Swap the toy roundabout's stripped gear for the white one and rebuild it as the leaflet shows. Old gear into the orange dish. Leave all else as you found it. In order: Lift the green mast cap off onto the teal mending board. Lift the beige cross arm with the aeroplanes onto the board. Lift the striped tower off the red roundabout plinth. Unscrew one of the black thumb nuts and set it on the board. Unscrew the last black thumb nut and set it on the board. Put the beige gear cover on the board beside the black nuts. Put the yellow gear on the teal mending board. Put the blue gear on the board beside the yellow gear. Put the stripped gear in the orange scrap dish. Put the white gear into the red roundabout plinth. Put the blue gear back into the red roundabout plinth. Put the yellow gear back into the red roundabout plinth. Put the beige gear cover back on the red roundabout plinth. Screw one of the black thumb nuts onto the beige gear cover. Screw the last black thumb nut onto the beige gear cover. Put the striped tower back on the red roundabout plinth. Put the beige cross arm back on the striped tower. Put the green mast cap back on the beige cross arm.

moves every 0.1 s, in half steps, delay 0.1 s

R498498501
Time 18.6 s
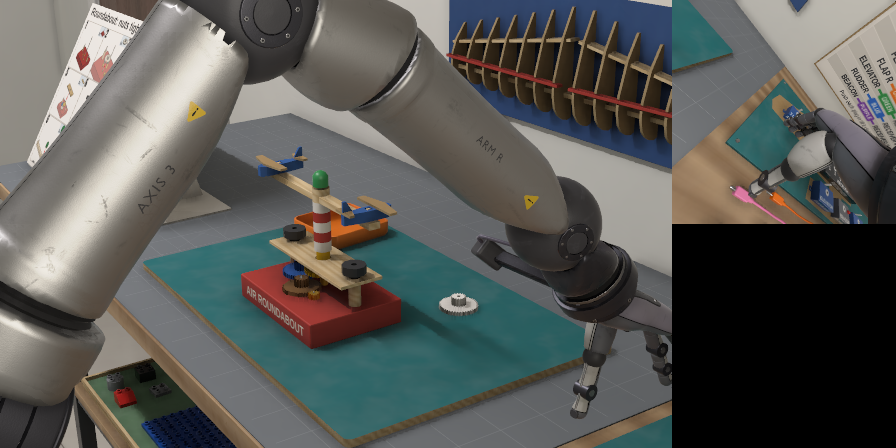C521 R560615446500600500588500547081t513490603i518589604m503590605r489590602e487525407

hold
Ri501500500r500491501
Rm501500500r500464495
Ri502500500m502500500r502447473
Rr502458456
hold
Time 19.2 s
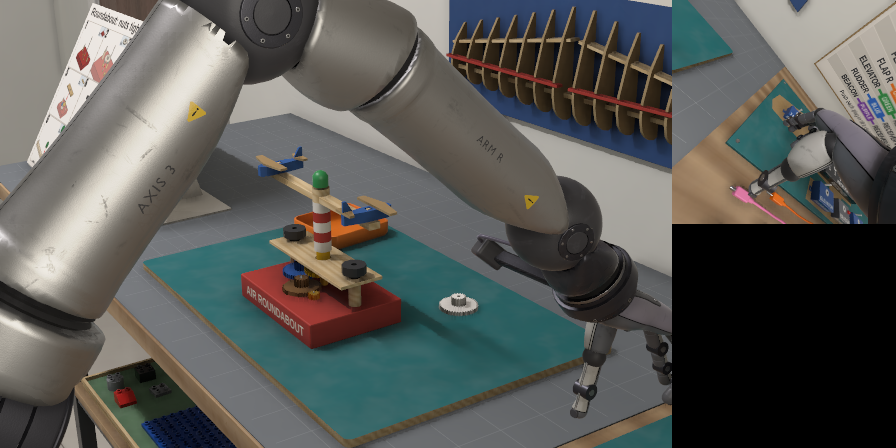C521 R560615446500600500588500547081t513490603i519589604m505590605r490542587e487525407

Rr501496482
Rr500499494
Rr500500496
R498496501
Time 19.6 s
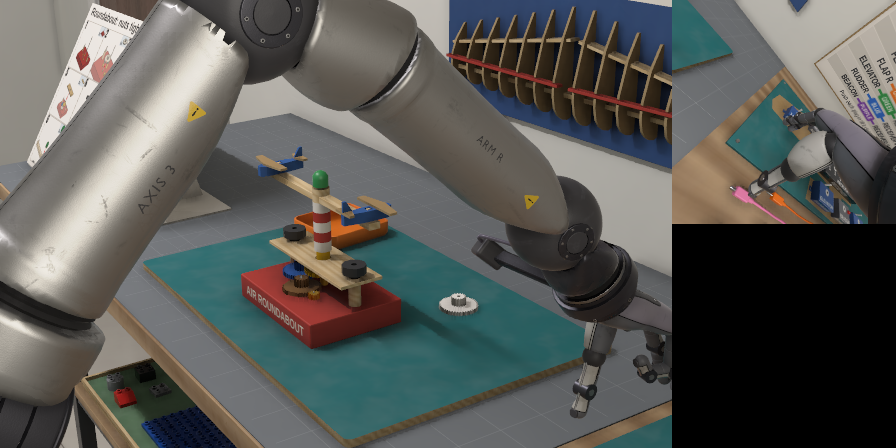C521 R560615446500600500588500547081t513489603i520589604m505590605r492533558e487525407

R498486501r500501498e500488500
R498472501e500472500
R498454501e500456500
R497442499e497446499
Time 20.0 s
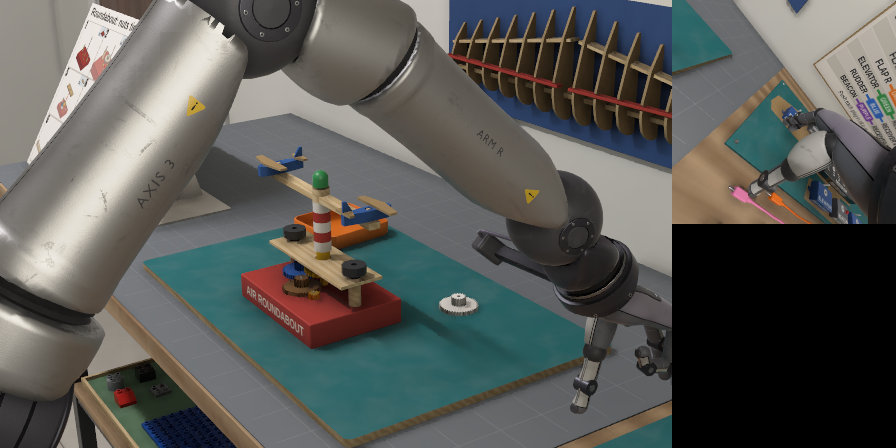C521 R560612446500600500588500547081t513489603i520589604m505590605r491534556e487522407

R497434499e495442498
R497436499e496444500
R498442501e497446499
R498448501e500448500
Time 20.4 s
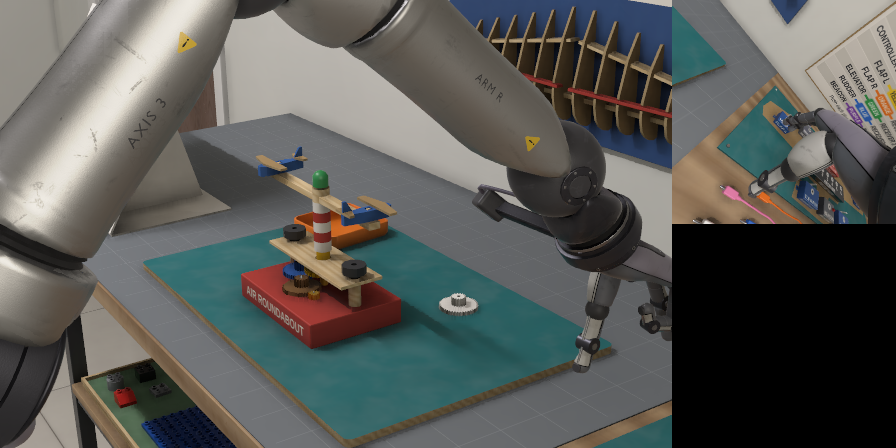C521 R559601446500600500588500547081t513489603i520589604m505590605r491534556e486512407

R498448501e502448499
R498448501e500448500
R498446501e500448500
R498446501e500448500
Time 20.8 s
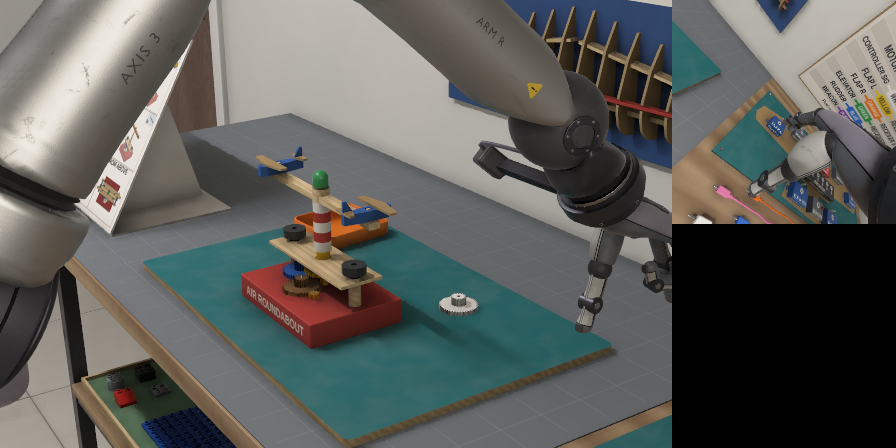C521 R560593446500600500588500547081t513489603i520589604m505590605r491534556e487503407

R498446501e500448500
R498446501e500448500
R498448501e500448500
R498446501e500448500
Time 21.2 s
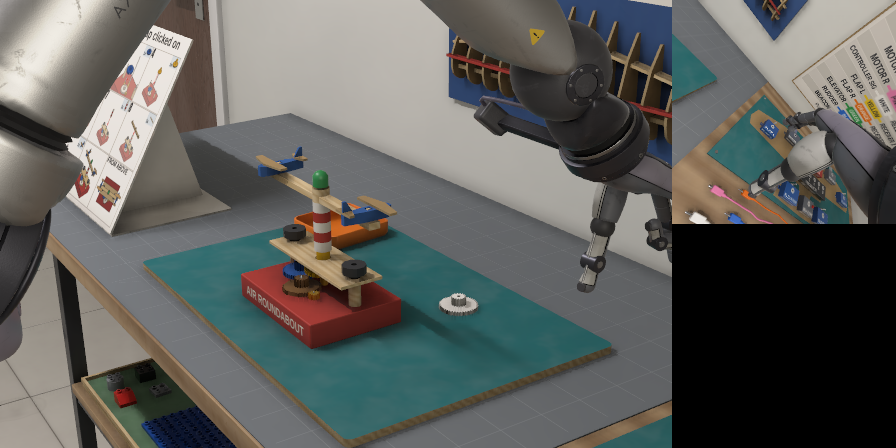C521 R560584446500600500588500547081t513489603i520589604m505590605r491534556e487495407

R498448501e500448500
R498456501e503452501
R498468501e505460502
hold
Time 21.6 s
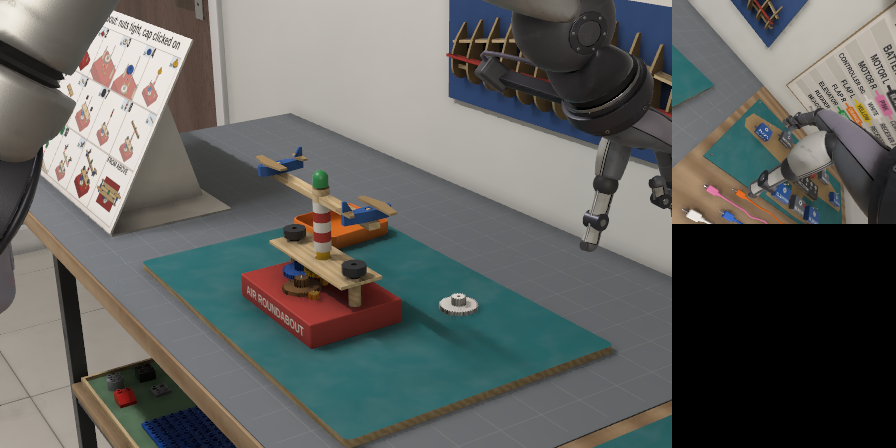C521 R560576446500600500588500547081t513489603i520589604m505590605r491534556e487487407

hold
hold
hold
hold
B501503501
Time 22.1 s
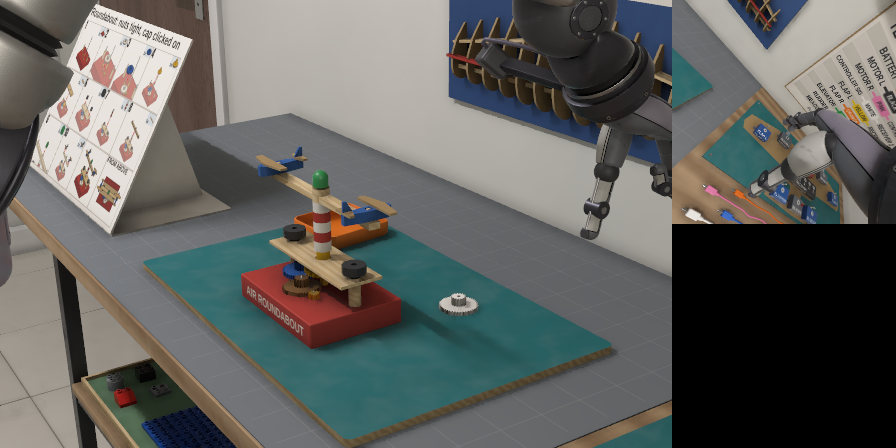C521 R560575446500600500588500547081t513489603i520589604m505590605r491534556e487485407

B503511503
B505523506
B507534509
B510543512
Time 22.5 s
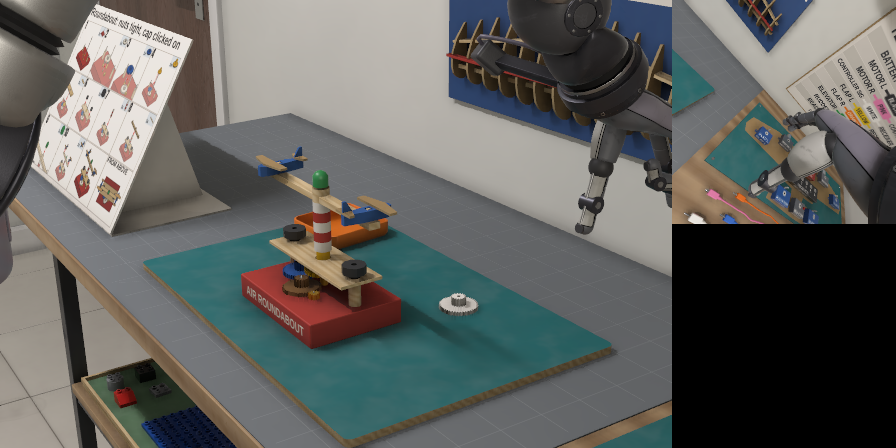C521 R558575453500600501588500548081t513489603i520589604m505590605r491534556e485485416

B512551515
B513559517
B514564518
B514567519
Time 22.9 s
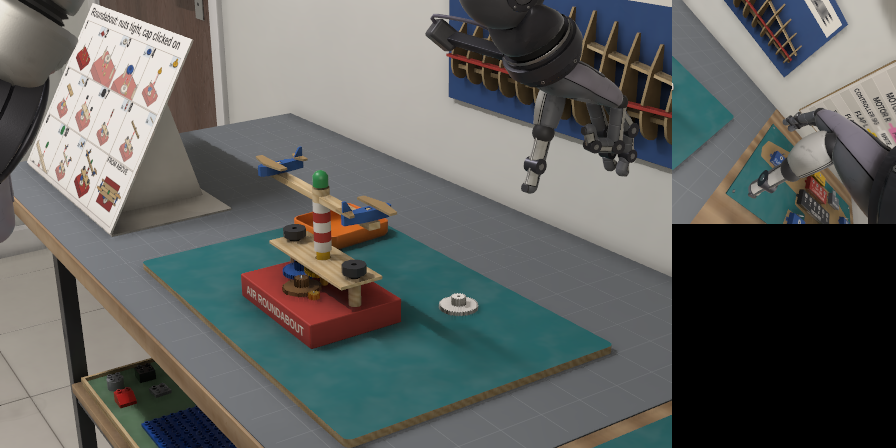C521 R550575482500600500586500552081t513489603i520589604m505590605r491534556e478485443

B515569519
B515569519
B515567519
B513563518
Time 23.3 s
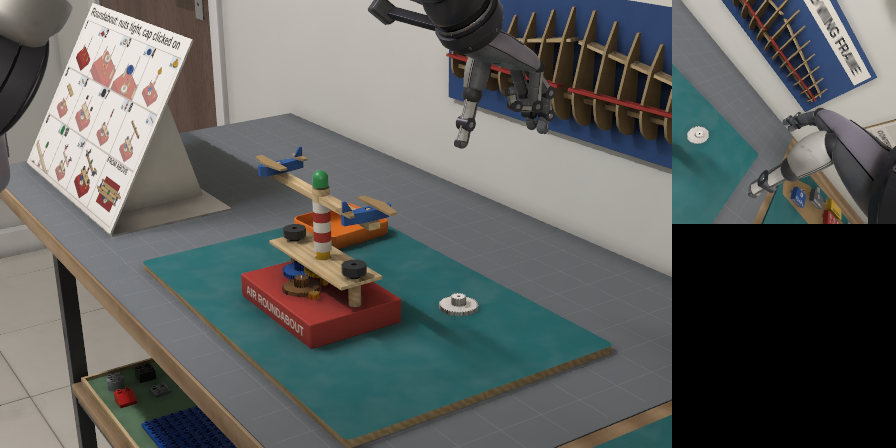C521 R537575518500600500583500556081t513489603i520589604m505590605r491534556e468485474

B512557516
B511549514
B509541512
B507532509
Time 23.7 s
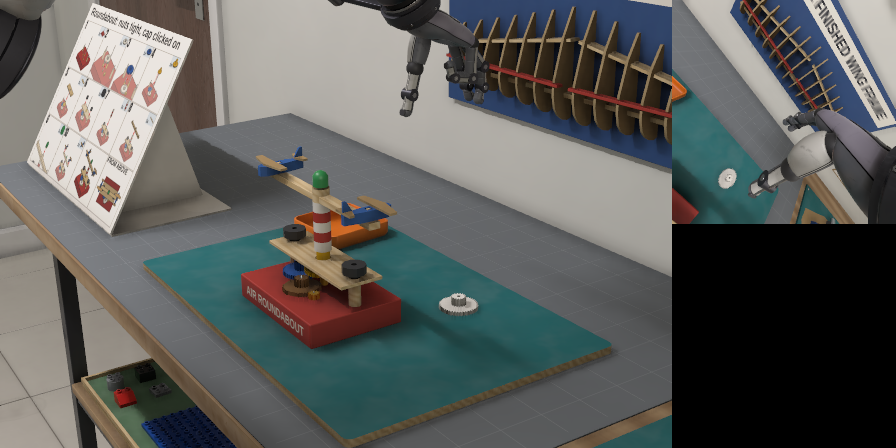C521 R525575546500600500580500560081t513489603i520589604m505590605r491534556e460485497

B505521506
B503510503
hold
R501498493
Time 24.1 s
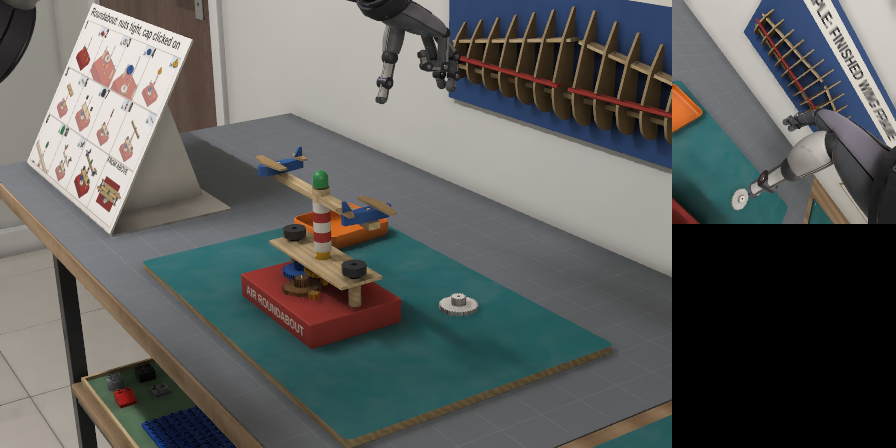C521 R521575555500600500579500561081t513489603i520589604m505590605r491534556e457485504

hold
hold
hold
hold
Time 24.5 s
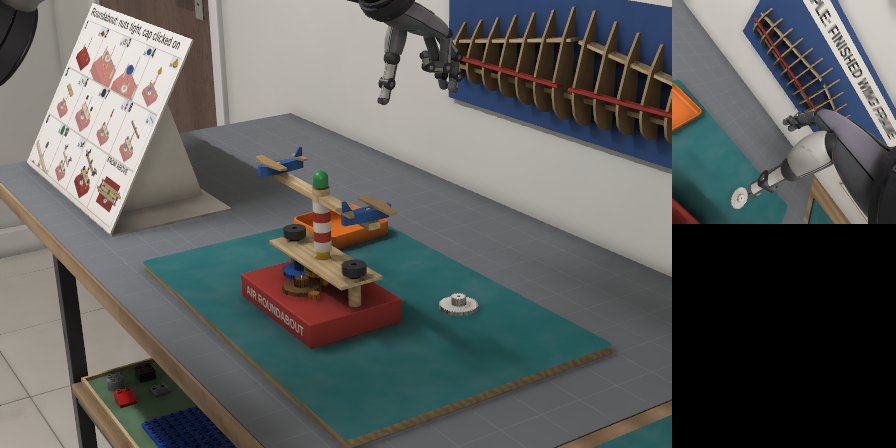C521 R522575554500600500579500561081t513489603i520589604m505590605r491534556e457485503

R497500504504500500500
R491504509513500500500
R485506518524500498500
R480506522532502496500
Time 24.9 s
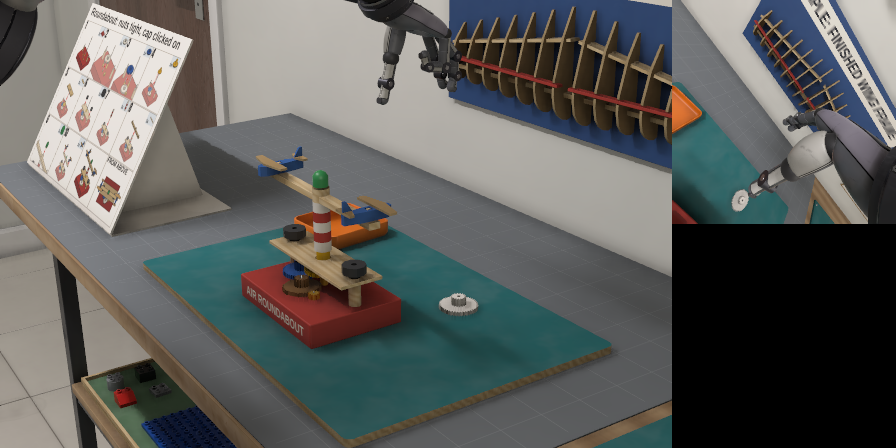C521 R521575555500600504579498561081t513489603i520589604m505590605r491534556e459485501

R478500523539508492500e549508430
R478496514538516491500e555514413
R475490496533526489500e562522396
R473488471520534491500e559530386
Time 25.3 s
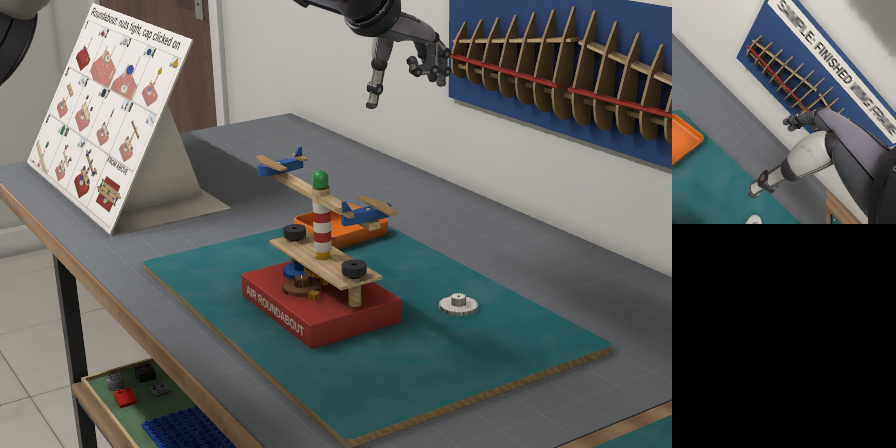C521 R518575560505597525582482555081t513489603i520589604m505590605r491534556e468487488

R465488448507538496500e554538382
R454490429490538503500e547546381
R444494414476534511500e536550387
R433496407467526515500e528552396
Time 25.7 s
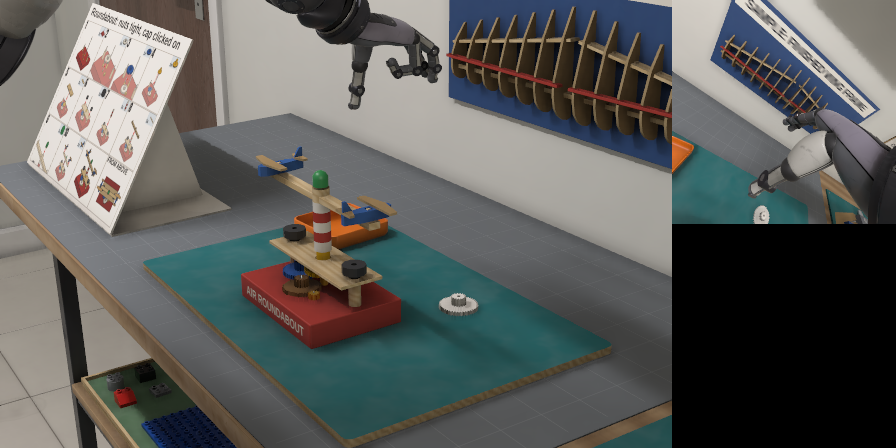C521 R513573551512595527591478535081t513489603i520589604m505590605r491534556e476494468

R430498409465516519500e518550408
R433496418465508519500e511544424
R444496435470502516500e506536444
R462496455479500511500e502524462
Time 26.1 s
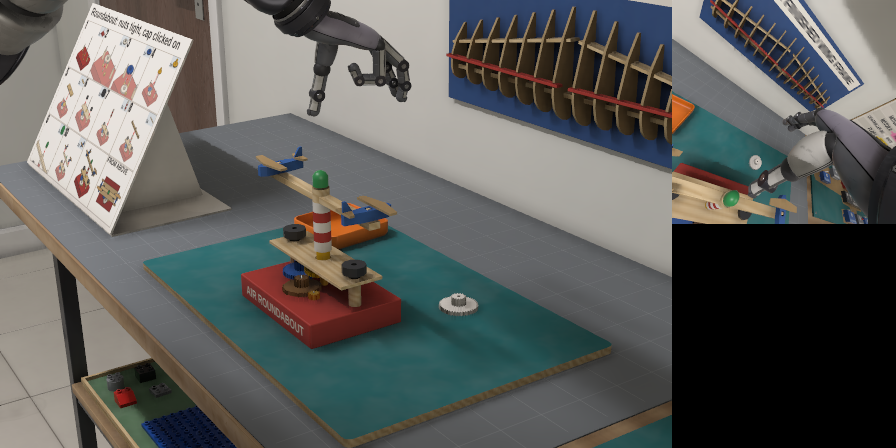C521 R501573535504600508596494528081t513489603i520589604m505590605r491534556e479502454

R479498477488498507500e501512481
hold
hold
hold
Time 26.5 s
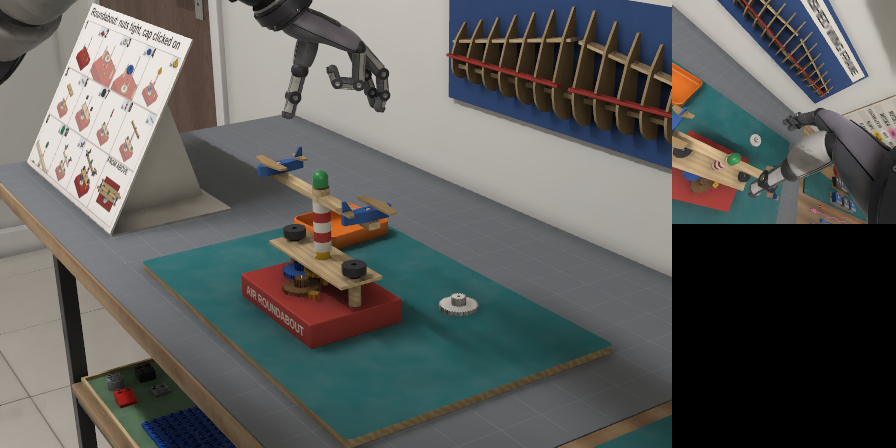C521 R498573530500600500596500530081t513489603i520589604m505590605r491534556e479503452

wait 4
R496498502
hold
hold
hold
R494514506t500506501i500491501m500493500
R490532508t500512501i500485501m500488500
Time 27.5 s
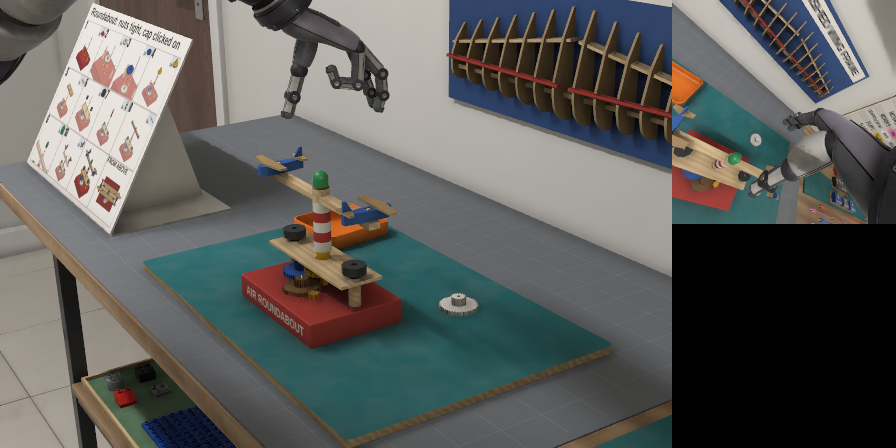C521 R497573531500600500596500530081t513490603i520588604m505589605r491534556e479503452

R483556511500502500500t500512501i500487500m500488500
R480566513t500512500i500489500m500488500
R480564513t500512500i500488500m500488500
R483552511t500513500i500488500m500488500
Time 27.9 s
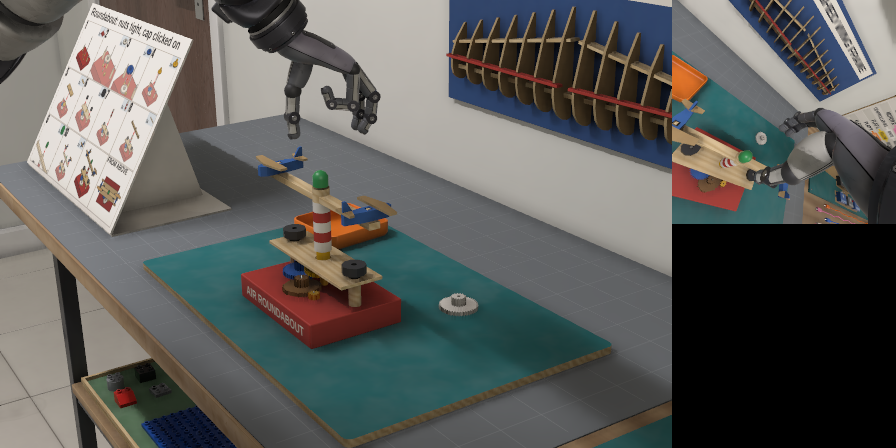C521 R495582532500600500596500529055t513505605i520571605m505574605r491534556e482505459

R489532508t500512500i500495500m500488500
R493516504t500505500i500495500m500495500
Rt500503500m500495500
Rt500499500i500499500m500499500
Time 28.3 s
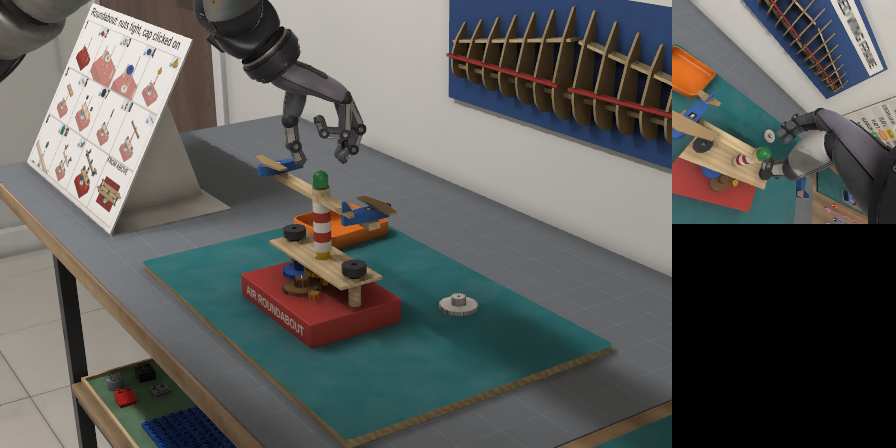C521 R494587533500600500596500529033t513516605i520561605m505562605r491534556e483506461

Rt501511498i499495499m500493498r500500499
Rt500503500i500499500m500499500r500499500
R498506501t500509498i500495499m500496499r500500499
R497520499t499497501i501502501m500502501r500500501
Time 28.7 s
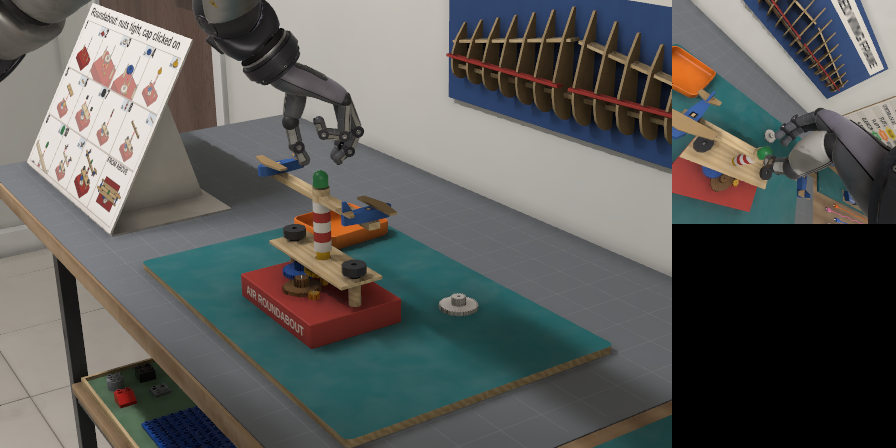C521 R494587533500600500596500529024t513522604i519558605m505558605r491534555e483506461

R497530499i500502500
R497532499
R498524501t500498500
hold
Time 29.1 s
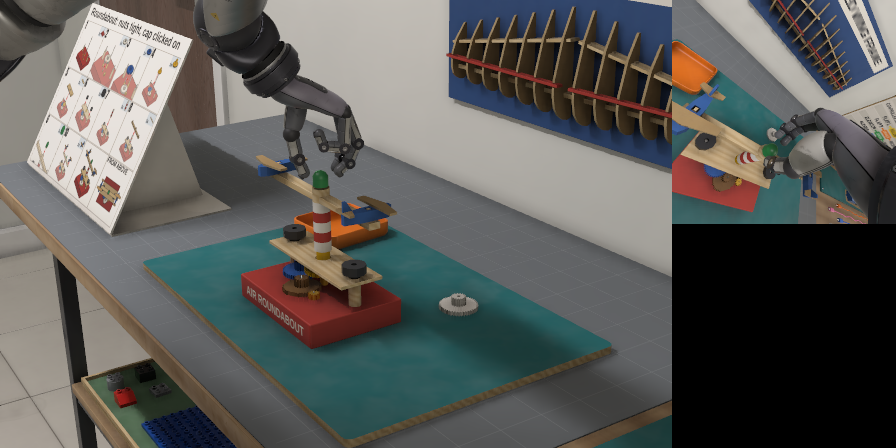C521 R494592533500600500596500529027t512520605i520559605m505559605r491534556e484508463

hold
hold
hold
Rt500505500i500496500m500495500
hold
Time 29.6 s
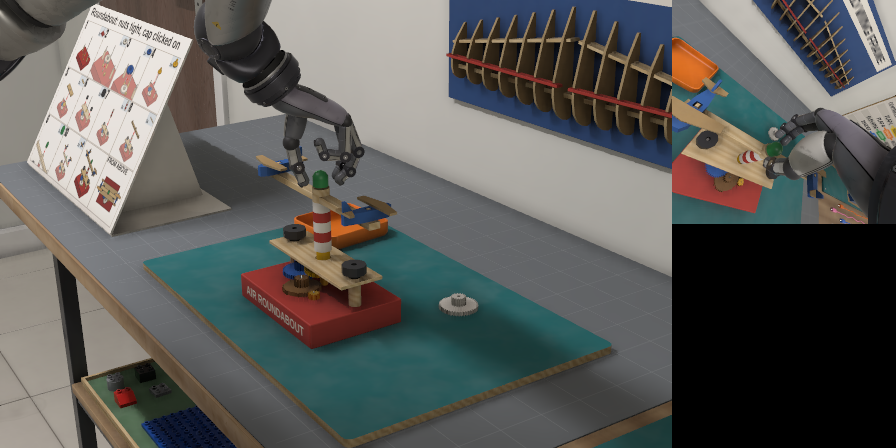C521 R494593533500600500596500529026t512520604i520559605m505558605r491534556e484508464

Rt500505500i500496500m500495500
Rt500504500i500496500m500495500
Rt500504500i500496500m500495500
Rt500499500i500496500m500494500
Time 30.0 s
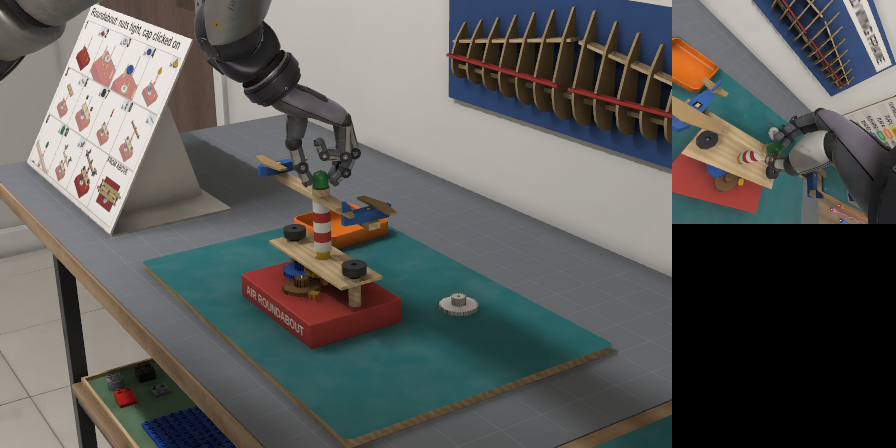C521 R493593533500600500596500529015t512524605i520553605m505551606r491534556e484508464

Ri500496500m500494500
Ri500496500m500499499
Ri500495500
Rt500502500i500498500m500499499
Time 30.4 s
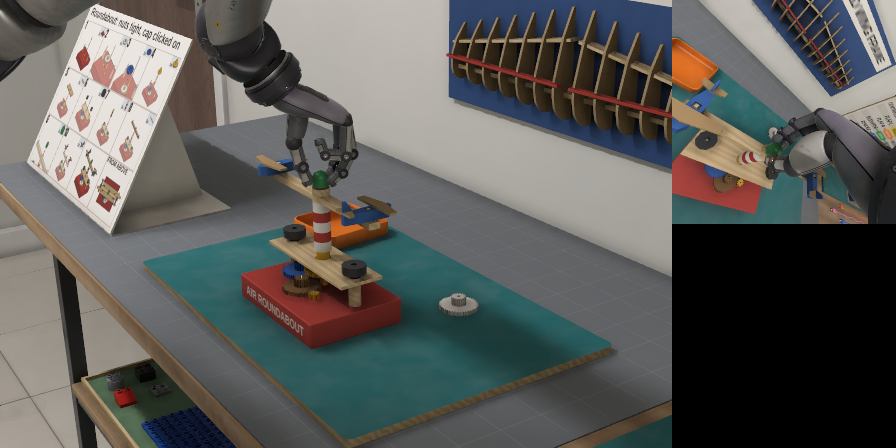C521 R494593533500600500596500529015t512523605i520550606m505550605r491534556e484508464

Rt501512497i499496498m500492497r500500498
R496500500t502522492i498491496m499488495
Rt503524491i498489495m499487494r500500497
Rt502519493i498491496m499489495
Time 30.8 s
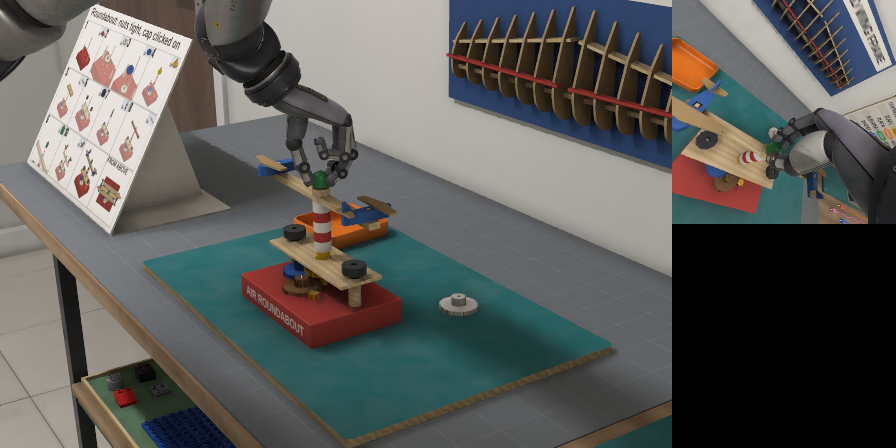C521 R494593533500600500596500529010t512526604i520549605m505548605r491534553e484508464

R496490502r500500498
R496478502r500500498
R503470505t503518494r500500498
R515468510t503520493i499489496m500487494r500500498e495494491
R535490522t502518494i499491497m500489495r500500498
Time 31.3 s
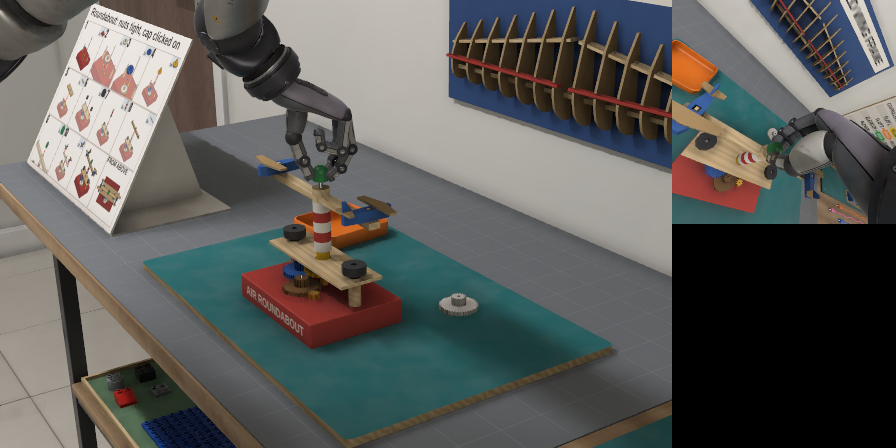C521 R494590533500600500596500529010t513526604i519549605m504547605r491534551e483507463

R559520536r500501498
R577552549t501518494r500501498
R585578556
R586592558t501521492i498489496m500489494r500501498
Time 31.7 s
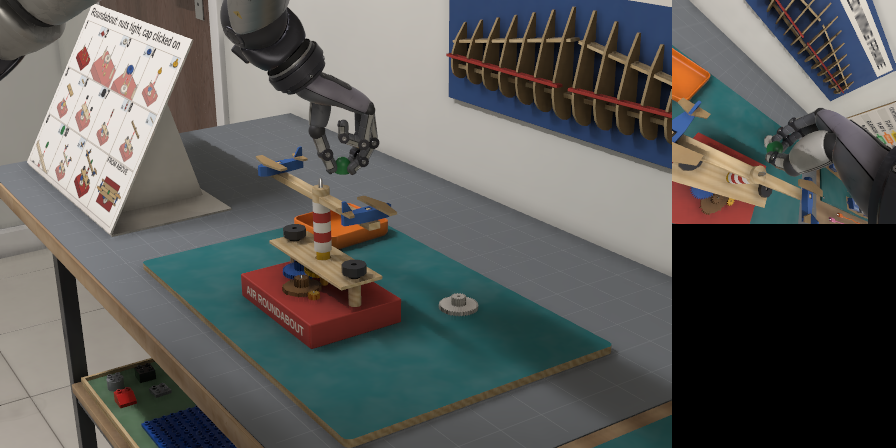C521 R504594539500600500596500528010t513526604i520549605m505547605r491535549e486511470

R585600556t501524490i498488495m500488493
R581604552t501526489i497487495m499487492r500501499e517580577
R573612547e512588571
R560610538t503526489i497488495m497486492e506590565
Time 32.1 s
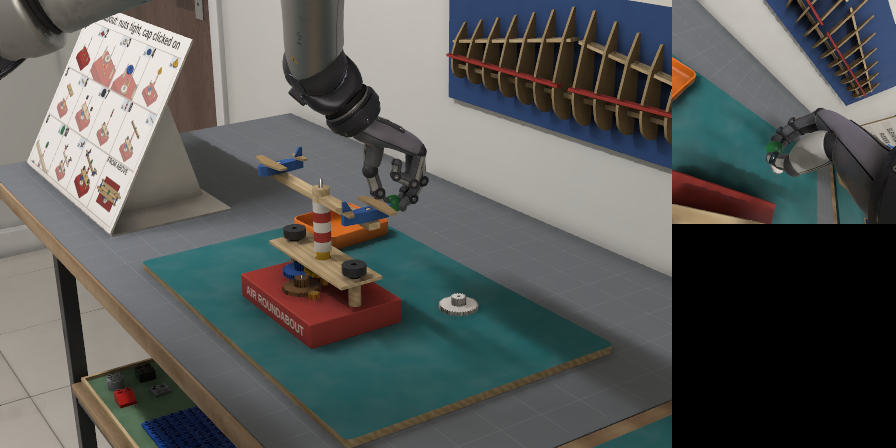C521 R518611549499600500596501529010t512526604i520549605m507548606r491536547e489523484

R542604527e501586556
R525584516
R509562509
R501538502
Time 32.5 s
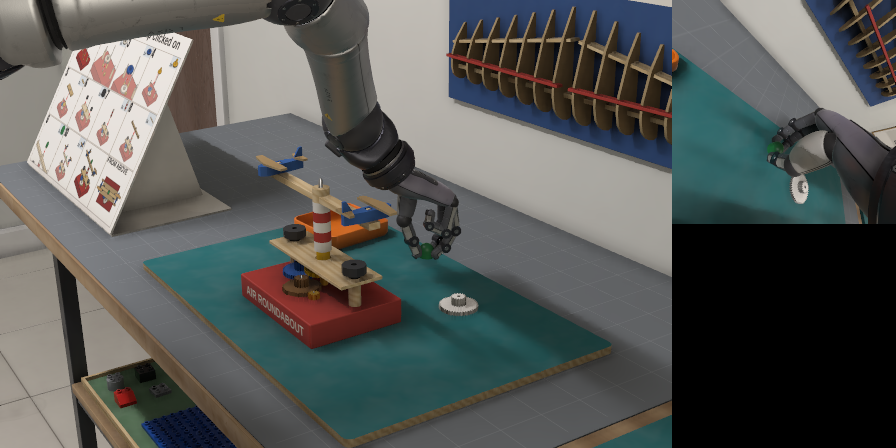C521 R525628553499600500596501529009t512527604i519549605m504547605r491536547e489535491

Rt503522491i498488495m501488493
R497506499t502517494i499491496m501490495
hold
Ri499491497
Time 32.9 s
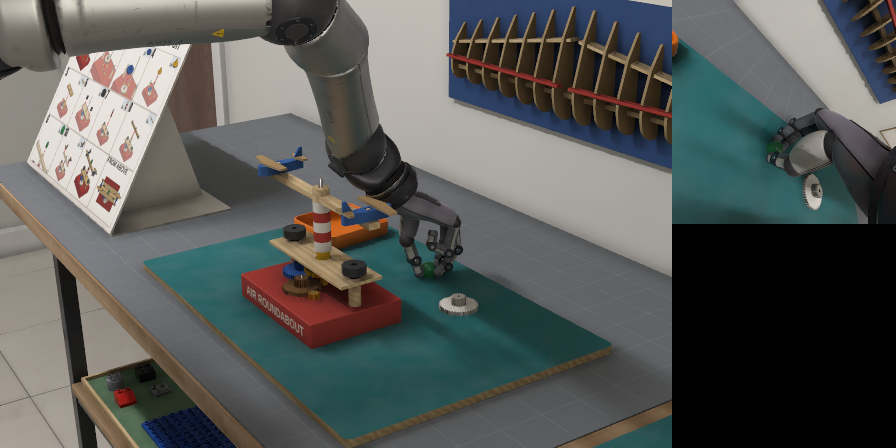C521 R526631553500600500596500529010t512526604i520549605m505547605r491536547e488537492

hold
hold
hold
hold
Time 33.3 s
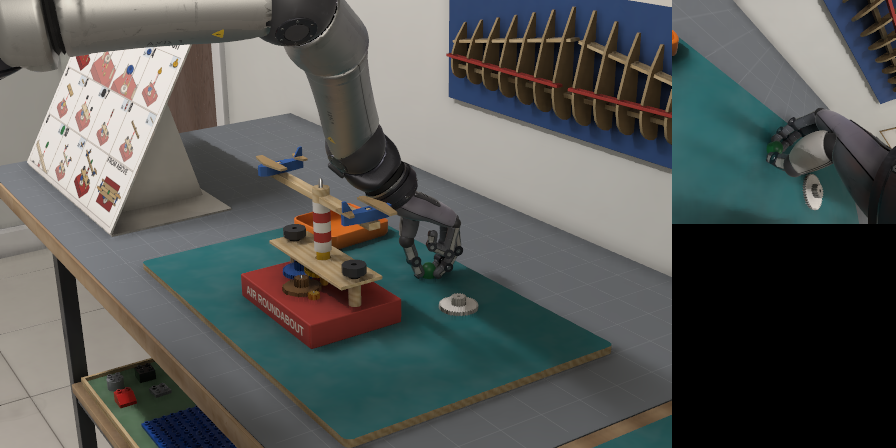C521 R526631553500600500596500529010t512526604i521549605m505547605r491536547e488537492

R497496499
hold
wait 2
Rt501514496i498493498m500492496
R498496501t500505499i499498499m500497499
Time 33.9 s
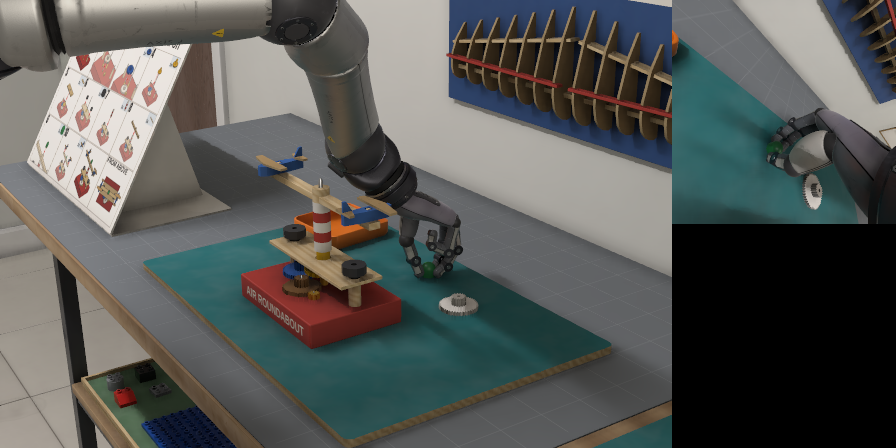C521 R526631553500600500596500529010t512526604i521549605m505547605r491536547e488536492

Rt500499500i500501500m500501500
R498494501t500499500i500502500m500502500
R496478500t500497500i500503500m500503500
R495456498t500496500i500504500m500504500
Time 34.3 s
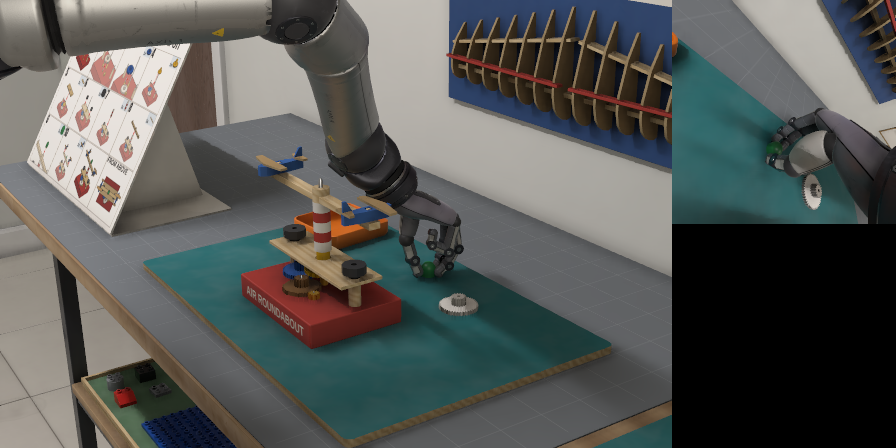C521 R526631553500600500596500529014t512523604i520551605m505549606r491536547e489536492

R485426493500498500500t500492500i500509500m500512500r500499504
R474404485500494500500t501496500m500510500r500498505
R454392475500490500500r500498506
R440388465500486500500r500499504e495420423
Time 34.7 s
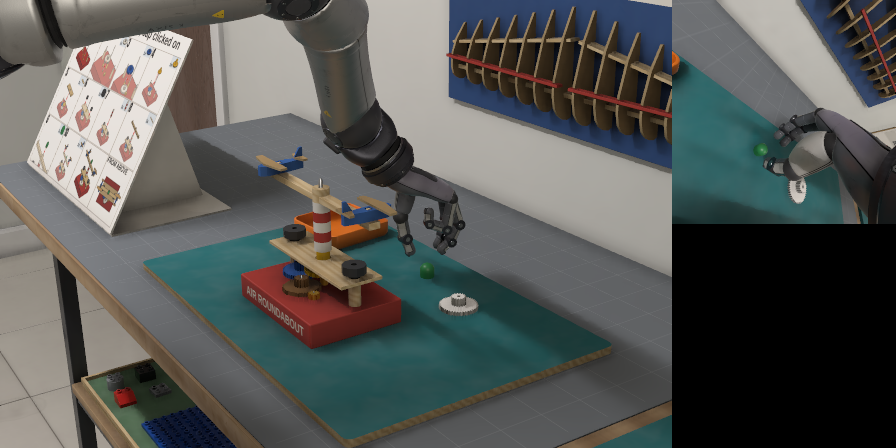C521 R523619552500600500595500530030t512518604i520559605m505560606r491534551e489525485

R429390457498484501500r500500503e489424413
R422394454498482501500r500500502
R420398453498482501500
R419404451498482501500
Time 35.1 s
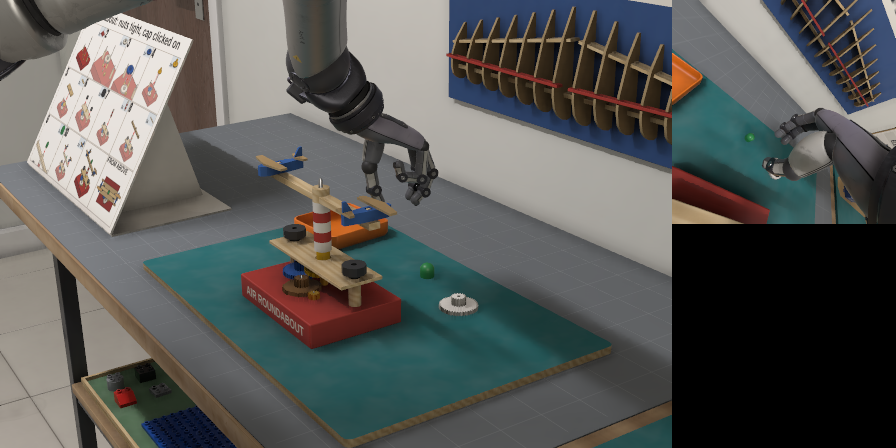C521 R512601545500600500592500539030t513518604i520560605m505561606r491534555e487513471

R417426452498482501500
R419450451500482500500
R427480458500484500500e486498437
R441496466498488501500
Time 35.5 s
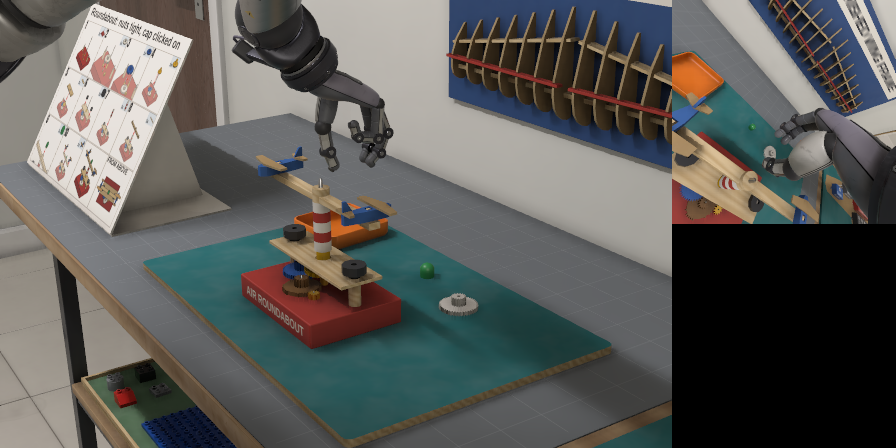C521 R499589536500600501588499548030t513518604i520560605m505561606r492534555e483508457

R462504480498492501500
hold
hold
hold
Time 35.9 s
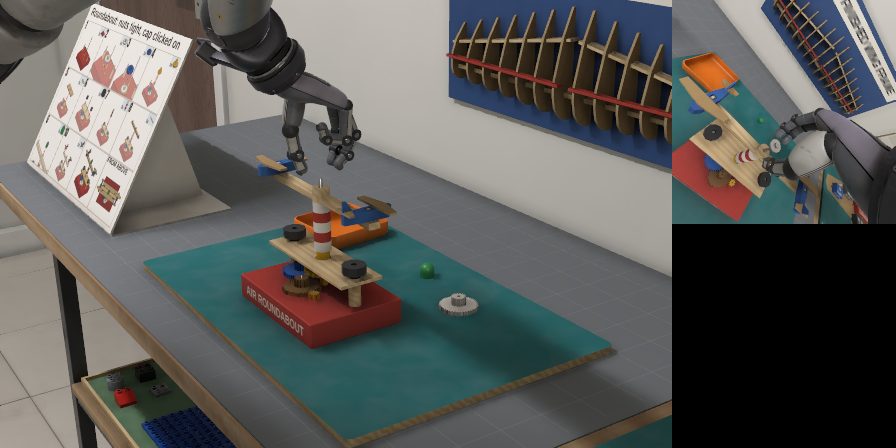C521 R493589532500600500585500552030t513518604i520560605m505561606r492534555e482508454

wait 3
R499500503
hold
hold
R498500501
hold
hold
R501518502
R502536504
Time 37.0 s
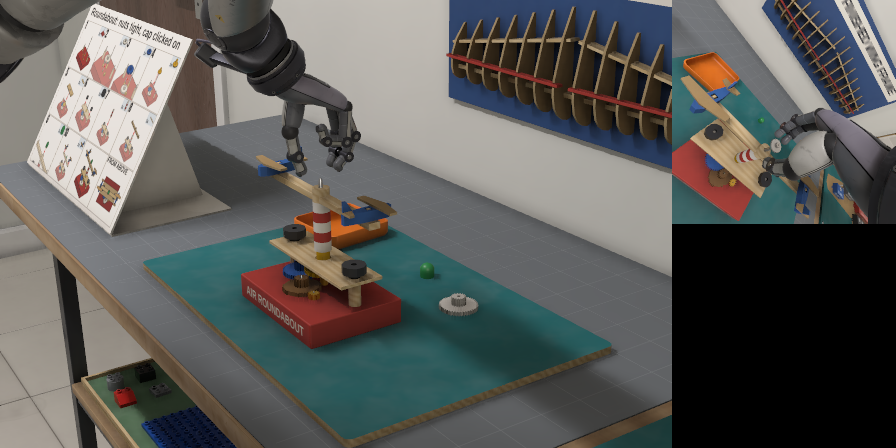C521 R493590533500600500585500552030t513518604i520560605m505561606r492534555e483509455

R502546504
R499540503
R498526501
hold
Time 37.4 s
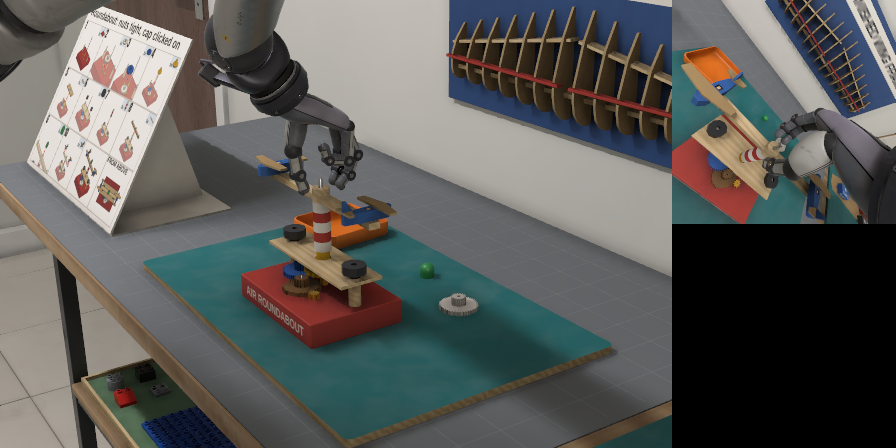C521 R493596533500600500585500552030t513518604i520560605m505561606r492534555e485512458

R498502501
hold
hold
Rt500505500i500495500m500494500
R498498501500502500500
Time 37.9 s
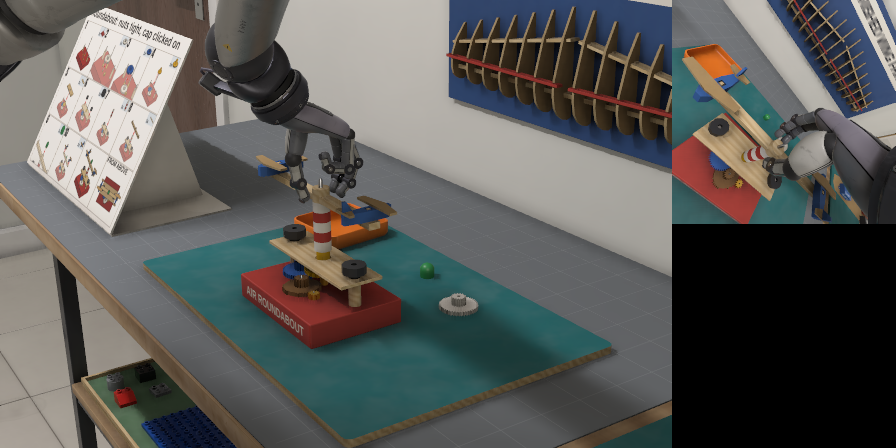C521 R493597533500600500585500552028t513519604i520559605m505560606r492534555e485512458

Rt500505500i500495500m500494500
Rt500504500i499495500m500494499
Rt500504500i500495500m500494499
Rt500504500i500495500m500494500
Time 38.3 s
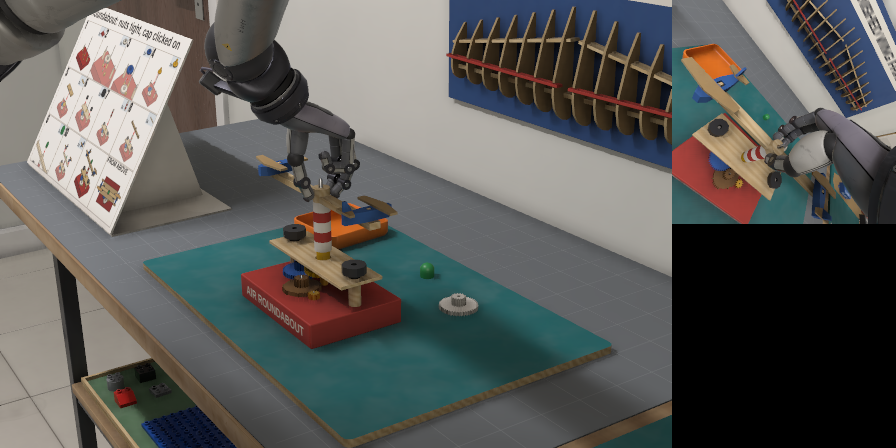C521 R493597533500600500586500552016t513524605i520553606m505552605r492534555e485512458

Rt500501500i500499500m500499500
Rt500505499i499498499m500499499
Rt501510497i499496498m500497497r500500497
Rt501509497
R498488501t501509498i499495499m500495499
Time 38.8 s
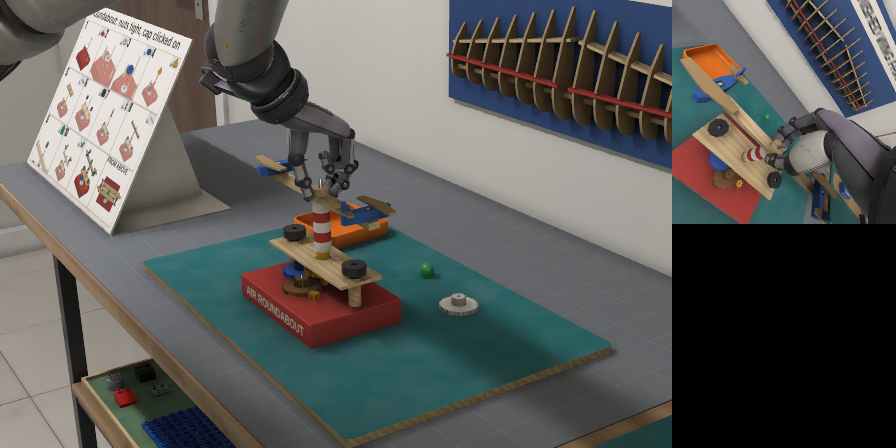C521 R493597533500600500586500552014t513525604i520552605m505551605r492534554e485512458

R498466501r500500498
R500450500500502500500r500500498
R504444498500506500500r500500498
R513460491500520500500e490488482
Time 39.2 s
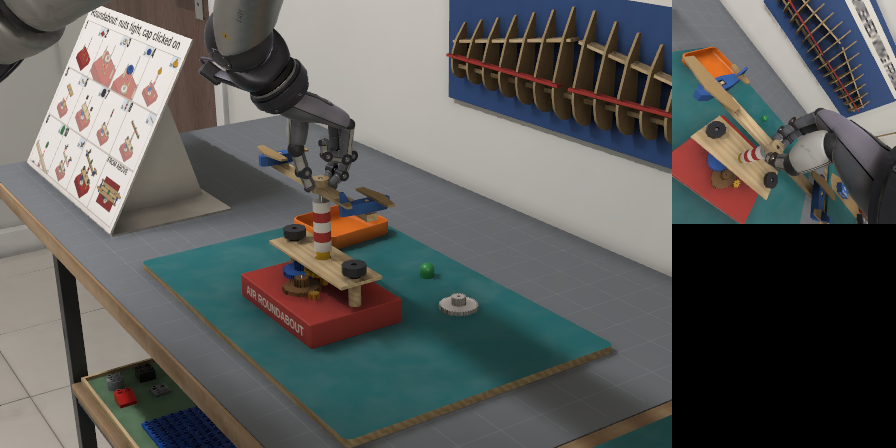C521 R494592533500600500586500551014t513525605i520552606m506550606r492534551e483508456

R527484478500536500500r500501498
R544512467500556500500
R556534456500572500500
R562550450497582499500r500501498
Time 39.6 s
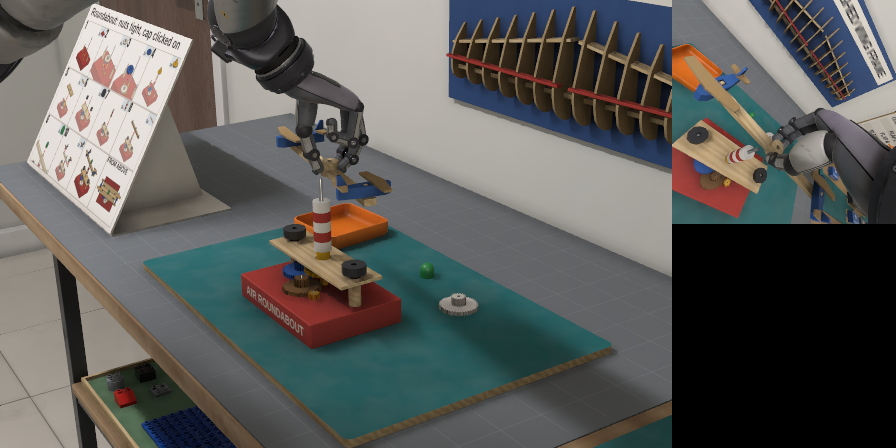C521 R499590529500600501595500531014t513525605i520552606m506550606r492535549e483509456

R564558449497584499500
R565564448499586498500
R565568448499586498500
R564574447499586498500e523550538
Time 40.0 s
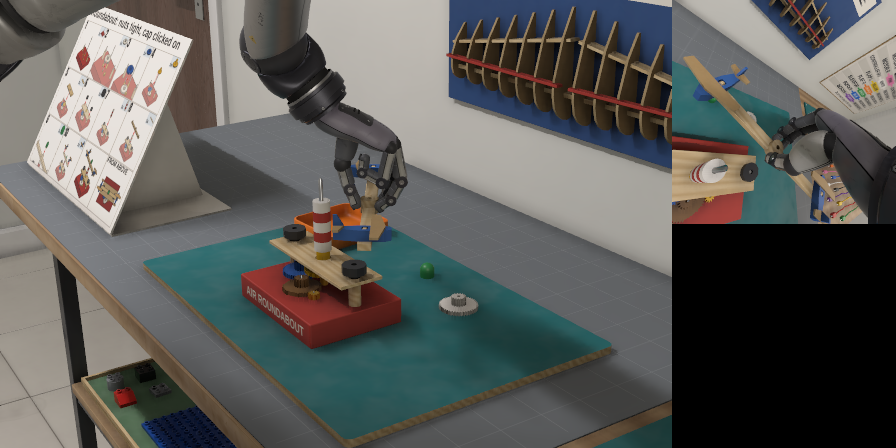C521 R510600520499600500598501482014t513525605i520552606m506550606r491536547e486514463

R565578448499586498500
R565584448500586500500
R565588448500584500500
R555588454499574498500
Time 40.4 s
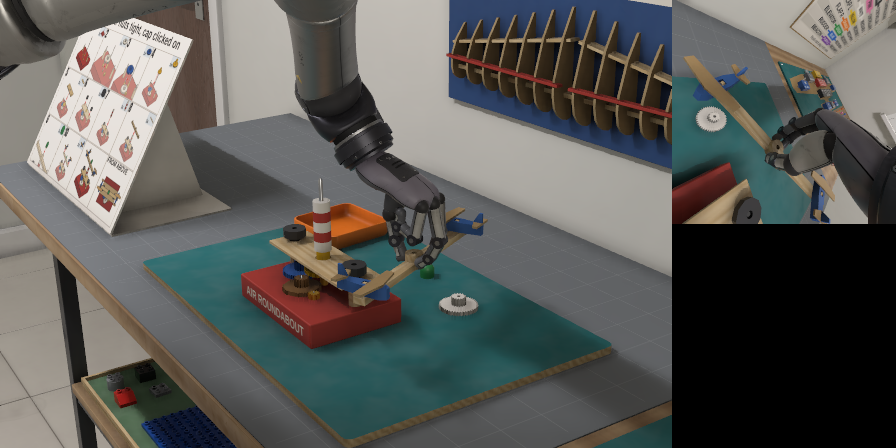C521 R522614511499600500577501437014t513525605i520552606m506550606r491536547e490524470

R540584465499556498500
R524572478499536498500
R510554490
R503532496
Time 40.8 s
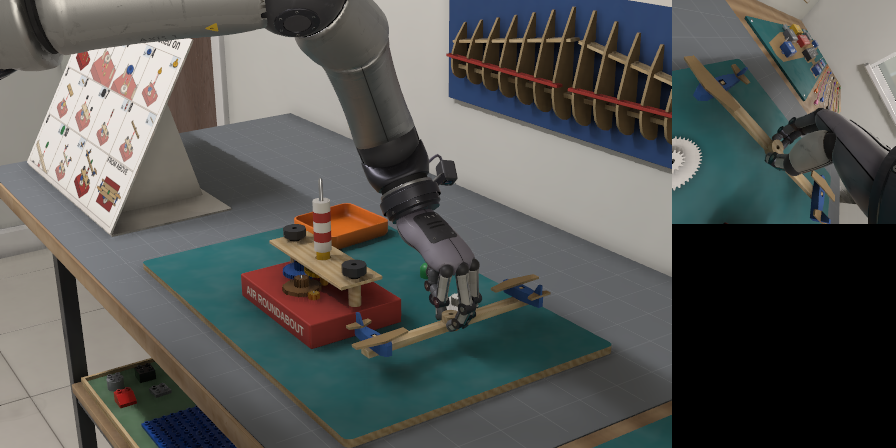C521 R529628506499600500553500415014t513525605i520552606m506550606r491536547e491534476

R498514501
R498504501
hold
hold
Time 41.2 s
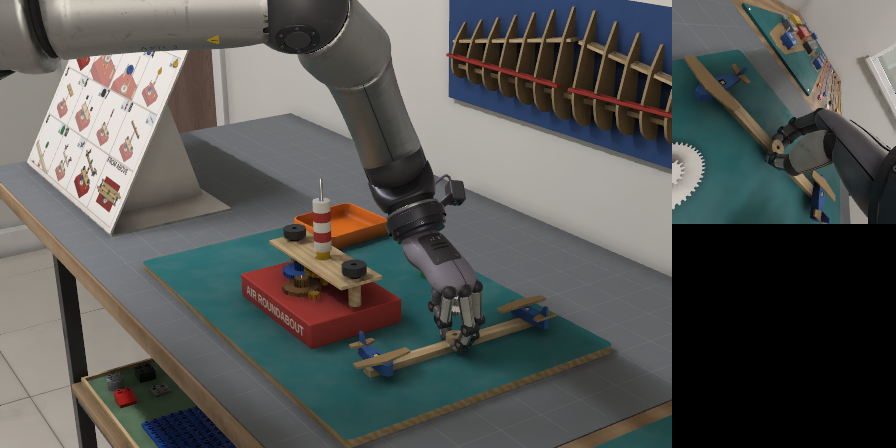C521 R529631505500600500552500415014t513525605i520552606m506551605r491536547e491535477

R498498501t500507498i500497499m500497498
Rt500502500i500499500m500499500
Rt500499500i500501500m500501500
R498494501t500498500i500502500m500502500
R498478501t500497500i500503500m500503500
R495456503500496500500t500496500i500504500m500504500
R480432513502482499500t500495500i500507500m500509500r500499504
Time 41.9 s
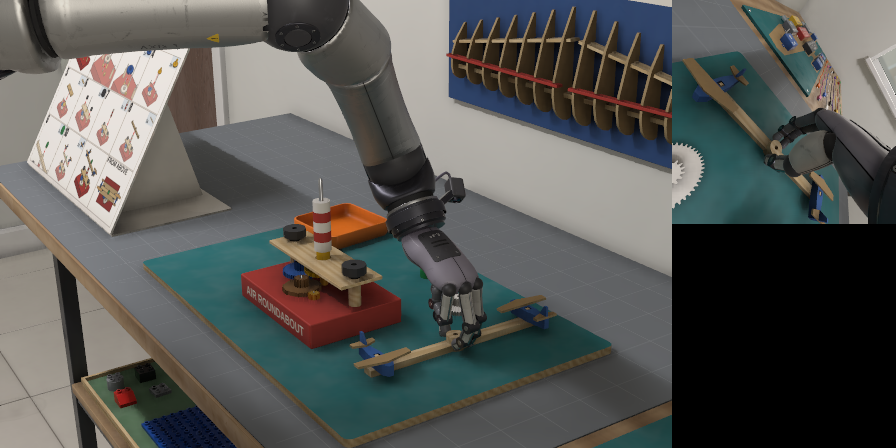C521 R529628506500600500553500415021t513521605i520555606m506554606r491536547e491534476

R462414527500464500500m500507500r500498505
R443406542500444500500r500498505
R429402554500428500500r500499505
R417404561500418500500e482434459
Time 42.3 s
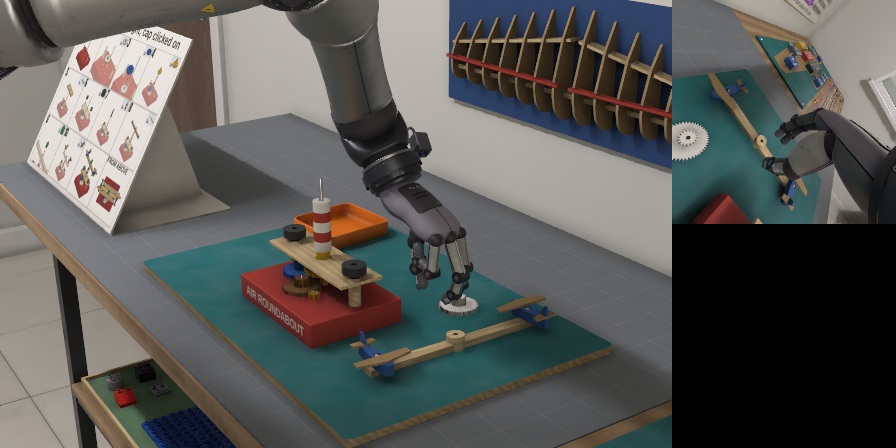C521 R521613511500600500574500433031t513518605i520561606m506561606r492533553e490522470

R413406566500412500500e481440460
R409408568500410500500e478446464
R410412569500408500500e477448467
R412424568500410500500e479456475
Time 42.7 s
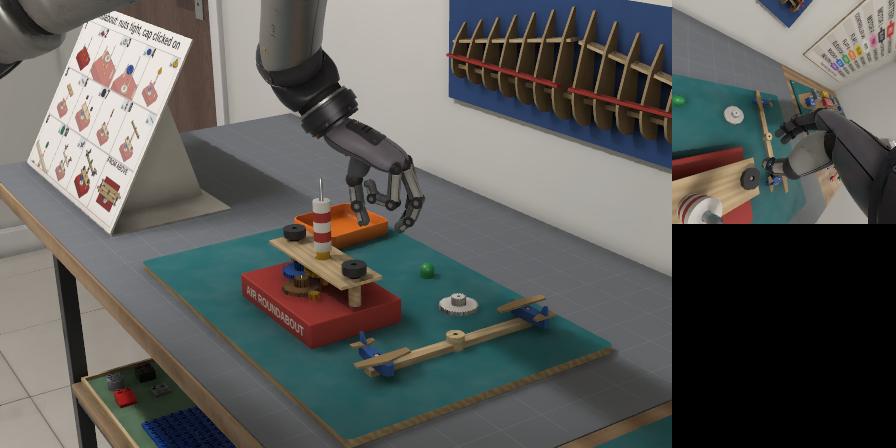C521 R507598522500600500598500478031t513518605i520561606m506561606r492533555e486512464

R418440563500416500500e483466482
R430460552500430500500e487478489
R449476539500448500500
R468490524498468501500
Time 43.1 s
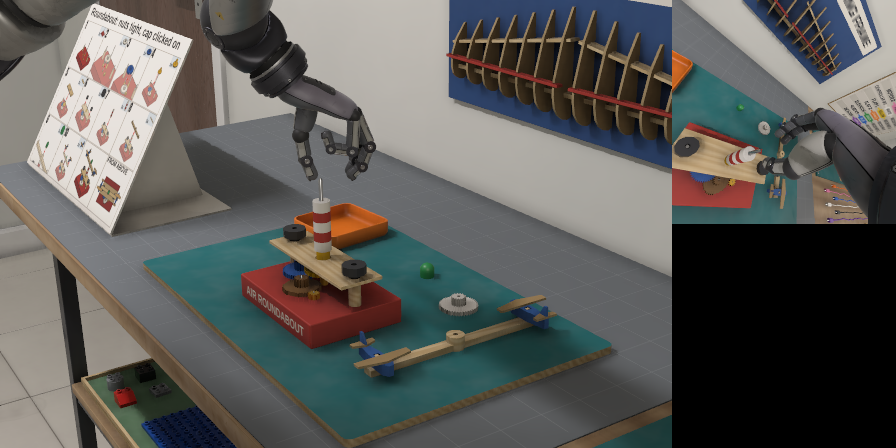C521 R495590532501600500598499522031t513518605i520561606m506561606r492533555e484508462

hold
hold
hold
hold
R501522502
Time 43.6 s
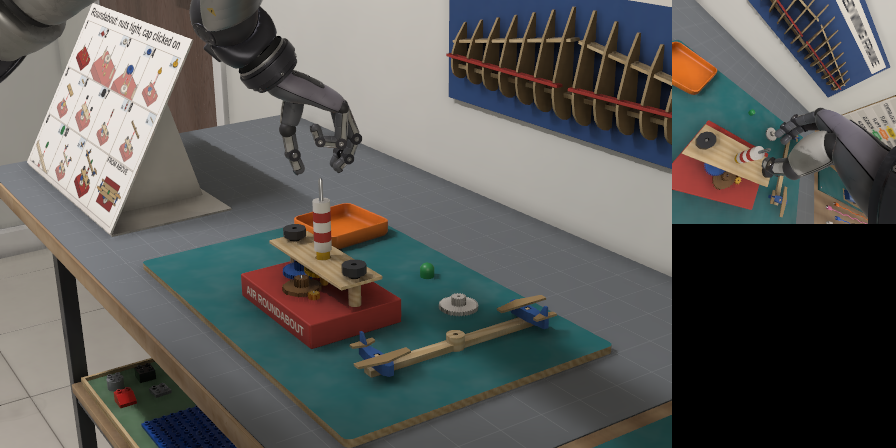C521 R493590533500600499596500528031t513518605i520561606m506561606r492533555e483507462

R501546502
R501570502
R501578502
R498568501
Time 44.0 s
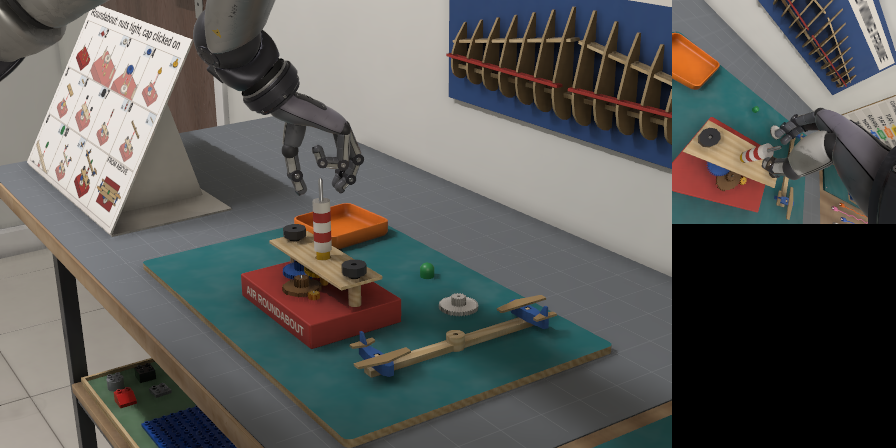C521 R493599533500600499596500528031t513518605i520561606m506561606r492533555e486511467

R497552499
R497528499
R498512501
hold
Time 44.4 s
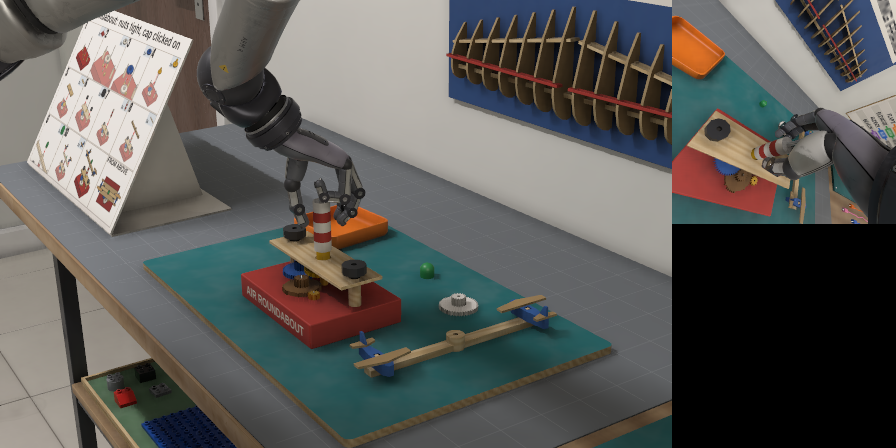C521 R493606533500600499596500528031t513518605i520561606m506561606r492533555e487515470

hold
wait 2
Rt500506500i500494500m500495500
R496498500t500507500i500493500m500494500
Ri500493500m500494500
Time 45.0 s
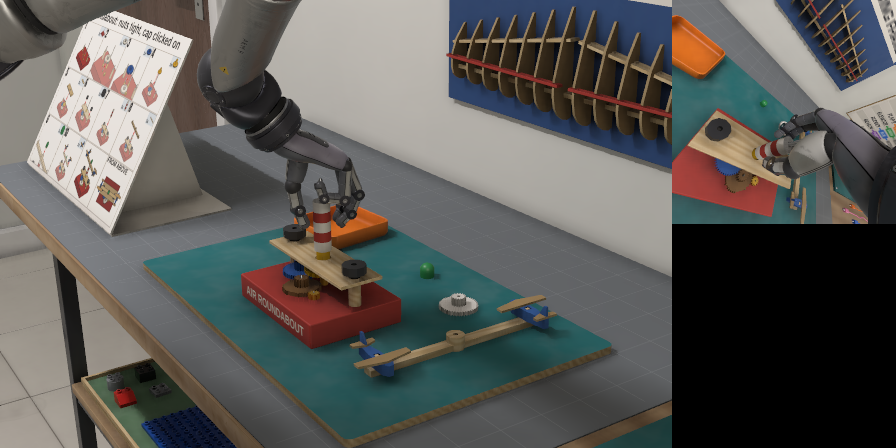C521 R493606533500600499596500528023t513522605i520557606m506557606r492533555e487515470

Rt500505499i500493499m500494499
Rt500505500i500493500m500494500
Rt500503500i500498500m500494500
Rt500504499i499498499m499498499
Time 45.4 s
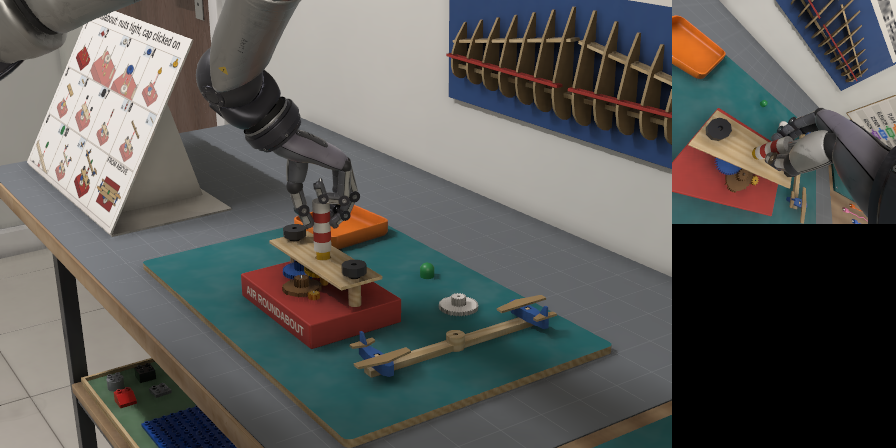C521 R493606533500600500596500528015t513524605i521552606m506552606r492533555e487515470

Rt501509497i498496498m499497498r500501498
Rt500507498m500498498r500500497
R498496501t500505498
R498478501i500496499r500500498e499496485
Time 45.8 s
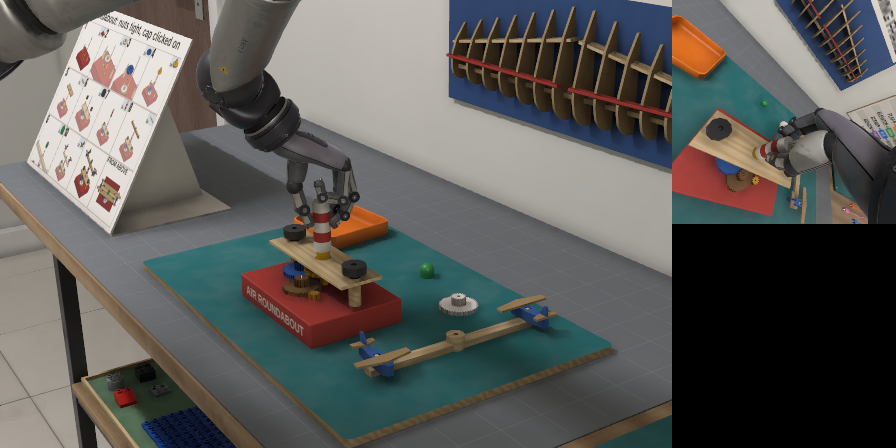C521 R493606533500600499596500528015t513525605i520552606m505553606r492534553e487515470

R498456501r500500498e493482474
R498430501
R498414501
R496404502t501506499r500501499
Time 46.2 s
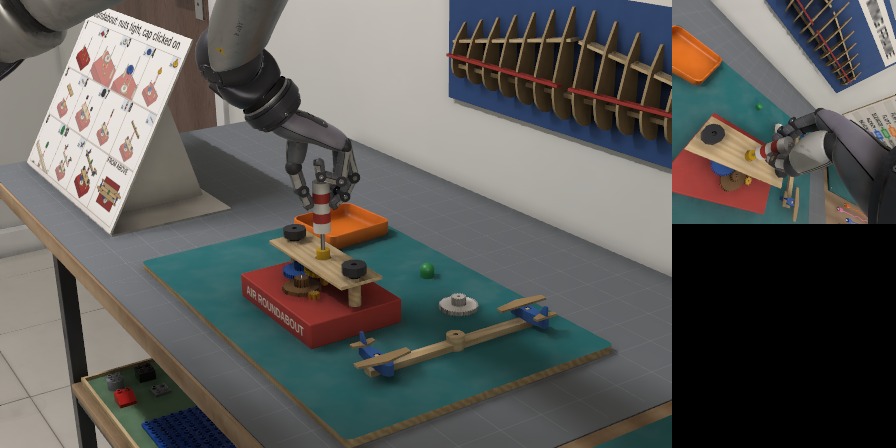C521 R493597533500600500596500528015t513525604i520552606m506552605r492534551e485510465

R498406501
R502424495
R508448486
R519486469500500500500
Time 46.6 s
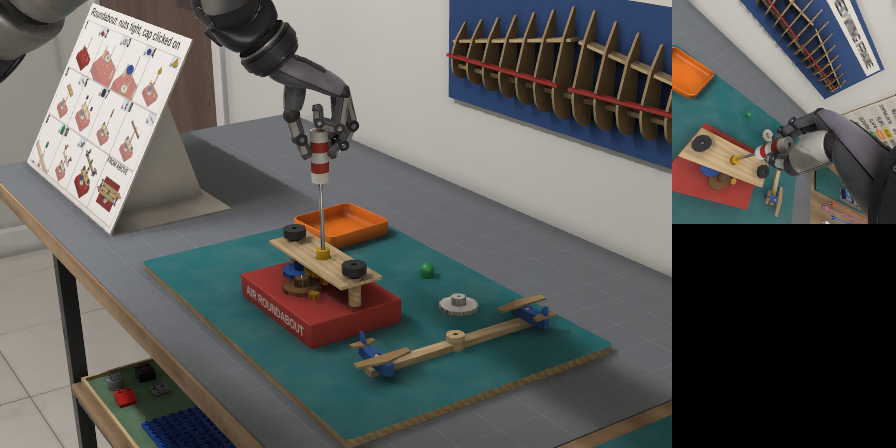C521 R494583532500600500596500528015t513525604i520552606m506552605r492535550e481504459

R530520451
R540554435e502554428
R546574425
R548590421r500501499
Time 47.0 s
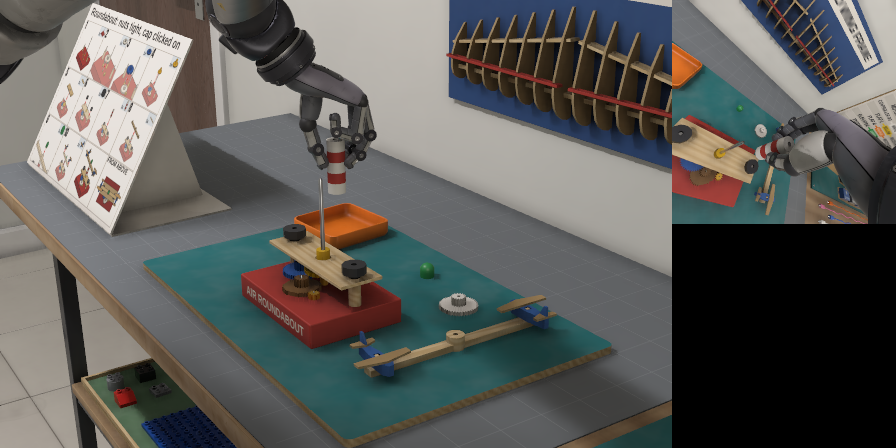C521 R500589523500600500596500528015t513525604i520552606m506552605r492535550e481511448

R547596424t501507498
R541600434t501508498i499496499m499497499r500501498
R534598445
R523590462i499495498m500496498
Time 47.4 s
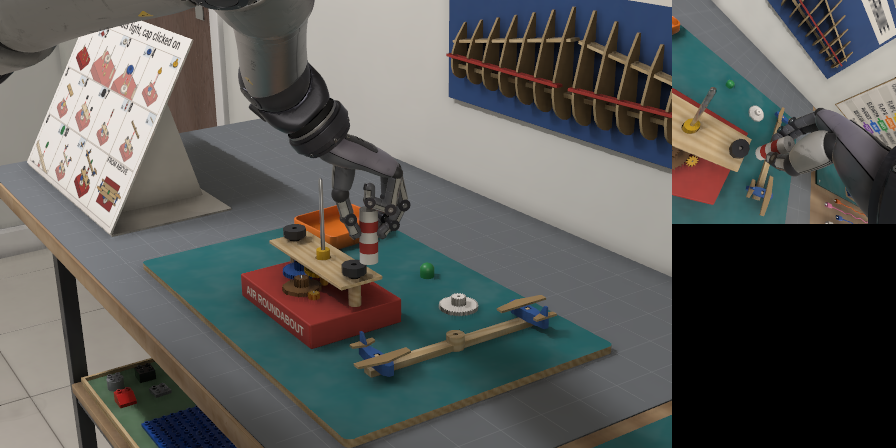C521 R508606511500600500596500528014t513526604i520552606m505552605r491536548e481521440

R512582480r500500499
R502572495500498500500
R498566501
R496554502
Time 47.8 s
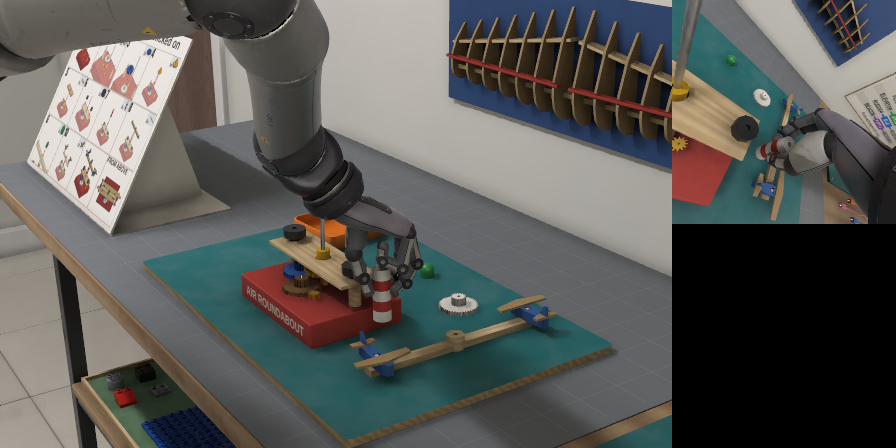C521 R509619508500600500596500529014t513525604i520551605m506552605r492536547e484526444

R498540501
R498522501
hold
hold
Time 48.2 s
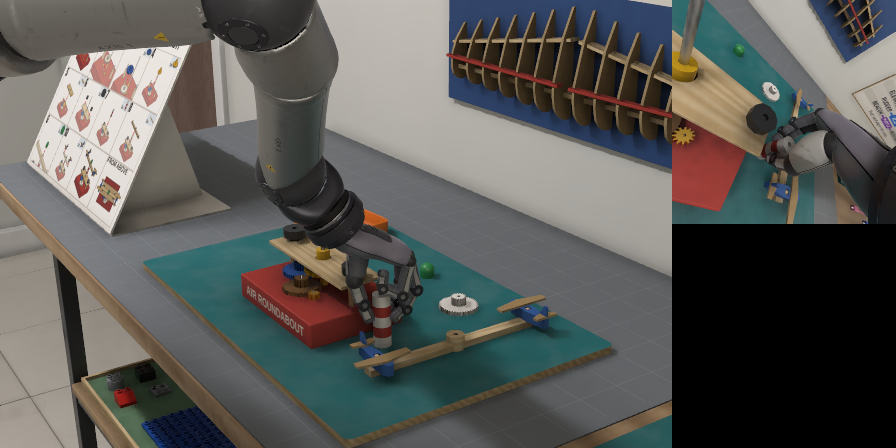C521 R510625508500600500596500529014t513525604i520551605m506552605r492536547e486528447

hold
R498498501t501506498i499497499m500498499
R498496501t500502500i500499500m500499500
Rt500499500i500501500m500501500e497508490
R498494501t500498500i500502500m500502500
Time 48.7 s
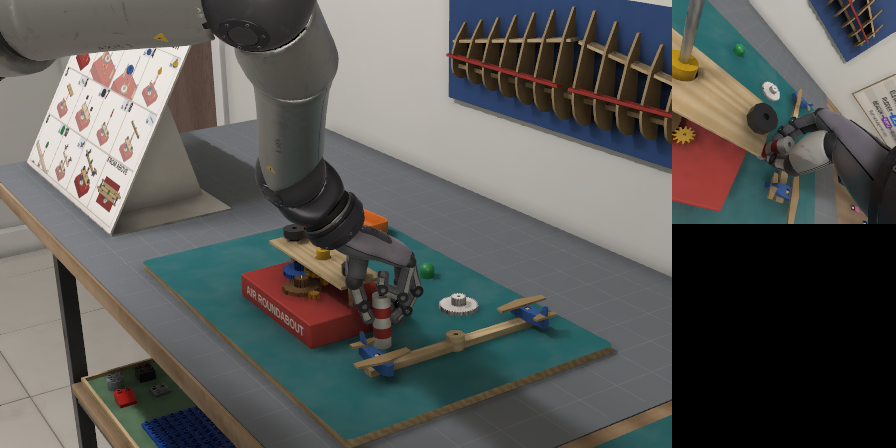C521 R510625508500600500596500529015t513524605i520552605m506552605r492536547e485528446

R498476501t500497500i500503500m500503500
R498454501500502500500t500496500i500504500m500504500
R499436503500510500500t500491500i500511500m500510500r500499504
R496434502500522500500
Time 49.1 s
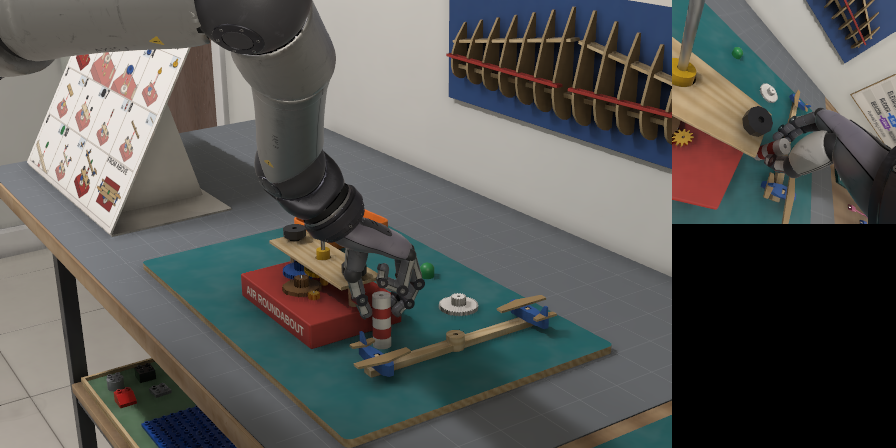C521 R510620508500600500596500528023t512521605i520556605m506556605r492536547e484527443

R496446505500550500500r500499505
R495460507500578500500r500499504
R494468510500604500500r500499504
R492474511499620498500
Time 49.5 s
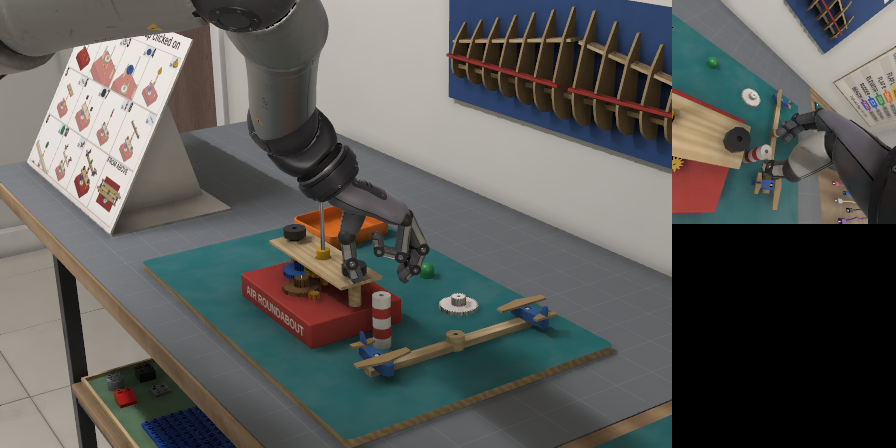C521 R509611509500600501600500498038t512514604i520565605m506564605r492534553e486523449

R491478512497628499500
R489484513497632499500
R489490513498632501500
R489494513500632500500e512530568
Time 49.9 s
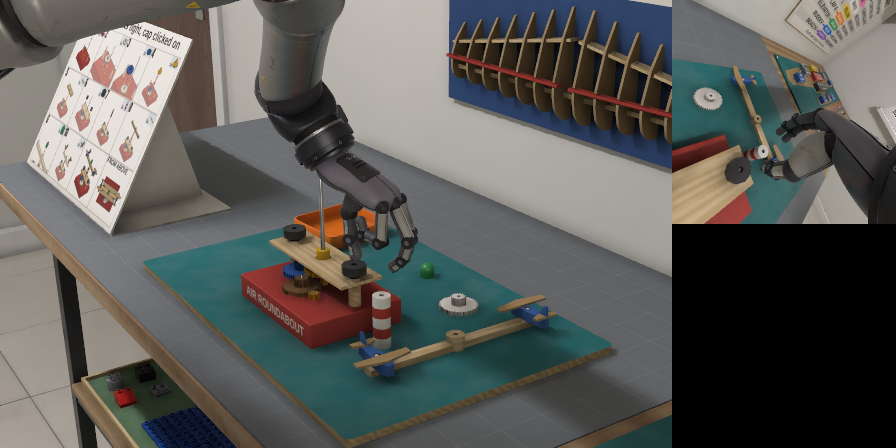C521 R508608510500600500572500431038t512514604i520565605m506564605r492534555e489522466

R491496512500632500500e509534554
R490498510500632500500
R490498510500632500500
R490500510500632500500
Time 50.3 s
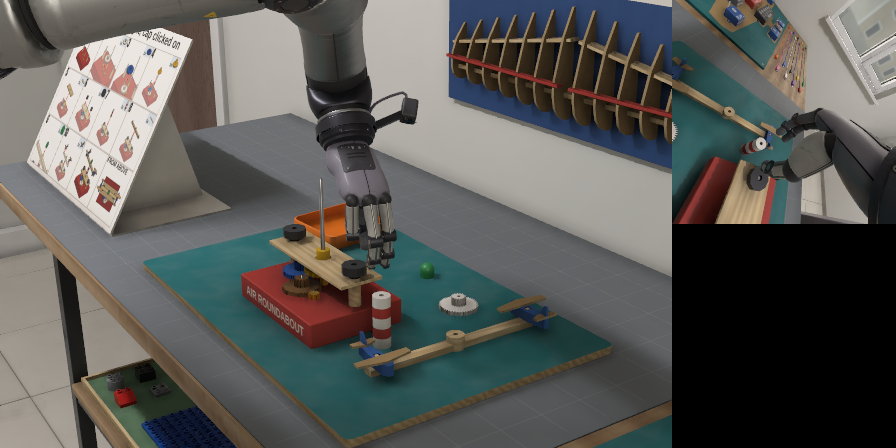C521 R507608512500600500503500400038t512514604i520565605m506564605r492534555e490528474

R491498512500632500500
R491498512500632500500
R490498510500632500500
R490500510500632500500
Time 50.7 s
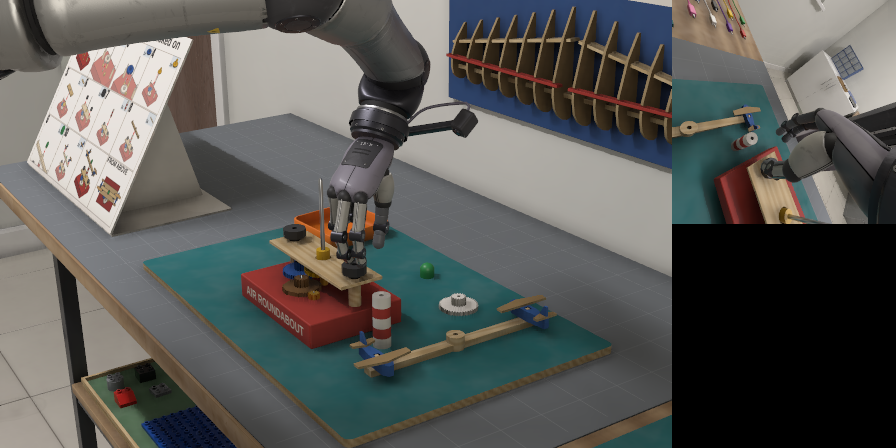C521 R506608514500600500433500426038t512514604i520565605m506564605r492534555e491532474

R490498510500632500500
R491498509500632500500
R491498509501632502500
R490500510501632502500
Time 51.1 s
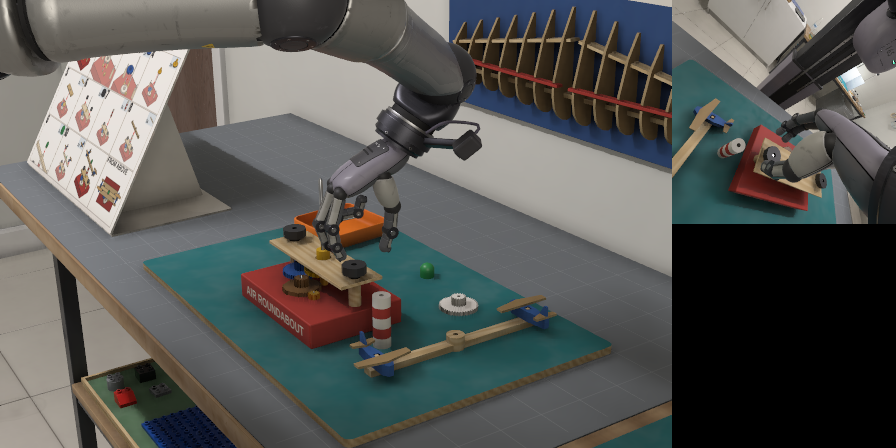C521 R504608516501600500400501494038t512514604i520565605m506564605r492534555e490533463

R490502510500632500500
R490504510500632500500
R490506510502630499500
R491508509502622499500
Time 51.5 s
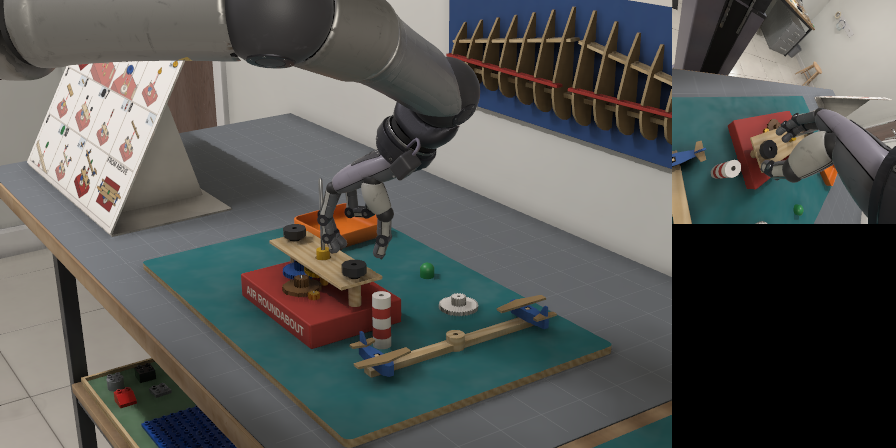C521 R503609517500600499424501565038t512514604i520565605m506564605r492534555e486533447

R491506509502600499500
R491504509503576501500
R493500508503546501500
R496500505
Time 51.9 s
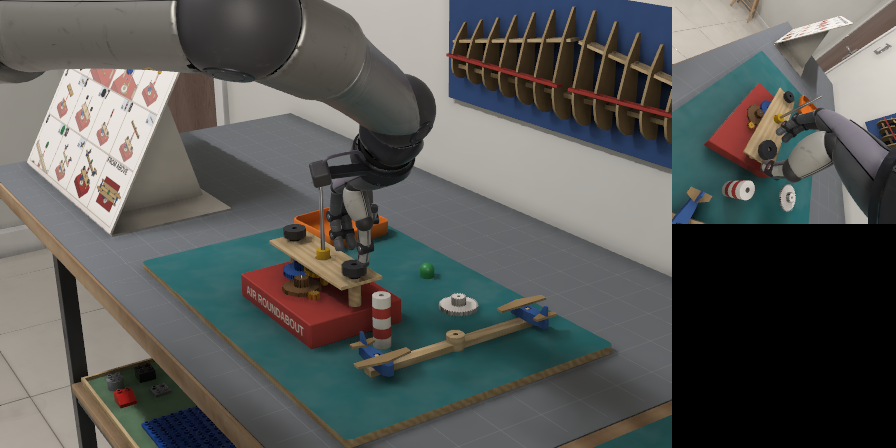C521 R502610518500600500471500596038t512514604i520565605m506564605r492534555e482532438

hold
hold
hold
R500512500
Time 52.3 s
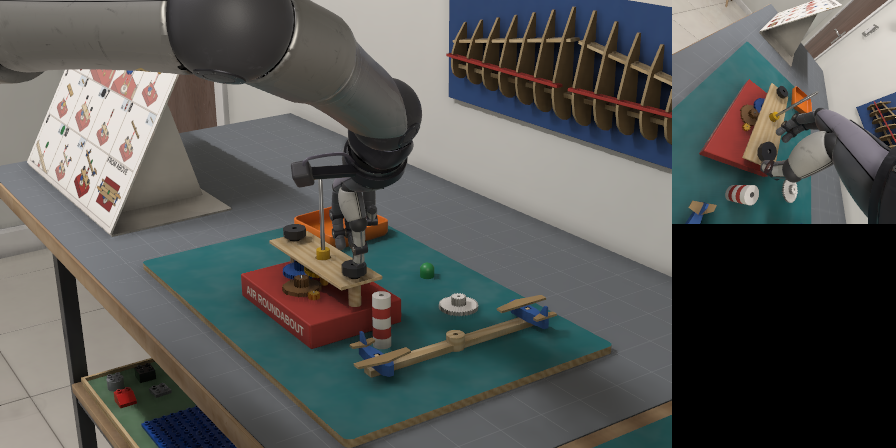C521 R502610519500600500477499597038t512514604i520565605m506564605r492534555e481532437

R502522499
R502528499
R503524501499500498500
R500516500
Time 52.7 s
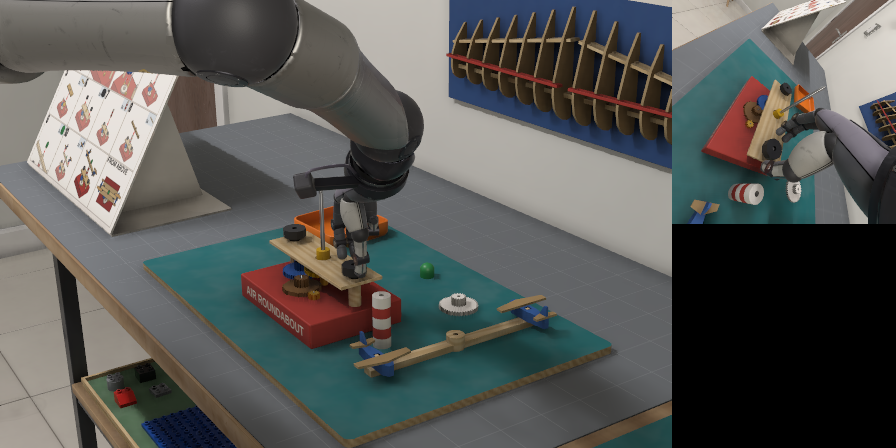C521 R503614518500600500477500597038t512514604i520565605m506564605r492534555e482533439

hold
hold
hold
R496498502t500505500i499496500m500496500
Ri499495500m500495500e499504498
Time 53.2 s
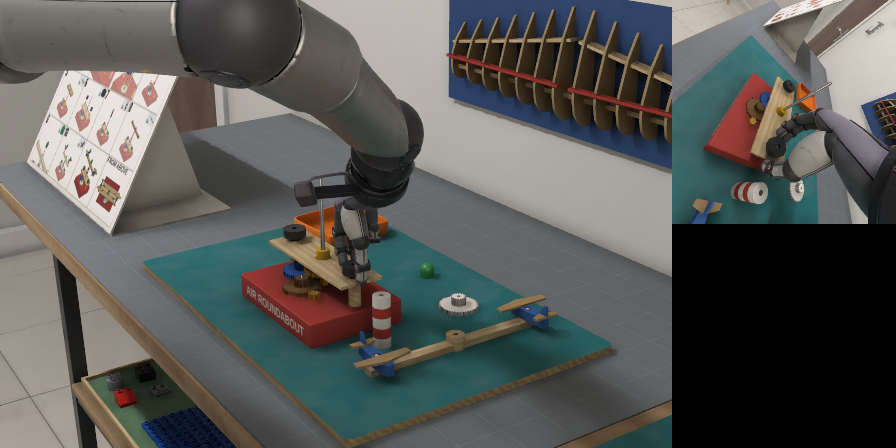C521 R503615518500600500477500597036t512515605i520564605m506563605r492534555e483533439

Rt500505500i500495500m500495500
Rt500505500i500495500m500495500
Rt500504500i500495500m500495500
Rt500504500i500495500m500495500
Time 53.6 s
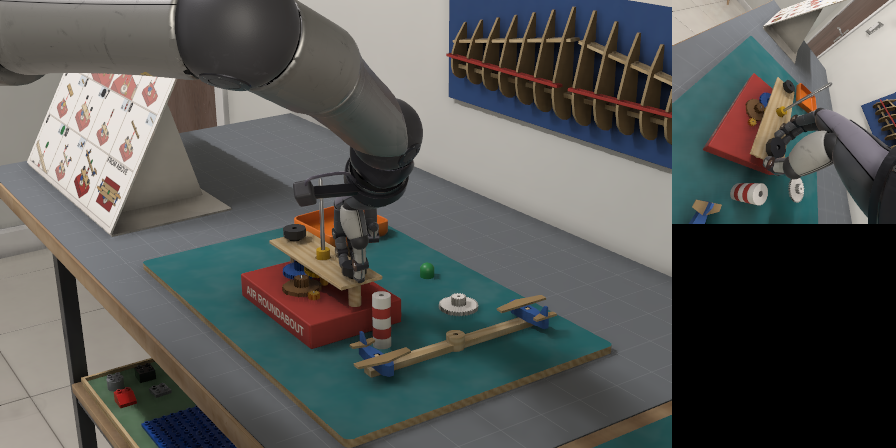C521 R502615518500600500477500597025t513520605i520558606m506557605r492534555e482534439

Rt500503499i500498499m500499499
R498500501500494500500t501510497i499495498m499496498r500500499
R500500500500464500500t502518495i499492498m499492497r500500497
R500498500500426500500t502519494i499491498m499491497
R498498501500392500500i499490497m500490496
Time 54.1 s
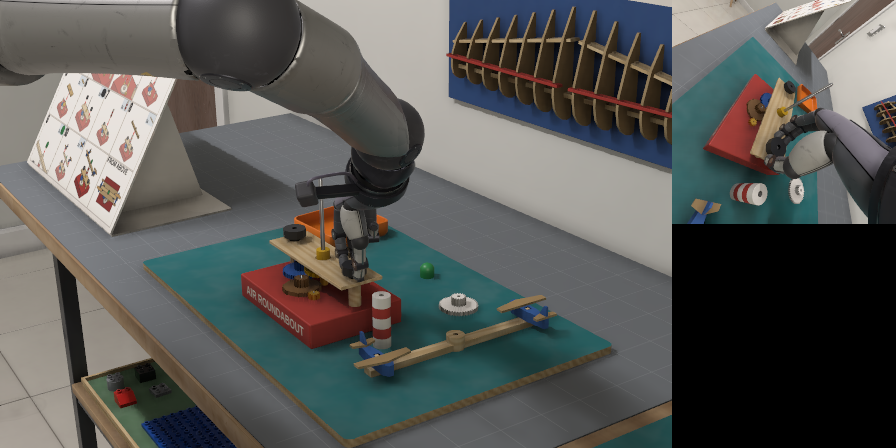C521 R503615518500600500467500594022t513523604i520557605m505556605r492534553e484535442

R498498501500370500500i498488497r500500498
R496498502500360500500t500517495r500500498
R498498501500358500500r500500498
R498498501500358500500
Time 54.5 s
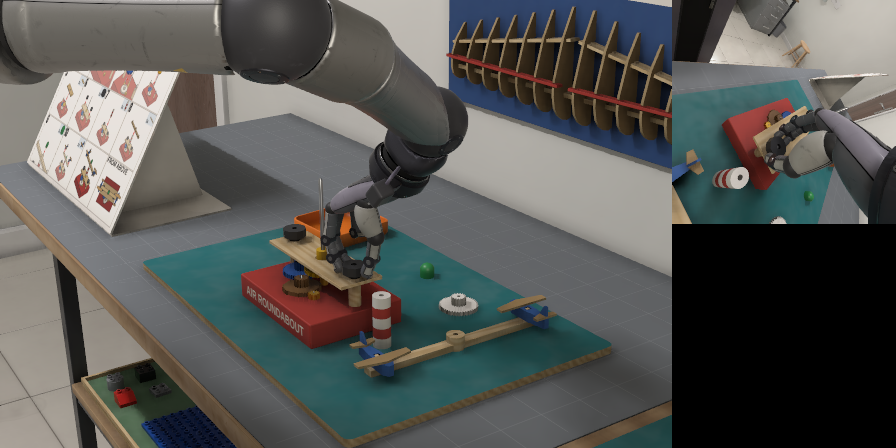C521 R503615519501600500412500548021t513523604i520557605m505556605r492534551e490536458

R497498499500358500500i499489497m500491497r500501498
R497498499498356501500
R497498499498356501500
R500498500498356501500i499490497r500501498
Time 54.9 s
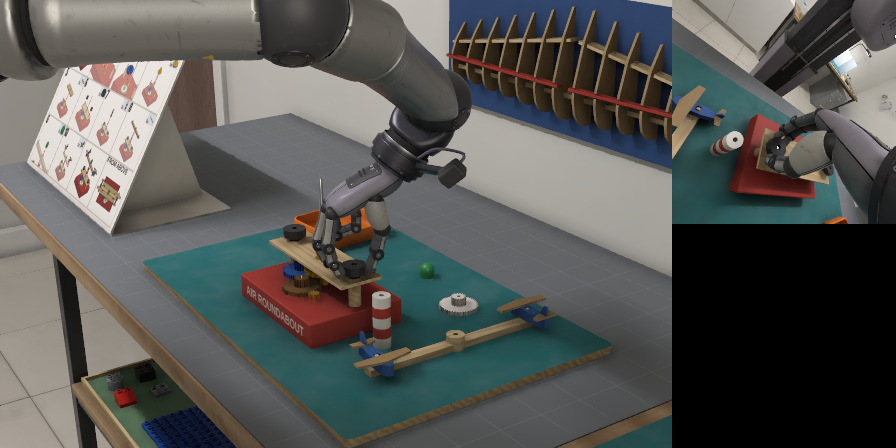C521 R502615519500600500406500467021t512522604i520556605m505556605r492535549e491536475

R500498500500358500500
R500498500500358500500e497480531
R500498500499358498500
R500498500499358498500
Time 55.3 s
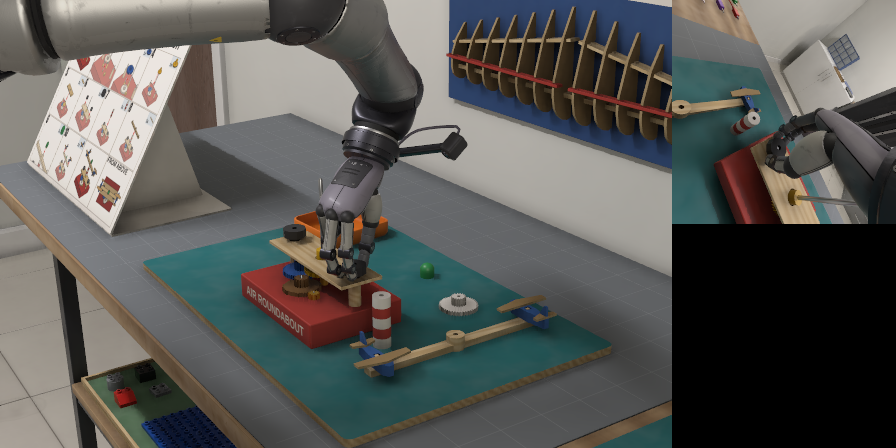C521 R502615519500600500461500408021t512522604i520556605m505556605r492535547e490533482

R500498500500358500500
R499498498500358500500t503519494r500501500
R500498500500358500500
R500498500500358500500
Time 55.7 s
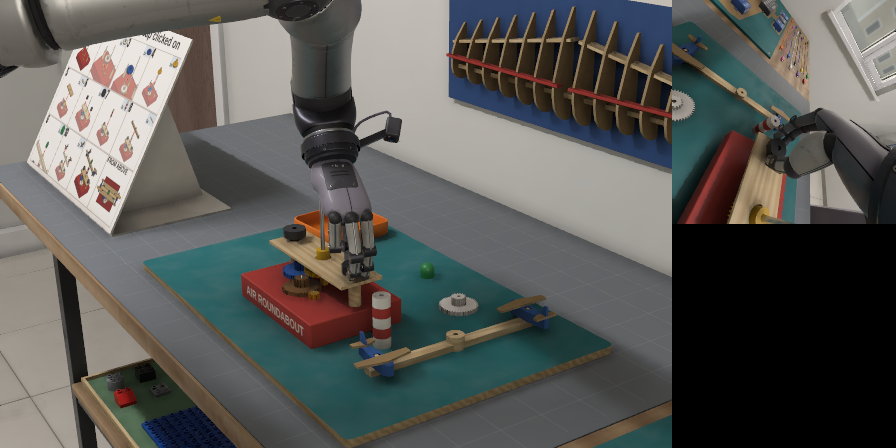C521 R502615519500600500541500409021t511522604i520555605m505556605r492536547e490526479

R500498500500358500500e496468434
R500498500500358500500
R500498500500358500500
R500498500502358499500
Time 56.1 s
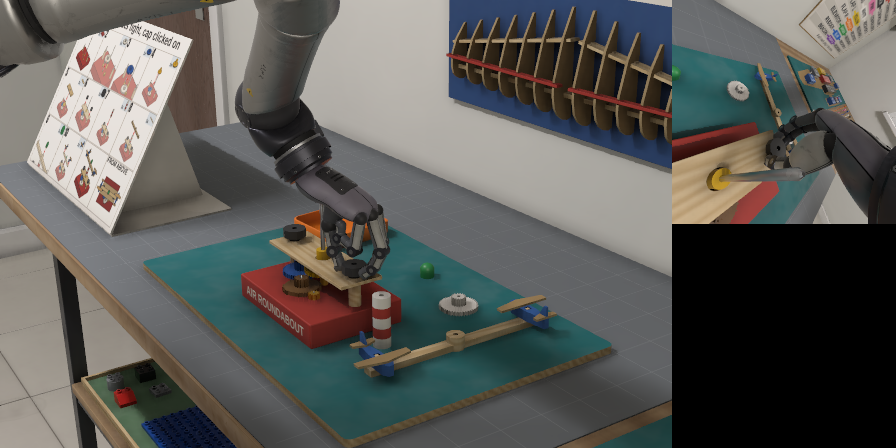C521 R502615518500600500595500469021t512521604i520555605m505555605r492536547e489521468

R500498500502358499500e474484386
R498498501501358502500
R498498501500364500500
R498498501500402500500
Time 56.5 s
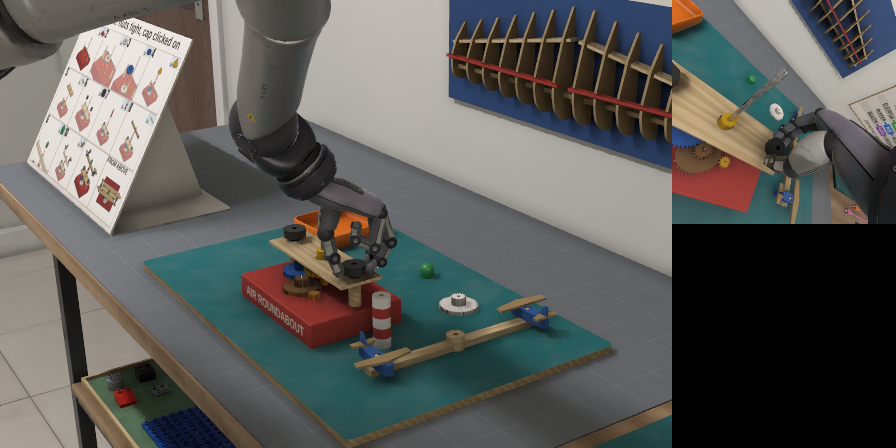C521 R502615518500600499587501549021t513522604i520555605m505555605r492536547e485518452

hold
hold
hold
hold
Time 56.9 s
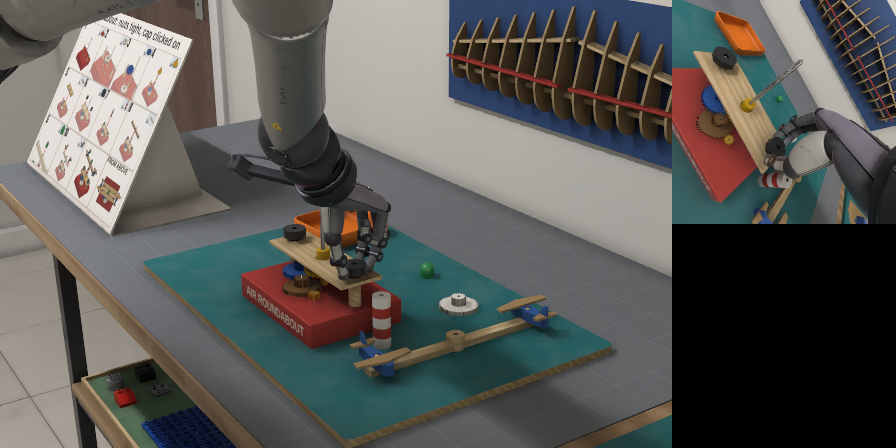C521 R502615518500600499567500575021t513522604i520556605m505555605r492536547e484516450

R498496501t501515496i499493498m500494498
R498496501500506500500t500505499i500498499m500498499
R498496501500534500500t500499500i500501500m500501500
R499496503500570500500t500498500i500502500m500502500e512522514
R498496501500606500500t500497500i500503500m500503500
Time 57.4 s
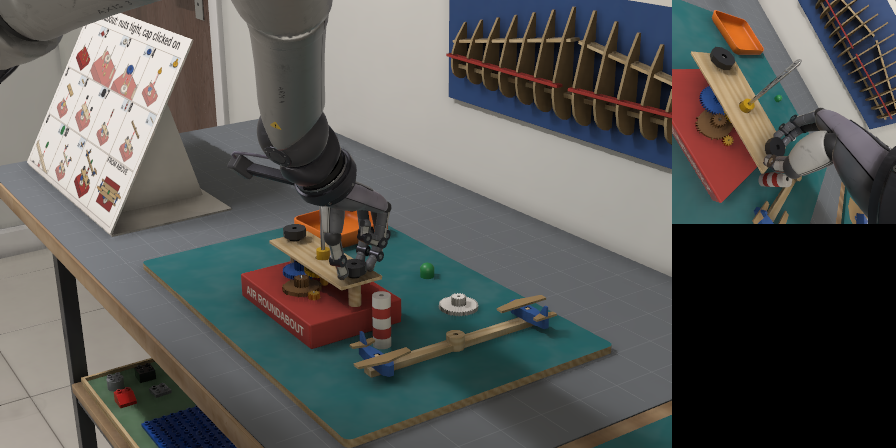C521 R502614518500600500574500568024t513520605i521557605m506557605r492536547e484517450

R498498501500628500500t500496500i500504500m500504500
R498500501499638498500t500494500i500506500m500506500r500499504
R499500503499642498500t500496500m500505500
R496500502499642498500r500499504
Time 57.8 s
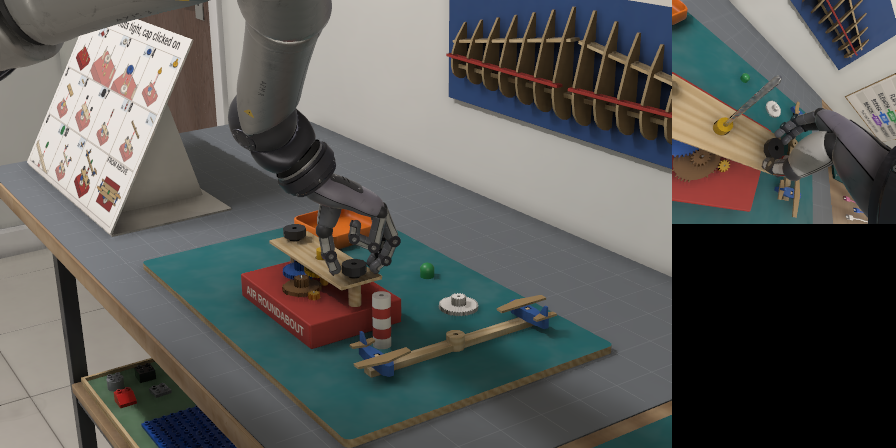C521 R503614518499600500600501502035t513515605i521562605m506562605r492536549e489521464

R496498500499644498500r500499504
R496498500499644498500m500501500r500499504e508536573
R496498502500644500500r500499503
R496498502500642500500
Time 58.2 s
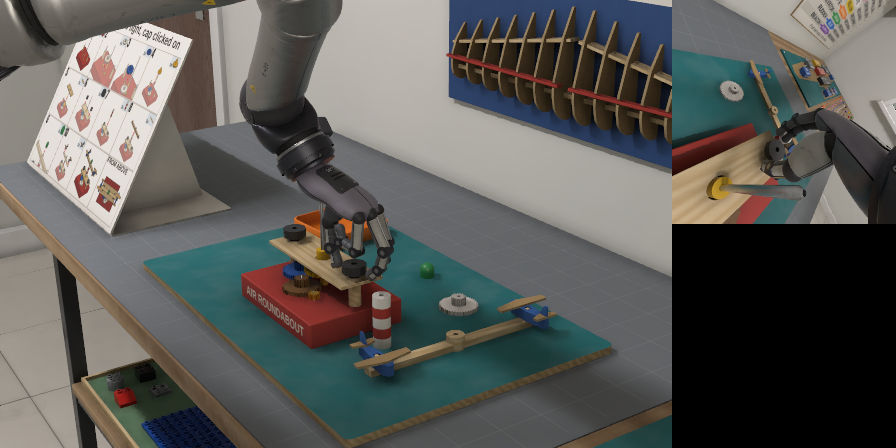C521 R503614518500600500568500427038t513514605i521564605m506564605r492534554e490526477

R496500502498642501500
R496498502498642501500
R496498502500642500500
R497498499500642500500
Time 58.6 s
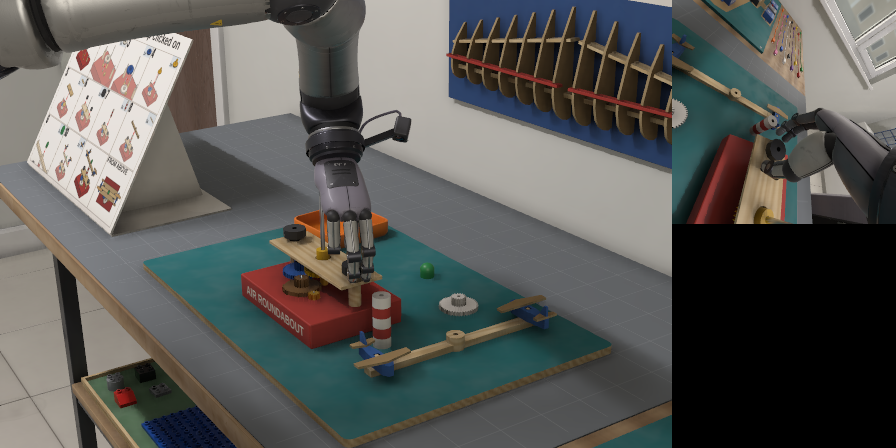C521 R503614519500600500492500400038t513514605i521564605m506565605r492534555e490532482

R497498499500642500500
R497498499500642500500
R498498501500642500500
R498498501500644500500
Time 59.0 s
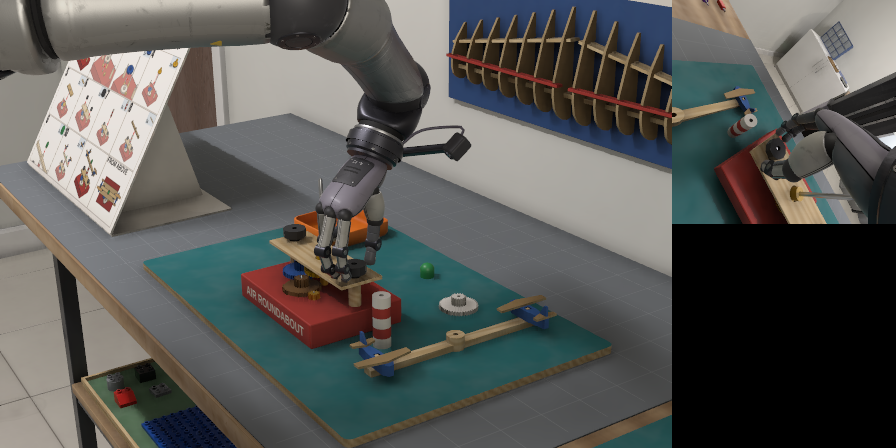C521 R503614518500600500421500439038t513514605i521564605m506565605r492534555e491536476

R498498501500644500500
R497498499500644500500
R497498499502642499500
R497498499502642499500e472498378
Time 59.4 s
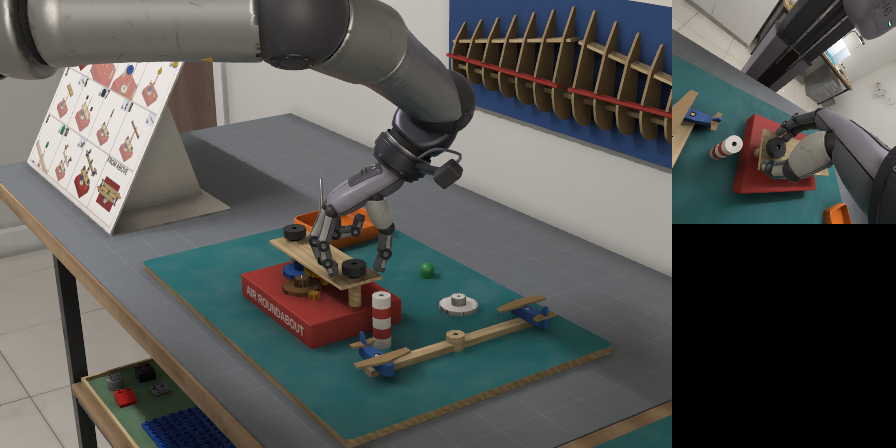C521 R503614519500600499402500518038t513514605i521564605m506565605r492534555e490536461

R496498500502642499500
R496498500502642499500
R496498500502636499500
R495496503503596501500
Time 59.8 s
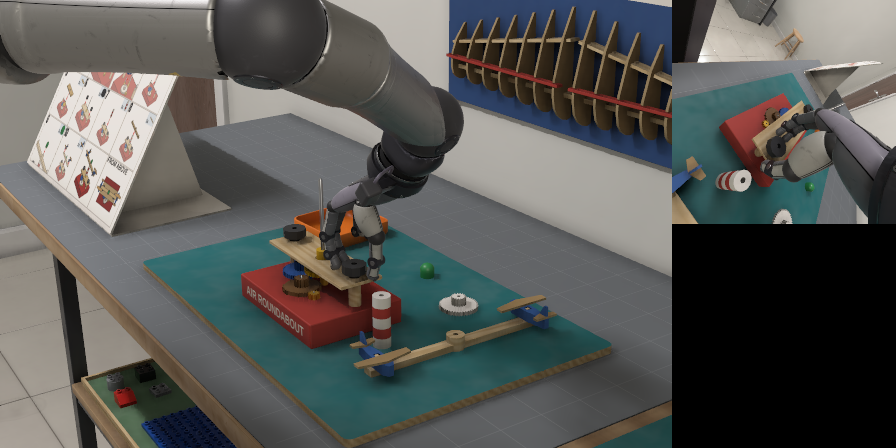C521 R503615518501600499447502585038t513514605i521564605m506565605r492534555e484535442

R496496505503552501500
hold
hold
hold
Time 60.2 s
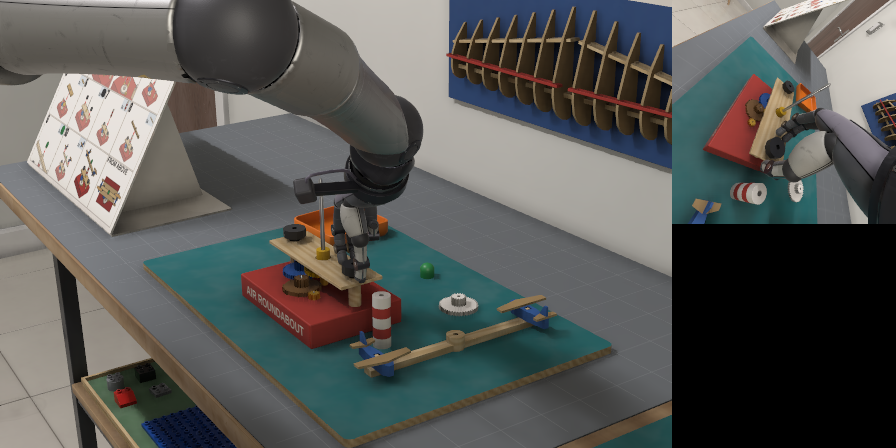C521 R503614518500600500477500597038t513514605i521564605m506565605r492534555e482534439

hold
Rt500505500i499495500m500495500
R497500499
Rt500505500i500495500m500495500
Rt500505500i500495500m500495500
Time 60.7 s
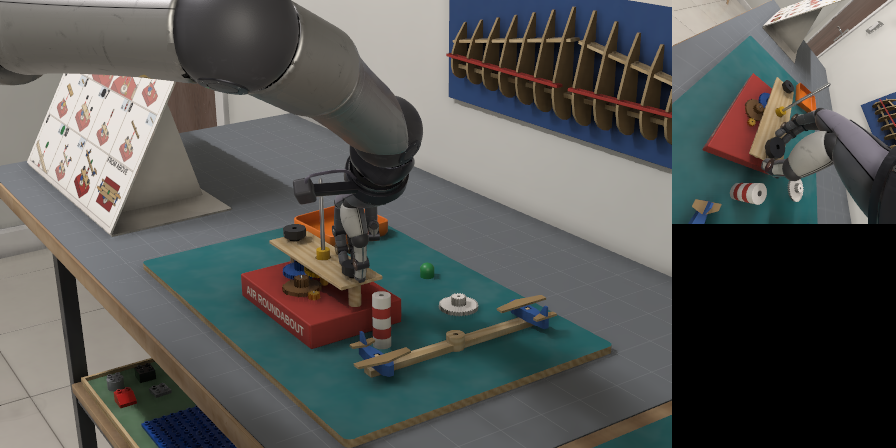C521 R503614518500600500477500597030t513518605i520560605m506561605r492534555e482534438

Rt500504500i500495500m500495500
Rt500504500i500501500m500497500
Rt500502500i500501500m500501500
R500500500500494500500t500504499i500497499m500498499
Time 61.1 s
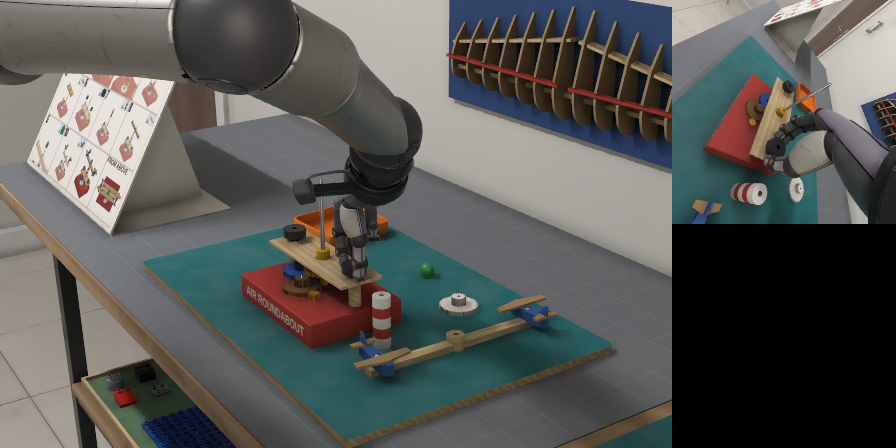C521 R502615518500600500477500597025t513521605i520558605m506558606r492534555e482534438

R498500501500464500500t500508498i499494499m500495498r500500498
R498500501500426500500m500494498
R498498501500390500500r500500498
R498498501501370502500r500500498
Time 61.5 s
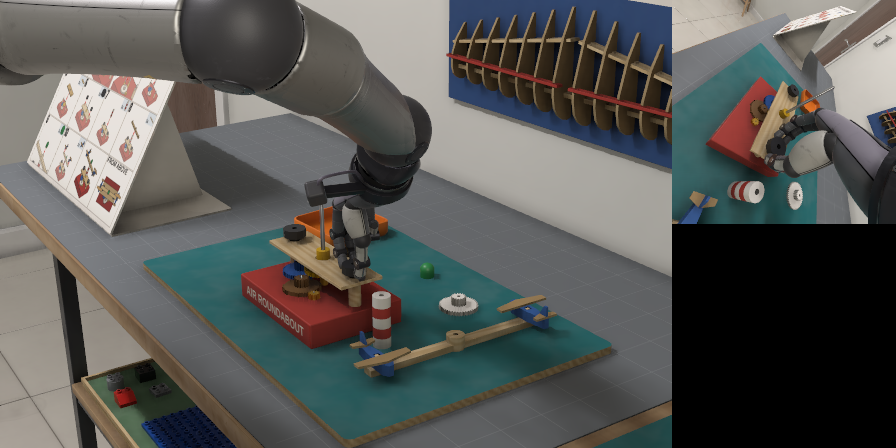C521 R503615518500600499454501589023t513523604i520558605m506558605r492534553e485535444

R498498501501362502500t500508498i500494499m499494498r500500498
R498498501501358502500t500509498i500493499m499493498r500500498
R498498501500356500500t501510497r500500498
R498498501500356500500r500500498
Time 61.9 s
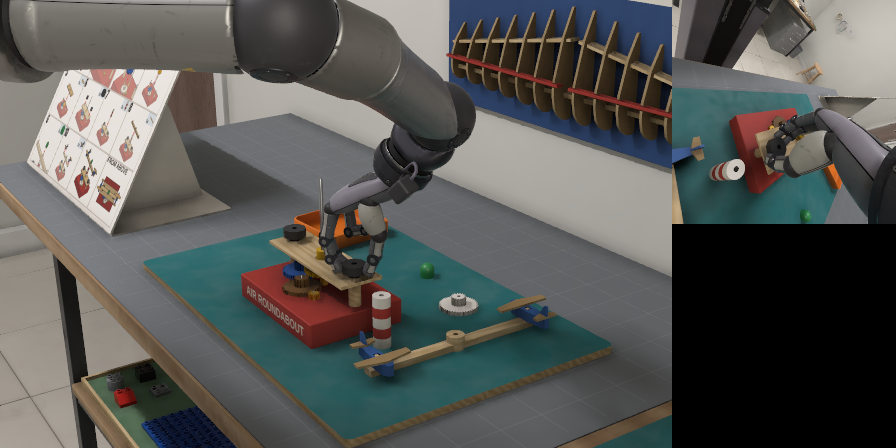C521 R503615518500600500404500529022t513523604i520557606m505557605r492534551e490537463

R498498501500358500500i499494498r500500498
R497498499500358500500r500501498
R497498499499358498500
R497498499499356498500
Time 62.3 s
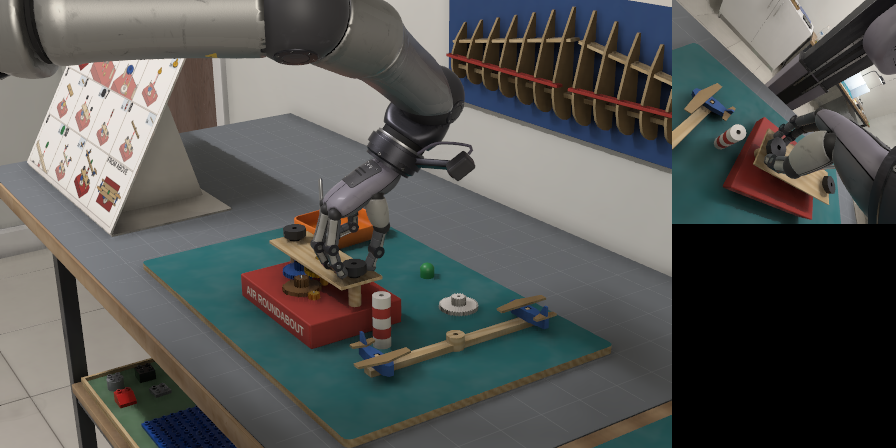C521 R502615518500600501414500449022t513522604i520556605m505556605r492534548e491536477

R497498499499356498500e497478531
R499498498500358500500t500511497i499495499r500501499
R500498500500358500500
R500496500500358500500
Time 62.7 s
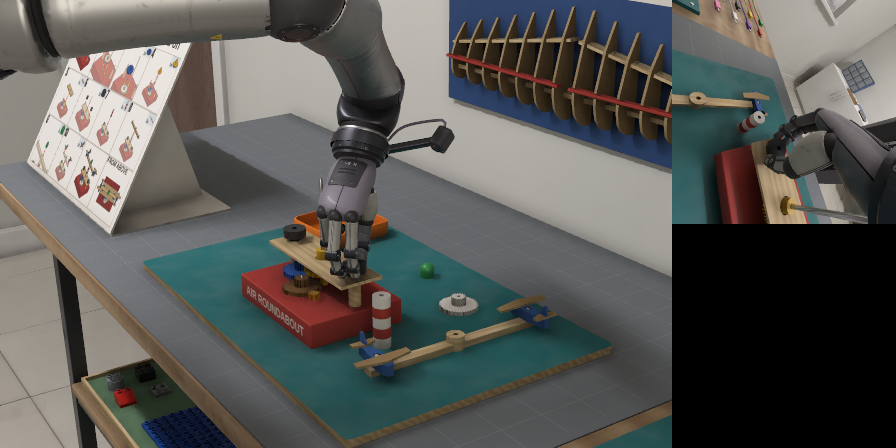C521 R502615518500600501480501402022t513521604i520556605m504556605r492535548e490532481

R498498501499358498500
R498498501499358498500
R499498498499358498500e497468449
R499498498500358500500
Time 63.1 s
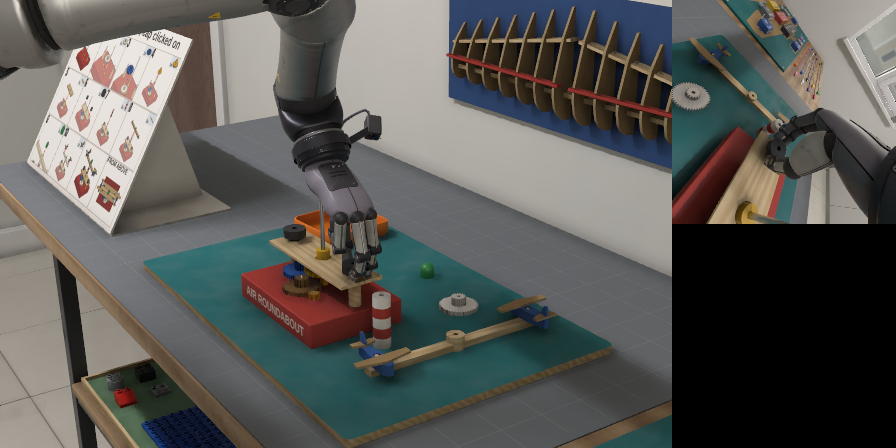C521 R502615519500600500559500419022t512521604i520555605m504556605r492536547e490525477

R499498498500358500500i500496499m501496499
R500498500500358500500
R498496501500358500500e481480394
R498498501500358500500
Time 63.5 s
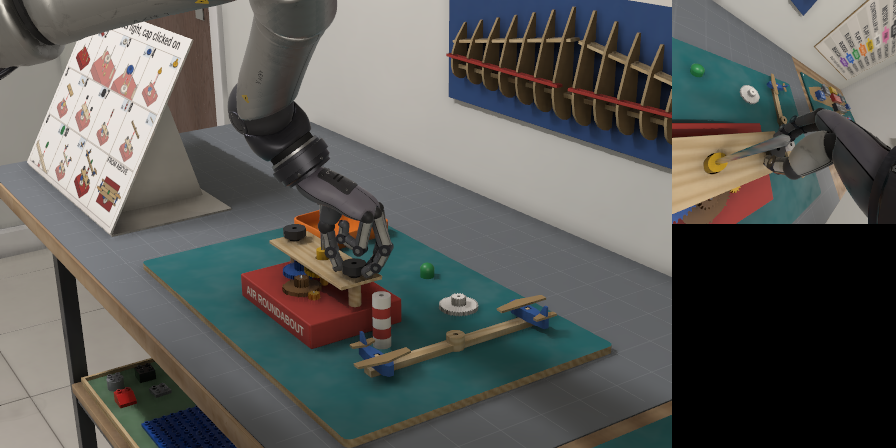C521 R503615518500600500599500489022t513521604i520555605m505555605r492536547e488521462

R498498501500358500500
R497498499502364499500
R499496498502404499500
R499496498502448499500
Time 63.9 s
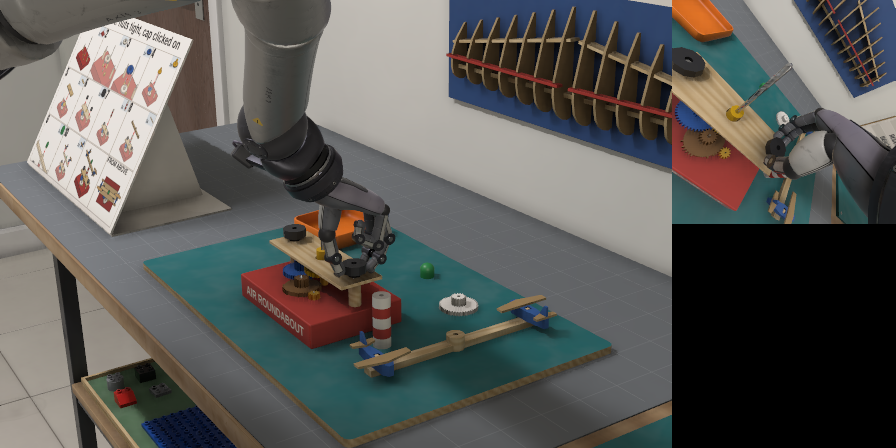C521 R502614518500600500576500565022t513522604i520556605m506556605r492536547e484518449

R500498500
hold
hold
Rt499508498i499496499m500496498
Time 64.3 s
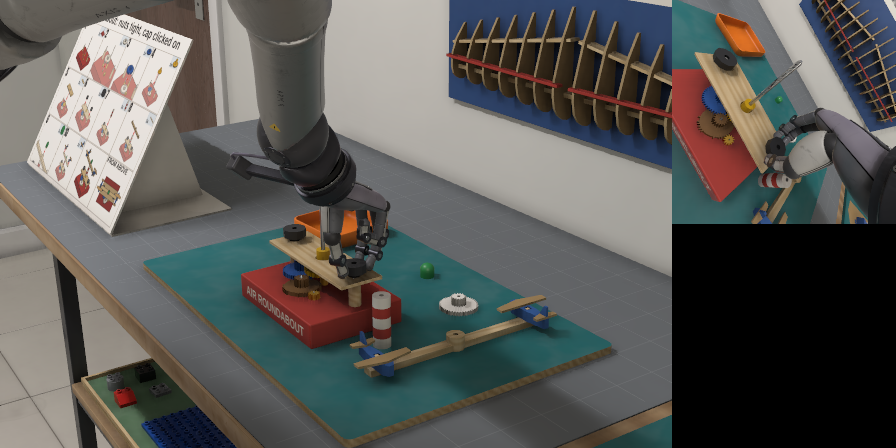C521 R502614518500600500567500575022t513522604i520557605m506556606r492536547e484517448

R500496500500506500500t500503500i500499500m500499500
R500496500500534500500t500499500i500501500m500501500e504512503
R500496500500570500500t500498500i500502500m500502500
R498498501500606500500t500497500i500503500m500503500
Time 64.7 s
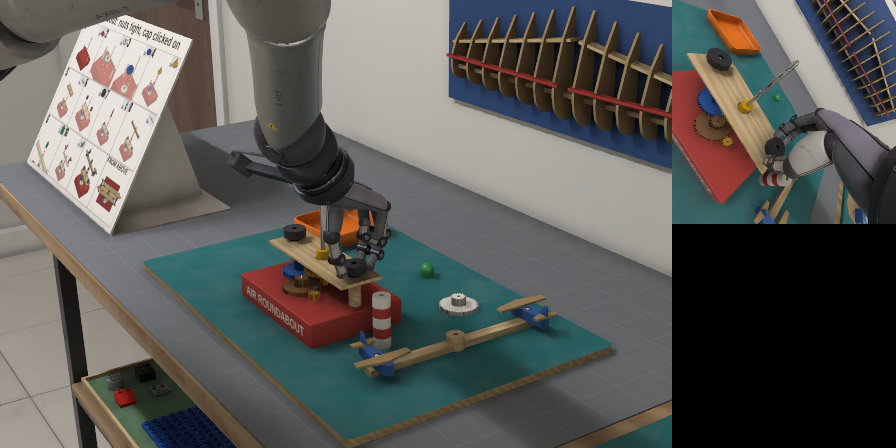C521 R503614518500600500578500563026t513520604i521558605m506558606r492536547e484519448

R499498503500628500500t500496500i500504500m500505500
R497498504500638500500t500494500i500506500m500506500r500499504
R497498504500642500500t500496500e524522607
R496500502498644501500r500499505
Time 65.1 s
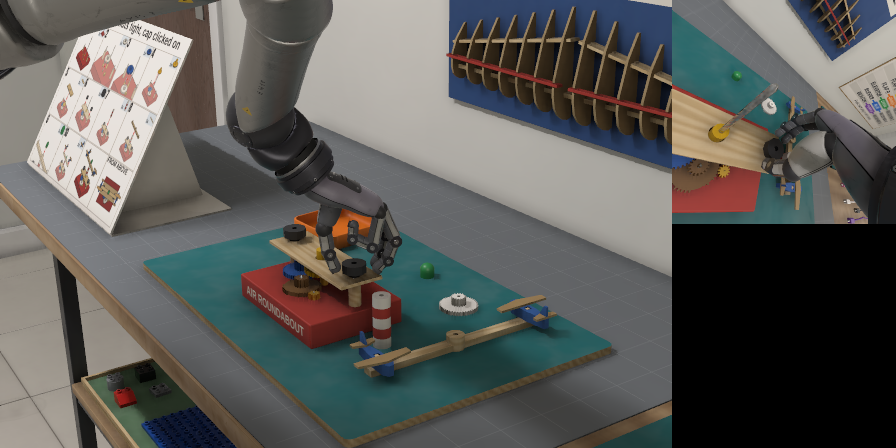C521 R503614518500600501600500492037t513515604i521564606m506564606r492535550e489521463

R496500500498644501500i499501500r500499504
R496500500498644501500r500499504
R496498502499642498500
R496498502499642498500e503540544
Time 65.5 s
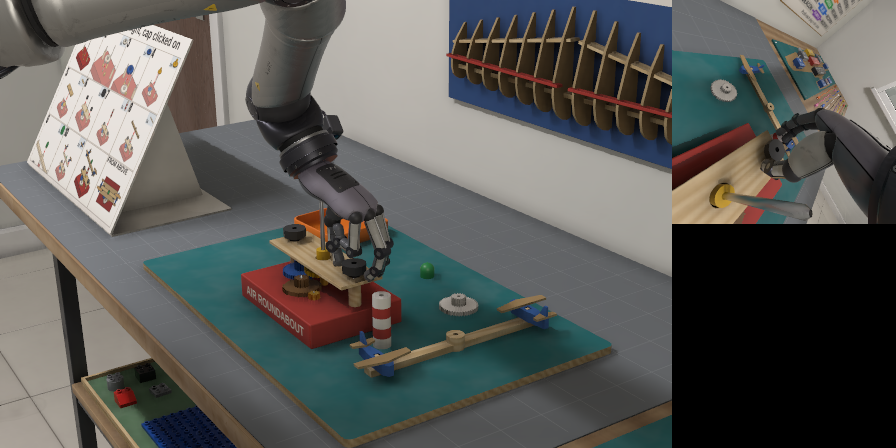C521 R503614518500600501560501420038t513514604i520565606m506565606r492534555e490526477

R496498502498642501500
R496498500498642501500
R496498502500642500500
R496498502500642500500
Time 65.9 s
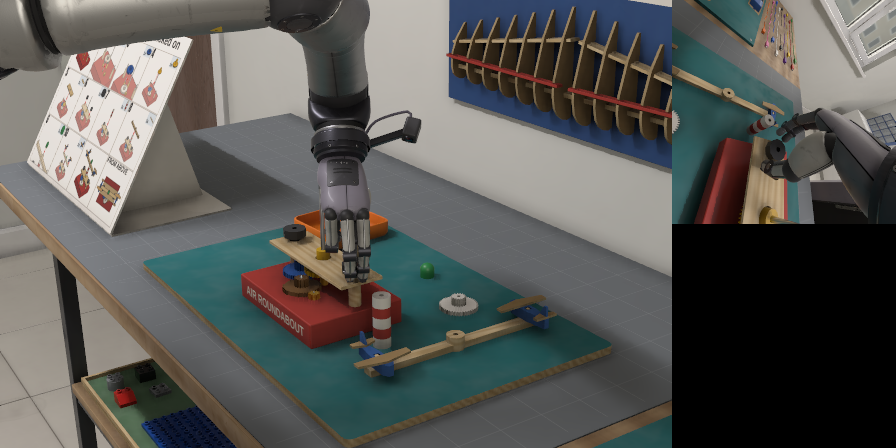C521 R503614518500600500481500402038t513514604i520565606m506565606r492534555e491533481

R498498501500642500500
R497498499500642500500
R497498499500644500500
R497498499500644500500
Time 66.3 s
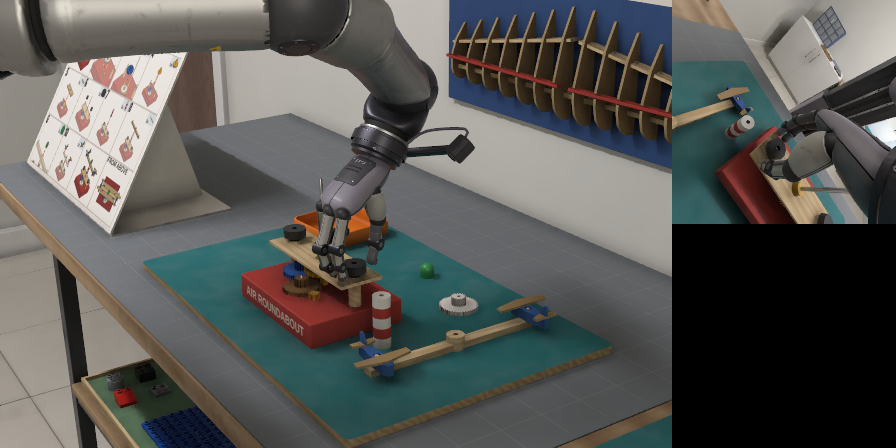C521 R502614518500600500415500448038t513514604i520565606m506565606r492534555e491537476

R498498501500644500500
R498498501500642500500
R497498499500642500500
R497498499502642499500
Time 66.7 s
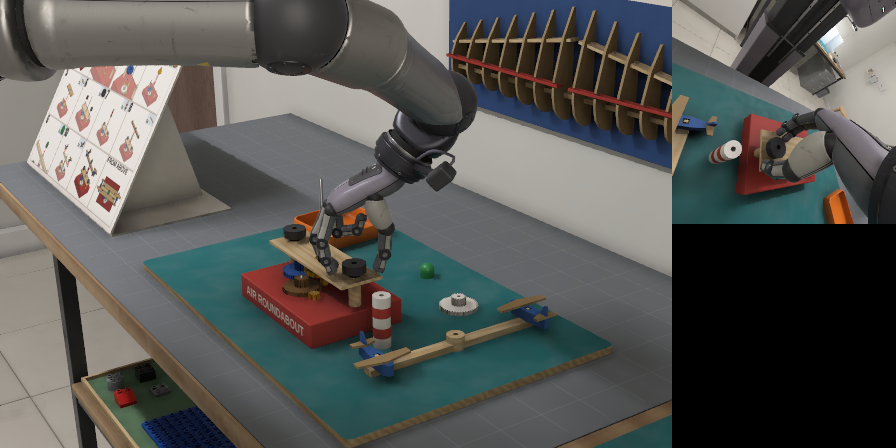C521 R503614518500600499404500528038t513514604i520565606m506565606r492534555e490537460

R497498499502644499500
R496498500502644499500
R496498500502636499500e456494403
R495496503503596501500
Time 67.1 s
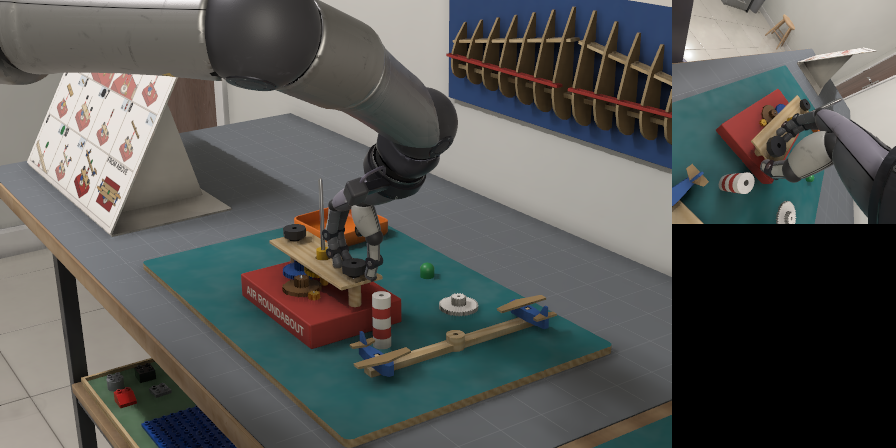C521 R503614518501600498456502590038t513514604i520565606m506565606r492534555e484535442

hold
R497496504503516501500
hold
hold
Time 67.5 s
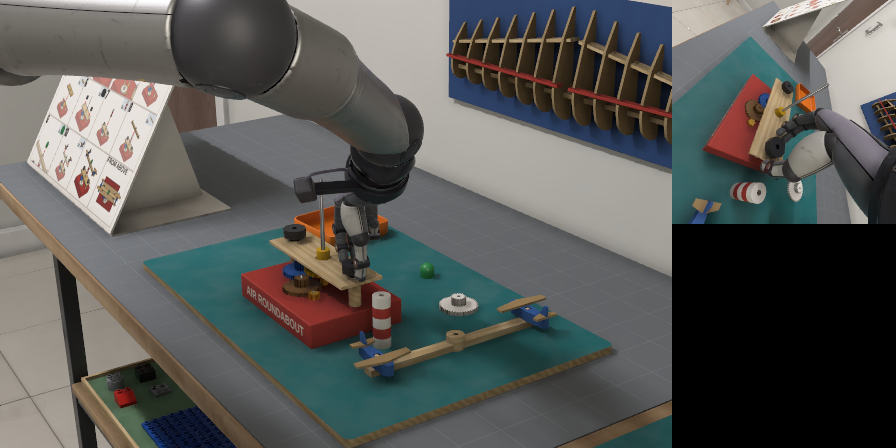C521 R503614518500600500477500597038t513514604i520565606m506565606r492534555e482535438

hold
R496502502t499505500i500495500m500494500
hold
Rt500505500i500494500m500494500
R498500501t500504500i500494500m500494500
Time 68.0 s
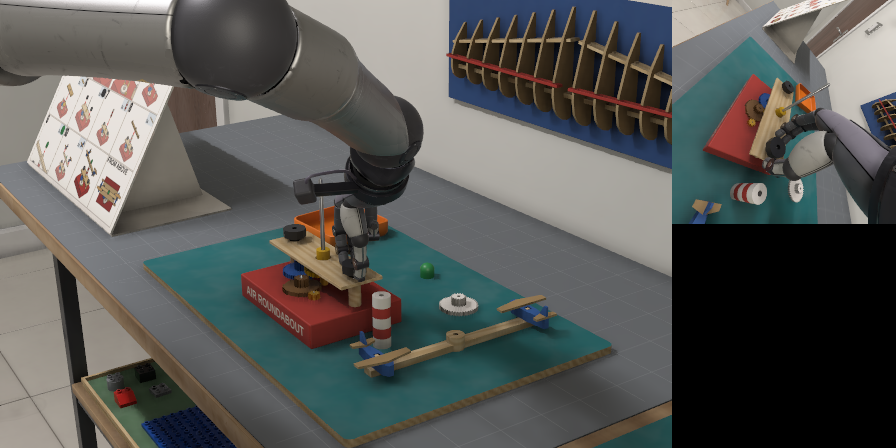C521 R502614518500600500477500597028t512519604i520560606m506559606r492534555e482535438

Rt500504500i500494500m500494500
Rt500504500i500499500m500499499
Rt500501500i500498500m500497499
R497500499500494500500t501505499i500496499m499495498r500500499
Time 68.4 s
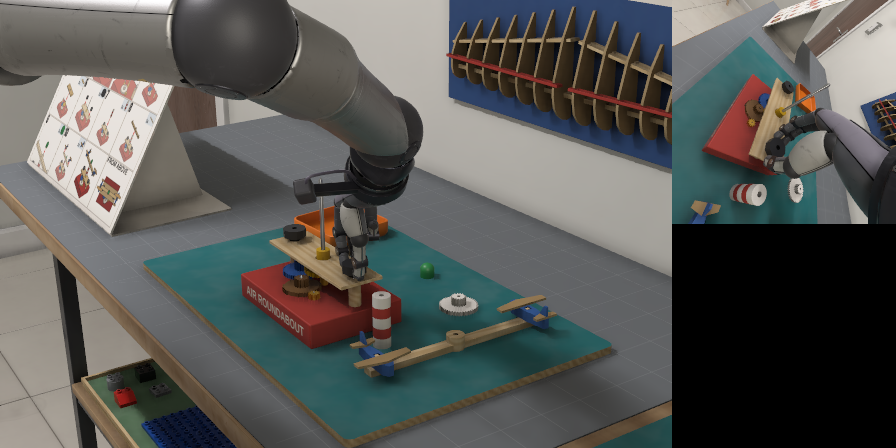C521 R502614518500600500477500597024t513521605i520558606m506557606r492534555e482535438

R497500499500464500500t501509498i499493498m499493498r500500497
R498500501499426498500t501511497i499493498m499492497
R500500500500392500500
R498498501500370500500r500500498
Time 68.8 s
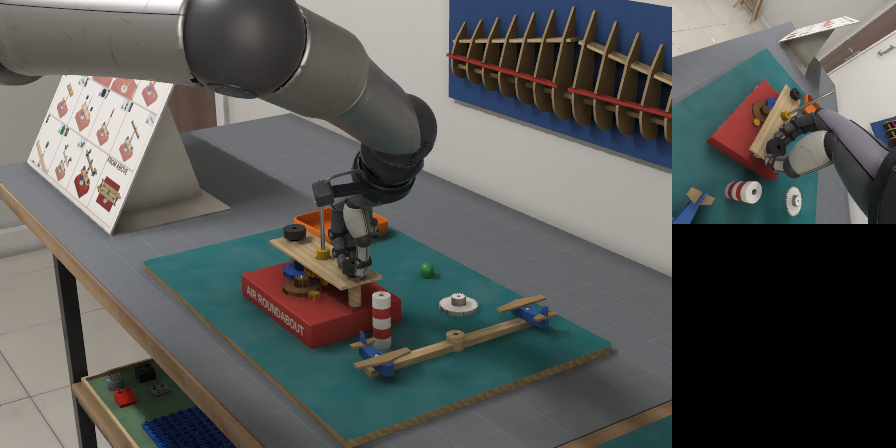C521 R502615518501600500446501584022t513522604i520557606m505556605r492534552e485536444

R498498501501360502500t500509498i499493498r500500498
R498498501500358500500r500500498
R498498501500358500500
R497498499500358500500t499510497m501494498r500500498
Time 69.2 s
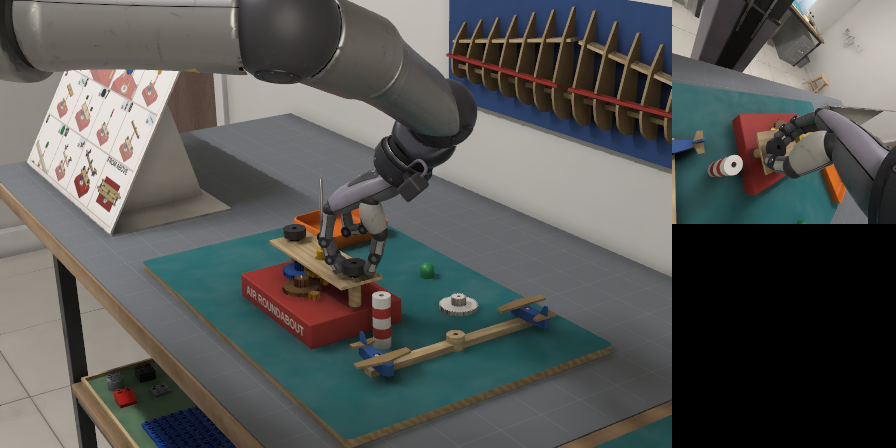C521 R502615518500600500402500519022t513522604i519556605m504556605r492534550e490537462

R500498500500356500500
R500498500498356501500
R500498500499358498500r500501499
R498498501499358498500
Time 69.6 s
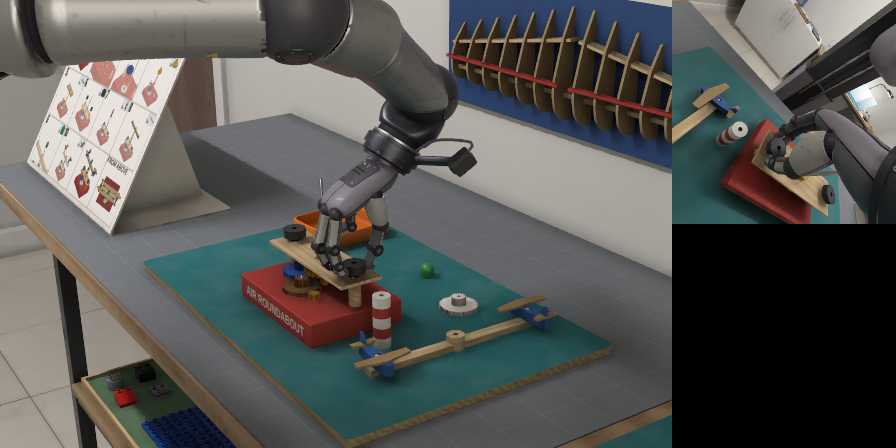C521 R502615518500600500420500440022t512521604i519556605m506556605r492534548e491536477

R498498501499358498500e497478531
R498498501500358500500
R500498500500358500500i500495499r500501499
R500498500500358500500
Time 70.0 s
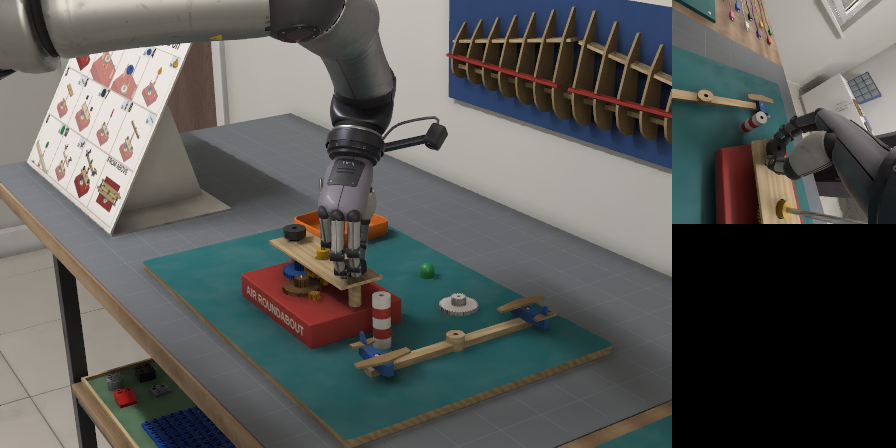C521 R502614518500600501490501400022t512521604i520555605m506556605r492535548e491532481

R498498501499358498500
R498498501499358498500
R498498501500358500500e497468449
R498498501500358500500
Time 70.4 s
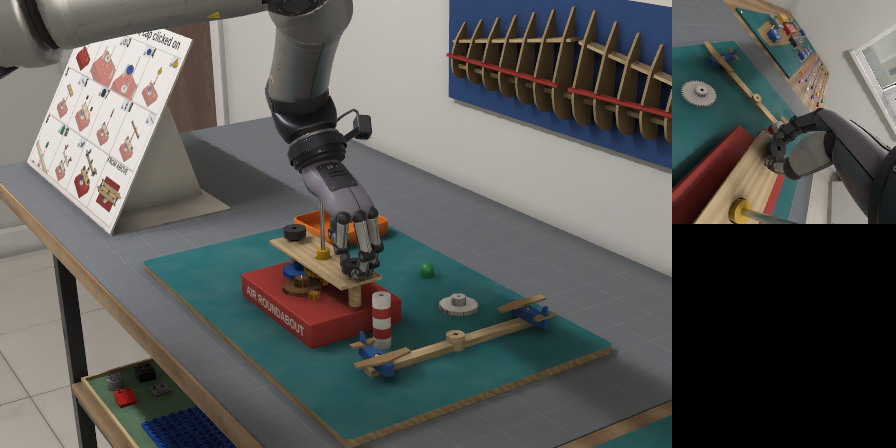C521 R502614518500600500567500426022t512521604i520555605m506555605r492536547e490526476

R498498501500358500500
R498498501500356500500t502511498r500501500
R498498501500358500500e480482392
R498498501500358500500
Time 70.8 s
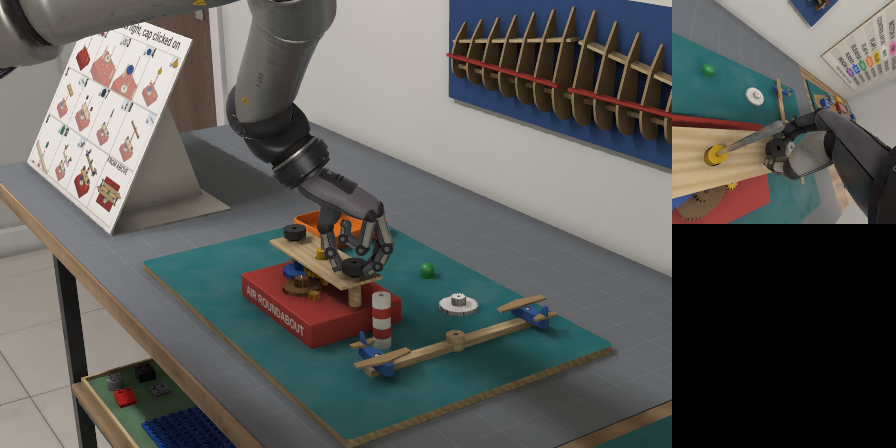C521 R503614518499600500600501500022t513521604i520555605m506555605r492536547e488521462

R498498501502358499500
R498498501502364499500
R497496499502402499500
Rt499511497
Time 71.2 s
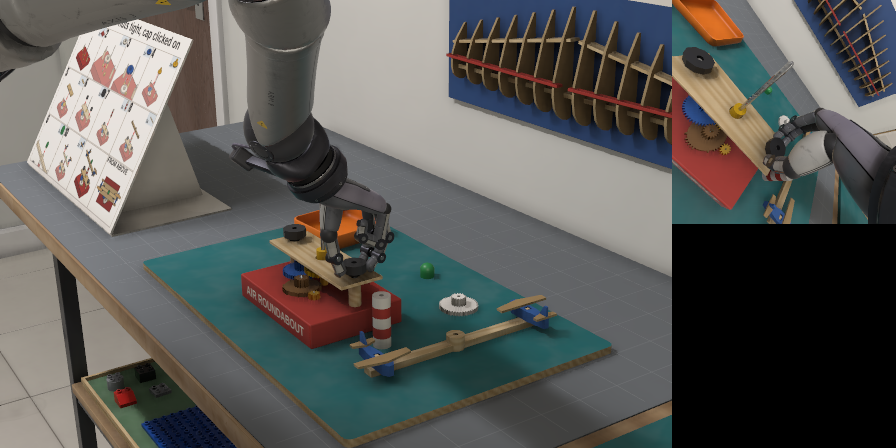C521 R502614518500600500572500569022t514521604i520556605m506555605r492537547e484518448

hold
R498498501
R498498501500500500500
hold
Rt499505499i499497499m500497499
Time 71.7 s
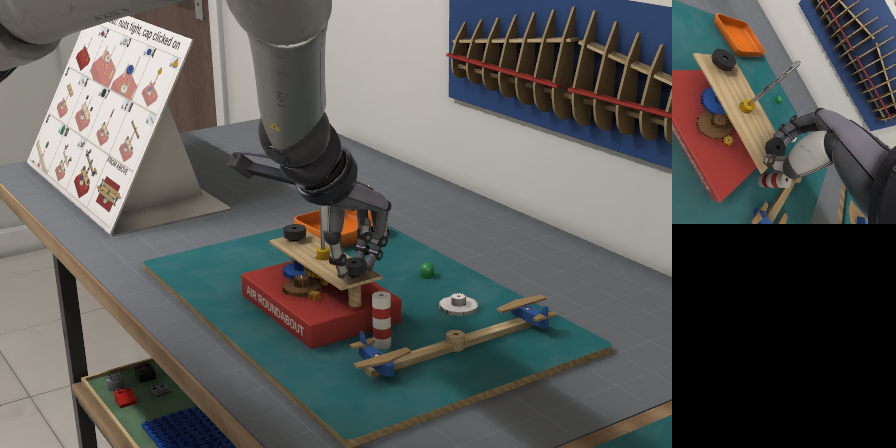C521 R502614518500600500567500574022t514521604i520556605m506556605r492537547e483518447

R498496501t500501500i500500501m500500501
R498496501500518500500t500499500i500502500m500502500e501510493
R498496501500552500500t500497500i500503500m500503500
R498498501500590500500t500496500i500504499m500504499
R498498501499618498500t500494500i500507500m500507500r500499502
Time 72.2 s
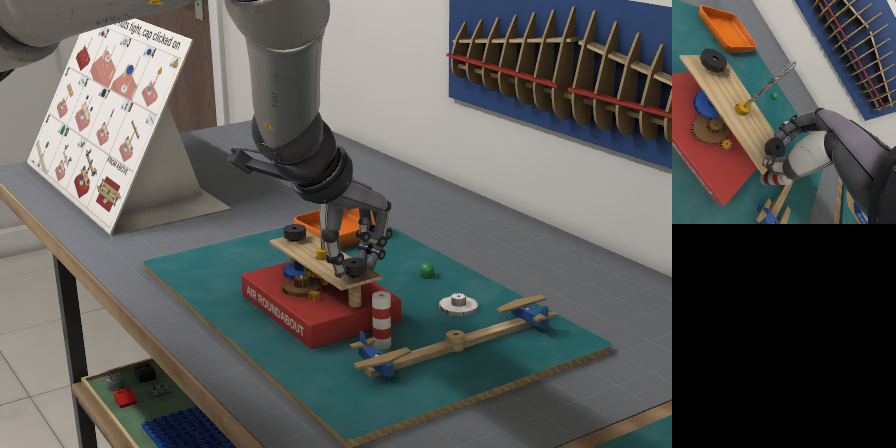C521 R503614518499600500582500557029t514518604i520560606m506559606r492537547e484520448

R498500501499634498500t499496500m500506500r500498505
R499498503499640498500i500503500r500498506
R498498501499642498500r500499505
R496498502500644500500r500499503e516528596
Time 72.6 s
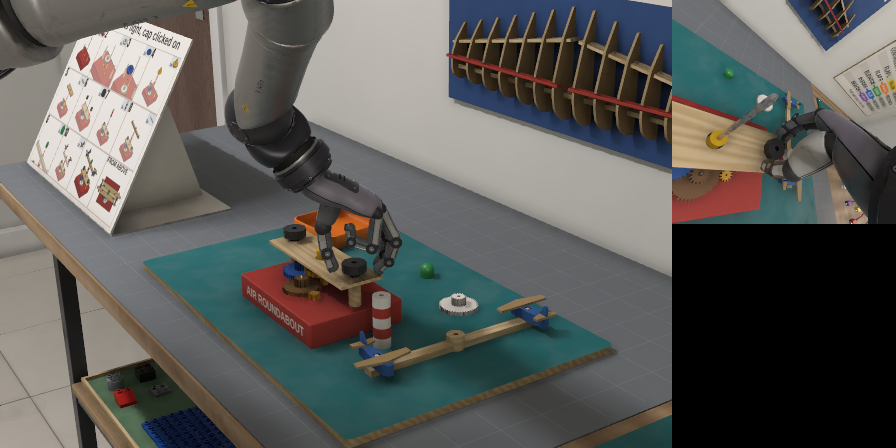C521 R503614518500600501598500481038t513514604i520565606m506565606r492534553e489522465

R496500500498644501500r500500502
R496500502498644501500
R496498502498642501500r500500501
R496498502500642500500
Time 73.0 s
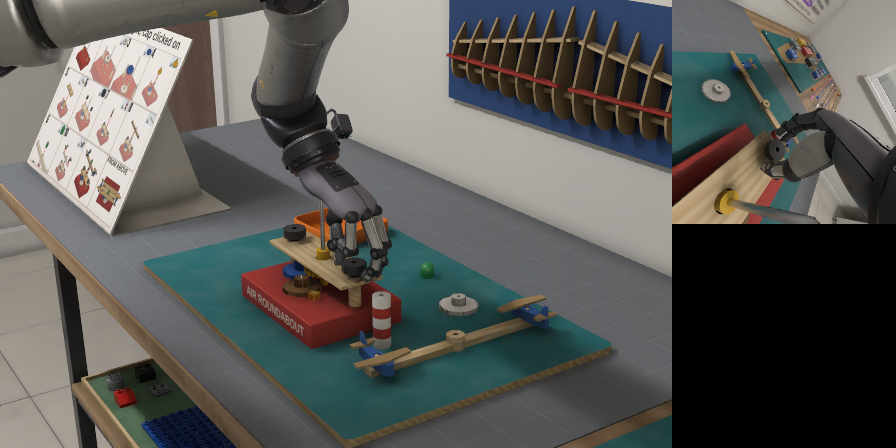C521 R503614518500600500551500414038t513514604i520565605m506565606r492534555e490528477

R496498502500642500500
R496498500500642500500
R496498500498642501500
R498498501498642501500
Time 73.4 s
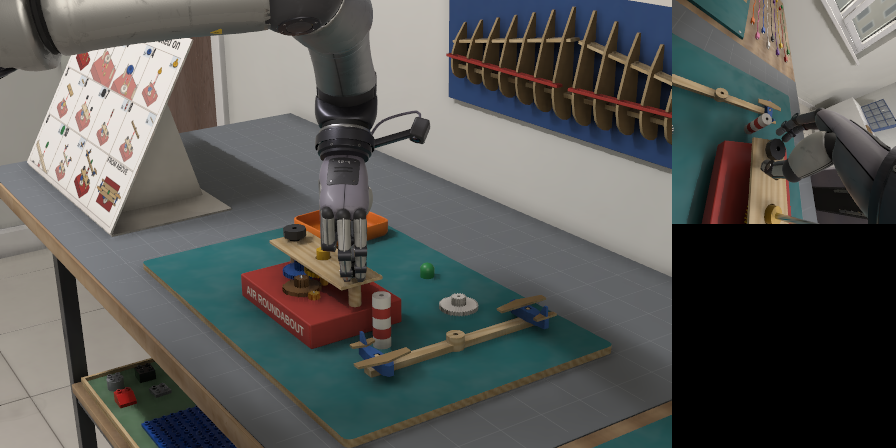C521 R502614518500600501471501404038t513514604i520565605m506565606r492534555e491533480

R498498501500644500500e505532468
R498498501500644500500
R497498499500644500500
R497498499500642500500
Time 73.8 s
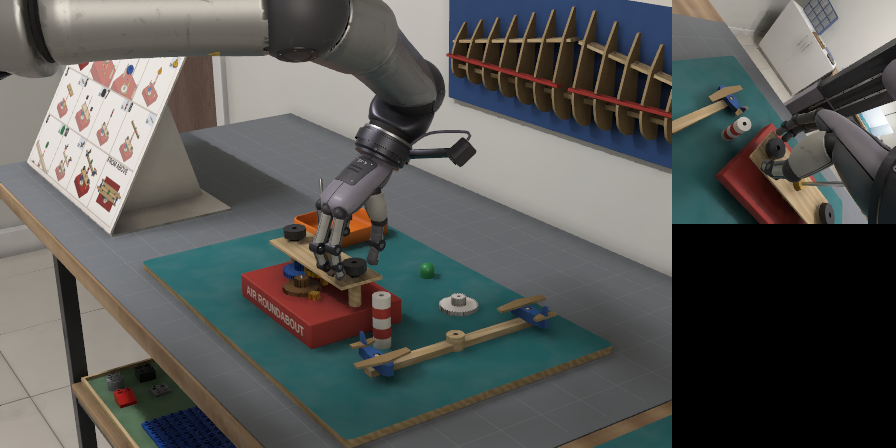C521 R502614518500600500410500457038t513514604i520565605m506565606r492534555e491538474

R497498499500642500500
R497498499500642500500
R498498501500642500500
R498498501500644500500
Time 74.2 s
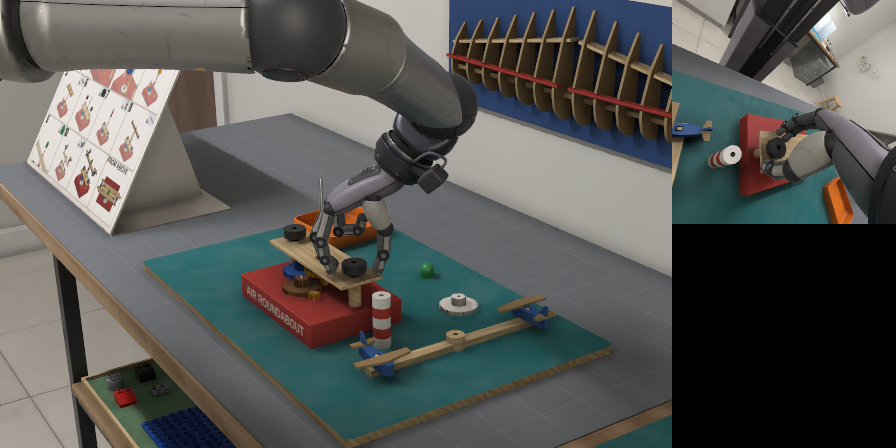C521 R503614518500600499407501538038t513514604i520565605m506565606r492534555e489538457

R497498499502644499500
R497498499502644499500
R496496500502618499500
R493496504504572500500
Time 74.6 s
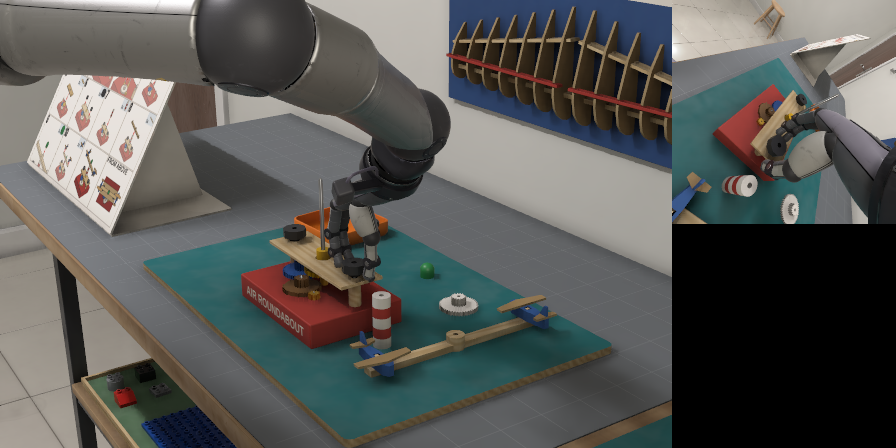C521 R503614518500600499464501593038t513514604i520565605m506565606r492534555e483536440

R496496505503532501500
hold
hold
hold
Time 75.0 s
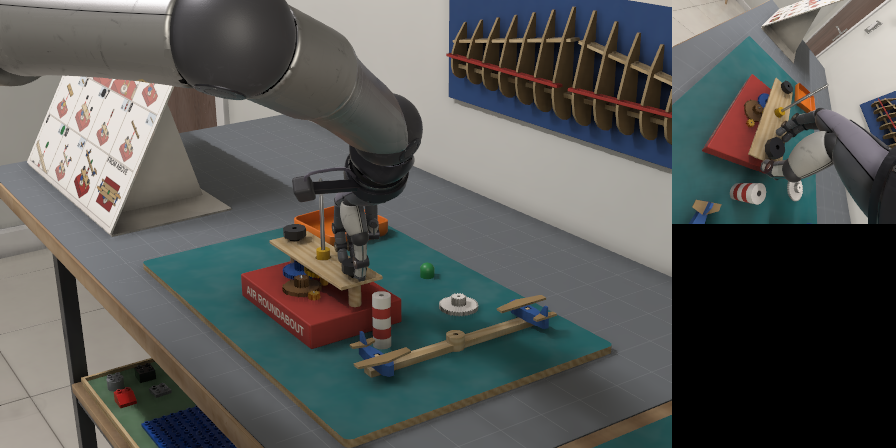C521 R503614518500600500478500598038t513514604i520565605m506565606r492534555e482535438

R498500501t500504500i500495500m500495500
R498502501t500505500m500494500
Ri500494500m500494500
Rt500504500i500494500m500494500
Rt500504500i500494500m500494500
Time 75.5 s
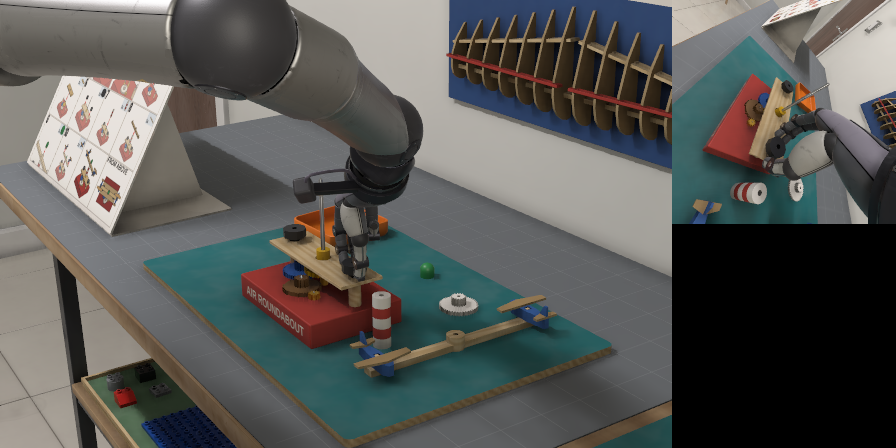C521 R503614518500600500478500597028t513519604i520559606m506559606r492534555e482535438

Rt500504500i500499500m500499500
Rt500502500
R497500499500494500500t500504499i499496499m499496498
R498500501500462500500t500507498i499492498m499493497r500500498
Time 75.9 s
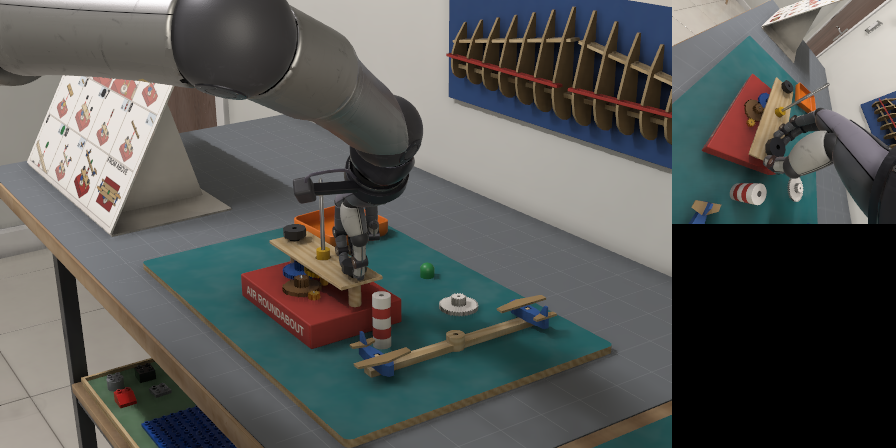C521 R503614518500600500478500597025t513521605i521558606m506558606r492534555e482535438

R498500501500426500500t501510497i499491498m499491497
R500500500500390500500r500500497
R498498501500370500500m500493498
R498498501500360500500t500509498r500500498
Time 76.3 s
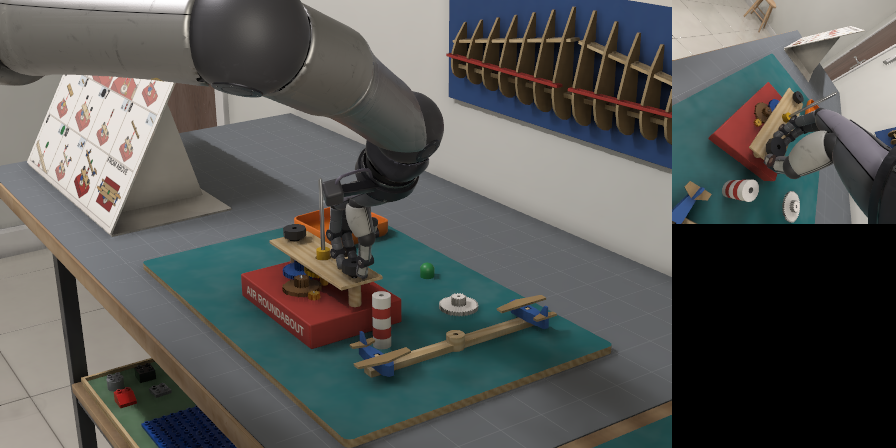C521 R503614518500600499439501579022t513522604i521557606m505556605r492534553e487536448

R497498499500358500500r500500498
R499498498500356500500
R499498498500356500500r500500498
R500498500498356501500
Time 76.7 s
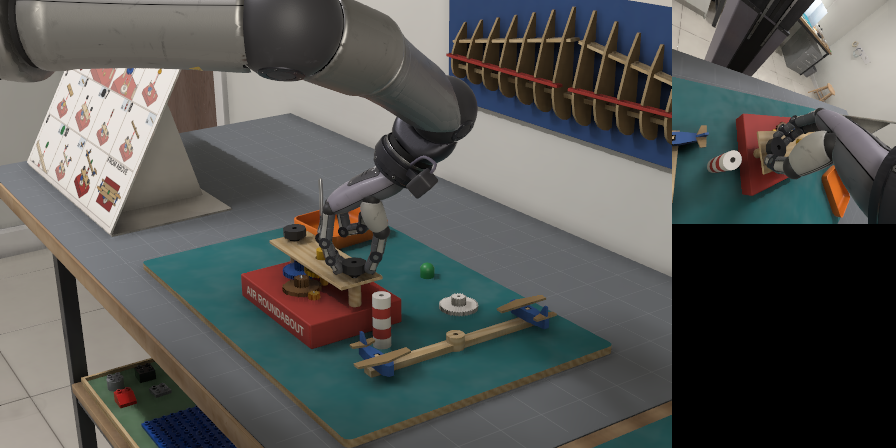C521 R502614518500600500400500509022t512522604i521556606m505556605r492534551e491537466

R500498500498358501500r500500498e505500579
R500498500498358501500
R500498500500358500500
R500498500500358500500r500501499
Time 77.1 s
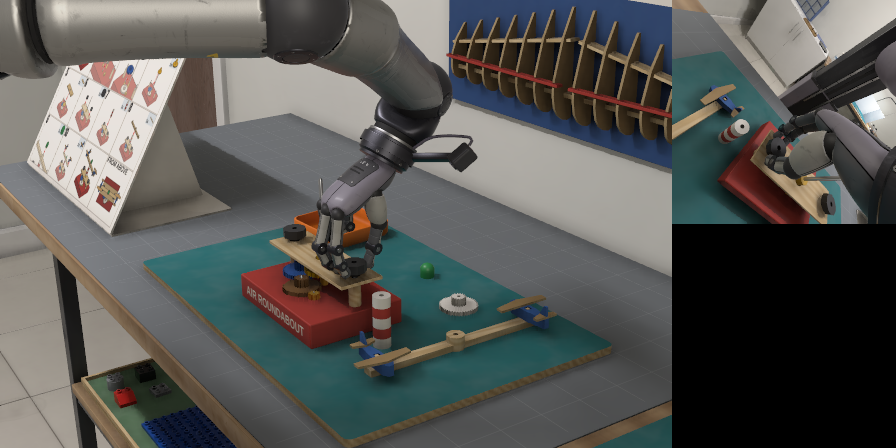C521 R502614518500600500427500432022t512521604i520555605m505556605r492534549e491537478

R500498500500358500500
R500498500500358500500
R500498500500358500500
R500498500499358498500t501511497m501495498r500501499
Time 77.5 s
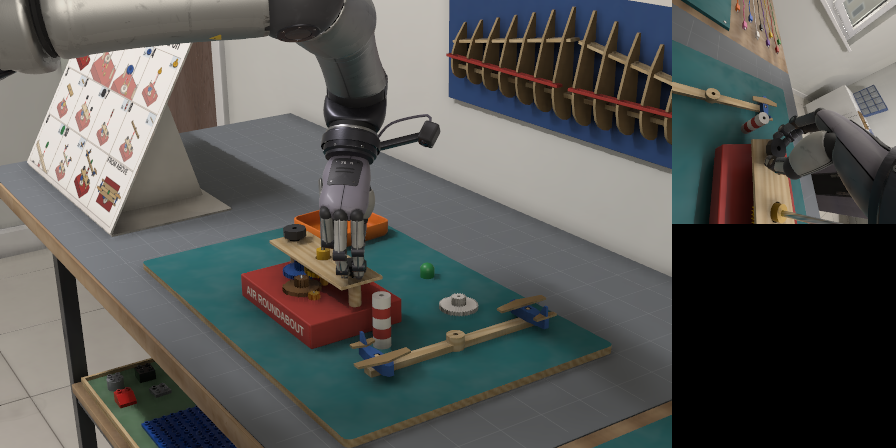C521 R502614518500600500501500400022t512521604i520555605m505555605r492535548e490531480

R498498501500358500500e499468457
R498498501500358500500
R498498501500358500500
R498498501500358500500
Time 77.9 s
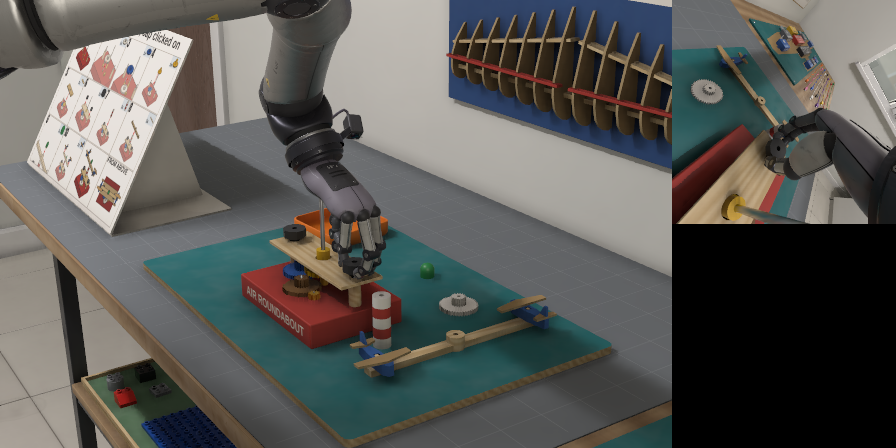C521 R503614518499600500574500433022t511520604i521554605m506555605r492536547e490526472

R498498501500358500500
R498498501500358500500t503512498i499496499
R497498499502356499500e470490382
R497498499502356499500
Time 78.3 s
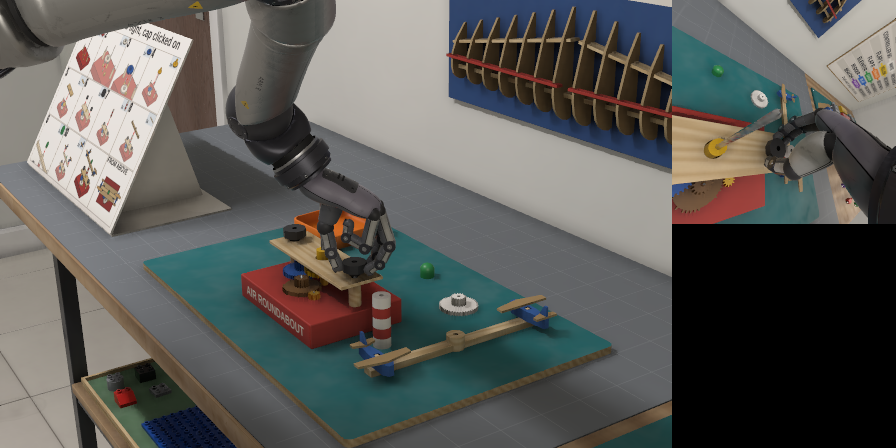C521 R503614518499600499600501510022t512520604i521555605m506555605r492536547e487522456

R497498499502364499500
R498494501502404499500i498494498
R498492501500448500500
hold
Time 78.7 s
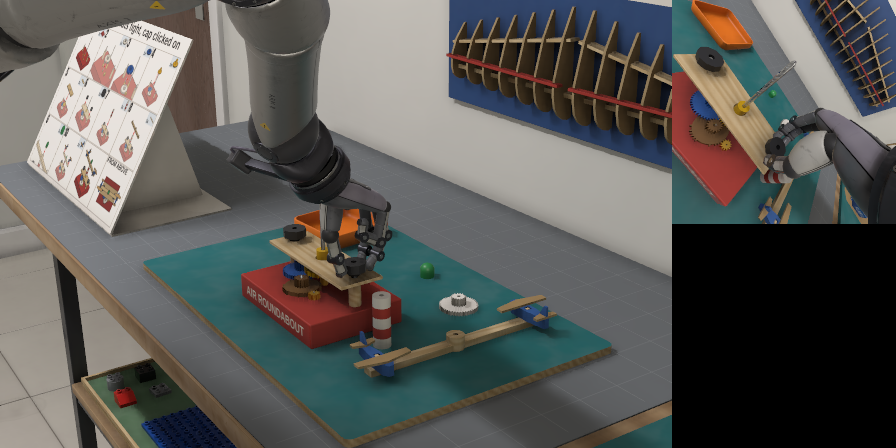C521 R502614518500600500569500572022t514521604i520556606m506556605r492536547e483519446

hold
hold
hold
R498480501t500511497m499495499e493492492
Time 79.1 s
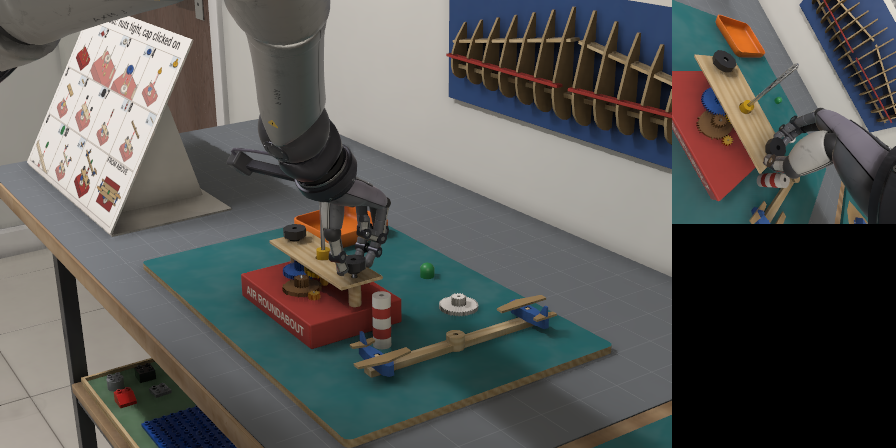C521 R502613518500600500566500575022t514521605i520556605m506556605r492536547e483518446

R497460504500502500500e488474491
R495434512500504500500e481450499
R491414521500508500500
R484394534500510500500
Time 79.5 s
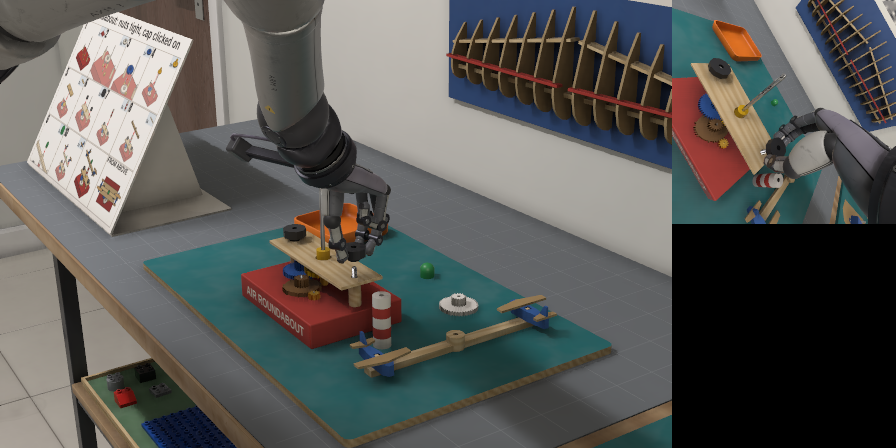C521 R502606519500600500567500574022t513521604i520556605m505556606r492536547e480511446

R480382543500512500500
R475384550500516500500e456402545
R469400556500518500500e461418549
R461432562500522500500
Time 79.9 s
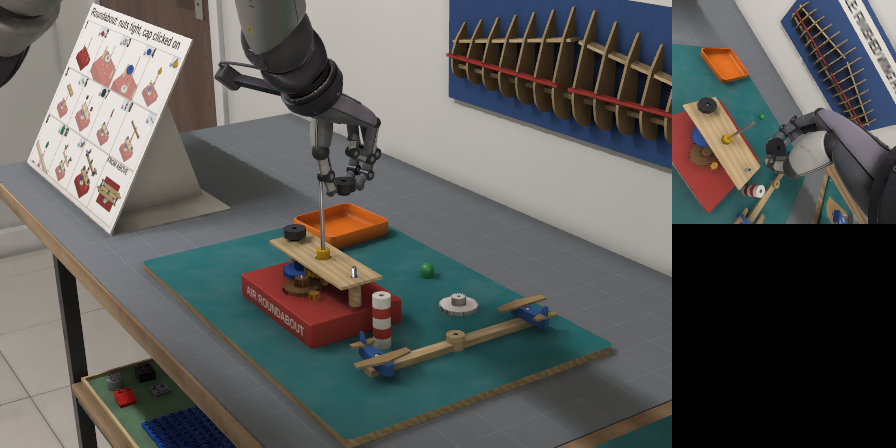C521 R499588526500600500573500569022t513521604i520556605m505556606r492536547e474495453

R455466568500524500500
R443506575500530500500t499511497
R434536579500532500500
R424564578500534500500
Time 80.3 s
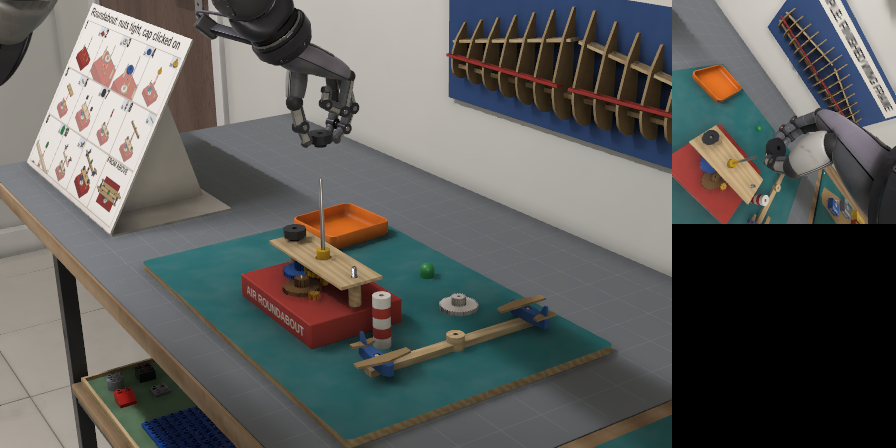C521 R491583537500600500582500557022t512521604i520556605m505556606r492536547e474491468

R418580572500532500500
R414590563500532500500
R412594555502530499500
R414600547502528499500
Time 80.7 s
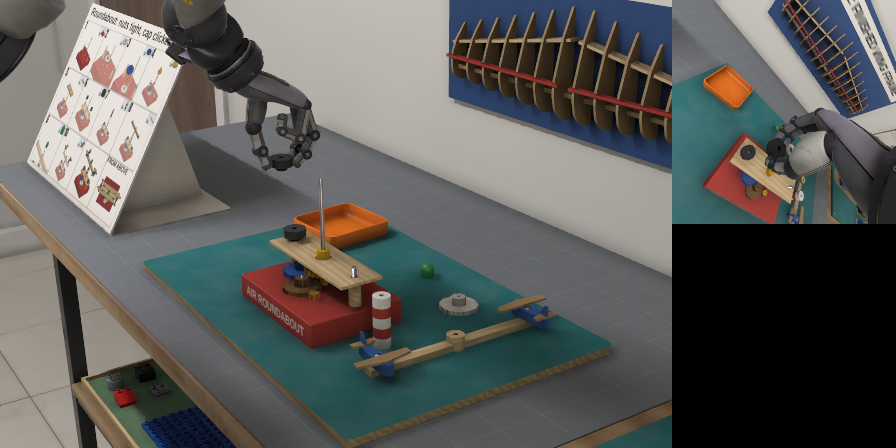C521 R478596549500600499592500540022t511521604i520555605m505556606r492536547e476499495

R420606537503526501500
R428610530503522501500
R437612523500520500500
R450602516500514500500t502511498
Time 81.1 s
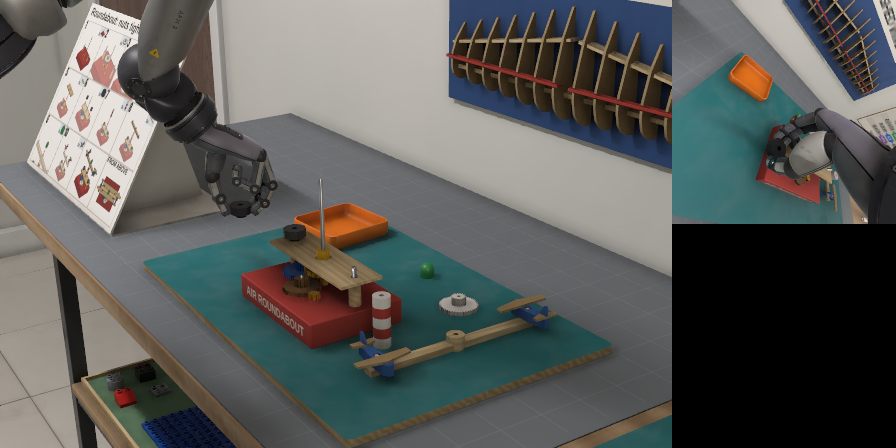C521 R465614555500600500597500526022t511521604i520555605m505556606r492536547e473515514

R465590510500510500500
R481566506e494564526
R492546502
R499524498
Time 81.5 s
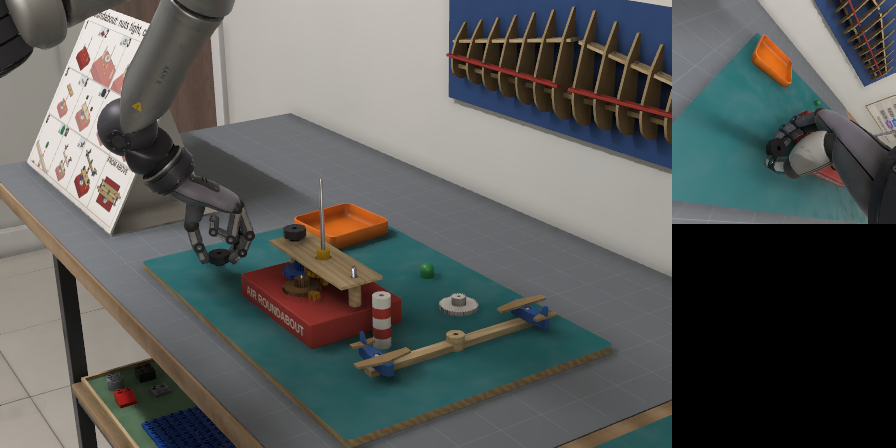C521 R459629557500600500598500520022t512521604i520556605m505556606r492536547e471527521

hold
hold
hold
R498498501t501508498i500495499m500496498
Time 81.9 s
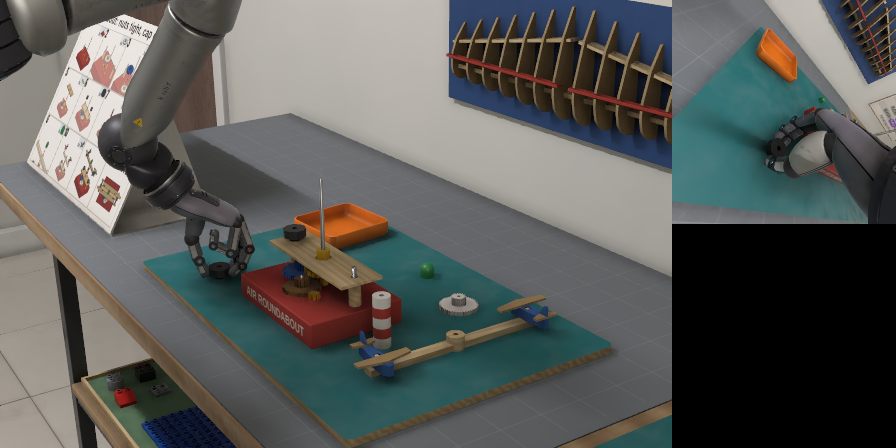C521 R459631557500600500598500520022t512521604i520556605m505556606r492536547e471528521

Rt500503500i500498500m500499500
R498496501t500499500i500501500m500501500
R498494501t500498500i499502500m500502500
R500478500500502500500t500497500i499504500m500503500
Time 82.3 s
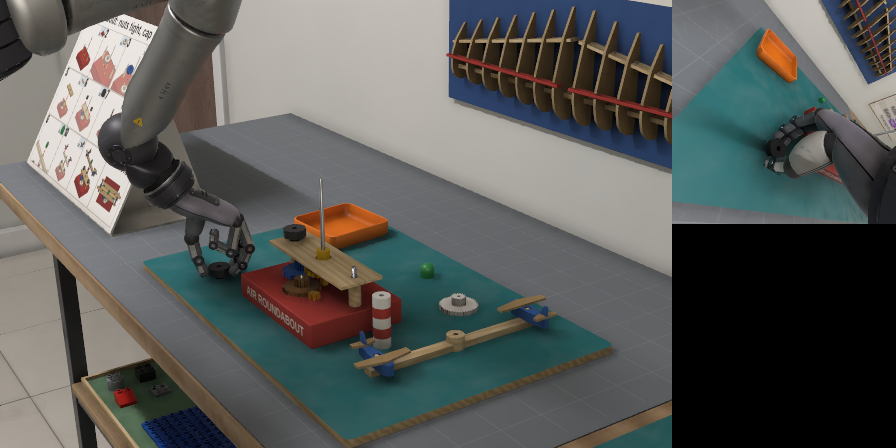C521 R459631557500600500598500520025t511519605i520557605m505557606r492536547e471528521

R500462500500506500500t500496500i500504500m500504500
R504456498500526500500t501495500i500506500m500507500r500499504
R507460496500548500500
R512468493500578500500r500499505
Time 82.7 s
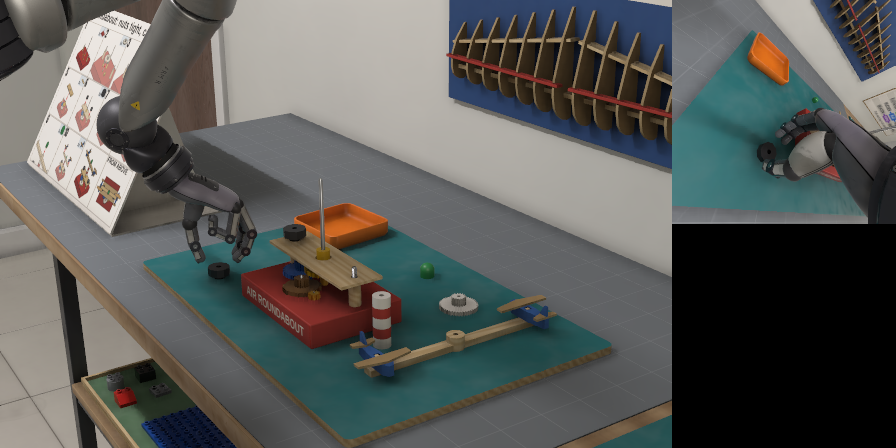C521 R460624557500600500600500508036t512515605i519563606m505564606r492535550e471524520

R517472493500600500500r500499505
R520476491499614498500
R520478491498620501500
R521478489498624501500m500500499r500500501
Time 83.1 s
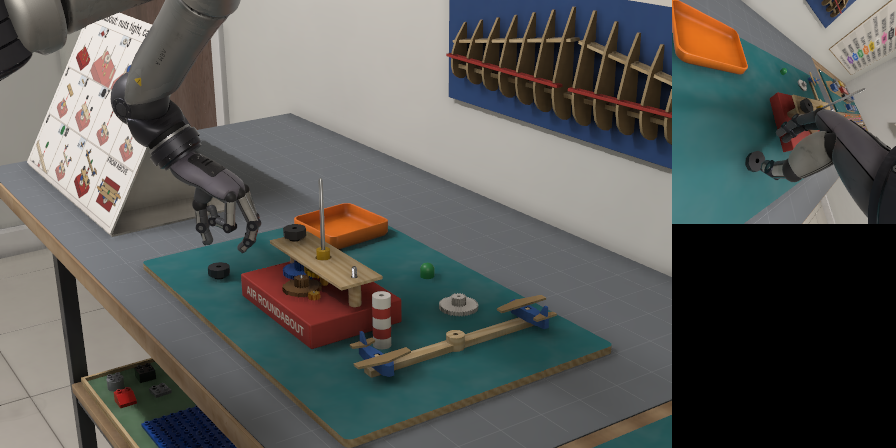C521 R463620555500600501586500449038t512514605i519564606m505565606r492534555e472527520

R521478489498624501500
R520476491500624500500
R520476491500624500500
R520476491500624500500
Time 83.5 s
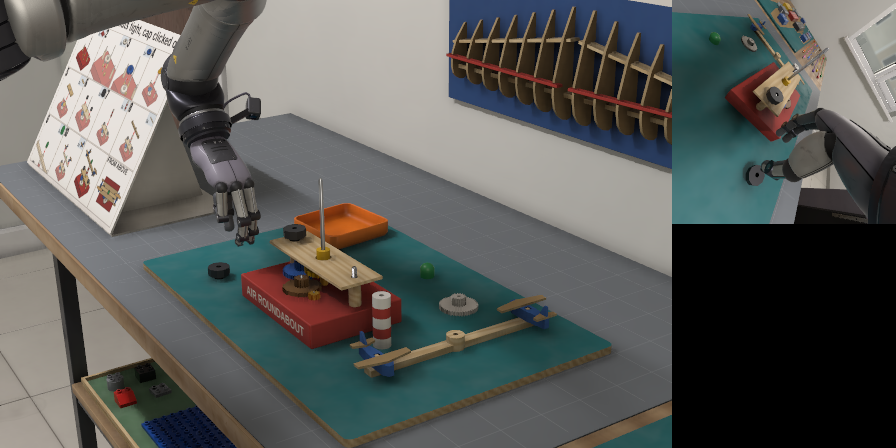C521 R467616554500600501530501405038t512514605i519564606m505565605r492534555e475531517

R521478489498624501500
R522478490498624501500
R522478490500624500500
R522476490500624500500
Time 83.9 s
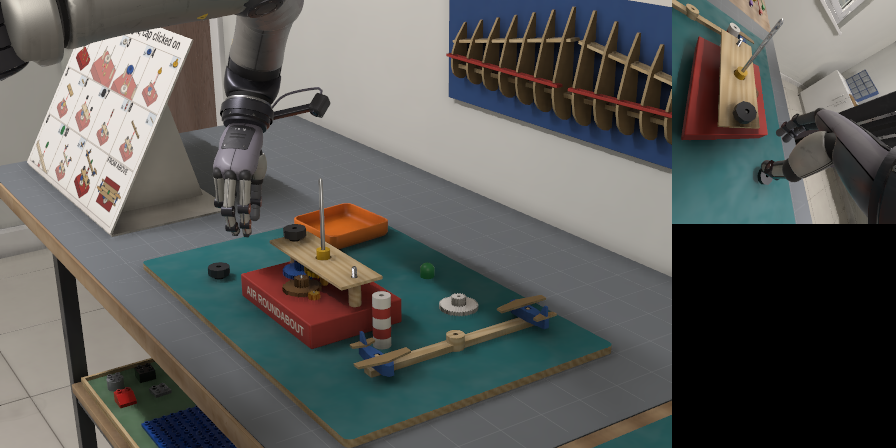C521 R471613552500600500459500409038t512514605i519564606m505565605r492534555e480534511

R520476491500624500500
R519476489500624500500
R520478491500624500500
R521482489500624500500
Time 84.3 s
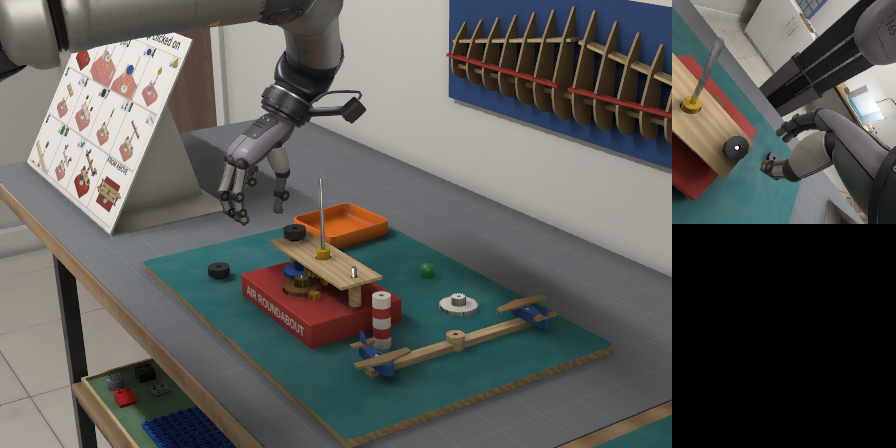C521 R475609551500600500409501459038t512514605i519564606m505565605r492534555e486533498

R521486489498624501500
R521492489498624501500
R520494491500624500500
R519498492500624500500
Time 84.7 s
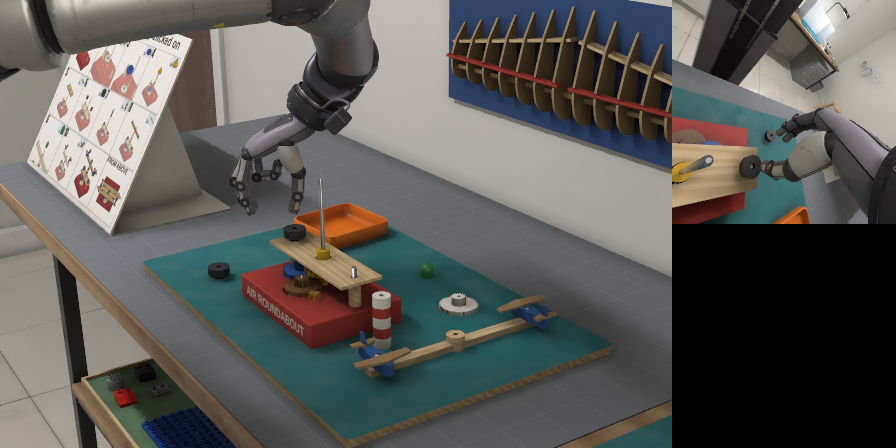C521 R479608549501600499405501530038t512514605i519564606m505565605r492534555e490530481

R519502492503624501500
R519506492503620501500
R517508493503612501500
R515508494500592500500
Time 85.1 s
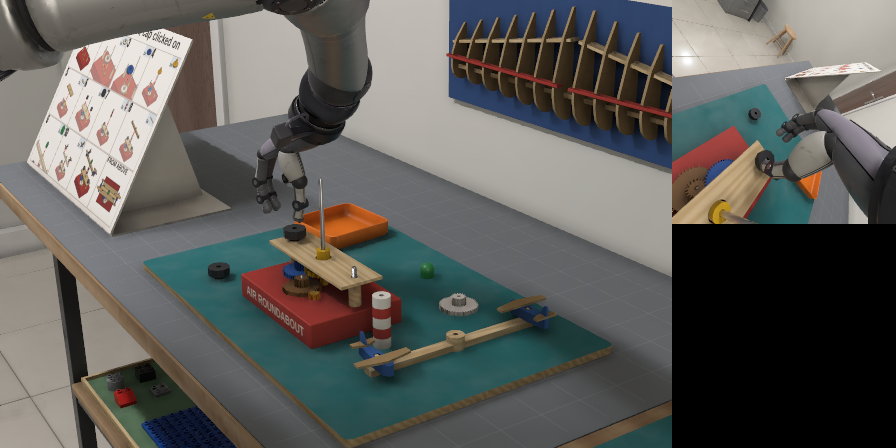C521 R482609547500600500446500584038t512514605i519564606m505565605r492534555e490523469

R510506497500570500500
R506504499500542500500
hold
hold
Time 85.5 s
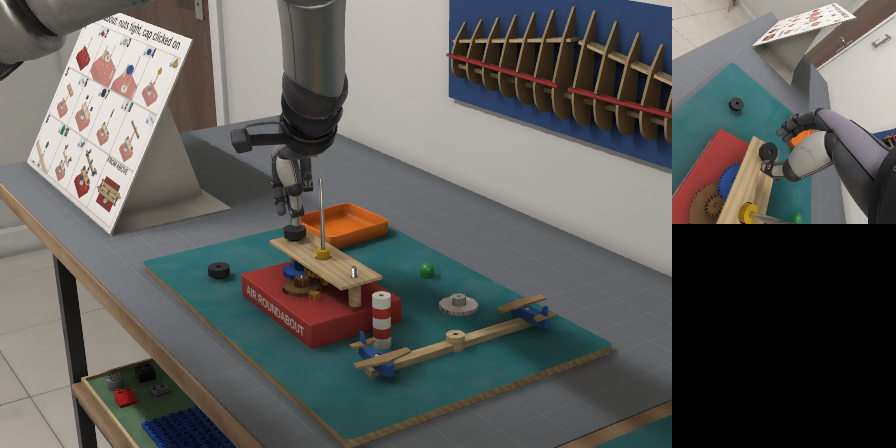C521 R484610547500600500476500597038t512514605i519564606m505565605r492534555e488516471

R500500500500502500500
R498498501
hold
hold
R499512503
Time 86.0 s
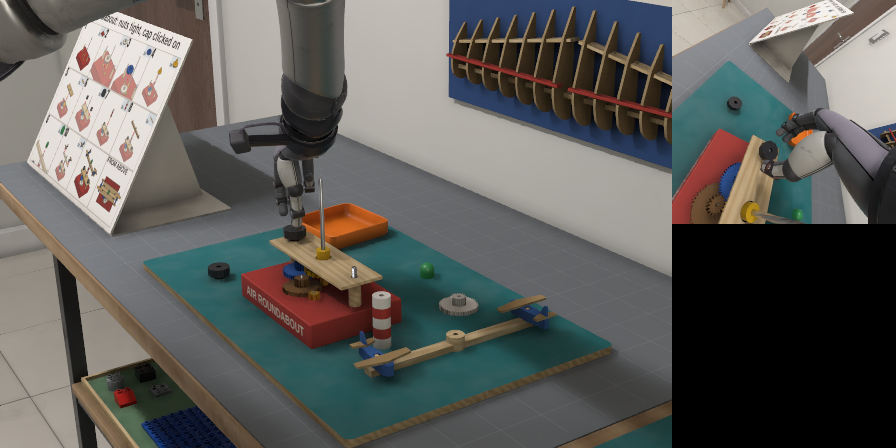C521 R484610547500600500476500597038t512514605i519564606m505565605r492534555e488515471

R502524504
R502530504
R502526504
hold
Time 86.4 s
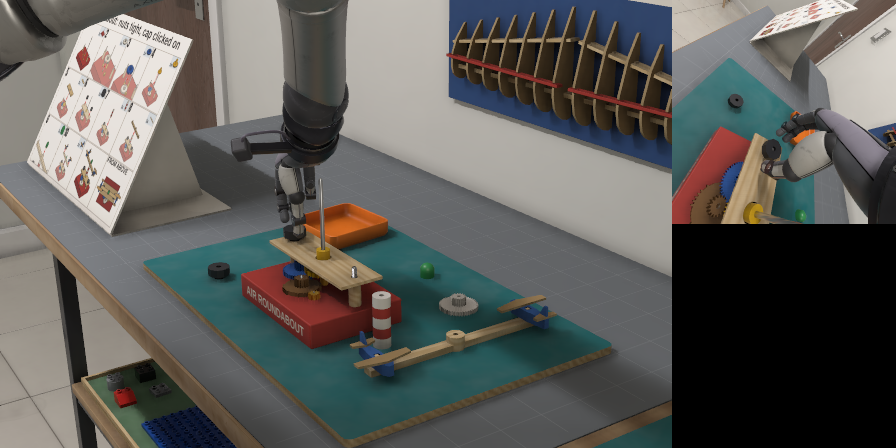C521 R484613547500600500476500597038t512514605i519564606m505565605r492534555e489519472

hold
hold
hold
R497500499t500506500i501494500m500496500
hold
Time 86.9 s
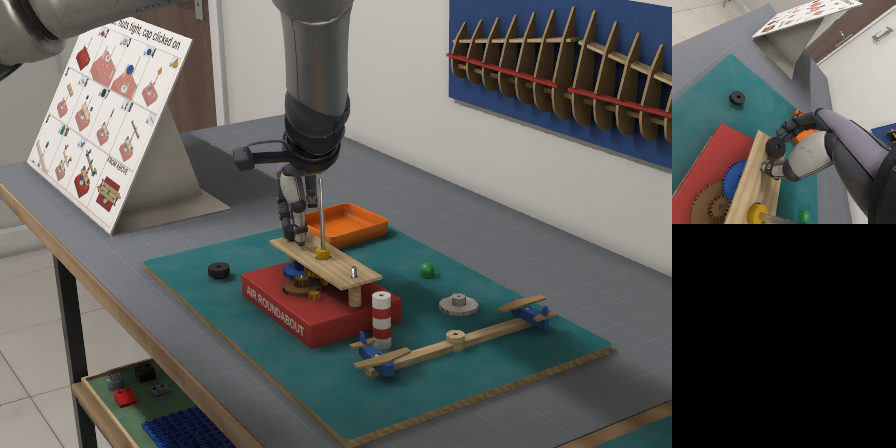C521 R485615547500600500476500597038t512514605i519564606m505565605r492534555e489519472

Ri500494500m500496500
R498500501t500505500i500494500m501496500
Rt500505500i500499500m501496501
R498500501t500505499m500496500
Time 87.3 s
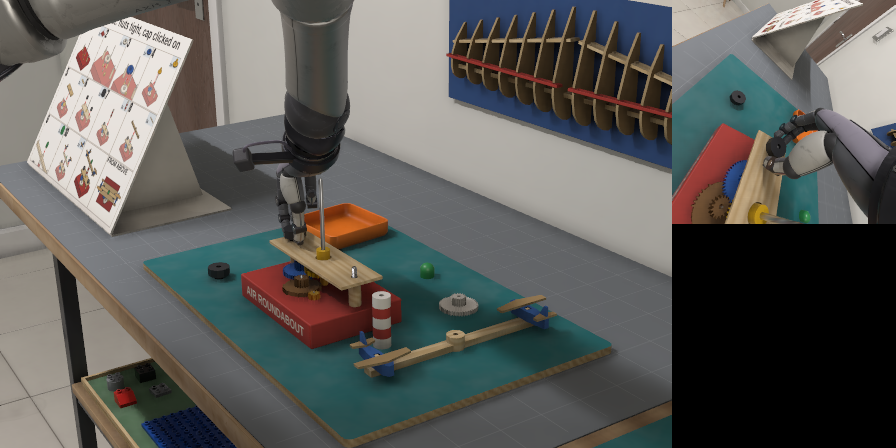C521 R485615547500600500476500597025t512521605i520558606m505559605r492534555e489520472

Rt500500499m500495500
R498500501500494500500t500504499i499495499m500498499
R496500502500464500500t501512497i499491498m500495498r500500499
R498498501500428500500t502520495i498488497m499492497r500500497
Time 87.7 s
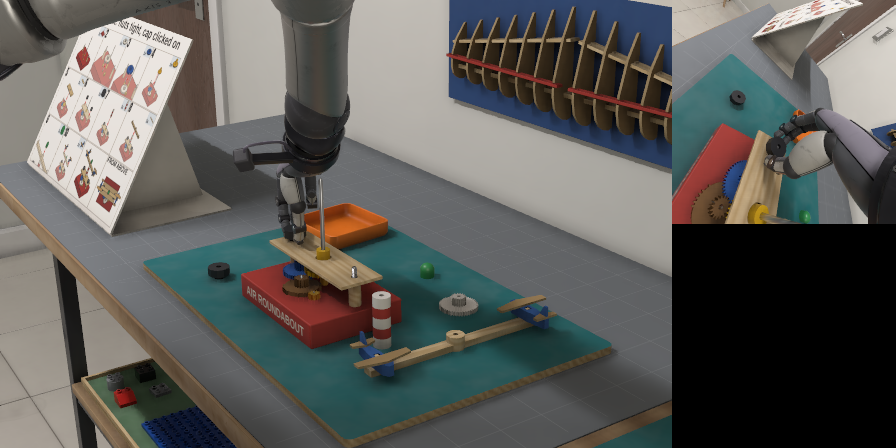C521 R485615547500600500475500597023t512521604i520557606m506557605r492534555e489522471

R499498498500392500500t502522493m499492497e513586500
R499498498500372500500
R498498501500360500500t502519494i499488497m500491497r500500498
R498498501501358502500i499487496r500500498
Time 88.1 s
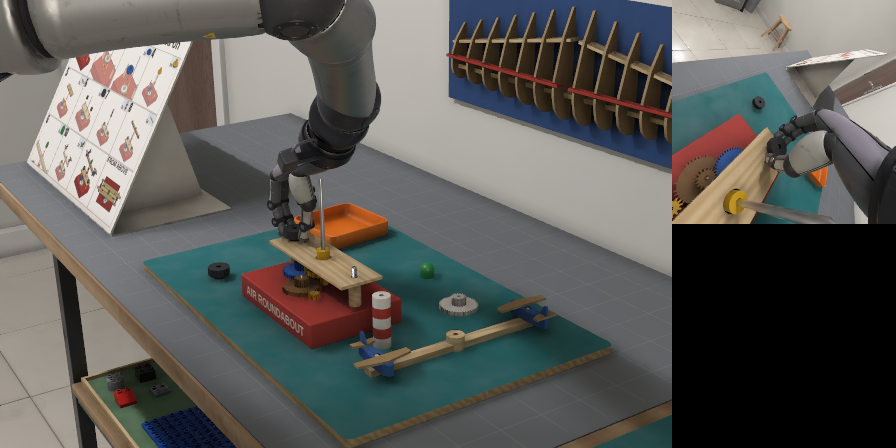C521 R485615547500600499424501565021t513524604i520557606m504557605r492534552e491534475

R497498499501356502500t501519494r500500498
R497498499501356502500
R497498499500356500500r500500498
R497498499499358498500
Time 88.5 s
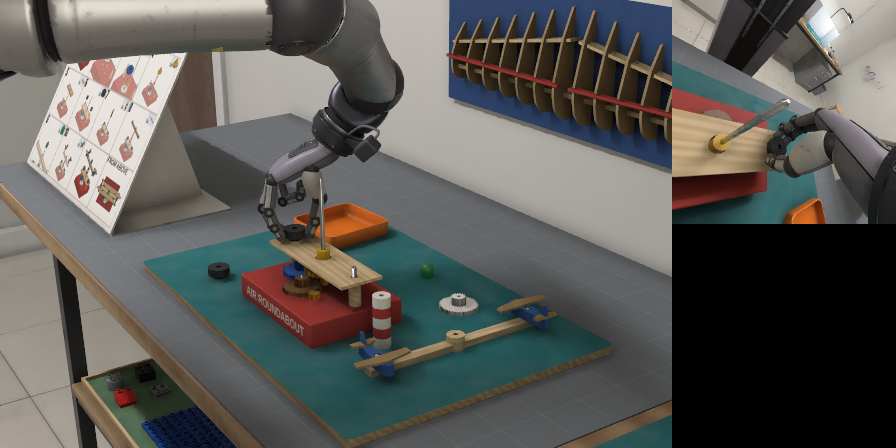C521 R485615547500600501401500487021t512523604i520556606m505557605r492534550e488539493

R497498499499358498500
R497498499499358498500i498489497r500501499
R499498498500356500500
R499498498500356500500
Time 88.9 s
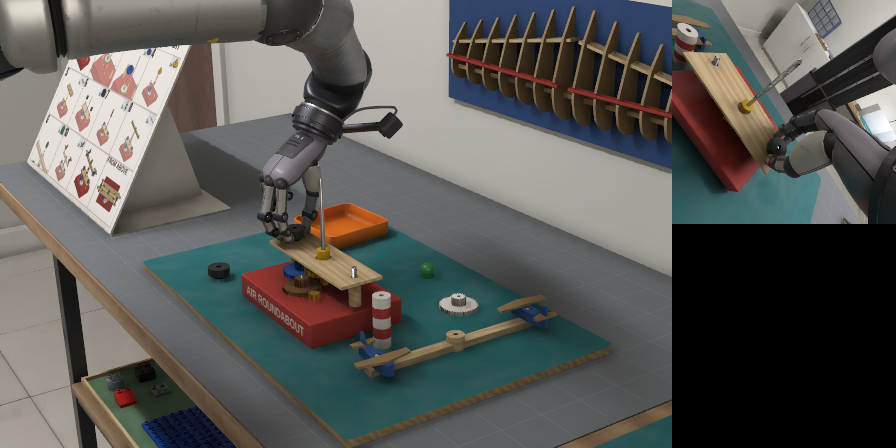C521 R485615548500600501442501418021t512523604i520556605m505556605r492535548e483537505

R499498498499358498500m500492497r499501499
R499498498499358498500
R499498498499358498500
R499498498500358500500
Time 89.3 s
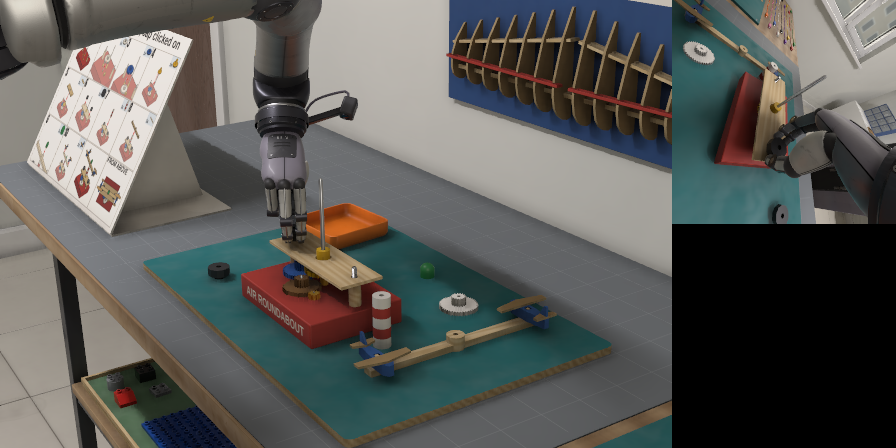C521 R484615548500600500522500402021t512523605i520556605m505556605r491536547e481531508

R499498498500358500500
R501498497500358500500
R502498499500358500500
R500498500500358500500
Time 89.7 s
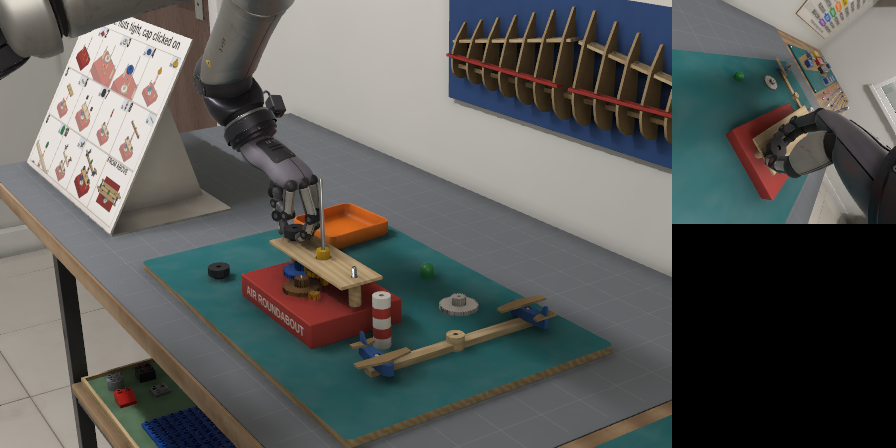C521 R484615547500600500587500450021t512522605i520555605m505556605r491536547e482522504

R500498500500358500500
R500498500500358500500
R500498500500358500500e518468413
R500496500500364500500
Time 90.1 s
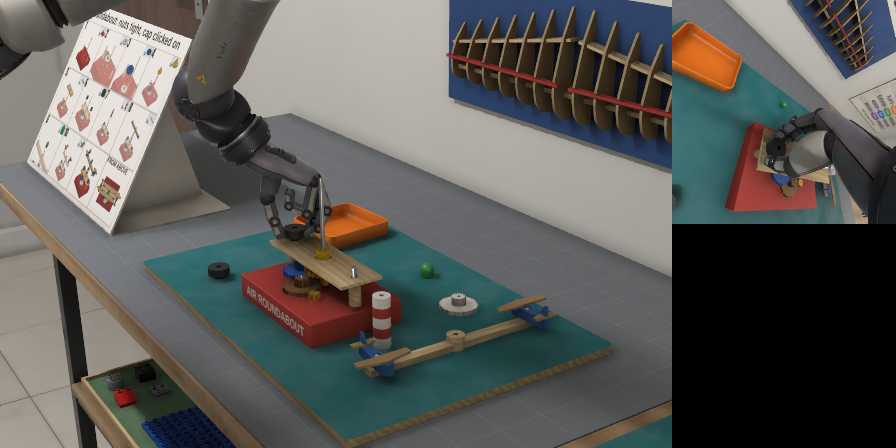C521 R484615547500600500595500531021t512522605i520555605m505555605r491536547e484515493

R499498498500402500500
hold
hold
hold
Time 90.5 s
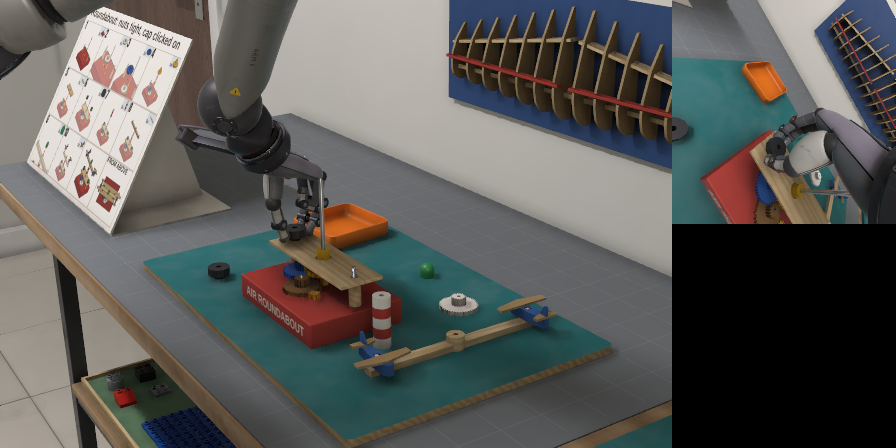C521 R484615547501600500566500575021t513522605i520556606m505555605r491536547e486513485

hold
R500496500t500516495i499492498m500495498
R498496501501506502500t500505499i500497500m500498500
R498496501500536500500t500499500i500501500m500501500
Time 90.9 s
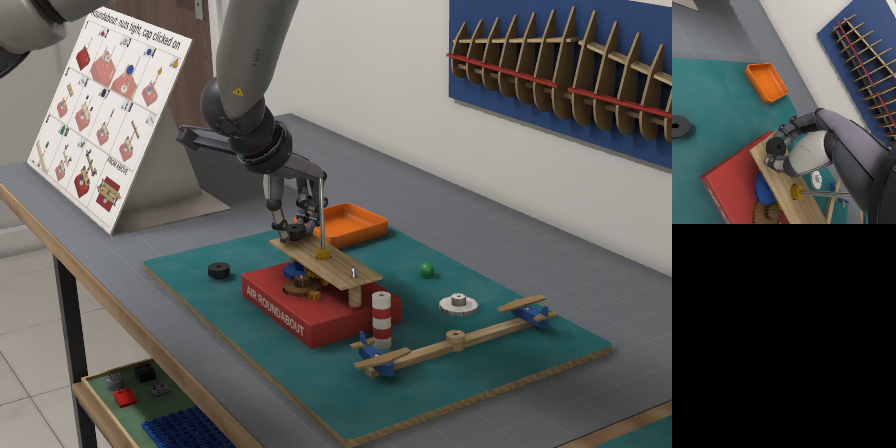C521 R484615547500600500567500574022t513522605i520557606m505556605r491536547e486513485

R499496503500570500500t500498500i500502500m500502500
R498498501500606500500t500497500i499503500m500503500e492520561
R498498501500626500500t500497500i500504500m500504500
R498500501500638500500t501493500i500507500m500506500r500499504
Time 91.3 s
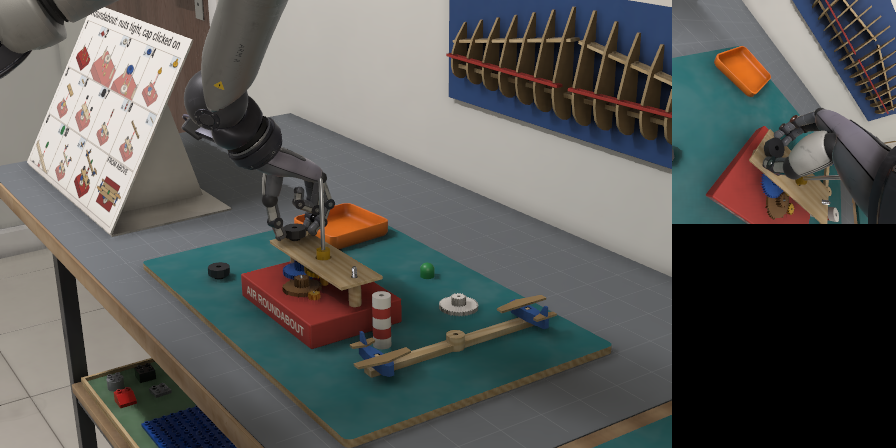C521 R485614547500600500595500533029t512518605i520560606m505559605r491536547e485515493

R496500502499642498500t500495500m500505500
R496500500497644499500t500497500r501499505
R494498501498644501500i500500499r501499504
R496498500500644500500r500499504
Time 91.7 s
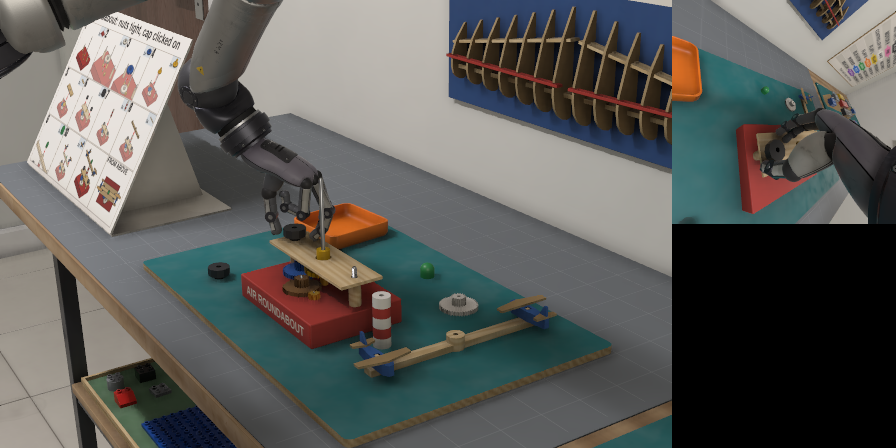C521 R485615547500600500588500452039t513513605i520565606m505564605r492534553e482522504

R496498500500644500500t500501500
R496500500500642500500
R496500500498642501500
R497500499498642501500
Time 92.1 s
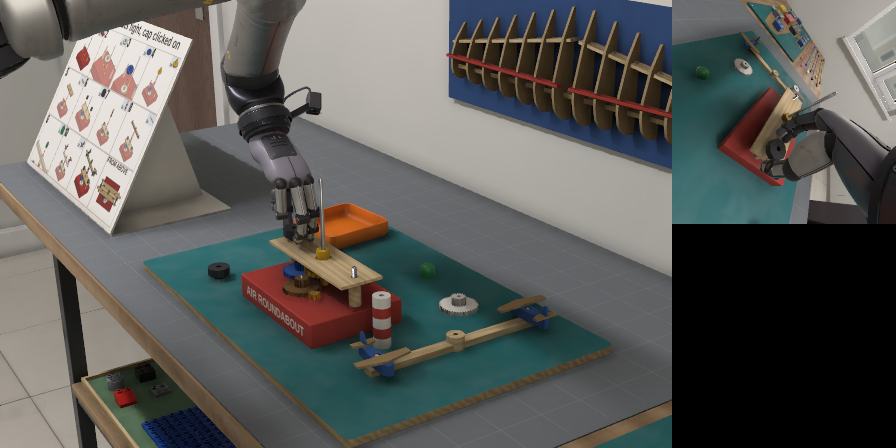C521 R485615547500600500523500403038t513514605i520564605m505564605r491534555e481531509

R497498499500642500500
R499498498500642500500
R499498498500642500500
R499498498500642500500
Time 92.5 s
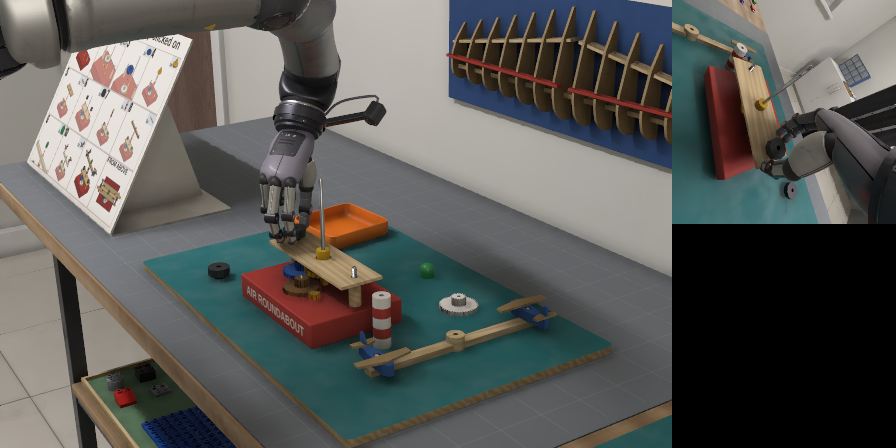C521 R485614547500600500443500418038t513514605i520564605m505564605r491534555e483537505

R497500499500642500500
R498498501500644500500
R497498499500644500500
R498496501500644500500
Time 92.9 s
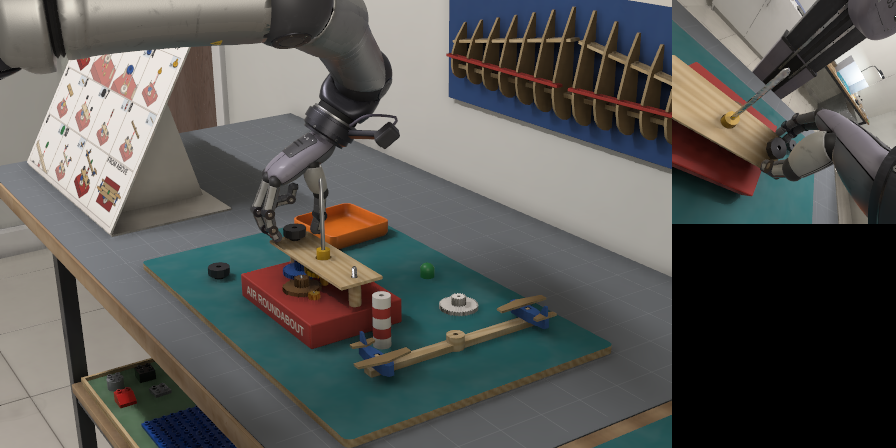C521 R485615547500600500401500487038t513514605i520564605m505564605r491534555e489537491

R497496499500642500500
R497498499502642499500
R497498499502642499500
R496498500502640499500
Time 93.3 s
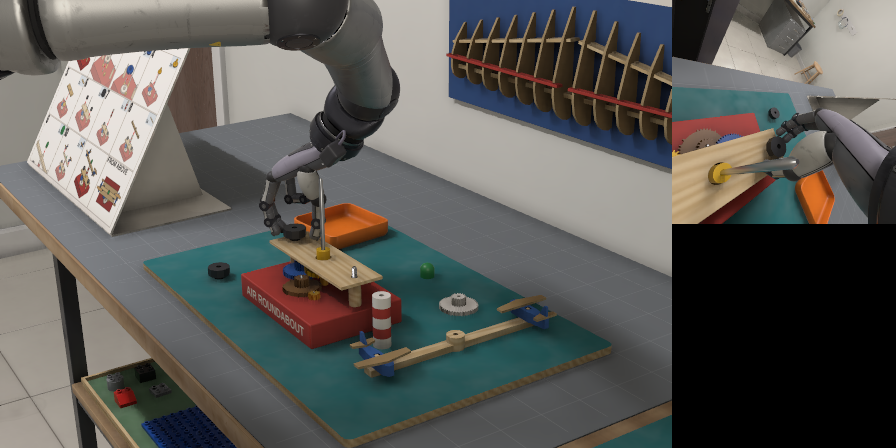C521 R485615547501600499423501564038t513514605i520564605m505564605r491534555e491533473

R492498502503634501500
R494496501503598501500
R496496502503554501500
R500496500
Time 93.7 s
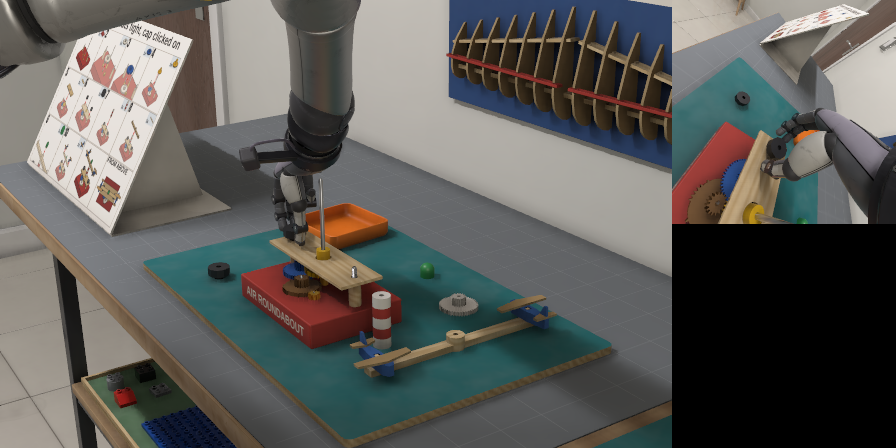C521 R484614547500600499475501597038t513514605i520564605m505564605r491534555e489520472

hold
hold
hold
Rt500506500i500495501m500495500
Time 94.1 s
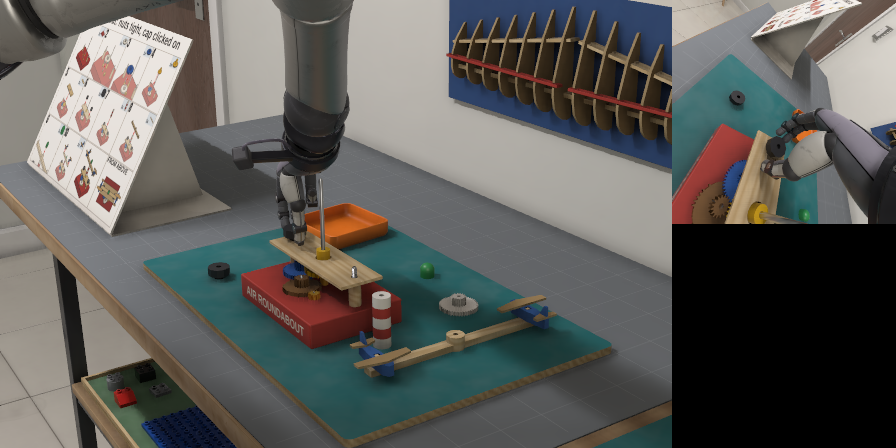C521 R485614547500600500477500597038t513514605i520564605m505564605r491534555e489519472

R499500503
Rt500506500i500495500m500495500
Rt500505500i500493500m501495500
Rt500506500i500493500m501495500
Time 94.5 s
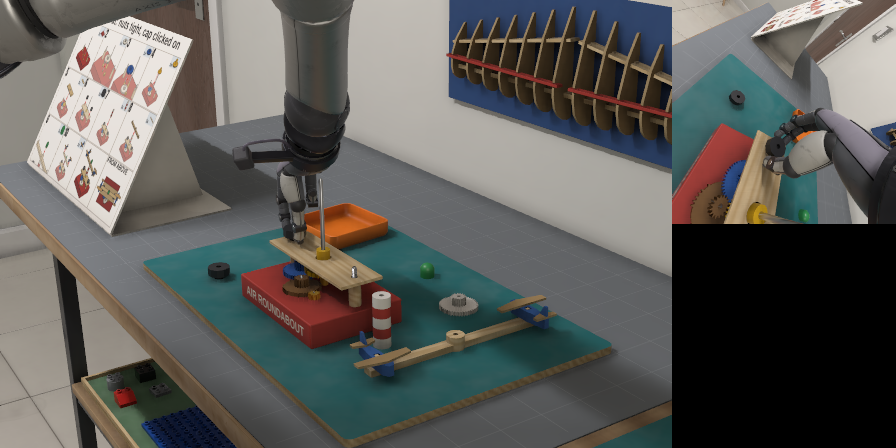C521 R485615547500600500477500597025t513521605i520558606m505558606r491534555e489519472

Ri500498500m500494500
R497500499t500504499i499496499m500498499
R497500499500494500500t501509497i499494498m500497498r500500499
R496500500500464500500m500497498r500500497
R497500499500426500500
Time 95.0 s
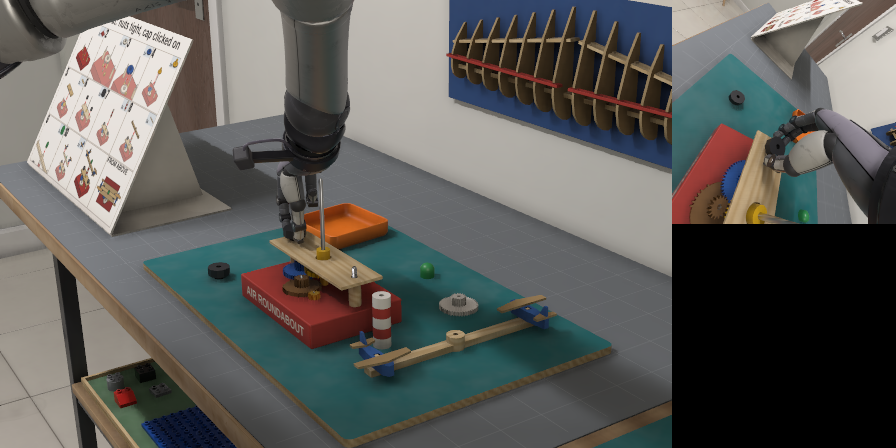C521 R485615547500600500475500597022t513522605i521557606m505557605r491534555e489522471

R499500498500392500500
R499498498500372500500t501511498r500500498
R497498499501360502500i499493498m500495498r500500498
R497498499501356502500t501511497i498492498r500500498
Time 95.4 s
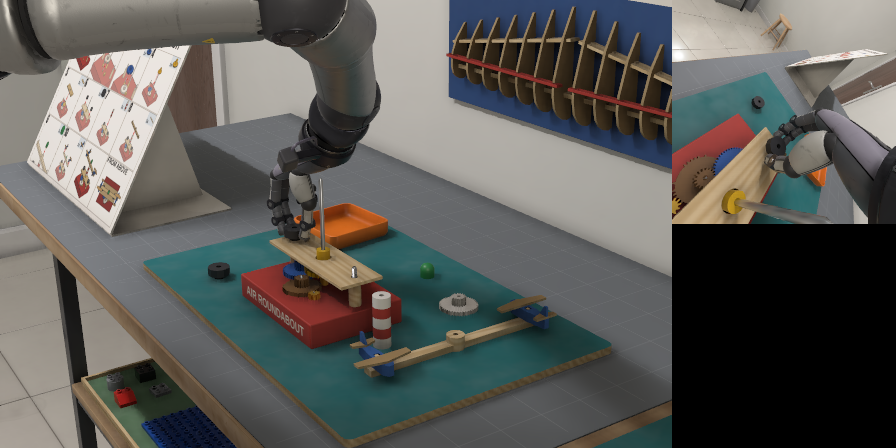C521 R485615547501600499424501565022t513523604i521557606m505557605r491534551e491536474

R497498499501356502500r500501498
R497498499500356500500r500501498
R497498499500356500500t501509498r500501498
R499498498499356498500t501507498i500494498m500496499
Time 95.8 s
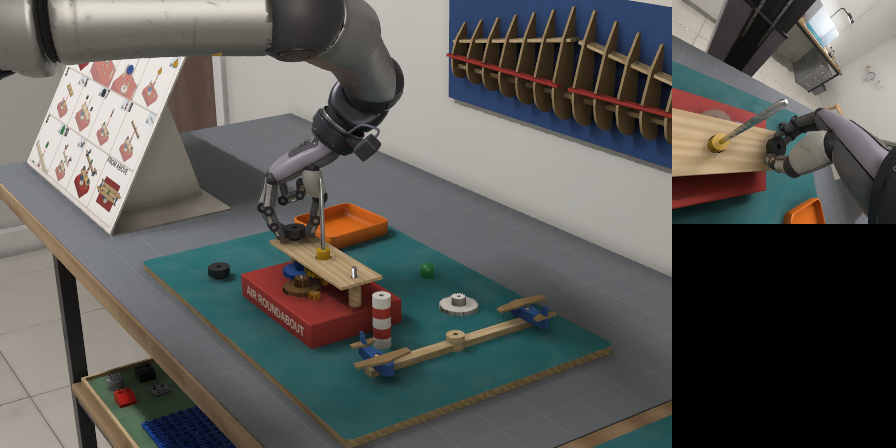C521 R485615548500600501401500487022t513523604i520557606m505557605r491535549e488540492

R498498496499358498500r500501499
R499498498499358498500i500494499r500501499
R499498498497358499500
R501498497497358499500
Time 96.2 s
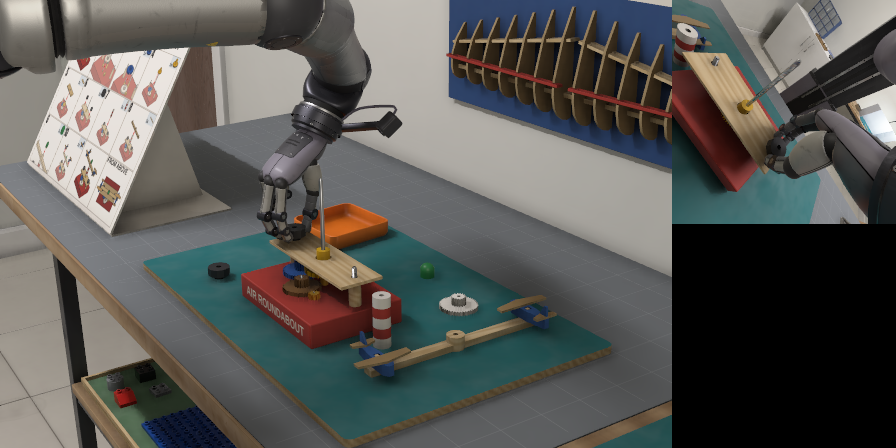C521 R484615547500600501442501418022t512522604i520556605m505556605r491536547e484538505

R501498497499358498500
R502498499500358500500t502510498
R502498499500358500500t502512498
R500498500500358500500t502513497i499495498m500496498
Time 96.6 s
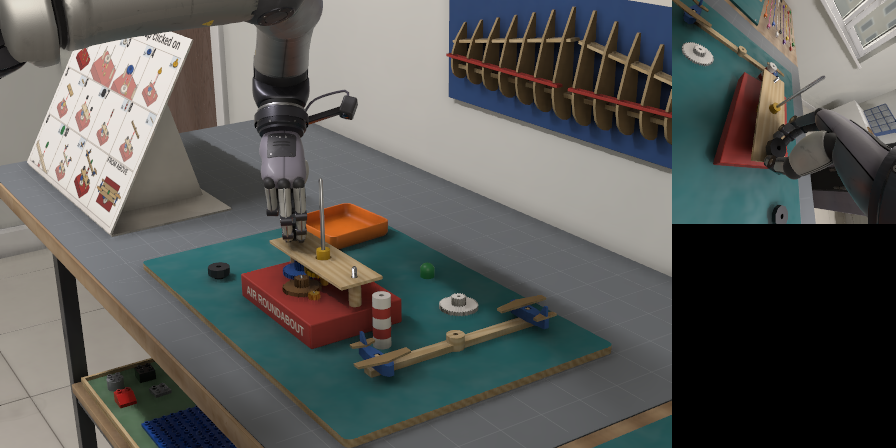C521 R484615547500600500522500402022t512521604i520555606m505556605r491536547e482532507

R500498500500356500500m500496499
R500498500500356500500
R500498500500358500500t503513497i499495499
R500498500500358500500
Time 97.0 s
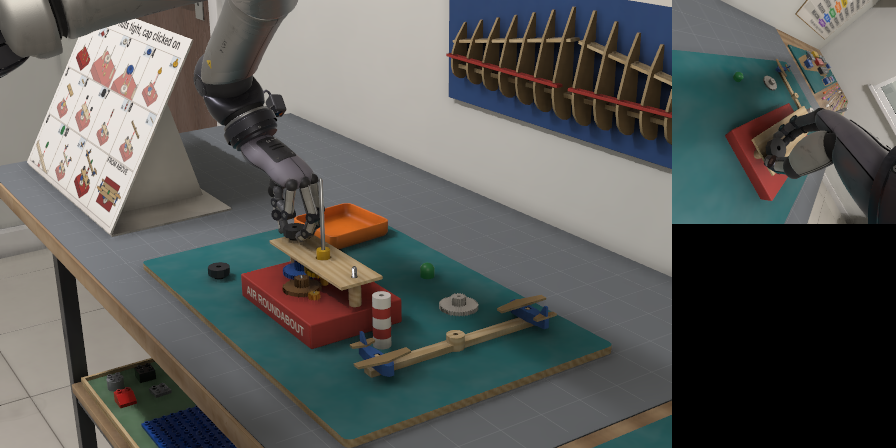C521 R485615547500600500587500451022t512521605i520555605m505555605r491536547e483523503

R500498500500358500500
R500498500501358502500
R498498501501358502500e516466412
R498498501501364502500
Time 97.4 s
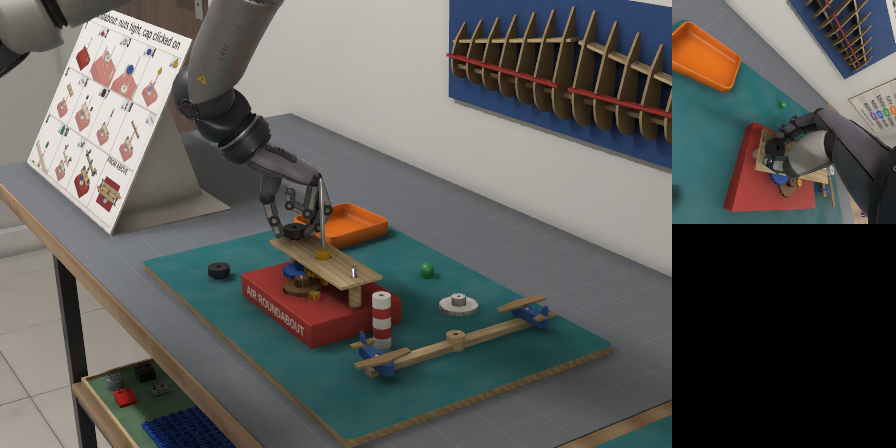C521 R485615547500600500595500531022t514521605i520556605m505555605r491536547e485516491

R497498499500402500500t499513497m500498499
hold
hold
hold
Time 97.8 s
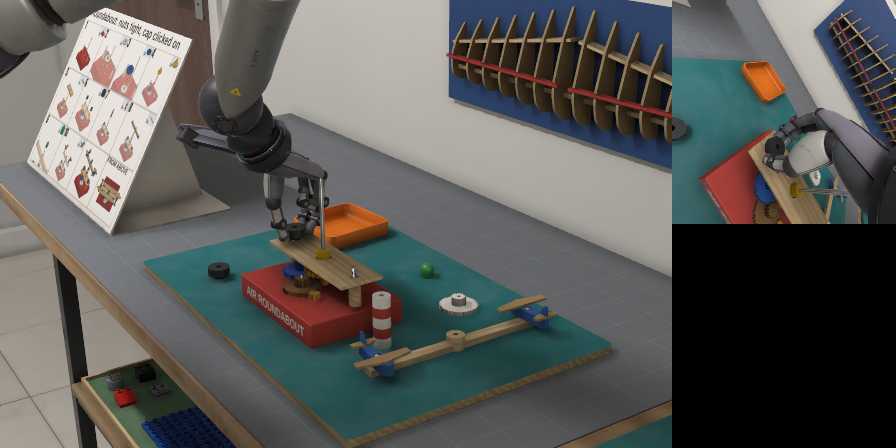C521 R485615547501600500567500575022t514522605i520557606m505556605r491536547e486513484

R498498501501500502500
hold
hold
hold
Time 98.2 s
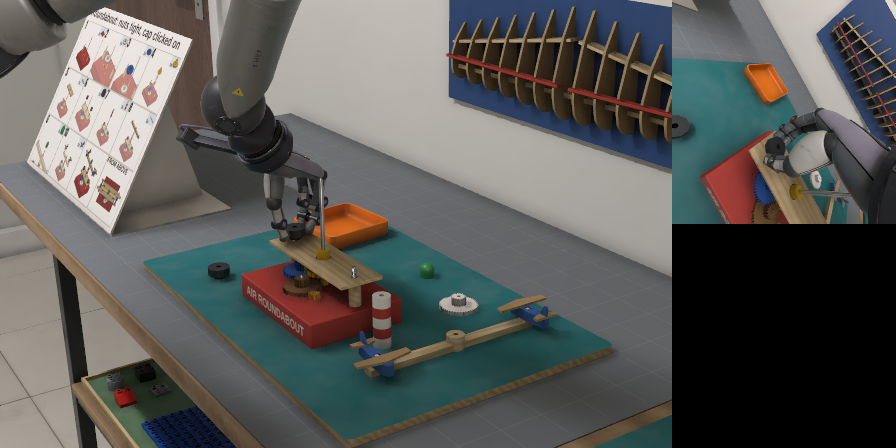C521 R485615547500600500566500575022t514522605i520557606m505556605r491536547e486513484

Rt499506498i500496499m500498499
R498496501500506500500t501500500i500500501m500499500
R499496503500534500500t500499500i500502500m500502500
R499496503500570500500t500498500i500503500m500503500e496514539
R498498501500606500500t500497500i500504499m500504500
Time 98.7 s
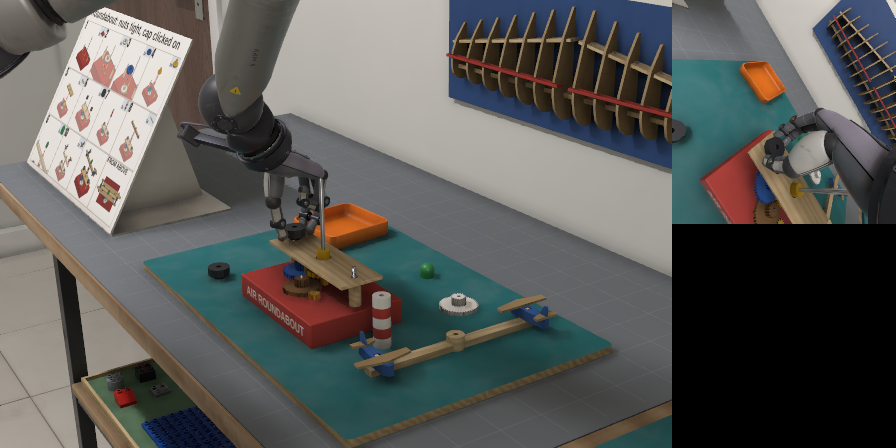C521 R485614547500600500578500563027t514519605i520559606m505558605r491536547e486514486

R498500501500628500500t500494500i500507500m500507500r500499502
R496500502500638500500t499494500r500499504
R496498500497642499500t499496500i500503500r500498505
R496498500497644499500t499499500r500499505
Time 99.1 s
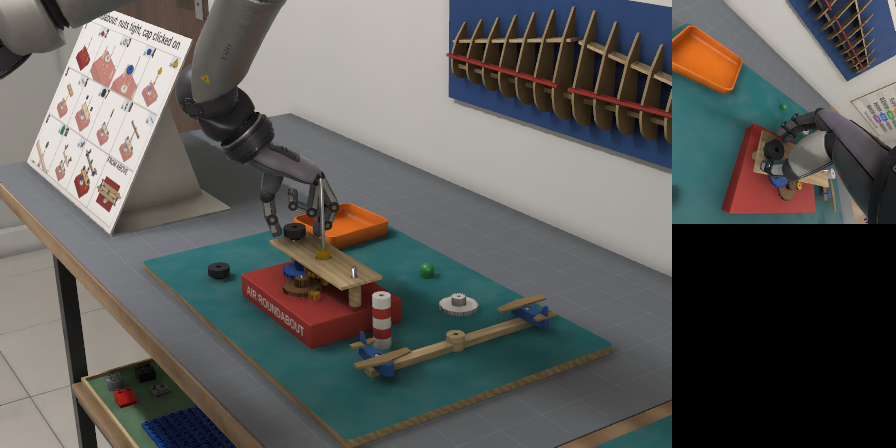C521 R485614547500600501600500492039t513513605i520565606m505564605r491534551e484519498

R495498498497644499500r500499504e489554554
R496500500500644500500t500501500
R496500500500642500500
R496500500500642500500
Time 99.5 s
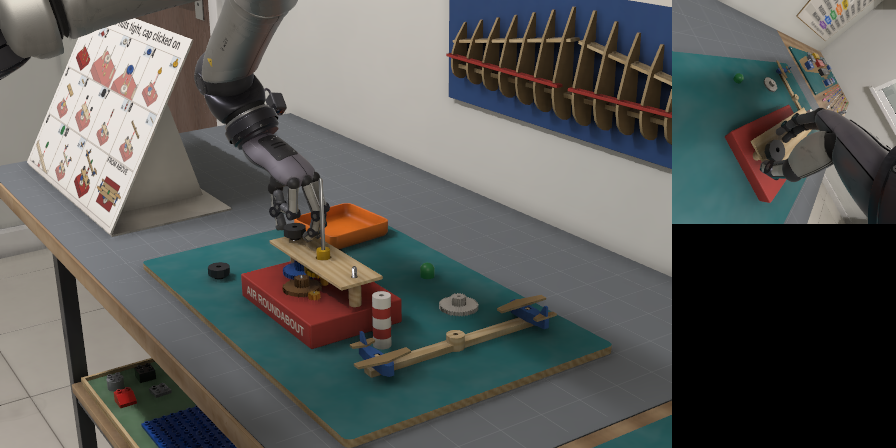C521 R485614547500600500560500420039t513514605i520565606m505564605r491533555e482528506

R496498500500642500500
R497498499500642500500r500500501
R497498499500642500500
R497498499500642500500
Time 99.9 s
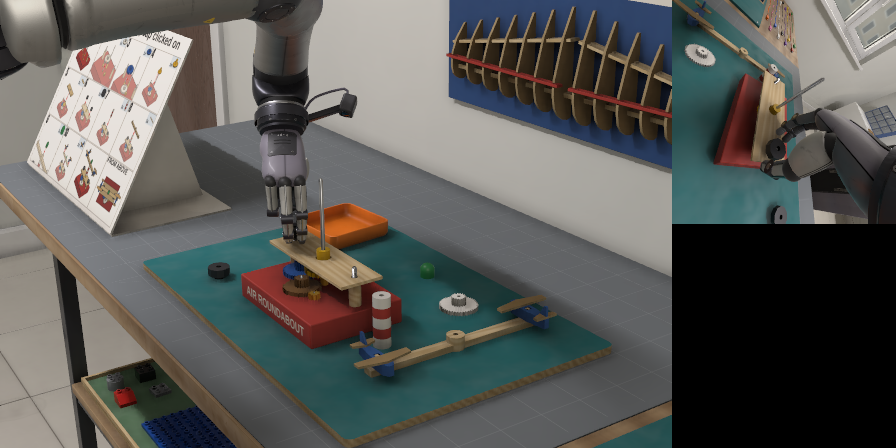C521 R485614547500600500482500402038t513514605i520565606m505564605r491533555e482535507

R497500499500642500500
R500500500500642500500
R500498500500644500500
R499498498501644502500
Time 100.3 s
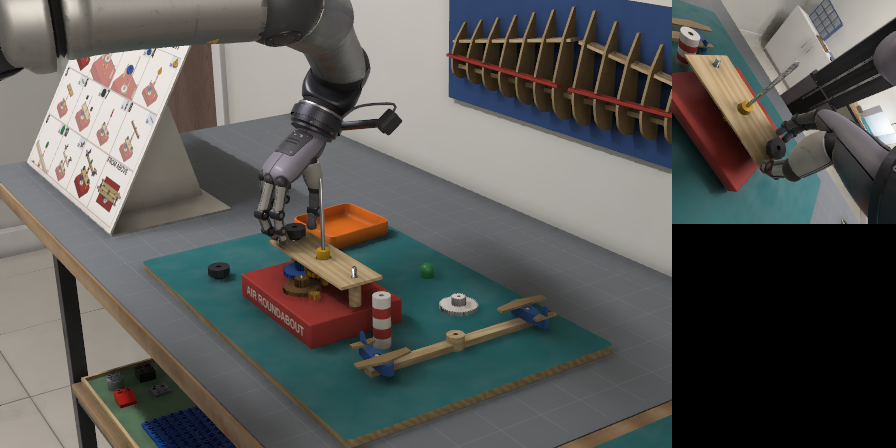C521 R485614547501600500415501447038t513514605i520565606m505564605r491533556e486539498

R497498499501644502500
R497498499501642502500
R497498499500642500500
R497498499500642500500
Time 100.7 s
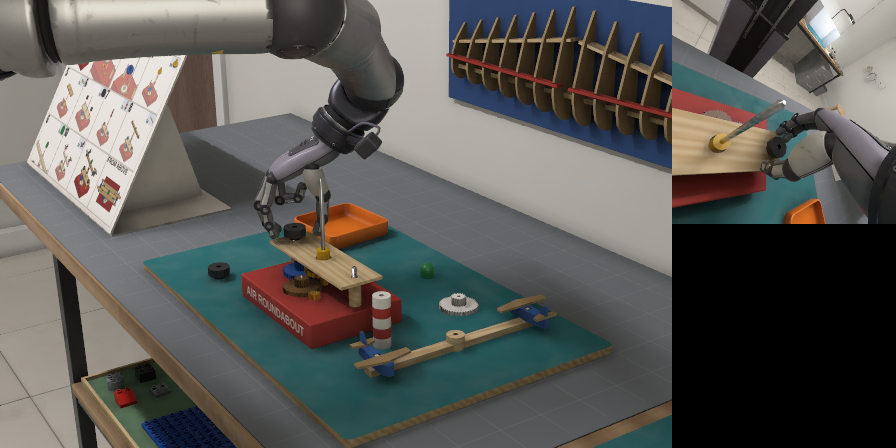C521 R485615547500600499404501528038t513514605i520565606m505564605r491533556e491537481

R496496500502642499500
R496496500502638499500
R493496504502630499500
R495496503503598501500
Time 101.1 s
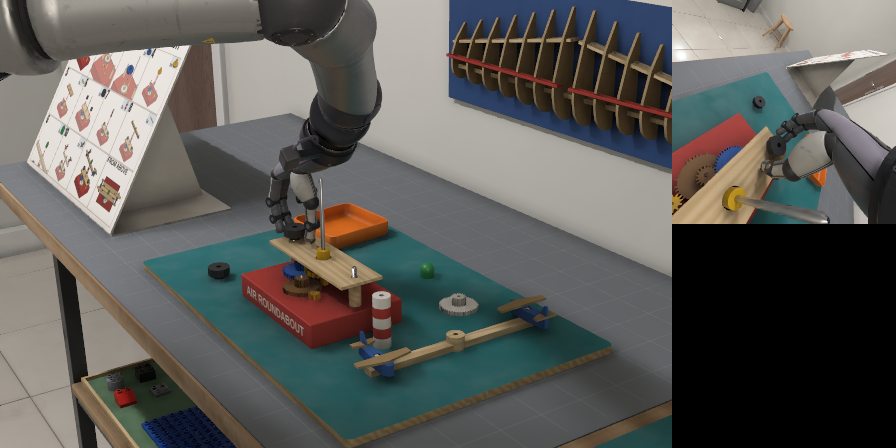C521 R485615547501600498454502589038t513514605i520565606m505564605r491533556e490528468

R496496502504556503500
hold
hold
hold
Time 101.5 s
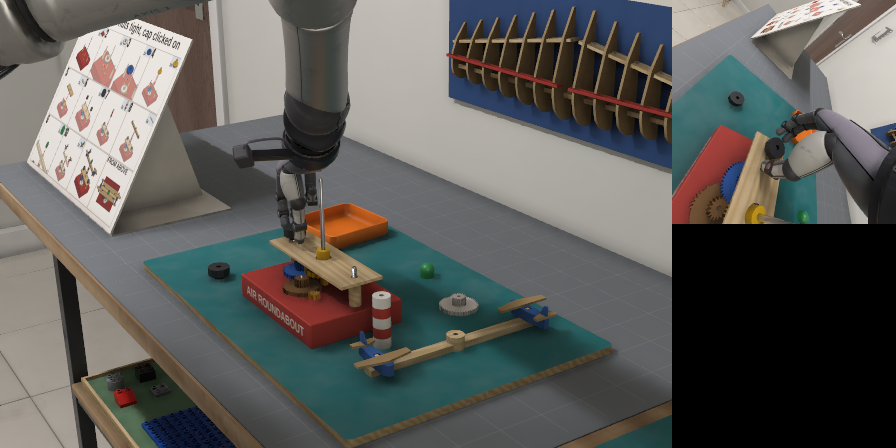C521 R485614547500600500477500597038t513514605i520565606m505564605r491533556e489521470

hold
R496500502t500506500i500494500m500495500
R496502500
R497502499t500506500i500494500m500495500
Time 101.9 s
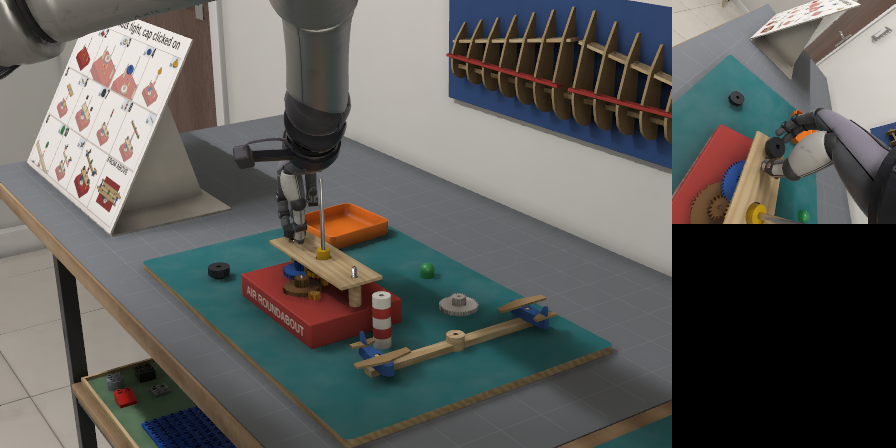C521 R485614547500600500477500597031t513518605i520561606m505561605r491533556e489521470

Rt500505500i500494500m500495500
Rt500505500i500494500m500495500
Rt500505500i499499500m500497500
Rt500503499i499496499m500499499
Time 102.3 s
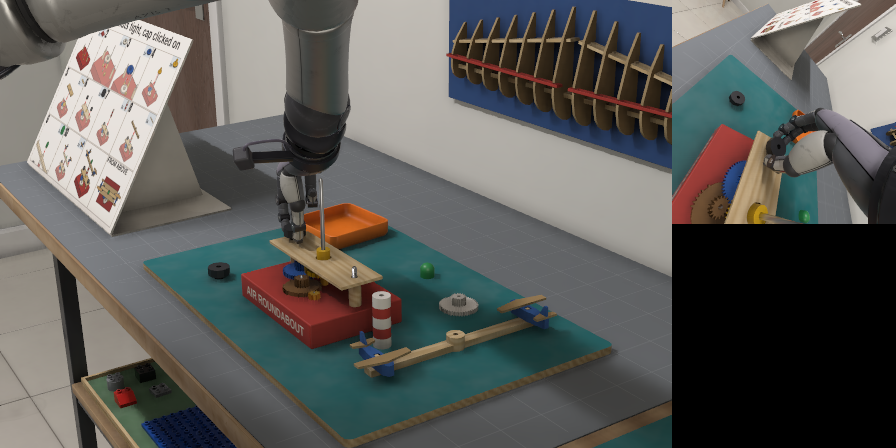C521 R485615547500600500477500597024t513521605i521557606m505557606r491533556e489521470

R498500501499494498500t500507498i499494499m500497499r500501498
R496500502499464498500t501511497i499492498m500495498r500500497
R498500501499426498500t501512497m500494498
R499498498500392500500r500500498
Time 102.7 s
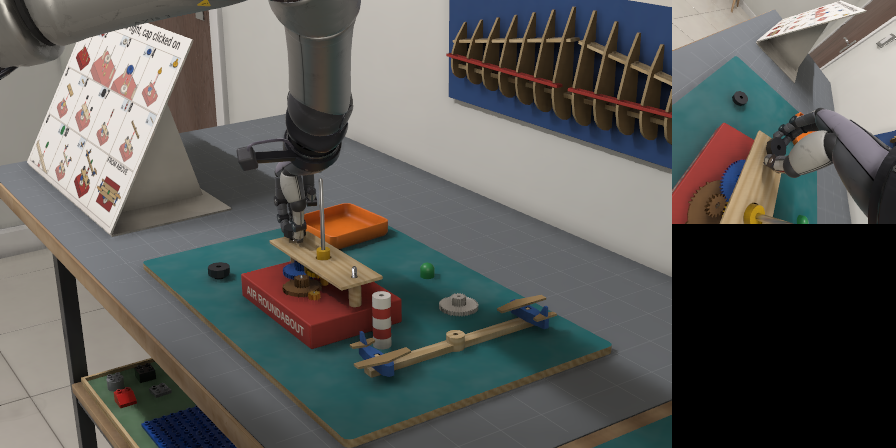C521 R484615547501600499461501592022t513522605i520556606m505556605r491534553e490528468

R501498497501372502500r500500498
R500498500501362502500t500511497r500500498
R498498501501356502500i499492498r500500498
R497498499501356502500
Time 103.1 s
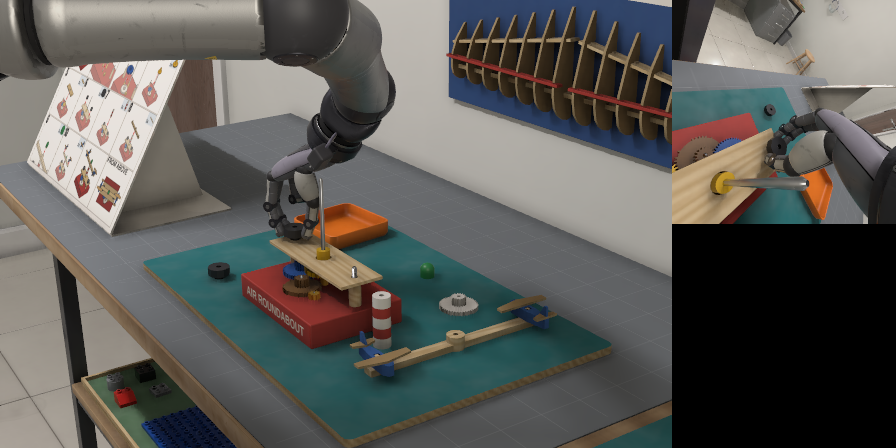C521 R485615547500600500408500539022t513523604i520557606m505557605r491534551e491539477

R497498499500356500500r500501498
R497498499500356500500
R497498499500356500500
R497498499499356498500r500501498
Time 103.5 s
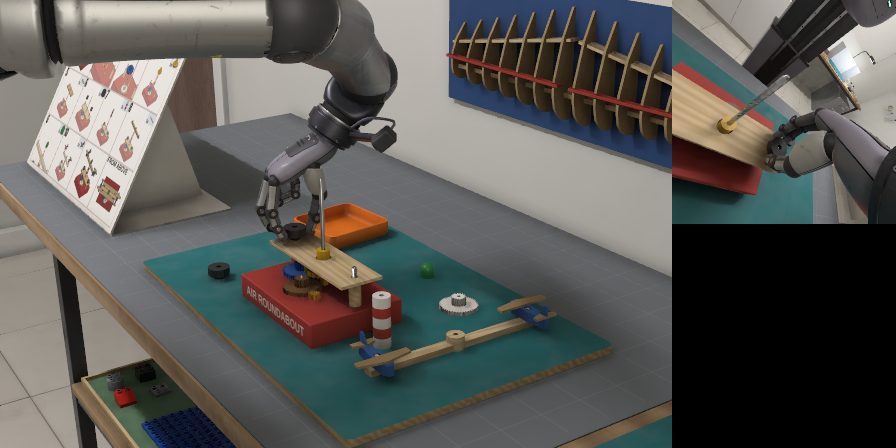C521 R485615547500600501409500458022t512522604i520556606m505557605r491535549e487541495

R497498499499358498500
R499498498499358498500
R499498498497358499500
R499496498499358498500
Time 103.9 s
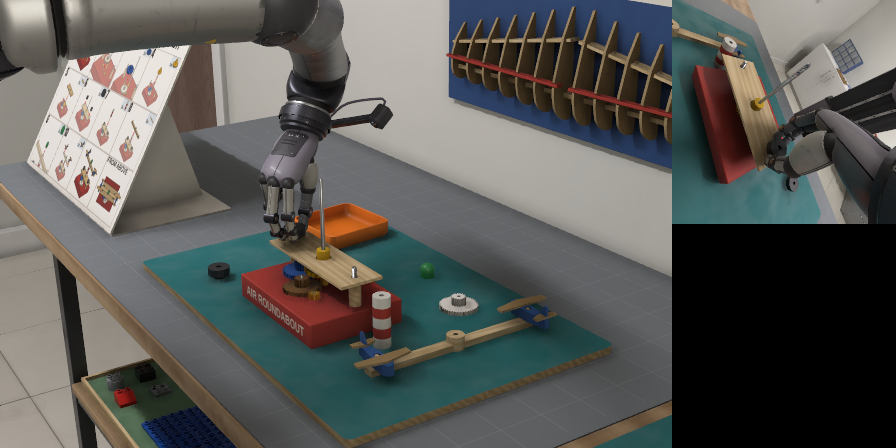C521 R485615547500600501470501405022t512522604i520556606m505556605r491535547e483538505

R499498498499358498500
R499498498500358500500
R499498498498358501500
R499496498498358501500
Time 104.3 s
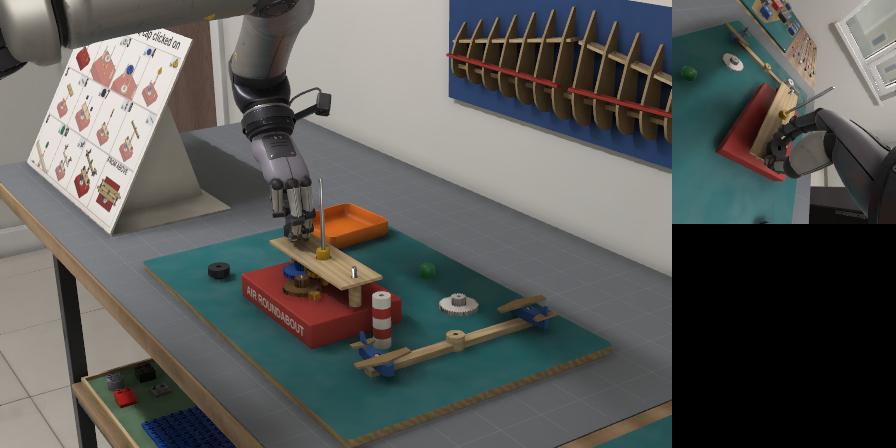C521 R485615547500600500551500414022t512521605i520555605m505556605r491535547e482531506

R499498498500358500500
R499498498500358500500t502513497i499495499m500497499r500501499
R499498498500358500500
R500498500500358500500
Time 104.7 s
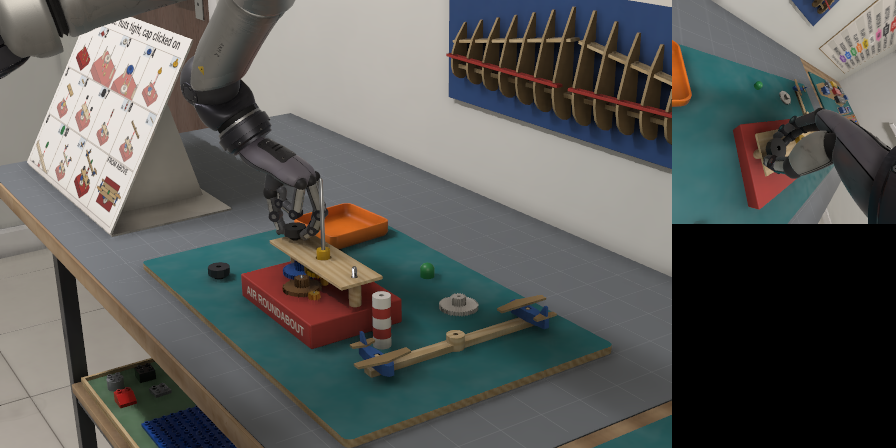C521 R485615547500600500598500479022t514521605i520555606m505556605r491536547e484522500

R500498500500358500500
R500498500501358502500e515466410
R499496498501364502500
R499498498500402500500
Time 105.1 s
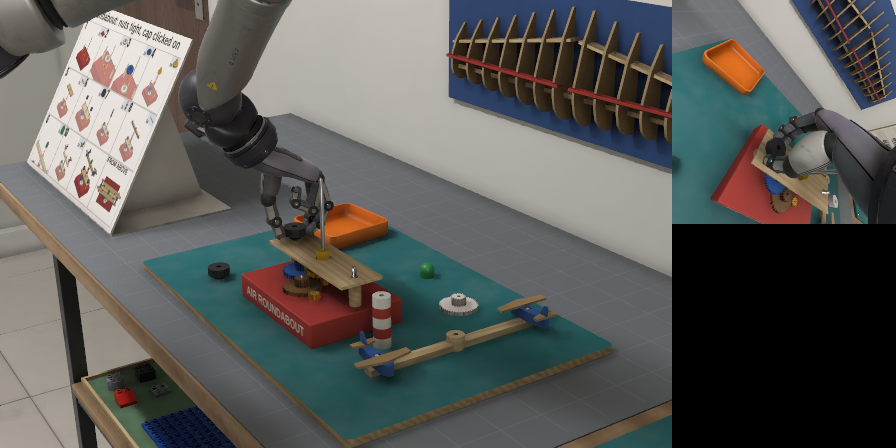C521 R485614547500600500582500558022t514521605i520556606m505556605r491536546e486516486

hold
R498498501t498512497i499493498
R498498501501498502500
Rt498508498i499494498m500498499
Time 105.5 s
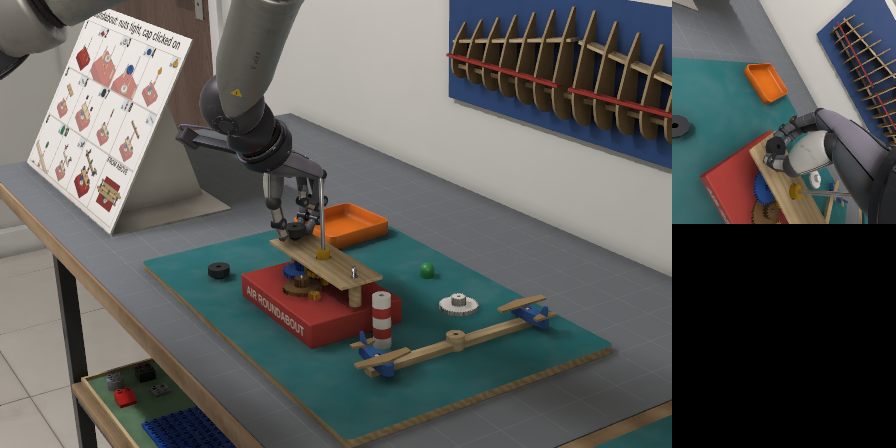C521 R484614547501600500566500575022t514522605i520557606m505556605r491536546e487514482

Rr500500501
hold
Rt499504499i500497499m500499499
R500496500t500501500i500500501m500500501r500500499
R500496500500518500500t500499500i500502500m500501500r500500499
R498496501500552500500t500498500i500503500m500503500
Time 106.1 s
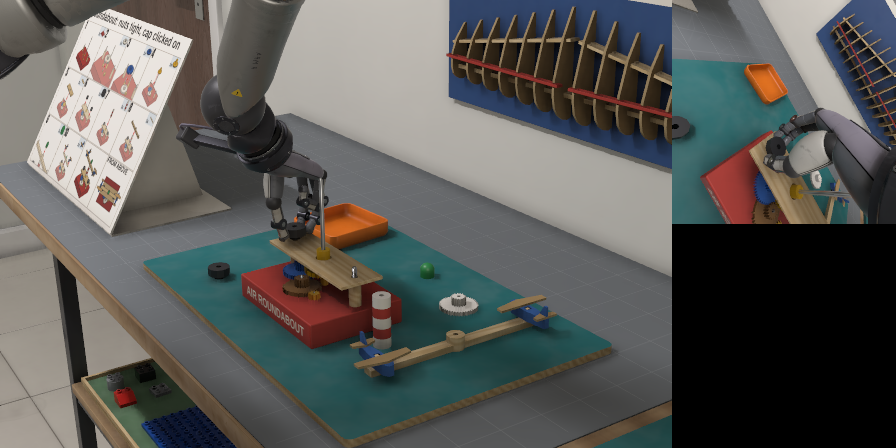C521 R485614547500600500567500574024t514521605i520558606m505557605r491536547e487514482

R498498501500590500500t500497500i500504500m500504500e496518552
R497498504500618500500t500493500i500507500m500507500r500499502
R498498501499634498500t499494500i500505500m500505500r500499504
R496500502499640498500t499497500r500500505
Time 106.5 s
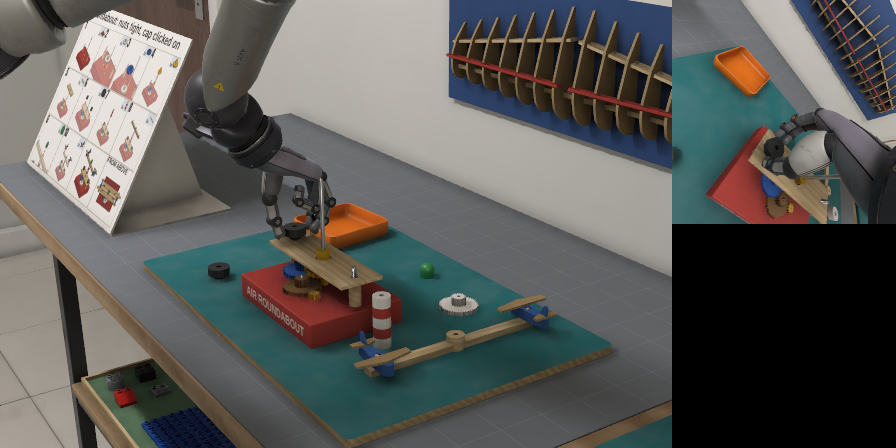C521 R485614547499600501595500532035t514516605i520564606m505563605r491536547e485518492

R496500500497642499500r500499505
R496500500498644501500r500499504e489554559
R496498500500644500500i499499499r500499503
R496498500500644500500r500499503
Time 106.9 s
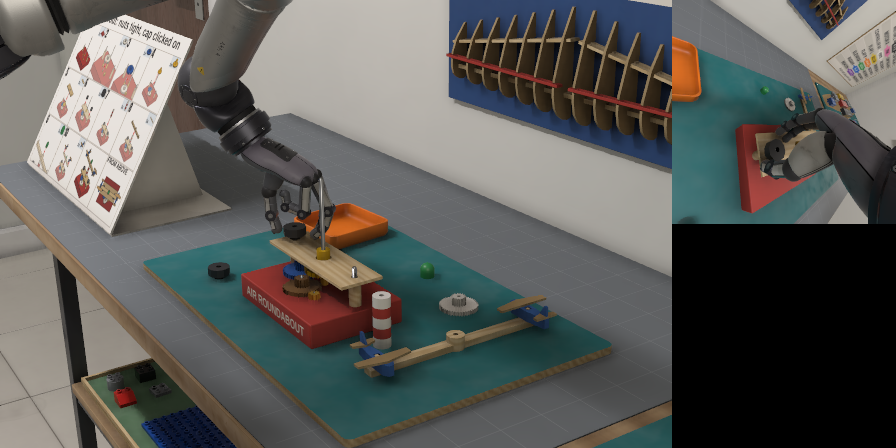C521 R485614547500600500588500452038t513514605i520565606m505565605r491535553e483526503

R496498500500642500500
R496498500498642501500
R497498499498642501500
R497500499500642500500
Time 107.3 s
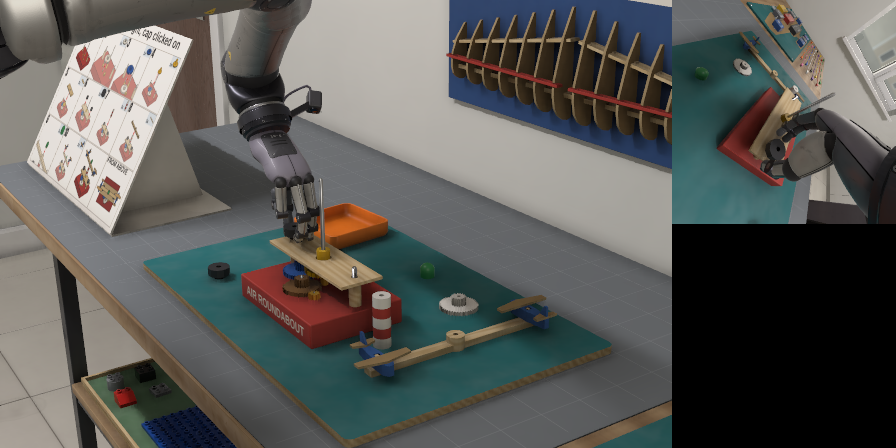C521 R485614547500600500523500403038t513514605i519564605m505565605r491534556e482534507

R499500498500642500500
R499500498500642500500
R498498501500642500500
R498498501500642500500
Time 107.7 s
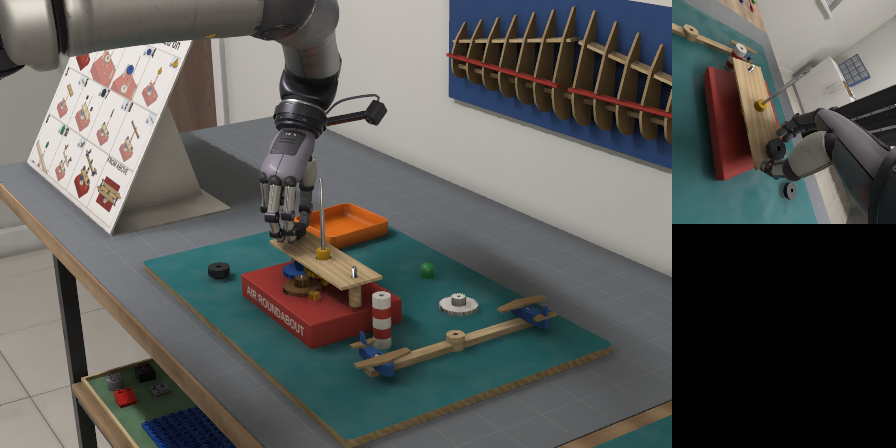C521 R485614547500600500443500418038t513514605i519564605m505565605r491534556e485539502

R497498499500642500500
R499498498500644500500
R499498498500644500500
R497498499500644500500
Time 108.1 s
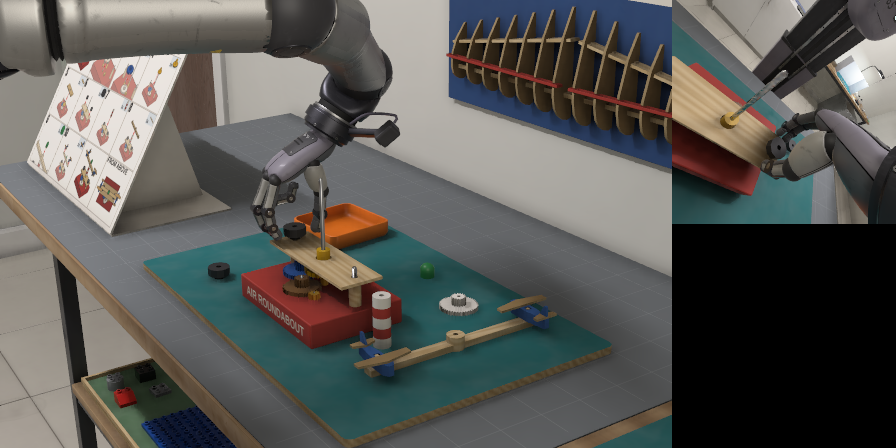C521 R485614547501600500401501487038t513514605i519564605m505565605r491534556e490539487

R497498499501642502500
R496498500503642501500
R496496500502638499500
R494496501502630499500
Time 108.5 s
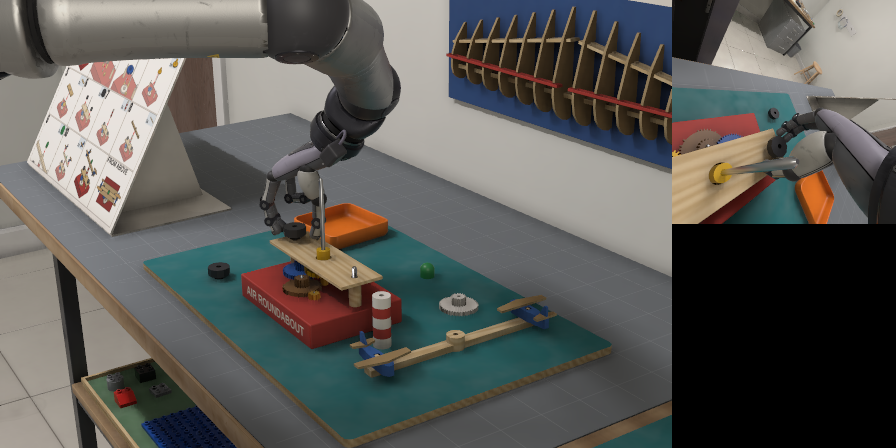C521 R485614547500600499424501564038t513514605i519564605m505565605r491534556e491534469

R495496503503614501500
R495496503503578501500
R496496502503542501500
hold
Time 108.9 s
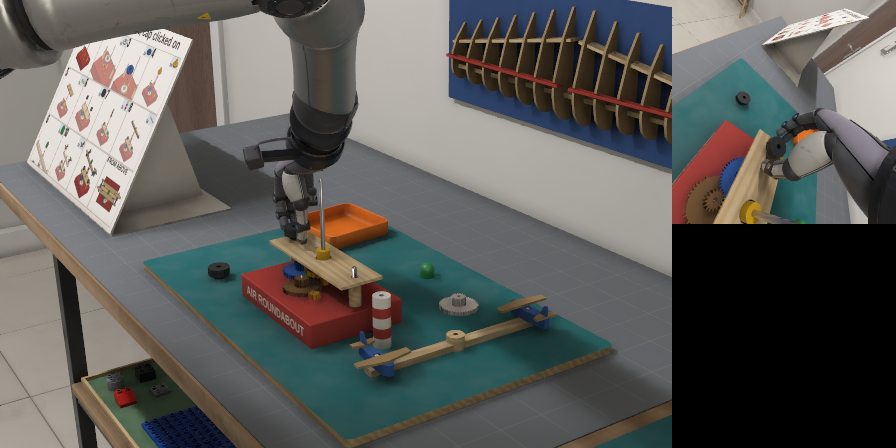C521 R485614547500600500474500597038t513514605i519564605m505565605r491534556e489522469

hold
hold
hold
R498500501t500506499i500496500m500495500
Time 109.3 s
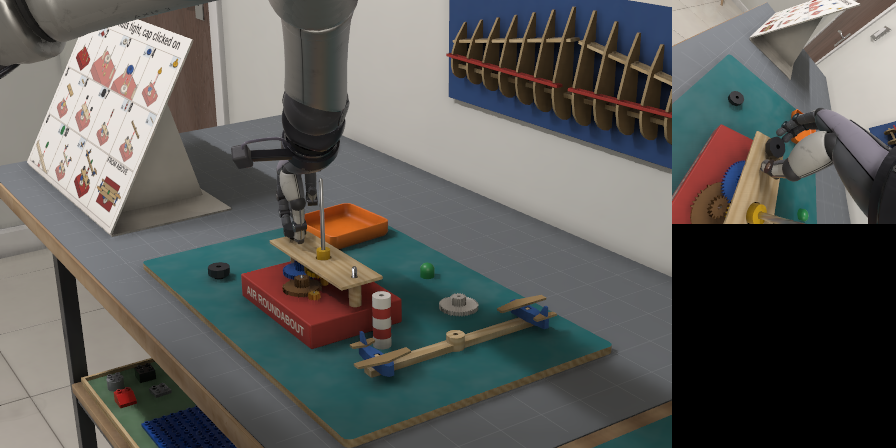C521 R485614547500600500477500597038t513514605i519564605m505565605r491534556e489521470

R498502501
Rt500505500i500496500m500495500
Rt500503500i500496500m500495500
Rt500503500i500496500m500495500
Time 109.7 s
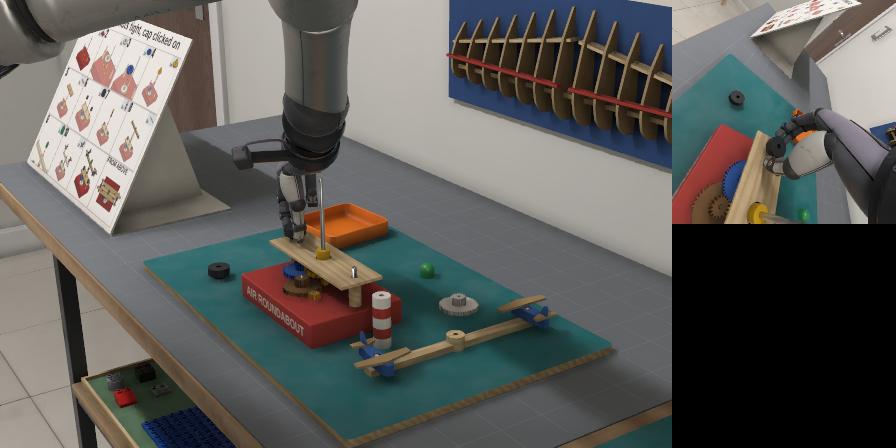C521 R485614547500600500477500597027t513520604i519560605m505559605r491534556e489521470

Rt500504500i500499500m500495500
Ri500502500m500501500
R497500499500494500500t500503499i500499500m500498499r500500499
R498500501500464500500t500507498i500496499m500496498r500500498
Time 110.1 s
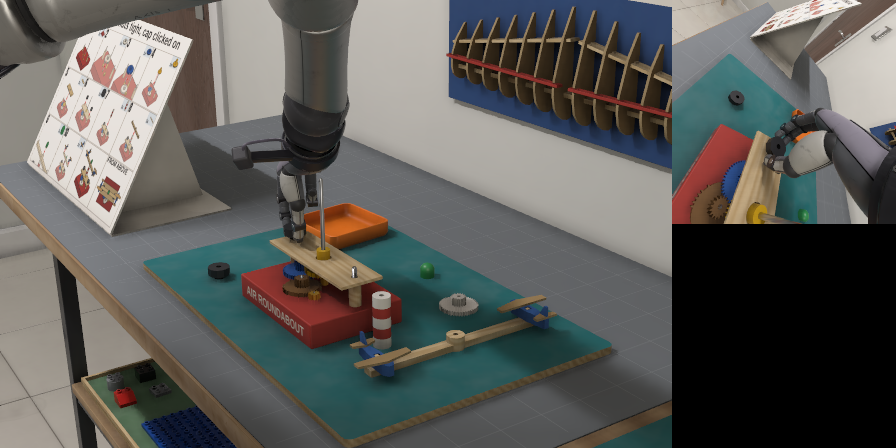C521 R485614547500600500477500597025t513522605i520560605m505558606r491534556e489522469

R498500501500430500500t500503499i500497500r500500497
R499498498500396500500t500505499i500498500m500496499
R499498498500374500500t500506499i500498500r500500498
R497498499500362500500t500507499i500496499m500495499r500500498
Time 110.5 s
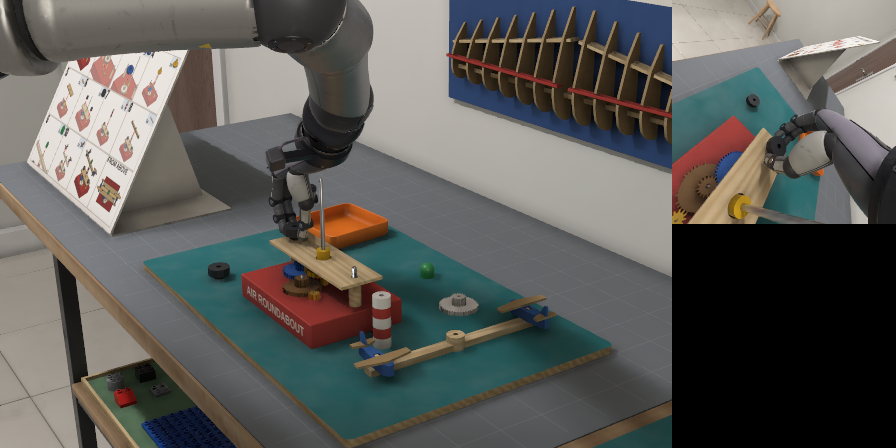C521 R485614547501600500433501574023t514523604i520559605m505557605r491534553e491536468

R497498499501356502500i499495499m500494498r500500498
R497498499499356503500t500508498m500493498r500500498
R497498499498356501500t500509498i499494499r500500498
R496498497500356500500t500507498i500495499m500494498r500501498
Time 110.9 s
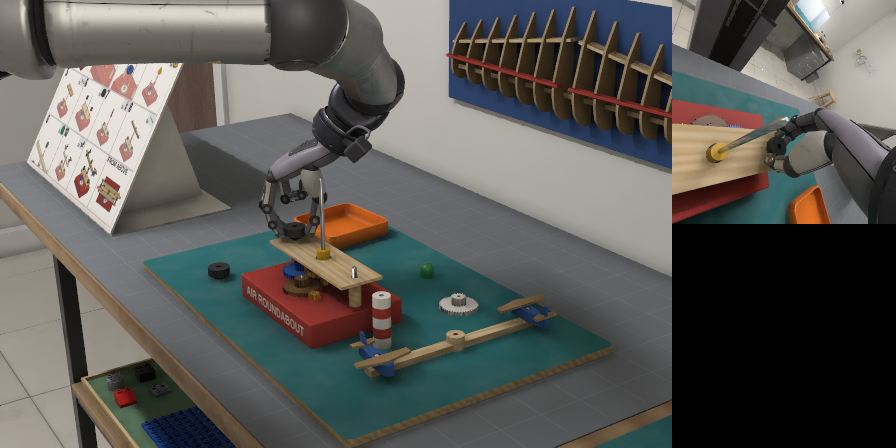C521 R485614547500600500400500500022t513523604i519558605m505557605r491534550e490541486

R496498497500356500500t500505498i500496499m500495498r500501498e471494605
R498498496500356500500i500497499
R499498498499358498500t500507499m500496499r500501499
R499498498499358498500i500498500r500501499
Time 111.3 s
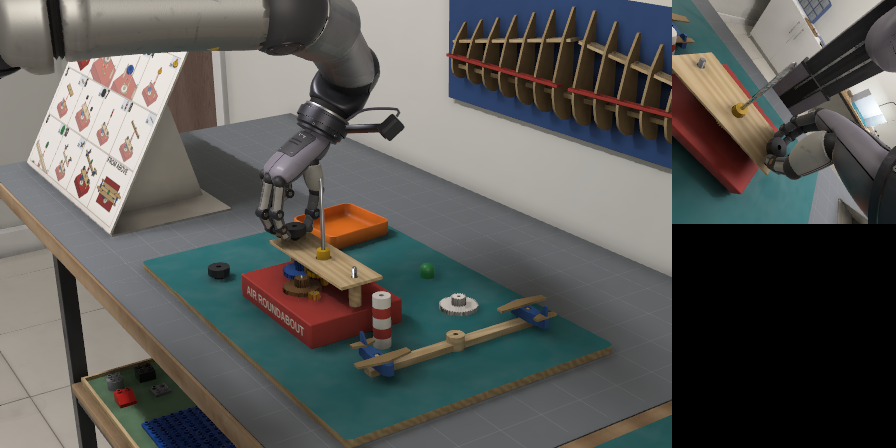C521 R485614547500600501433500426023t512521604i520557605m505556605r491535548e485539502

R499498498499358498500
R501498497499356498500
R501498497499358498500t501508498
R499498498500358500500t502510497
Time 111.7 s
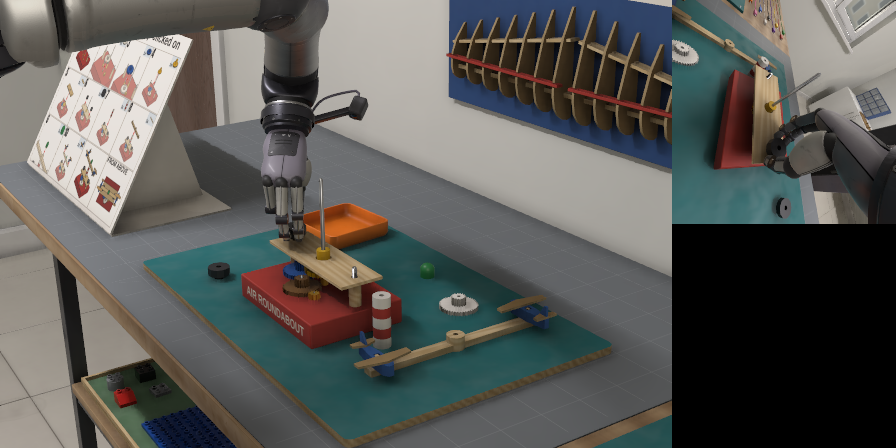C521 R485614547500600500509500400023t512521605i520557605m505556605r491536547e482534507

R500498500500358500500t502512497i499497499m500496498
R502498499498358501500
R502498499500358500500m500495498
R499498498500358500500r500501499
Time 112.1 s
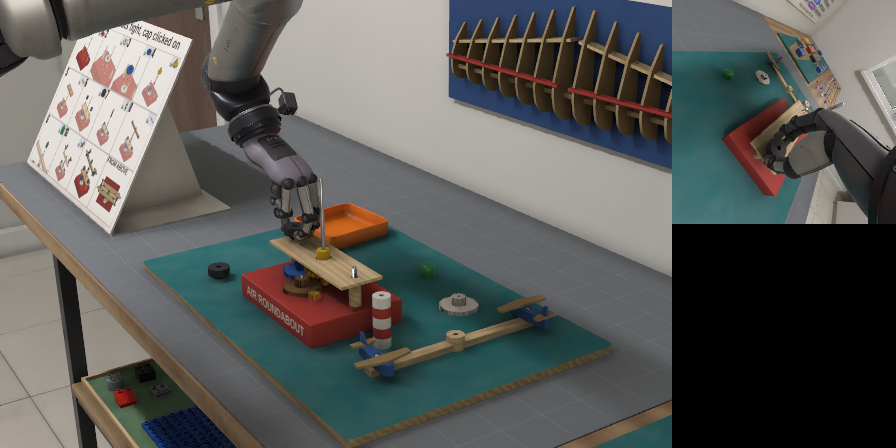C521 R485614547500600500580500440022t513521604i519556605m505555605r491536547e483526504

R499498498500358500500t501511497m501496499
R499498498500358500500
R500498500500358500500
R500498500501358502500e515466410
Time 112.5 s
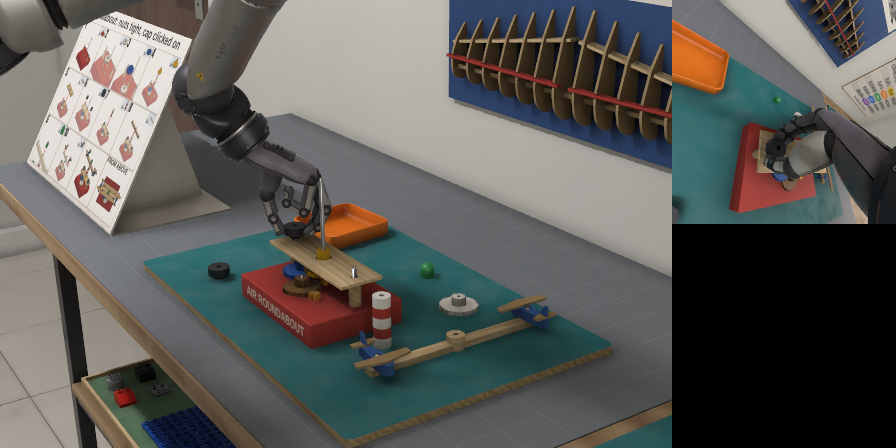C521 R485614547501600500598500518022t513521604i519556605m505555605r491537546e485518495

R499498498501362502500
R499494498501398502500
R497492499
R498492501501480502500
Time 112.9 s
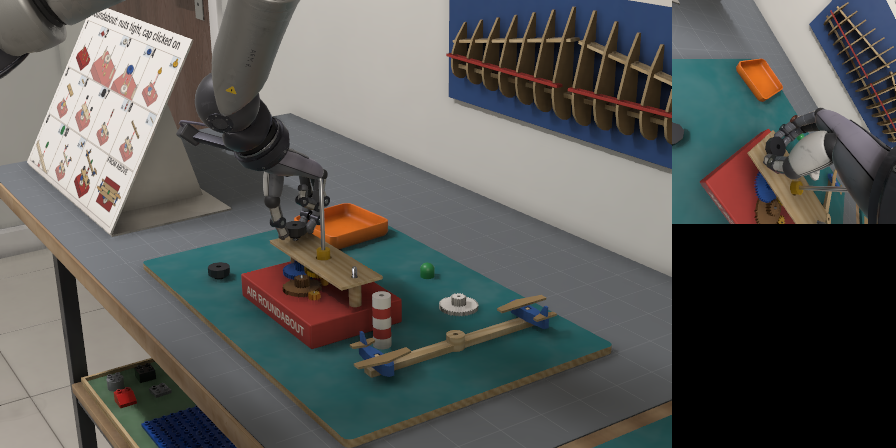C521 R485614547500600500568500573022t514522604i520557605m506556605r491537546e486513483

hold
hold
hold
R498484501
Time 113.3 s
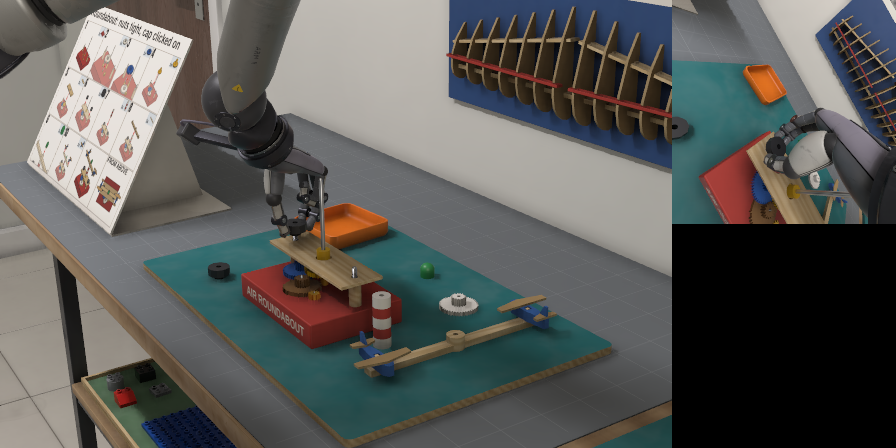C521 R485613547500600500566500575022t514522604i520557605m506556605r491537546e486513482

R497472506500504500500
R494476522500518500500
R488494541499534498500
R485522565499554498500t499507499i500498500m500497499e489534597
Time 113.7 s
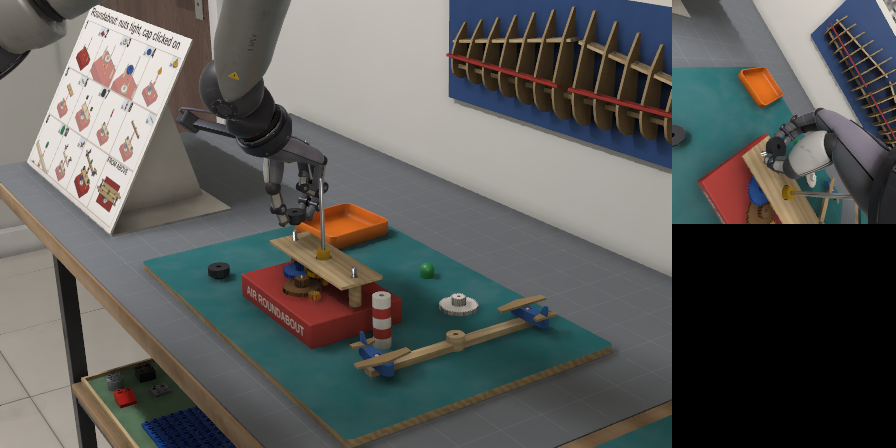C521 R484610550500600500572500569022t514522604i520557605m506556605r491537546e485511486

R481546583499568498500e483562623
R479566591500574500500t499508498i500497499m500496498
R476576586500572500500t500509498i499496499m499495499
R479576566500554500500t500510497m499494498
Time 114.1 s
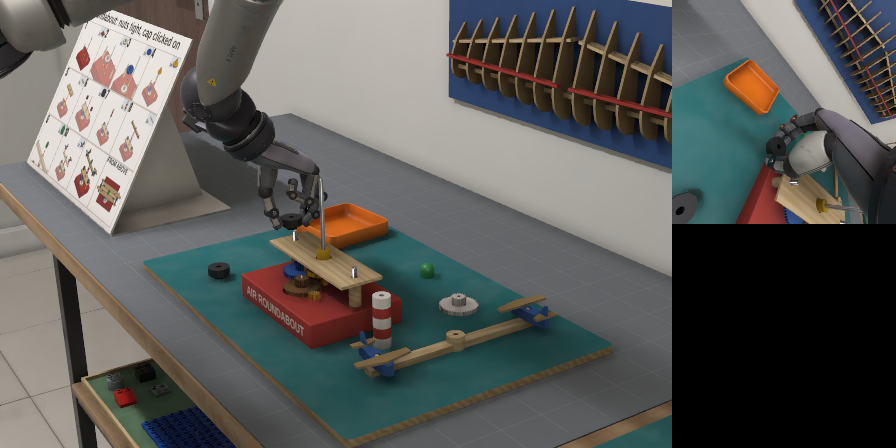C521 R482620564500600499594500535022t513522604i520557605m505557605r491537546e481522506

R484568541502536499500i499496499
R491554521
R497538506i500495499
R498522501t500508498i500496499m501495498
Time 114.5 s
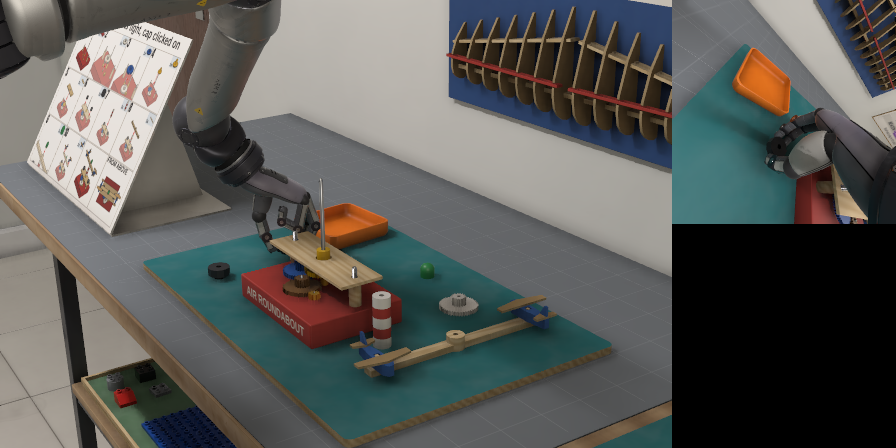C521 R480630569500600500598500520022t513522604i520557605m505556605r491537546e477533515

R499508498500500500500
hold
Rt500507499i499498500m500496499
hold
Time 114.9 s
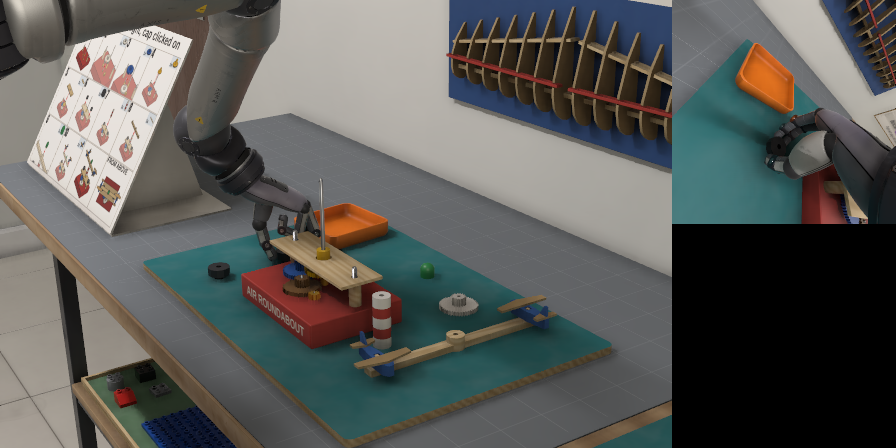C521 R480631569500600500598500520023t513522604i520558605m506557605r491537546e477534515

Rr500499501
Rt500503499i500498499m500498499
R498498501t500500499i501500500m500499500r500501500
Rt500498500i500501500m500501500r500501499
Rt500498500i500503500m500503500
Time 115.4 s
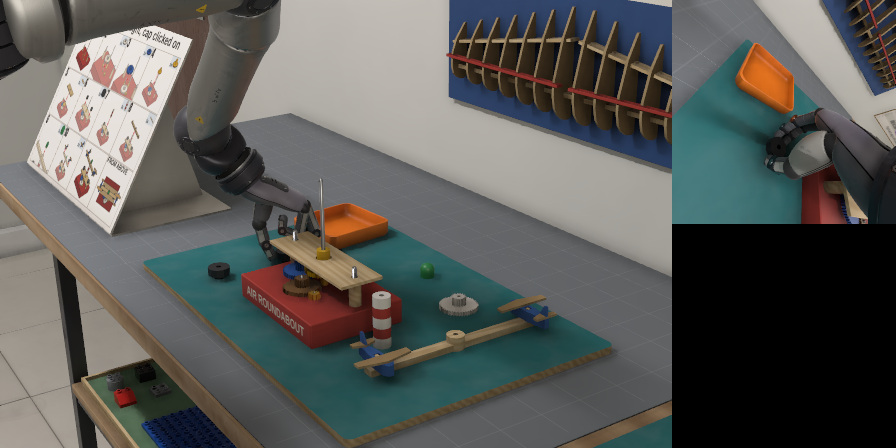C521 R480631569500600500598500520025t513520604i520558605m506557606r491537547e477533515

R500486500t500497500i500504500m500504500
R499468498t500492500i500508500m500509500r500499502
R506446485500496500500t500484500i500515500m500516500r500499504
R513428461502492499500t500485501i500515500m500515500r500499504
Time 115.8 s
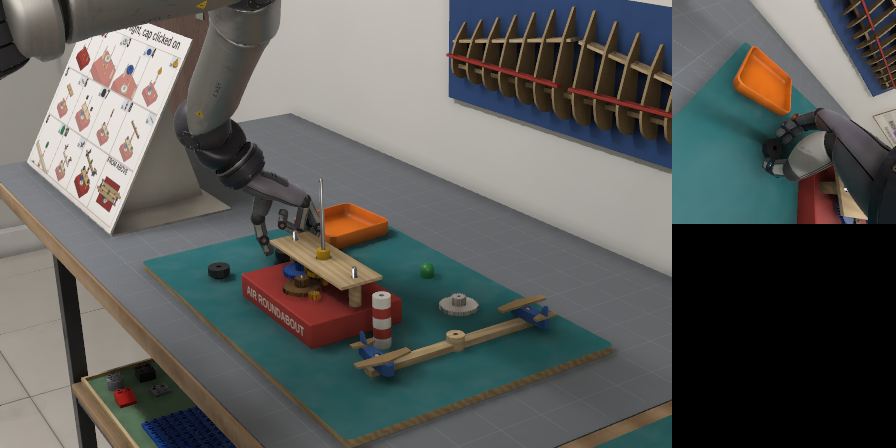C521 R480627569500600500598500520043t512512604i520567605m506567606r491536548e477530514

R525418436502486499500r500499504
R531412415502482499500t500495500r500499504e536418394
R535410406503478501500r500499504
R537410400503478501500r500499503
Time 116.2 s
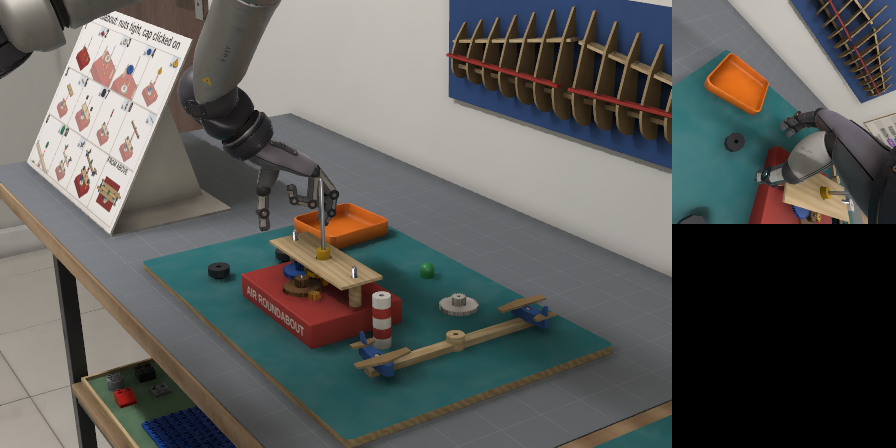C521 R485613556500600501596499529063t512502605i520577605m506577606r491535553e483517498

R536414403503478501500
R533426409502480499500
R530452417502482499500
R527484424502482499500
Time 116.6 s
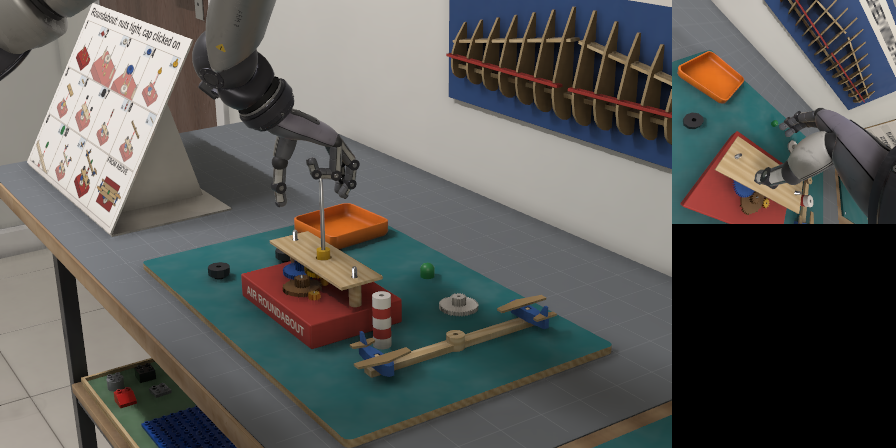C521 R491600541500600503591498541063t512502605i520577605m506577606r491534555e484506475

R528522426501482502500
R528556426501482502500e510546415
R524570435501486502500e513558432
R517568452500490500500
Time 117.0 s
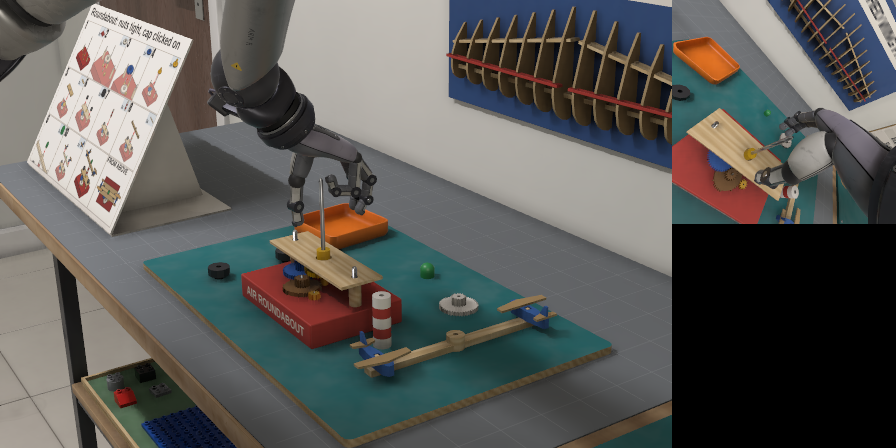C521 R496607528499600504587499550063t512502605i520577605m506577606r491534555e485512460

R508548473
R502526487
R499510498
hold
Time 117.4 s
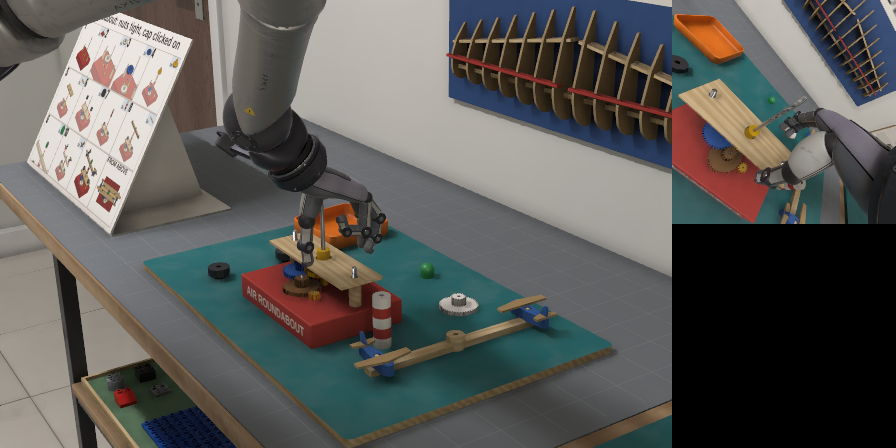C521 R498613525499600504585499552063t512502605i520577605m506577606r491534555e486516458

R498500501
hold
R496500502
R494506510
R490516519
R492522518
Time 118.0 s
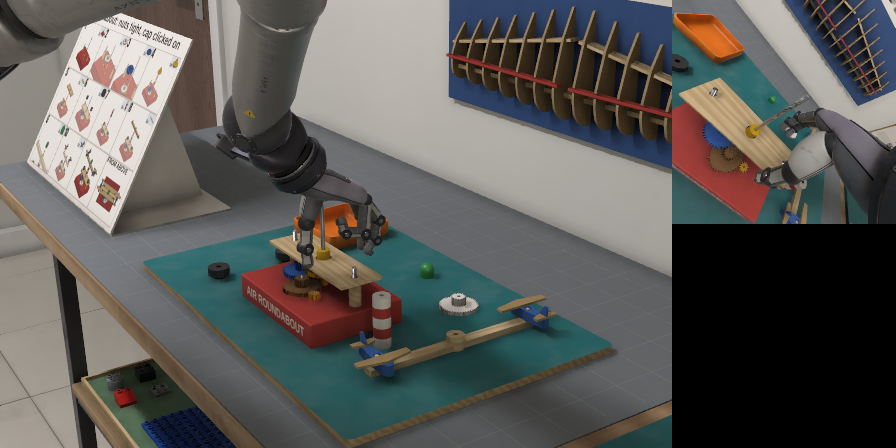C521 R497614525499600504585499552063t512502605i520577605m506577606r491534555e487517460

R492526511
hold
R498508501
hold
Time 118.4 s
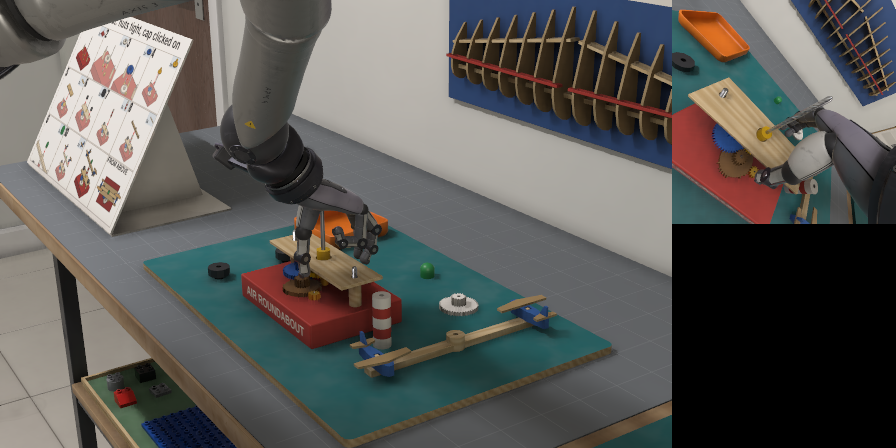C521 R496618527499600504585499552063t512502605i520577605m506577606r491534555e488520462

R498500501
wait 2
Rt500504500i500495500m500495500
hold
Rt500504500i500495500m500495500
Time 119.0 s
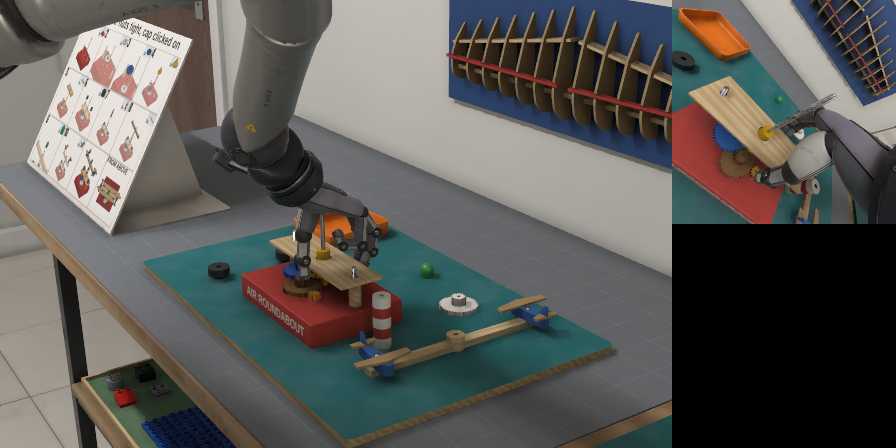C521 R497618527499600504585499552059t512503605i520575605m506574606r491534555e488520462

Rt500504500i500495500m500495500
Rt500504500m500500499
Rt500501500i499500500m500499500
Rt500503500i499498500m500497499
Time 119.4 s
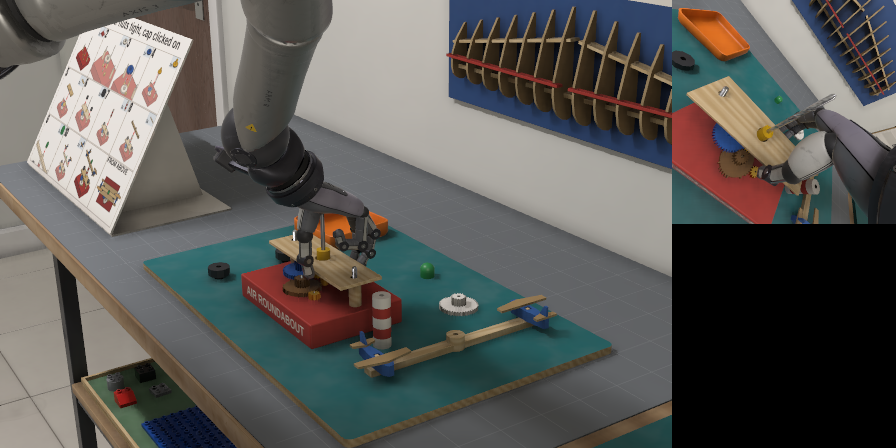C521 R497618527499600504585499552053t513507605i520572605m506572605r491534555e488520462

Rt500508500i499496500m500494500r500500498
Rt501511500i500493500m500493499
Rr500500498
Rt501511499i500493500m499493499r500500498
Rr500500498
Rr500500498
Rr500500498
R498498501503500501500
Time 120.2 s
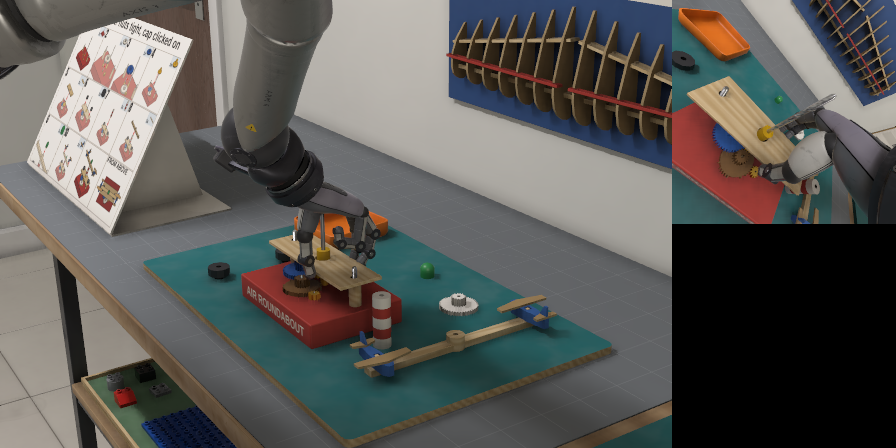C521 R497618527499600504585499552050t513509605i520571606m505571605r491534551e488520462

R498494501m500493499r500501498
R497492499504500503500
R497490499504500503500
R497490499505500502500t500511499r500501498
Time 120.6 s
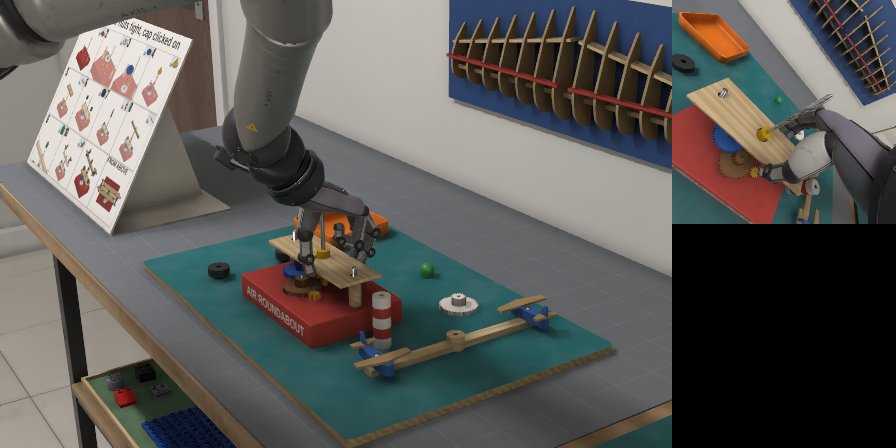C521 R497617527498600506585499552050t513508605i520570606m505571605r491535549e488519461

R497488499505500502500
R497486499
R498484501
R498480501
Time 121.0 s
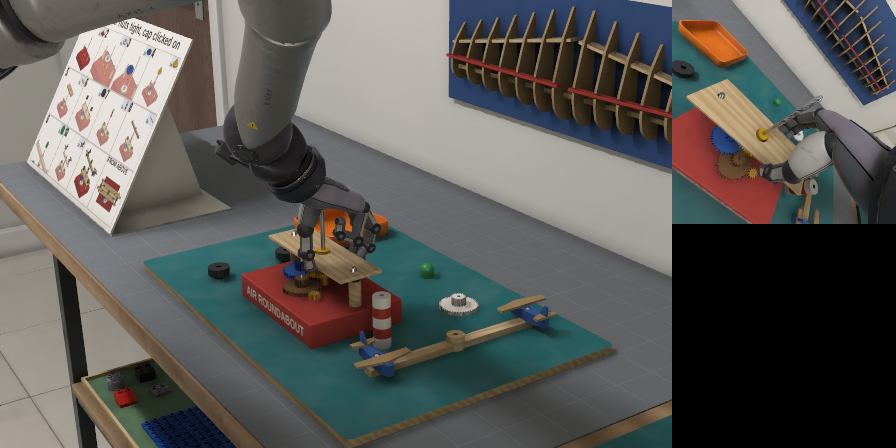C521 R497615527497600509585498552050t512508605i520571606m505571605r491536547e487519458

R496478502
R498464501
R498444501e482464480
R498424501e474448473
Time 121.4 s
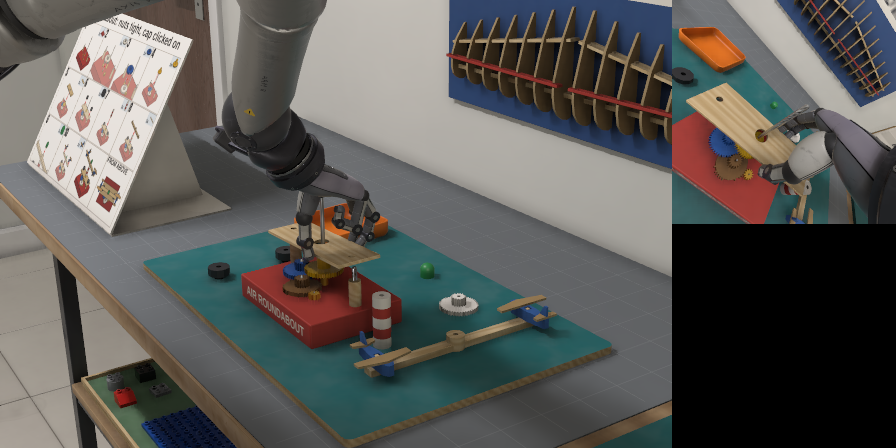C521 R497610527497600509585498552050t512508605i520570606m505570605r491536547e486515457

R498408501e465438469
R496404502
R497406504
R494416515500512500500
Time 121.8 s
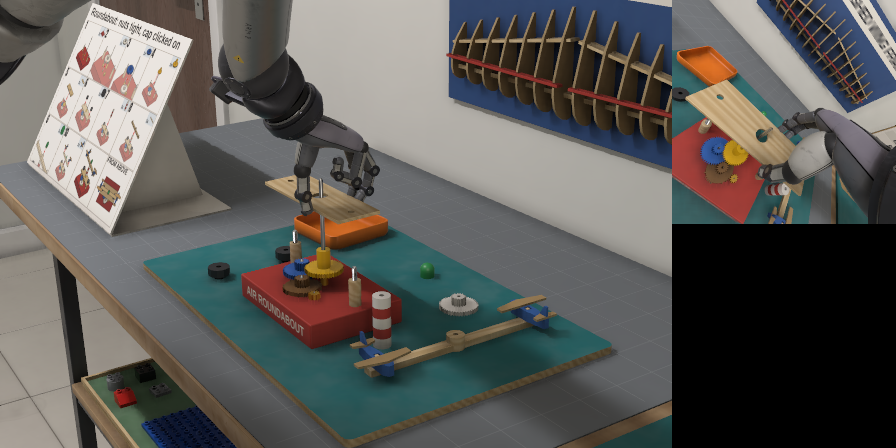C521 R497595527497600509585498552050t512508605i520570606m505570605r491536547e479504452

R488428536500532500500
R480448559498554501500
R471470577498570501500
R464494581500578500500
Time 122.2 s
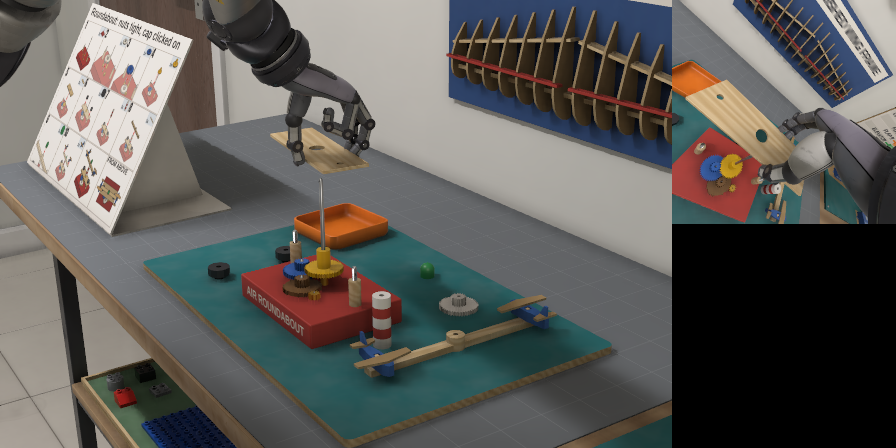C521 R494585535499600509596498529050t512508605i520570606m505570605r491536547e476495465

R457514580500580500500
R451534572502580499500
R443552567500580500500
R438566561500582500500
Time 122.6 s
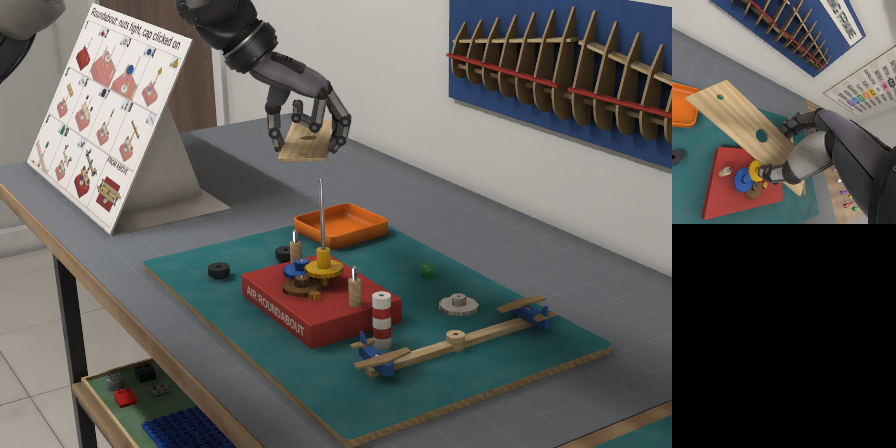C521 R487589547503600509598498482050t512508605i520570606m505570605r491536547e475497492

R430576556500582500500
R425584550502582499500
R423592542502578499500
R425600534500572500500
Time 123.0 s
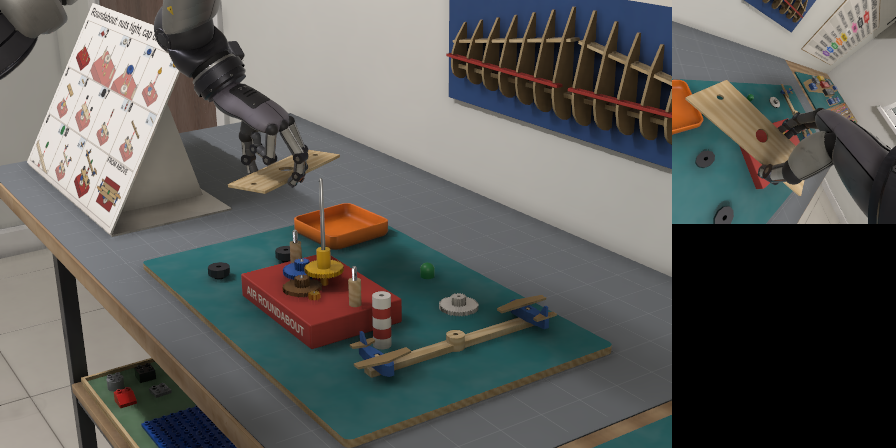C521 R475603556507600506579498439050t512508605i520570606m505570605r491536547e470510515

R432604526500564500500
R444596519500550500500
R459578513500536500500
R474552507502520499500
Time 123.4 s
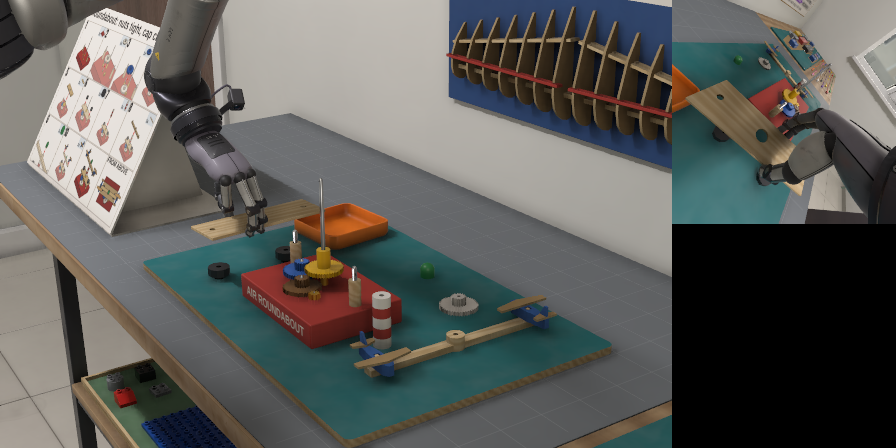C521 R465619560508600503555498417050t512508605i520570606m505570605r491536547e466527526

R488528502502510499500
hold
hold
hold
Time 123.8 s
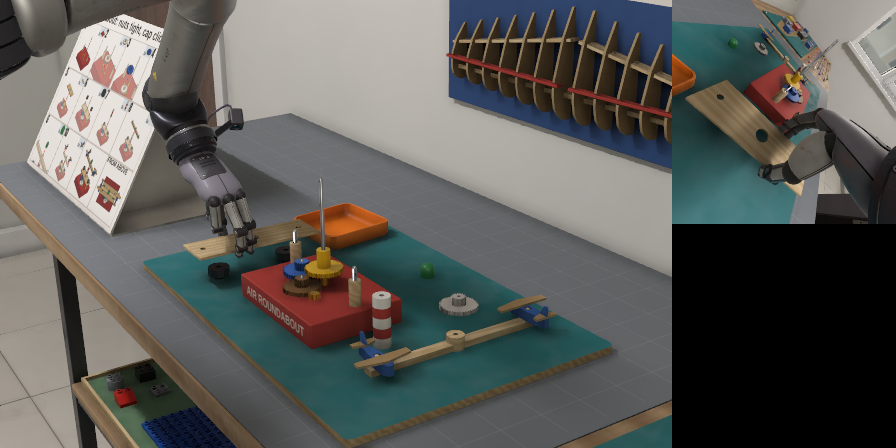C521 R464623560509600503551498414050t512508605i520570606m505570605r491536547e465530527

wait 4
R499498498
hold
hold
hold
R500512500500502500500
R500526500503504501500
R500534500
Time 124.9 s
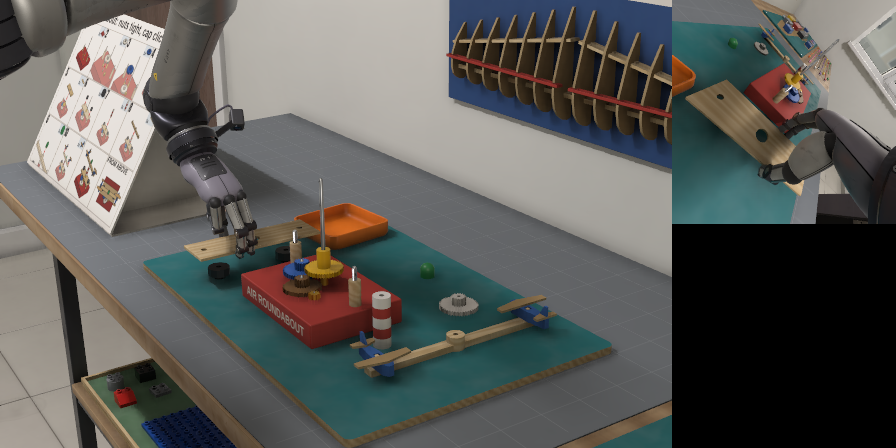C521 R464625560509600504551499414050t512508605i520570606m505570605r491536547e465531527

R499530498
R499518498
hold
hold
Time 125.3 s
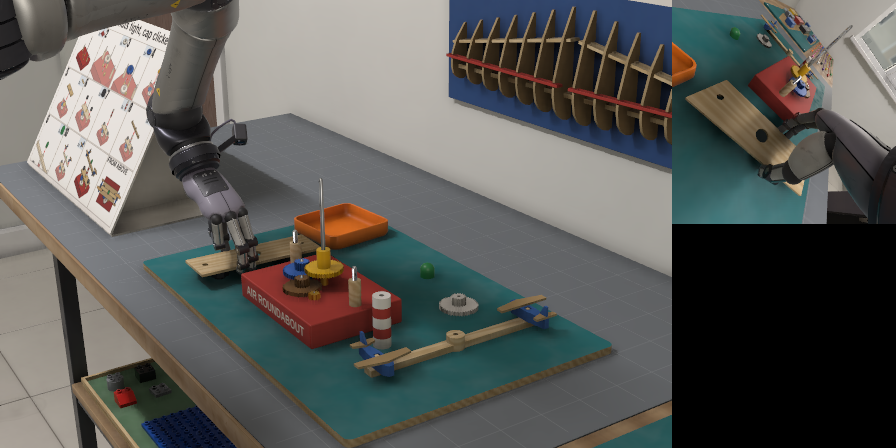C521 R464629560508600504550500413050t512508605i520570606m505570605r491536547e464534528

hold
R500498500t500509500i500496500m500496500
Rt500503500i500499500m500499500
Rt500499500i500501500m500501500
R500494500t500498500i500502500m500502500
R500478500t500497500i500503500m500503500
R504456498501496497500t500496500i500504500m500504500
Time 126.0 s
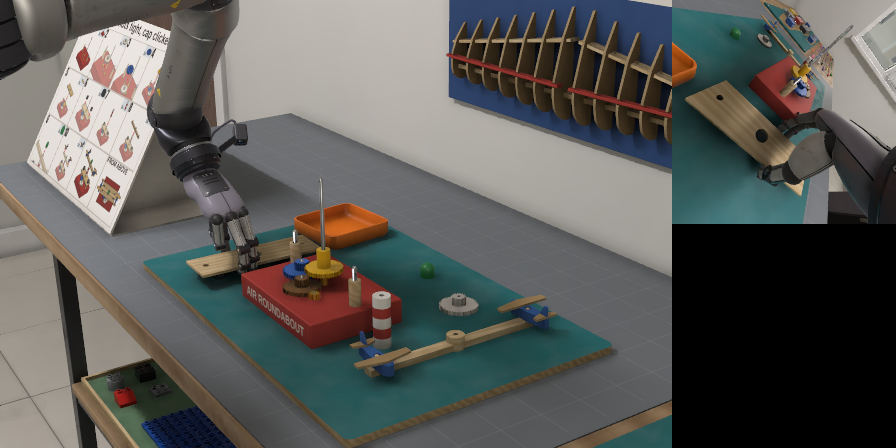C521 R465628560508600504550500413055t512505605i520572606m505573605r491536547e465534528

R521432489503484496500t500496500i500504500m500505500r500499504
R540416481505468493500i500503500
R559408470509452491500r500499505
R568410463509442488500r500499504
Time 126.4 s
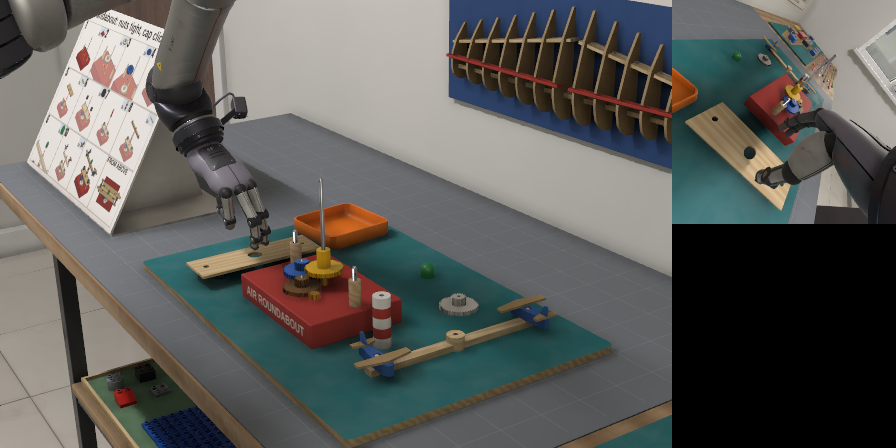C521 R470616558511599509562500422063t512502605i520576606m505577605r491535551e468521522

R576414452513434486500r500499504
R575420441514430488500
R570426432518426490500
R563432427517428493500
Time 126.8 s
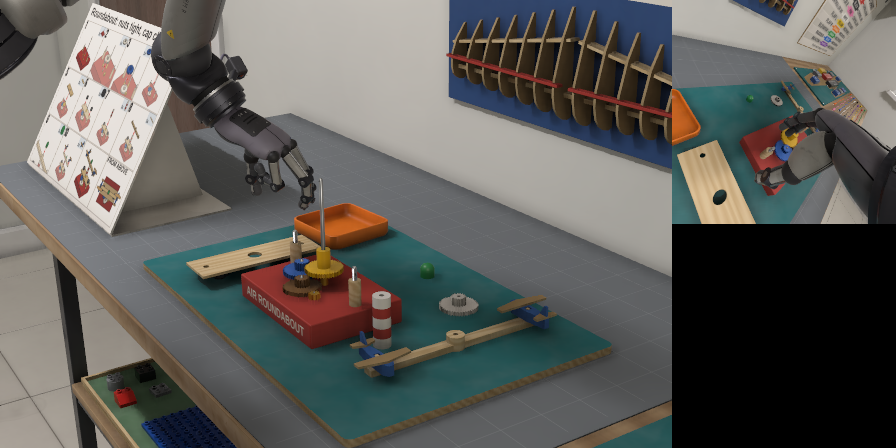C521 R484602549512597522588500452063t512501605i520576606m505577605r491534555e473503505

R549450430515434494500
R536474437513444495500
R526510443512452498500
R521542443512456498500
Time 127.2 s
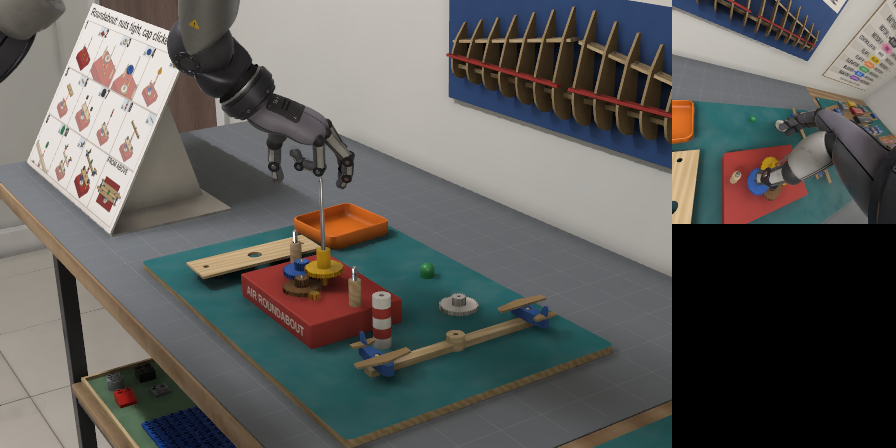C521 R491596538505594533599500486063t512501605i520576606m505577605r491534555e477496483

R519570439513454500500
R518582438513454500500
R513576445512460500500
R508558457507470501500
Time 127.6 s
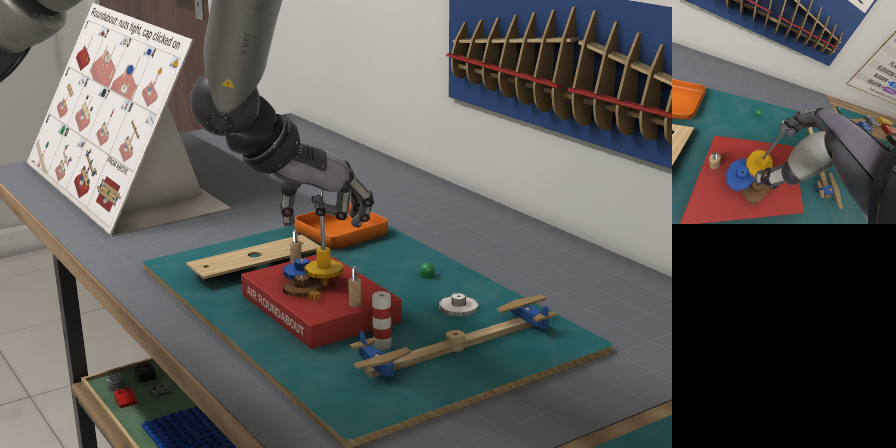C521 R494608528495591540599501512063t512501605i520576606m505577605r491534555e484508467

R503534476504482500500
hold
R499504498
hold
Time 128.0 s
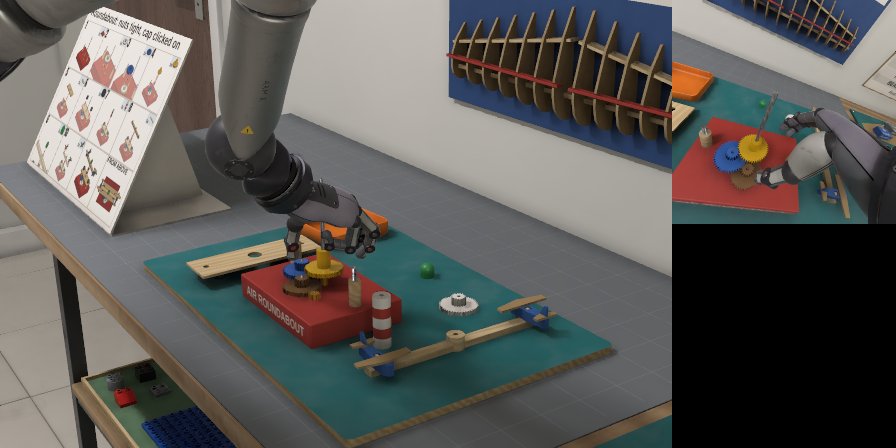C521 R495613525491591541598500520063t512501605i520576606m505577605r491534555e486512462

hold
hold
R496500518t501508500i500494500m500492500
R491502534t501511500i500490500m500488500e508510527
R489508542500498500500t500511500i500490500m500488500e510514535
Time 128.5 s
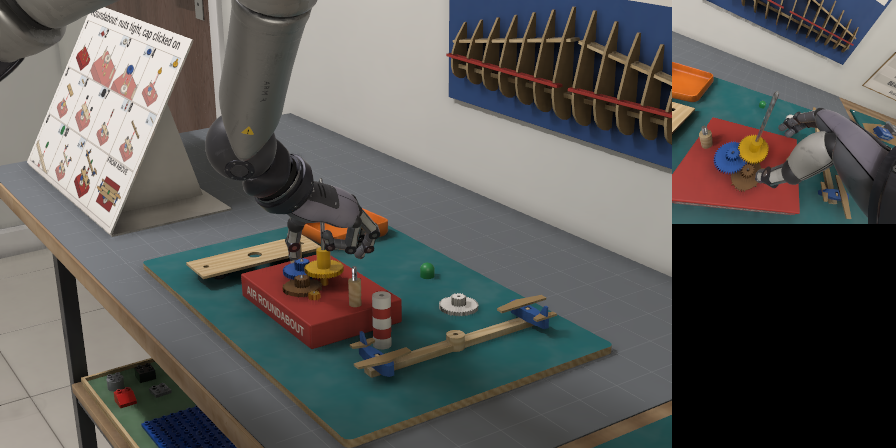C521 R495613527492591542598500519051t513507605i520571606m505571606r491534555e486513464

R489514538t500510500i500490500m500488500
R493520524t500509500i500495500m500494500
R495520512t500503500i500493500m500495500
R497514504t500503500
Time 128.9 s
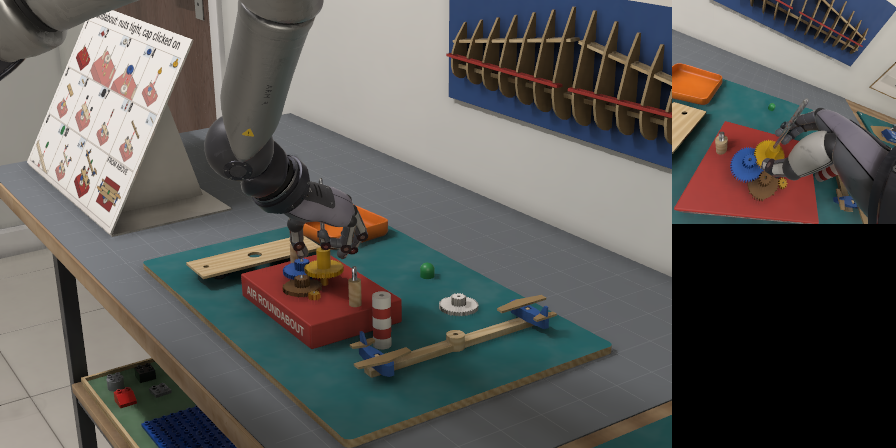C521 R493616532491591541598500520031t513518605i520562606m505560606r491534555e488516469

Rt500502499i499497499m500497499
Rt500508499i499496499m500496499r500500499
R498500501t500501500i500500499m500501500r500500501
Ri500501500m500501500
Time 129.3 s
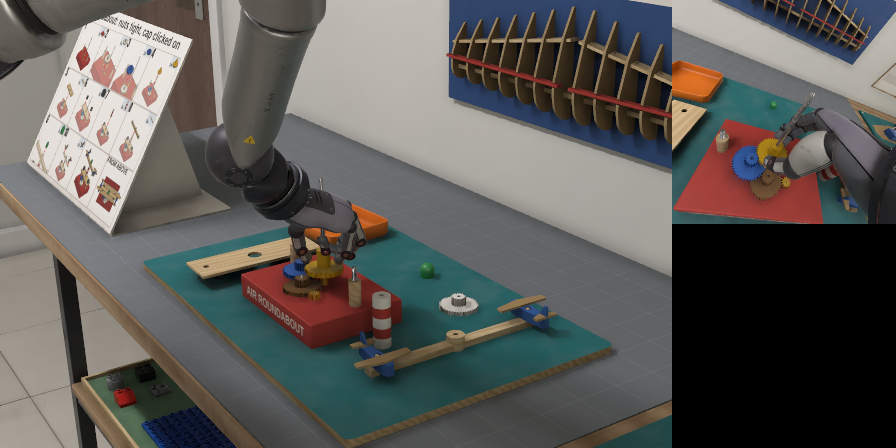C521 R493617532491591541598500520023t513522604i520557605m505558605r491534555e488517469

Rr500500501
Rt500499500
Rt500504500i500497500m500496500
Rt500505500i500496500
Rt500505500i500496500m500496500
Rt500504500i500496500m500495500
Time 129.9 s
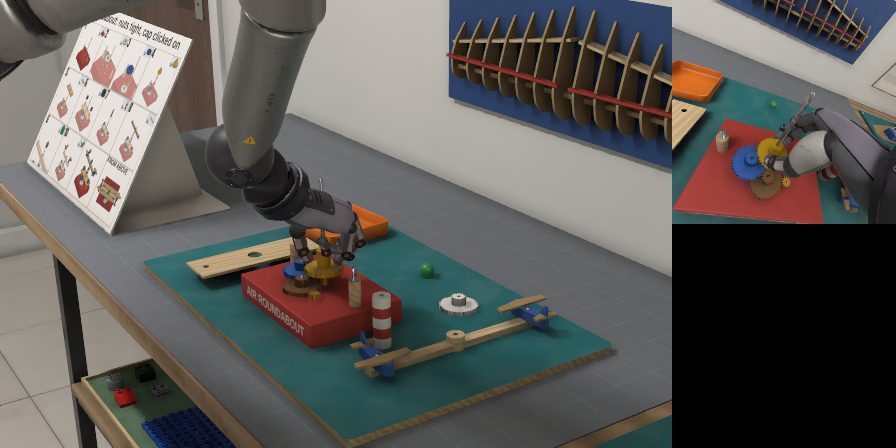C521 R493617532491591541598500520019t513524604i520556605m505555605r491534556e488517469

Rt500504500i500496500
Rt500504500i500496500m500495500
Ri500496500m500495500
Ri500499499m500499499
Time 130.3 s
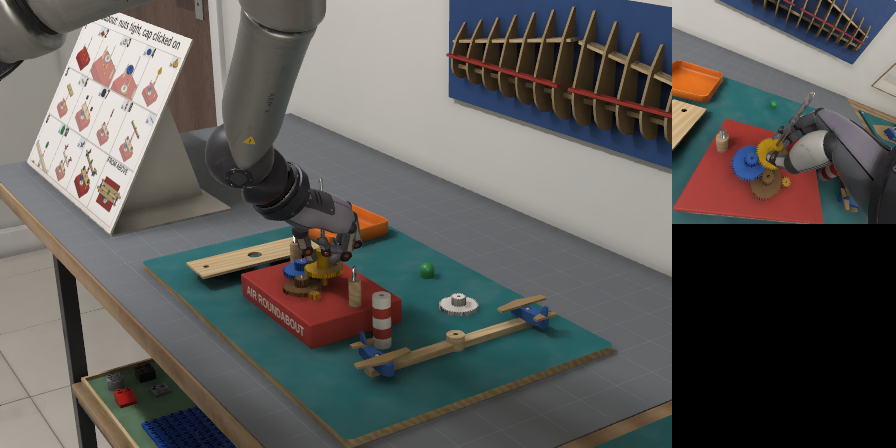C521 R493617532491591541598500520012t513527605i520552606m505550606r491534556e488517469

Rt500507498i500498499m500498498r500500498
Rt500506498i500499499m500499499
R496496502t500506498i500497499m500497499r500500497
R496478502
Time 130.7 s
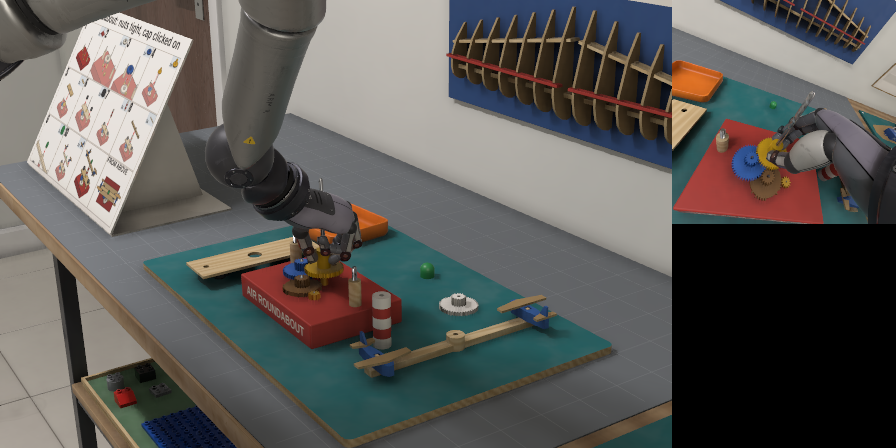C521 R493617532491591541598500520011t513528604i520552605m506551605r491534554e488517469

R498456501r500500498
R498430501
R498414501t501505499i499497500r500501498
R498404501
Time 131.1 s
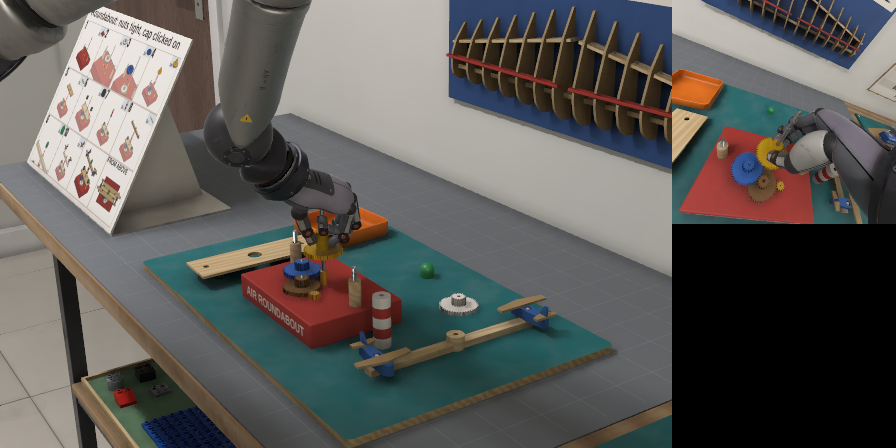C521 R493608532491591542598500520011t513528604i520551605m506551605r491534551e485508466

R498402501
R496404502
R497412504500502500500
R503436510500506500500
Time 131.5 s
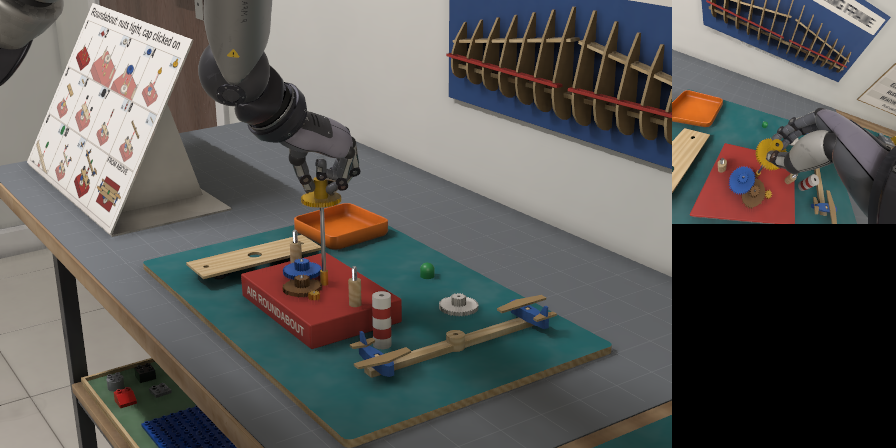C521 R493592532491590542598500520011t513528605i520551606m506550605r491535550e475494463

R510468522500514500500
R522512540498524501500
R532548555498532501500
R540576569500540500500e548564617
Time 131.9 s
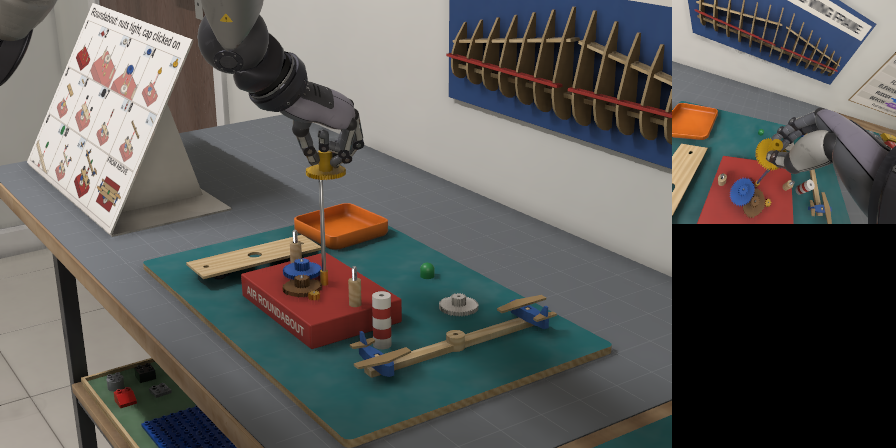C521 R496591537496591542600501509011t513527605i520552606m506550605r491535550e474492472

R541590575499544498500e546582625
R538594575501544497500t500507498i499496498r500500499e535592622
R534596566502540499500r500501499
R527602558502536499500t501508497r500501499
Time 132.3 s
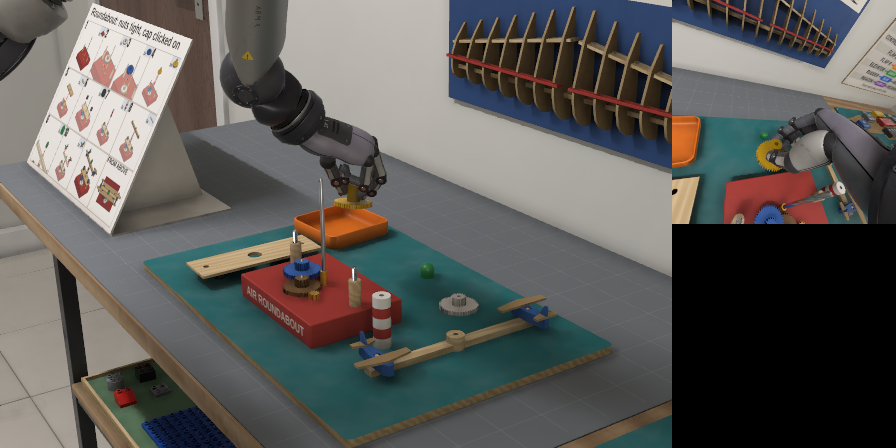C521 R504606549506591541599500484011t513528605i520551605m506550605r491535550e481506492

R525606550500530500500t501508498r500501499
R518600538500522500500r500500499
R512586526500514500500
R505562513501508497500
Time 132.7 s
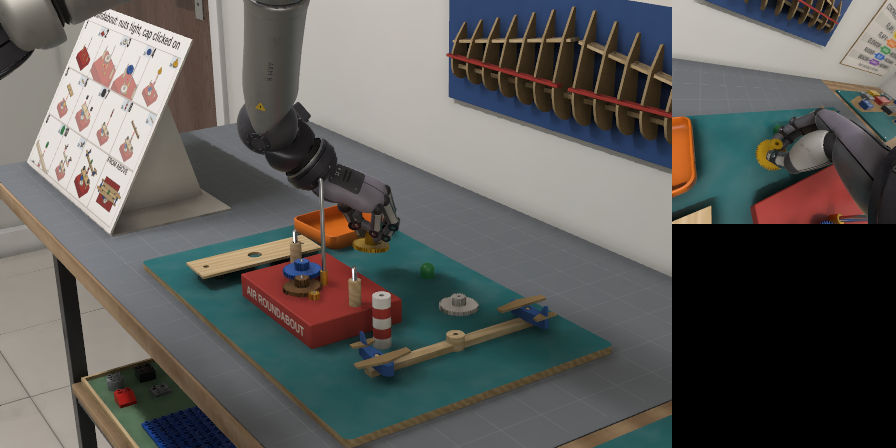C521 R508623557512591540595501469010t513528605i520552605m506550605r491536549e482522505

R500542504
R500522500
R497510499500500500500
hold
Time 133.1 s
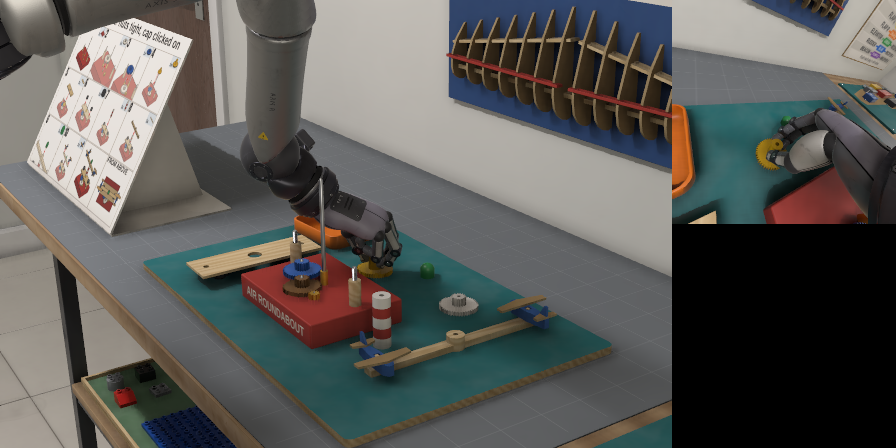C521 R508629557514591540595500468010t513528605i520551605m506550605r491535548e481527507

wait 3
R498498501t500506498i500497499
R500496500t500502500i500499500m500499500
Rt500499500i500501500m500501500
R498494501t500498500i500502500m500502500
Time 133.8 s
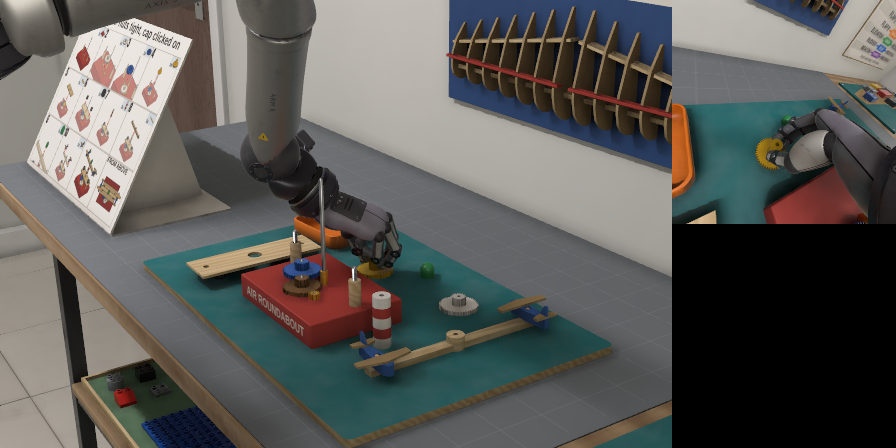C521 R508629557513591540595500468012t513527605i520552605m506550605r491535548e481527507

R498478501t500497500i500504500m500504500
R496460500500504500500t500496500i500505500m500505500
R485448501496514502500t500494500i500505500m500506500r500499503
R470450500493528504500i500503500r500499504
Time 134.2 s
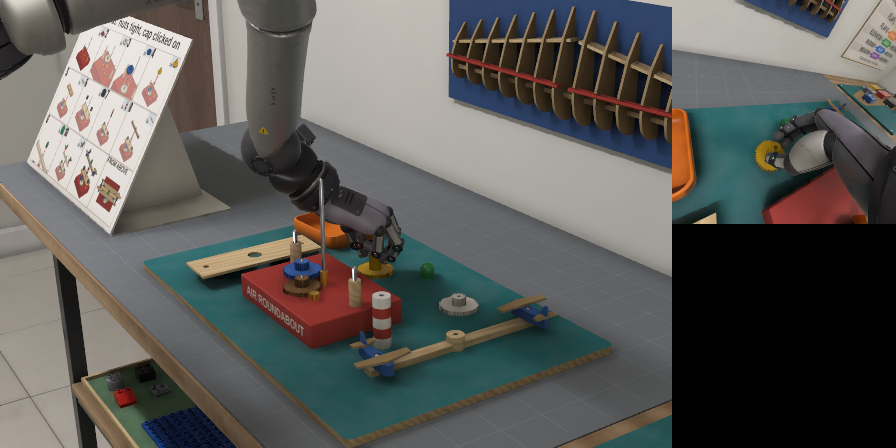C521 R508625557514591540594500467020t513523605i520556605m506555605r491535549e481523506

R454458500488548507500r500499505
R442464498482562510500r500499504
R437468493482572512500
R436470487481576515500
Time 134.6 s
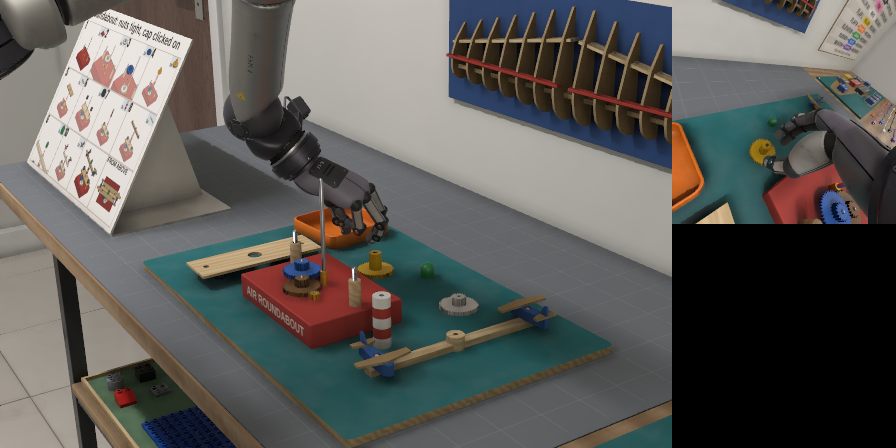C521 R501618556520594529582501442026t513520605i520558605m506558605r491534554e477520511

R441474480483578519500r500500501
R447474474485580519500
R456476465488580520500
R464476458489580522500
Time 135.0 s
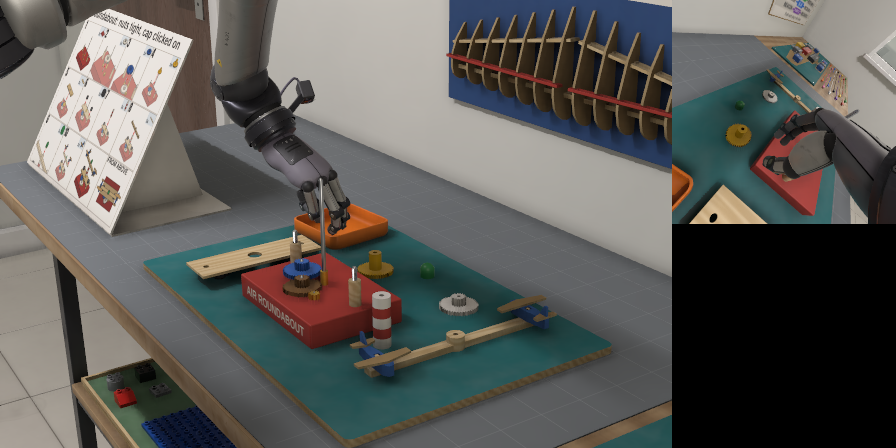C521 R492614552519598511548501412026t513520605i520558605m506558605r491534555e476521514

R470478453492578523500
R475484450496574523500
R481502449498568522500
R487518450501562518500
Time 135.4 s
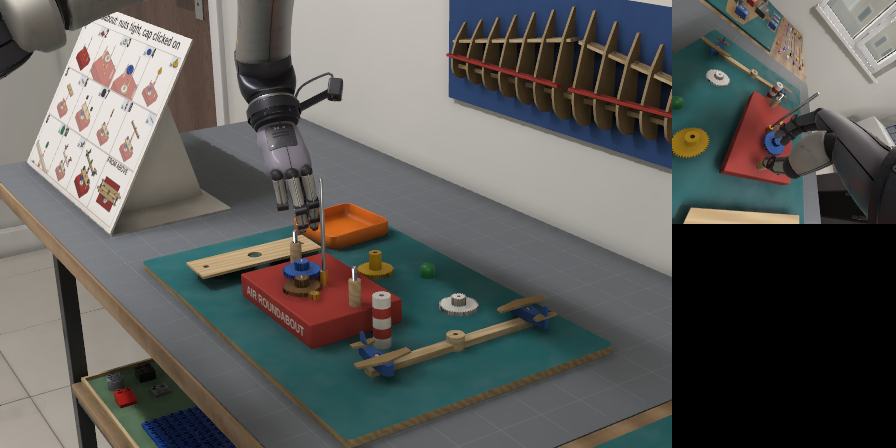C521 R487611544509600501506500400026t513520605i520558605m506558605r491534555e480523508

R490532457500548513500
R494534469501534511500
R497526481501518506500
hold
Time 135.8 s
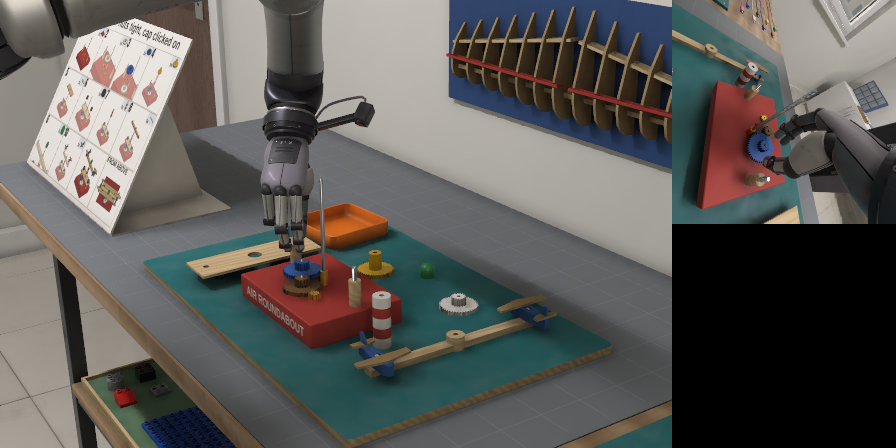C521 R485616537501600500479500402026t513520605i520558605m506558605r491534555e483527503

hold
hold
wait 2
R503506501
R507514501
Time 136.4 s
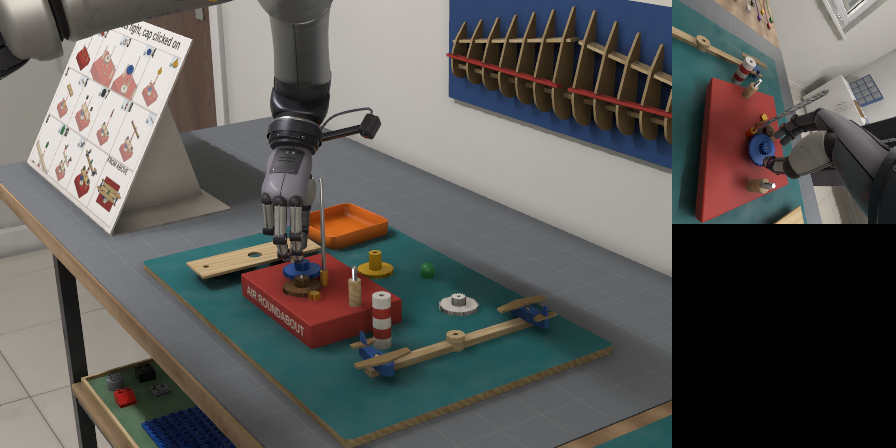C521 R485617537500600500477500403026t513520605i520558605m506558605r491534555e484528503

R506520499
R503518501
R500512500
hold
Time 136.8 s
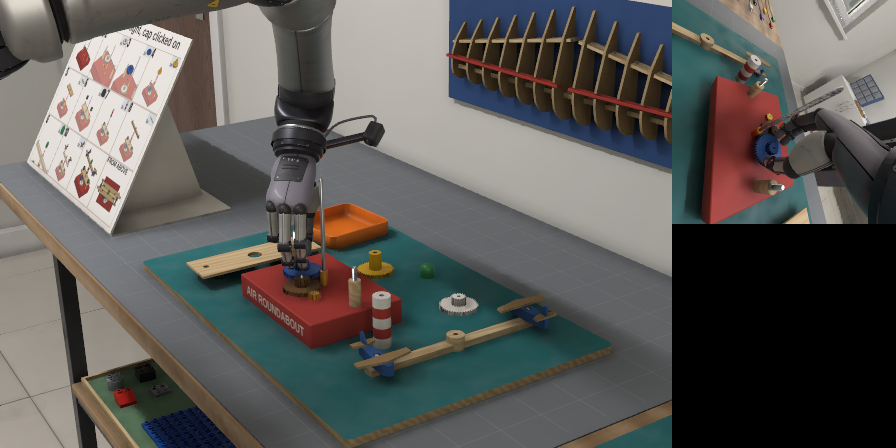C521 R487620537500600500477500403026t513520605i520558605m506558605r491534555e484530504

hold
hold
Rt500506499i500497500m500496500
Ri500496500m500495500
R497500499t500506500m500495500
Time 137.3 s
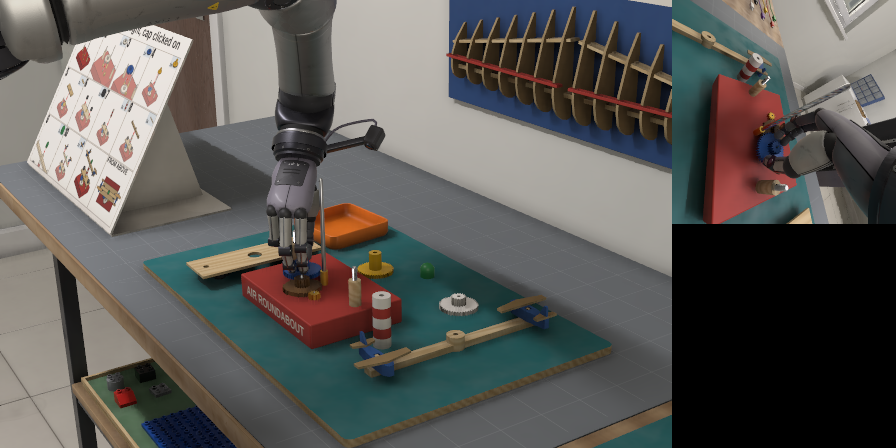C521 R487620537500600500477500403020t513523604i520556605m506555605r491534555e484530504

Ri500496500m500495500
Rt500503500i500496500m500495500
Rt500504500i500496500m500495500
Rt499505500i500496500m500495500
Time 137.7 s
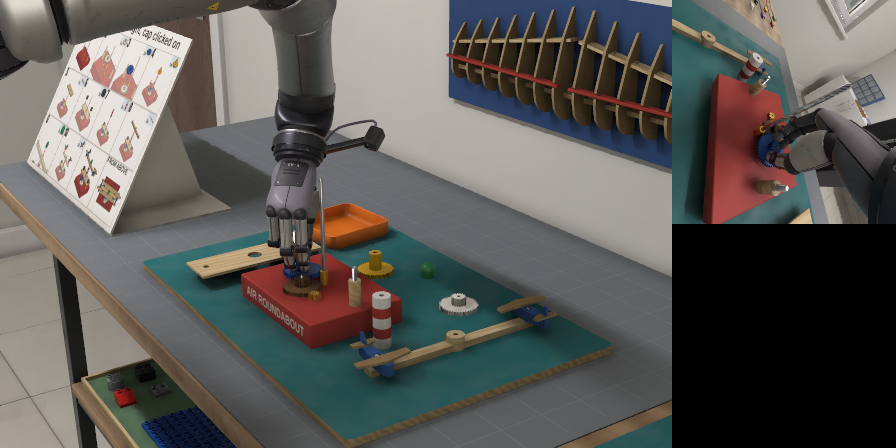C521 R487620537500600500477500403011t513527605i520552605m506550606r491534555e484530504

Rt499500500i500496500m500500499
R498498501t500503499i499500500m499498499
Rt501508497i499498499m499496498r500500498
R498496501i499499499
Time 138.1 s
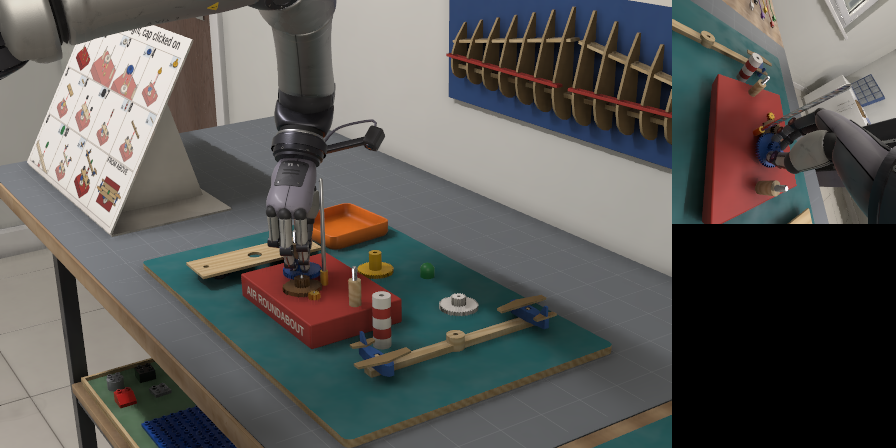C521 R487620537500600500477500403010t513528605i520551605m505549605r491534555e484530504

R498486501t500506499i500498499r500500497
R496472502t500505499i500497499
R492462502r500500498
R489458508r500501498
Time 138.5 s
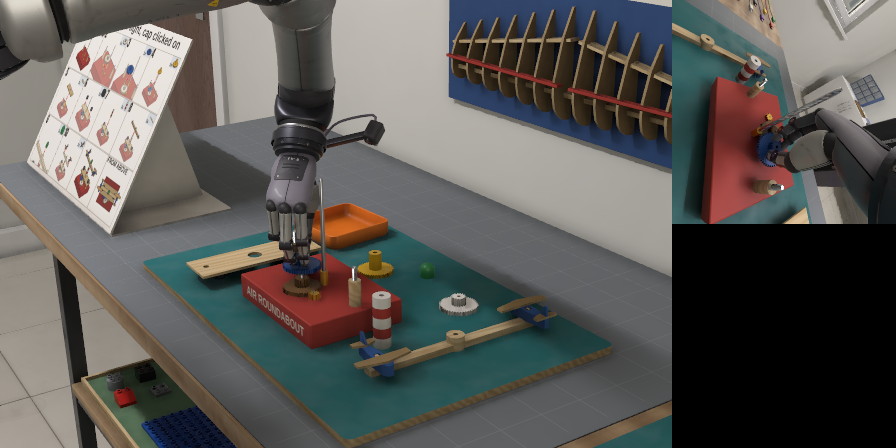C521 R486617537500600500477500403009t513528605i520551605m505549605r491534552e484528503

R489460526500496500500
R497464545498492501500
R513472566498482501500
R531482579500476500500
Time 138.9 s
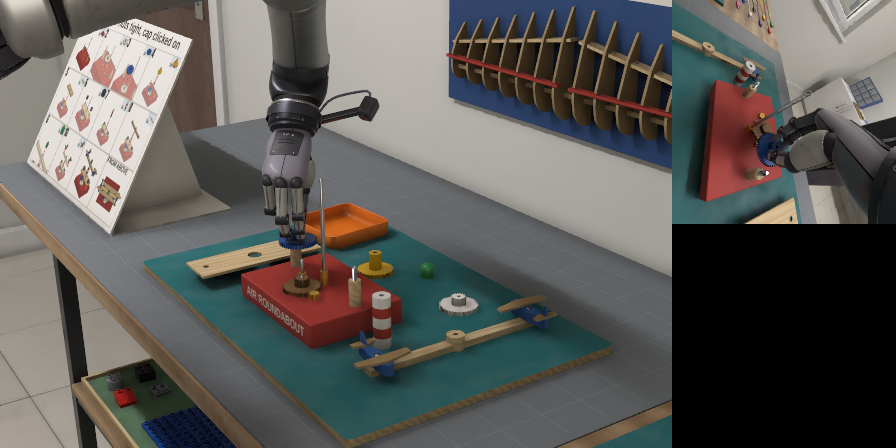C521 R486611543500600500481500402009t513528605i520551605m505549605r491535551e482526507

R550504580500466500500
R568526566501460497500
R585544531499456498500t500506498i499497499r500500499
R597552495502454499500t500507498i499496499r500501499
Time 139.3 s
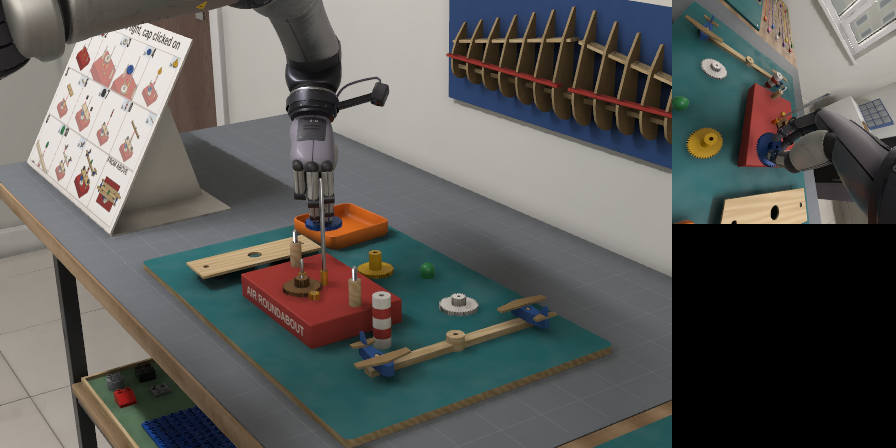C521 R496614554500600500502500400009t513528605i520551605m505549605r491535550e476534516

R598552458502456499500r500501498
R588552436502462499500
R564552438499472498500
R540554456499482498500
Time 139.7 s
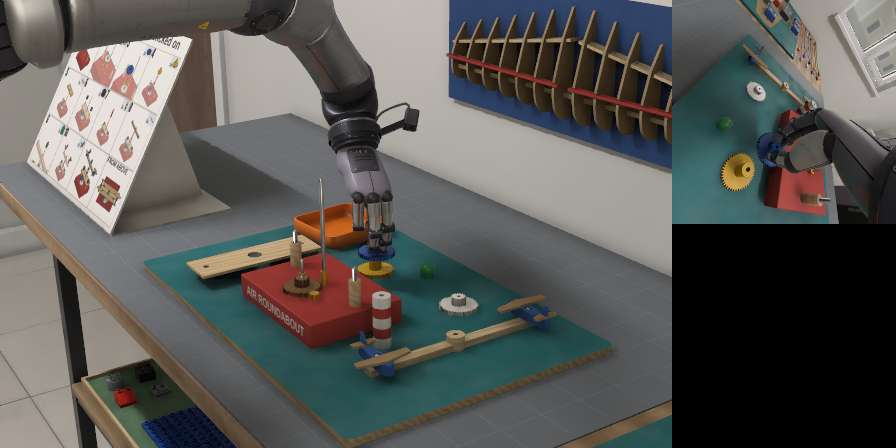C521 R512623547499600500524500403009t513529605i520551605m505549605r491536548e479539512

R520546478
R506538490t499505498i499497499m500497499
Rr500500501
R497510499
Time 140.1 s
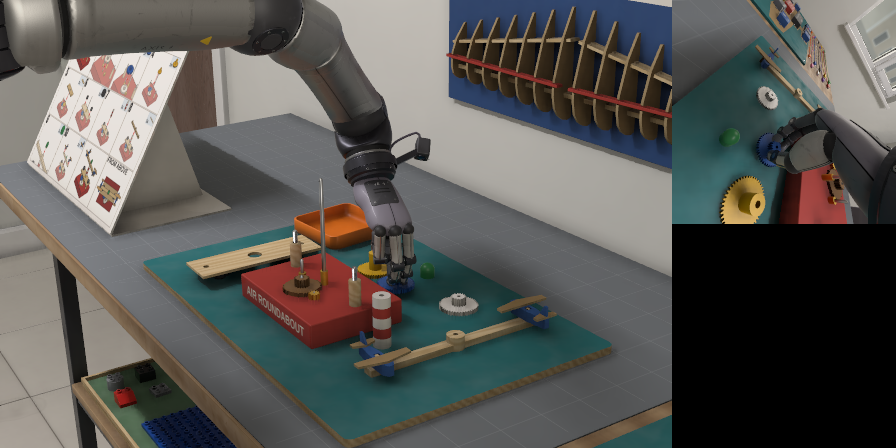C521 R514630544500600500528500404009t512528604i520551605m505549605r491536549e479544512

Rt500505499
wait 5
R496500502
hold
hold
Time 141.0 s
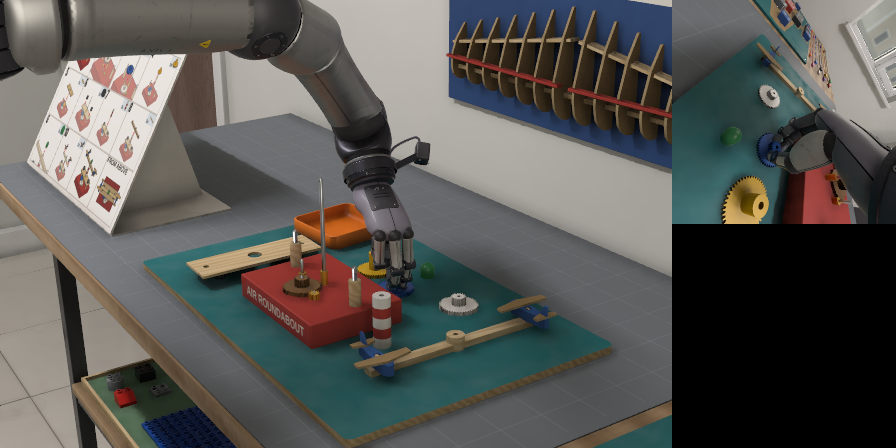C521 R514630544500600500528500404009t512528605i520551605m505549605r491536549e479544512

hold
R496498500t500504499i500498499m500498499
Rt500501500i500499500m500499500
Rt500499500i500501500m500501500
R498494501t500498500i500502500m500502500
R497476499t500497500i500503500m500504500
R494452497t500496500i500504500m500505500
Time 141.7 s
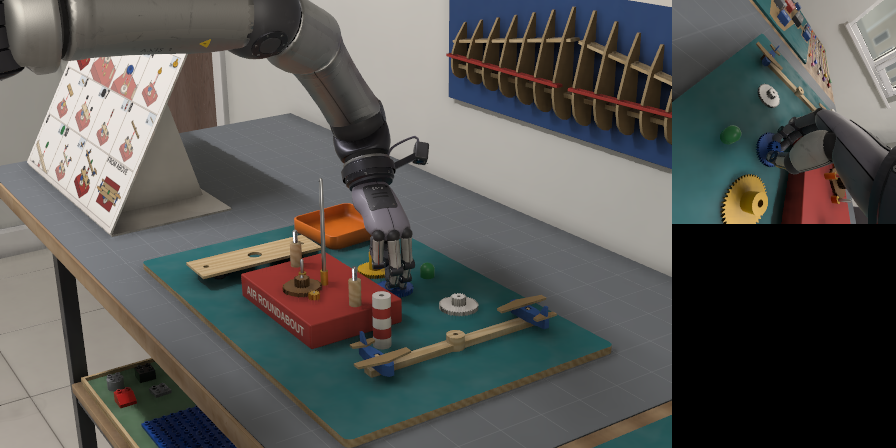C521 R514630544500600500528500404012t513526605i520552605m505550606r491536549e479543512

R480420488500498500500t500494500i500505500m500508500r500499503
R464398481500496500500i500504500r500499504
R450382475r500499504
R443376472500496500500r500499503
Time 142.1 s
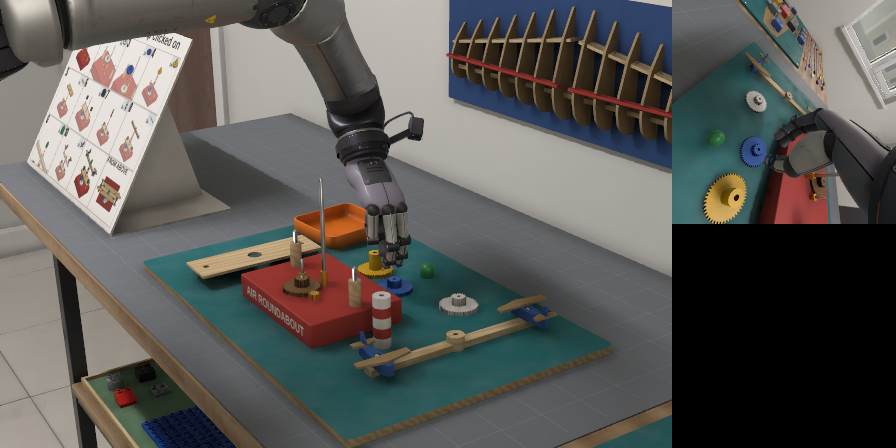C521 R511617542500600500529500404025t512521605i520558605m505558606r491535552e482529506

R437376468500496500500
R433382466500494500500
R431402465498494501500r500500501
R434428467498494501500
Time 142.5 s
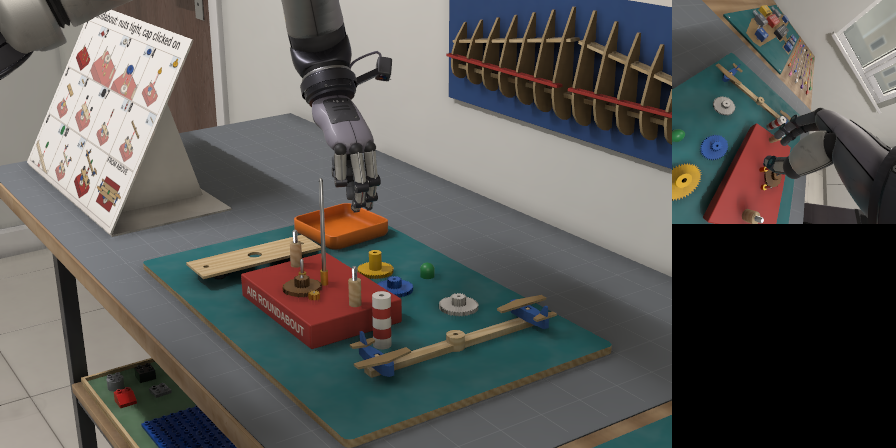C521 R501597537501600501532501405026t512520605i520558605m505559606r491534555e482512496

R443468470
R451508477498496501500
R460556481
R466590484
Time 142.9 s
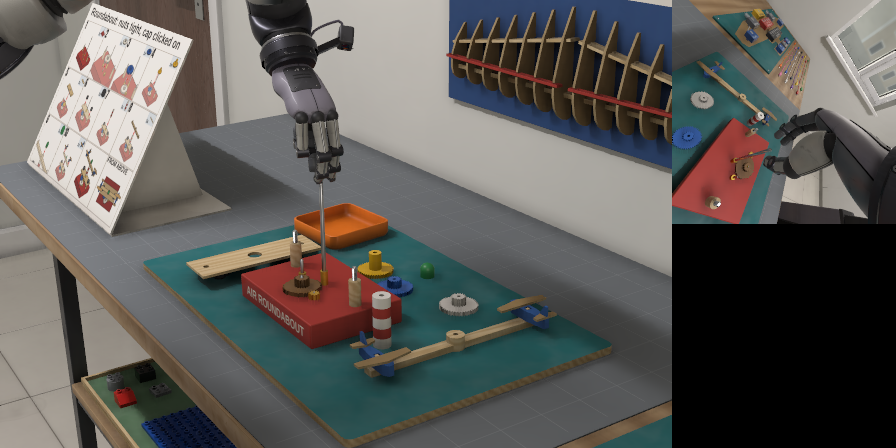C521 R491592532501600500535500406026t512520605i520558605m505559606r491534555e482508493

R472612486500498500500
R473616488500498500500
R476600490
R482576492500498500500
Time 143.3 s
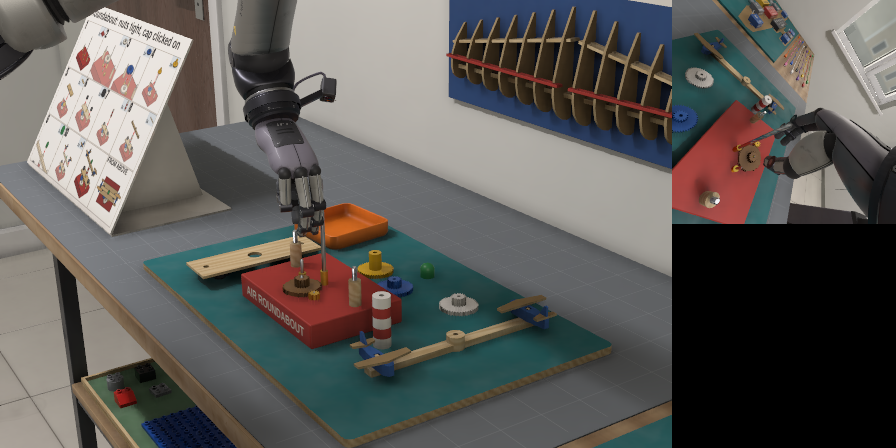C521 R487611529500600500536500407026t512520605i520558605m505559606r491534555e484518498

R488544495
hold
hold
hold
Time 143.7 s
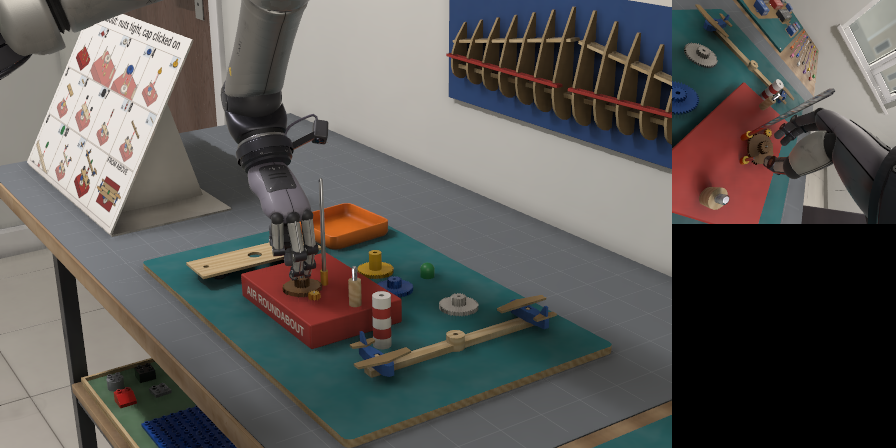C521 R485618528500600500537500407026t512520605i520558605m505559606r491534555e484522500

hold
R504506503
R508514507
R508520507
R505520504
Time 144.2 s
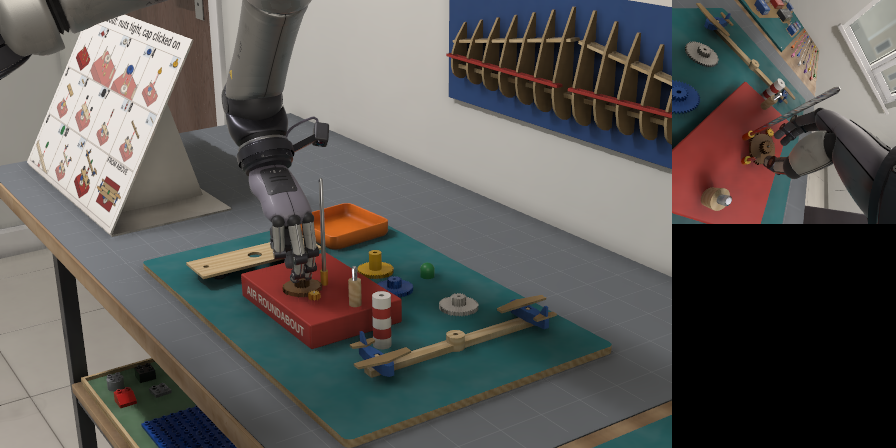C521 R486620529500600500537500407026t512520605i520558605m505559606r491534555e484523501

hold
R500506500
hold
hold
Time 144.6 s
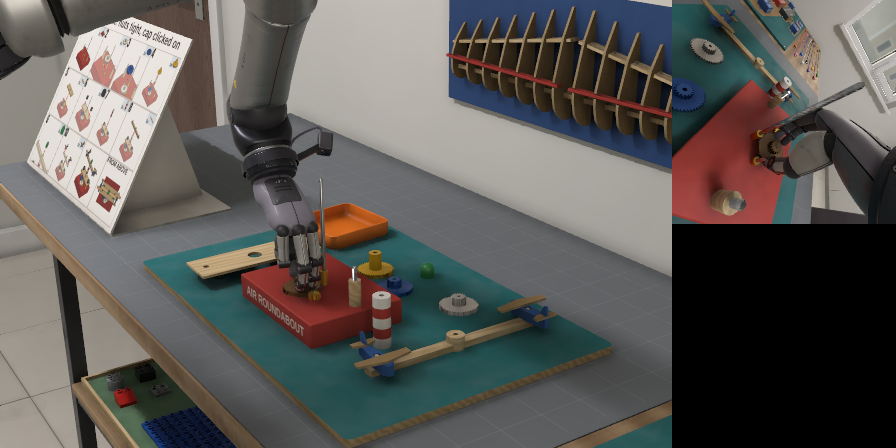C521 R487622529500600500537500407026t512520605i520558605m505559606r491534555e484525501

hold
Rt500505500i500496500m500495500
Rt500506500m500494500
Ri500495500m500494500
Rt500505500i500495500m500494500
Rt500505500i500495500m500494500
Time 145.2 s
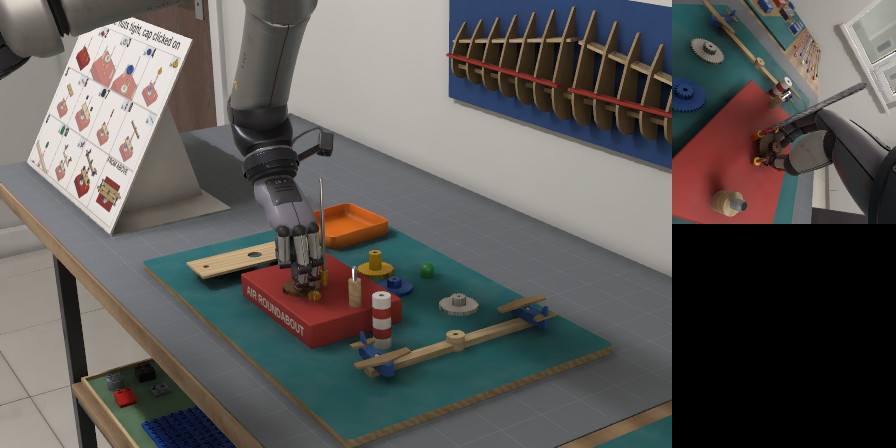C521 R487622529500600500537500407015t513526605i520553605m505553606r491534555e484525501

Rt500505500i500495500m500494500
Rt500502499i500499500m500498499
Rt501506498i499498499m500497498r500500499
R498496501t501508497i499497498r500500497
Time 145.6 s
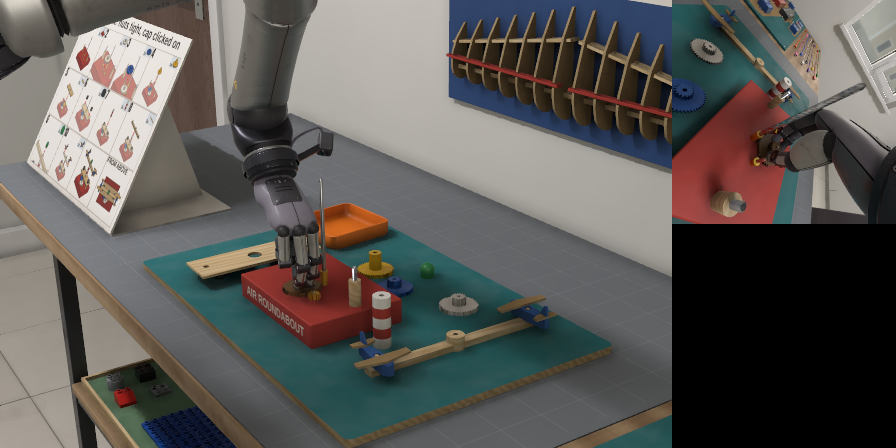C521 R487622529500600500537500407010t513528605i520551606m505549606r491534555e484525501

R498486501t501509498i499496499m500496498
R497474499t500508498
R494464497t500507498i499495499r500500498
R487462498r500500498
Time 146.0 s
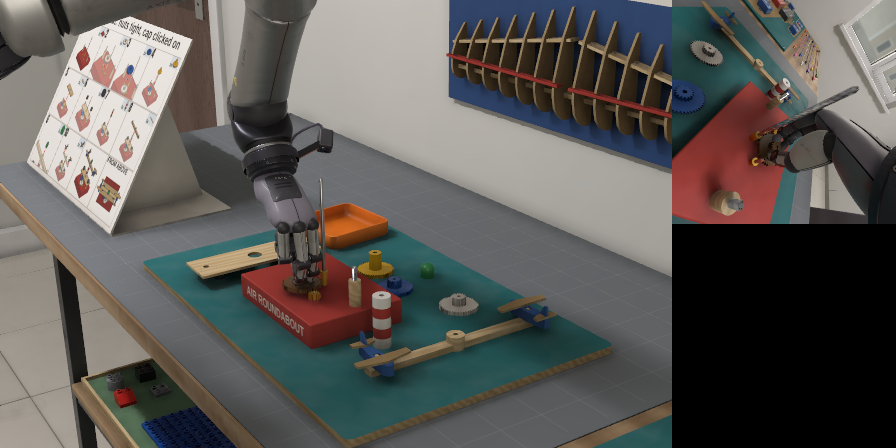C521 R487620529500600500537500407009t513529605i520551606m505549606r491534553e484522500

R475464504500494500500
R460468519500486500500r500500498
R446472548500474500500
R436478574500462500500
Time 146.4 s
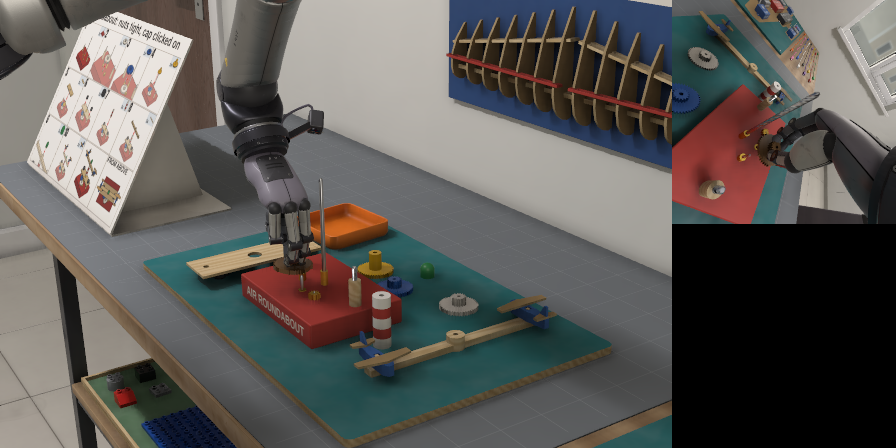C521 R483614530500600500541500409009t513529605i520550606m505549605r491534550e482518502

R431484599500452500500r500501499
R433492612500444500500
R445498621500438500500
R462506626500432500500
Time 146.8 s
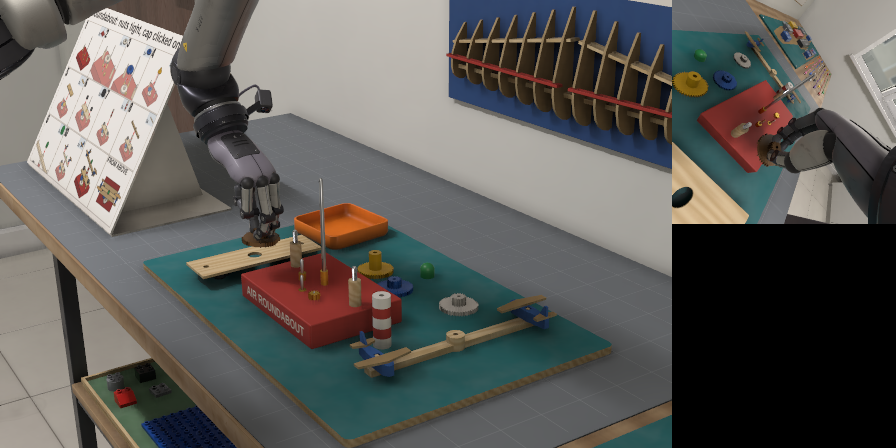C521 R472612546500600500564500423009t513529605i520550606m505549605r491535549e474519515

R486510628500426500500
R510514627500424500500
R539516622500424500500
R563518611503426501500
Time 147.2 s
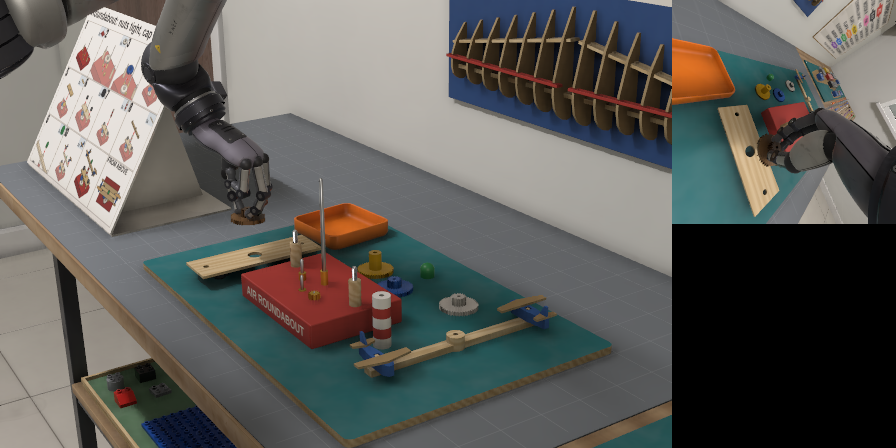C521 R470614568500600499590500457009t513529605i520550606m505549605r491535549e467524524

R584518600503430501500
R597520586502434499500
R606522572502442499500
R603524560502450499500
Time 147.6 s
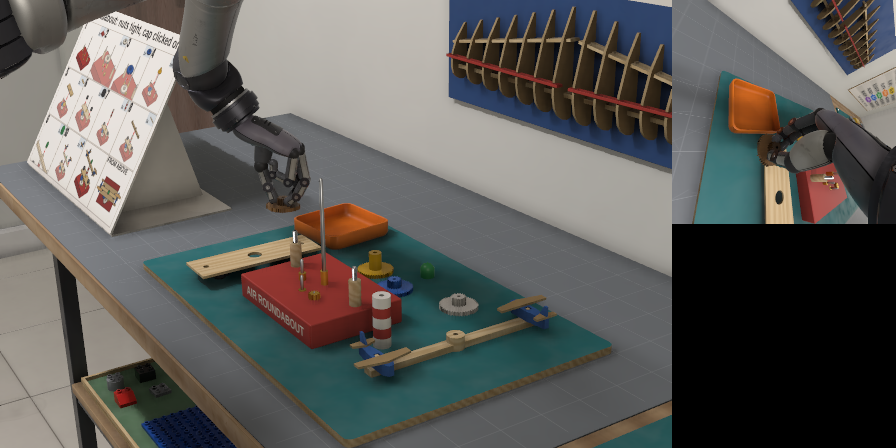C521 R483617585499600499600501495009t513529605i520550606m505549605r491535549e467530525

R588520545502460499500
R569516531502470499500
R543508515
hold
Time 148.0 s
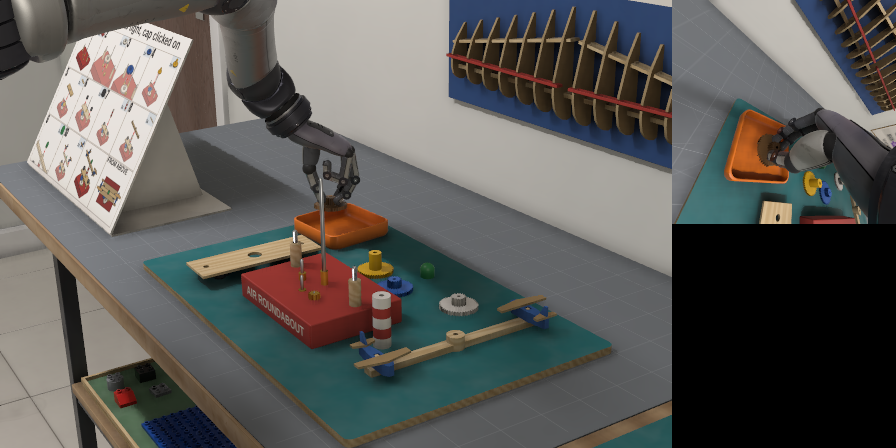C521 R497621593499600499598501518009t513529605i520550606m505549605r491535549e469536524

R505500502
hold
R500498500502500499500
R499498498
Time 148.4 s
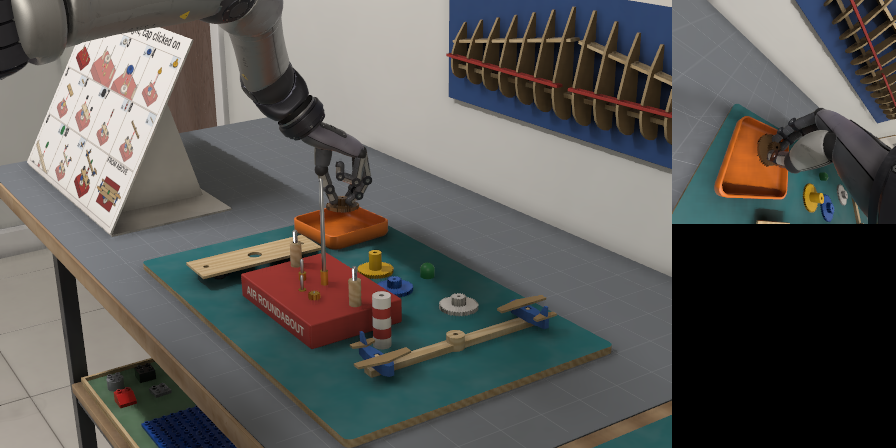C521 R498621593500600500598500519009t513529605i520550606m505549605r491535549e469537524

R499498498
hold
R497506499
R498520501
R497532499
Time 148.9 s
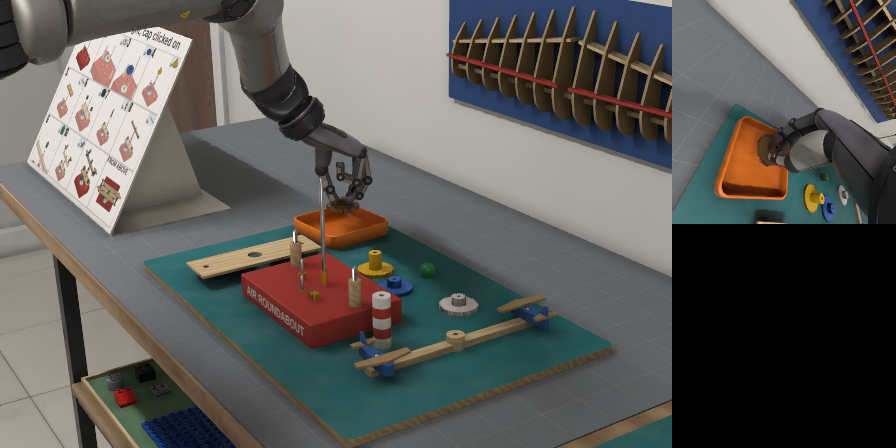C521 R498622593500600500598500519009t513529605i520550606m505549605r491535549e469538524

R497536499
R497532499
R497526499
R500516500
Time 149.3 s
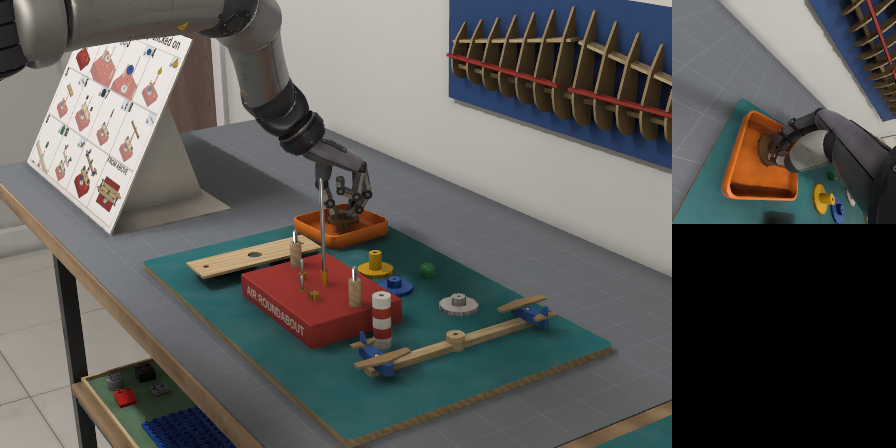C521 R498628593500600500598500519009t513529605i520550606m505549605r491535549e467542525

hold
R500502500
R497500499
hold
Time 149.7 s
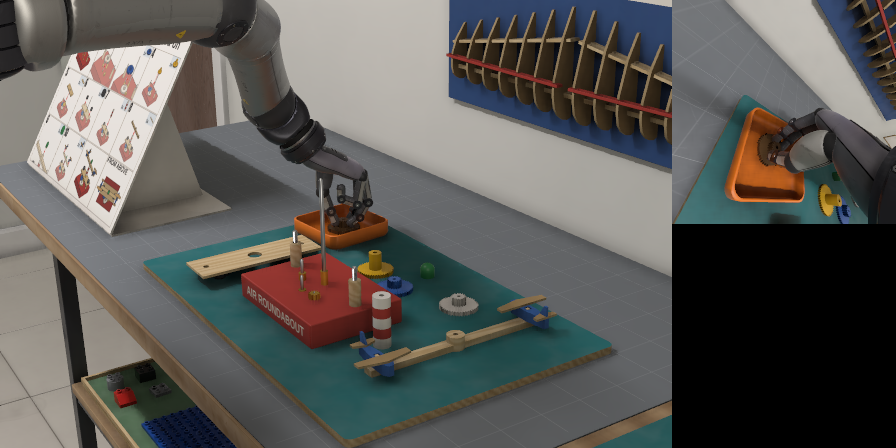C521 R498629593500600500598500519009t512529605i520550606m505549605r491535549e467543525

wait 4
R499500498
hold
hold
Rt500504499i500498499m500499500
R499498498t500501500i500500501m500500501
Rt500498500i500502500m500502500
R500496500t500497500i500503500m500503500
R501482497t500496499i500504499m500504499
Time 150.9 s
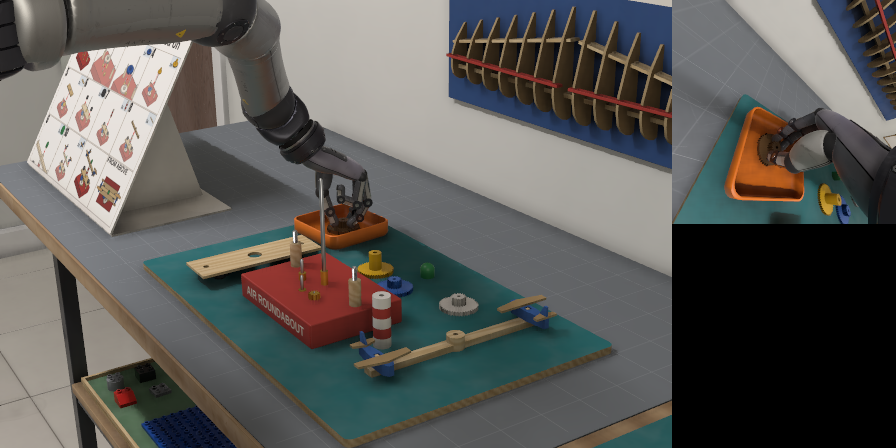C521 R498629593500600500598500519012t512527605i520552606m505550606r491535549e467543525

R504466491500506500500t500493500i500507500m500508500r500500502
R515458469500518500500r500499504
R529460441500534500500i500503500r500499505
R547470411500548500500t500499500
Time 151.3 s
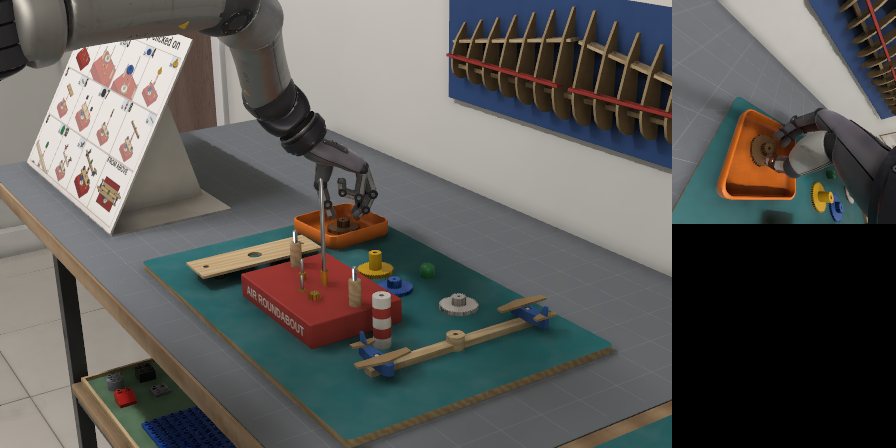C521 R500624590500600500599500514025t512521605i520558606m505558606r491534552e470538523

R559478390500560500500r500500503
R564486379498566501500
R566492375498570501500
R565498373498570501500
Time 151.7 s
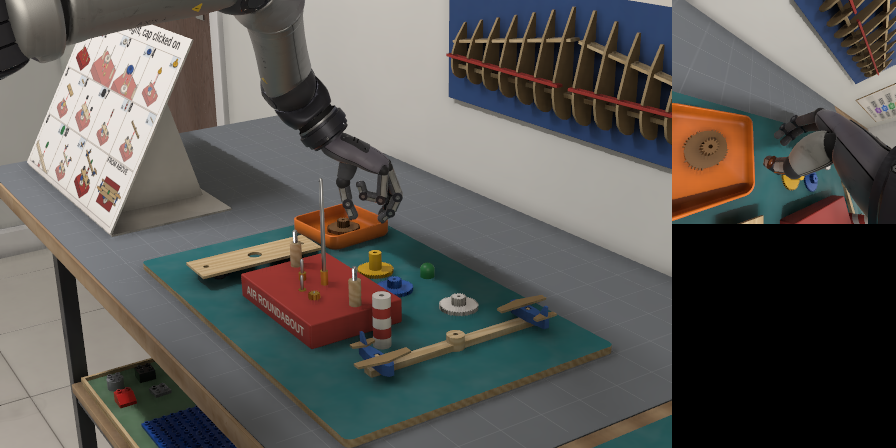C521 R510621573500600501598501480026t512520605i520558605m505559606r491534555e477533515

R566502375499570498500
R564508376499568498500
R565512378499568498500
R562518380498566501500
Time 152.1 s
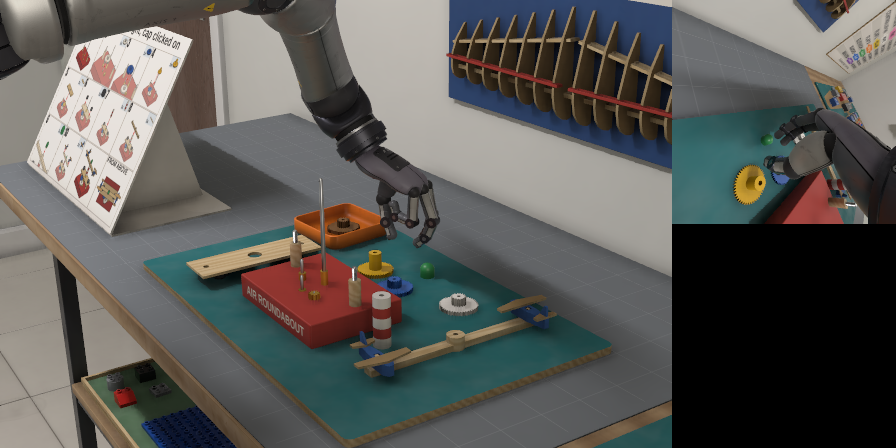C521 R521622552500600501582500443026t512520605i520558605m505559606r491534555e483533506

R558522389498562501500
R548520408498552501500
R535516431500538500500
R519508460499524498500
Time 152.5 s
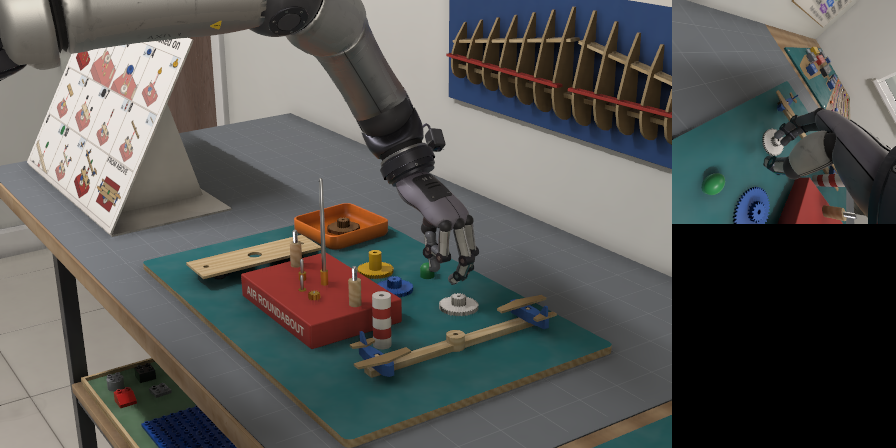C521 R531625534499600500558500418026t512520605i520558605m505559606r491534555e486538500

hold
R500500496
R497498499500500500500
hold
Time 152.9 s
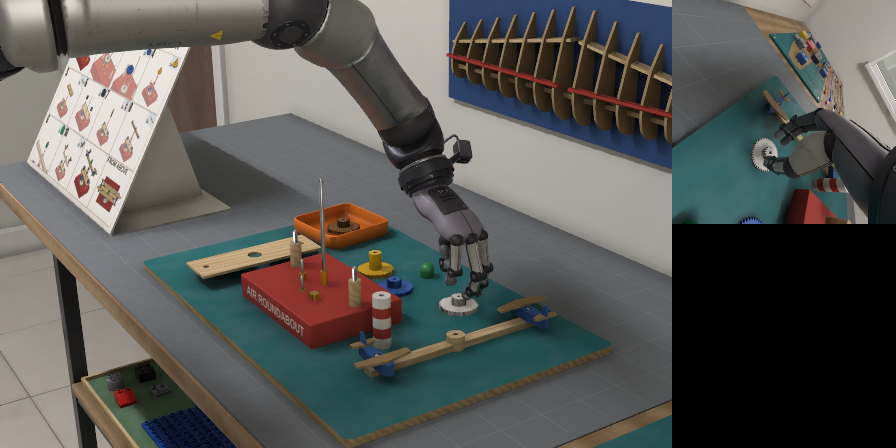C521 R533626530500600500552500414026t512520605i520558605m505559606r491534555e486539499

hold
R494504501
R490512503
R490518503
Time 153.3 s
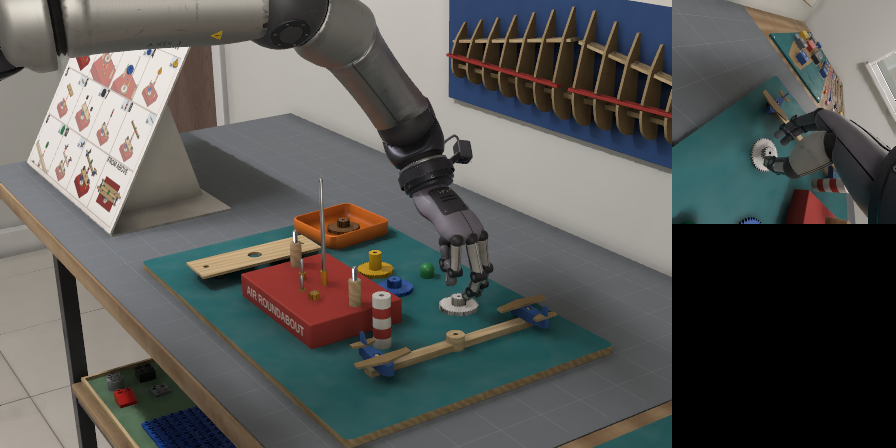C521 R533627530500600500552500414026t512520605i520558605m505559606r491534555e486539499

R495518503
R496512502
hold
hold
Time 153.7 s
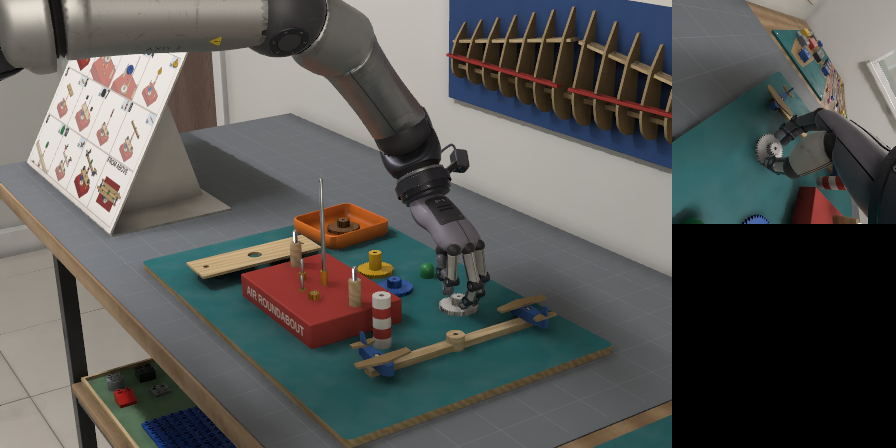C521 R532630530500600500552500414026t512520605i520558605m505559606r491534555e485541500

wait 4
R498496501
hold
hold
Rt500505500i500494500m500494500
hold
Rt500505500i500494500m500494500
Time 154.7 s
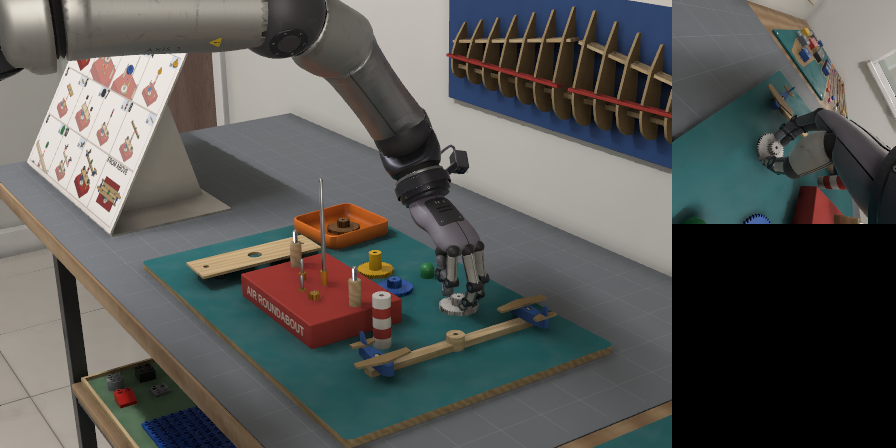C521 R532630531500600500552500414021t512522605i520556606m505556606r491534555e485541500

Rt500505500i500494500m500494500
Rt500505500i500494500m500494500
Rt500505500i500494500m500494500
Rt500502499i500498499m500498499
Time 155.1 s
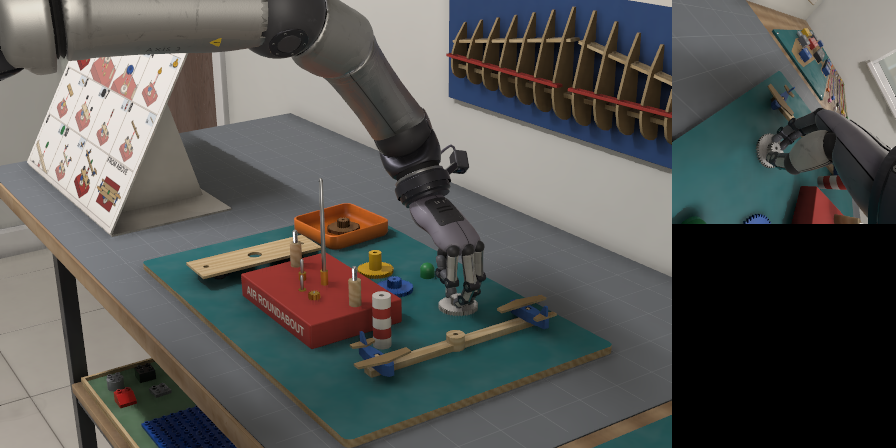C521 R532630531500600500552500414010t512527605i520549606m505549606r491534555e485541500

Rt501507497i499497498m500497497r500500499
Rt501509497i499497498m500497497r500500497
Ri499496499m500496498
R496488500
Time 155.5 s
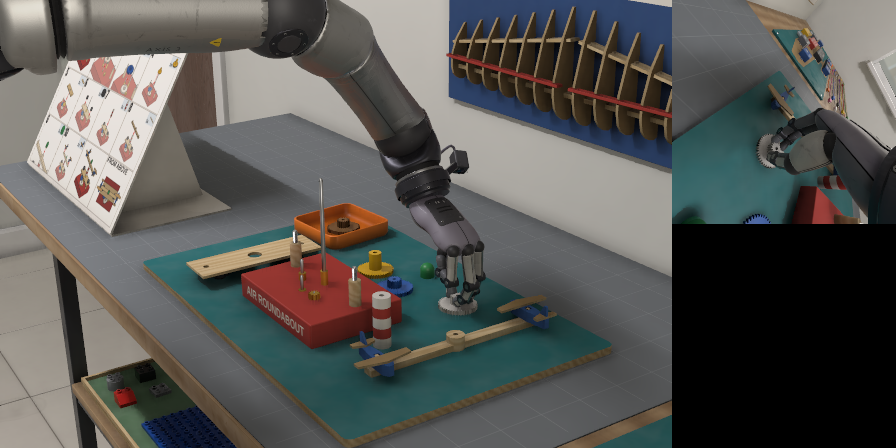C521 R532630531500600500552500414009t513528604i520549605m505549605r491534554e485541500

R494470497r500500498
R484452484
R466440464
R443436442r500500498
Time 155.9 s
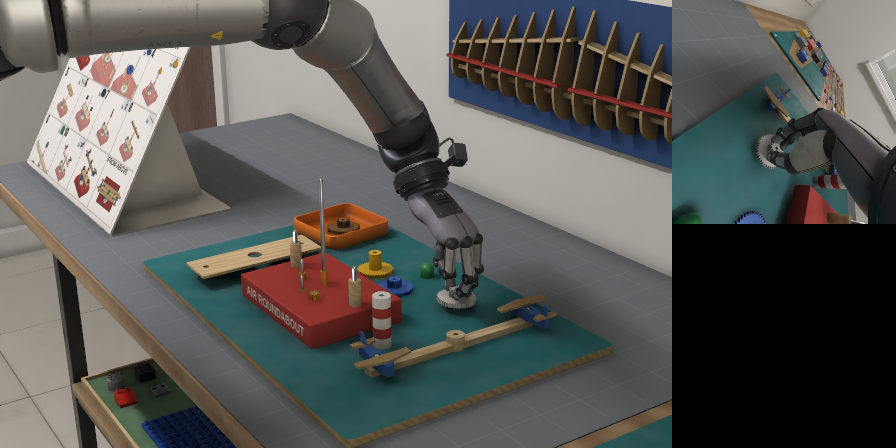C521 R531625529500600500552500414009t513528604i520549606m505549605r491534551e487535496

R422434429e509404424
R407434430
R395434441r500501499
R386434462
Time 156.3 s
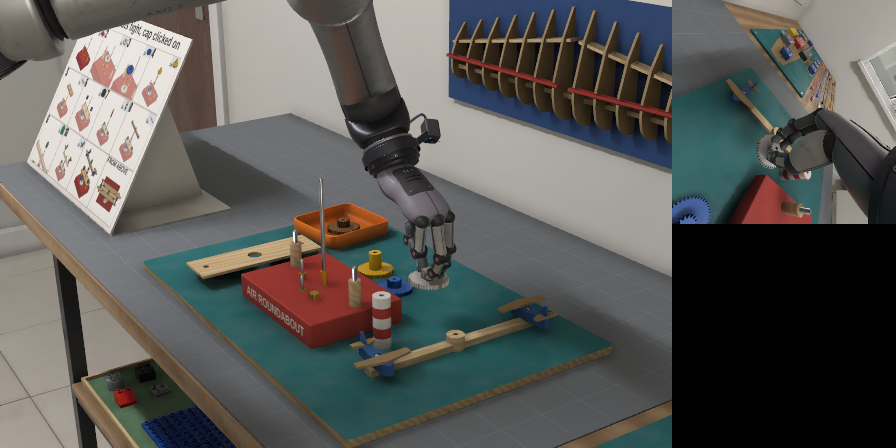C521 R519614518500600501552500415009t513528604i520549606m505549605r491534550e488519484

R381436487
R388444508
R401458527
R414486538
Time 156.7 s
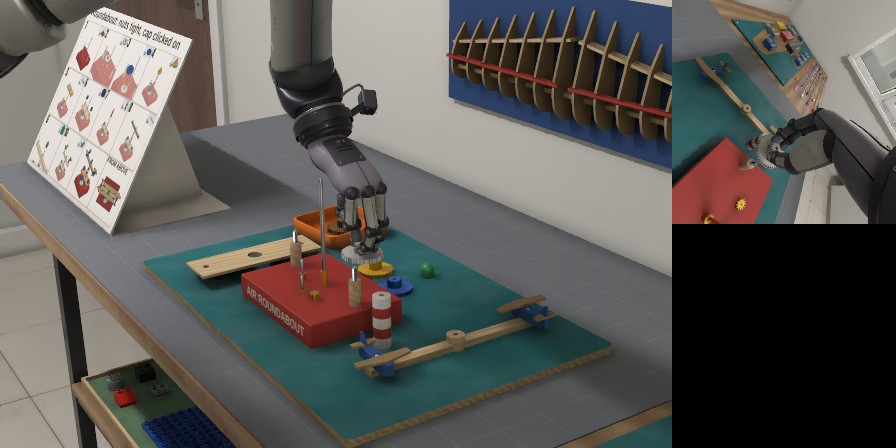C521 R500604516500600501552500415009t513528604i520549606m505549605r491535549e485510481

R424522548
R432550551
R444562551
R465556544
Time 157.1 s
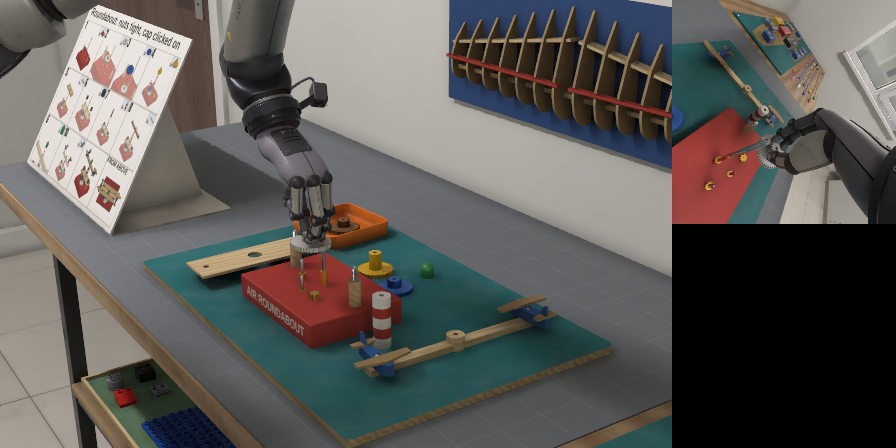C521 R488608523500600500552500414009t513528604i520549606m505549605r491535549e484514493

R490542535
R506526524
hold
hold
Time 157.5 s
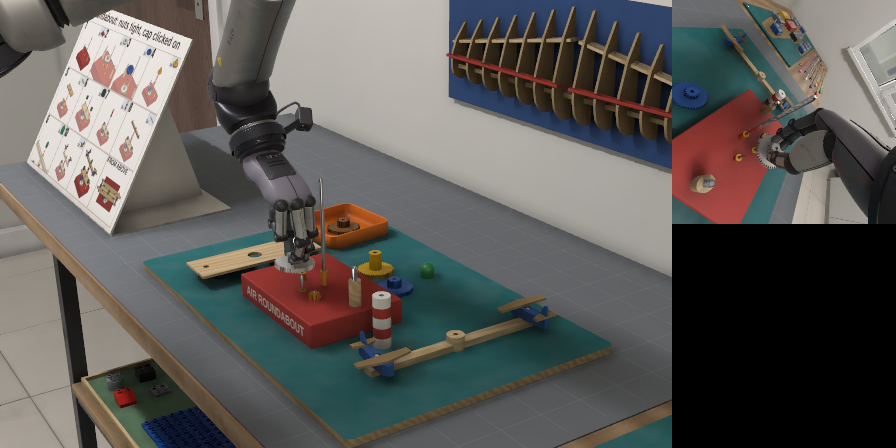C521 R486615529500600500552500414009t513528604i520549606m505549605r491535549e484519499

hold
hold
R500504500501500497500
R502508499
R502512499
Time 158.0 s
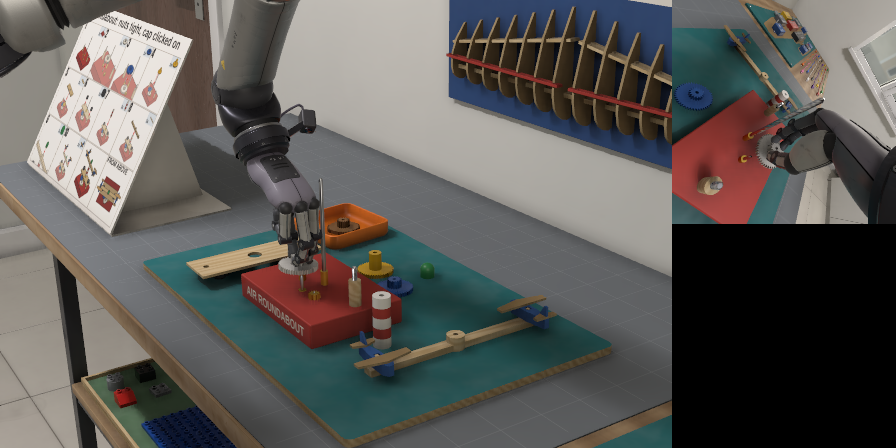C521 R486616529500600500552500414009t513528604i520549606m505549605r491535549e484519499

R500512500
R498512501
R498512501
R498508501
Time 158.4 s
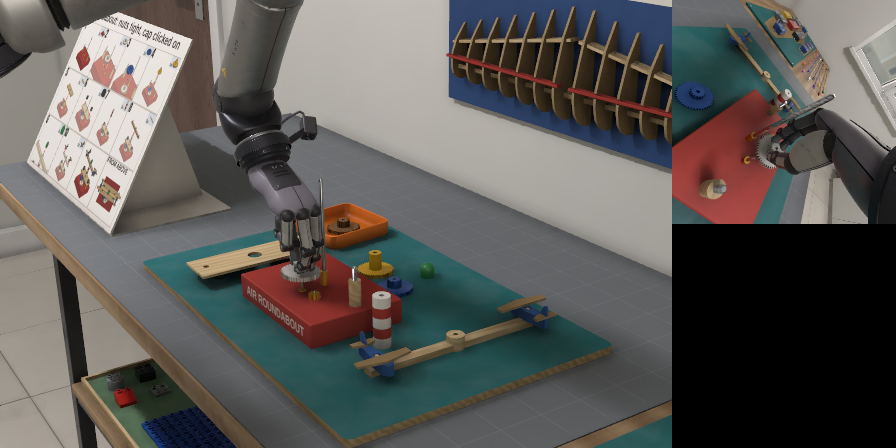C521 R487618529501600500552500414009t513528604i520549606m505549605r491535549e484521500

hold
hold
R498500501
hold
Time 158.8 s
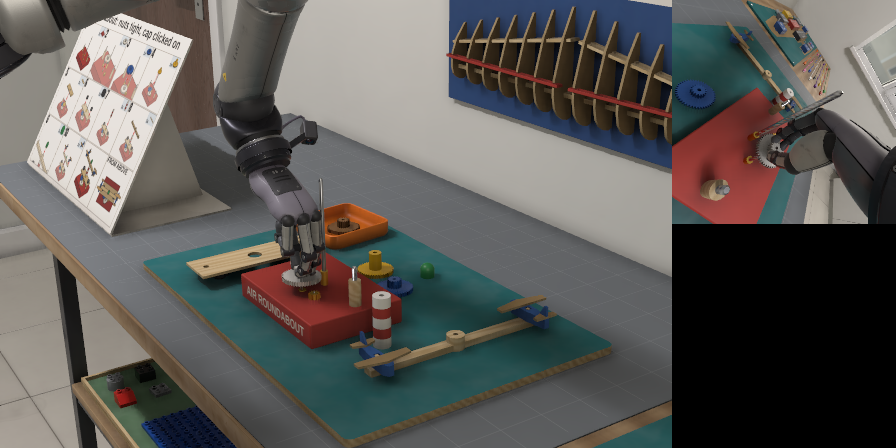C521 R487619529501600500552500414009t513528604i520549606m505549605r491535549e484521500

hold
hold
R498512501
R498522501
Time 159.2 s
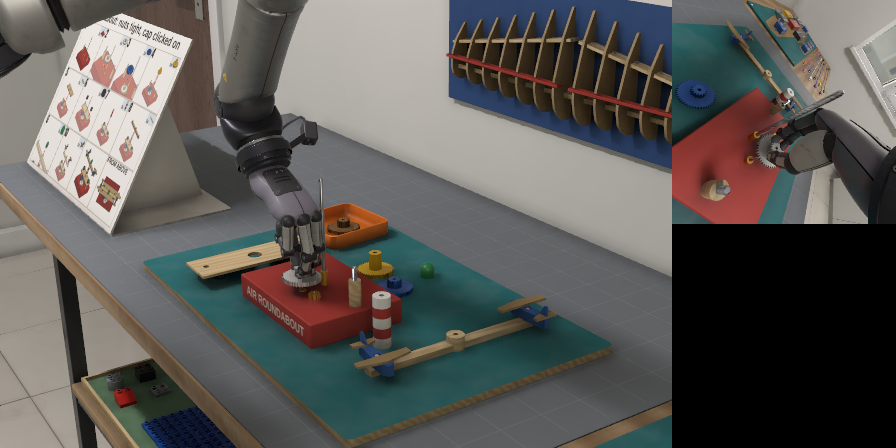C521 R487619529501600500552500414009t513528604i520549606m505549605r491535549e484522500

R498522501
hold
R498502501502500499500
hold
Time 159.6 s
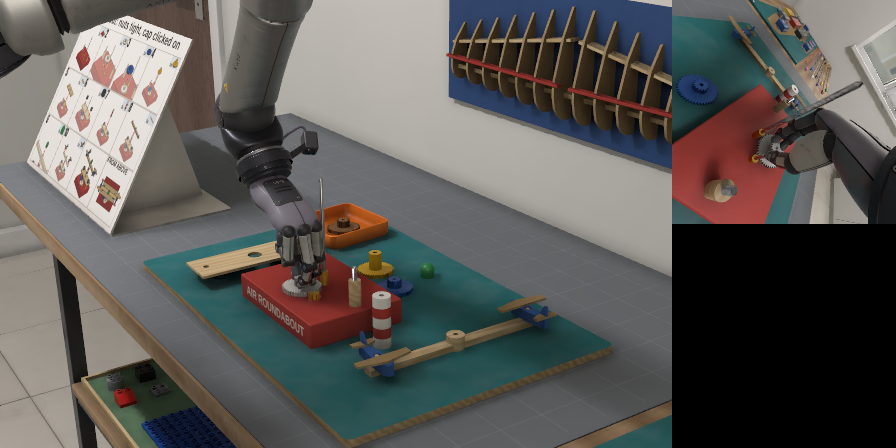C521 R487622529501600500552500414009t513528604i520549606m505549605r491535549e484524501

hold
R498500501i499495498m500497499r500501499
Rt500504499i499497499m500498499
R498498501t501500500i500501500m500499500r500499500
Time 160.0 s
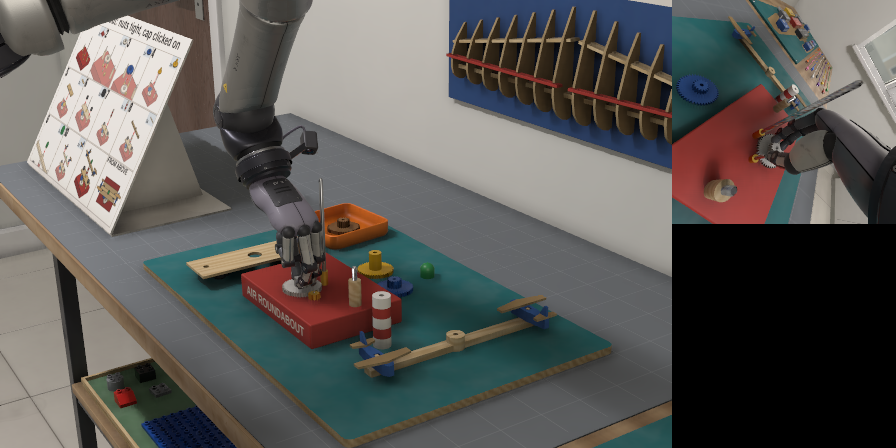C521 R487622529501600501552500414009t513528604i520549606m505549606r491536548e484523501

Rt500498500i500502500m500501500r500499501
Rt500497500i500503500m500503500
R496490500t500496500i500504500m500504500
R495476498t500493500i500509500m500509500r500500502
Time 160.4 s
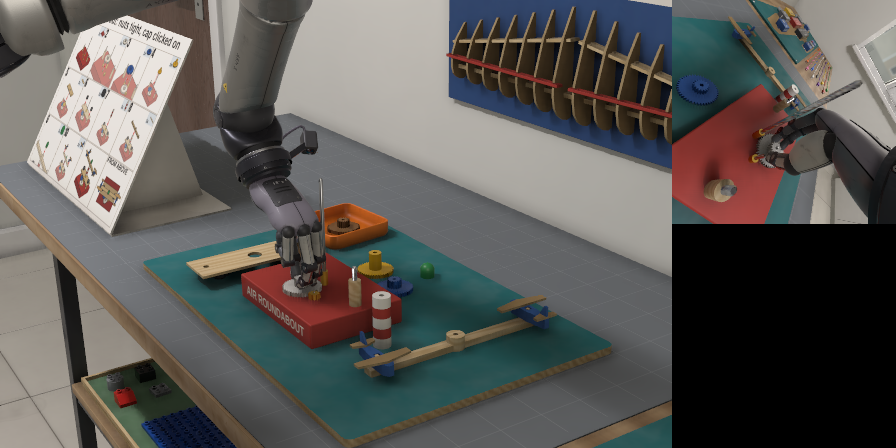C521 R487622529501600501552500414014t513525604i520551606m505552606r491535549e484523501

R497464490t500496500i500507500m500507500r500499504
R506462481r500499504
R523460467500502500500t500499500r500500504
R547454452498504501500
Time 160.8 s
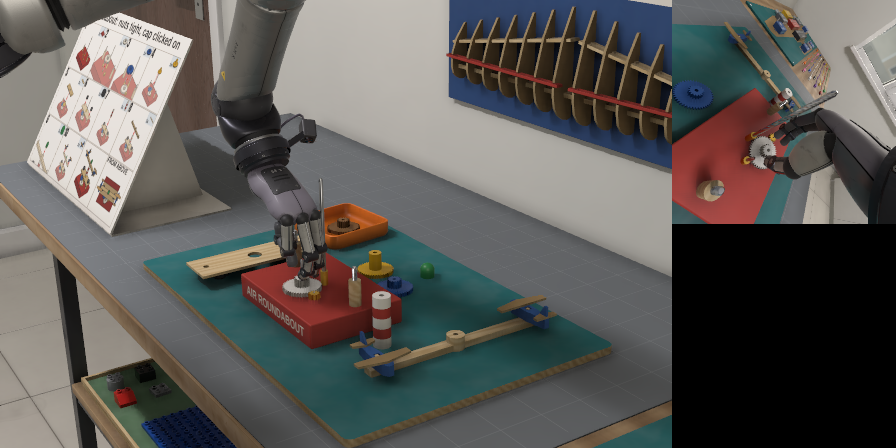C521 R487617527501600501552500414026t512521604i520559606m505559606r491534553e484519496

R569454442498506501500r500500502
R583458439498508501500
R586474449500508500500
R581492465500508500500
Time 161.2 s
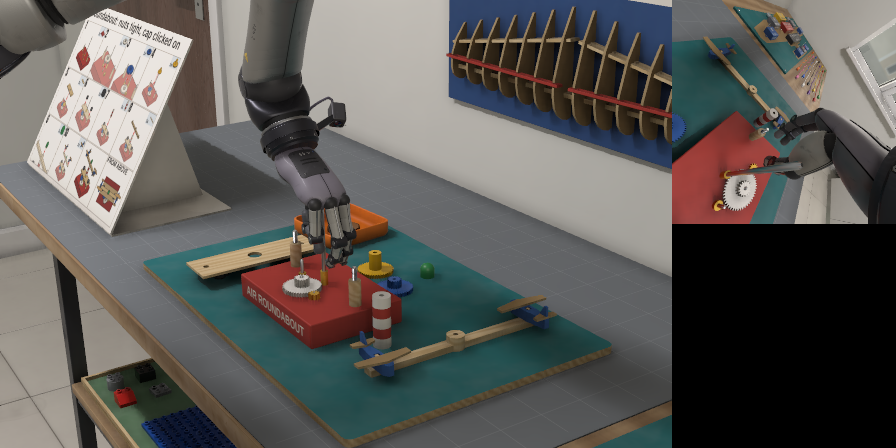C521 R499610518500600501549500413027t512520604i520559606m505559606r491534555e486514484

R574516494500510500500
R565540524498512501500
R555554559497512499500
R537558589499510498500
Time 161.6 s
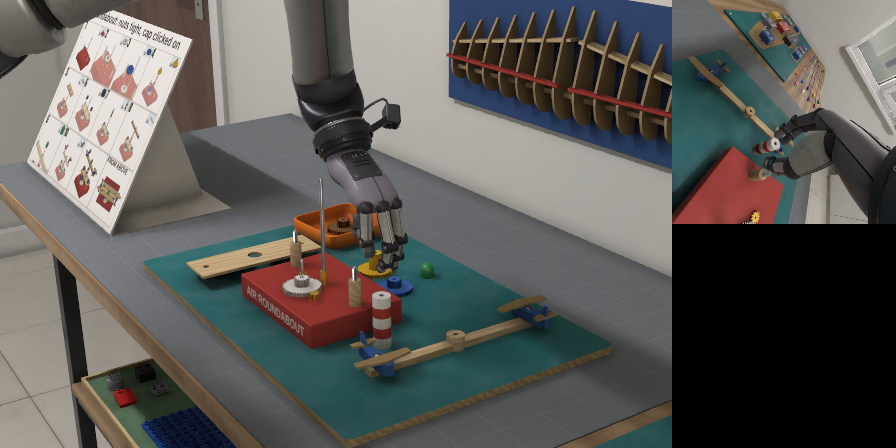C521 R512613517500600500543500410027t512520604i520559606m505559606r491534555e488520487

R518556609499510498500
R501550615502508499500
R490540603502506499500
R489530584502504499500
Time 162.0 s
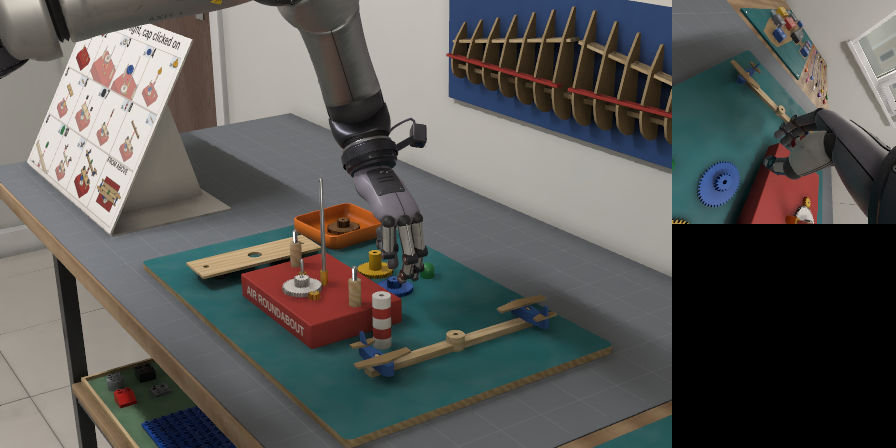C521 R515622535500600499538500407027t512520604i520559606m505559606r491534555e484533504

R489520556
hold
hold
hold
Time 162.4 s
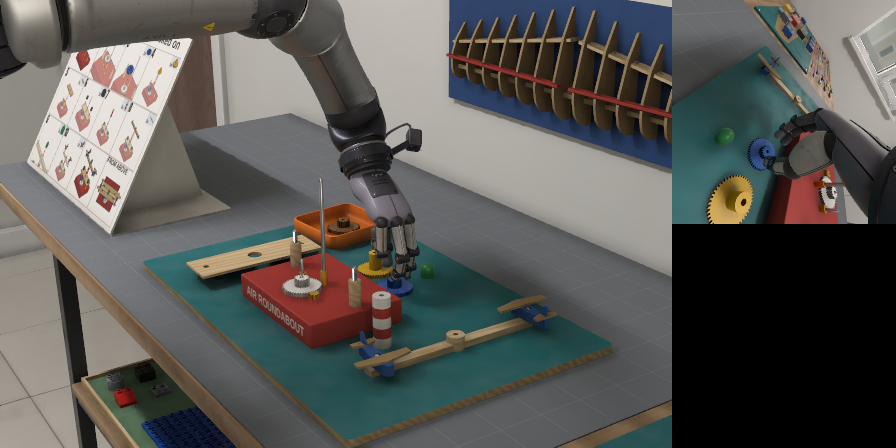C521 R514626544500600500537500407027t512520604i520559606m505559606r491534555e481539510

hold
R498508501
R498516501
R496522502
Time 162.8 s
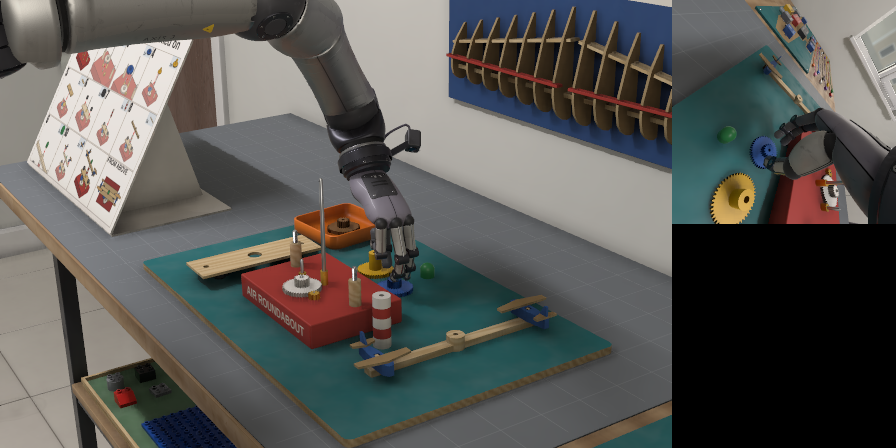C521 R514627544500600500537500407027t512520604i520559606m505559606r491534555e480540510

R498520501
hold
R497504499
R497500499
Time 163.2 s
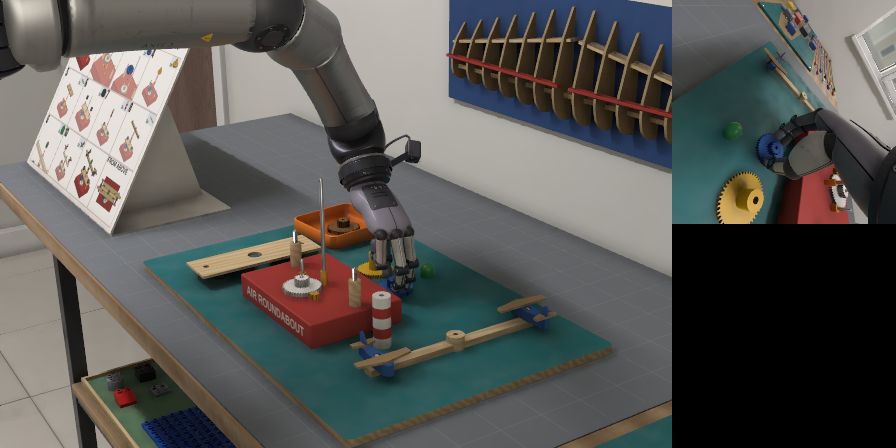C521 R514630544500600500537500407027t512520604i520559606m505559606r491534555e480542511

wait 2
Rt500505500i500493500m500494500
hold
Rt500505500i500493499m500494499
Rt500504500i500493499m500494499
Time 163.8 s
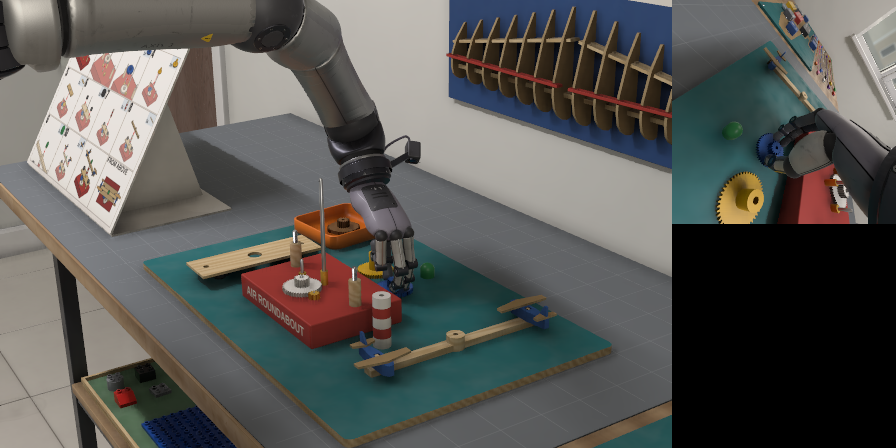C521 R514630544500600500537500407017t512524604i520553606m505554606r491534555e480542511

Rt500504500i500494500m500494500
Rt500504500
Rt500499500i499501500m500495500
Rt500504499i499497499m500499499
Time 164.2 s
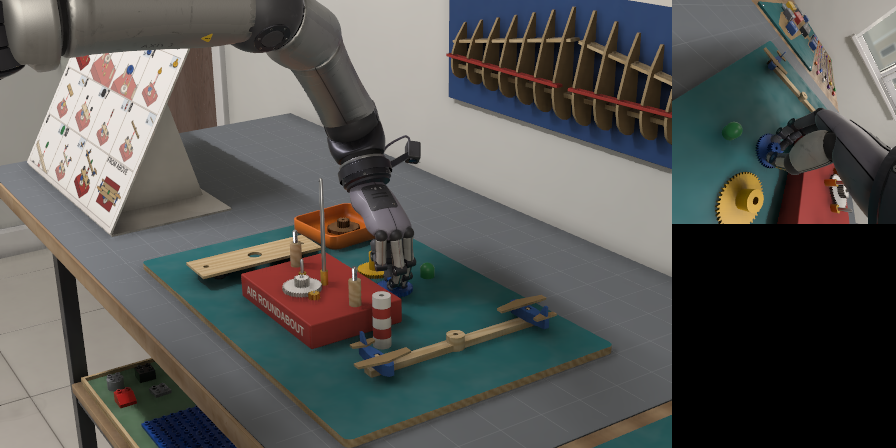C521 R514630544500600500537500407010t512526605i521549606m505549606r491534555e480542511

Rt501509497i499495498m500498498r500500498
Rt501507498i500496499m500500499
R496488500500502500500m500499499r500500497
R496470500i499497499m500498499
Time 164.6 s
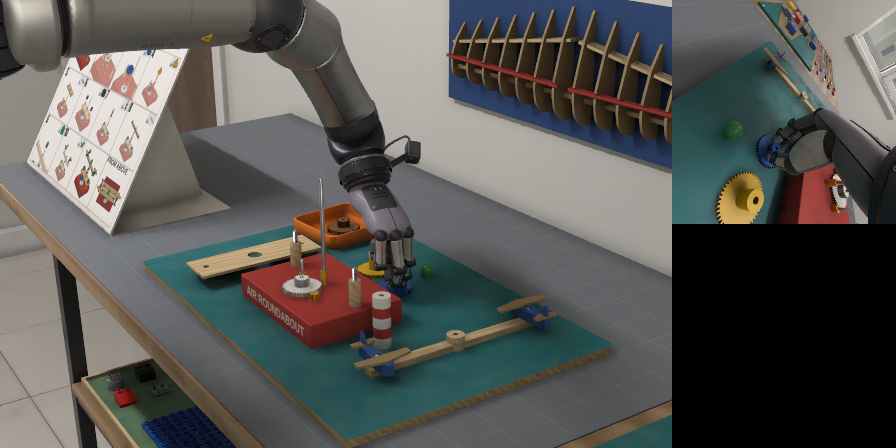C521 R514630544500600500537500407009t512527604i521548606m505549605r491534554e480542511

R483446507500508500500r500500498
R464424517500516500500
R440410524500528500500i499496499r500501498
R422402524500538500500
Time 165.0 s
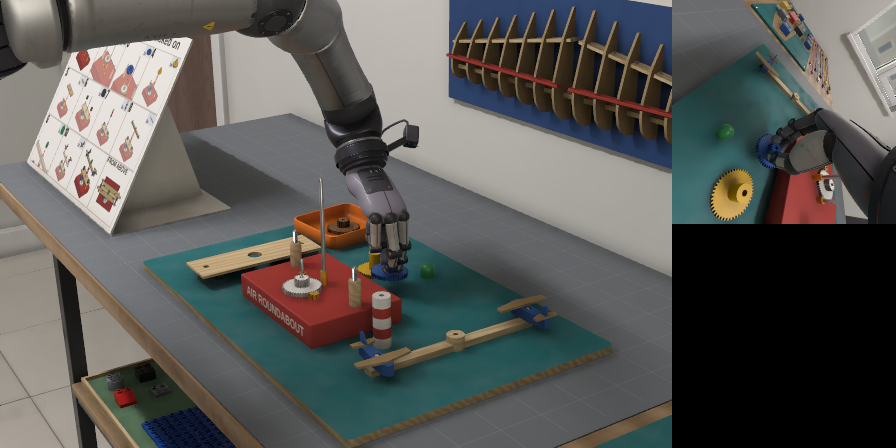C521 R511621545500600500531500405009t513527604i520549606m506549605r491534551e480534510

R415398515500544500500t501506498i499495498m500497498r500501498
R413400500498546501500t501507498
R423410488498544501500m499497499r500501498
R435430481498536501500
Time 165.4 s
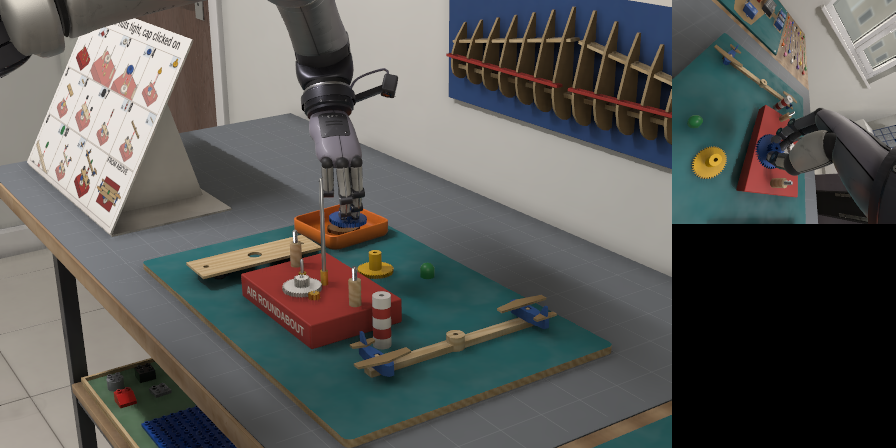C521 R497605547501600500507500400009t512527604i520548605m506548604r491535549e480523508

R444460473501532502500
R448496462501532502500
R453526455499532503500
R462544455498528501500
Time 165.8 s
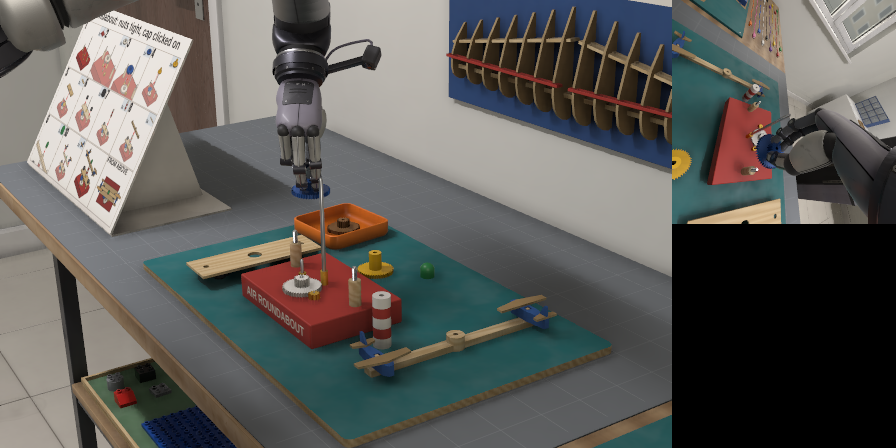C521 R488599543500600501488501401009t512527604i520548605m505548605r491536548e482519502

R476550465498520501500
R494552476
R506552485
R513548491
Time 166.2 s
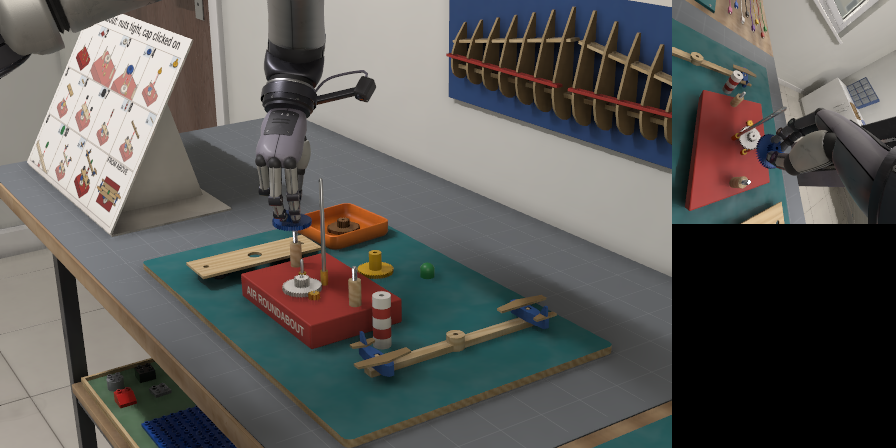C521 R485608537500600500477500403009t512527604i520548605m505548605r491536548e484523500

R511538494
R505522497
hold
hold
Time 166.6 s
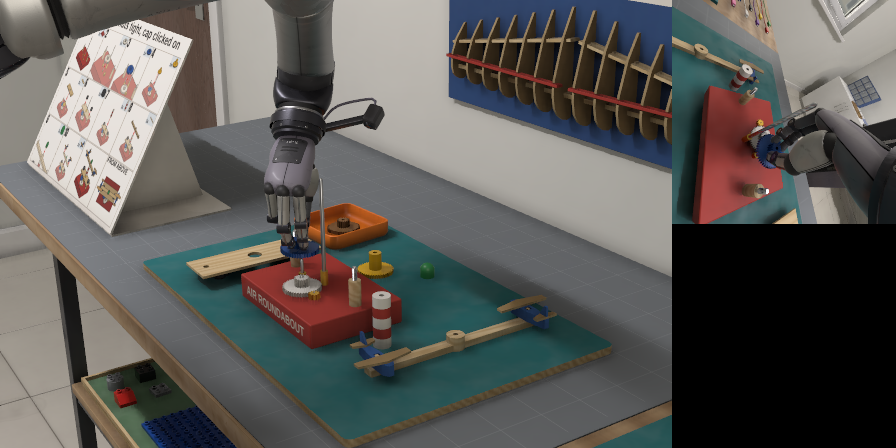C521 R487614536499600500477500403009t512527604i520548605m505548605r491536548e484527501

hold
R497502504
R499506507501500497500
R499510507
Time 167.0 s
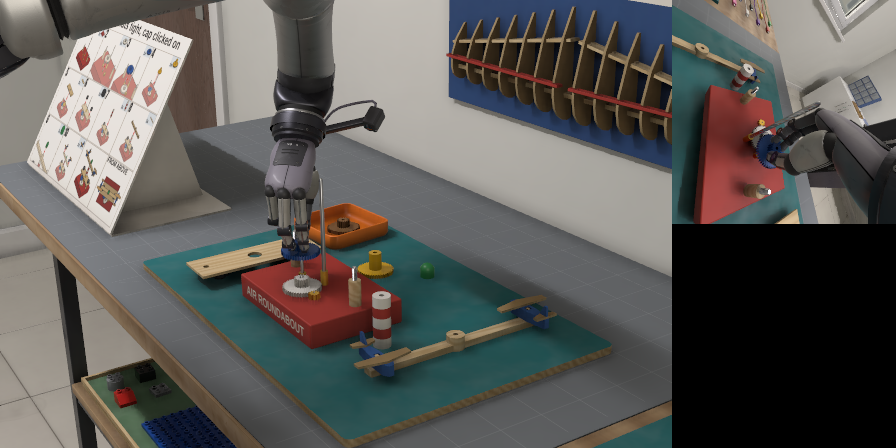C521 R487614536500600500477500403009t512527604i520548605m505548605r491536548e484527501

R500512504
R498512501
R498512501
hold
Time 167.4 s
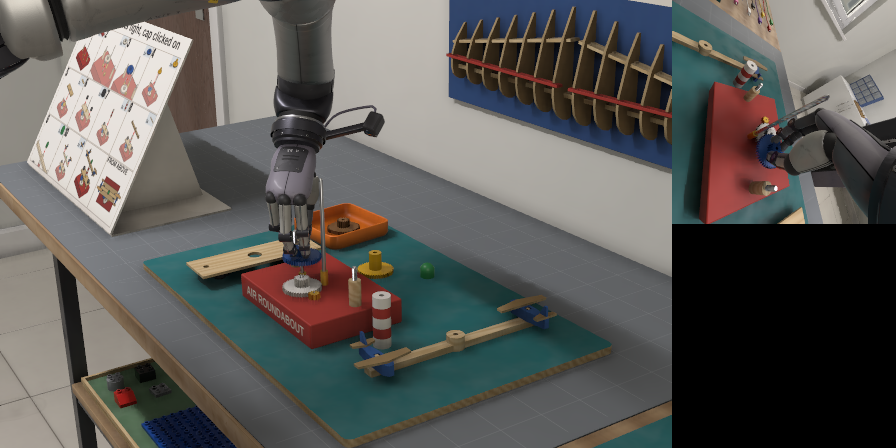C521 R487617537501600500477500403009t512527604i520548605m505548605r491536548e484528502

R498504501t500507498m501498499
hold
hold
hold
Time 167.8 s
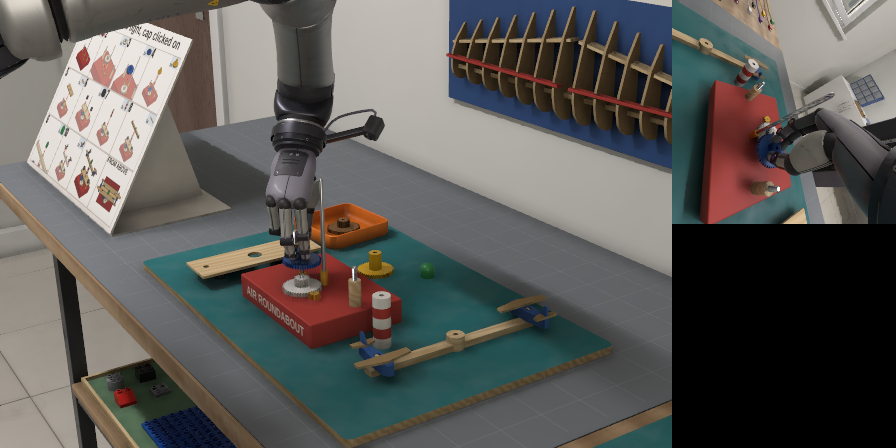C521 R487617537501600500477500403009t512527604i520548605m506549605r491536548e484529502

hold
R498512501
R498522501
R498522501
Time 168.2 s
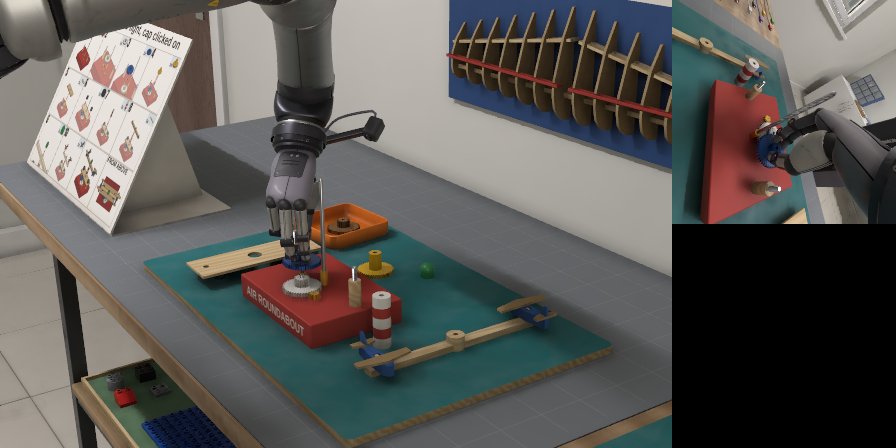C521 R487619536501600500477500403009t512527604i520548605m506549605r491536548e484530503

R498512501
hold
hold
hold
hold
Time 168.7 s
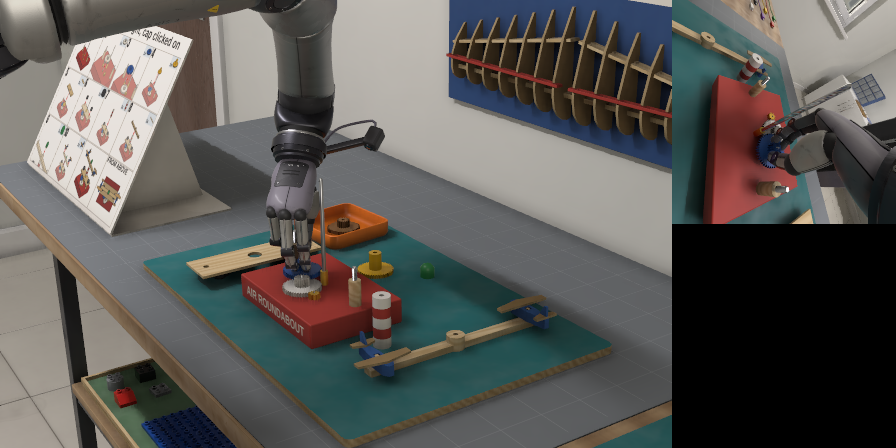C521 R487621537501600500477500403009t511527604i520548605m506549605r491536548e484531503

hold
R498498501t501503499i499498499m500498499
Rt500501500i500499500m500499500
Rt500499500i500501500m500502500
R498494501t500497500i500503500m500503500
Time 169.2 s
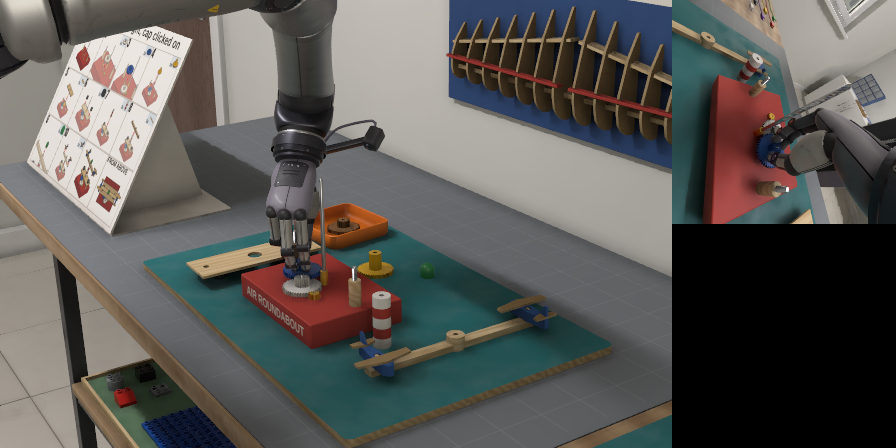C521 R487620537501600500477500403010t511527604i520549606m506549605r491536548e484531503

R495482503t500496500i500504500m500504500
R492466507t500493500i500509500m500508500r500499502
R491454516498494496500t501496500r500499504
R492450532498486492500r500498505
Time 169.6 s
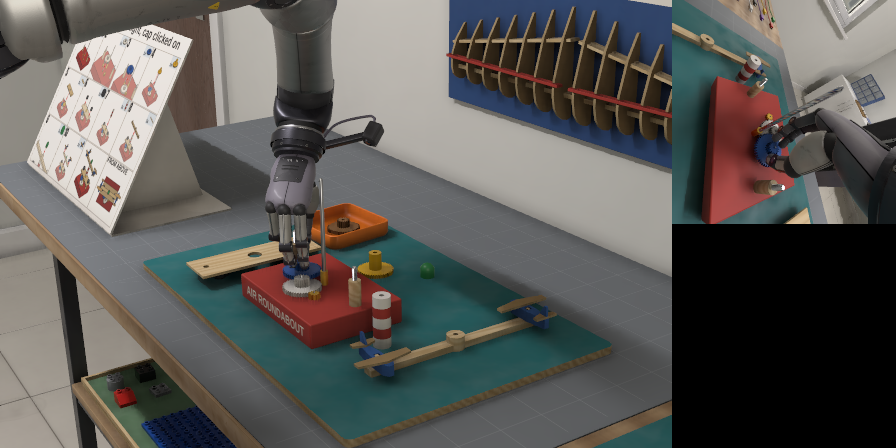C521 R486617537501600500477500403022t511521604i520556606m506556605r491535549e484528503

R497454549497472486500r500499504
R507462562497460479500r500499503
R517478564500444475500r500500502
R526494561502434474500
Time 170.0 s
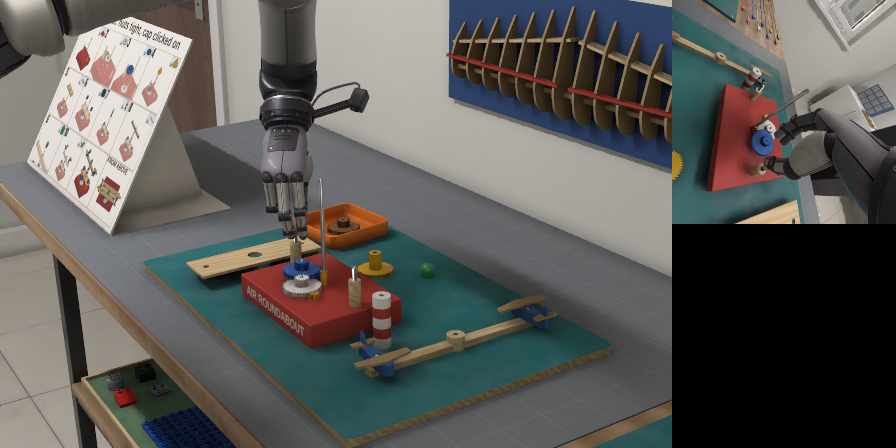C521 R487610545509600500493500400026t512520604i520559606m506559605r491534554e479524510

R533514548503426476500r500500501
R537528539505422477500
R540534528508420477500
R544536522512418480500m499500500
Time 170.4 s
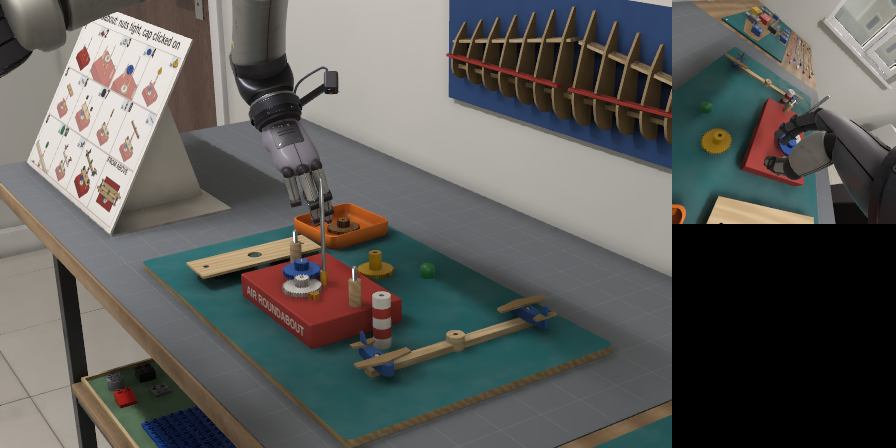C521 R493613554522597508535500406026t512520604i520559606m506559605r491534555e475524515

R546534514513416482500
R548534508512416484500
R549534503514418488500
R547532499513424491500
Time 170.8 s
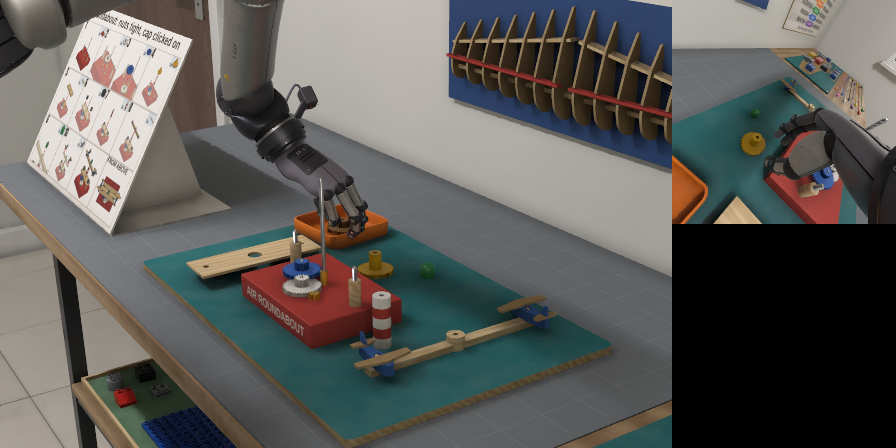C521 R501619557523594526575500434026t512520604i520559606m505559605r491534555e477522512

R538526498511436494500
R528518496507452496500
R514510497506470499500
hold
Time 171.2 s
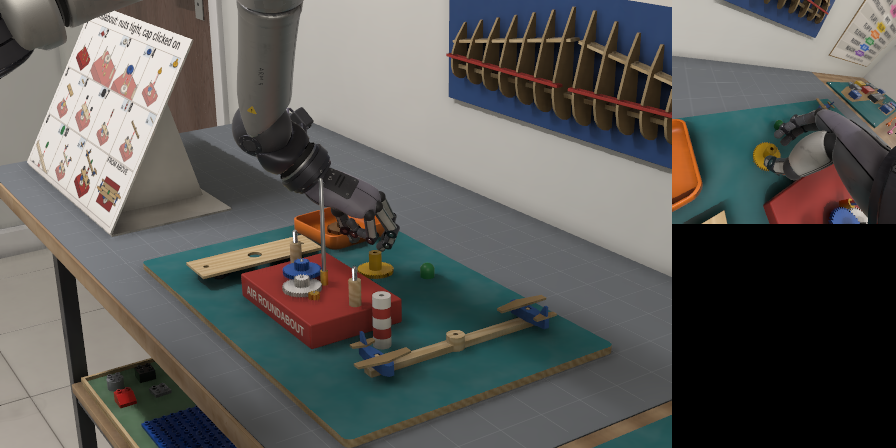C521 R508623557515591538593500465026t512520604i520559606m505559605r491534555e480522507

hold
hold
hold
R500512500
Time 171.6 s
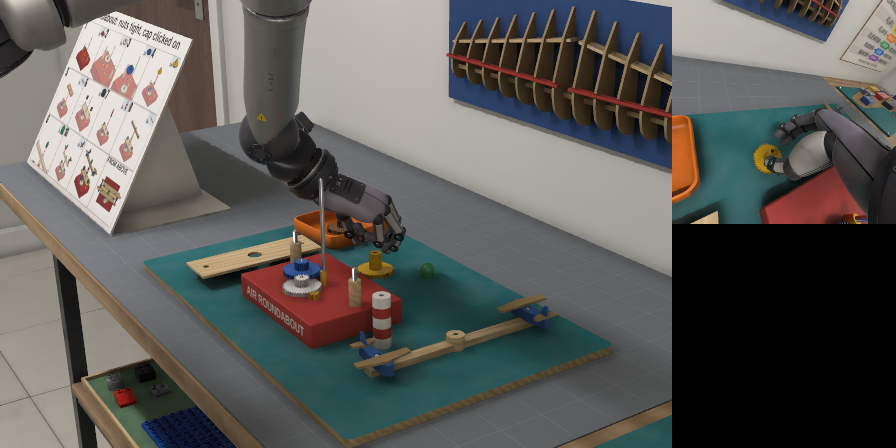C521 R508623557513591541595501468026t512520604i520559606m505559605r491534555e481522506

R500526500
R500532500
R501526502
R498516501
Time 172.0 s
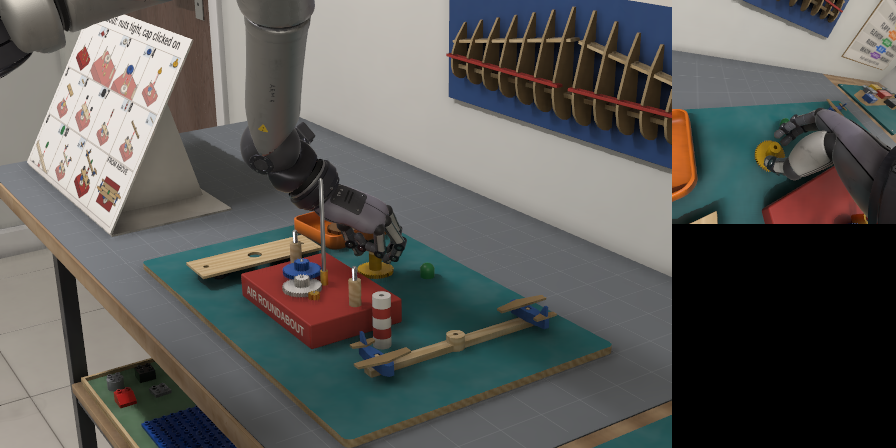C521 R508628557513591540595501468026t512520604i520559606m505559605r491534555e481526508

hold
hold
hold
Rt500503500i499495500m500496500
Rt500504500i499494500m500495500
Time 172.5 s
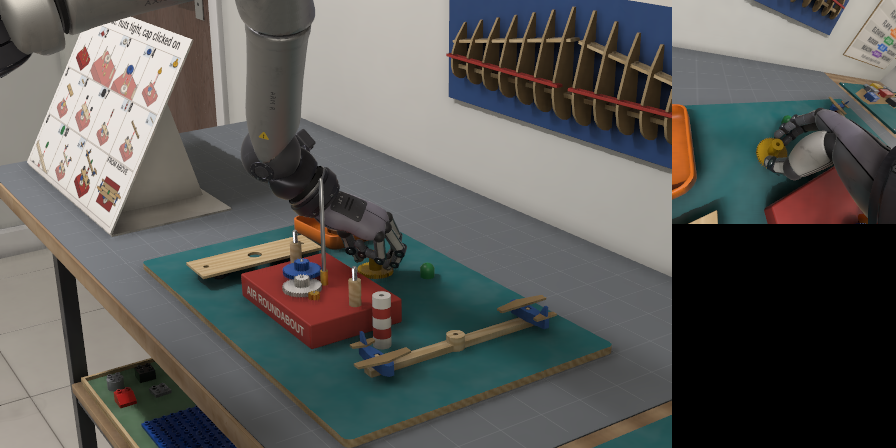C521 R508629557513591540595501468025t512521604i520558606m505558605r491534555e481527508

R500498500i500494500m500495500
Rt500503501i500494500m500495500
Rt500503501i500494500m500495500
R498498501t500504500i500494500m500495500
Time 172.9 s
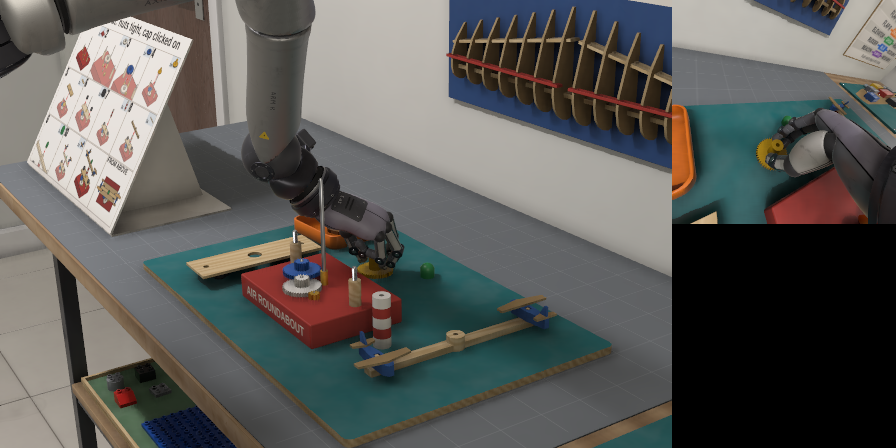C521 R508629557513591540595501468014t512525605i520550606m505551605r491534555e481527508

Rt500506500i500495500m500495500
Rt500501499i500499499m500495500
Rt501505498i499496498m500499499
Rt501510497i499494498m500498498r500500498
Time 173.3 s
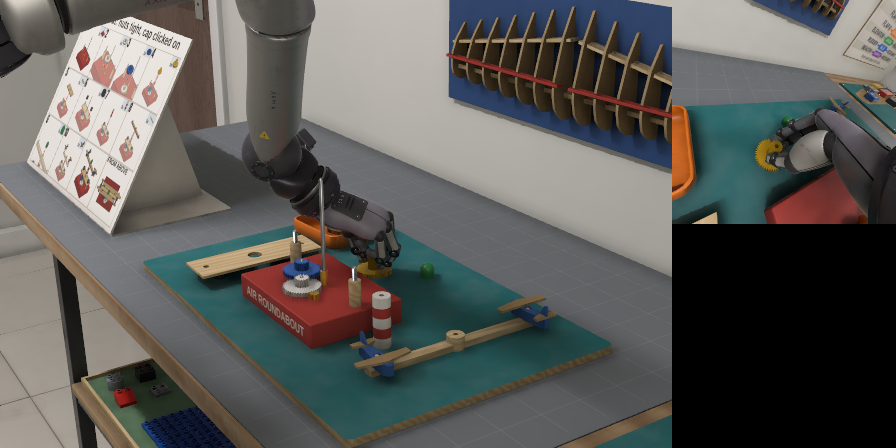C521 R508629557513591540595501468011t512525605i520549606m505548606r491534555e481527508

R497496499t501510498i499495499
R497480499r500500497
R496460497t501508498
R493432492499496498500i499494498r500500498
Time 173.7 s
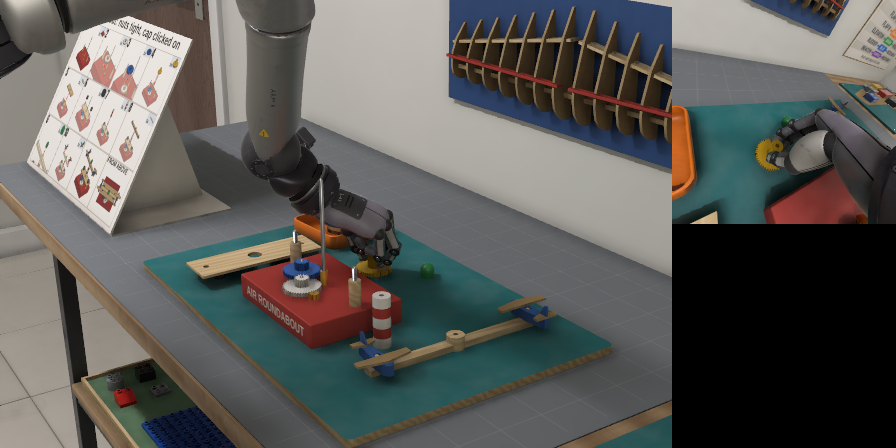C521 R508626557513591540595501468010t512527605i520549606m505549605r492534552e481524507

R490410485499490498500
R485392476499484498500r500500498
R481382469500482500500
R474378462500478500500t502509498m500497499r500501498
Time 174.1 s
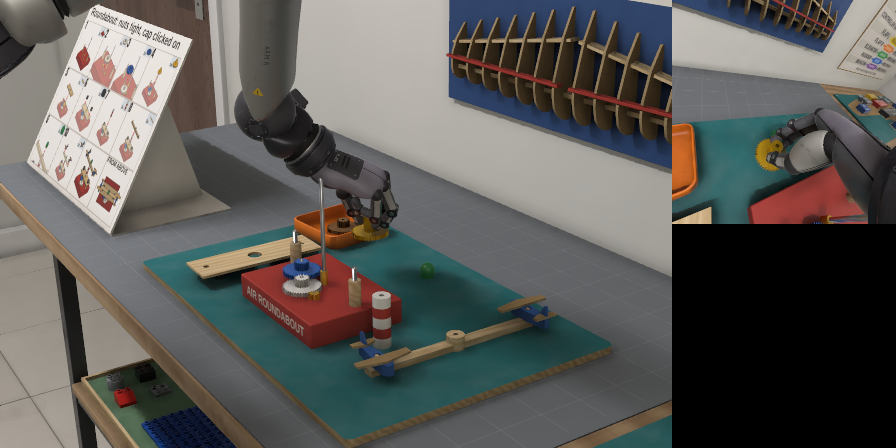C521 R506610554511591541597500475010t512526605i521548606m505549605r492534550e480510500

R472378456500474500500
R467386447498468501500
R464400438498462501500
R456428428498458501500i498494498r500501499
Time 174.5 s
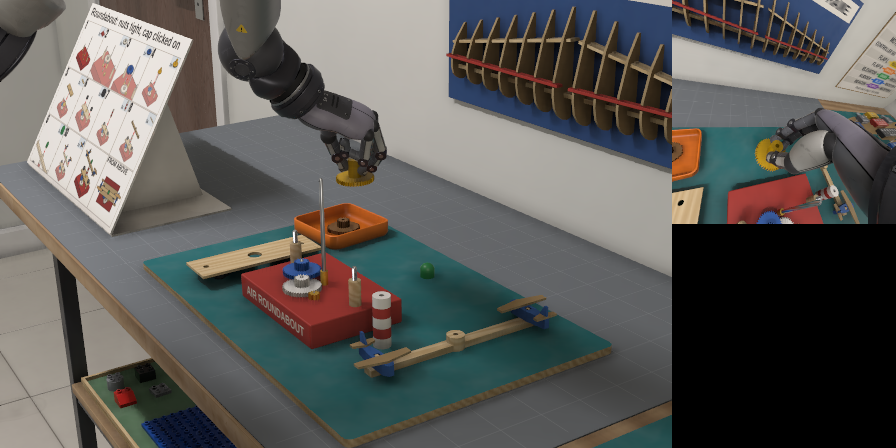C521 R502591546503591542600500492010t512527605i521548606m505549605r491535549e474493483

R453456423500454500500e478474364
R456484433501460502500e490498382
R466502450501468502500
R478508473500480500500
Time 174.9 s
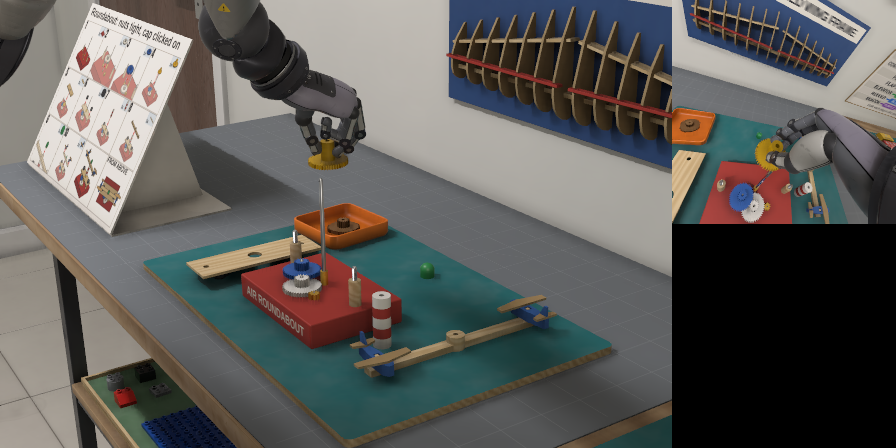C521 R494586534493590542599500516010t512526605i520548606m505549605r491536548e472490463

R490506490
hold
hold
hold
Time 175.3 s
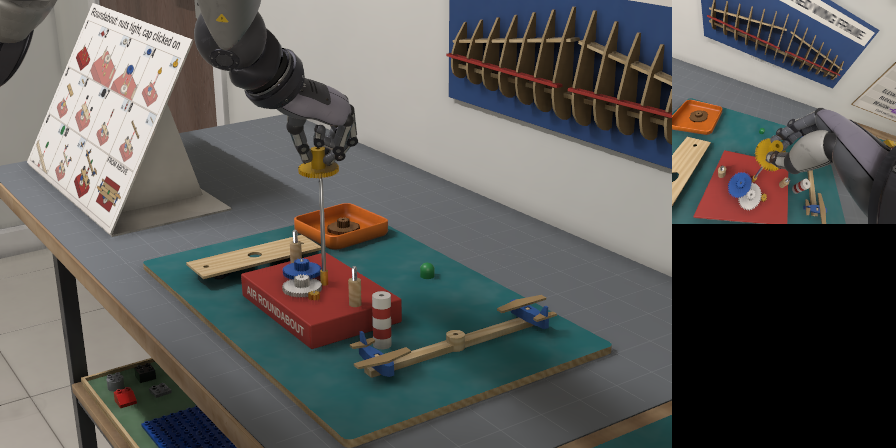C521 R493587532492591542598500520010t512526605i520548606m505549605r491536548e472491460

hold
hold
hold
R499500503
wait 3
R499500503493500499500
R500504504486500499500
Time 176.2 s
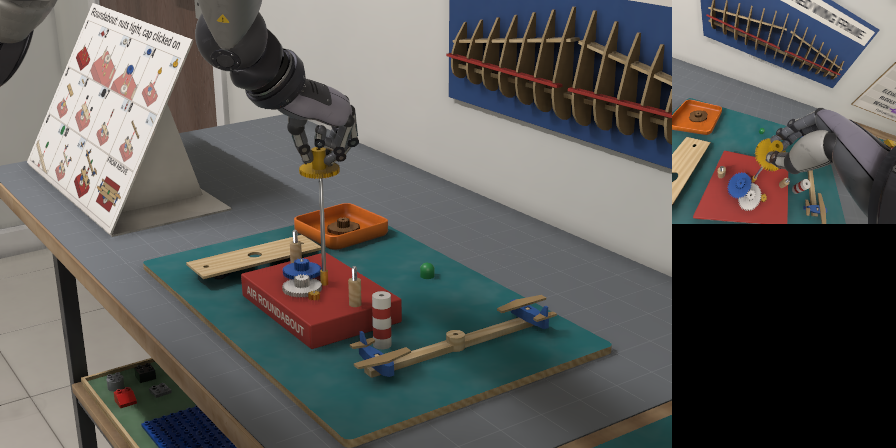C521 R493587532492591542598500520010t512526605i520548606m505549605r491536548e472491461

R500508504
R498510505
R499512503
R500512500
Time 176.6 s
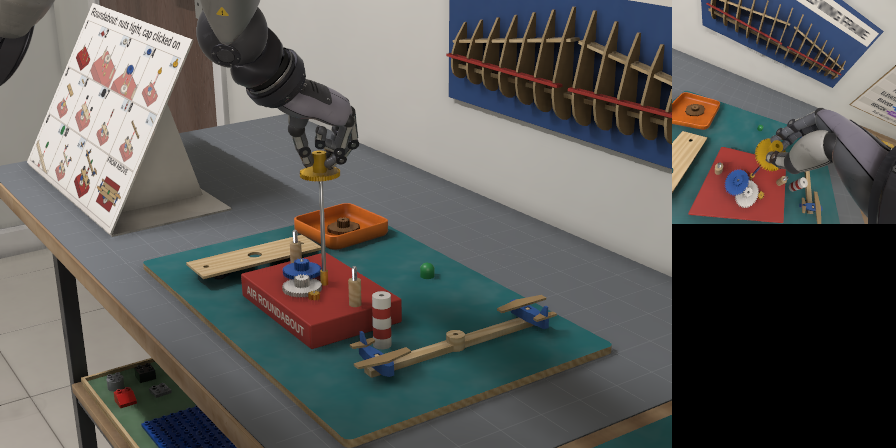C521 R494588533492593536598501520010t512526605i520548606m505549605r491536548e472489466

hold
R498504501
hold
hold
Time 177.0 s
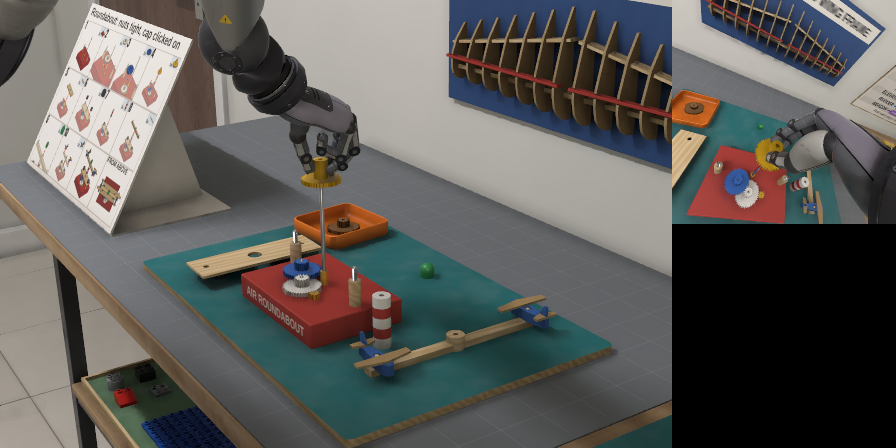C521 R494590532492593536598501520010t512526605i520548606m505549605r491536548e473490466

hold
R498514501
R496530502
R498552501
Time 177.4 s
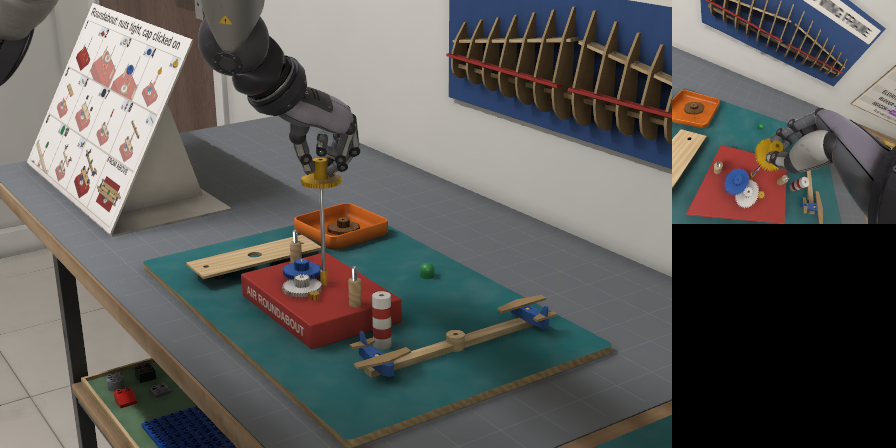C521 R494591532492593536598501520010t512526605i520548606m505549605r491536548e474492467

R498568501
R498580501
R498586501
R498584501
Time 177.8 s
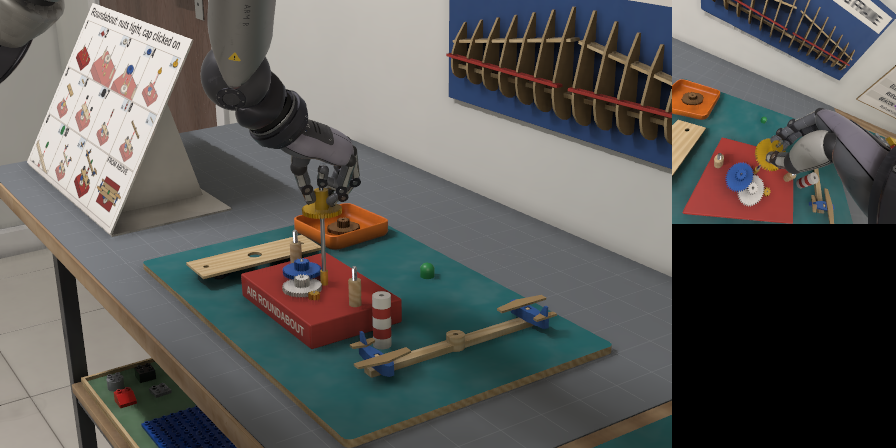C521 R494602532492593536598501520010t512526605i520548606m505549605r491536548e482503470

R498578501
R498560501
R498542501
R496522502
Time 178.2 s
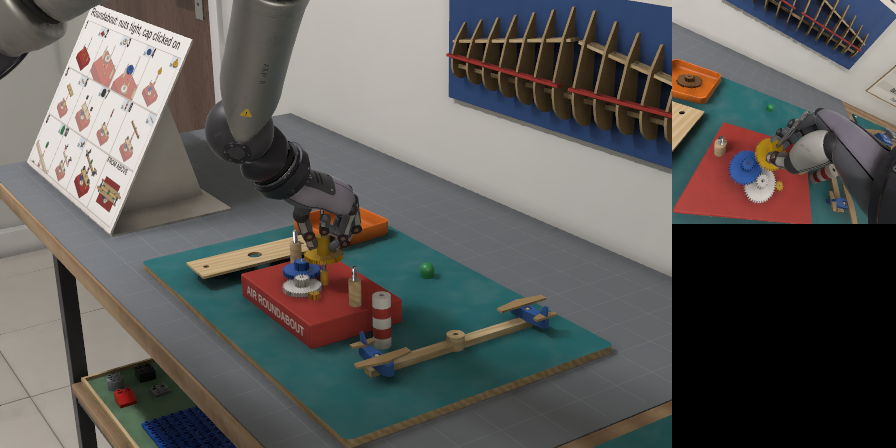C521 R494615532492593536598501520010t512526605i520548606m505549605r491536548e487513473

hold
hold
hold
R498498501t501507498i499496499
Rt500502500i500499500m500499500
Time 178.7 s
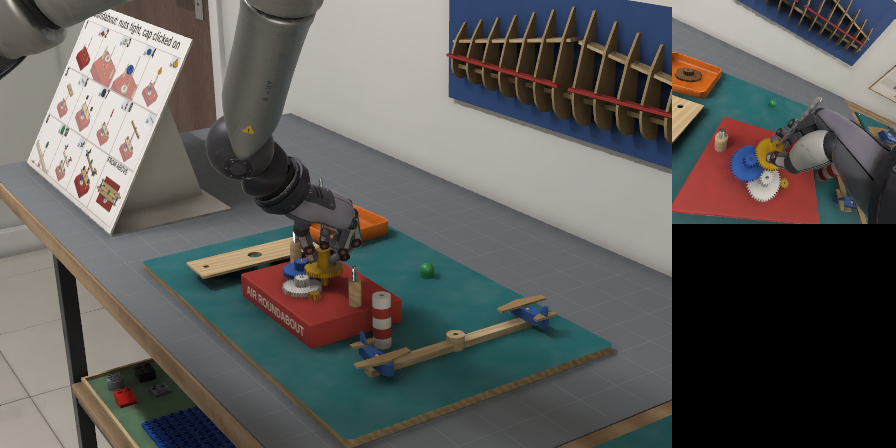C521 R494617532492593536598501520010t512526605i520548606m505549605r491536548e487515473

Rt500499500i500501500m500501500
R498496501t500498500i500502500m500502500
R497486499505500502500t500497500i500503500m500504500
R500476496510500501500t500496500i500504500m500505500
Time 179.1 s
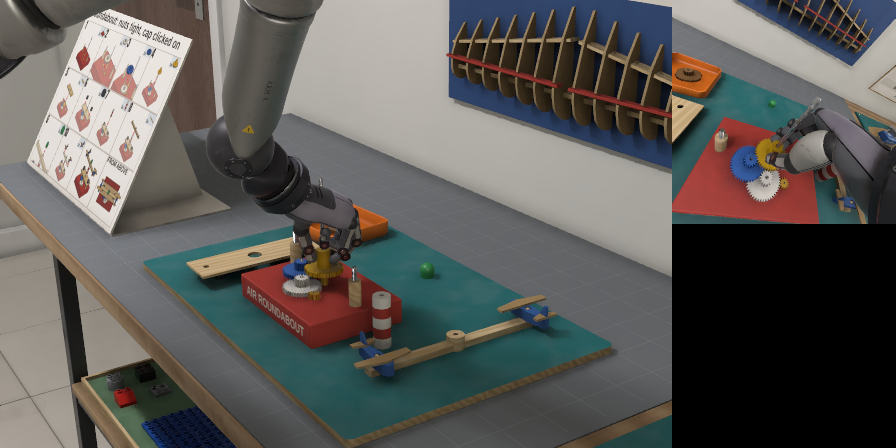C521 R494617532492593536598501520014t512524605i521550606m505550606r491536548e487514473

R504474477510500501500t500490499i499513499m500511499r500499503
R506478460507500501500t501483499i499519499m500518500r500499504
R505482451503502501500t501480499i500522499m500521500r500499505e487494430
R505482459t500486500r500499504e486490441
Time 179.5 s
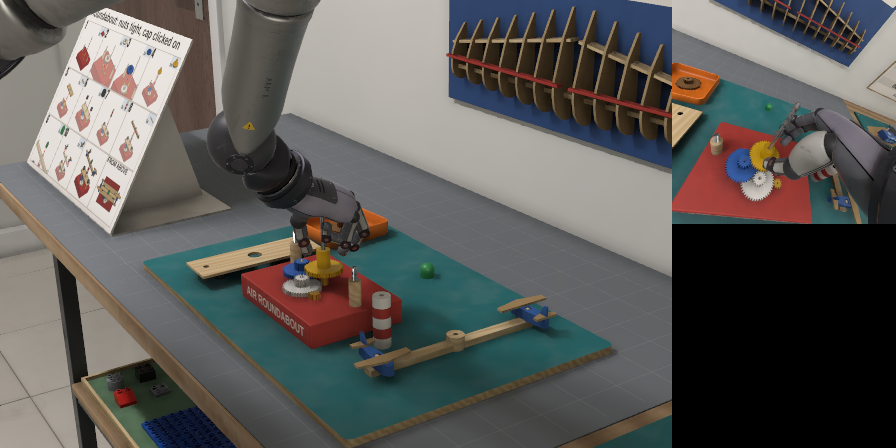C521 R495613528491591541598501520042t513512605i520566606m505566605r492535551e486513463

R500470487497508499500t500493500
R495452521492514498500r500500502
R485432556487522498500m500501500
R476420577483530498500
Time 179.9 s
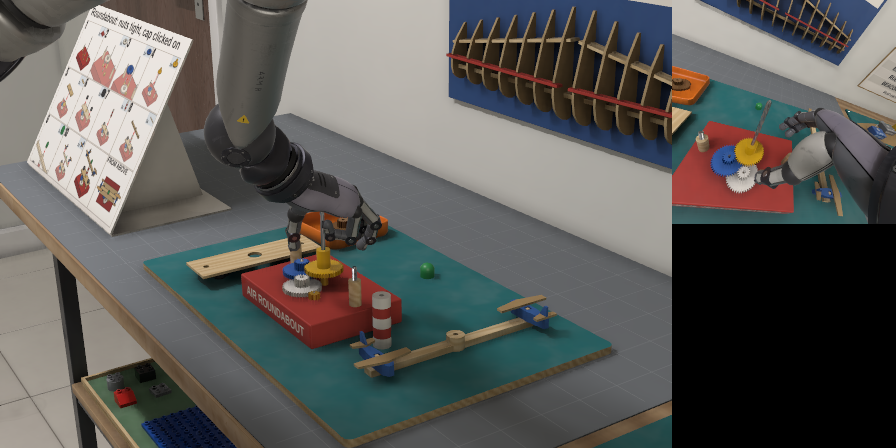C521 R495607526494592539599501515063t513501605i520577605m505576605r492534555e483506465

R469428581481536499500
R462448576481540499500
R455484572479546500500
R449518573480554502500
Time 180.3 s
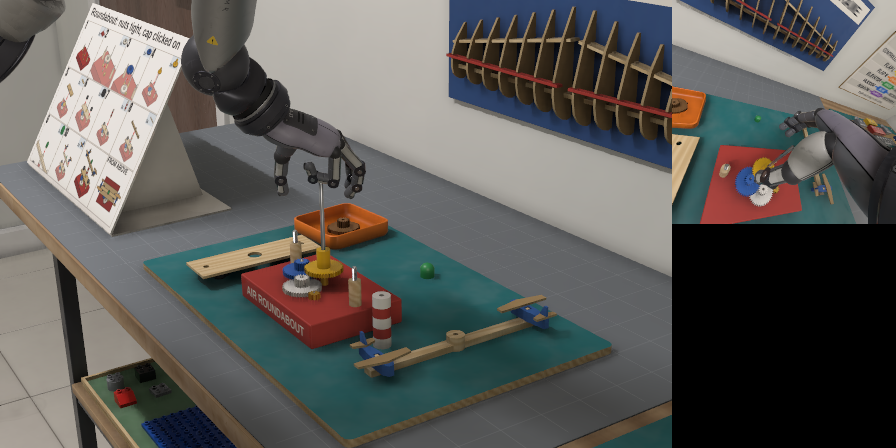C521 R491596539502595530600500494063t513501605i520577605m505577605r492534555e475494487

R438548575480564504500
R430566572479574507500
R422574565480578509500
R420578557481580511500
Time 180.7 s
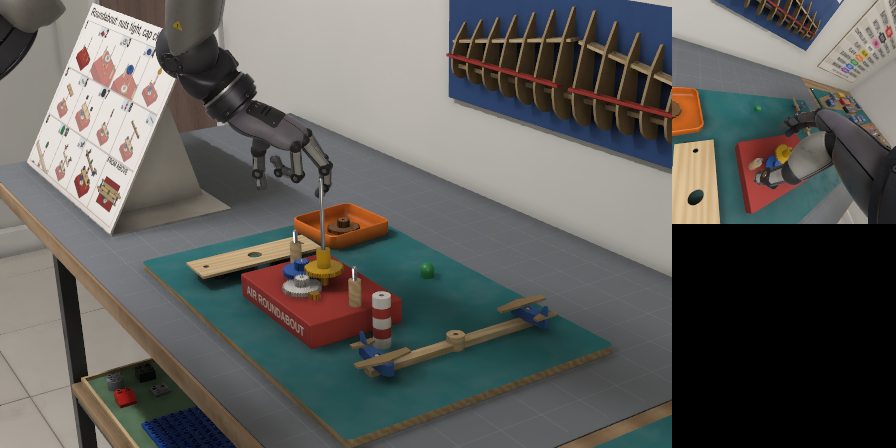C521 R481604551509598516590499457063t513501605i520577605m505577605r492534555e469505513

R420584546486578512500
R427588538488572511500
R442578527491558509500
R458560519495544507500
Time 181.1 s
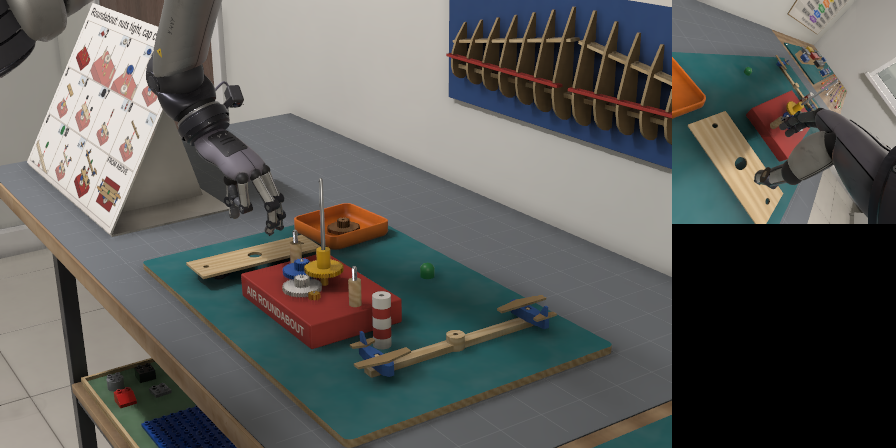C521 R468618558507600504563498423063t513501605i520577605m505577605r492534555e464525527

R474534510497526504500
hold
R496504500
R500500500
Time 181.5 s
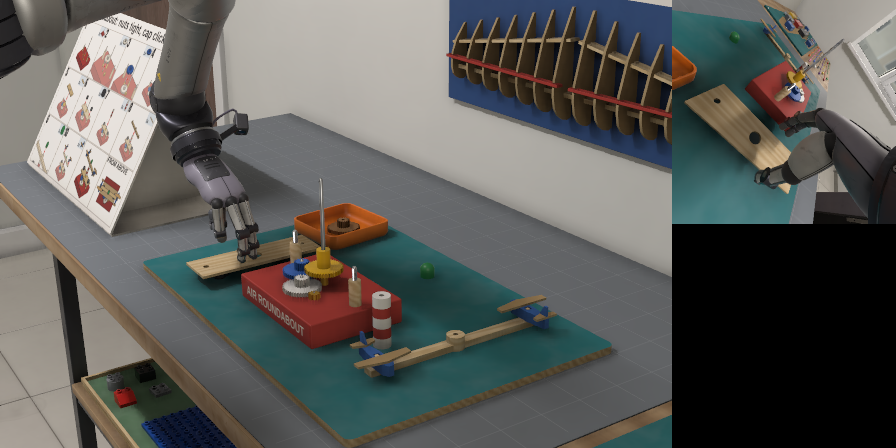C521 R464625560505600500551498414063t513501605i520577605m505577605r492534555e463530529

hold
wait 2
R500508500
R502518499
R502524499
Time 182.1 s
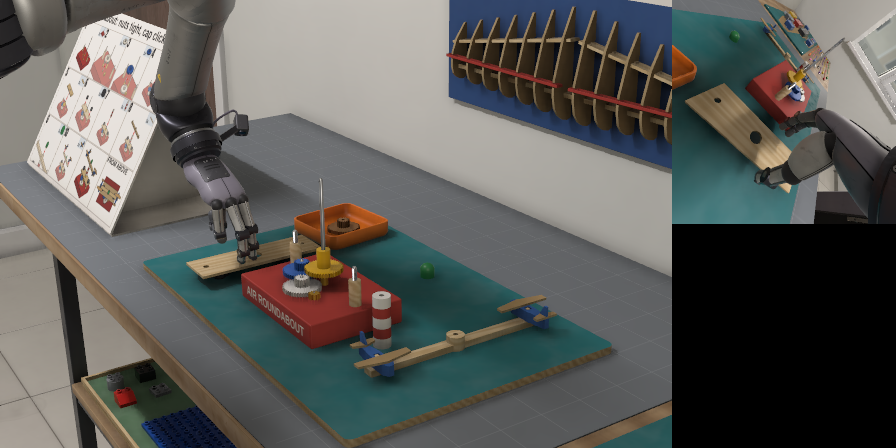C521 R464625560505600501551498414063t513501605i520577605m505577605r492534555e463531529

R502522499
R500514500
hold
hold
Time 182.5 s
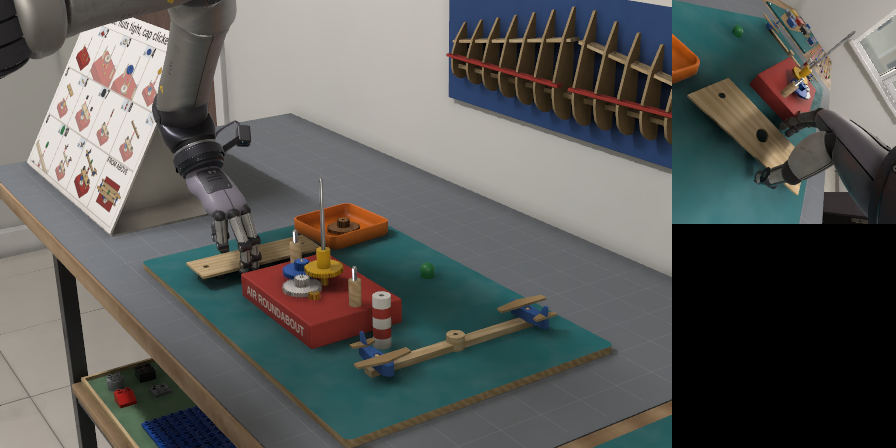C521 R465629560505600501551498414063t513501605i520577605m505577605r492534555e463534529

hold
Rt500504500i500495500m500496500
R497498499i500494500m500495500
Rt500504500m500495500
Rt500504500i500495500m500495500
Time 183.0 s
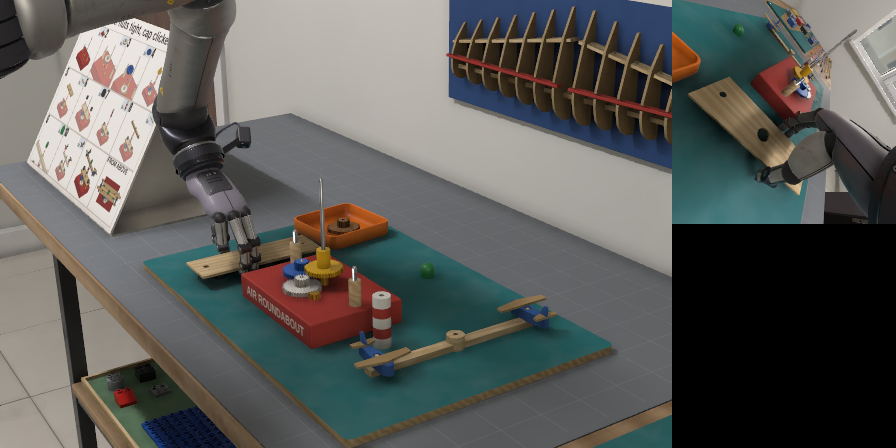C521 R464629560505600501551498414056t513504605i520572605m505573605r492534555e463534529

R497500499t500504500
Rt500501500
Rt500504500i499498500
Rt500509500i499496500m500497499r500500498
Rt500513500i499495500m500495499
Rr500500497
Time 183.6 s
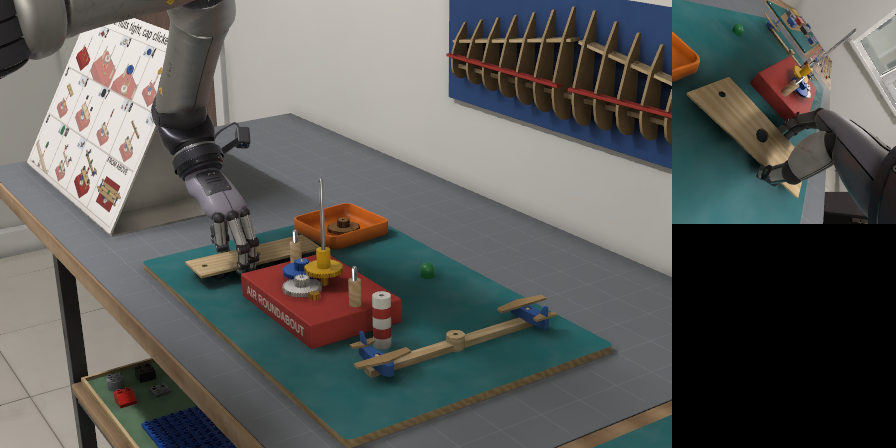C521 R464629560505600501551498414050t513507605i520570605m505570605r492534554e463534529

Rt501512499i500493500m500494499
Rr500500498
Rr500500498
Rr500500498
hold
Rr500500498
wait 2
Rr500501498
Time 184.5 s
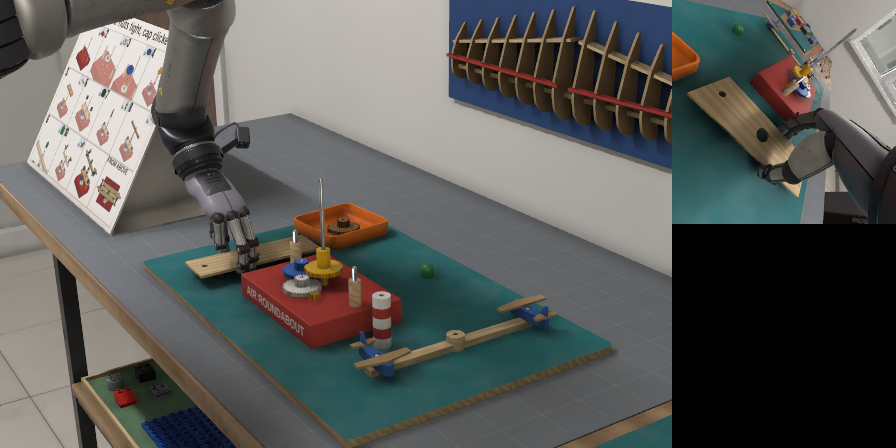C521 R464629560505600501551498414050t513507605i520569606m505569605r492535548e463534529

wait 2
R498496501
R498492501501500497500
R498490501503500496500
R499490498504500495500
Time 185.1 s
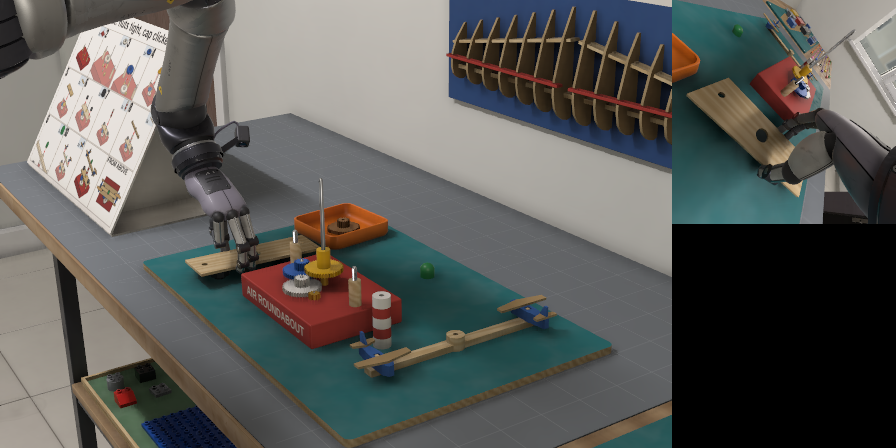C521 R464628560506600501551498414050t513507605i520569606m505569605r492535547e462533529

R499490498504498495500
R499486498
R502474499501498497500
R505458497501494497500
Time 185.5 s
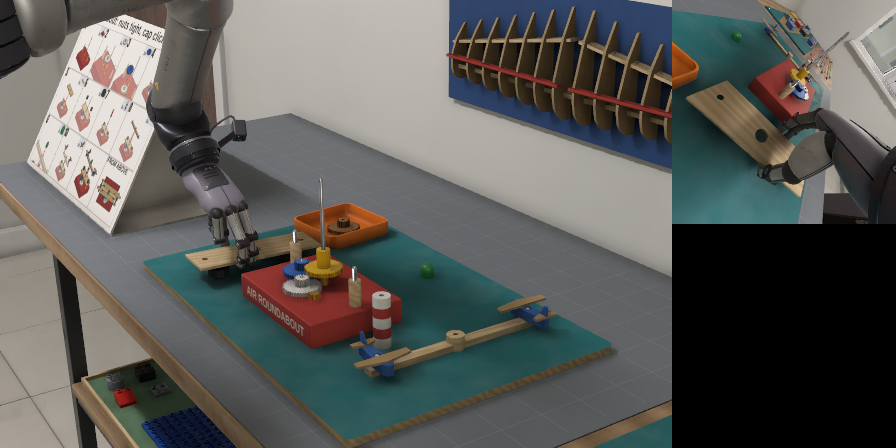C521 R464626560508600503552499414050t513507605i520569606m505569605r492535547e463531529

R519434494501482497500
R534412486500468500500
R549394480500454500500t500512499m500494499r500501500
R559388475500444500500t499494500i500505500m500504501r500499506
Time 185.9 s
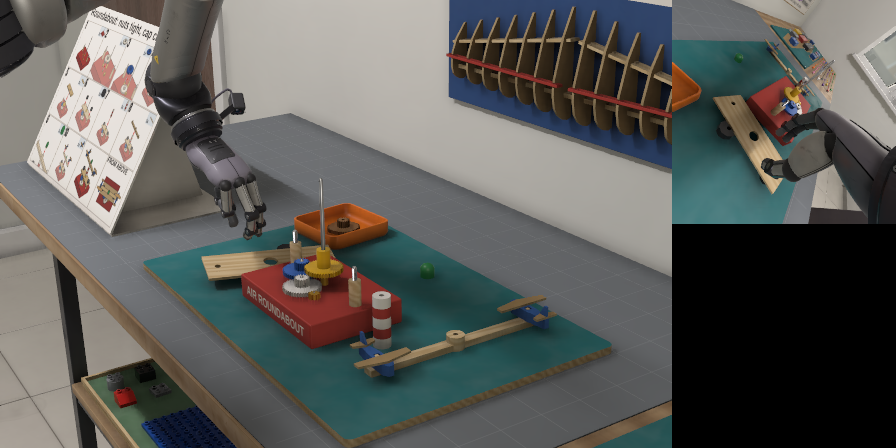C521 R469613559508600505564499423033t513518604i520563605m505564604r492535547e466519524

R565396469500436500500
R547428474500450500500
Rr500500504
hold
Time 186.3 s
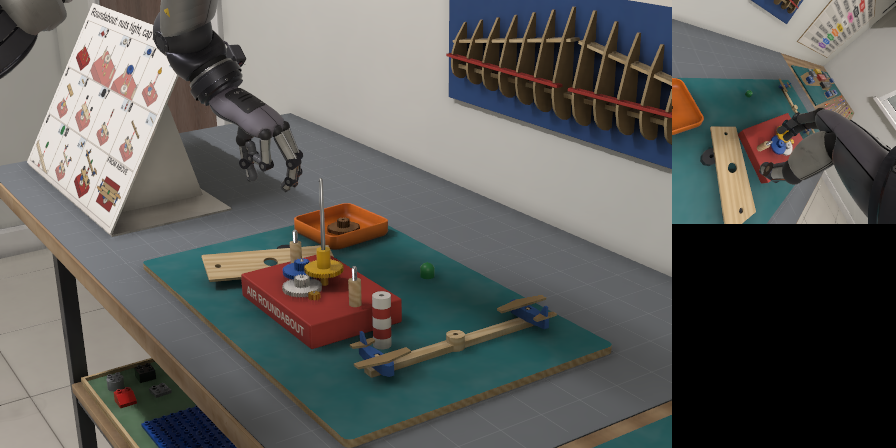C521 R478600554506600508584499445046t512510604i520569605m505569605r492534554e469505512

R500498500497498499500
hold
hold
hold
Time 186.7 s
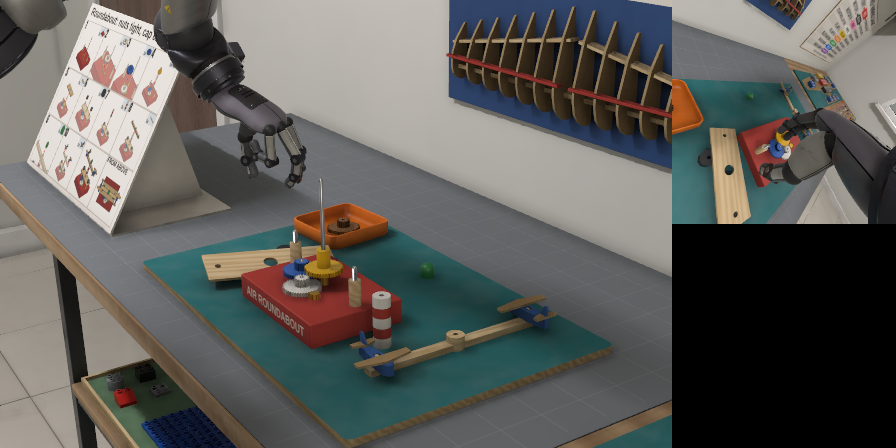C521 R478599554506600506584498446046t512510604i520569605m505569605r492534556e469505512

R494510501502510504500t500495500i500505500m500505500
R489522504502522508500t500492500i500508500m500508500
R481540506504536511500
R477554508504548516500
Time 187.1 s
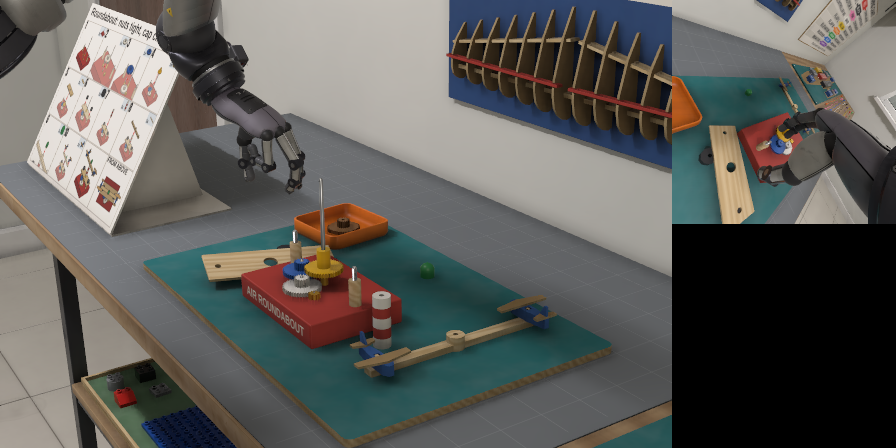C521 R477603555503600507578502438060t512504604i520576605m505575605r492534556e470508514

R473566508508556519500
R470574507511562519500
R470576507512560518500
R470576507513556516500
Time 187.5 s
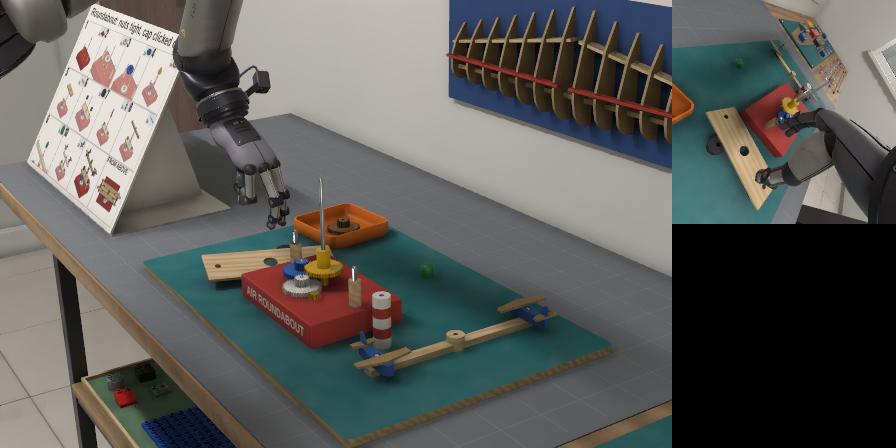C521 R472615556496599512553513416062t512502604i520577605m505577605r492534556e473519517

R475564504511546512500
R480550504509536509500
R488528502
R494512501504510503500
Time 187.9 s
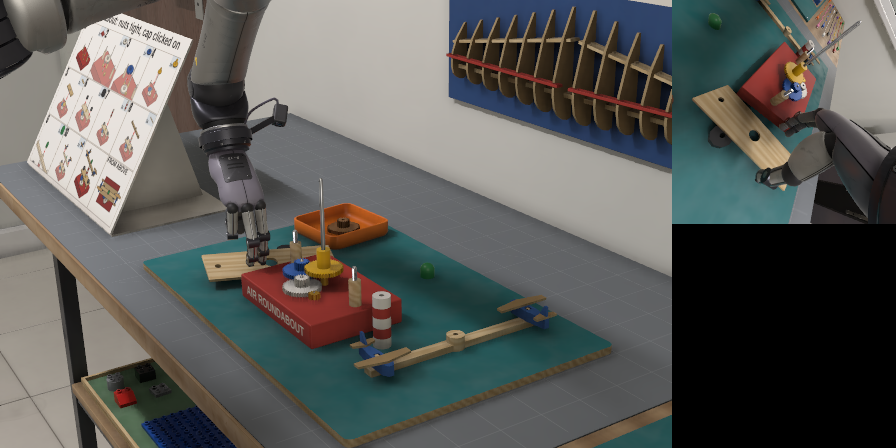C521 R469624557493598519531520407062t512502604i520577605m505577605r492534556e474527517

hold
hold
hold
hold
R501510497501500502500
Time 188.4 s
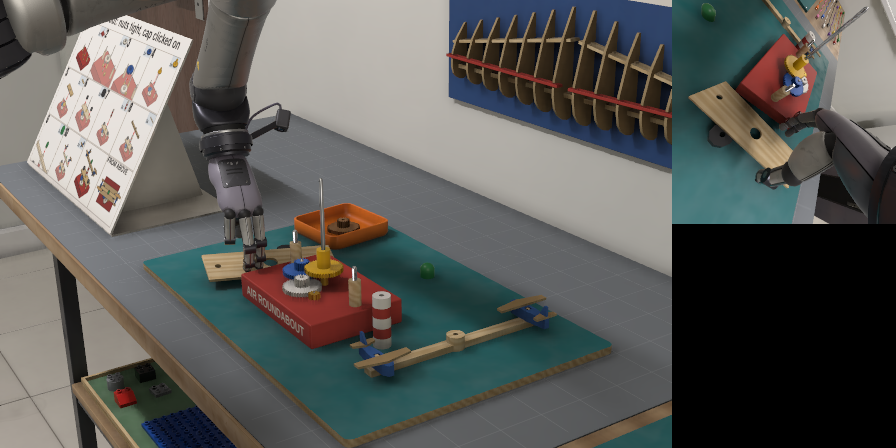C521 R468624557493598520530521407062t512502604i520577605m505577605r492534556e474527517

R503520496
R501528497
R500524500501502502500
R498518501
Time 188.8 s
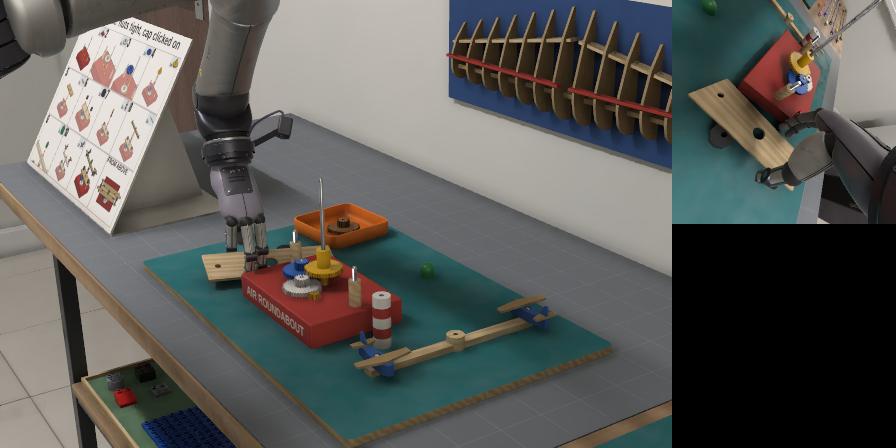C521 R468628557492598520529521407061t512502604i520577605m505574605r492534556e475530518

hold
R501506497m501503500
Rm501504500
hold
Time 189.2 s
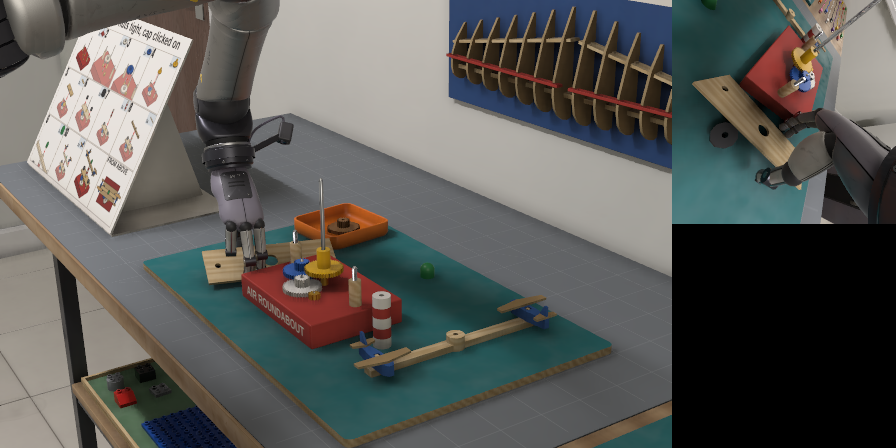C521 R468629558492598520528521406061t512502604i520577605m505575605r492534556e474531518

hold
R501494497m501504499
R500488496m501505499
R499484494499498498500
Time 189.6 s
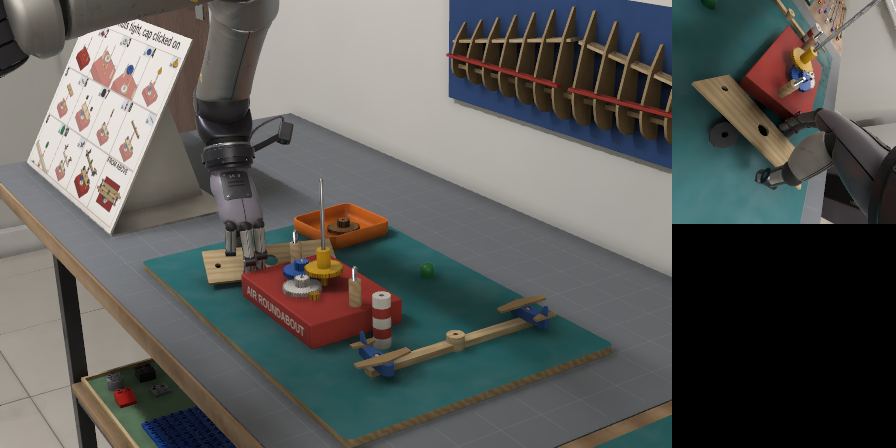C521 R468628558492598520528521406061t512502604i520577605m505575605r492534556e475530518

R497486490496498497500
Rm500505500
hold
hold
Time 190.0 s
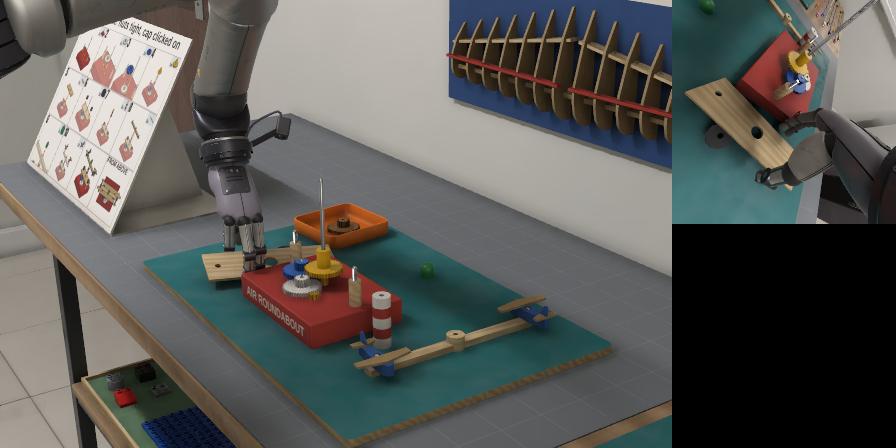C521 R468627557493598519529520406062t512502604i520577605m506576605r492534556e474529518

R500500496502500499500
R500502496503500501500
R500504496505500502500m499505500
R499506494
R498512496504500503500
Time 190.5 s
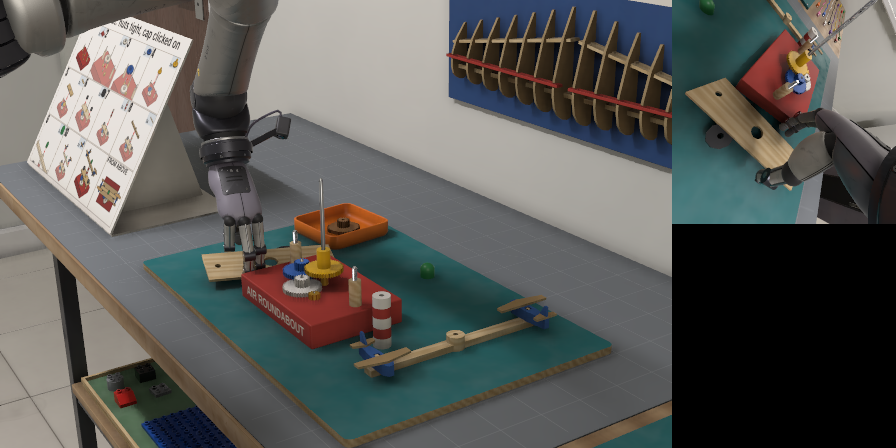C521 R468627557492598520529522407062t512502604i520577605m505576605r492534556e475529517

R498516496
hold
hold
hold
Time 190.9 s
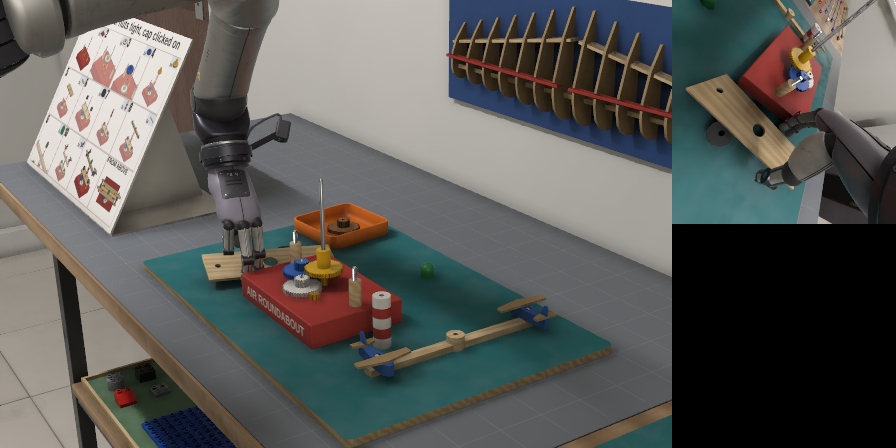C521 R468628557492598520529522407062t512502604i520577605m505576605r492534556e475530517

hold
R500502496
R498498496m501505499
R494498494502500499500
R493498492501500497500
R492502493
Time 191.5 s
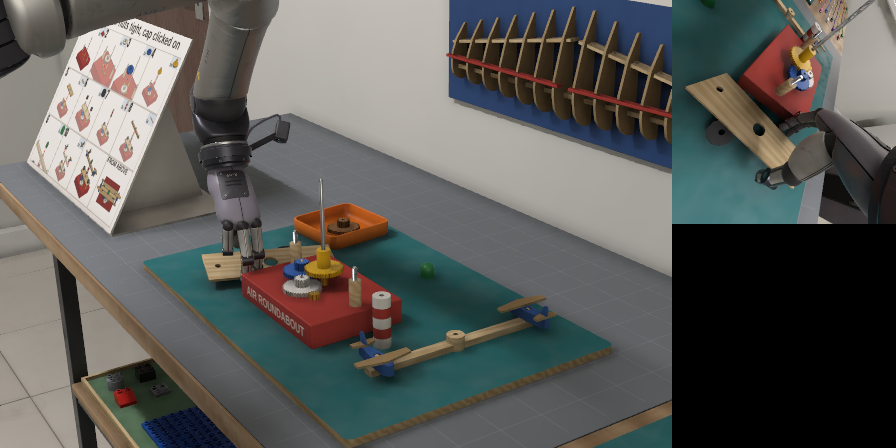C521 R467628557492598521529522407062t512502604i520577605m506576605r492534556e475530518

R493504495499500498500
R494504494
Rm498505500
hold
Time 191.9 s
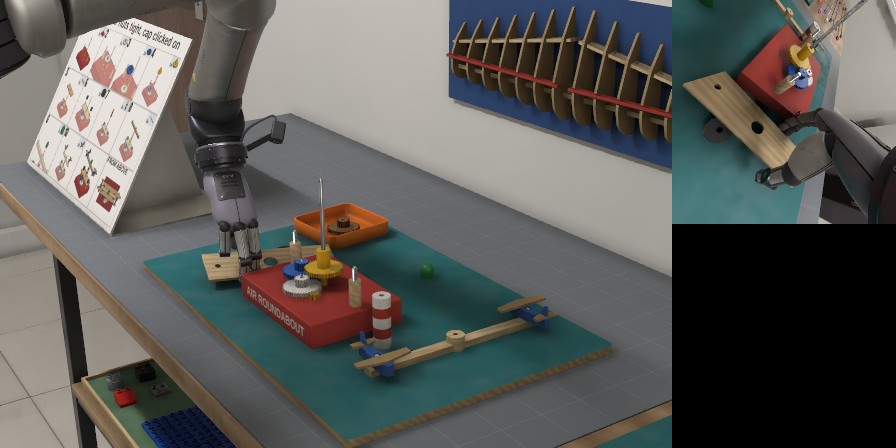C521 R466628557493598520529521407063t512502604i520577605m506577605r492534556e474530518

hold
R497504495m498504500
R497506495
R498506496m498503500
hold
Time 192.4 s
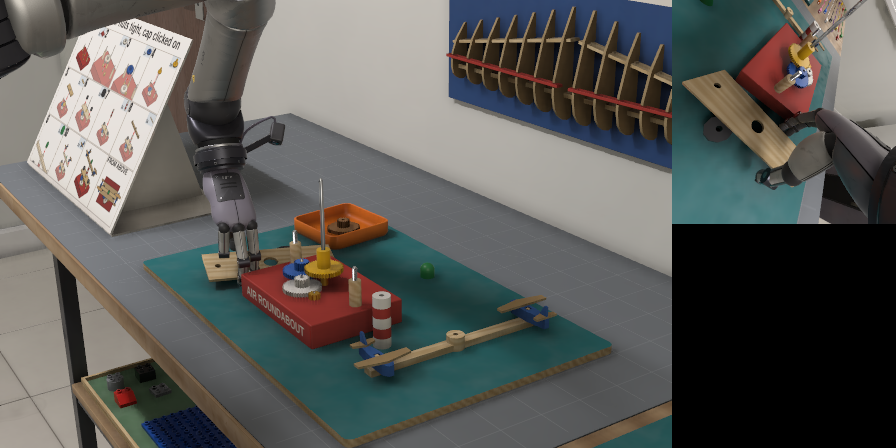C521 R466629557493598520529521407063t512502604i520577605m505578606r492534556e474530518

hold
Rm500502500
Rm500501499
hold
Rt500507501i500495500m501496500
Rt500507500m501495500
Ri500495500m501495500
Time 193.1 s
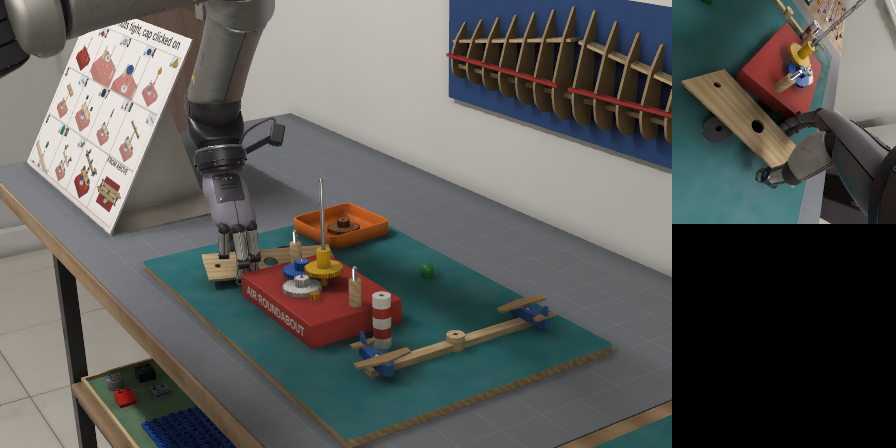C521 R466629557493598520529521407055t512507605i520573605m505574605r492534556e474531518

Rt500503500i500495500m500495500
Ri500499500m500499500
Rt501507500i500498500m500499500r500500499
Rt501512500i499496500m500497500r500500497
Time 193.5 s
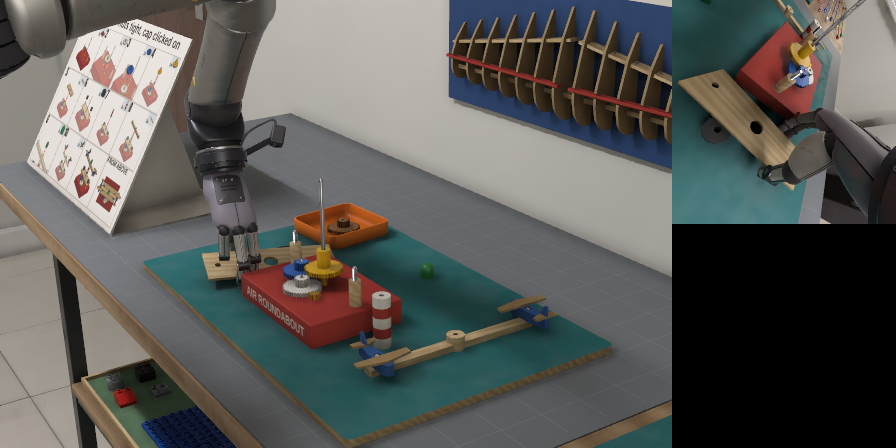C521 R466629557493598520529521407052t512508605i520572605m505572605r492534555e474531518

Rt501512499i499495500
Rt501512499i499493500m500494499
Rr500500498
Rt500511499r500500498
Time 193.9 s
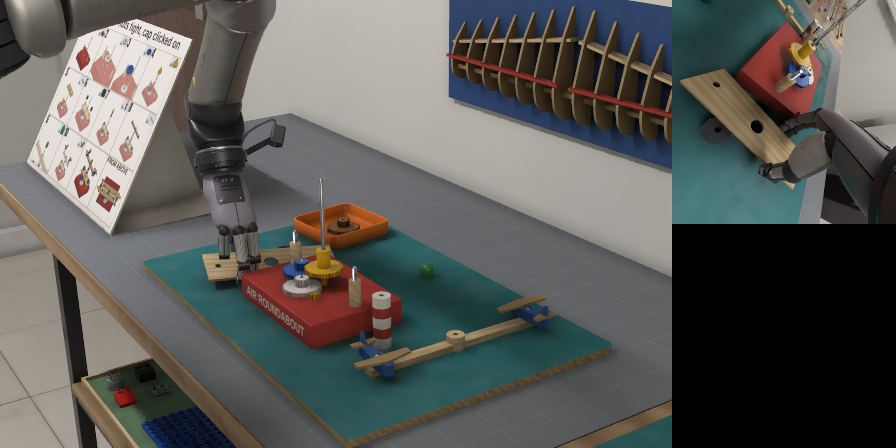C521 R466629557493598520529521407050t513509605i520572605m505572605r492534552e474531518

Rr500500498
R497498499
R497494499501502497500i500493500r500500498
R497492499502502495500
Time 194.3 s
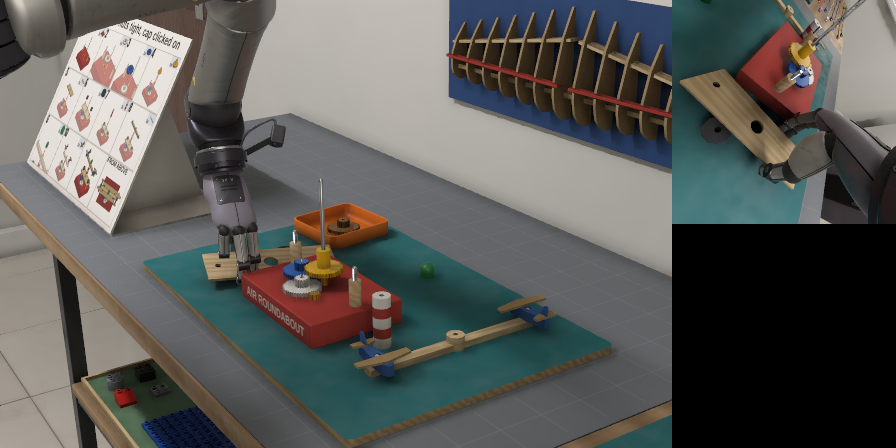C521 R466629557493598520529521407050t512509605i520572605m505572605r492534550e474530518

R497488499
R497488499502500495500r500501498
R498488501502500495500
R498490501499502494500
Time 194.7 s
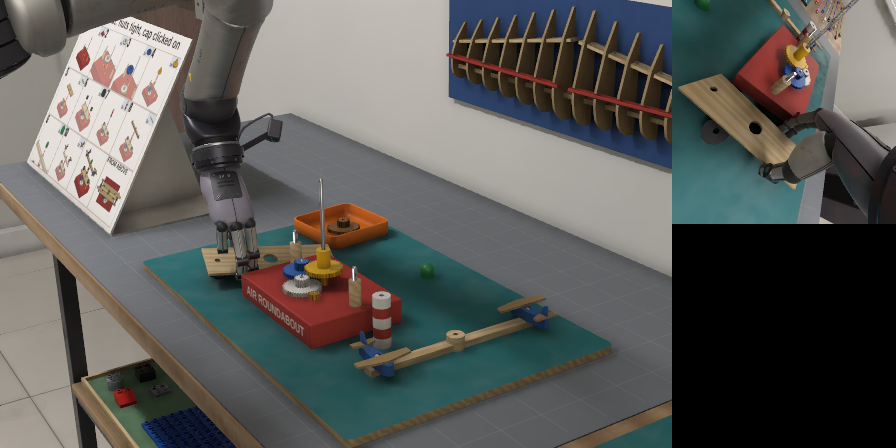C521 R466627557496598521529521407050t512509605i520571606m505571605r492535548e474528518

R496490502496502493500
R496488502494502494500
R495488503492500493500
R496488505490500494500r500501499
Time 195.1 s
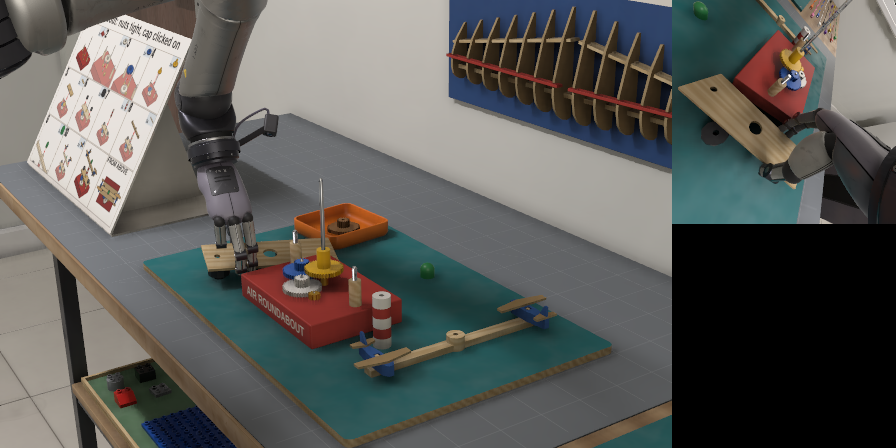C521 R466626557500598519529518406050t512509605i520571606m505571605r492535547e472528520

R496490505490500494500
R496490505490500494500
R496490505490500494500
R496490505490500494500
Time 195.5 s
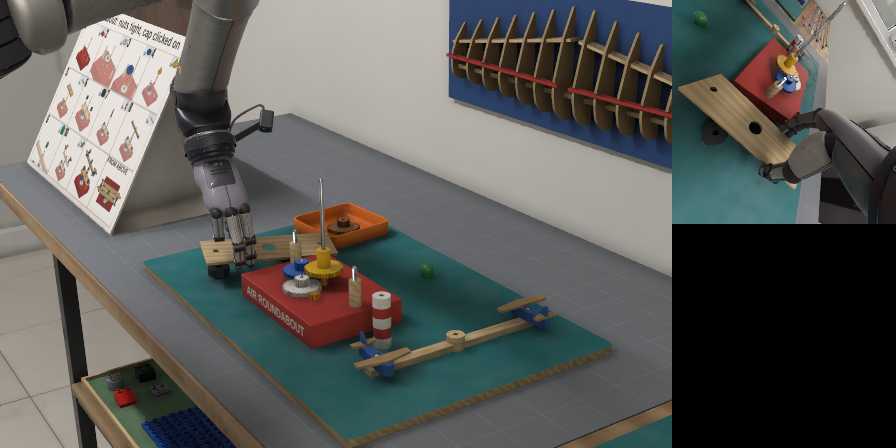C521 R466624557503599513529511405050t512509605i520571606m505571605r492536547e470528522

R496490505490500494500
R496492505490500494500
R495492503490500494500
R495490503490498494500
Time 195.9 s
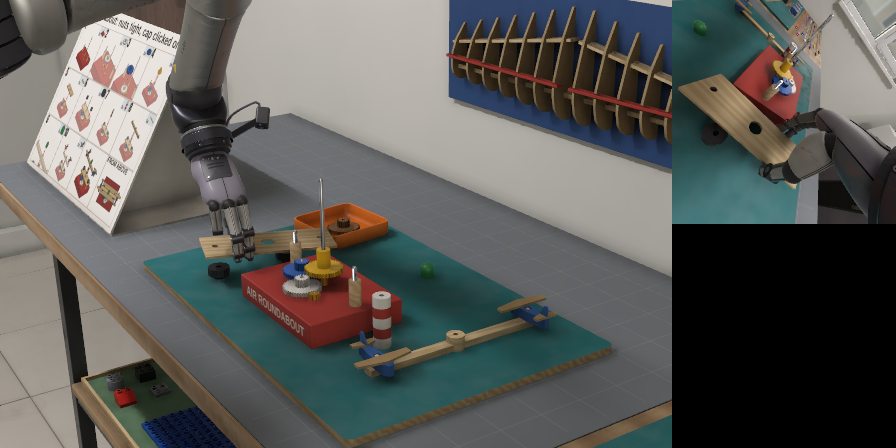C521 R465623558507600507530505405050t512509605i520571606m505571605r492536547e467529525

R496490505490498494500
R496490505489500492500
R497492504489500492500
R496492502
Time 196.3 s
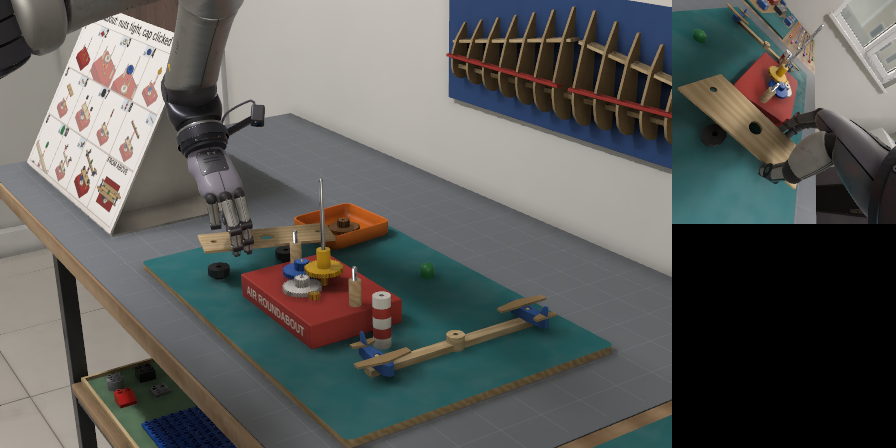C521 R465621559511599501530498405050t512509605i520571606m505571605r492536547e464530527

hold
hold
hold
hold
R507484496499488498500
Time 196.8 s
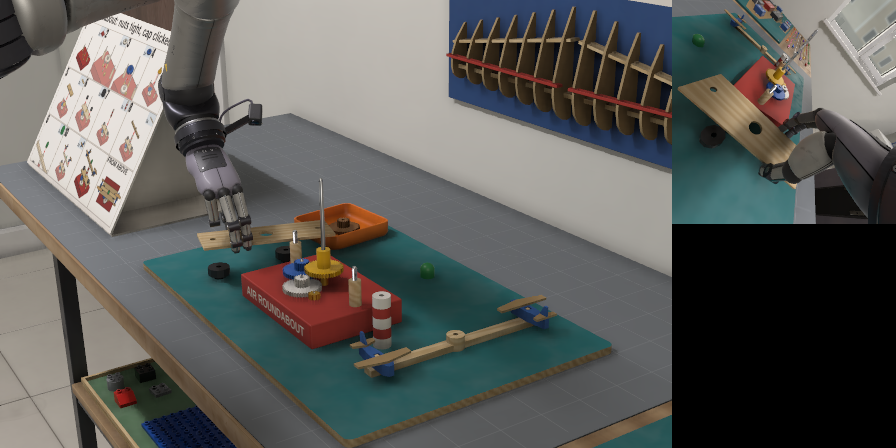C521 R465621559512599499530496405050t512509605i520571606m505571605r492536547e464530528

R517466493499474498500
R530442488500454500500
R539424483500438500500
R546414480500426500500
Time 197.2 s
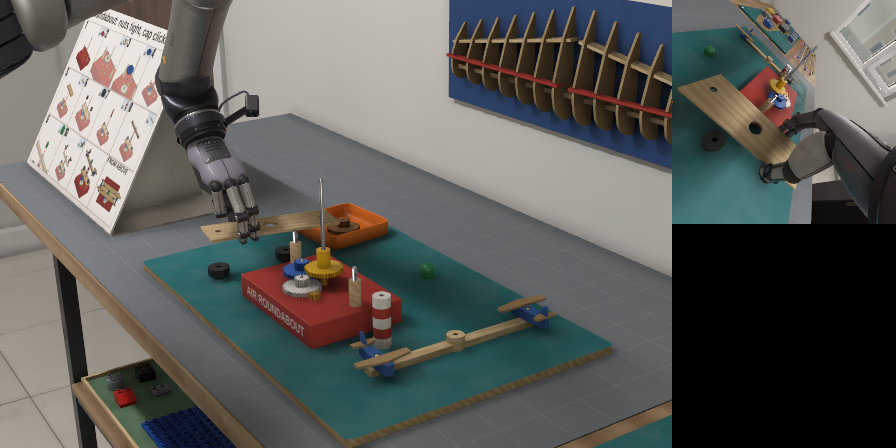C521 R468615558512599501546496411050t512509605i520571606m505571605r492536547e466521525

R549412478500420500500e514396438
R552420474500418500500
R552430470500418500500
R552436462500418500500
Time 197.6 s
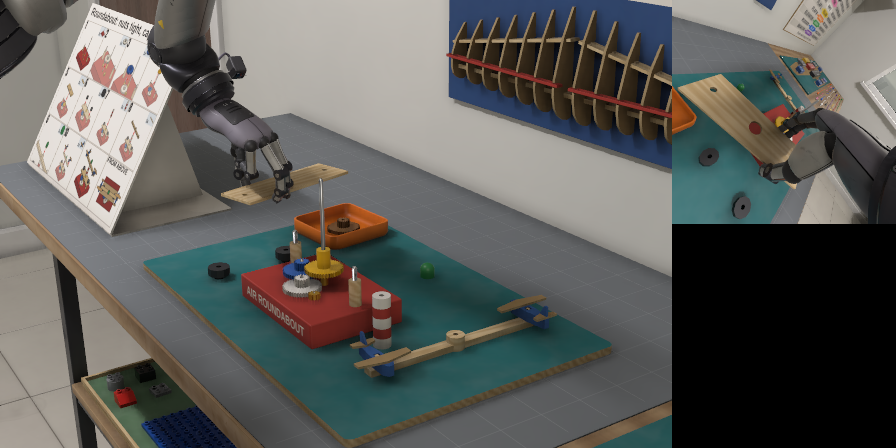C521 R477601554510599507581496441050t512509605i520571606m505571605r492536547e469504513

R550436459500418500500
R551436452502418499500
R551438447502420499500
R547444440500422500500
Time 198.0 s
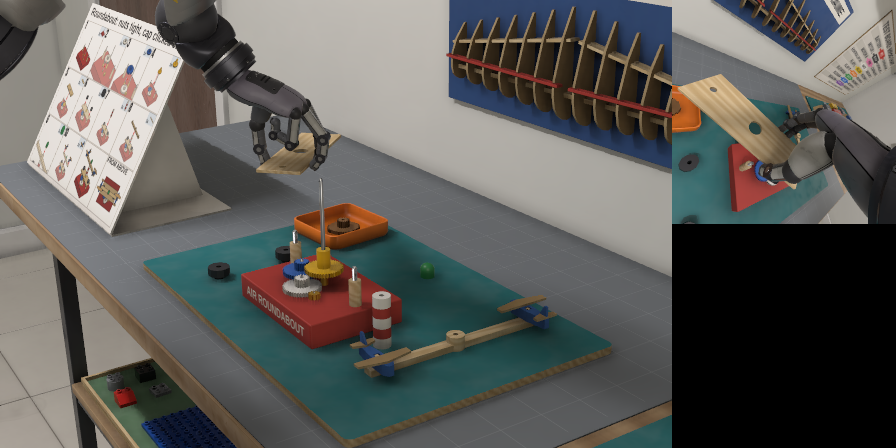C521 R486591547506599511599496485050t512509605i520571606m505571605r492536547e472493492

R545450437500424500500t502511499
R537464439500434500500
R529482441500446500500
R523510437500456500500
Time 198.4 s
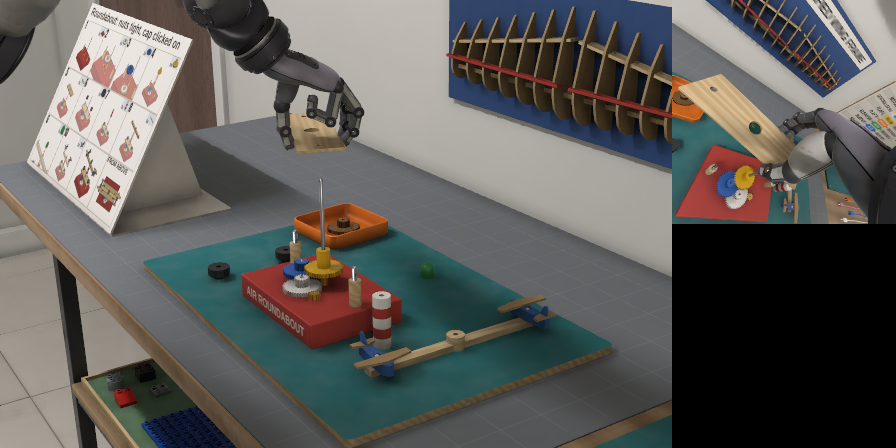C521 R494583537500599513596496527050t513509605i520571606m505571605r492536547e473490467

R520534437500460500500
R517546443501468502500
R510544456501476502500
R504530475500486500500
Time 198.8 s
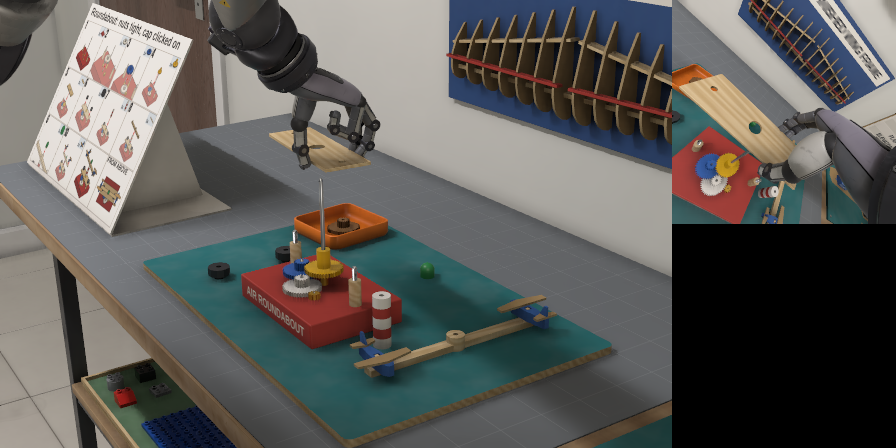C521 R497588527497599513588496548050t513509605i520571606m505571605r492536547e474496453

R500514488
Rt500512499
hold
hold
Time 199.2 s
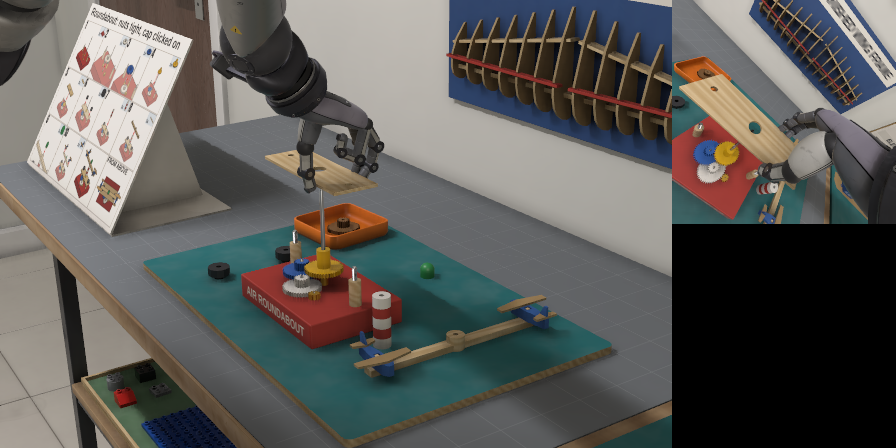C521 R498591524497599513585496552050t513509605i520571606m505571605r492536547e475497451

R501502502500498500500
R504506503502496499500
R504516503
R501526502
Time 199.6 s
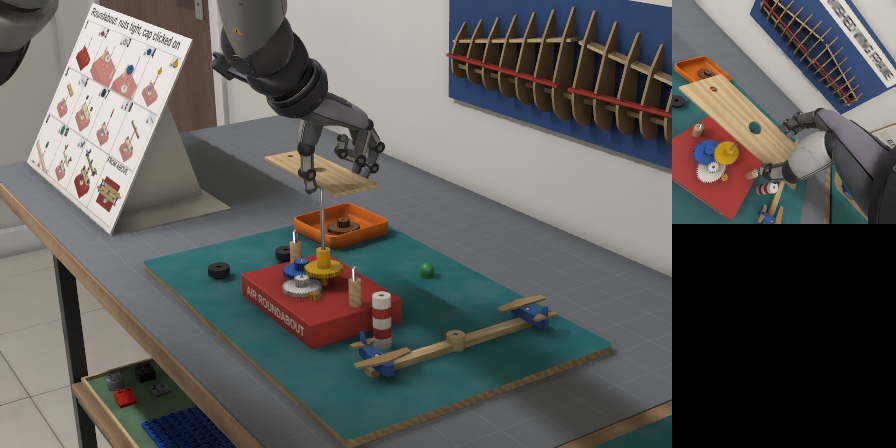C521 R498592524497599513585496553050t513509605i520571606m505571605r492536547e476499451

R501538502e524544494
R499548503
R499558503
R498566501
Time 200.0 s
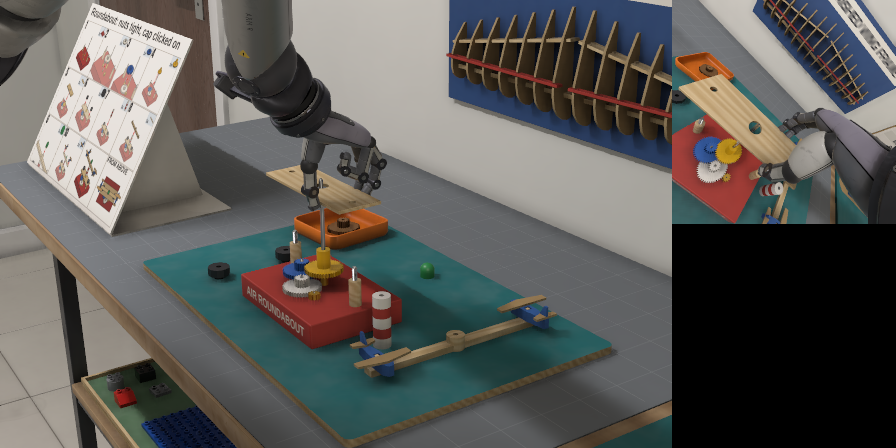C521 R499598524497599513584496554050t513509605i520571606m505571605r492536547e480506450

R498564501
R498558501
R498546501
R498534501
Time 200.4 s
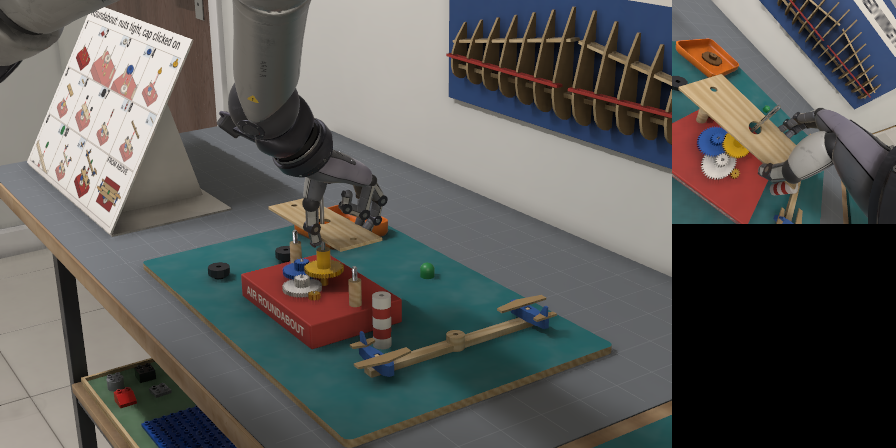C521 R499609524497599513584496554050t513509605i520571606m505571605r492536547e484515452

R498520501
hold
hold
hold
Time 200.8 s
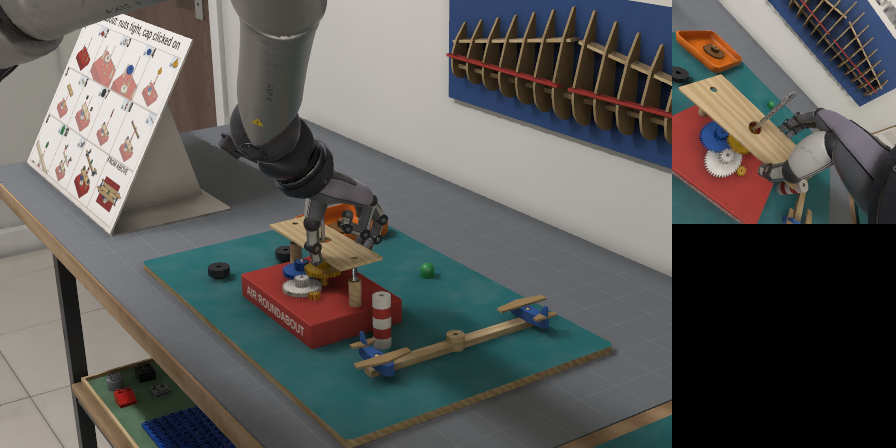C521 R499613524497599514584495554050t513509605i520571606m505571605r492536547e485517453

R496504502501498502500t499512499
R496510502
R498514501499498503500
R498516501
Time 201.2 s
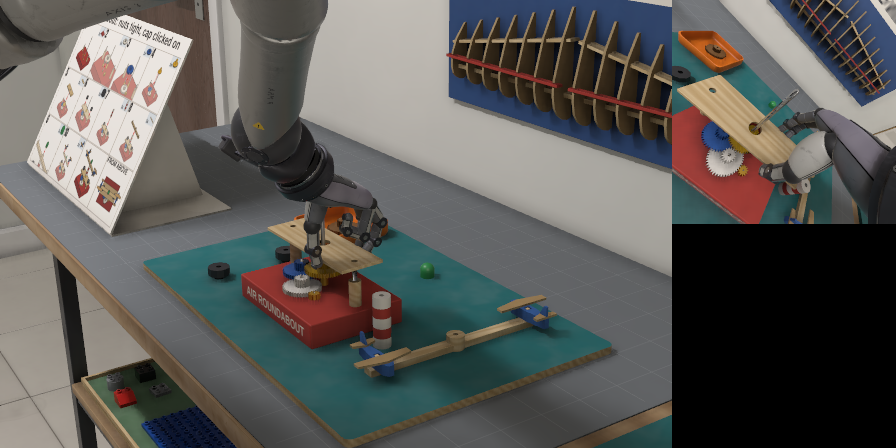C521 R498614524496599514584496554050t511509605i520571606m505571605r492536547e486518453

R498510501
hold
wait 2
Rt502512499
hold
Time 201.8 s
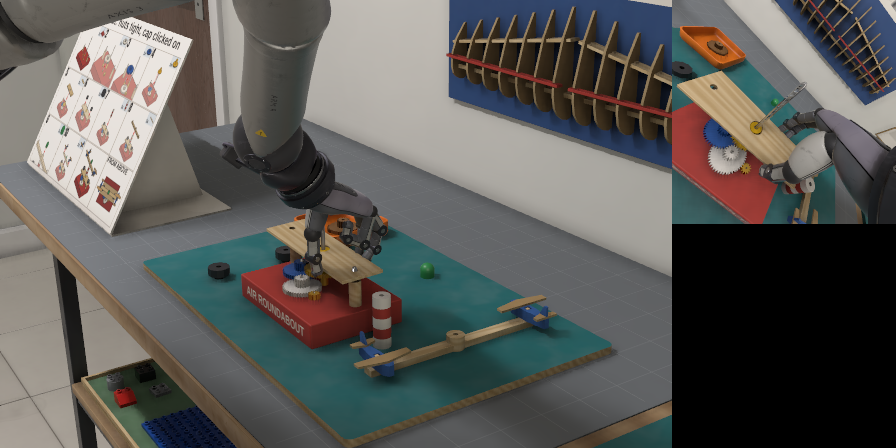C521 R498616524495599513584497555050t511509605i520571606m505571605r492536547e486519454

R498500501500502500500
R499500503500504500500
R499500503500506500500
R501500502
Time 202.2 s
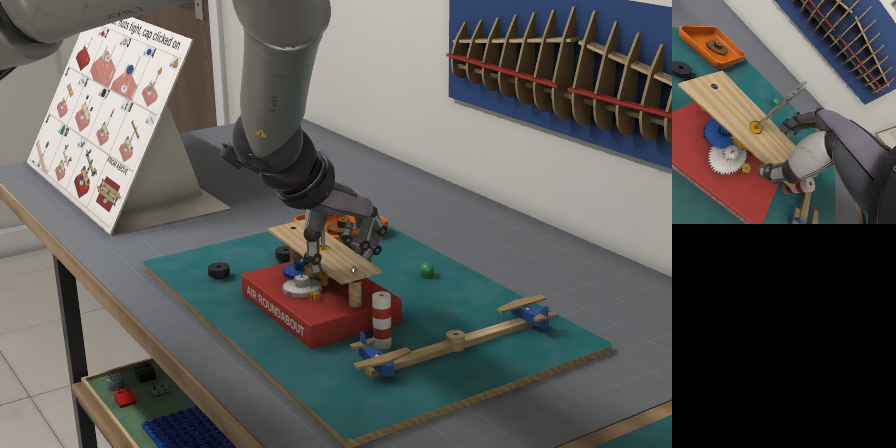C521 R498616525495599513584497553050t512509605i520571606m505571605r492536547e486519454

hold
hold
R498504501
R498510501
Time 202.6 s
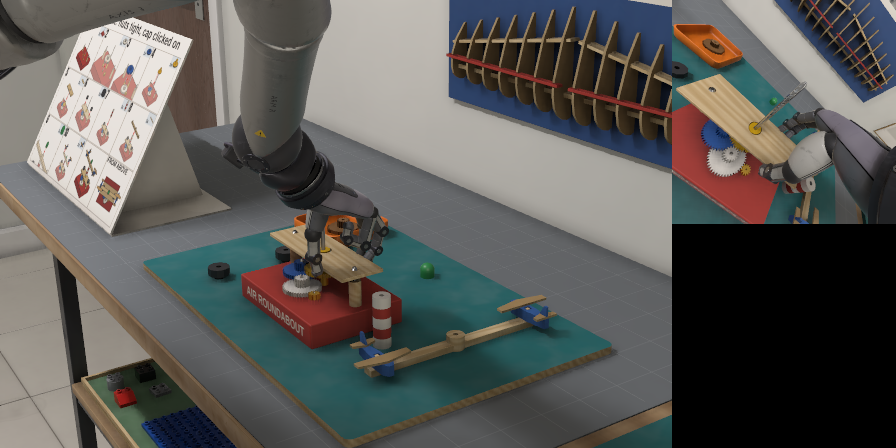C521 R499616525496599513585497552050t512509605i520571606m505571605r492536547e486519454

R498514501
R497514499
hold
R498504501
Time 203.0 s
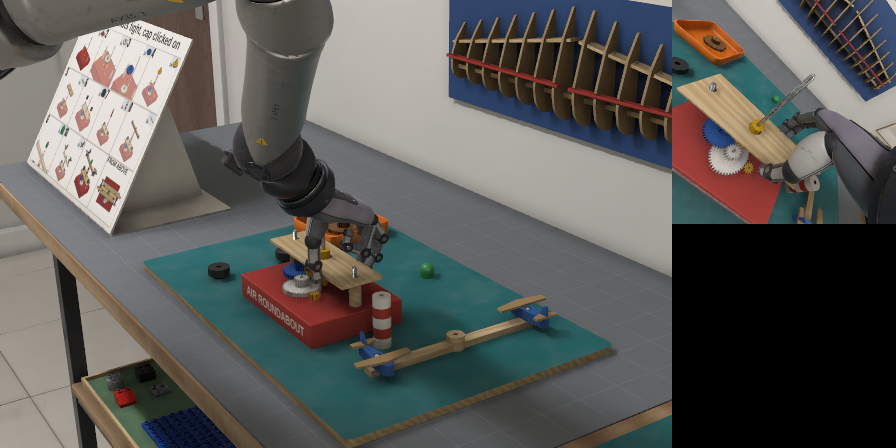C521 R499618524496599513585497552050t512509605i520571606m505571605r492536547e487521455

hold
hold
Rt501510498i499493499m500494499
Rt500504500m500495500
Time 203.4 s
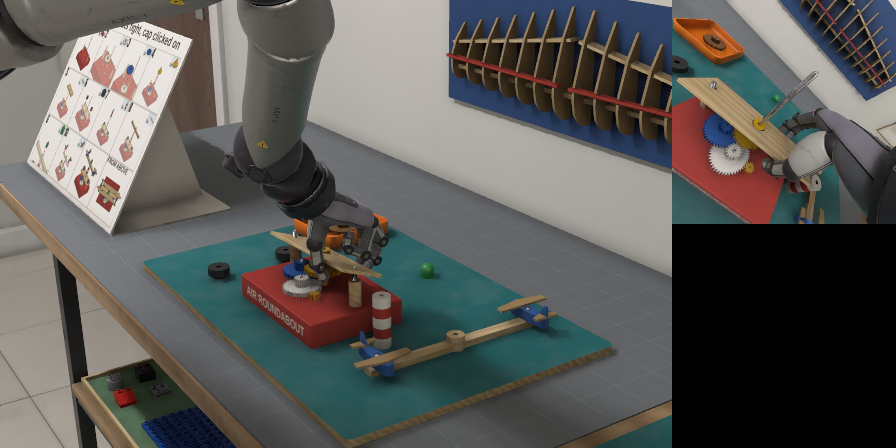C521 R499619525496599513585497552039t513517604i520569606m505568605r492536547e487521455

Rt499501500i500495499m500496500r500500501
Rt499499501i500496500m500497500
R496498500i500497500m500498500r500499503
Rt500501500r500499503
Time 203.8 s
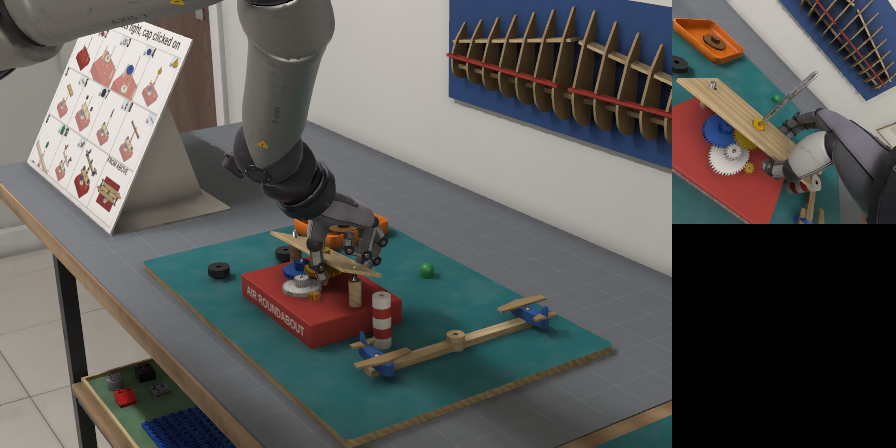C521 R499619525496599514585497552041t512514605i520568605m505568605r492536548e487521455

Rt500501500m500499500r500499503
Rt501500500i500497500r500499503
hold
Ri500498500r500499502
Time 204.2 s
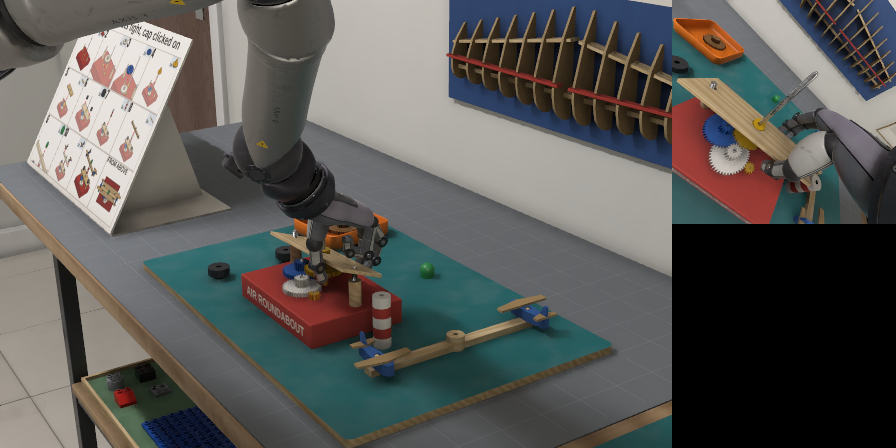C521 R499619525496599513585497552042t513514605i520569605m505568605r492534552e487521455

hold
Ri500499500m500499500
R496496500i500499500m500499500r500501499
Rt500498500i500501500m500502500
Rt500497500i500503500m500503500
Rt500495500i500504500m500504500
Rt500490500i500508500m500507500r500499501
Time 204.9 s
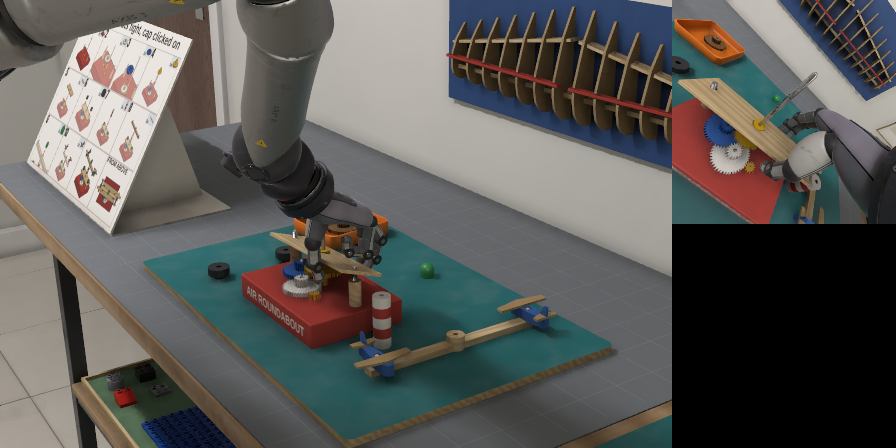C521 R498618524495599513585497552048t513511605i520573606m505572605r492535552e487521455

Rt500489500i500508500m500508500r500499502
Ri500503500m500505500r500499503
Rm500501500
hold
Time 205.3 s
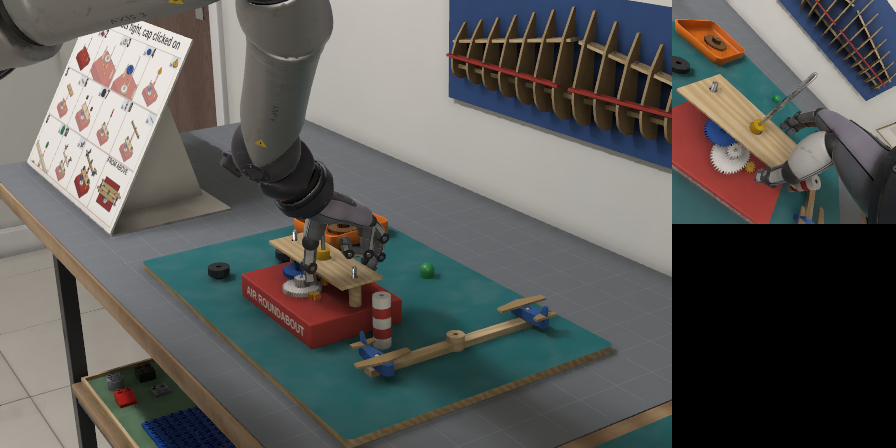C521 R498618524496599513585497552065t513501605i520578606m505578606r492534555e487521455

Rr500500501
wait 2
R501482497t500502500m500499500e494494485
R503466496t500507500i500497500m500497499r500500499
R503456494500502500500t500502500i500499500m500499500r500501500
R504454498499504498500t500499500r500500501
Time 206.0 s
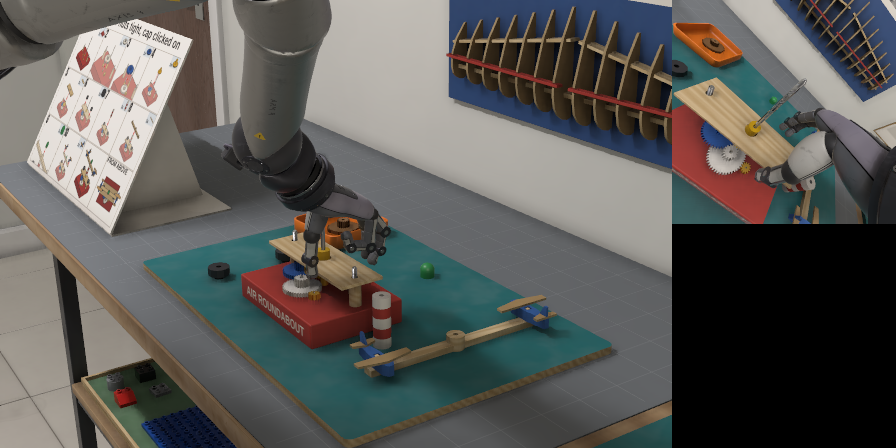C521 R499614524496599514585497552059t513505605i520576606m505576605r492534555e486518452

R494444519497508499500r500500501
R481434545495512498500
R471430568495514498500
R464440581492516498500t500499500
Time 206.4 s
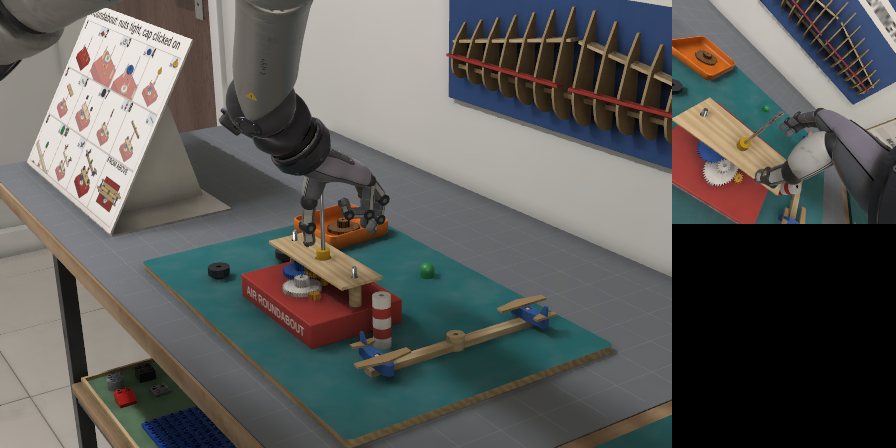C521 R497604529497599512588497547062t513502605i520577606m505577606r492534556e484510458

R464464584492516498500
R461492583493516499500e499488615
R462528585493518499500e504518625
R459556588493518499500e505544634
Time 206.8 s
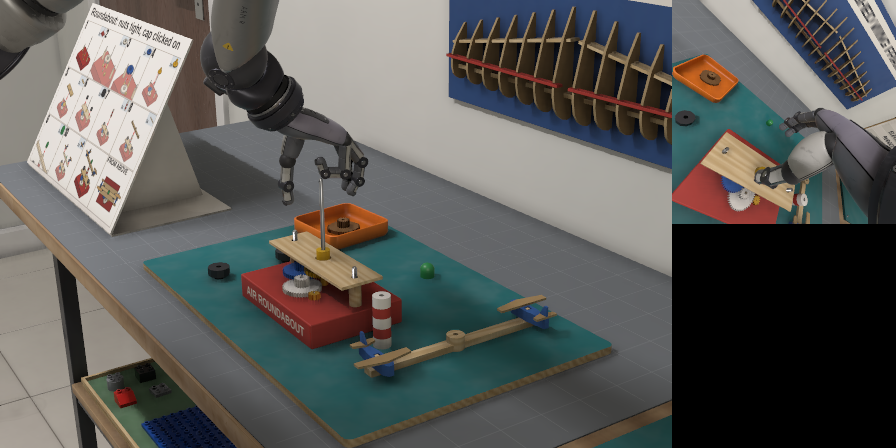C521 R491601543499600508592498538063t513501605i520577606m505577606r492534556e483505478

R458578594493518499500
R456588599493518499500
R455590597493518499500
R457586592495518498500
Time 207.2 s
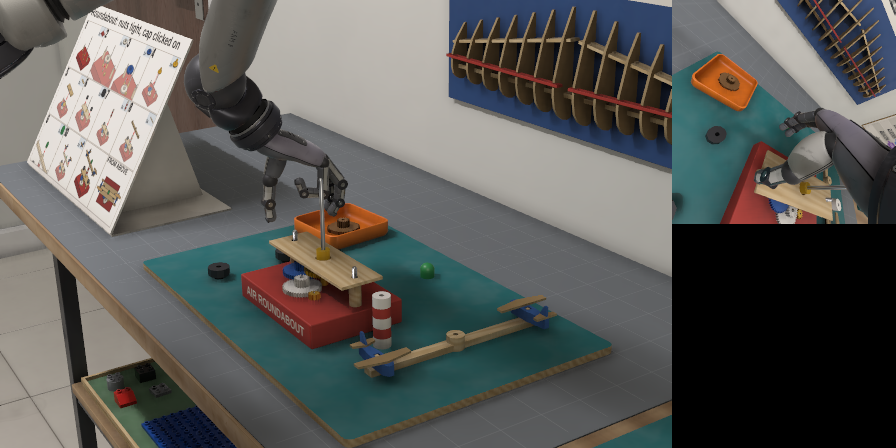C521 R485615558500600503596499528063t513501605i520577606m505577606r492534556e482517502

R462572576496516500500
R472554557497512499500
R481530533
hold
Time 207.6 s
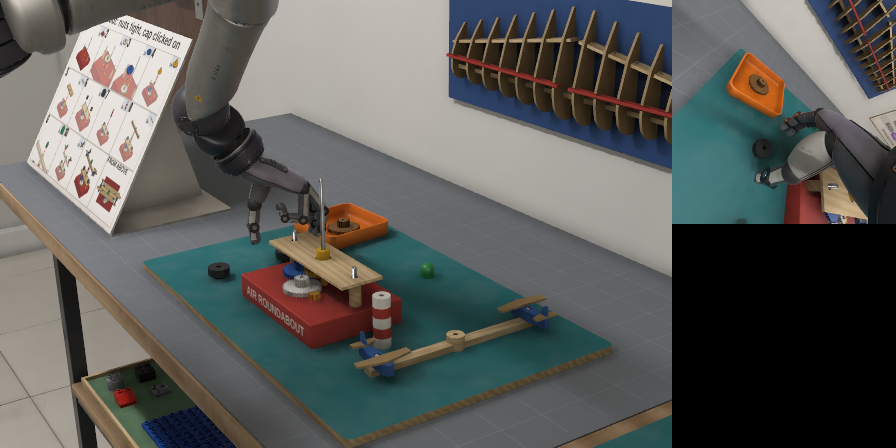C521 R479626569500600500598500520063t513501605i520577606m505577606r492534556e476528515

R497502504
hold
hold
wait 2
R499498498
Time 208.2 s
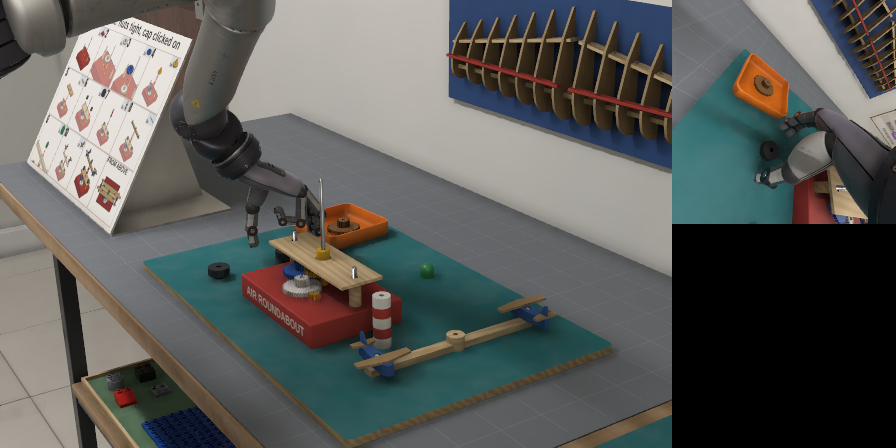C521 R479626570500600500598500520063t513501605i520577606m505577606r492534556e476529516

R501498497
hold
hold
hold
R500510500t500503500i500497500m500496500
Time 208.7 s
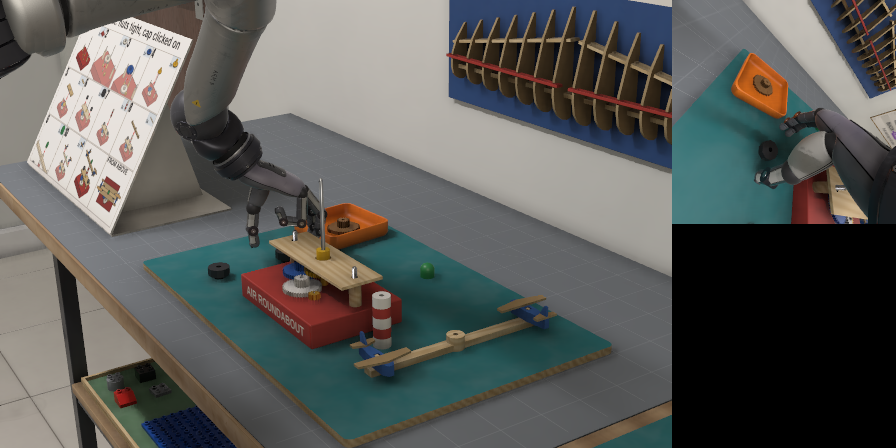C521 R479626569500600500598500520063t513501605i520577606m505577606r492534556e476528515

R501522497t500511500i500489500m500488500
R499528498t500511500
R499524498t500501500i500501500m500499500
Rt500506499i500498499m500497499r500500498
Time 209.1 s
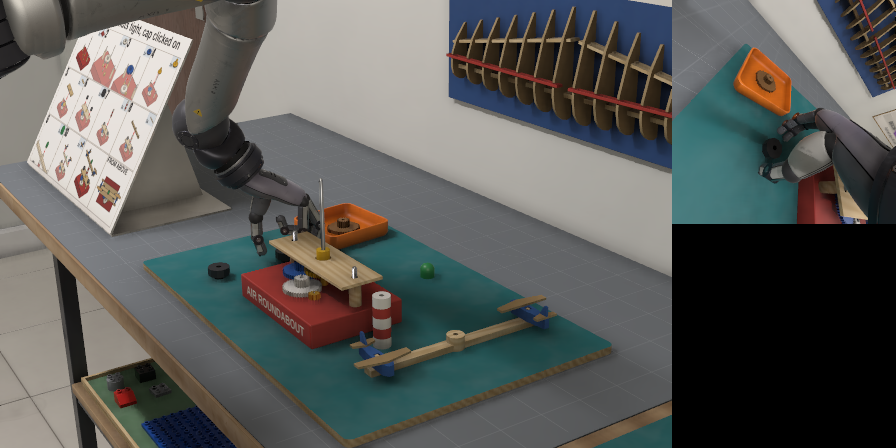C521 R480630569500600500598500520045t513510605i520568606m505567606r492534556e476531516

Rt500503500i500496500m500498500r500500499
Rt500504500i500495500
Rt500502500i500499500m500498500
R498500501t500507499i500497499m500496499r500500499
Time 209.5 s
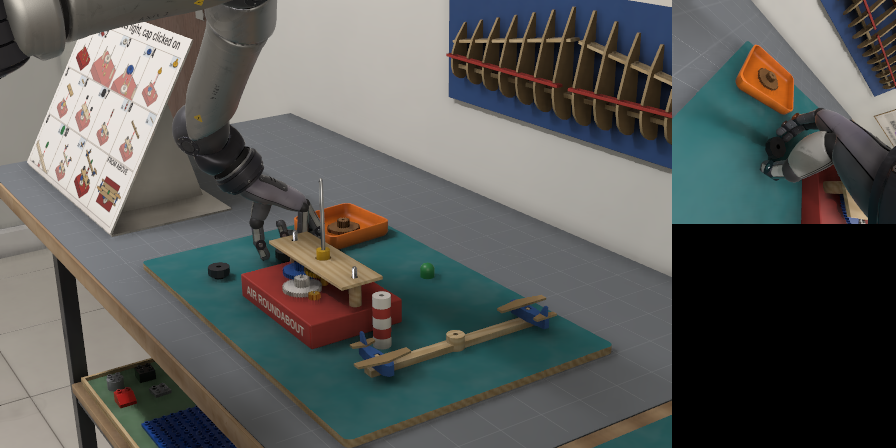C521 R479631569500600500598500520039t513514605i520565605m505565605r492534555e476532516

Rt500501500i500499500m500499500r500500501
Rt500504500i500495500m500495500
Rt500503500
Rt500504500i500495500m500495500
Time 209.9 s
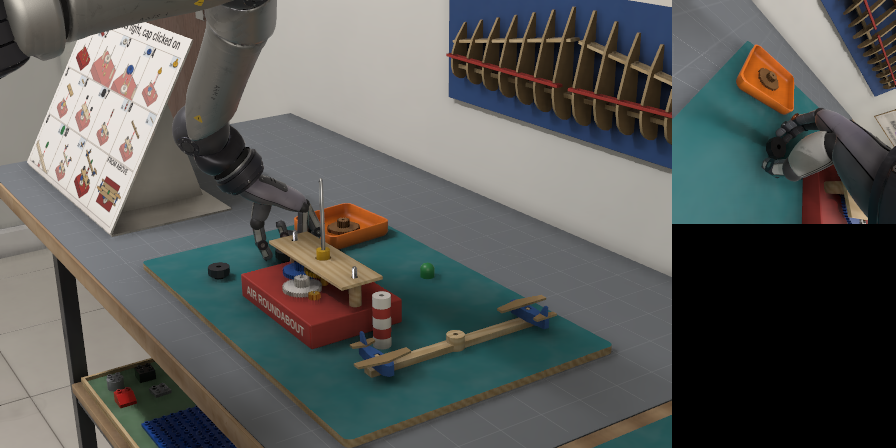C521 R479631569500600500598500520030t513518604i520561605m505560605r492534556e476532516

Rt500504500i500495500m500495500
Rt500503500i500495500m500495500
Rt500499500i500495500m500497500
Rt500502500i500499500m500499500
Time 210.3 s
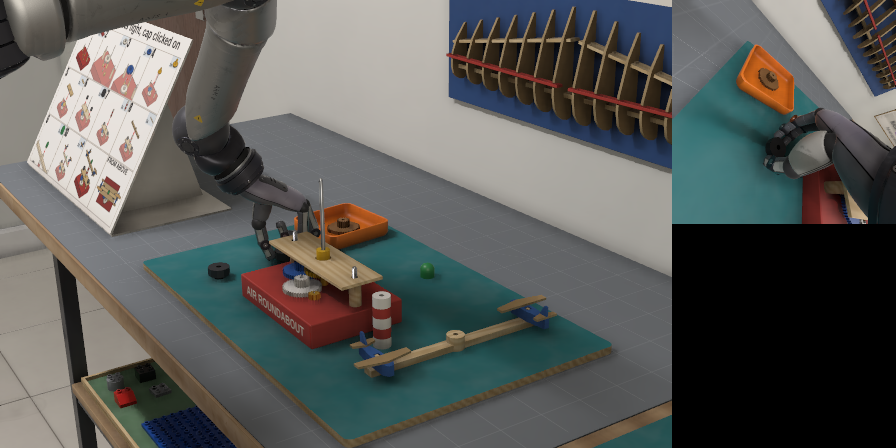C521 R479631569500600500598500520024t513520605i520556606m505556606r492534556e476532516

Rt500507499i499499500m500498499r500500499
Rt501512497i499497499m500496498r500500497
Rt501512497i499496499m500495498
R500490500t501512497i499494498m500493498
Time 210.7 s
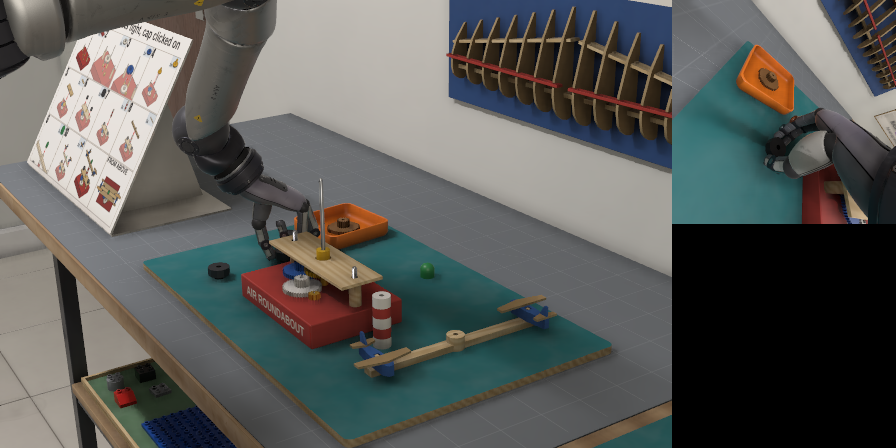C521 R479631569500600500598500520022t513522604i520557606m505556605r492534553e476532516

R501472497500498500500i499493498r500500498
R503448485500488500500r500500498
R507428462500470500500r500500498
R512418439500448500500e535412410
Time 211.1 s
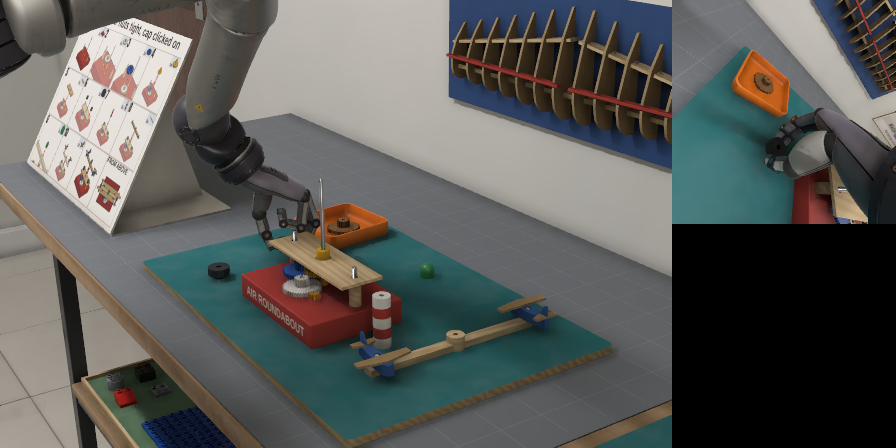C521 R480624567500600501597500526022t513522604i520556605m506556605r492534551e478526513

R517416418500432500500r500500498e537406380
R515426410498428501500e532418366
R512440414498430501500
R508462432500442500500r500501498
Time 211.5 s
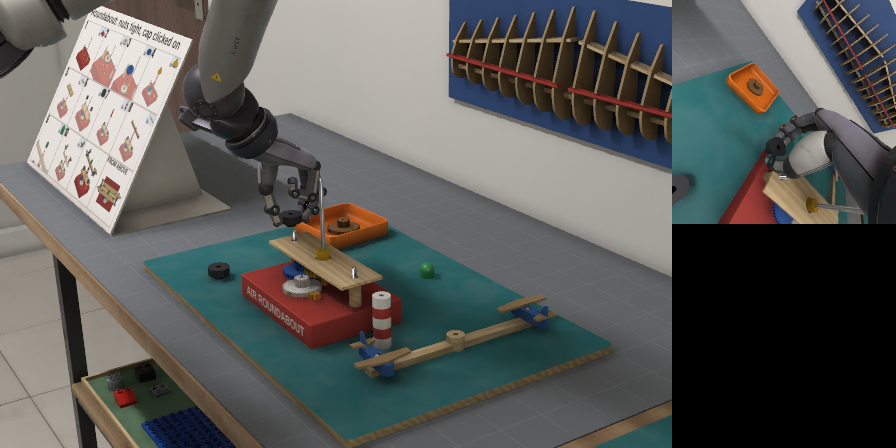C521 R483612553500600500579500561022t513522604i520556605m506556605r492534549e483511492

R505484451500460500500
R502498474500478500500
R499502489498490501500
R499502498i500494499r500501499
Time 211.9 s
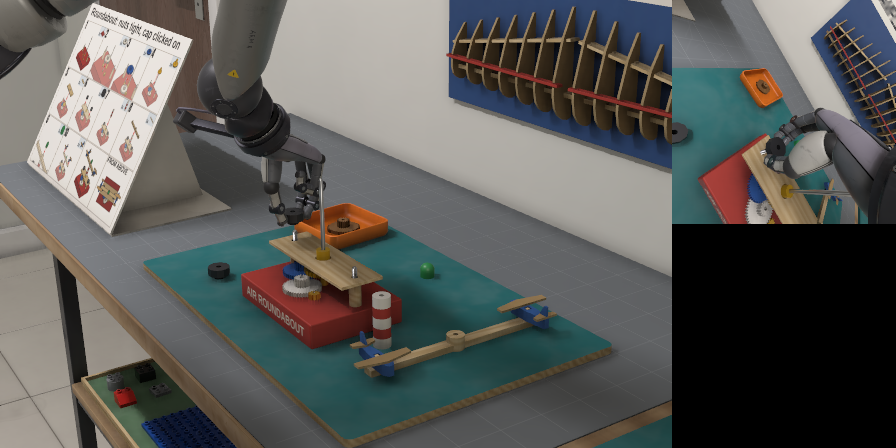C521 R484610547500600501566500575022t513522604i520556605m506556605r492535548e485509482

hold
hold
hold
hold
hold
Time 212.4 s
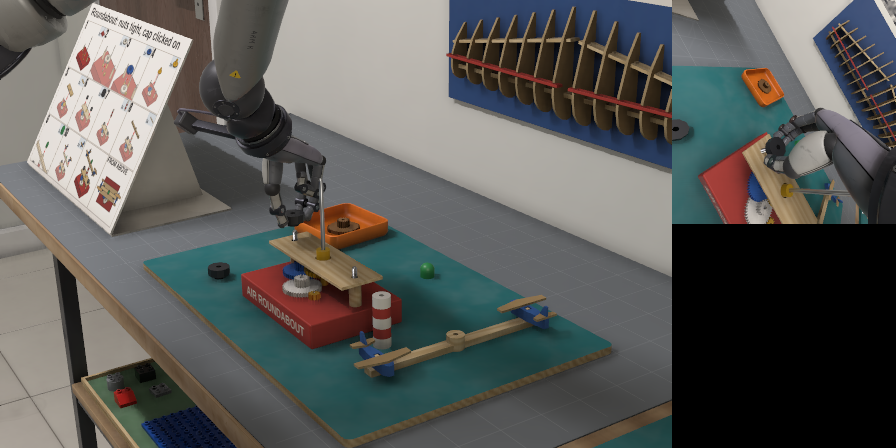C521 R484610547500600500566500575022t513522604i520556606m506556605r492536547e484509483

hold
R499498503
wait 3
R496502502
R496506502
R496514502
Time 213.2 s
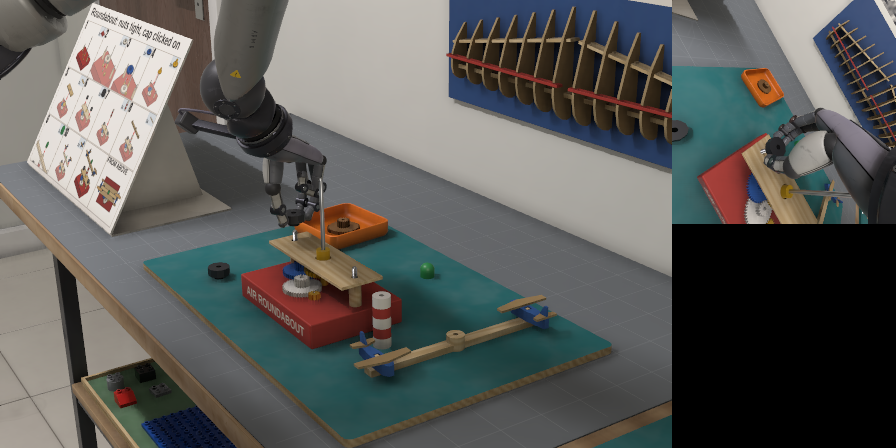C521 R484610547500600500566500575022t513522604i520556606m506556605r492536547e485509483

R496518502
R496516502
hold
R497504499
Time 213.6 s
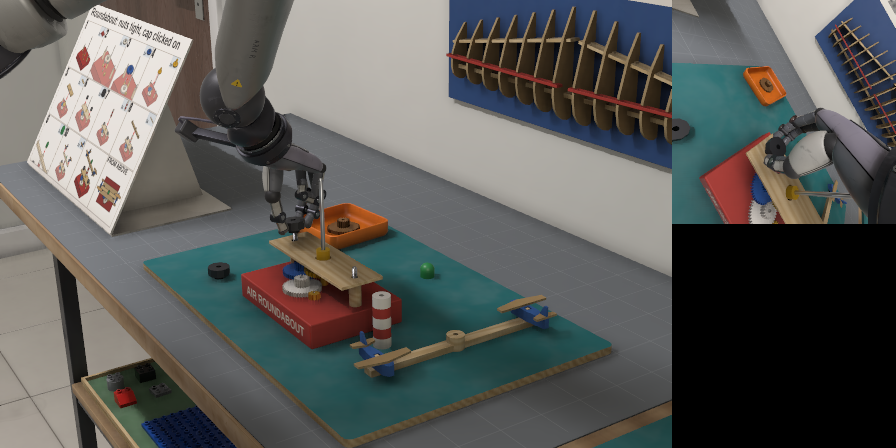C521 R484613547500600500566500575022t513522604i520556606m506556605r492536547e485511484

hold
hold
hold
R496504500
R496508500500506500500
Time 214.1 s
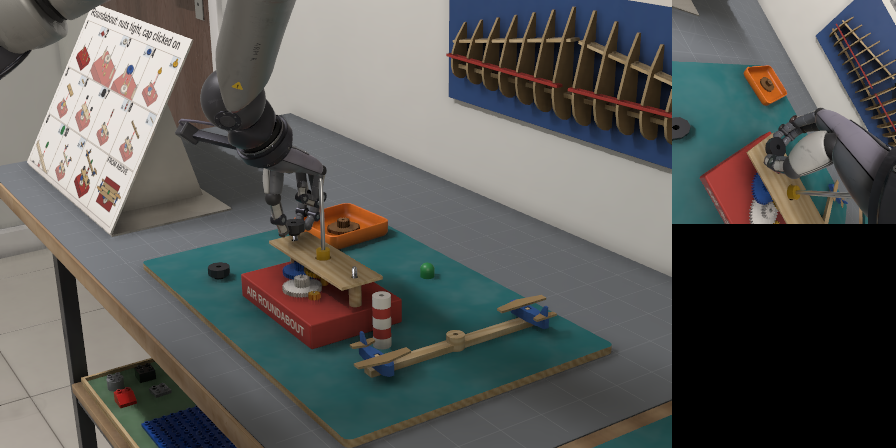C521 R484613547500600500566500575022t513522604i521556606m506556606r492536547e485511484

R496508502500536500500
R498504501500574500500e498520542
R496500502500610500500
R497500499499630498500
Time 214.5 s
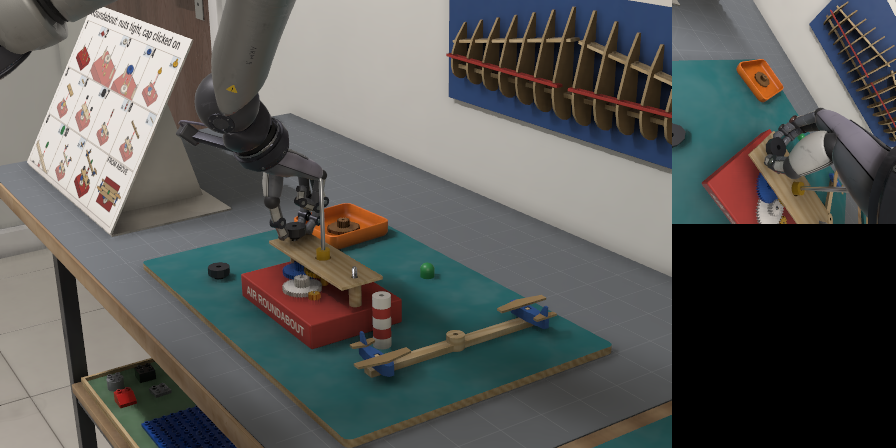C521 R484614547500600500582500557022t512522604i521556606m506556606r492536547e485514489

R497500499499640498500
R497500499499644498500
R497498499500644500500
R497498499498644501500e489554551
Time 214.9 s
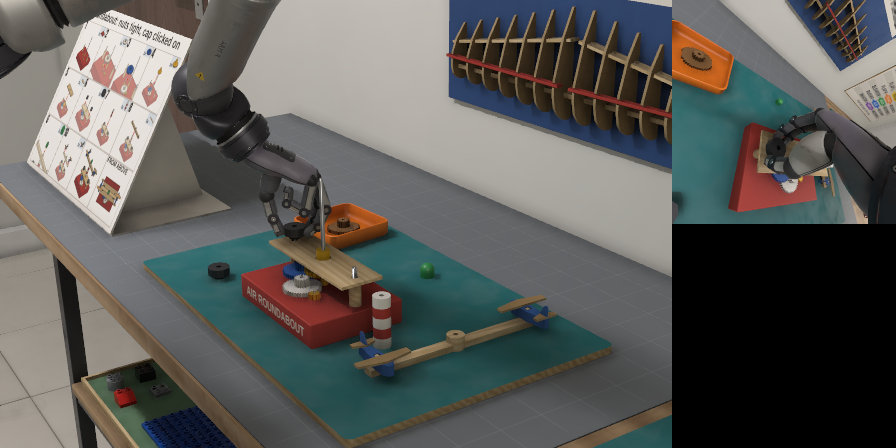C521 R485614547500600501598500481022t512521604i521555606m506556606r492536547e483520502

R497498499498644501500
R497500499498644501500t503512497
R497500499500644500500
R497498499500644500500
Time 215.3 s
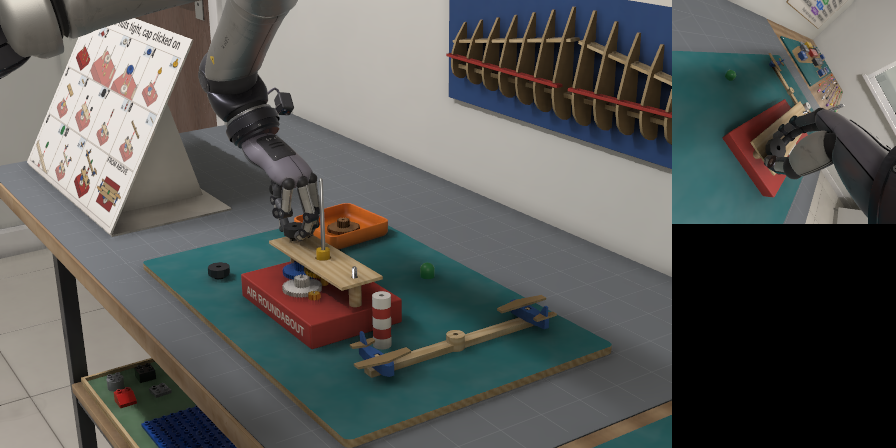C521 R484614547500600500552500414022t512521604i521555605m506556606r492536547e482529508

R497498499500642500500
R497498499500642500500
R497500499500642500500
R497500499500642500500
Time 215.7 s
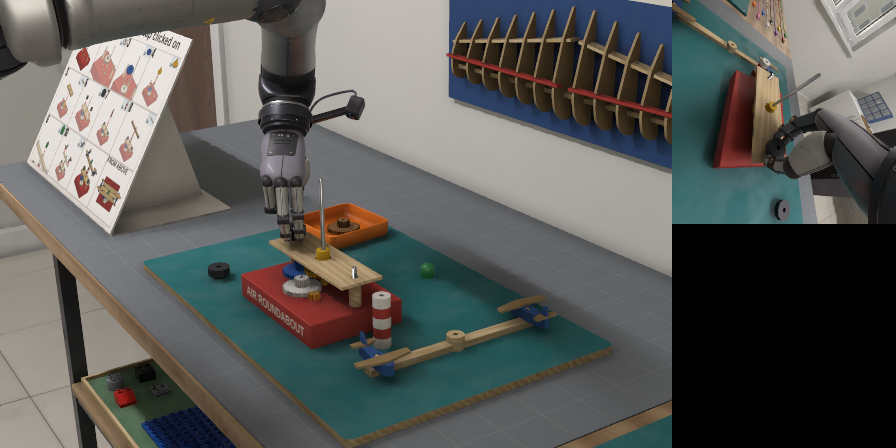C521 R484614547500600500471500404022t513521604i521555606m506556606r492536547e483536506

R499498498500642500500
R499498498500642500500
R499498498500642500500
R497498499500642500500
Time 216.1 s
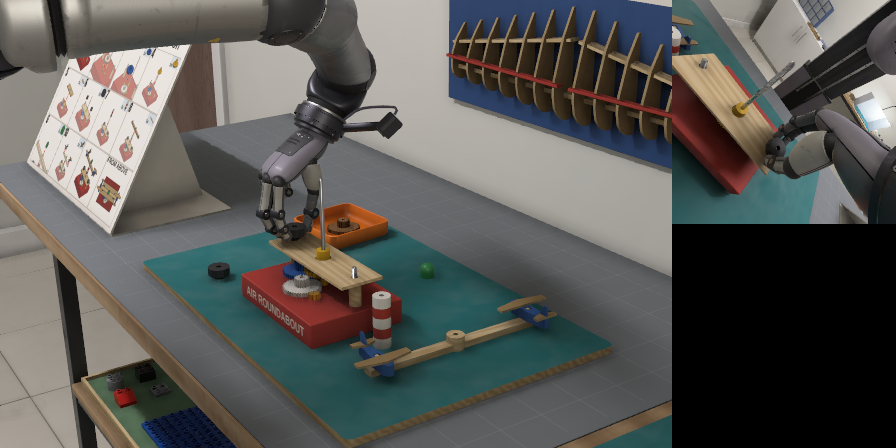C521 R484614547500600500410500457022t513521604i520555605m506555605r492536547e488538495

R496498497500642500500
R496498497500642500500
R496498497502644499500
R496498497502642499500t504512497
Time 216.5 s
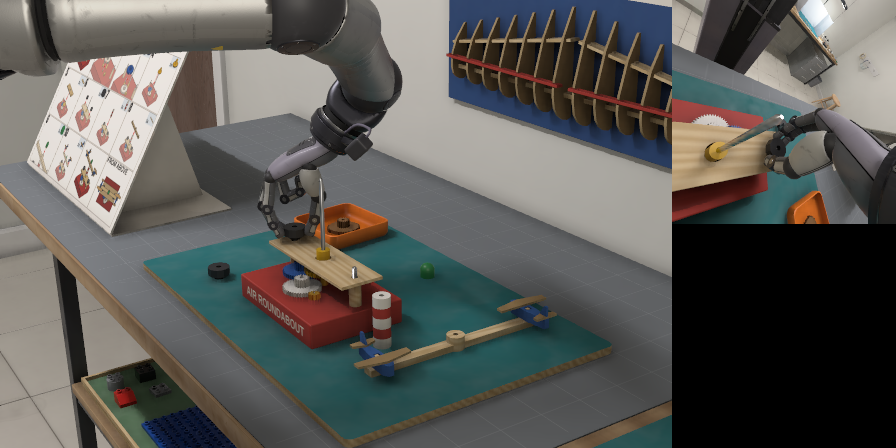C521 R484614547500600499407501537022t512521604i520555605m506556606r492536547e491535477

R496498497503638501500
R496498500503632501500
R495494498503598501500
R495490498
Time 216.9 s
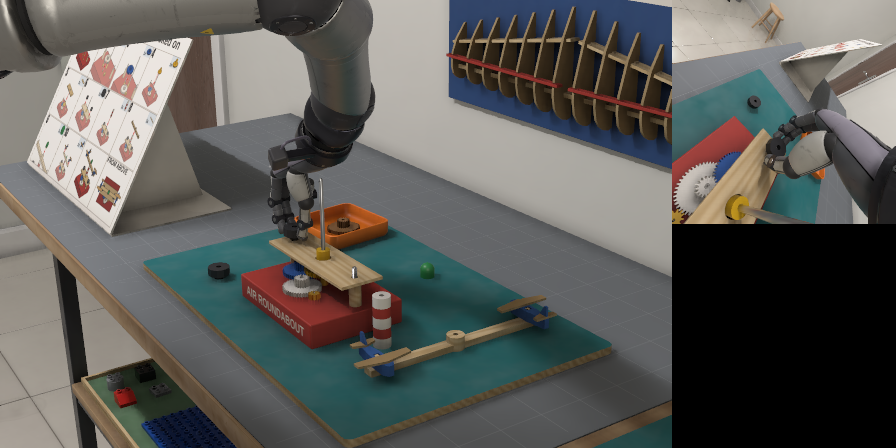C521 R485614547500600499462501592022t514521604i521556606m506556606r492536547e490523470

R495490498502520499500
R495490498
hold
hold
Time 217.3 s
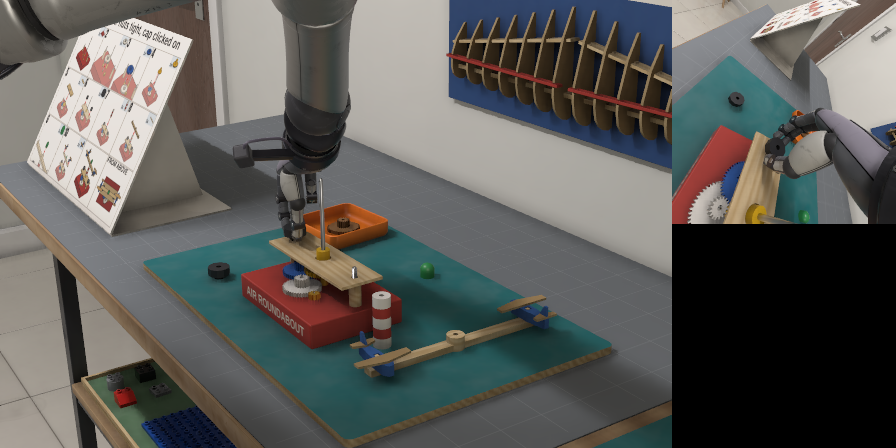C521 R485614547499600500477500597022t514522604i521556606m506556606r492536547e489520471

R495494498t502510498m499494497
R493498499501492497500t501504499i499498499m500497499
R493498499499462498500t500499500i500501500m500501500
R496498497499426498500t500498500i500502500m500502500
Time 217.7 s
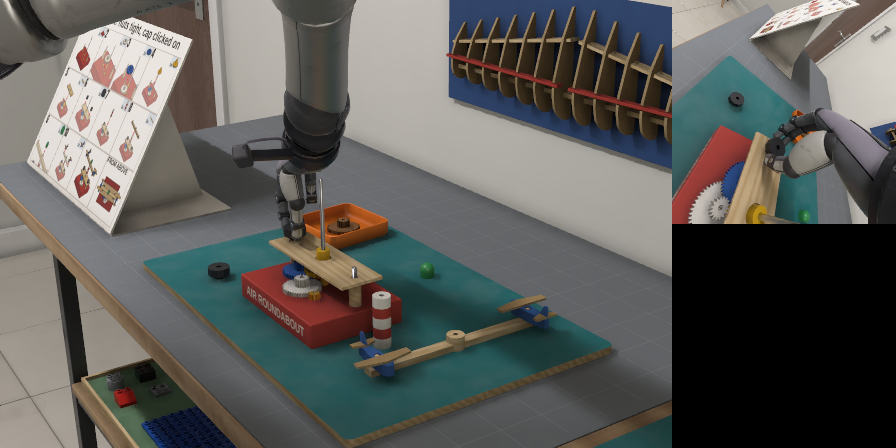C521 R484614547499600500476500597023t513521604i520557606m505557606r492536547e489522470

R500498496500392500500t500498500i500504500m500503500
R503498496502372499500t500497500i500505500m500504500
R502498499501362502500t500494500i500507500m500508499r500499503
R500498500501356502500r500499504
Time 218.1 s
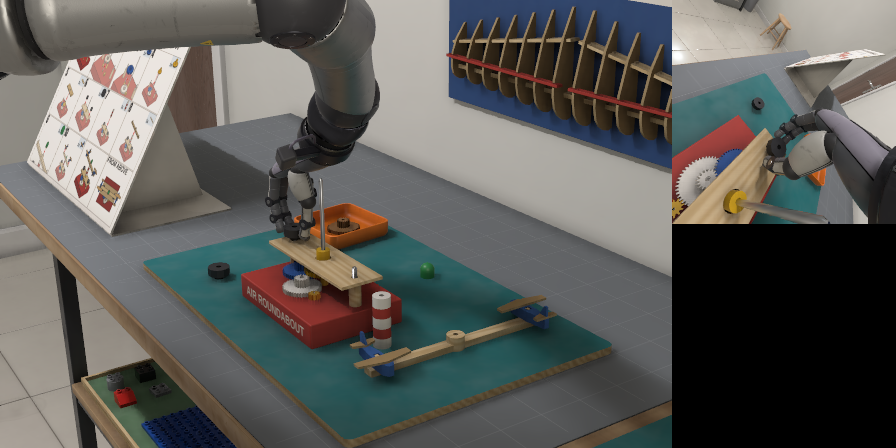C521 R485614547500600500425501566031t513518604i520561606m505561606r492536547e491536472

R498498501501356502500i500503500m500504499r500499504
R498498501500356500500t499499500m500499500r500499505
R498498501500356500500r500499505
R500498500499356498500
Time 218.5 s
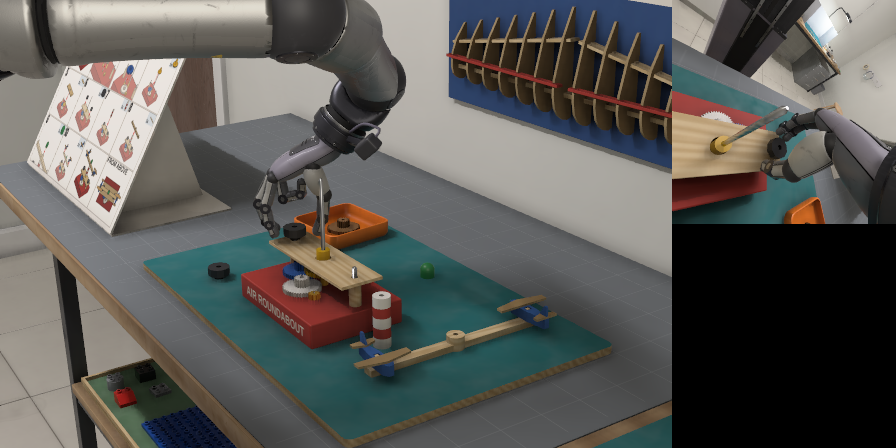C521 R485614547499600501401500489039t513514604i520565606m505565605r492534553e489540491

R501498502499356498500
R501498502498356496500
R501498502498354496500
R501498502498354496500
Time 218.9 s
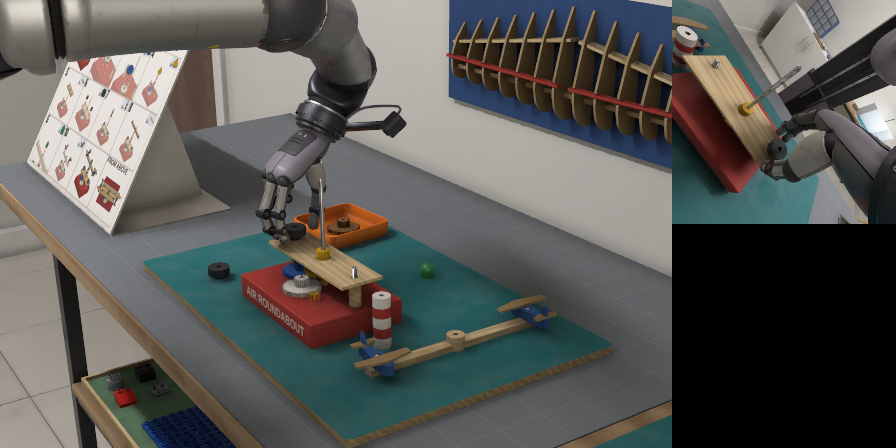C521 R485614547499600501441500419039t512514604i520565606m505564605r492534555e484538504

R499498503499356498500
R499498503499356498500
R498498501499356498500
R498498501499356498500
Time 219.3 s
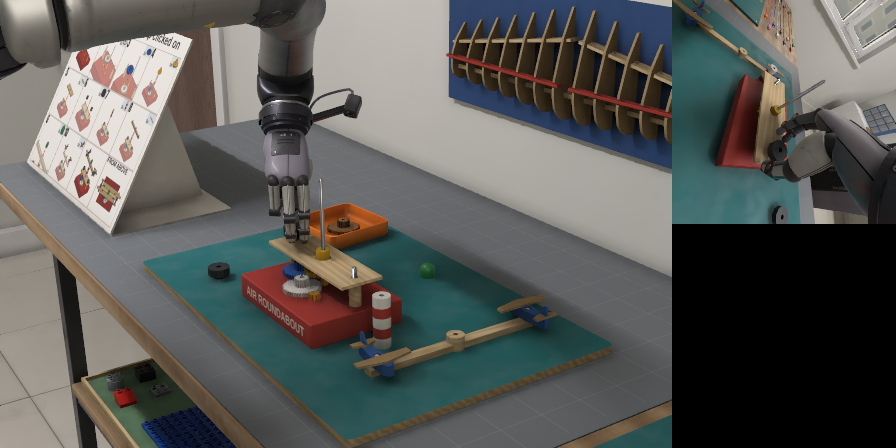C521 R486614547500600500522500402039t512514604i520565606m505564605r492534555e482532507

R496498502500358500500
R496498500500358500500
R496498500500358500500
R495498498500358500500
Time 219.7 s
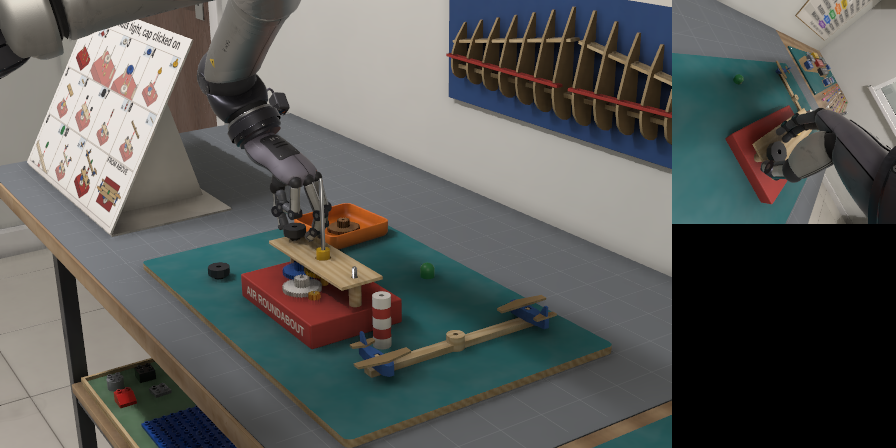C521 R486614548500600500587500451039t512514604i520565606m505564605r492534555e483523502

R494498501500358500500
R493498499500358500500
R495498498500358500500e514466413
R495498498500364500500
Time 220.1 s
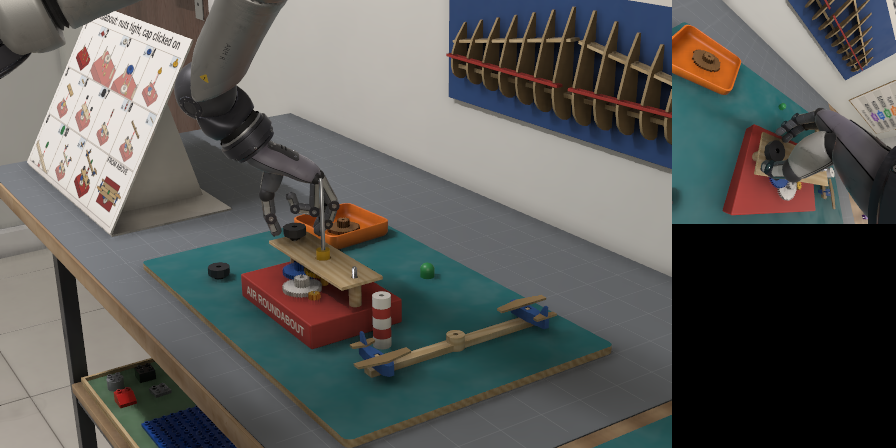C521 R485614548500600500595500531039t512514604i520565606m505564605r492534555e485516490

R496498497500404500500
R496498497500448500500
hold
hold
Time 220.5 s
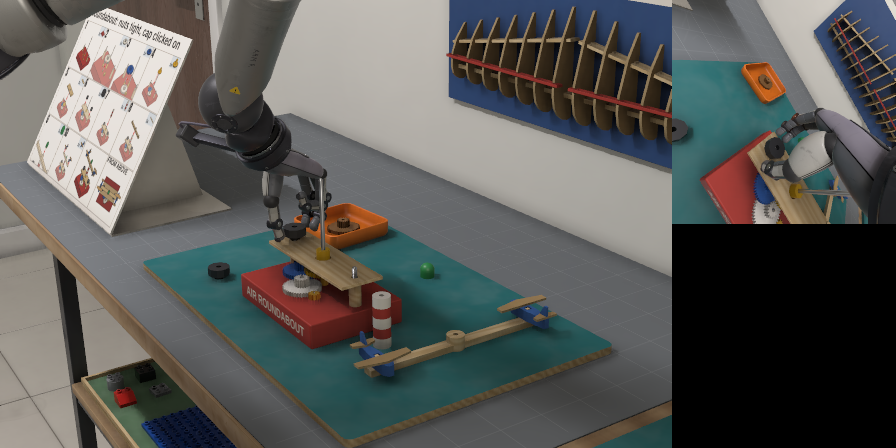C521 R484614547500600500566500575039t512514604i520565606m505564605r492534555e486513483

hold
hold
R501500502t500505500i500494500m500495500
hold
Rt500505500i500494500m500495500
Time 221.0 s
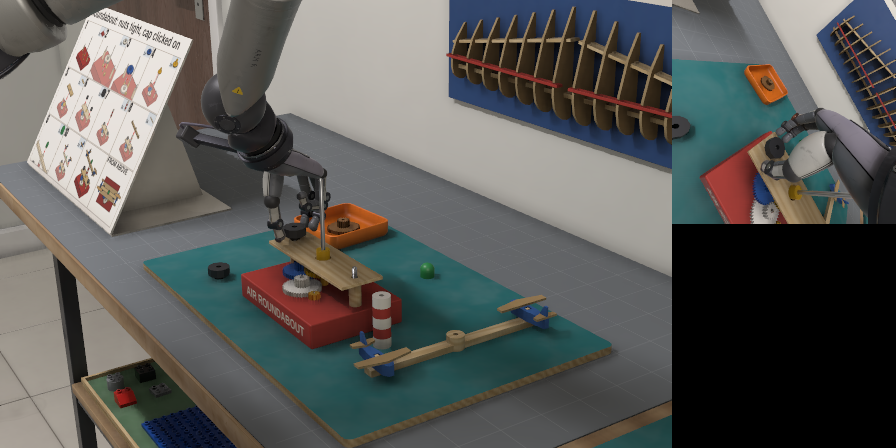C521 R485614547500600500566500575034t512516604i520562606m505562605r492534555e486514483

R498500501t500504500i500493500m500495500
Rt500504500i500493500m500495500
Rt500504500i499493500m500495500
Rt500499500i499499499m500495500
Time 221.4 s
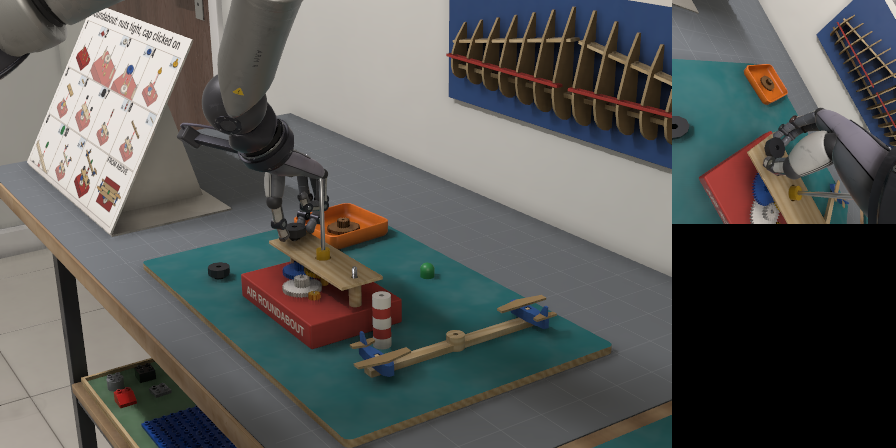C521 R485614547500600500566500575024t512520605i521556606m505556606r492534555e486514483

R498500501500506500500t500503499i499495498m500499499
R498500501500536500500t501508498i499494498m500498498r500500499
R497500499500574500500t501512497i499492498m500497498r500500497e499518539
R497498499500610500500m500496499
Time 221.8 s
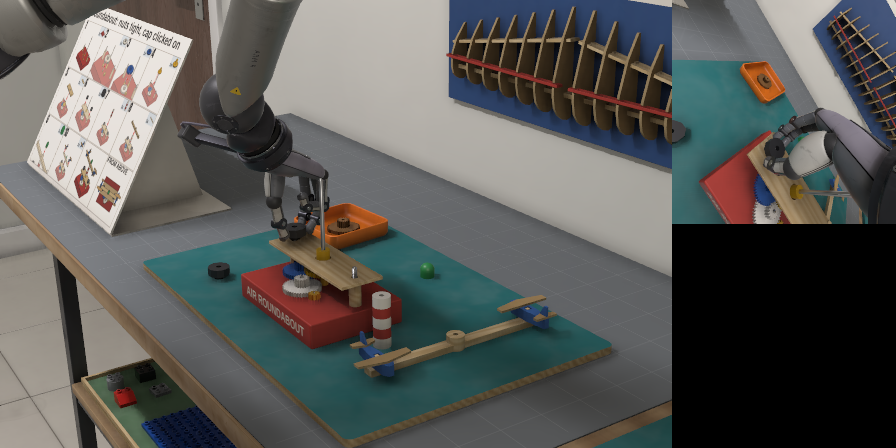C521 R485614547500600500578500563022t512520604i520555606m505555605r492534554e486515486

R498498501500630500500
R498498501499638498500t502512497r500500498
R498498501499640498500t503513497m499496498r500500498
R496498502499642498500r500500498e487550564
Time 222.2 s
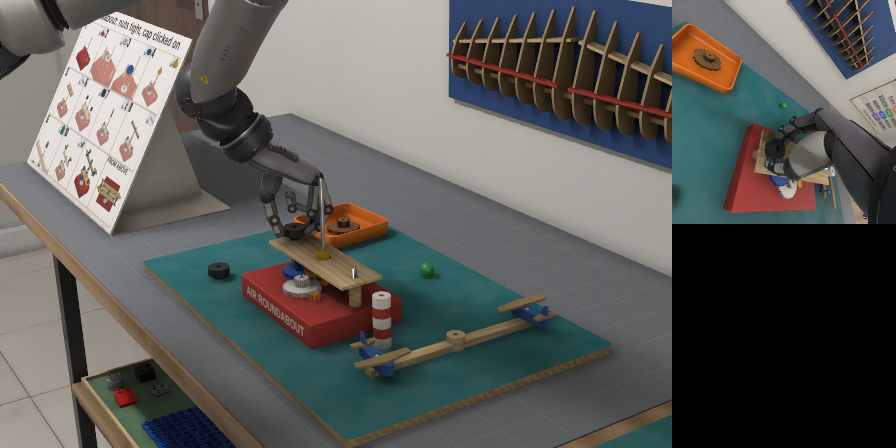C521 R485614547500600500600500491022t511520604i520554605m505554605r492534551e484520498

R498500501500644500500r500500498
R498500501500644500500
R499498503500644500500r500501498
R499498503500642500500
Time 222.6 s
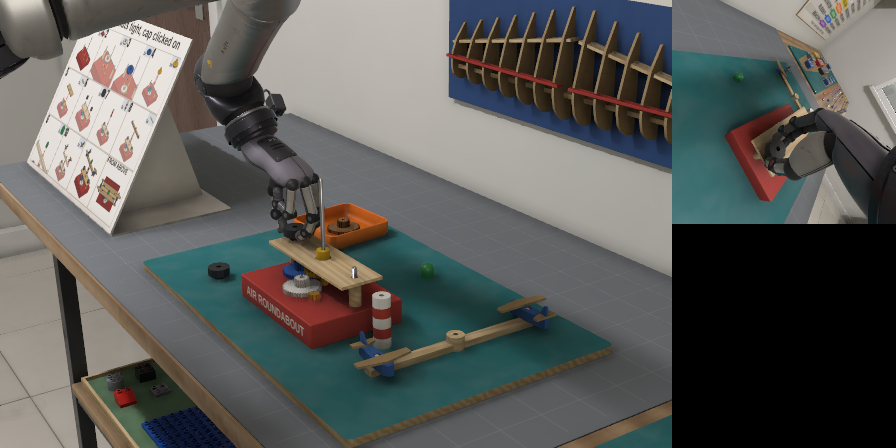C521 R485614547500600500560500420022t511520604i520554605m505554605r492534549e482529506

R499498503500642500500
R499500503500642500500
R501500502500644500500t505512498i499492498r500501499
R501500502500644500500
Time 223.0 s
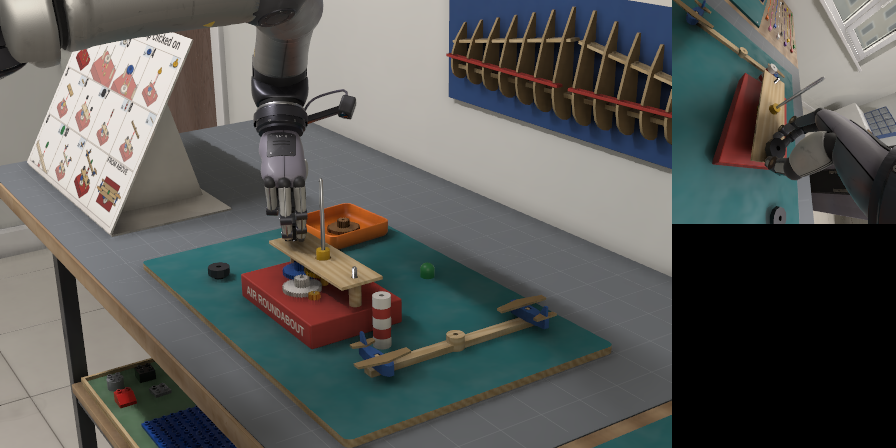C521 R484614547500600500482500402021t511521604i521555606m505555605r492535548e482536507

R503500501500644500500
R503500501500644500500
R503500501500644500500
R503500501501644497500
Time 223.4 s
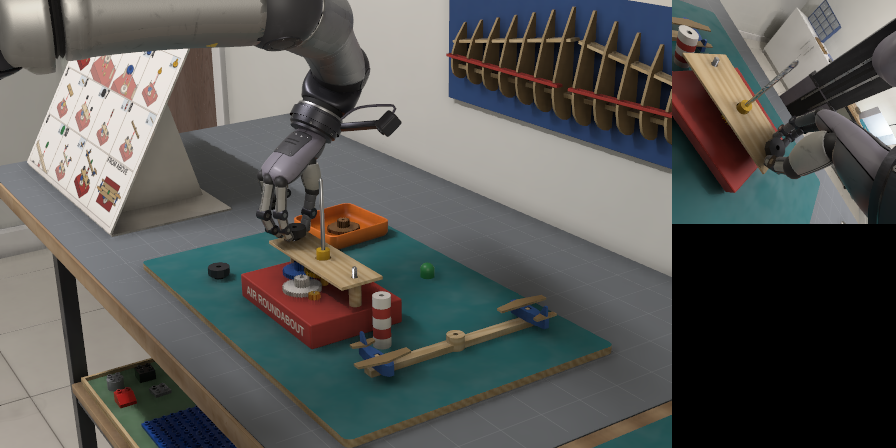C521 R484615547499600500415499447022t512521604i521555606m505555605r492536547e486540498

R502500499501644497500
R504500498502646499500
R504500498502646499500
R504500498500646500500
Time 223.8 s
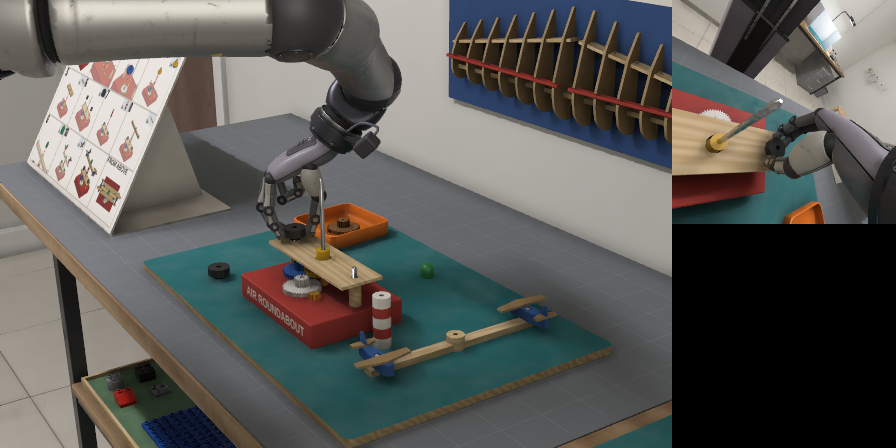C521 R484615548500600499404500527021t512521604i521555606m505555605r492536547e491538481

R502500499502644499500
R502500499502636499500
R500500500504628498500
R499500498503598501500
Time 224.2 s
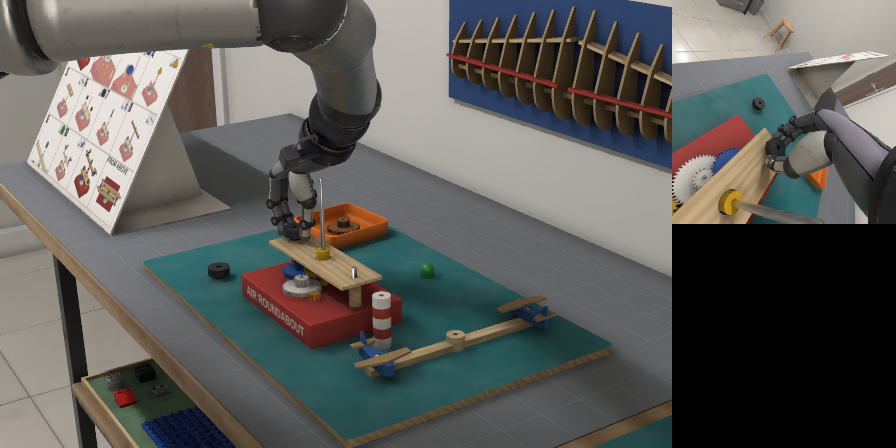C521 R485615548500600498452501588021t512521605i521555606m505555605r492536547e491530468

R499498498504560500500
hold
hold
hold
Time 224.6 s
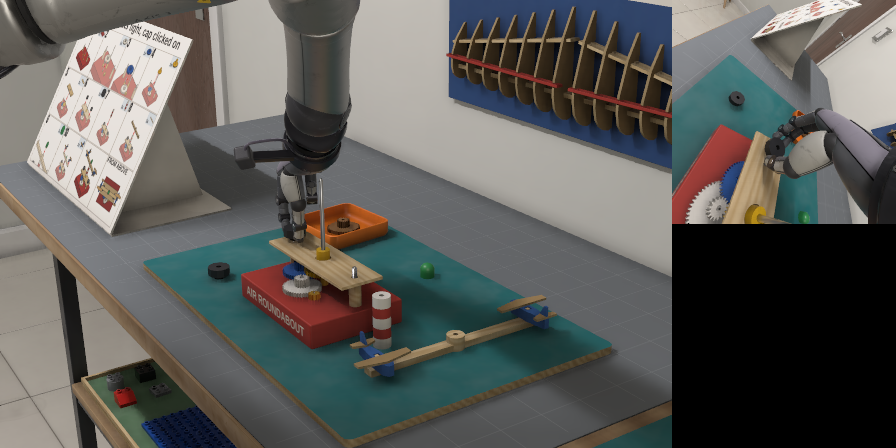C521 R485615548500600500476500597021t512521605i521555606m505555605r492536547e489522470

hold
Rt502508498i498493498m500497499
R497498499500494500500t500502500i500498500m500499500
R498498501500464500500t500499500i500501500m500501500
R500498500500430500500t500498500i500502500m500502500
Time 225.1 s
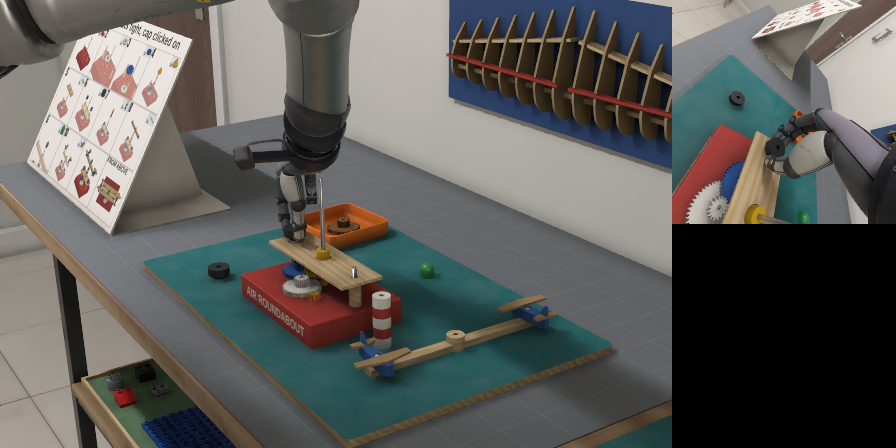C521 R484614548500600500471500596024t512520605i521556606m505556605r492536547e490524468

R501498497500394500500t500497500i500504500m500504500
R502498499500374500500t500496500i500505500m500505500
R498498501500360500500t500495500i499509499m500509500r500499504
R495498503501356502500m501508500r500498505
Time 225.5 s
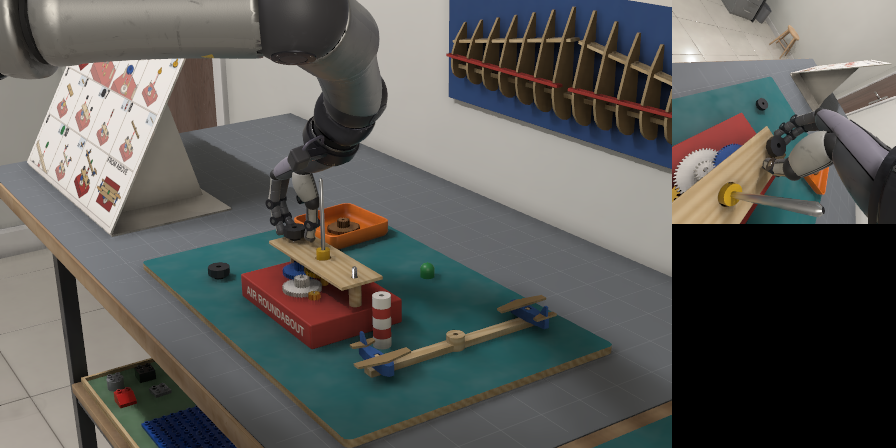C521 R485615547500600499418501558034t512516605i521562606m505562605r492535548e491538472

R496498500501356502500i499503499m501503500r500498505
R496498500500356500500r500499504
R497498499500356500500r500500503
R498498501499356498500i500499500
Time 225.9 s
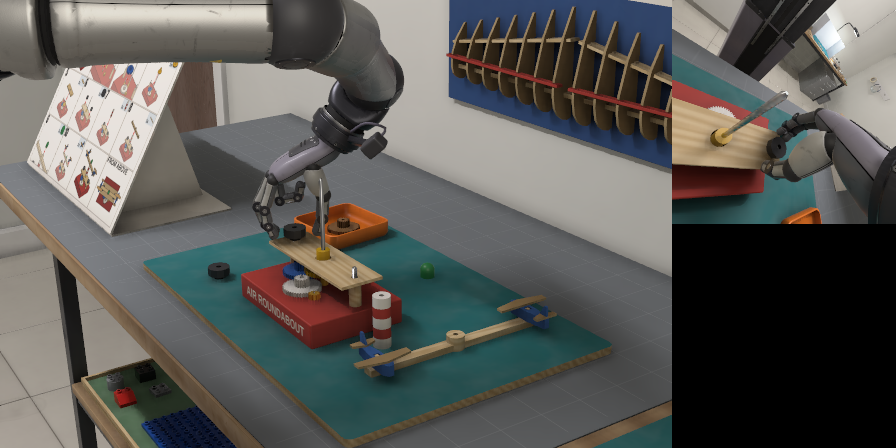C521 R485615547499600501402500478039t512514605i520566605m506565605r492533554e489541491

R498498501499356498500
R498496501498356496500r500500501
R500496500498356496500
R500496500498356496500
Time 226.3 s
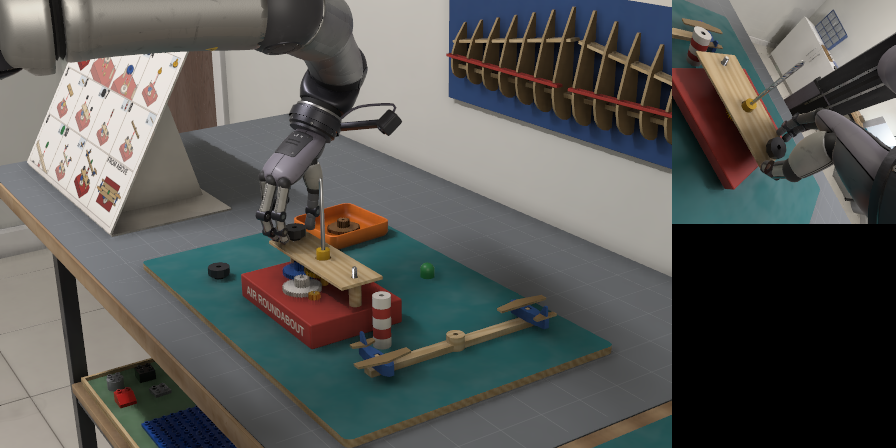C521 R485615547499600501451500413039t512514605i520565605m506565605r492534555e484539504

R500498500499356498500
R498498501499356498500
R497498499499356498500
R497498499499356498500
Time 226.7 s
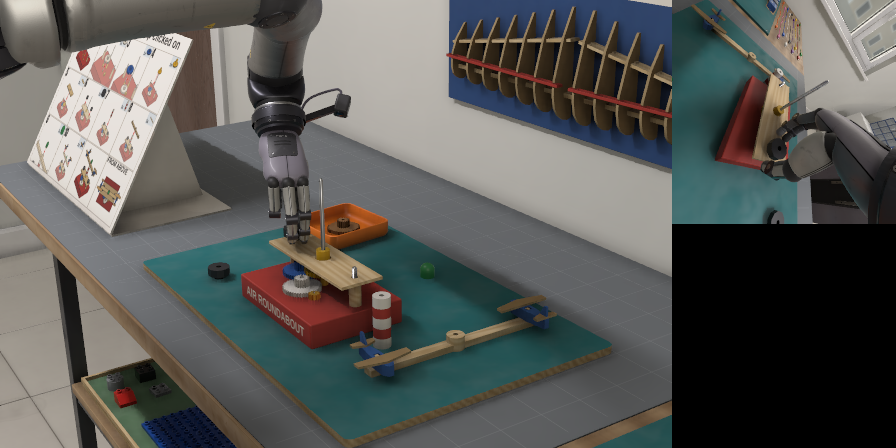C521 R485614548500600500532500405039t512514605i520565605m506565605r492534556e482533507

R497498499500358500500
R497498499500358500500
R497498499500358500500
R497498499500358500500
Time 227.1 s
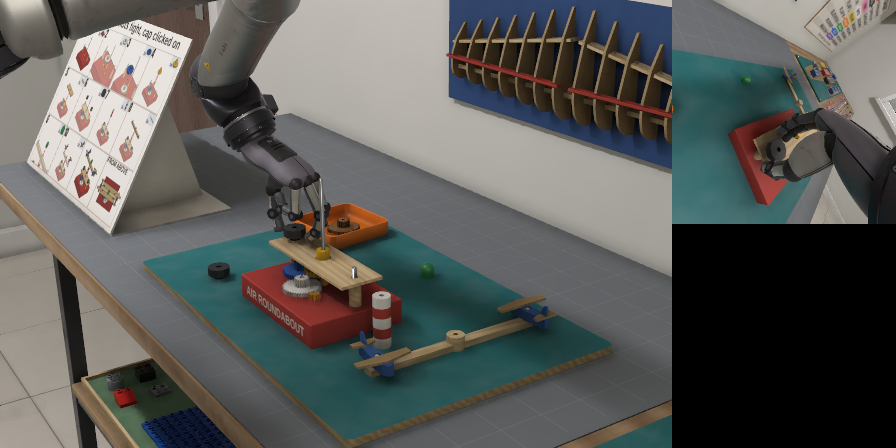C521 R485614547500600500592500460039t512514605i520565605m506565605r492534556e484524502

R497498499500358500500e517458427
R497498499500358500500
R497498499500356500500
R497498499500364500500
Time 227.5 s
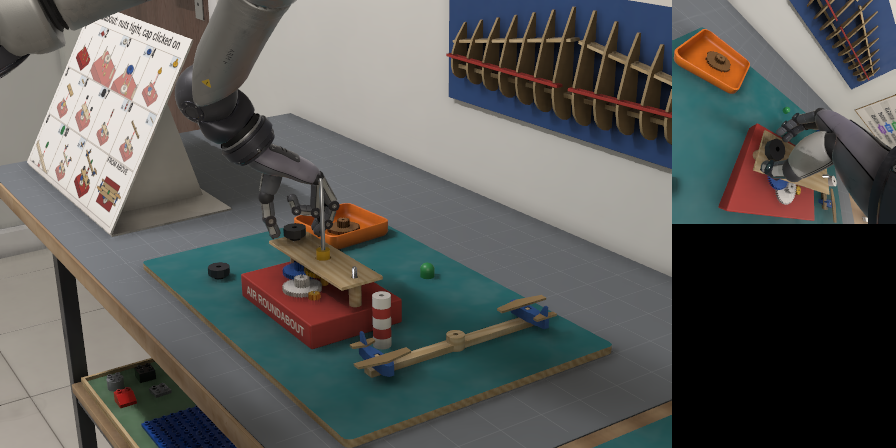C521 R485614547500600500591500541039t512514605i520565605m506565605r492534556e486517489

R497498499500402500500
R497498499
hold
hold
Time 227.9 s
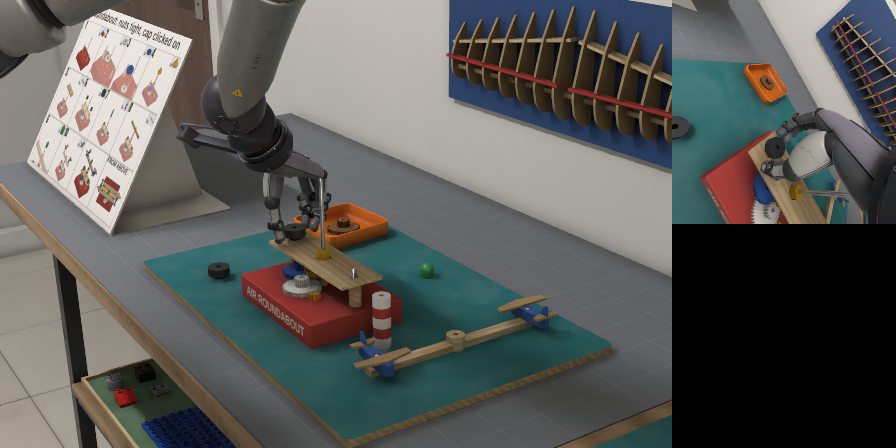C521 R485614547500600500566500575039t512514605i520565605m506565605r492534556e487514482

hold
hold
R498500501t500505500i500496500m500495500
hold
Rt500505500i500496500m500495500
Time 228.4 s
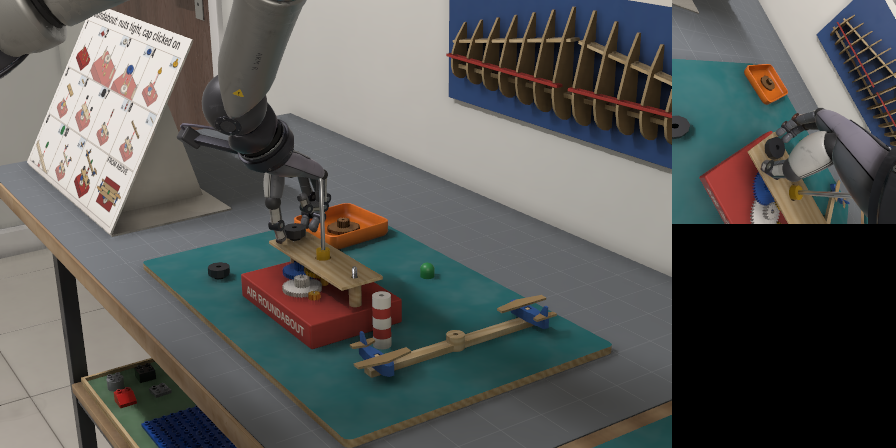C521 R485614547500600500566500575032t512517605i520562605m506561605r492534556e487515482

R498500501t500505500i500496500m500495500
Rt500505500i500496500m500495500e503508494
Rt500505500i500496500m500495500
Rt500500499i500496500m500498500
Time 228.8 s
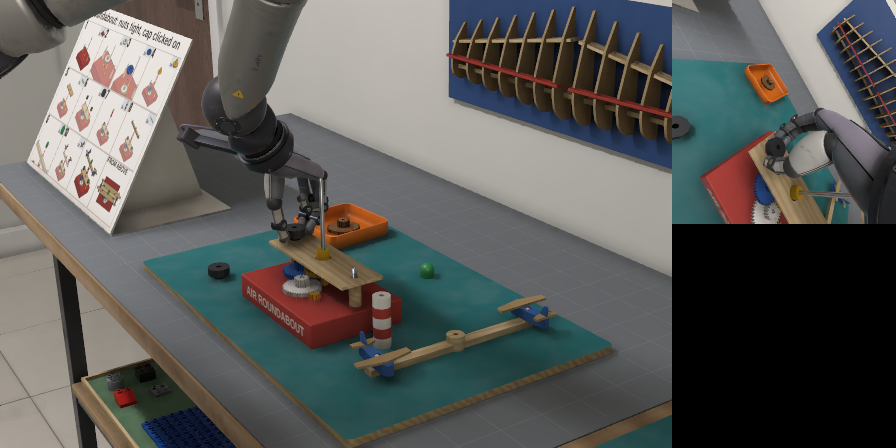C521 R485615547500600500566500575024t512521605i520558605m506557605r492534556e487515481

R498500501500506500500t500502499i500501500m500499500
R498500501500536500500t501507499i500499500m500497499r500500499
R498500501500574500500t501512497i499497499m499496498r500500497
R498498501500608500500t501513497i499495499m499495498
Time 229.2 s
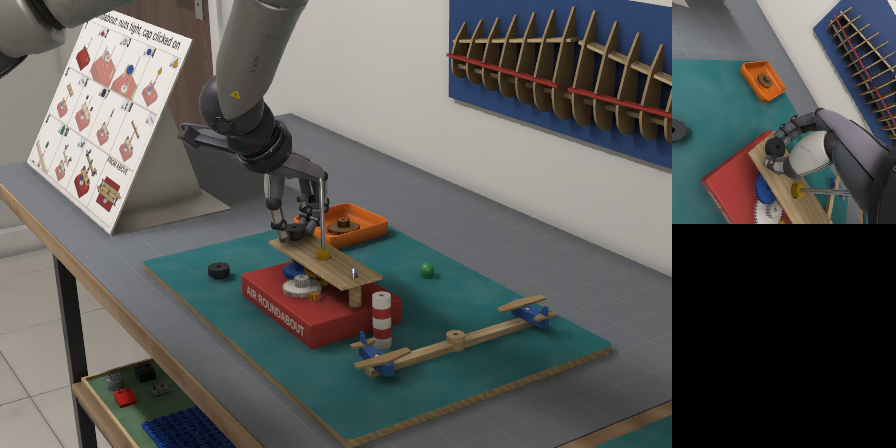C521 R485615547499600500578500563023t512521605i520557605m506556605r492534554e487516484

R499498503499628498500
R499498503499638498500i500495499m500495498r500500498e486540583
R499500503499644498500t503513497r500500498
R499500503499644498500r500500498
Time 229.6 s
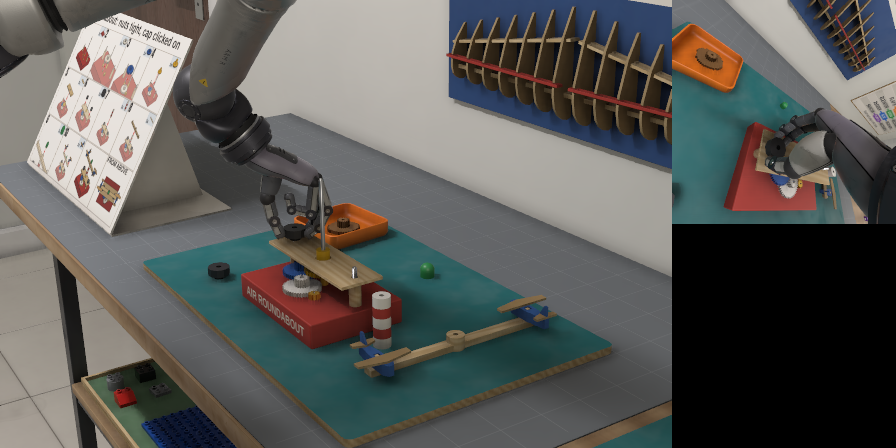C521 R485615547500600501600500491022t511521604i520556605m505555605r492534551e485522497

R499498503499644498500
R499498503499644498500r500500498
R501498502500644500500
R501498502500644500500
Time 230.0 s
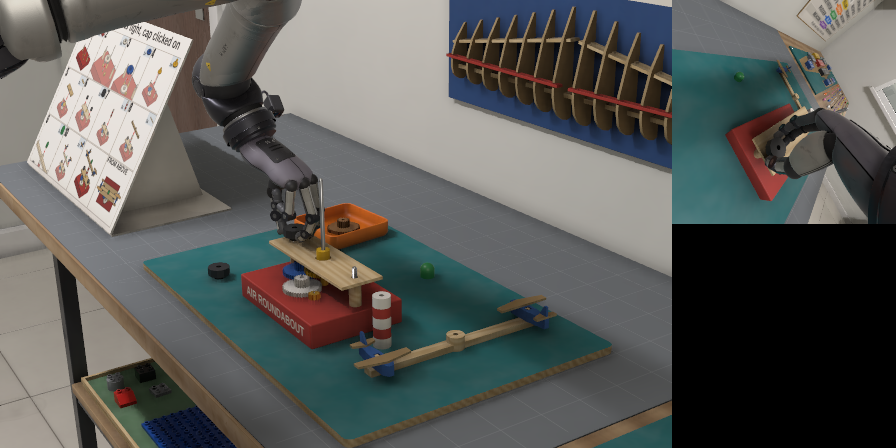C521 R484615547500600500561500421022t511522604i520556605m505556605r492534549e483530505

R501498502500644500500t504513497i499496499r500501498
R501500502500644500500
R502500499500644500500
R502500499500644500500
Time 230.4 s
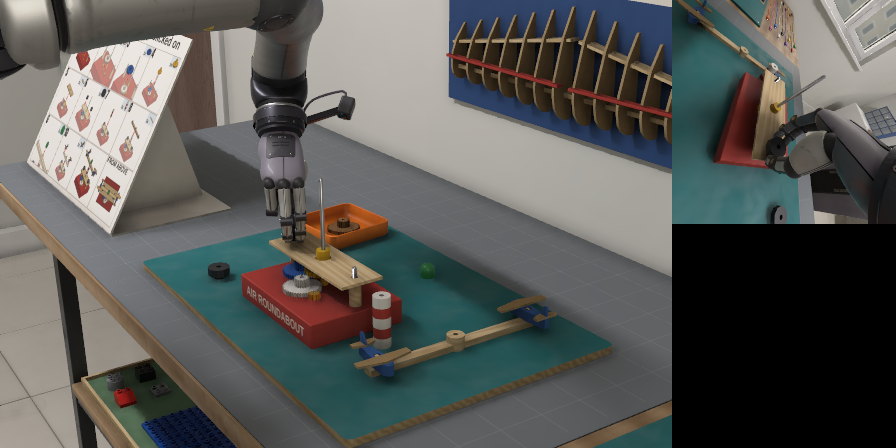C521 R484615547500600500482500402022t511522604i520557605m505556605r492535548e483537506

R502500499500644500500t504512497m500494498r500501499
R502500499500644500500
R501500497500646500500
R501500497500646500500
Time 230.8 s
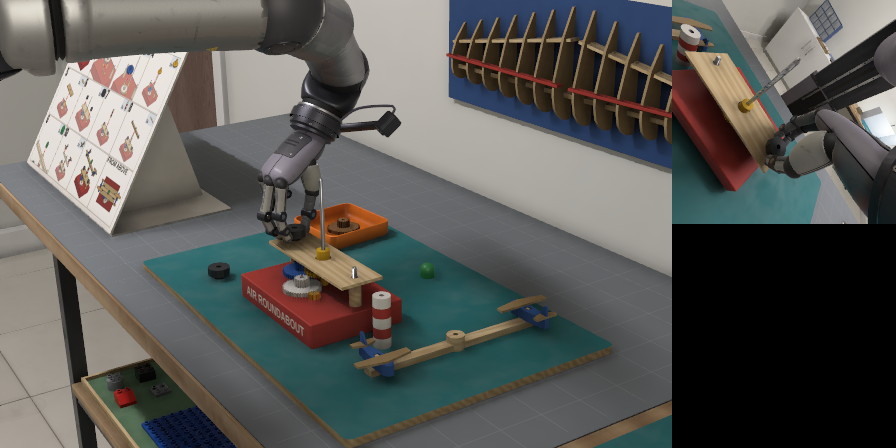C521 R484615548500600500416500446022t512522604i520557605m505556605r492535547e486541498

R501500497500646500500e529502391
R501498497500644500500
R501500497500644500500
R501500497501646502500
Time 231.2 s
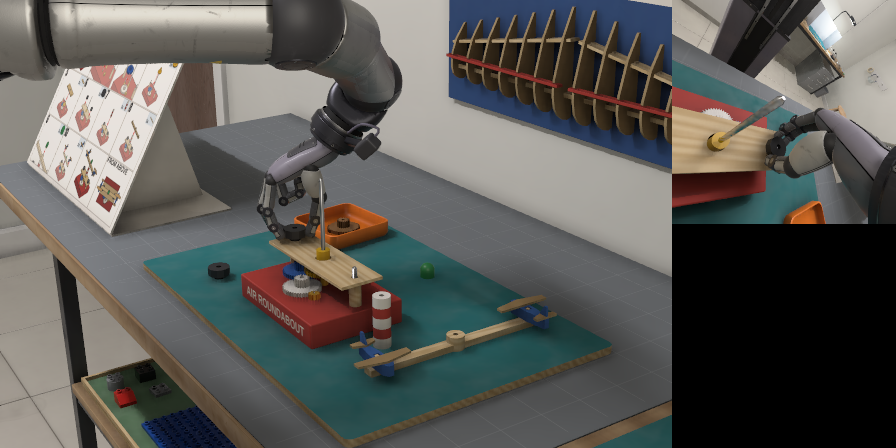C521 R485615548501600499403501526022t512522604i520557605m505556605r492535547e491540480

R499500498503644501500
R499500498503634501500
R497500499502622499500
R497498499503598501500
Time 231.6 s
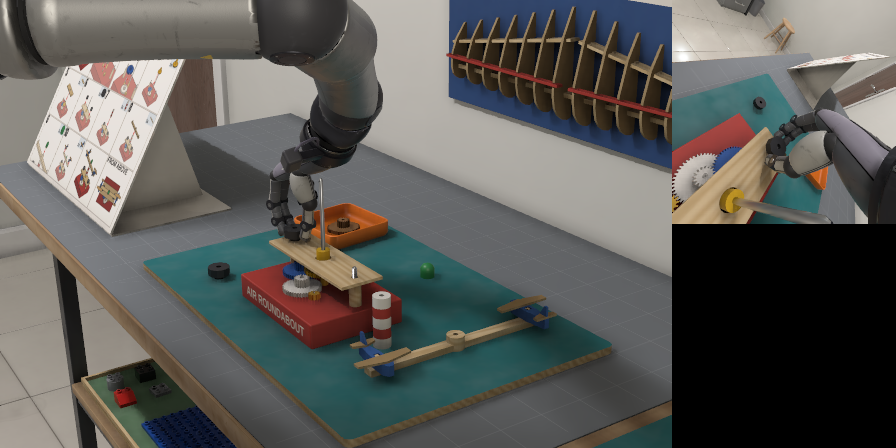C521 R485615547500600499450501587022t512522604i520557605m505556605r492536547e491533466

R497498499503564501500
hold
hold
hold
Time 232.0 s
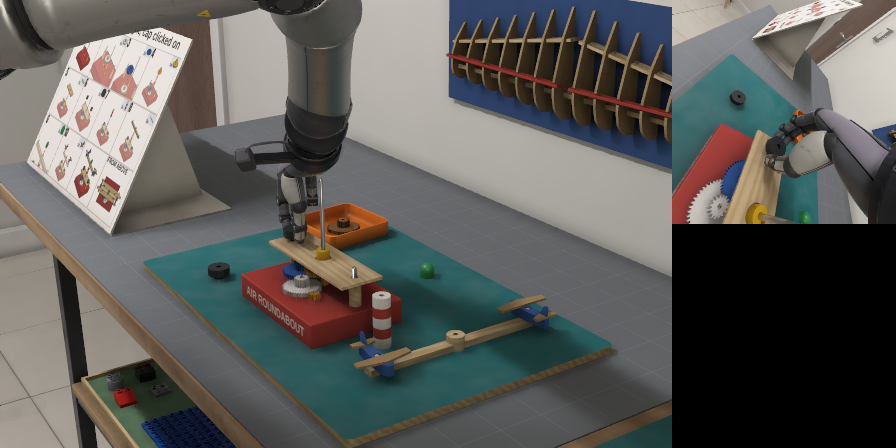C521 R485615547500600500476500597022t512522604i520557605m505556605r492536547e490525467

hold
Rt502510498m500495499r500501500
R496498500500494500500t501504499i500498499m500498499
R496498500500466500500t500499500i500501500m500501500r500499500
R497498499500434500500t500498500i500502500m500502500r500499500
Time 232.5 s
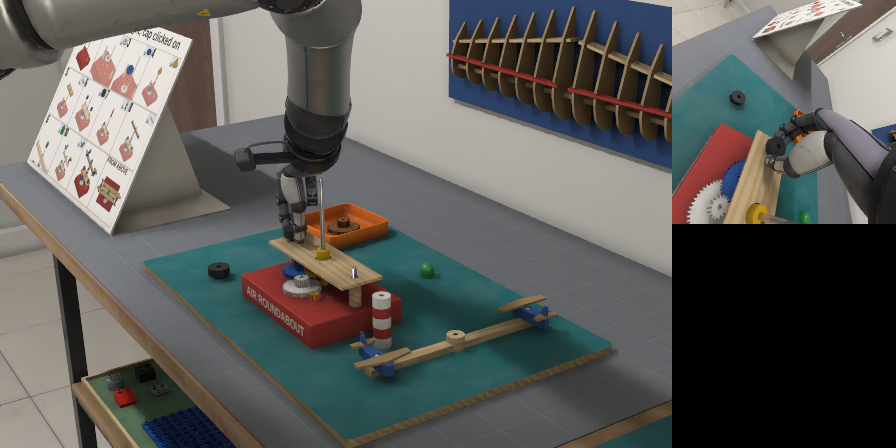C521 R485615547500600500472500596024t512521604i520557605m505556605r492536547e490527466

R499498498500396500500t500498500i500504500m500503500
R500498500500372500500t500497500i500505500m500504500
R496498502501356502500t500494500i500506500m500506500r500499503
R496498502501352502500i500503500m500506500r500499504
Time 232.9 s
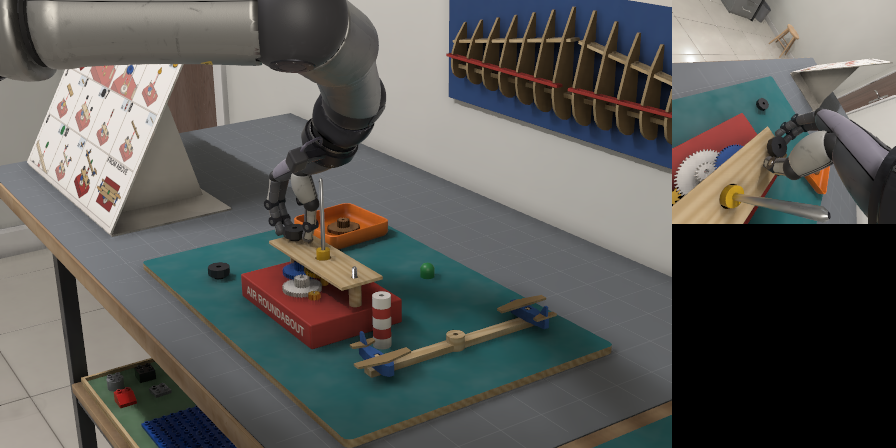C521 R485615547500600499419501558032t512517605i520563605m505562605r492535547e491539472

R496496502501350502500m500503500r500498505
R498498501500350500500r500499505
R498498501500350500500r500500505
R498498501499350498500
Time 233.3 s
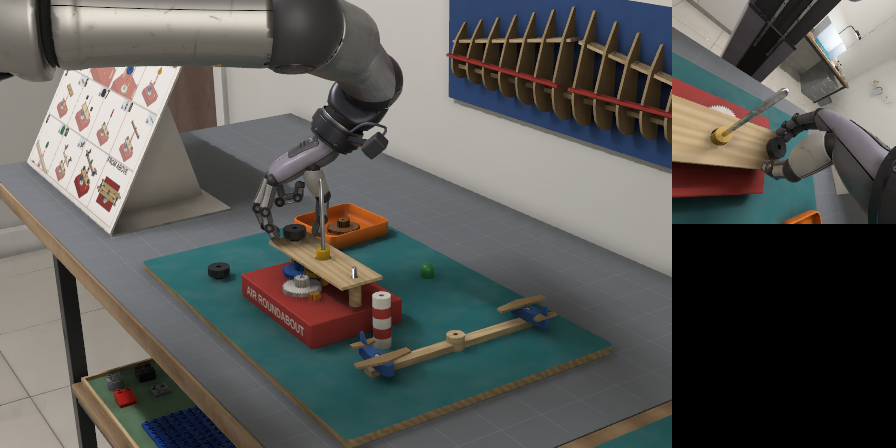C521 R485615547499600501403500475038t512514604i520564605m505565605r492533554e489542491

R498498501499350498500
R500496500498350496500
R499498498498350496500
R500498500498350496500
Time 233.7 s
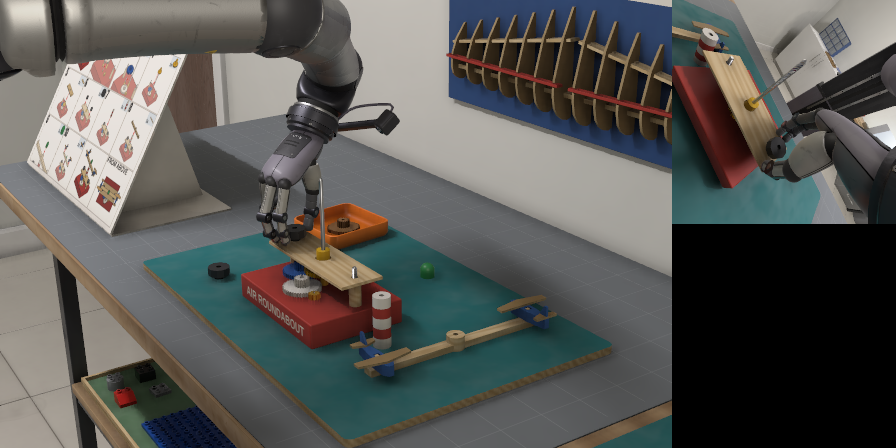C521 R484615547499600500456500410038t512514604i520564605m505565605r492534555e484540504

R500498500499350498500
R500496500499350498500
R499496498500350500500
R497498499500350500500
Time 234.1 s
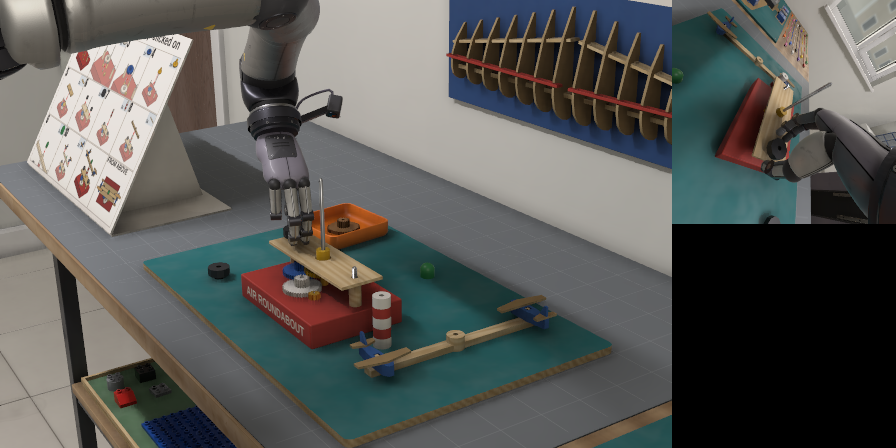C521 R485615547500600500541500409038t512514604i520564605m505565605r492534555e483533506

R497498499500352500500
R497498499500352500500e514450454
R497498499500352500500
R497498499500356500500
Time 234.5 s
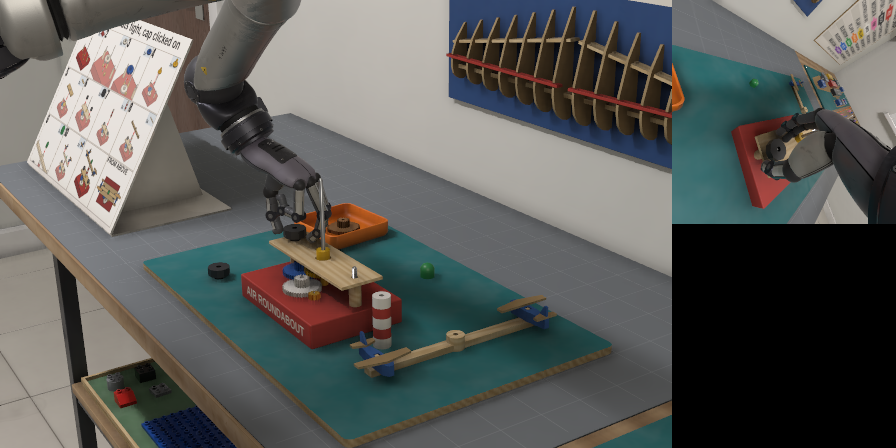C521 R485615547500600500596500473038t512514604i520564605m505565605r492534555e485525499

R496498500500394500500
hold
hold
hold
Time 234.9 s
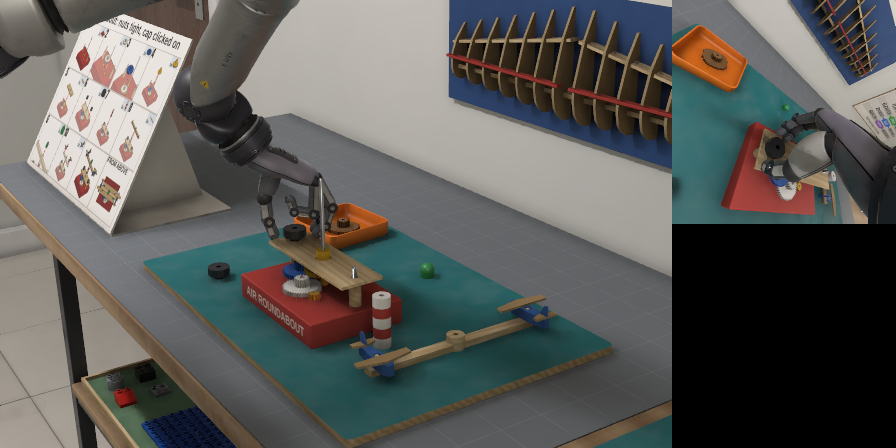C521 R484615547500600500598500519038t512514604i520564605m505565605r492534555e486520493

hold
hold
R499500498t500505500i500495500m500495500
hold
R497500499t500505500i500495500m500495500
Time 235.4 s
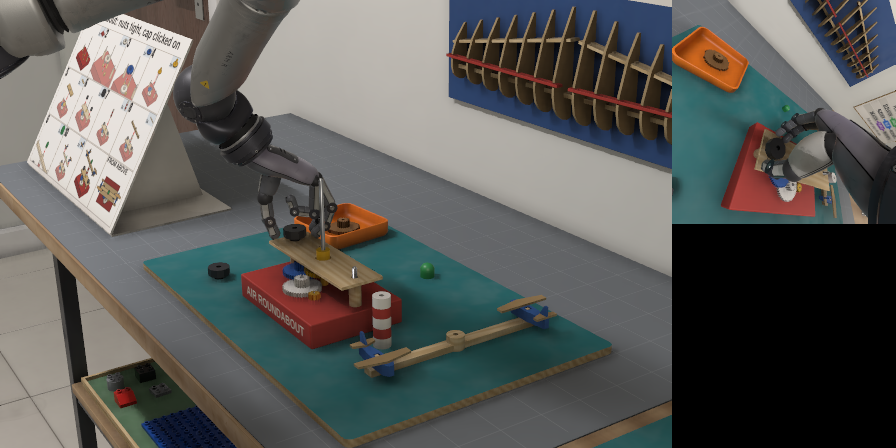C521 R485615547500600500598500518031t512517605i520561605m505561605r492534555e486520493

Rt500504500i500496500m500495500
Rt500504500i500496500m500495500
Rt500504500i500496500m500495500
Rt500501500i499500500m500499500
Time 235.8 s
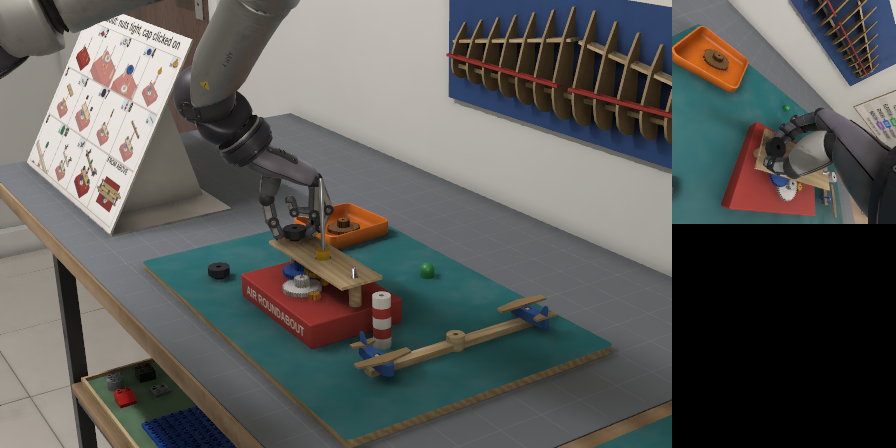C521 R485615547500600500598500518024t512520605i520557605m505556606r492534555e486520493

R498500501500504500500t501505499i499498500m500498499
R498500501500536500500t501509498i499496499m500496498r500500498e497516520
R498500501500574500500t501512497i500494499m500495498
R498498501499612498500r500500497
R498498501499632498500t502512497i499494498m500494498
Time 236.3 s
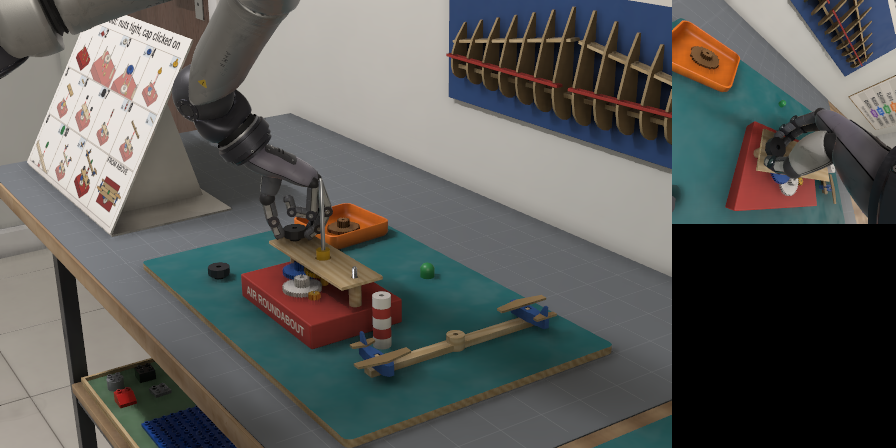C521 R484615547500600500600500494022t512521604i520556605m505556605r492534554e485524497

R498498501499642498500r500500498
R498500501500646500500t503513497r500500498e488554541
R497498499500648500500
R497498499500648500500r500500498
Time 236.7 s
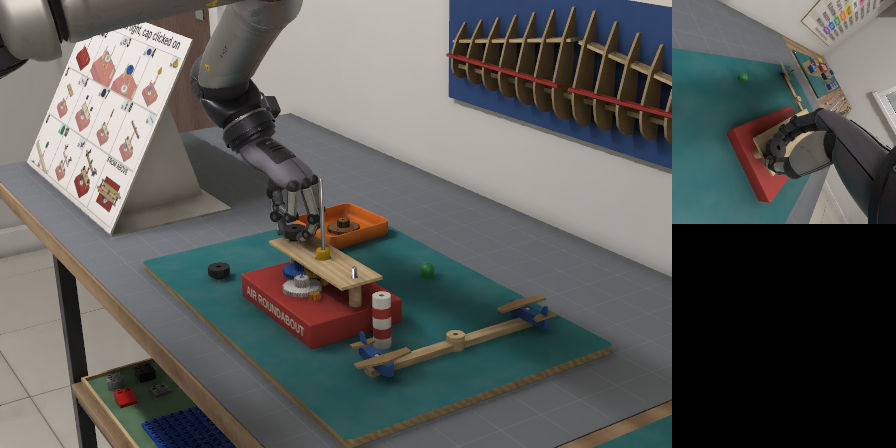C521 R484615547500600500564500423022t511521604i520556605m506555605r492534551e483532505

R500498500500648500500
R500500500500648500500r500500498
R500498500500648500500
R499500498500648500500
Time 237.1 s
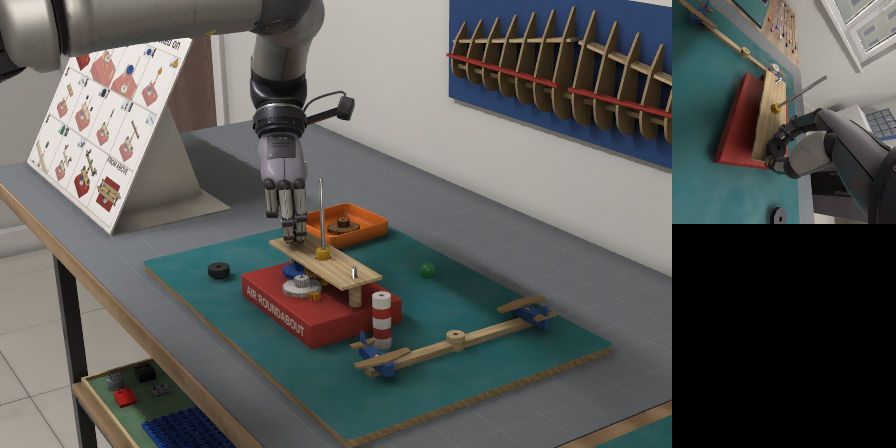C521 R484615547500600500483500401022t511521604i520556605m506555605r492534549e483539505

R499500498500648500500t504513497r500501499
R499500498500648500500
R499500498500648500500
R501498497500648500500
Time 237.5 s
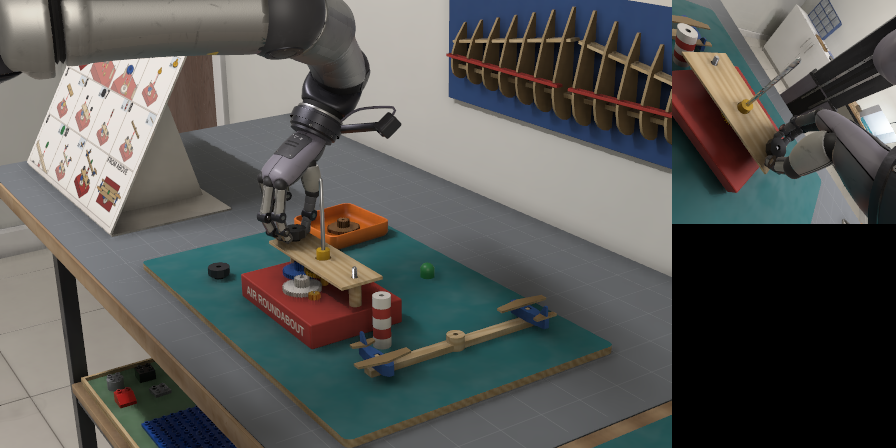C521 R484615547500600500414500448022t512521605i520556605m506555605r492535548e487542495

R501498497500648500500r499501499e525502384
R501498497500646500500
R499500498501636502500
R498498496503622501500
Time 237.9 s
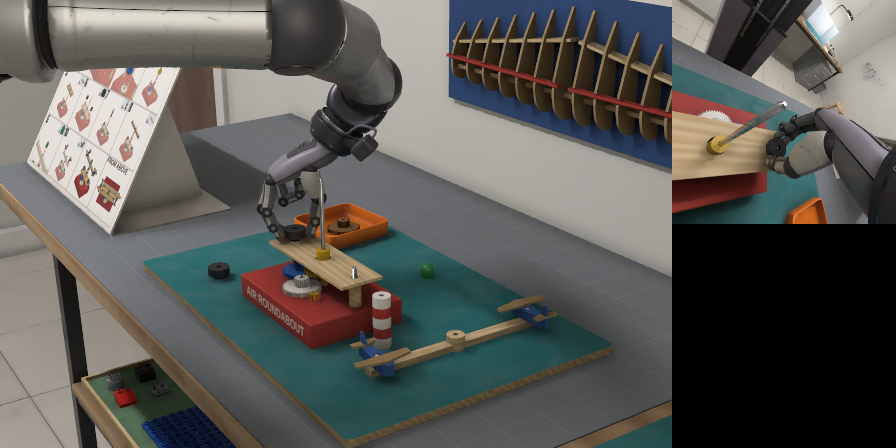C521 R484615547500600499405501530022t511522604i520556605m506556605r491536547e491541476

R498498496503606501500
R499498498502594499500
R497498499502582499500t506511497m499493498
R497498499502572499500
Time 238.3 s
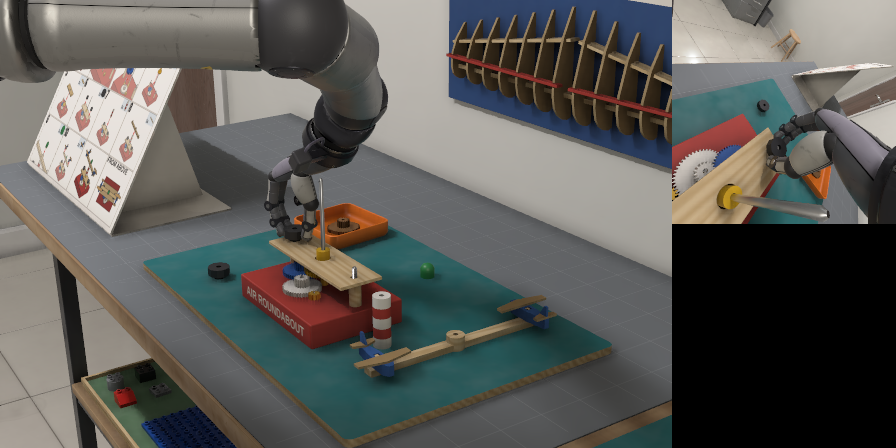C521 R484615547499600499440500580022t510522604i520556605m506557605r491536547e491536465

R497498499502562499500t508511497i499494499m499492497
R497498499502552499500
R497498499502536499500
hold
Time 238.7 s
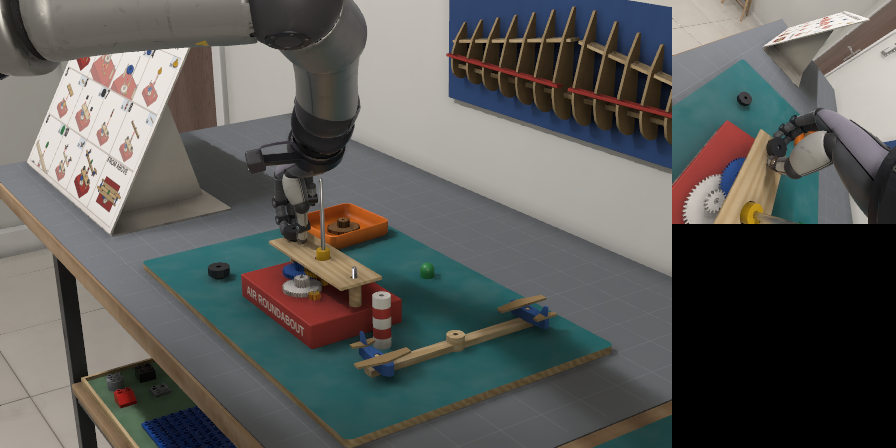C521 R485615547500600500471500596021t509523604i521556605m505557605r491536547e490529465

hold
hold
Rt508511498
hold
Rt504506499i499497499m500496499
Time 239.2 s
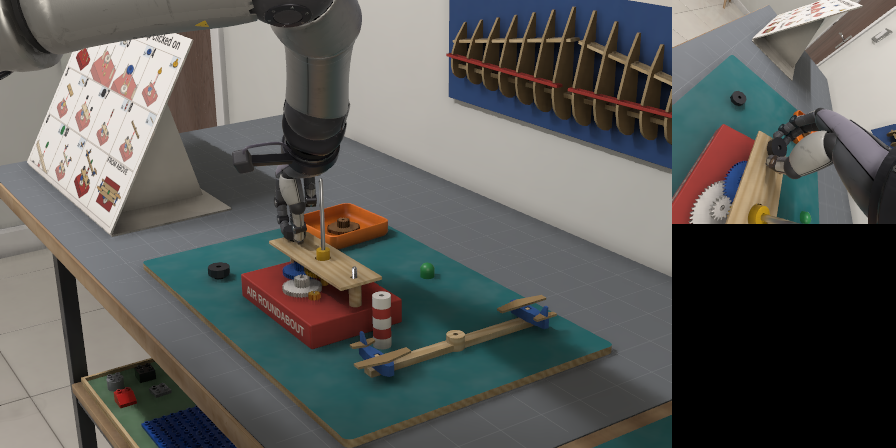C521 R484615547500600501476499597022t511522604i521556605m505557605r491536547e490527465

Rt499500500i500500501m500499500
R500496500t499499500i500502500m500501500
Rt500497500i500503500m500502500
R498488501t501496499i500504499m500503499
R498470501500498500500t501494500i500507500m500506500r500499502
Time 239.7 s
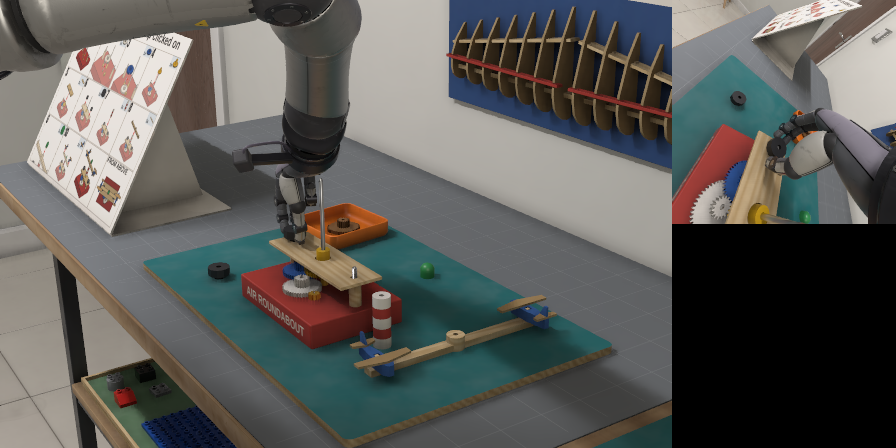C521 R485615547500600501476499597028t510519604i521559605m505560606r491536547e490527465

R496458502500488500500t501495500i499506500m500505500r500499504
R493462504500472500500t501496500r501499504
R487474505499452498500t501498500i499501500r501499505
R485488506500432500500r500499504
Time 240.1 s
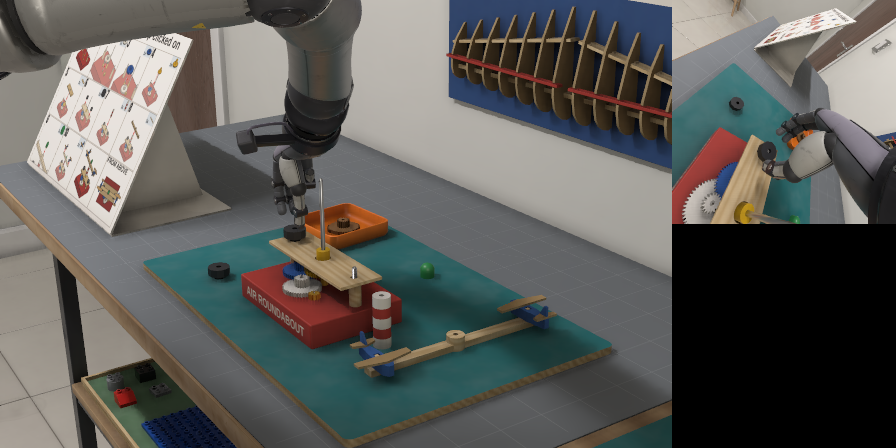C521 R484609547500600500464500593038t511514604i520565605m505565606r492534552e490528462

R481494508500418500500r500499504
R480498509500408500500r500500502
R480498509500406500500
R480498509500404500500
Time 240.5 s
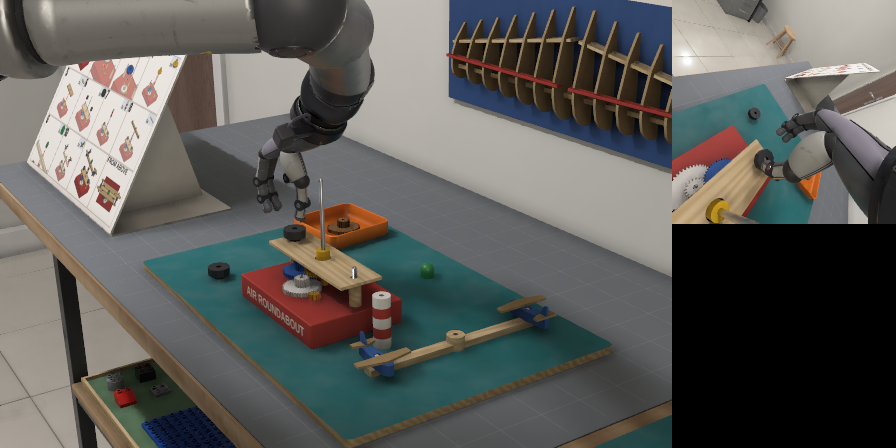C521 R481608548500600500423500564038t512514604i520565605m505565606r492534555e491535469

R480498509500406500500
R479498507500404500500
R479498507500406500500
R479500507500404500500
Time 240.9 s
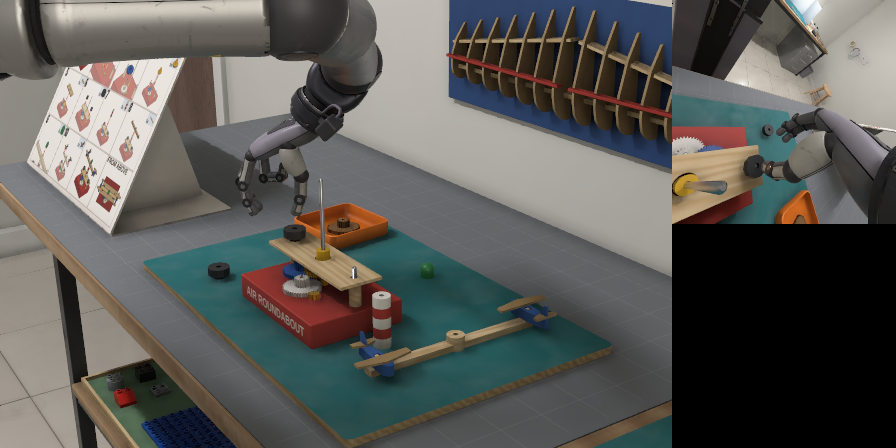C521 R478608549500600500401500514038t512514604i520565605m505565606r492534555e491538481

R480504509500406500500
R478510510500406500500
R480514509499406498500
R479516507499406498500
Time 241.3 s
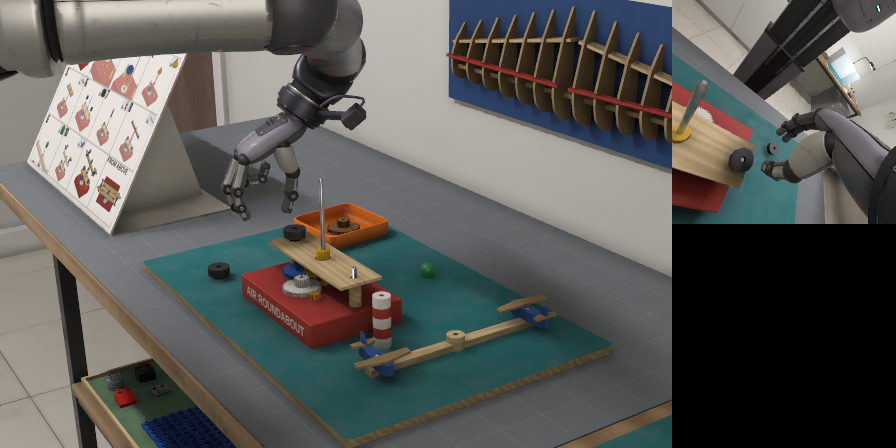C521 R475610551499600500408500460038t512514604i520565605m505565606r492534555e488539495

R479516507499406498500
R479518507500406500500
R479518507500406500500
R479518507500406500500
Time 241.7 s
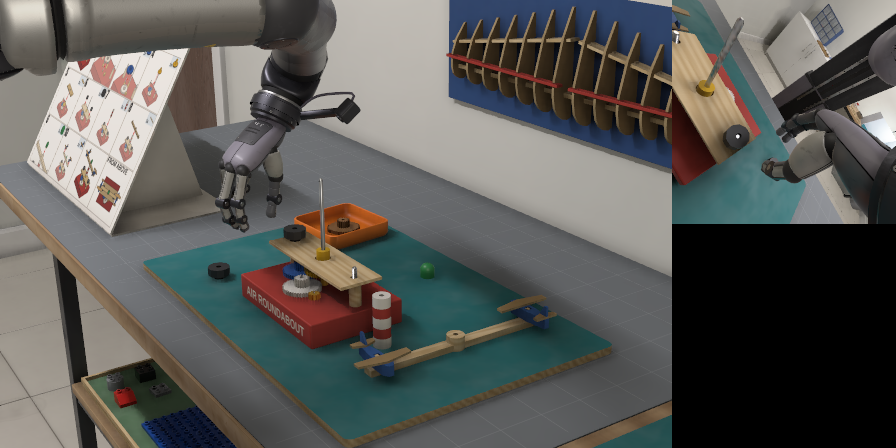C521 R472613552499600500443500418038t512514604i520565605m505565606r492534555e483540506

R479516507499404498500
R479516507499404498500
R481516506499406498500
R481518506500406500500
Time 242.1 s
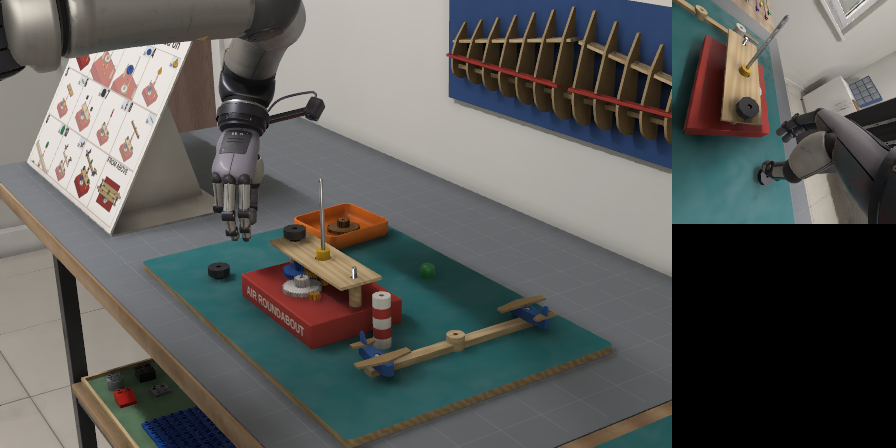C521 R468616553500600500495500400038t512514604i520565605m505565606r492534555e479539513

R481518506500406500500
R479518507500406500500
R479516507500406500500
R479516507500406500500e491486512
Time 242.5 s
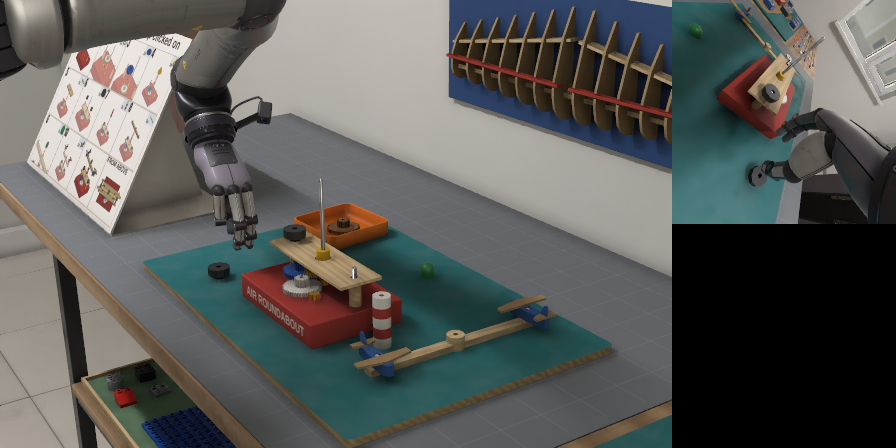C521 R465619554500600500548500412038t512514604i520565605m505565606r492534555e476537517

R481516506500406500500e493486508
R481518506500406500500e496484505
R481518506502406499500e498480501
R481518506500406500500
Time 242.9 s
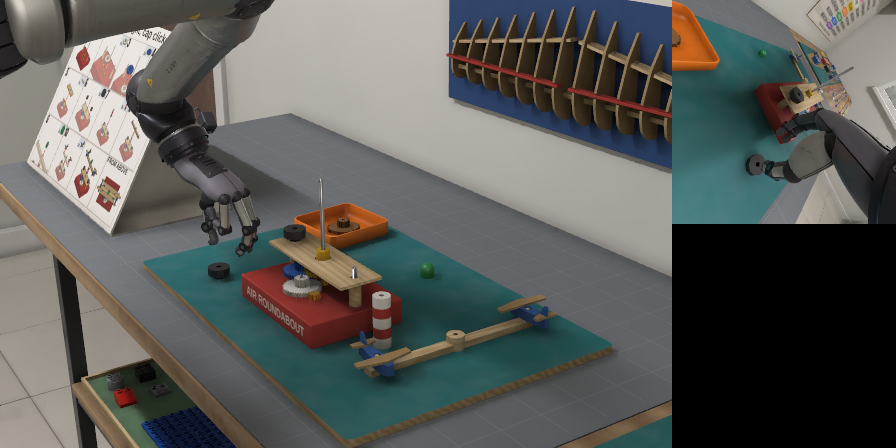C521 R462622555500600500587500451038t512514604i520565605m505565606r492534555e475534518

R479516507500408500500
R481516506500410500500
R482514505500420500500
R486512503500436500500
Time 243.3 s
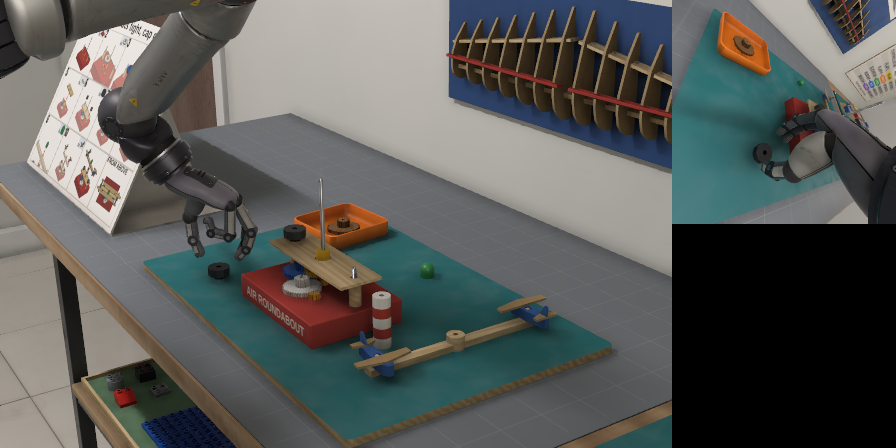C521 R459625556501600500600500501038t512514604i520565605m505565606r492534555e474530518

R490508503500458500500
R494502501500478500500
hold
hold
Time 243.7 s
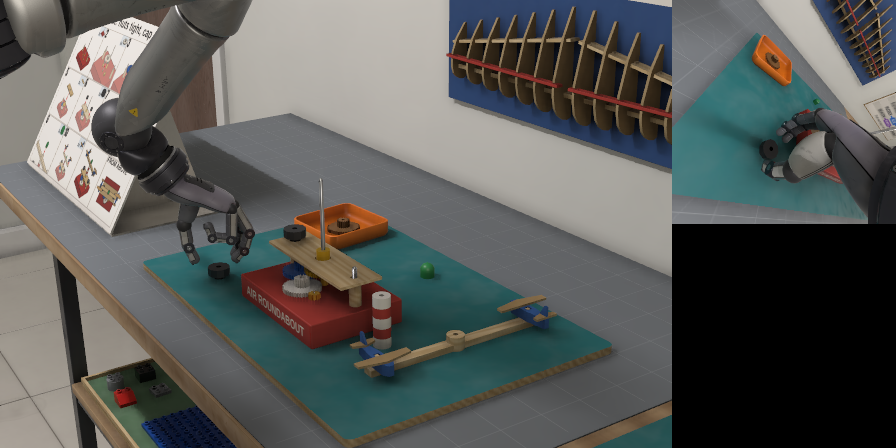C521 R458626557500600500598500520038t512514604i520565605m505565606r492534555e474529518

hold
R503512501
R504522500
R504528500
R502524499
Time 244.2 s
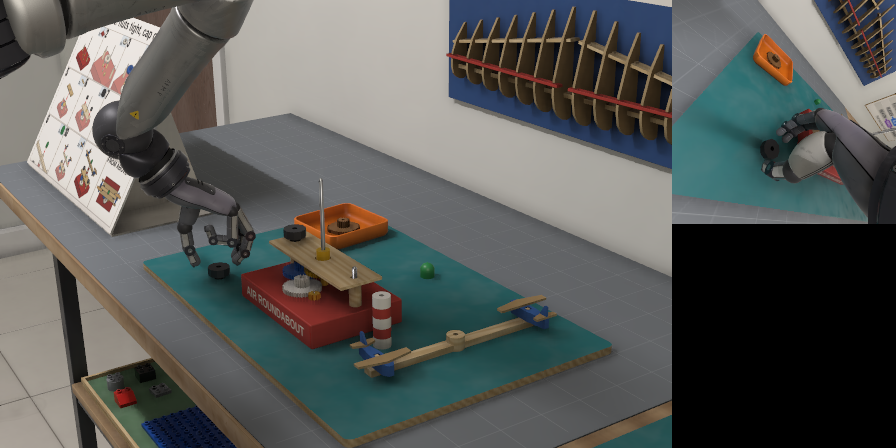C521 R459628557500600500598500520038t512514604i520565605m505565606r492534555e474531518

hold
hold
hold
hold
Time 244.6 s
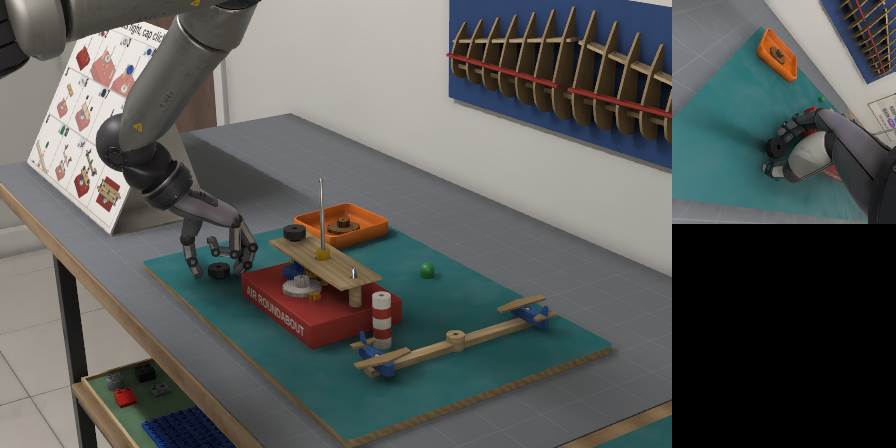C521 R459631556500600500598500520038t512514604i520565605m505565606r492534555e474532518

Rt501505501i500495500m500494500
hold
Rt501505500i500495500m500494500
Rt500506500i500495500m500494500
Rt500505500i500495500m500494500
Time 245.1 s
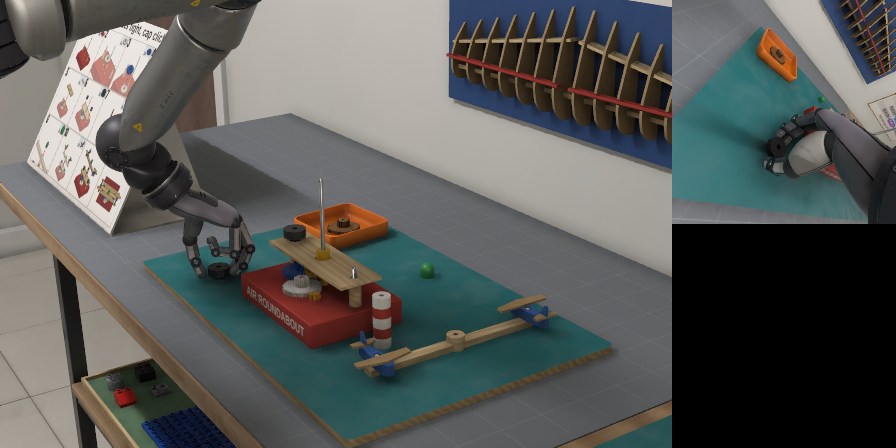C521 R459631556500600500598500520026t513520605i520559605m505558606r492534555e474532518

Rt500505500i500494500m500494500
Rt500503499i500499500m500498499
Rt501508498i500498499m500497498r500500499
Rt501513496i499496498m500495497r500500497
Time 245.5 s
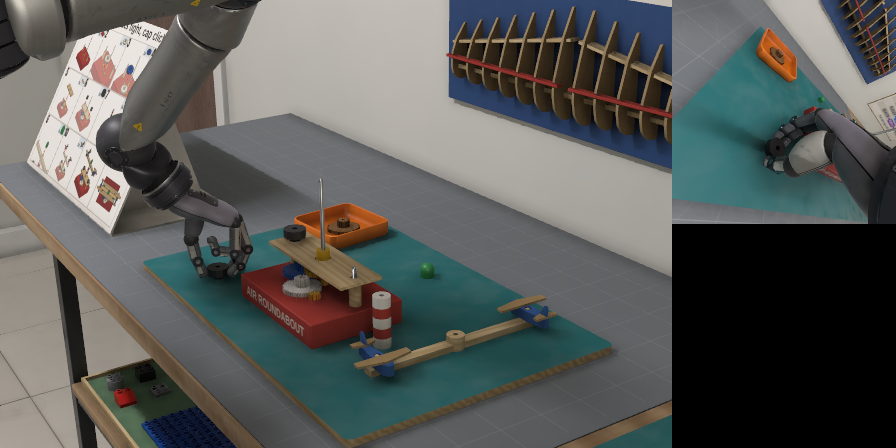C521 R459631556500600500598500520023t513521605i520557606m505556606r492534555e474532518

Ri499494498
R500490500t501512497m500493498
R500470500r500500498
R510444497500496500500r500500498
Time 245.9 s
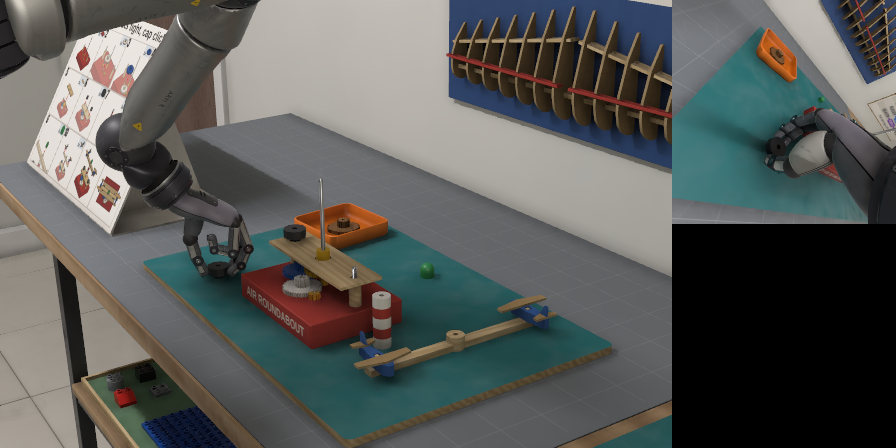C521 R459629556500600500598500520022t513522604i520557605m505556606r492534552e474531518

R523420492500492500500r500500498
R540400485500486500500e527414433
R553388480500484500500r500500498
R564384474500480500500
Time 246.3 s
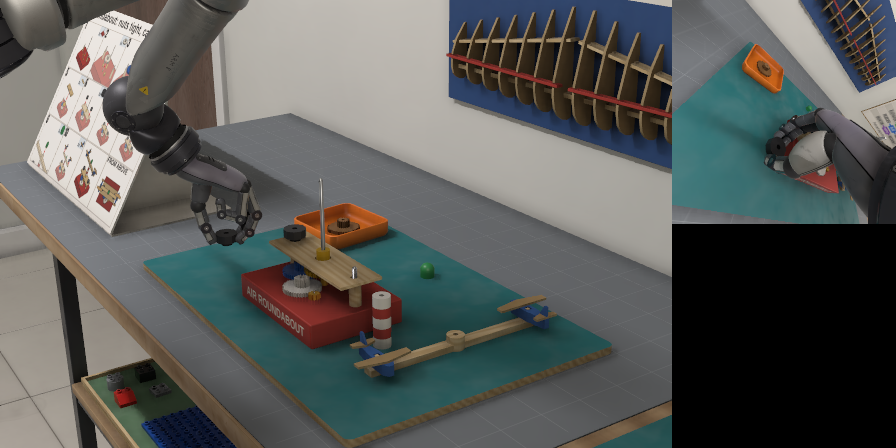C521 R465615555500600500596500526022t513522604i520557605m505556606r492534550e478518509

R571388468500476500500
R575394459500472500500r500501499
R580400450500470500500
R582406442500468500500e498448337
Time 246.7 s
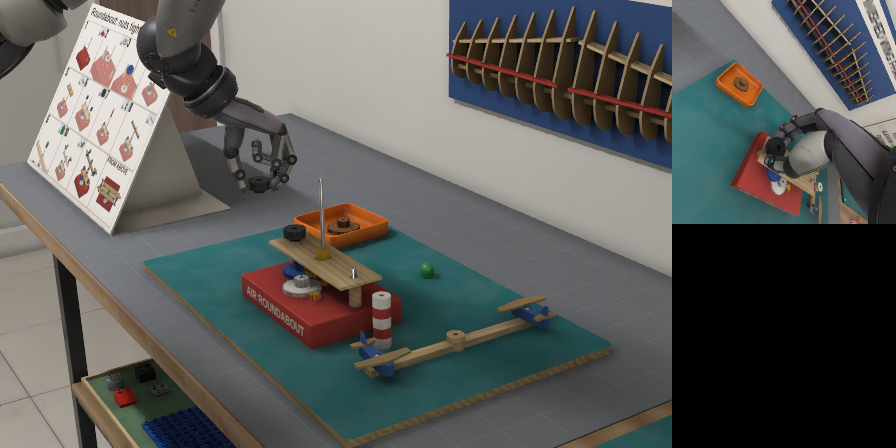C521 R478596548500600500591500541022t513522604i520557605m505556606r492535548e481503487

R581410435500466500500r500501499e488464331
R575422429500466500500e479484336
R569442426500466500500e474502348
R560474426500468500500e477522369
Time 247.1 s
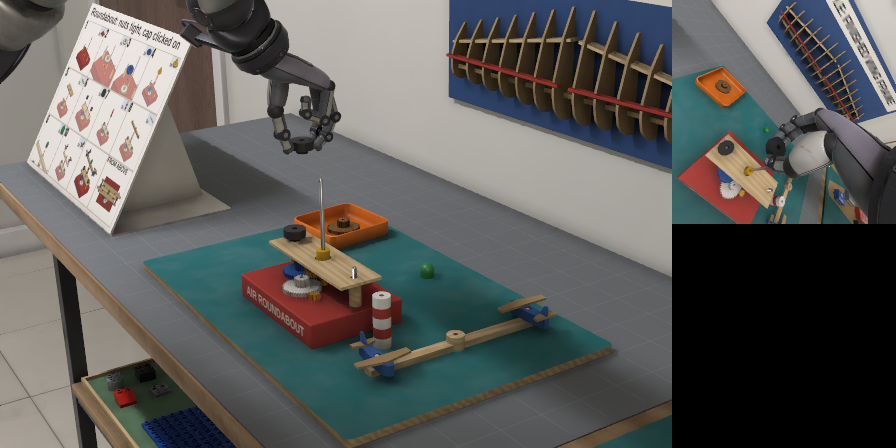C521 R491583537500600501582500557022t513522604i520557605m505556606r492536547e478499459

R549506430499470498500e484538395
R538544436499476498500e496552422
R530580443497480499500e509564445
R525606450497484499500
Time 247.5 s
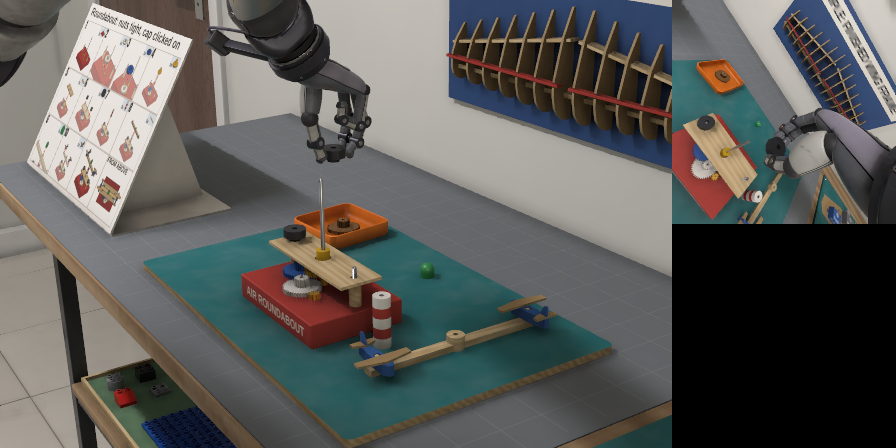C521 R499588526500600501572499569022t513522604i520557605m505556606r492536547e477506444

R520618457497486499500
R515608465500488500500
R508588473500492500500
R505558484
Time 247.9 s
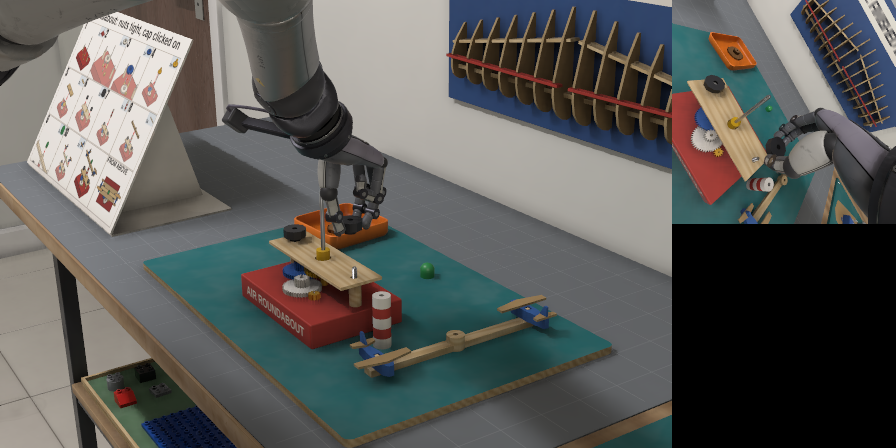C521 R502606519500600500567500575022t513522604i520557605m505556606r492536547e480518441

R501530493
hold
R498500501500498500500
hold
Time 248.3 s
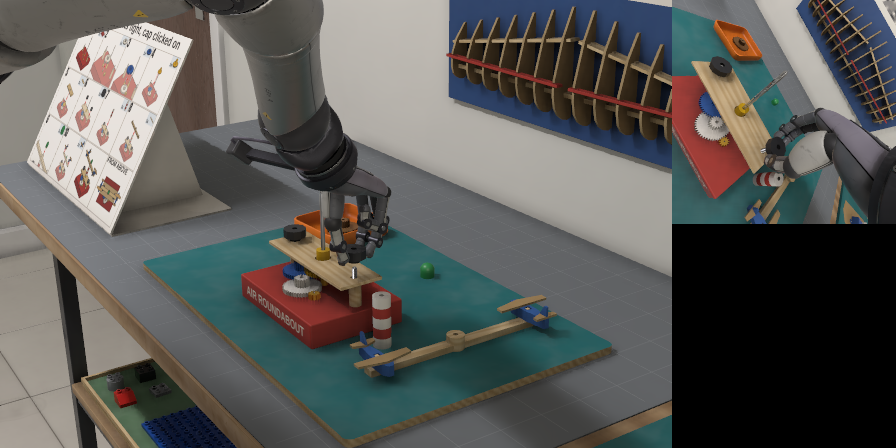C521 R502610518500600500566500575022t513522604i520557605m505556606r492536547e481520441

hold
hold
R497502504
R498506505
R498514505
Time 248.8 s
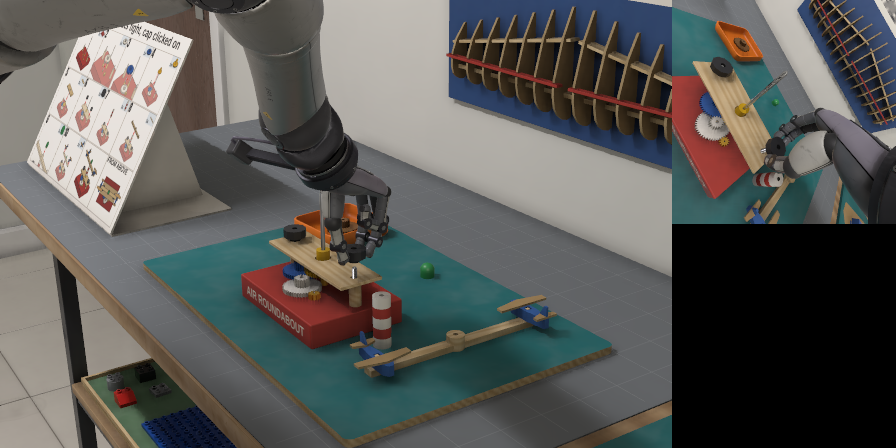C521 R502610518500600500565500576022t513522604i520557605m505556606r492536547e481520441

R499518503
R498516501
hold
hold
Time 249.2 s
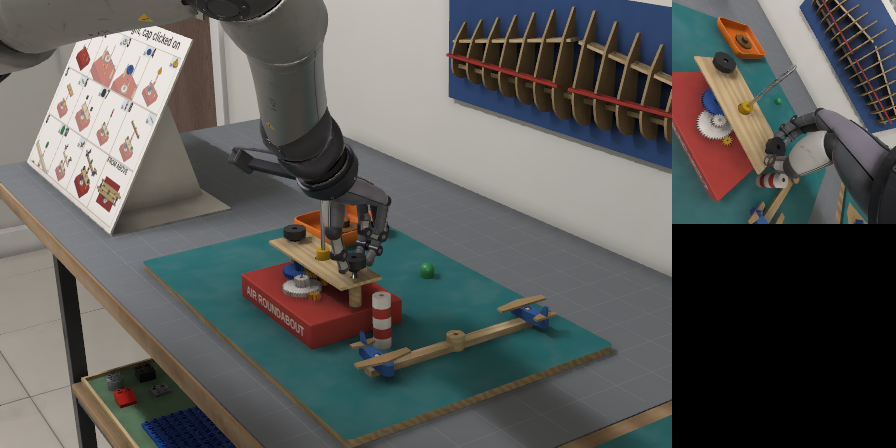C521 R502613518500600500565500576022t513522604i520557605m505556606r492536547e482522442

hold
R498504501
R498508501500506500500
R498508501500538500500
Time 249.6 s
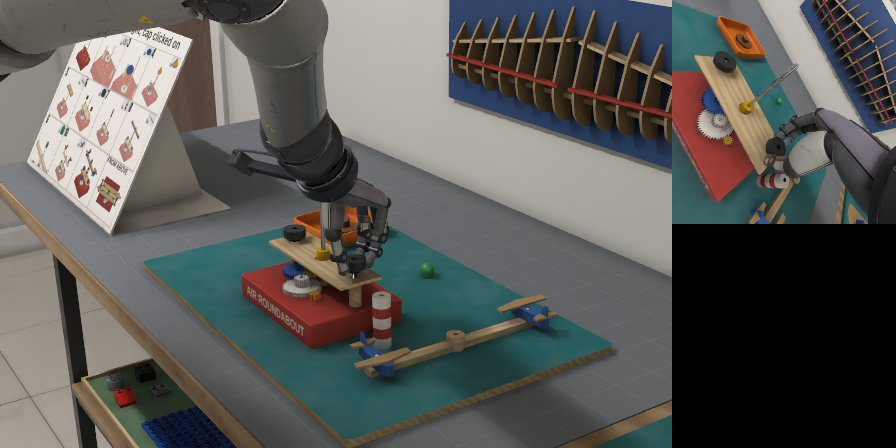C521 R502614518500600500566500575022t513522604i520557605m505556606r492536547e482523442

R498504501500574500500
R499500503500610500500e528526555
R499500503500630500500
R499500503499638498500
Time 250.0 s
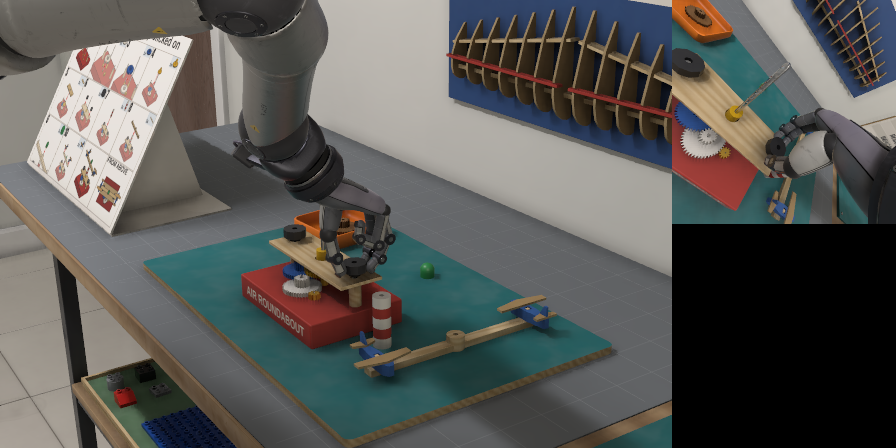C521 R502614518499600500595501532022t512521604i520556605m505555606r492536547e486526449

R499500503499642498500
R499500503499642498500
R499500503499644498500e515526599
R499500503499644498500
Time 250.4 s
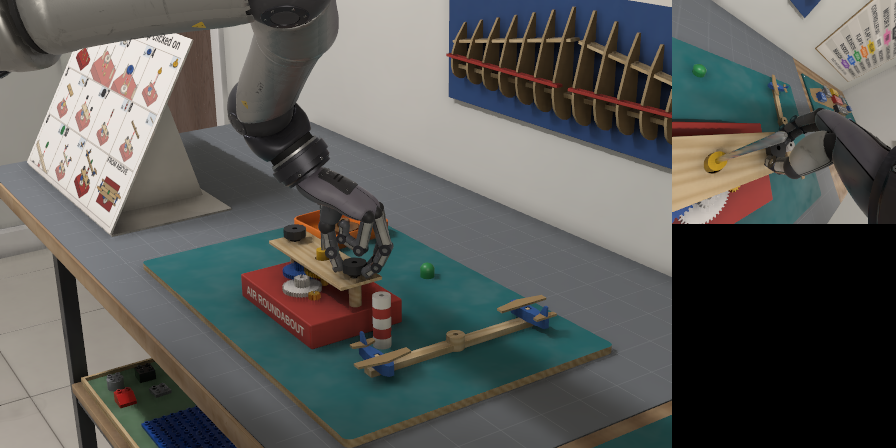C521 R503614518500600501588500452022t511521604i520555605m505555606r492536547e490528468

R499498503498644501500
R499498503500644500500
R499498503500644500500
R499500503500644500500
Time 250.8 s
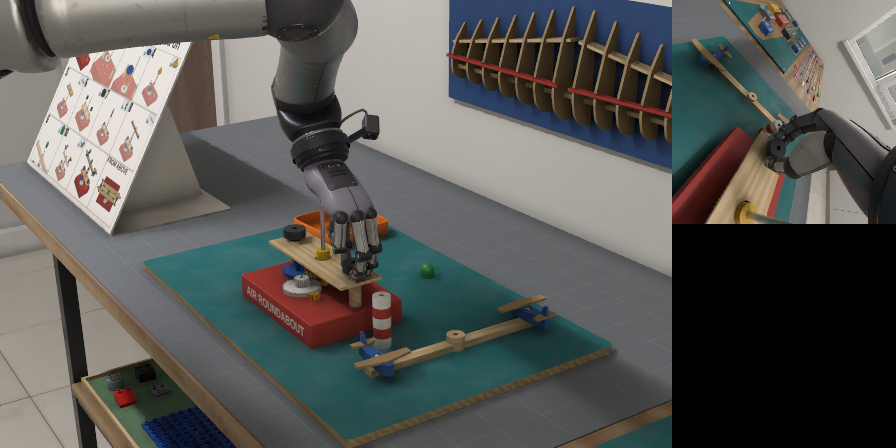C521 R502614518500600500523500403022t511521604i520555605m505555606r492536547e491534478

R501500502500644500500t504513497m500493497r500501499
R501500502500644500500e500536491
R501498502500644500500
R500498500502644499500
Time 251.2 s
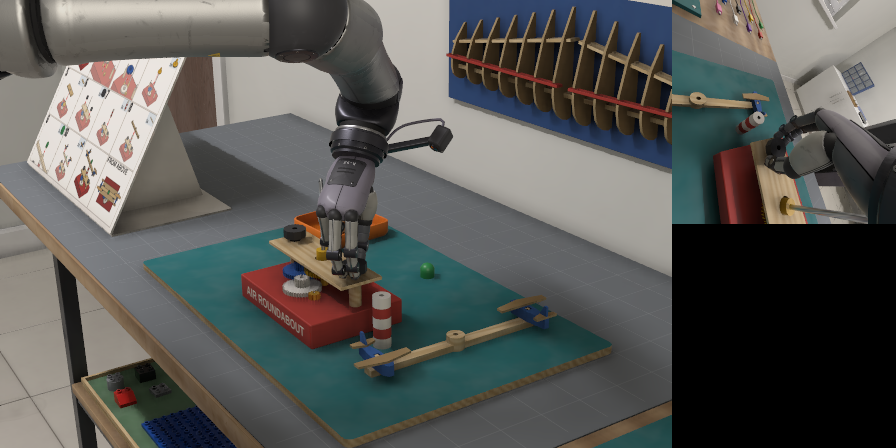C521 R502614518500600499444499417022t512521605i520556605m506555605r492537546e491539478

R502498499502644499500
R502498499502644499500
R502498499500644500500
R502498499502644499500
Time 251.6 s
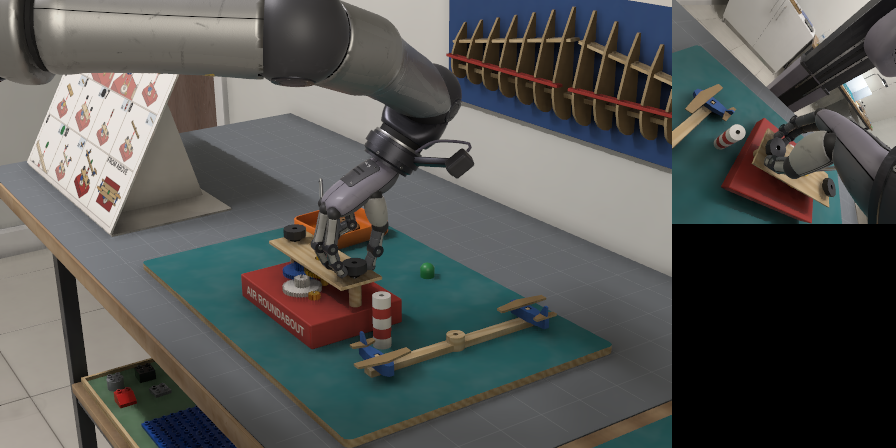C521 R502614518500600499401500485022t512521605i520556605m506555605r492537546e491541467

R502498499502644499500
R500498500502646499500
R500498500502646499500
R499498498502646499500
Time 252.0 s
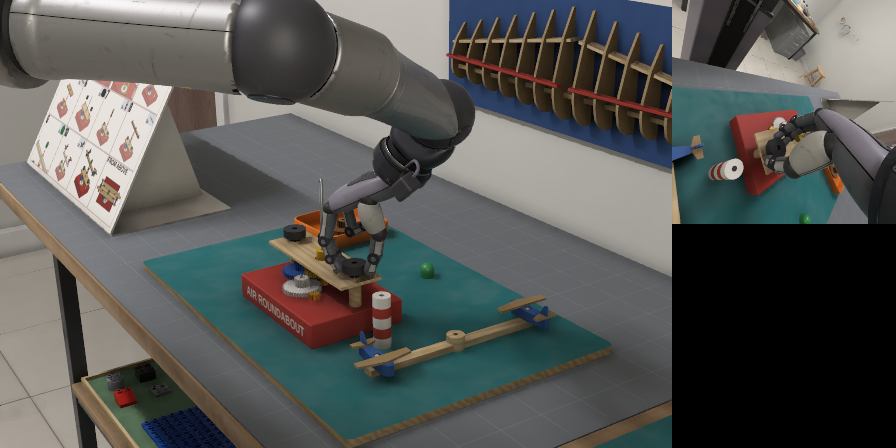C521 R502615519500600499422501563022t512521604i520556605m506555605r492537546e487540450

R499498498502638499500
R499494498504598500500t504513497m499493497
R500490500504554500500
R498490501
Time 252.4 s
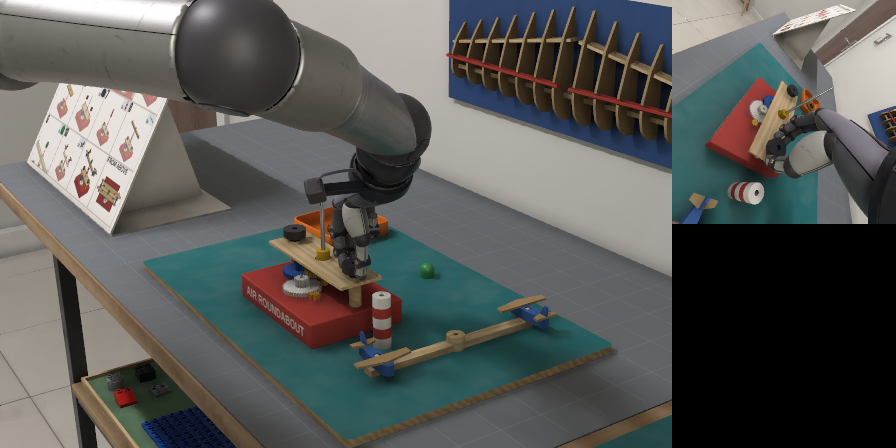C521 R502614518499600500474500597022t512522604i520556605m505556605r492537546e481538437

R498490501
hold
hold
R498494501t503509498i499495499m500494498
R498498501501494497500t501503500i500498500m500498500
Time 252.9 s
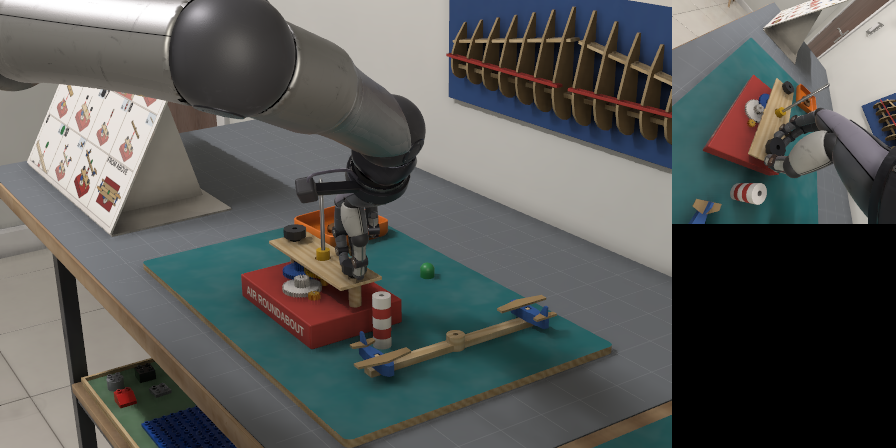C521 R502614518499600500476500597022t513522605i520557605m505556605r492537546e481538437

R498498501501464497500t500499500i500501500m500501500
R500498500502430499500t500498500i500502500m500502500
R500498500500394500500t500497500i500503500m500503500e533514569
R501498502500372500500t500496500i500504500m500504500
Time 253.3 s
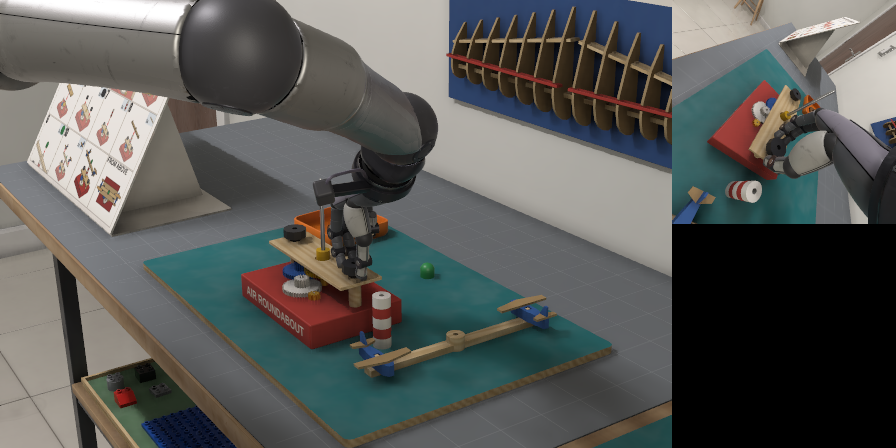C521 R503614518500600500447500585027t513520605i520559606m505559606r492537546e484539442

R501498502500362500500t500494500i500507500m500507499r500499504
R501498502501358502500i500504500
R499498503500356500500m501503500r500499504
R499498503500356500500r500499504
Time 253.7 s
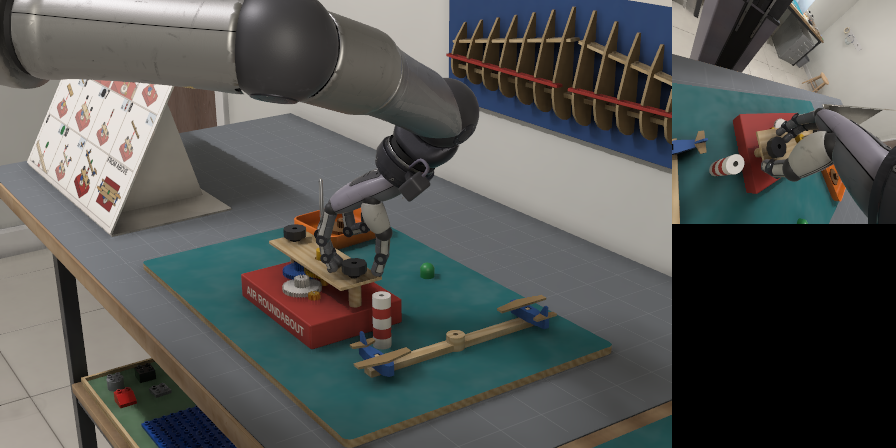C521 R503614518500600501402500519038t512514605i520565606m505565605r492535550e490541460

R500498500499356498500r500499504
R500498500497356499500r500499504
R500498500499356498500e500490564
R501498502499356498500
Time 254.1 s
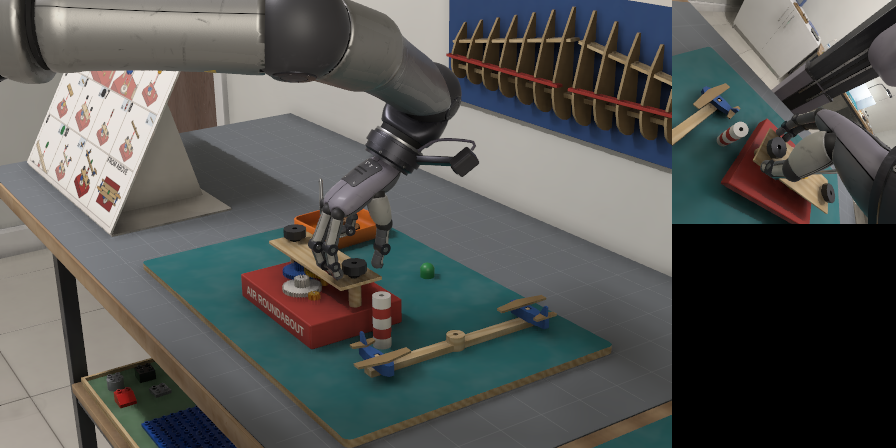C521 R503614518499600500420500440039t512514605i520565606m506565606r492534555e491540475

R501498502499356498500
R501496502499356498500
R498496501499356498500
R498498501499358498500
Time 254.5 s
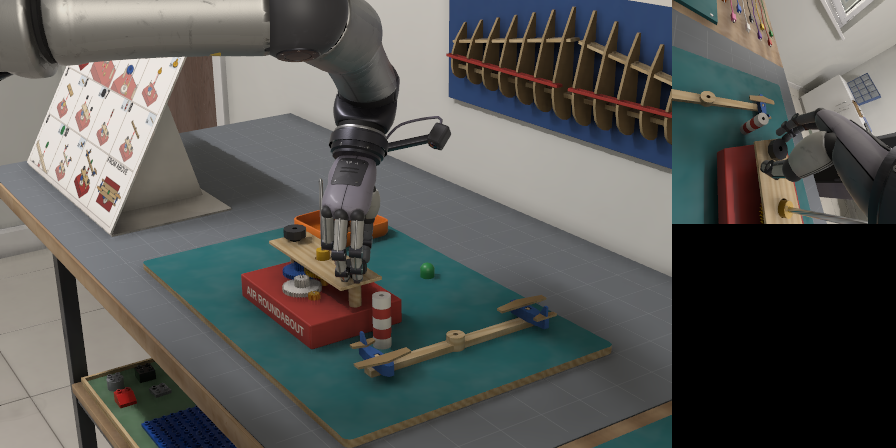C521 R503614518500600500491500400039t512514605i520565606m506565606r492534555e491536479

R496498502499358498500e501472468
R496498502500358500500
R496498502500358500500
R496498502500358500500
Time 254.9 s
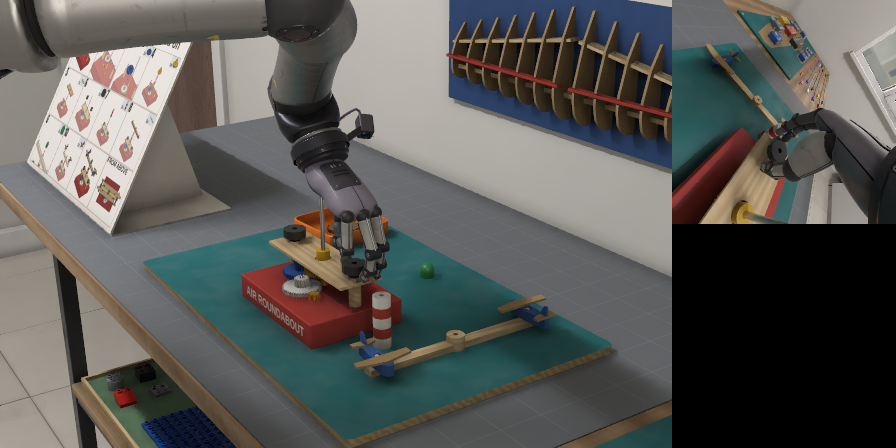C521 R503614519500600500568500426039t513514605i520565606m506565606r492534555e491531473

R496498502500358500500
R496498500500356500500
R496498500500356500500e473492383
R496498500500356500500
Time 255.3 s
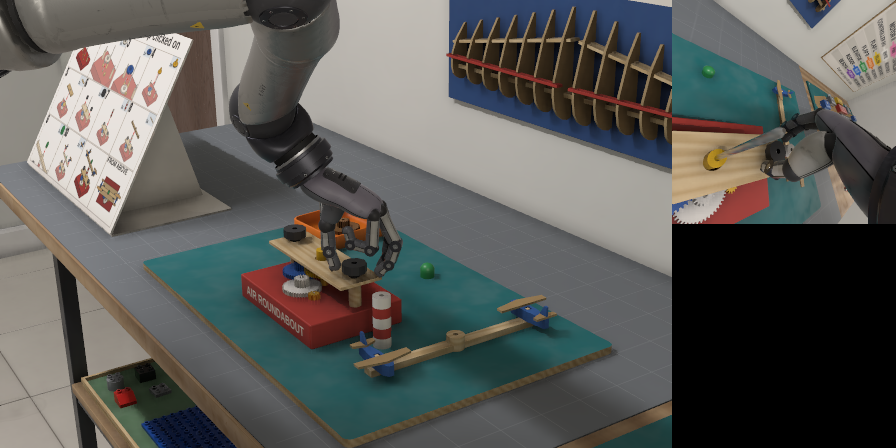C521 R503614519499600500600501501039t513514605i520565606m506565606r492534555e489527457

R496498500502358499500
R497498499502364499500
R498496501504404498500
R501496502504448498500
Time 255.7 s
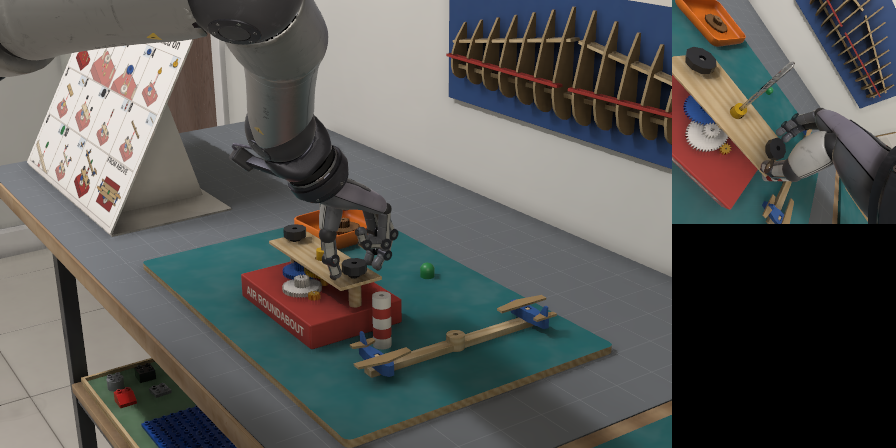C521 R502614518500600500571500570039t513514605i520565606m506565606r492534555e483525442

hold
hold
hold
hold
R497500499t500506500i500494500m500494500
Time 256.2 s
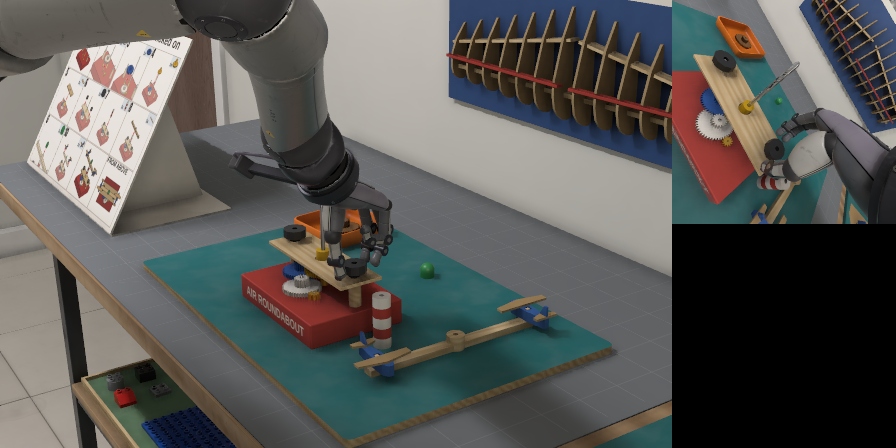C521 R503614519500600501566499576039t513514605i520565606m506565606r492534555e482525440

R496502497
R496502497498500501500t500506500i500494500m500494500
Rt500505500i500494500m500494500
Rt500505500i500494500m500494500
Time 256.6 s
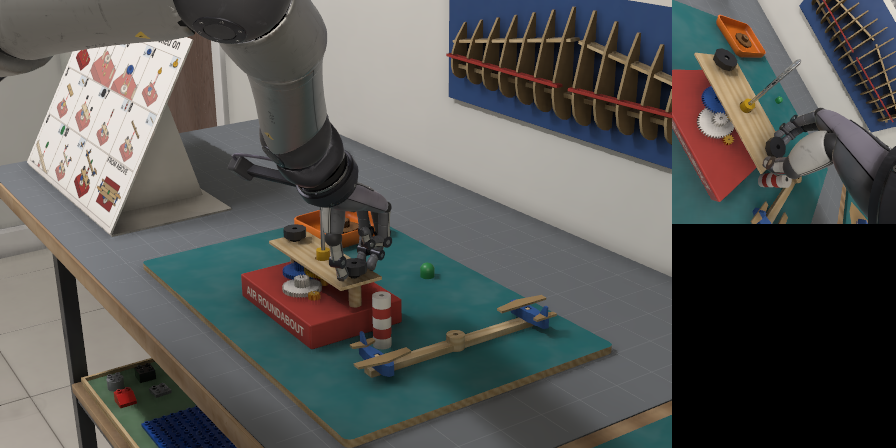C521 R503614518500600501566500575025t513520605i520558606m506558606r492534555e482525440

Rt500503500i500499500m500494500
Rt500505499i499497499m500498499
R498500501499506498500t501509497i499495498m499497497r500500498
R498500501499536498500
R498500501500574500500m500496498r500500497
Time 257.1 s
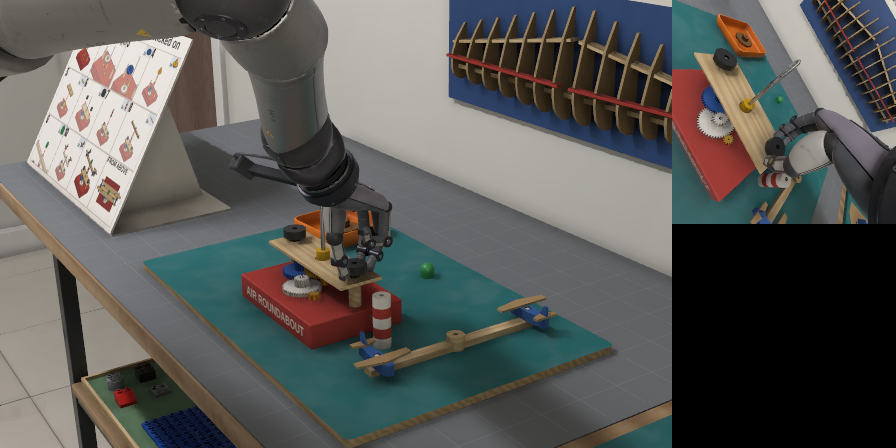C521 R503615518500600500567500574023t513521605i520557606m505556605r492534554e482526441

R498498501500610500500
R498498501500630500500r500500498e537512589
R499498503499638498500t501509498i499494499r500500498
R499498503499642498500t502511498r500500498
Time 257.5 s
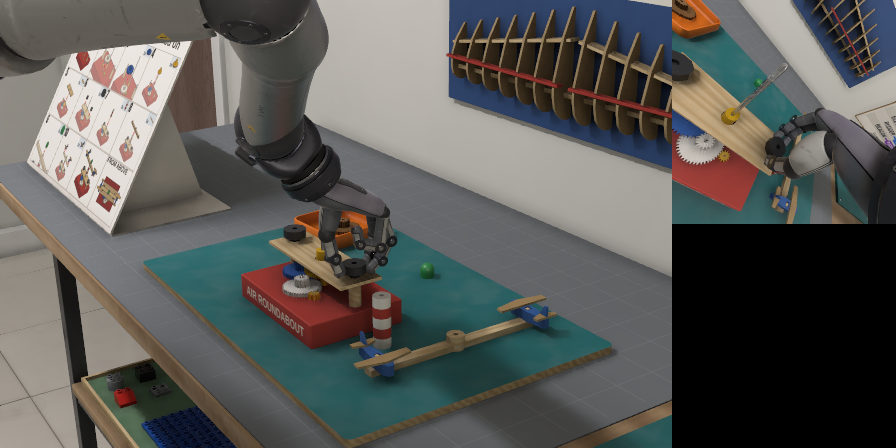C521 R503615518499600500598501522022t512521604i520556605m506556605r492534552e488528453

R498498501499644498500t502513497m499496499r500500498
R498498501499644498500t503513497r500500498e516526596
R498498501499644498500r500501498
R500498500499644498500m500496499
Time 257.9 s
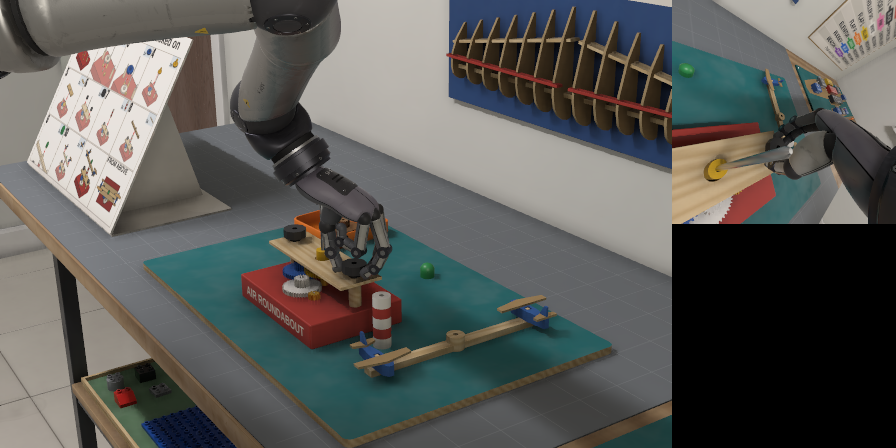C521 R502615518500600501582500443022t511521604i520555605m505555605r492534549e491531470

R500498500500644500500
R501498502500644500500r500501499
R501498502500644500500
R501500502500644500500
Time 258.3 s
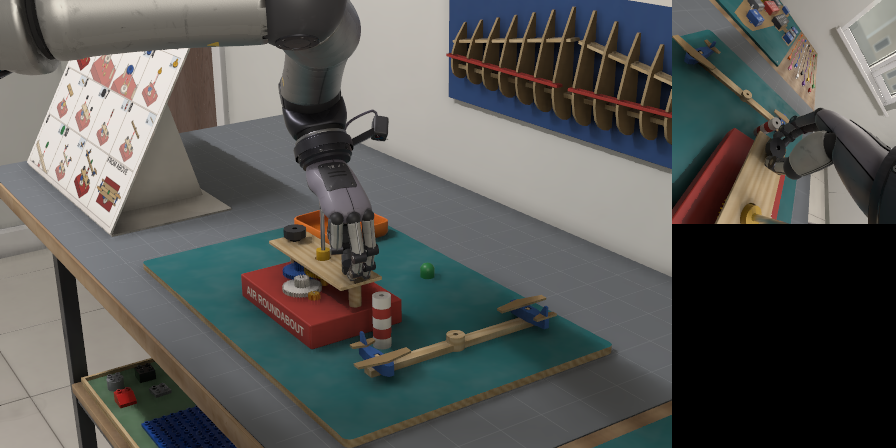C521 R502615518500600500513500401022t511521604i520555605m505555605r492536548e491536478

R500498500500644500500
R502500499500644500500e500530479
R502500499500644500500
R502500499502644499500
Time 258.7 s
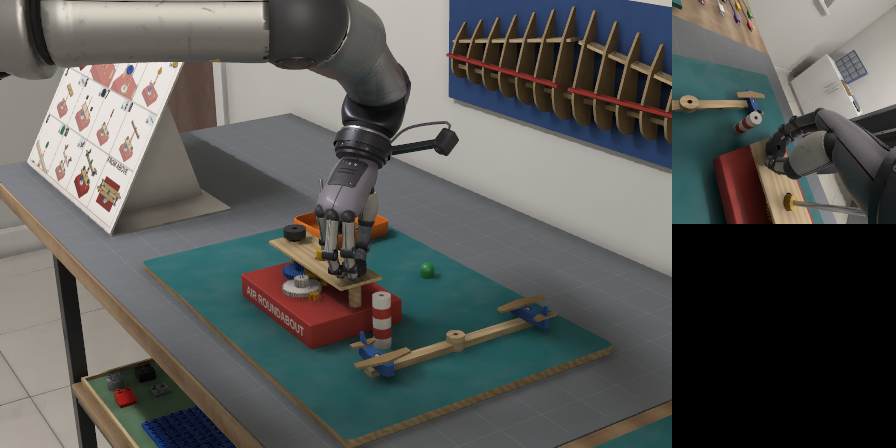C521 R502615518500600499436499423022t511521604i520556606m505555605r492536547e491541476

R502498499502644499500
R502498499502644499500t505512497i499494498
R501500497502646499500
R501500497502646499500
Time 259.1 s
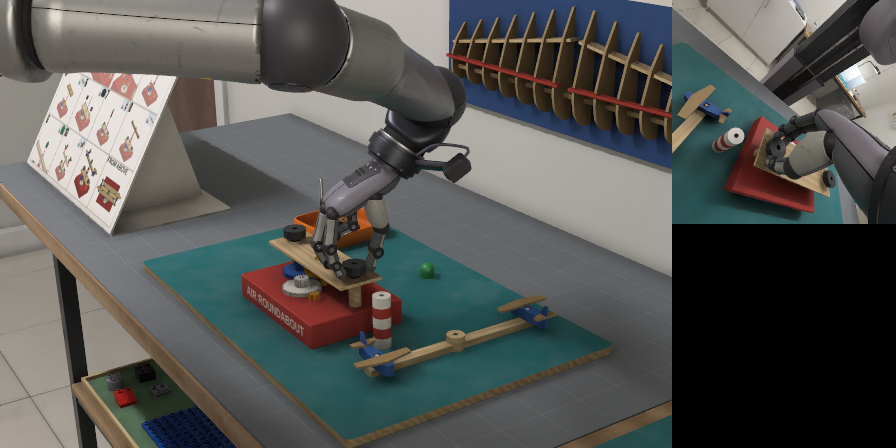C521 R502615518500600499400500495022t512521604i520556605m505555605r492536547e490542463

R501500497502646499500
R501498497502646499500
R501498497502646499500e454496386
R501500497502638499500
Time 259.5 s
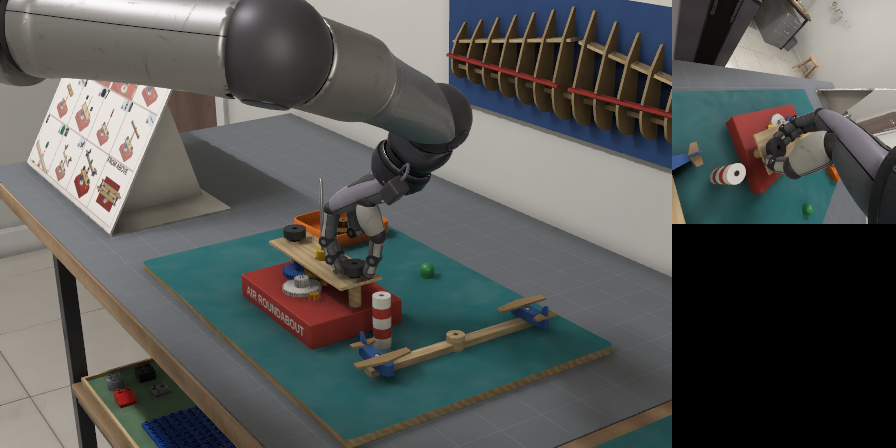C521 R502615518500600499429501571022t512521604i520556605m505555605r492536547e485540445

R499498498503598501500
R499498498504554500500
hold
hold
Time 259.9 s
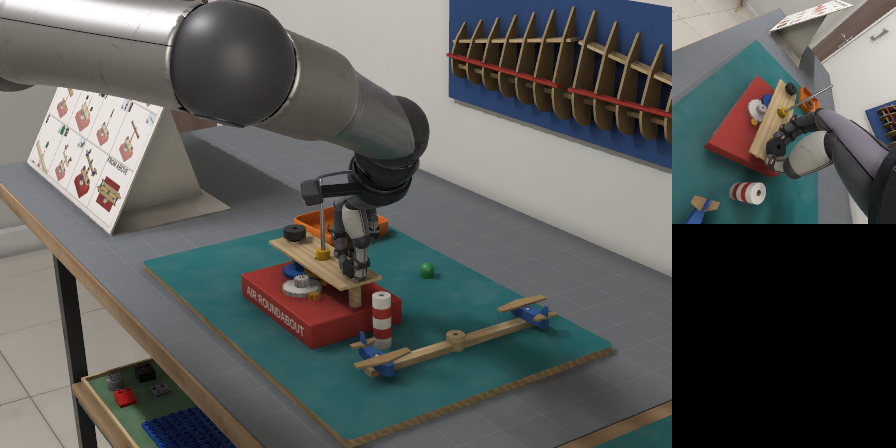C521 R503615518499600500475500597022t512522604i520556605m505556605r492536547e481540436

hold
hold
R497498499t502506499i499496499m500498499
R497496499499494498500t501500500i500499500m500499500
R499496498499466498500t500498500i500502500m500502500
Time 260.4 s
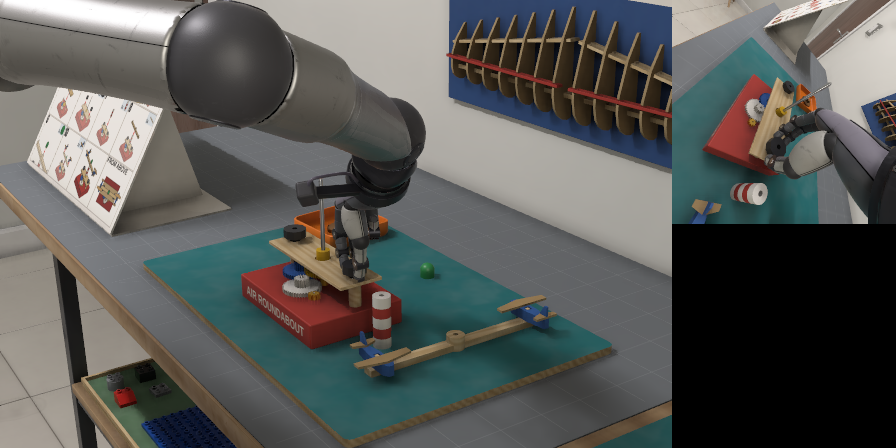C521 R503615518499600500476499597022t512521604i520556605m505556605r492536547e481540436

R499498498499430498500t500497500i500503500m500503500
R500498500502394499500t500496500i500504500m500504500
R501498502502372499500t500494500i500506500m500507500r500499502
R499498503501362502500m500507500r500499504
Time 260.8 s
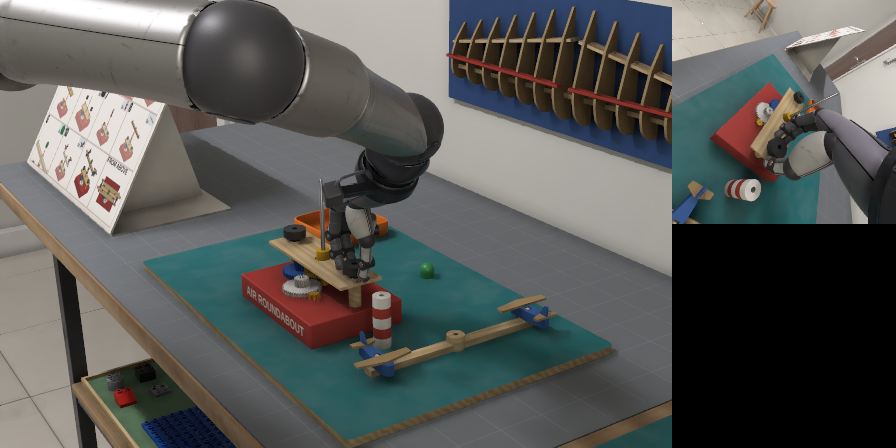C521 R502615518500600500439500579030t512518604i520560605m505560606r492536547e486541446

R499498503500358500500m500504500r500498505
R499498503500356500500r500499505
R498498501500356500500r500499504
R498498501499356498500m501499500
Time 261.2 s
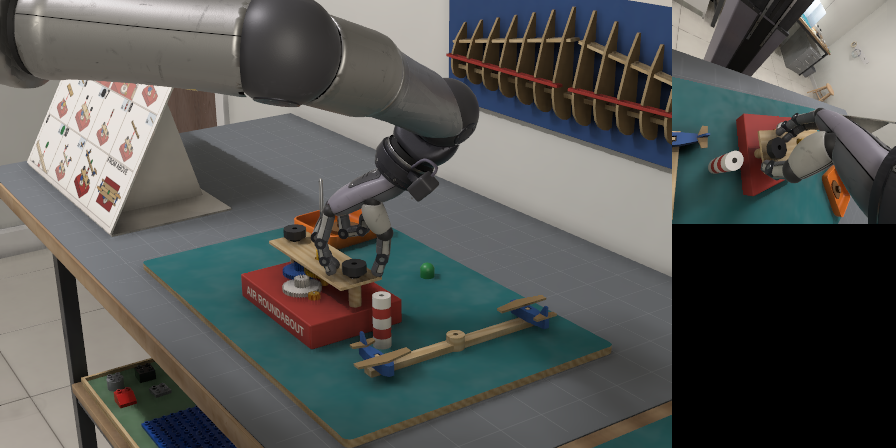C521 R502615518500600501400500509039t512514604i520564605m505566606r492534553e490542464

R500498500499356498500
R500496500499356498500r500500501
R500496500499356498500e500488546
R500496500499356498500
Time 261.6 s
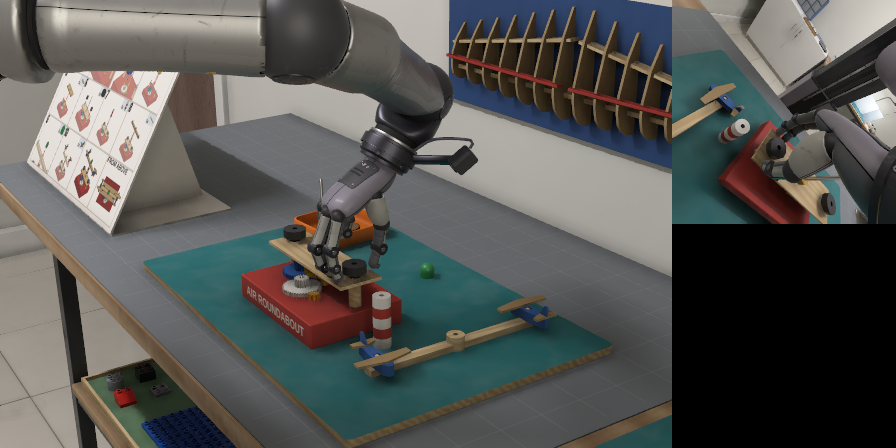C521 R502615518499600501427500432038t512514604i520564605m506565606r492533555e491540476

R499498498499356498500
R498498501499358498500
R498498501499358498500
R498498501499358498500
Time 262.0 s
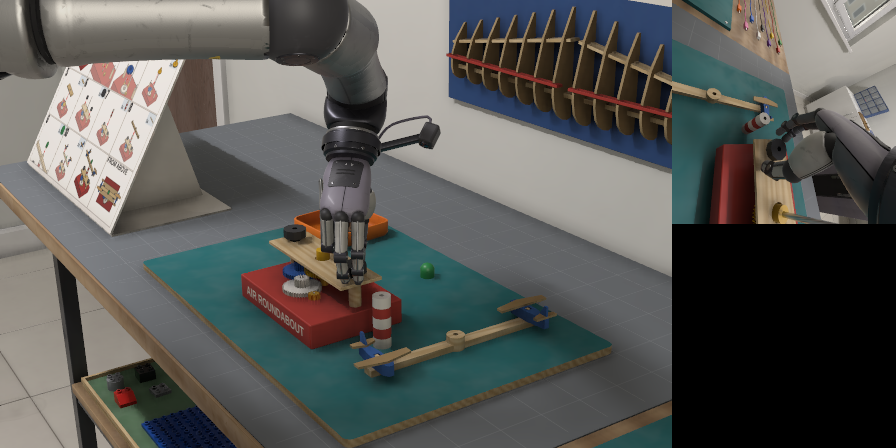C521 R503615518500600500501500400038t512514604i520564605m506565606r492533555e491536477

R497498499500358500500
R496498500500356500500e497472440
R496498502500358500500
R496498502500358500500
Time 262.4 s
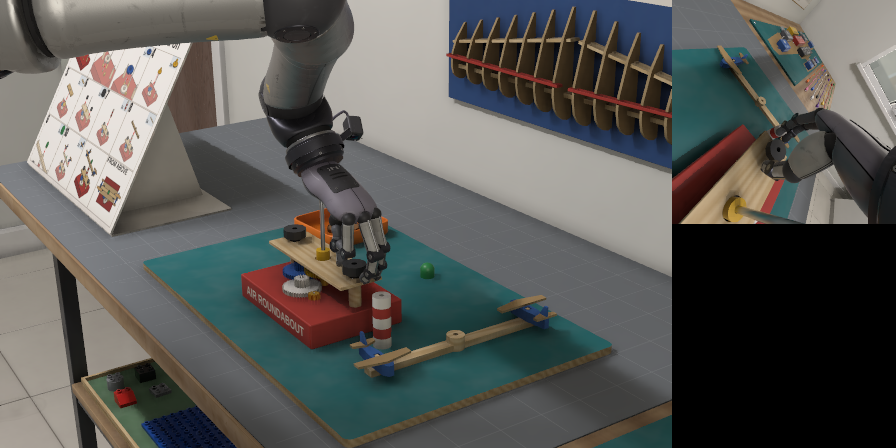C521 R503615518500600500575500434038t512514604i520564605m506565606r492533555e491531469

R498498501500358500500
R496498502500356500500
R496498500502356499500e462500375
R496498500502356499500
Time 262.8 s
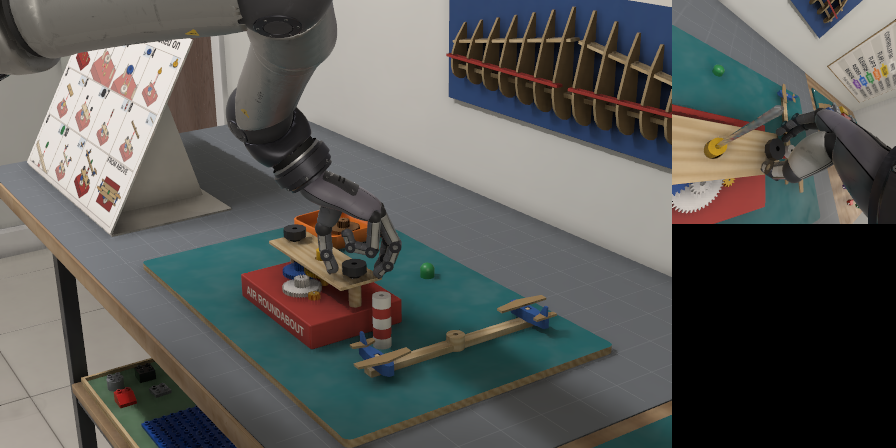C521 R503615518499600500599501511038t512514604i520564605m506565606r492533555e487528451

R497498499502364499500
R500498500501404497500
R501496502502448499500
R502498504502484499500
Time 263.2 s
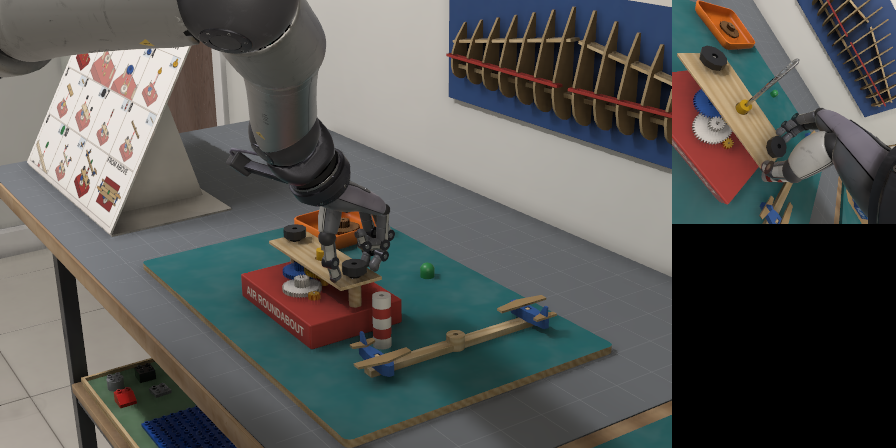C521 R502615518500600500568500573038t512514604i520564605m506565606r492533555e482527440

hold
hold
hold
R500500500t500505500i500495500m500494500
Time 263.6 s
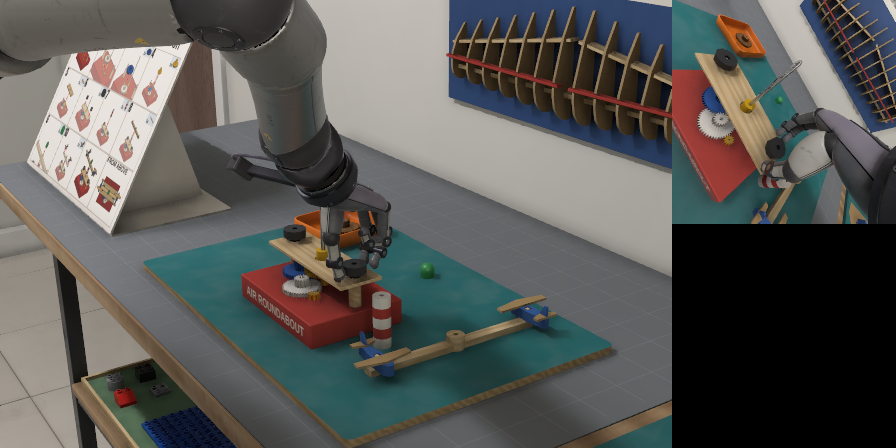C521 R502614518500600501566499575038t512514604i520564605m506565606r492533555e482527439

hold
Ri500494500m500494500
R498500501t500504500i500494500m500494500
Ri500494500m500494500
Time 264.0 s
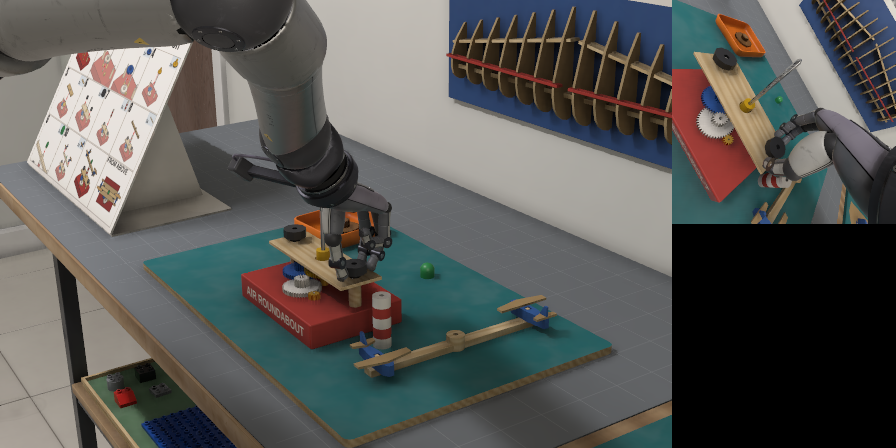C521 R503615518500600501566499575026t512519604i520558606m506557606r492533555e482527439

Rt500504500i500496500m500494500
R497500499t500501500i499498499m499498499
R497500499500506500500t501505499i499497499m499497498r500500499
R497500499498536501500t501510497i499495498m499495497r500500497
R497500499498572501500t501511497i499493498m500494497
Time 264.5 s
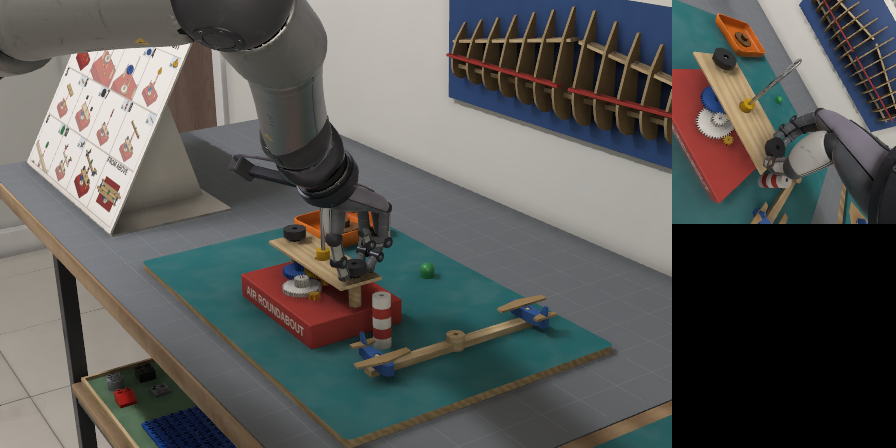C521 R503615518500600501567499574023t512520604i520556605m505555605r492533555e482527440

R498500501500608500500m500494498
R498498501499630498500t501509498r500500498e539510588
R498498501499640498500r500500498
R498498501499642498500r500500498
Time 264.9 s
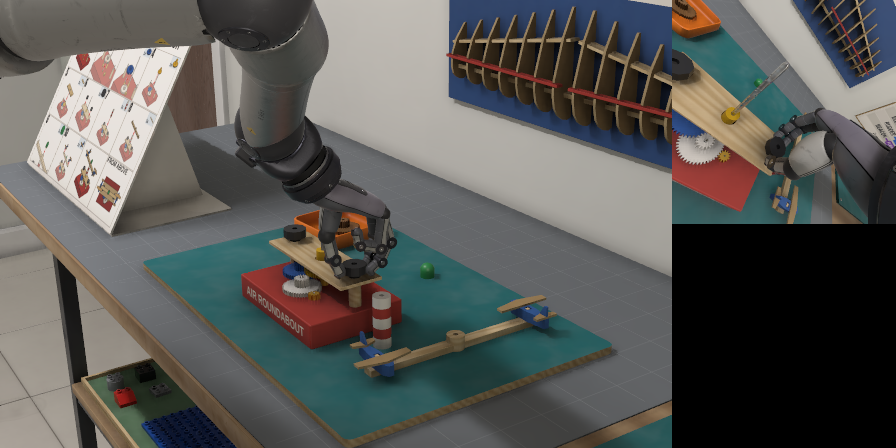C521 R503615518499600500598501522022t512521604i520556605m505554605r492534552e488529452

R498498501499642498500
R498498501499642498500i499495499m500496499r500500498
R498498501499644498500
R498498501499644498500e505534568
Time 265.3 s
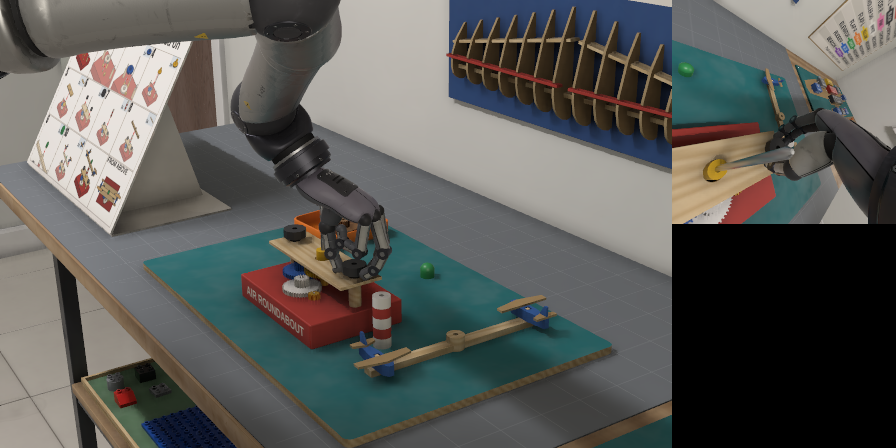C521 R503615518500600500582500443022t511520604i520555605m505554605r492534550e491532470

R499500503500644500500t503511498r500501498
R501500502500644500500
R501500502500644500500
R501498502500644500500
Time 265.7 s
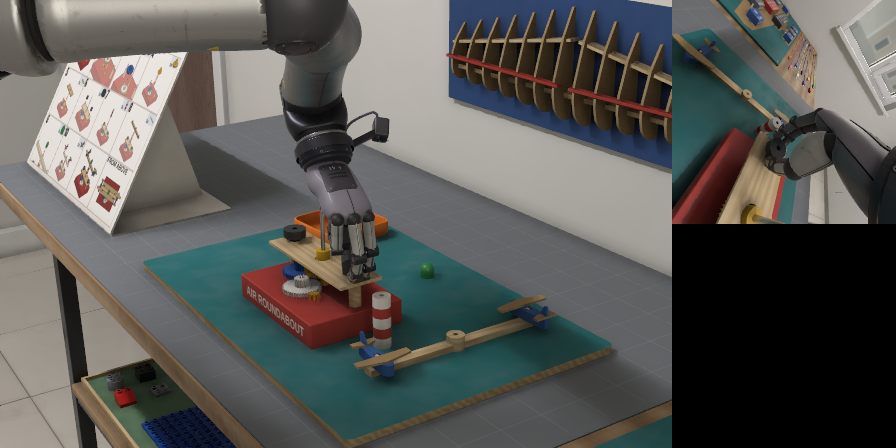C521 R502615518500600500513500401022t511520604i520555605m505554605r492534548e491537477

R501500502500642500500r499501500
R502500499500642500500
R502500499500644500500
R502500499500644500500e498524442
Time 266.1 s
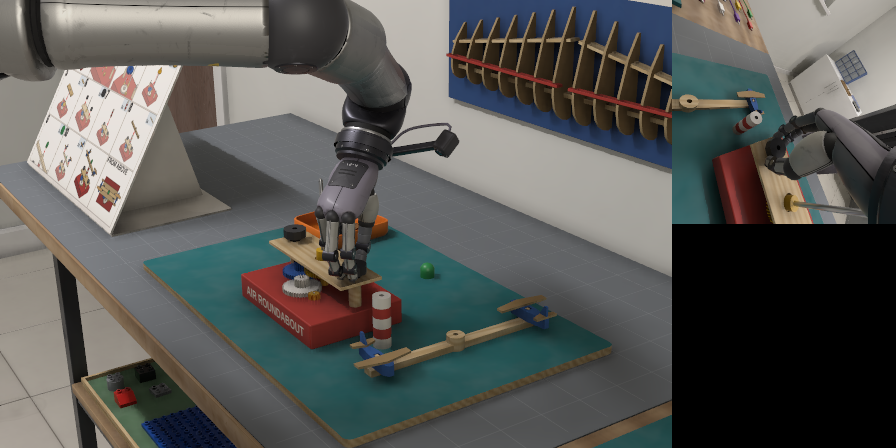C521 R502615518499600499436499423022t511520604i520555605m505555606r491535547e491541476

R502500499501644497500
R504500498501644497500
R504500498501646497500
R503500496500646500500
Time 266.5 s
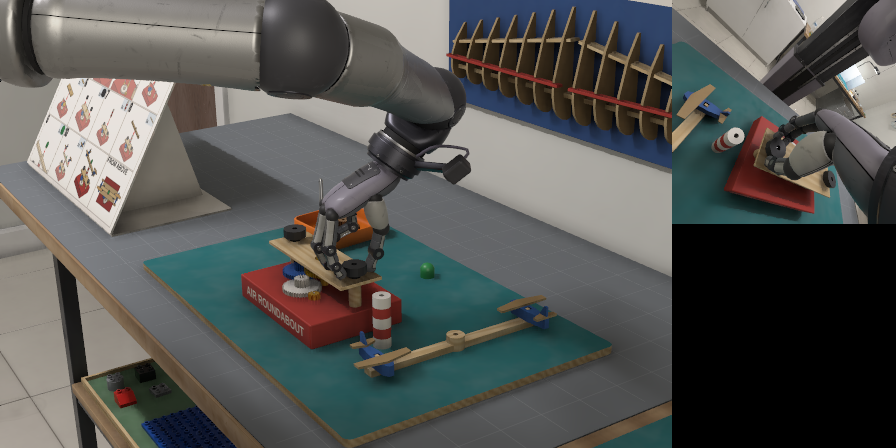C521 R502615518500600499400500495022t511521604i520555605m505555606r491535547e490543463

R503500496500646500500
R503500496502646499500
R501500497501644497500
R501500497501638497500
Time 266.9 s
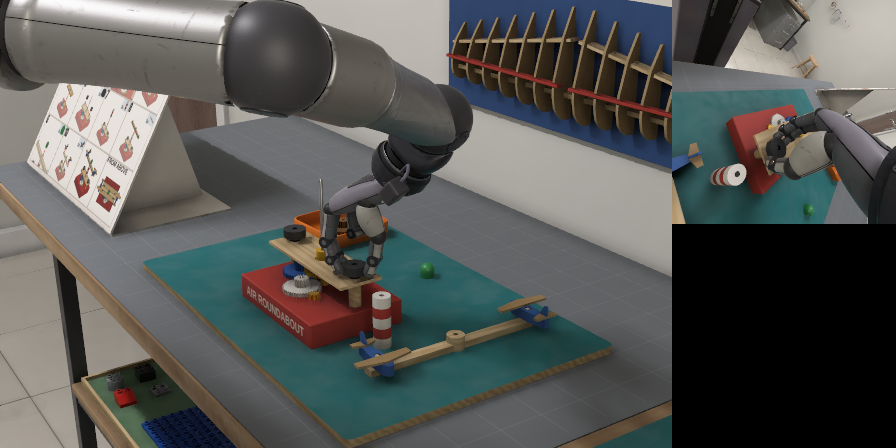C521 R502615518500600499430500571022t511521604i520555605m505555606r491535547e485541445

R501500497502598499500
R499500498504554500500
R499500498t504509498i499494498m500494497r500501499
hold
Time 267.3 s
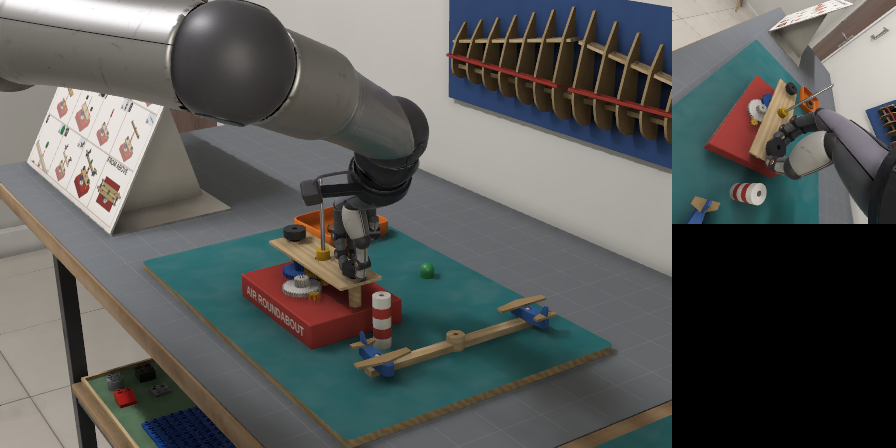C521 R502615518499600500475500597022t511521604i520556605m505555606r491535547e481540437

hold
hold
R498498496t502505499i499497499m500497499
R498498496501494497500t500501500i500500501m500500501
R499498498501466497500t500499500i500501500m500501500
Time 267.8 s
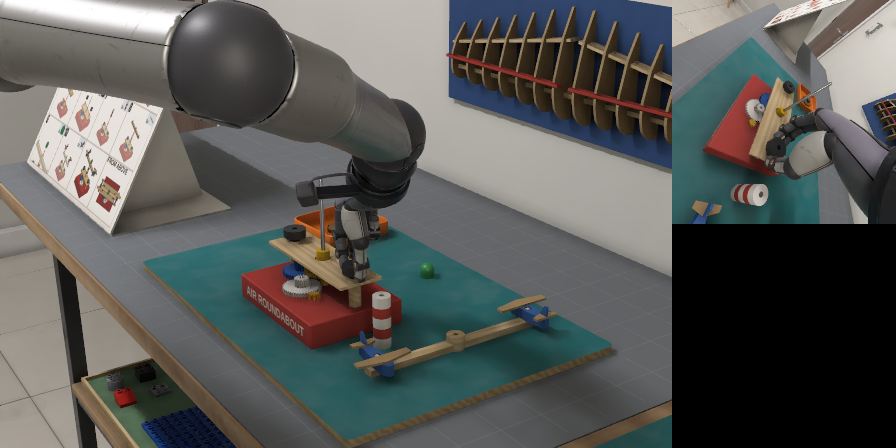C521 R502615518499600500476500597023t511521604i520556605m505556605r491536547e481540436

R499498498499430498500t500497500i500502500m500502500
R499500498499392498500t500496500i500503499m500503499
R500498500502368499500t501494500i500507499m500507499r500499502e542516593
R501498502502356499500i500506500m500508499r500498505
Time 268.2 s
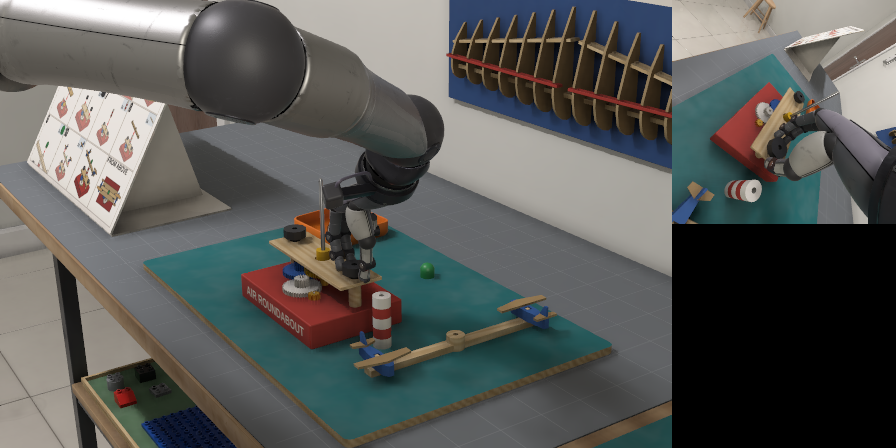C521 R502615518500600499439500579029t511518604i520559605m505560605r491536547e486541446

R499496503500350500500m500505500r501498506
R499496503500350500500t501499500r501499505
R498496501500350500500m500499500r500499504
R500498500499350498500m500499500r500500503
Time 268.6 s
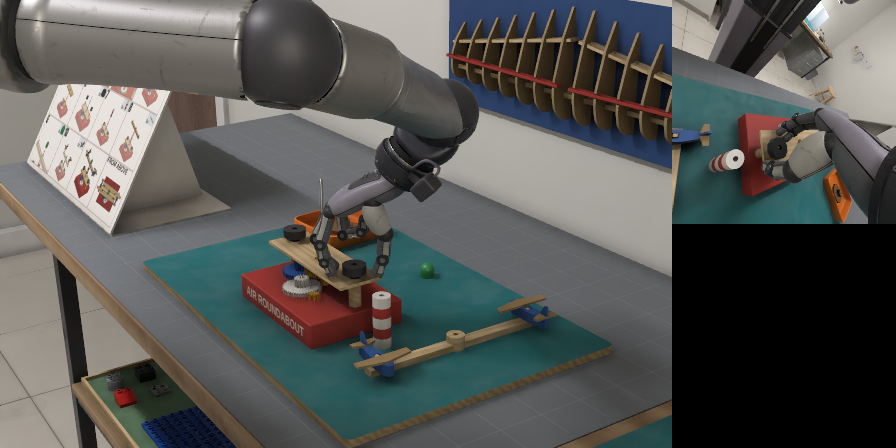C521 R502615518500600501400500505039t512514604i520565605m505566605r492534553e491543465

R500498500499350498500e503496576
R500498500498350496500
R500498500499350498500
R500498500498350496500
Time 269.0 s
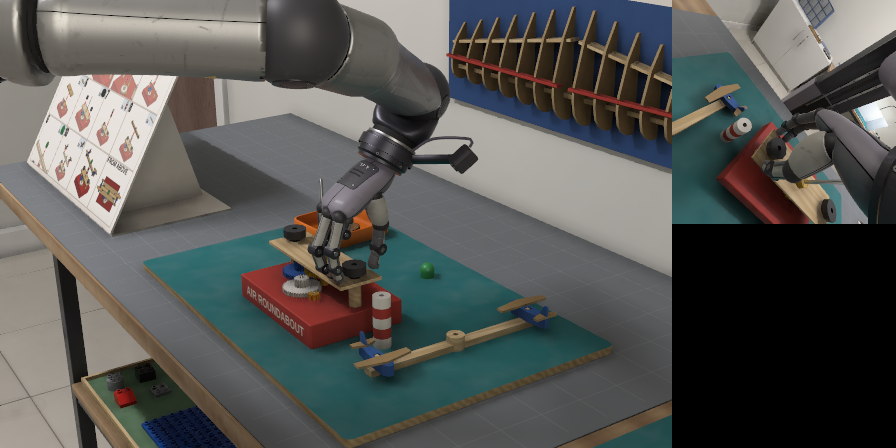C521 R502615518499600501431500427038t512514604i520565605m505565605r492534555e491541476

R500498500499350498500
R498496501499350498500
R498498501499352498500
R497498499500352500500e500470459
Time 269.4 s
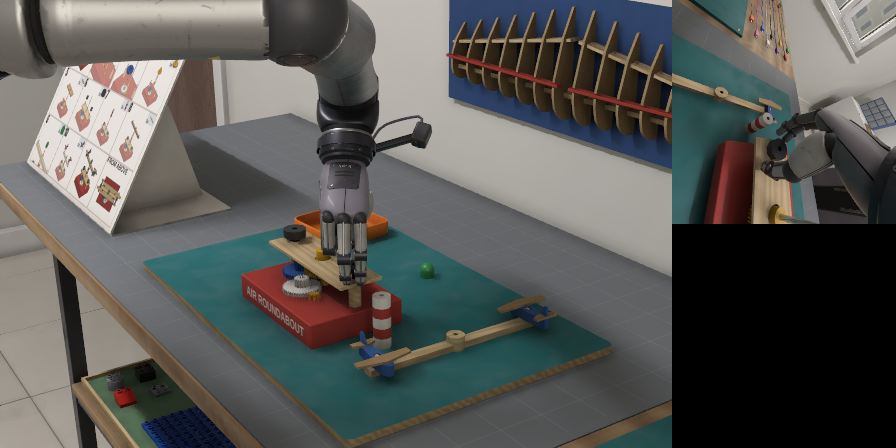C521 R503615518500600500512500401038t512514604i520565605m505565605r492534555e491536476

R497498499500352500500
R497498499500352500500
R496498502500352500500
R496498502500352500500e482480396
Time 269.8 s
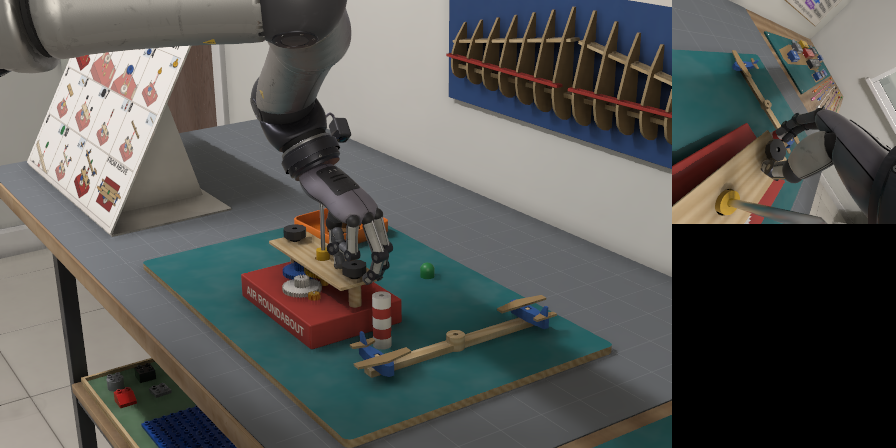C521 R503615518500600500583500445038t512514604i520565605m505565605r492534555e491531466

R496498502499358498500
R496496500501398497500
hold
R496498502500482500500
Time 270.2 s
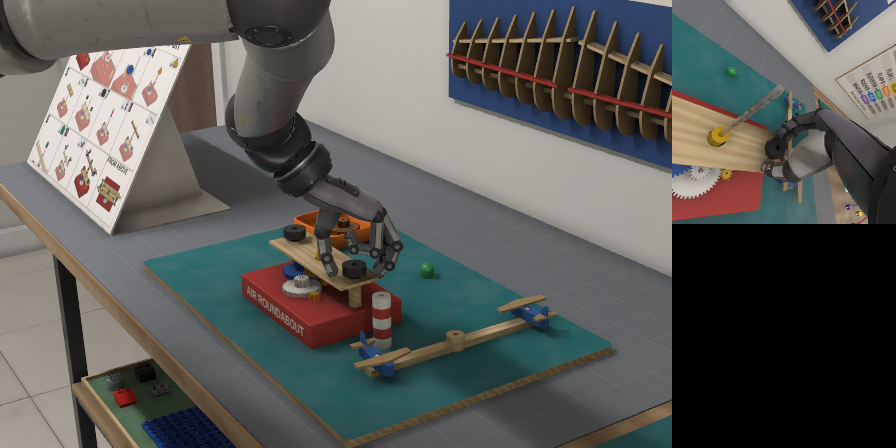C521 R503615518500600500599500515038t512514604i520565605m505565605r492534555e487529451

hold
hold
hold
Rt500505500i500495500m500496500
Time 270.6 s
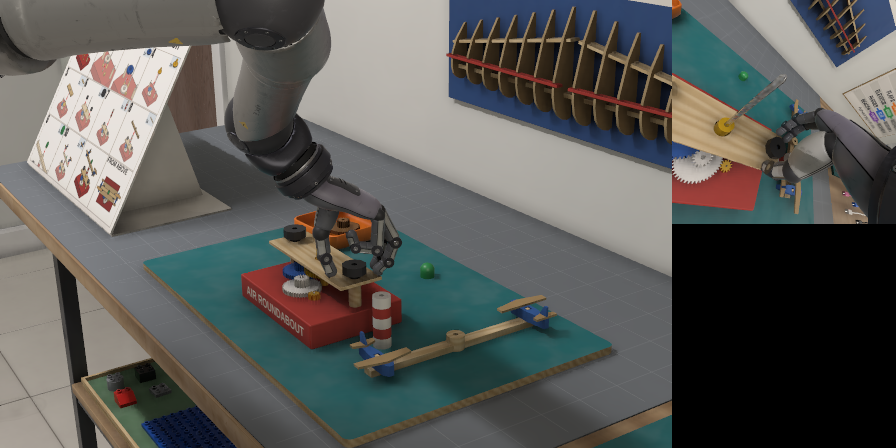C521 R502615518500600500598500519038t512514604i520565605m505565605r492534555e487529451

R498500501
Ri500495500m500496500
Rt500503500i500495500m500496500
Rt500503500i500495500m500496500
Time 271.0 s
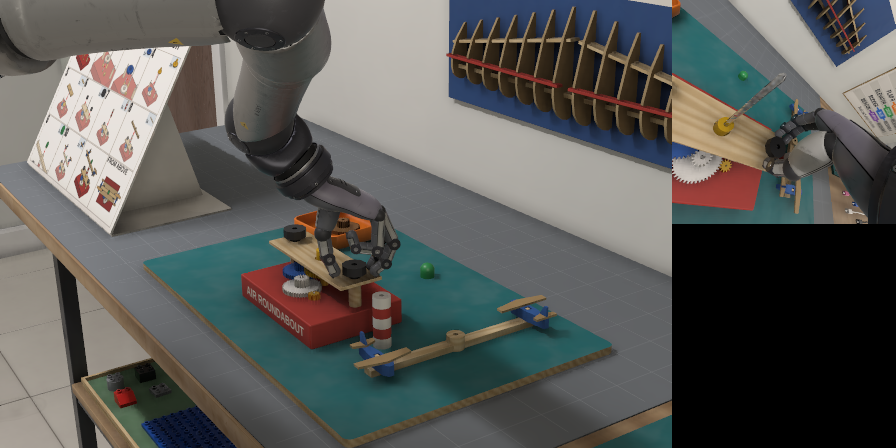C521 R502615518500600500598500519029t512518604i520559605m505560605r492534555e487529451

Rt500503500i500495500m500496500
Rt500504500i499500500m500496500
R496498502500506500500t500499500m500496500
R496498502500536500500t500501500i500498499m501500500
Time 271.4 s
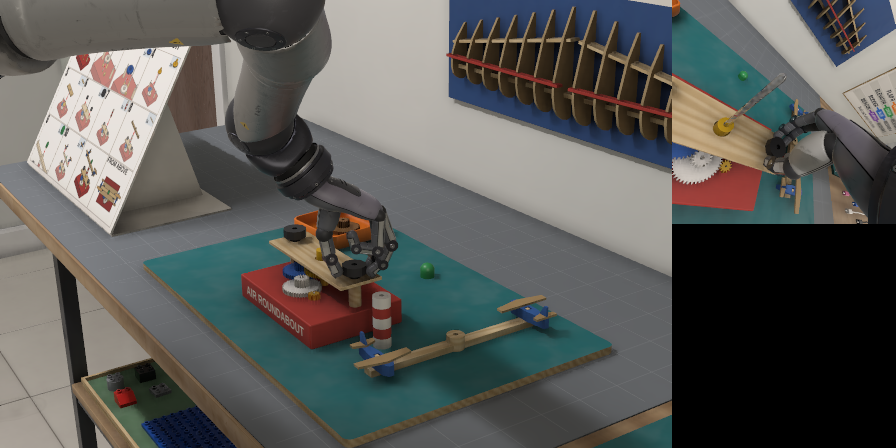C521 R502615518500600500598500519024t512520604i520558606m505556605r492534555e487529451

R498500501500574500500t501505499i500494499m500499499
R499500503500610500500t501509499i500493499m500497499r500500497
R499500503499632498500t501508498e519522594
R498498501499644498500t502509498i499495499m500497499
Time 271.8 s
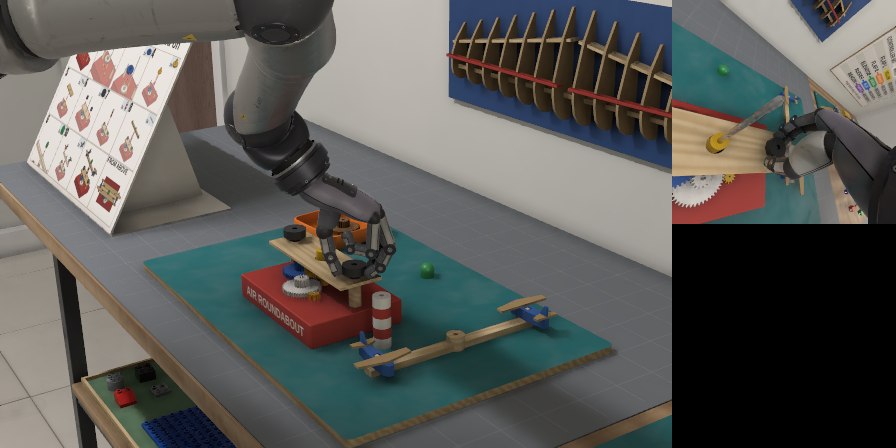C521 R502615518500600500597500476023t511520604i521555605m505556605r492534554e490530463

R498500501499648498500t503510498m500496499r500500498
R498498501500648500500t503511498i499495499r500500498
R498498501500648500500t504512497r500500498
R498498501500648500500r500500498
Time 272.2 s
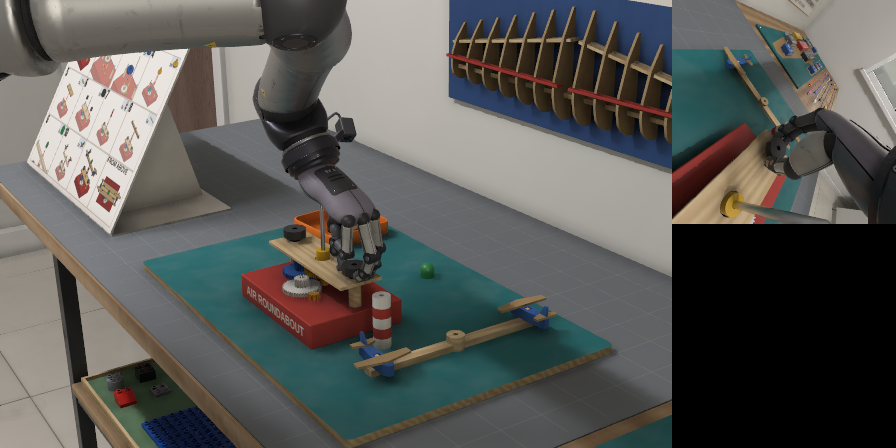C521 R502615518500600500546500411022t511521604i520555606m505555605r492534551e491535475

R498500501498648501500i499494498m500496498r500500498
R500500500500648500500r500500498e499536503
R500500500500648500500
R500498500500648500500
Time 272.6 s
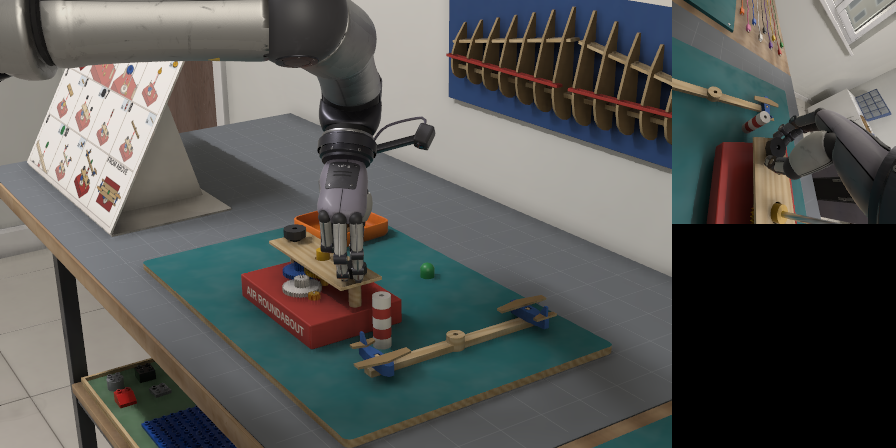C521 R502615518500600500463500407022t512521604i521555605m506555605r492534549e491541477

R500498500500648500500r500501499
R502498499500648500500
R501500497500650500500
R501500497502650499500
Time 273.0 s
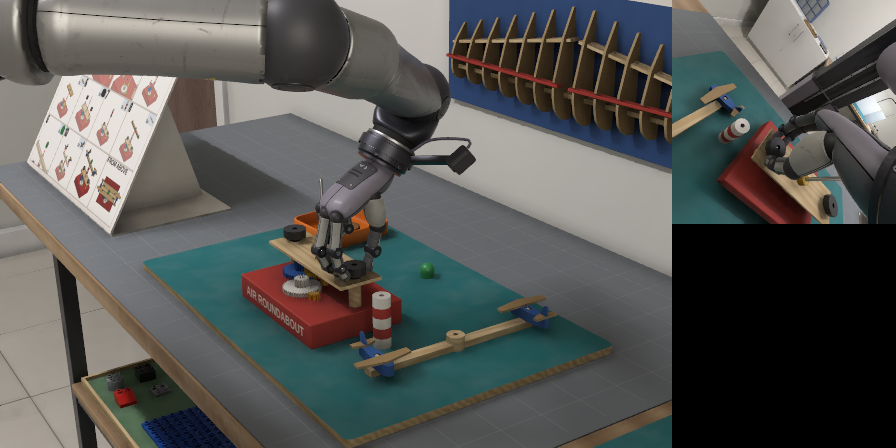C521 R502615518500600499406500467022t512521604i521555605m506555605r492535548e491543468

R501498497502648499500r500501499
R499498498502636499500
R499498498500622500500
R499498498500606500500
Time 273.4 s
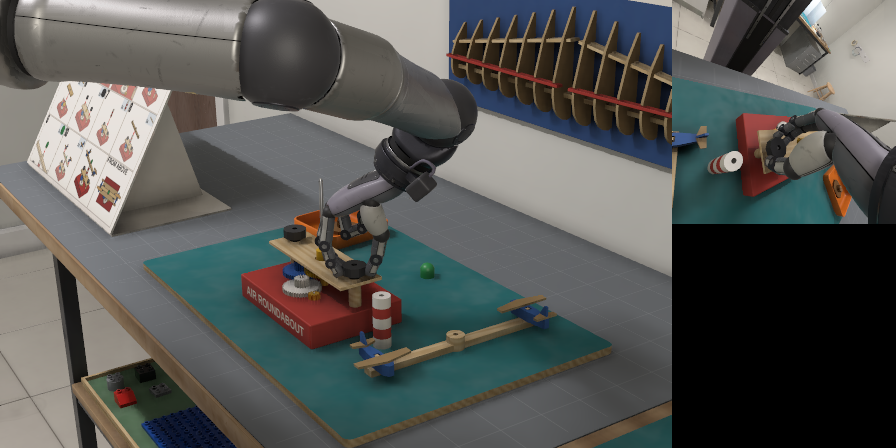C521 R502615518500600500412500547022t511521604i521555605m506555605r492536547e488542451

R499498498502594499500
R499498498502582499500t506511498
R499498498502574499500
R499498498502564499500
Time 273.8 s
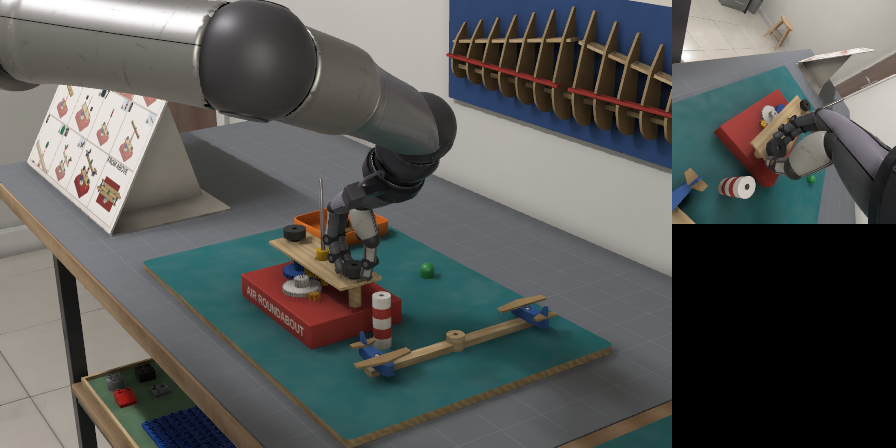C521 R502615518499600500449500586022t510521604i521555605m506556605r492536547e483541441

R497498499501554497500e477502462
R497498499501534497500
hold
Rt508511497i498493498m499494498
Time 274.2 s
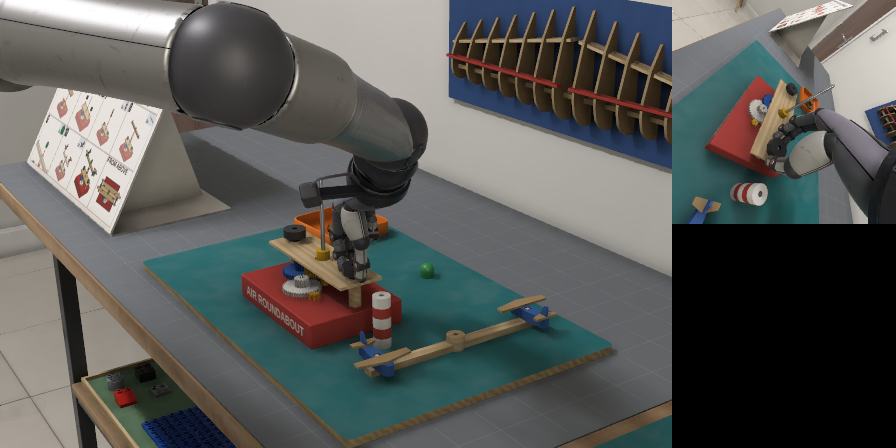C521 R502615518500600500475500597022t510522604i521555605m506557605r492536547e481541436

R500498500500502500500
hold
R500498500500502500500
hold
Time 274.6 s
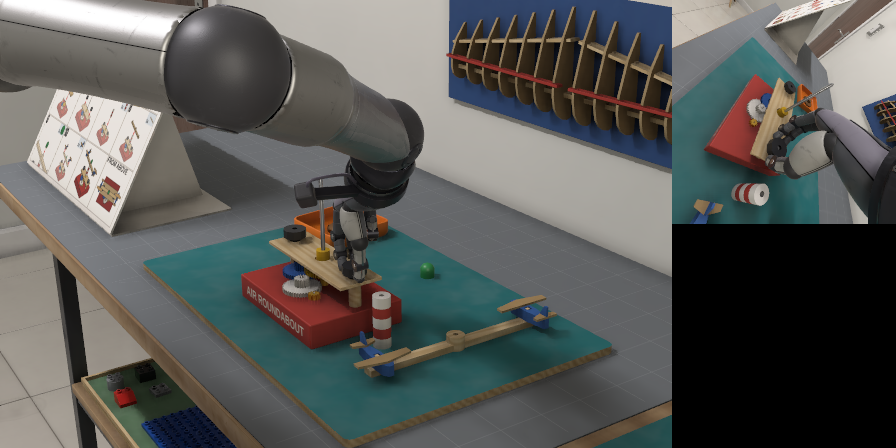C521 R502615518499600500476500597022t511522604i521555605m505557605r492536547e481541436

Rt504505499i499497499m500497499
Rt499500500i500499500m501500500
Rt500499500i500501500m500502500
Rt500497500i500503500m500503500
R498488501t501496500i500504500m499503500
R498470501500498500500t501494500i499508500m500506500r500499502
R498458501500490500500m500504500r500499504
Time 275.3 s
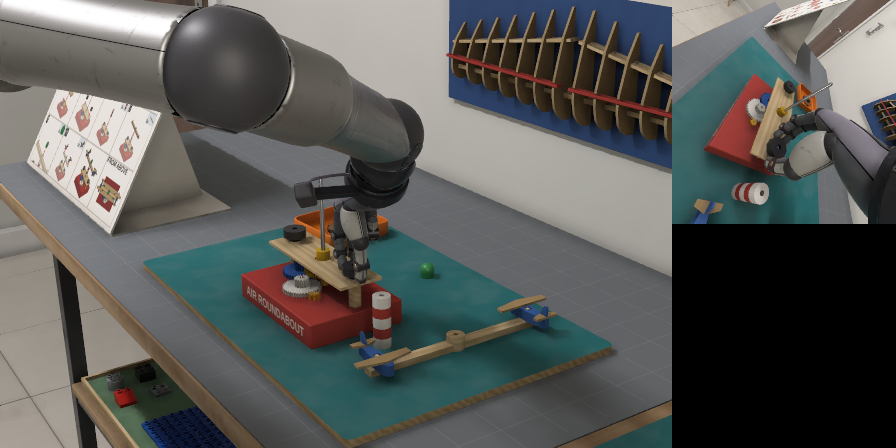C521 R502614518500600500476500597030t511518604i521559605m505561605r492536547e480541435

R500460500500476500500t501497500i499504500m500503500r500499505
R501474497500456500500r500499505
R503486496500436500500r500499504
R503494496500420500500r500499503
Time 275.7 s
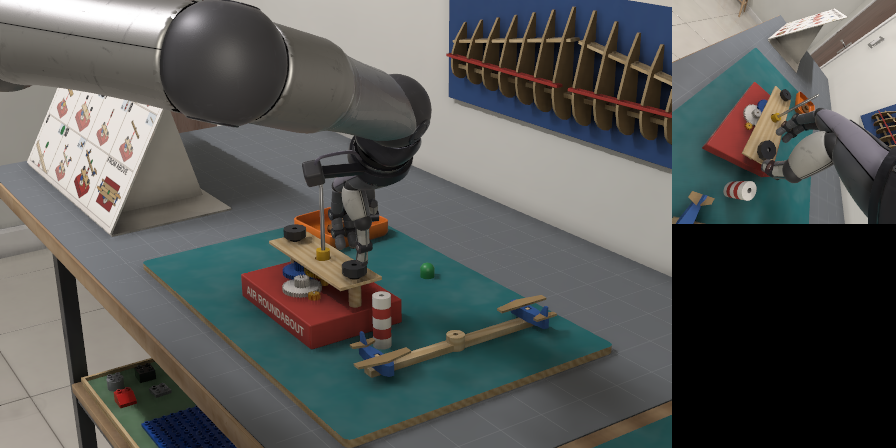C521 R503609517500600500461500592038t512514604i520565606m505565605r492534553e482540437

R503498496500412500500
R503498496500410500500r500500501
R503498496500408500500
R504498495500408500500
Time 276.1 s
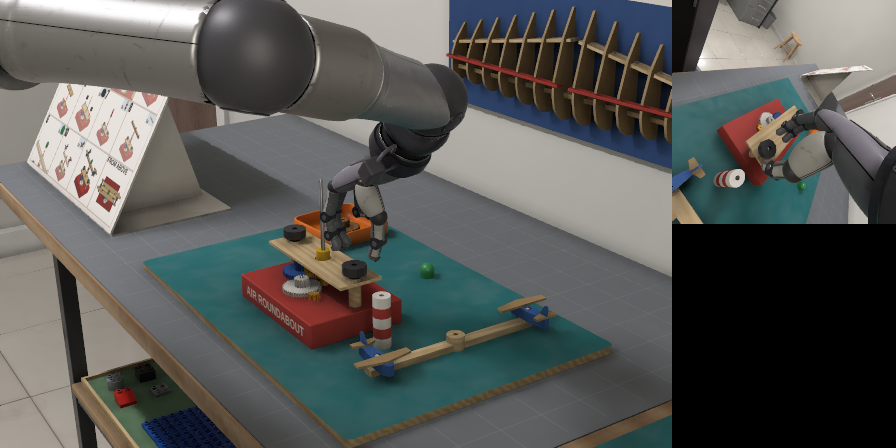C521 R503608517500600500422500562038t512514604i520565606m505565605r492534555e486540448

R504498495500408500500
R503498494500408500500
R502498495499408498500
R502498495499410498500
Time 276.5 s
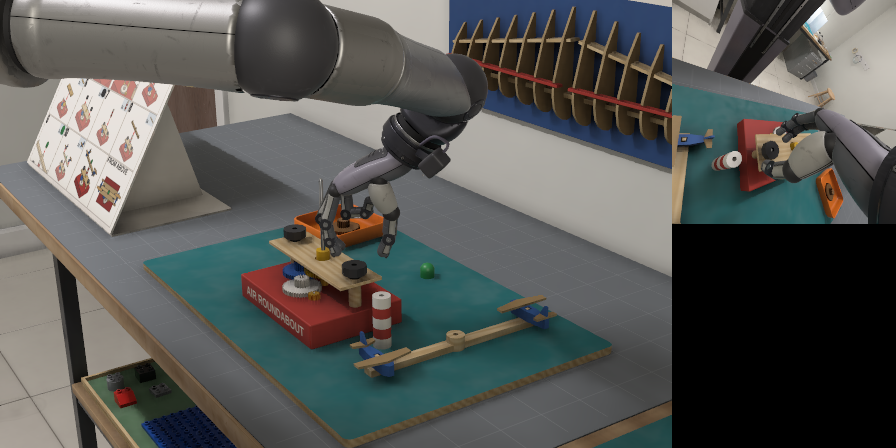C521 R504608516500600501401499513038t512514604i520565606m505565605r492534555e490540459

R503498494499410498500
R504498495498410501500
R504498495498408501500e503500544
R503498494500408500500
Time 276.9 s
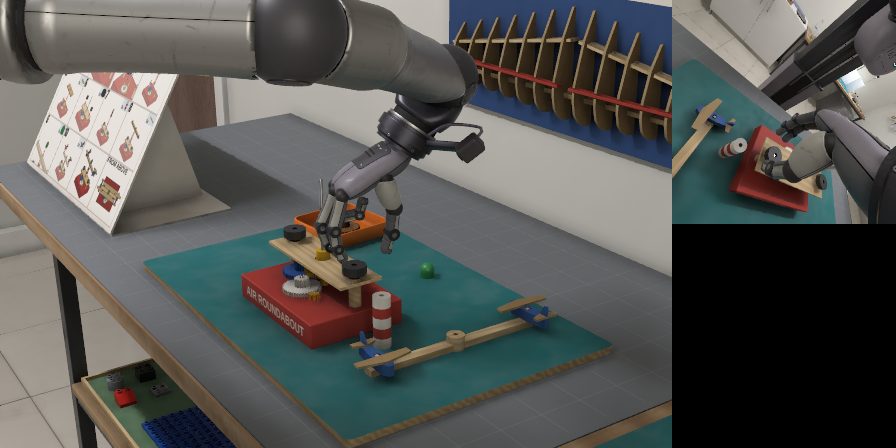C521 R505608514500600500408500461038t512514604i520565606m505565605r492534555e491540468

R502498495499408498500
R502498495499408498500e503478521
R502498495499408498500
R503498494500410500500
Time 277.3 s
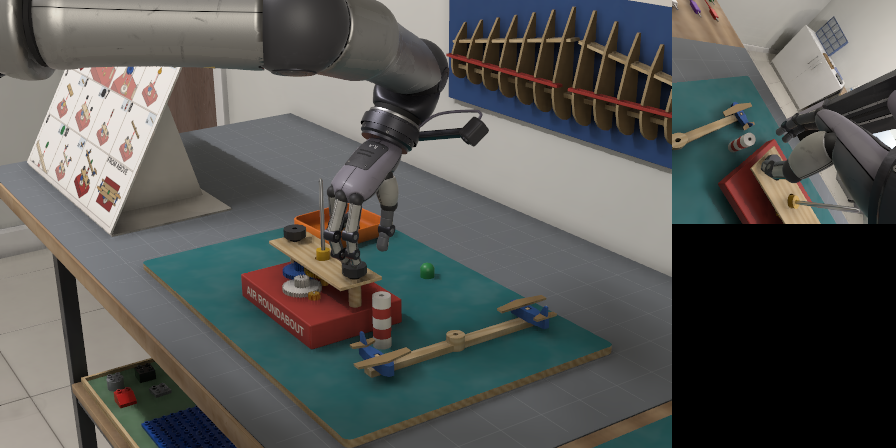C521 R506608513500600500441500419038t512514604i520565606m505565605r492534555e491537472

R503498494500410500500
R503498494500410500500
R502498495500408500500
R502498495500408500500
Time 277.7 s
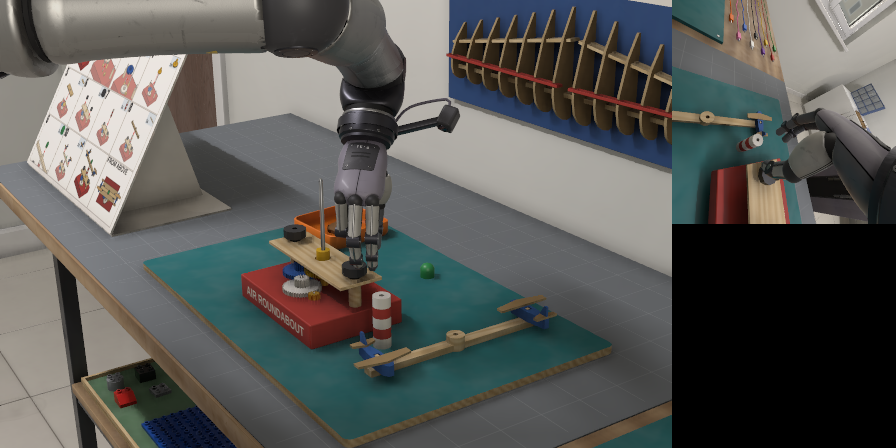C521 R507608512500600500490500400038t512514604i520565606m505565605r492534555e491534471

R503498494500410500500
R503498494500410500500
R503498494500410500500
R502498495499408498500
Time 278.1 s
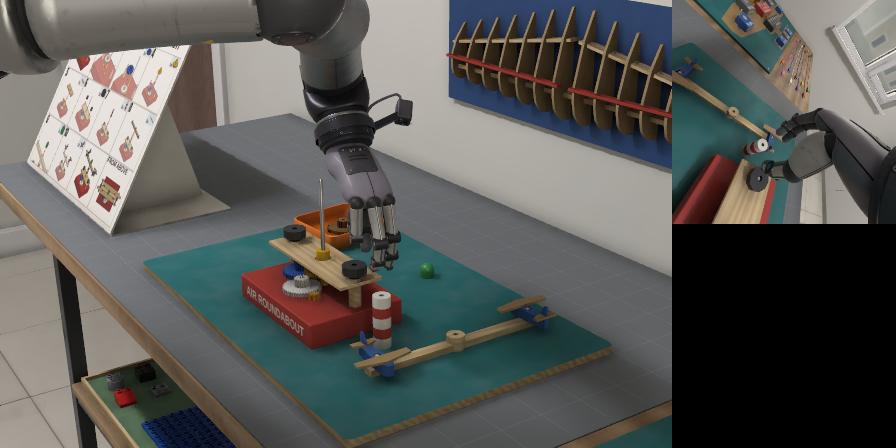C521 R508608511500600500542500409038t512514604i520565606m505565605r492534555e491531465

R502498495499408498500
R501500493500410500500
R502504495500410500500
R503510494500410500500e478506423
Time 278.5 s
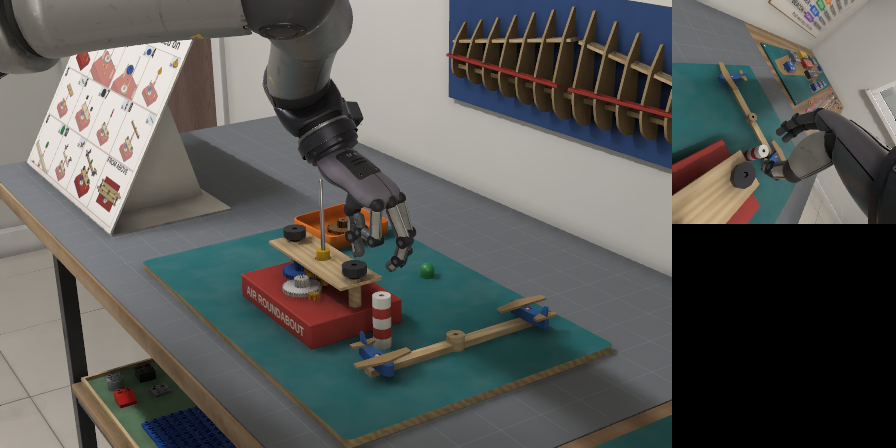C521 R509608510500600500583500444038t512514604i520565606m505565605r492534555e489528456

R503518494500408500500e473518417
R503524494500410500500e470518421
R502526495500414500500e468520424
R500524496502424499500
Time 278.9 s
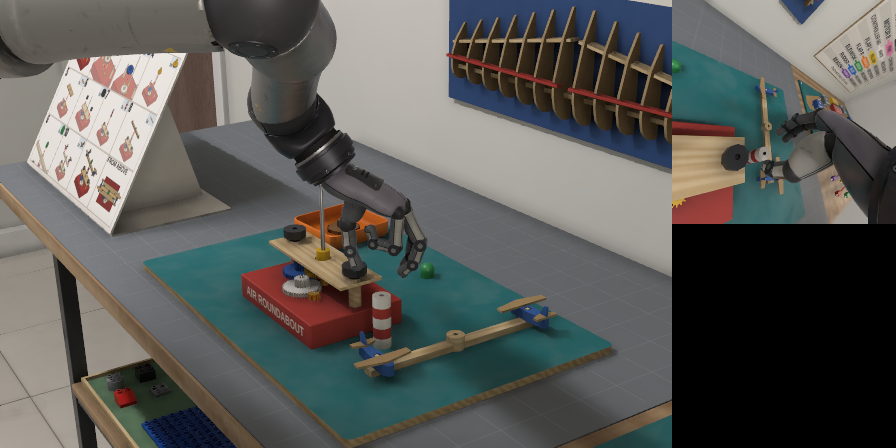C521 R510612509500600500600500493038t512514604i520565606m505565605r492534555e484531443

R500520496502440499500
R501514497502460499500
R500506500500478500500
R500502500
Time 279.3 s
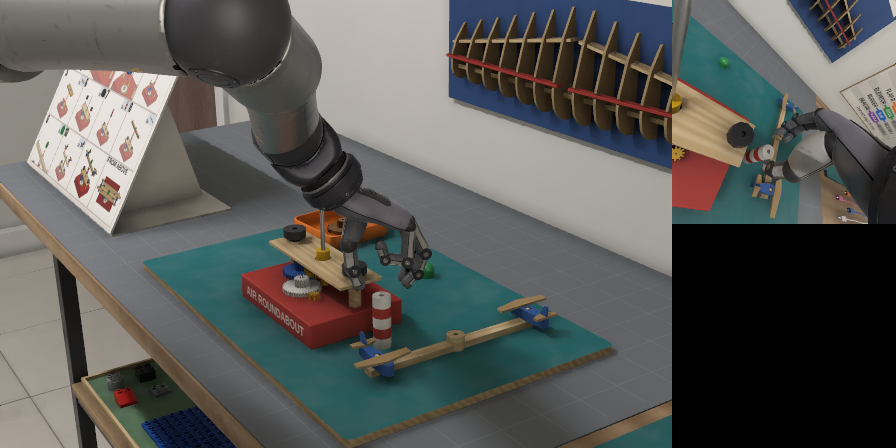C521 R510615508500600500596500527038t512514604i520565606m505565605r492534555e481533436

hold
hold
hold
R496512502t500504500i500496500m500496500
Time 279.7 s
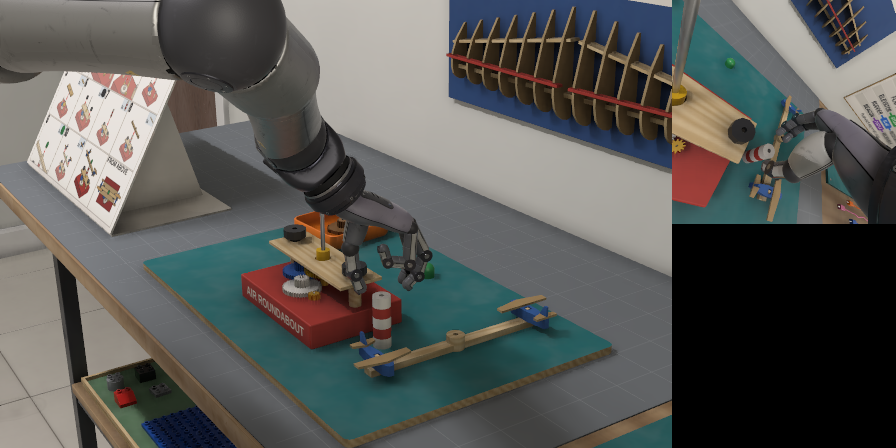C521 R510615508500600500596500529038t512514604i520565606m505565605r492534555e480533436

R496526500t501504500i500498500m500498500
R496540500t500502500i500497500m500497500
R497544499t500502500i500498500
R498538501t500507499i499495499m500496499r500500499
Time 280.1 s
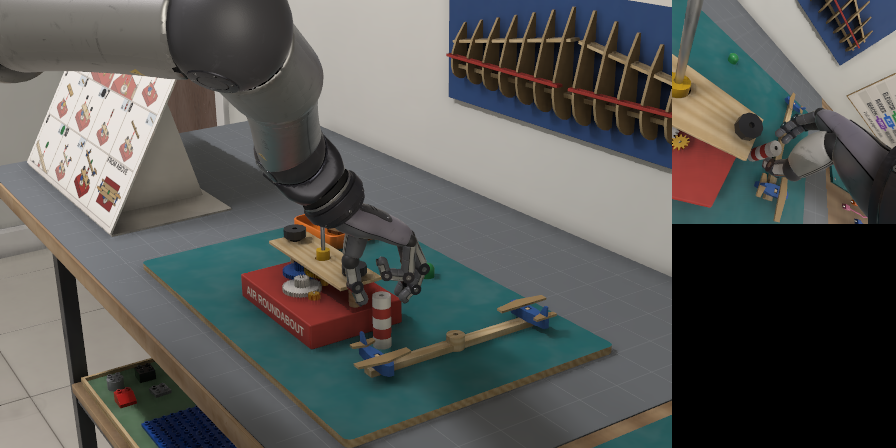C521 R510621508500600500596500529031t513517604i520561606m505561605r492534555e482534438

R498530501t500501500i500498500m500499500r500500501
Ri500501500r500500501
hold
hold
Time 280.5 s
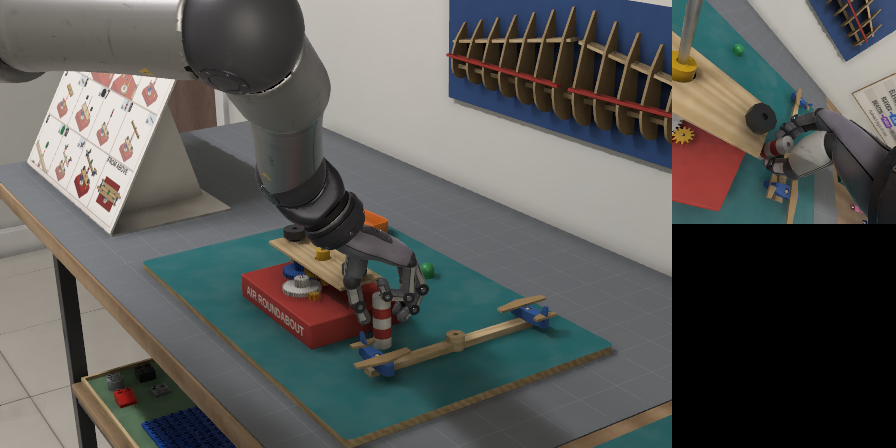C521 R510625508500600500596500529029t512519604i520561605m505560605r492534556e483535441

hold
Rt500504500i500495500m500495500
hold
Ri500495500m500495500
Rt500503500i500495500m500495500
Rt500503500i500495500m500495500
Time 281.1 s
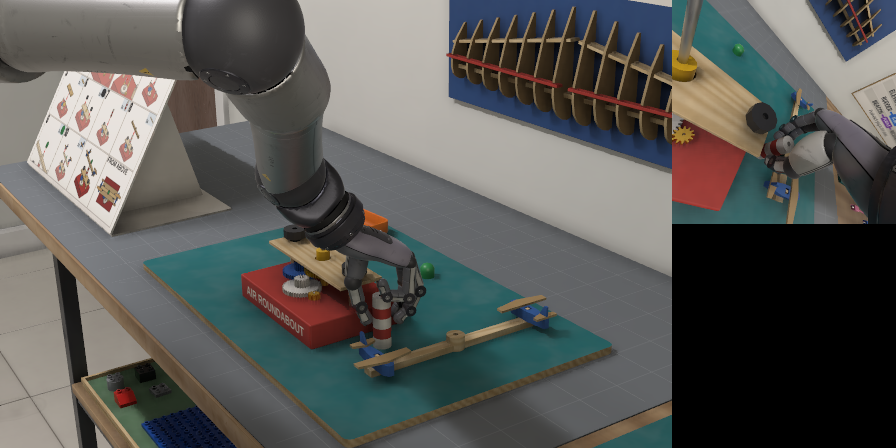C521 R510625508500600500596500529020t513523604i520555605m505555605r492534556e483535441

Rt500503500i500495500m500495500
Rt500499500m500495500
Rt500501499i500498499m500499499
Rt501507499i499497499m500498499r500500498
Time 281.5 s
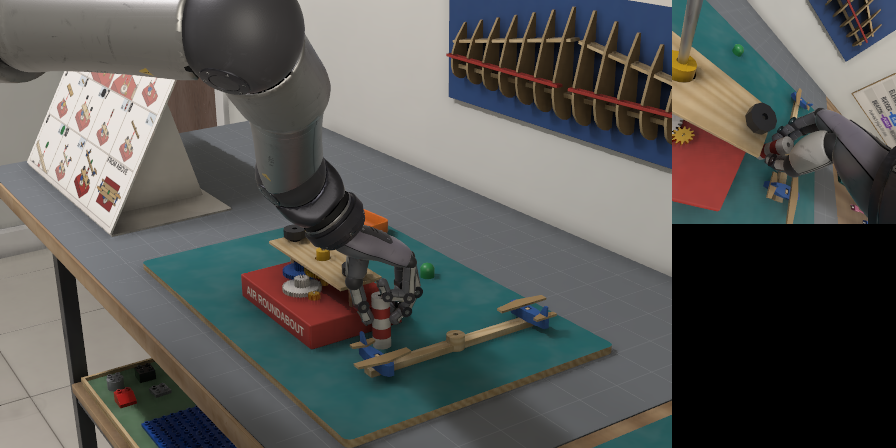C521 R510624508500600500596500529016t512522604i520551606m505550606r492534556e483535440

Rt501511498i499497499
R496490502m500497499r500500497
R496472502i499495499m500496498
R494448506m500495498r500500498
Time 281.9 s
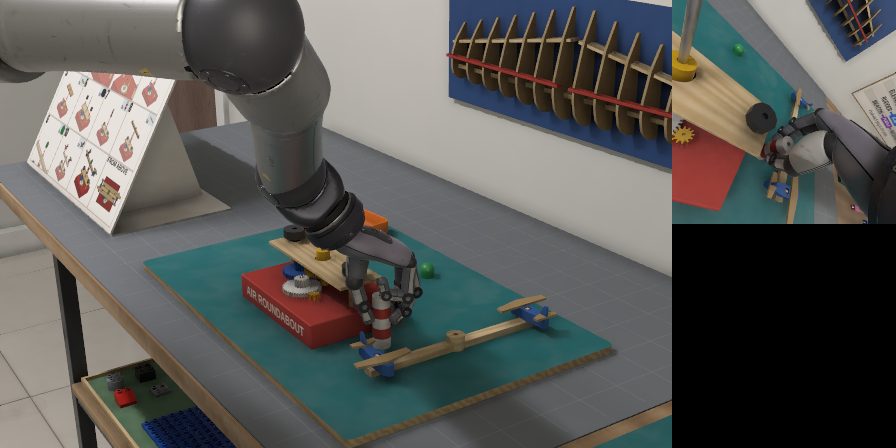C521 R509624508500600500596500529014t513525604i520552606m505551606r492534553e483534440

R491424512i499494498r500500498
R485404522r500500498
R481388531e486480483
R476380536r500500498
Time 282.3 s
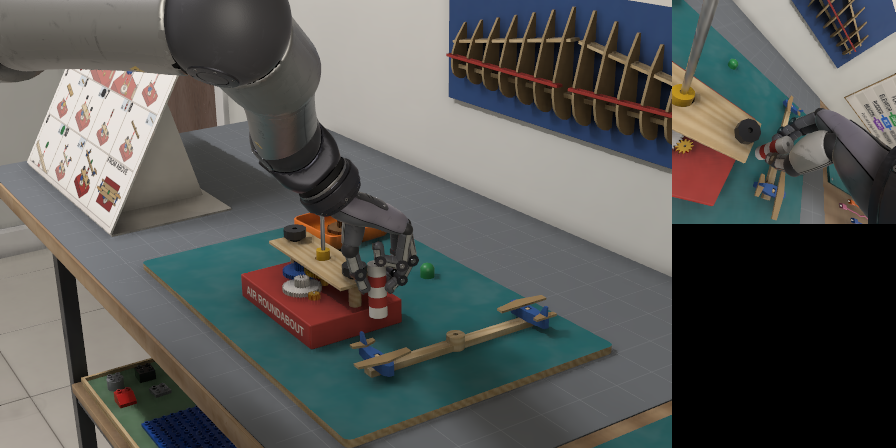C521 R508611510500600501596500529014t513524604i520551605m505550605r492534551e480531436

R474378537
R474380537
R474384539r500501498
R471400543
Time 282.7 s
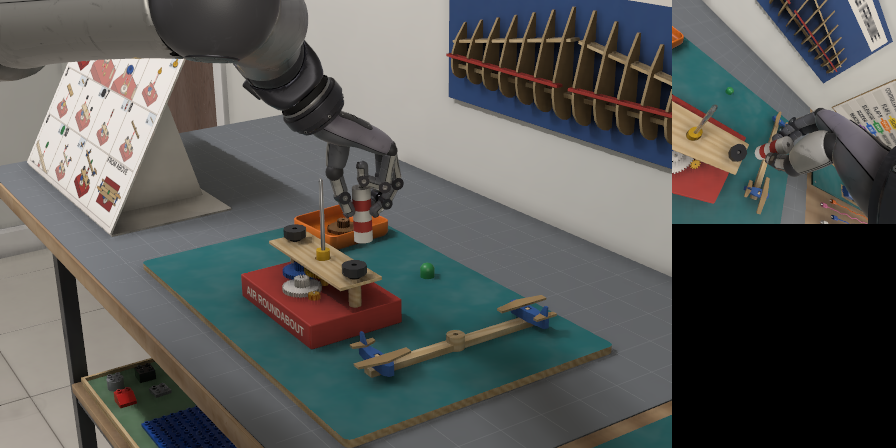C521 R504591516500600501596500529014t513524604i520551605m505550605r492534549e480525436

R469424547
R465456553
R459486563m500497499r500501499
R459508563e525470580
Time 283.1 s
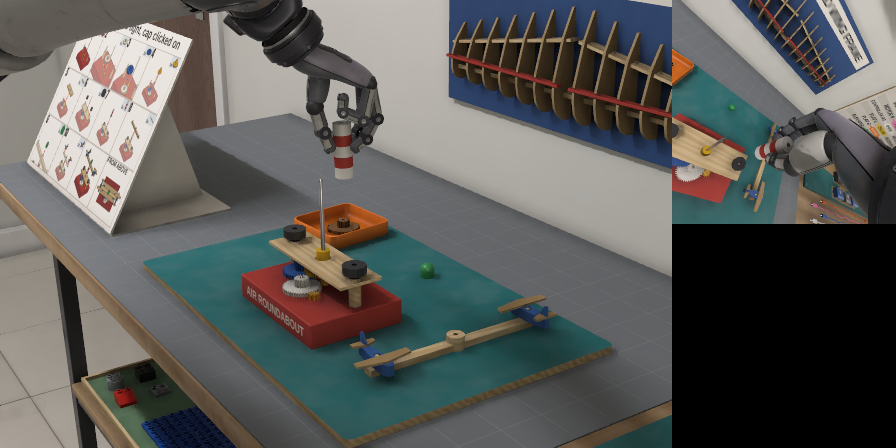C521 R499579524500600500596500529014t513524604i520551605m505550605r492535548e482517444

R464520556
R475520538
R485512519
R493504508
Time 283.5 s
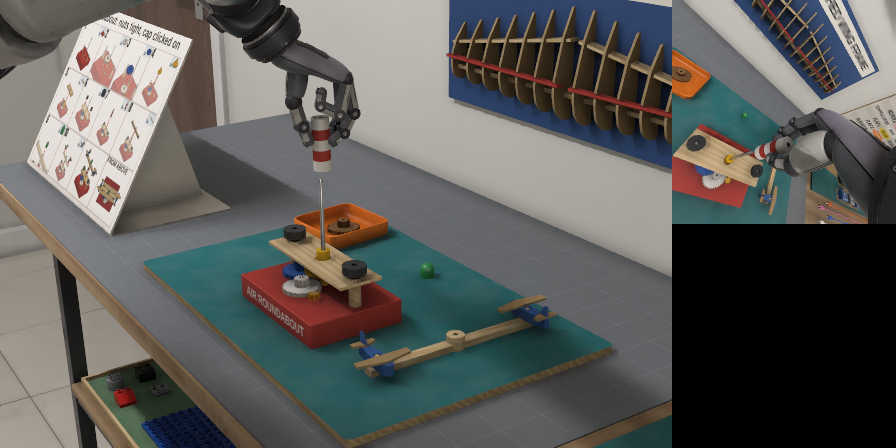C521 R494582532500600500596500529014t513524604i520551605m505550605r492536547e485515454

hold
hold
R499502503498500501500
R502506504496500505500
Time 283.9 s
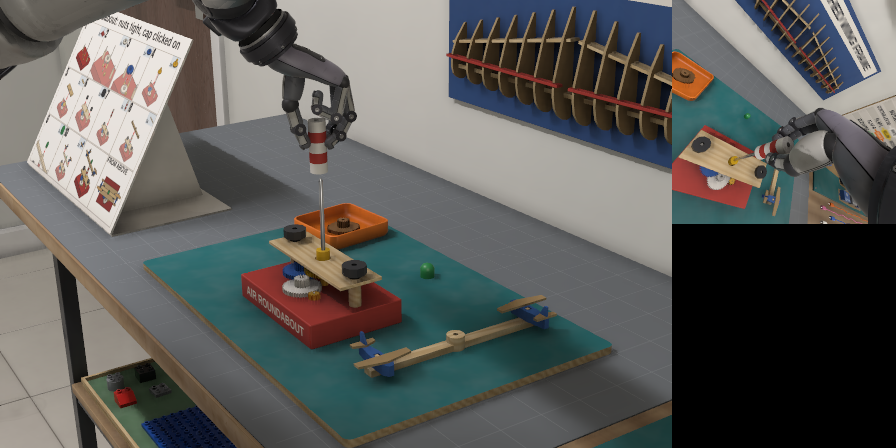C521 R493582533500600500596500529014t513524604i520551605m505550605r492536547e485514455

R502510504
R499514503
R498514501
R498514501
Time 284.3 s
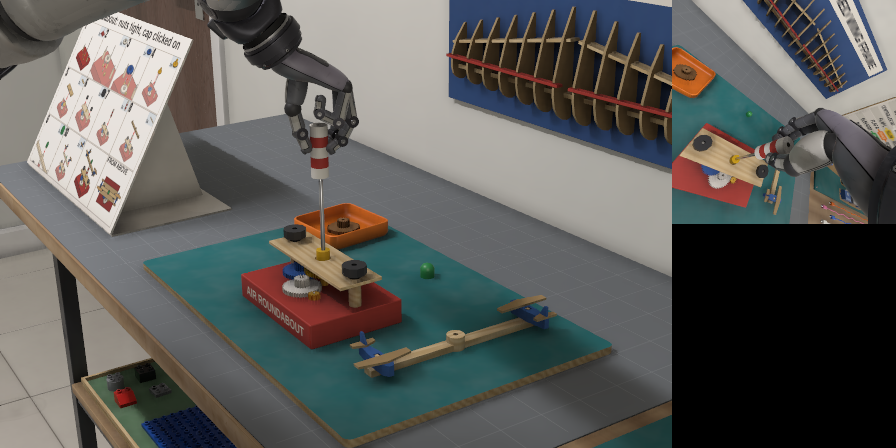C521 R494585533498600498596503529014t513524604i520551605m505550605r492536547e485515456

hold
R498504501
Ri500496499m500496498
hold
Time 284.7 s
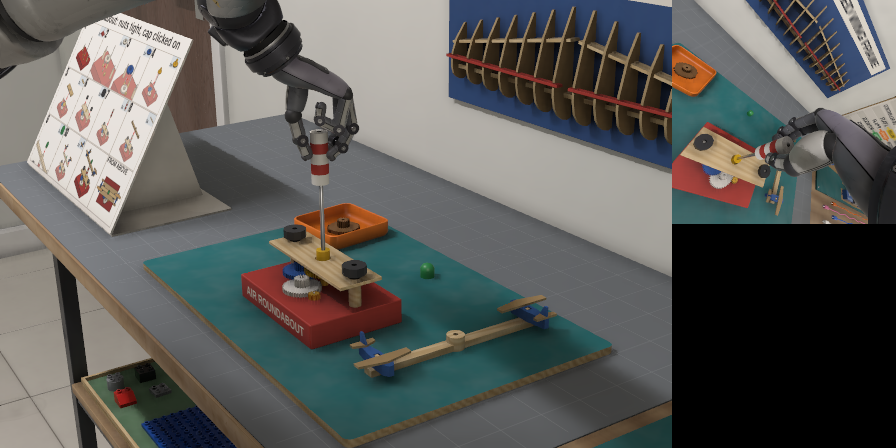C521 R494586533498600498596503529014t513524604i520551605m505550605r492536547e486515456

hold
R498514501
R498530501
R498554501t500506498i499497499m499498499r500500501
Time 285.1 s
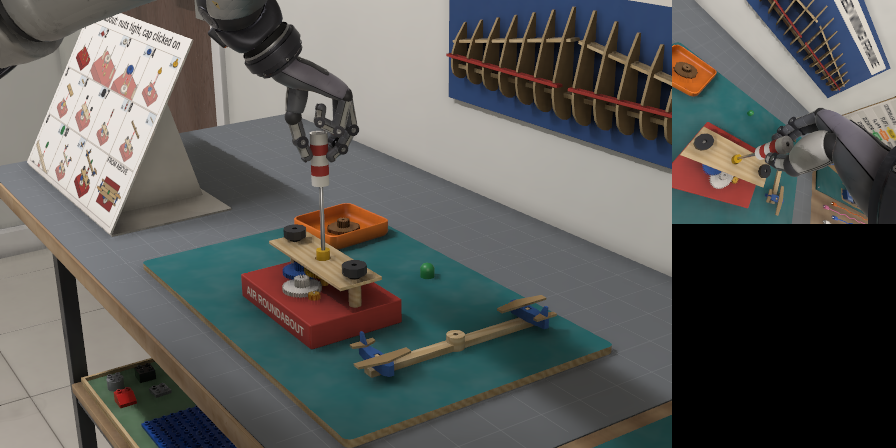C521 R494588533498600498596503529014t513524604i521551606m506550605r492536547e486516457

R498570501
R498580501m500497499r500500502
R498578501e513538525
R496564502
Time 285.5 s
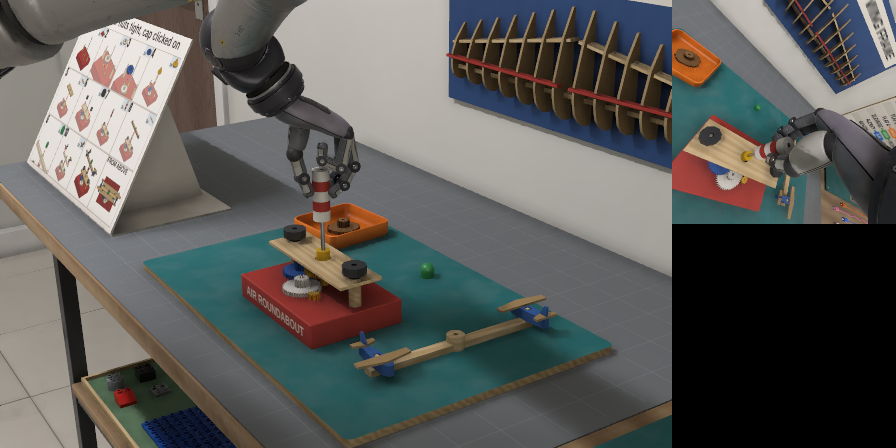C521 R494600533498600498596503529014t512524604i520551605m505550605r492536549e488520461

R496546502
R496524502t501508499
hold
hold
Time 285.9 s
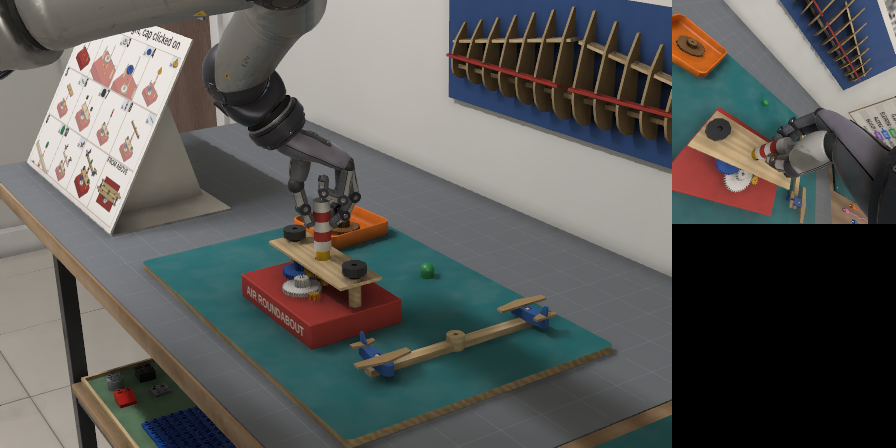C521 R494606533498600498596503529014t512524605i520551605m505551605r492536549e489524463

R498500501t502508498
Ri499496499m499496498r500500499
Rt502509497m499495498
Rt501505499i500498499m500498499
R498498501t499500500i501500500m501500500r500500501
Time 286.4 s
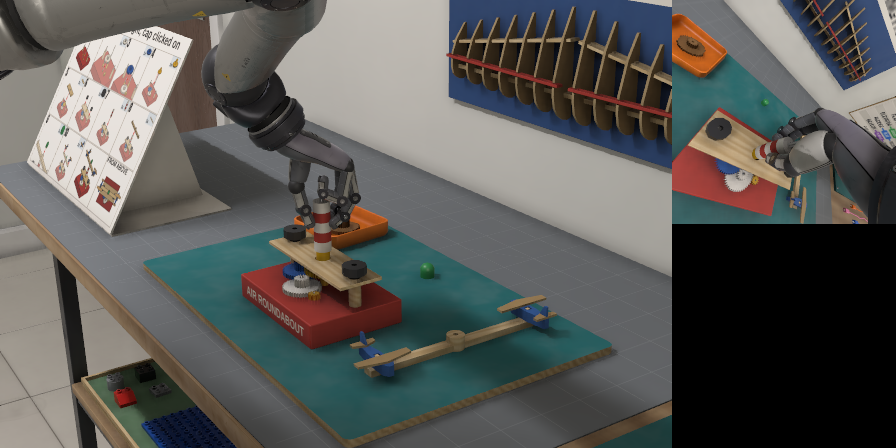C521 R494606533498600498596502529014t512525604i520551605m505550605r492536548e489524463

Rt500498500i500502500m501502500r500500501
Rt500497500i500503500m500503500
R499488503t500496500i499504500m500504500
R498468501t500494500i500508500m500509500r500499502
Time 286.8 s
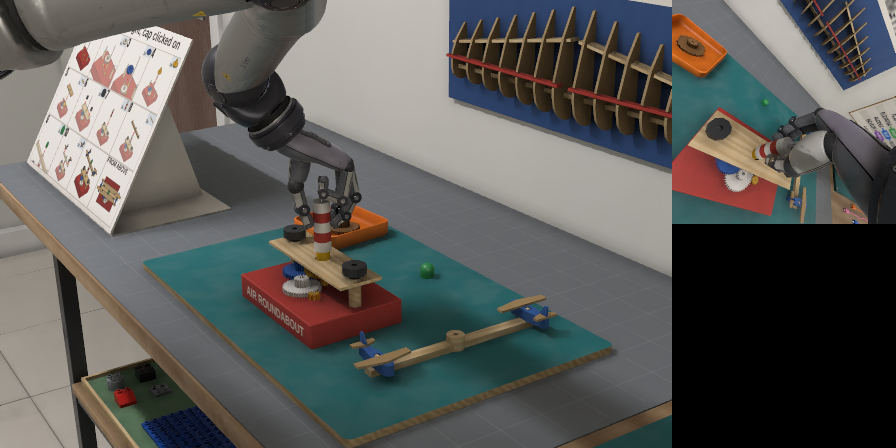C521 R494606533498600498596503529019t512522605i521554605m505553605r492536549e489523463

R498442501t500496500m500507500r500499504
R498424501i500504500r500499504
R500420500500504500500r500499504
R504430495499508498500t501500500
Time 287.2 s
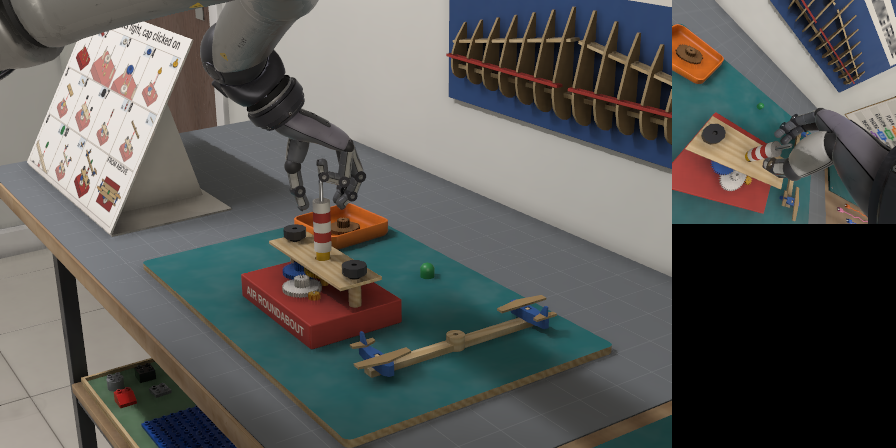C521 R494597533498600499596502529031t512518605i520561605m505561605r492535553e487518459

R517456486499520498500
R535488472499538498500r500500501e500506491
R554520457500558500500
R568550445500574500500
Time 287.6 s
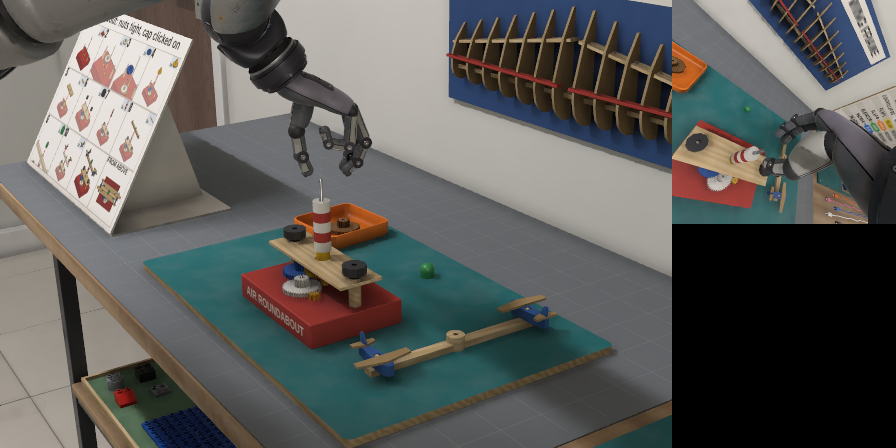C521 R497590530498600499599502515031t513518605i520561605m505561605r492534555e487518457

R578568439501586497500
R581580435501590497500
R582586437500590496500
R579590436498586496500
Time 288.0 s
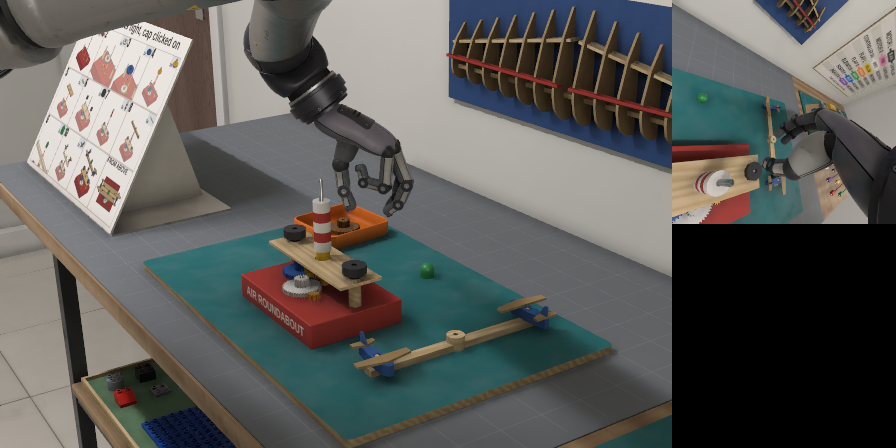C521 R511602520498600500594502467031t513518605i520561605m505561605r492534555e489523461

R576592438498582496500
R570590444499576498500
R558582452499566498500
R546566463499552498500
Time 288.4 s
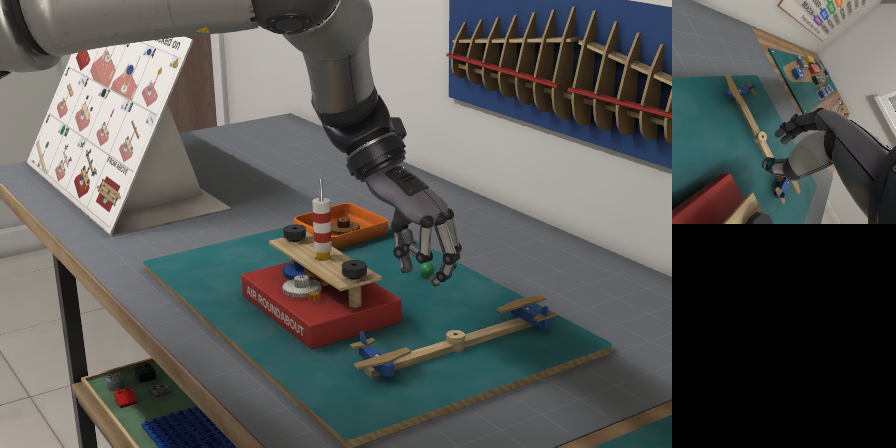C521 R524617510499600500568501427031t513518605i520561605m505561605r492534555e491532468

R530544475499534498500
R514522488501518497500
hold
hold
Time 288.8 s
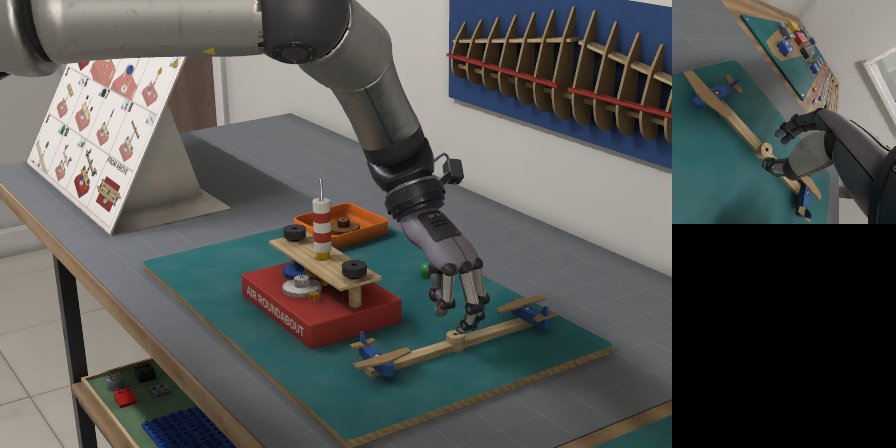C521 R529625506500600500553500415031t513518605i520561605m505561605r492534555e491536471

hold
hold
hold
R498512501500502500500
R497524504
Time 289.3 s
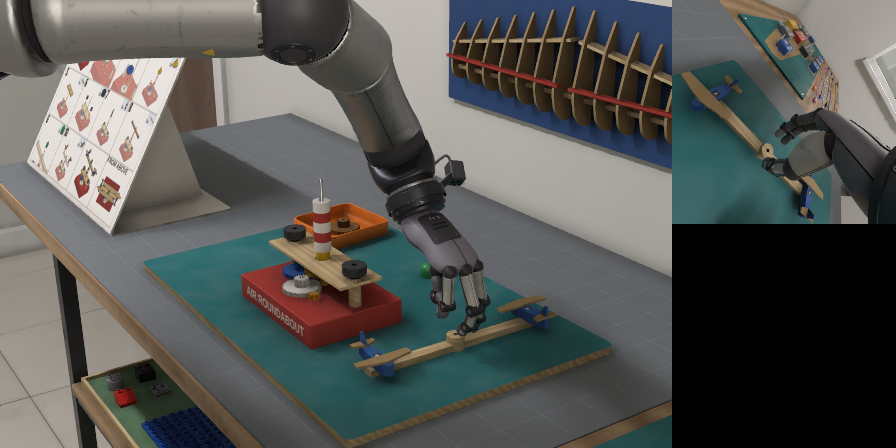C521 R529625506500600500552500415031t513518605i520561605m505561605r492534555e491537471

R497532504
R497528504
R498518501
hold
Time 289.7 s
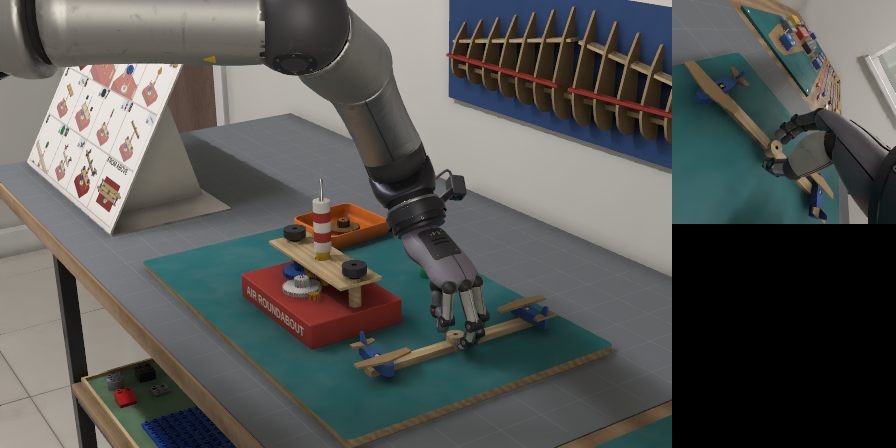C521 R529631506500600500552500414031t513518605i520561605m505561605r492534555e491539473

hold
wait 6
Rt500505500i500494500m500495500
hold
Rt500505500i500494500m500494500
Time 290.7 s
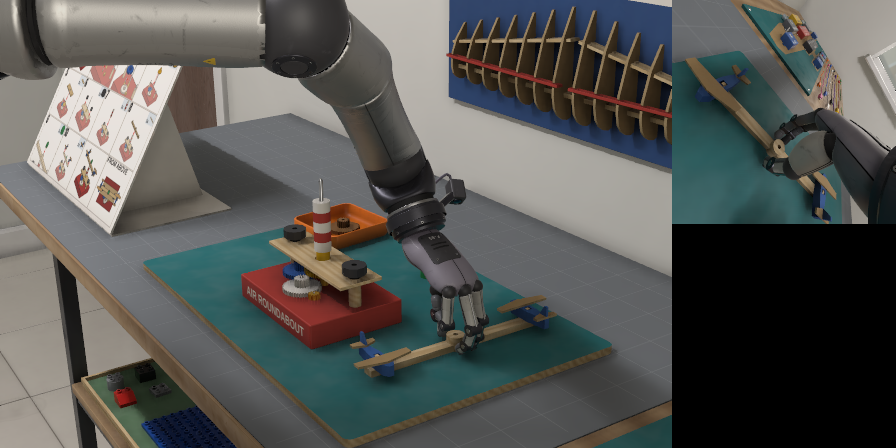C521 R529631506500600500552500414023t513521605i520556606m505557606r492534555e491540473

Rt500505500i500494500m500494500
Ri500494500m500494500
Rt500504500i500494500m500494500
Rt500503499i499498499m500498499
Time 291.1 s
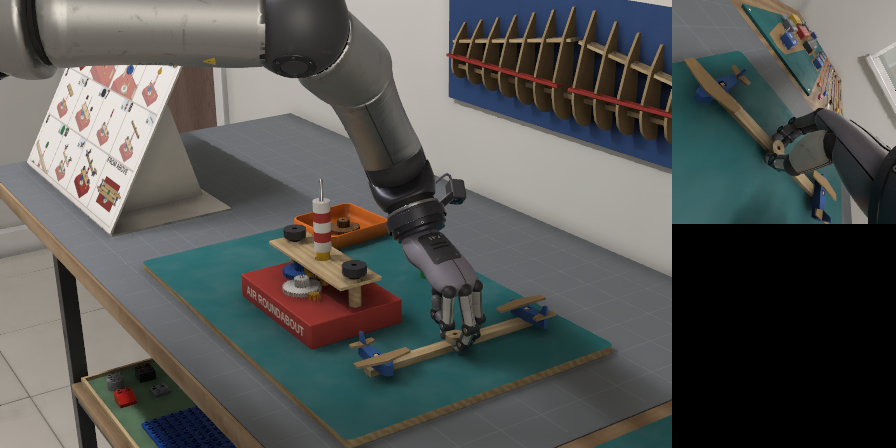C521 R529631506500600500552500414015t513524605i521551606m505552606r492534555e491540473

Rt500508498i499497499m500498498r500500499
Rt501510497i499497498m500497498r500500497
hold
R496486500t501510497i499495498m499495498e501498493
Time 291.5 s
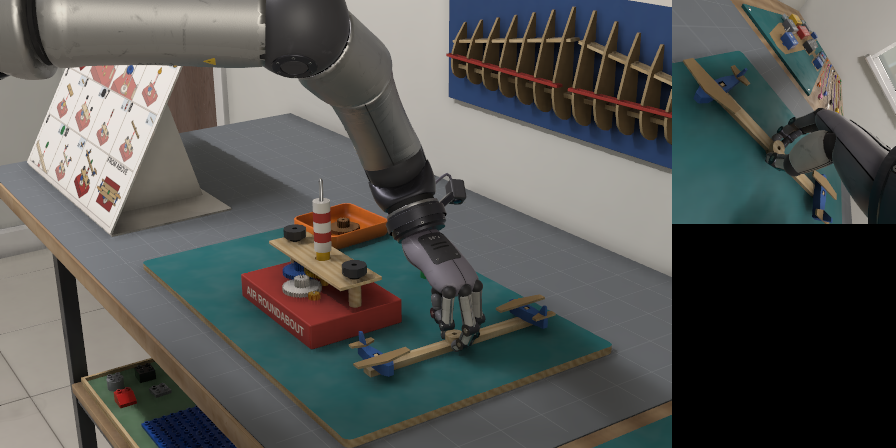C521 R529631506500600500552500414014t513525604i520551605m506552605r492534553e491540473

R495466503500498500500t501509498r500500498e501490486
R485440510500486500500r500500498
R469416522500464500500
R451400536500442500500r500500498
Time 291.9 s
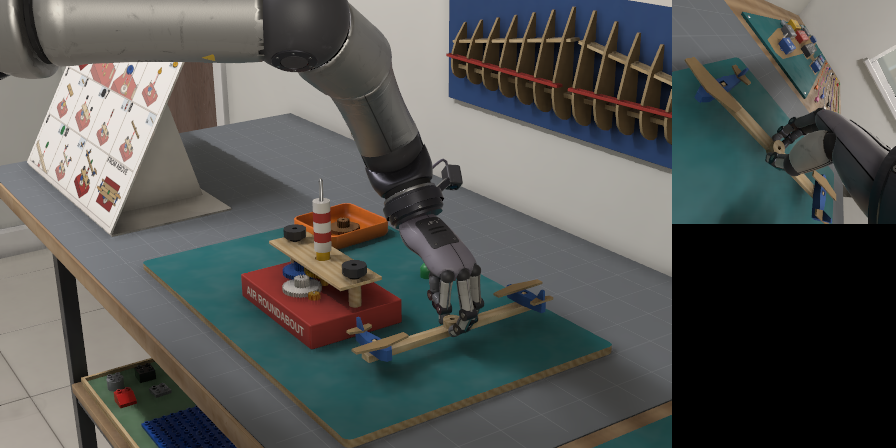C521 R527623507500600500558500418014t513525604i520551605m505552605r492534551e491535469

R437392543500426500500
R431392549500416500500
R429398550500412500500t500509498r500501498
R429402553500412500500
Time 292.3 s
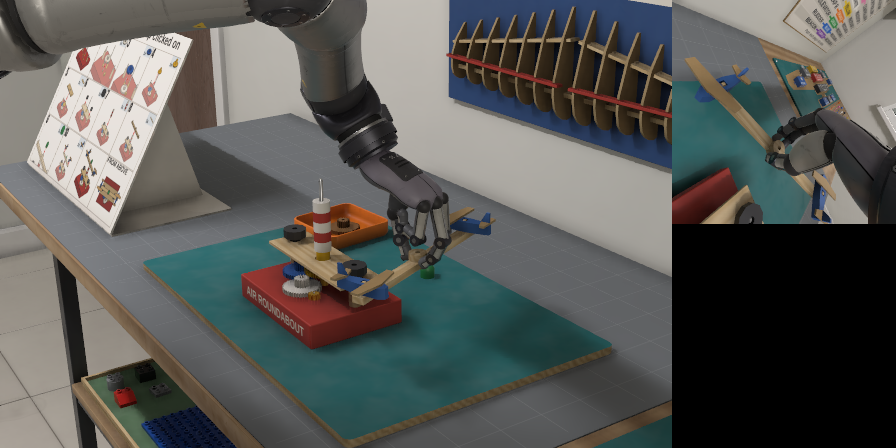C521 R517605515500600501588500453014t513525605i520551605m505552605r492534549e489524460

R429406553500412500500e479464450
R429410553498412501500e479472450
R429420553500412500500t501509497i499495499r500501499
R430440552500414500500
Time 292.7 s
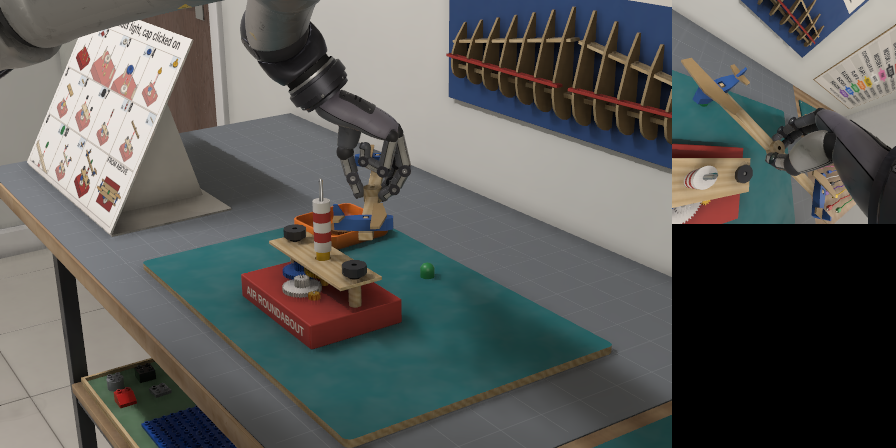C521 R505590524500600500600500502014t512525605i520551605m505552605r492535547e486519452

R432468551500416500500
R443494545500426500500
R454510537500442500500
R470512523500462500500
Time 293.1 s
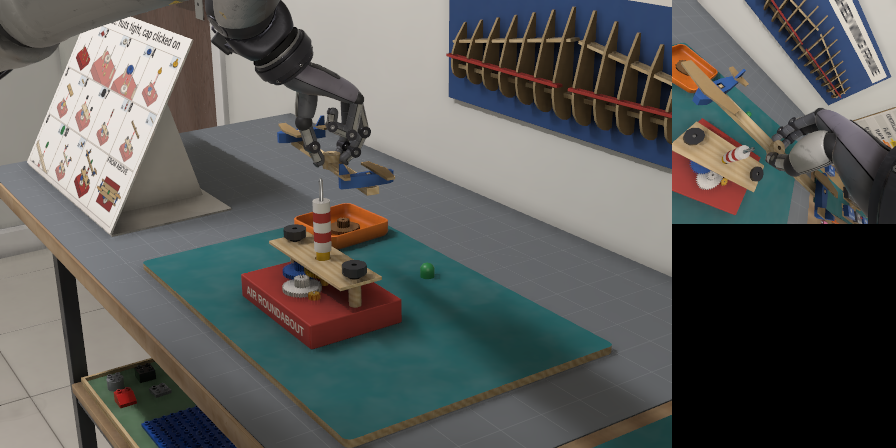C521 R495587531500600500589500545014t512525604i520551606m505552605r492536547e484518449

R482508512500480500500
hold
hold
hold
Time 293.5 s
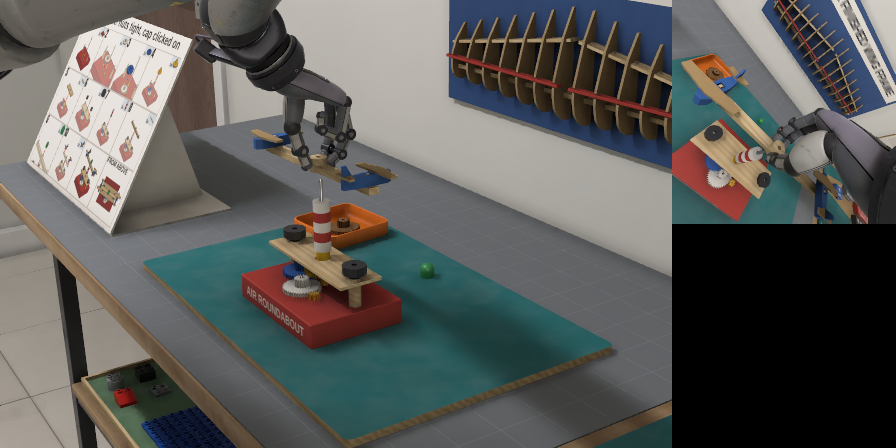C521 R493588533500600500585500553014t512525604i520551606m505552605r492536547e484518450

R502504504501504502500
R503508505499506503500
R502516504499506503500
R499520503
R498526501
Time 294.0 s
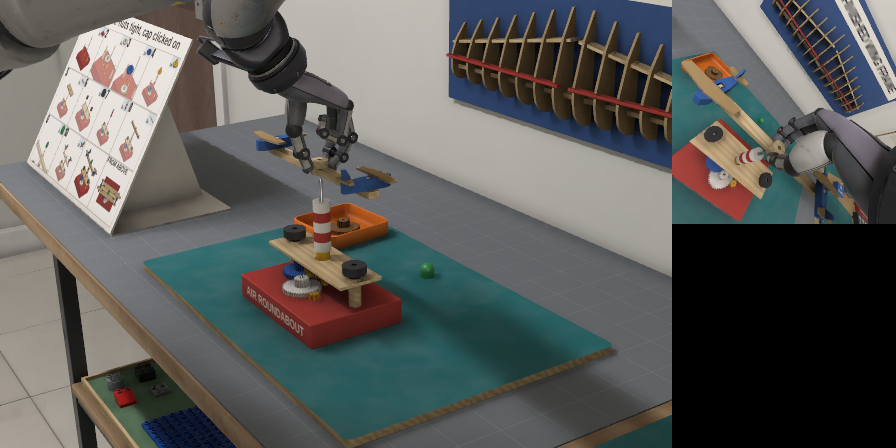C521 R493590533499600500586501550014t512525604i520551606m505552605r492536547e485518451

R498530501
R498534501
R498532501
R498522501
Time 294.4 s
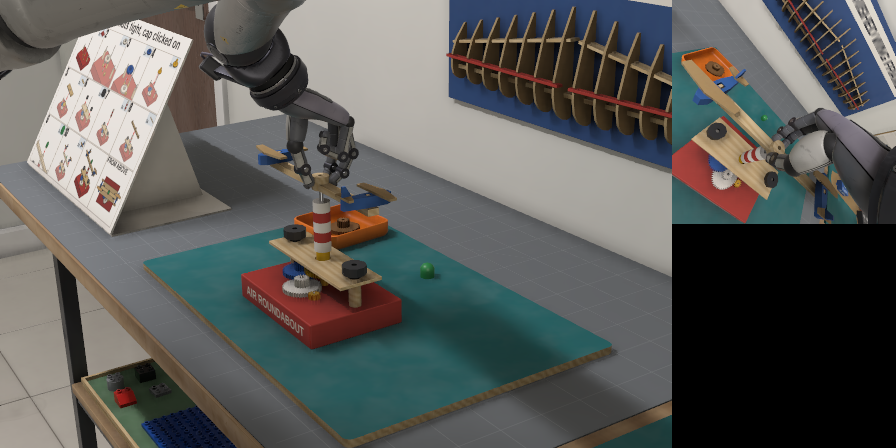C521 R493595533499600500586501550014t512525604i520551606m505552605r492536547e486520453

hold
hold
hold
R498498501t500507499i499496499m500496499
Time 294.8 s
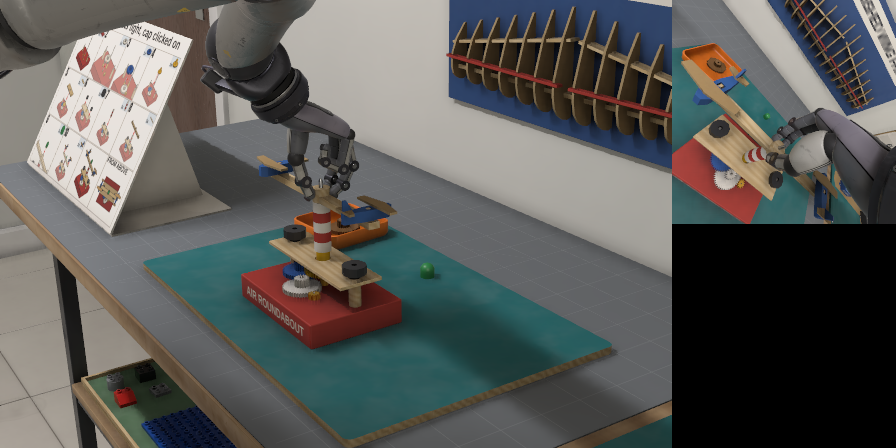C521 R493597533499600500586501550014t512525604i520551606m505552605r492536547e486521454

Rt500502500i500499500m500499500
Rt500499500i500501500m500501500
R498494501t500498500i500502500m500502500
R498478501t500497500i500504500m500503500e496500493
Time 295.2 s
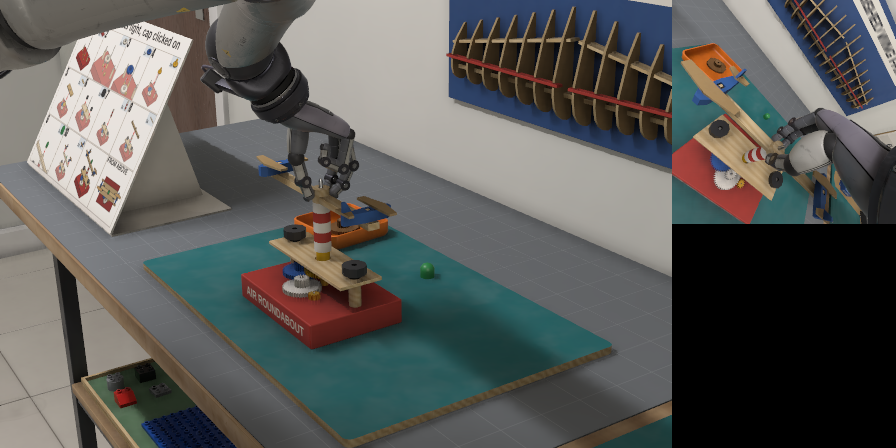C521 R493597533499600500586501550016t512523605i520552606m505553606r492536547e486520454

R499460503t500496500i500505500m500504500
R505450504500502500500t500495500i500508500m500507500r500499504
R513452511500504500500r500498505
R533470523500508500500r500498506
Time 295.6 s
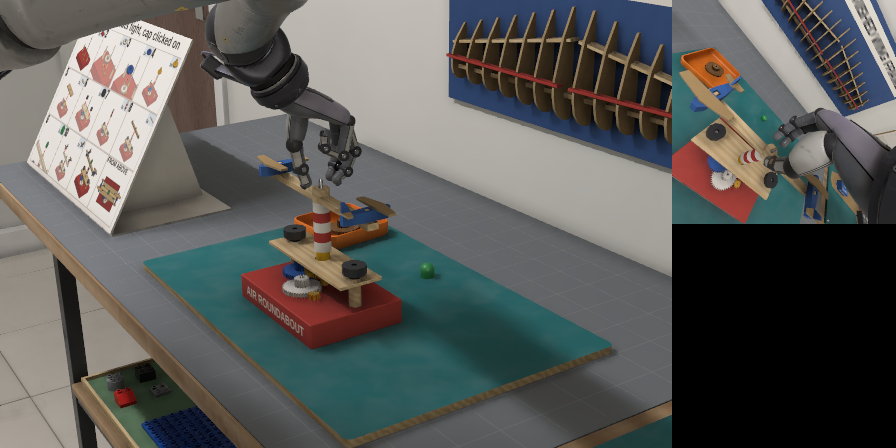C521 R494591533499600500587501550027t512519605i520559606m505559606r492535549e485519452

R554494537499512498500r500499505
R571530546499514498500
R577560549499516498500m501500500
R577582549502516499500e523538579
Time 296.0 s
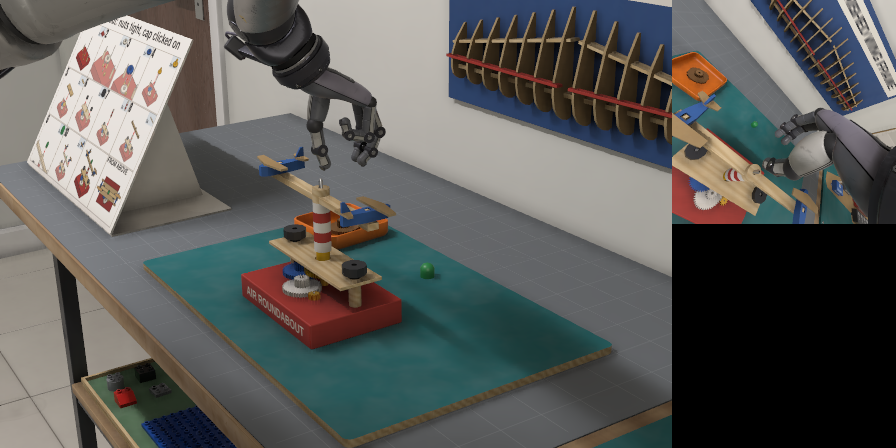C521 R503591539499600500590501544031t512518605i520561606m505561606r492534555e487518461

R574592548502516499500e521548580
R572596548501514497500e516556584
R568598545501514497500e511560583
R561598540501512497500e506566579
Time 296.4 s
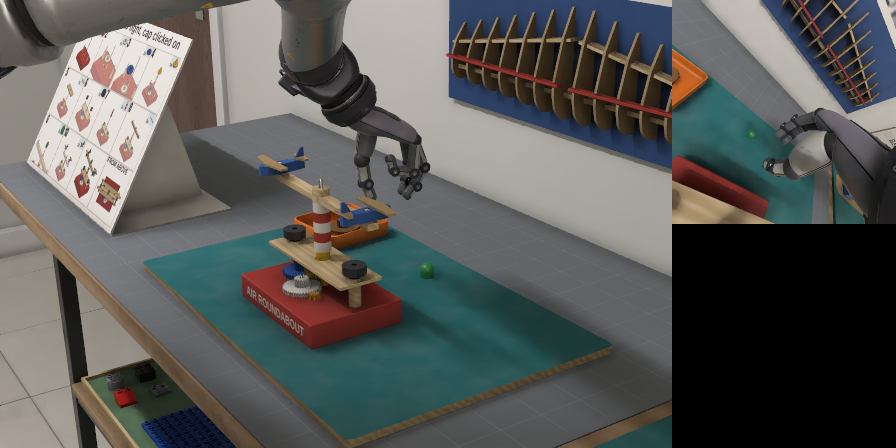C521 R516607547499600500593501536031t512518605i520561606m506561606r492534555e490526475

R552596533501510497500
R538580525501508497500
R526562518501506497500r500500501
R513536511
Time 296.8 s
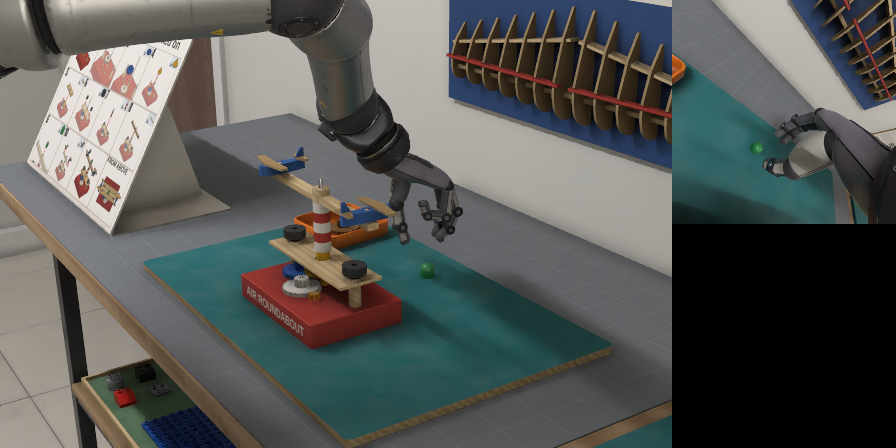C521 R525622553500600500595500530031t512518605i520561606m506561606r492534555e490536485

hold
hold
hold
hold
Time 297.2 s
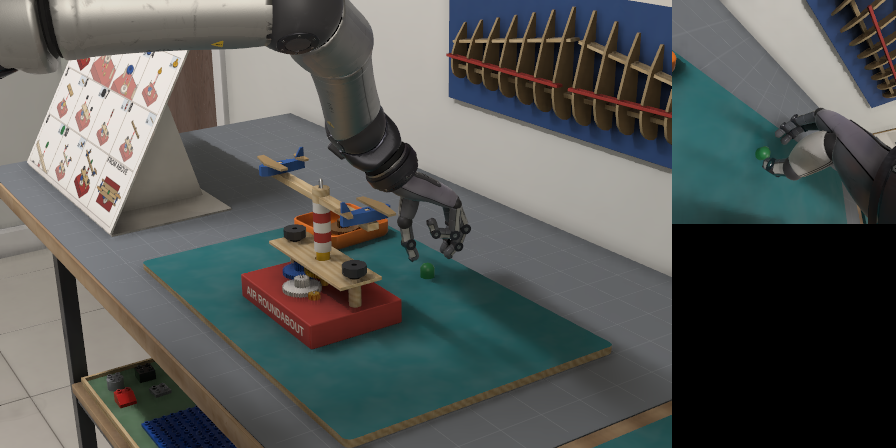C521 R526625554500600500596500529031t512518605i520561606m506561606r492534556e490537486

R496512500t501501500i500498500m500499500
R493526499
R490534499
R493528499t500501500
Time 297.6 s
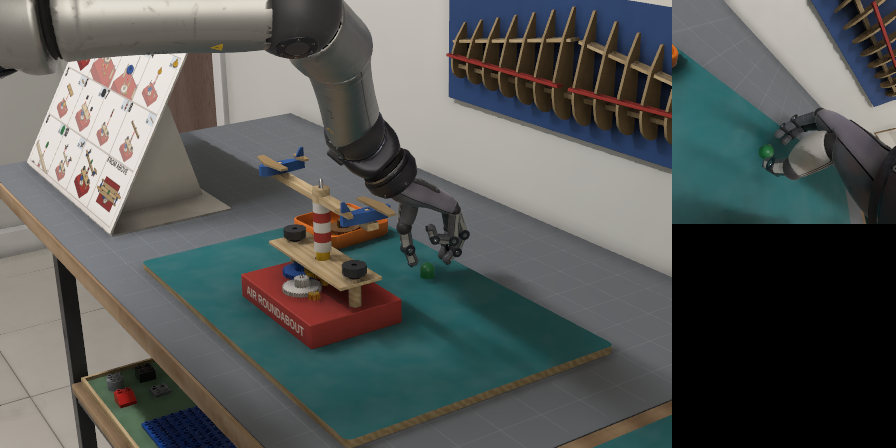C521 R525629554500600500596500529029t513518605i520559606m506560606r492534556e490539487

R496518500
hold
hold
hold
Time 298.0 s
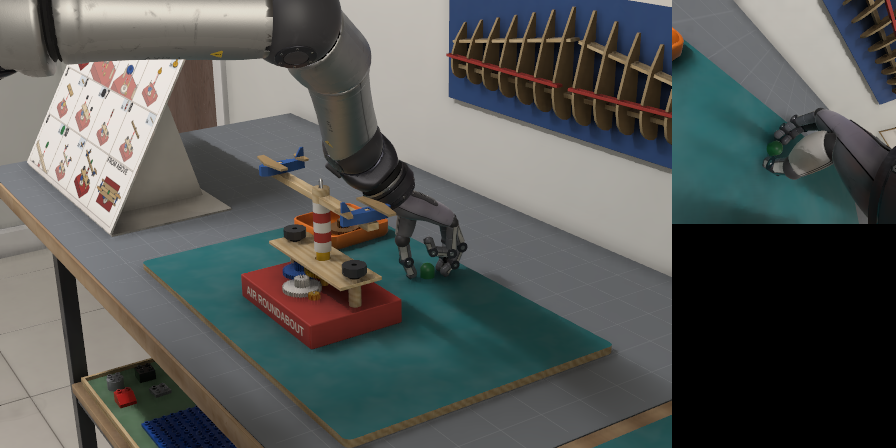C521 R525631554500600500596500529028t513519605i520559606m506560606r492534556e489541488

Rt500505500i500494500m500495500
Rt500506500i500493500m500494500
Rt500506500i500493500m500494500
Rt500505500i500493500m500494500
Rt500505500i500493500m500494500
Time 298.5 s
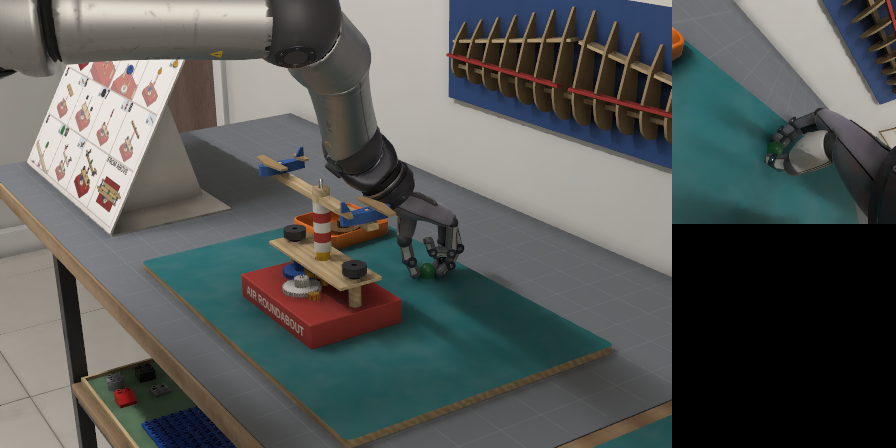C521 R525631554500600500596500529015t513525605i520552606m506553606r492534556e489541488

R497498499t500502499i500497499m500494499
Rt500503499i499496499m500498499
Rt501511497i498493498m499496498r500500499
Rt502519494i498490497m499494497r500500497
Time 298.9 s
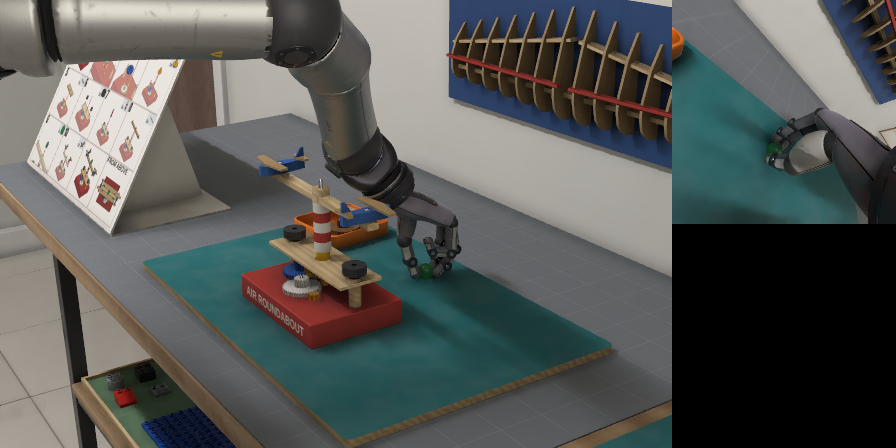C521 R525631553500600500596500529012t512525605i520549606m506550605r492534556e489541488

Rt503523492i498488496m499491496
R498496501i497488495
R496478500i497488495m500490495r500500498
R493456499r500500498
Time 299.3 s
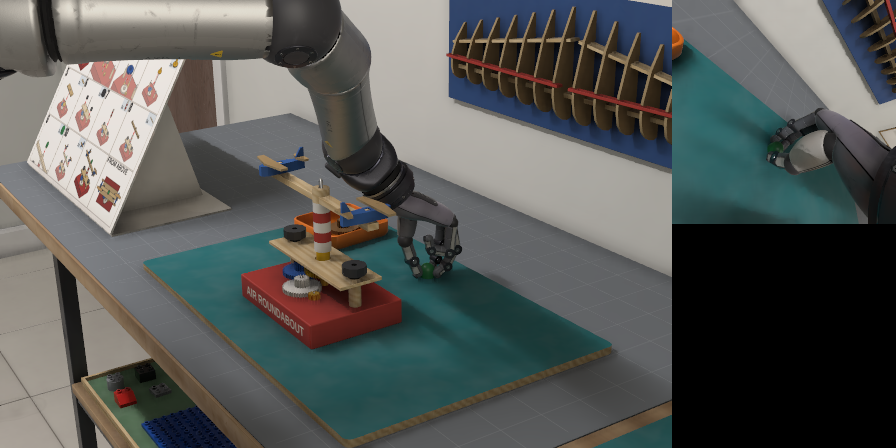C521 R525631553500600500596500529010t512527605i520548606m505550605r492534553e489540488

R484428491r500500498
R469408481e506444449
R451394470r500500498
R436390462
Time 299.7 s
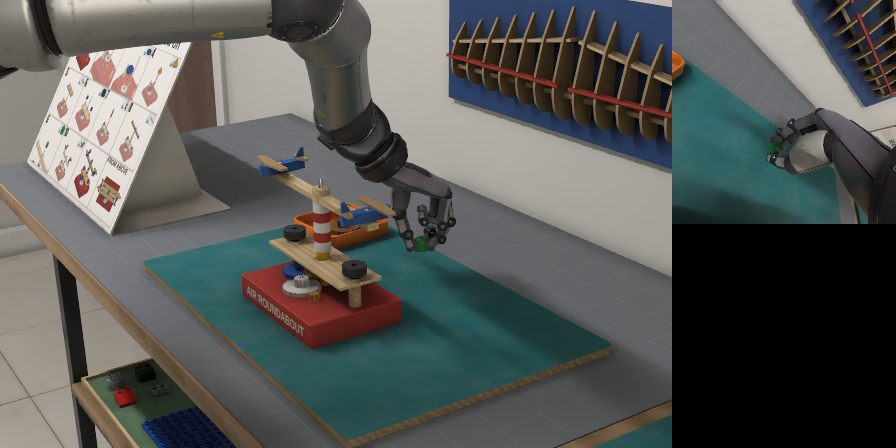C521 R521617551501600500596499529010t512526605i521548606m506550605r492534550e491532481

R425392454
R418396449r500501498
R417402448
R418408449e483460427
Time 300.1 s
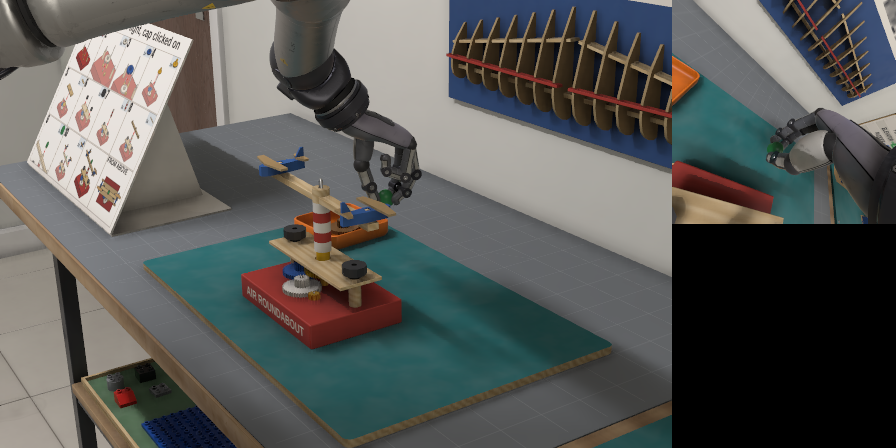C521 R509600543501600501596499529010t512526605i521548606m506550605r492535548e489521468

R421424452
R429444457r500501499
R440468465
R453488473
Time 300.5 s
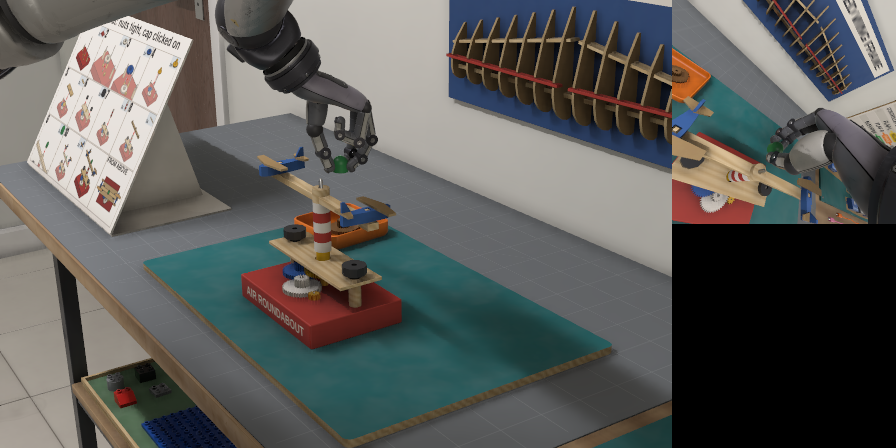C521 R497589535501600501596499529010t512526605i521548606m506550605r492536547e487517458

R470498482
hold
hold
hold
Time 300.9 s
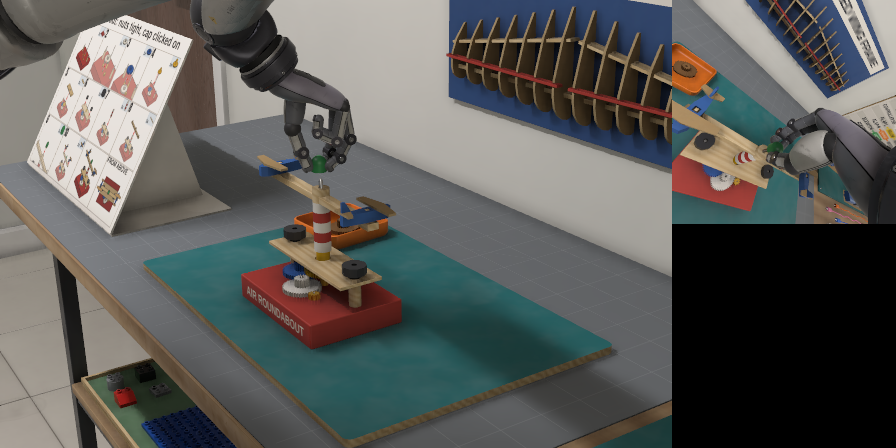C521 R493589532501600500596499529010t512526605i521548606m506550605r492536547e486517457

hold
R499504503
R500510504
R500516504
R500520504
R497522504
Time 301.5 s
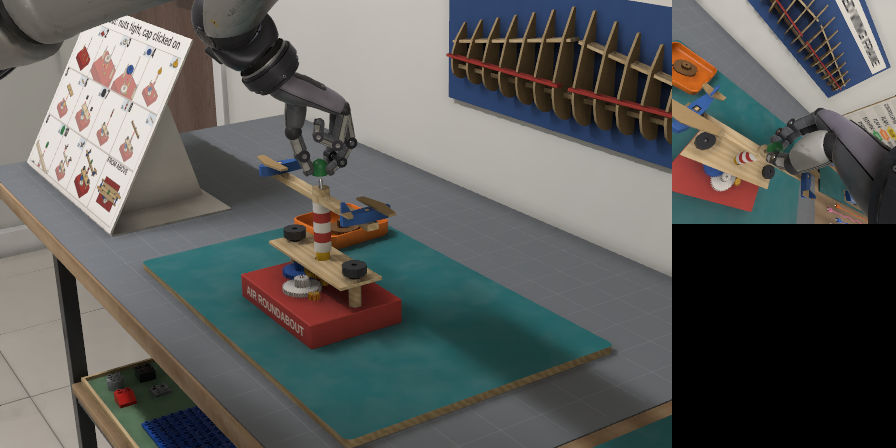C521 R494591533501600500596499529010t512526605i521548606m506550605r492536547e487517458

R496520502
R496518502
R498516501
R498516501t505522492
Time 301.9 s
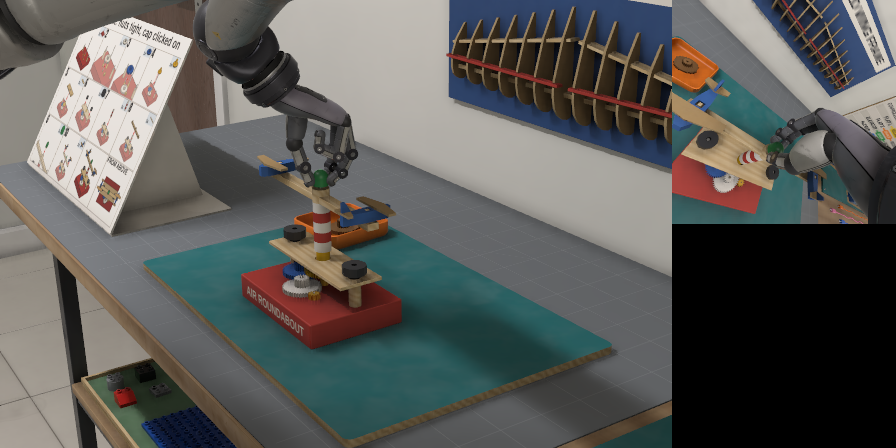C521 R493594533501600500596499529010t512526605i521547606m506550605r492536547e487518459

hold
R498512501499502503500
hold
hold
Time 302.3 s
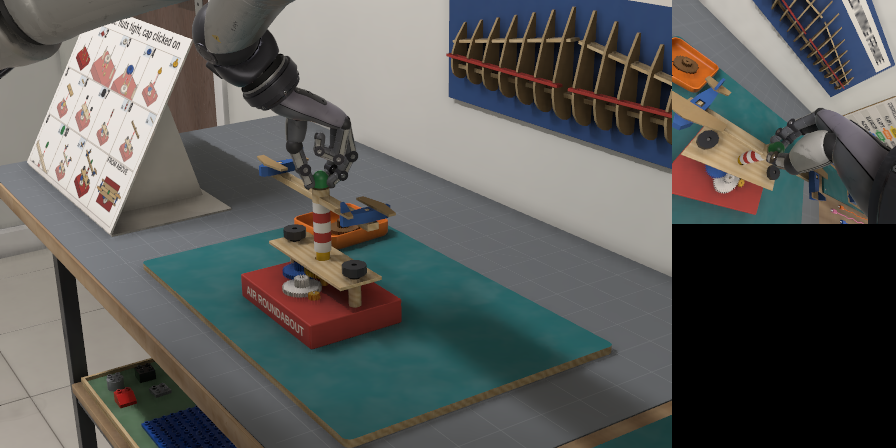C521 R494594533501600501596499529009t512526605i521547606m506549605r492536547e487518459

hold
R498506501
R498500501
R496496502
R496492502
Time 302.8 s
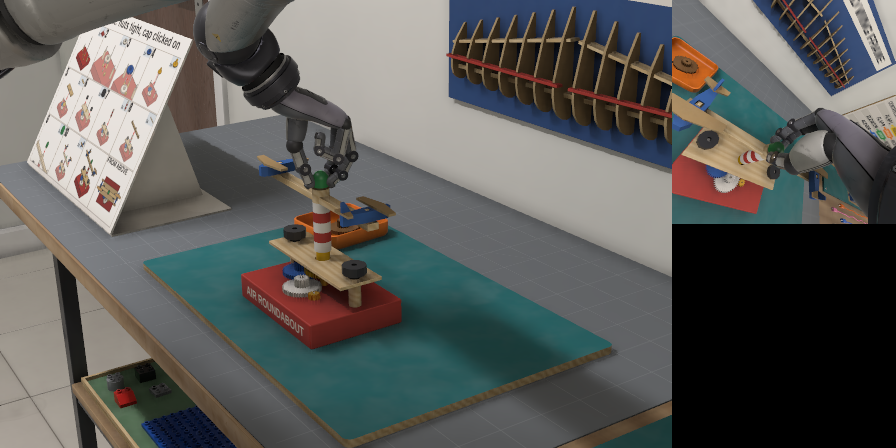C521 R494594533500600500596500528010t512526605i521547606m506549605r492536547e487518459

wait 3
R496494502t504517494i497492497m499493497
Rt501506499i499497499m500497499
Rt500499500i500501500m500501500
R498490501t500498500i501501500m500502500
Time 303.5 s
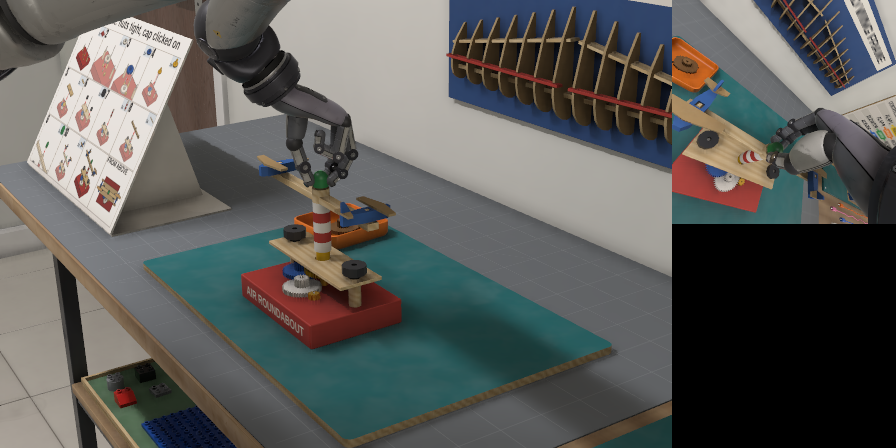C521 R493593533500600500596500528012t512526605i521549606m506551606r492536547e487518459

R498472501t500497500i500503500m500503500
R498448501t500496499i500504499m500504499
R497422499t501490499i499513499m500511499r500499504e486478474
R497404499t501487500i499516500m500514500
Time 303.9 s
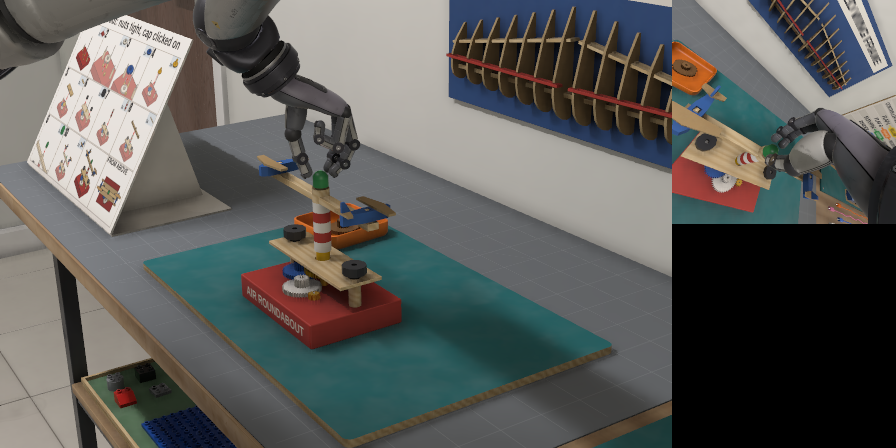C521 R493588533500600500596500528019t512522605i521553605m506555605r492536547e486515457

R497406499t501491500i499513500r500500505
R498422501r500499505
R498452501
R499476503r500499503
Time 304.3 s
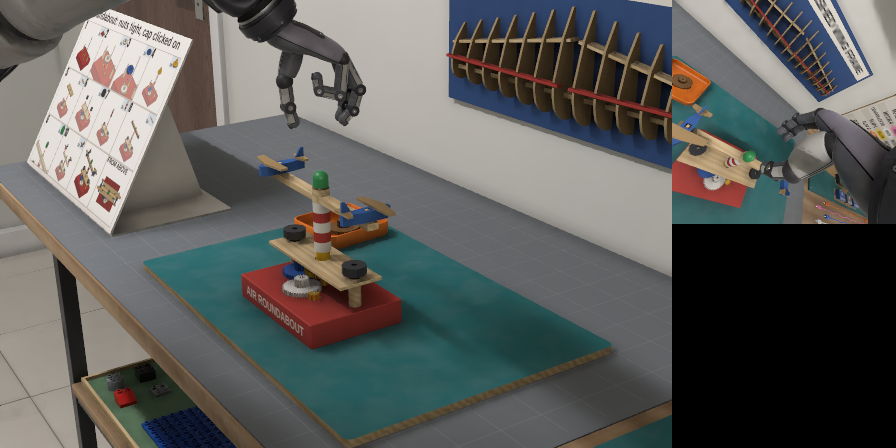C521 R493573533500600500596500528043t513512604i520567605m506567606r492534554e483511453

hold
hold
hold
hold
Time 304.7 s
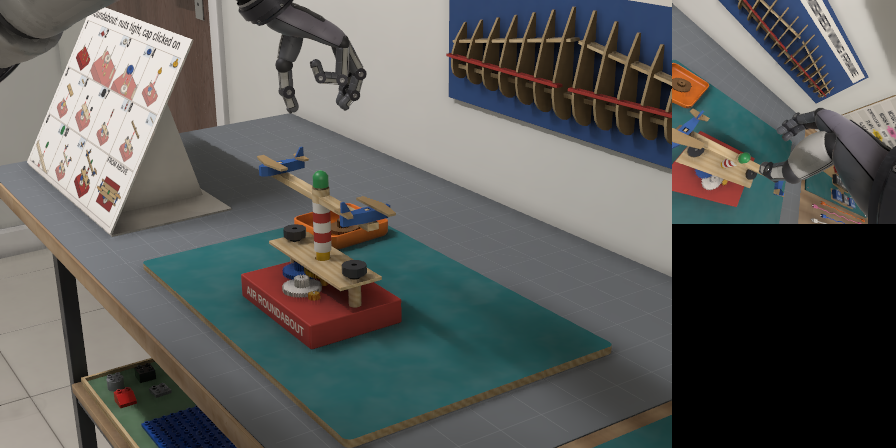C521 R493572533500600500596500528044t513511604i520568605m506568606r492534555e483511453

hold
hold
hold
hold
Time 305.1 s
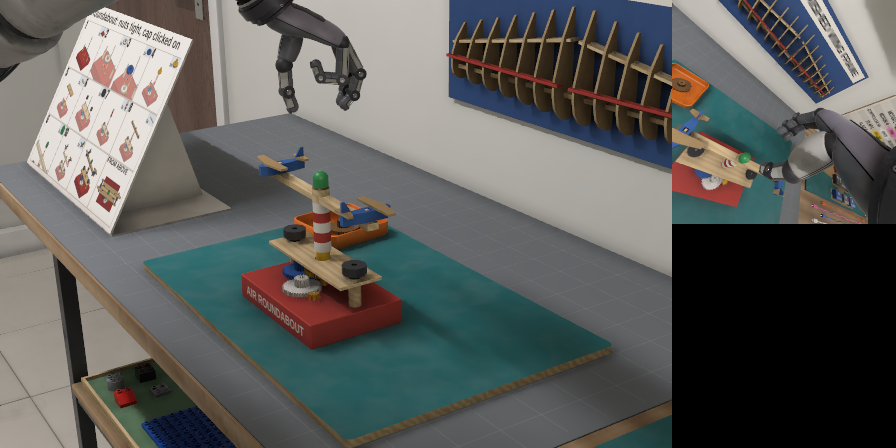C521 R493572533500600500596500528044t513511604i520568605m506568606r492534556e483511453

hold
hold
hold
hold
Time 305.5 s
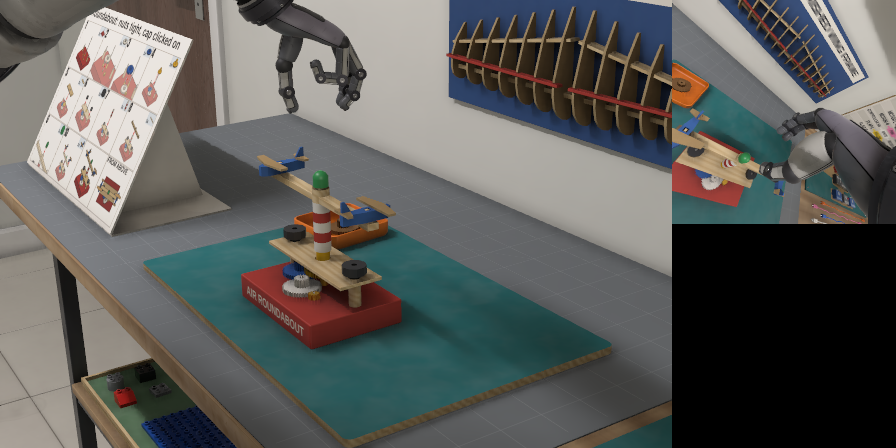C521 R493572533500600500596500528044t513511604i520568605m506568606r492534556e483511453

done
